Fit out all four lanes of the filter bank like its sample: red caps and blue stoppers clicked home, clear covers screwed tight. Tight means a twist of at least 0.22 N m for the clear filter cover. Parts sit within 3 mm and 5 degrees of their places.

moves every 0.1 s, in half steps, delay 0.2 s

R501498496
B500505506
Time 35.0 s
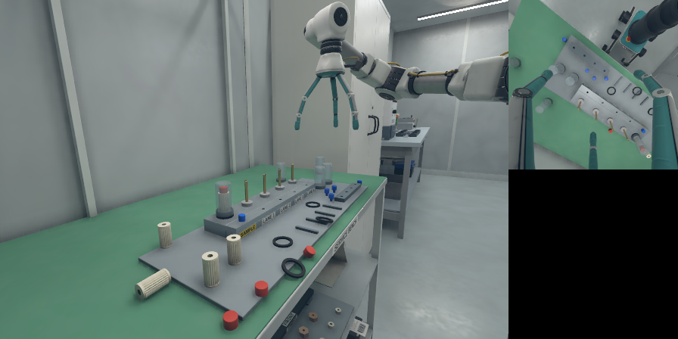C512 R556507442500600500449500414175t500404700i583548700m417548700e626473481

B501518520
B502534536
B502544545
B502543544
B502532533
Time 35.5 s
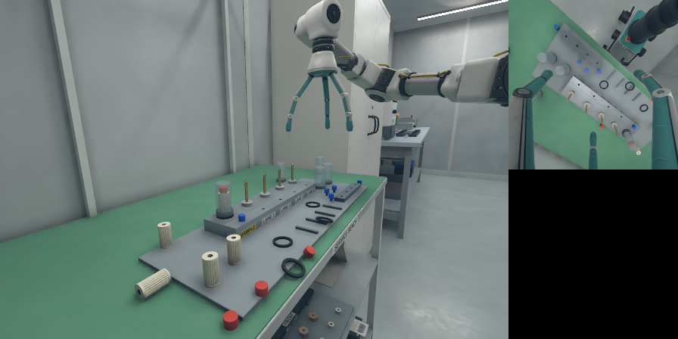C512 R545508430500600499456499410175t500404700i583548700m417548700e613473474

B501513516
hold
hold
hold
hold
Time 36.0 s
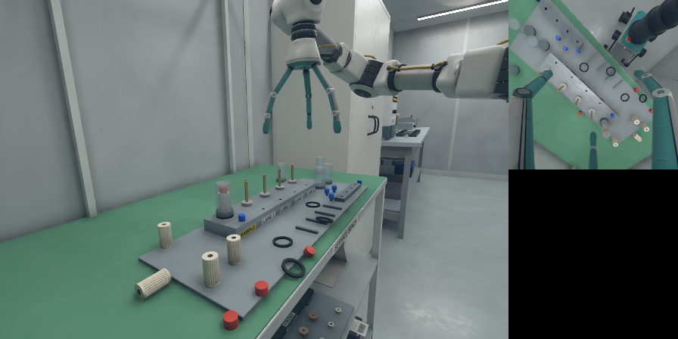C512 R530506409501600501463501407175t500404700i583548700m417548700e595473461

hold
hold
hold
hold
hold
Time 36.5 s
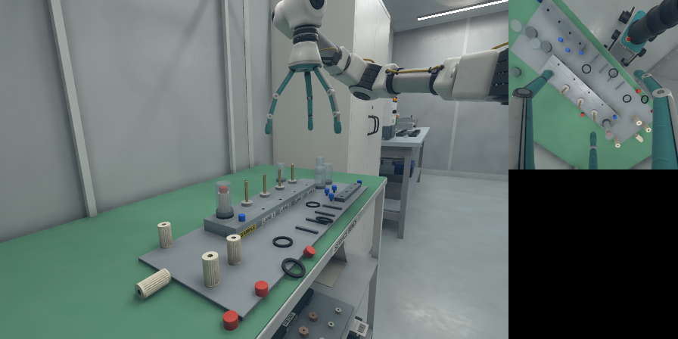C512 R531507412500600500463500407175t500404700i583548700m417548700e594473461

hold
B500500500
hold
hold
hold
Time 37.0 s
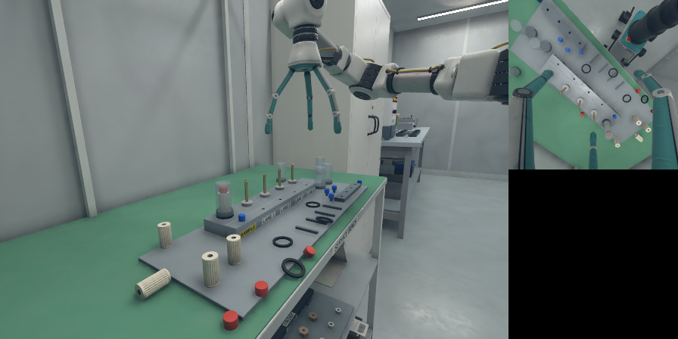C512 R531507412500600500463500407175t500404700i583548700m417548700e594473461

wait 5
R499484489500498500500t500505500i495497500m505497500
R493474479502496501500t500511500i491495500m509495500e491478494
R482490458502490501500t500512500i490494500m510494500e483464487
R470518436502486501500t500511500i491495500m509495500e472458480
R463548422504482501500t500511500i490495500m510495500
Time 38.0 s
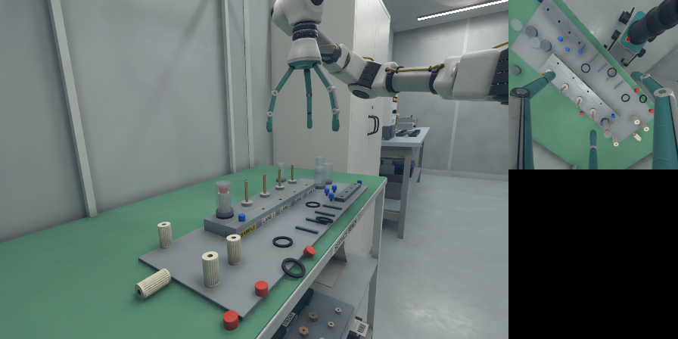C512 R531506411500600500464500407167t500410700i578545700m422545700e593472460

R462564417504480501500t500511500i491495500m509495500e463468475
R462574417504478501500t500511500i491494500m509494500e458478472
R464576420504476501500t500511500i491494500m509494500e454492471
R465578422504474501500t500511500i490494500m510494500e444518468
R467582425504472501500t500511500i490495500m510495500e442532468
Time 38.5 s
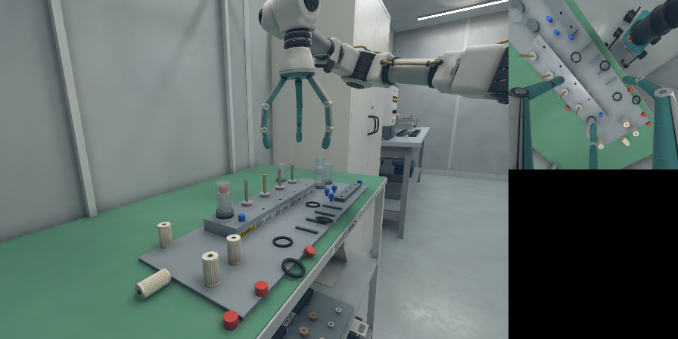C512 R523515396500600503477503403128t500430700i561535700m439535700e585464455

R468586427504472501500t500511500i490495500m510495500e443536466
R469588430502472501500t500511500i490494500m510494500
R470590434504474499500t500512500i490494500m510494500
R473594441504474499500t500512497i490494500m510494500
R477600446504476499500t500512486i490494490m510494490
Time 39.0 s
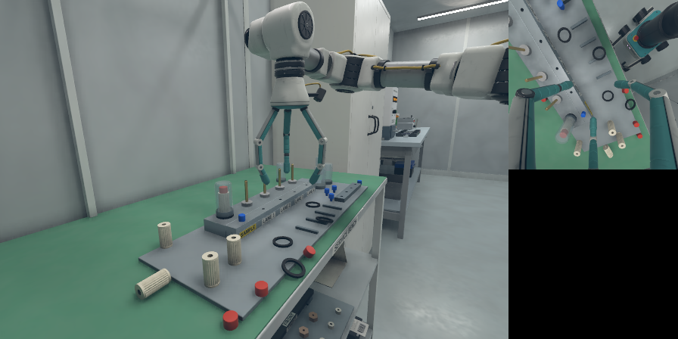C512 R516533382499600505495505400091t500449700i545526700m455526700e573469447

R481604455504478501500t500512475i490494480m510494480
R487604465502480501500t500505487i495497487m505497487
R490600475502482501500t500503489i497498487m503498487
R494582484502486501500t500501499i498499499m502499499
R497560489t500506497i493496499m507496499
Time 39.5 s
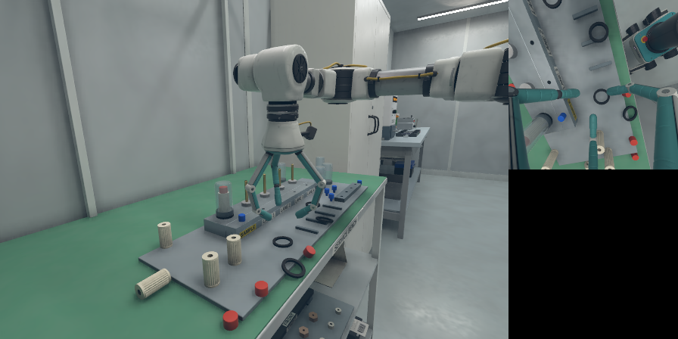C512 R512551374499600508510508401057t500466678i531518683m469518683e563478440

R500536494t500501500i499500500m501500500
R501516496t500504498i495497496m506497496
Rt500507496i491495494m509495494
Rt500498498i503501495m497501495
R502498499500498500500t500498500i503502500m497502500
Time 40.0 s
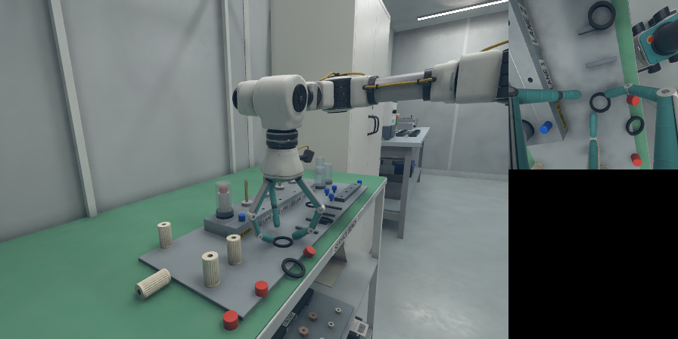C512 R511563372499600509516509402048t500470676i526515679m474515679e562484438

Rt500494500i508504498m492504498
hold
Ri502501498
R501502496t500499500
R501510498
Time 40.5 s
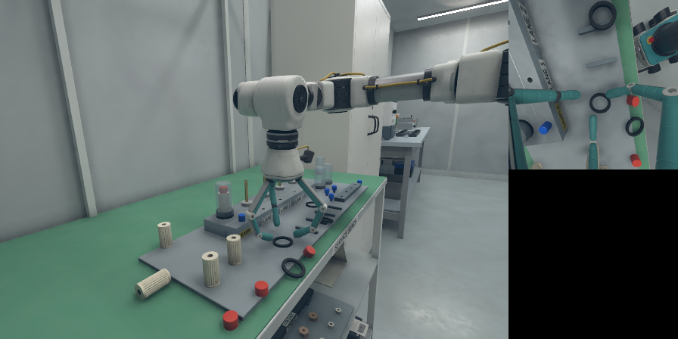C512 R511563372499600509517509402052t500468673i528516674m472516674e562484438

R501516498
R501516498
R501514498t500501499i498499499m502499499
R502514499t500502499i497499499m503499499
R502514499t500505494i496498494m504498494
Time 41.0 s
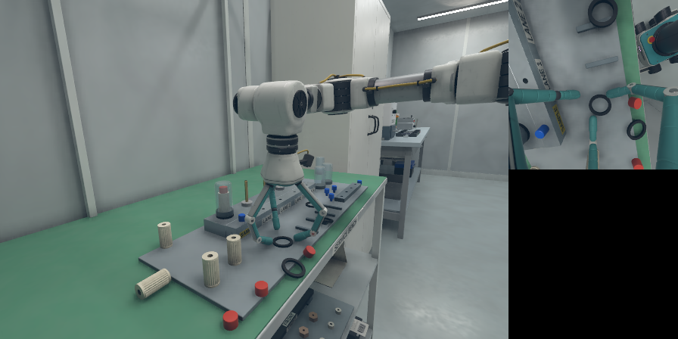C512 R511566372499600509517509402052t500468673i528516674m472516673e562485438

R502512499t500504495
R500510500t500503496i497499496m503499496
Rt500498501i500500501m500500501
hold
Rt500502499i497499499m503499499
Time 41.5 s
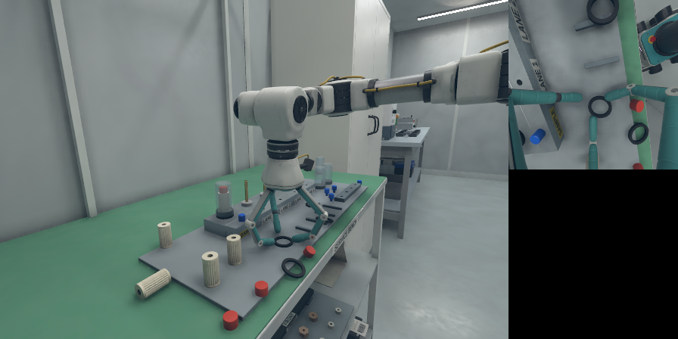C512 R511568372499600509517509402043t500473667i525514667m475514667e562487438

R501500498
R501496498
R501482498m502499500
R501466498t500499501i499500501m500500501
R501462498m500500501
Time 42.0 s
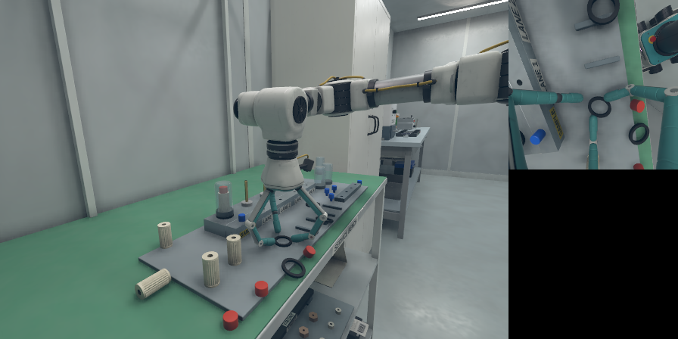C512 R511568372499600509517509402040t500474667i523513667m477513667e562487438

hold
hold
hold
R501496496
hold
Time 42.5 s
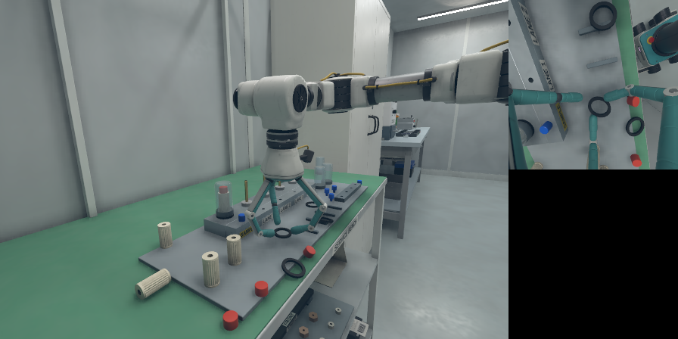C512 R511563372499600509517509402041t500473668i523513668m477513668e562484439

hold
hold
R503496497
R504496495
Rm501499500
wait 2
Ri499499499m501500499
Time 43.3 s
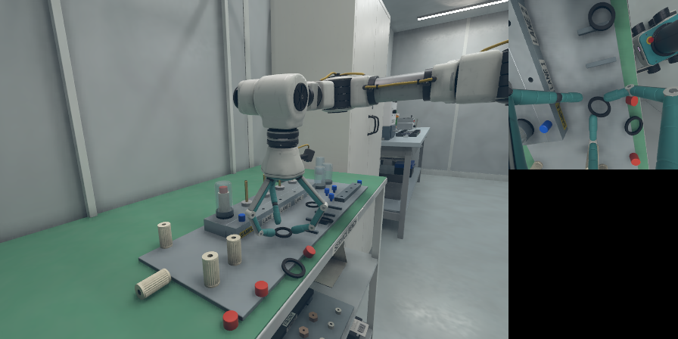C512 R511563372499600509517509402041t500473668i523513668m477513668e562484438

R501496498
R501482498500498500500e505486505
R498464501500494500500
R490438514500482500500i499500500
R481420530500470500500m501501500
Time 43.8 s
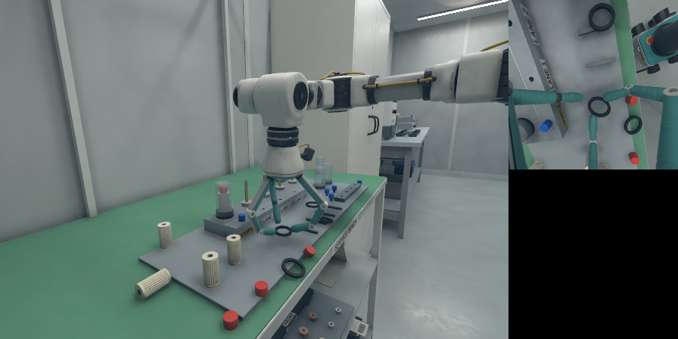C512 R511562372499600509517509402040t500473668i523513667m477513667e562484438

R472416548500460500500
R465424559500456500500
R462438564500454500500
R458448569500454500500i499501500
R458458571500454500500
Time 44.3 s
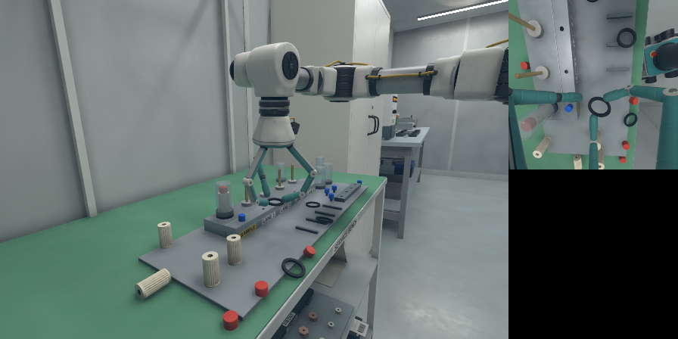C512 R506547379497600508539508408040t500473668i523513667m478514667e565476441

R455462573502454501500m500499500
R454464577501454502500
R452466578501454502500
R451478580501456502500
R455494575502460501500
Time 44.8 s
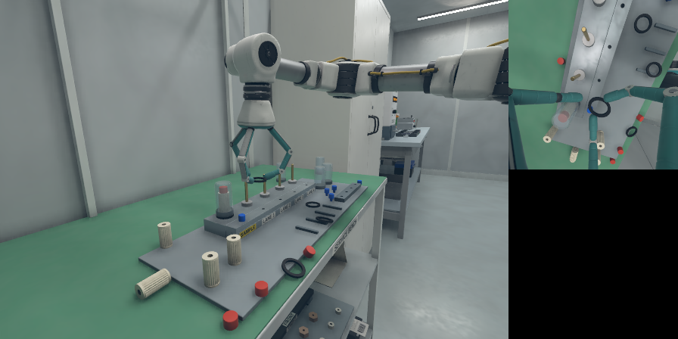C512 R497540394495600506566508425040t500473668i522514667m477513667e570473445

R466512555502472501500i500499500
R481522532502482501500
R494518513m500501500
R499510502
hold
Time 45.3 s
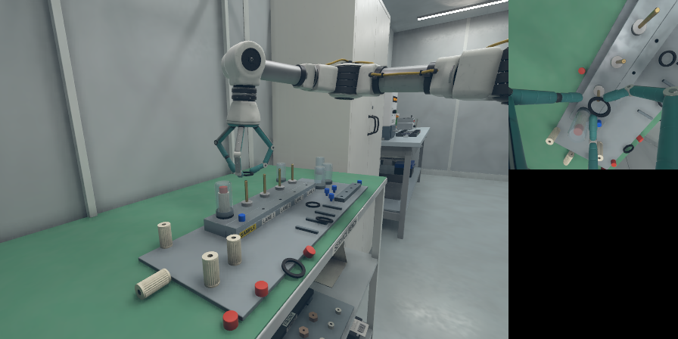C512 R490540407493600505581508441040t500473668i523513668m477513667e571474447

hold
hold
hold
R501510498
R501524498m500499500
R501550498
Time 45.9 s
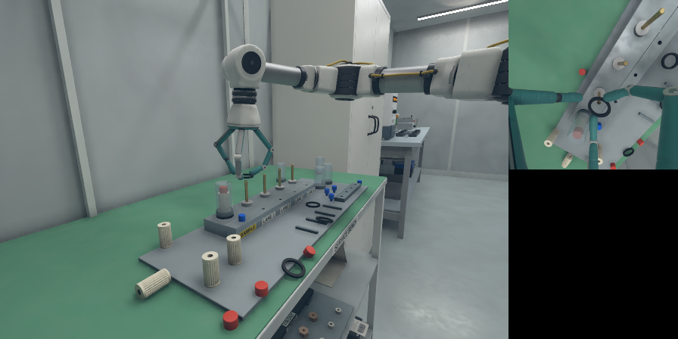C512 R489541407493600505581509442041t500473668i523513668m477514667e572475447

R501570498i500501500
R502576499m501500500
R502568499
R502548499
R501534496
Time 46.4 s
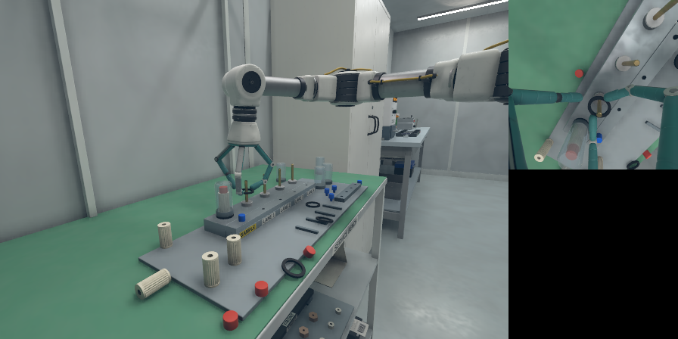C512 R489553407493600505581509442041t500473668i523514668m476513668e572479448

R501522498m502500500
R501516496i498499499
hold
R501504496i497499499
hold
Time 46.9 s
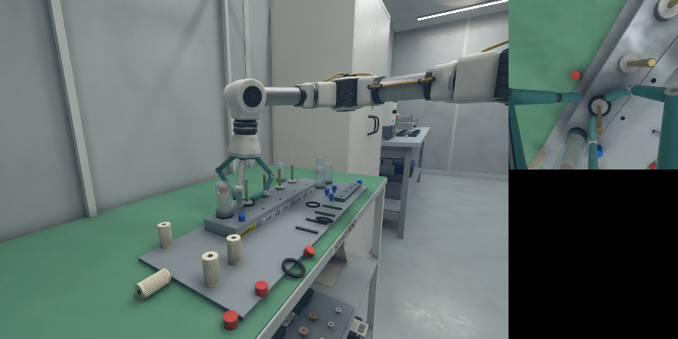C512 R489559407493600505581509442042t500473668i525514668m476513668e572483448

Ri496499499m503500499
hold
Ri495499499
Rt500496501i499501500m499503500
R501496498i500502500m498503500
R501492496t500495504i501503504m497504504
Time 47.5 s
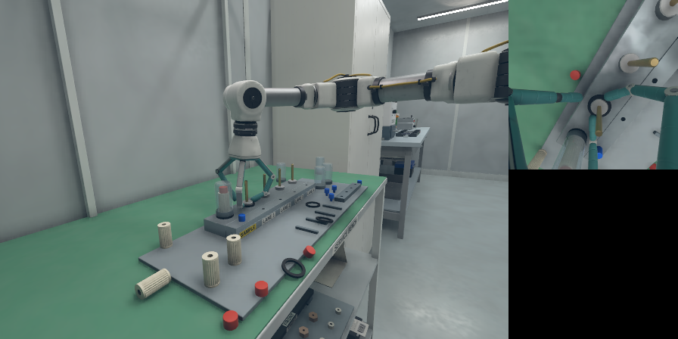C512 R489560407493600505581509442042t500473668i525514668m476513668e572484448

R503488497t500496507i503504509m496504509
R503484497t500496510i505503512m495502511
R503482497t500497508i504501509m496501509
R503484497t500499505i505502507m496501507
R503488497i505502505m496501505
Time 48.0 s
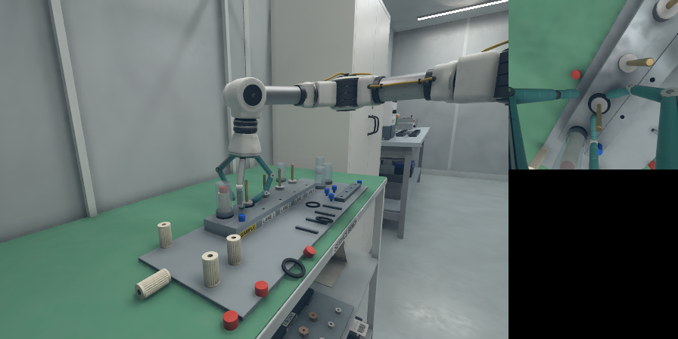C512 R489558407493600505581509442052t500466676i526517676m473517676e572483448

R502480499t500502499i500499500m501499500e503486503
R502466499500498500500t500506497i493496496m507496496
R507440496499488502500t500511496i487492493m513492493
R522410489497470503500t500512496i486492494m514492494
R546402482496452505500t500496500i505503501m495503501
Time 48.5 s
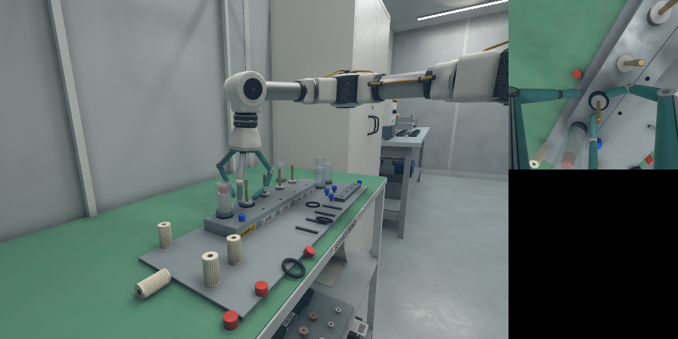C512 R490554407493600505581509443048t500469678i526515679m474515679e572481448

R579414470495436505500t500496499i504502500m496502500
R607444459494424507500t500492498i510506498m490506498
R625478453494416509500t500500499i501500499m500500499
R632506451495412511500t500505497i495497497m506497497
R634526449496410514500t500498499i502501499m498501499
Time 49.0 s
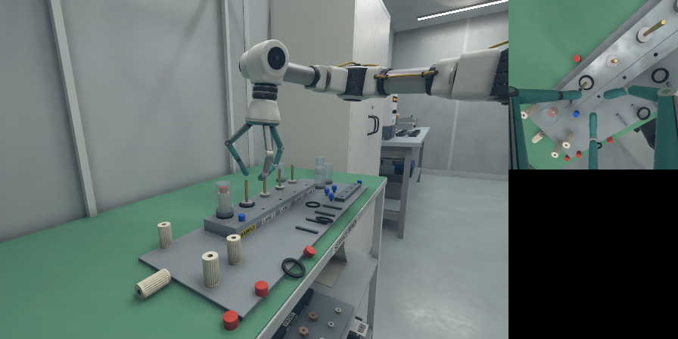C512 R499539403489599500595511471044t500470676i524514676m476514676e580475454

R628542448496410514500e599534546
R623558451498414516500t500495500e601536540
R607574457498422514500
R584586465498434514500
R556584476499448512500
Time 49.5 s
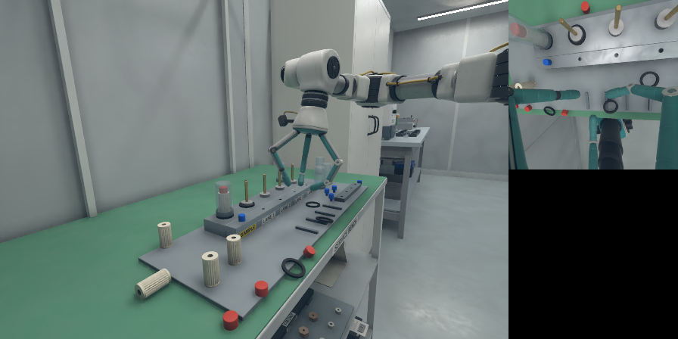C512 R524544392482598489593520530051t500467674i527516674m473516674e599480463

R533568486500466508500
R517546492499480504500
R507524496
hold
hold
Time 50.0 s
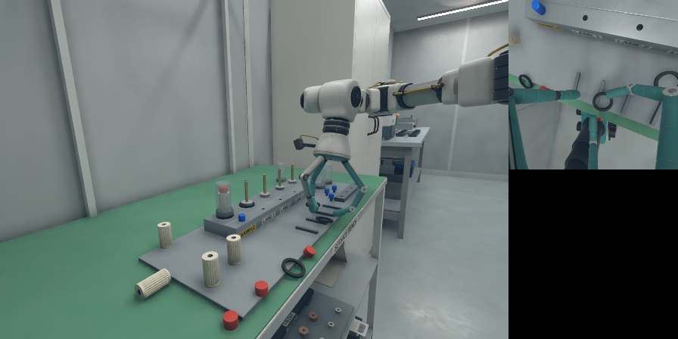C512 R536560388480596481575527560052t500467674i528516674m472516674e610488466

hold
hold
R501508498
R499516498
R499522498
R499520498t500502494i499499493m501499493
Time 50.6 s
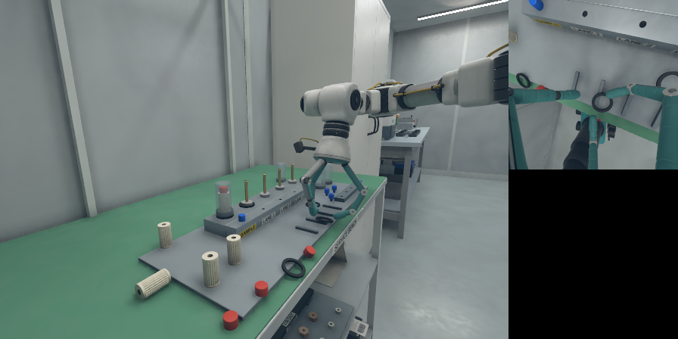C512 R536561388480596481575527561052t500467674i528516674m472516674e610489466

R499516498t500502499i498499499m502499499
R499512496t500502495i499500495m501500495
R499508496t500500499i500501500m500500499
R501506496t500501498i498499498m502499498
Rt500501500i498499499m502499499
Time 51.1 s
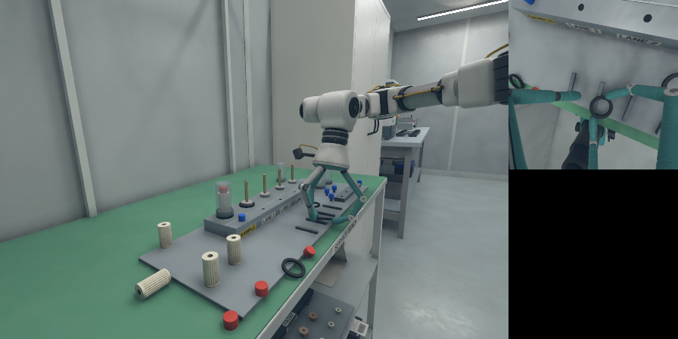C512 R536565387480596481575527561047t500470669i526515670m474515670e610491466

hold
hold
R501498498t500502498i499499498m501499498
R501496498t500503499i498499499m501499499
R501490498t500501499i497498499m503498499
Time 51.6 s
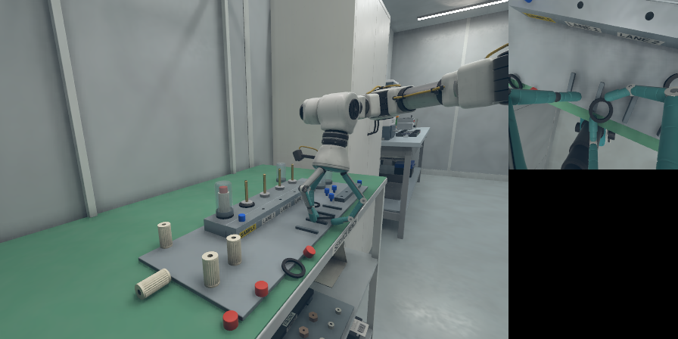C512 R536566387480596481575527561044t500471668i524514668m476514668e610491466

R501476496t500501501i499500501m501500501
R501464496
R501468496t500501500
R501478498
hold
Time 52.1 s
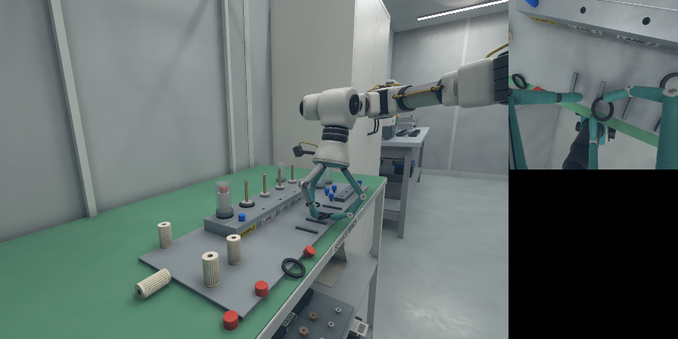C512 R536564387480596481575527561040t500473668i522513668m478513667e610490466

hold
hold
hold
hold
hold
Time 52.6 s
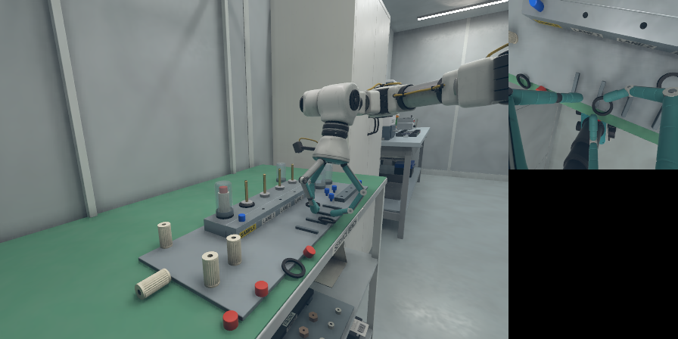C512 R536561387480596481575527561039t500474667i522513668m478513668e610489466

R505490495503500503500t500494503i505502503m495503503
R510486494505500504500t500494506i506503506m494503506
R510492494
R510502494503500503500
R505506495
hold
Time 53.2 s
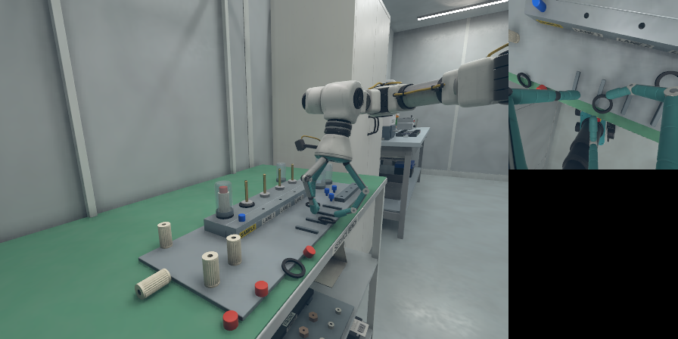C512 R536560387479596482574527561051t500468672i527516672m472516672e610489466

hold
hold
R502508499502498501500
R502518499e508500502
R501524496
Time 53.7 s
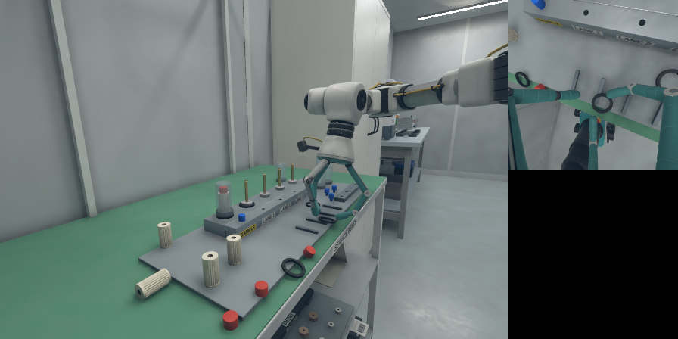C512 R537561387478596483574527561053t500468673i528516674m472516673e610489466

R501524498t500502494i498499494m502499494
R499520496t500502499i497498499m503498499
R499516496t500501496i499499495m502499495
R499512496t500500499i500500499m500500499
Rt500501498i499499498m501499498
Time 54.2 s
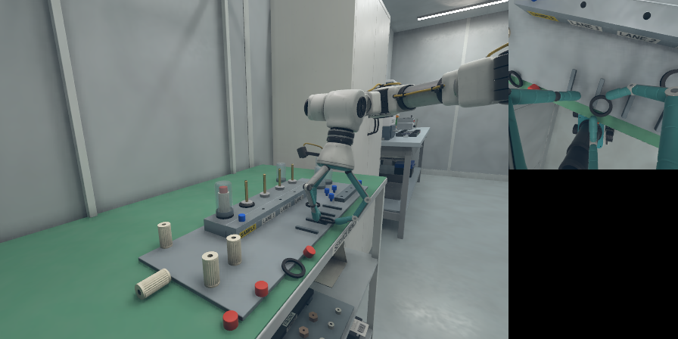C512 R537565387478596484574527562049t500469670i527516671m473516670e610490466

Rt500502499
Ri498499500
Rm501500499
Rt500501499i498499498m502499498
R501496496t500503499i497499498m503499498
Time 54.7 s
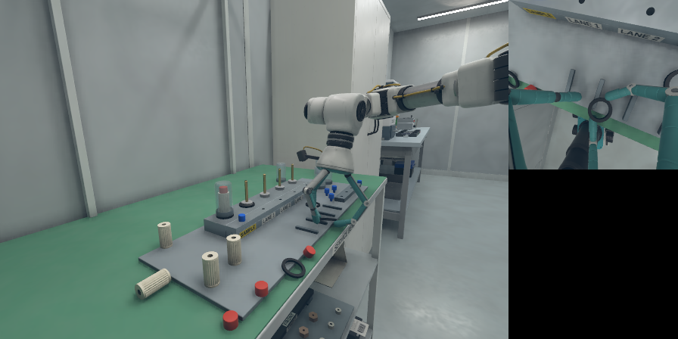C512 R537567387478596484574527562046t500471668i526514668m475514669e610490466

R501490496m502499499
R501474498
R501462498t500500501i500500501m500500501
R501466498
hold
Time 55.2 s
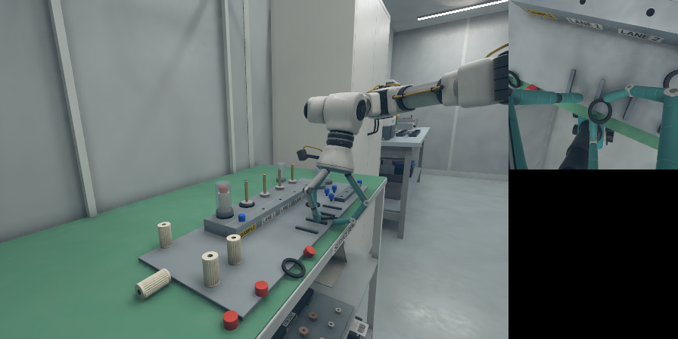C512 R537566387478596484574527562039t500474667i522513666m478513667e610490466

hold
hold
hold
R504498495t500497500i502501500m498501500
R506500493t500496500i504502500m496502500
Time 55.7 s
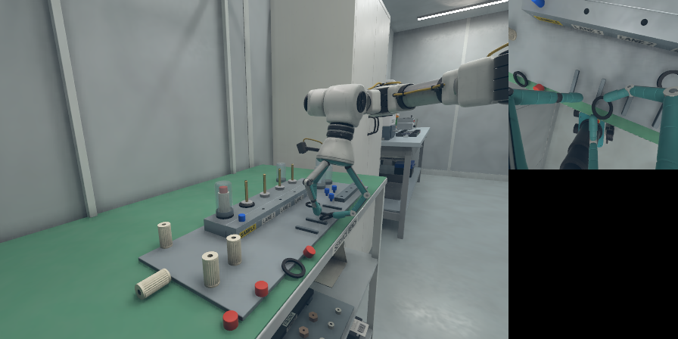C512 R537562387478596484574527562040t500474668i523513667m477513668e610489466

R510500494502500499500
R514500495505500495500i502501500m498501500
R515498500508500492500
R515500504509500490500
R512500508509502490500
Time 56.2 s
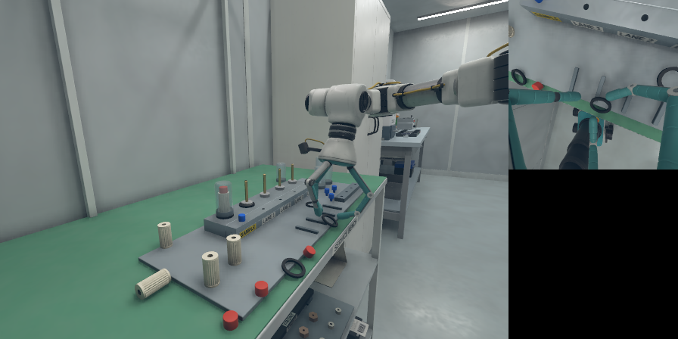C512 R538562387479597485574526562048t500470668i526515667m474515668e609489466

R511502507506502491500
R508500502506500493500
hold
hold
R501498498
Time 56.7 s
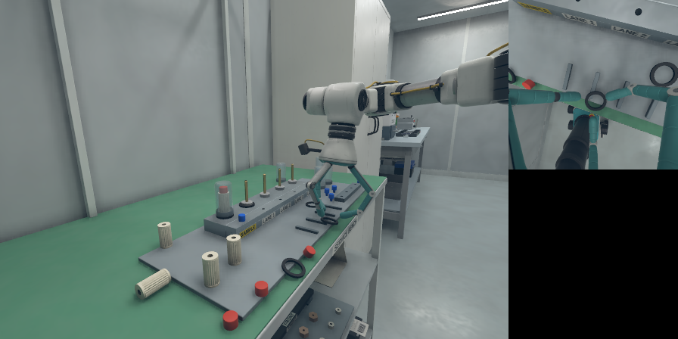C512 R541563389485598490576518563048t500470668i526515667m474515668e606488465

hold
hold
R502500499501490502500
R504500499505480505500
R506502500506472508500
R506502500508470508500
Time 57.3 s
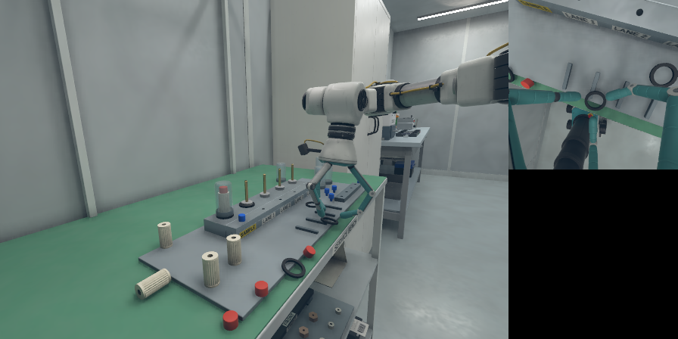C512 R541563389485598491575517564048t500470668i526515667m474515668e605488465

R506502500508468508500
R504504499508470508500
R503512497507478506500
R499520496
R497524495e502504501
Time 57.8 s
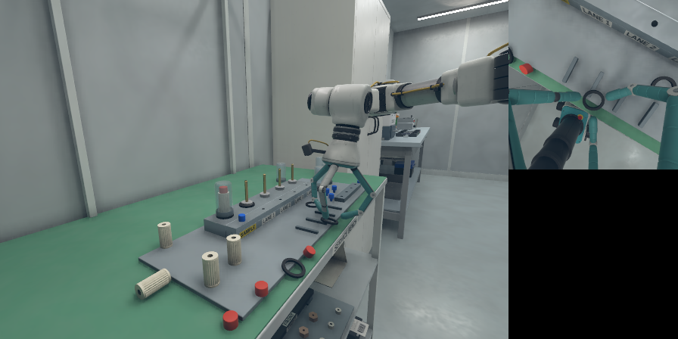C512 R541564389481598492558517580048t500470668i526515667m474515668e607488466

R495520495
R497512497
hold
hold
hold
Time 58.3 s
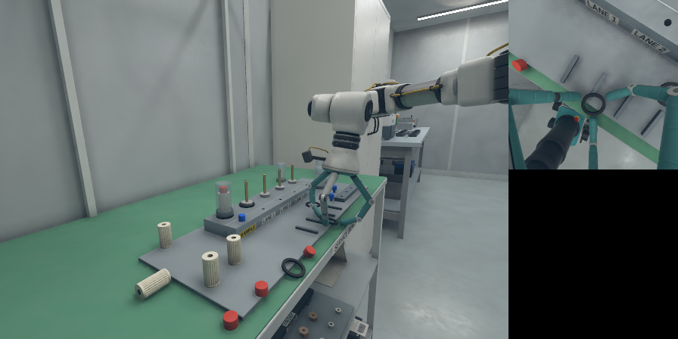C512 R541568389481598493555517582048t500470668i526515667m474515668e606489465

Rt500505500i496497500m504498500
hold
Rt500501500i499500500m501500500
Rt500502499i498499499m503498499
Ri498499499
Rt500503499
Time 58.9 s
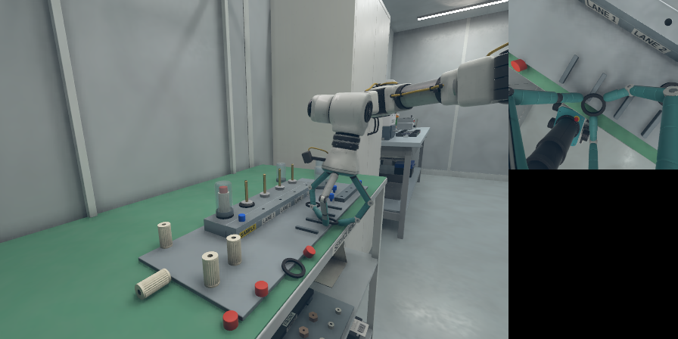C512 R541568389481598493555517582040t500474668i523513667m477514668e606489465

hold
R501494496i498499500
R501484496
R501468496t500501500
R501464496m502499500
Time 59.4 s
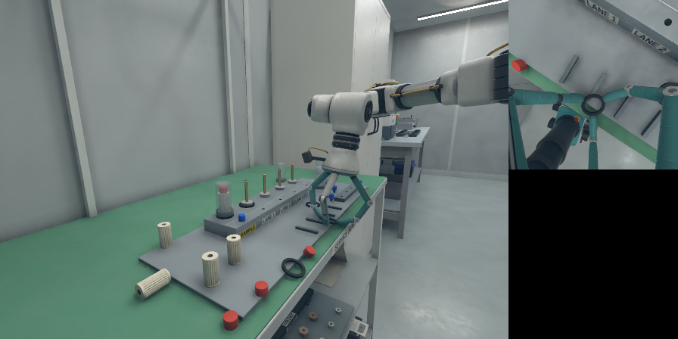C512 R541568389481598493555517582037t500476667i522512667m479512667e606489465

hold
R502486499m501500500
hold
hold
hold
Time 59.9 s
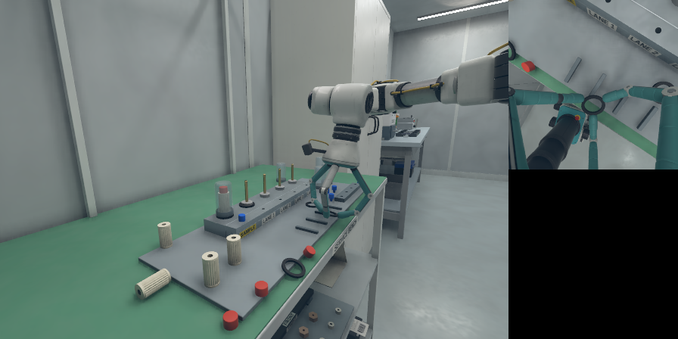C512 R541563389481598493555517582036t500476667i521512667m479512667e606487465

R499480498500498500500m499500500
R496460501501498498500i501500500
R479430515503496497500
R460412533504494493500
R434408552505492489500i499500500
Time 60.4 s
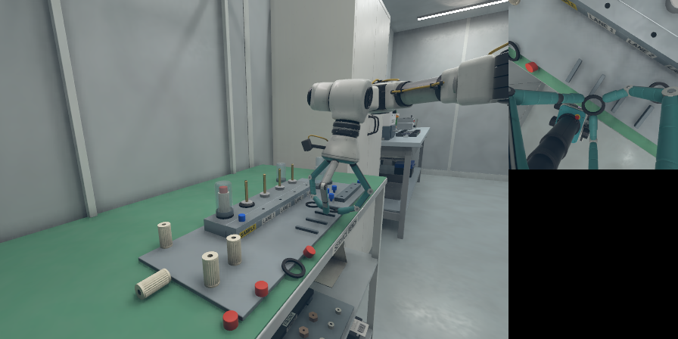C512 R541561389481598493554517582036t500476667i521512667m478513667e607486465

R417418569506490487500i499500500
R406432580506488485500e464466488
R400444587508488488500m501500500e457474484
R397450590508488488500e449476480
R397458588508488488500e444482477
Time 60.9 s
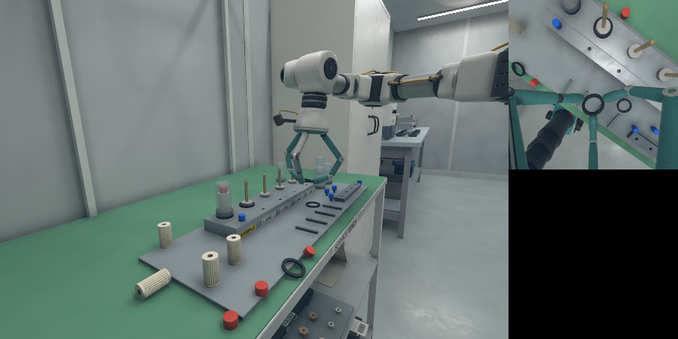C512 R527544402490599495550510586037t500476667i522513667m478513667e602480464

R403476583505490489500e445486475
R414496574505492491500
R440514552504494495500
R467524528
R487522511
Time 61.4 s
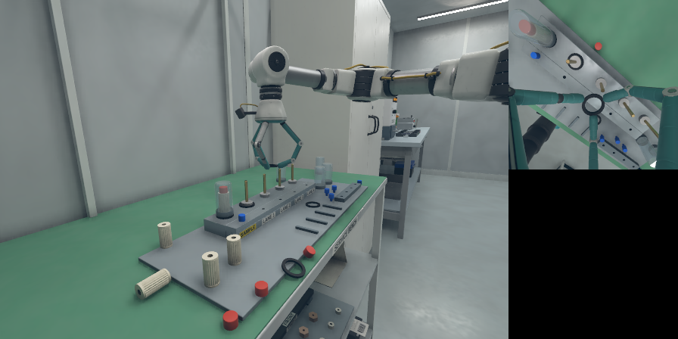C512 R508539419499600497544503590037t500476667i522513667m478513667e590476459

R498512501
R501502498502500501500
hold
R501498496502500501500
hold
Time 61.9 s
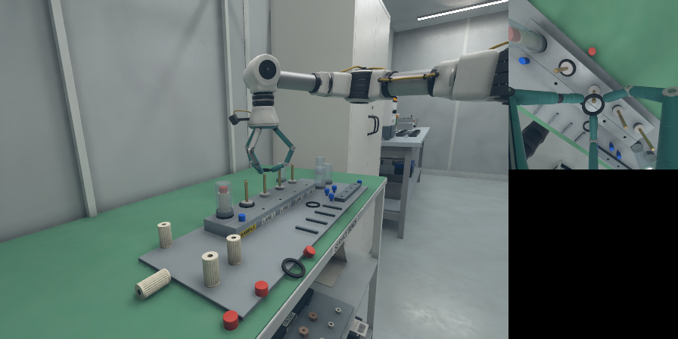C512 R505543422499600498543502590037t500476667i522513667m478513667e587477458

R501502496
R501512498
R502530499
R502556499
R502570499
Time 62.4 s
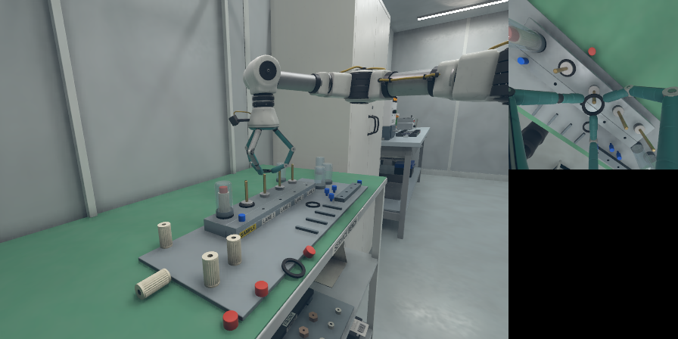C512 R505544422499600499543502590037t500476667i522513667m478513667e587477458

R501572496
R501558498
R501542496
R501526496t500499500i501500500m499500500
R501518498t500498500i502501500m498501500
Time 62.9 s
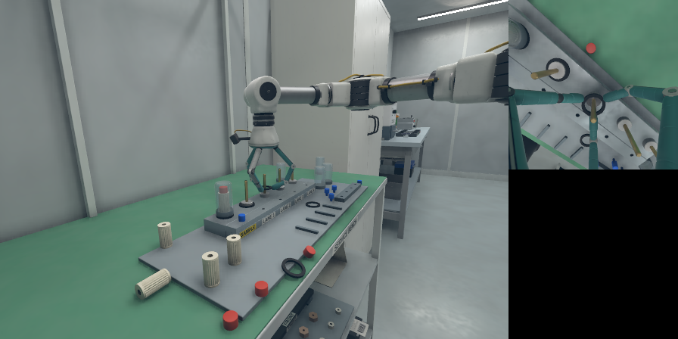C512 R505556422499600499543501590038t500476667i522513668m478513668e588483458

R501512498
hold
Rt500499500
hold
hold
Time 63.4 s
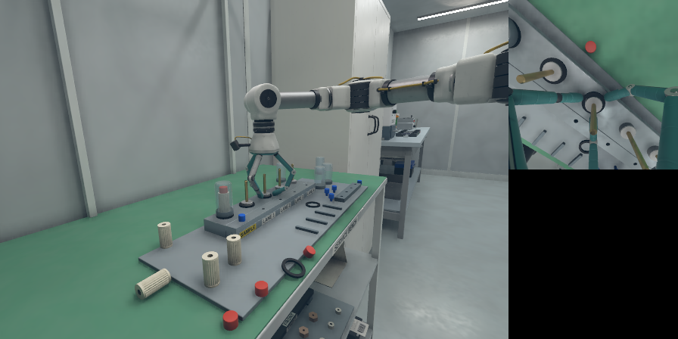C512 R505560422499600499543502590042t500474667i524514668m476514668e588485458

Rt500496500i502501500m497501500
hold
Rm498501500
hold
R501494498
R501492498
R501486496
R503480497
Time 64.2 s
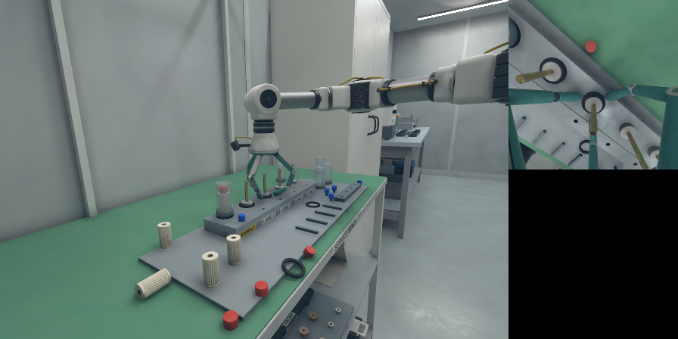C512 R505560422499600499543502590048t500469667i526515668m474515668e588485458

R503468497
R501454498
R501432490500508500500
R504406476501522502500
R508400446503540505500
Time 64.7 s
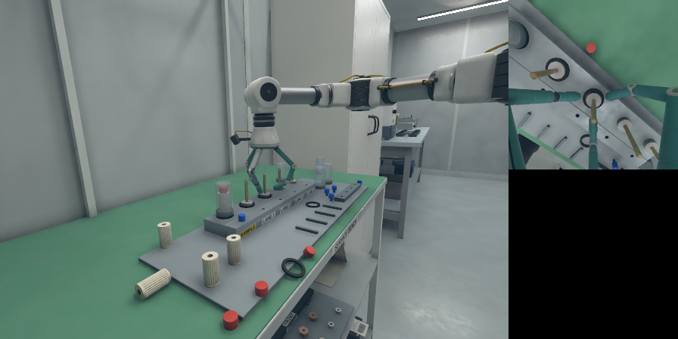C512 R505555422499600499543502590048t500469667i526515668m474515668e588483458

R514414411504556507500e479456486
R516446380504570509500
R517478360504578509500
R519504354503586511500
R520518352502590515500
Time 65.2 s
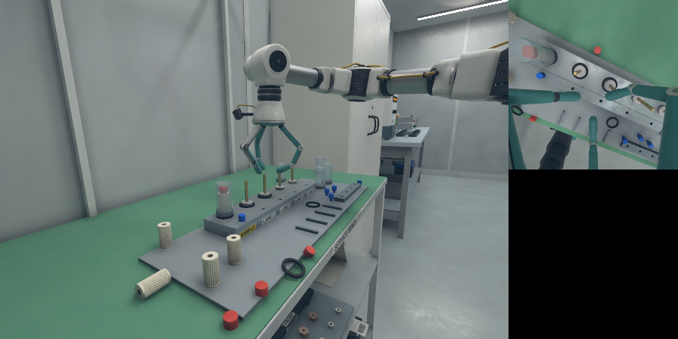C512 R506539408494600502570503571048t500469667i526515668m474515668e585475456

R521526352500592516500
R522530351497594518500
R521534352495592519500
R520534352494592521500e416504419
R519540354494588521500e416510413
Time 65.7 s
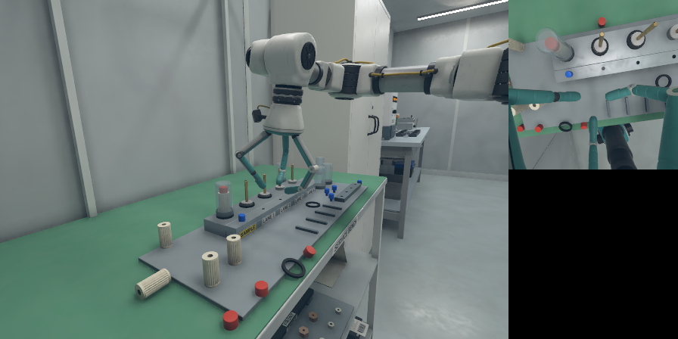C512 R509544380487599509598511518048t500469667i526515668m474515668e571474447

R520550358492584521500e418518405
R518566374493574519500
R515582398493564517500
R511580430494550515500
R507570458495534511500
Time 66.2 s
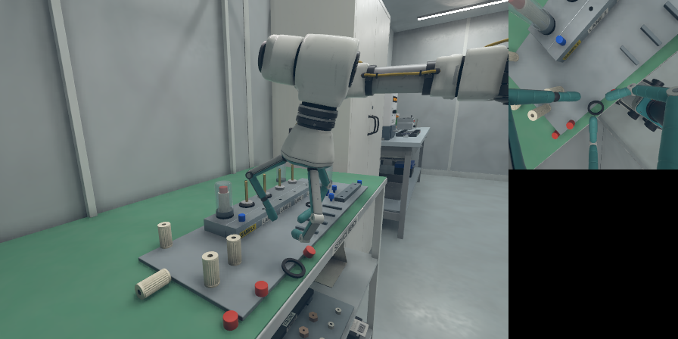C512 R512554353480597515589524462048t500469667i526515668m474515668e554476428

R505546481496520507500
R502524492
hold
hold
hold
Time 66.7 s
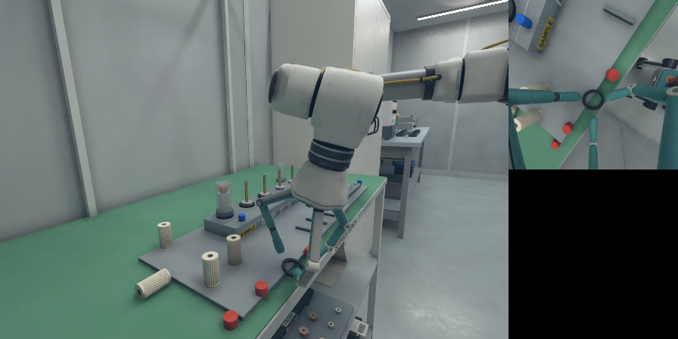C512 R513565346478596516578528444048t500469667i526515668m474515668e548484420

hold
R500510500
R498518501
R495522503
R495518503
hold
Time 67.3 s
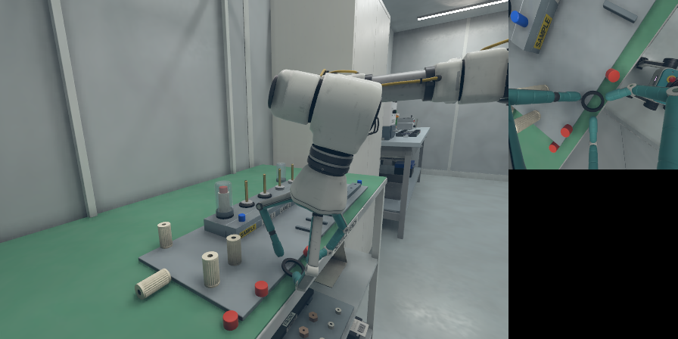C512 R513567346478596516578528444048t500469667i526515668m474515668e548485420

hold
hold
Rt500503500i497499500m503499500
Rt500505500i496498500m504497500
Rt500505500i496498500
Rt500502499i498498499m502499499
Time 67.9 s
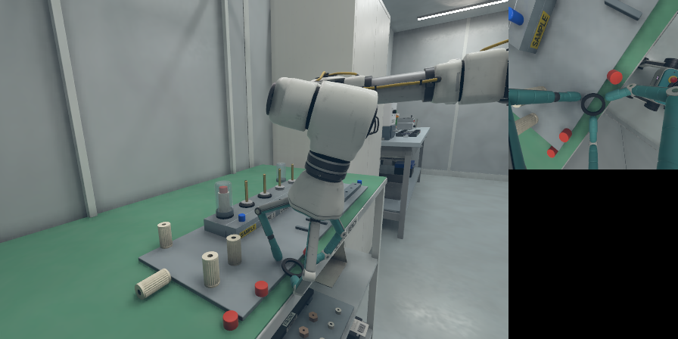C512 R512569347478596516578528444047t500470667i526515667m474515667e549487421

Ri498499499
Rt500501499i497498499m503499499
Ri498499500m502499500
R501496496
R501490496
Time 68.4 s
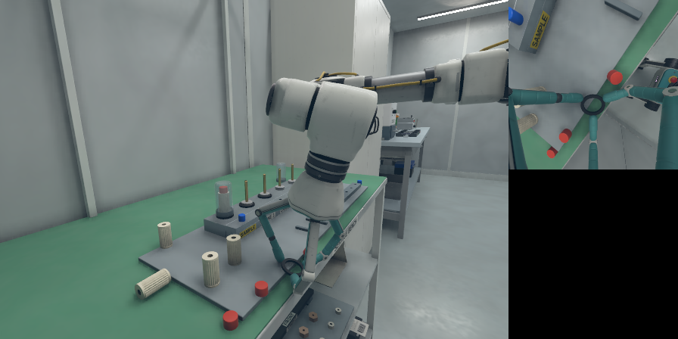C512 R512569347478596516578528444039t500474667i522513667m478513667e549487421

R501476496t500502500
R501464498
R501468498i498499499
Rm502499499
hold
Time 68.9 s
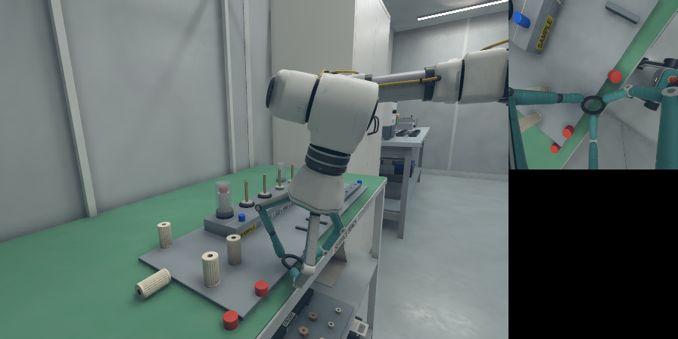C512 R512566347477596516578528444036t500476667i521512667m479512667e549485421

Ri499499500m501499500
hold
hold
R501482498499500498500i499500500
R501464498496500493500i500500499
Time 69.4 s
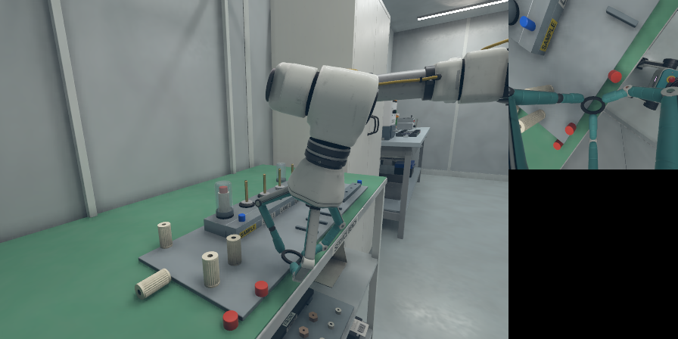C512 R512564347478596516578528444035t500476667i520512667m479512667e549484421

R498438499490500483500t500499500i501501500m499501500
R496418501482500474500t500498500i502501500m498501500
R495410503479500471500t500497500i502501500m497502500
R495412503479500471500t500497500i503501500
R498430501483500477500t500494506i506503506m495503506
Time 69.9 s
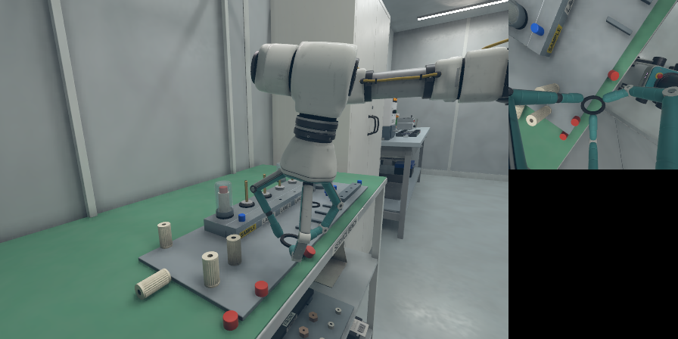C512 R512555347487599510580517443038t500474667i522513667m478513667e550482423

R499448498488500484500
R499470496t500497505
Ri501501502
R501494498501500498500
hold
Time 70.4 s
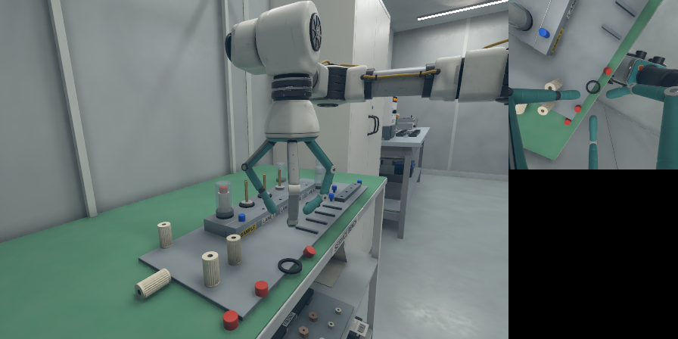C512 R512544347499600500581501442052t500468673i528516673m472516673e552480426

hold
hold
R504498495500484500500
R504500495500462500500
R506508493498424499500
R508520492499390498500
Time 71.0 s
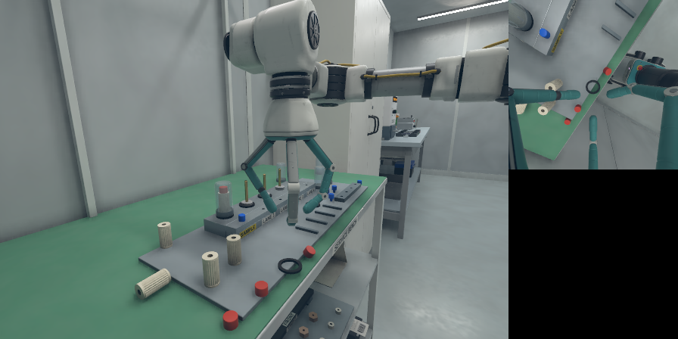C512 R512543347500600500582500443052t500468673i529517674m472516673e552479425

R508528492497366497500
R508532492497354497500
R506530493494350498500
R506530493494348500500
R505528495494348500500
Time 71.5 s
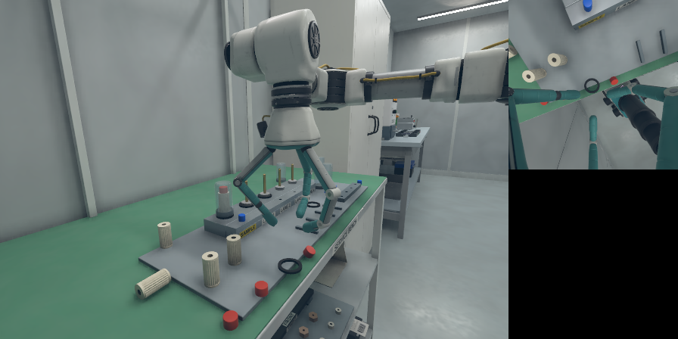C512 R513546346502600499600499501052t500468673i529517674m472516673e551482425

R505528495494348500500
R505528495492348500500
R504530495491346502500
R504530495489346501500
R503532497489348503500
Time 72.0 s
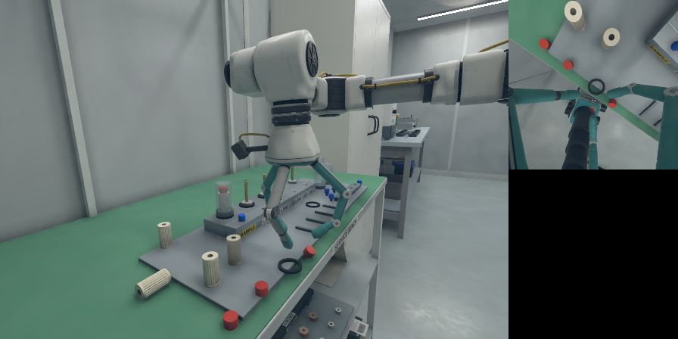C512 R514553345504600498540501592052t500468673i529517674m472516673e552487425

R503532497489356503500
R503532497491368504500
R503530497493396502500
R503524497496428501500
R501516498498460501500
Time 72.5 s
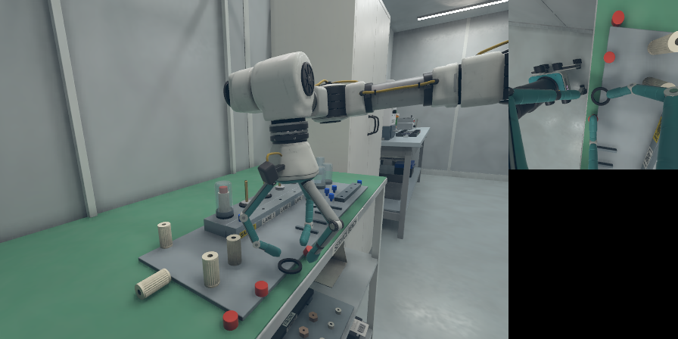C512 R515560344506600495443507582052t500468673i529517674m472516673e552491426

hold
hold
R502498499500498500500
hold
hold
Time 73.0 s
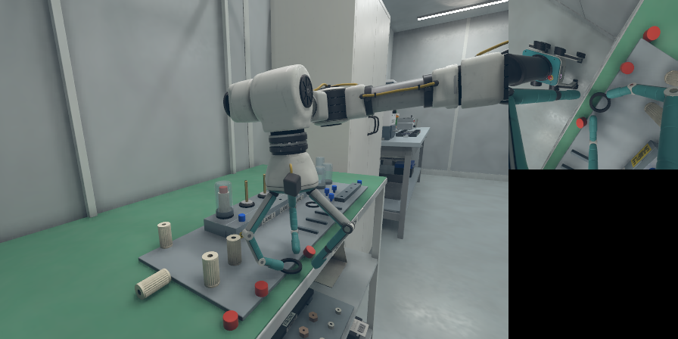C512 R515563344507600495420508560052t500468673i529517674m472516673e552493426

R501506496
R501514496
R501518496
R501516498t500502494i498499494m501499494
R501516498t500502499i497498499m502499499
R501516496t500501496i498499495m501499496
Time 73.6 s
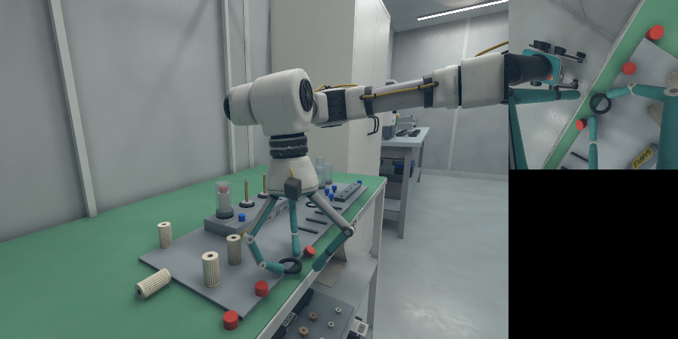C512 R515565344507600495420508559052t500468673i529517674m472516673e552494426

R501514496t500500499i500499500m501500500
Rt500501498i499499499m502499498
hold
Rt500501499i499499500m502499499
Rt500501499
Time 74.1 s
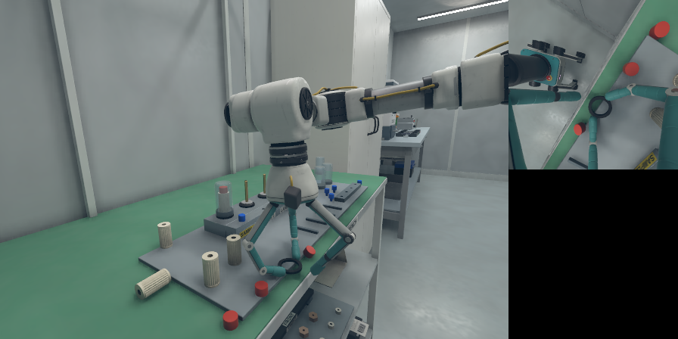C512 R515568344507600495420508559047t500470669i526515668m474515668e553495426

R502502499
R502498499t500502499i497499499m503499499
R502492499t500502499
R503476497e501484504
R503462497i498499499e499476504
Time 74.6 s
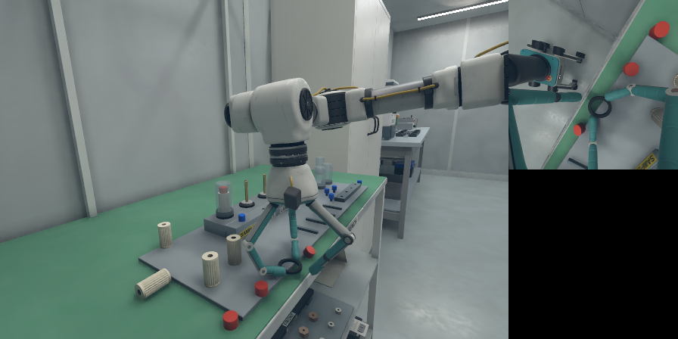C512 R515568344507600495420508559044t500472667i525514668m475514667e553496426

R503466497t500501500m502499500
hold
R501490498t500501500
Rt500500501i500500501m500501501
Rm500501500
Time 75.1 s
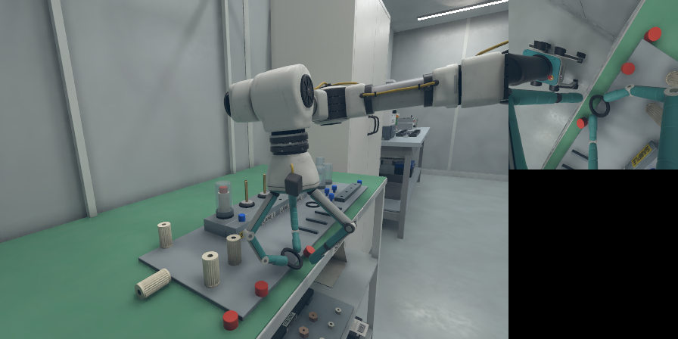C512 R515563344507600495420508559040t500474667i523513667m477513667e552492426

hold
hold
hold
R493502504504500507500t500496500i503502500m496502500
R482508512509500513500
R477510517514500518500
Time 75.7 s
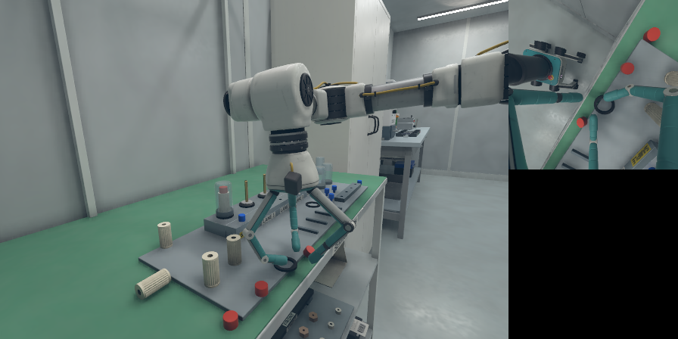C512 R515563344507600495420508559040t500474668i523513668m478513667e552492426

R474512518516500519500
R482516512510500515500
R490522506
R498522501
R500520500
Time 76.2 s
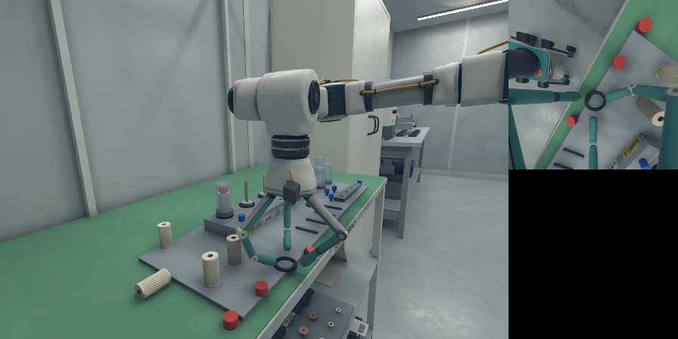C512 R510565348497600503420496560048t500470668i526515668m474515667e552490425

hold
hold
hold
Rt500505500i496498500m504497500
hold
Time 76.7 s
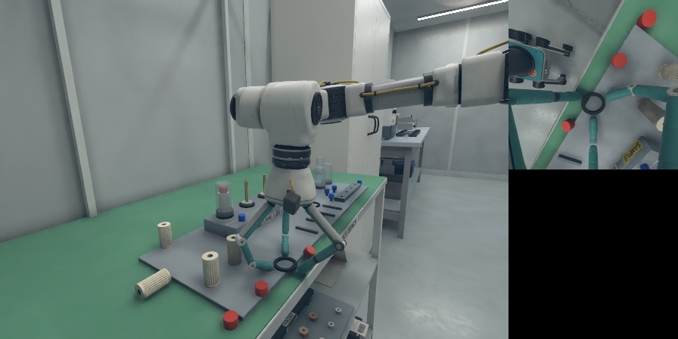C512 R510568348495600503420494559048t500470668i526515667m474515667e552491426

hold
Rt500502499i498499500m502499500
Rt500502499i498499500m502499500
hold
hold
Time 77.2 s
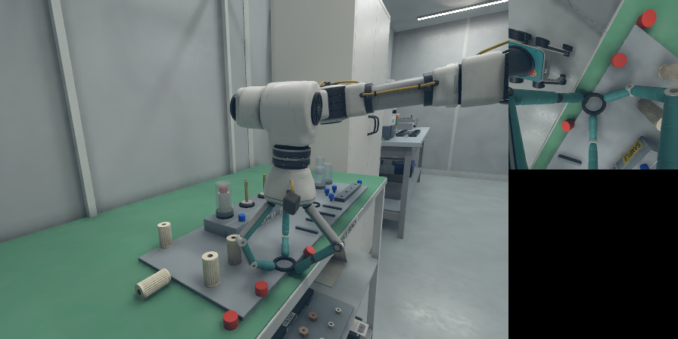C512 R510569348495600503420494559040t500475667i523514667m477513667e552491426

Ri498499500
hold
R503496497t500501500
R503486497
R501470496
R501464496t500502499i498499499m502499499
Rt500501500
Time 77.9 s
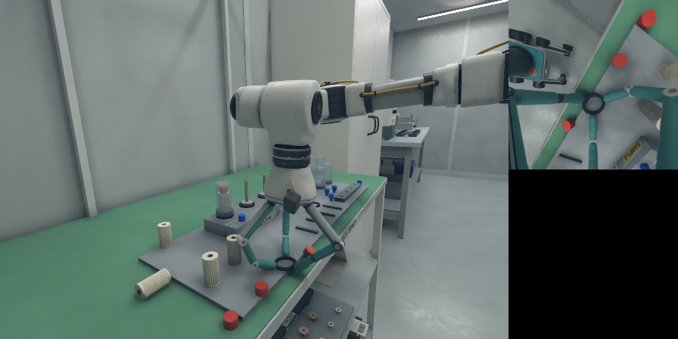C512 R510568348495600503420494559037t500476667i522513667m478512667e552491426

R501486498t500498501i500500501m500500501
Ri501500501
hold
hold
R503490497499500498500t500499500i501501500m499501500
R505482495496500493500t500494502i506503502m494503502
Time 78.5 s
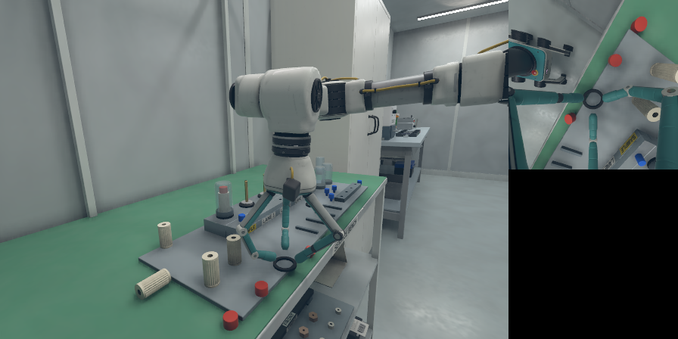C512 R510564348495600503420494559037t500475668i521512667m479512668e552489426

R511482491489500487500t500493506i507504506m493504506
R516488486486500482500
R514502487488500482500
R511510491491500487500
R506510493496500493500
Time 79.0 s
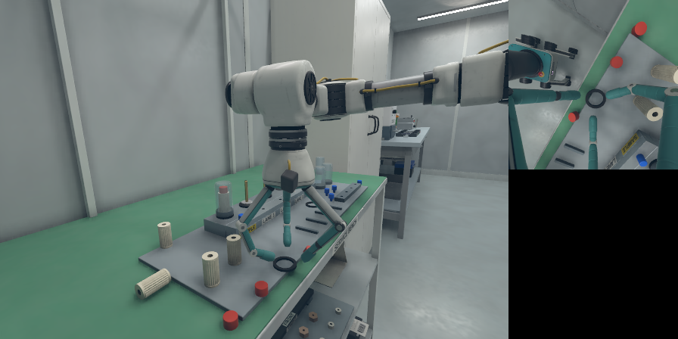C512 R511562347501600499420501560052t500468673i528516673m472516673e552490426

hold
hold
hold
hold
R501506498
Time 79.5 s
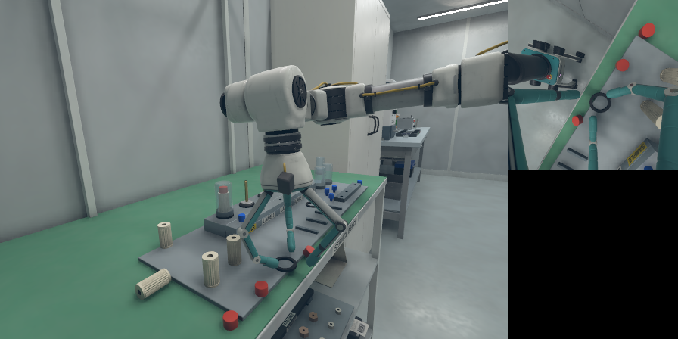C512 R513563346507600495420508559053t500468674i529516673m471516674e553492426

R501514496
R501518496
R501516496t500502494i498499494m502499494
R501514498t500502499i497499499m503499499
R501514498t500501495i498499495m502499495
R502512499t500499500i499500500m501500500
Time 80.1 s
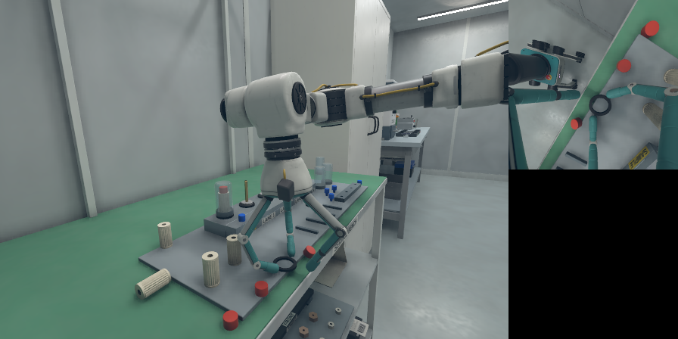C512 R513566346507600495420508559051t500468672i528516672m472516672e553494426

R503510497t500501499i498499499m501499499
Rt500502500i499499500m501499500
Ri499499499m501499499
hold
R503502497t500501498i499499499m502499499
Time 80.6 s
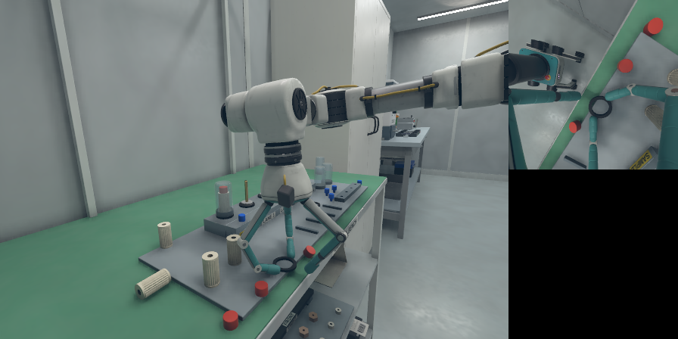C512 R513568346507600495420508559047t500470670i526515669m474515669e553495426

R502496499i498499499
R502490499t500502498i497498499m503498499
R501476498
R501464498
R501466496
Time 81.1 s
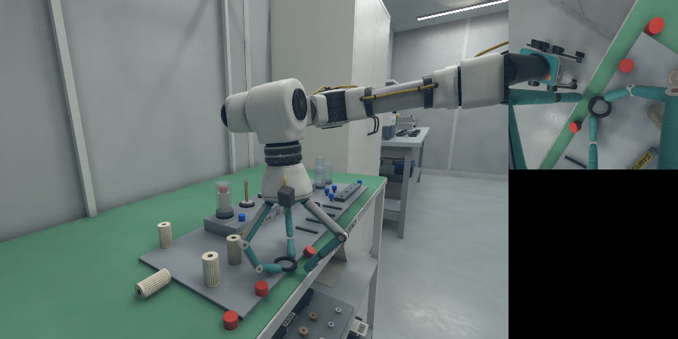C512 R513567346507600495420508559042t500473667i524513667m476513667e553495426

Rt500501500i498500500m502500500
hold
hold
R501498498t500499501i500500501m500500501
hold
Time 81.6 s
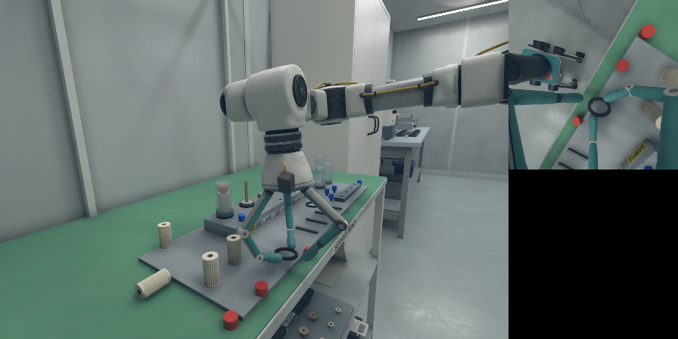C512 R513563346507600495420508559039t500474666i523513667m477513667e552492426

R501488498500502500500
R502472501500504500500
R502446517500512500500
R502422544502522501500
R504414576502534501500
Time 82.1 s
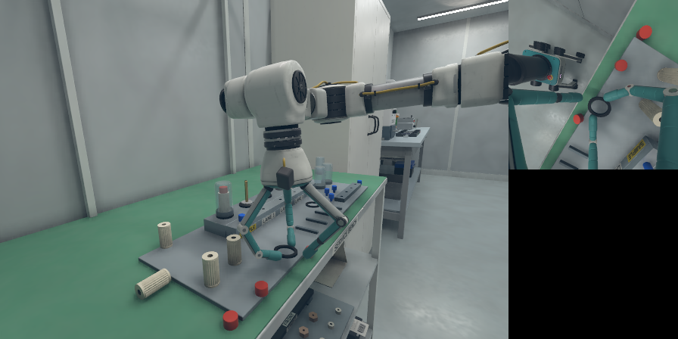C512 R513561346507600495421508560041t500473667i523513668m477513668e552492426

R505424603502540501500
R509442621502546499500i499500499m501500499
R507458628504548499500
R507468628504550499500
R508474624504550501500m501501500
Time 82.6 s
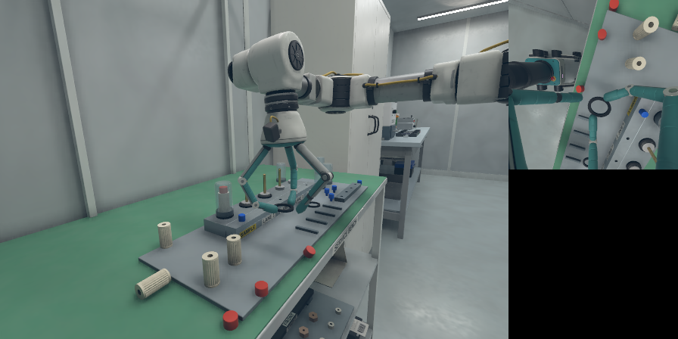C512 R514547363505600494438508578040t500473667i523513668m477513668e561484437

R506478622502550501500
R507478620502550501500
R505478619502550501500
R507478620504550501500
R506478622504550501500e573486543
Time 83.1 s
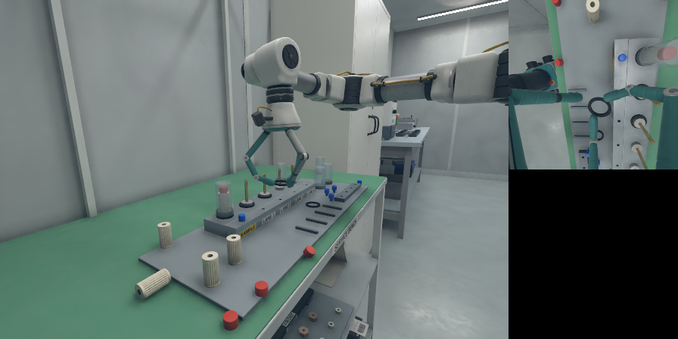C512 R515542386503600494465506593040t500473667i523513667m477514667e576482451

R508478624502550501500m500499500e571484538
R506476630502548501500
R507476635502548501500
R507484635502544501500
R507500626502540501500
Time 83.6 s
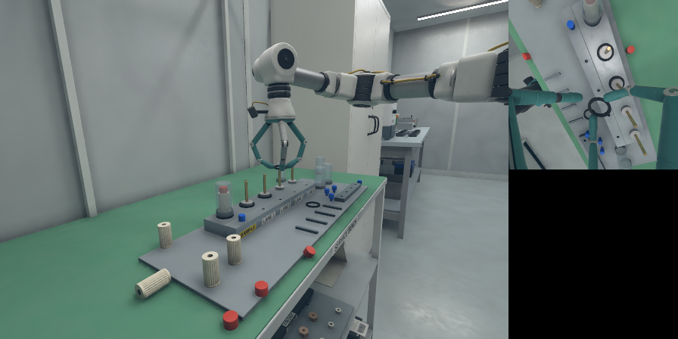C512 R516538411501600495499505600040t500473667i523513667m477513668e591480460

R506518599502532501500
R504530561502522501500
R502530530i500500501
hold
hold
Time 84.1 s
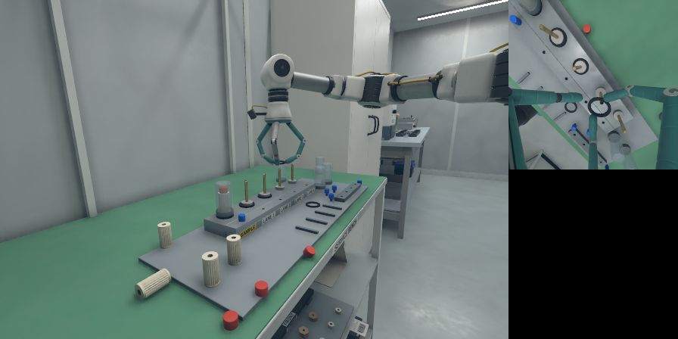C512 R517540435499600495525505597040t500473667i523513667m477513668e601480464

hold
Ri499500499
hold
R501500496
R501508496
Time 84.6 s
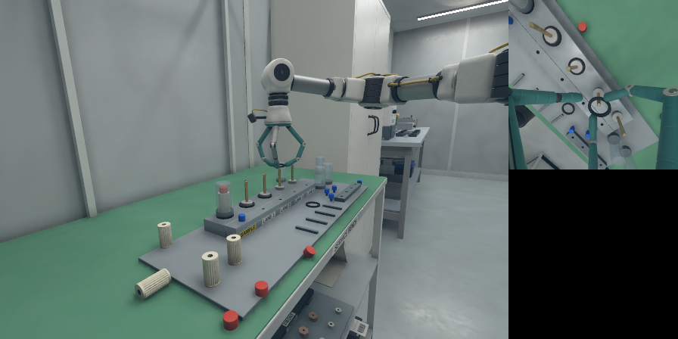C512 R517542436499600496526505596041t500473667i523513668m477513668e602481464

R504520495
R503546497
R503568497m501500500
R502574499
R501568498
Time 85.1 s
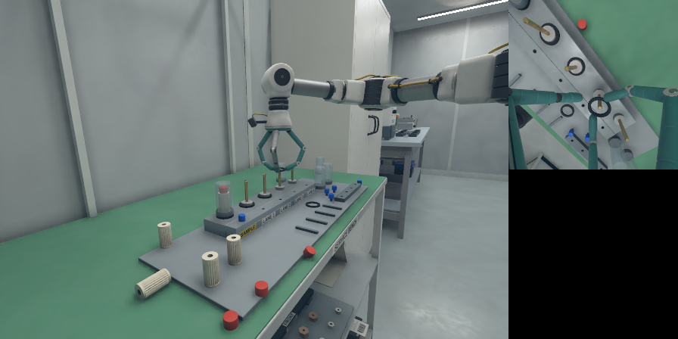C512 R517547436499600496526505596041t500473667i523513668m477513668e602483464

R501548496
R501534496
R501520498
R502516499
hold
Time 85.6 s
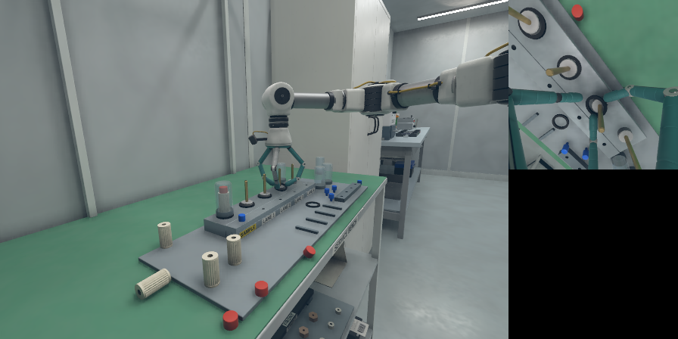C512 R517558436499600496526504596040t500473667i523513667m478513668e603487464

Rm499500500
R501502496
hold
Rm498501502
hold
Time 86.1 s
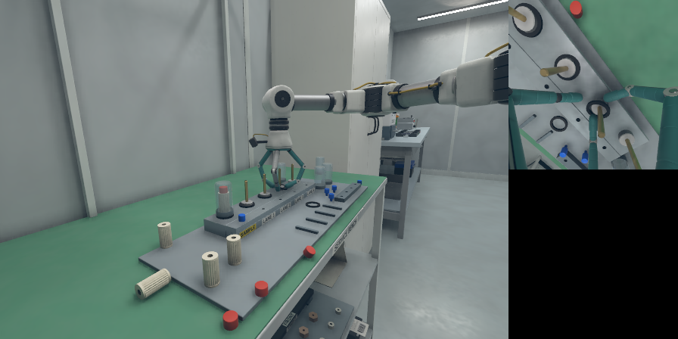C512 R517560436499600496526504596039t500473667i523513667m478513666e603488464

Rt500496501i504502501m493504504
R501498498
R501496498t500495505i505502505m490505509
R502490499t500496508i504502508m489506513
R502486499t500496511i504502511m487507518
R504486499m485508517
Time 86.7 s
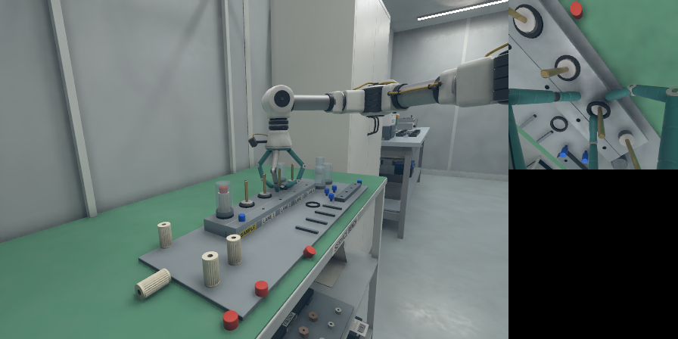C512 R517560436499600496526504596046t500470668i526515668m476514667e603488464

R504490499t500499504m484508514
R506496500
R507492498500504500500t500502499i497498499m495503501
R509482498500508500500t500507497i492496497m502499497
R506472500500526500500t500511496i487493495m509495494e507486504
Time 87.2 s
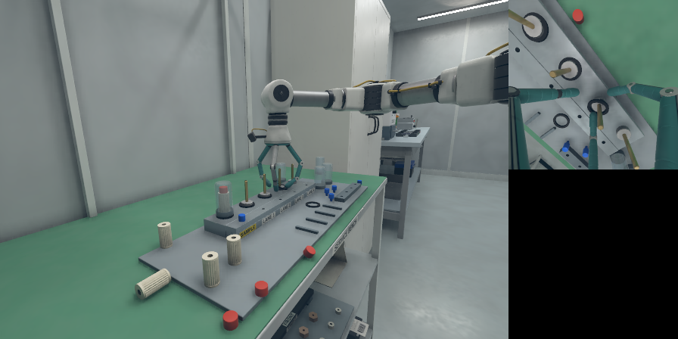C512 R516556436499600496526504596054t500465681i531518680m474515681e602487464

R502460501502556499500t500511496i487492495m514492493e500480500
R501460502503582497500t500507497i492495496m509495495e500480500
R502464507505600497500t500492501i509505501m491505502
R503478511505604497500t500489500i513508501m487508501
R505496512505600497500
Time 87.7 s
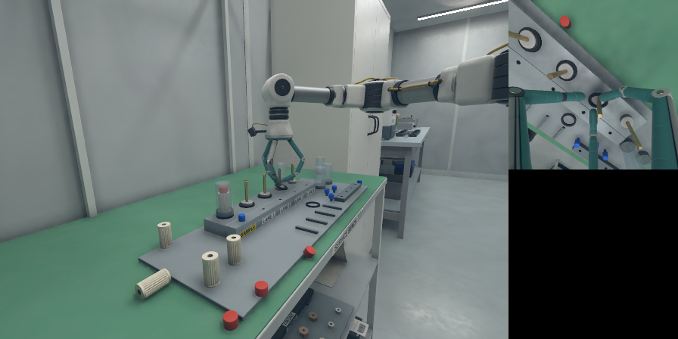C512 R517552437499600496543504590028t500477676i517509675m483510675e603484464

R504512509505580497500
R503524505502550499500
R502524501m499500500
R501516498500510500500
hold
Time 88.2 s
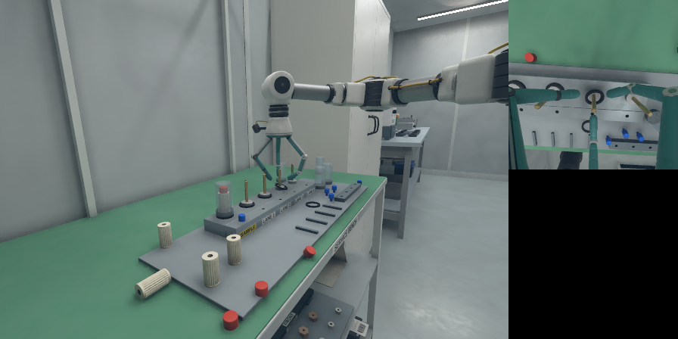C512 R518550439500600500589500546053t500467675i529517675m472517676e603484464

hold
hold
R503502497
R503506497
R502518499
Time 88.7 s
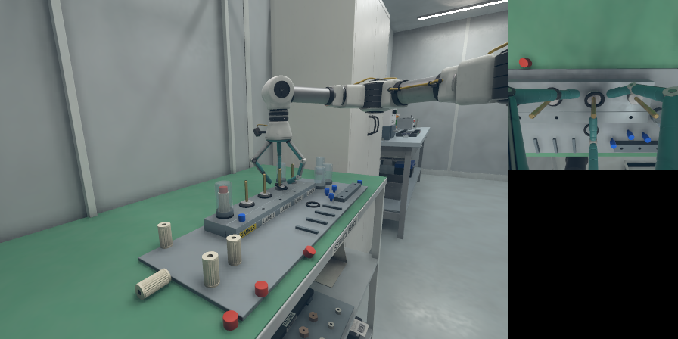C512 R517553439500600500592500539054t500467675i529517675m471517676e603485464

R501526498
R501528498
R501522498t500503493i498499493m502498493
R501518498t500502499i497498499m503498499
R501516496t500503499i496498499m504498499
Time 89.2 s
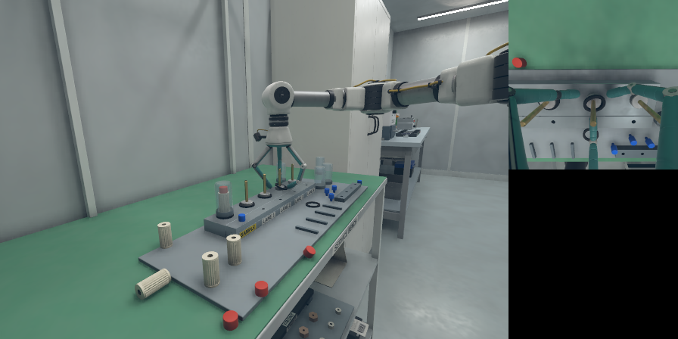C512 R518557439500600500592500539054t500467675i529517675m471517676e603486464

R503512497t500500499i499499500m501500500
R503508497t500502497i498499497m502499497
hold
hold
Rt500501499i499500499m501499499
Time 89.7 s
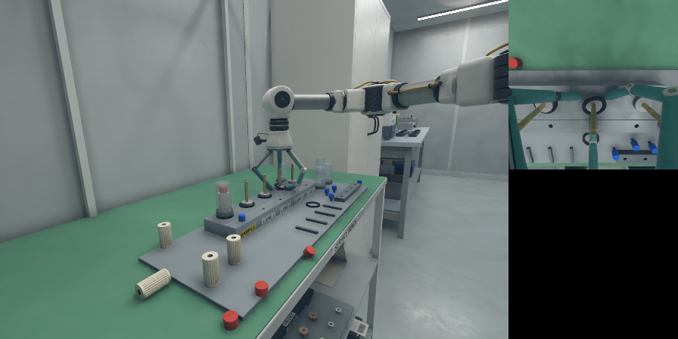C512 R518560439500600500592500539046t500470670i525514671m474515671e603487464

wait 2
R502498499i500500499
R502496499
R502494499t500498503i503501503m498502503
R501486498t500496507i505503507m496503506
R501478498
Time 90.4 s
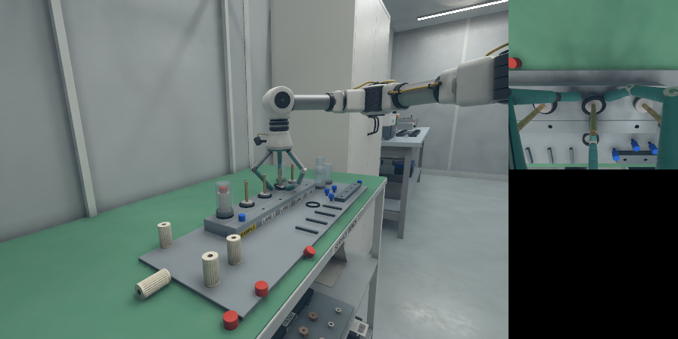C512 R518560439500600500592500539044t500471669i524514669m476514670e603488464

R501466496t500495505i503502504m496502504
R501456496m499500501
R501460496t500499500
Rt500501499
hold
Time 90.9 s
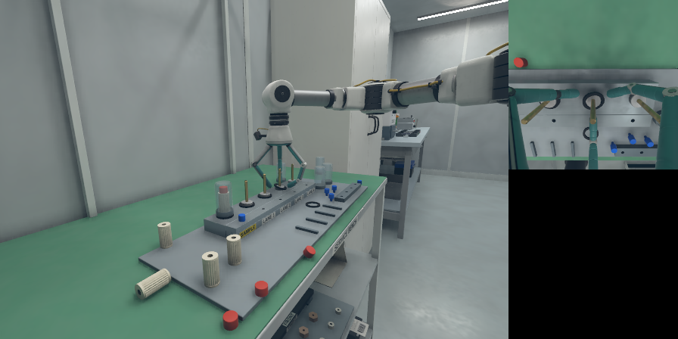C512 R518555439500600500592500539055t500465677i529517676m471517676e603486464

hold
hold
R501506496t500502499i499499500m501499500
R502516499t500504498i495497498m505497498
R502528499t500502494i498499494m502499494
R502534499t500501499i499499499m501500499
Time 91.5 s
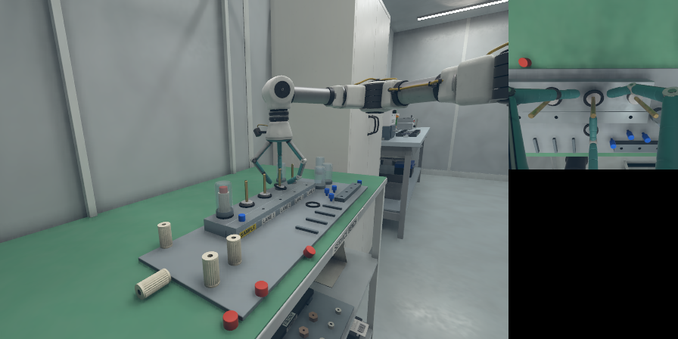C512 R518553439500600500592500539055t500466676i529517676m471517676e603485464

R503532497t500503498i497498498m503498498
R501524498t500503497i498498496m502499496
R499512498t500503495
R494504498i500500496m500500496
Rt500501499i499500499m501500499
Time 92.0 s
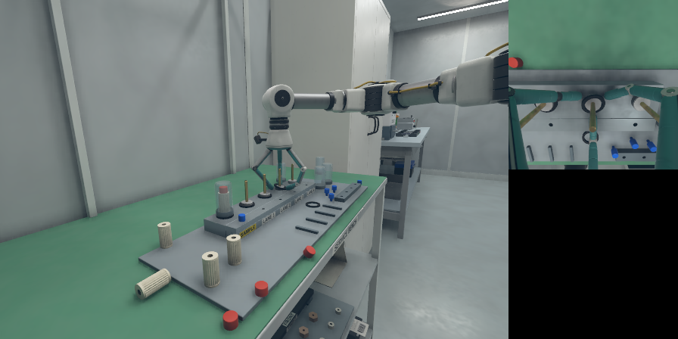C512 R518559440500600500592500539042t500472671i524514671m476513671e603488464

hold
hold
Rt500497500i503502500m497501500
Rt500496500m496502500
Rm497502500
Rm499501500
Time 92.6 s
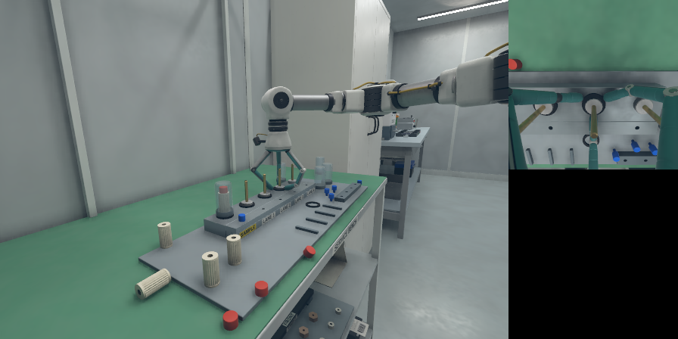C512 R517560440500600500592500539041t500473667i523514668m476514668e603488464

R501496496
R501492496
R501488496
R501478498e501486502
R502470499
R502472499
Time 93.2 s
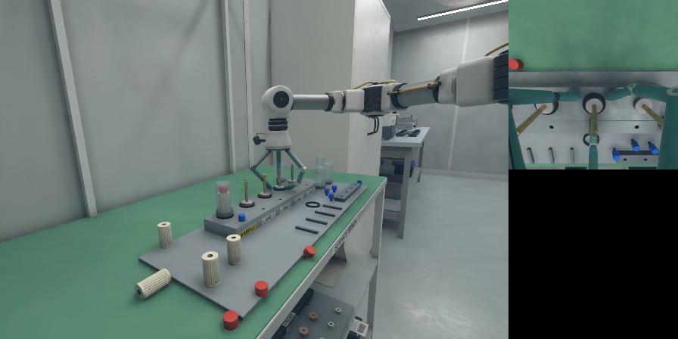C512 R517559440500600500592500539048t500470667i526515668m474516668e603488464

hold
hold
hold
hold
R501480496500494500500t500498506i502501506m498501506
R502458494500486500500
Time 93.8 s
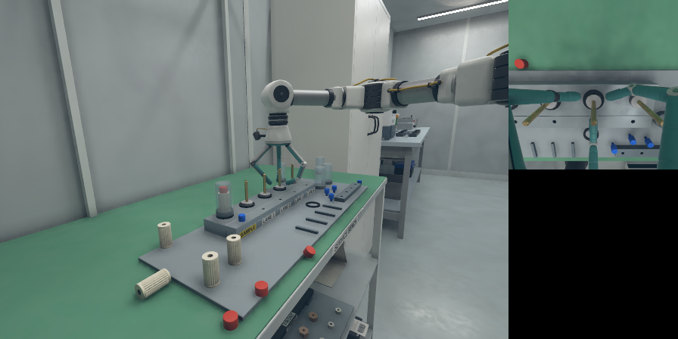C512 R517556440500600500592500539048t500470667i526515668m474516668e603485464

R509428488500458500500
R523410477499430498500
R543416464497408497500
R559440450495398496500
R568472442494392498500
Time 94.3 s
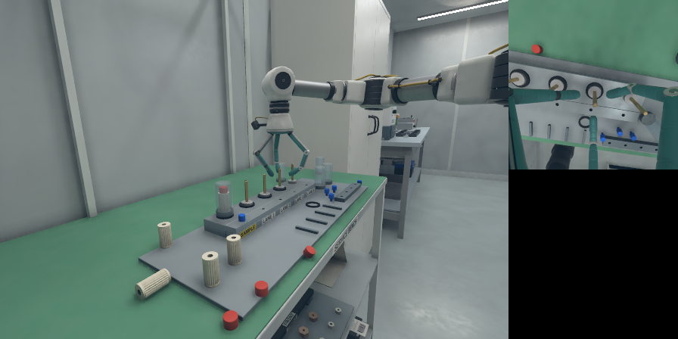C512 R519545438501600499580500560053t500468673i528516674m471517673e603482465

R573498437494390498500
R571518438494390500500e542512512
R568532442492390500500e537514508
R562550446492392500500e535518508
R555564451492392500500
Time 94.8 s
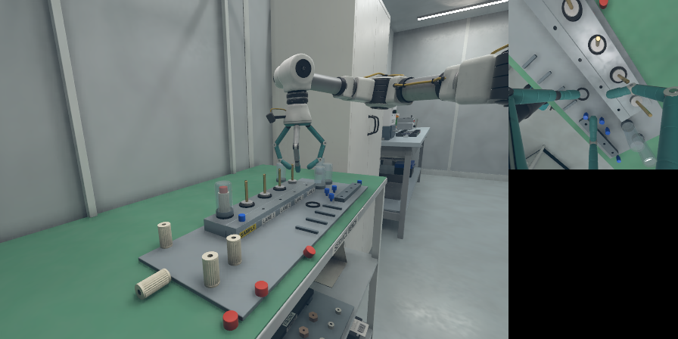C512 R531542428502600497525502597053t500468673i528516674m471517673e609482466

R543582462492398500500
R533588472491406502500
R519580482493430502500
R511560491496454501500
R505536495498476501500
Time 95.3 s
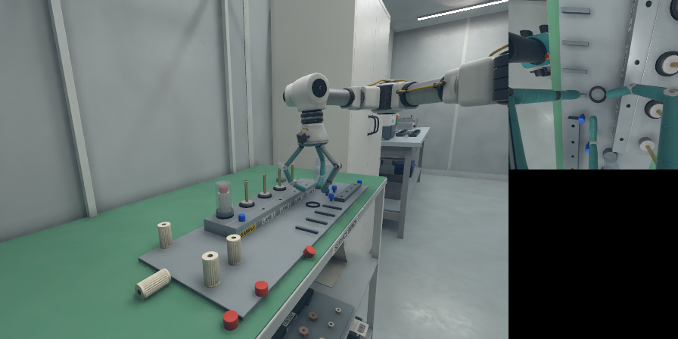C512 R541555419505600495454507589053t500468673i528516674m471517673e614486467

R503516497
hold
R501498496500498500500
hold
hold
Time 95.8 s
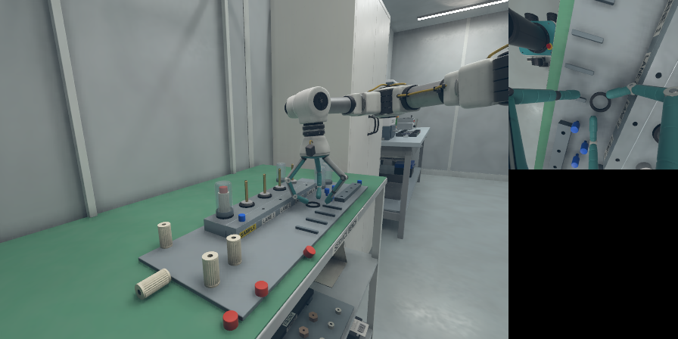C512 R542563418505600493437508577053t500468673i528516674m471517673e615490467

hold
R501506498
R501514498
R501518496
R501516496t500502494i498499494m502499494
R501514496t500502499i498499499m503498499
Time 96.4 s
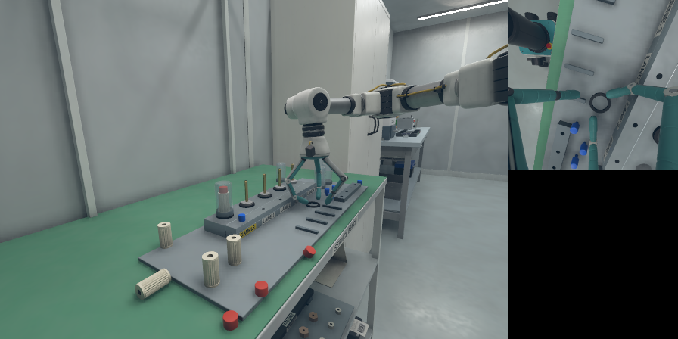C512 R542564418506600493437509577053t500468673i528516674m471517673e615490467

R502516499t500502495i499499495m502499495
R502512499t500500499i501500500m500499500
R501508498t500501498i499499498m501499498
Rt500501499i498499499m501499499
hold
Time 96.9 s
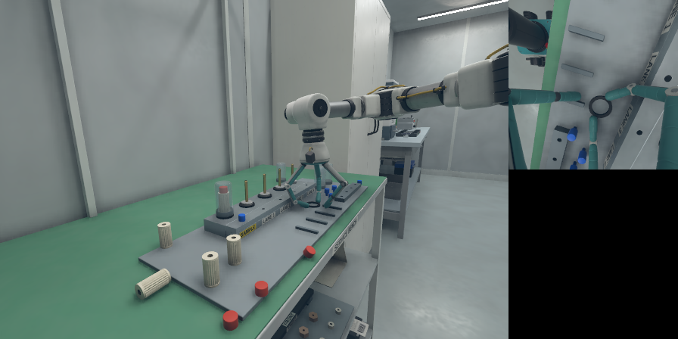C512 R542568418506600493436509577047t500470668i526515668m474515668e615491467

Rt500501499i498499499m502500499
R503498497t500502499i497499499m503499499
R503494497
R501488496
R501474496t500501500
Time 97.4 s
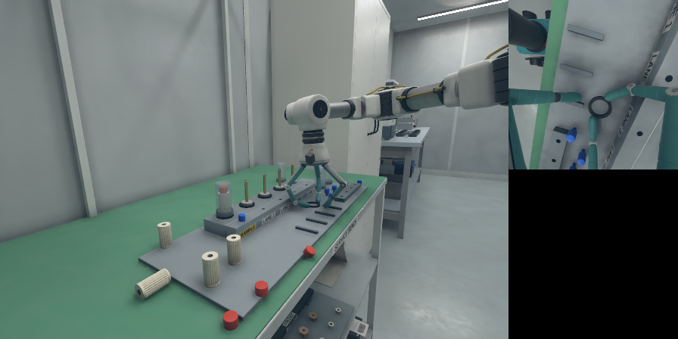C512 R542568418506600494437508577044t500472667i525514667m475514667e615491467

R501462496
R501466498t500501500
Rm502499500
Rt500501500i498499500
hold
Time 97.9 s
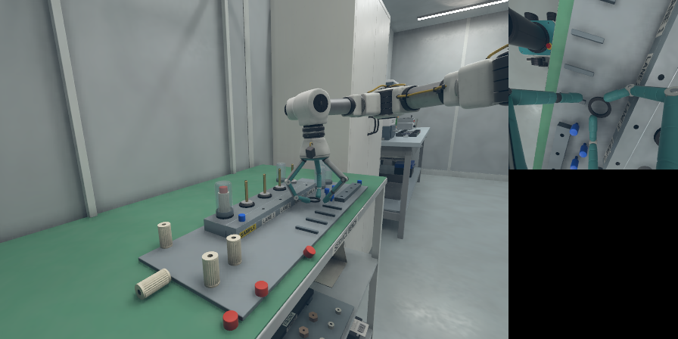C512 R542564418506600494437508577041t500474667i523513667m477513667e615490467

Rt500500501i500500501m500501501
hold
R501488498
R501472498500502500500
R497444512500504500500
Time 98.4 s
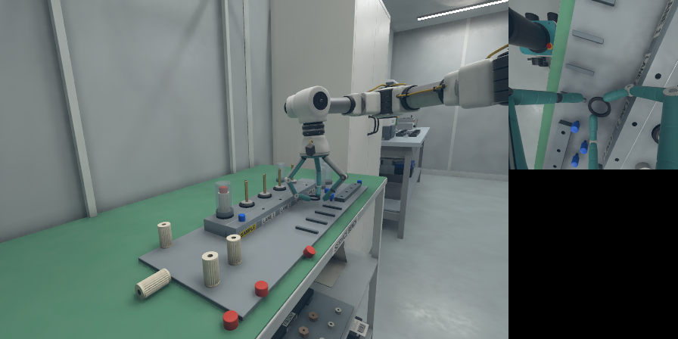C512 R542563418506600493437509577039t500474667i523513667m477513667e615490467

R491418533500508500500i499500500e514468504
R483404562500512500500
R476406589500514500500
R471418606500516500500
R466430619500516500500m500499499
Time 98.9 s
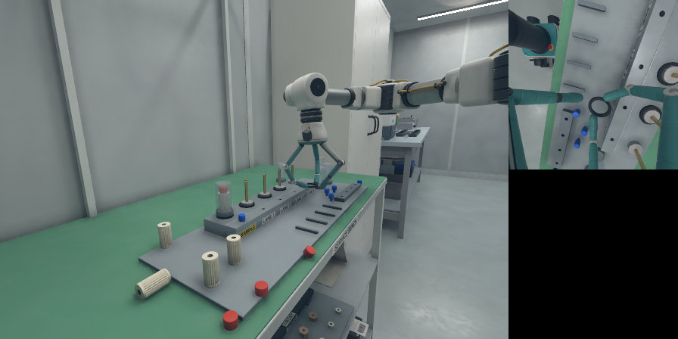C512 R541552422505600493439509579040t500474667i523513668m477514668e616486468

R465444621500516500500
R469464616501514498500
R475486593501510498500
R484508560
R492516529502504501500i499501500
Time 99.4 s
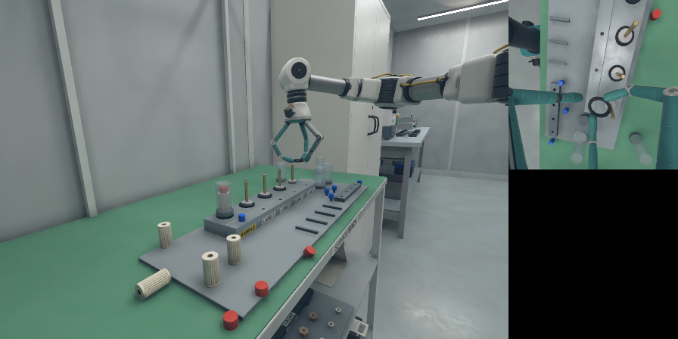C512 R535540443505600492447510585040t500474667i523513668m477513667e617482468

R497514510
Rm501501500
Ri499500499
hold
hold
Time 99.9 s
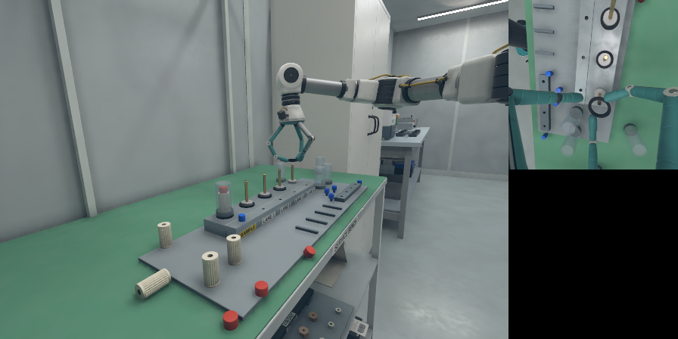C512 R532541453505600491451510587040t500474667i523514668m477513667e616482468

Ri500499500
hold
R501502496
R502514494
R504536495
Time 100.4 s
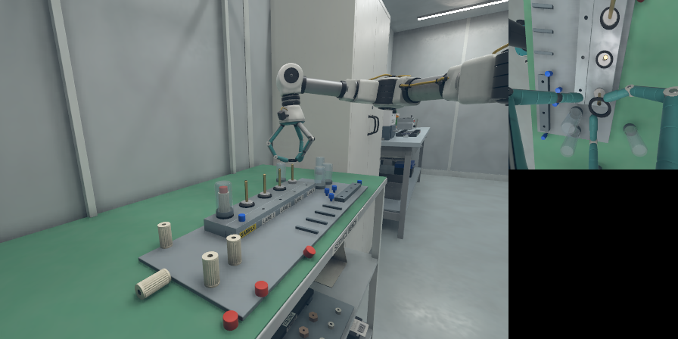C512 R532541453505600492451510587040t500474667i523513667m477514667e616482468

R504562495m501499501
R503574497
R501572498e504518501
R501558498
R501540496m500500499
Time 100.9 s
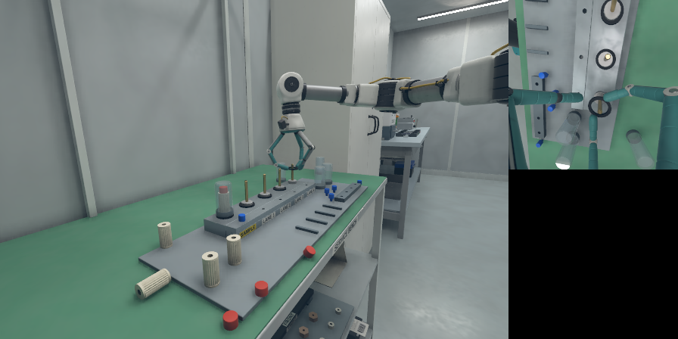C512 R532548453505600492451510587040t500474667i523513667m477513668e617485468

R503526497
R501518496
R501512498
R501506498
hold
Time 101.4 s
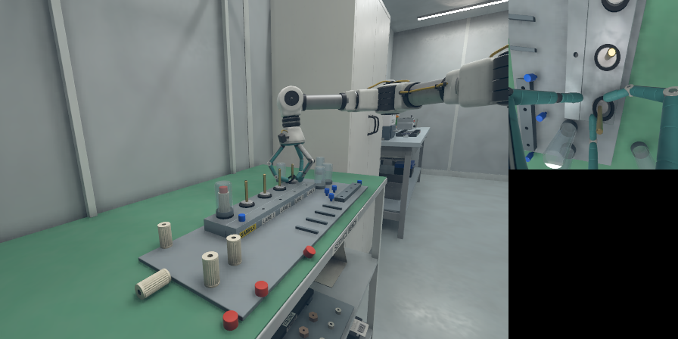C512 R532559453505600492451510587039t500474667i523513667m478513667e618487468

Ri501501501
hold
hold
R504500499i501501502
R506500500
hold
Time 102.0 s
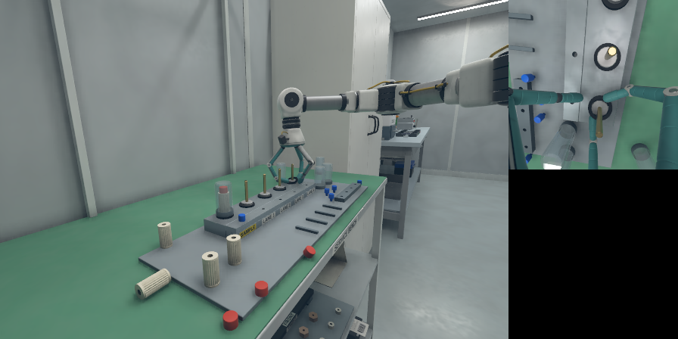C512 R532559453505600492451509587039t500474667i522513666m478513667e618487468

R504498499m499500500
R504496499i500502502
Rt500497500i502503502m497502500
R502494499t500496500i504504502m496503500
R501492498t500496500i504503501m497502500
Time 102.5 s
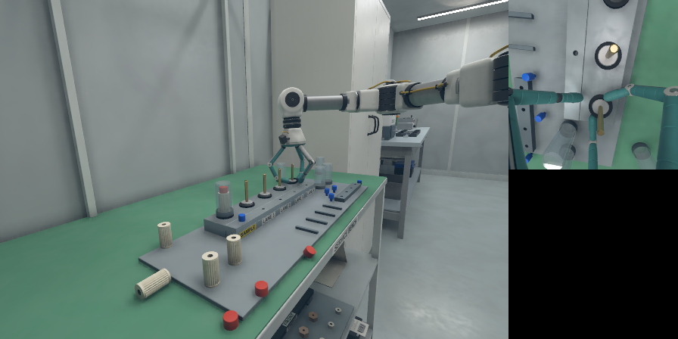C512 R533559453505600492451509587041t500474667i524514668m477513668e618487468

R501486498m499501500
R501482496i501501499
R501482496i499499499
hold
hold
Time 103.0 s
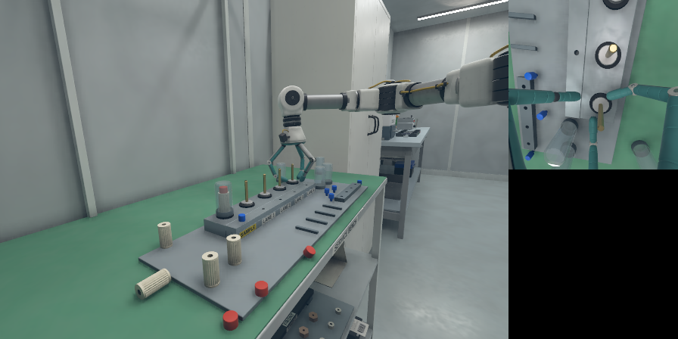C512 R533558453505600492451510587050t500469668i528517668m473515668e618487468

hold
hold
R501480496502500501500
R500460494
R494426484505500504500
R491400471509500506500t500497507i502501507m498501507
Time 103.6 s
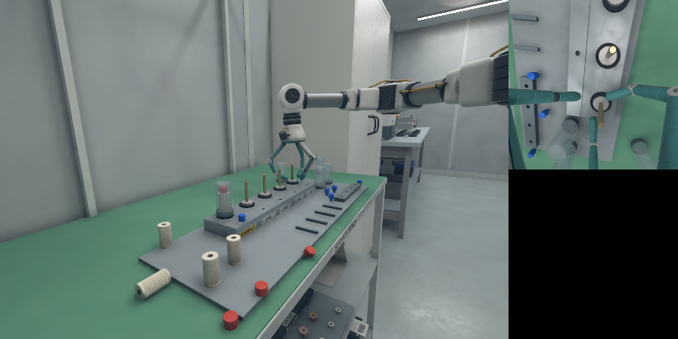C512 R533556453505600492451509587049t500469668i527516668m473516668e618486468

R487390457512500508500t500492522i507504522m493504522
R485396450513500506500t500486530i510505530m490505530
R483424454509500505500t500492521i507504521
R487452463t500496510i503502510m497502510
R492476477i500500502
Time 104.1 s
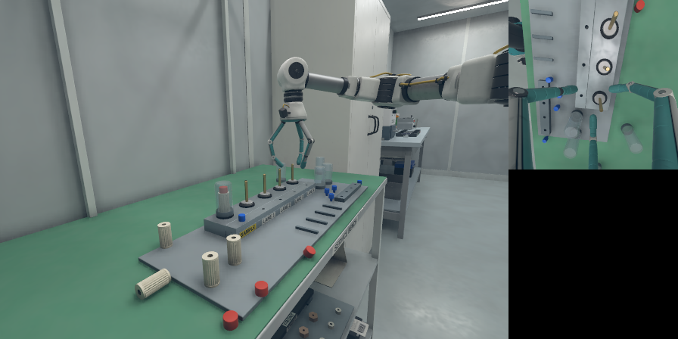C512 R530538448501600499451502587073t500457695i537521695m463521695e616481468

Rt500500501
hold
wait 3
Rt500492502i507504502m494504502
Rt500475503i521512503m479512503
Rt500465502i535520502m465520502
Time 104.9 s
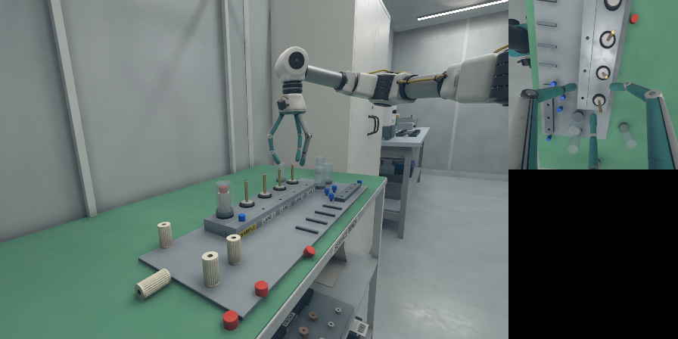C512 R529533444500600500451500587076t500456700i538522699m462522700e613479467

Rt500464499i536521498m463521498
Rt500472496i524514496
Ri511506497
hold
Rt500499500
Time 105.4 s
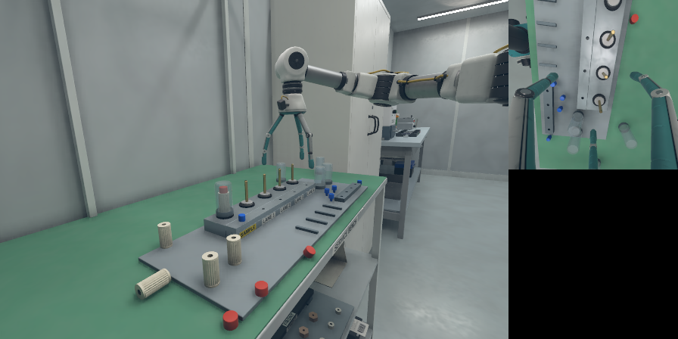C512 R529533444500600500451500587171t500410701i580546700m419547701e613479467

R501494496t500504500i497498500m502499499
R500482494t500510500i492496500m507496499
R495466486t500512500i489494500m510494500
R483454456502502501500t500512500i490494500m510494500e469480492
R469454423t500512500i490494500m510494500e445474483
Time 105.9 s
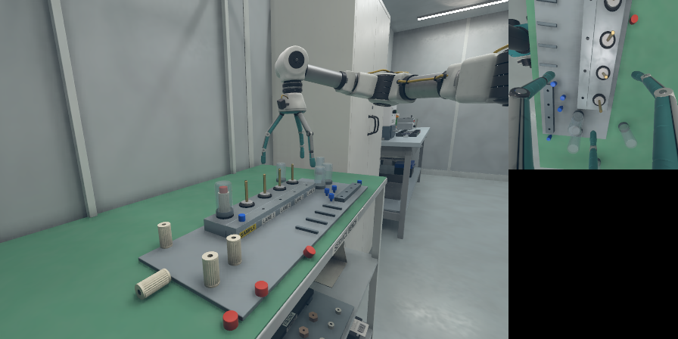C512 R528532444500600500451500587166t500411699i577544700m423545699e612479467

R454466394502504501500t500512500i490494500m510494500
R448484378500504500500t500512500i490494500m510494500
R444500371500506500500t500512500i490494500m510494500
R443506368500506500500t500512500i490494500m510494500
R443508366500506500500t500512500i490494500m510494500
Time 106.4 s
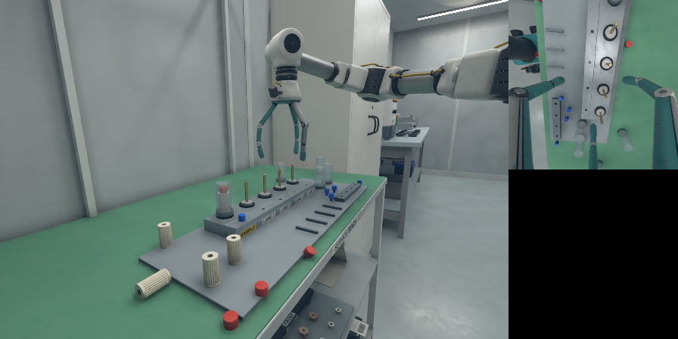C512 R521526428500600500453500588127t500431699i561535700m439535700e601475464

R445508367500506500500t500512500i490494500m511494500
R444508369500506500500t500512500i489494500m511494500e406496443
R443508368499506502500t500512500i489494500m510494500e407496437
R443508368499506502500t500512500i489494500m510494500e409496432
R443508366499506502500t500512500i490494500m510494500e412496426
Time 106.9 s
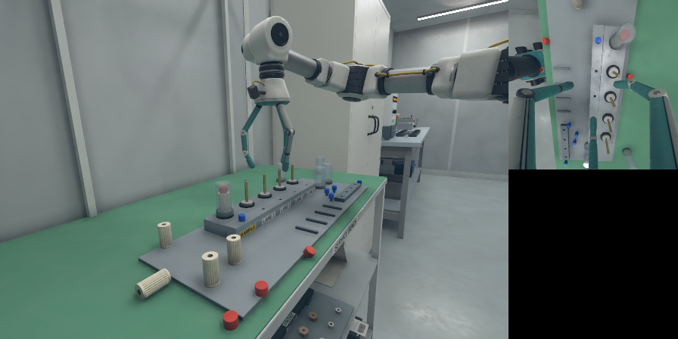C512 R510528405501600501456500590092t500449699i546526699m454527699e581475454

R445510367500508500500t500512500i490494500m510494500
R443510366t500512500i490494500m510494500
R443510366499506502500t500510500i489494500m510494500
R443510366499506502500t500505500i495498500m509495500
R444510369499506502500t500503500i495498500m505498500
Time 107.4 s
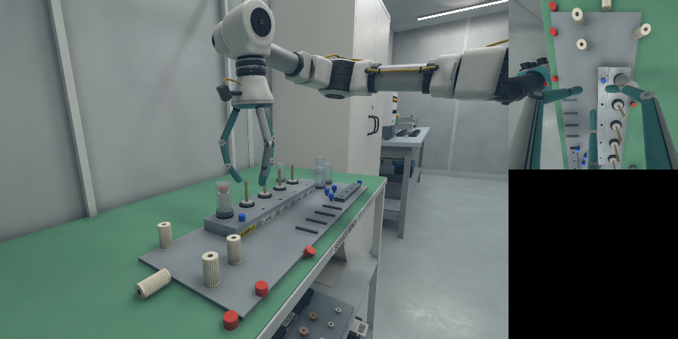C512 R497530376501600501461500592051t500471700i528516700m471517700e562473438

R444512369499506502500t500503499i497498499m502499499
R444522371499506502500t500508498i490494497m507496497
R447536376499506502500t500499500i499499500m501499500
R456556395t500497501i502501501
R468568421499504502500
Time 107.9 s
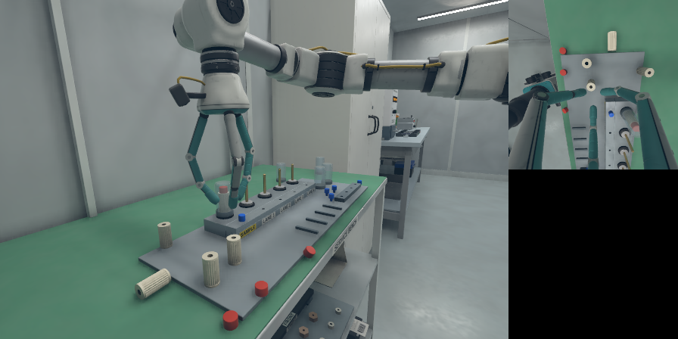C512 R485534350501600501465500593029t500480698i518510698m481511698e547473416

R480566451
R490552475
R497532489
R501514496
hold
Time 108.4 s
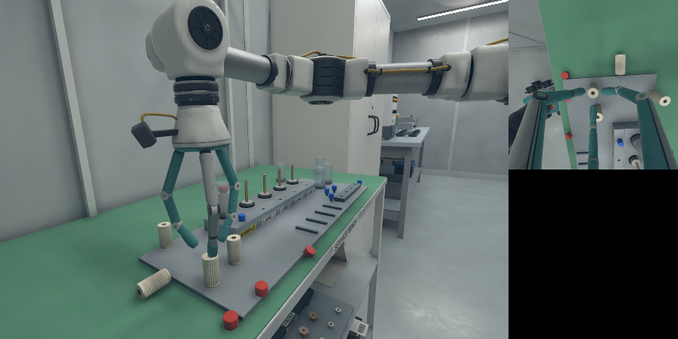C512 R479546338500600500467500594037t500475699i521513699m479512699e540479402

hold
hold
R501514496
R501530496
R501536496
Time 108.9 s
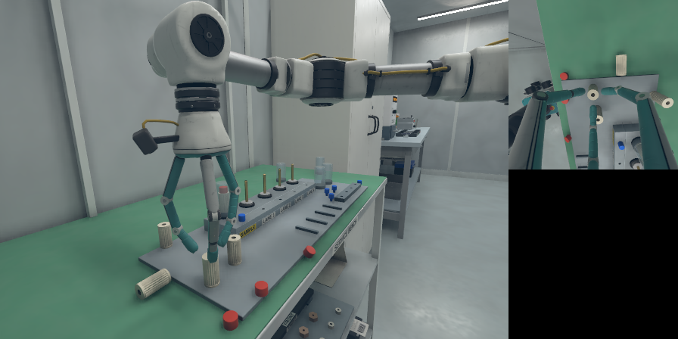C512 R479547338500600500467500594037t500475699i521513699m479512699e540480402

R501530498t500503500i498499500m502499500
R501520498t500505500i496498500m504498500
Rt500505500
Rt500505500i496498500m504498500
Rt500505500i496498500m504498500
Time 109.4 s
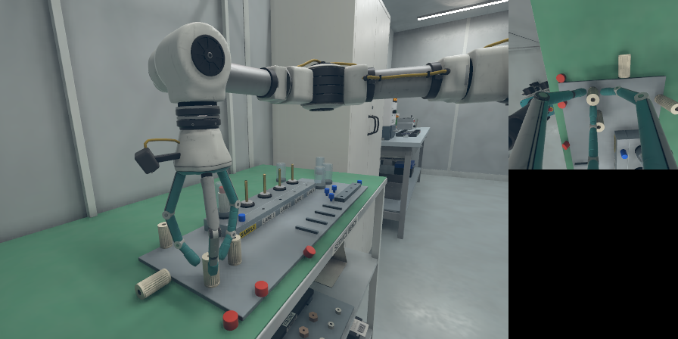C512 R479553338500600500467500594030t500479699i519511699m482511699e540483402

Rt500505500i496498500m504498500
Rt500505500i496497500m504498500
Rt500502499i498498499m502499499
Rt500504498i495497498m505497498
R502490499
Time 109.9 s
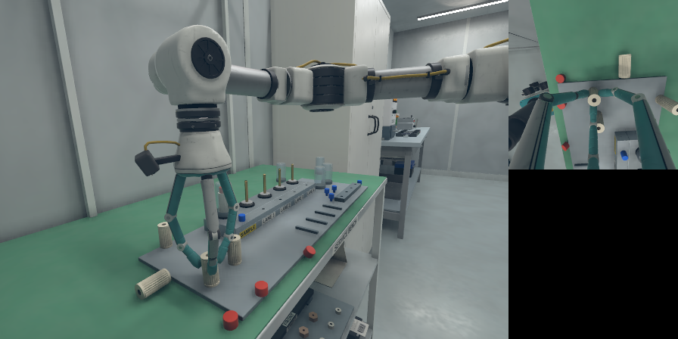C512 R479553338500600500467500594021t500484700i515509700m485509700e540483402

R502472499
R506442510
R509412529
R513398558
R516398585
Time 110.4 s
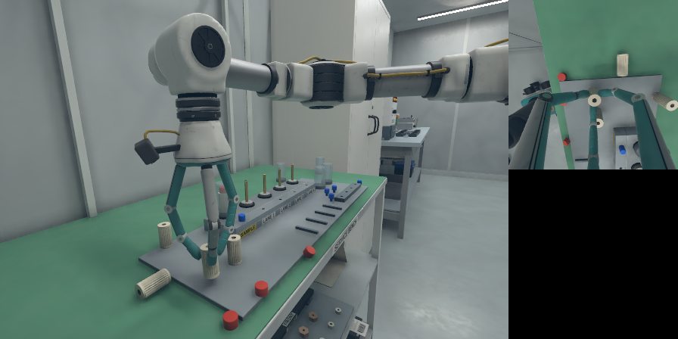C512 R479548339500600500467500594020t500485699i515509699m486509699e541482403

R521412607
R525428623
R527440630
R528450634
R527454636
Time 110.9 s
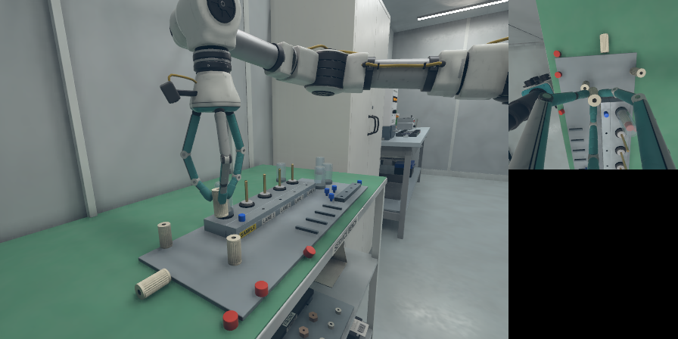C512 R483531358499600500467500594020t500485699i515509699m486509699e547473416

R527458636
R527460638
R527464638
R527482630
R524510616
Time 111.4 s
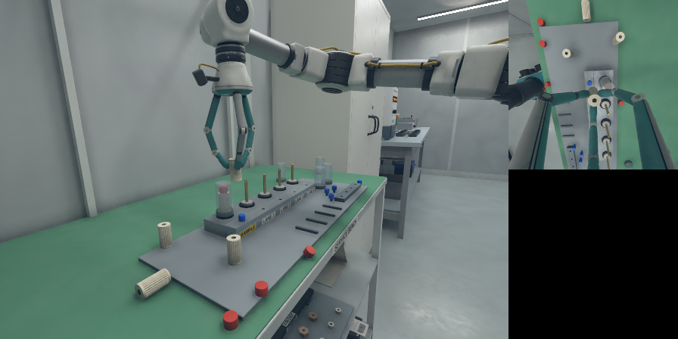C512 R488522385499600500467500594020t500485699i515509699m486509699e559469434

R518534586
R511544553
R504536522
hold
hold
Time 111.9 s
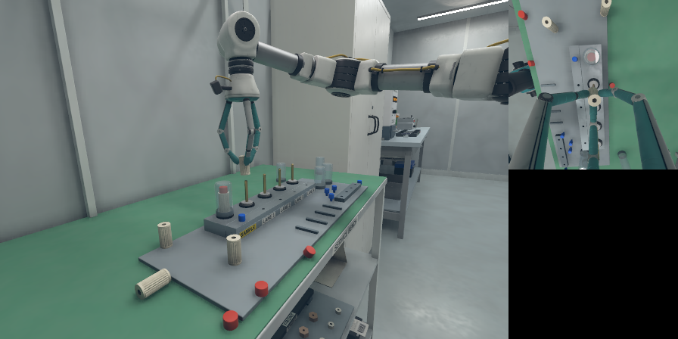C512 R492525404500600500467500594020t500485699i515509699m486509699e569471445

hold
hold
R501502498
R501504498
R501510498t500502499i495497498
R502514499
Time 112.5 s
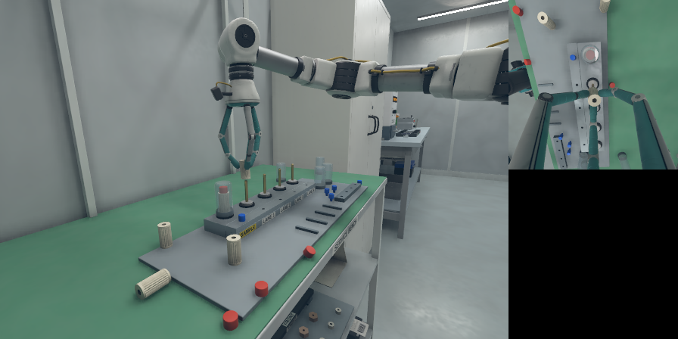C512 R492528405500600500467500594020t500485699i515509699m486509699e570473445

R503526497
R503538497
R501556496
R501564498
R501558498
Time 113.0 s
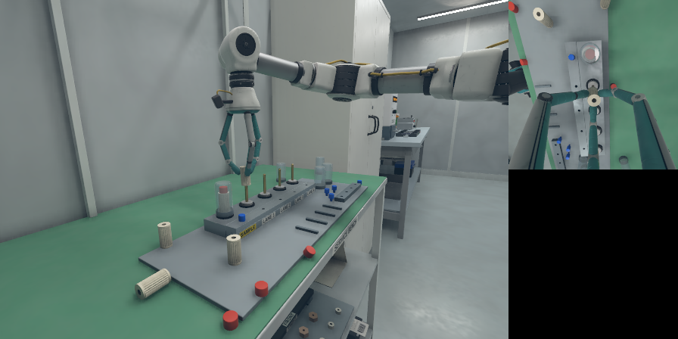C512 R492533405500600500467500594021t500484699i515509699m485508699e570475446

R501544498
R501526498
hold
hold
hold
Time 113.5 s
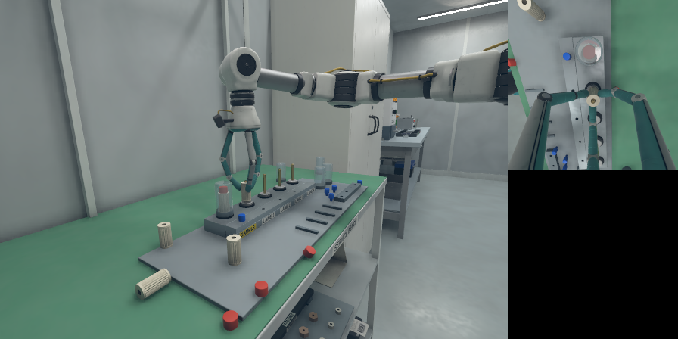C512 R492543405500600500467500594020t500484699i514508699m485508699e570480447

hold
R501498498t500503500i498498500m505499499
R501500498t500501500i499499500m502500500
R501498498t500499500i500501500m499500500
R501494498t500500499i499500500m500499500
R499478496500502500500i500501500m499500500
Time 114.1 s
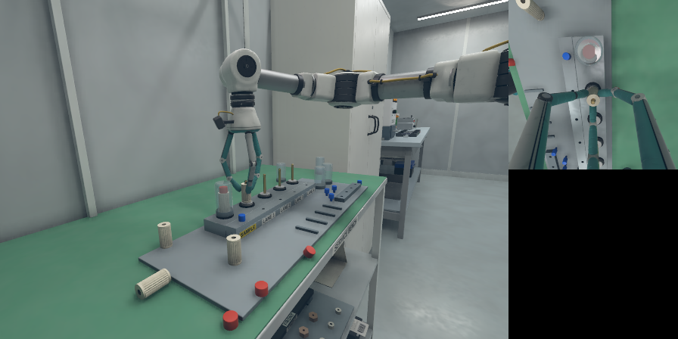C512 R492543406500600500467500594021t500483699i515508699m485508699e570480447

R496460493500504500500t500499500i501501500m499501500
R479434478500508500500t500496500i504502500m496503500
R459420460500512500500t500492501i506503500m494505500
R435426435500516500500t500494500m495505499
R415442415500518500500t500497500
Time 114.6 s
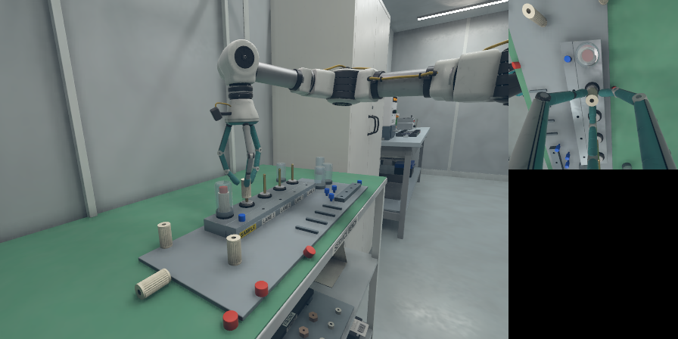C512 R490537404500600500469500595030t500479699i517510699m479511700e569478446

R401466400500520500500i502500500m509493497
R395486397502522501500i501500500m507493498
R396504401502524501500m503498500
R398514404501524502500m501499501
R401532407501522502500
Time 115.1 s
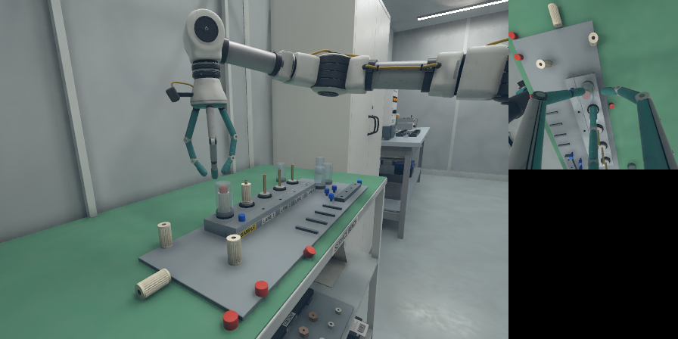C512 R472529388501600500482500598038t500475699i521512699m478513698e553472427

R408548413501522502500
R424568428501518502500
R444580445501516504500
R469574469
R485558486501508502500
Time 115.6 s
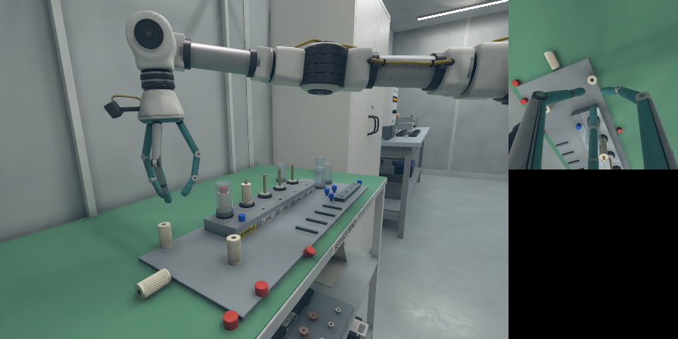C512 R455536373502600500496500600037t500475699i521512699m478513699e539473398

R495534495
hold
R503504497499500502500
hold
hold
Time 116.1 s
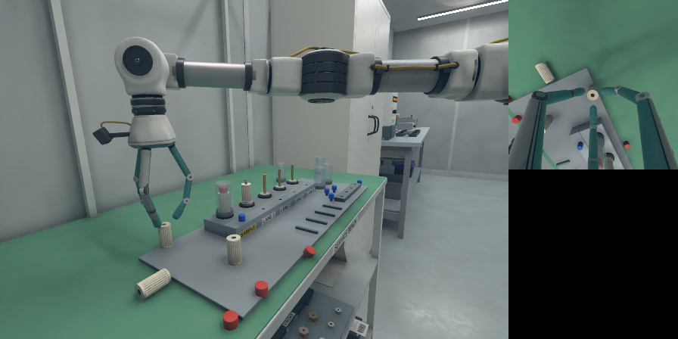C512 R450547369501600500501500600037t500475699i521512699m478513699e537478390

hold
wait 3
R505498497
hold
hold
hold
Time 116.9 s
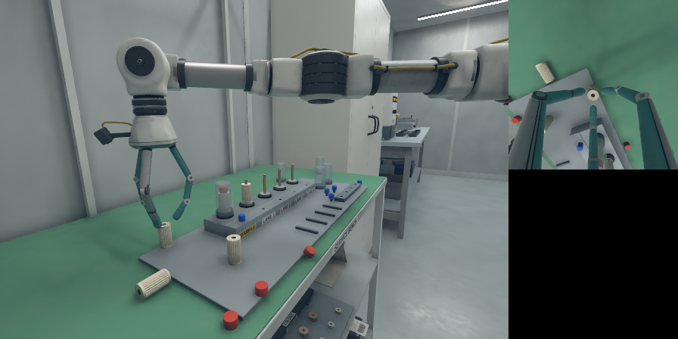C512 R450547369500600500501500600037t500475699i521512699m478513699e538479391

R502514499
R502528499
R502534499
R503530497t500502500i498499500m502499500
R503518497t500504500i496498500m504497500
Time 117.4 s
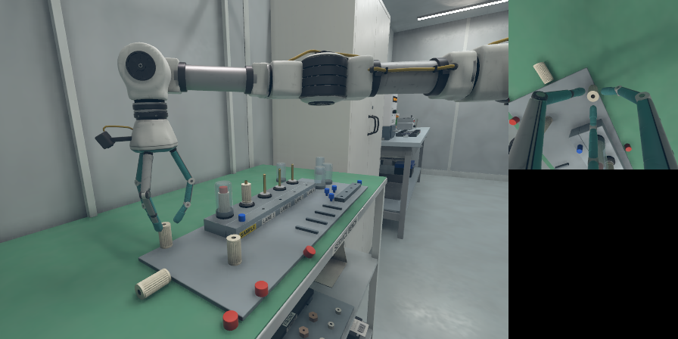C512 R451550369500600500501500600037t500475699i521512699m478513699e538480391

R503510497
Rt500504500i496498500m504498500
Rt500504500i496498500m504498500
Rt500504500m504498500
Rt500504500i497498500m504498500
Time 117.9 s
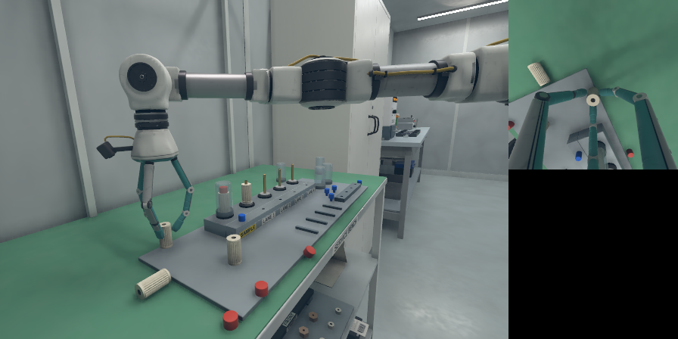C512 R450553369500600500501500600027t500480699i517510699m483510699e538482392

Rt500500501i496498500m504497500
Rt500501500i498499500m502499499
R504488499t500504498i495497498m506497497
R504470499i496498498m505497498
R509438505500504500500
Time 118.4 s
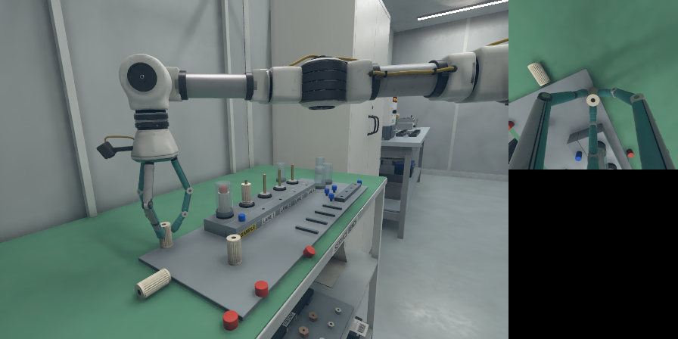C512 R451553369500600500501500600022t500482700i514508700m485508700e538482392

R519404513500508500500
R536382528500510500500t500503500
R553378548500512500500
R570388565500514500500
R582404578501516498500
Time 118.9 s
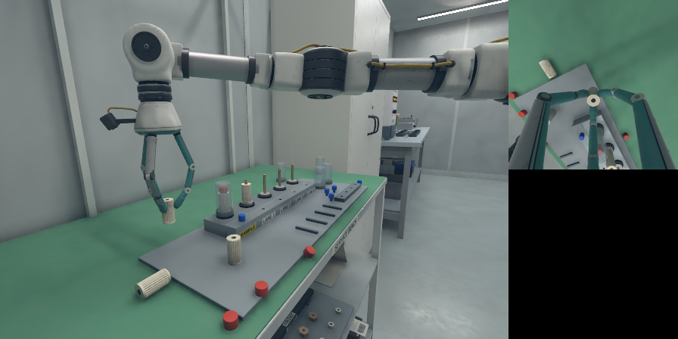C512 R454539372500600500505500600021t500483699i514508699m486508699e539476396

R592420587501518498500
R601436594501518498500
R604448599501518498500
R608456600501518498500
R607464602501518498500
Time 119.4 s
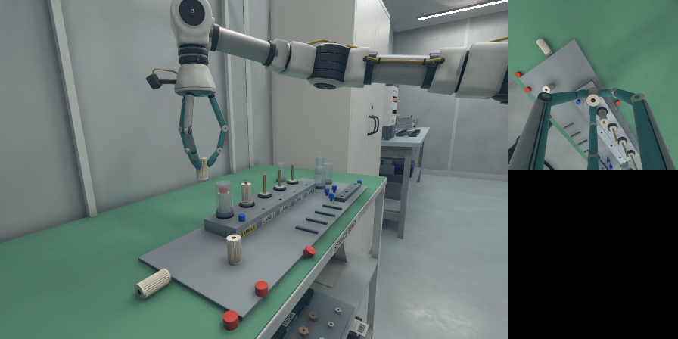C512 R470521389499600500516500599021t500483699i514508699m486508699e550468421

R607468602499516498500e600482604
R609480602499516498500e604480597
R609494602499516498500
R600520591501514498500
R581552574501512498500
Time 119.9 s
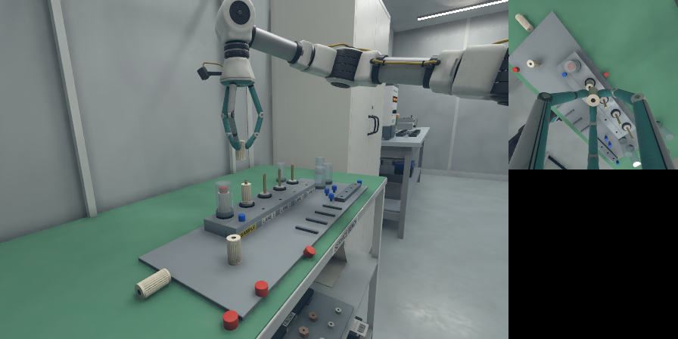C512 R492515410499600500528500596021t500483699i514508699m486508699e569465443

R556570553501510498500
R532566527
R516546511
hold
hold
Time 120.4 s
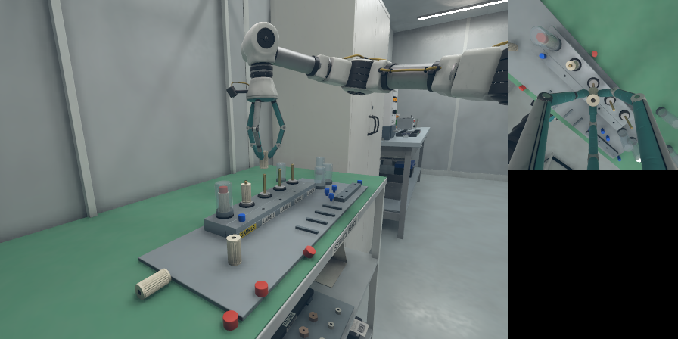C512 R505526422500600500535500594021t500483699i514508699m486508699e585470456

R501502496
hold
hold
hold
hold
R501496498
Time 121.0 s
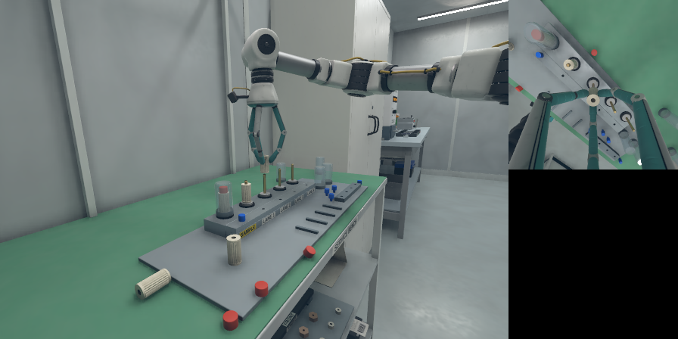C512 R505528422500600500535500594021t500483699i514508699m486508699e586471456

R499496498
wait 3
R501500496
R501504496
R503510497
R503514497
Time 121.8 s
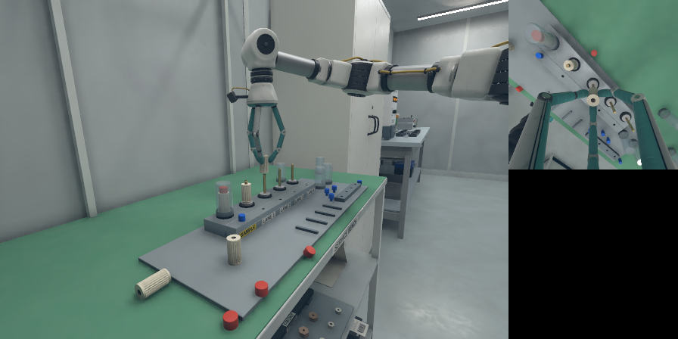C512 R505528422500600500535500594021t500483699i514508699m486508699e586471456

R502526499
R501538498
R501554498
R501564496
R503558497
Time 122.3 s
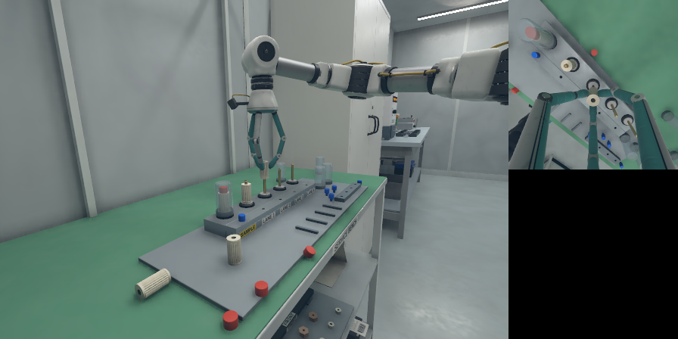C512 R505532422500600500535500594021t500483699i514508699m486508699e586473457

R501544496
R503524497
R501510496
hold
hold
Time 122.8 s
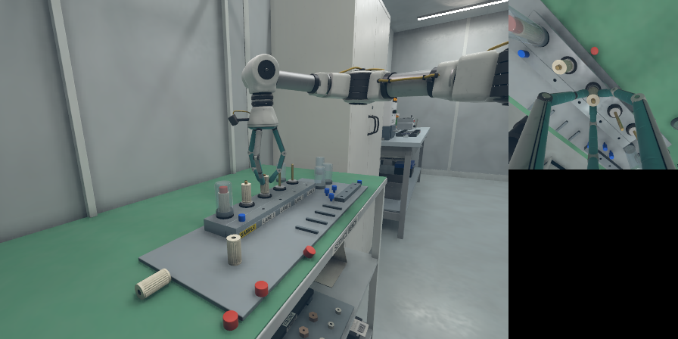C512 R505543422500600500535500594021t500483699i514508699m486508699e586478457

hold
hold
R501498498t500502499i498498499m503499499
Rt500501500i500500501m500500501
Rt500499500i501501500m499500500
R501494496
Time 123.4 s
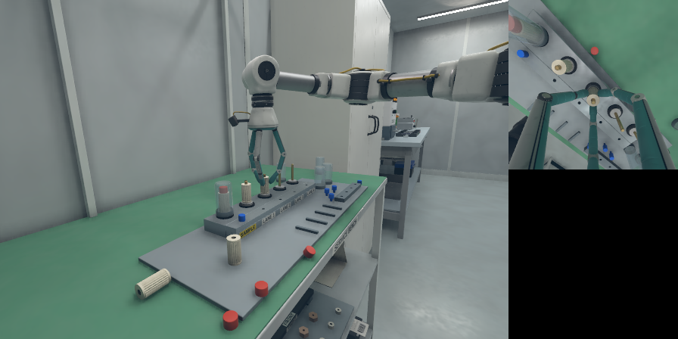C512 R505543422500600500535500594021t500483699i515508699m486508699e586478457

R502480494t500498500m499500499
R499462487t500498500i502501500m498501500
R493446459t500494500i506503500m494504500
R485438427
R477450394
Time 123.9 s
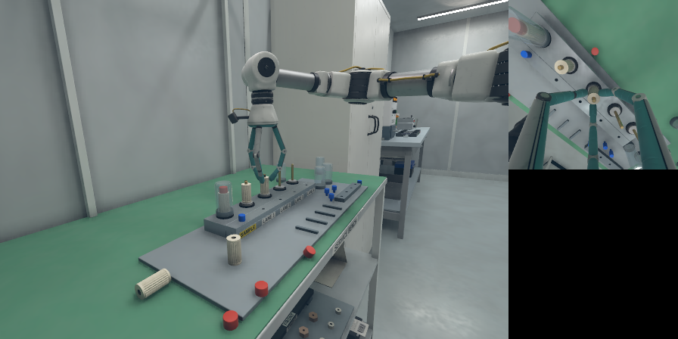C512 R505540422500600500535500594026t500480700i517510699m483509700e586477457

R470470374e429478450
R469488363
R468498359
R468504359
R468506359
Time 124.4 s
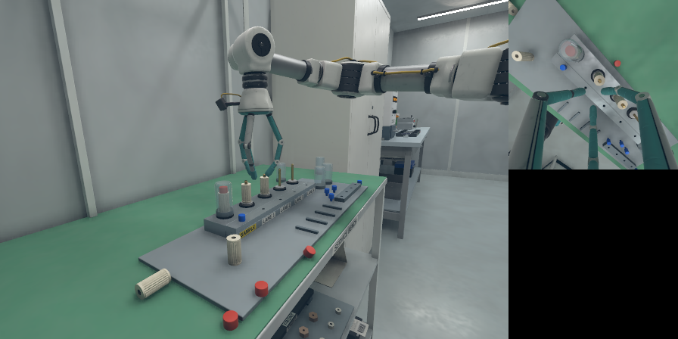C512 R499533400500600500535500594037t500475700i521512699m478513700e575472449

R468508359
R470508359
R470512359
R471522364
R474540381
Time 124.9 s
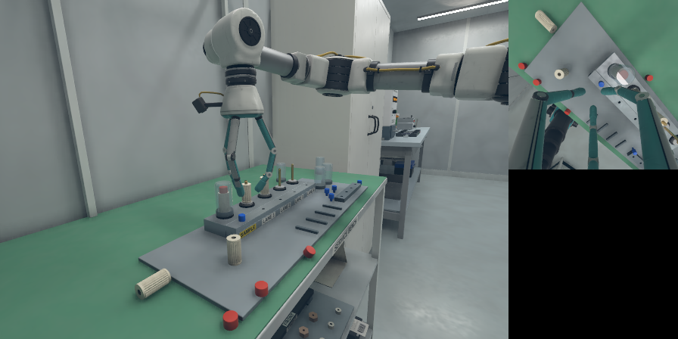C512 R492535373500600500535500594037t500475700i521512699m478513700e558472434

R480556405
R488558439
R494548467
R498530485
R502514494
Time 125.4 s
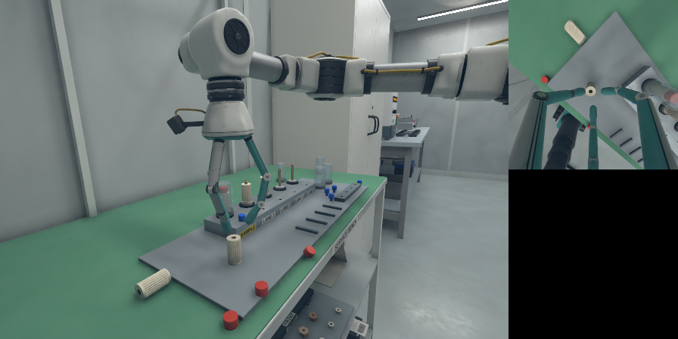C512 R488544353501600500535499594037t500475700i521512699m478513700e548476419

hold
hold
hold
R501514498
R501530498
R502536499
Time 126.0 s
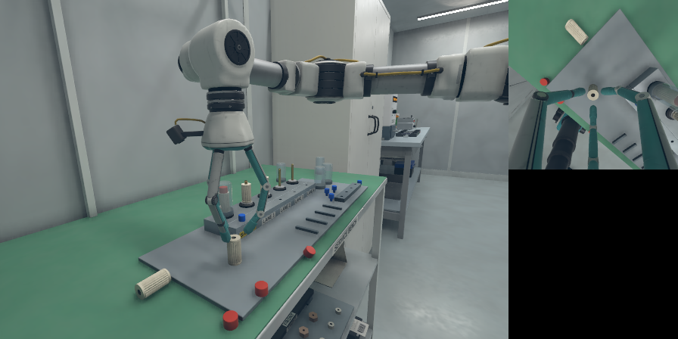C512 R487547352500600500535500594037t500475700i521512699m478513700e547478418

R502530499t500503500i498499500m503498500
R503520497t500505500i496498500m505497500
Rt500505500
R501504496t500505500i496498500m505497500
Rt500505500i496498500m505497500
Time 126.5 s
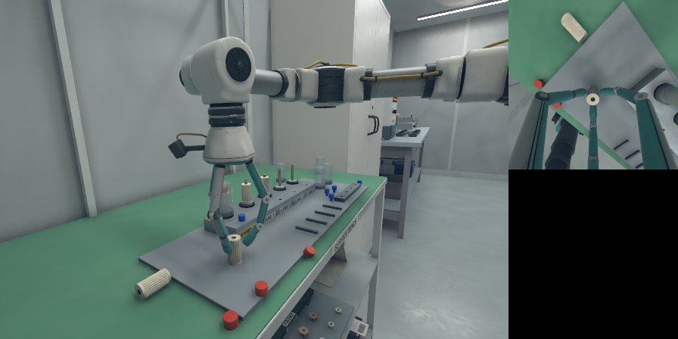C512 R488553352500600500535500594030t500479699i519511699m482510700e547481418

Rt500505500i496498500m505497500
R501498498t500501500i496498500m501500500
Rt500503499i497498499m505497498
Rt500505498i495497498m507496497
hold
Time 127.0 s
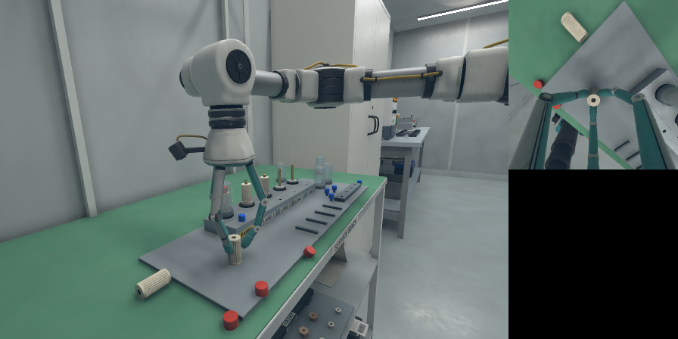C512 R488553352500600500535500594022t500483700i515509700m485509700e547481418

R501496498m506496498
R502482499t500504499
R503462503
R509432521
R517412544
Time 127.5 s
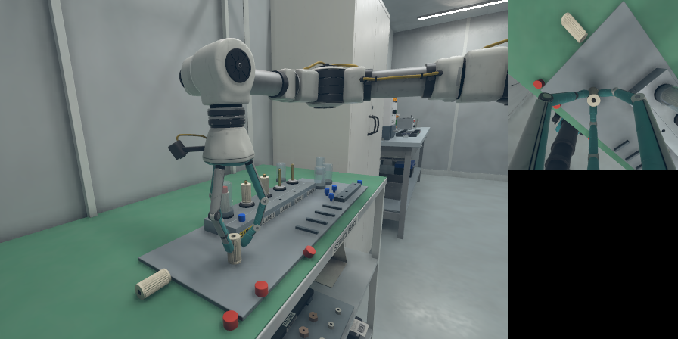C512 R487552352500600500535500594020t500484699i515509699m486508700e547481418

R527410576
R538422597
R541440615
R545454624
R546464629
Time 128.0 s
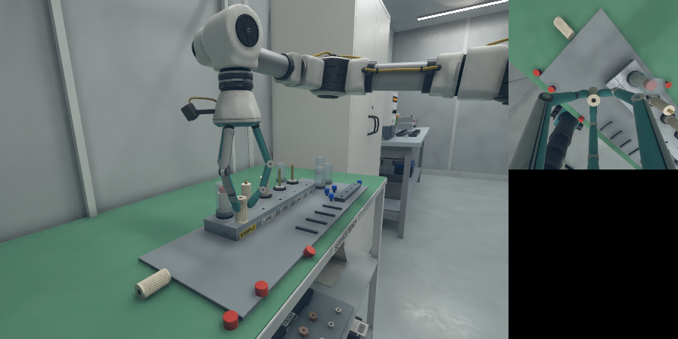C512 R492537364499600500535500594020t500484699i515509699m486508700e553474426

R546468629e579488582
R548470629e586486579
R546470629e588488574
R548470629e585496567
R545470630e585498560
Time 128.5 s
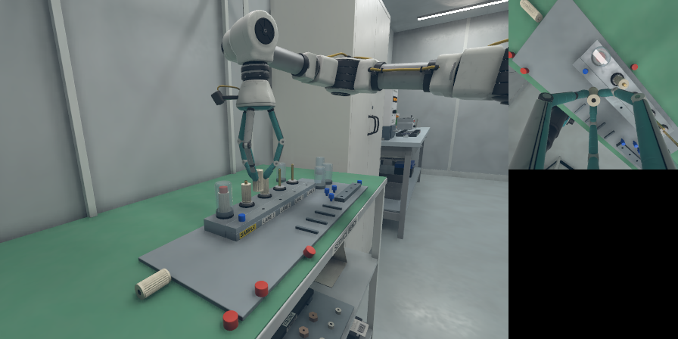C512 R501530391499600500535500594020t500484699i515509699m486508700e568471444

R547470631
R546472629
R548472629
R546476629
R542490619
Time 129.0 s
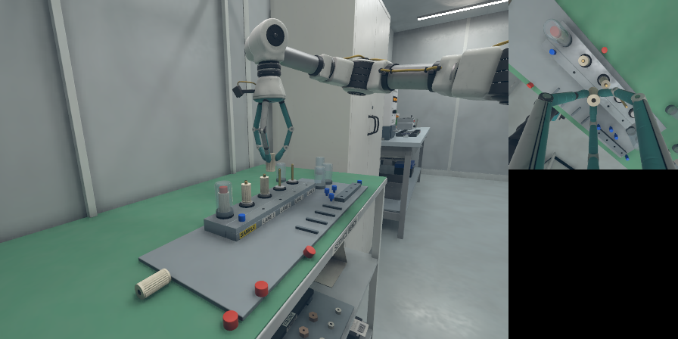C512 R510525417500600500535500594020t500484699i515509699m486508700e586470456

R538508604
R527524569
R515530537i495498498m505496498
R507522512
hold
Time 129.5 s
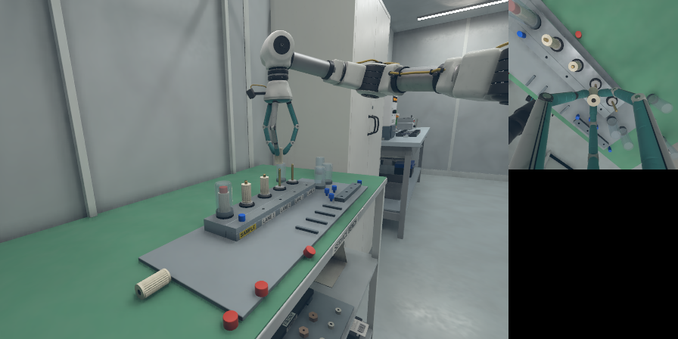C512 R517525438500600500535501594020t500484699i515509699m486508700e600472463

hold
hold
R501500496
R501504496
R501508496
R501514496
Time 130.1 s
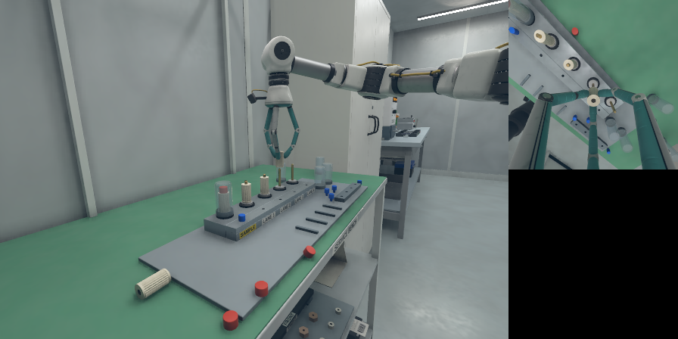C512 R518528440500600500535500594020t500484699i515509699m486508700e602473464

R501526496
R501540498
R501554498
R501564498
R501558498e507520504
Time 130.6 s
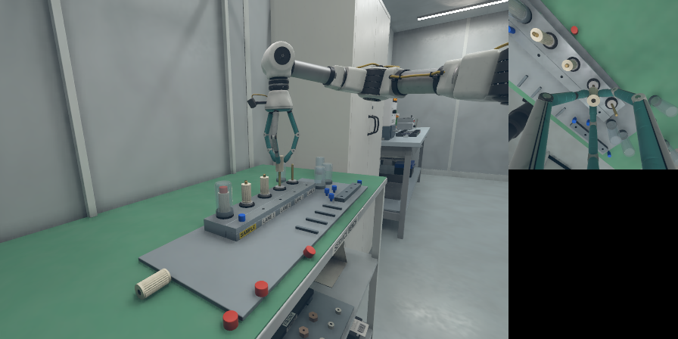C512 R518532439500600500535500594020t500484699i515509699m486508700e602475464

R503544497e507514504
R503524497e504504501
Re504504501
hold
hold
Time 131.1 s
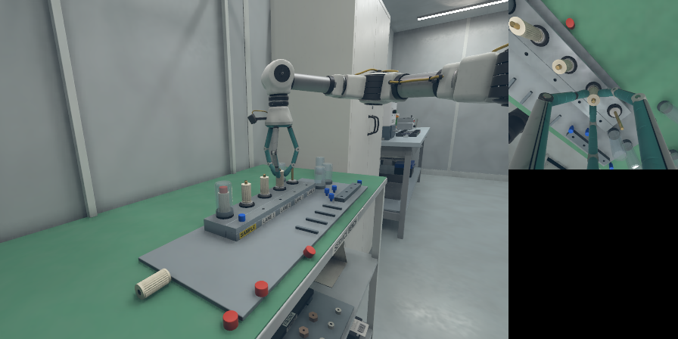C512 R518542439500600500535500594020t500484699i515508699m485508700e603478464

R501498498
hold
Rt500502499i498500499m503499499
R501500498t500501500i500500501m501500500
Rt500499500i501500500m499500500
R501498498t500498500i501501500m499501500
R501488496t500499500
R499470496500502500500t500499500i501501500m499501500
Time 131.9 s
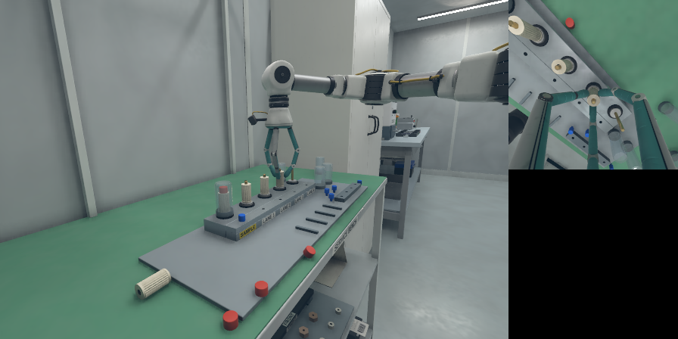C512 R518543439500600500535500594022t500483699i516509699m484508700e603478464

R493444481t500493500i506504500m494503500
R479418461500504500500i505503500m494503500
R464414434500504500500t500494500m496503500
R447426407499506502500
R437448390499508502500i501500501
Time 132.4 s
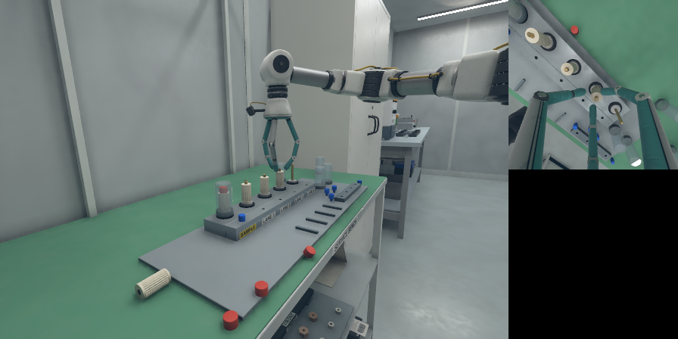C512 R517537438500600500536500593034t500477699i520512699m479511700e601476464

R432472378498508501500
R428488375498508501500e407486446
R427498372498508501500
R427502372499508502500
R427504370498508501500
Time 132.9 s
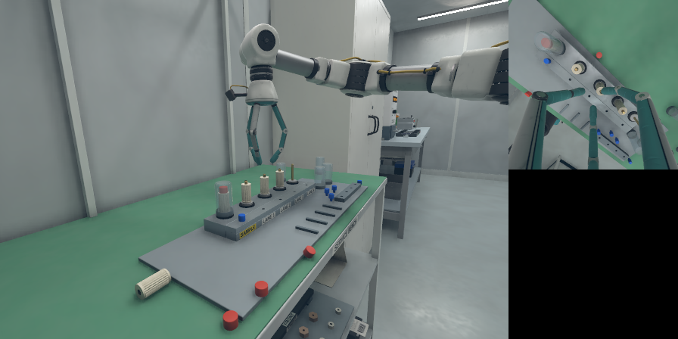C512 R503527415499600499541502591038t500475699i522512700m478513700e583471455

R427506370498510501500
R427506372498510501500
R427504372497510503500
R427504372499508504500
R427506370499508504500
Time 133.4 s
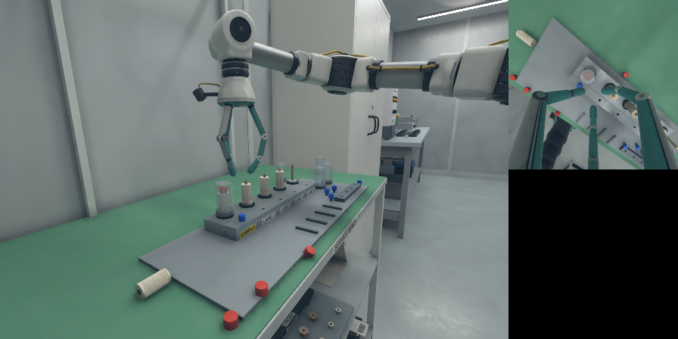C512 R487528390499600498546503589038t500475699i522512700m478513700e564470440

R427506370499510504500
R427508372497510503500
R427510372497510503500
R426518374498508501500
R428528375499508502500
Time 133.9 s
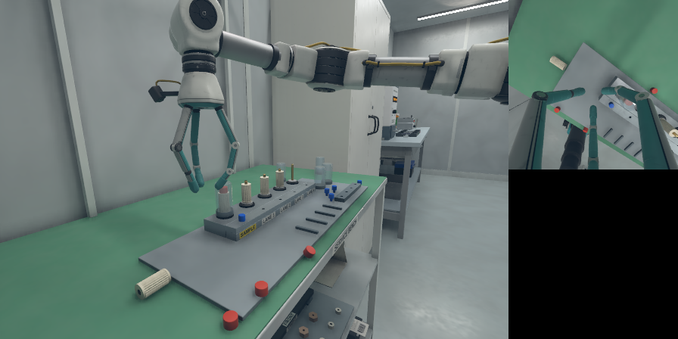C512 R473530367498600497551504586038t500475699i522512700m478513700e548470419

R433544380499508502500
R439562388499508504500
R449580407
R461594431499506504500
R475592456
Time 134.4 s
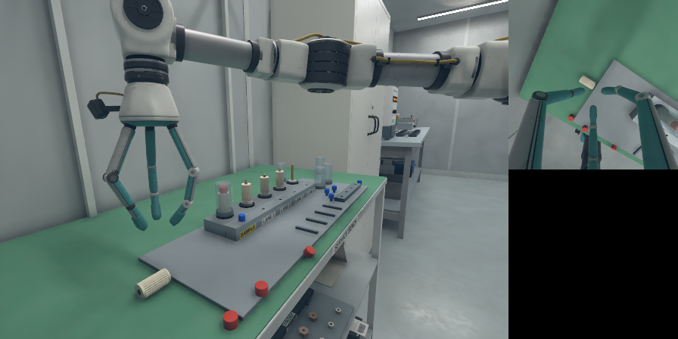C512 R458538341498600495557505582038t500475699i522512700m478513700e538473391

R488574476
R497548489
R502524494
hold
hold
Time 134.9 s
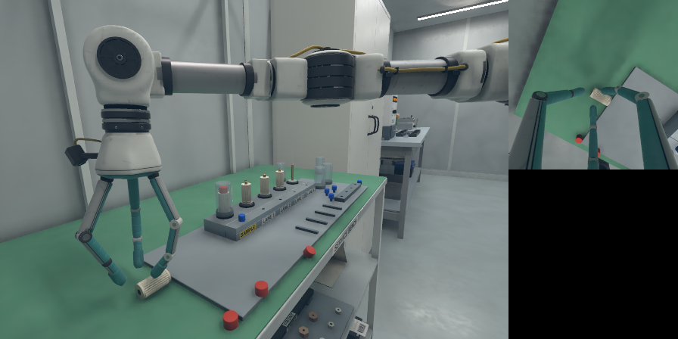C512 R453554334496600495559506581038t500475699i522512700m478513700e536482378

hold
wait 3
R504498501
hold
hold
hold
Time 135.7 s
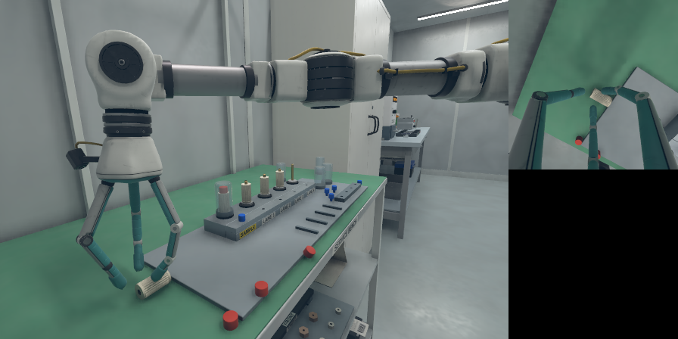C512 R453554334496600495558507581038t500475699i522512700m478513700e536482379

hold
R503516497500502500500
R501532496
R501538496
R503530497t500503500i497498500m503498500
R502516499t500505500i495497500m505497500
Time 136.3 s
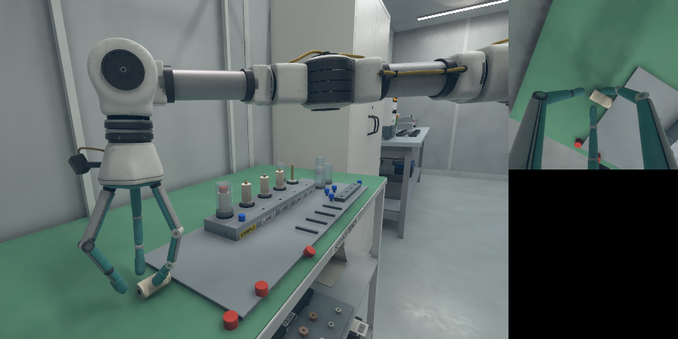C512 R453557334496600495559507580038t500475699i522512700m478513700e536483379

R502508499i495497500
Rt500501500i498499499m502499499
Rt500505499i492496498m507496498
Rt500506498i492496497m508496497
Rm507496498
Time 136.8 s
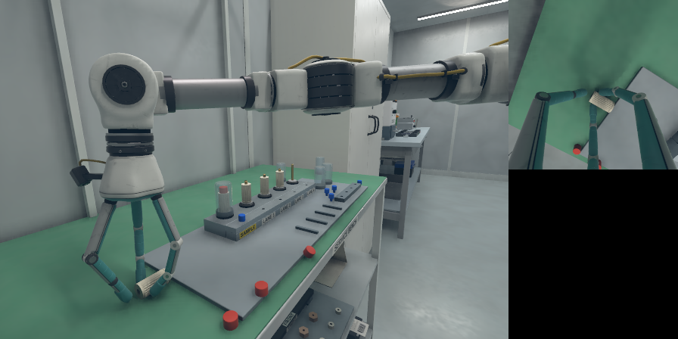C512 R453561334496600495559507580028t500479699i517510699m483510699e536486378

R502496499t500498501i500502500m500502500
R502490499i500503501m500502501
R502478499i500503501m500503501
R502468499m501501501
R502470499i499501500m502501500
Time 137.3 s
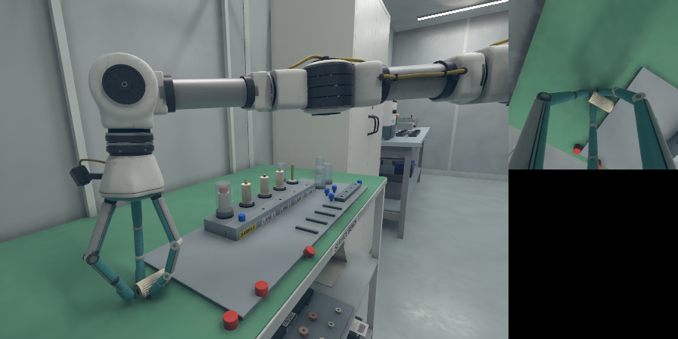C512 R453560334496600495559507580026t500482699i517510700m482509700e536486378

Ri499500500m502500500
hold
Rm502499499
Ri498499500
Rm502499499
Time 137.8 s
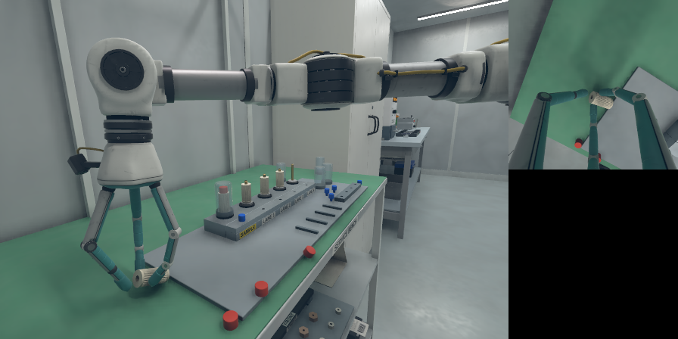C512 R453556334496600495559507580027t500481699i517511700m483511700e536483379

Ri498499499m502499499
Ri498499499
R504494499i497499499
R506484500
R509478506
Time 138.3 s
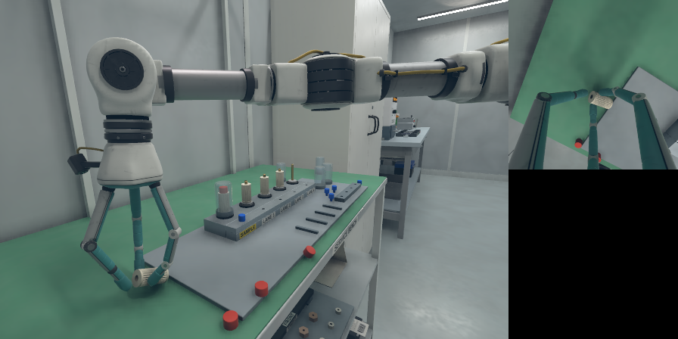C512 R453556334496600495559507580026t500481699i517510700m483510699e536483379

R515474514
R522478525m503499499
R530484533i497499499
R532494536
R528500533
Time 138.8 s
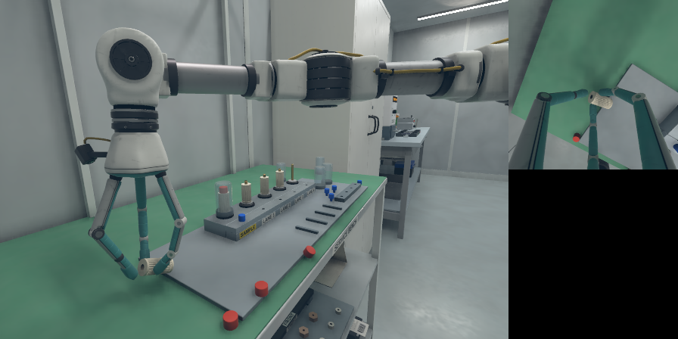C512 R455553336496600495559507580025t500481699i517509700m483509699e536482383

R523504523
Rm503500500
hold
Ri496500499
hold
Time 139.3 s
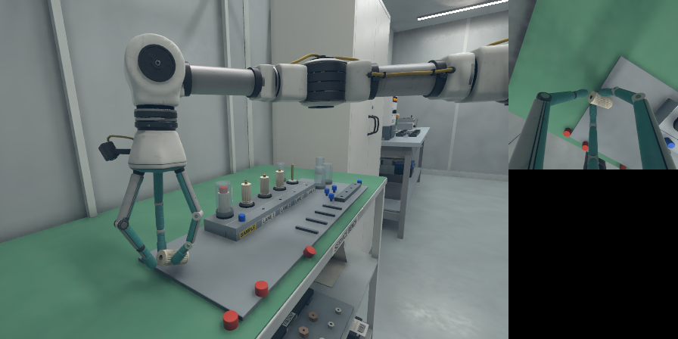C512 R460553342496600495559507580025t500481699i517509700m483509699e538482394

hold
hold
Rm504499499
R501498498
hold
hold
R501498496
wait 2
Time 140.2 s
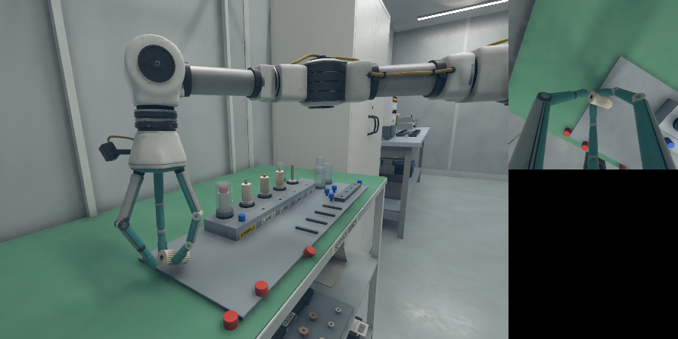C512 R460553342496600495559507580025t500481699i516509700m483509700e538482394

hold
R505498504487500509500m505499498
R508496508474500518500
R514496518461500529500
R517496521453500535500
R519496520451500536500
R519496520451500536500
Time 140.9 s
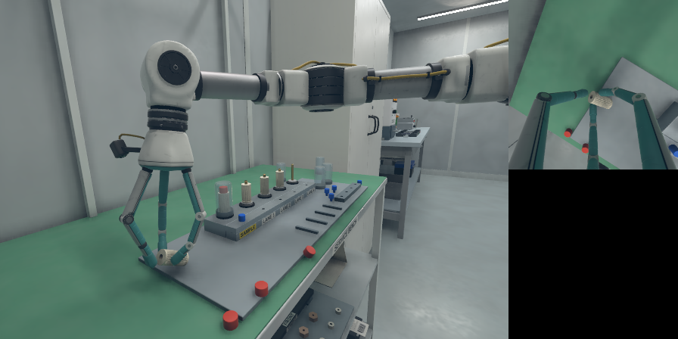C512 R460553342490599487558516580025t500481699i517510700m484509699e541484405

R518498517454500533500m504500499
R515500514459500528500
R510502509472500519500
hold
R504500499500500500500
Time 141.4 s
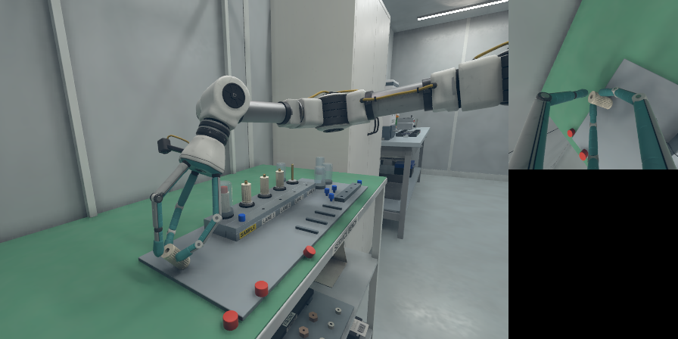C512 R461552344468585458550553568025t500481699i517510700m484509699e557499431

R504498499513500491500i495499499m504500500
R504498499526500480500
R502498499536500473500
R501500496544500466500
R499498496549500466500
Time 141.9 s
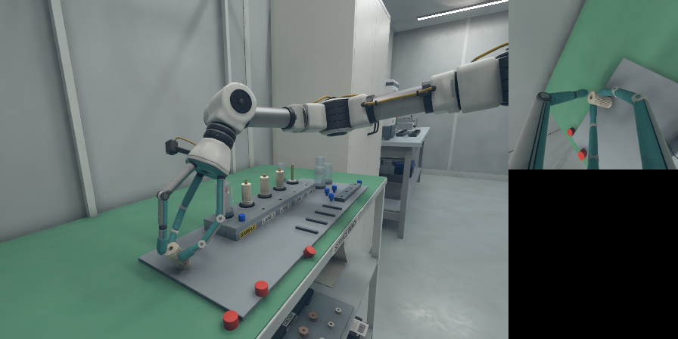C512 R462552345466582455549557566025t500481699i516509699m484509700e558499432

R499500496551500464500
R499500496549500464500
R498500493544500468500i496500499
R498498491538500475500m504499499
R498498491525500484500
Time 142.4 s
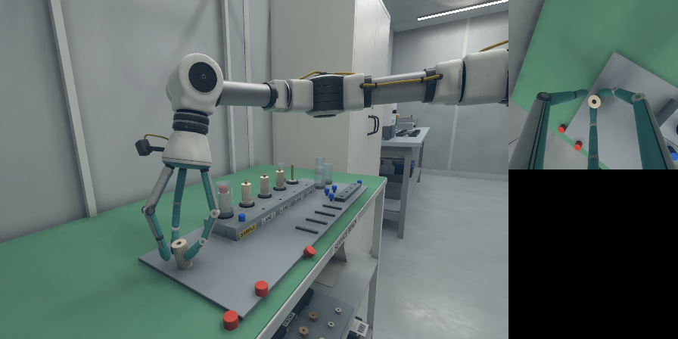C512 R463554347485597480557525578025t500481699i516509699m484510700e544486412

Ri496500499
Rm504499498
hold
hold
R502498499i496500499
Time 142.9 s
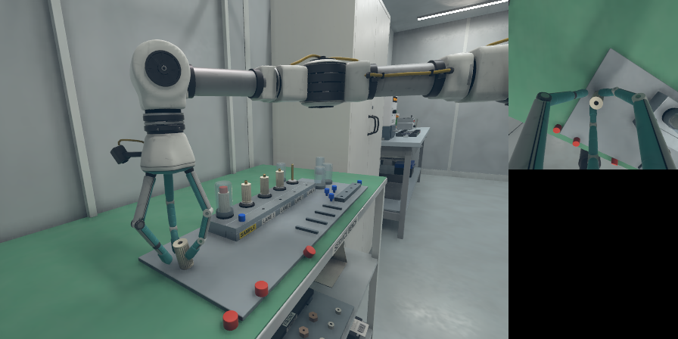C512 R464554347500600499559501581025t500481699i516509699m483509700e539481397

hold
hold
R506500502
R509502505t500497500i499502499m502501499
R509502506t500493500i503504499m498504500
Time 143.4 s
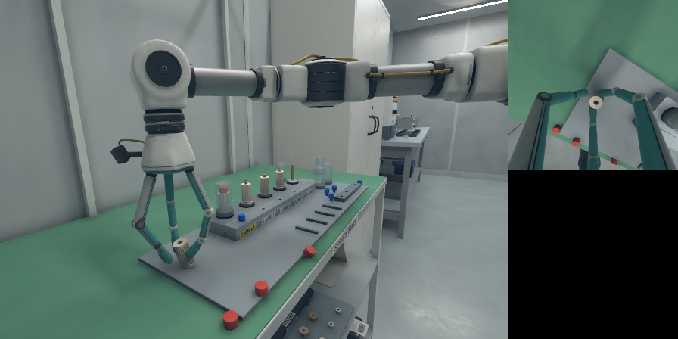C512 R464554347500600500559500581025t500481699i516509699m484509699e539481397

R507500504i504504499m497504500
Ri504503499m496504500
Ri503501500m496501500
R506494502i502499501
R507492506
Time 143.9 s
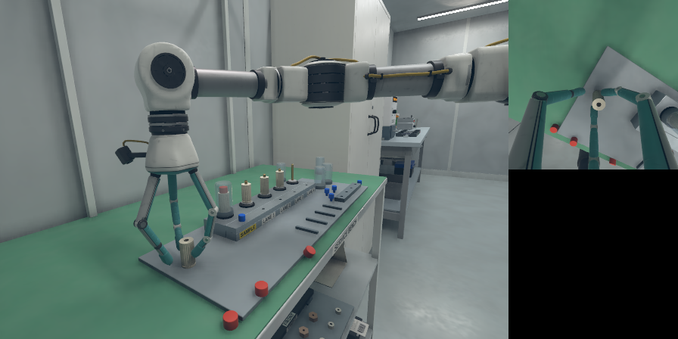C512 R465555349500600499559501581036t500475699i520514698m481513699e539481399

R510490509m500499500
R510492509
hold
R506496502
hold
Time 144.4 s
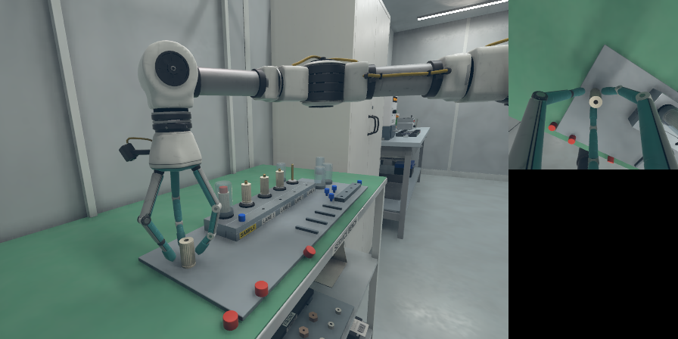C512 R466554350500600499559501581038t500474699i522513699m478513699e540481401

R502498499
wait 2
R502498499
R502498501t500502500i498499500m501499500
Rt500505500i496498500m503498500
Ri496498500
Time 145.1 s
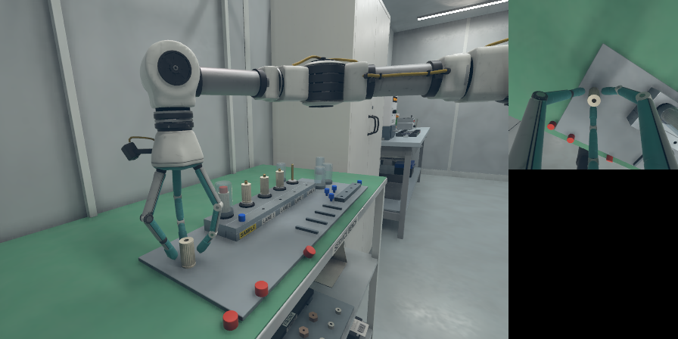C512 R466553351500600499559501581038t500474699i522513699m478513699e540481402

Rt500505500i496498500m503498500
Rt500505500i496498500m503498500
Rt500505500i496498500m503498500
Rt500505500i496498500m503498500
Rt500505500i496497500m503498500
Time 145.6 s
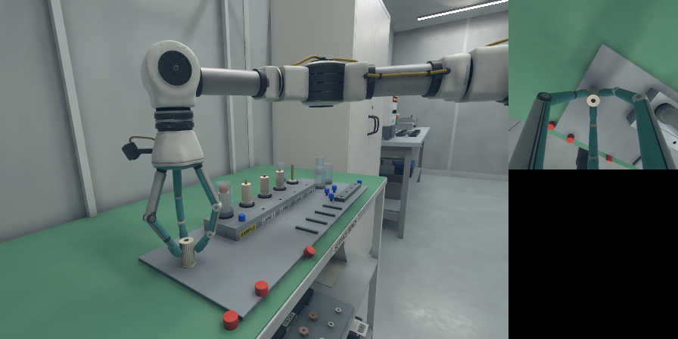C512 R467553351500600499559501581024t500483699i516509699m483510699e540481402

Rt500501500i499499500m501500500
Rt500504498i495496498m505497498
hold
Rt500506499i494496498m506497499
Rt500505499m505497499
hold
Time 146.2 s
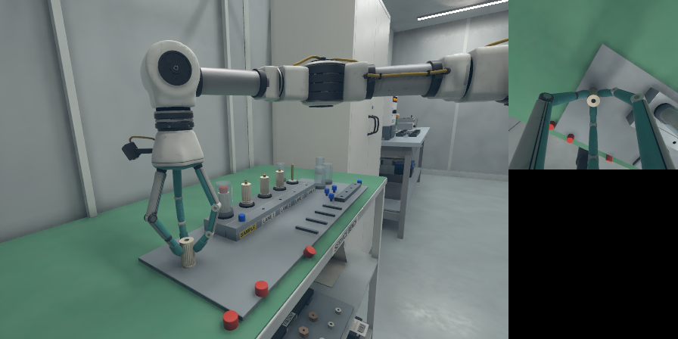C512 R467553351500600499559501581021t500485699i514509700m485509699e540481402

hold
R502480499
R504456501
R509420511
R518394526
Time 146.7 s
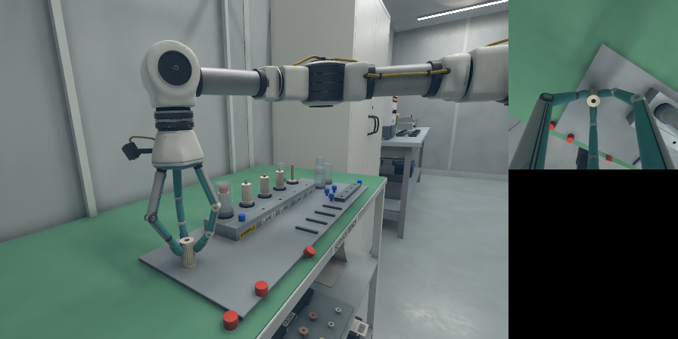C512 R467553351500600499559500581020t500485700i514509700m485509699e540481402

R531382548500498500500
R544386568
R555402587501496498500
R564416600
R570436610502496499500
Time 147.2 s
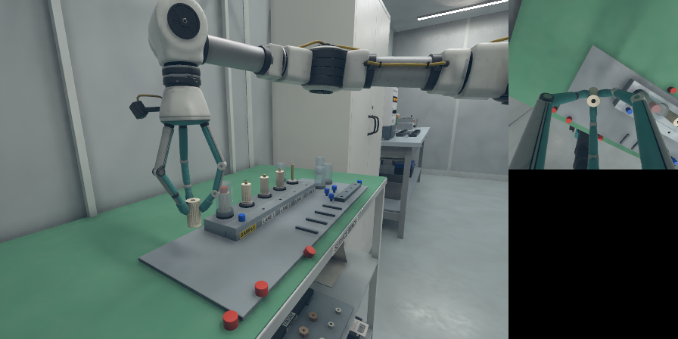C512 R470535358499600500559501581020t500485700i514509700m485509699e544471409

R574450617
R577462620501496498500
R577470622
R578476625501496498500
R578482625e593496592
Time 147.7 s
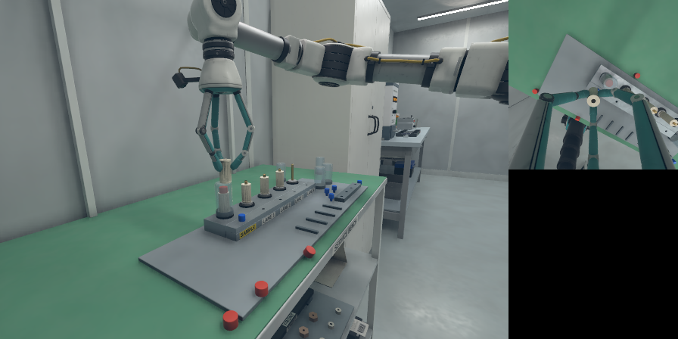C512 R484522380499600500557500582020t500485700i514509700m485509699e556466430

R578482625501496498500
R578482623
R577482622501496498500
R576484624
R576484624500496500500
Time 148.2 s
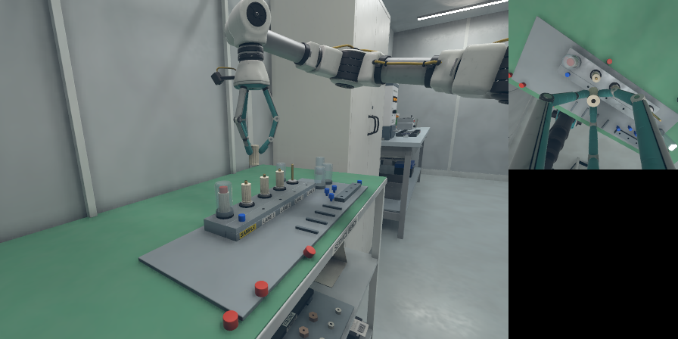C512 R499518405500600500555500584020t500485700i514509700m485509699e575465448

R578484625
R578484625501496498500
R578488623m505496498
R577500622
R574518617502498499500
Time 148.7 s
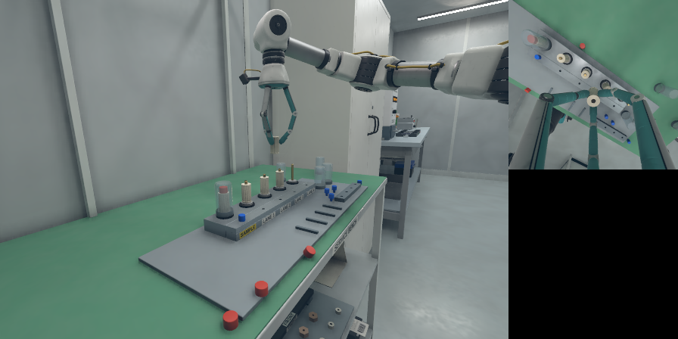C512 R515515431499600499553501585020t500485700i514509700m485509699e595467460

R564544600502498501500
R549566578
R531568548502498501500e548524513
R517556523
R507532506
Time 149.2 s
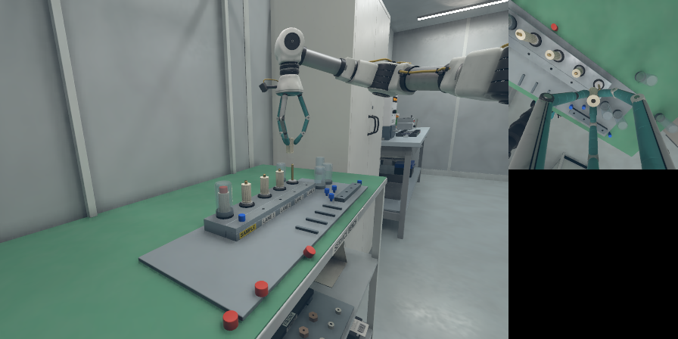C512 R528520453500600500551501586020t500485700i514509700m485509699e613472466

hold
hold
hold
R501498496
hold
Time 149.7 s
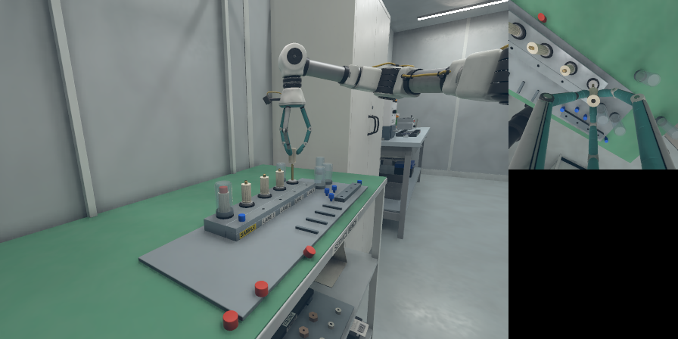C512 R530528457500600500551500586020t500485700i514509700m485509699e617474467

R501498496
R501500496
R501504496
R501510496
R501520498
R501532498
R501548498
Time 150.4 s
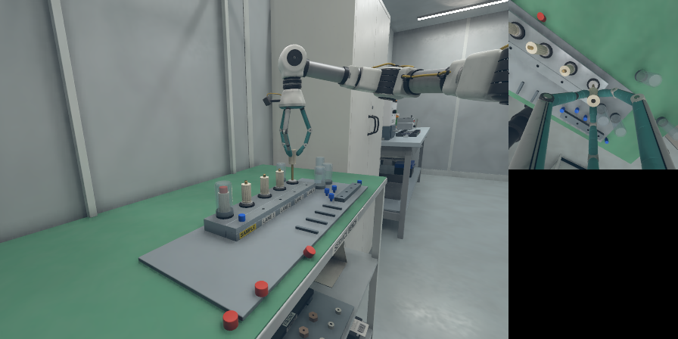C512 R530529456500600500551500586020t500485700i514509700m485509699e617474467

R503562497
R503562497
R503552497
R501532498
R501516496
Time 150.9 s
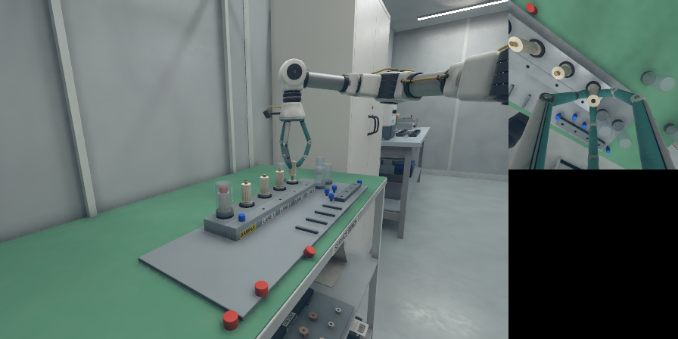C512 R530540456500600500551500586020t500485700i514509700m485509699e618477468

hold
hold
hold
R501498498t500504499i495497499m504497499
Rt500501500i498499500m501499500
Rt500499500i501500500m499500500
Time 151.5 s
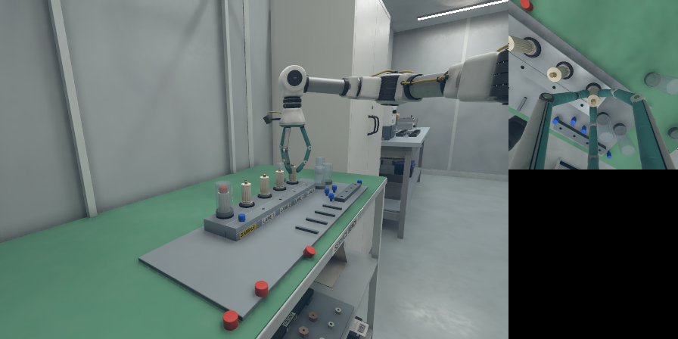C512 R530543456500600500551500586020t500485700i514509700m485509699e618479468

R501494496t500499500i501501500m499501500
R502480494t500498500i502501500m498501500
R499462487t500498500i502501500m498501500
R491446458t500493500i505502500m495503500
R483440425t500497500i501500500m499501500
R476456392t500498500i501500500e453478489
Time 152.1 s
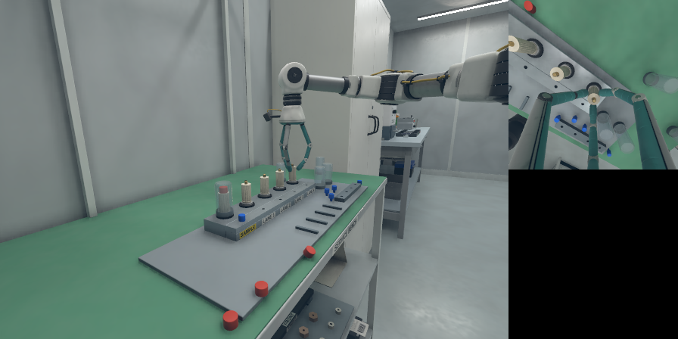C512 R530540456500600500551500586027t500482700i517510700m482510700e618478468

R471474372m502499500e440484486
R469492363
R469504361
R468508359
R470510359498500499500
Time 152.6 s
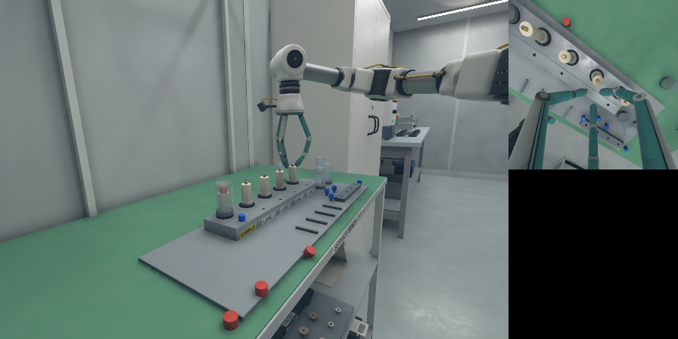C512 R524534434500600501551500586030t500479700i518511700m481511700e608475466

R468510359
R468510359e413498460
R468510359e411492453
R468510359e409494446
R468510359
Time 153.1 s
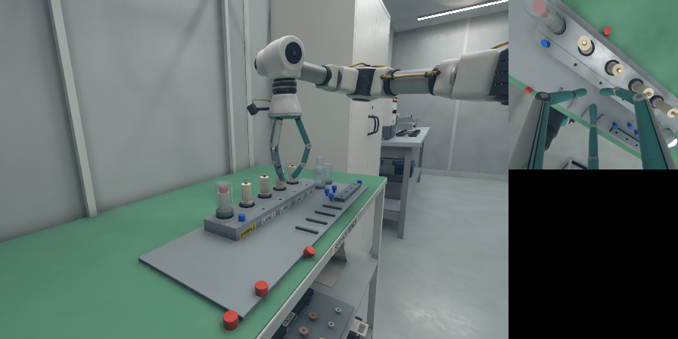C512 R517537407500600500551500586030t500479700i518511700m481511700e590475459

R469510357
R468510359
R468510359
R468510359
R468510359
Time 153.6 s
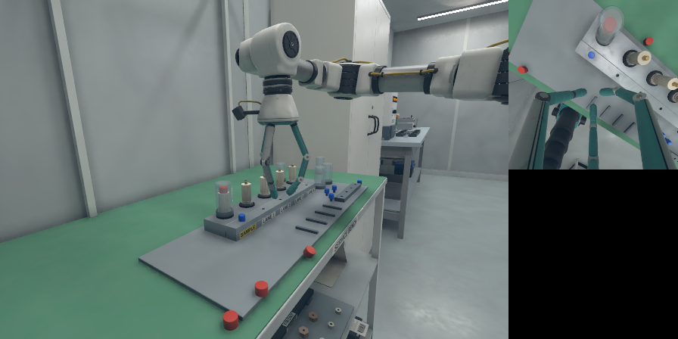C512 R510539379500600500551500586030t500479700i518511700m481511700e571474446

R470512359
R470514359
R469522361
R470532365
R475552385
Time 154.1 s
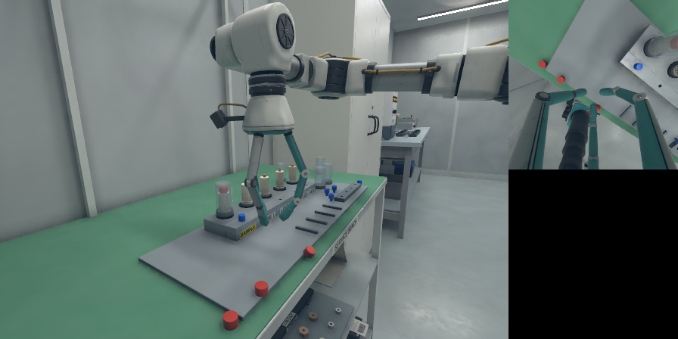C512 R504542351501600500551500586030t500479700i518511700m481511700e553474427

R481566410
R489564443
R496552470
R499530487
hold
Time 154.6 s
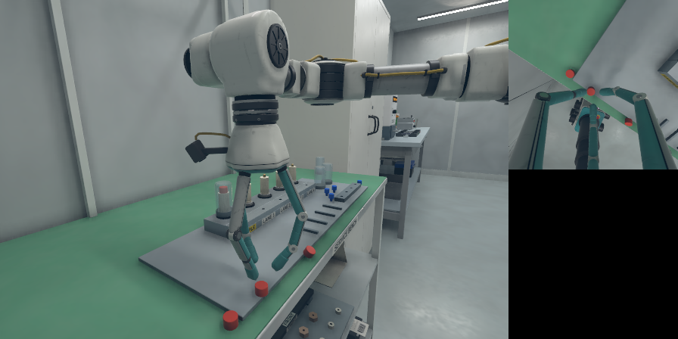C512 R499553332501600500551499586030t500479700i518511700m481511700e543480409

hold
hold
hold
R501510498
R501518498
R501522498
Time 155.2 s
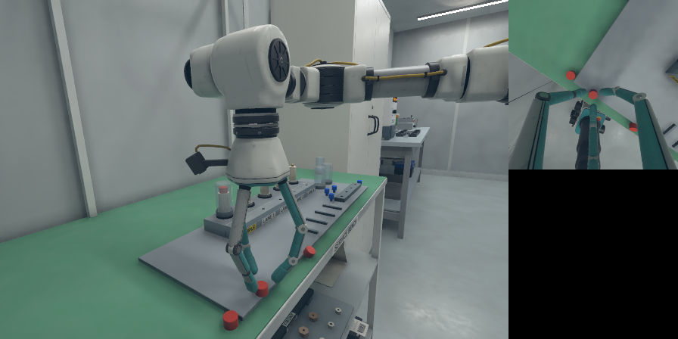C512 R499556331500600500551500586030t500479700i518511700m481511700e543482409

R501518498t500504500i496498500m502498500
R503512497t500506500i495497500m504497500
R503508497t500506500i495497500m504497500
Rt500506500i495497500m505498500
R501500498t500506500i495497500m505498500
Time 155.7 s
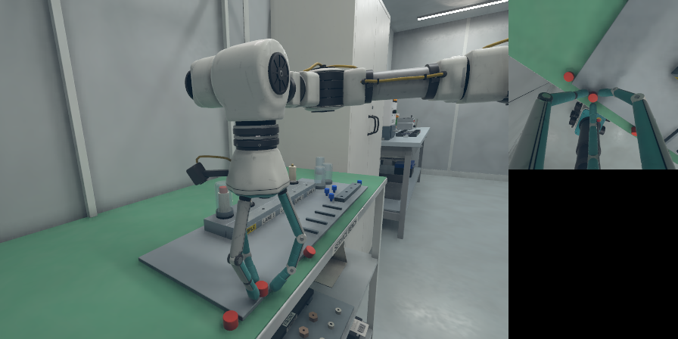C512 R499559331500600500551500586024t500482700i515509700m483509700e543484409

Rt500501500i498499500m501500500
Rt500505498i493496497m506497498
Rt500509496i488493494m511493495
Rt500512495i485491493m515491494
R501488498
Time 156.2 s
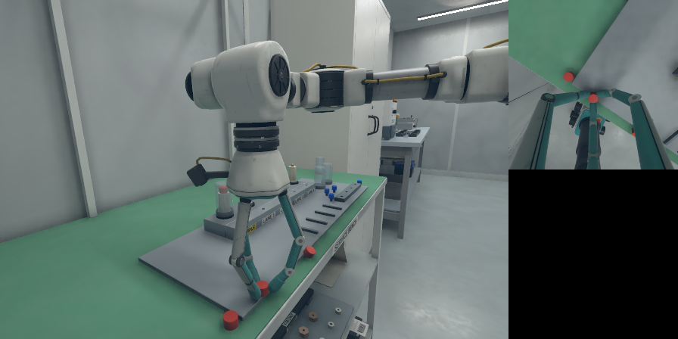C512 R499560331500600500551500586016t500487700i512507700m486508700e543484409

R502470501
R500444515
R498416537
R494406569
R492410599
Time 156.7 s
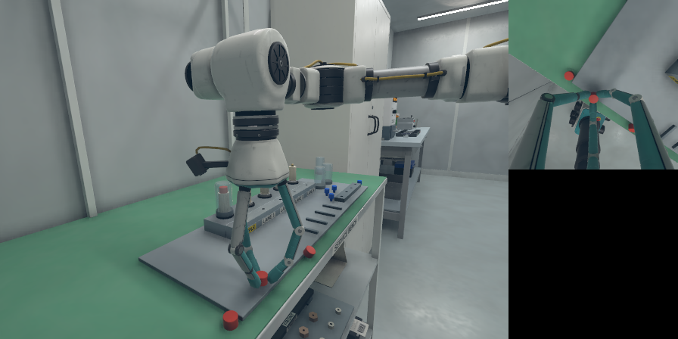C512 R499555333500600500551500586014t500488699i511507699m487507699e543482409

R490426620e543460578
R489442632
R489454638
R488460642
R488462642
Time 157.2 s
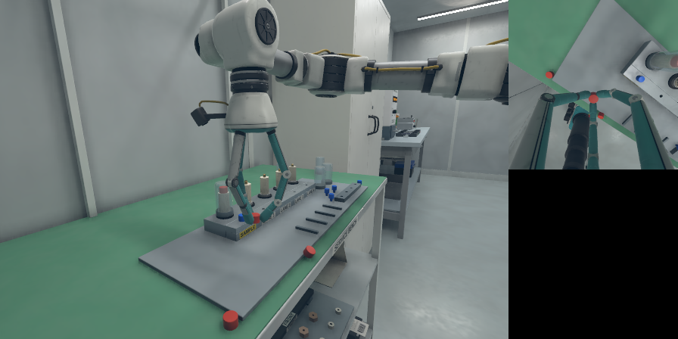C512 R497540351500600500551501586014t500488699i511507699m487507699e550474423

R488462642
R488462642
R488464644
R487474638
R488490629
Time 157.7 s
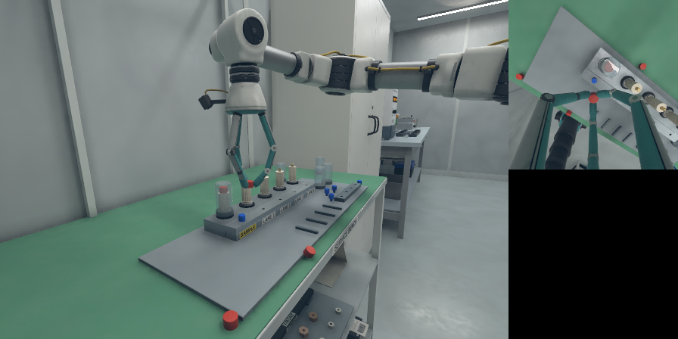C512 R494532383500600499551501586014t500488699i511507699m487507699e562471438

R491510601
R495524563
R498526531
R500518508t500510497m515492494
hold
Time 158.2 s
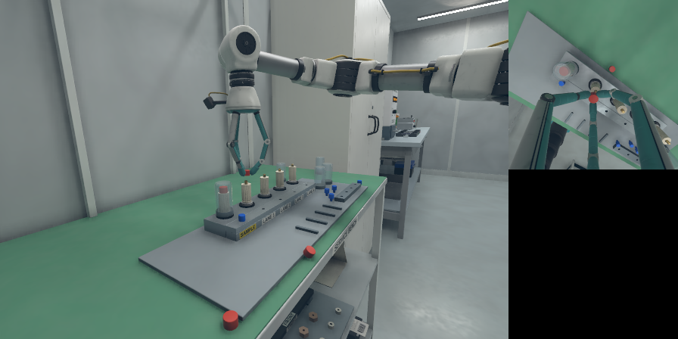C512 R492533405500600499551501586014t500488699i511507699m487507699e570472446

R502502499502500501500
hold
R501498496
hold
hold
R501496496
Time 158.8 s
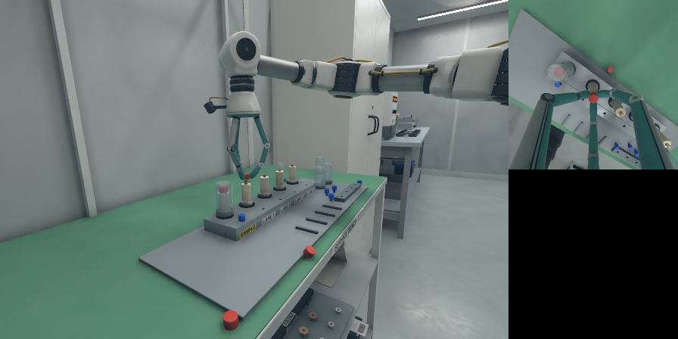C512 R492535406500600500551500586014t500488699i511507699m487508699e571473446

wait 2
R501500496
R501502496
R501510496
R501514496
hold
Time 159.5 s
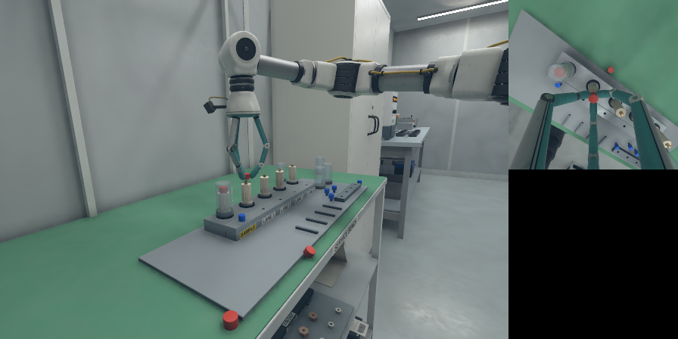C512 R492535405500600500551500586014t500488699i511507699m487508699e570473446

hold
Rm514490494
hold
hold
R501506496t500515495i481487491m521488491
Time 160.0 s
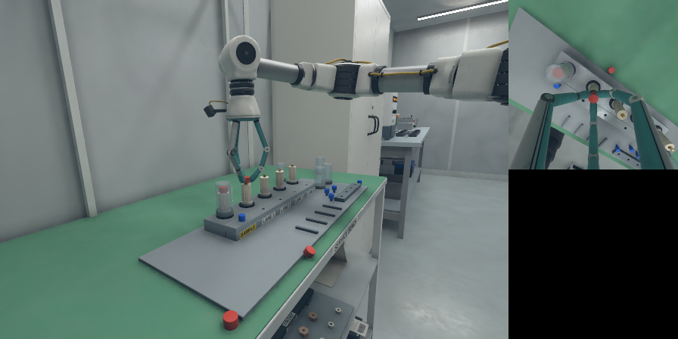C512 R492537405500600500551500586014t500488699i511507699m487508699e570474446

R501514496t500516494i479486490m523487489
R501522496i478486490
R501522498t500516494
R501520498m522488491
R501518498
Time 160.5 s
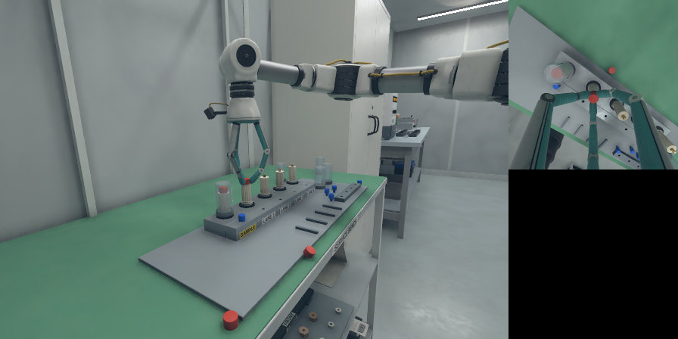C512 R492538405500600500551500586013t500488699i512507699m488506698e570474446

R501504498
R501492498
R501490498
hold
Rm523489490
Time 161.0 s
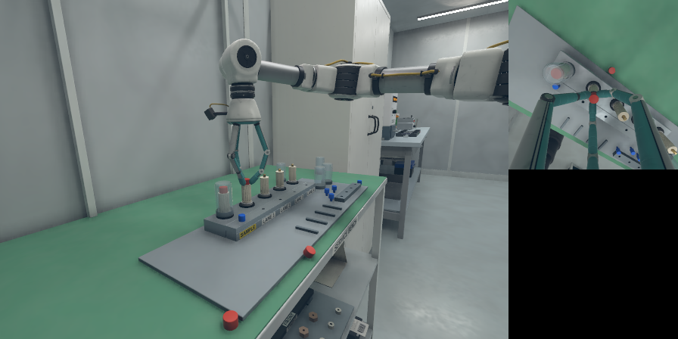C512 R492538405500600500551500586013t500489698i511507699m488506698e570475446

hold
hold
Rt500508498i489493496m512495496
R503496497t500501500i500500501m500499500
Rt500499500i501500500m499500500
R501492496t500499500i501501500m499500500
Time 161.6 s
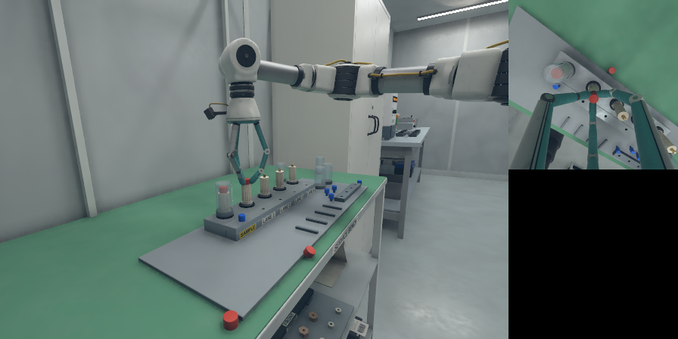C512 R492538405500600500551500586014t500488699i512507699m487506699e570475446

R503478497t500498499i501501499m499501499
R508462488501498502500t500498499i502501499m498501499
R528458458506494508500t500494500i505503499m495503500e511474505
R552468425511488513500i504502500m496503501
R571490397516484517500t500496501m498502501
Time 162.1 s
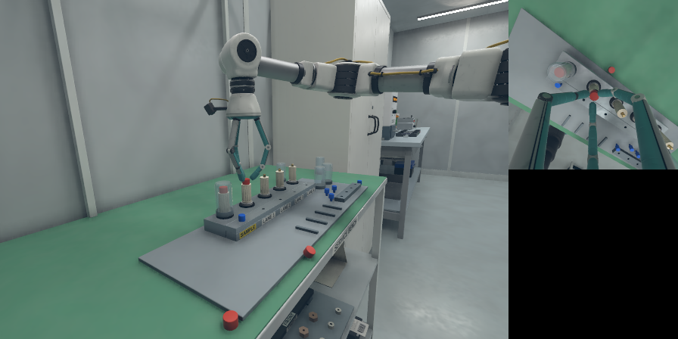C512 R492535404499600501550500586021t500485698i515509699m484508698e571473446

R581510383518480519500t500498501
R585526378521478522500
R586534376522478525500
R586536376524478525500m500501500
R586540376525478523500
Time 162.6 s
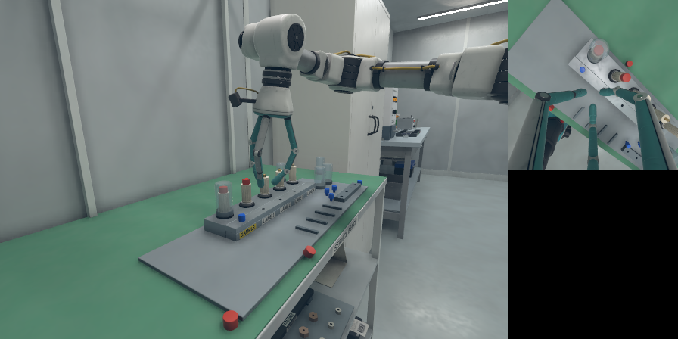C512 R505535385485598512540495592030t500479700i518511699m481510699e571469446

R583550379525478521500e426488420
R579562387524478519500e420494406
R567578406522482516500e422516406
R550586429517486513500e434530414
R533578455512490509500
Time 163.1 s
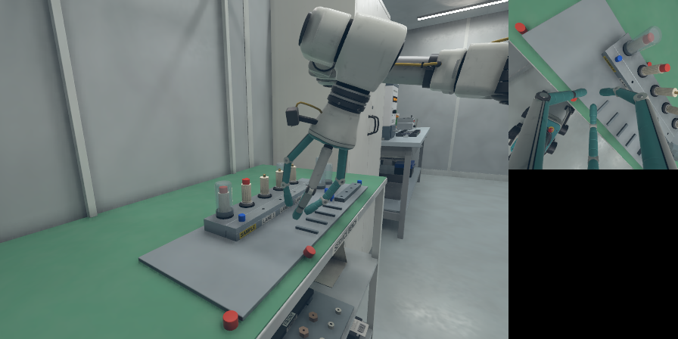C512 R520544362467591525527484595030t500479700i518511699m481511699e559467433

R517560476507494506500
R509536490503496503500
hold
R503504497
hold
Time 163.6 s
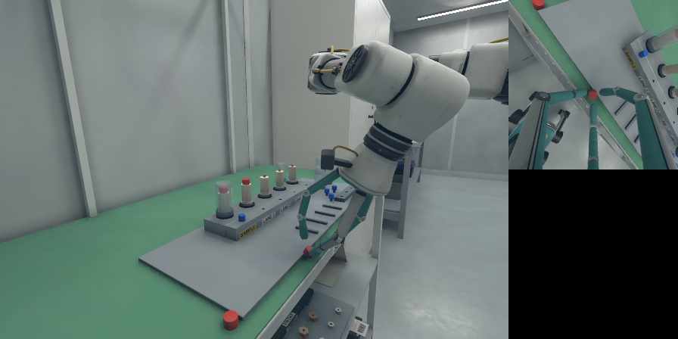C512 R525557355461587529523479595030t500479700i518511699m481511699e549472420

hold
hold
hold
R501498498
hold
R500500500
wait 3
R498506499499500504500
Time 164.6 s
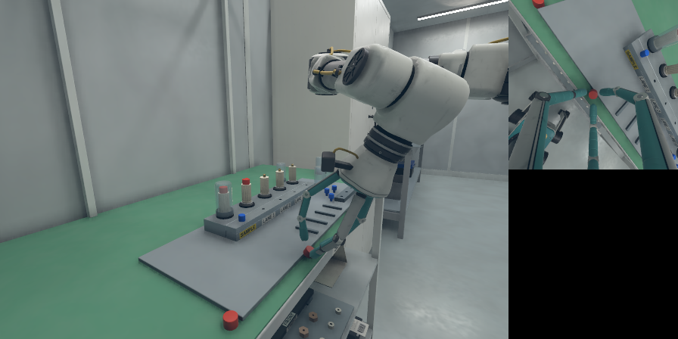C512 R525557355461587529523479595030t500479700i518511699m481511699e549472420

R495512503498498506500
R495516505498498506500
R495514505t500504500i498499500m502499500
Rt500506500i496498500m504497500
R498504499t500506500i496498500
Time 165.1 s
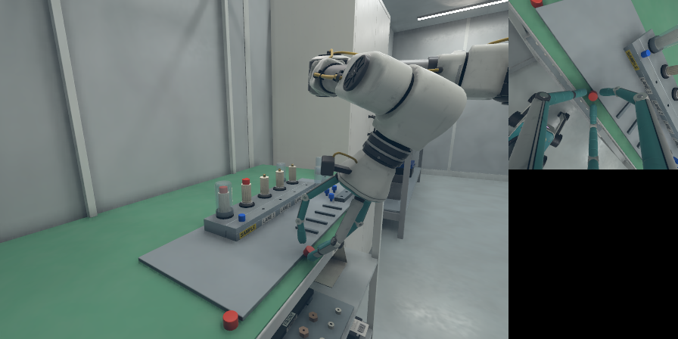C512 R524560356458587528523480595030t500479700i518511699m481511699e549473421

Rt500506500i496498500m504498500
Rt500506500i496498500m504498500
Rt500506499i496498500m504498500
Rt500503499i499499500m502499499
Rt500506497i494496497m507496497
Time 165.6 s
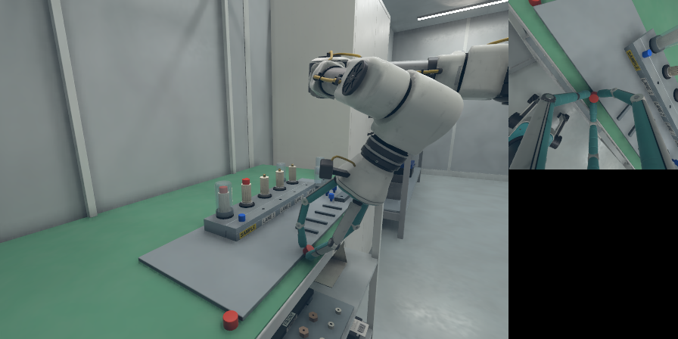C512 R523561357458586528522480595018t500487700i513508699m486509700e549474422

Rt500510496i488492495m512492495
R500490500t500512496i486491494m514491494
R500474500498502499500
R497446512497502497500t500510497
R492418531492504492500
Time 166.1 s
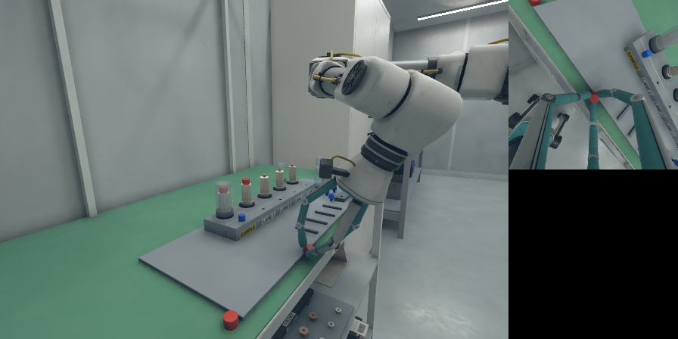C512 R523560357458586528523480595015t500489699i513508699m487508699e550474422

R482404557489504487500
R473406584486506484500
R467418605482508481500
R461434620481510478500
R459446628480510476500
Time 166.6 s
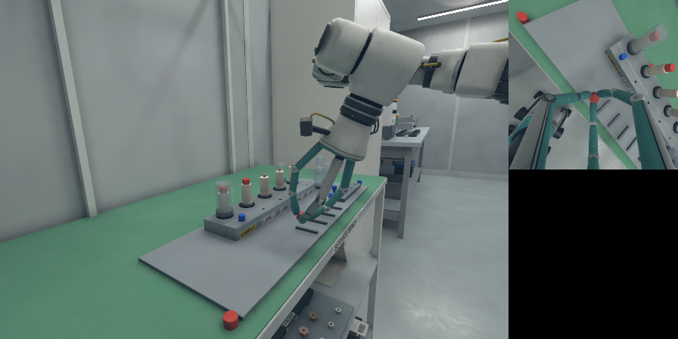C512 R521547364464590524524484596015t500489699i513508699m487508699e559467433

R458452632480510476500
R456456631482510476500
R457458634482510476500t500507497i488494495m511498497
R458460632483510477500t500505498i490495496m509501498
R458460632483508477500m510502498
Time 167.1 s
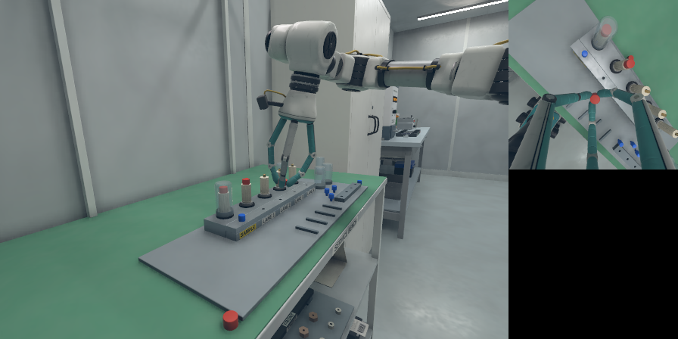C512 R513535392482598512529494595013t500490699i513508699m487504698e579468452

R461472626487508480500i487492495m509500498e525504515
R464490617488506482500m508498498e512504508
R473510590493506488500
R483522555496504493500m508495497
R493526525
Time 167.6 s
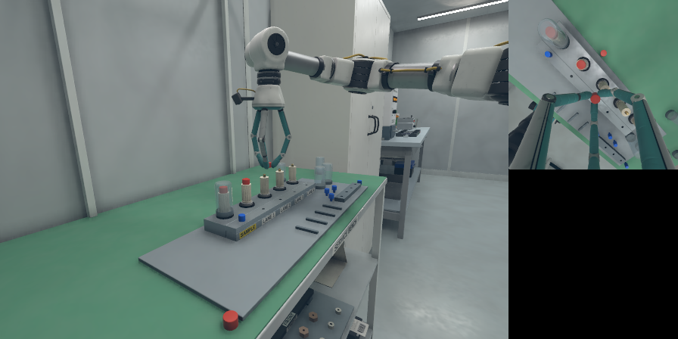C512 R506530417498600501534499594014t500490698i514508699m488509699e586469456

hold
Rt500504499i487494496m510497497
hold
hold
R499498496
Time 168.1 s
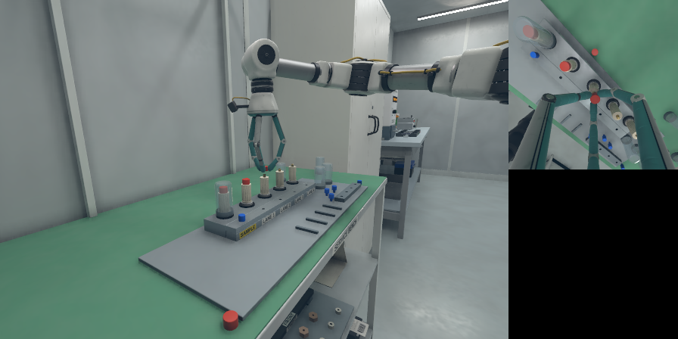C512 R505534422500600500535500594014t500490699i514508699m488508699e586471457

R498498493
R498500491i486494495m509497497
R500504494
R501510496
R501514496
R501512496
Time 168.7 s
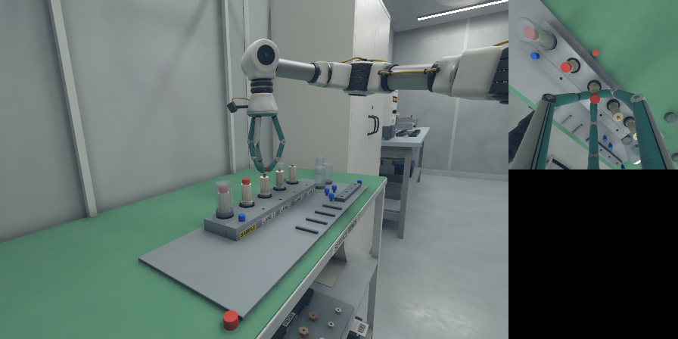C512 R505534421500600500535500594014t500490699i513508699m488508699e586471456

hold
hold
hold
R501506498t501508498i482491493m515495495
R501514498t501509497i481490492m516494494
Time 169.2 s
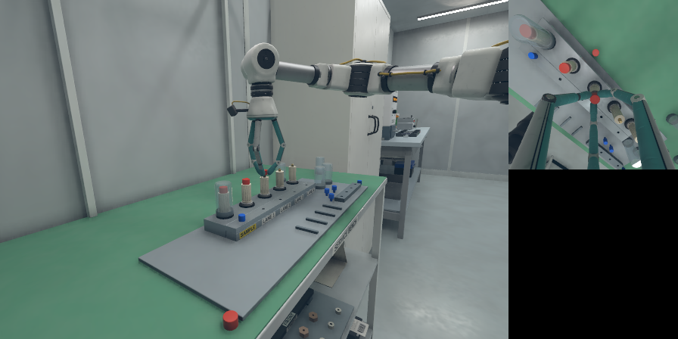C512 R505537421500600500535500594014t500490699i513509699m488508699e586472456

R501522498t501511496i479489491m519493493
R501522498t501508497i481490492m516494494
R501516496t501509497i480489492m518494494
R501514498t501510497i478488491m520492493
R501502498t501512496i477488490m522491492
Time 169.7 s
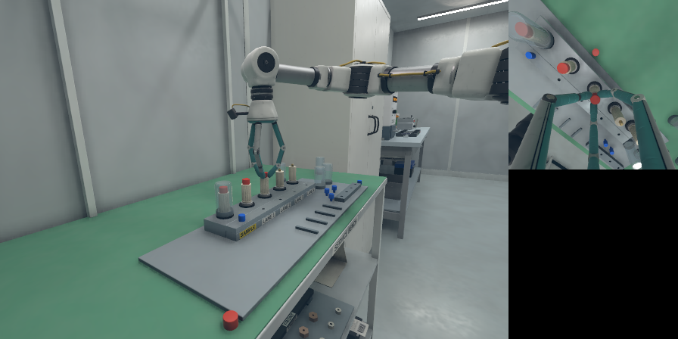C512 R505539421500600500535500594013t500491698i513509699m488508699e586473457

R501490498t501513495i476487489m523491491
R501488498t501513495
Rt501513495
hold
hold
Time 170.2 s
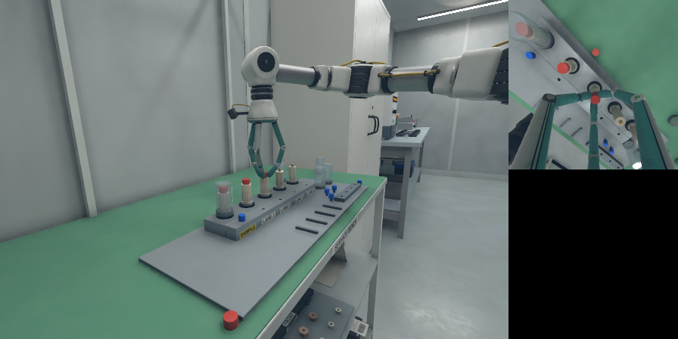C512 R505538421500600500535500594013t500491698i513509699m489508698e586473457

hold
hold
R501496496t500506498i487494495m512495496
R501494498t500501500i500500501m500500501
R501492502t500499500i501500500m499501500
R502492507t500498500i501500500m499501500
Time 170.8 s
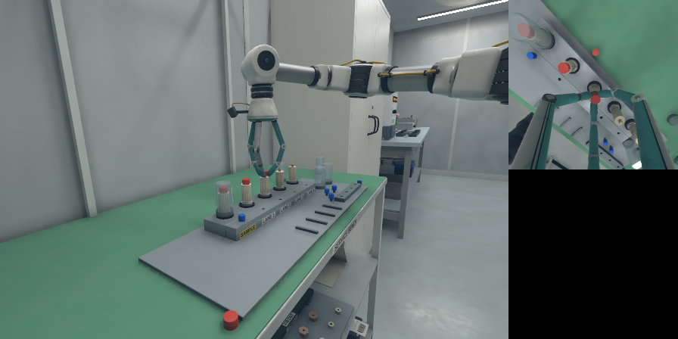C512 R505538421500600500535500594014t500491698i513509699m488508699e586473457

R504496507t500498500i501500499m499501499
R503500505t500498500i502501500m498501500
Rt500490500i506503500m494503500
Rt500489500
Rt500491500i503501500m497501500
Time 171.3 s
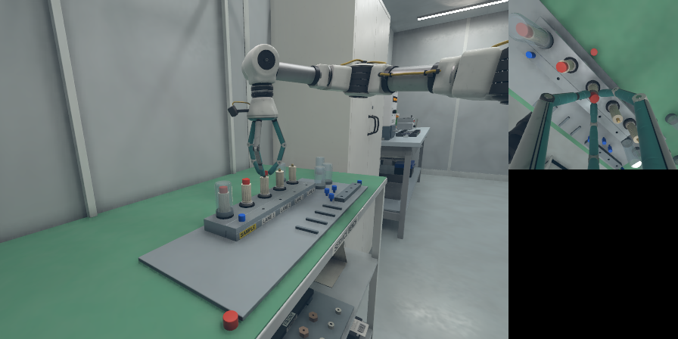C512 R505537423500600500535500594021t500486699i516510699m485510699e587472457

Rt500503500i497497500m503497500
Rt500503500i497497500m503497500
Rt500504500i497498500m503498500
Rt500504500i496498500m503498500
Rm503498500
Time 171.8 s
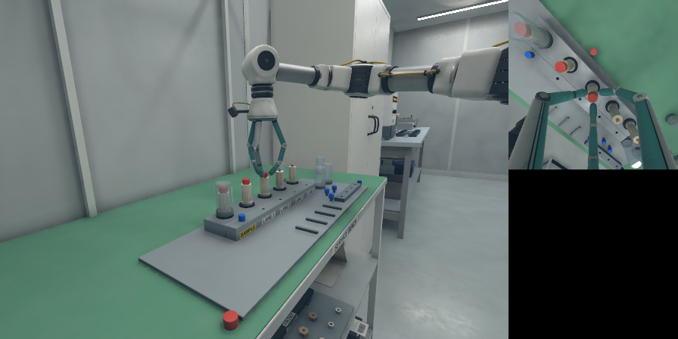C512 R505537423500600500535500594027t500480699i517510699m483510699e587473457

Rt500504500i497498500m503498500
Rt500504500i497498500m503498500
Rt500499500i497498500m504498500
Ri496498500m499500500
Rt500505499i495497498m505497498
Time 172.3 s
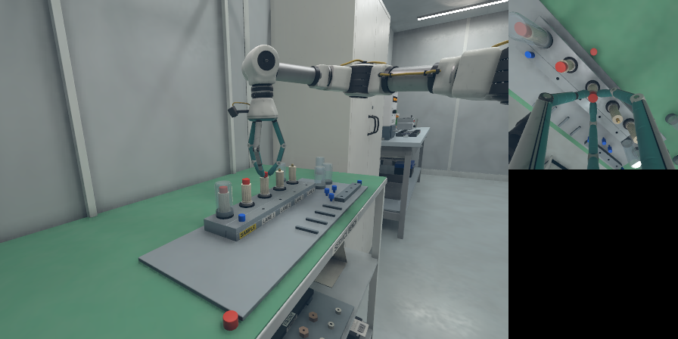C512 R505537423500600500535500594018t500485699i513507699m487508699e587473457

Rt500516495i483491493m517490493
Rt500520493i478488489m524487489
R501498496i479487490
Rt500516494m522486490
R501502496
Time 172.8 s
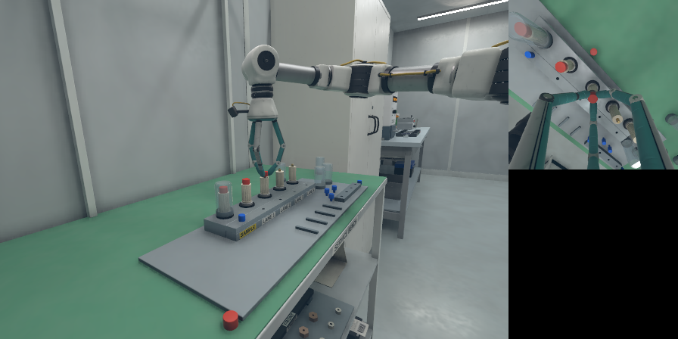C512 R505537423500600500535500594013t500487698i510507698m488508699e587473457

R503506497
R503514497
R502522499
R502526499t500518494i478486490m523485490
Rt500520493i475484488m525484488
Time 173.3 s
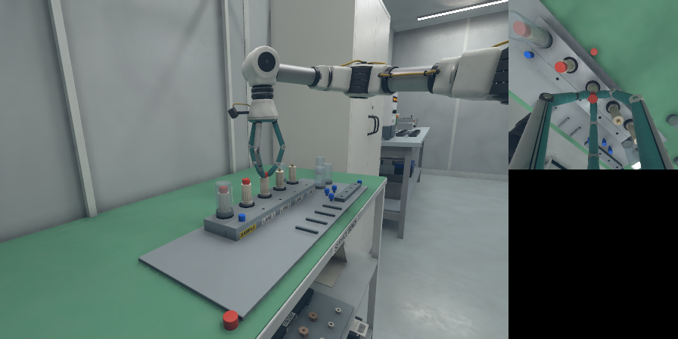C512 R505538423500600500535500594013t500487698i510507698m489507699e587473457

R501512498t500522491i472483486m528482486
R501496498t500524490i471482485m530481485
R501488498
hold
R503490497
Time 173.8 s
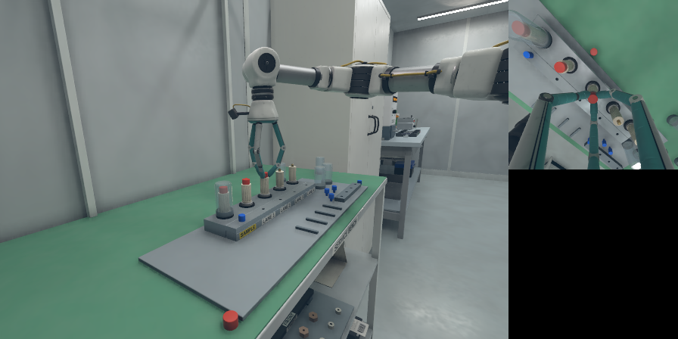C512 R505539423500600500535500594012t500487698i510507698m490508698e587473457

hold
hold
Rt500517494i480487490m521486490
Rt500516495i481487491m520486491
R503488497
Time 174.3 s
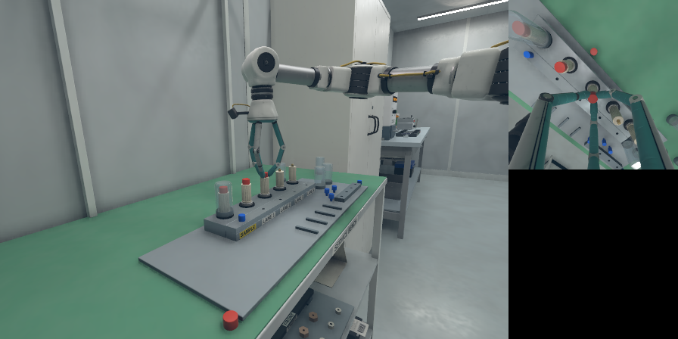C512 R505538423500600500535500594012t500487698i510507698m490508698e587473457

R503486497t500517494
Rt500519493i479487490m523486489
Rt500521492i475485488m526485488
Rt500524490i472484486m529483485
R503486497t500525490i471483485m530482484
hold
R503486497500500500500t500521492i475485488m526484487
R503488497t500509497i489494496m511493496
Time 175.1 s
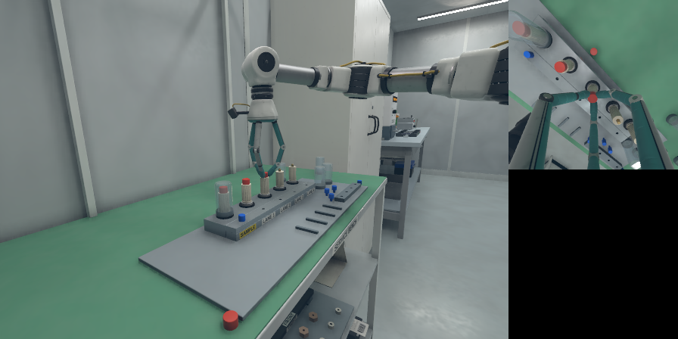C512 R505538423500600500535500594013t500487698i510507698m490507699e587473457

R503490497t500499500i501500500m499500500
R503490497t500499500i501501500m499501500
R503488497t500501499i499500499m501500499
R503480497t500501499i499499499m501500499
R499468498t500499499i500500499m499501499
R477460494500496500500t500496500i503501499m497502500
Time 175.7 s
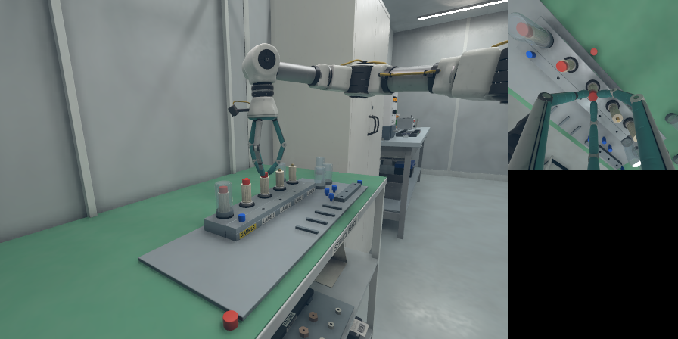C512 R505536423500600500535500594017t500485699i512508699m488508699e587472457

R448460492500490500500t500496501i505503501m495502501
R418488488500482500500
R400526485500478500500t500498501i503501501
R398566485500474500500m499500500
R408592487502474501500m499500500
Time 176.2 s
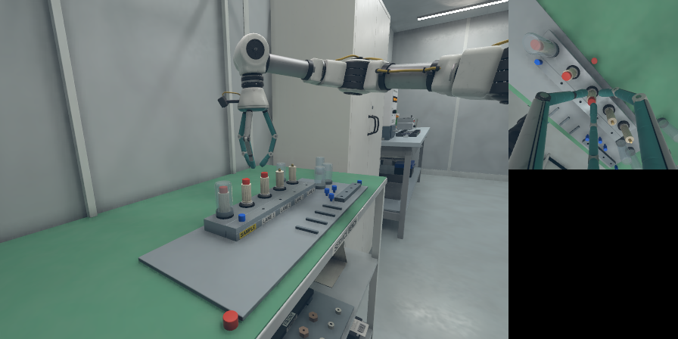C512 R497531422500600500529500596026t500481699i516510699m484510699e581470453

R430604491501474502500
R452608493501478502500
R474592495501484502500
R489568495501490502500
R497538497
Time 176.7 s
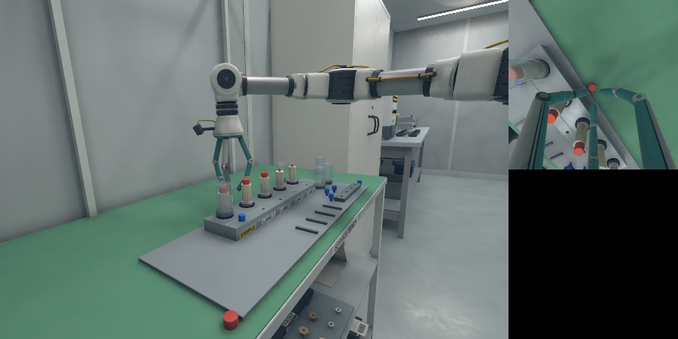C512 R482548420501600500514500599027t500480699i517510699m483510699e567478444

hold
hold
hold
hold
hold
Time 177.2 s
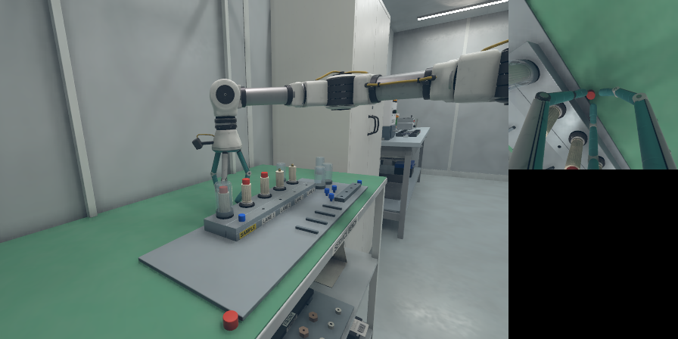C512 R480557420500600500510500600027t500480699i517510699m483510699e566482443

hold
R501498496
R501502498
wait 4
R501508496
R501516496e495504496
R501520496
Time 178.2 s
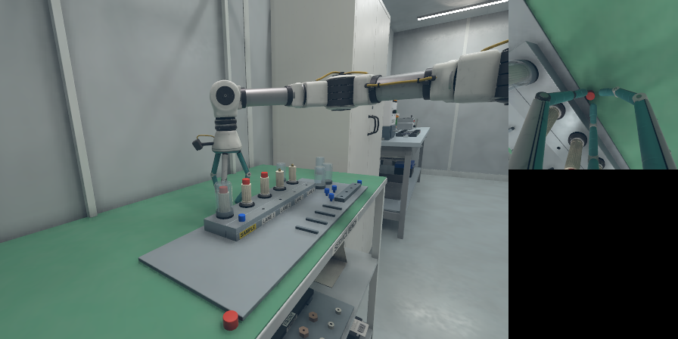C512 R480558420500600500510500600027t500480699i517510699m483510699e566482443

R501516496t500502500i498499500m502498500
Rt500504500i496498500m504497500
R503504497t500504500
Rt500504500i496498500m504498500
R502500499t500499500i496498500m500500499
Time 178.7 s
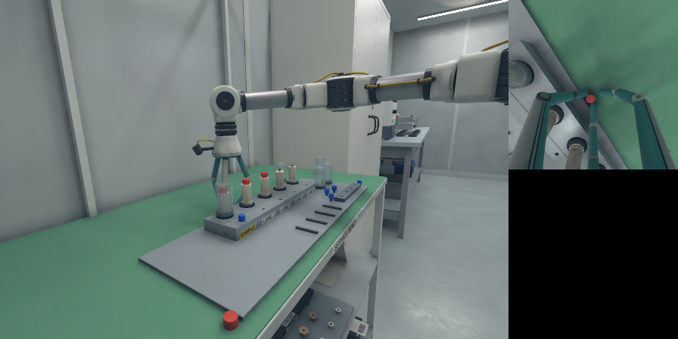C512 R480561420500600500510500600023t500482699i515509699m484509699e566483443

Ri496498500m499500500
Ri496497500
Ri496497500
Ri496497500
R501488498i496498500
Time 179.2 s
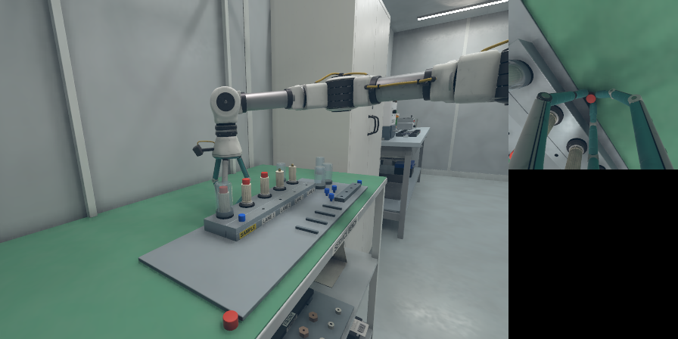C512 R480561420500600500510500600019t500482700i510506699m485509699e566483443

R502472499i496497500
R512446503500502500500t500501499i499499499m502499499
R526418511t500506498i494497497m508496497
R548400523500504500500t500507498i494497497m509495497
R570396533500506500500t500505499i495498498m506496498
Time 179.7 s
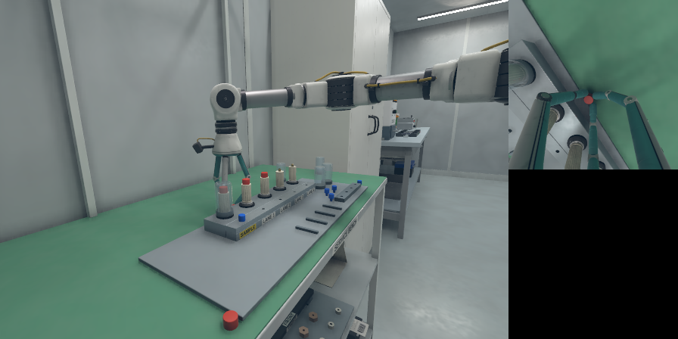C512 R480558420500600500510500600015t500482699i504502699m484509700e567482443

R587406544i498499499m504497499
R600418552501506498500t500503500i496498499m504497499
R607428556499506498500t500498502i503502503m498501502
R611434557499508498500t500501502i502502503m500500502
R609448557t500502501i502502502m501499501
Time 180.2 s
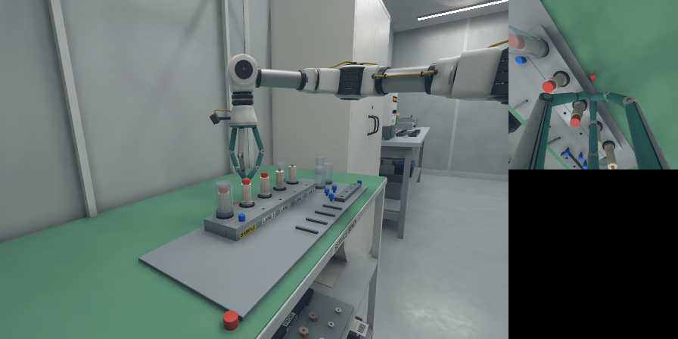C512 R493540428499600500513500599003t500488698i500499697m491505697e579474453

R604468553501506498500t500505500m504498500
R582492541t500505500m504498500
R553512525t500505500m504498500
R526518511t500505500m505497500
Rt500506500m505497500
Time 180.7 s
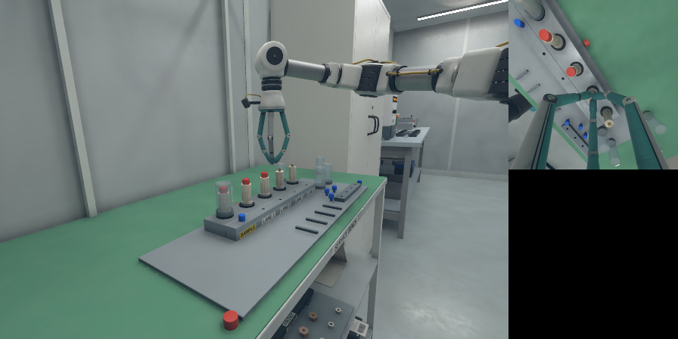C512 R514531439500600500517500598002t500491700i503502700m492504700e599472462

R503506497t500505498i494496497m506497497
Rt500506498i492495497m507496497
Ri493495497m507496497
Rt500506498i493495497
R499496498
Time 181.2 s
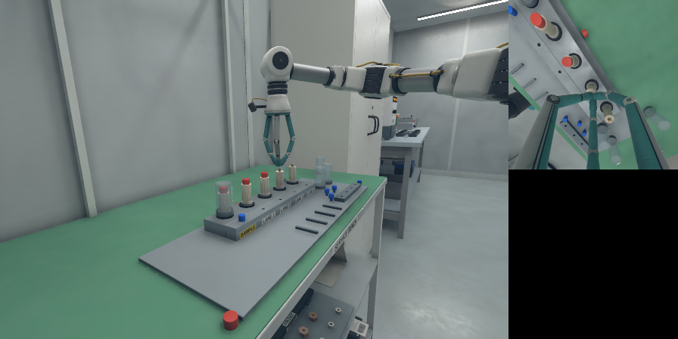C512 R517534440500600500518500598000t500494700i503503700m494503700e602473464

R495480495498502499500t500501498i499498498m502499498
R484468489t500491499i508504499m494504499
R453472473495504495500t500485500i514507500m488508500
R419492455492506490500t500486500i514508500m488507500e402490457
R392520441490506485500t500492500
R381542436488508482500
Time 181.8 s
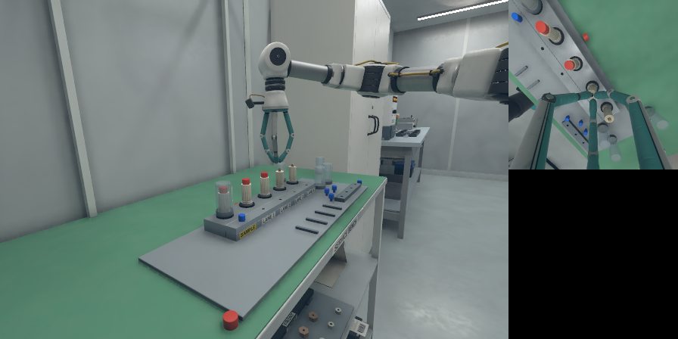C512 R515531439501600499519501598013t500486699i510506699m489506699e599472462

R384562437488508482500
R393578442490508483500
R413592454490508485500
R435598464493506488500
R463586477494506492500
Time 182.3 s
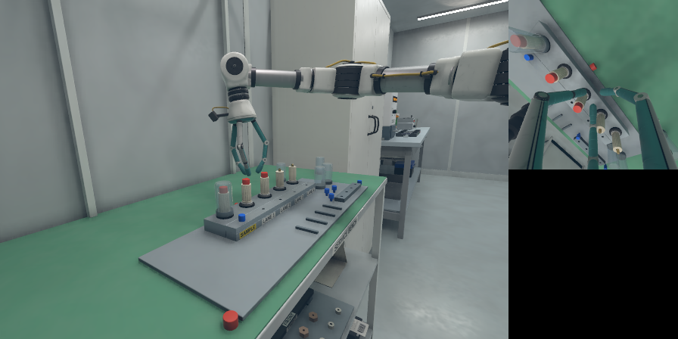C512 R493539428513599490524507597031t500478699i519511699m481511699e572475447

R481564487
R493536494
R499516498500500500500
hold
hold
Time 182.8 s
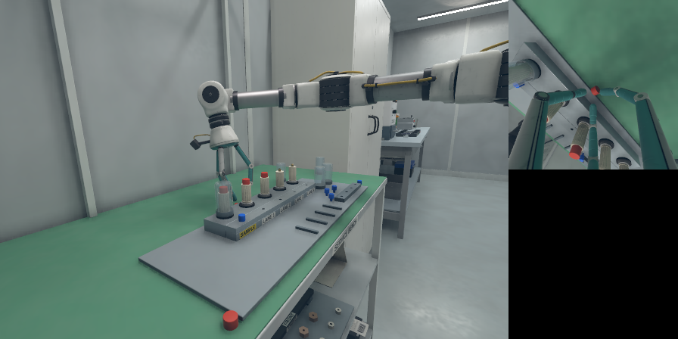C512 R484555423519597485528509596031t500478699i519511699m481511699e560483437

hold
hold
R503510497
R503520497
R503526497
R503522497t500502500i498499500m502499500
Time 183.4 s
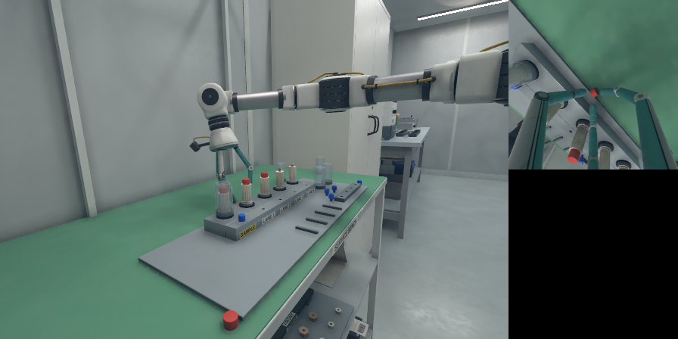C512 R484556423520597485528509596031t500478699i519511699m481511699e560484437

R501514496t500504500i496498500m504498500
hold
Rt500504500i496498500m504498500
Rt500504500i496498500m504498500
Rt500504500i496498500
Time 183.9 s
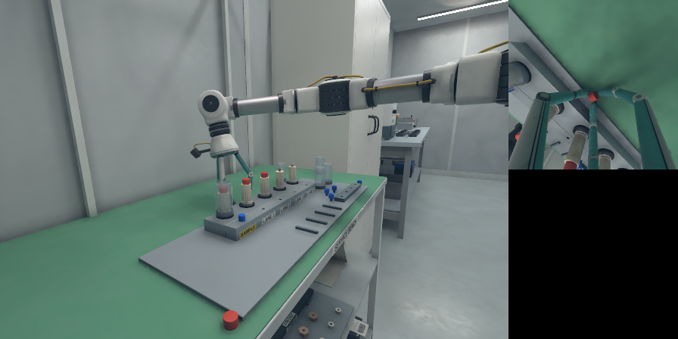C512 R484560423520597485528509596024t500481699i516509699m484509699e560486437

Rt500499500i496497500m499500500
R502496499i497497500m499500500
R502492499t500501500i500499500m501499500
R502486499t500506499i496498498m507497498
R503482497
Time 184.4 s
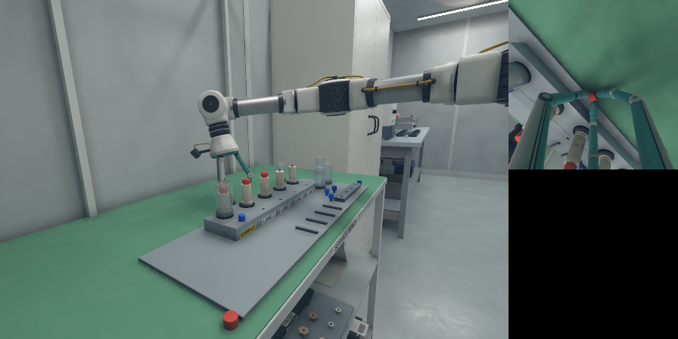C512 R484561423520597485528509596018t500483699i511506699m486508700e560486437

R501484496i496498498m506497498
Rt500502499i497498499
Rm502499500
Rt500501500m501499500
Rt500501502i500500502m500499502
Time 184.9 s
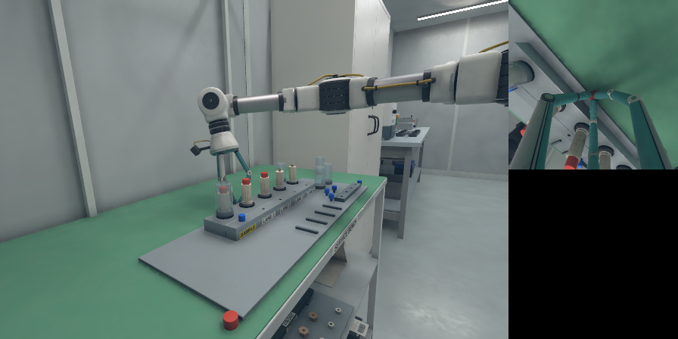C512 R484558423519597485528509596006t500489698i507504697m492505698e560485437

Rm501499502
Rt500503501i499500502
Rt500499500i497498501m500500501
R502492499502506501500t500501499i499500499m502499499
R502484501502516501500t500504498i495497497m507496497
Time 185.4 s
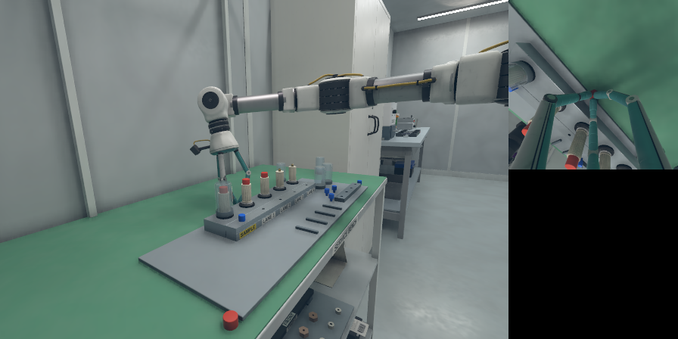C512 R484558423519597485528509596004t500490700i507504699m493504700e560485437

R501480511503536503500m507496497
R501480521503556503500t500504499i497498499
R501486527503572503500
R500492531501582502500t500501501i499500501m502499501
R500496531501584502500t500503501i497499501m503499501
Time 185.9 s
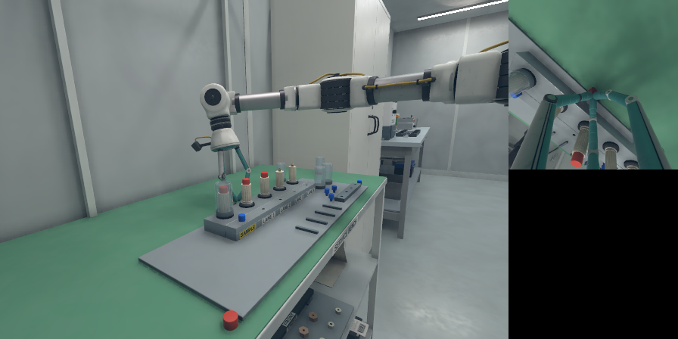C512 R484556424517597484539508592000t500493698i505502698m495502699e562484439

R500498531499586502500
R500502529498582501500t500502499i498499499m504498498
R501506527496578501500t500506498i493496497m509495496
R501512521494564498500i492496497
R500514515496546499500m508495497
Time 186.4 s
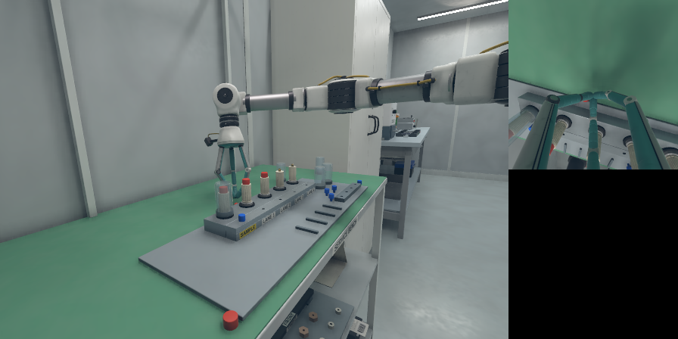C512 R483555430505598479581508558000t500494700i505503701m495503701e570485446

R502512507498528499500
R502506501i493496497
hold
hold
hold
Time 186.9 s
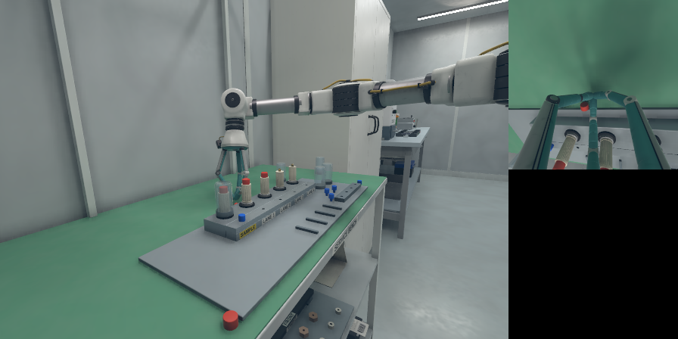C512 R482558434497597476597509524000t500494700i505503700m496503700e574487450

R501504498
R501510498t500505498
R501510496t500500499i499499498m502498498
R503506497t500491499i508504499m492504499
Rt500486500i513508500m486508499
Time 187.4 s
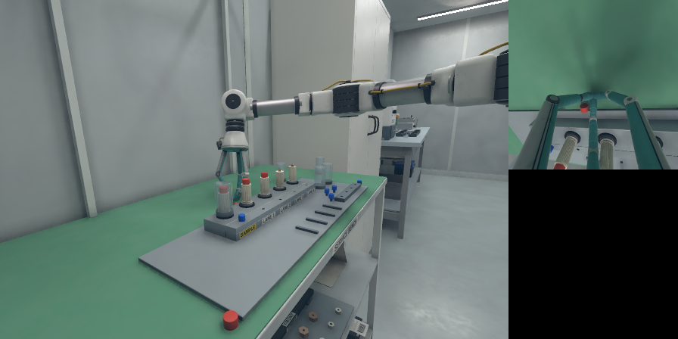C512 R482559434497597476597509523000t500494700i505503700m495503700e574487450

Rt500487500i513508500
Ri507505500
hold
hold
Rt500498500i501501500m499501500
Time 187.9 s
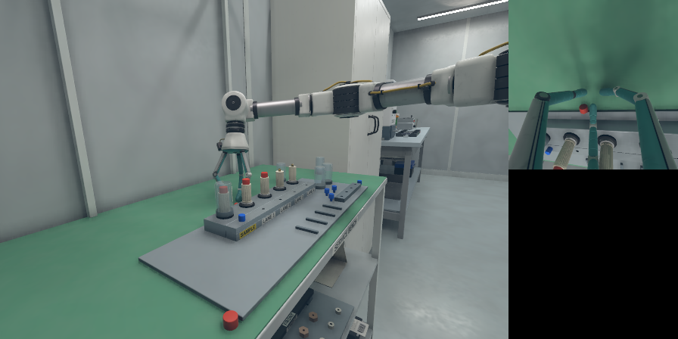C512 R482560434497597476597509523030t500479699i518511699m481510699e575488450

R501494498
R501488498m499501500
R501480498
R502474501499498502500
R502474501497492503500t500504499i495497499m505497499
R502478501492482508500t500501500i500499500m500499500
R502482501486468515500t500503499i496497499m505497499
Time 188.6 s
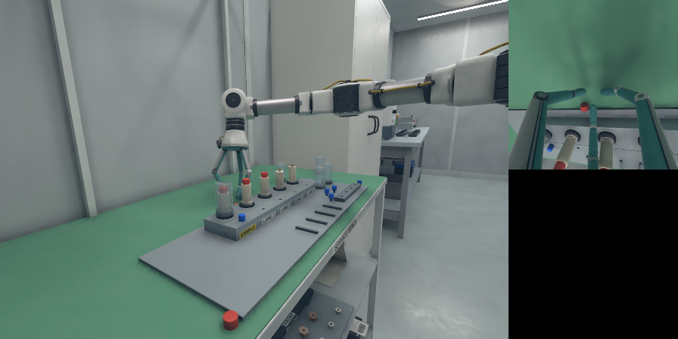C512 R482558434497597476597509524033t500477699i519512699m480511699e575487450

R503486503480454521500t500498501i502501501m498501501
R503488503475444531500
R505492504474438536500i503502501
R503492503472436542500
R503492503473436545500m499501500
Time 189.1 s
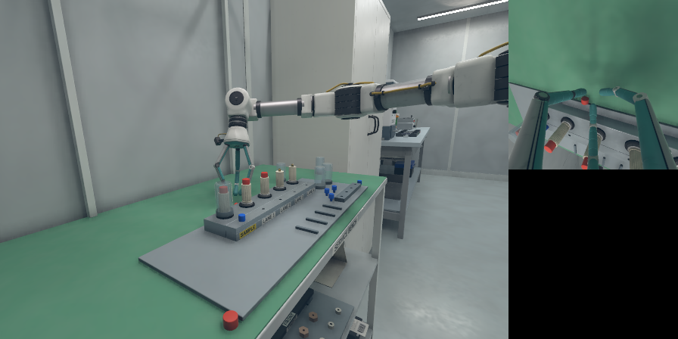C512 R482555434492593463585525546030t500478700i518511700m482510700e577489451

R501492502474438549500
R499494502476440551500
R500498500478446550500
R500500500482454545500
R501504498486466536500
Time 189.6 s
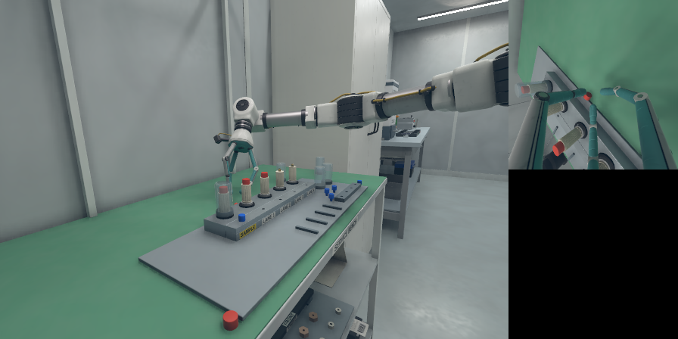C512 R482553434486582444551554567032t500477700i519511700m480511700e580497452

R501508498491478525500
R501506496496488515500
hold
hold
hold
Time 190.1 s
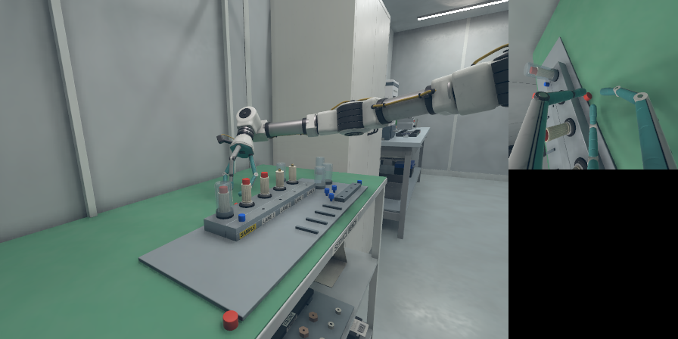C512 R481554433482572433519569569032t500477700i519511700m480511700e579502451

hold
R503490497502506492500
R504484495504516485500
R503480488508534469500
R503482482512550458500
R504484476516562450500
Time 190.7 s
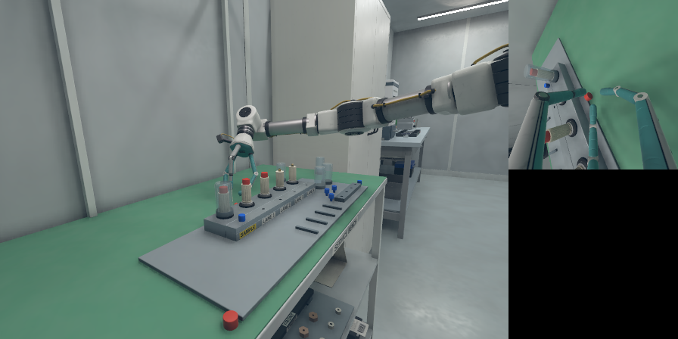C512 R481553433482573434523568569032t500477700i519511700m480511700e580501451

R503488474519568447500
R503490474520572449500
R502492476521576452500e493454504
R502494476523578454500
R502494476522580458500
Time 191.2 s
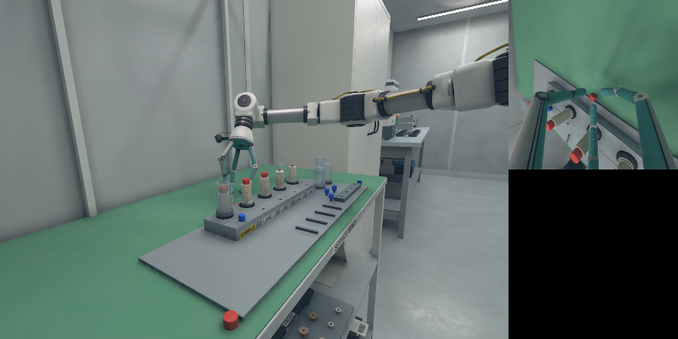C512 R482551431484585449568547557032t500477700i519511700m480511700e582495454

R503494474523582463500
R503496474523584467500
R502498476525586469500
R502500476526586474500
R502502476527588478500
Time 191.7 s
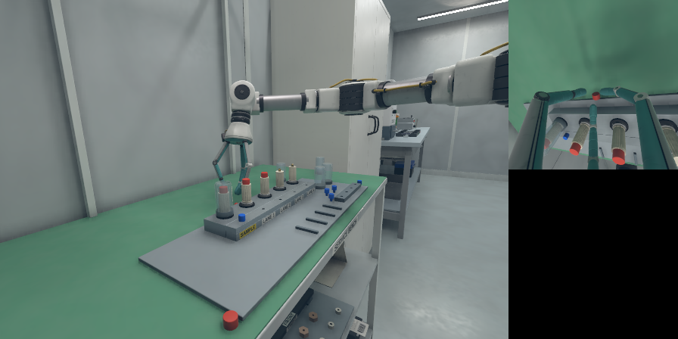C512 R482552428488595471597517514032t500477700i519511700m480511700e580486454

R502502476528586483500
R502506478525584486500
R501510480523576492500
R502512486518560495500
R503512490513540497500
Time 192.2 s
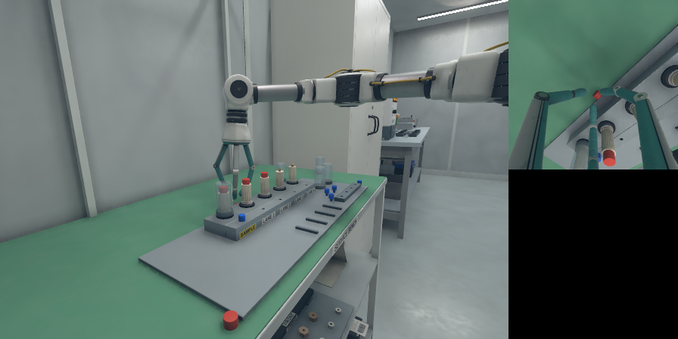C512 R483553425493600496588505453032t500477700i519511700m480511700e575479450

R502506494507522498500
hold
hold
R501498498500502500500
hold
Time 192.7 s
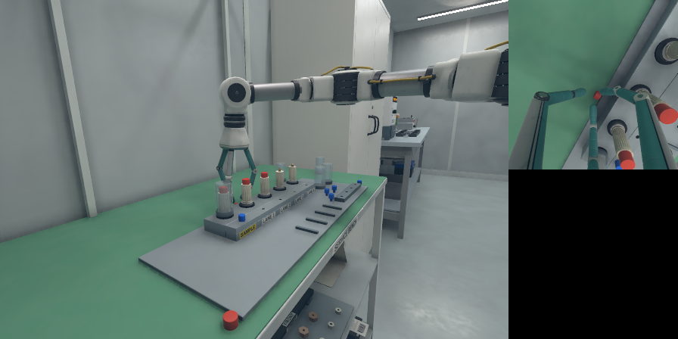C512 R483555424495600504575507435032t500477700i519511700m480511700e572478448

hold
R502514499
R502528499
R502532499
R502526499t500503500i497498500m503498500
R501516496t500505500i495497500m505497500
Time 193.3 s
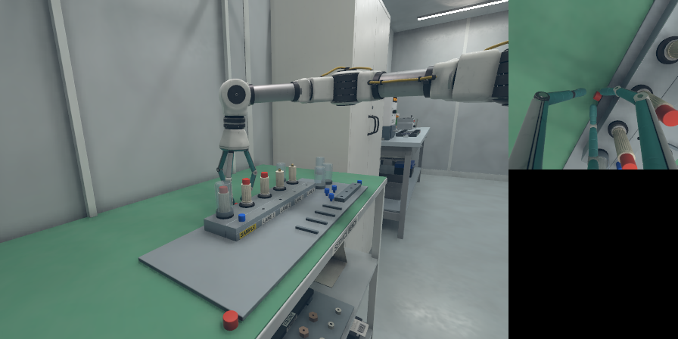C512 R483556424495600504575507434032t500477700i519511700m480511700e572479448

R501508496t500505500
R501502496t500502499i497498499m503498499
Rt500505499i494497498m506497498
Rt500504499m506497498
hold
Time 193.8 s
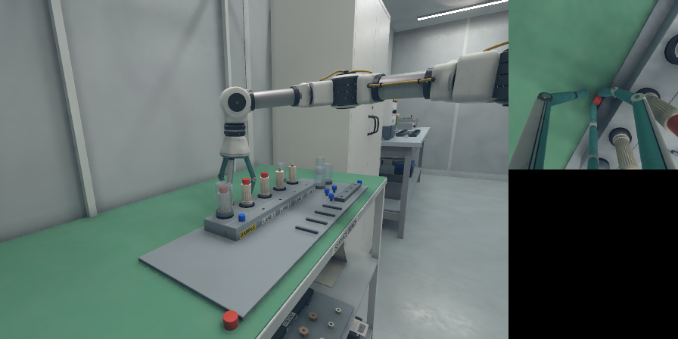C512 R483561424495600504575507434022t500483699i515508700m485509700e571481448

R501494498
R501490496t500498501i500501501m501501501
R501486496m501502501
R501482496i499502501
Ri498501500
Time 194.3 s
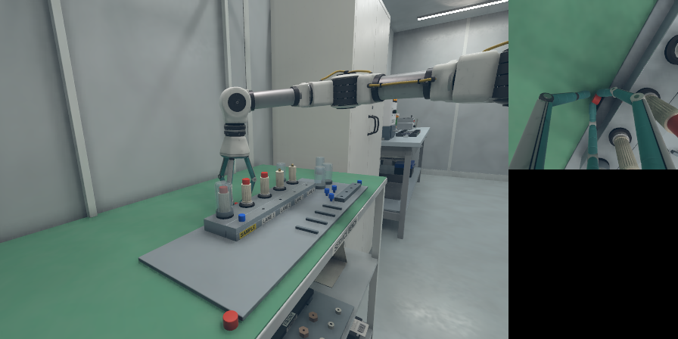C512 R483561424495600504575507434018t500486699i514507699m486507699e572481448

R502490499m501500499
hold
Ri497499499m502500499
Rm502499499
hold
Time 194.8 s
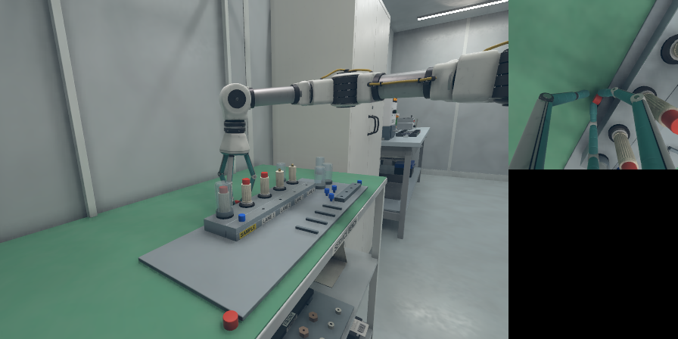C512 R483559424495600504575507434021t500485699i515509700m485509700e572480448

Ri497499499
hold
Rm503499500
hold
R501492498500506500500i497499499
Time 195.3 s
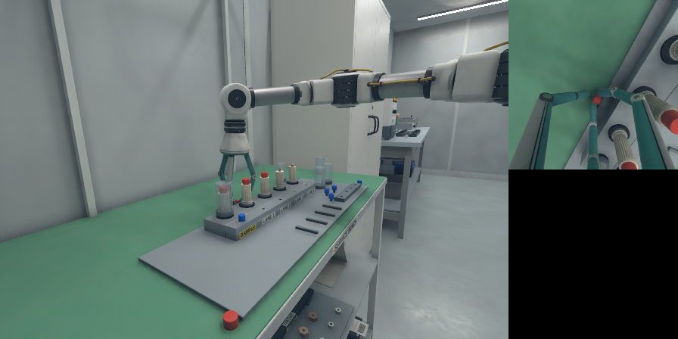C512 R483559424495600504575507434020t500485699i514508700m485508699e572480448

R499484502500514500500
R499478510500534500500
R499480520500556500500m504500499e499490498
R497486526500572500500e495490495
R496492530500582500500
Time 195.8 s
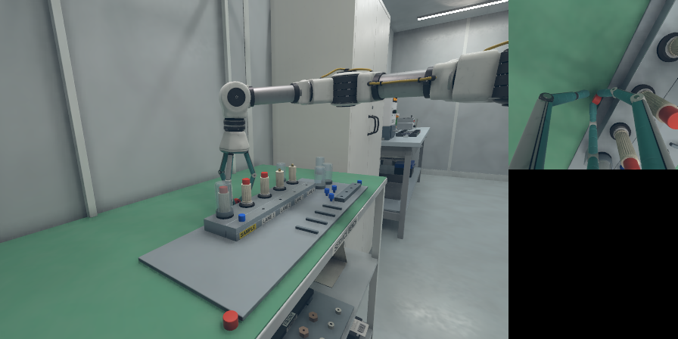C512 R483558425495600504572506431019t500485699i514508700m485508700e572479448

R496494530500584500500i496499499m504499498
R498498531500586500500
R498504531500582500500
R498508531502578501500
R498514522502562501500
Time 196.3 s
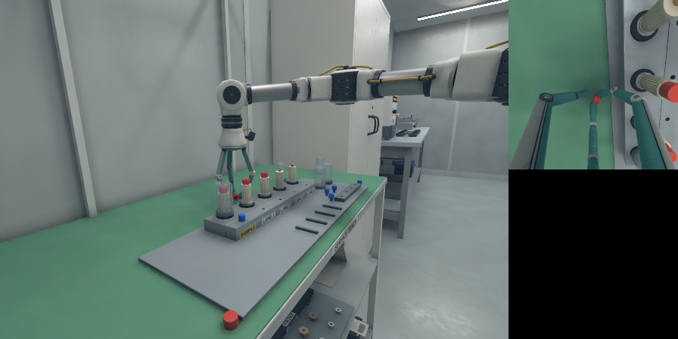C512 R482556431498600506524506403019t500485699i514508700m486508699e570478447

R501516513502544501500
R501514504502526501500
hold
hold
hold
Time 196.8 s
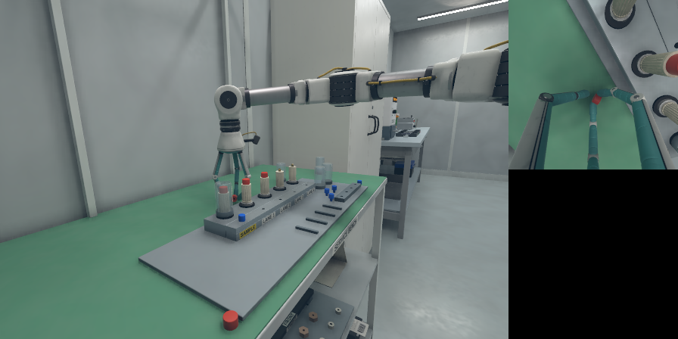C512 R482559436501600507484507402019t500485699i514508700m486508699e569479446

Ri495500499m504500500
hold
R501498498
R501504498m505499499
R501510498t500496500i499501499m502501499
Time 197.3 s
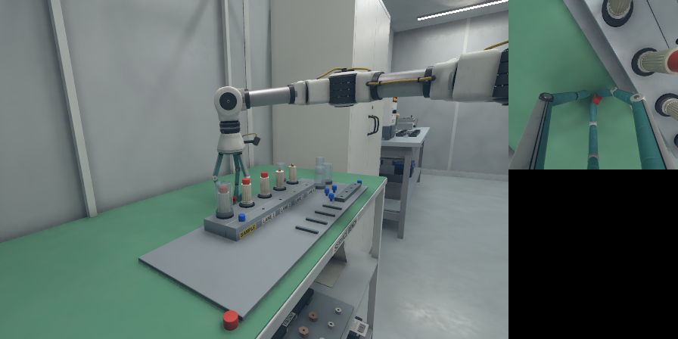C512 R482560436501600507482507402019t500485699i514508700m485508700e569479446

R503508497500502500500t500493500i502503499m499503499
R503504497i503503499m498503499
Ri503503499m497502499
R501498498500500500500i503501500m497501500
Ri502500501m497500500
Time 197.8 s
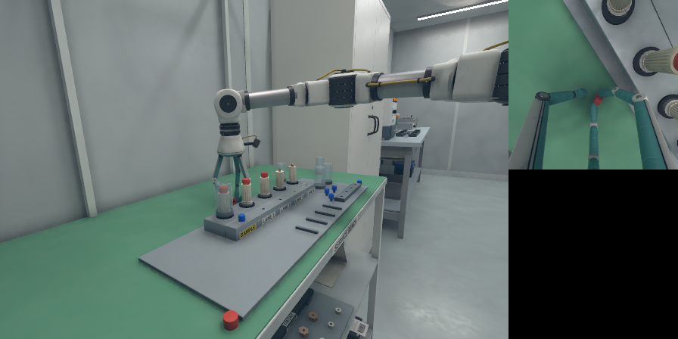C512 R482561436501600507481507402027t500478699i516511699m485511699e569480446

R501496498t500499500i503500501m497500500
R503492497
R503486497
R503478497
R501474496500496500500t500501500i499499500m501500500
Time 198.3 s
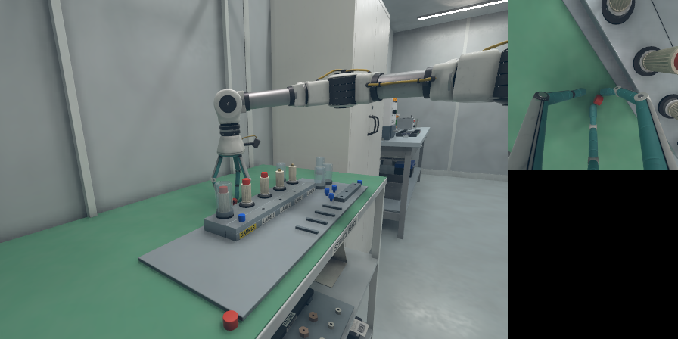C512 R482561436501600507481507402033t500477699i520512699m480511699e569480446

R501476498498488499500t500504499i495497499m505497499
R501480498494476500500t500501500i499500500m499500500
R502486501490462499500m499500500
R502490501487450501500m498501501
R502492501485436502500
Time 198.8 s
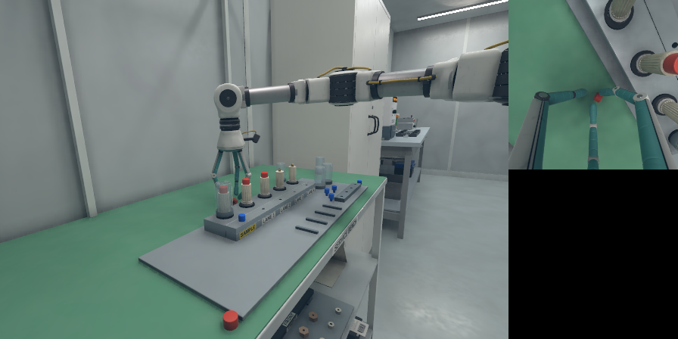C512 R482557436501600506486506401028t500479699i517510699m482510699e570479446

R502492501482426505500
R504492501481418507500
R503492503480416511500
R502492501480414513500
R501494502479414515500
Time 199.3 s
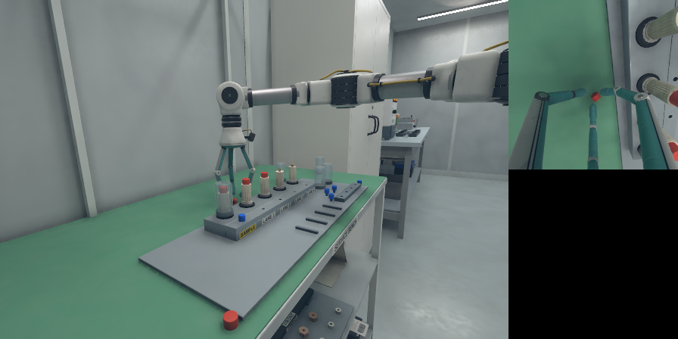C512 R482556436499600496524496403032t500478699i519511699m480511699e572481448

R502494501480414519500
R502494501480416521500
R504494501481416526500
R502494501482416528500
R504496501481416530500
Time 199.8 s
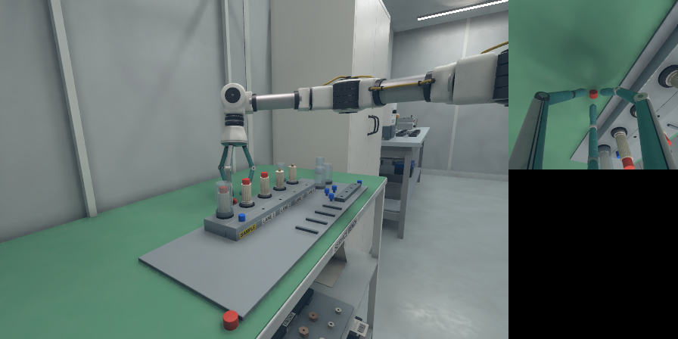C512 R482555435496598479578490438032t500478699i519511699m480511699e575485450

R502494501483418533500
R502496501482420536500
R502496501483420539500
R502496501483422541500
R502496499484422543500
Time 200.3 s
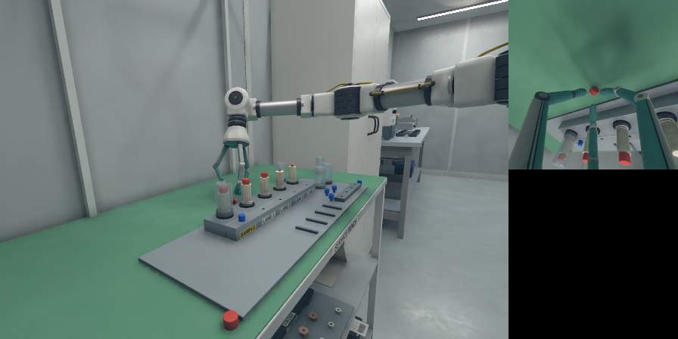C512 R482554435493593463600505492032t500478699i519511699m480511699e576490451

R502496499485424546500
R503496497487426548500
R502496499488428551500
R503498497488428553500
R503498497487430555500
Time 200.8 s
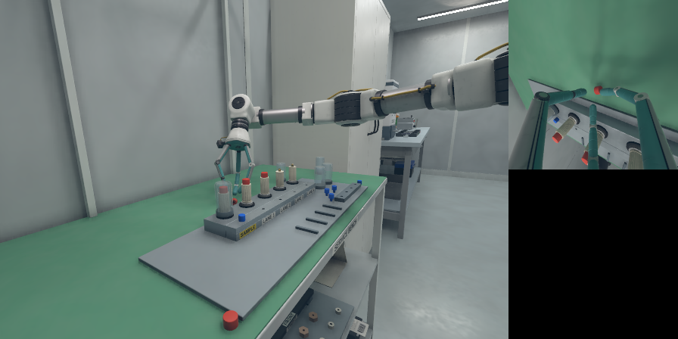C512 R482554435490586450588531536032t500478699i519511699m480511699e577495451

R503500497489432555500
R501502496490440553500
R501502496492450545500
R503506497494462536500
R503506497497472526500
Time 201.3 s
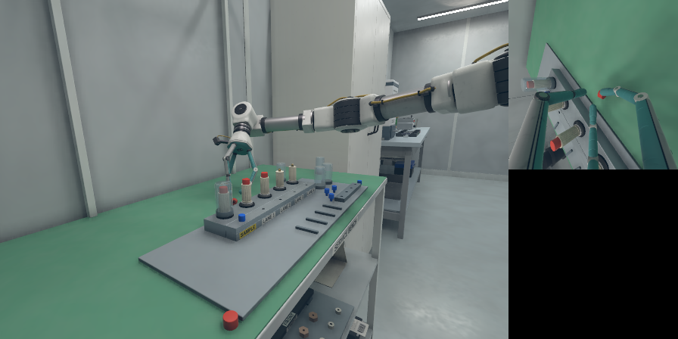C512 R481553434487577438545561566032t500478699i519511699m480511699e576500449

R503504497498484516500
hold
hold
hold
hold
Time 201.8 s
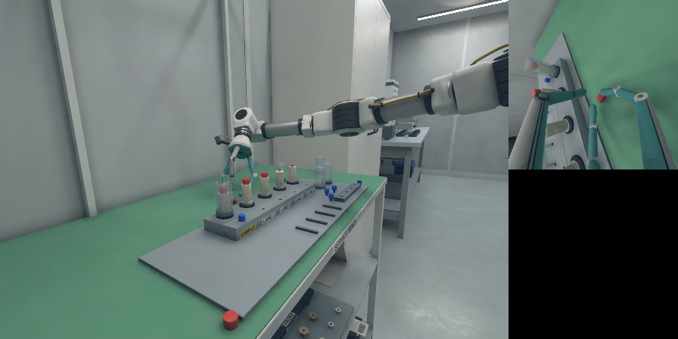C512 R481554434486572432515570570032t500478699i519511699m480511699e575502448

R502500494
R500506492502498501500
R501516490
R502524492
R504526495
R503522497t500503500i498498500m502499500
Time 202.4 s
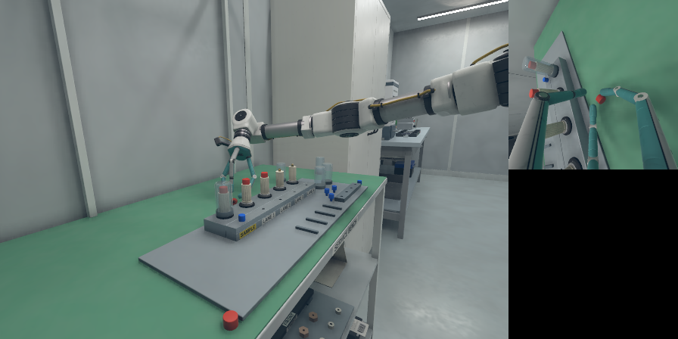C512 R481556433487572432514569571032t500478699i519511699m480511699e574502447

R503514497t500505500i496497500m504498500
Rt500505500m504498500
R503502497t500501500i500500501m501500500
Rt500504499i495497499m506497499
Rt500501500i498499500m502499500
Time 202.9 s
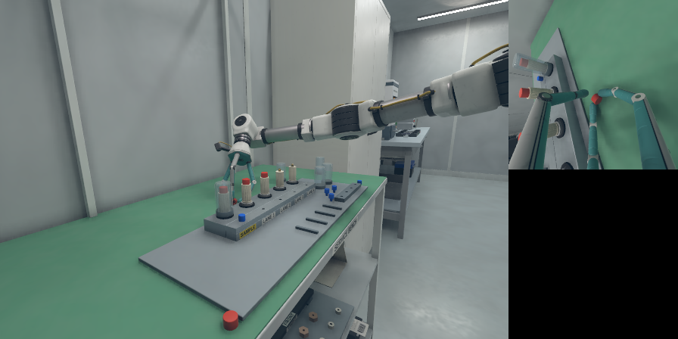C512 R481560433487572432514569571023t500483699i515509699m484509699e574504446

Rt500503499i496498498m504498499
R503494497t500499501i499500500m501500500
R503490497
R503484497
R503482497i498500500m502500500
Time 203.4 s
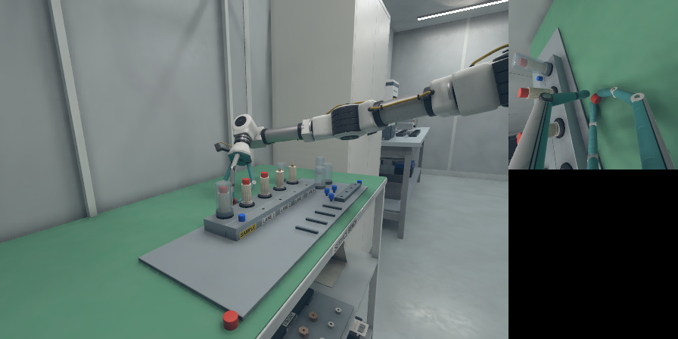C512 R481560433487572432514569571020t500485699i515508699m485508699e574504446

hold
R501490496
Ri497500500
hold
Ri497500499m503499499
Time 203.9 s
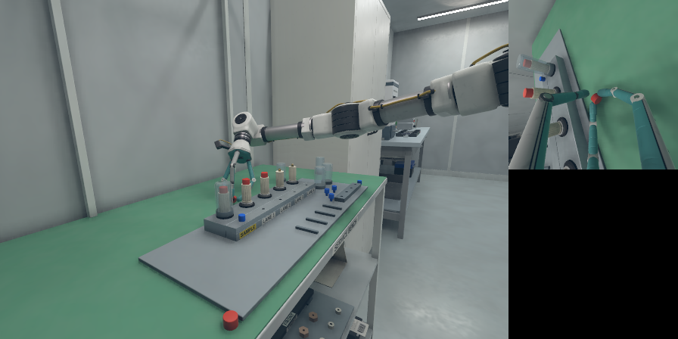C512 R481558433487572432514569571021t500484700i515508700m485508700e574504447

hold
hold
hold
R505496495i497499499
Rm503499499
Rm504499499
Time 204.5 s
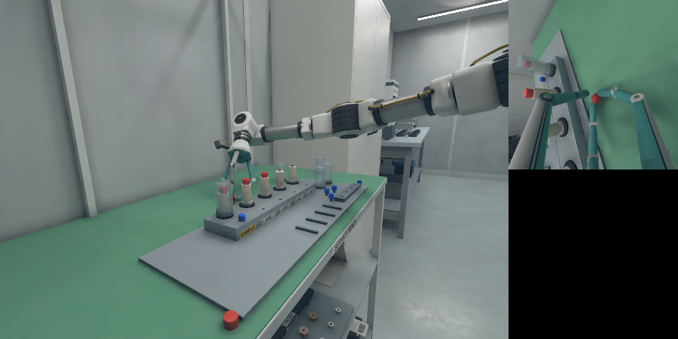C512 R481558433487572432514569571020t500484700i514508700m485508700e574503447

hold
Ri496499499
Rm504500499
hold
R502494494504500499500
R502488494511500499500i496500499
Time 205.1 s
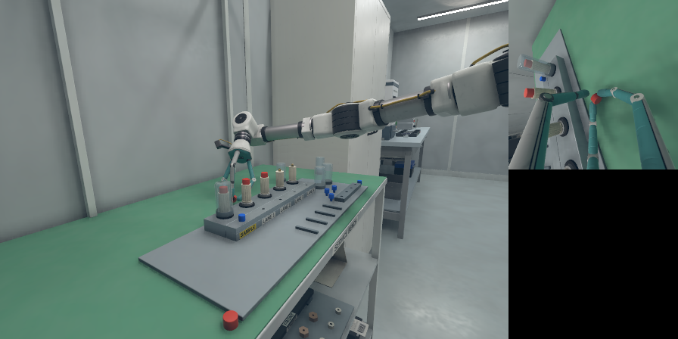C512 R481558433487572432514569571020t500484700i514508700m486508700e574503447

R501482490528500495500
R500480484548500492500
R500484477567500489500e505432518
R500488471580500487500i495499499
R498494470587500484500m504499499
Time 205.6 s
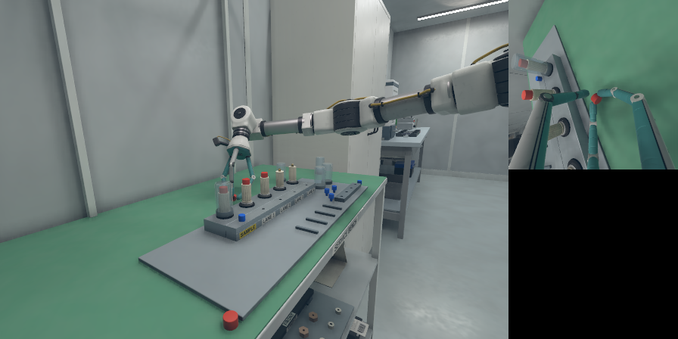C512 R481557432488578438515563576020t500484700i514508700m486508700e576500449

R498498470589500485500
R497502474587500486500
R498504479578500488500
R498504485563500490500m505500499
R499506489546500492500
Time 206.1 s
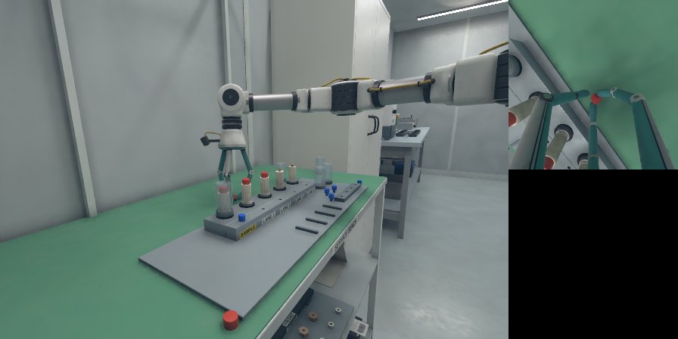C512 R481558431499600494519506598019t500484700i514508700m486508700e571485447

R500510494528500495500
R501514496
R503514497t500495500i500502499m500502499
Rt500494500i502504499m499503499
Ri503504499m498503499
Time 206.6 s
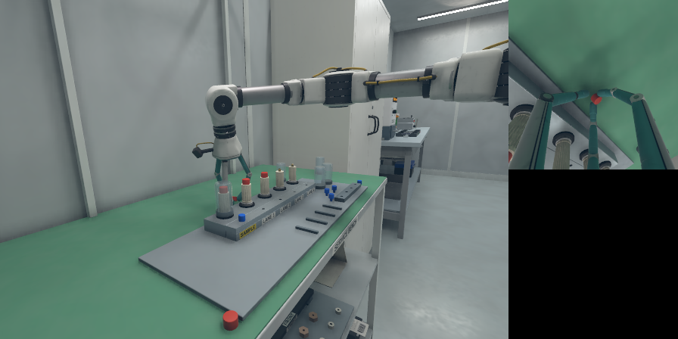C512 R481560431504597525518475595020t500484700i514508700m486508700e563480440

Rt500497500m498502499
Rt500497500i503500500m497500500
Ri502499501m497500501
R501496498t500494501i503500501m497500501
R501492496t500494501
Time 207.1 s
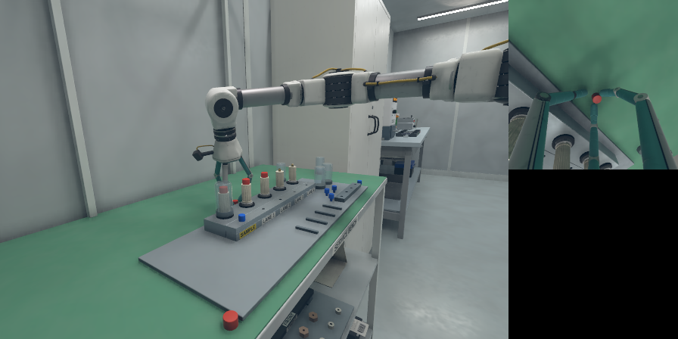C512 R481561431504597526518474595028t500480699i517512699m483512698e563480440

R501486496t500494501
R500478494t500496501
R500468494t500499500
R500456492t500502500
R500458492
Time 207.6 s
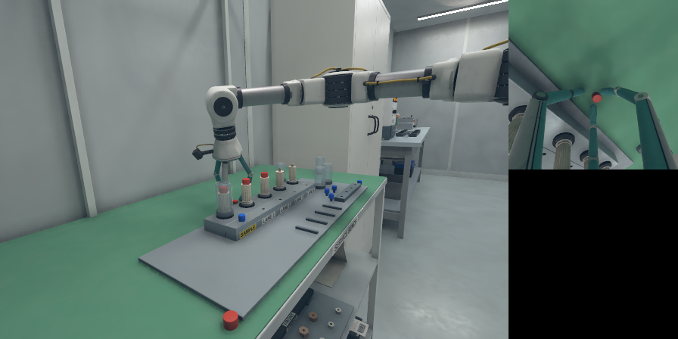C512 R481560431504597525518474595035t500474700i520512700m480512699e563480440

R502470494t500502500
hold
R501492496
hold
hold
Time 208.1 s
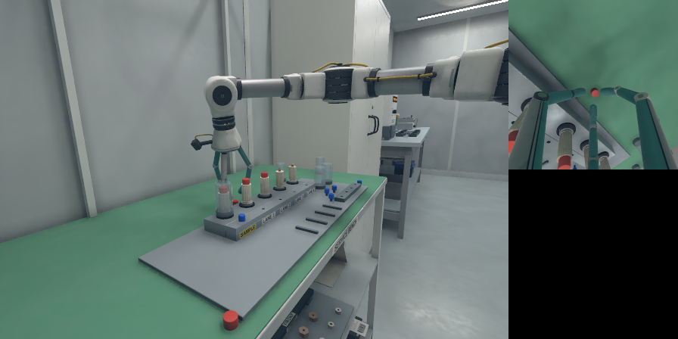C512 R481554430504597526518474595034t500476700i520512700m480512699e563477440

R502490501498500501500t500501500i499499500
R502486507491500502500t500506498i494496498m506496498
R505492518481500503500t500502500i499499500m501499500
R507504527472500505500t500505498i494497498m506496498
R509516529467500506500t500498501i502501501m498501501
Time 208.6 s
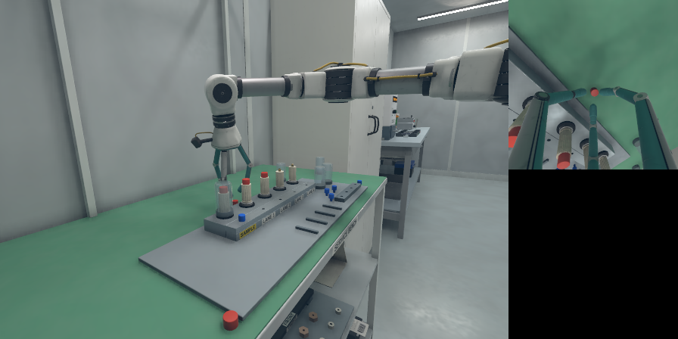C512 R481553430504597524518475595031t500478699i518511699m481511699e564477440

R506522522467500506500
R505522514474500503500
R503518505483500502500
R502512501
R501504498496500501500
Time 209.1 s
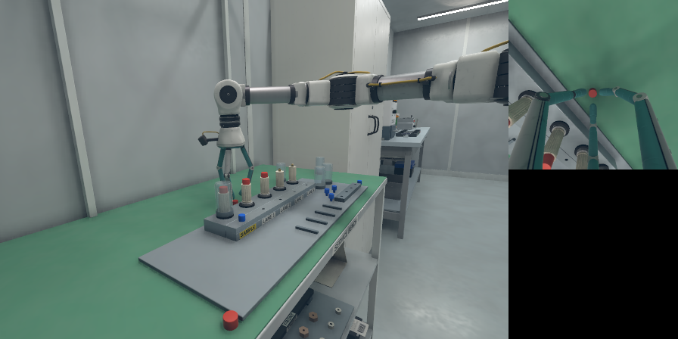C512 R482556434501600504519496598029t500478700i518510699m482510699e570482446

R502500499
hold
hold
hold
R501508496
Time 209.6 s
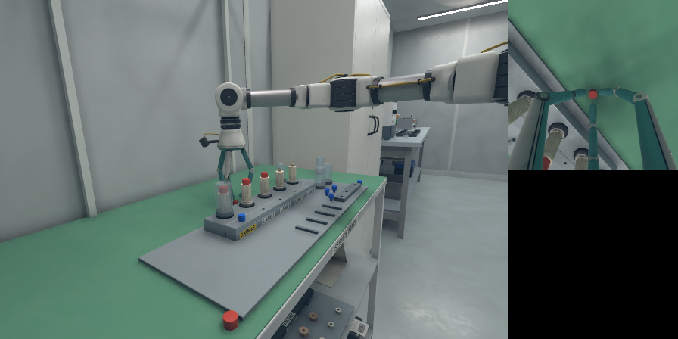C512 R482557434500600500519500598029t500478700i518510699m482510699e570483447

R501518496
R501522496
R501518498t500503500i498499500m502499500
R501512498t500505500i496498500m504498500
Rt500505500i496498500
Rt500505500i496498500m504498500
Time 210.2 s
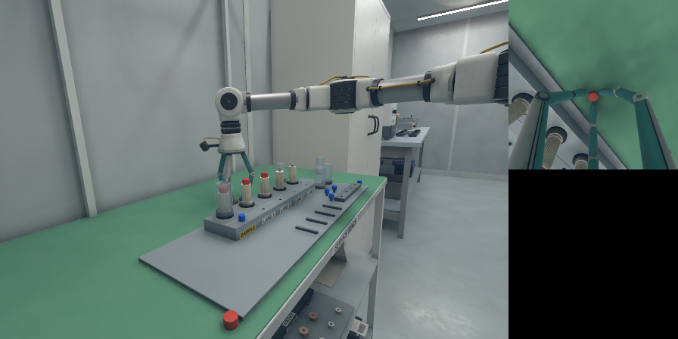C512 R482561434500600500519500598029t500479700i518510699m482510699e570485447

Rt500505500i496498500m504498500
Rt500505500i496498500m504498500
Rt500502499i498499499m501499499
Rt500505498i493496497m506496497
Rt500509496i488493495m512493495
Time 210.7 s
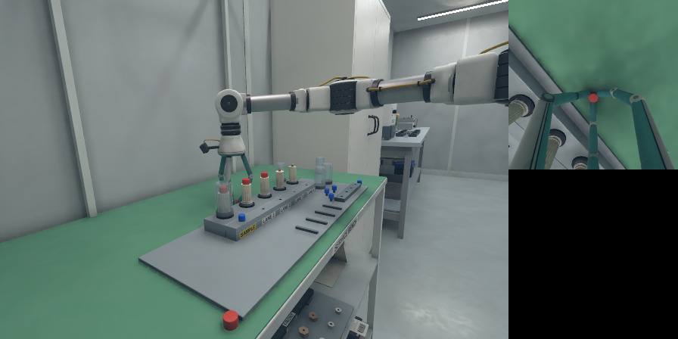C512 R482562434500600500519500598017t500486700i513508700m487508700e570485447

Rt500511496i486491495m514492495
hold
R502498499
hold
R501498498
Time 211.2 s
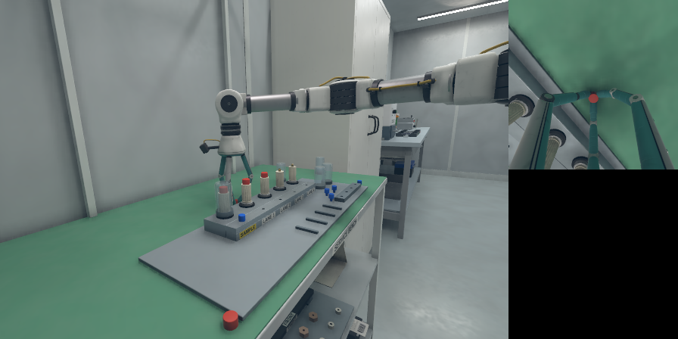C512 R482562434500600500519500598014t500487699i512507699m488507699e570485447

hold
hold
hold
R503478497
R509456498
R525422501
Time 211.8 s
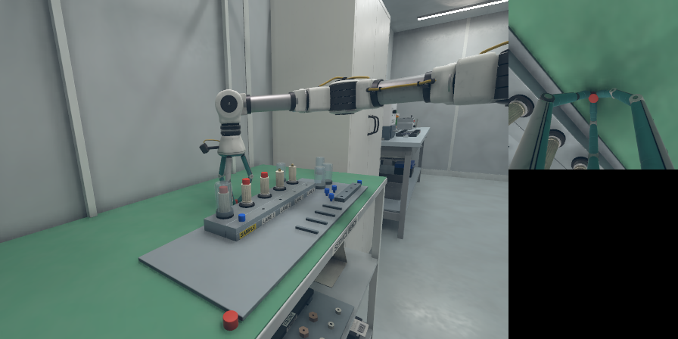C512 R482562434500600500519500598014t500487699i512507699m488507699e570485447

R546398504
R576388510
R598394514
R616406517
R626420518
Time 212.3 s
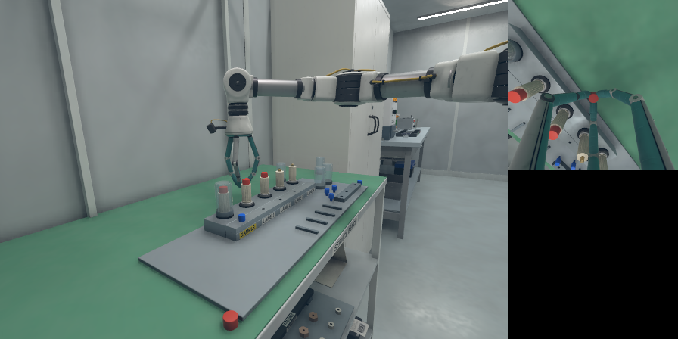C512 R489546435500600500519500598014t500487699i512507699m488507699e576479451

R626436518
R618456516e602490544
R587484509e577498531
R553508504e545502516
R523514500e523510508
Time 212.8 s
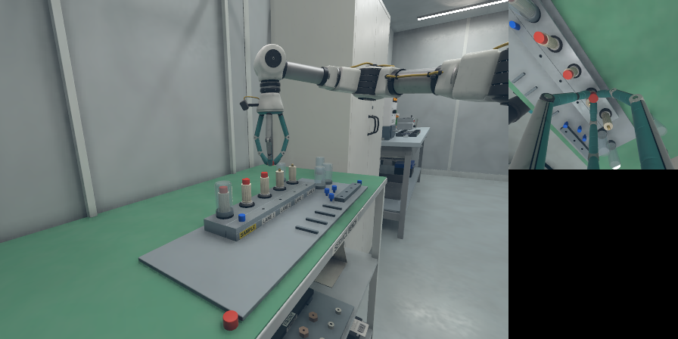C512 R513532439499600501519500598014t500487699i512507699m488507699e596474462

R509510496e508506502
hold
Rt500509497i487491494m512491495
hold
R501498498
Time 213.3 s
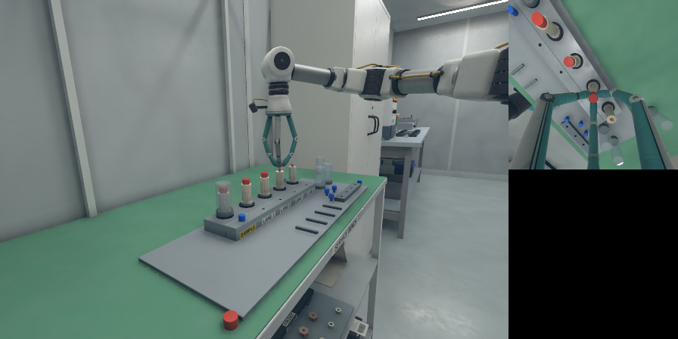C512 R518534439500600500518500598014t500487699i512507699m488507699e602474464

hold
hold
R501498498
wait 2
R501500498
R501502498
R501508498
R501512498
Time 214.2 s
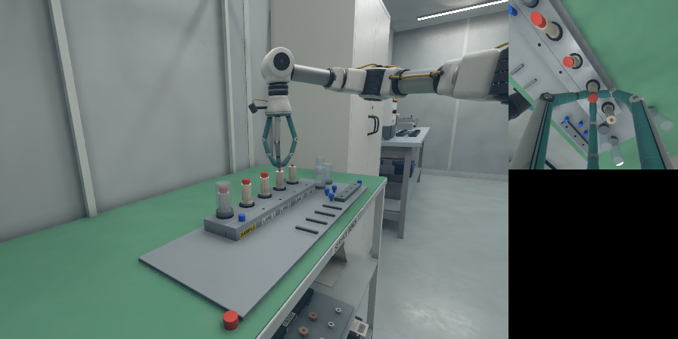C512 R517535440500600500519500598014t500487699i511507699m488506699e602475464

R501510498
R501506498
Rt500510497i489491495m513493495
hold
hold
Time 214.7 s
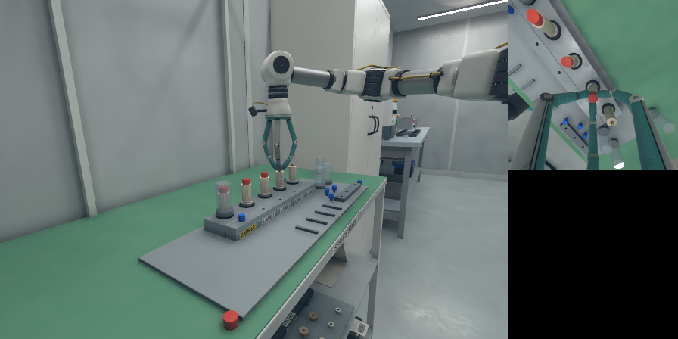C512 R517537440500600500519500598014t500486699i511507699m488506699e602475464

R501506498t500513496i486489494m516491494
R501512498t500520492i477484488m524486489
R501520498t500521492i476484488m526485488
R501522498i476484488
hold
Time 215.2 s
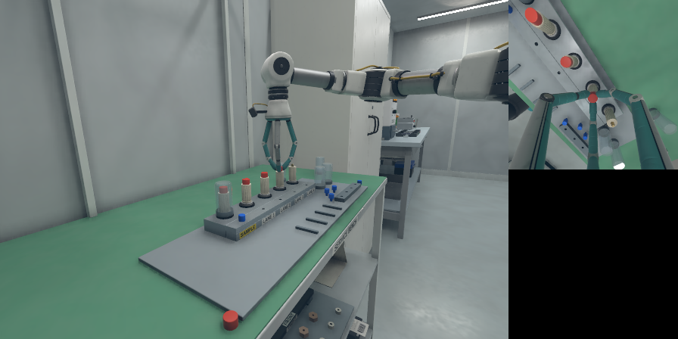C512 R517538440500600500518500598013t500486699i511506698m488506699e602476464

hold
R500506500
R500494500t500521492i475485489
R501492498
R501492498
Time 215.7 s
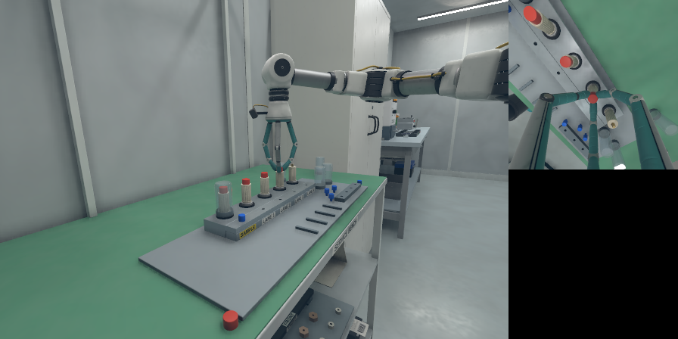C512 R518539440500600500519500598013t500487699i510506698m489507698e602476464

hold
hold
R501496498t500516494i481488491m520489491
Rt500506499i494496498m507496498
Rt500499500i501500500m499500500
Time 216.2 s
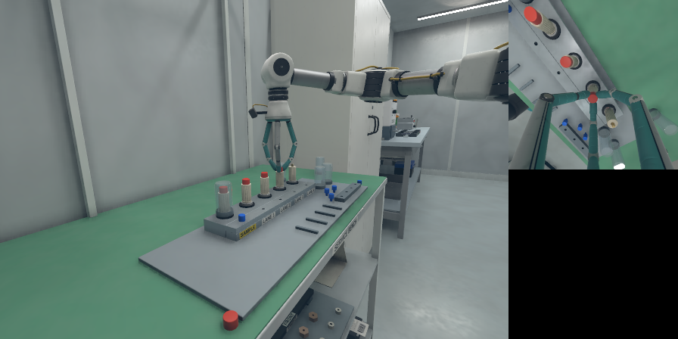C512 R517538440500600500518500598013t500487699i510507698m489507698e602476464

R501492498
R500478494i500501500m500501500
R496460482t500500499i501501500m500501500
R489452447500502500500t500496500i504503500m497502500
R480456407500506500500t500493500i507503500m495503499
R472474374500508500500m495502500e433482471
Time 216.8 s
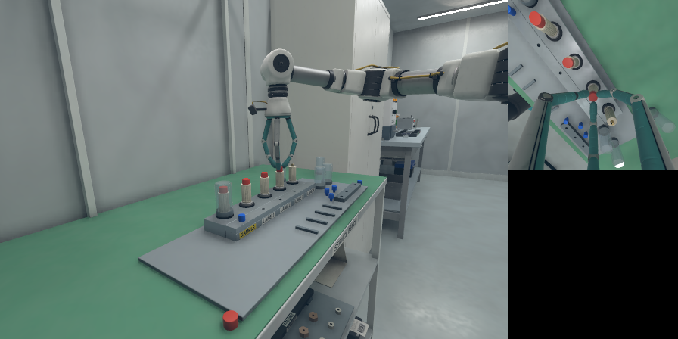C512 R517535439500600500519500598018t500485698i512508699m486509699e602475464

R468492359500508500500t500497500
R468506352500508500500m499500501
R468512350500510500500t500500501
R468516350500510500500
R466516350500512500500
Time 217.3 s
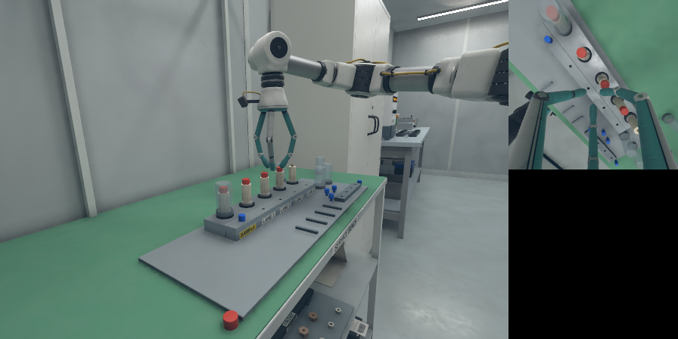C512 R511532414500600500524500597031t500478699i519511699m481511699e589472458

R466516350499512502500i501500501
R466516350499512502500
R468516350498512501500e415500423
R468516350498512499500
R468516350500512500500
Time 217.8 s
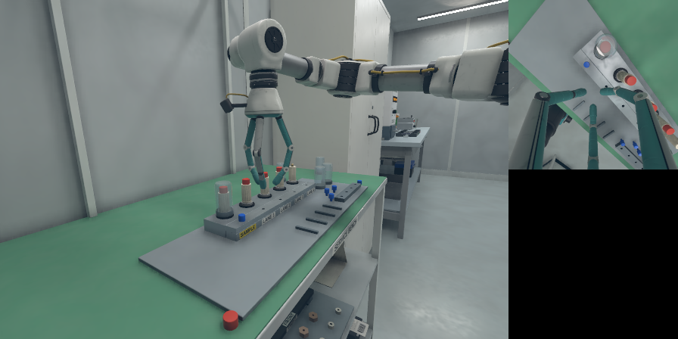C512 R504535385500600501531499595032t500478700i520511700m481511700e570472446

R466516350500512500500
R466518350499510502500
R466518352499510502500
R468518352499510502500
R468518352499510502500
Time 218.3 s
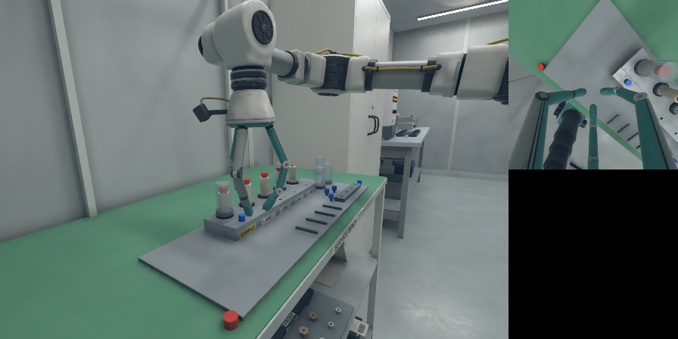C512 R496539356501600501539499592032t500478700i520511700m481511700e553472426

R468528352499510502500
R470540359499510502500
R475562379499508502500
R480576405499508502500
R487574441
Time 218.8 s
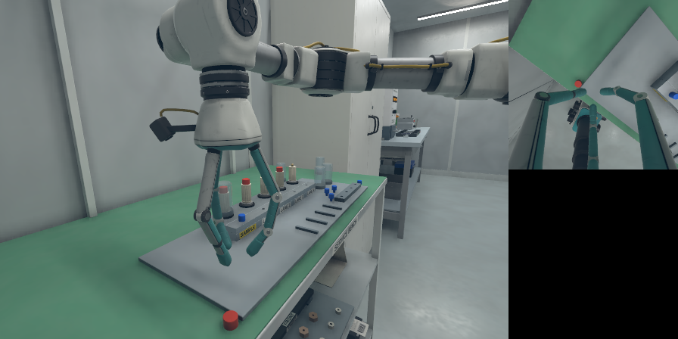C512 R490544330501600501545499589032t500478700i520511700m481511700e541475402

R494560467
R499534487
R502516494
hold
hold
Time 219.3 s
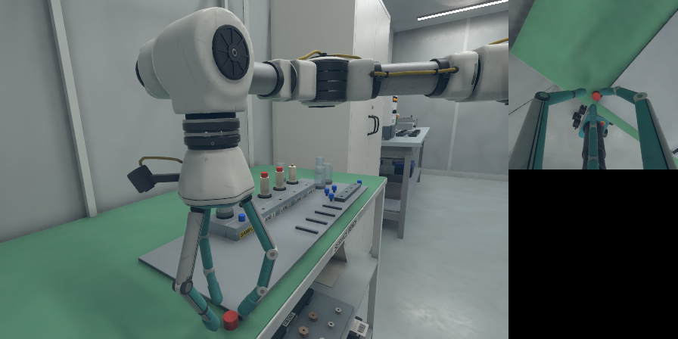C512 R487557317500600501548499588032t500478700i520511700m481511700e537481391

hold
R502510501
R502520499
R502524499
R502520499t500504500i497498500m503499500
R502514499t500506500i495497500m505497500
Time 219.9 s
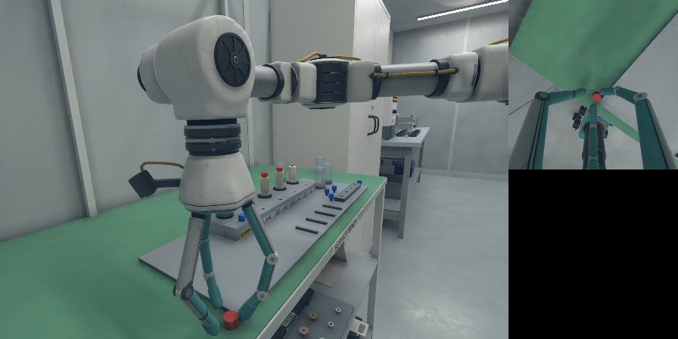C512 R487559317500600500548500588032t500478700i520511700m481511700e537483391

Ri495497500
Rt500504499i495497499m505497499
R501500496t500501500i498499500m502499500
R497498489
R493496479
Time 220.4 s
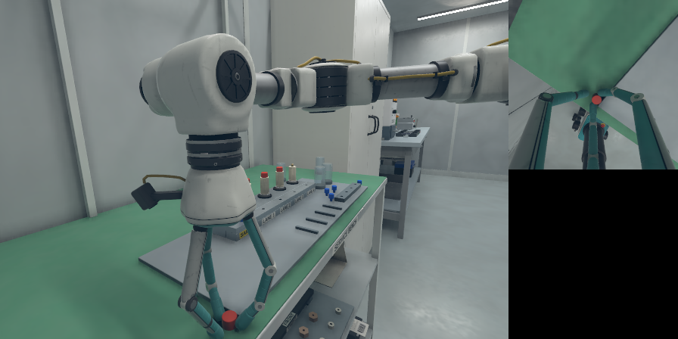C512 R487562317500600500548500588021t500484700i515508700m485508700e537484391

R491498481i498500499
R495500486t500498500i499501499m500501499
Rt500493500i504504499m496503499
Ri505505499m495504499
R501498498
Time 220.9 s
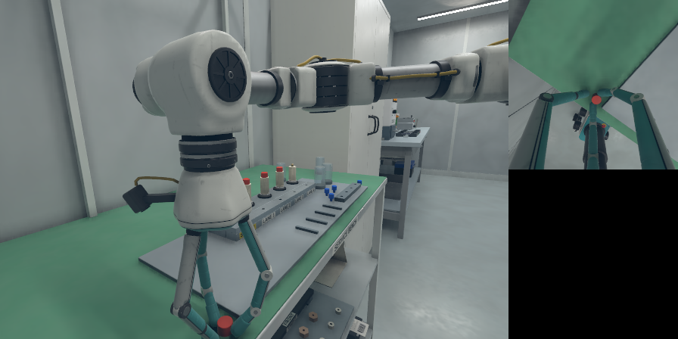C512 R486562315500600500548500588021t500484700i515508700m485508700e537484388

Ri502500500m499501500
hold
hold
R505498505
R509498513
R509498513
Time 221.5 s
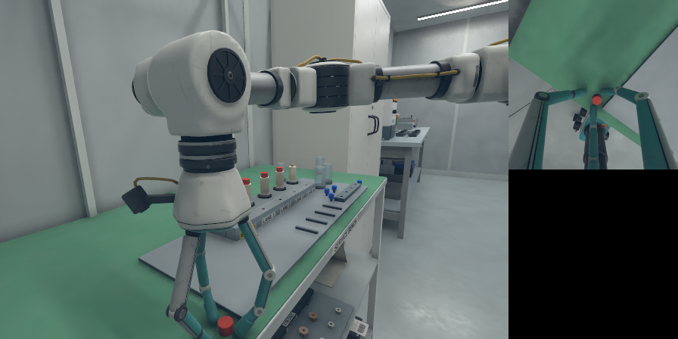C512 R486562315500600500548500588033t500477700i520511699m481512699e537484388

hold
hold
R502498499
hold
hold
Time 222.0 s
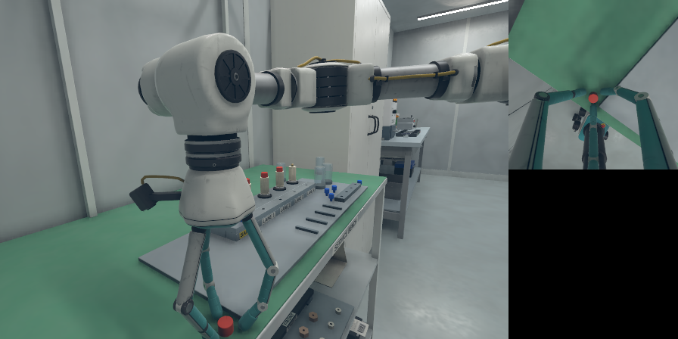C512 R487562317500600500548500588033t500477700i520511699m481512699e537484390

hold
Rt500503500i498499501m501499501
R500498500t500506500i497498501m503498501
Ri496498500m504497500
Rt500506500i495497500m505497500
Rt500506500i495497500m505497500
Rt500506500i495498500m505497500
Rt500502500i495497500m501499500
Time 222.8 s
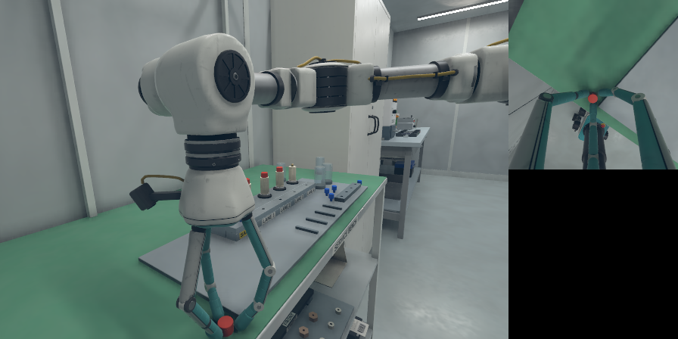C512 R487562317500600500548500588020t500485700i515508700m485508700e537484390

Rt500503499i496498499m504497499
R502488499t500507497i492495496m510494496
R502470499t500511496i487492494m515492494
R507444512t500512495i486492494m516491493
R515418537t500511496
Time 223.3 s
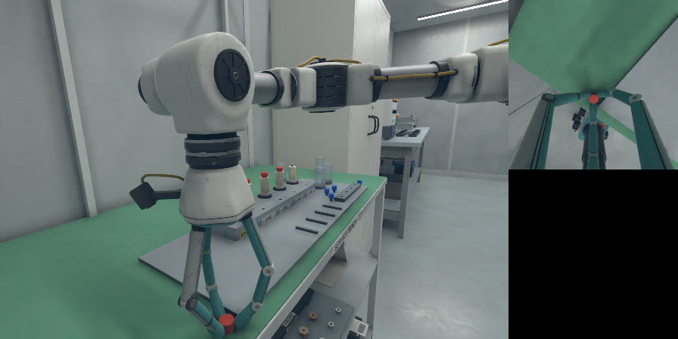C512 R487561317500600500548500588015t500488699i512507699m487508700e537484390

R522410570
R531418598t500510497m514490494
R538436618
R541456629501502498500
R544468636
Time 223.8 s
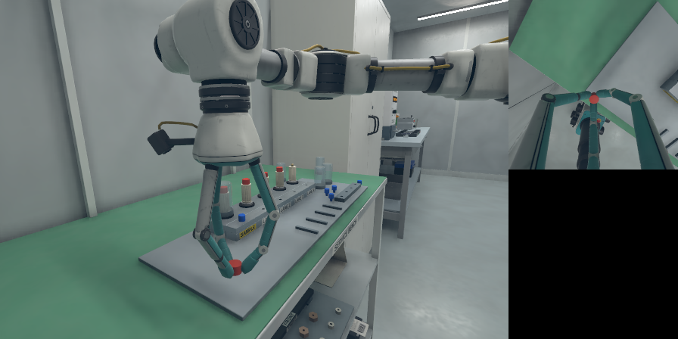C512 R490547328499600500548500588014t500489699i512507699m487508700e540477400

R545474639
R545478639
R545478639
R545480639
R543478638501502498500
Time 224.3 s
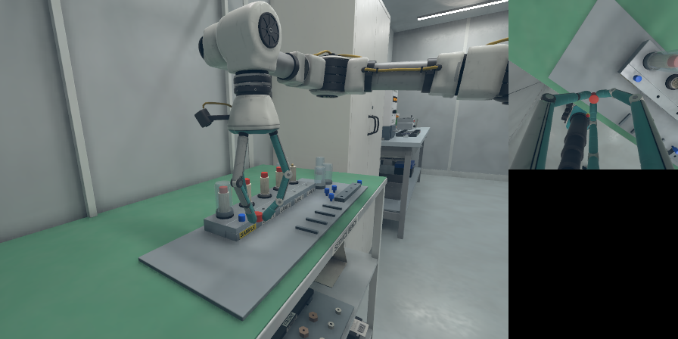C512 R498541353499600500549500587014t500489699i512507699m487508700e551474425

R543478638e592494596
R543478638e594496588
R546480637e596494580
R546478637
R546478637
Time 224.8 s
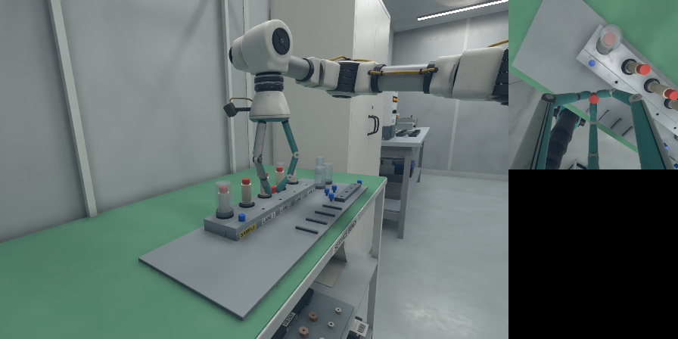C512 R507537385500600500549501587014t500489699i512507699m487508700e569473445

R543478638502502501500
R543480638
R543478638i486494495m515491494
R545478639
R545478639
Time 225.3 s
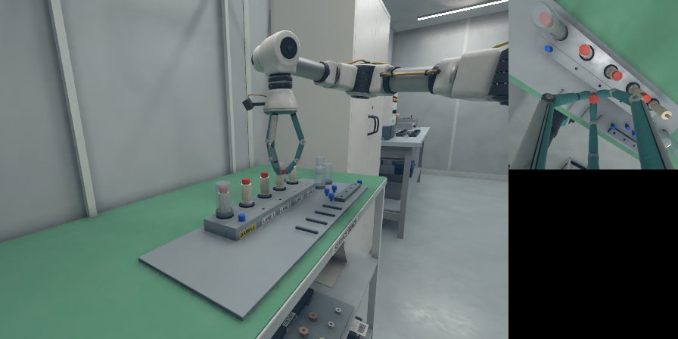C512 R516533413500600500550500587014t500489699i512507699m487508700e589473458

R545480639501502498500e587502530
R543480638e581498524
R543488632
R540502621
R533520594
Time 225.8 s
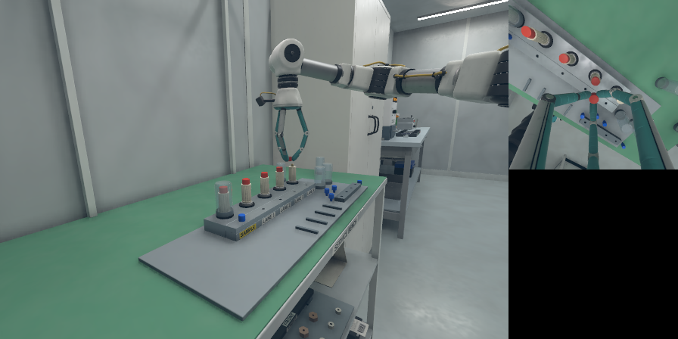C512 R525530441500600499551500586014t500489699i511507699m487508700e607473465

R522532558
R509530527
R504520507
hold
hold
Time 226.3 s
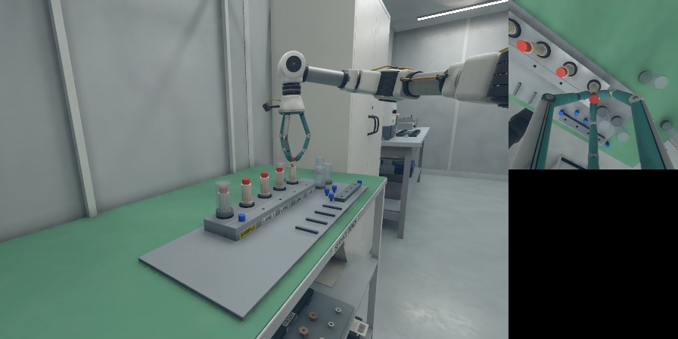C512 R530534456500600500551500586014t500489699i511507699m487508700e617476468

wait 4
R501496496
hold
hold
R501498496
R501502496
R501508496
R501512496
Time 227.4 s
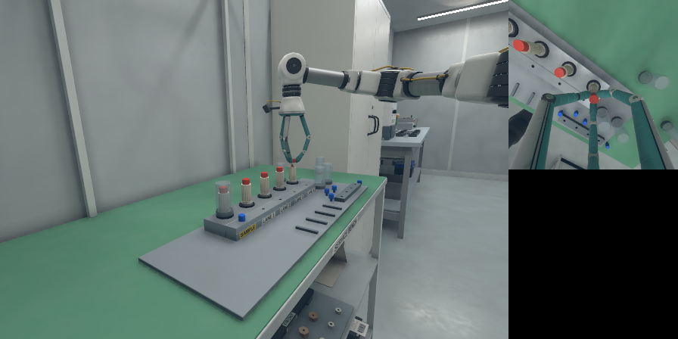C512 R530535456500600500551500586014t500489699i511507699m487508700e617476468

R501510496
R501506496
hold
hold
hold
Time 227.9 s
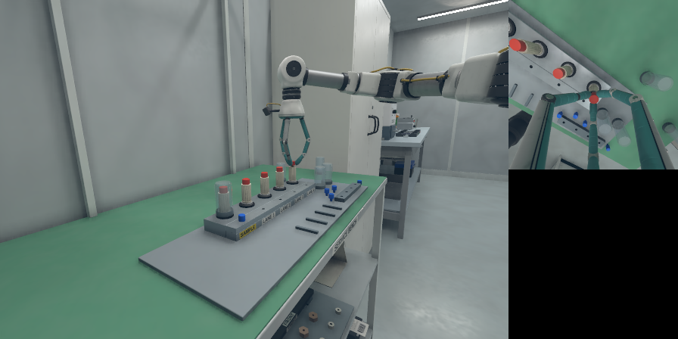C512 R530537456500600500551500586014t500489699i511507699m487508700e617477468

R502504499t499512496i484491493m520489491
R502512499t499519493i475486489m528484487
R501520498t499520492i473485487m530483485
R501522496t499520492
Rt499520492i473487488m528483486
R501516498
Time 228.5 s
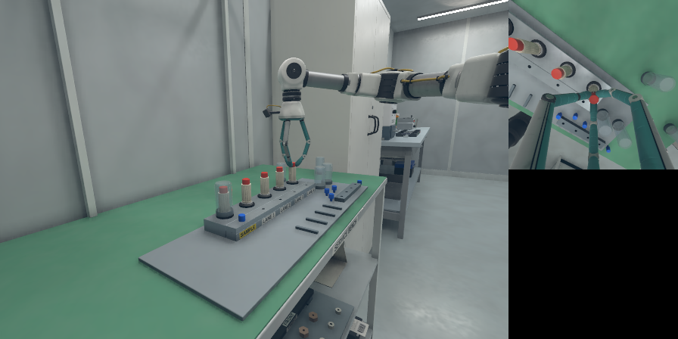C512 R530538456500600500551500586012t500490698i511506699m488508699e617477468

R501504498
R501494498t500520492i474485488m528483487
R502490499
hold
R503492497
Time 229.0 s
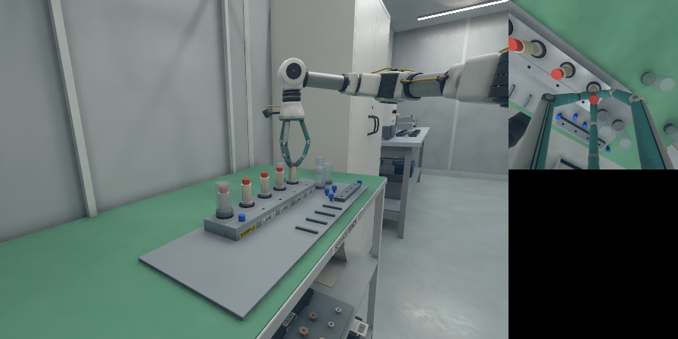C512 R530538456500600500551500586012t500490698i511506698m488508699e617477468

hold
hold
Rt500511497i486493495m514491495
R501496496t500499500i499500500m500500501
R501494496i501500500m499500500
R503492497t500499499i501500499m499501499
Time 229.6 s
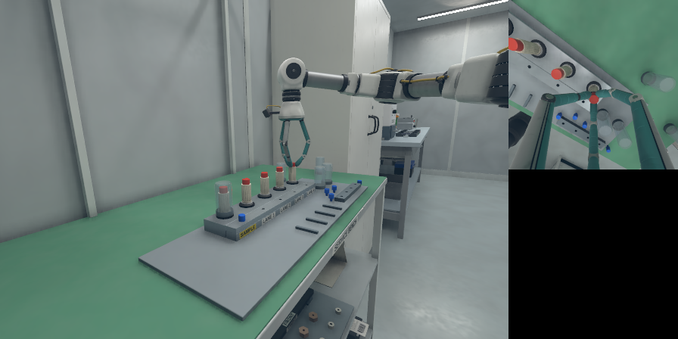C512 R530538456500600500551500586012t500490698i511505699m488508699e617477468

R507478498500504500500t500499499i501500499m499501499
R520464501500510500500t500501500i499499500m501500500
R556464509500524500500t500498500i502501500m498501500
R595476517500538500500t500497500m499501500
R624496525500552500500t500495500i502502500m498500500
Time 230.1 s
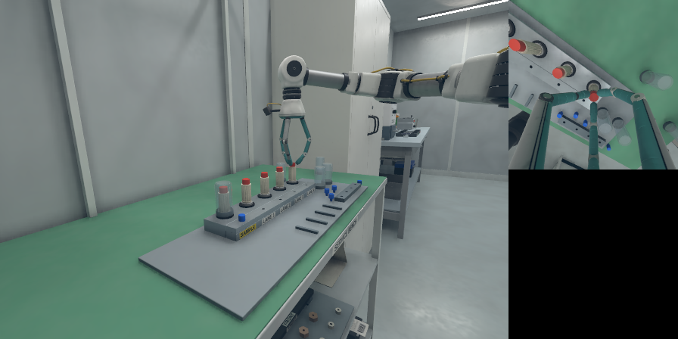C512 R530537456500600500552500586019t500486698i515507699m486509699e618477468

R639510530500562500500i501502500
R644520529500570500500t500498501
R645522529500574500500m499500500
R646524527501574498500
R645524529501574498500t500499500
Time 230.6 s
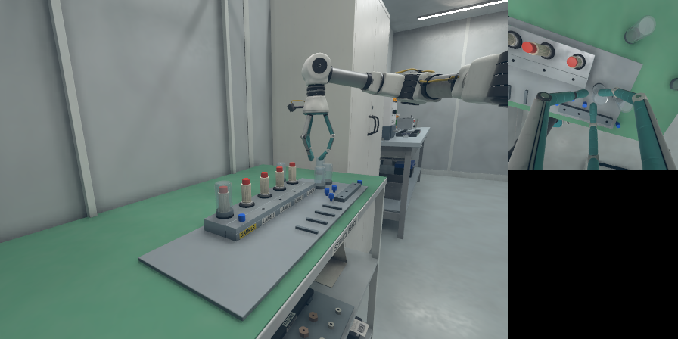C512 R553535462499600500578500562024t500482699i516509699m484509699e641479469

R642532528499572498500
R638542527498570499500e636524450
R618562522500560500500e618522447
R593574517500550500500e594520453
R560572508501536498500e558512468
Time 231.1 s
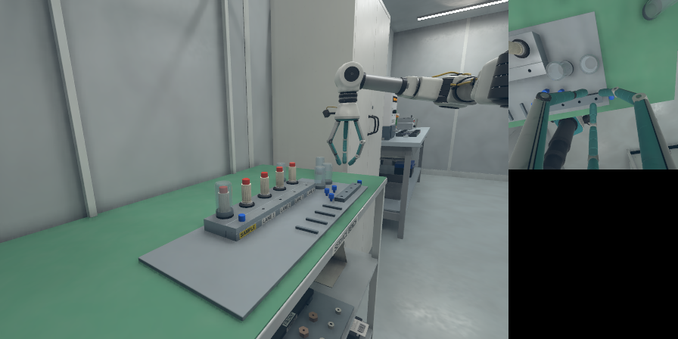C512 R579540467500600500598500521026t500481699i516509699m483510699e670483461

R532556505501524498500
R513534499
hold
hold
hold
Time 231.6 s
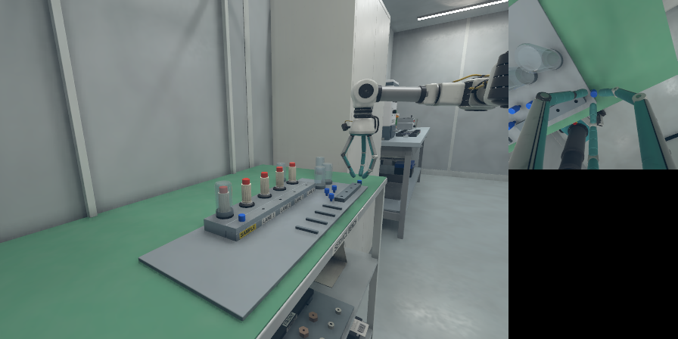C512 R594554470500600500600500491026t500481699i516509699m483510699e682486455

hold
R501506498
R502516499
R502518499
R501516498t500503500i499499500m502499500
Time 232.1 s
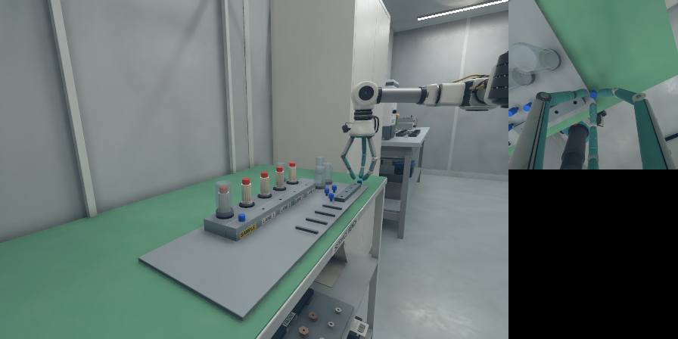C512 R594555470500600500600500490026t500480699i516509699m483510699e682486455

R501510498t500505500i497498500m504498500
hold
Rt500505500i497498500m504498500
Rt500505500i497498500m504498500
R501498496t500505500i497498500m504498500
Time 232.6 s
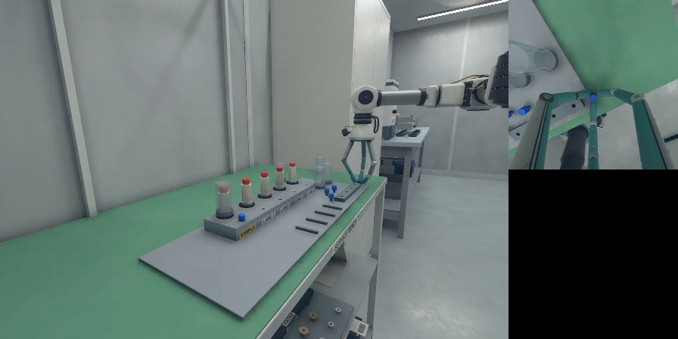C512 R594558470500600500600500491018t500485699i514508699m487508699e682486455

Rt500501500i497498500m500499500
Rt500504498i495497498m506496497
Rt500509496i488494495m512492494
R501488496t500512495i486492494m515491493
R501468496t500511496m514492494
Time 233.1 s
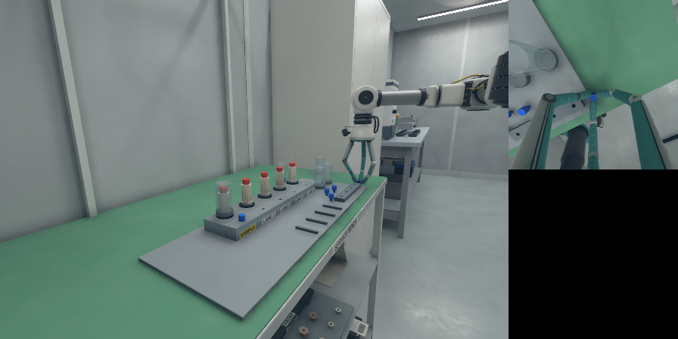C512 R594559470500600500600500491013t500488700i512506699m489507700e682486455

R489438493
R471408486i486492494m515492494
R443394474
R413400462
R391418452t500511496i485492494
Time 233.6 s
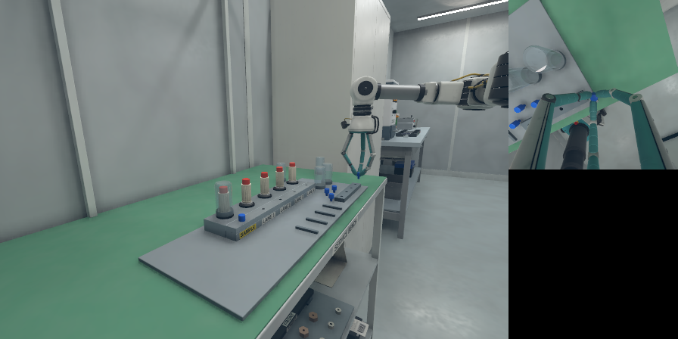C512 R592549469500600500600500491010t500490698i511506699m490506699e681485456

R376440446502500499500i484491494m516491494
R367456441
R363468438502500499500e356476535
R362484437e356476525
R362502437e355476514
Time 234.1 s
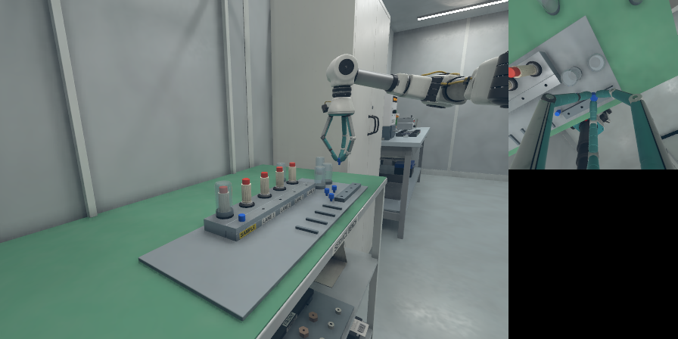C512 R569535461501600501600499491010t500490698i511506699m490506699e658482465

R374528445502500501500
R399558454
R430572468
R462568479
R484548489
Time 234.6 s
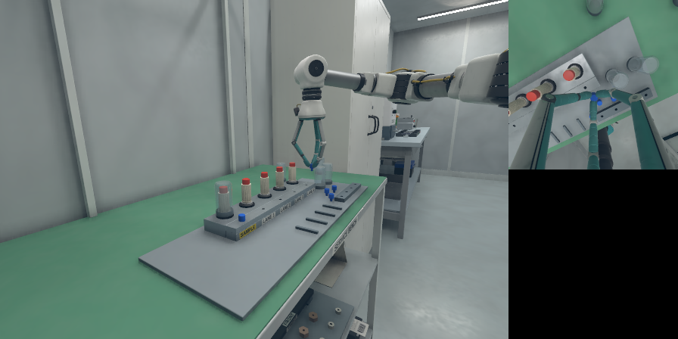C512 R544540450502600502600498491010t500490698i511506699m490506699e630478469

R495526495i483491493
hold
hold
hold
hold
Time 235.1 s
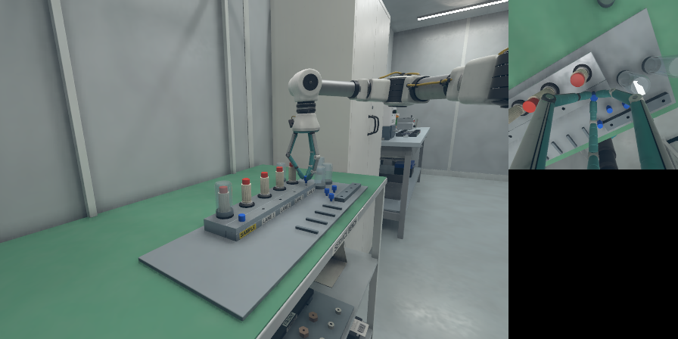C512 R540548449501600502600499491010t500490698i511506699m490506699e625480469

R501500498
R501504498
R501510498
R501514496
hold
hold
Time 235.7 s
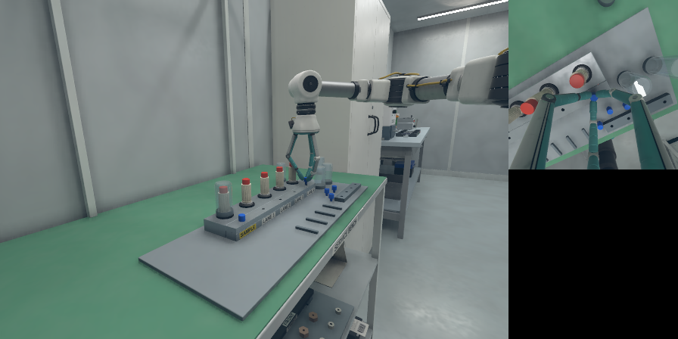C512 R540549449501600502600499491010t500490698i511506699m490506699e626481469

R501500496
hold
hold
R501510498t500518493i475486487m525486488
R501522498t500522491i469483484m531483484
R501532498t500523491
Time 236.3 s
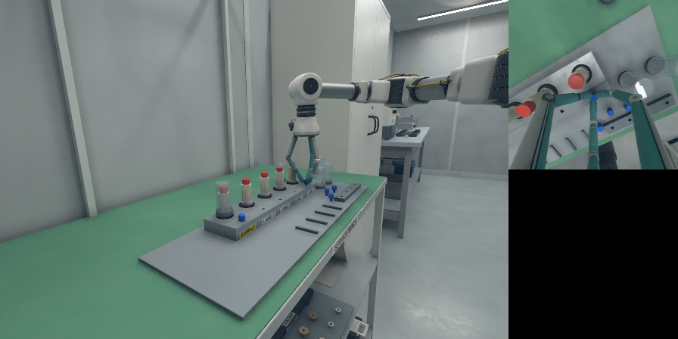C512 R540551449501600502600499491010t500490698i511506699m490506699e626481469

R503534497t500522491i469484484
R502534499
R502530499t500523491i470483486m530482485
R502510499
R502494499
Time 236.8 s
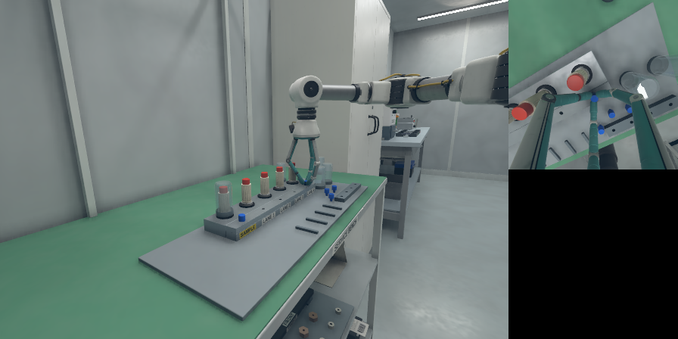C512 R540553449500600502600500490009t500492697i511506697m491506698e626482469

R502490499
R502492499
hold
hold
Rt500518493i477487490m524486489
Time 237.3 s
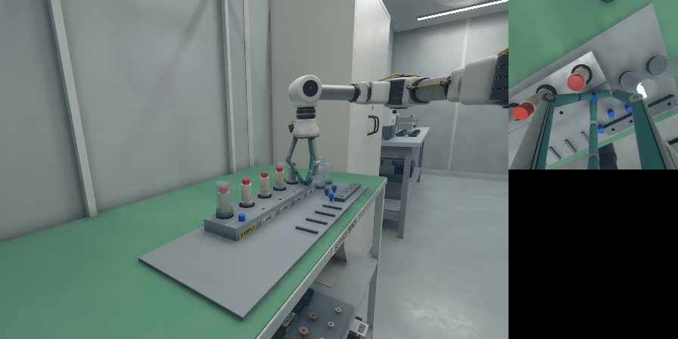C512 R540552449501600502600499491009t500491698i511505698m490506698e626482469

Rt500506498i492496497m508495497
Rt500499500i501500500m499500500
R501498498t500499500i501501500m499501500
Rt500499500i501501500m499501500
Rt500498500i502501500m499501500
Rt500496500i503501500m498501500
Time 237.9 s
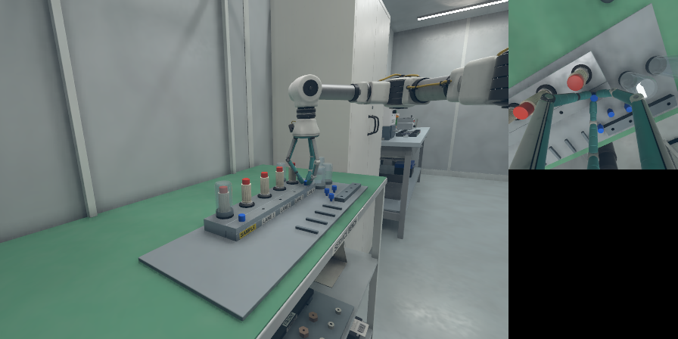C512 R540552449501600502600499491014t500489698i513507698m488507699e626482469

hold
Rt500497500i501500500m498501500
Rt500497500i500501500m498501500
Rt500497501i501501501m498501500
R503496497i501502501
R503490497
R503478497t500499500m499500500
R507462498
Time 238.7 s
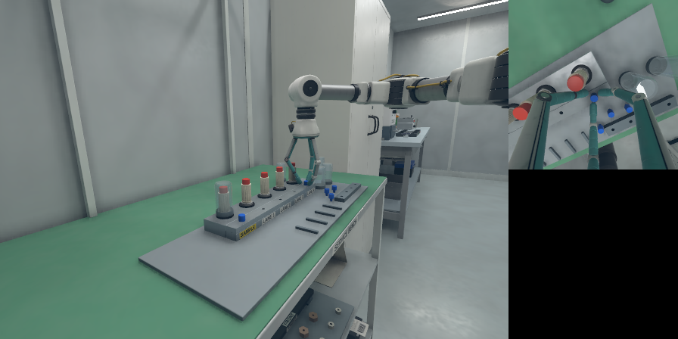C512 R540552449501600502600499491024t500482699i516509699m484509699e626482469

R532446498
R563440498
R598458500498500501500
R616488499
R608526498
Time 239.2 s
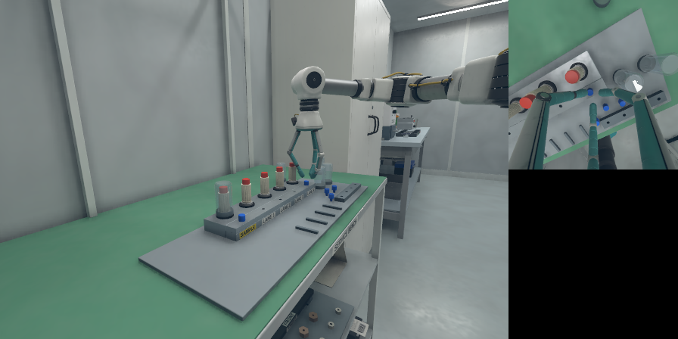C512 R544545449501600502600499491025t500481699i516509699m483509699e629481469

R585552498498500499500
R554556498498500499500
R528546497
R511528497
hold
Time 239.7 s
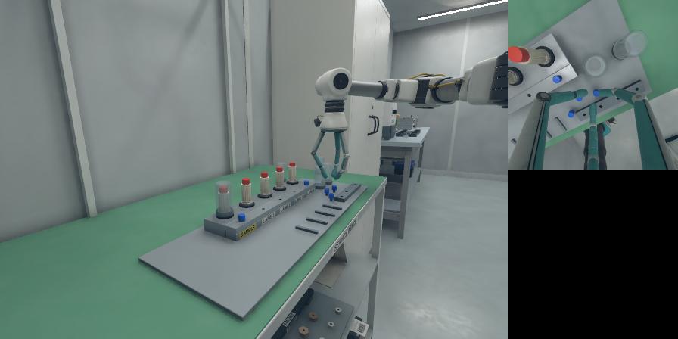C512 R563549449500600501600500491026t500481699i516510699m483509699e649483468

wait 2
R501498496
hold
R501502496
R501512498
R501516498
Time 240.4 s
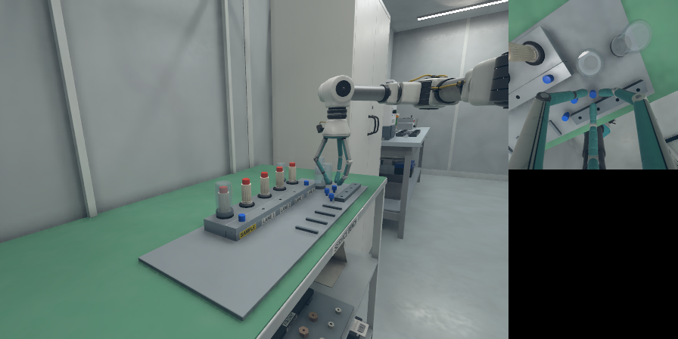C512 R564553449500600500600500491026t500481699i516510699m483509699e651483467

R501516498
R501512496t500504500i496497500m504498500
R501508496
Rt500504500i496497500m504498500
Rt500504500i496498500m504498500
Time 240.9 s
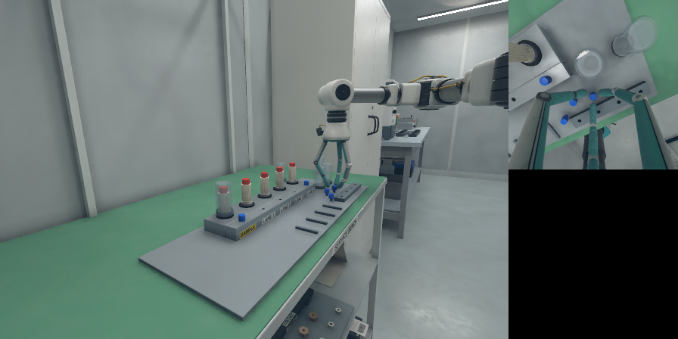C512 R564556449500600500600500490024t500481699i516509699m484509699e651484467

Rt500504500i496498500m504498500
Rt500504500i496498500m504498500
Rt500502500i496498499m503498499
Rt500507497i490494496m509494496
R501496498t500512495i484491492m516491493
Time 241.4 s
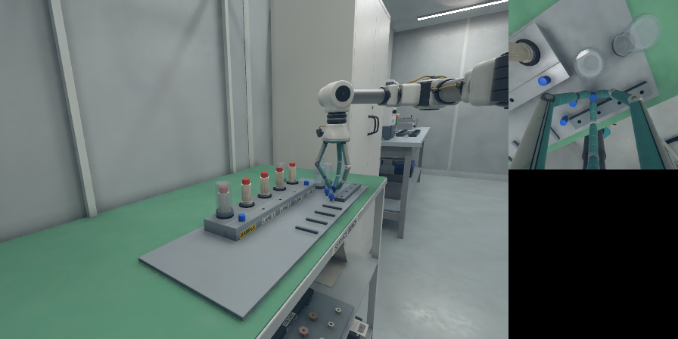C512 R564557449500600500600500491013t500487700i511506700m489507700e651484467

R501480498t500513495i482490492m517490493
R497462495
R474440482m517490493e469486506
R444428468e437482510
R411434455e397478511
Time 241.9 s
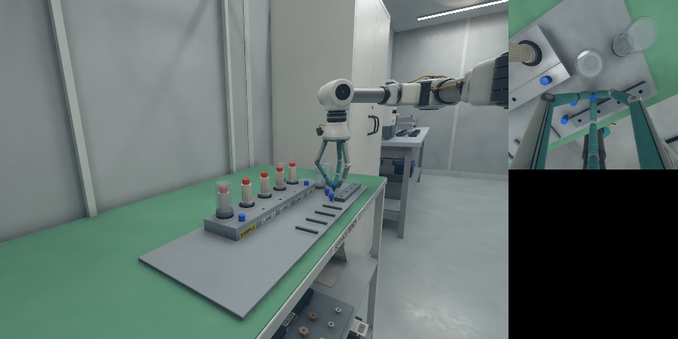C512 R564554449500600500600500490010t500489699i509505699m489506699e651484467

R389452443e373482509
R378468438e361484501
R374478437e363486494
R382492439e373488486
R397510445
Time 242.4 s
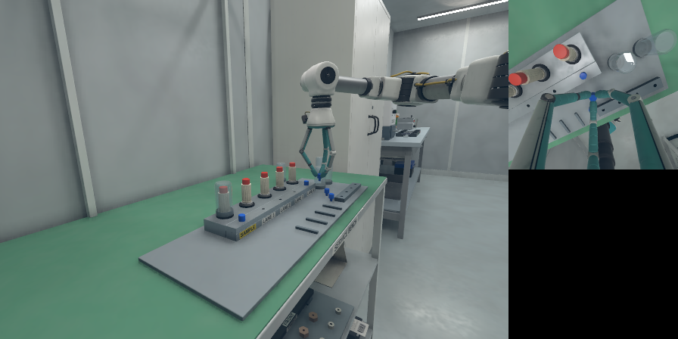C512 R550544442500600500600500491010t500489699i509505699m489506699e631480469

R430526460
R461532477
R486524490
hold
hold
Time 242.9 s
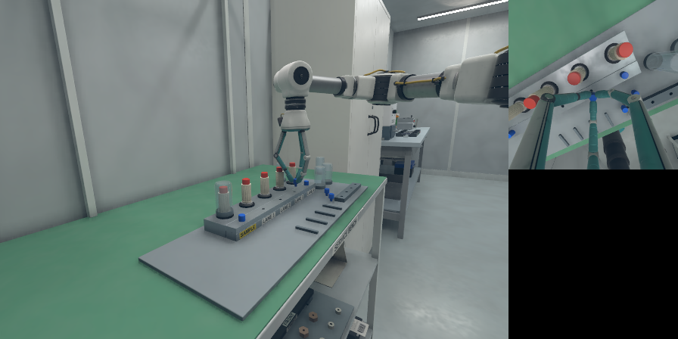C512 R529546432501600500600499490010t500489699i509505699m490506699e610479466

hold
hold
hold
R501500496
R501504496
R501510498
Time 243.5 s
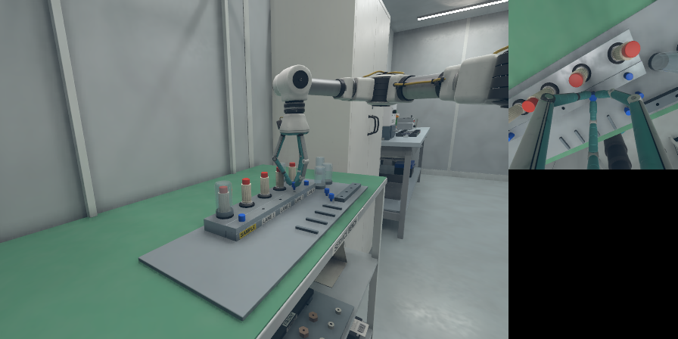C512 R528548432500600500600500491010t500489699i509505699m490506699e610480466

R501514498
Rt500511496i483492493m517490492
hold
R501500496
hold
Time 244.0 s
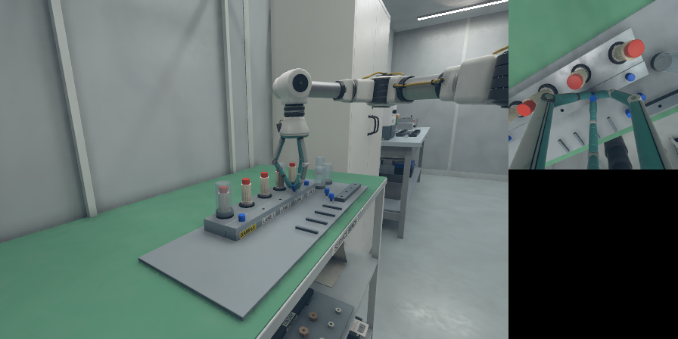C512 R528550432500600500600500491010t500489699i509505699m490506699e610480466

hold
R501510496t500518493i475487488m525485488
R501522496t500523491i469484484m531482484
R501532496t500523490i468483483m532482483
R501534496
R501534498m530481484
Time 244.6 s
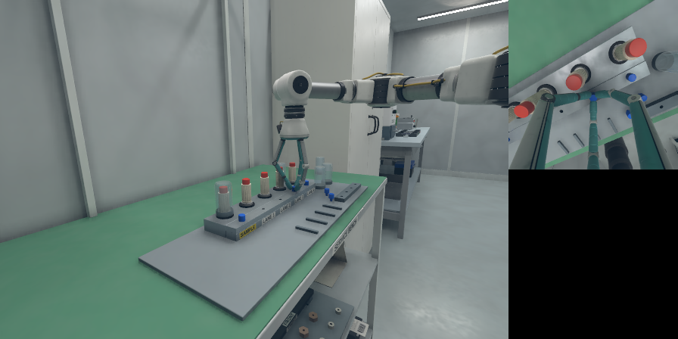C512 R528552432500600500600500490009t500489698i509505699m490506699e610481466

R501528498i469482484m530481485
R501510498
R501492498
R501490498
hold
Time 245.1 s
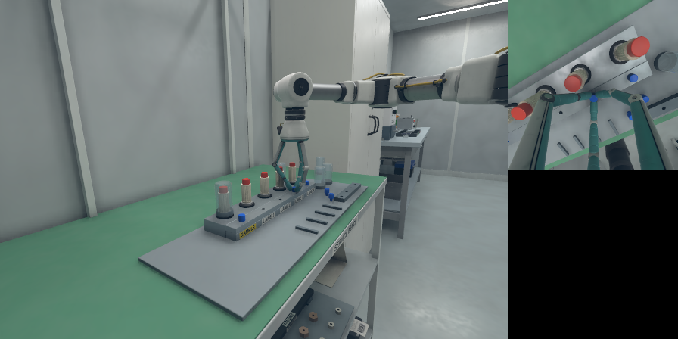C512 R528552432499600500600501490009t500490697i510505698m491507698e609482466

hold
hold
Rt500517494i476486489m524486489
Rt500506498i492495497m508495497
R501496496t500499500i501500500m499500500
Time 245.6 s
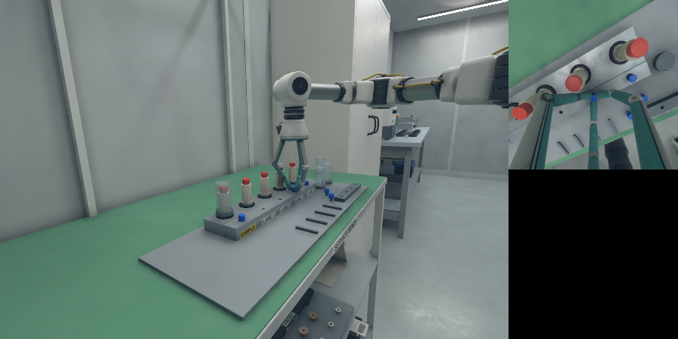C512 R528552432500600500600500491009t500490697i509505698m490507698e609481466

Rt500499500i501501500m499501500
Rt500498500i501501500m499501500
Rt500498500i501501500m499501500
Rt500497499i502501499m498501499
Rt500499499
Rt500499500i502501500m497501500
Rt500498502i502501501
Rt500497502i502501501m497500501
R502496499t500497502i502501501m498500501
R502492499
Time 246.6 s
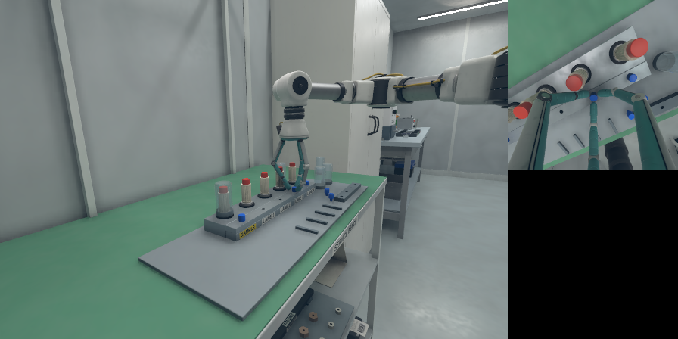C512 R528552432500600500600500491022t500483699i515509699m485510699e609481466

R506480500t500498500
R516470502
R546468513
R579472523
R607484533
R618494538
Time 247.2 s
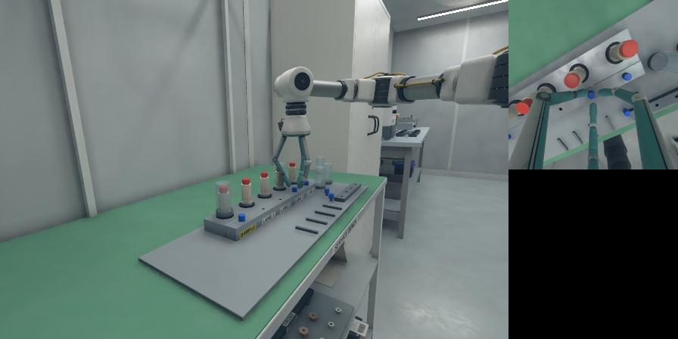C512 R530548433500600500600500491025t500481699i516509700m483510699e612480467

R612512537
R597524531
R567532520
R539530509
R516522502
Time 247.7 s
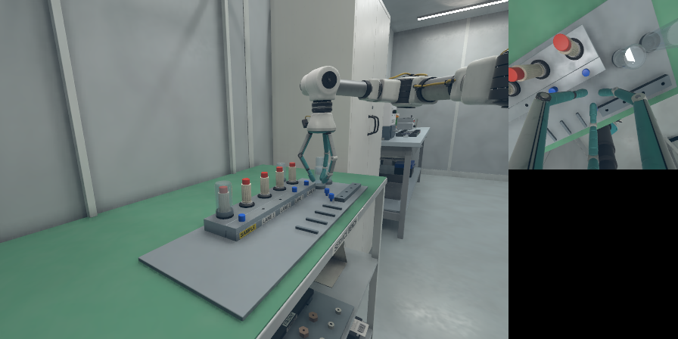C512 R549548439499600500600501491025t500480699i516509700m483510699e635482469

hold
hold
hold
hold
R501506496
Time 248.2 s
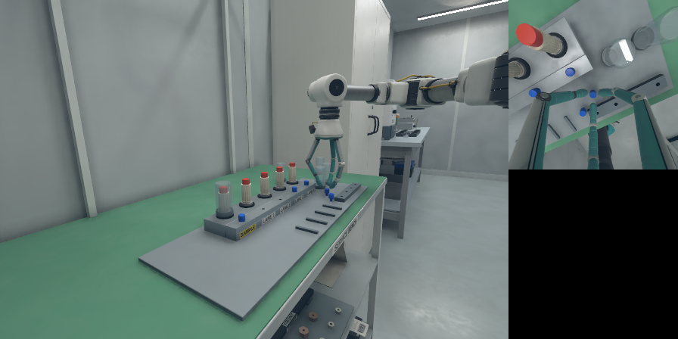C512 R556553441500600500600500491025t500480699i516509700m483510699e640483469

R501516496
R501518498
R501516498t500502500i497499500m502499500
R501508498t500504500i495497500m504498500
R501504496t500504500m504497500
Rt500504500i495497500m504497500
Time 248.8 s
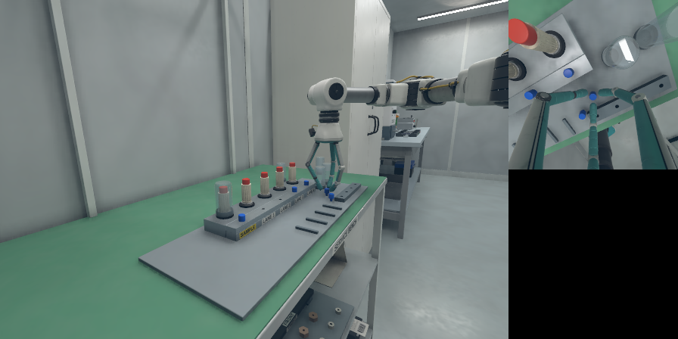C512 R556556441500600500600500491025t500481699i516509700m484509699e640484469

Rt500504500i495497500m504497500
Rt500504500i495497500m504498500
R501498498t500502500i497498499m503499499
Rt500506497i490494495m509495496
Rt500511495i484491492m516491493
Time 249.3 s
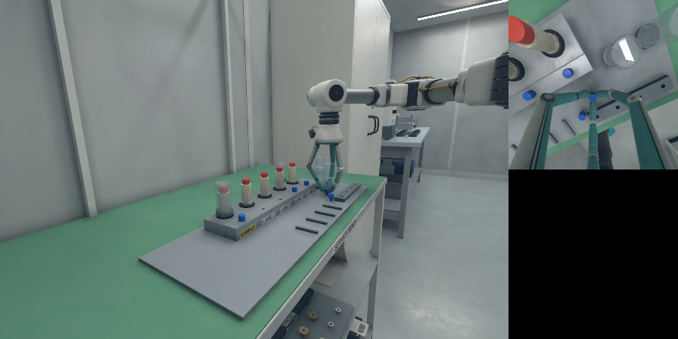C512 R556556441500600500600500491013t500486700i510506700m488506700e640484469

Rt500513495i482490492m517490493
R501496496i483490493
R501482496m517490493
R497464495e502488501
R478440482e475480501
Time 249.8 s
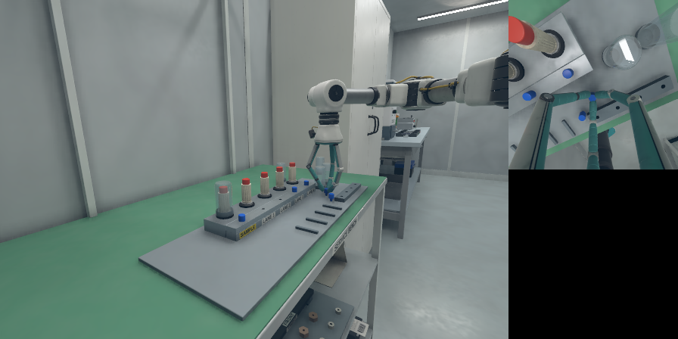C512 R556557441500600500600500491010t500487698i508505699m489506699e640484469

R454426465
R425432447
R404450433
R392468425
R387478420
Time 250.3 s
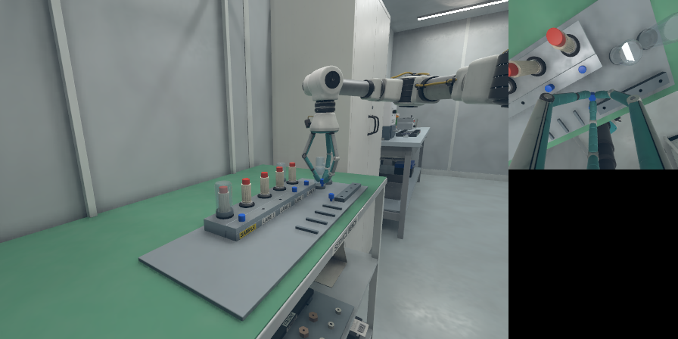C512 R552548439500600500600500491010t500487698i508505699m490506699e632480469

R387482420e371486473
R389488420e375486466
R398504427
R413520437
R442532455
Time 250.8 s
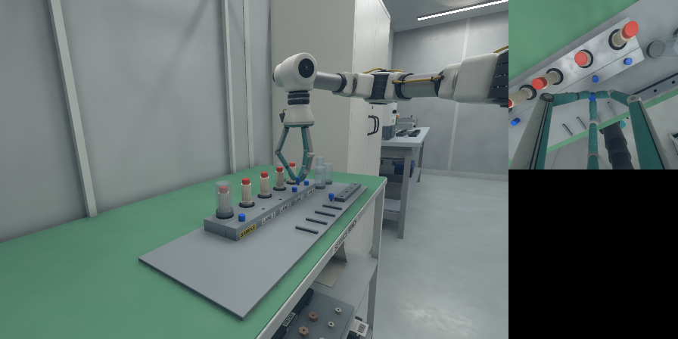C512 R528542423501600500600499490010t500487698i508505699m490505699e605477465

R469532475
R489522489
R497512495
hold
hold
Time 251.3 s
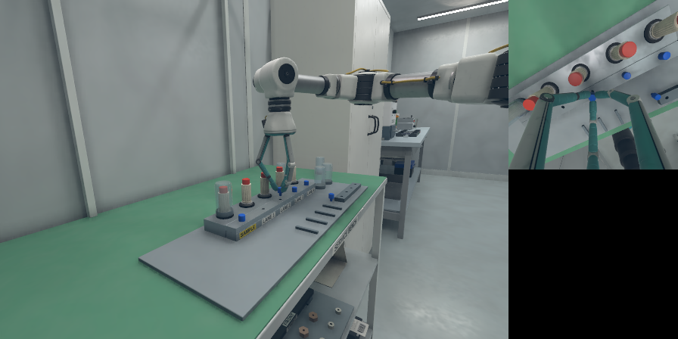C512 R516547415501600500600500491010t500487698i508505699m490505699e592479460

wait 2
R503500497i484489492
R503504497
R503510497
R502514499
R501512498
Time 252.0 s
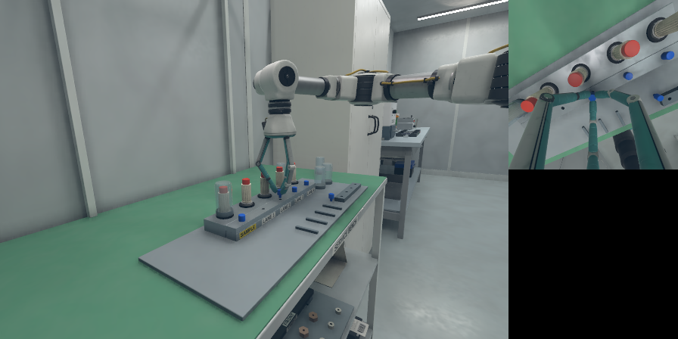C512 R516548415500600500600500491010t500487698i508505699m490505699e592479460

hold
hold
hold
hold
R503510497t500519493i476485487m525485487
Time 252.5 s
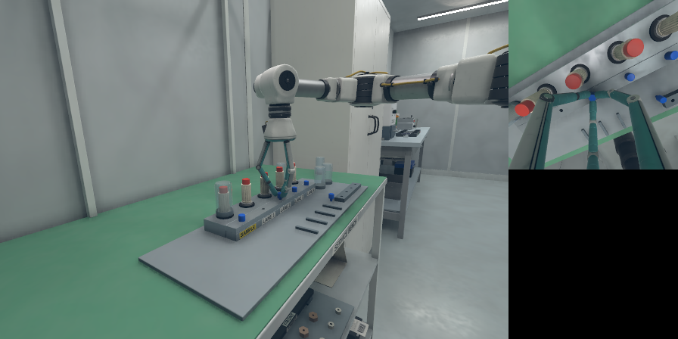C512 R516551415500600500600500491010t500487698i508505699m490505699e592480460

R503522497t500523491i470482484m531482484
R503532497t500524490i470481483m531482483
R501534496
R501536498t500523491m530482484
R501530498t500524491i469482484m530483485
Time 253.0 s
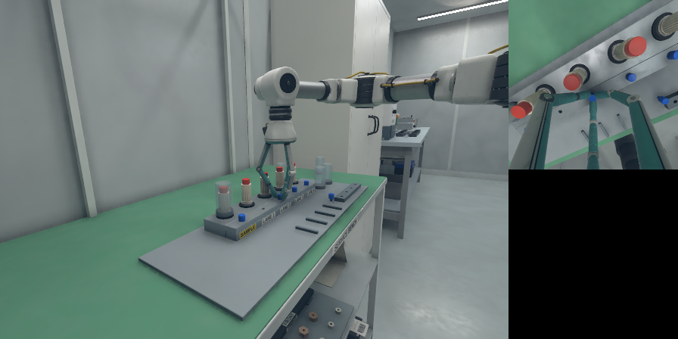C512 R516552415499600500600501490009t500488698i508505699m491505698e592481460

R501512498
R501494498
R501492496
hold
R503494497
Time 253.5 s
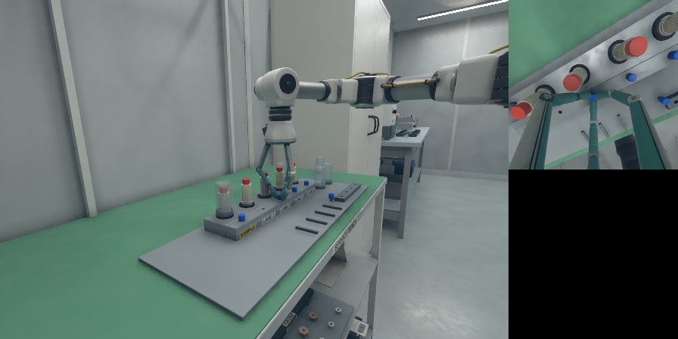C512 R516552415500600500600500490009t500488698i508505698m491506698e592481460

hold
hold
hold
R501496496t500518494i476486489m523486489
Rt500506498i492495497m508495497
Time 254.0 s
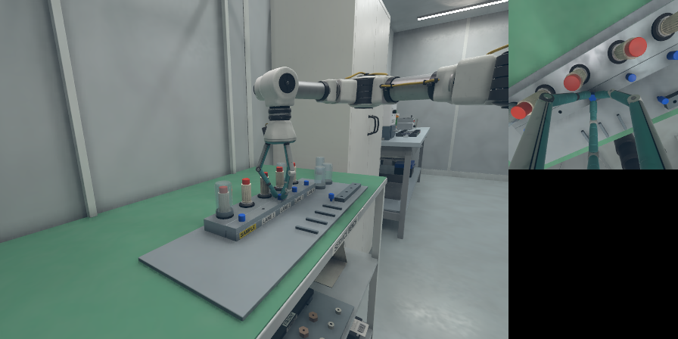C512 R516552415500600500600500491009t500488698i508505699m491506698e592481460

Rt500499500i501500500m499500500
R503492497t500499500i501501500m499501500
R505480497t500498500i501501500m499501500
R516466502t500498500i501501500m499501500
R546460513501500498500t500498500i502501500m498501500
R580462526t500498500i505503500m496502500e575486529
R608474536499500496500t500498501m496502500e602492536
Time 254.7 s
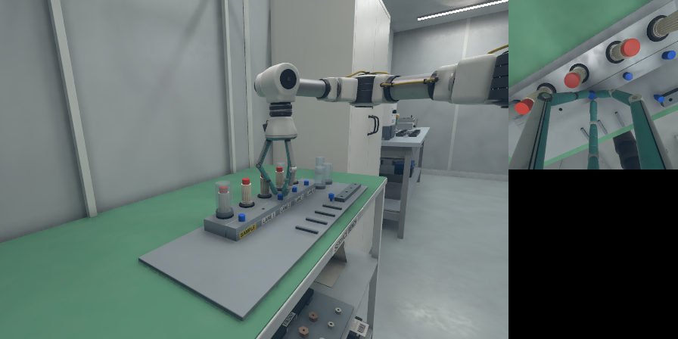C512 R517549415500600500600500490015t500484698i511507699m488507699e592480461

R623486542499500496500t500498501i504502500e621498537
R630498541500500494500m498501501
R630506541500500494500
R618518538t500499500
R601532532500500494500
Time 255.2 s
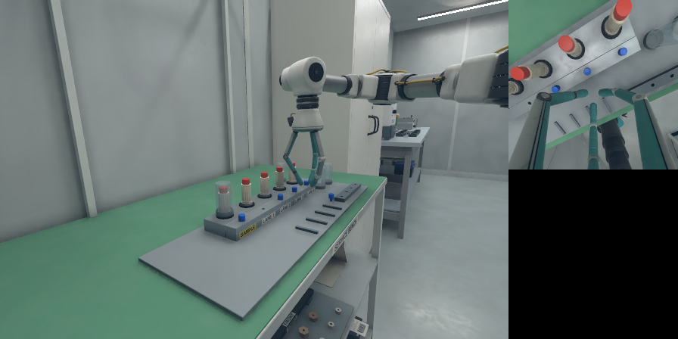C512 R539545423502600500600498490025t500482699i516510699m484510699e611479467

R569538521
R539538509
R516524502
hold
hold
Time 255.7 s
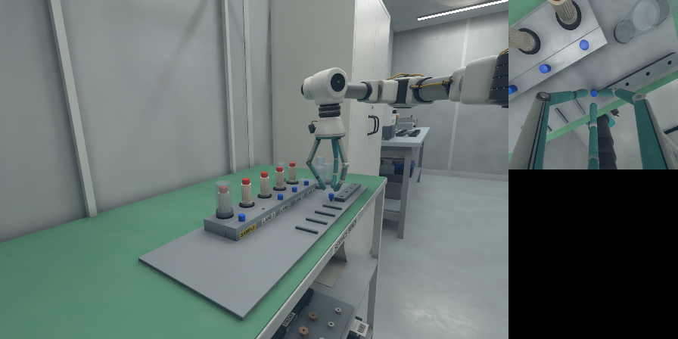C512 R555552428505600500599495491026t500481699i517510699m483510700e629482469

R501500496
hold
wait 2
R502506499500500506500
R505516497501500511500
R505518497501500511500
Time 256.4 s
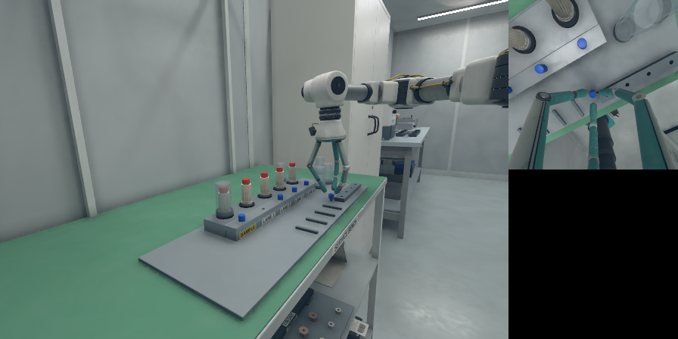C512 R555553428505600500599495490026t500481699i517510699m483510700e630482469

R505514497t500502500i498499500m503498500
R501510498t500504500i496498500m505497500
Rt500504500m505497500
Rt500504500i496498500m505497499
Rt500504500i496498500m505497500
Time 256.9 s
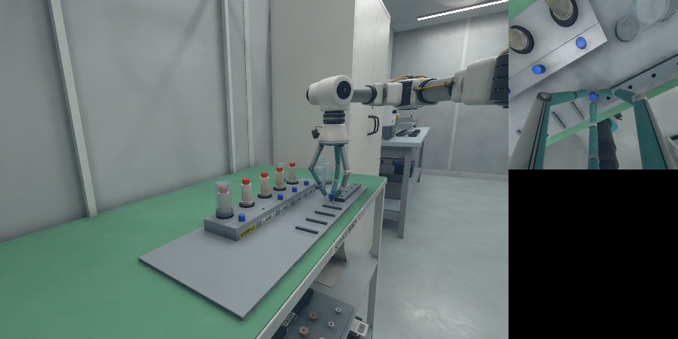C512 R555556428500600500600500490021t500483699i515509699m486508700e634483469

Rt500504500i496498500m504497500
Rt500501500i499499500m501499500
Rt500505498i493495497m508495496
Rt500510496i486491494m514492493
R501490498t500513495i483490492m517490492
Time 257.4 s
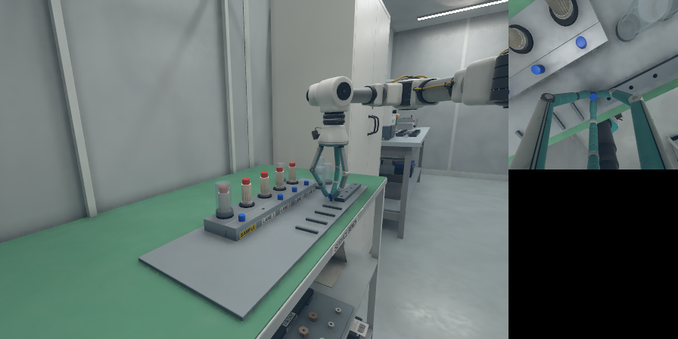C512 R555557428500600500600500490013t500487700i512507700m490506700e634483469

R501474496
R489450489
R464432474m515491493
R435430457e418476496
R408444442e383472487
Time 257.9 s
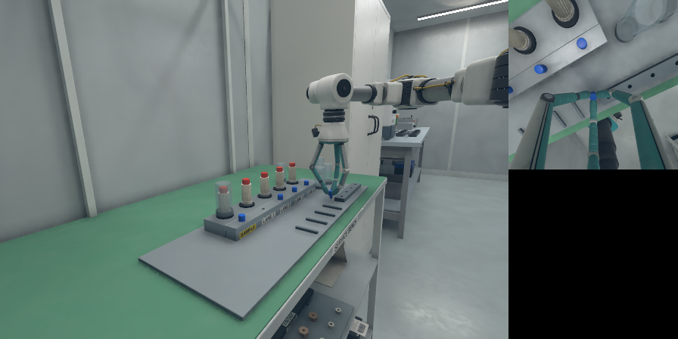C512 R555554428500600500600500490010t500488699i511506699m492505699e633483469

R392462433502500501500
R383474427
R382482424
R380486424502500501500
R380488424
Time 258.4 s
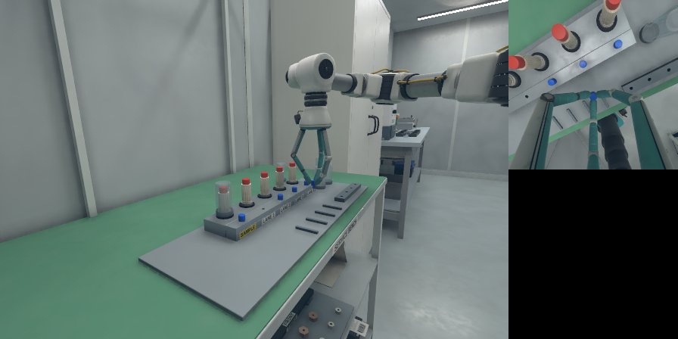C512 R540544419500600500600500491010t500488699i511506699m492505699e611478466

R380488424503500503500e379486442
R387498428
R398514435
R422528450
R453536468
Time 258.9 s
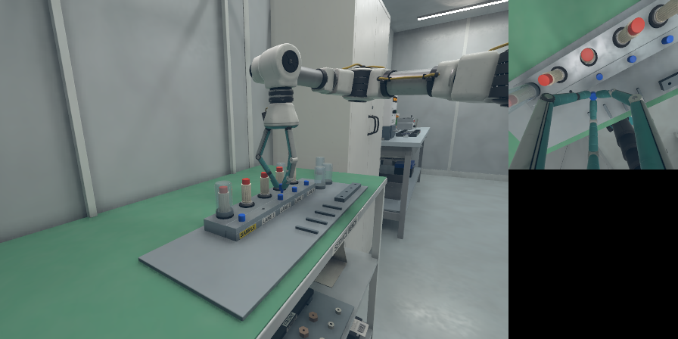C512 R513542404500600502600500490010t500488699i510506699m492505699e583475456

R479530484
hold
hold
hold
hold
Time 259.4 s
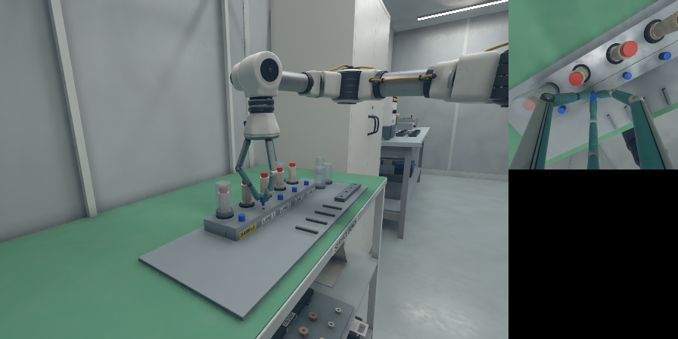C512 R503547398500600502600501490010t500488699i510506699m492505699e574478450

hold
R501502498
R501506496
R501512496
R501514496
hold
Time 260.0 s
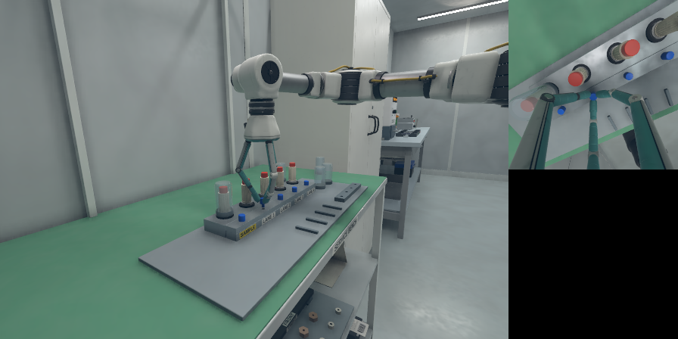C512 R503548398499600502600501490010t500488699i510506699m492505699e574478450

R501506498
hold
hold
hold
hold
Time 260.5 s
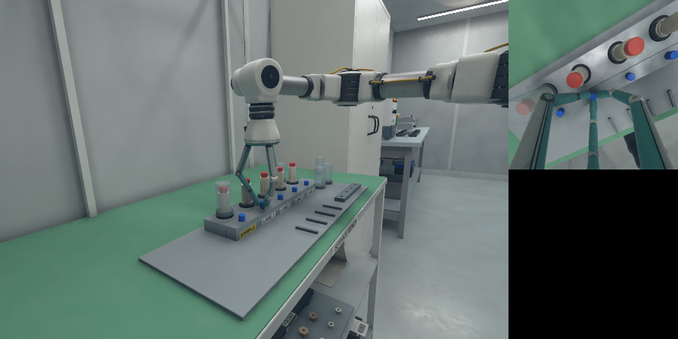C512 R503551397499600502600501490010t500488699i510506699m492505699e574479450

R501510496t500519493i476484488m524487489
R501522496t500523490i470481484m529484485
R501532496t500524490m530483484
R501534498t500523491
R502534501t500522491
R500530500
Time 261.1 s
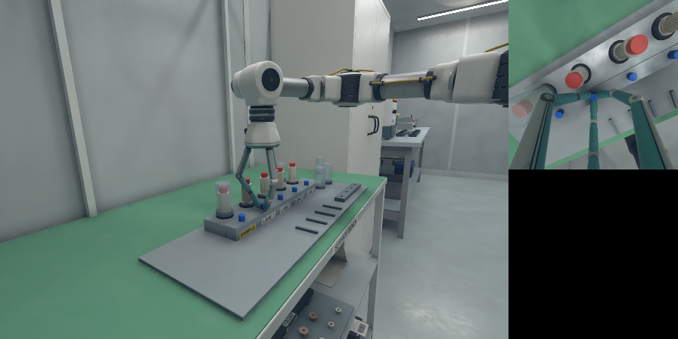C512 R503552397499600502600502490009t500489698i510507698m493506698e574480450

R500512500
R500494500
R500490500
hold
hold
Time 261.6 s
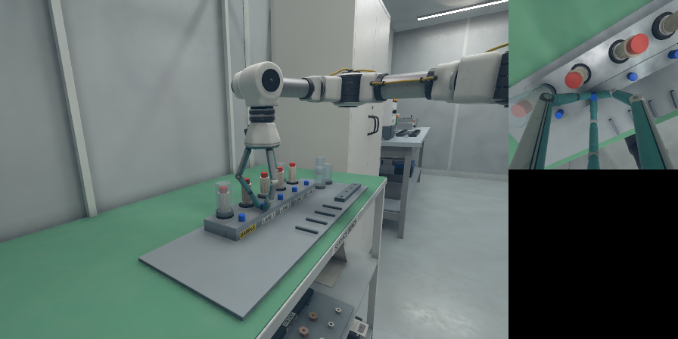C512 R503552397499600502600501490009t500489697i510507698m493506698e574480450

hold
Rt500517494i477486490m523486489
Rt500506498i492495497m508495497
R500496500t500499500i501500500m499500500
Rt500499500i501500500m499501500
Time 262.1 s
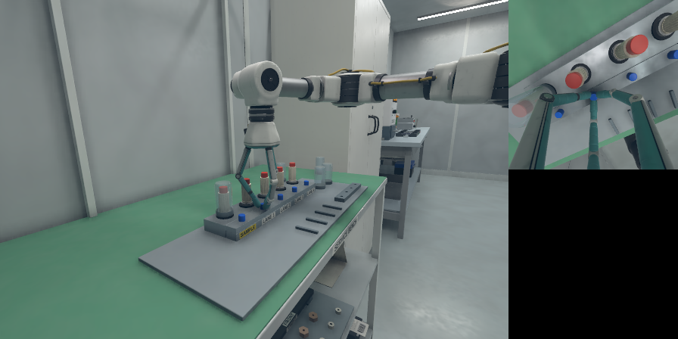C512 R503552397499600502600501491009t500489698i510507698m492506699e574480450

R501498498t500498500i502501500m499501500
Rt500498500m499500500
Rt500497500i502501500m499500499
Rt500499500m499500499
Rt500501500
Rt500501500
Rt500498500i501500500m496502500
R502496499t500496501i502500500m496502501
R502492499t500495502i503501501m495502501
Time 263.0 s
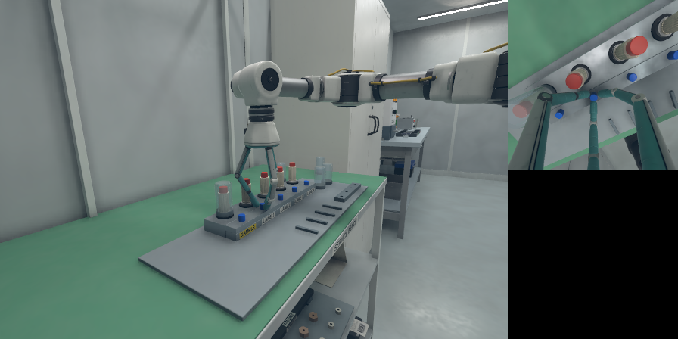C512 R502552397499600502600501490017t500486698i514509699m488508699e574480450

R502478499t500491502i508504501m492504501
R504458499500498500500t500487500i512507500m488506500
R513432512500488500500t500489500m490506500
R527412530500478500500t500493500i506503500
R548414559500466500500
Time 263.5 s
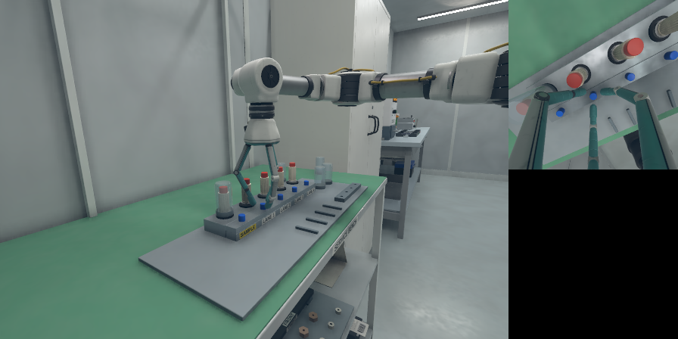C512 R503550398499600502600501490033t500477700i520512700m480512700e574479450

R567430582501460498500t500499500e584474550
R578456596501456498500e601488556
R581474599501454498500e606496554
R580486596501452498500
R578490594501452498500
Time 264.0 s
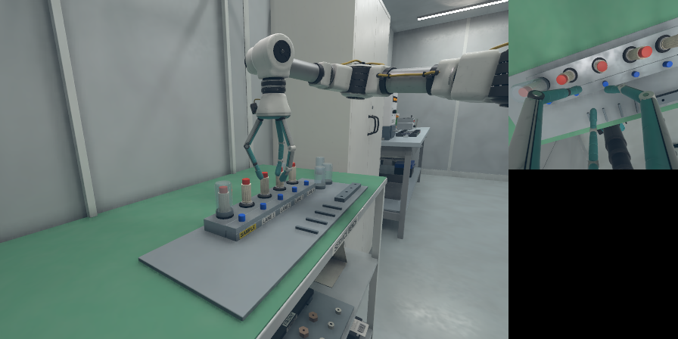C512 R510536407499600502600501509052t500467700i528516700m472516699e586473457

R575492591501452498500
R573494588501452498500
R572494586501452498500
R572494586501452498500
R572494586501452498500
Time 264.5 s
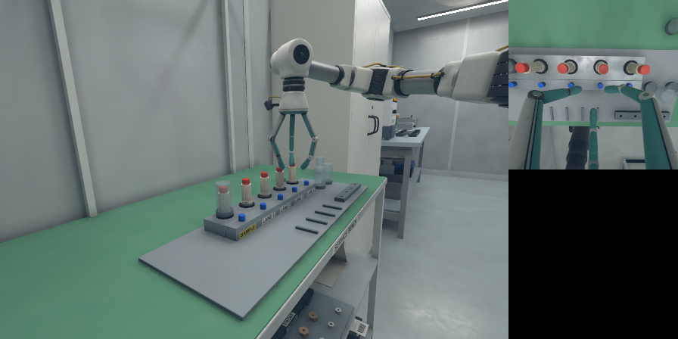C512 R527533429499600501590501544052t500467700i528516700m472516699e607475466

R571494588501452498500
R573494588501452498500
R575494591501452498500
R576494593501452498500
R580494596501452498500
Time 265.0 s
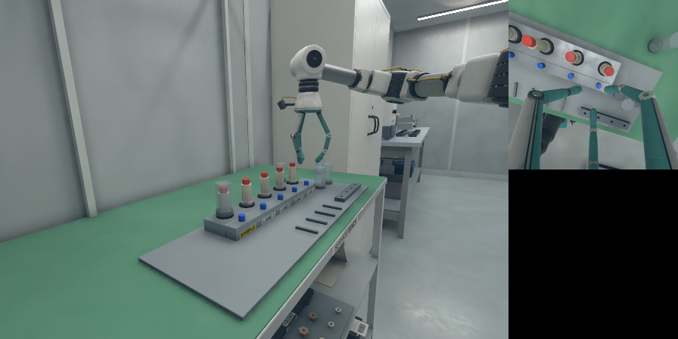C512 R542533447499600501570500571052t500467700i528516700m472516699e626477469

R582494601501452498500
R584498604501454498500
R580514596500458500500
R569530583500464500500
R547538554500474500500
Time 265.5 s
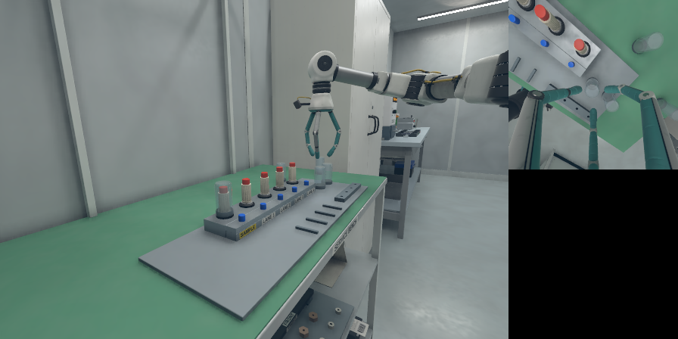C512 R557532467500600500544500590052t500467700i528516700m472516699e644480468

R525536530
R510524509501492498500
R504512501
hold
hold
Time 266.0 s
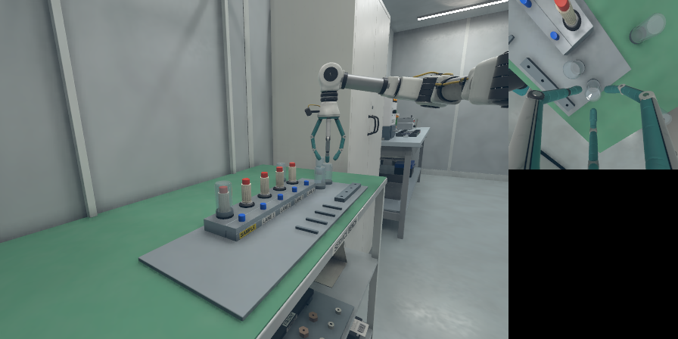C512 R566539478500600500528501596052t500467700i528516700m472516699e654482467

R501498496
hold
R501506496
R501520496
R501530496
R501532496
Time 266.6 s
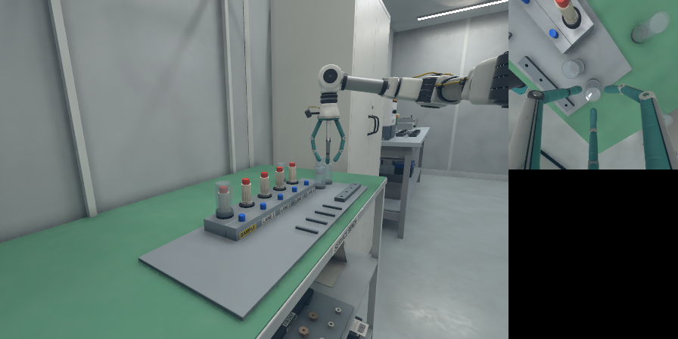C512 R567540478500600500527500596052t500467700i528516700m472516699e654482467

R501524498t500505500i496498500m504497500
hold
R501504498t500505500i496498500m504497500
Rt500505500i496497500m504498500
Rt500505500i496497500m504498500
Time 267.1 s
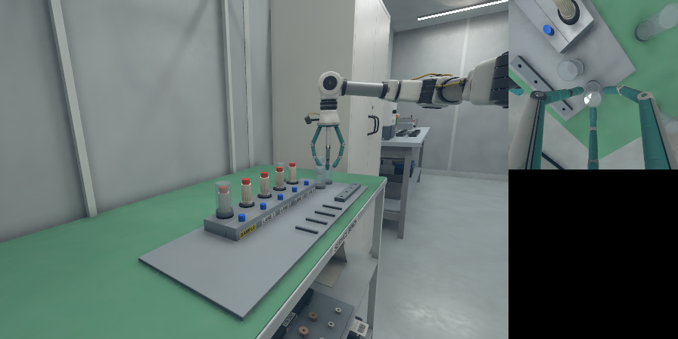C512 R567545478500600500527500596043t500472700i525514700m476514699e654483467

R501498496t500505500i496498500m504498500
Rt500501500i499500500m501500500
Rt500507497i491495497m508495497
R501494498t500513495i484490494m516490494
R501478498t500518494i478487492m521487492
R499454496502496501500t500516495
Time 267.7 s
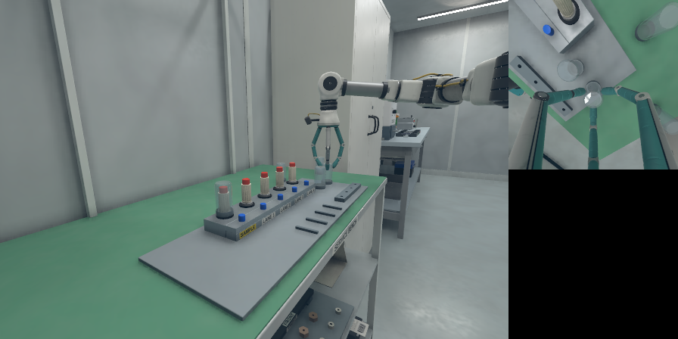C512 R567546478500600500527500596036t500476700i521512700m479513700e654483466

R494416492501476502500
R483386485500452500500t500515496
R462372473500424500500
R438376460501402498500
R415392446500388500500
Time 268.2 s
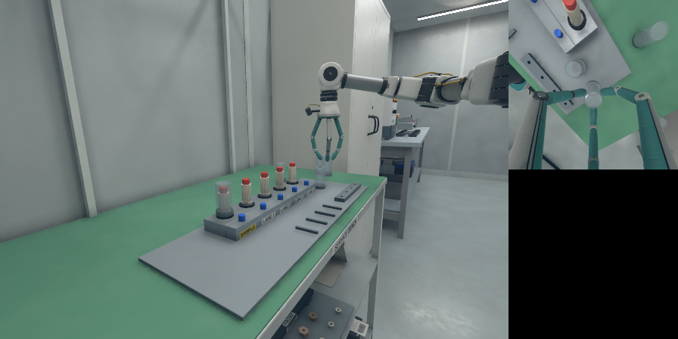C512 R566535478500600500517500599033t500478698i520512699m480512699e652481467

R398412435500378500500
R386432425500376500500
R380452424500380500500
R385486427502392501500
R401516436502408501500e418468488
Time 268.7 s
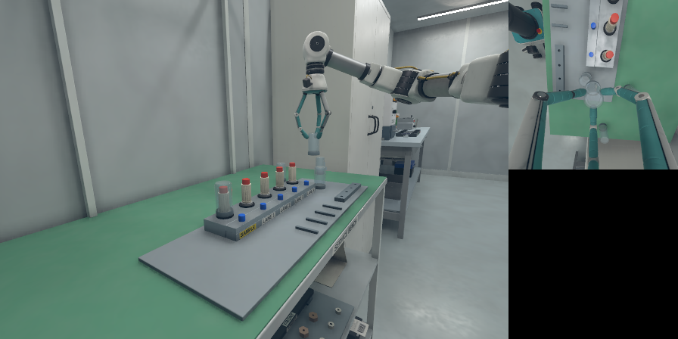C512 R551516469500600500453500588033t500478698i520512699m480512699e631477469

R433536455502434501500
R466538474500460500500
R489528489499480502500
hold
hold
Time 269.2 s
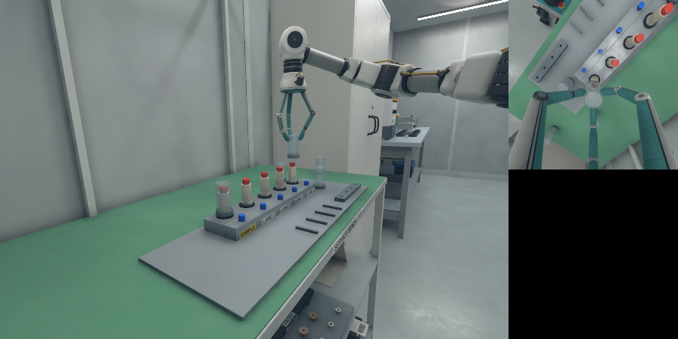C512 R531516457501600500409500541033t500478698i520512699m480512699e615472467

hold
hold
R499502496500496500500
R499510496500492500500
R499528496500488500500
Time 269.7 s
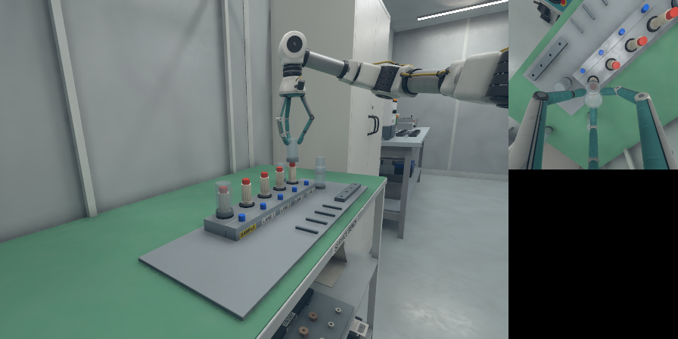C512 R530520457500600500406500535033t500478698i520512699m480512699e615473467

R501546496500486500500
R501562496500486500500
R501568496500486500500
R501560496500486500500
R501546498500486500500
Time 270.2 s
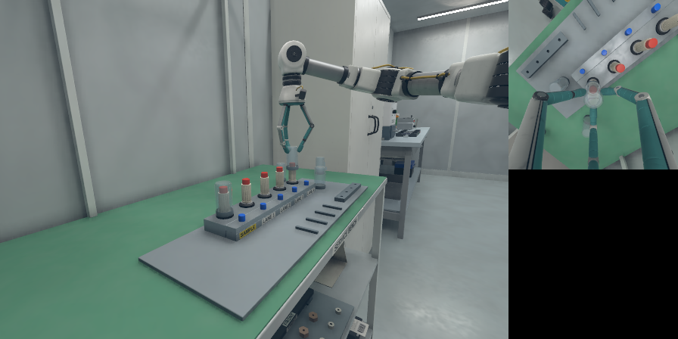C512 R530528457500600500404500527033t500478698i520512699m480512699e616475467

R502530499
R501520496
R501512496
hold
hold
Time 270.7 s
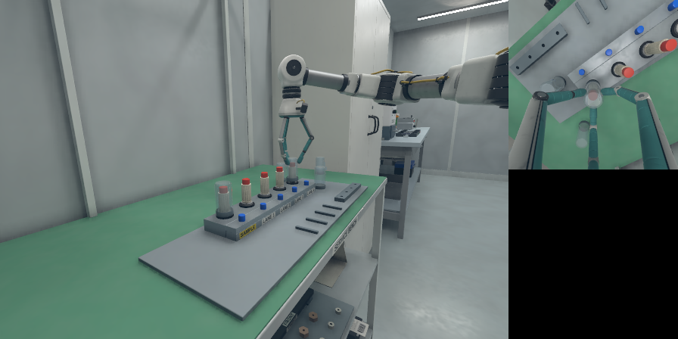C512 R530536457500600500402501520033t500477699i520511699m480511699e617479468

hold
R501500498500548500500
R503500497500598500500e508496500
R503500497500640500500
R502500494500656500500
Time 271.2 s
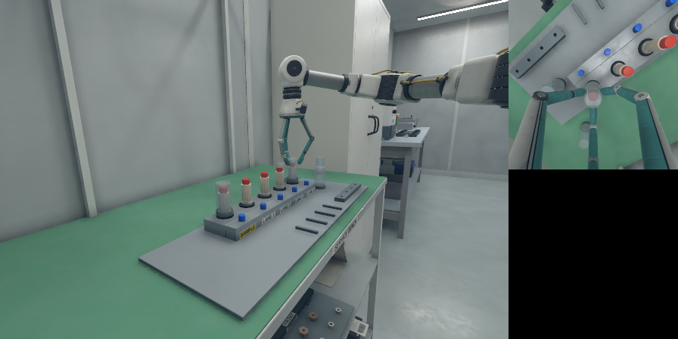C512 R530536457500600500403500525033t500477699i520511699m480511699e617479468

R502500494500660500500
R501500496500662500500
R499500496500662500500
R499500496500662500500e502496501
R499500496500662500500
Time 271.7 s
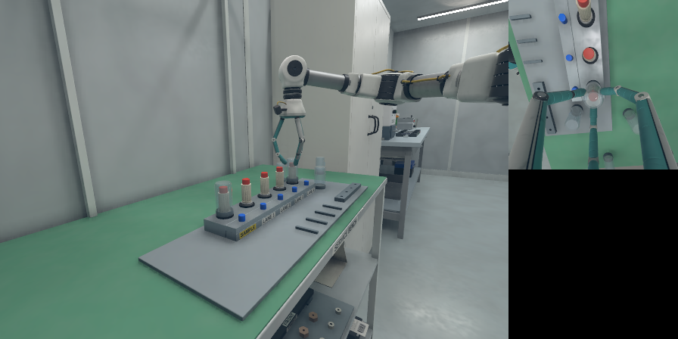C512 R530536456500600500470500595033t500477699i520511699m480512699e618479468

R499500496500662500500
R499500496500664500500
R499500498500664500500
R499500498500664500500t500515496i478489492m520486493
R499500498500662500500e502498501
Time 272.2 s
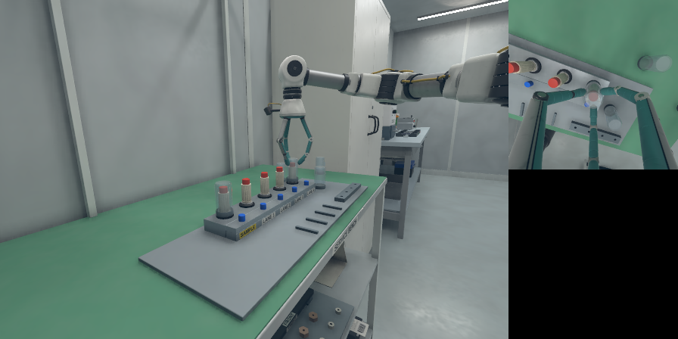C512 R530536456500600500572500569033t500477699i520511699m480512699e617478468

R499500498500662500500
R501500498500662500500
R501500498500662500500
R501500498500662500500
R501498498500662500500e502500501
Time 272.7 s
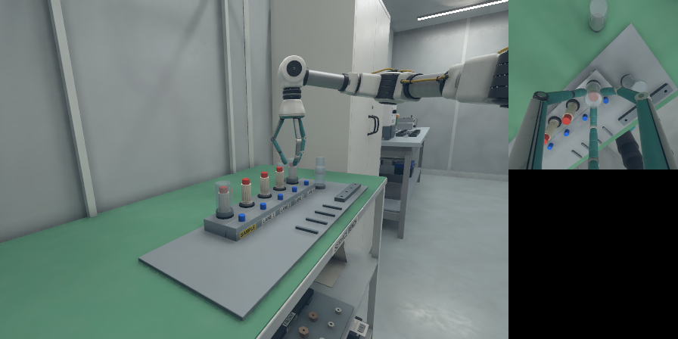C512 R530537457500600500589500455033t500478699i520511699m480512699e617478468

R501498498500664500500
R501498498500664500500
R502500499500662500500
R502498499500662500500e502500501
R502500499502662501500t500511498i483492495m515490495
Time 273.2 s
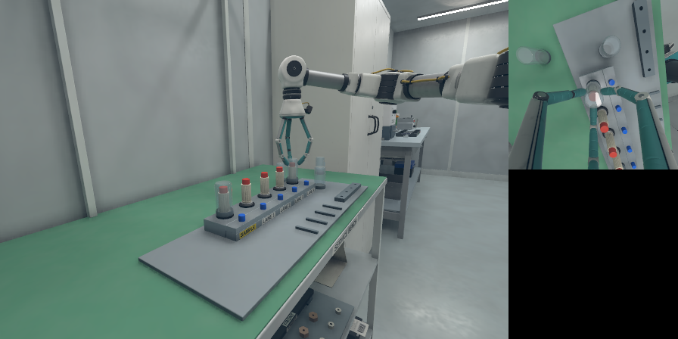C512 R530537457500600500510500401033t500477699i520511699m480512699e617478468

R502498499500662500500t500504499i494497498m505496498
R503498497500654500500t500499500i501500500m499500500e502498501
R502500499500614500500t500499500i501501500m499501500
Rt500498500i501501500m499500500
R501498496t500498500i501502500m498501500
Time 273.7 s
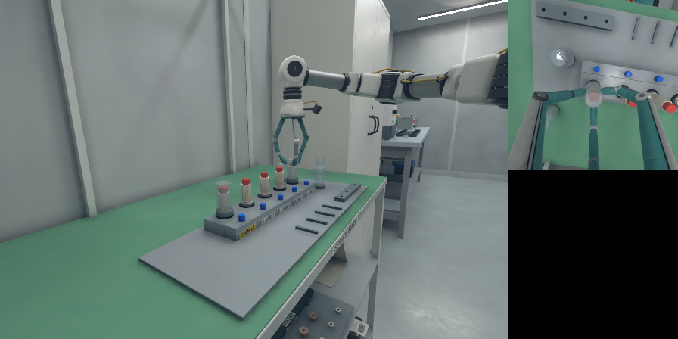C512 R530537457500600500411500455036t500476699i522512699m479513699e618478468

Rt500496500i502502500m497501500
Rt500497500
Rm498501500
Rt500499500i501501500m498500500
R501496498500474500500t500499500
R501496498500426500500
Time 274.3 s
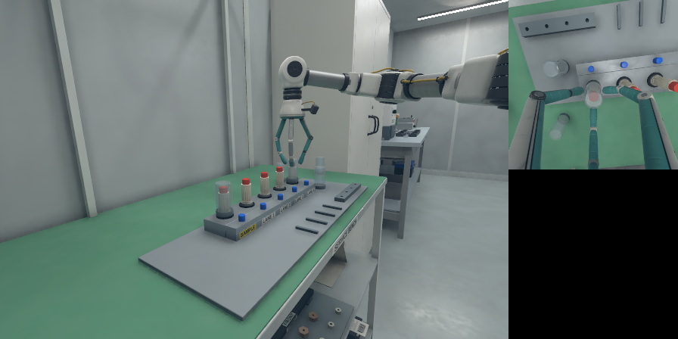C512 R530537457500600500404500472044t500472699i525514699m476515699e618477468

R501498498500382500500
R501498498500354500500t500499500e498502499
R501498498500342500500
R499496498502338501500
R499498496502338501500
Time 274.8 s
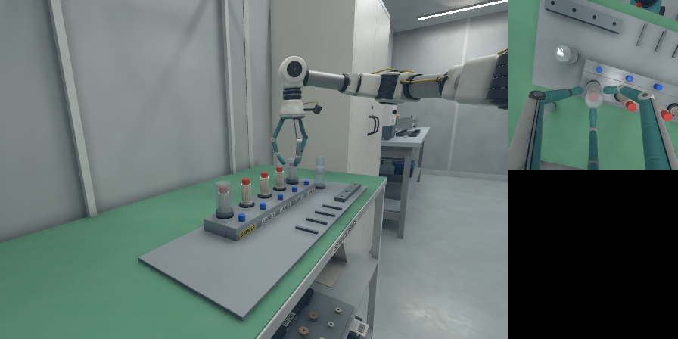C512 R530537457500600500430500429046t500471699i526515699m475514699e618478468

R499498496500338500500e500500500
R499498496500338500500
R501496496500338500500
R501496496500338500500
R501498496500338500500
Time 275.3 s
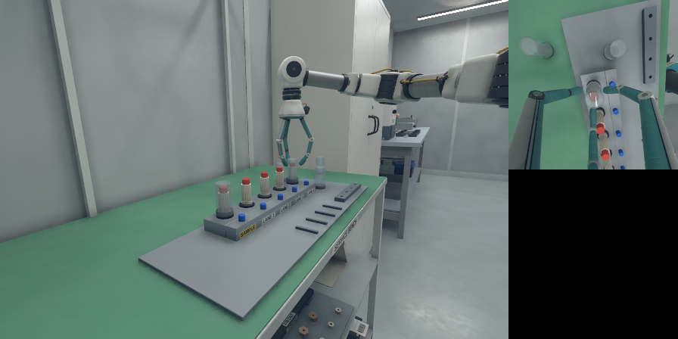C512 R530537457500600500533500406046t500470699i526515699m475514699e617478468

R501498496500336500500e500500500
R501496496500336500500
R502496494499336502500
R502496494499338502500
R503498497500338500500
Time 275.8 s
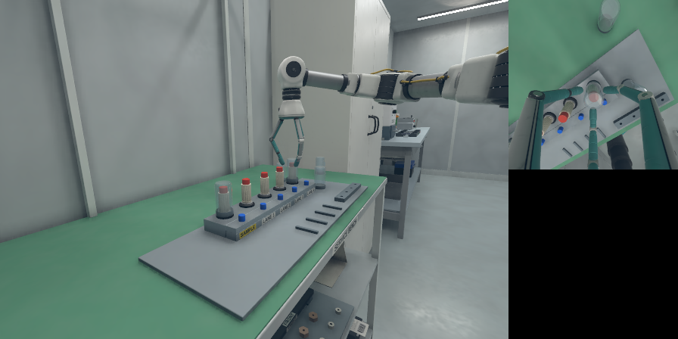C512 R530537457500600500599500489046t500470699i526515699m475514699e617478468

R503496497502338501500e502502501
R503498497502338501500
R503498497500338500500
R502498499500338500500
R502496499500338500500e502500501
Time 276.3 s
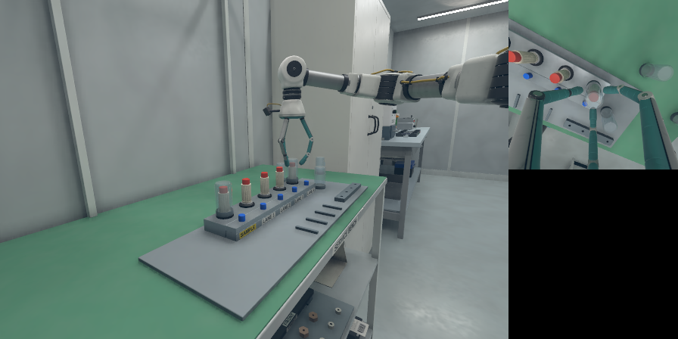C512 R530537456500600500562500578046t500470699i526515699m475514699e617478468

R502496499500336500500
R503496497500336500500
R502498499500338500500t500504500i496498500m504498500
R501498498500338500500e500502500
R501498498500364500500t500504500i496498500
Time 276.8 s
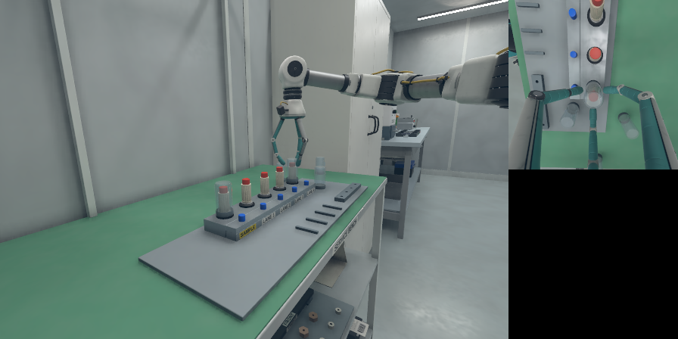C512 R530537456500600500447500585046t500470699i526515699m475514699e618479468

R501496498500412500500t500504500i496498500m503498500
Rt500504500i500499500m504498500
Rt500499500i501500500m500501500
Rt500505499i492494498m507497498
R501498496t500511497i484490495m514493496
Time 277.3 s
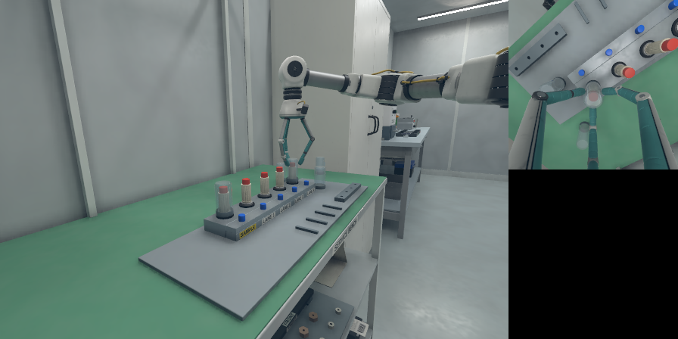C512 R530537457500600500402500522038t500475699i522513700m478512699e618479468

R501498496500506500500m514492496
R501498496500548500500
R501498496500598500500
R502498494500636500500t500510497i485492495m514492495e500498500
R502498494500654500500t500511497
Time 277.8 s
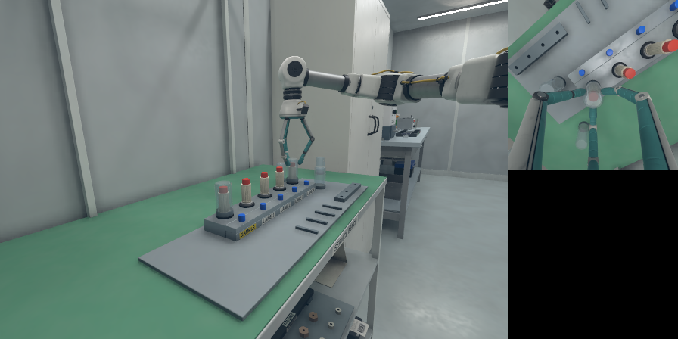C512 R530537457500600500403500524034t500477699i521512699m480512699e618479468

R502496494500660500500i484491495m515491495
R499496496500662500500
R499496496500662500500t500512497i482489494m517489494e500498500
R499498496500662500500t500514496i480488493m519488493
R499496496500662500500m520488493
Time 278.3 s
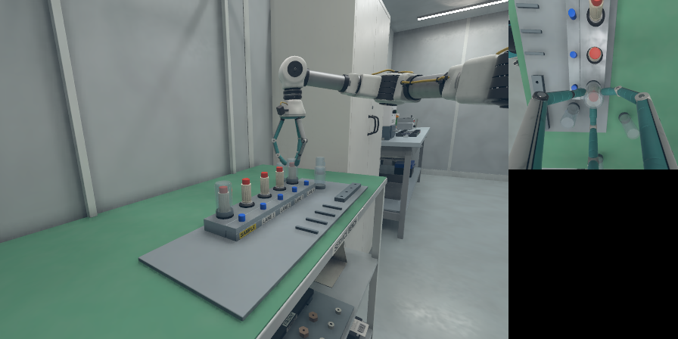C512 R530537456500600500468500595034t500477699i520512699m480512699e618479468

R499496498500662500500
R499496498500664500500
R499498498500664500500e500500500
R499498498500664500500
R499496498500662500500
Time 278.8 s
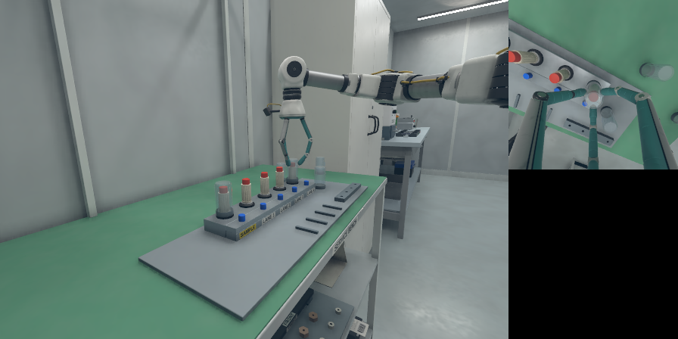C512 R530537456500600500571500570034t500478699i520512699m480512699e617479468

R501496498502662501500
R501498498502662501500e502498501
R501498498502662501500
R500496500500664500500
R502498501500664500500i479489492
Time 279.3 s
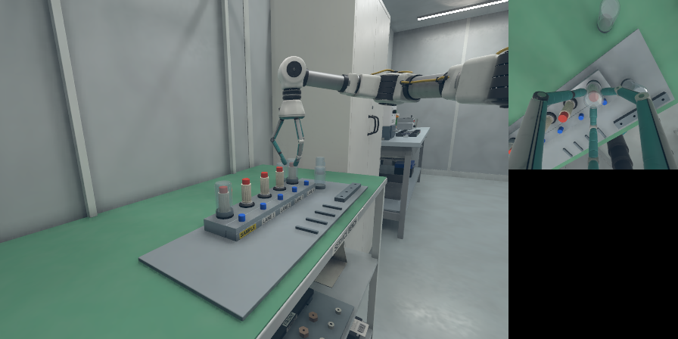C512 R530537456500600500594500467034t500478699i521512699m480512699e617478468

R502498499500664500500e502500501
R502498499500662500500
R502496499500662500500
R502496499500662500500
R502496499500664500500t500510497i484491495m515491495e506494500
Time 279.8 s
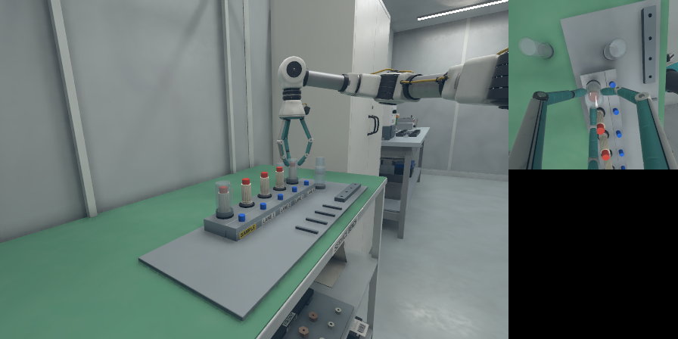C512 R530537457500600500511500401034t500477699i520512699m480512699e617478468

R503498497500664500500t500503499i495497499m505497499
R503498497502656501500t500499500i501500500m499500500
R503498497500612500500t500499500i501501500m499500500
R501498496500564500500t500498500m498500500
Rt500498500i501501500m498501500
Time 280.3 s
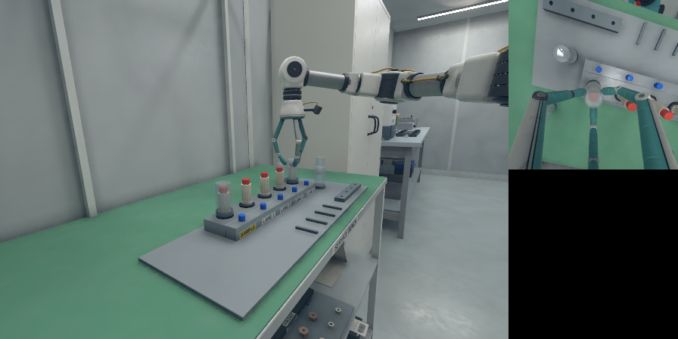C512 R530537457500600500416500446036t500476699i522513700m479512699e618477468

Rt500497500i502502500m497501500
hold
Rt500498500m498501500
hold
R501496496500474500500t500498501i501500500m499501500
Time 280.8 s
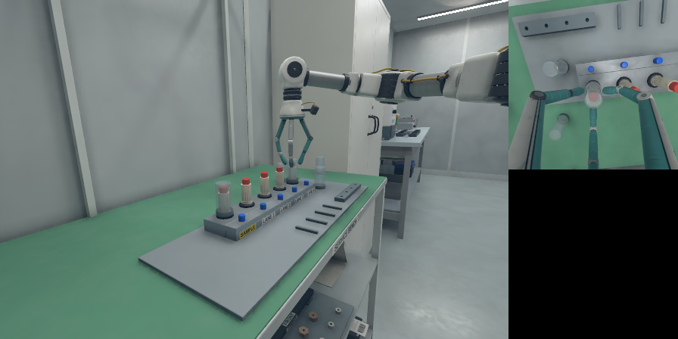C512 R530537457500600500404500472044t500472699i525515700m476514699e618477468

R501496498500426500500
R501496498500382500500
R501498498502354501500
R501498498502342501500
R501498496502338501500e502496501
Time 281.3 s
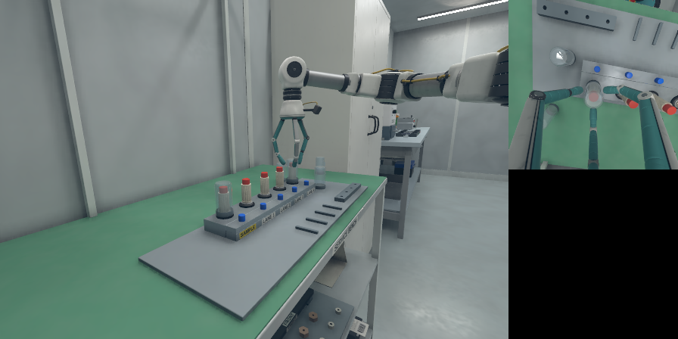C512 R530537457500600500423500436047t500470700i526515700m475515699e618478468

R501498498500338500500
R499496496500338500500
R499496496500338500500
R501496496502338501500
R501498496502338501500
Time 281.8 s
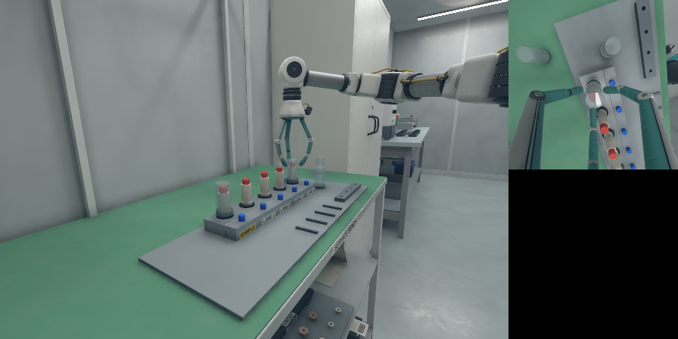C512 R530537457500600500523500403047t500470700i526515700m475515699e618478468

R501496496502338501500
R501496496500338500500e500500500
R501496496500336500500
R501498496500336500500
R501498496500338500500
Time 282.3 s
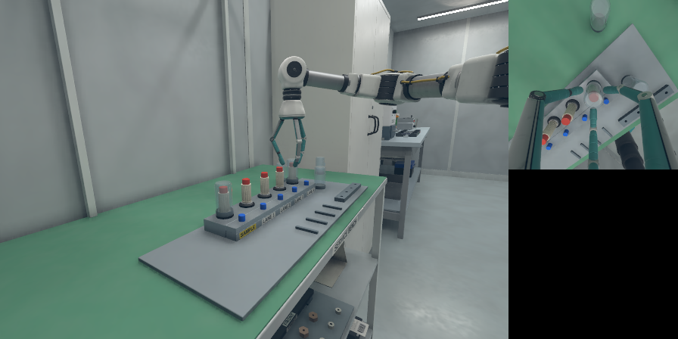C512 R530537457500600500594500467047t500470700i526515700m475515699e617479468

R501498496500338500500
R503498497500338500500e502500501
R503498497500338500500
R503496497500338500500
R503496497500338500500
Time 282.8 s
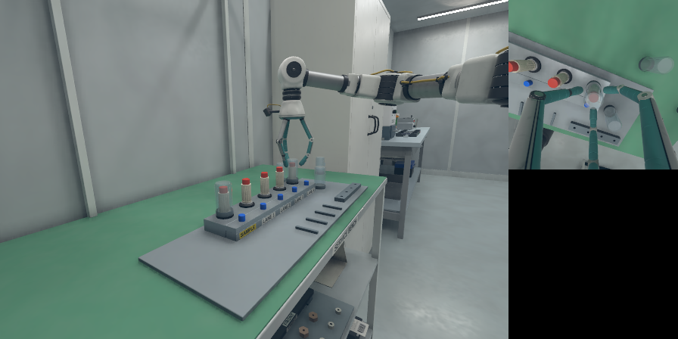C512 R530537456500600500562500578047t500470700i526515700m475515699e617479468

R503496497500336500500
R503498497500336500500e504502501
R502498499500338500500
R502496499500338500500t500505500i495497500m504497500
R501496498500338500500
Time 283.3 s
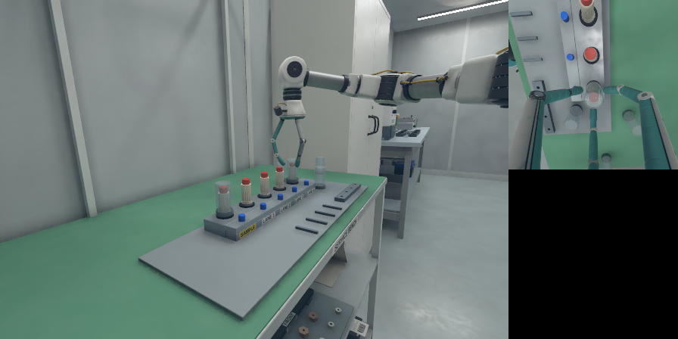C512 R531537456500600500457500590047t500470700i526515700m475515699e617479468

R501496498500364500500t500506500e502500501
R501498498500412500500t500505500i495497500m504498500
R501498498500456500500t500506500i500499500m500501500
Rt500506498i493495498m508497498
Rt500512496i485490494m516492495
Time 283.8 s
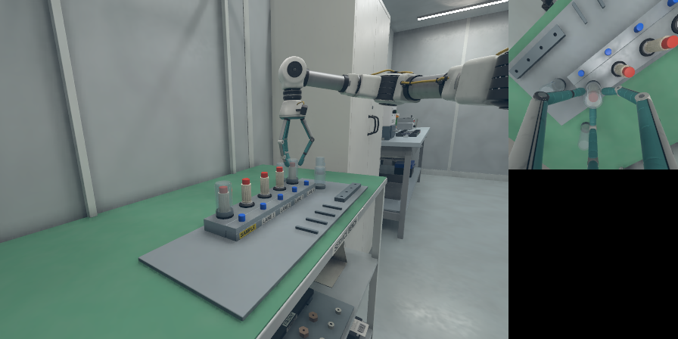C512 R530537456500600500403500525037t500476700i521513700m478512700e618479468

Rt500517494i477486491m522487492
Ri478487492
R501496496500508500500t500512496i484490494m515492495
R501496496500550500500t500511497i485491495m514493496
R501496496500598500500
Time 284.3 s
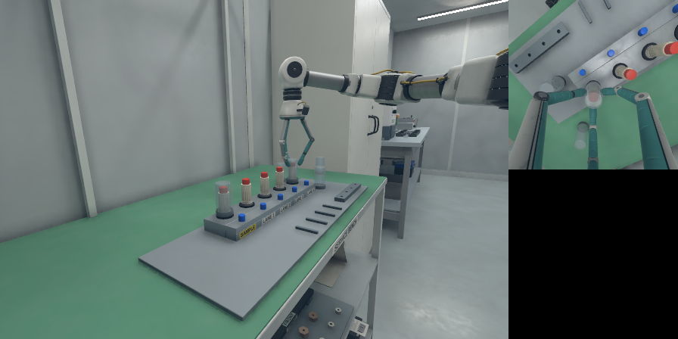C512 R531537457500600500402500518034t500477699i520512699m480511699e618479468

R501496496500636500500m513491496
R501496496500654500500e500500500
R501496496500660500500
R499496496502662501500
R499496496502662501500i484493495e500496500
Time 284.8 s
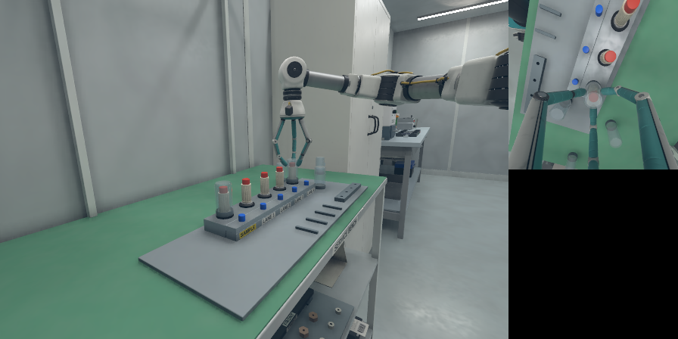C512 R531537456500600500439500579034t500477699i521512699m480512699e618479468

R499496496500662500500t500513496i482491494m515490495
R499496496500662500500t500514496i480490494m518488494
R501496498500664500500t500512496i483491494m516490494
R501496498500664500500t500511497i484491495m515490495
R501496498502664501500e506498500
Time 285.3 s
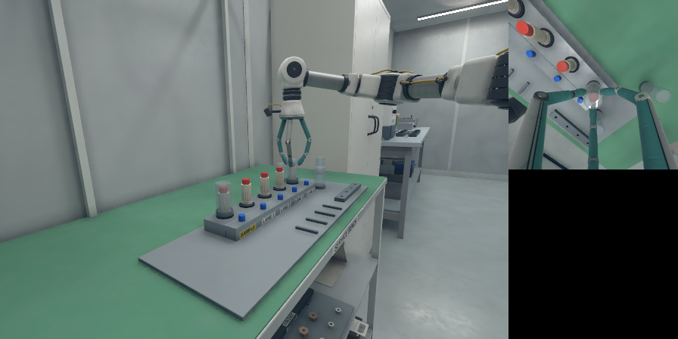C512 R530537456500600500544500590034t500478699i520513699m479512699e617478468

R501496498502662501500t500513497i481490494m517489494
R501496498502662501500t500515496i479489493m519488493
R501498498499662502500t500516495i478488492m520487492
R501498498500664500500t500513496i481490494m517489494
R501496498500664500500t500514496i479489493m519488493e504498501
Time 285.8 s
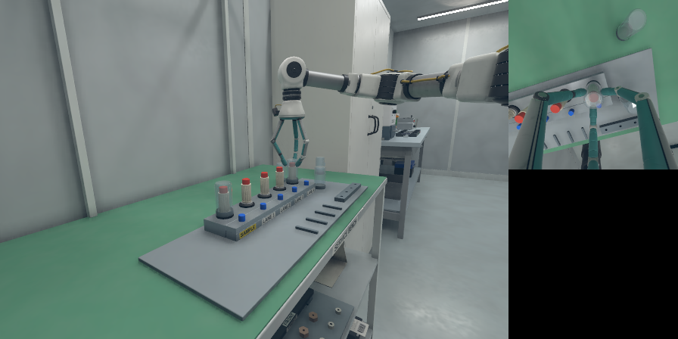C512 R530537456500600500599500511034t500478699i520512699m480512699e617478468

R501496498500664500500t500513496i481490493m516489494
R501496498500662500500t500514496i479489493m518488493
R502496499500662500500t500512496i481490493m516488494
R502496499500662500500t500514496i479489493m518487493
R503496497500664500500t500512496i481490493m516488494e502498501
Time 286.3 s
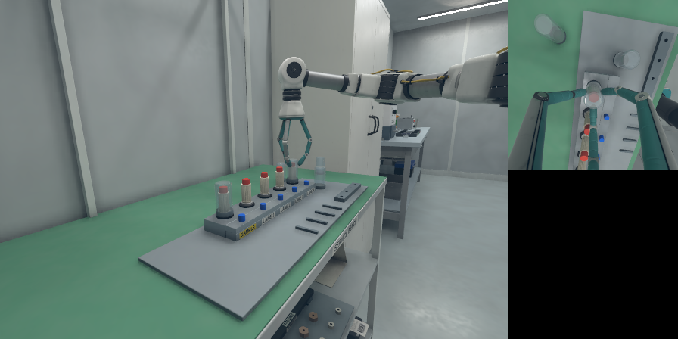C512 R530538457500600500553500415034t500478699i521513699m480512699e617478468

R503496497502664501500t500511497i483491494m514490495
R501496496500664500500t500509498i486493496m512492496
R501496496500662500500t500503499i495498499m504497499
R503496497500654500500t500500499i500501500m500501500e500500500
R503498497500612500500t500499500i501501500m499501500
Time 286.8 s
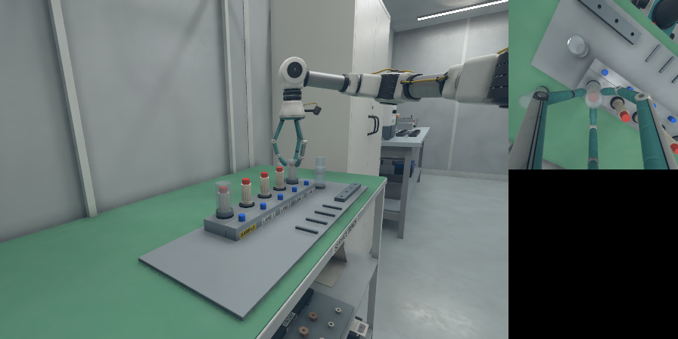C512 R530538457500600500437500422034t500477699i521512699m480512699e618478468

R501498496500566500500t500499500i501501500m498501500
R501498496t500498500i502502500m498500500
Rt500497500i503502500m497501500
hold
Rt500497500m498501500
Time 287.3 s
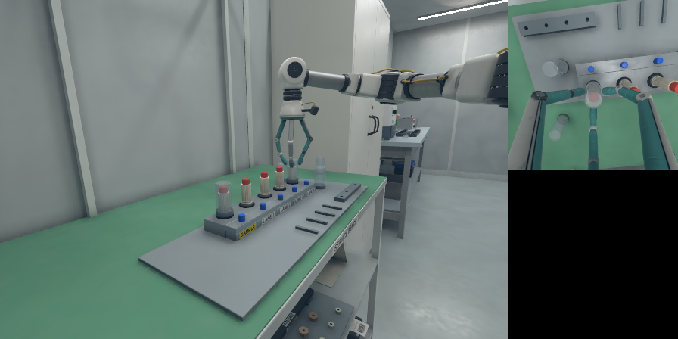C512 R530538457500600500404500472040t500474699i523514700m477513699e618478468

hold
R502496499500476500500t500498501
R501496498500432500500m499500500
R501496498500392500500
R501498498502368501500e500498500
R501498498502358501500
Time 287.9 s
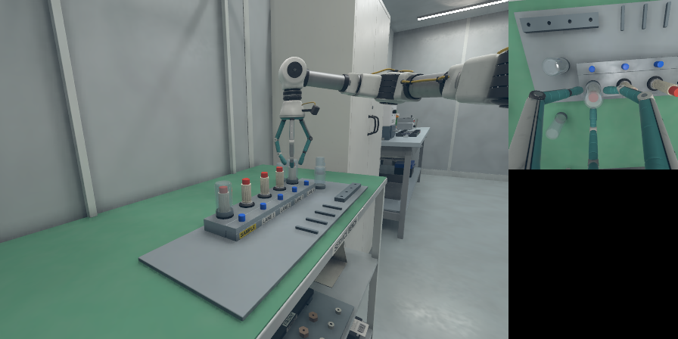C512 R530537457500600500406500467046t500470699i525515700m475515699e618478468

R501496498502354501500
R501498496500354500500
R499498496500354500500
R499498496500354500500
R499496496500352500500e498498499
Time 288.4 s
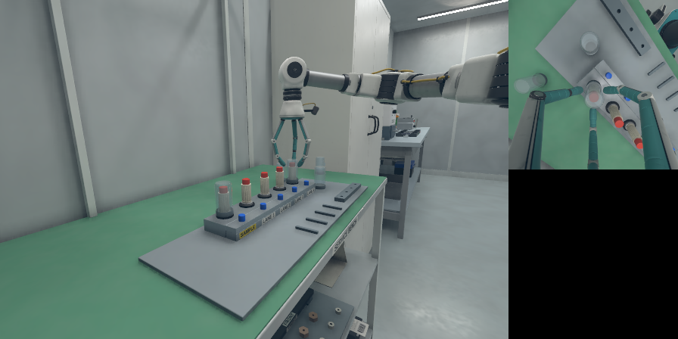C512 R530537457500600500478500403047t500470700i525515700m474514699e618478468

R501496496502352501500
R501496496502352501500
R501498496502354501500
R501498496500354500500
R501496496500354500500
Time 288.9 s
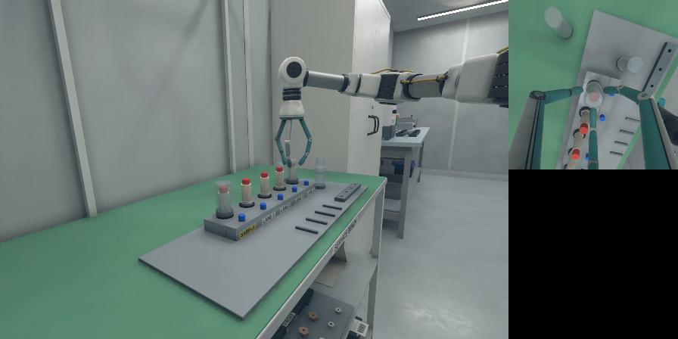C512 R530537457500600500571500430047t500470700i525515700m474514699e617478468

R501496496500354500500e502500501
R501496496500352500500
R501498496500352500500
R501496496500352500500t500506500i495497500m504498500
R503498497500354500500
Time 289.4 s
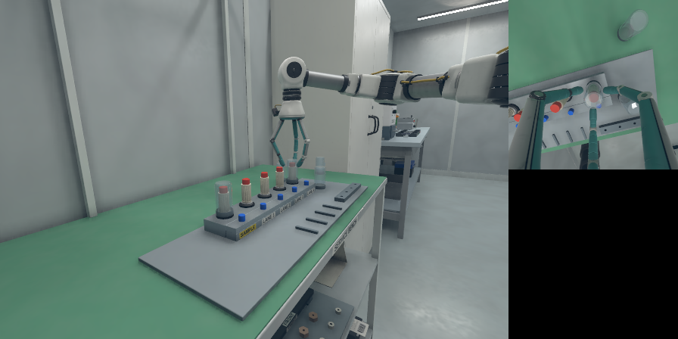C512 R530538456500600500599500512047t500470700i525515700m474514699e617478468

R503498497500378500500t500506500i495497500m504498500
R503498497500420500500t500506500i495497500m504498500
Rt500501500i500499500m501500500
Rt500514495i483488493m517491494
Rt500528489i465478484m534481485
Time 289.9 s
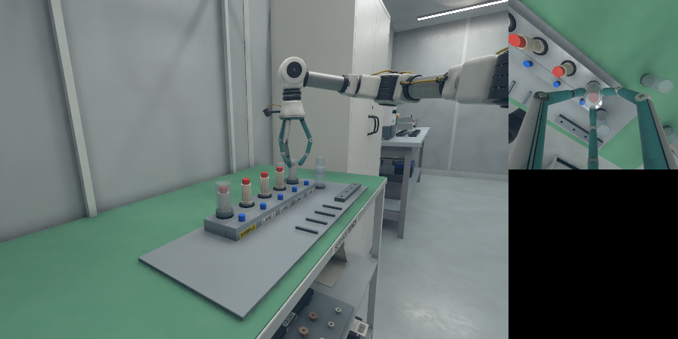C512 R530538456500600500547500588037t500476700i521514700m478513699e617479468

Rt500539483i453471474m547474476
R501496496500508500500t500533486i458474478m541477480e502494501
R502496499500546500500t500525491i467478485m533482486e502496501
R502496499500588500500
R501496498500622500500
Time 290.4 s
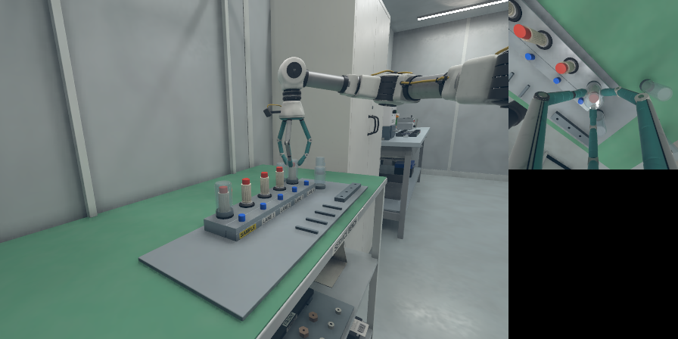C512 R530538456500600500538500592032t500480698i519513699m480512699e617479468

R501496498500638500500
R501496498500644500500i465481484m531480486e500498500
R501496498502646501500
R501496498502646501500
R502496499500646500500
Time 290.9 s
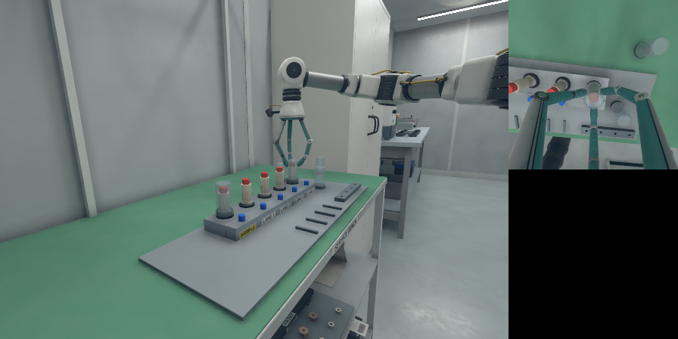C512 R530538456500600500587500550033t500479698i521512699m481513699e617479468

R502496499499646502500
R502496499499644502500e506496500
R503496497500624500500
R501496496500604500500
R501496496500586500500
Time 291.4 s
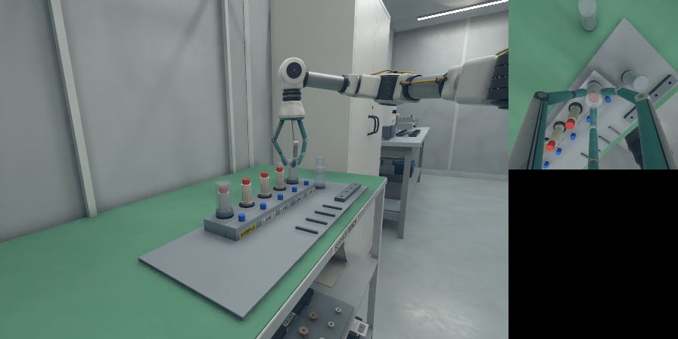C512 R530538457500600500584500445033t500479698i520513699m480512699e618479468

R501496496500578500500
R501496496500574500500
R501496496500574500500
R501496496502572501500
R501496496502572501500
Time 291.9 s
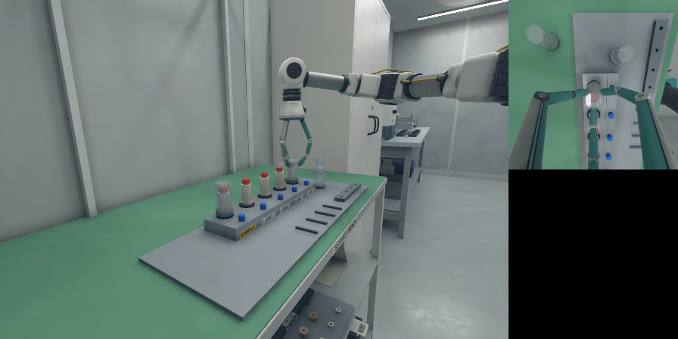C512 R530538457500600500535500406033t500479698i520512699m480512699e618478468

R501496496502572501500
R501496496500574500500t500529489i459479481m535477483
R503496497500574500500t500532487i455478477m538474480
R503496497500574500500t500536486i450476474m542471477e504496501
R503496497500574500500i449477474m541470477
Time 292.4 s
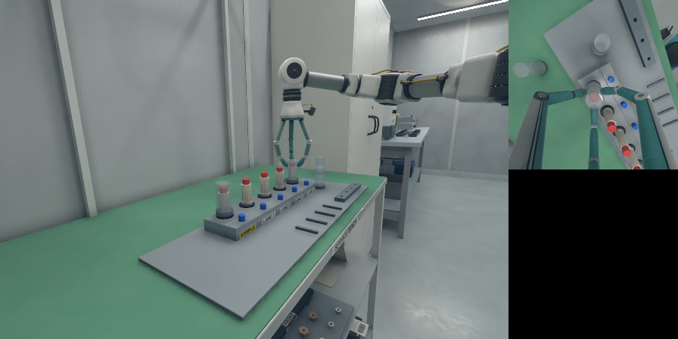C512 R530538457500600500485500401032t500479698i521511699m482513698e618478468

R503496497500572500500t500536485i449479474m540469477
R504496495500560500500i448481474m538467477
R503496497500486500500i446483474m536466477
Ri445485474m534464478
Rt501535486i445486474m534463478
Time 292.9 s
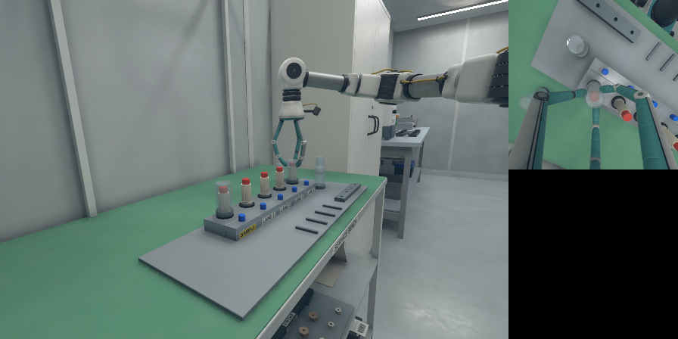C512 R530538457500600500441500419032t500479698i524507699m486516698e618478468

hold
Rt501535486i447482474m538465477
Rt501524492i465485486m528478487
R499498498502498501500t500506499i491497498m507494498
Rt500499500i501500500m500501500
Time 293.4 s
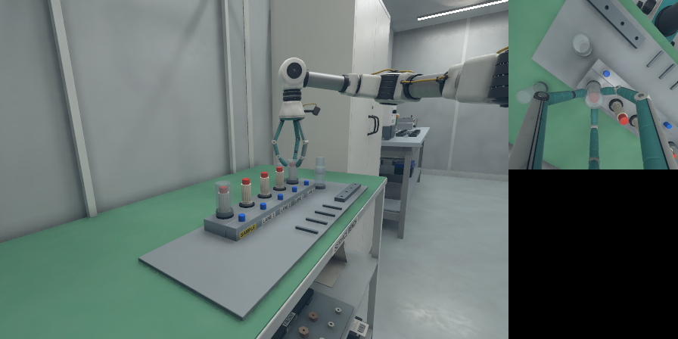C512 R530538457500600500454500411032t500479698i521511699m482513699e618478468

R501496496502498501500t500499500i501501500m499500500
R501490498500496500500t500499500i501501500m498500500
R504472501500494500500t500498500i501501500m498500500
R511456513500484500500t500493500i504504500m493502500
R530448543500466500500t500492500i505505499
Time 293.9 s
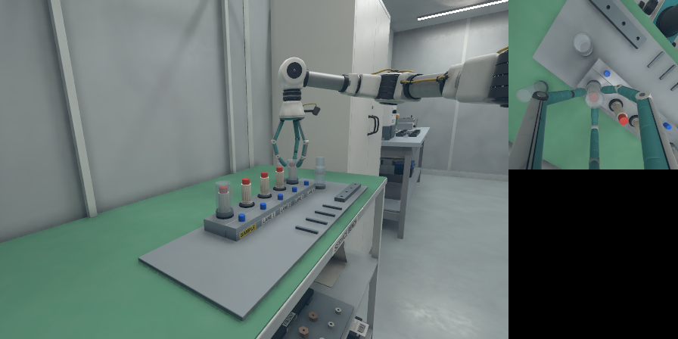C512 R530538457500600500455500411037t500477699i524511700m480515699e618478468

R551452578500448500500i503504499m495501500
R569470606500430500500i501501500
R577486620502418501500m499499500
R580498625502408501500m499500500
R581502628502402499500
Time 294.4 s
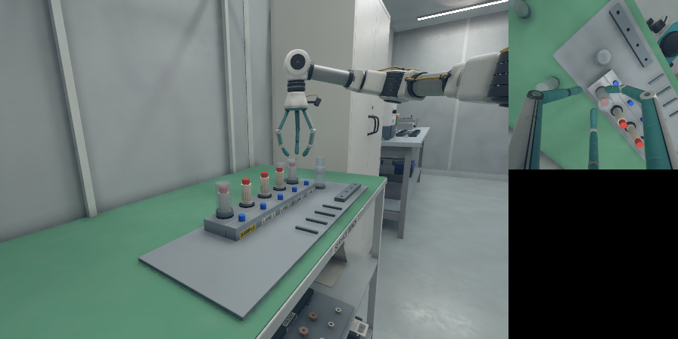C512 R536530467500600500479500402051t500468699i529517699m473517699e624477469

R581504628502398499500t500499501
R581504628502396499500e550502499
R581506628502396499500e540498498
R581504628502398501500
R581506628502402501500
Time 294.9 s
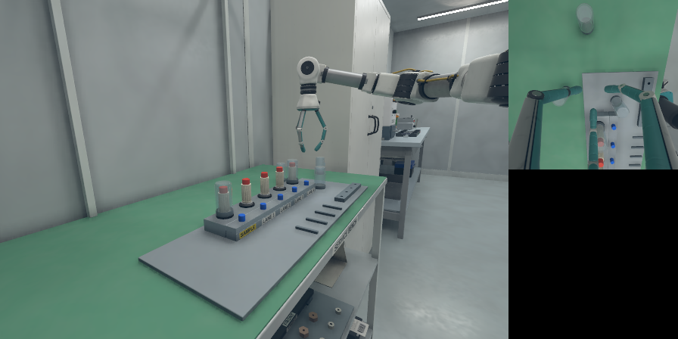C512 R552531493500600500544500410052t500467700i529516700m472516699e636478469

R580512625502408501500
R571528613502420501500
R560544591502434499500
R540548559502454499500
R523542531502470499500
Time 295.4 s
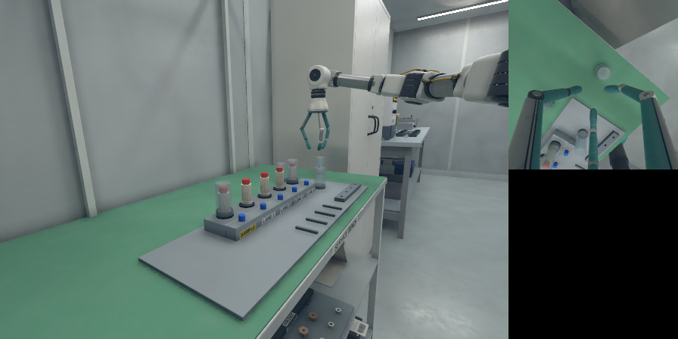C512 R568533519499600499589500455052t500467700i529516700m472516699e641478469

R510526509
hold
hold
hold
hold
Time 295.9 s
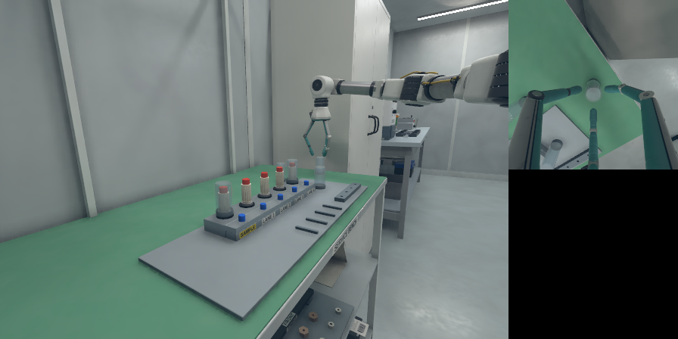C512 R573541527500600500597500475052t500467700i529516700m472516699e641480469

R501512496500498500500
R502526499499494502500
R502534499
R502528499t500504500i497499500m502499500
R501518496t500506500i495498500m504498500
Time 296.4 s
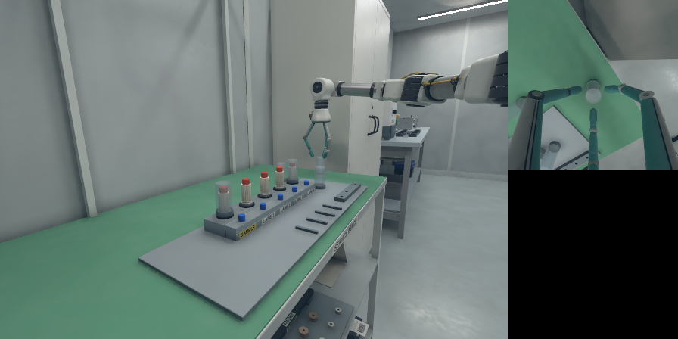C512 R573544527500600500597500477052t500467700i529516700m472516699e641480469

R499508496t500506500
Rt500506500i496497500m503498500
R501500496t500506500i496497500m503498501
Rt500506500i496497500m503498501
Rt500501500i496498500m504497500
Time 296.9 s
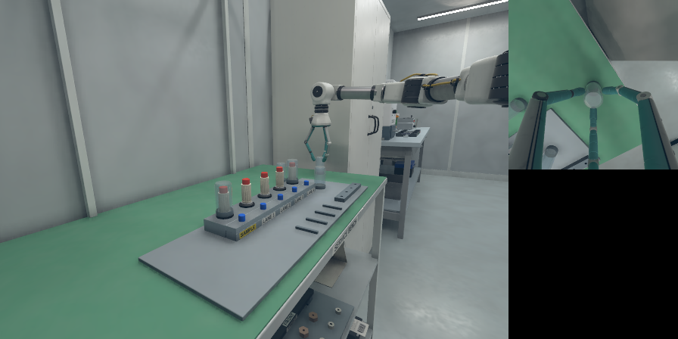C512 R573547527499600500598501478039t500475700i523513699m477514699e642482469

Rt500504499i495498499m505497499
Rt500511497i488493496m512493496
R501488496500496500500t500518494i480489493m519489493
R502470494502490501500t500518494i479488492m521487492
R494442484502476501500i479487492m521487492
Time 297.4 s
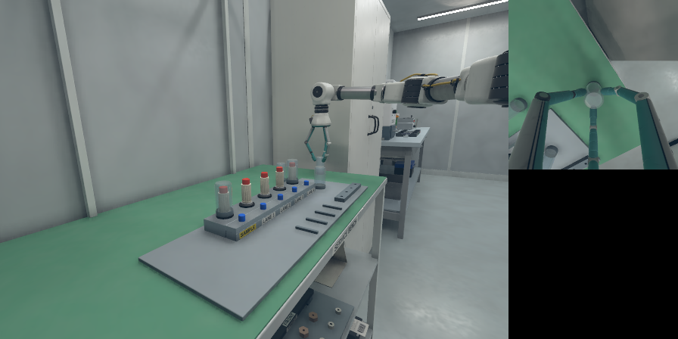C512 R573548527499600500598500478034t500478700i521512699m478513700e642482469

R484412467502454501500t500515495
R468398444500432500500
R453400421501414498500
R442416401501400498500
R435432389501392498500e477482502
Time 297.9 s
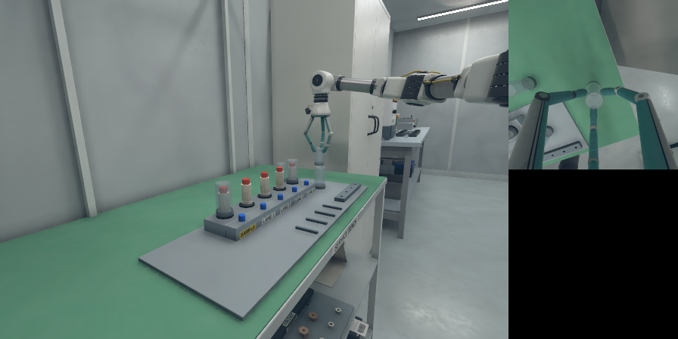C512 R570535522499600500600501505033t500480699i520512699m479513699e642479469

R431448382501384498500e472482503
R428456377500378500500
R428464375498374499500
R428466375498372499500
R426466374499370498500
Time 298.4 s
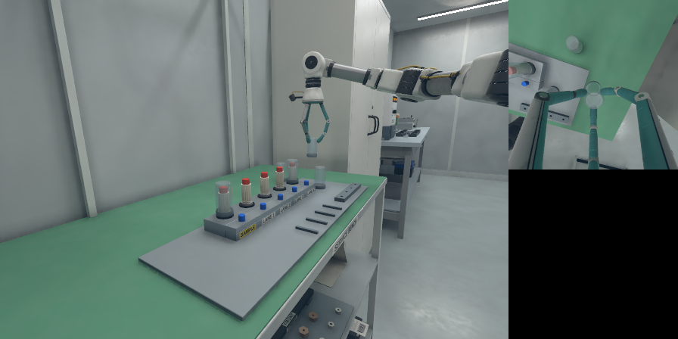C512 R556523500500600501568499574033t500479699i520512699m479513699e637476469

R426466374500368500500
R426468374500370500500
R426468374500372500500e433482494
R426468374498374499500e426478490
R426466374499378498500
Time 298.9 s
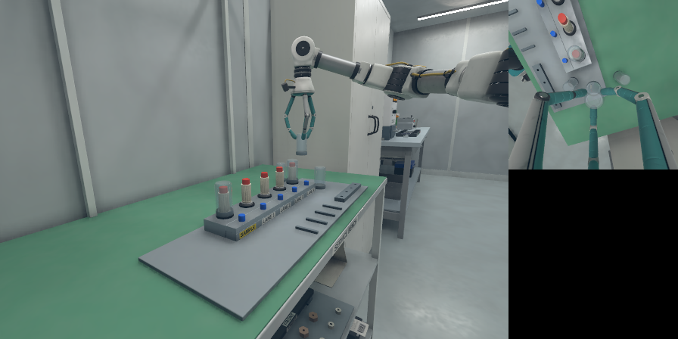C512 R541517476500600501484499599033t500479699i520512699m479513699e627473468

R426470374500384500500
R426476374500392500500
R431494382500402500500
R439520396500414500500
R457540422500434500500
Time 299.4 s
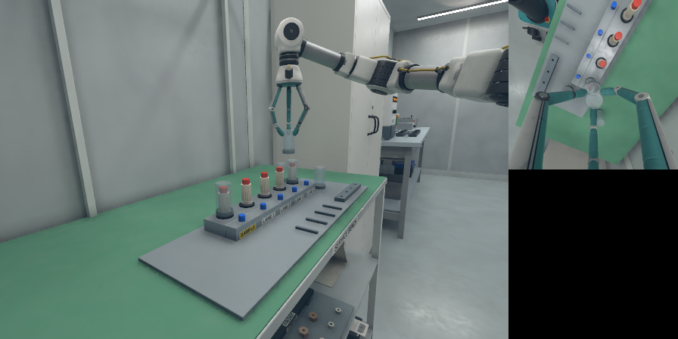C512 R527512454500600501421499562033t500479699i520512699m479513699e610469466

R476546452498456499500
R490536477498476499500
hold
R501508496499496502500
hold
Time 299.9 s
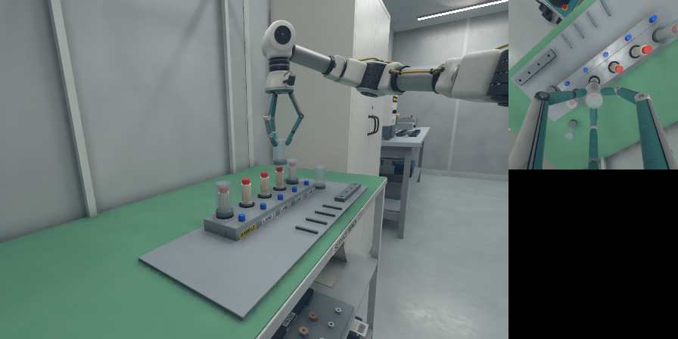C512 R518518440500600500403500522033t500479699i520512699m479513699e600471463

hold
hold
R499500498500496500500
R497508497500490500500t500515496i479486492m522488492
R499526496500486500500
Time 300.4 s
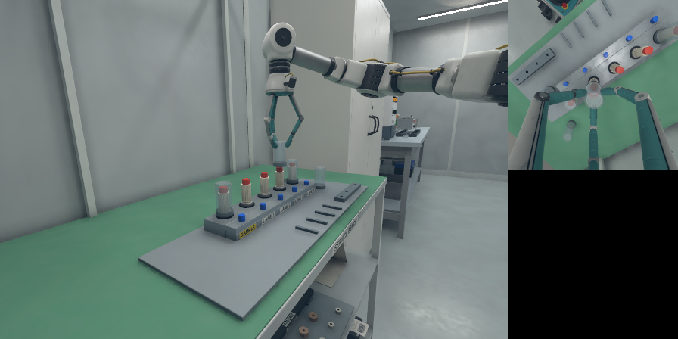C512 R518520439500600500402500520033t500479699i520512699m479513699e601472463

R499546496500486500500
R501562496502486501500e511524507
R501568498502486501500e509522505
R501560498500484500500
R503544497500486500500
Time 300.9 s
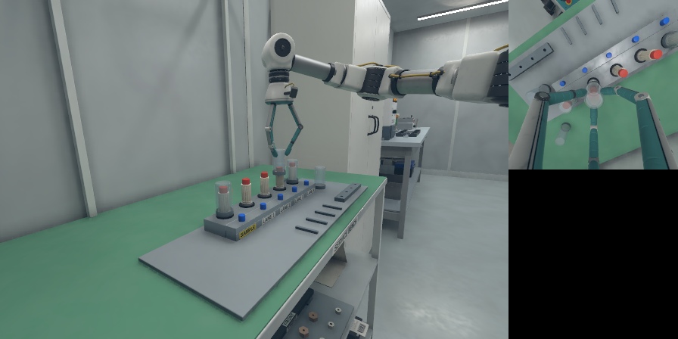C512 R518527439500600500401500512033t500479699i521511699m480513699e601474464

R503532497500490500500i478488491m520487492
R503522497
R501512498
hold
hold
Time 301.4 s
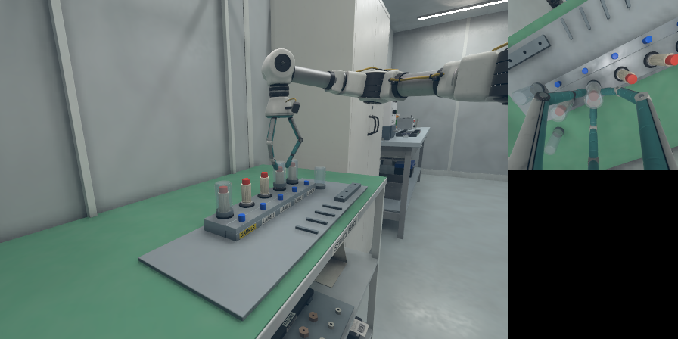C512 R518536439500600500400500505033t500479699i520512699m479513699e602477464

R501500496500550500500
R502500494500598500500
R502500494500638500500
R500500494500654500500
R500500494500660500500e500498500
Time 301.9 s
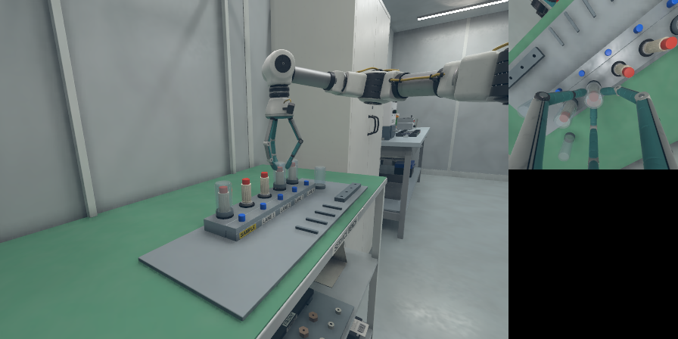C512 R518536439500600500406500533033t500479699i520511699m479513699e602478464

R499498496500662500500
R497498495499662502500
R497498497499662502500
R497498497499662502500
R497498497500662500500
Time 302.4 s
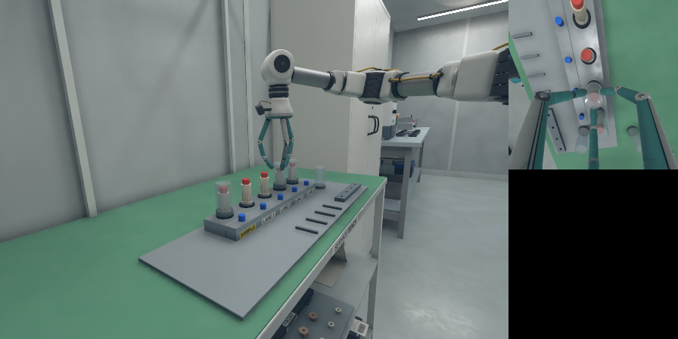C512 R518536439500600500487500599033t500479699i520511699m479513699e602477464

R499498498500662500500e500498500
R498498499500662500500
R498498499500662500500
R500498500500664500500
R500498500500664500500i479488492m520486492
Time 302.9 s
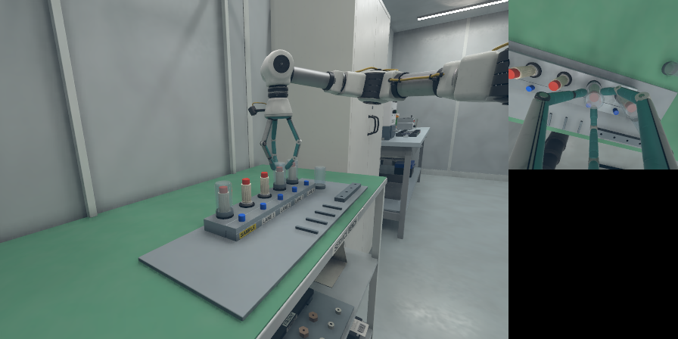C512 R517536439500600500583500556033t500479699i520512699m479513699e602477464

R500498500500662500500e504496501
R502498501500662500500
R502498501500662500500
R504498501500662500500
R504498499500662500500
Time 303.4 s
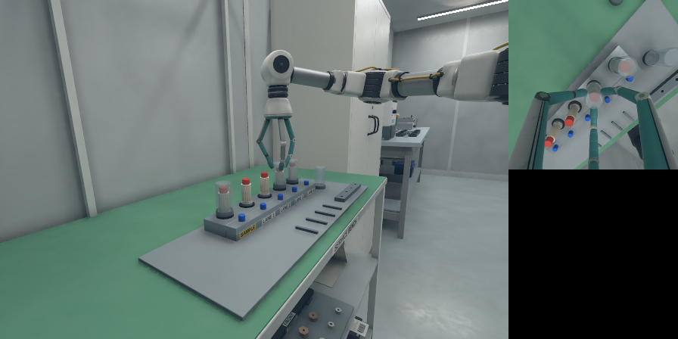C512 R517536440500600500586500450033t500479699i521512699m479513699e602477464

R504498499500662500500
R504498499500664500500e504496501
R505498497500664500500
R505498497500662500500t500511497i483492495m514489495
R504498495500662500500t500504499i494497499m505496499
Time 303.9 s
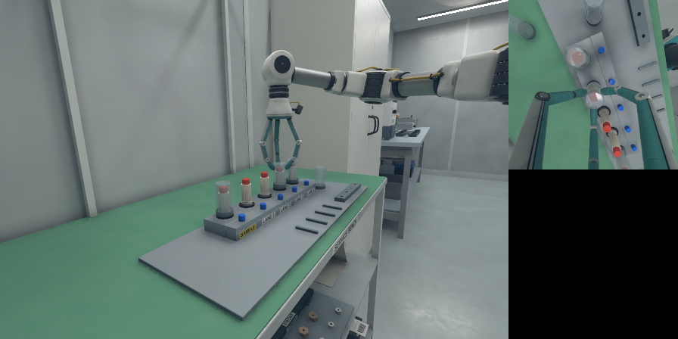C512 R518536440500600500492500400033t500479699i521511699m480513699e602477464

R504498495500654500500t500499500i501500500m500501500
R504498495500614500500t500499500i501500500m499501500
Rt500498500i501501500m498500500
Rt500498500i501502500m498500500
Rt500494500i504503500m496501500
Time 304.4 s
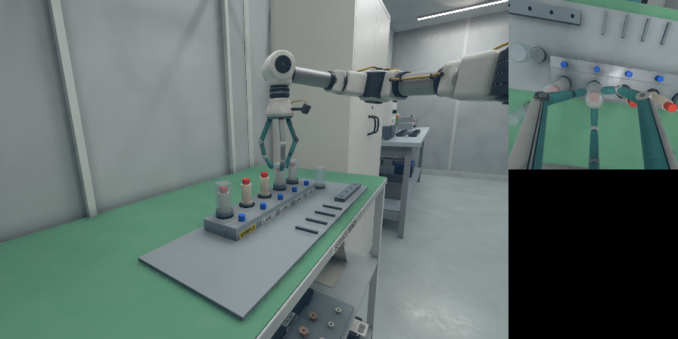C512 R518536440500600500415500447037t500477699i523512699m478515699e603477464

Rt500494500i504503500m495501500
R501496498i502501500m497501500
R501496498500474500500m500499500
R500496500500426500500i499500500e502498501
R498498499500382500500
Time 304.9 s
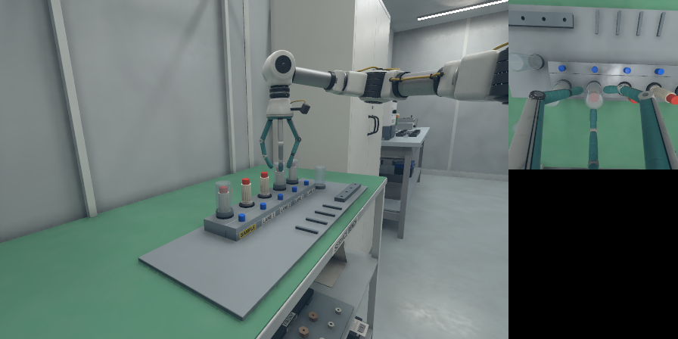C512 R518537440500600500410500457048t500471699i527515699m473516699e603477464

R498498499500354500500
R498498499500344500500
R498498499500338500500
R499496498502338501500e498500499
R497496497502338501500
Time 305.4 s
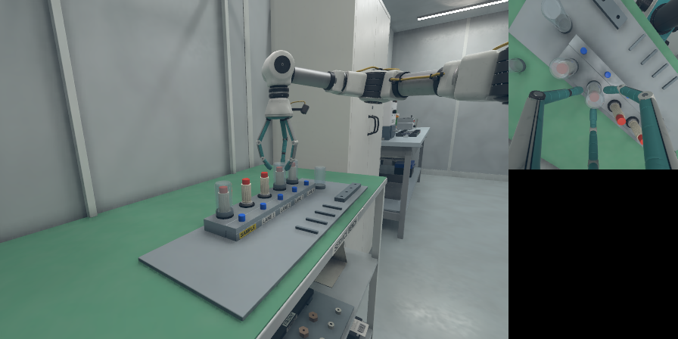C512 R518537440500600500471500404047t500470699i526515699m474515699e603477464

R497496495502338501500
R497498495500338500500
R499498496500336500500
R500498494500336500500e498498499
R500496494502338501500
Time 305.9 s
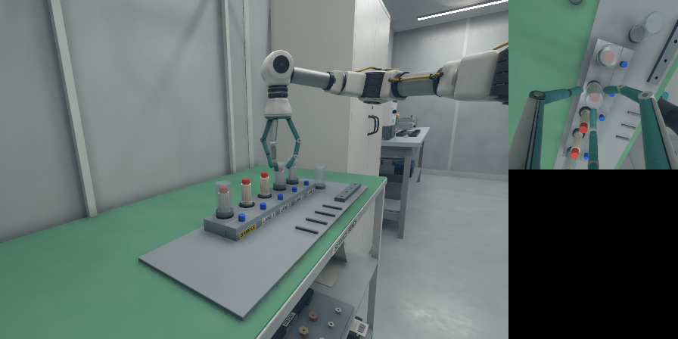C512 R517537440500600500574500432047t500470699i526515699m474515699e602477464

R500496492502338501500
R502496492500338500500
R502498492500338500500
R504498495500338500500
R504498495500338500500
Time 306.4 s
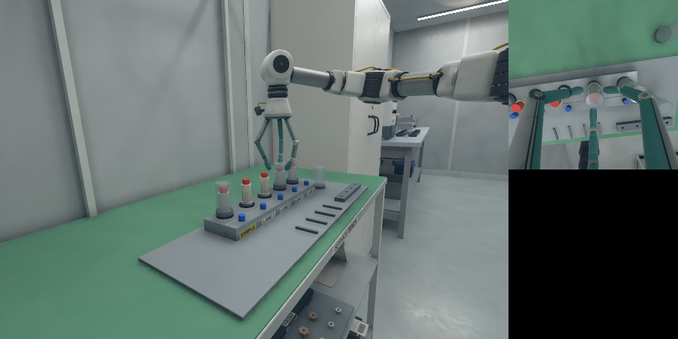C512 R517536439500600500593500537047t500470699i526515699m474515699e601477464

R504498495500336500500e502498501
R505498495500336500500
R505498497500338500500
R505496497500338500500
R504496499500338500500
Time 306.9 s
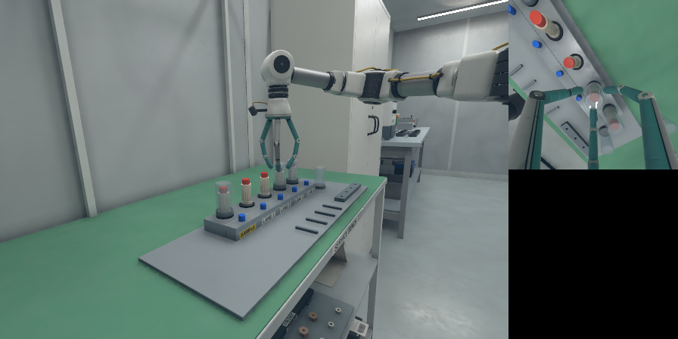C512 R517537439500600500507500600047t500470699i526515699m474515699e602477464

R504498499500338500500
R504498499500338500500t500505500i496498500m504498500
R504498501502338501500e504498501
R502496501502364501500t500505500i496498500m504498500
R502496499502410501500t500505500i496498500m504497500
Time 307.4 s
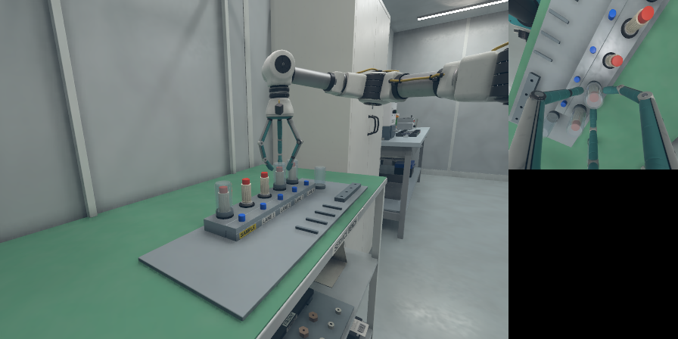C512 R518537439500600500414500550043t500473699i524514699m476514699e602478464

Rt500505500i500499500m504497500
Rt500501500i500499500m501500500
Rt500505498i492494497m510496497
Rt500510497i484491495m516493495
Rt500511497i484491495m517493495
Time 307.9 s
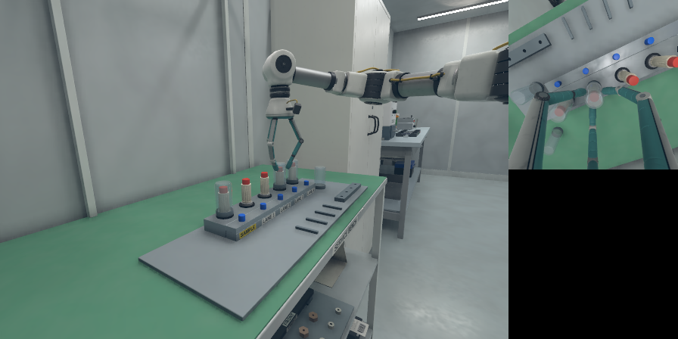C512 R518536439500600500400500502037t500477700i523513700m477512700e603478464

R501498496500508500500t500510497
R499498496500550500500
R500498494500598500500
R498498493500636500500i484493495
R498498493500654500500t500510497i483493495m517493495
R497496495499660502500t500512497i481492494m520492494e498496499
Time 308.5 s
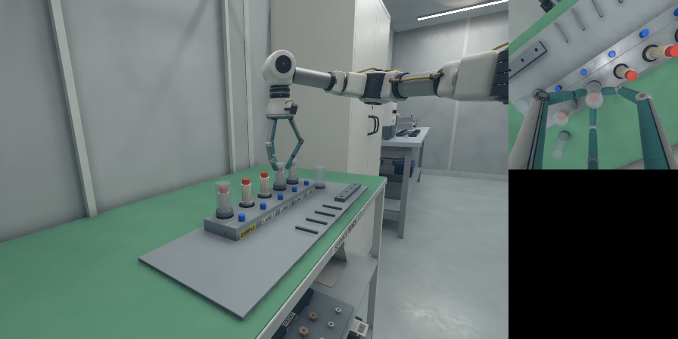C512 R518537439500600500401500515034t500479699i522512699m478512699e602478464

R497496495499662502500t500513496i479490493m522491493
R497496497499662502500t500514495i477490492m523490492
R497498497499662502500
R496498499500662500500t500513496i477490493
R496496499500662500500
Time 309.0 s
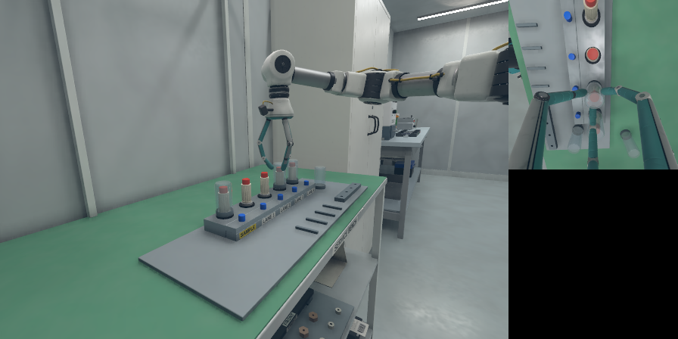C512 R518537439500600500464500593034t500479699i521512699m479512699e602477464

R496496501500664500500e500496500
R498496501500664500500
R499496502499664502500
R499496502501662502500i477490492m523491492
R501496502502662501500
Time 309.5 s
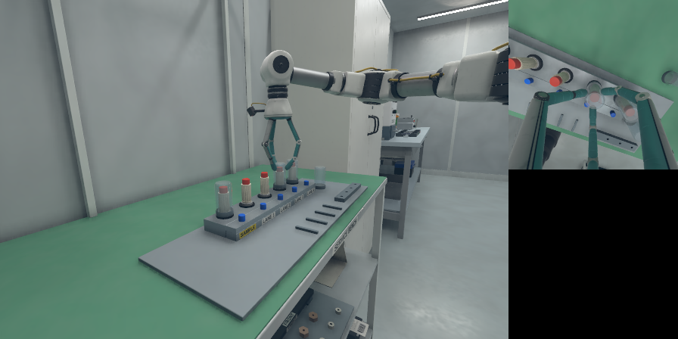C512 R517537439500600500568500573033t500480698i521513699m478512699e601477464

R501498502500662500500
R504498501500664500500e506498502
R504498501500664500500i477491493m523492493
R504496499500664500500
R506498500500662500500
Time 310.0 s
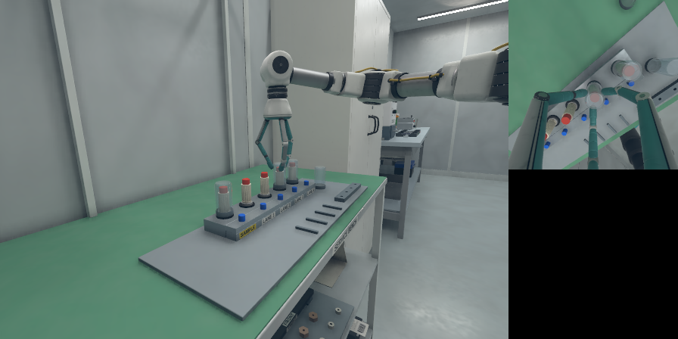C512 R517537440500600500592500460034t500480698i521513699m479512699e602477464

R507498498500662500500m524491492
R507496498500662500500e506494502
R505496495500662500500
R505496495502662501500t500509498i482494495m518493495
R504498493502664501500t500503499i494498498m506498498
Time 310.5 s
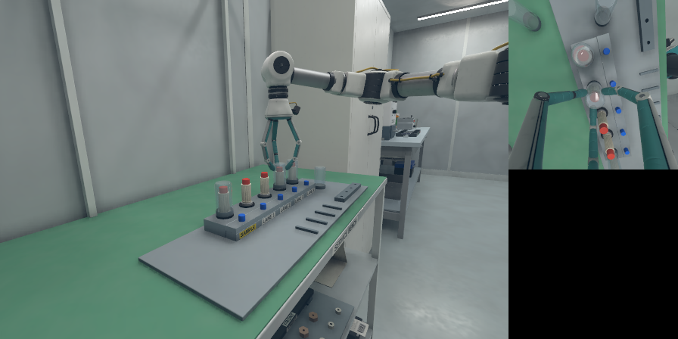C512 R517537440500600500504500400034t500480698i521513699m479512699e602477464

R504498493500656500500t500499500i501500500m499500500
R502498492500614500500t500499500i501501500m499501500
Rt500499500i501501500m499501500
R501496496500526500500t500498500i501502500m498501500
Rt500497500i503502500m497501500
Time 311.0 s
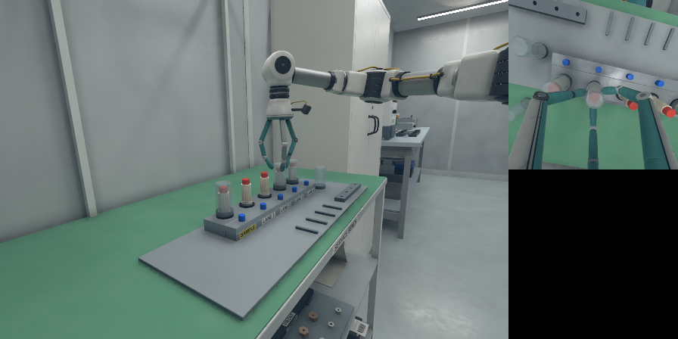C512 R518537440500600500419500441037t500478699i523513699m478513699e603477464

Ri502501500
Rt500497500
R501498498500474500500t500497500
R501498498500426500500t500497501
R500498500500382500500t500498501
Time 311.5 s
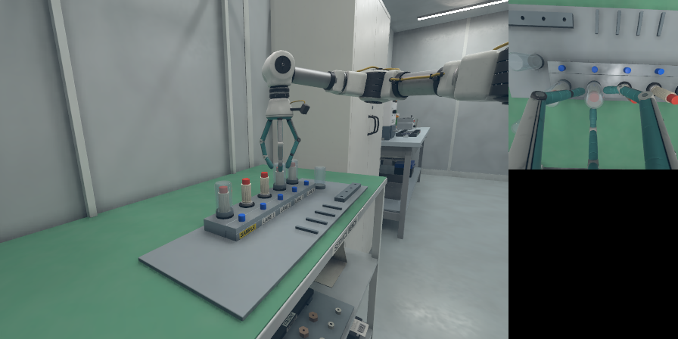C512 R518537440500600500409500457044t500474699i526515699m475515699e603477464

R500498500500354500500e500498500
R498498499502342501500t500499500
R499496498502338501500
R497496497500338500500
R497496497500338500500
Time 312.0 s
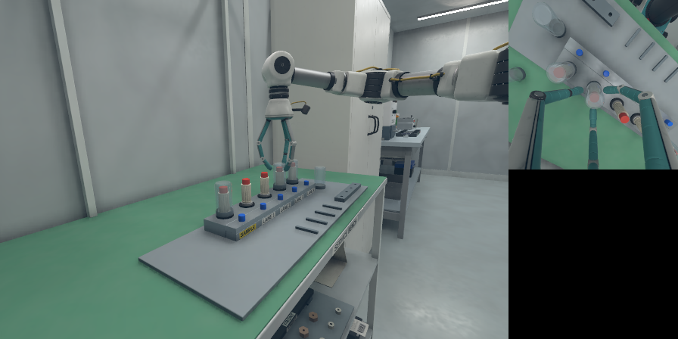C512 R518537440500600500451500413046t500471700i526515699m474515699e603477464

R497498497500338500500
R497498495500338500500e500500500
R500498494502338501500
R500496494502338501500
R500496494500338500500
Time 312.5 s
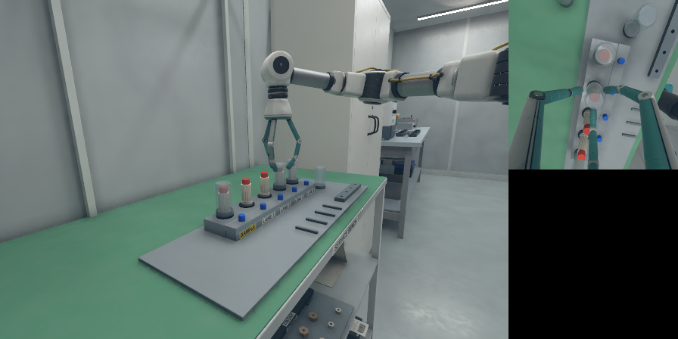C512 R517537440500600500566500425047t500470699i526515699m474515699e602477464

R500498494500338500500
R502498494500338500500
R502498492500336500500e504500501
R504496493500336500500
R504496495500338500500
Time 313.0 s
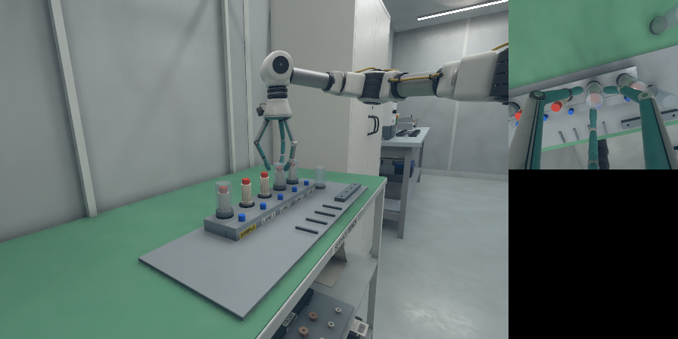C512 R517537440500600500599500515047t500470699i526515699m474515699e601478464

R504498495500338500500
R505498497500338500500
R505498497500338500500
R505498497500338500500e506498502
R505498497500338500500
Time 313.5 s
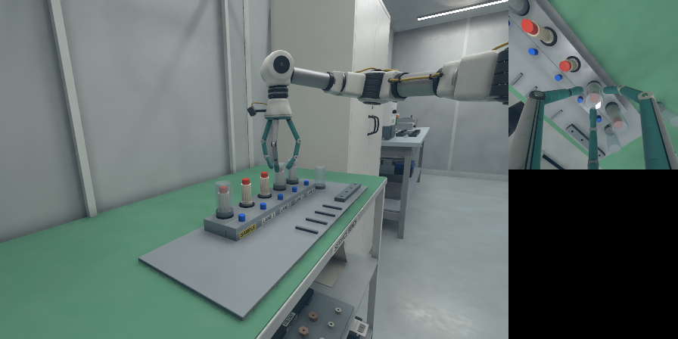C512 R517537439500600500519500598047t500470699i526515699m474515699e602478464

R504496499500336500500
R504496499500336500500t500505500i496498500m504498500
R504498501500338500500
R504498501500364500500t500505500i496498500m504498500
R502498499502412501500t500505500i496498500m500501500
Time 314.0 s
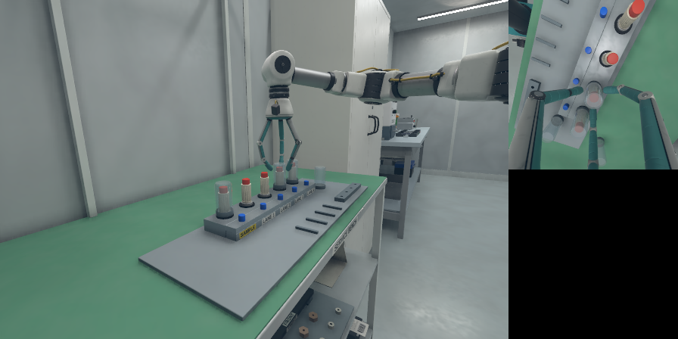C512 R518537439500600500427500568047t500470699i526515699m474515699e602478464

Rt500505500i500499500m499501500
Rt500505500i501499500
Rt500504499i495495499m506496499
Rt500509497i485491496m514492496
R501496498500508500500i487493496m513493496
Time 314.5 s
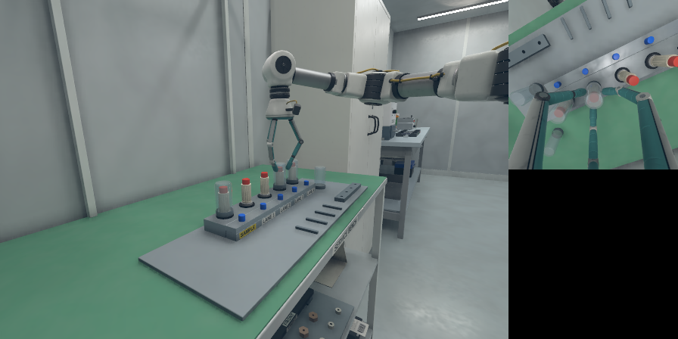C512 R518537439500600500400500503038t500478700i523514700m476514700e603478464

R501496496500550500500t500510497i486493496m514493496
R499496496500598500500t500511496i486493495m514492495e498494499
R499496496500634500500i485493495m514491496
R497496495500652500500t500510497
R497496495499660502500i485494495m513491496
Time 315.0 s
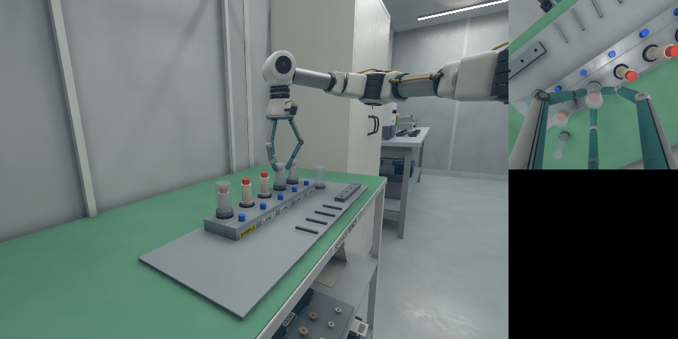C512 R518537439500600500401500516034t500479699i522511700m478513699e602478464

R497496495499662502500
R497496495499662502500t500512496i484494495m514491495
R499496498500662500500t500513496i482493494m517490494e498498499
R499496498500662500500t500515495i480491493m519488493
R498496499500662500500i479490493m520487493
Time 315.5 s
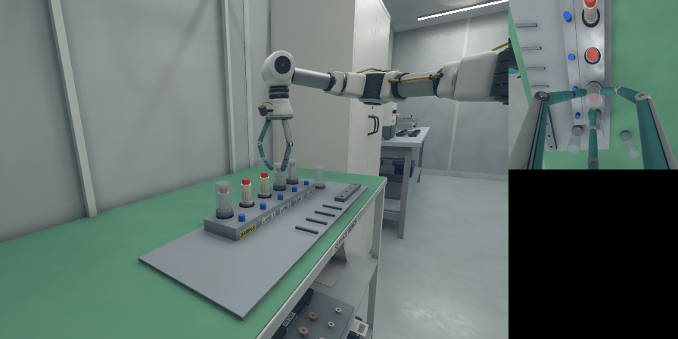C512 R518537439500600500464500593034t500479699i521511699m478512699e602478464

R498496499500662500500t500513496i481491494m518489494
R500496500500664500500t500515496i479490493m520487493
R500496500500664500500t500513496i481491494m518489494e502498501
R500496500500664500500t500515496i479490493m520487493
R502496501502662501500t500512496i482492494m517489494
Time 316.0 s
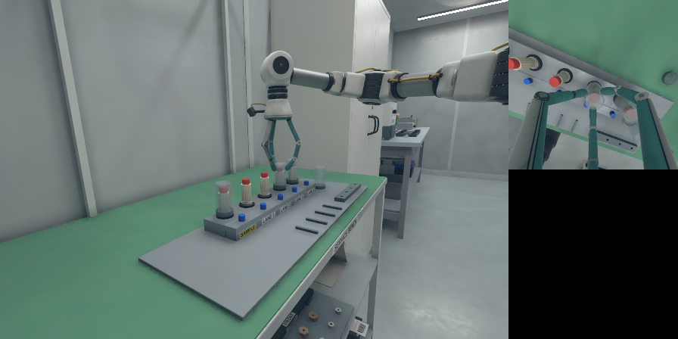C512 R517537439500600500576500565034t500480698i521511699m478512699e601478464

R502496501502662501500t500510497i484493495m515490495
R502496499502662501500t500509498i485494496m514491496
R502496499499662502500e506496502
R504496499499662502500
R504496499499662502500t500510497i483493495m515490495
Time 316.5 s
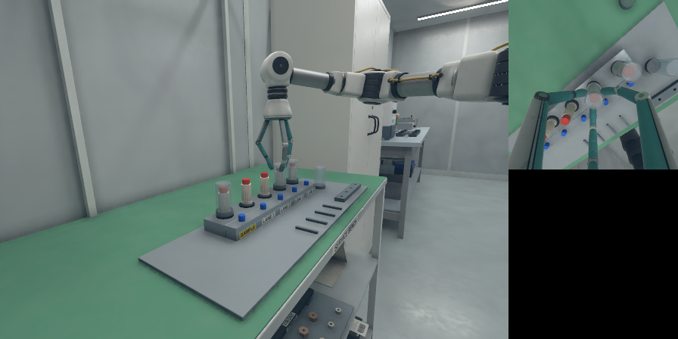C512 R517537440500600500592500460034t500479699i521512699m478512699e601478464

R505496497500664500500t500512496i481492493m517488494
R503496497500664500500t500510497i484494495m513490495
R503496497500664500500i483493495m514489495
R504496495500662500500t500508498i487494496m512492496e504496501
R504496495500662500500t500503499i495498499m504497499
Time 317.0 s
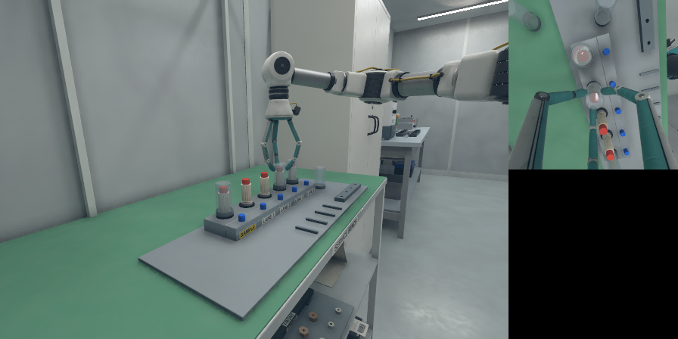C512 R518537440500600500516500401034t500480699i521512699m478512699e603477464

R504496495500654500500t500499500i500501500m499500500
R502496494500614500500i501501500m499501500
Rt500499500i501502500m498501500
R501498496t500498500i501502500m498501500
Rt500496500i503502500m496502500
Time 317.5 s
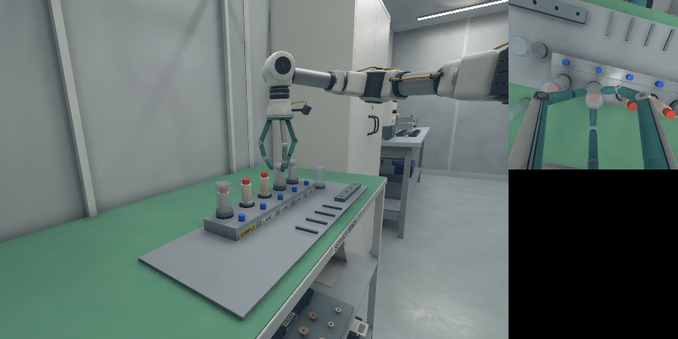C512 R518537440500600500415500447037t500478699i523512700m477513699e603477464

Ri502501500m498501500
Rt500496500
R502498499500476500500t500497500i500501500
R500498500500434500500
R500496500500392500500
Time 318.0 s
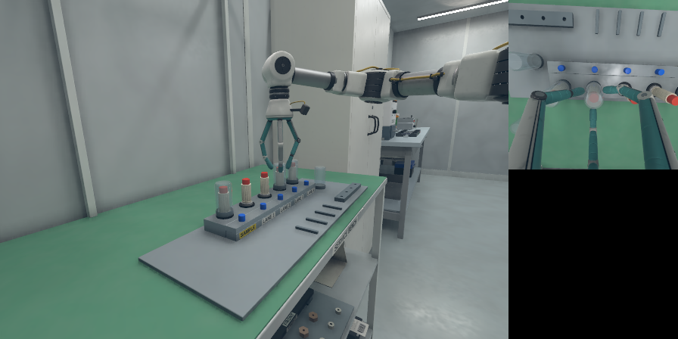C512 R518537440500600500410500457045t500473699i526514700m474515699e603477464

R498496499500368500500t500499500
R498496499502358501500e498498499
R499498498502354501500
R499498498502354501500
R499498498500354500500
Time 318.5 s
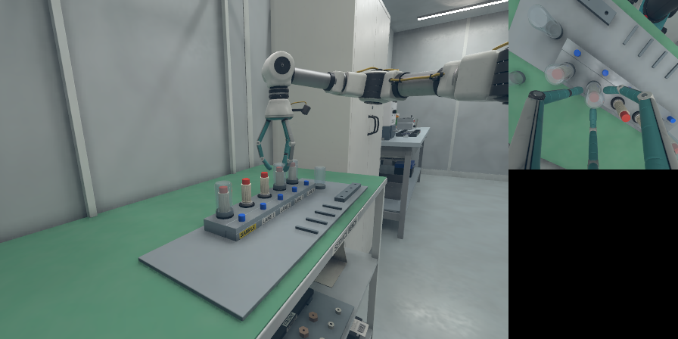C512 R518537440500600500455500410047t500470699i525515700m474515699e603477464

R499498498500354500500
R497496497500352500500
R497496495500352500500
R498496493502352501500e498498499
R500498494502352501500
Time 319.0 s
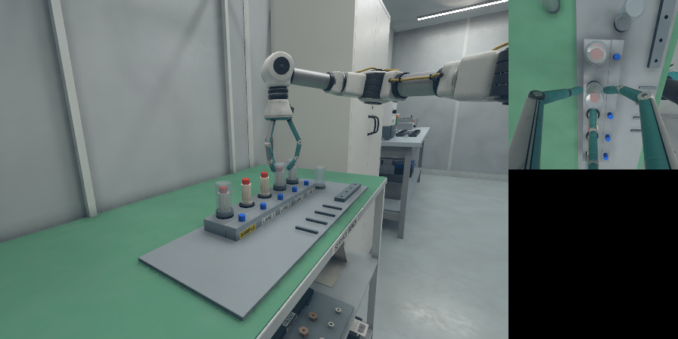C512 R517537440500600500543500410047t500470699i525515700m474515699e602477464

R502498494502352501500
R502496494500354500500
R502498494500354500500
R502498494500354500500
R502498494500352500500e502500501
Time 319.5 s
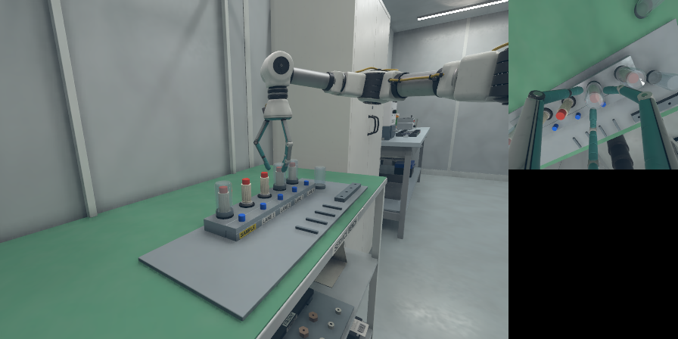C512 R517537440500600500600500500047t500470699i525515700m474515699e602477464

R504496495500352500500t500504500i496497500m504498500
R504496495500352500500
R504496495500378500500t500504500i496497500m504498500
R503498497500420500500t500504500i495497500m504498500
Rt500504501i499500500m500501500
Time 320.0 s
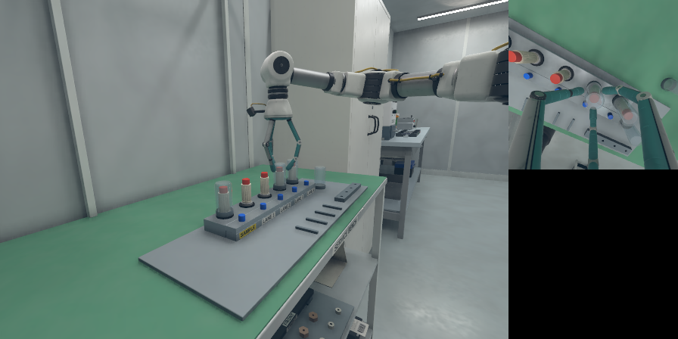C512 R517537439500600500553500585041t500473699i523513700m476514699e602478464

R501498496t500504501m500501500
Rt500505500
Rt500507497i489493496m511494497
R501498498502508501500t500519493i472483489m528484490
R501498498502546501500t500530487i459476480m542477481
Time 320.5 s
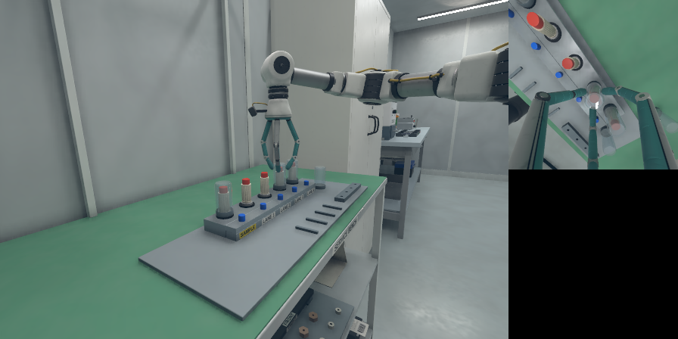C512 R517537439500600500521500598038t500478700i522514700m475513700e602478464

R501496498500590500500t500532487i457476479m543477480
R498496499500624500500m542478480e502496501
R499496502500640500500t500531487i455476477m544477478
R499496502500646500500t500524491i463480484m536482485
R501496502500648500500t500525491i462480483m537482484
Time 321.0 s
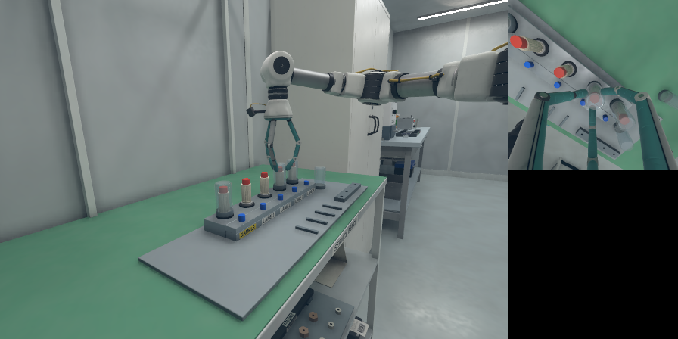C512 R517537439500600500555500583032t500481698i520512699m478511699e601478464

R502496501500648500500t500527490i460479482m539480483
R502496501500648500500m539480482
R504496501502648501500t500529489i458478480m542479481e506498502
R504496499502646501500t500527490i459479481m540480482
R504496499502626501500t500523492i464481485m535484486
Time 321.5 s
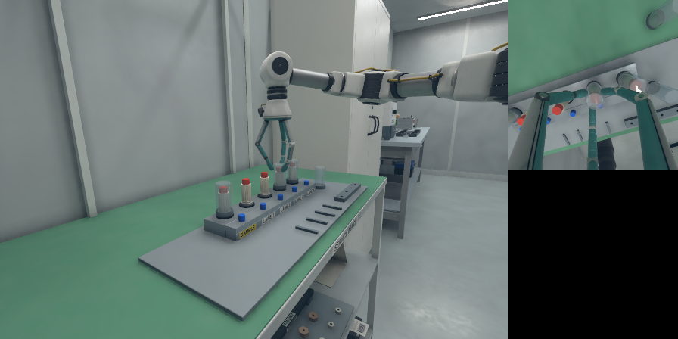C512 R517537440500600500600500508032t500481698i520512699m478511699e601478464

R504496499499604502500t500527489i459479481m540481482
R503496497499586502500t500531488i455477478m544479479
R503496497500578500500t500523492i463482484m536483485
R503496497500574500500m535483485
R503496497500572500500t500527490i458480481m539480482
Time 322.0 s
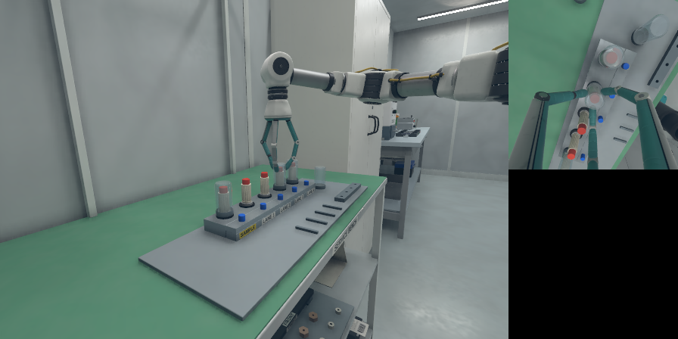C512 R517538440500600500569500428032t500481698i520512699m478511699e602477464

R503496497500572500500t500531488i453479478m543476479e506496502
R504496495502572501500t500534486i448480474m545471475
R505496495502574501500i446482474m543469476
R505496495500572500500i445485474m542467476
R505496495500560500500i445487474m540466476
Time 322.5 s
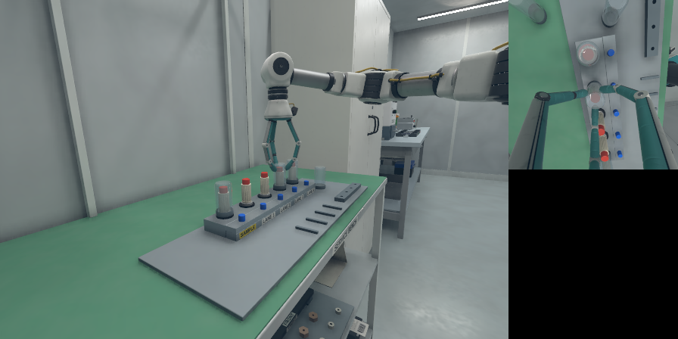C512 R517538440500600500520500402032t500482698i523507699m482516699e602477464

R504496495500544500500i444489475m540464476
R504496495500534500500t500533486i444491474m540462475
R501496496500490500500
Ri442493474m539459474
Rt501532487i442494474m537459475
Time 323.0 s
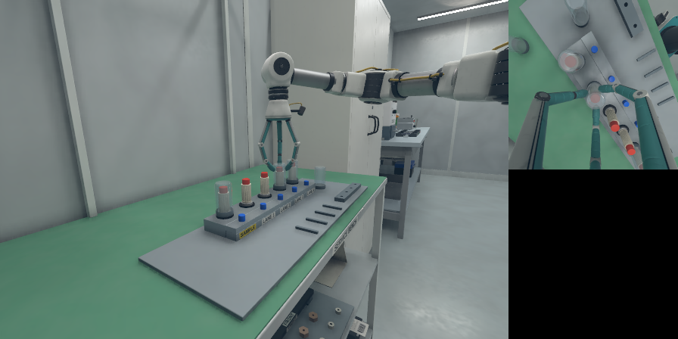C512 R518538441500600500483500402031t500482698i523505699m483517698e602477464

hold
Rt501532487i442494474m538460475
Rt501518494i469489489m525480490
R499498496502498501500t500502500i497499500m503498500
R499498496502496501500t500499500i501500500m500501500
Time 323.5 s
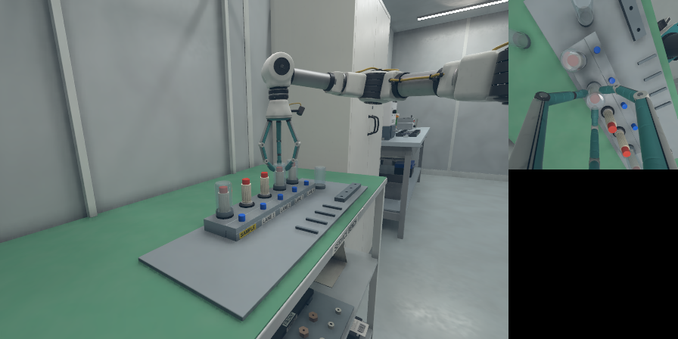C512 R518538441500600500492500400031t500482697i522507699m480515699e602477464

R501496496t500499500i501502500m498500500
R501488498500496500500t500499499
R502468499500494500500t500499500i501502500m498500500
R515448506500472500500t500491500i505506500m493502500
R544434522500434500500t500490501i505508500m493501500
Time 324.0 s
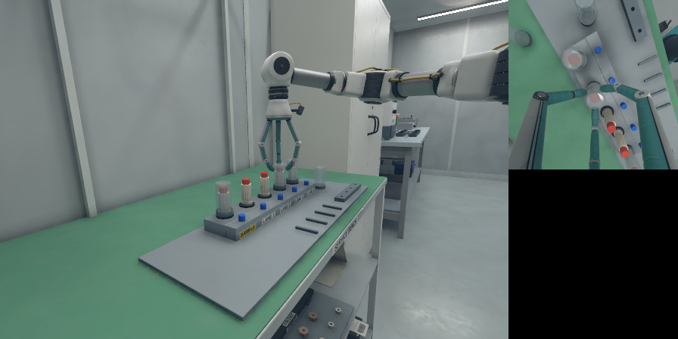C512 R518537440500600500494500400037t500479698i525508699m478517699e602477464

R572440540500396500500t500492501i502506500m495500500
R593458554500368500500t500497501m499498500
R600480558500356500500
R600496558500350500500e611506518
R600506558501348498500e612512514
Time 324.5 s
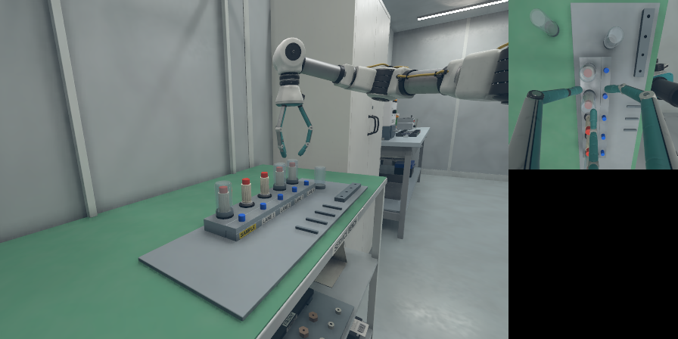C512 R526527446500600500540500408053t500468699i529516699m471517699e611475466

R602512559502348499500e614512508
R599526556502352499500
R590544551501360498500
R574556541501382498500
R547558525501416498500
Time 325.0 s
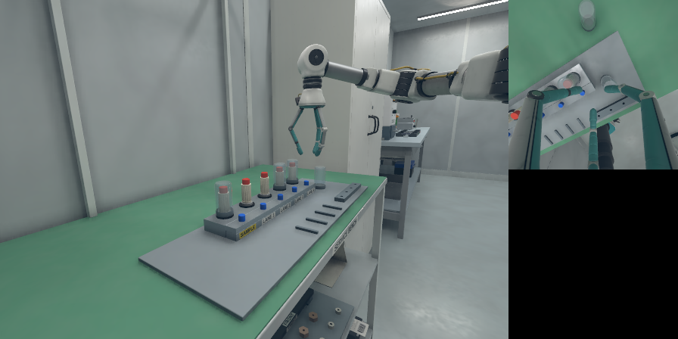C512 R548530459499600500600501497052t500468699i529516699m472516699e633477469

R526544511500450500500
R510524501500474500500
hold
hold
R501498498
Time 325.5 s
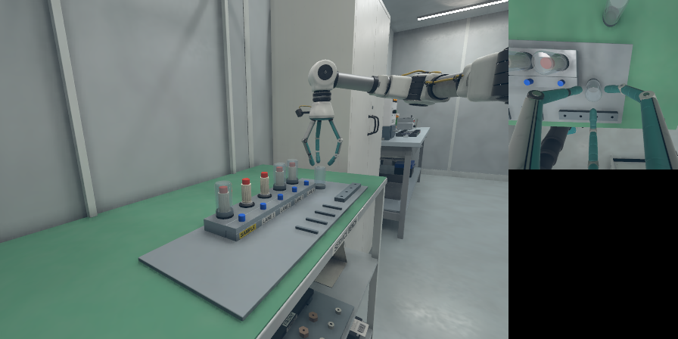C512 R556539464500600500590500543052t500468699i529516699m472516699e644480468

R501498498
R501500498
R501512498500498500500
R501526498500496500500
R502532499
R502530499t500502500i498499500m502499500
R501520498t500504500i495498500m504498500
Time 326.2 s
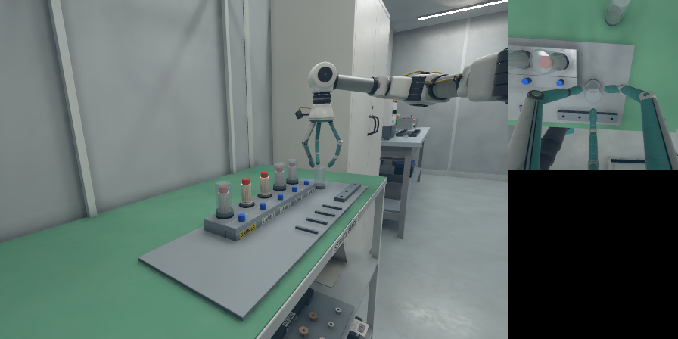C512 R556541464500600500589500545052t500468699i529516699m472516699e644480468

R501510498t500504500m504498500
Rt500504500i496498500m504498500
Rt500504500i496498500m504498500
R501498496t500504500i496498500m504498500
Rt500504500i496498500m504498500
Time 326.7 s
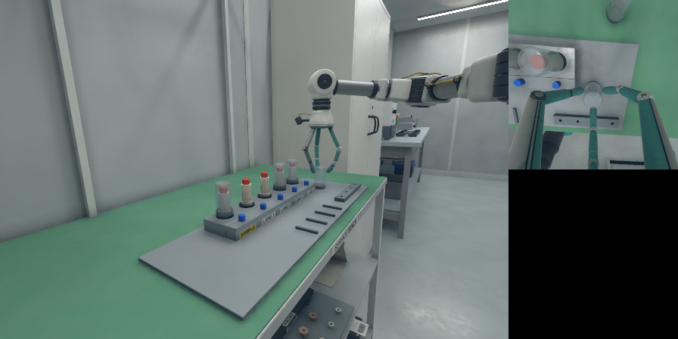C512 R556546464500600500589500546042t500473699i524514699m476514699e645481468

Rt500499500i496497500m499500500
Rt500505499i493496498m507496498
R501490496500496500500t500511497i486492495m515491495
R501474496500492500500t500513496
R497446495500476500500
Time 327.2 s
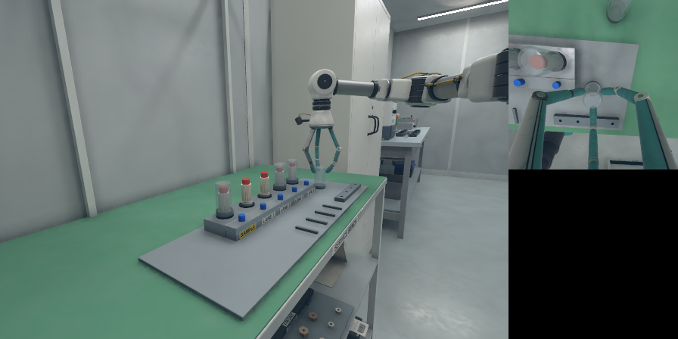C512 R556546464500600500589500546036t500475699i520512700m478513699e645481468

R491412489500454500500t500511497
R479388480500430500500i487491495m515491495
R464378465500410500500e441470505
R447382450500394500500
R431392440502384501500i486491495m515490495
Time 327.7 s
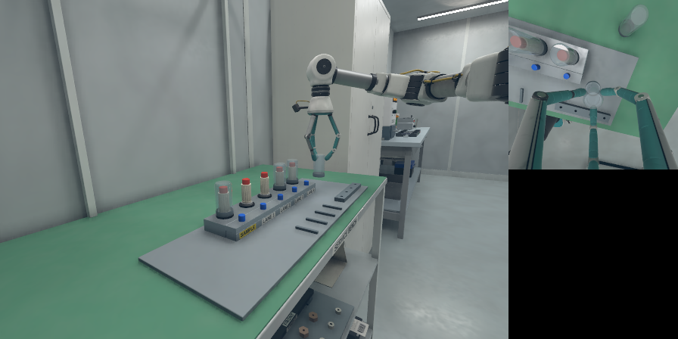C512 R555535463500600500577500564034t500477699i519512699m479513699e642480468

R420406428502376501500t500512497i484490494m518489494
R409422421502372501500t500514496i482488493m520488493e387460488
R403436416501368498500t500515496i481488493m521488493
R400448411501366498500
R396458410500368500500
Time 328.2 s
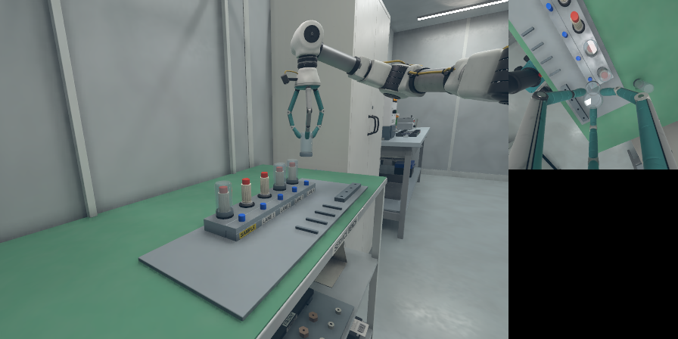C512 R539513450500600500500500600034t500477699i519512699m479512699e623473468

R395468407500370500500e402430457
R394482409499376502500e411432455
R396498410501382502500e410444451
R406526418499394502500
R426556436499408502500
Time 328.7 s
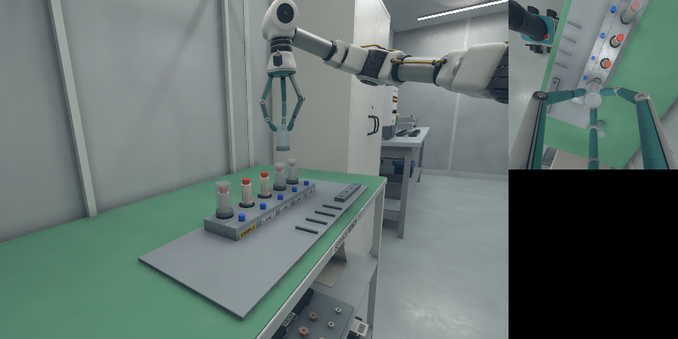C512 R520507435501600500427501569034t500477699i519512699m479513699e599462461

R450570455499428502500t500512497i484490494m517489494
R476564475499450502500t500510498i487492496m514491496
R491544487501472502500
Rm514491495
R501508496
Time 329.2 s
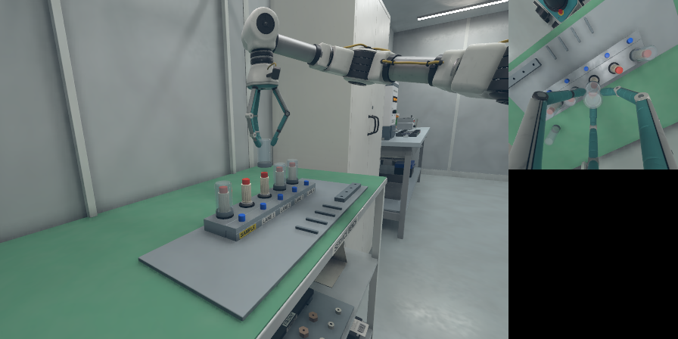C512 R505516423500600500401500515034t500477699i519512699m479512699e586462455

R501502496500498500500
hold
R501498498
hold
hold
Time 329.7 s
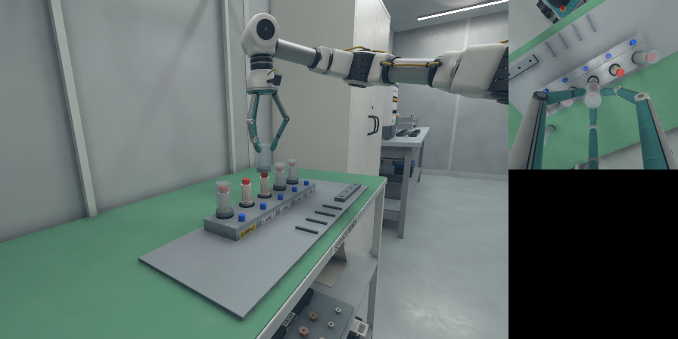C512 R505520423500600500400500509034t500476699i519512699m479512699e586464455

R503502497500496500500
R503508497500492500500
R503526497500488500500
R503542497500488500500
R501560498500488500500
R501568498500486500500i488491496m515492495
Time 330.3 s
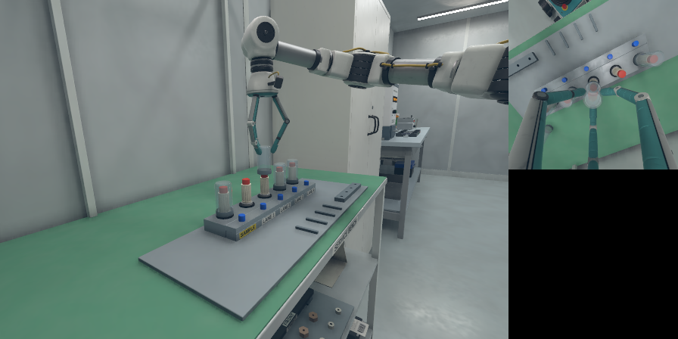C512 R505522423500600500400500505034t500476699i519512699m479512699e586465455

R501562496500486500500
R501548496500486500500
R503532497
R501522498
R501512498499498502500
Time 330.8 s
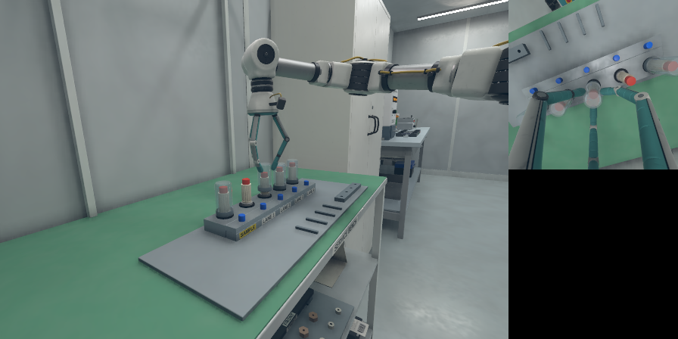C512 R505534423500600500400500495034t500476699i520511699m480512699e586471457

hold
Rt500511497i485491495m514491496
Rt500513496i482490494m516489495
Rt500515496i480489493m518488494
Rt500516495i479489492m519488493
R502500499502522501500
R501500498500568500500e502498501
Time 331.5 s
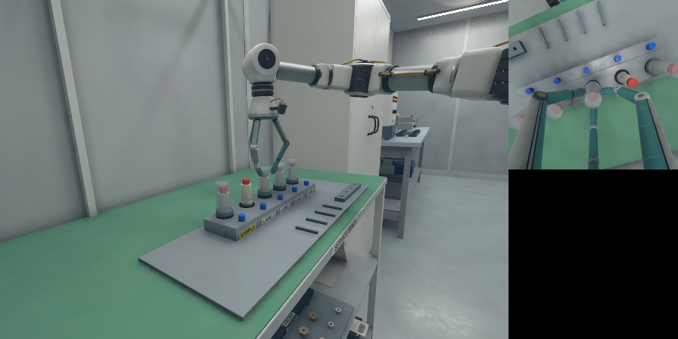C512 R505536422500600500400500494034t500477699i520511699m480512699e587472457

R501500496500614500500
R499500498500644500500
R501500498500658500500e500494500
R501500498500662500500
R501500498500662500500
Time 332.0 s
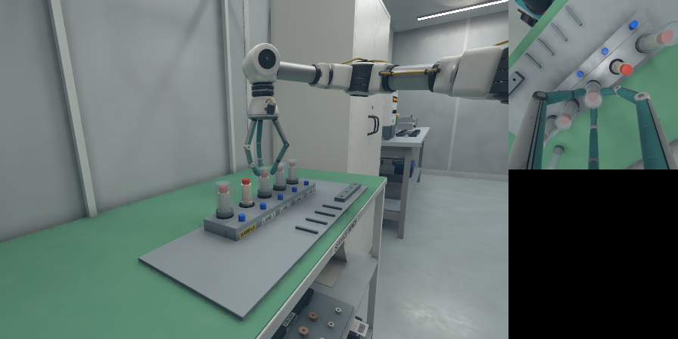C512 R505536422499600500409500541034t500477699i520511699m480513699e587471457

R501500498500662500500t500515496i480489493m519486493
R501500498500662500500e504496501
R501500498500664500500
R501500498500664500500
R501500498500664500500
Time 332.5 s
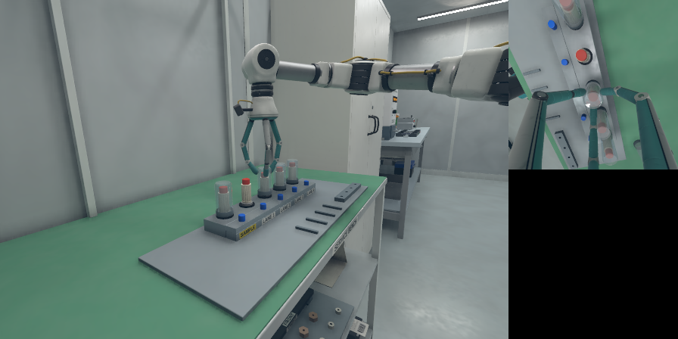C512 R505536422500600500485500599034t500477699i520511699m480512699e587470457

R501500498500662500500e506496502
R502498499500662500500
R502498499500662500500
R502500499500664500500e506492502
R501500498500662500500
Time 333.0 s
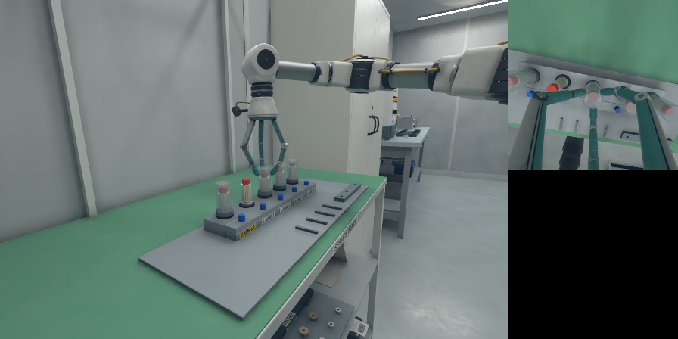C512 R505537423500600500588500548034t500477699i520511699m480512699e587469457

R501498496500662500500
R501498496500662500500
R501498496500662500500
R501498496500662500500e504494501
R501498496500662500500
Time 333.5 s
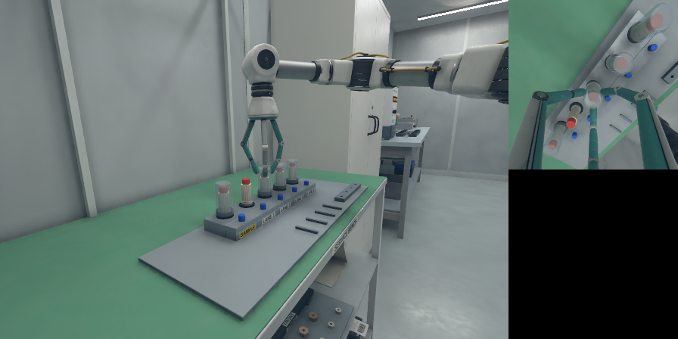C512 R505537423500600500587500451034t500477699i520511699m480512699e587467457

R501498496500662500500
R501498496500662500500e501488498
R501498496500662500500t500508498i489494497m511493497
R501498496500662500500t500501500i499499500m501499500
R501500498500640500500t500499500i501501500m499500500
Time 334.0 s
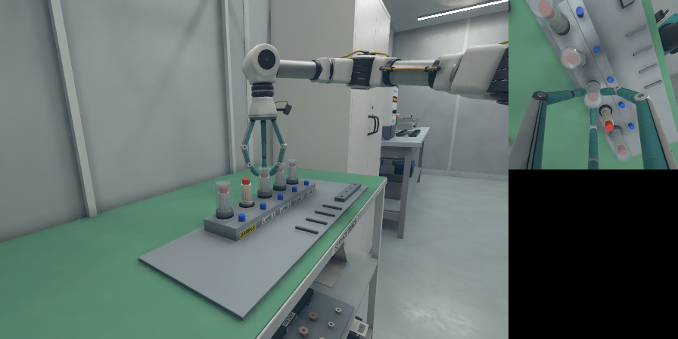C512 R505537422500600500495500400034t500477699i520511699m480512699e588466456

R501500498500594500500t500499500i501501500m499501500
Rt500498500i501501500m498501500
Rt500498500i501502500m498501500
Rt500497500i502502500m497501500
Rt500499500
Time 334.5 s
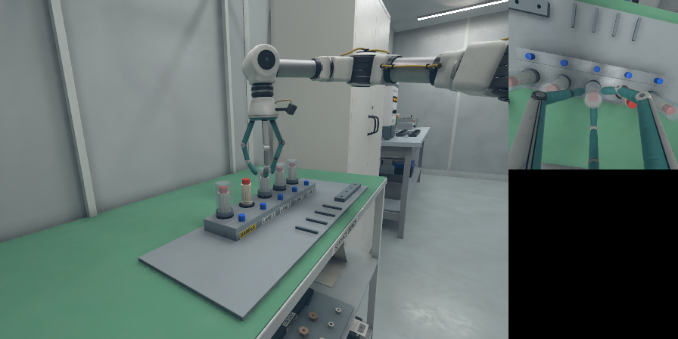C512 R505537422500600500416500446039t500474699i523512699m478514699e588464456

Rt500499500i502501500
R501496496500494500500t500499500m499500500
R501496496500456500500i501501500
R502496499500408500500
R502498499500368500500e499506502
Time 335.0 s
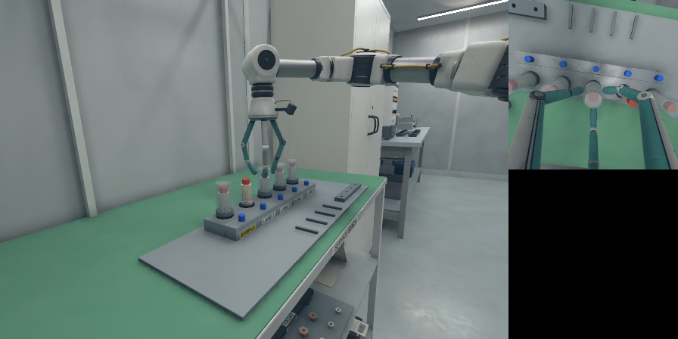C512 R505537422500600500415500448045t500472699i525514699m475515699e588464456

R502498499502348501500
R501498498502340501500
R501496498502338501500
R501498498500338500500
R501498498500338500500
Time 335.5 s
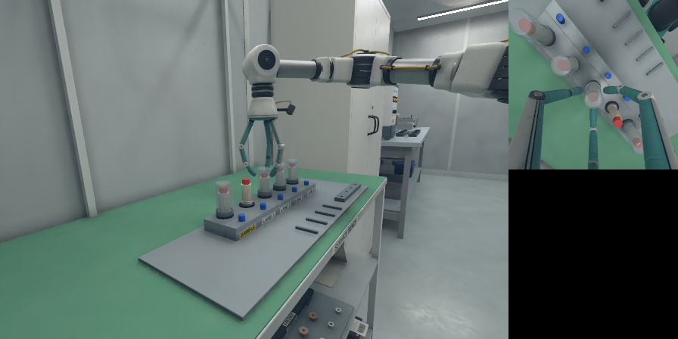C512 R505537423500600500480500402046t500471699i525515699m475515699e588465456

R501498498500338500500e501510502
R501496496502338501500
R501496496502338501500
R501498496502338501500
R501498498500338500500
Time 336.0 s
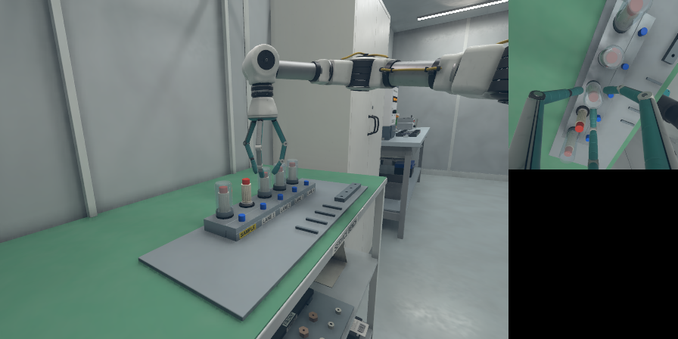C512 R505537423500600500572500431046t500471699i525515699m475515699e587467457

R501498498500338500500e501508502
R501496498500338500500
R501498496502338501500
R501496496500336500500
R501498496500336500500e498506499
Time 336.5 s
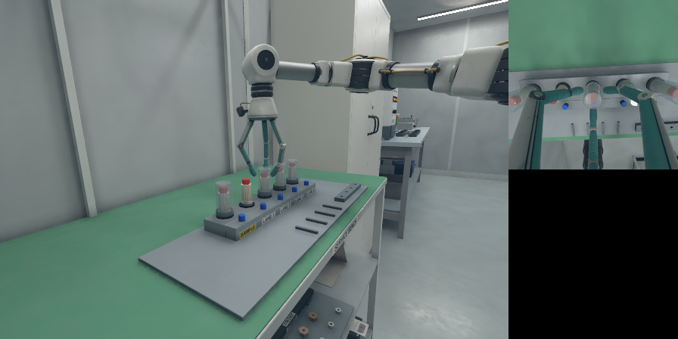C512 R505537423500600500590500544046t500471699i525515699m475515699e587469457

R501498496500338500500
R501496496500338500500
R503498497500338500500
R502498499500338500500
R501498498500338500500e503508503
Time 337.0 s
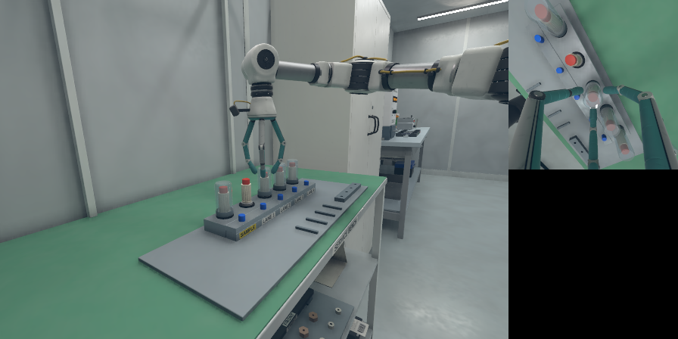C512 R505537422500600500499500600046t500471699i525515699m475515699e587470457

R501498496500338500500t500501500i498499500m502499500
R501498496500338500500t500504500i496497500m504497500
R501496496500342500500
R503498497500382500500t500504500i496497500m504498500
R503498497500430500500t500504500i496498500m504498500
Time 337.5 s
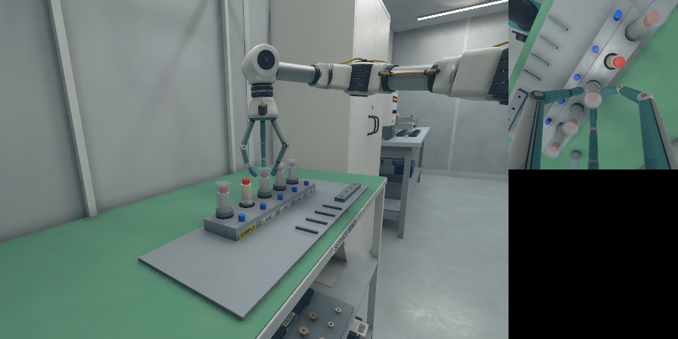C512 R505537422500600500410500543042t500472699i524514699m476514699e587471457

Rt500499500i499500500m501500500
Rt500505499i492495498m509496498
Rt500511496i485490494m517492494
Rt500517495i479486492m523489492
Rm522489492
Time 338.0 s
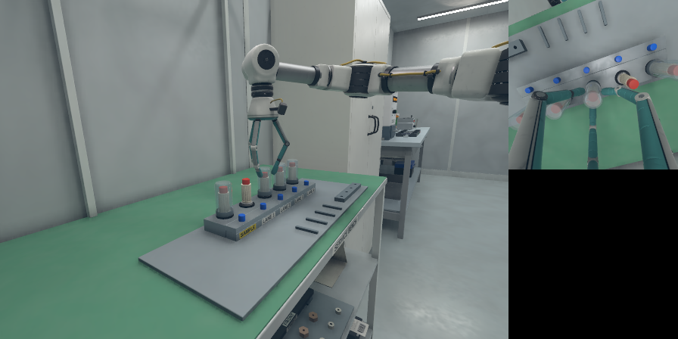C512 R505537422500600500400500492037t500475699i521513700m478512700e587472457

R501496496502522501500t500514496e504496501
R501496496502570501500
R501496496500614500500
R501496496500644500500e504496501
R501496496500656500500
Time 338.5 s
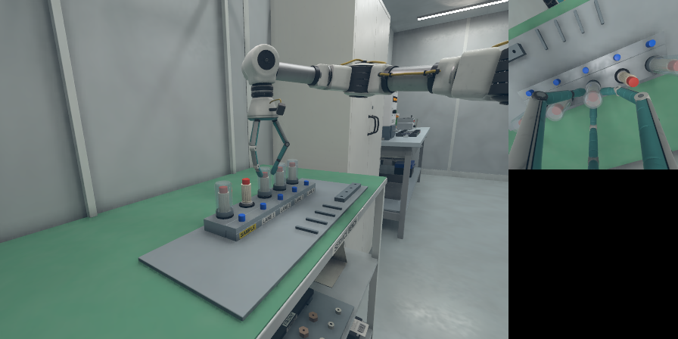C512 R505537422500600500400500503034t500477698i520511699m480512699e587472457

R501496496500662500500i479489492m519487493
R501496496500662500500e504494501
R501496498500662500500
R501496498500662500500
R501496498500662500500
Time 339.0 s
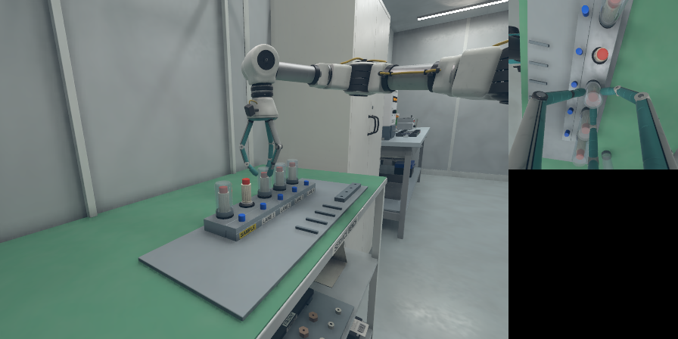C512 R505537422500600500452500588034t500477698i520511699m480512699e587471457

R501496498502664501500e504494501
R501496498502664501500
R501496498502664501500
R501496498500662500500
R501496498499662502500e504492501
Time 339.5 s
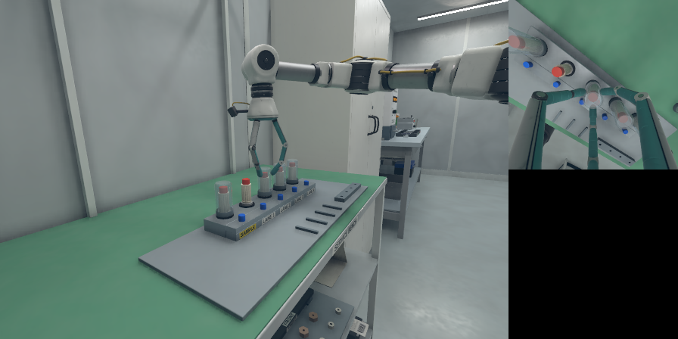C512 R505537423500600500558500581034t500476698i520511699m480511699e587469457

R501496498500662500500
R501496498500664500500
R501496498500664500500
R501496498500664500500
R502496499502662501500e506492502
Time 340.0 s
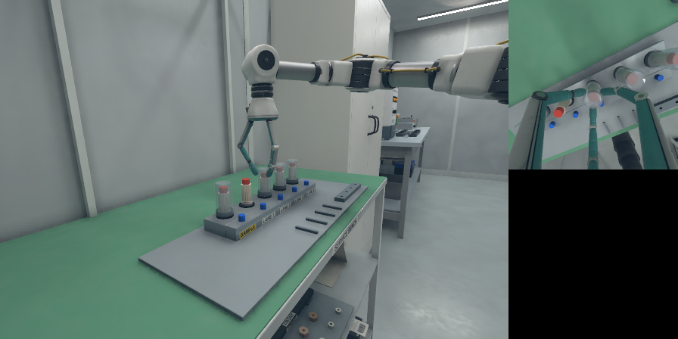C512 R505537423500600500600500495034t500477698i520511699m480511699e587468457

R502498499502662501500
R502496499500662500500
R501496498500662500500e501488498
R502496499500662500500
R501496496500664500500t500508498i488494496m511493496
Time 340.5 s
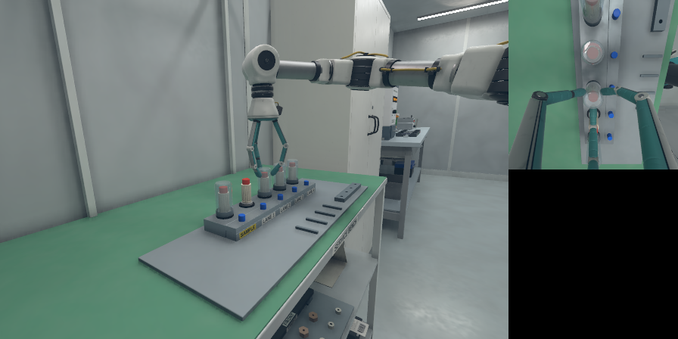C512 R505537422500600500539500408034t500477698i520511699m480512699e587467457

R503498497500664500500t500501500i499499500m501499500
R501498496500640500500t500499500i501500500m499500500
R501496496500594500500t500498500i501501500m498500500
Rt500498500i501501500m498500500
Rt500498500i502502500m498501500
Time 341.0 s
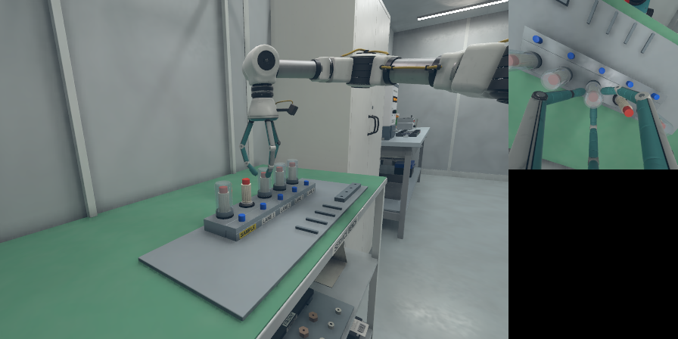C512 R505537423500600500427500431036t500476699i522512699m479513699e588465456

Rt500498500m498501500
Ri503502500m497502500
Rt500498500
R502498499500494500500t500498501
R502498499500454500500
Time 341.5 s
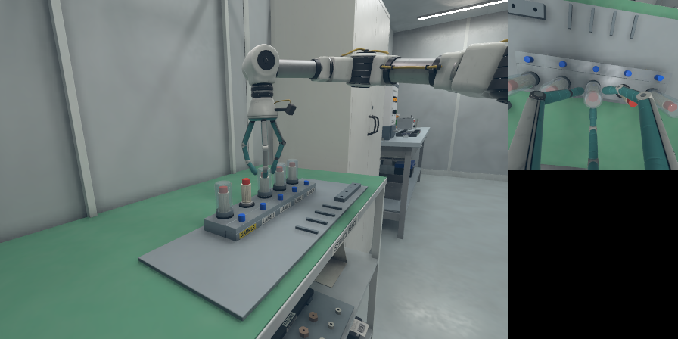C512 R505537422500600500414500448043t500472699i524514699m476514699e587464456

R502498499500406500500e503506503
R502498499500368500500
R502498499502348501500
R501496496502342501500
R501498496502338501500e501510502
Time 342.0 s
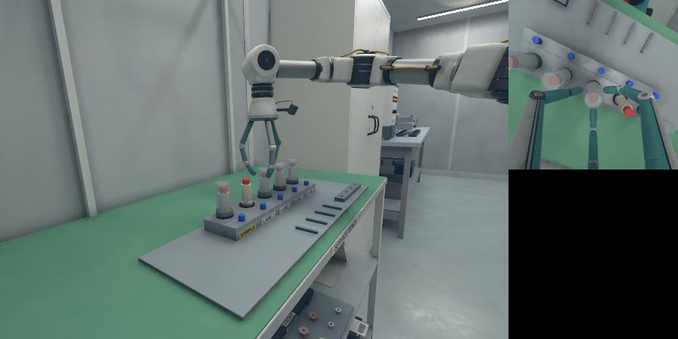C512 R505537423500600500441500419047t500470700i526514699m474515699e588465456

R501498496500338500500
R501498498500338500500
R501498498500338500500
R501498498502338501500e499510502
R501496498502338501500
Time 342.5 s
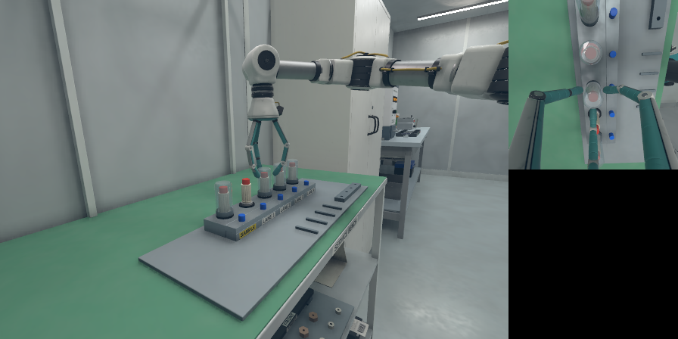C512 R505537423500600500545500411047t500470700i526514699m474515699e587467457

R501498498502336501500
R501496496500336500500e498504499
R501498496500338500500
R501496496500338500500
R501498496500338500500
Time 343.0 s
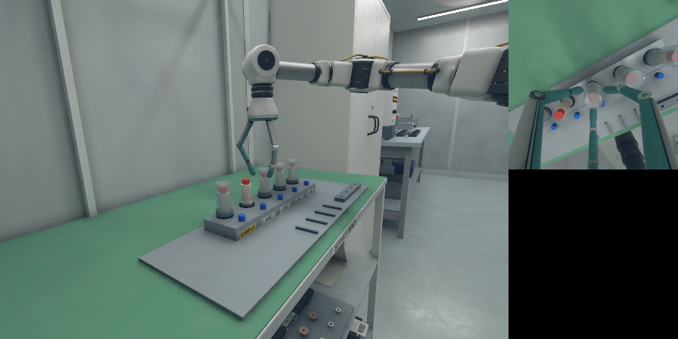C512 R505537423500600500600500491047t500470700i526514699m474515699e587469457

R501498498500338500500
R501498496500338500500
R501498496500338500500e503508503
R501498496500338500500
R501496498500338500500
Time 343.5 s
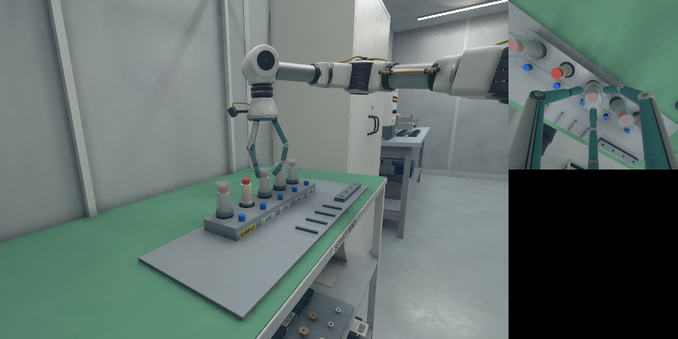C512 R505537422500600500542500591047t500470700i526514699m474515699e587470457

R501496496500336500500
R501496496500336500500e500504500
R503498497500336500500t500502500i498499500m502499500
R503498497500338500500t500505500i496498500m504498500
R503498497500344500500t500505500i496498500
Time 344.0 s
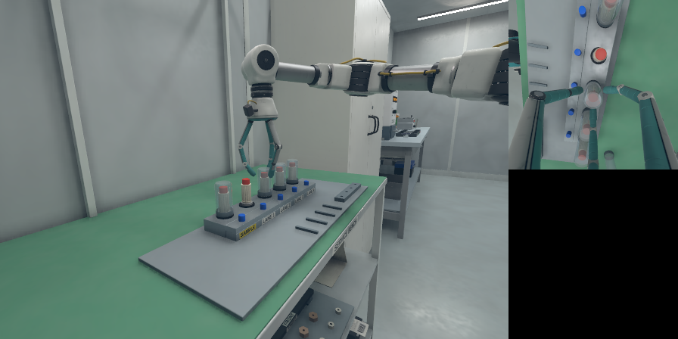C512 R505537422500600500446500584047t500470700i526514699m474515699e586471457

R501498498500382500500t500505500i496498500m504497500
Rt500505500i496498500m504497500
Rt500501500i496498500m501500500
Rt500504499i496497499m505499499
Rt500510497i489493496m513494496
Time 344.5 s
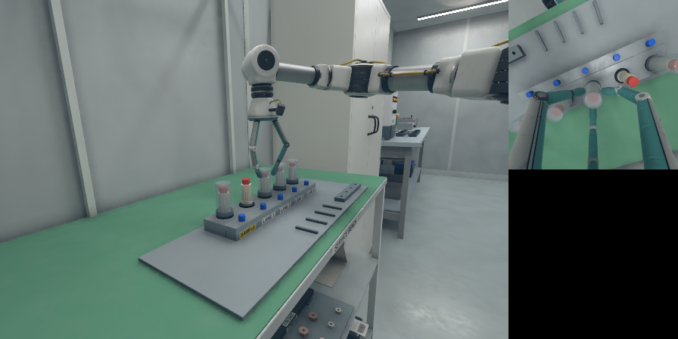C512 R505537422500600500400500496037t500476700i521513700m478512700e587472457

Rt500514496i486491495m516492495
R501498498500522500500
R501498498500568500500e504492501
R501496498500614500500m514491495
R501496496502644501500
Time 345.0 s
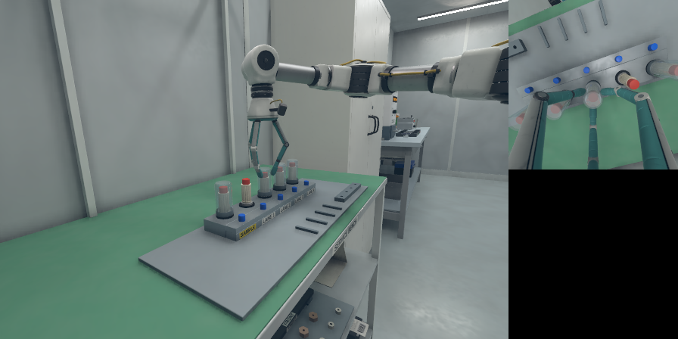C512 R505537422500600500400500494034t500477699i520512699m480512699e586472457

R501498496502656501500
R501498496500660500500
R501496498499662502500t500513496i485492495m514490495
R501496498499662502500e502494501
R501496498500662500500t500515496i483490494m516488494
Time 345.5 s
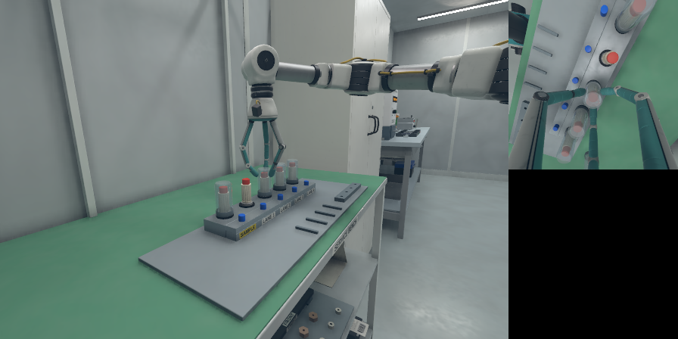C512 R505537422500600500434500575034t500477699i520511699m480512699e586471457

R501496498500664500500t500516495i481489493m518487493
R501498498500664500500t500517495i480488493m520487493
R501496498500664500500
R501496498500662500500e502496501
R501496498500662500500
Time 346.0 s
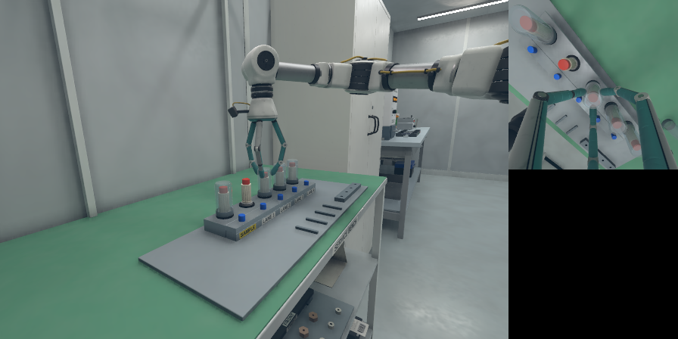C512 R505537423500600500528500596034t500477699i519512699m479512699e587470457

R501496498502662501500
R502498499500662500500e504492501
R502498499500662500500
R502498499500664500500
R501496496500664500500m520486492
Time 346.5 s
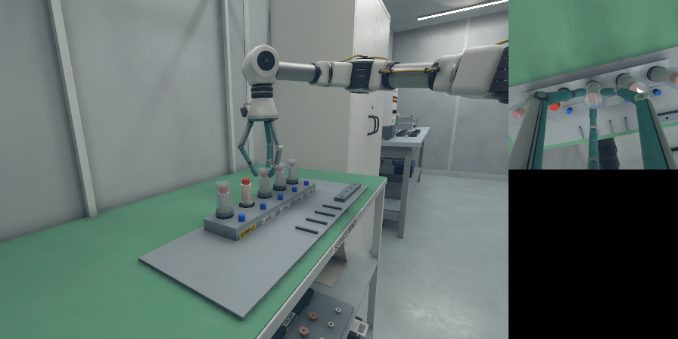C512 R505537423500600500600500506033t500477699i519512699m480512699e587469457

R501496496500664500500
R501496496500662500500e501488498
R501498496500662500500
R501496496500662500500
R501498496500662500500t500515495i482488493m517487493
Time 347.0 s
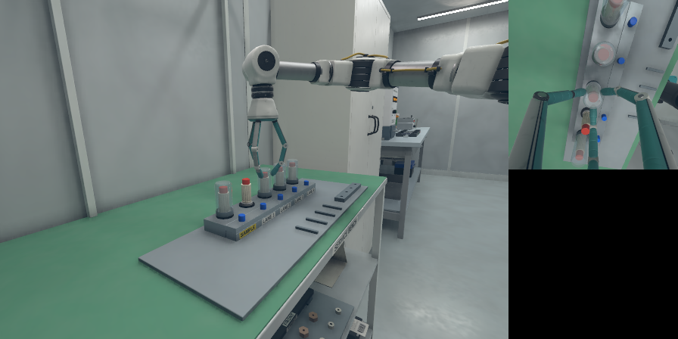C512 R505537423500600500549500413033t500477699i520512699m480512699e587467457

R501498496500662500500t500508498i490494497m509493497
R501496496500662500500t500501500i499500500m501499500e502492501
R501496496500640500500t500499500i500501500m499501500
R501496498500594500500t500499500i501501500m499501500
Rt500499500i501501500m498501500
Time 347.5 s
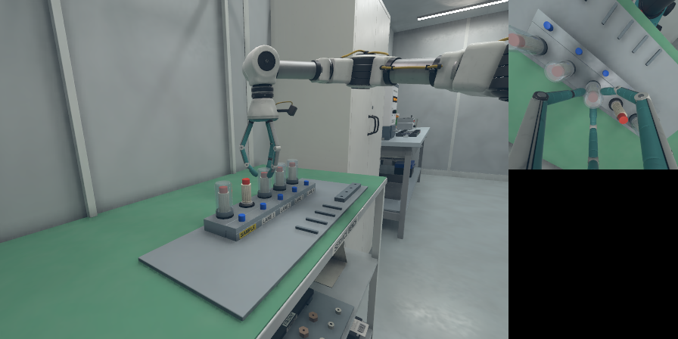C512 R505538422500600500443500418035t500476699i521511699m479512699e588465456

Rt500498500i501502500m497501500
R503498497500506500500t500496500i504503500m496501500
Rt500496500i503502500m497501500
hold
R501498496500494500500
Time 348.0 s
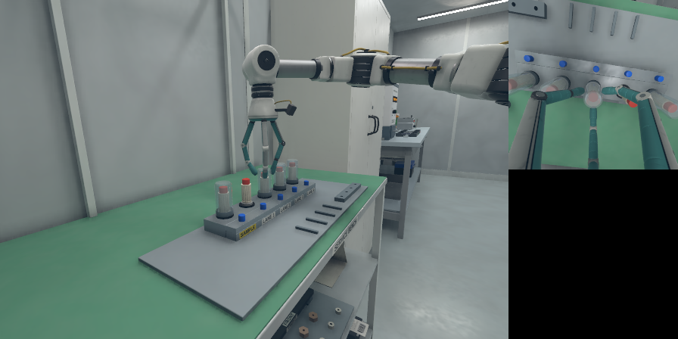C512 R505537422500600500415500447042t500472699i524514700m476514700e588464456

R501498498500458500500
R501498498500414500500
R502498499500380500500
R502498499500362500500e501510502
R501496498502356501500
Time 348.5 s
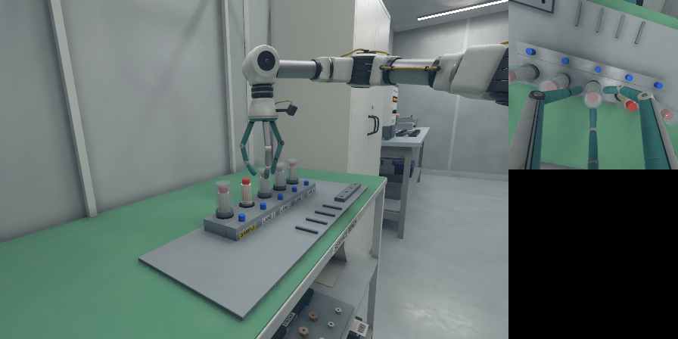C512 R505537422500600500426500433047t500470699i526515700m474515700e588465456

R501496498502354501500
R501498496502352501500
R501498498500352500500
R501498498500352500500e503508503
R501496498500352500500
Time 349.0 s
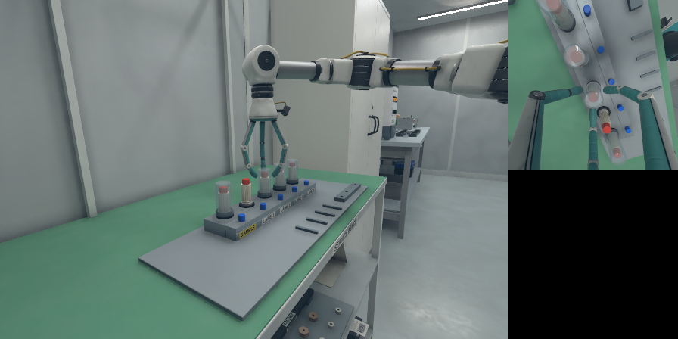C512 R505537423500600500514500401047t500470699i526515700m474515700e587467456

R501498498502352501500
R501498496502352501500
R501498496500352500500
R501498496500352500500e503508503
R501496498500352500500
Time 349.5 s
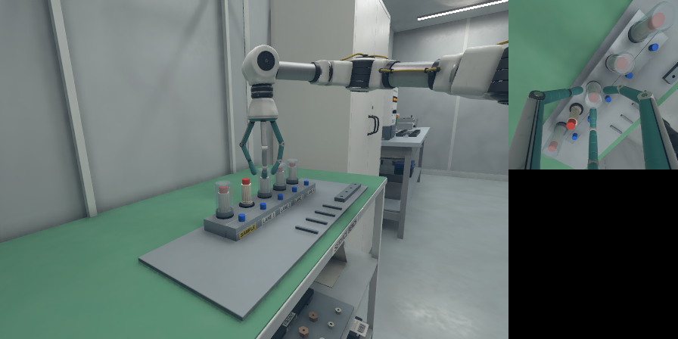C512 R505537423500600500587500451047t500470699i526515700m474515700e587468457

R501496498500352500500
R501496496500352500500
R501498496500352500500t500502500i498499500m502499500e500504500
R501498496500352500500t500505500i495497500m505498500
R501496496500358500500
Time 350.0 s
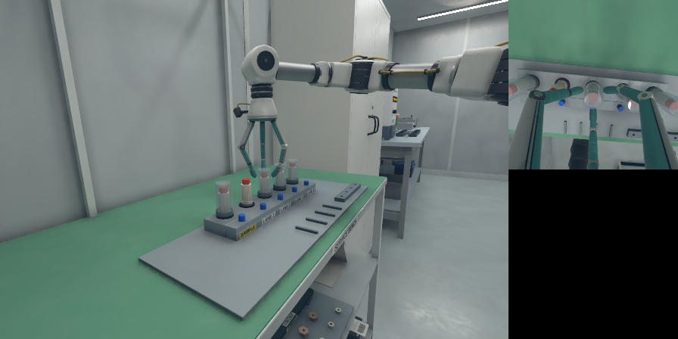C512 R505537423500600500582500557047t500470699i526515700m474515700e587470457

R501498496500394500500t500505500i495497500m504498500
R501498498500438500500t500505500i495497500m505497500
Rt500505500i500499500m501500500
Rt500512497i485490495m516492495
Rt500525490i468480485m534482485
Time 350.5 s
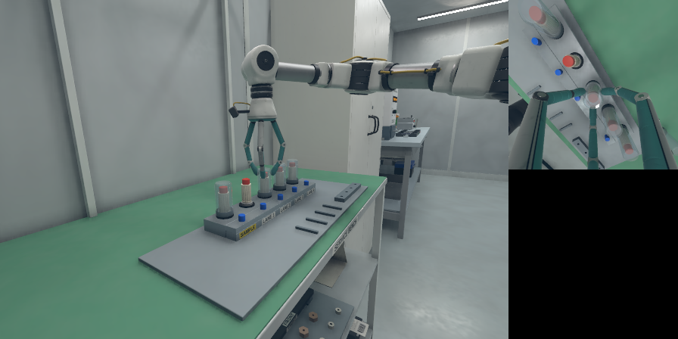C512 R505537422500600500512500599036t500476700i520513700m478512700e587470457

Rt500538483i453472474m548473474
R501498498500520500500t500537484
R502496499502564501500t500536485m547474475
R502496499500606500500
R502496501499634502500
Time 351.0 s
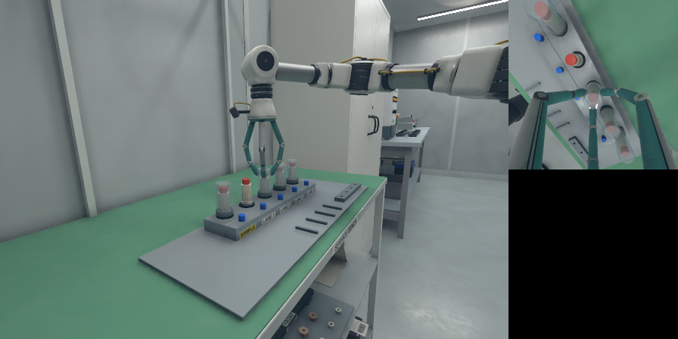C512 R505538422500600500509500600032t500478698i519512699m479511699e587470457

R502496501499644502500e502492501
R502496499500648500500t500532487i458475478m542476478
R502496499500650500500t500535485i454473475m546473475
R502496499500650500500
R502496499500650500500t500533487i456475477m544475478
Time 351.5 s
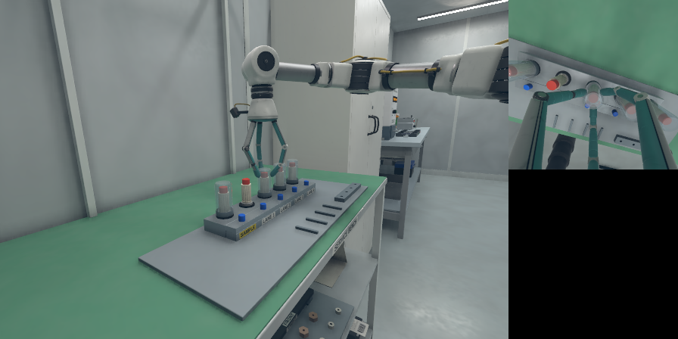C512 R505538422500600500575500567032t500478698i519511699m480512699e587469457

R503496497500650500500t500526491i464480483m536480484e504494501
R503496497500640500500t500530489i460477480m540477481
R503496497500618500500t500528490i462479482m537478482
R503496497502596501500t500524492i466481485m534481485
R503496497502582501500
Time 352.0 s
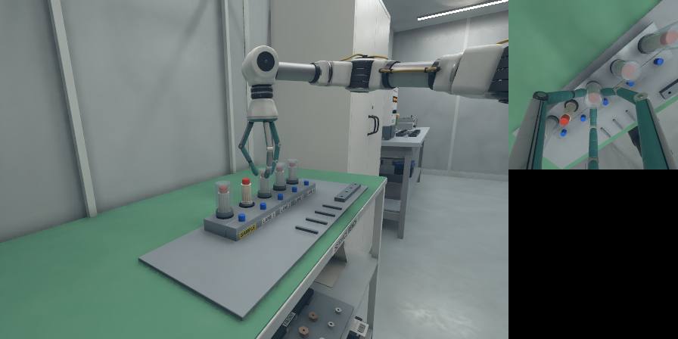C512 R505538423500600500592500461032t500478698i519511699m480512699e587468457

R503496497502576501500
R501496496500574500500
R501496496500572500500
R503496497500572500500t500526491i463481483m535478484e504496501
R503496497500572500500t500530489i457479480m538475481
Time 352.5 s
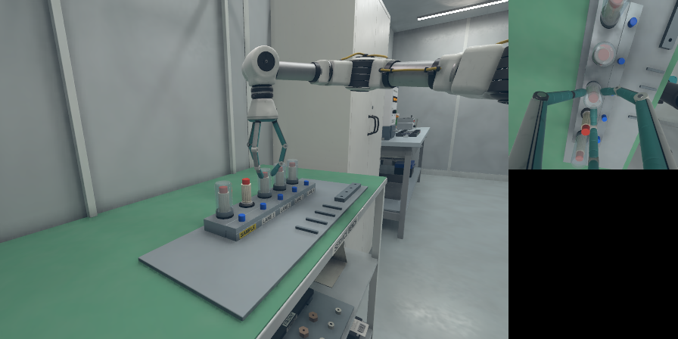C512 R505538423500600500558500419032t500478698i520511699m480512699e587468457

R503496497500574500500t500534487i453478476m542472477
R503496497500574500500t500535486i451477474m544470476
R503496497500574500500i450478474m543469476
R503496497502568501500i449480474m541468476
R503496497500490500500i447482474m538466476
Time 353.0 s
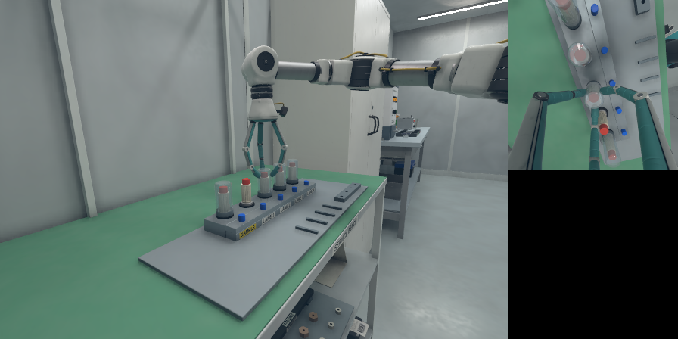C512 R505538423500600500507500400032t500479698i521509699m483514699e587467456

R503496497500470500500i446485474m536464477
hold
hold
Ri447483474m539465476
Rt500527491i459486483m532476484
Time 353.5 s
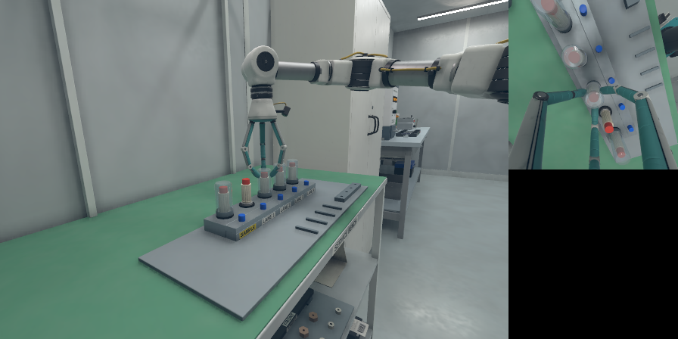C512 R505538423500600500500500400032t500479698i521509699m483514699e587467456

R501498496502498501500t500509497i485495496m511490496
R501498496502496501500t500499500i501500500m500500501
R501496496t500499500m499500500
R501492496500496500500t500499500i501501500m499501500
R502476499500496500500t500499500i501501500m498501500
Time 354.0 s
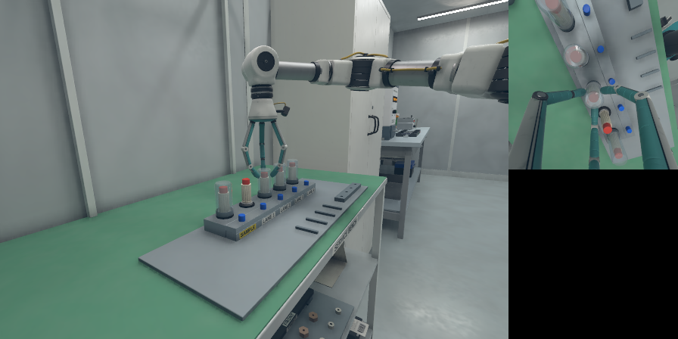C512 R505538423500600500503500400036t500477698i523510700m481515700e587467456

R505458505500488500500t500494500i505504500m494503500
R511444534500464500500t500491501i505505500m493502500
R522442572500436500500t500494501m494501500
R531458608500408500500i501502500m497499500
R536480628500388500500e562506529
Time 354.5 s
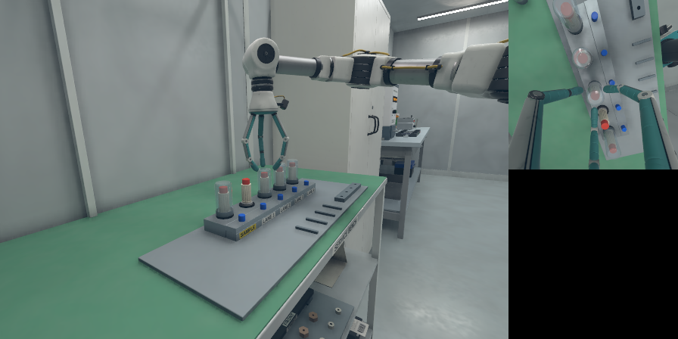C512 R505532425500600500514500401050t500469699i528515700m474517700e588465457

R539496639502372501500e561510529
R540504642502362501500
R541506640502358501500
R539508637502356501500
R537508637502356501500
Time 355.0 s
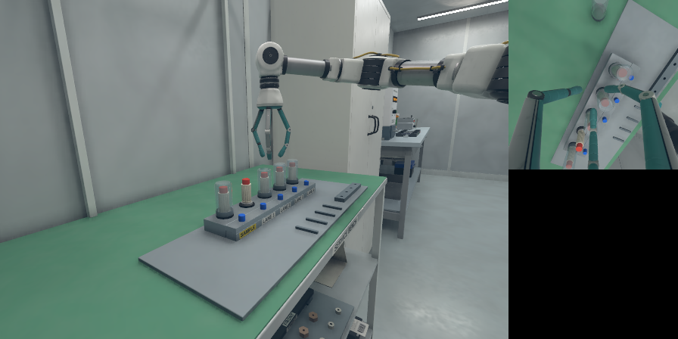C512 R513529452500600500581500442052t500468699i528516700m472516700e600466462

R537508637502358501500
R539508637502362501500
R539512637502368501500
R538526628502380501500e507508504
R534542613502396501500e501514502
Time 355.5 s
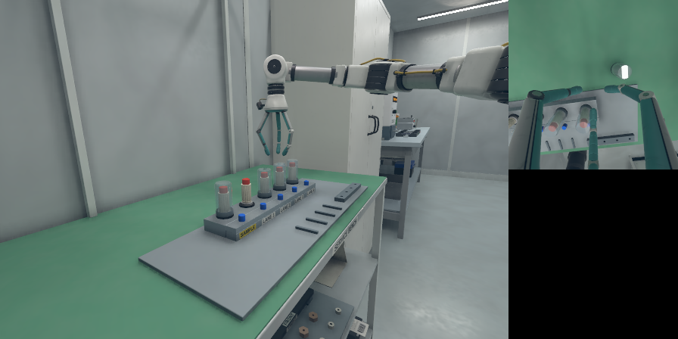C512 R519531477500600499597500526052t500468699i528516700m472516700e607470465

R524550579502422501500
R515548545502448501500
R507532519502472501500
hold
hold
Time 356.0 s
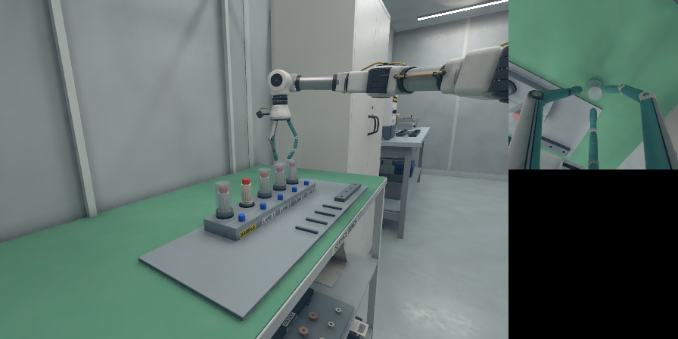C512 R525540498500600499558501581052t500468699i528516700m472516700e609472466

hold
R501498496
hold
R501504496500498500500
R501518496500496500500
R503530497500494500500
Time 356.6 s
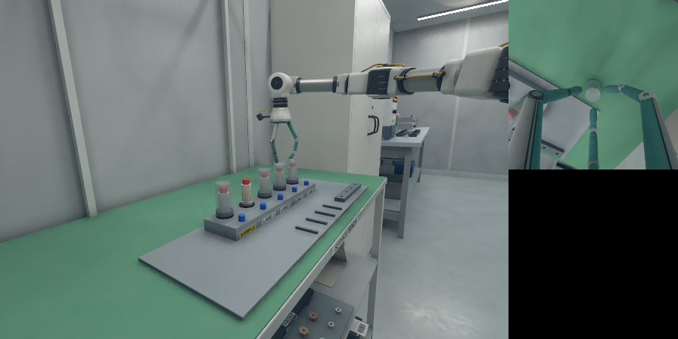C512 R525541499500600500556500583052t500468699i528516700m472516700e609473466

R503532497
R503526497t500504500i495498500m504497500
R501514496t500505500
R501508496t500505500i495498500m504497500
Rt500505500i495497500m505498500
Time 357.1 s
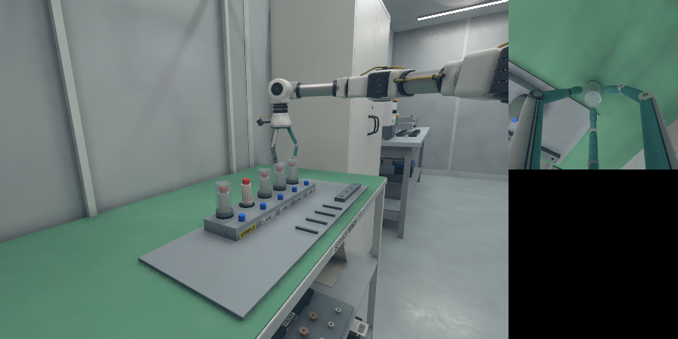C512 R525546499500600500553500585050t500469699i528516700m473516700e609475466

Rt500505500i495497500m505498500
Rt500505500i495497500m505498500
Rt500502499i496498499m504498499
Rt500508497i488493496m511493496
R501496496t500514496i481489493m519488493
R501482496500496500500t500517495i479487492m521487492
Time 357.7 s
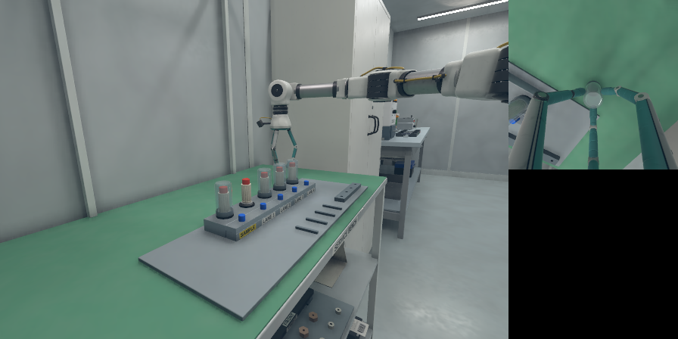C512 R525548499500600500553500585036t500476700i521513700m478513700e609476466

R502464494500492500500i479488492
R496432482500480500500
R491406464502466501500
R480394437502450501500
R474398412500440500500
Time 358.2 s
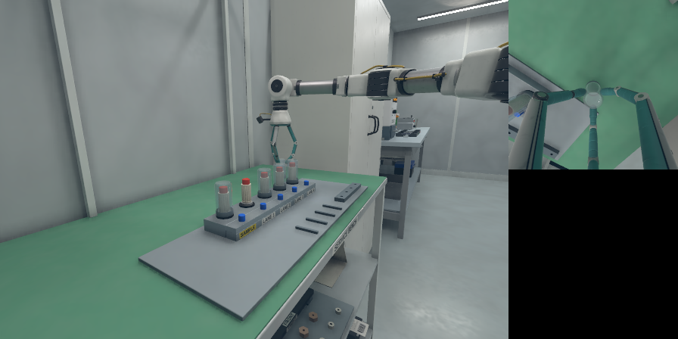C512 R525544498500600500550500587034t500477699i520512699m480512699e609474466

R467414394501432498500
R462428380501426498500
R458444373501420498500
R457454368500418500500
R456462364498414499500
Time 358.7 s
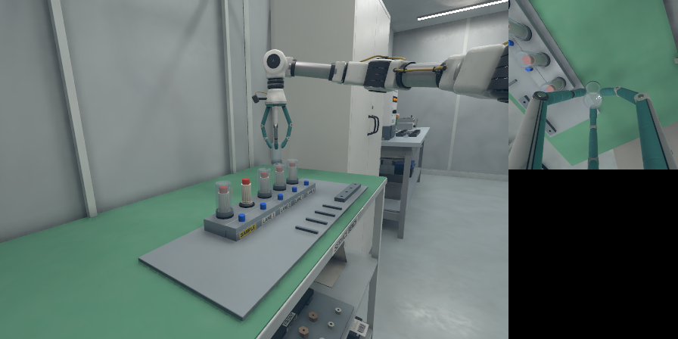C512 R519524480500600501506499600034t500477699i520512699m480512699e606468464

R456464364498414499500e454480477
R457466362498412499500e447478475
R456466364500412500500
R456466364500414500500
R456466364500414500500
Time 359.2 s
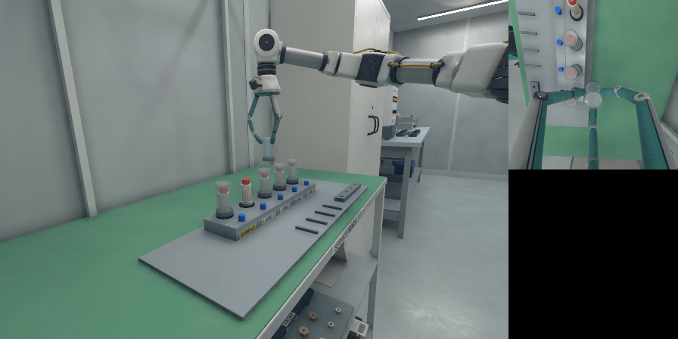C512 R509517453500600500449500586034t500477699i520512699m480512699e598464461

R456466364498418499500
R456468364498420499500
R456476364498424499500
R456486364500428500500e429490448
R463512378500438500500e438500454
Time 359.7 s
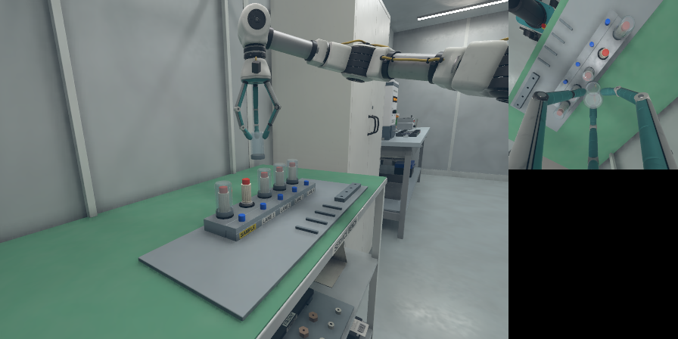C512 R500511427500600500410500544034t500477699i520512699m480512699e584460453

R469540400500448500500e451512466
R481552433499462502500
R491550464498476501500
R496532482499486502500
R500516494
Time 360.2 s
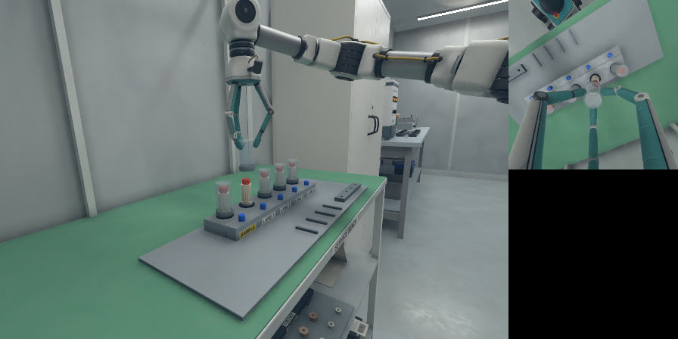C512 R493516406500600500400500507034t500477699i520512699m480512699e572460444

R501506496500498500500
hold
hold
hold
R501500496500496500500
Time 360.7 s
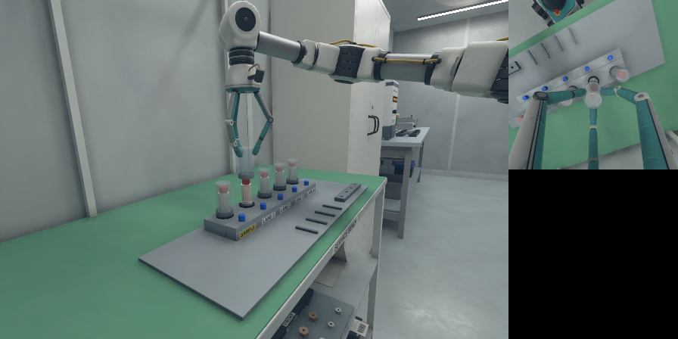C512 R493520405500600500400500503034t500477699i520512699m480512699e571462445

R499508496500490500500
R499526498500486500500
R499546498500486500500
R501562498502486501500
R503570497502486501500
R503560497502486501500
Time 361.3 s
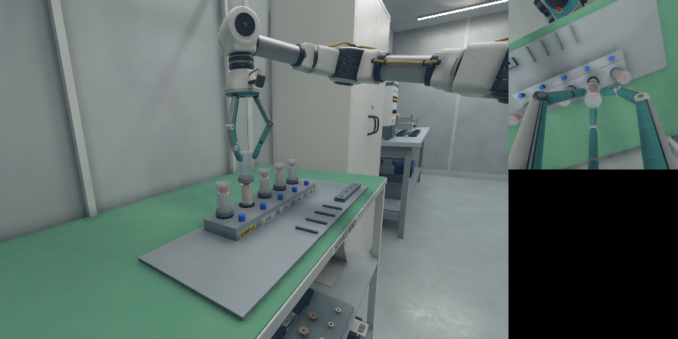C512 R492523405500600500400500497034t500477699i520512699m480512699e571464445

R503546497500486500500
R501530498
R501520498500494500500
R501512496
hold
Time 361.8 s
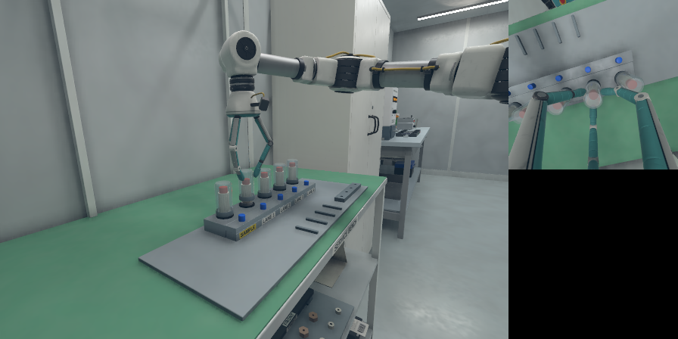C512 R492535405500600500401500488034t500477699i520512699m480512699e571469446

hold
R503500497500548500500
R501500496500598500500t500515496m522488492
R501500496500638500500
R501500496500654500500e502494501
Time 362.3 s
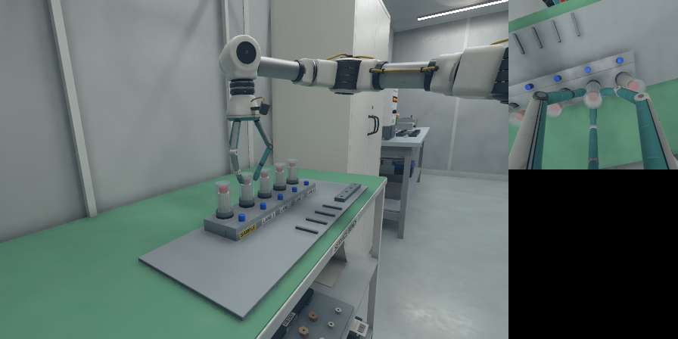C512 R492536405500600500401500487033t500477699i520512699m480512699e571470446

R501500496500660500500
R501500496500662500500
R501498496500664500500t500514496i478489492m520486492
R501498496500664500500
R501498496500664500500e504492501
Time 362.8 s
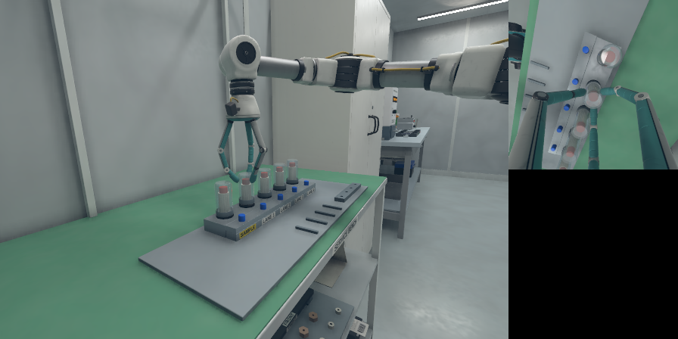C512 R492537405500600500439500579033t500477699i520511699m480513699e571469446

R501498496500662500500
R501498496500662500500
R501498496500662500500
R501498496500662500500
R501498496500662500500e499488498
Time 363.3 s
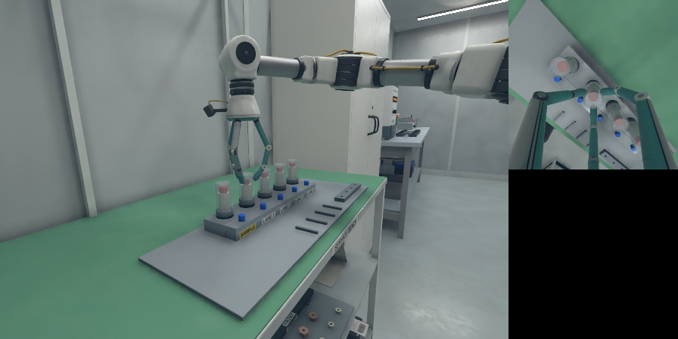C512 R492537405500600500545500589033t500477699i520512699m480512699e571467446

R501498496500662500500
R501498496500662500500
R501498496500662500500
R501498498500662500500
R501498498500662500500
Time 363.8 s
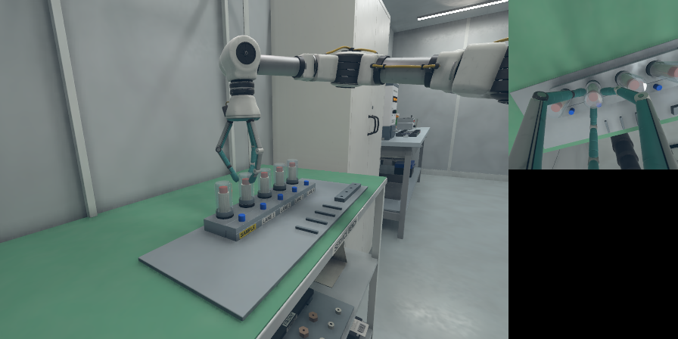C512 R492537405500600500599500510033t500477699i520511699m480512699e572465446

R501498496500662500500
R501498496500662500500e501488498
R501498496500662500500
R501498496500662500500i477490492m519486493
R503498497500662500500t500511497i483493494m514489495
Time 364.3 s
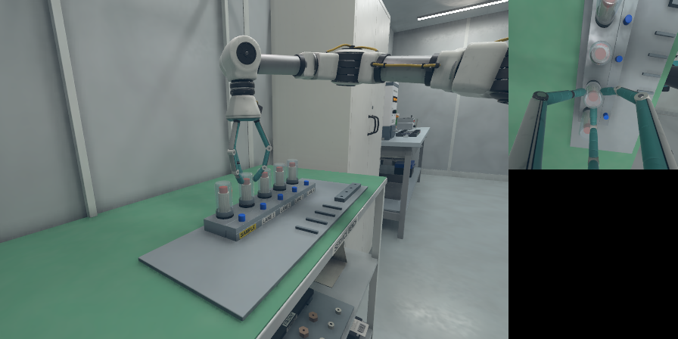C512 R492537405500600500553500415033t500477699i520511699m480512699e572464446

R502498499500662500500t500504499i494497498m505497498
R502498499500654500500t500499500i501500500m500501500
R501498498500612500500t500499500i502500500m500501500
R501498496500564500500t500498500i502501500m499500500
Rt500498500i502502500m498500500
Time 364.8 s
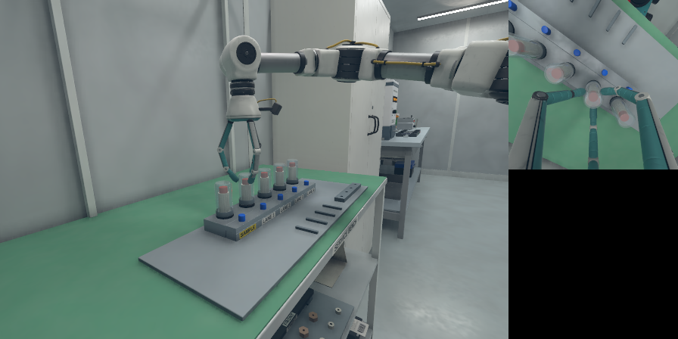C512 R492537405500600500439500421036t500476699i521512699m479513699e572461445

Rt500496500i502502500m497501500
Rt500498500
Rt500498500i502502500m498501500
hold
R502498499500474500500m499500500e501502502
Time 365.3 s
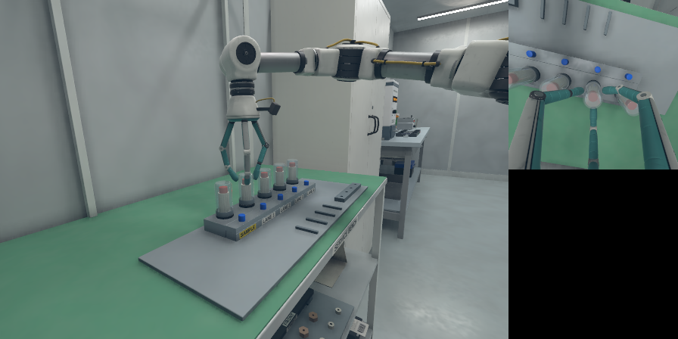C512 R492537405500600500419500441043t500472699i524514699m476515699e572461445

R502498499500426500500t500499501m499500500
R501498498500382500500
R501498498500354500500
R501498498500344500500e498510501
R501496498500340500500
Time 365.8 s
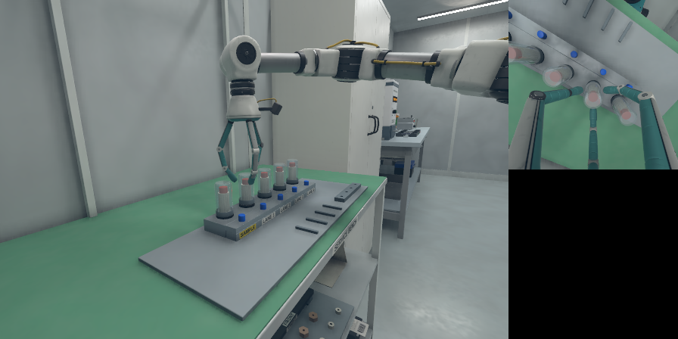C512 R492537405500600500449500414047t500470700i526515699m475515699e572461445

R501496496500338500500
R501498496500338500500
R501498496500338500500
R501498498502338501500
R501496496501338502500
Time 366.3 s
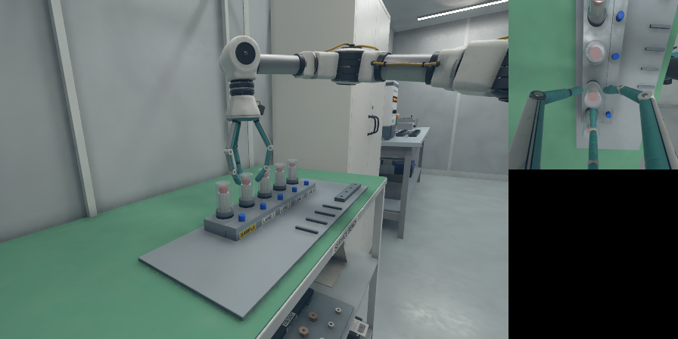C512 R492537405500600500554499416047t500470700i526515699m475515699e572463445

R501498496500338500500
R501498496500338500500
R501498496500338500500e499510502
R501498496500338500500
R503498497500338500500
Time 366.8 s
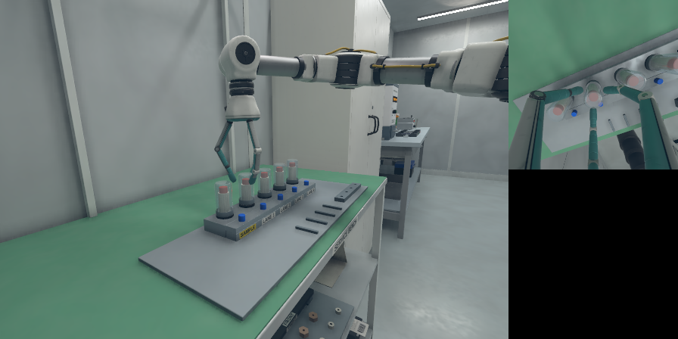C512 R492537405500600500600500500047t500470700i526515699m475515699e571466446

R503496497500338500500
R503498497500338500500
R502498499500338500500e501508502
R501498498500338500500
R501496498500338500500
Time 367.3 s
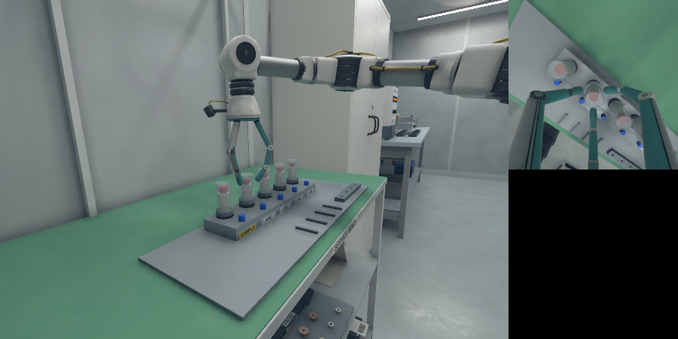C512 R492537405500600500533500594047t500470700i526515699m475515699e571468446

R503496497500338500500
R503498497500338500500
R502498499500338500500
R502498499500338500500t500506500i496497500m504498500e501506502
R501498498500338500500
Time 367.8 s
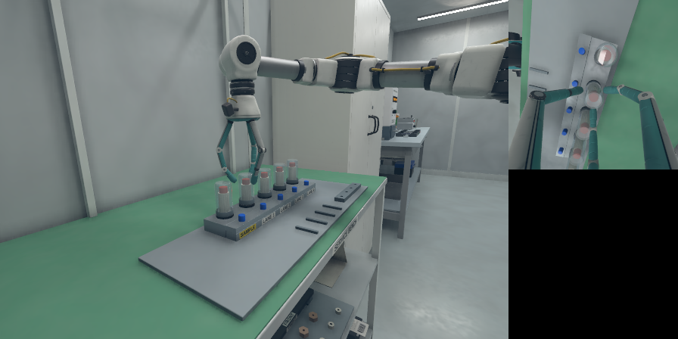C512 R492537405500600500430500571047t500470700i526515699m475515699e571469446

R501498498500364500500t500506500i496498500m504498500
R501498498500412500500t500506500i496498500m504497500
R501498498500456500500t500501500i496498500m501500500
Rt500502499i499499500m502500500
Rt500508497i492494497m510496497
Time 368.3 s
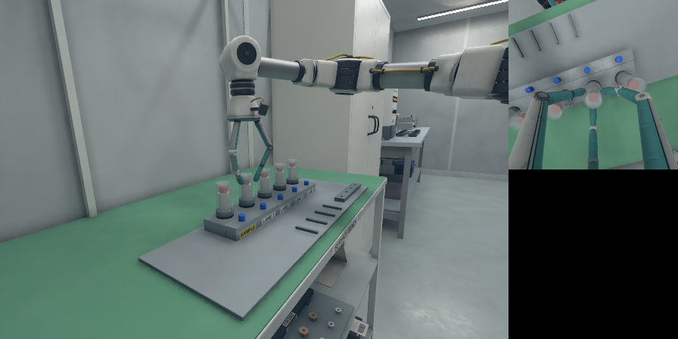C512 R492537405500600500401500489037t500477700i521513700m477512700e571471446

Rt500514496i486491495m516492495
Rt500514496i486491495m515491495
R501496496500508500500
R501496496500550500500
R501496496500598500500
R501496496500636500500
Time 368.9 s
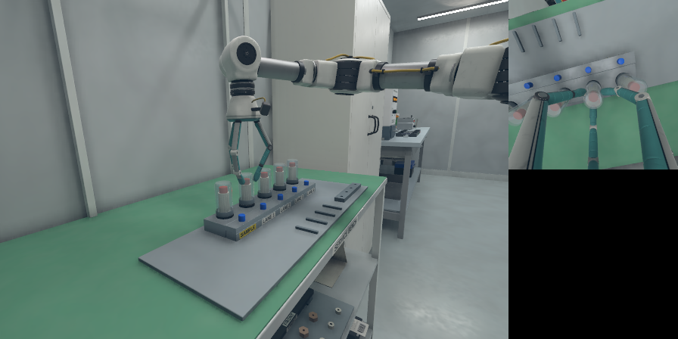C512 R492537405500600500401500485034t500477699i520512699m479512699e571471446

R501496496502652501500e499490498
R501496496500660500500
R501496496500662500500i485491495m514490495
R501496496500662500500m514489495
R501496496500662500500t500515496i483490494m517488494
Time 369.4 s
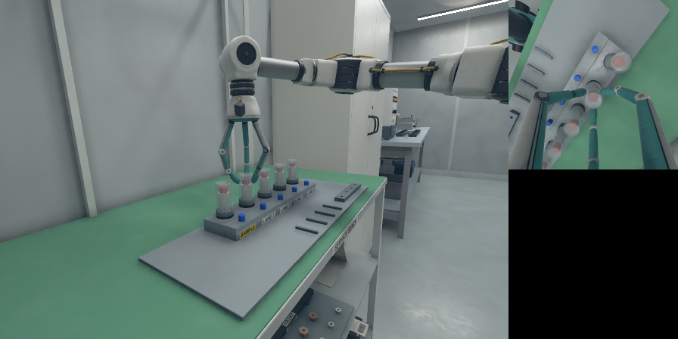C512 R492537405500600500423500564034t500478699i520512699m479513699e571469446

R501496496500662500500t500517495i481488493m519487493e499490498
R501496496500662500500t500512496i486491495m513490495
R501496498500662500500t500512497
R501496498500662500500
R501496498500664500500
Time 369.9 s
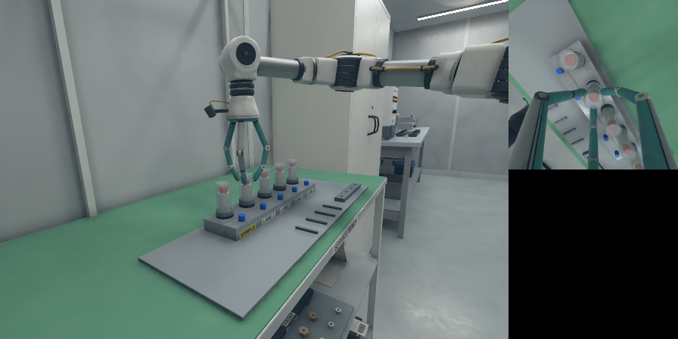C512 R492537405500600500523500597034t500478699i520512699m479513699e571468446

R503496497500664500500
R503496497500662500500m513489495e499488498
R503496497500662500500t500514496i483490494m515488494
R501496496500662500500t500513496i484491495m513489495
R501496496500662500500i485492495
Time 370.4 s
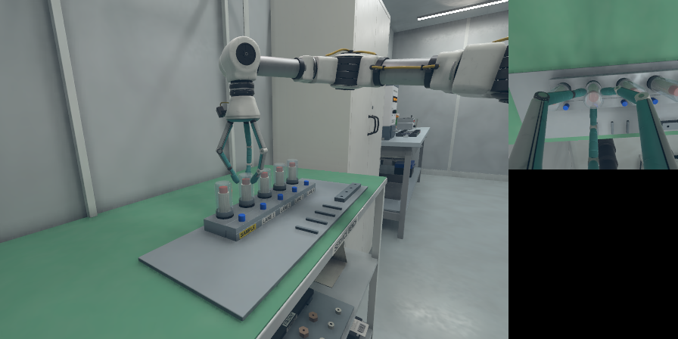C512 R492537405500600500598500522034t500478699i521512699m479512699e572467446

R501496496500662500500t500514496i483491494m514488495
R501496496500662500500t500516495i481490493m516487494
R503496497500664500500t500517495i479488492m518486493e501486498
R503496497500664500500
R501496496500662500500m519486493
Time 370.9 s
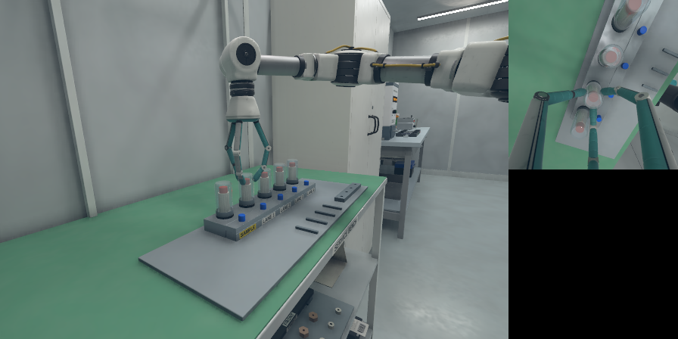C512 R492537406500600500571500429034t500478699i520512699m479512699e572464446

R501496496500662500500t500513496i485491495m514490495
R501496496500662500500t500504499i495497499m505497499
R501496496500654500500t500499500i500501500m499500500
R501496496500614500500t500499500i501501500m499501500
Rt500499500i501501500m498501500
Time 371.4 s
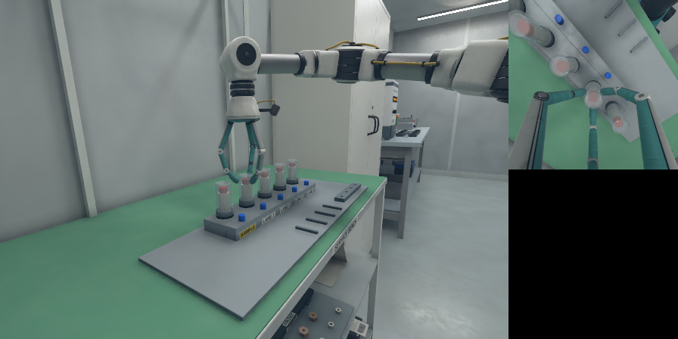C512 R492537405500600500467500405034t500477699i520512699m479512699e572462445

R502498499500528500500t500498500i502501500m498501500
Rt500496500i504503500m496502500
Rt500495500
Rt500497500m499501500
R501498496
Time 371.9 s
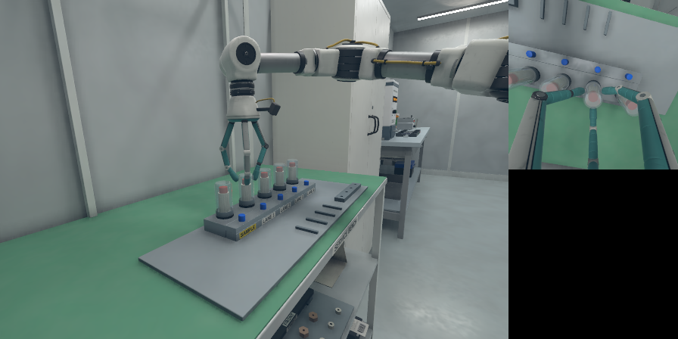C512 R492537405500600500419500441042t500473700i524513699m476514699e572461445

R501498496500472500500
R501498496500426500500e498502501
R501498498500380500500
R501496498500354500500
R501496498500344500500
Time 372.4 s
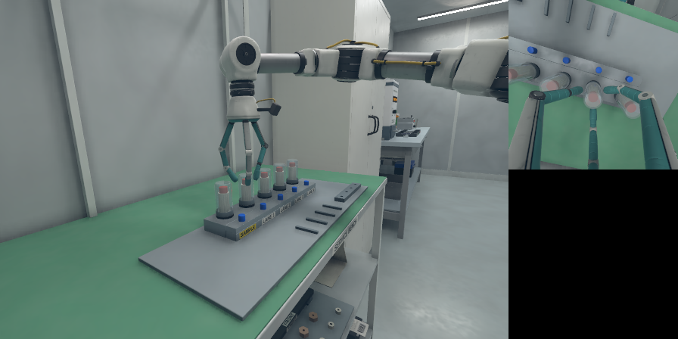C512 R492537405500600500427500431047t500470700i526515699m474515699e572461445

R501498498500340500500
R501498498500338500500
R501498496500338500500
R501498496500338500500e499512502
R501498496500338500500
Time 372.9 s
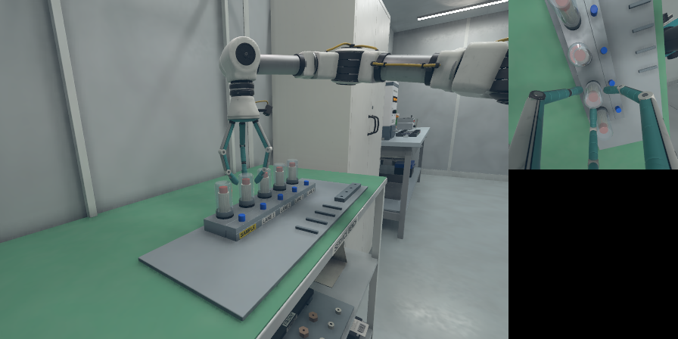C512 R492537406500600500512500401047t500470700i526515699m474515699e572464445

R501496496499338502500
R501498496499338502500
R501498496499338502500
R501498496502338501500e501510502
R501496496502338501500
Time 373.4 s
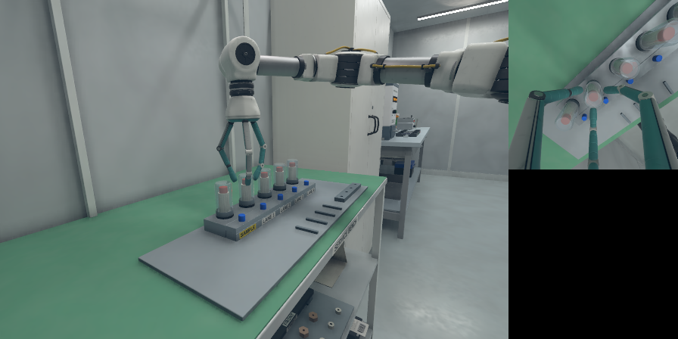C512 R492537405500600500597500478047t500470700i526515699m474515699e572466446

R503496497500336500500
R503496497500336500500
R502498499500338500500e501508502
R502498499500338500500
R501498496500338500500
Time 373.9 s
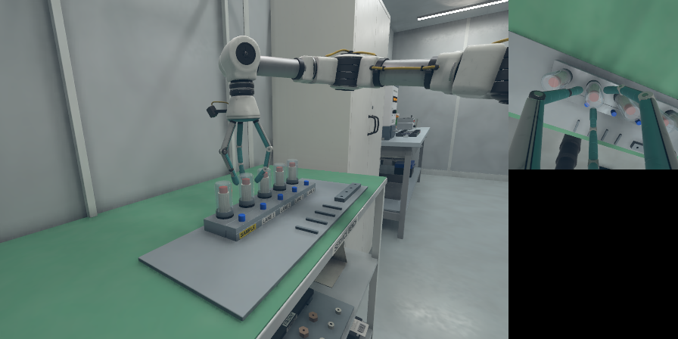C512 R492537405500600500571500571047t500470700i526515699m474515699e571468446

R501498496500338500500
R501498498500338500500
R502498499500338500500
R502498499500338500500e501508502
R502498499500338500500t500505500i496497500m504497500
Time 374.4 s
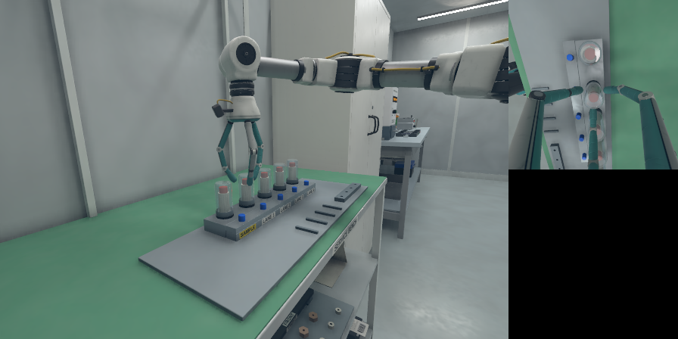C512 R492537405500600500457500590047t500470700i526515699m474515699e571469446

R502498499500338500500
R502496499500364500500t500505500m504498500
R501498496500412500500t500505500i496498500m504498500
R501496496500456500500t500505500i496498500m501500500
Rt500503499i497498499m504499499
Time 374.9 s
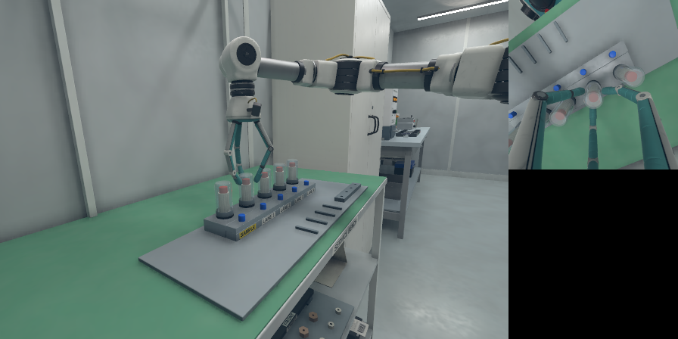C512 R492537405500600500400500504038t500475700i523513699m478512700e571471446

Rt500509497i490493496m513494496
Rt500514495i483489494m521490493
Rt500512497i486491496m517492495
R501496496500508500500t500511497m516493495
R501496496500550500500i486492496
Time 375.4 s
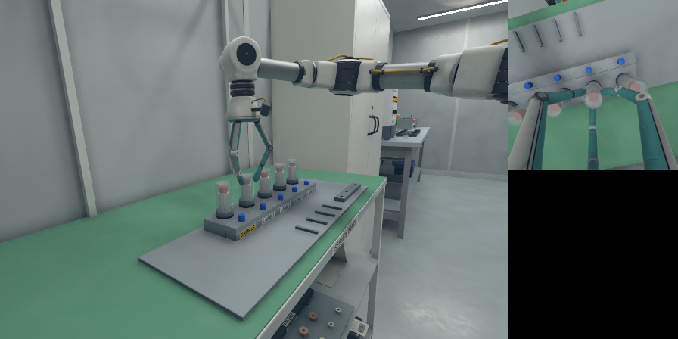C512 R492537405500600500401500485035t500477699i521512699m478511699e571471446

R501496496500598500500e502492501
R501498496502636501500
R501496496502652501500
R501498496502658501500
R499498496500662500500t500511497i484492495m516490495
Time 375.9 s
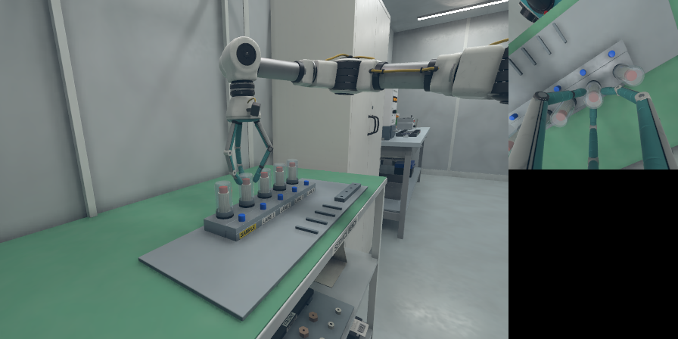C512 R492537405500600500403500525035t500477699i521512699m479512699e571470446

R499498496500662500500i483493495
R499496496500662500500e504494501
R501496498500662500500t500513496i482492494m518489494
R501496498500662500500t500515496i480490493m520488493
R501496498500664500500t500515495i479489492m521488492
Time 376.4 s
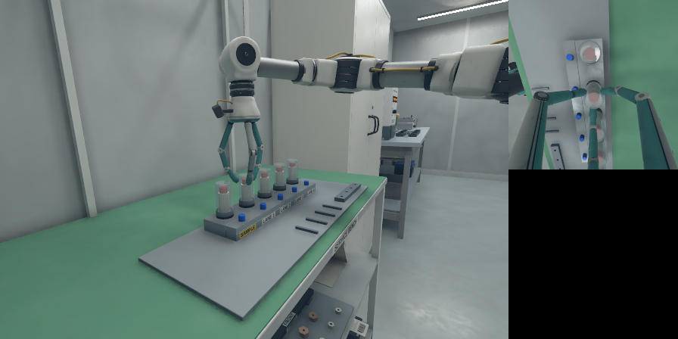C512 R492537405500600500479500598034t500478699i521512699m479512699e571469446

R501496498500664500500i478489492
R501496498502662501500t500512496i482491494m517489494e501490498
R501496498502662501500t500510497i484493495m515490495
R502496499502662501500t500512497i482491494m517489494
R503498497500662500500t500514496i479490493m520488493
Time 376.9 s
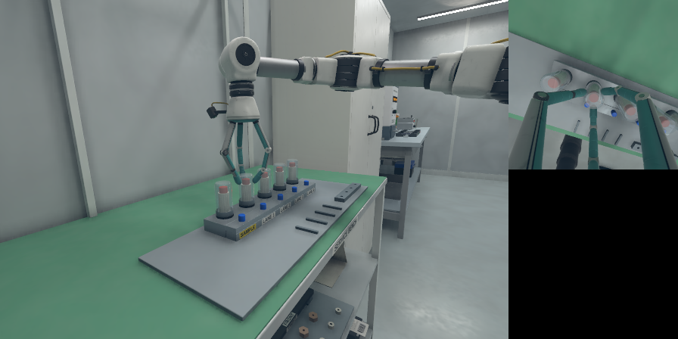C512 R492537405500600500579500562034t500478699i521512699m480512699e571468446

R502498499500662500500t500515495i478490492m521487492e504490501
R503496497500662500500t500514496i480491493m518489493
R503496497500664500500t500512497i482493495m516490495
R503496497500664500500t500511497i484493495m515491495
R503496497500662500500
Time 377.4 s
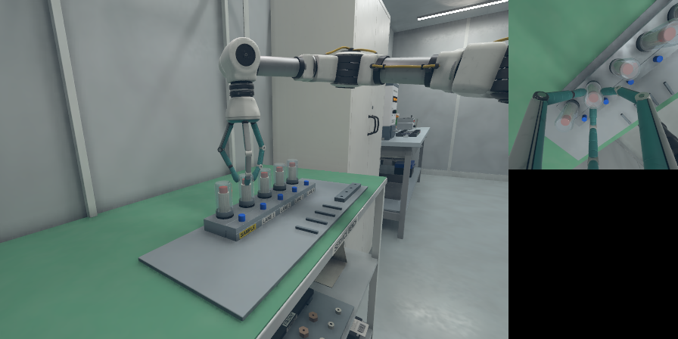C512 R492538405500600500594500467034t500478699i521512699m480512699e572465446

R503496497500662500500t500513496i482492494m517490494
R503496497500662500500t500514496i481492493m518489493e502486499
R503496497500662500500t500511497i484493495m515491495
R501496496500662500500t500504499i495498499m505497499
R501496496500654500500t500499500i501500500m499500500
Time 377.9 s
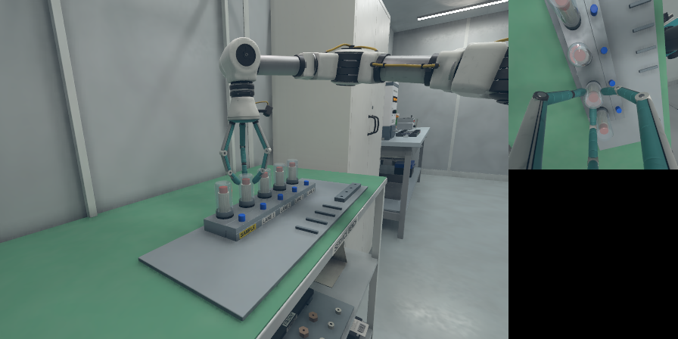C512 R492538406500600500512500401034t500477699i521512699m479511699e572463445

R501496496500614500500t500499500i501501500m499501500
R501498496500566500500t500498500i501501500m498501500
Rt500498500i502502500m498501500
Rt500497500i503502500m497501500
Rm498501500
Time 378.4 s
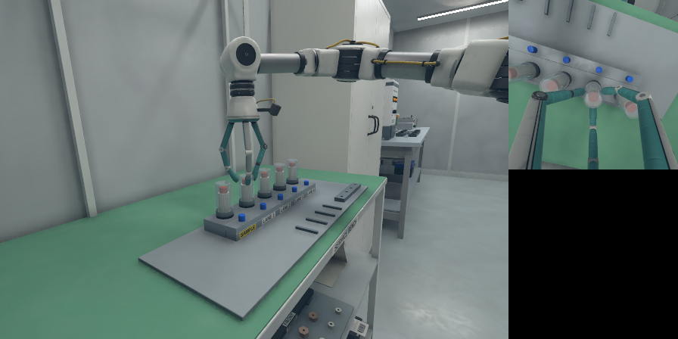C512 R492537405500600500421500438038t500475699i522513699m478513699e572461445

Rt500498500m498501500
Rt500498500m499501500
R502496499502476501500i501500500
R502496499502432501500
R501496496500390500500
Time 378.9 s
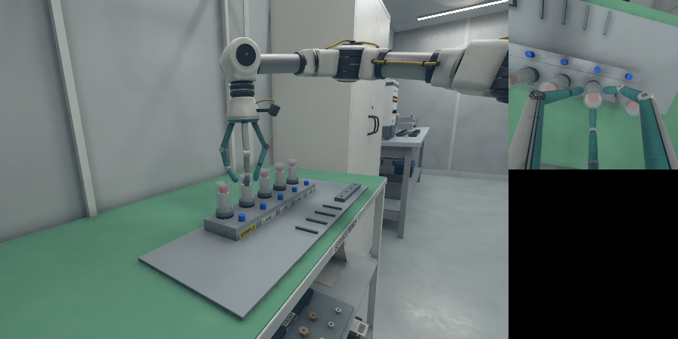C512 R492538405500600500419500441046t500471699i525515699m474514700e572461445

R501498498500366500500
R499498498500356500500e498512501
R501498498500352500500
R501498496500352500500
R501498496500352500500
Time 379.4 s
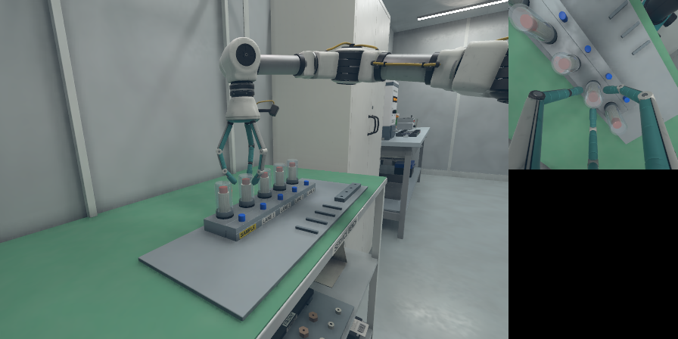C512 R492537406500600500473500404047t500470699i526515699m474514700e572463445

R501498496500352500500
R501498498502350501500
R501496496500350500500e501510502
R501498496500350500500
R501498496500352500500
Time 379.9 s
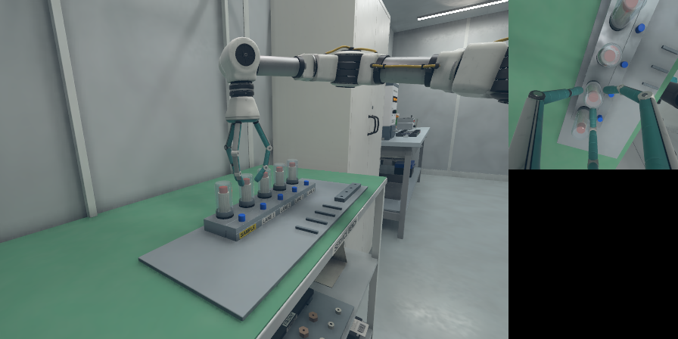C512 R492537405500600500576500434047t500470699i526515699m474514700e572465446

R501498496499352502500
R501496496499352502500
R503496497500350500500e501508502
R503496497500350500500
R501498496500350500500
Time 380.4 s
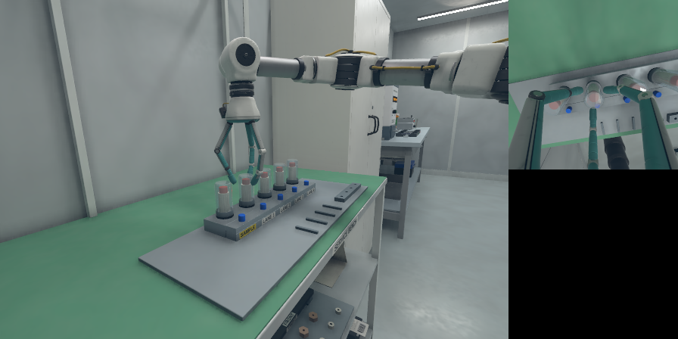C512 R492538405500600500598500521047t500470699i526515699m474514700e571467446

R501498496500352500500t500504500i496498500m505498500
R502498499500352500500
R502498499500376500500t500504500i496498500
R501496498500418500500t500504500i496498500m504497500
R501498496i500499500m501500500
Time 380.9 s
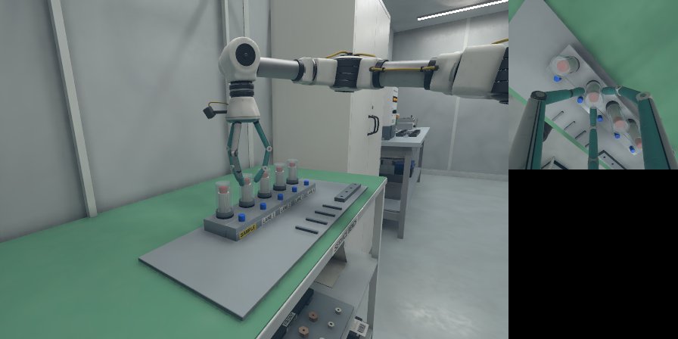C512 R492537405500600500523500597039t500474699i523513699m478513700e571469446

R501498496t500504501
Rt500512497i483490495m519491494
Rt500525490i466480485m537480484
R501498498500508500500t500531487i459476480m544476478
R501498498499548502500t500526490i463480483m539479482e502492501
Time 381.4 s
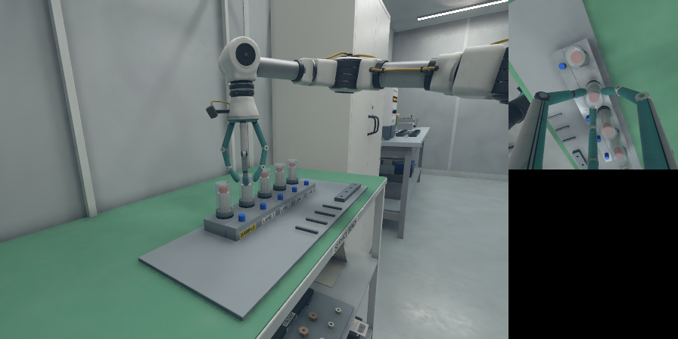C512 R492537405500600500498500600036t500478700i522512699m478512700e571469446

R501496498499592502500t500525491i464481484m538482483
R501496498500628500500t500528489i459479481m542479480
R500496500500644500500t500532487i455476477m546477476
R500496500500650500500t500525491i463481484m538481483
R502496501502652501500t500522492i465483485m536483485
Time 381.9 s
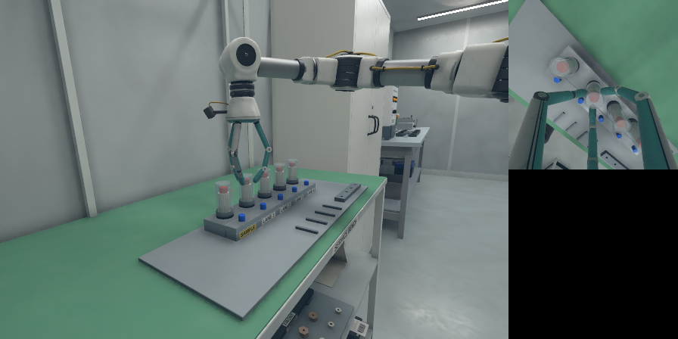C512 R492538405500600500545500590032t500479698i521511699m479510699e571468446

R502496499500652500500t500526490i461480482m540481481
R502496499500652500500t500530488i456478479m544478478e504490501
R502496499500654500500t500534486i452476475m548476475
R502496499500650500500
R505496497500628500500
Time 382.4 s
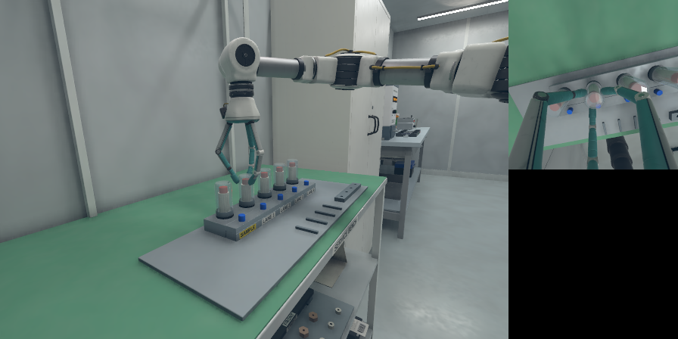C512 R492538405500600500600500507032t500479698i521511699m479510699e571467446

R505496497500604500500
R505496497500586500500
R505496495500578500500
R505496495500574500500i452477476m549477475
R504496495500572500500
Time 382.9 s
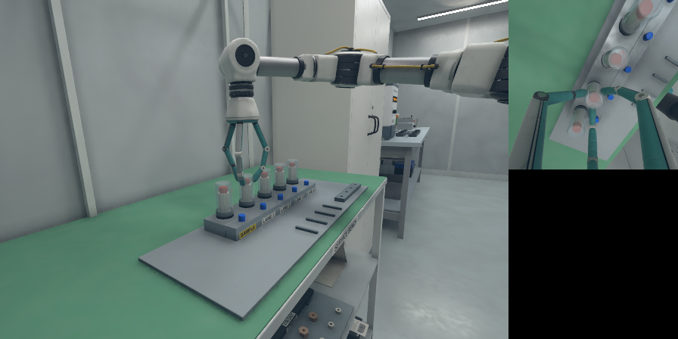C512 R492538406500600500574500433032t500480698i521511699m479510699e572465446

R504496495500572500500e499492498
R504496495500572500500
R505496495500572500500t500532487i451479476
R505496495500570500500
R506496493500558500500i448482475m545473475
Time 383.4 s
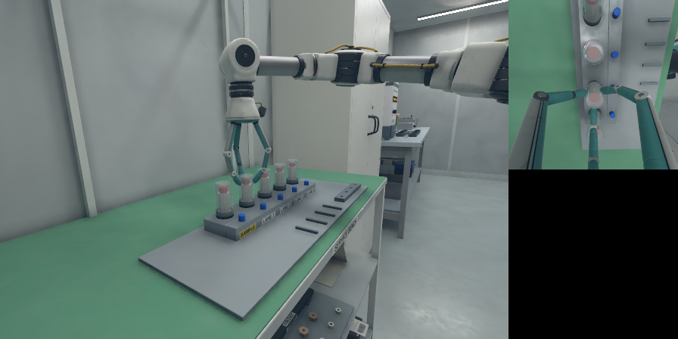C512 R492538406500600500537500407032t500480698i522510699m481512699e572464446

R506496493500544500500
R506496493500532500500i446486475m543469475
R504496493500528500500i445488474m542466474
R505496491500526500500i444490475m541464475
R505496491500526500500t500531488i444492475m540462474
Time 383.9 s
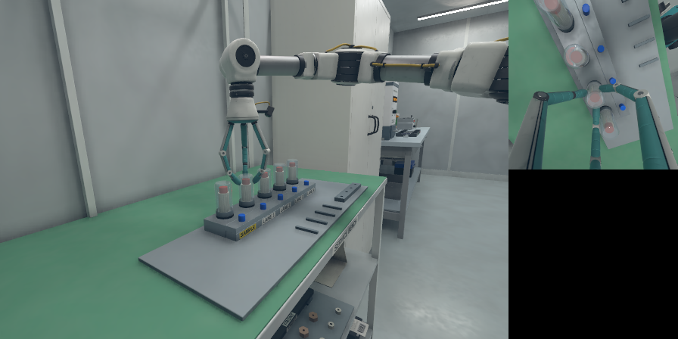C512 R492538406500600500500500400032t500480697i524506699m484517699e572463446

R501496496500498500500
Ri443494475m539461475
Rt501530488i442494474m538460475
hold
Rt501530488i442495474m538460475
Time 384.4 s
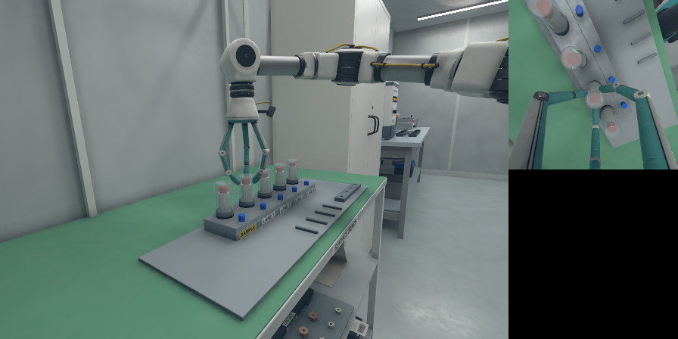C512 R492538406500600500493500400032t500481697i523506699m483516699e572463446

Rt501524491i451493480m535470480
R501498496502498501500t500510497i482496495m513487495
R501498496502496501500t500499500i501500500m500500501
R501496496t500499500i501501500m499500500
R501494496t500499500i501502500m498500500
R501482496t500499500i500502500m498500500
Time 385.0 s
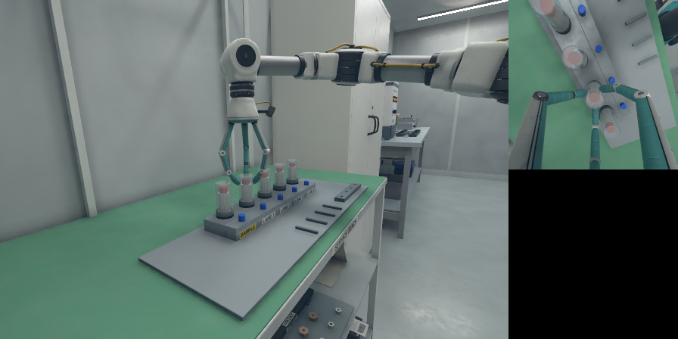C512 R492538406500600500496500400034t500479697i525506699m482516699e572463446

R501466496i500502500m498500500
R503436497t500491501i505506500m492503500
R504406495t500495501i501506500m496500500
R510384492t500491501i504507500m493501500
R516376486t500496501i500503500m497499500
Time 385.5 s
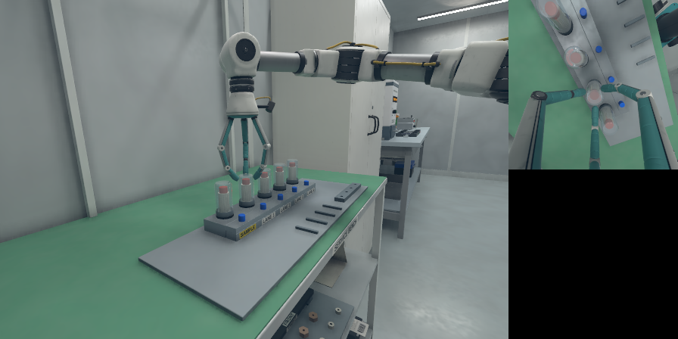C512 R492535406500600500497500400039t500476698i527509699m479517700e572462445

R529386477t500491501i505505501m492502500
R540406467t500497500i501502500m497500500
R542432468t500493500i506504500m494503500
R535454472t500490500i509505500m491505500
R523474483t500490500i509505500m491505500
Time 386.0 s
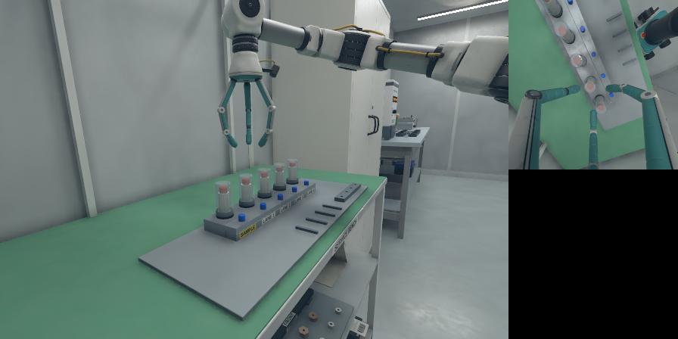C512 R495513404499600500497500400059t500464700i531518700m469518700e574452444

R511488491
hold
hold
hold
hold
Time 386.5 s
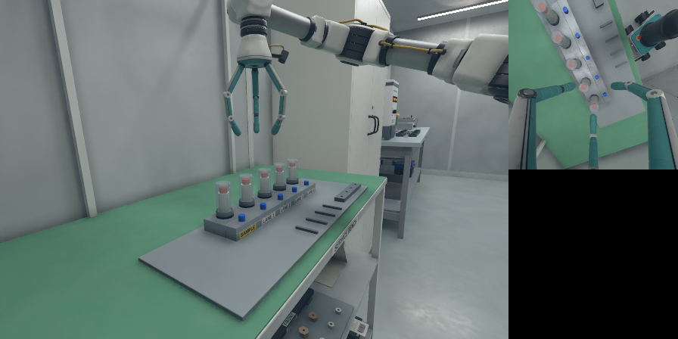C512 R500506400499600500497500400081t500453699i541523699m460523700e576449444

hold
hold
hold
hold
hold
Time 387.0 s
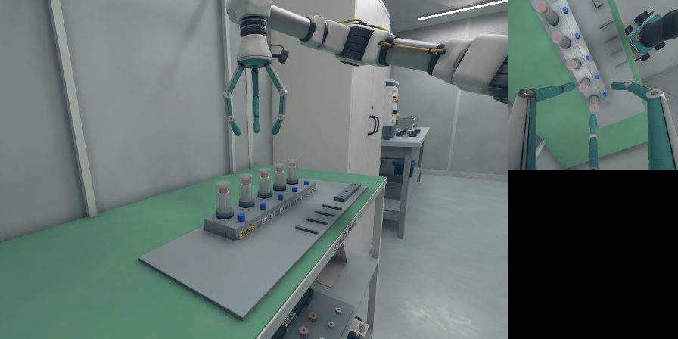C512 R500506400500600500497500400081t500453699i541523699m460524700e576449444

hold
hold
hold
hold
hold
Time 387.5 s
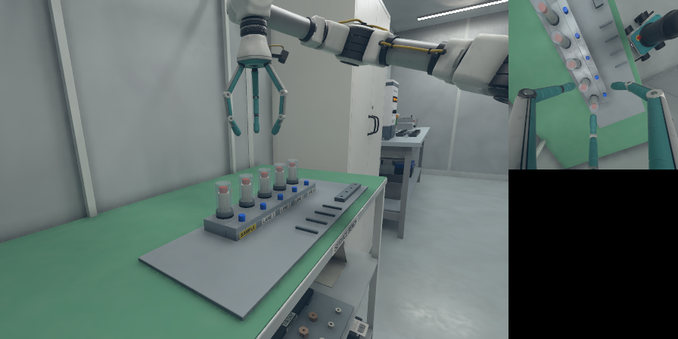C512 R500506400500600500497500400081t500453699i541523699m460524700e576449444

done
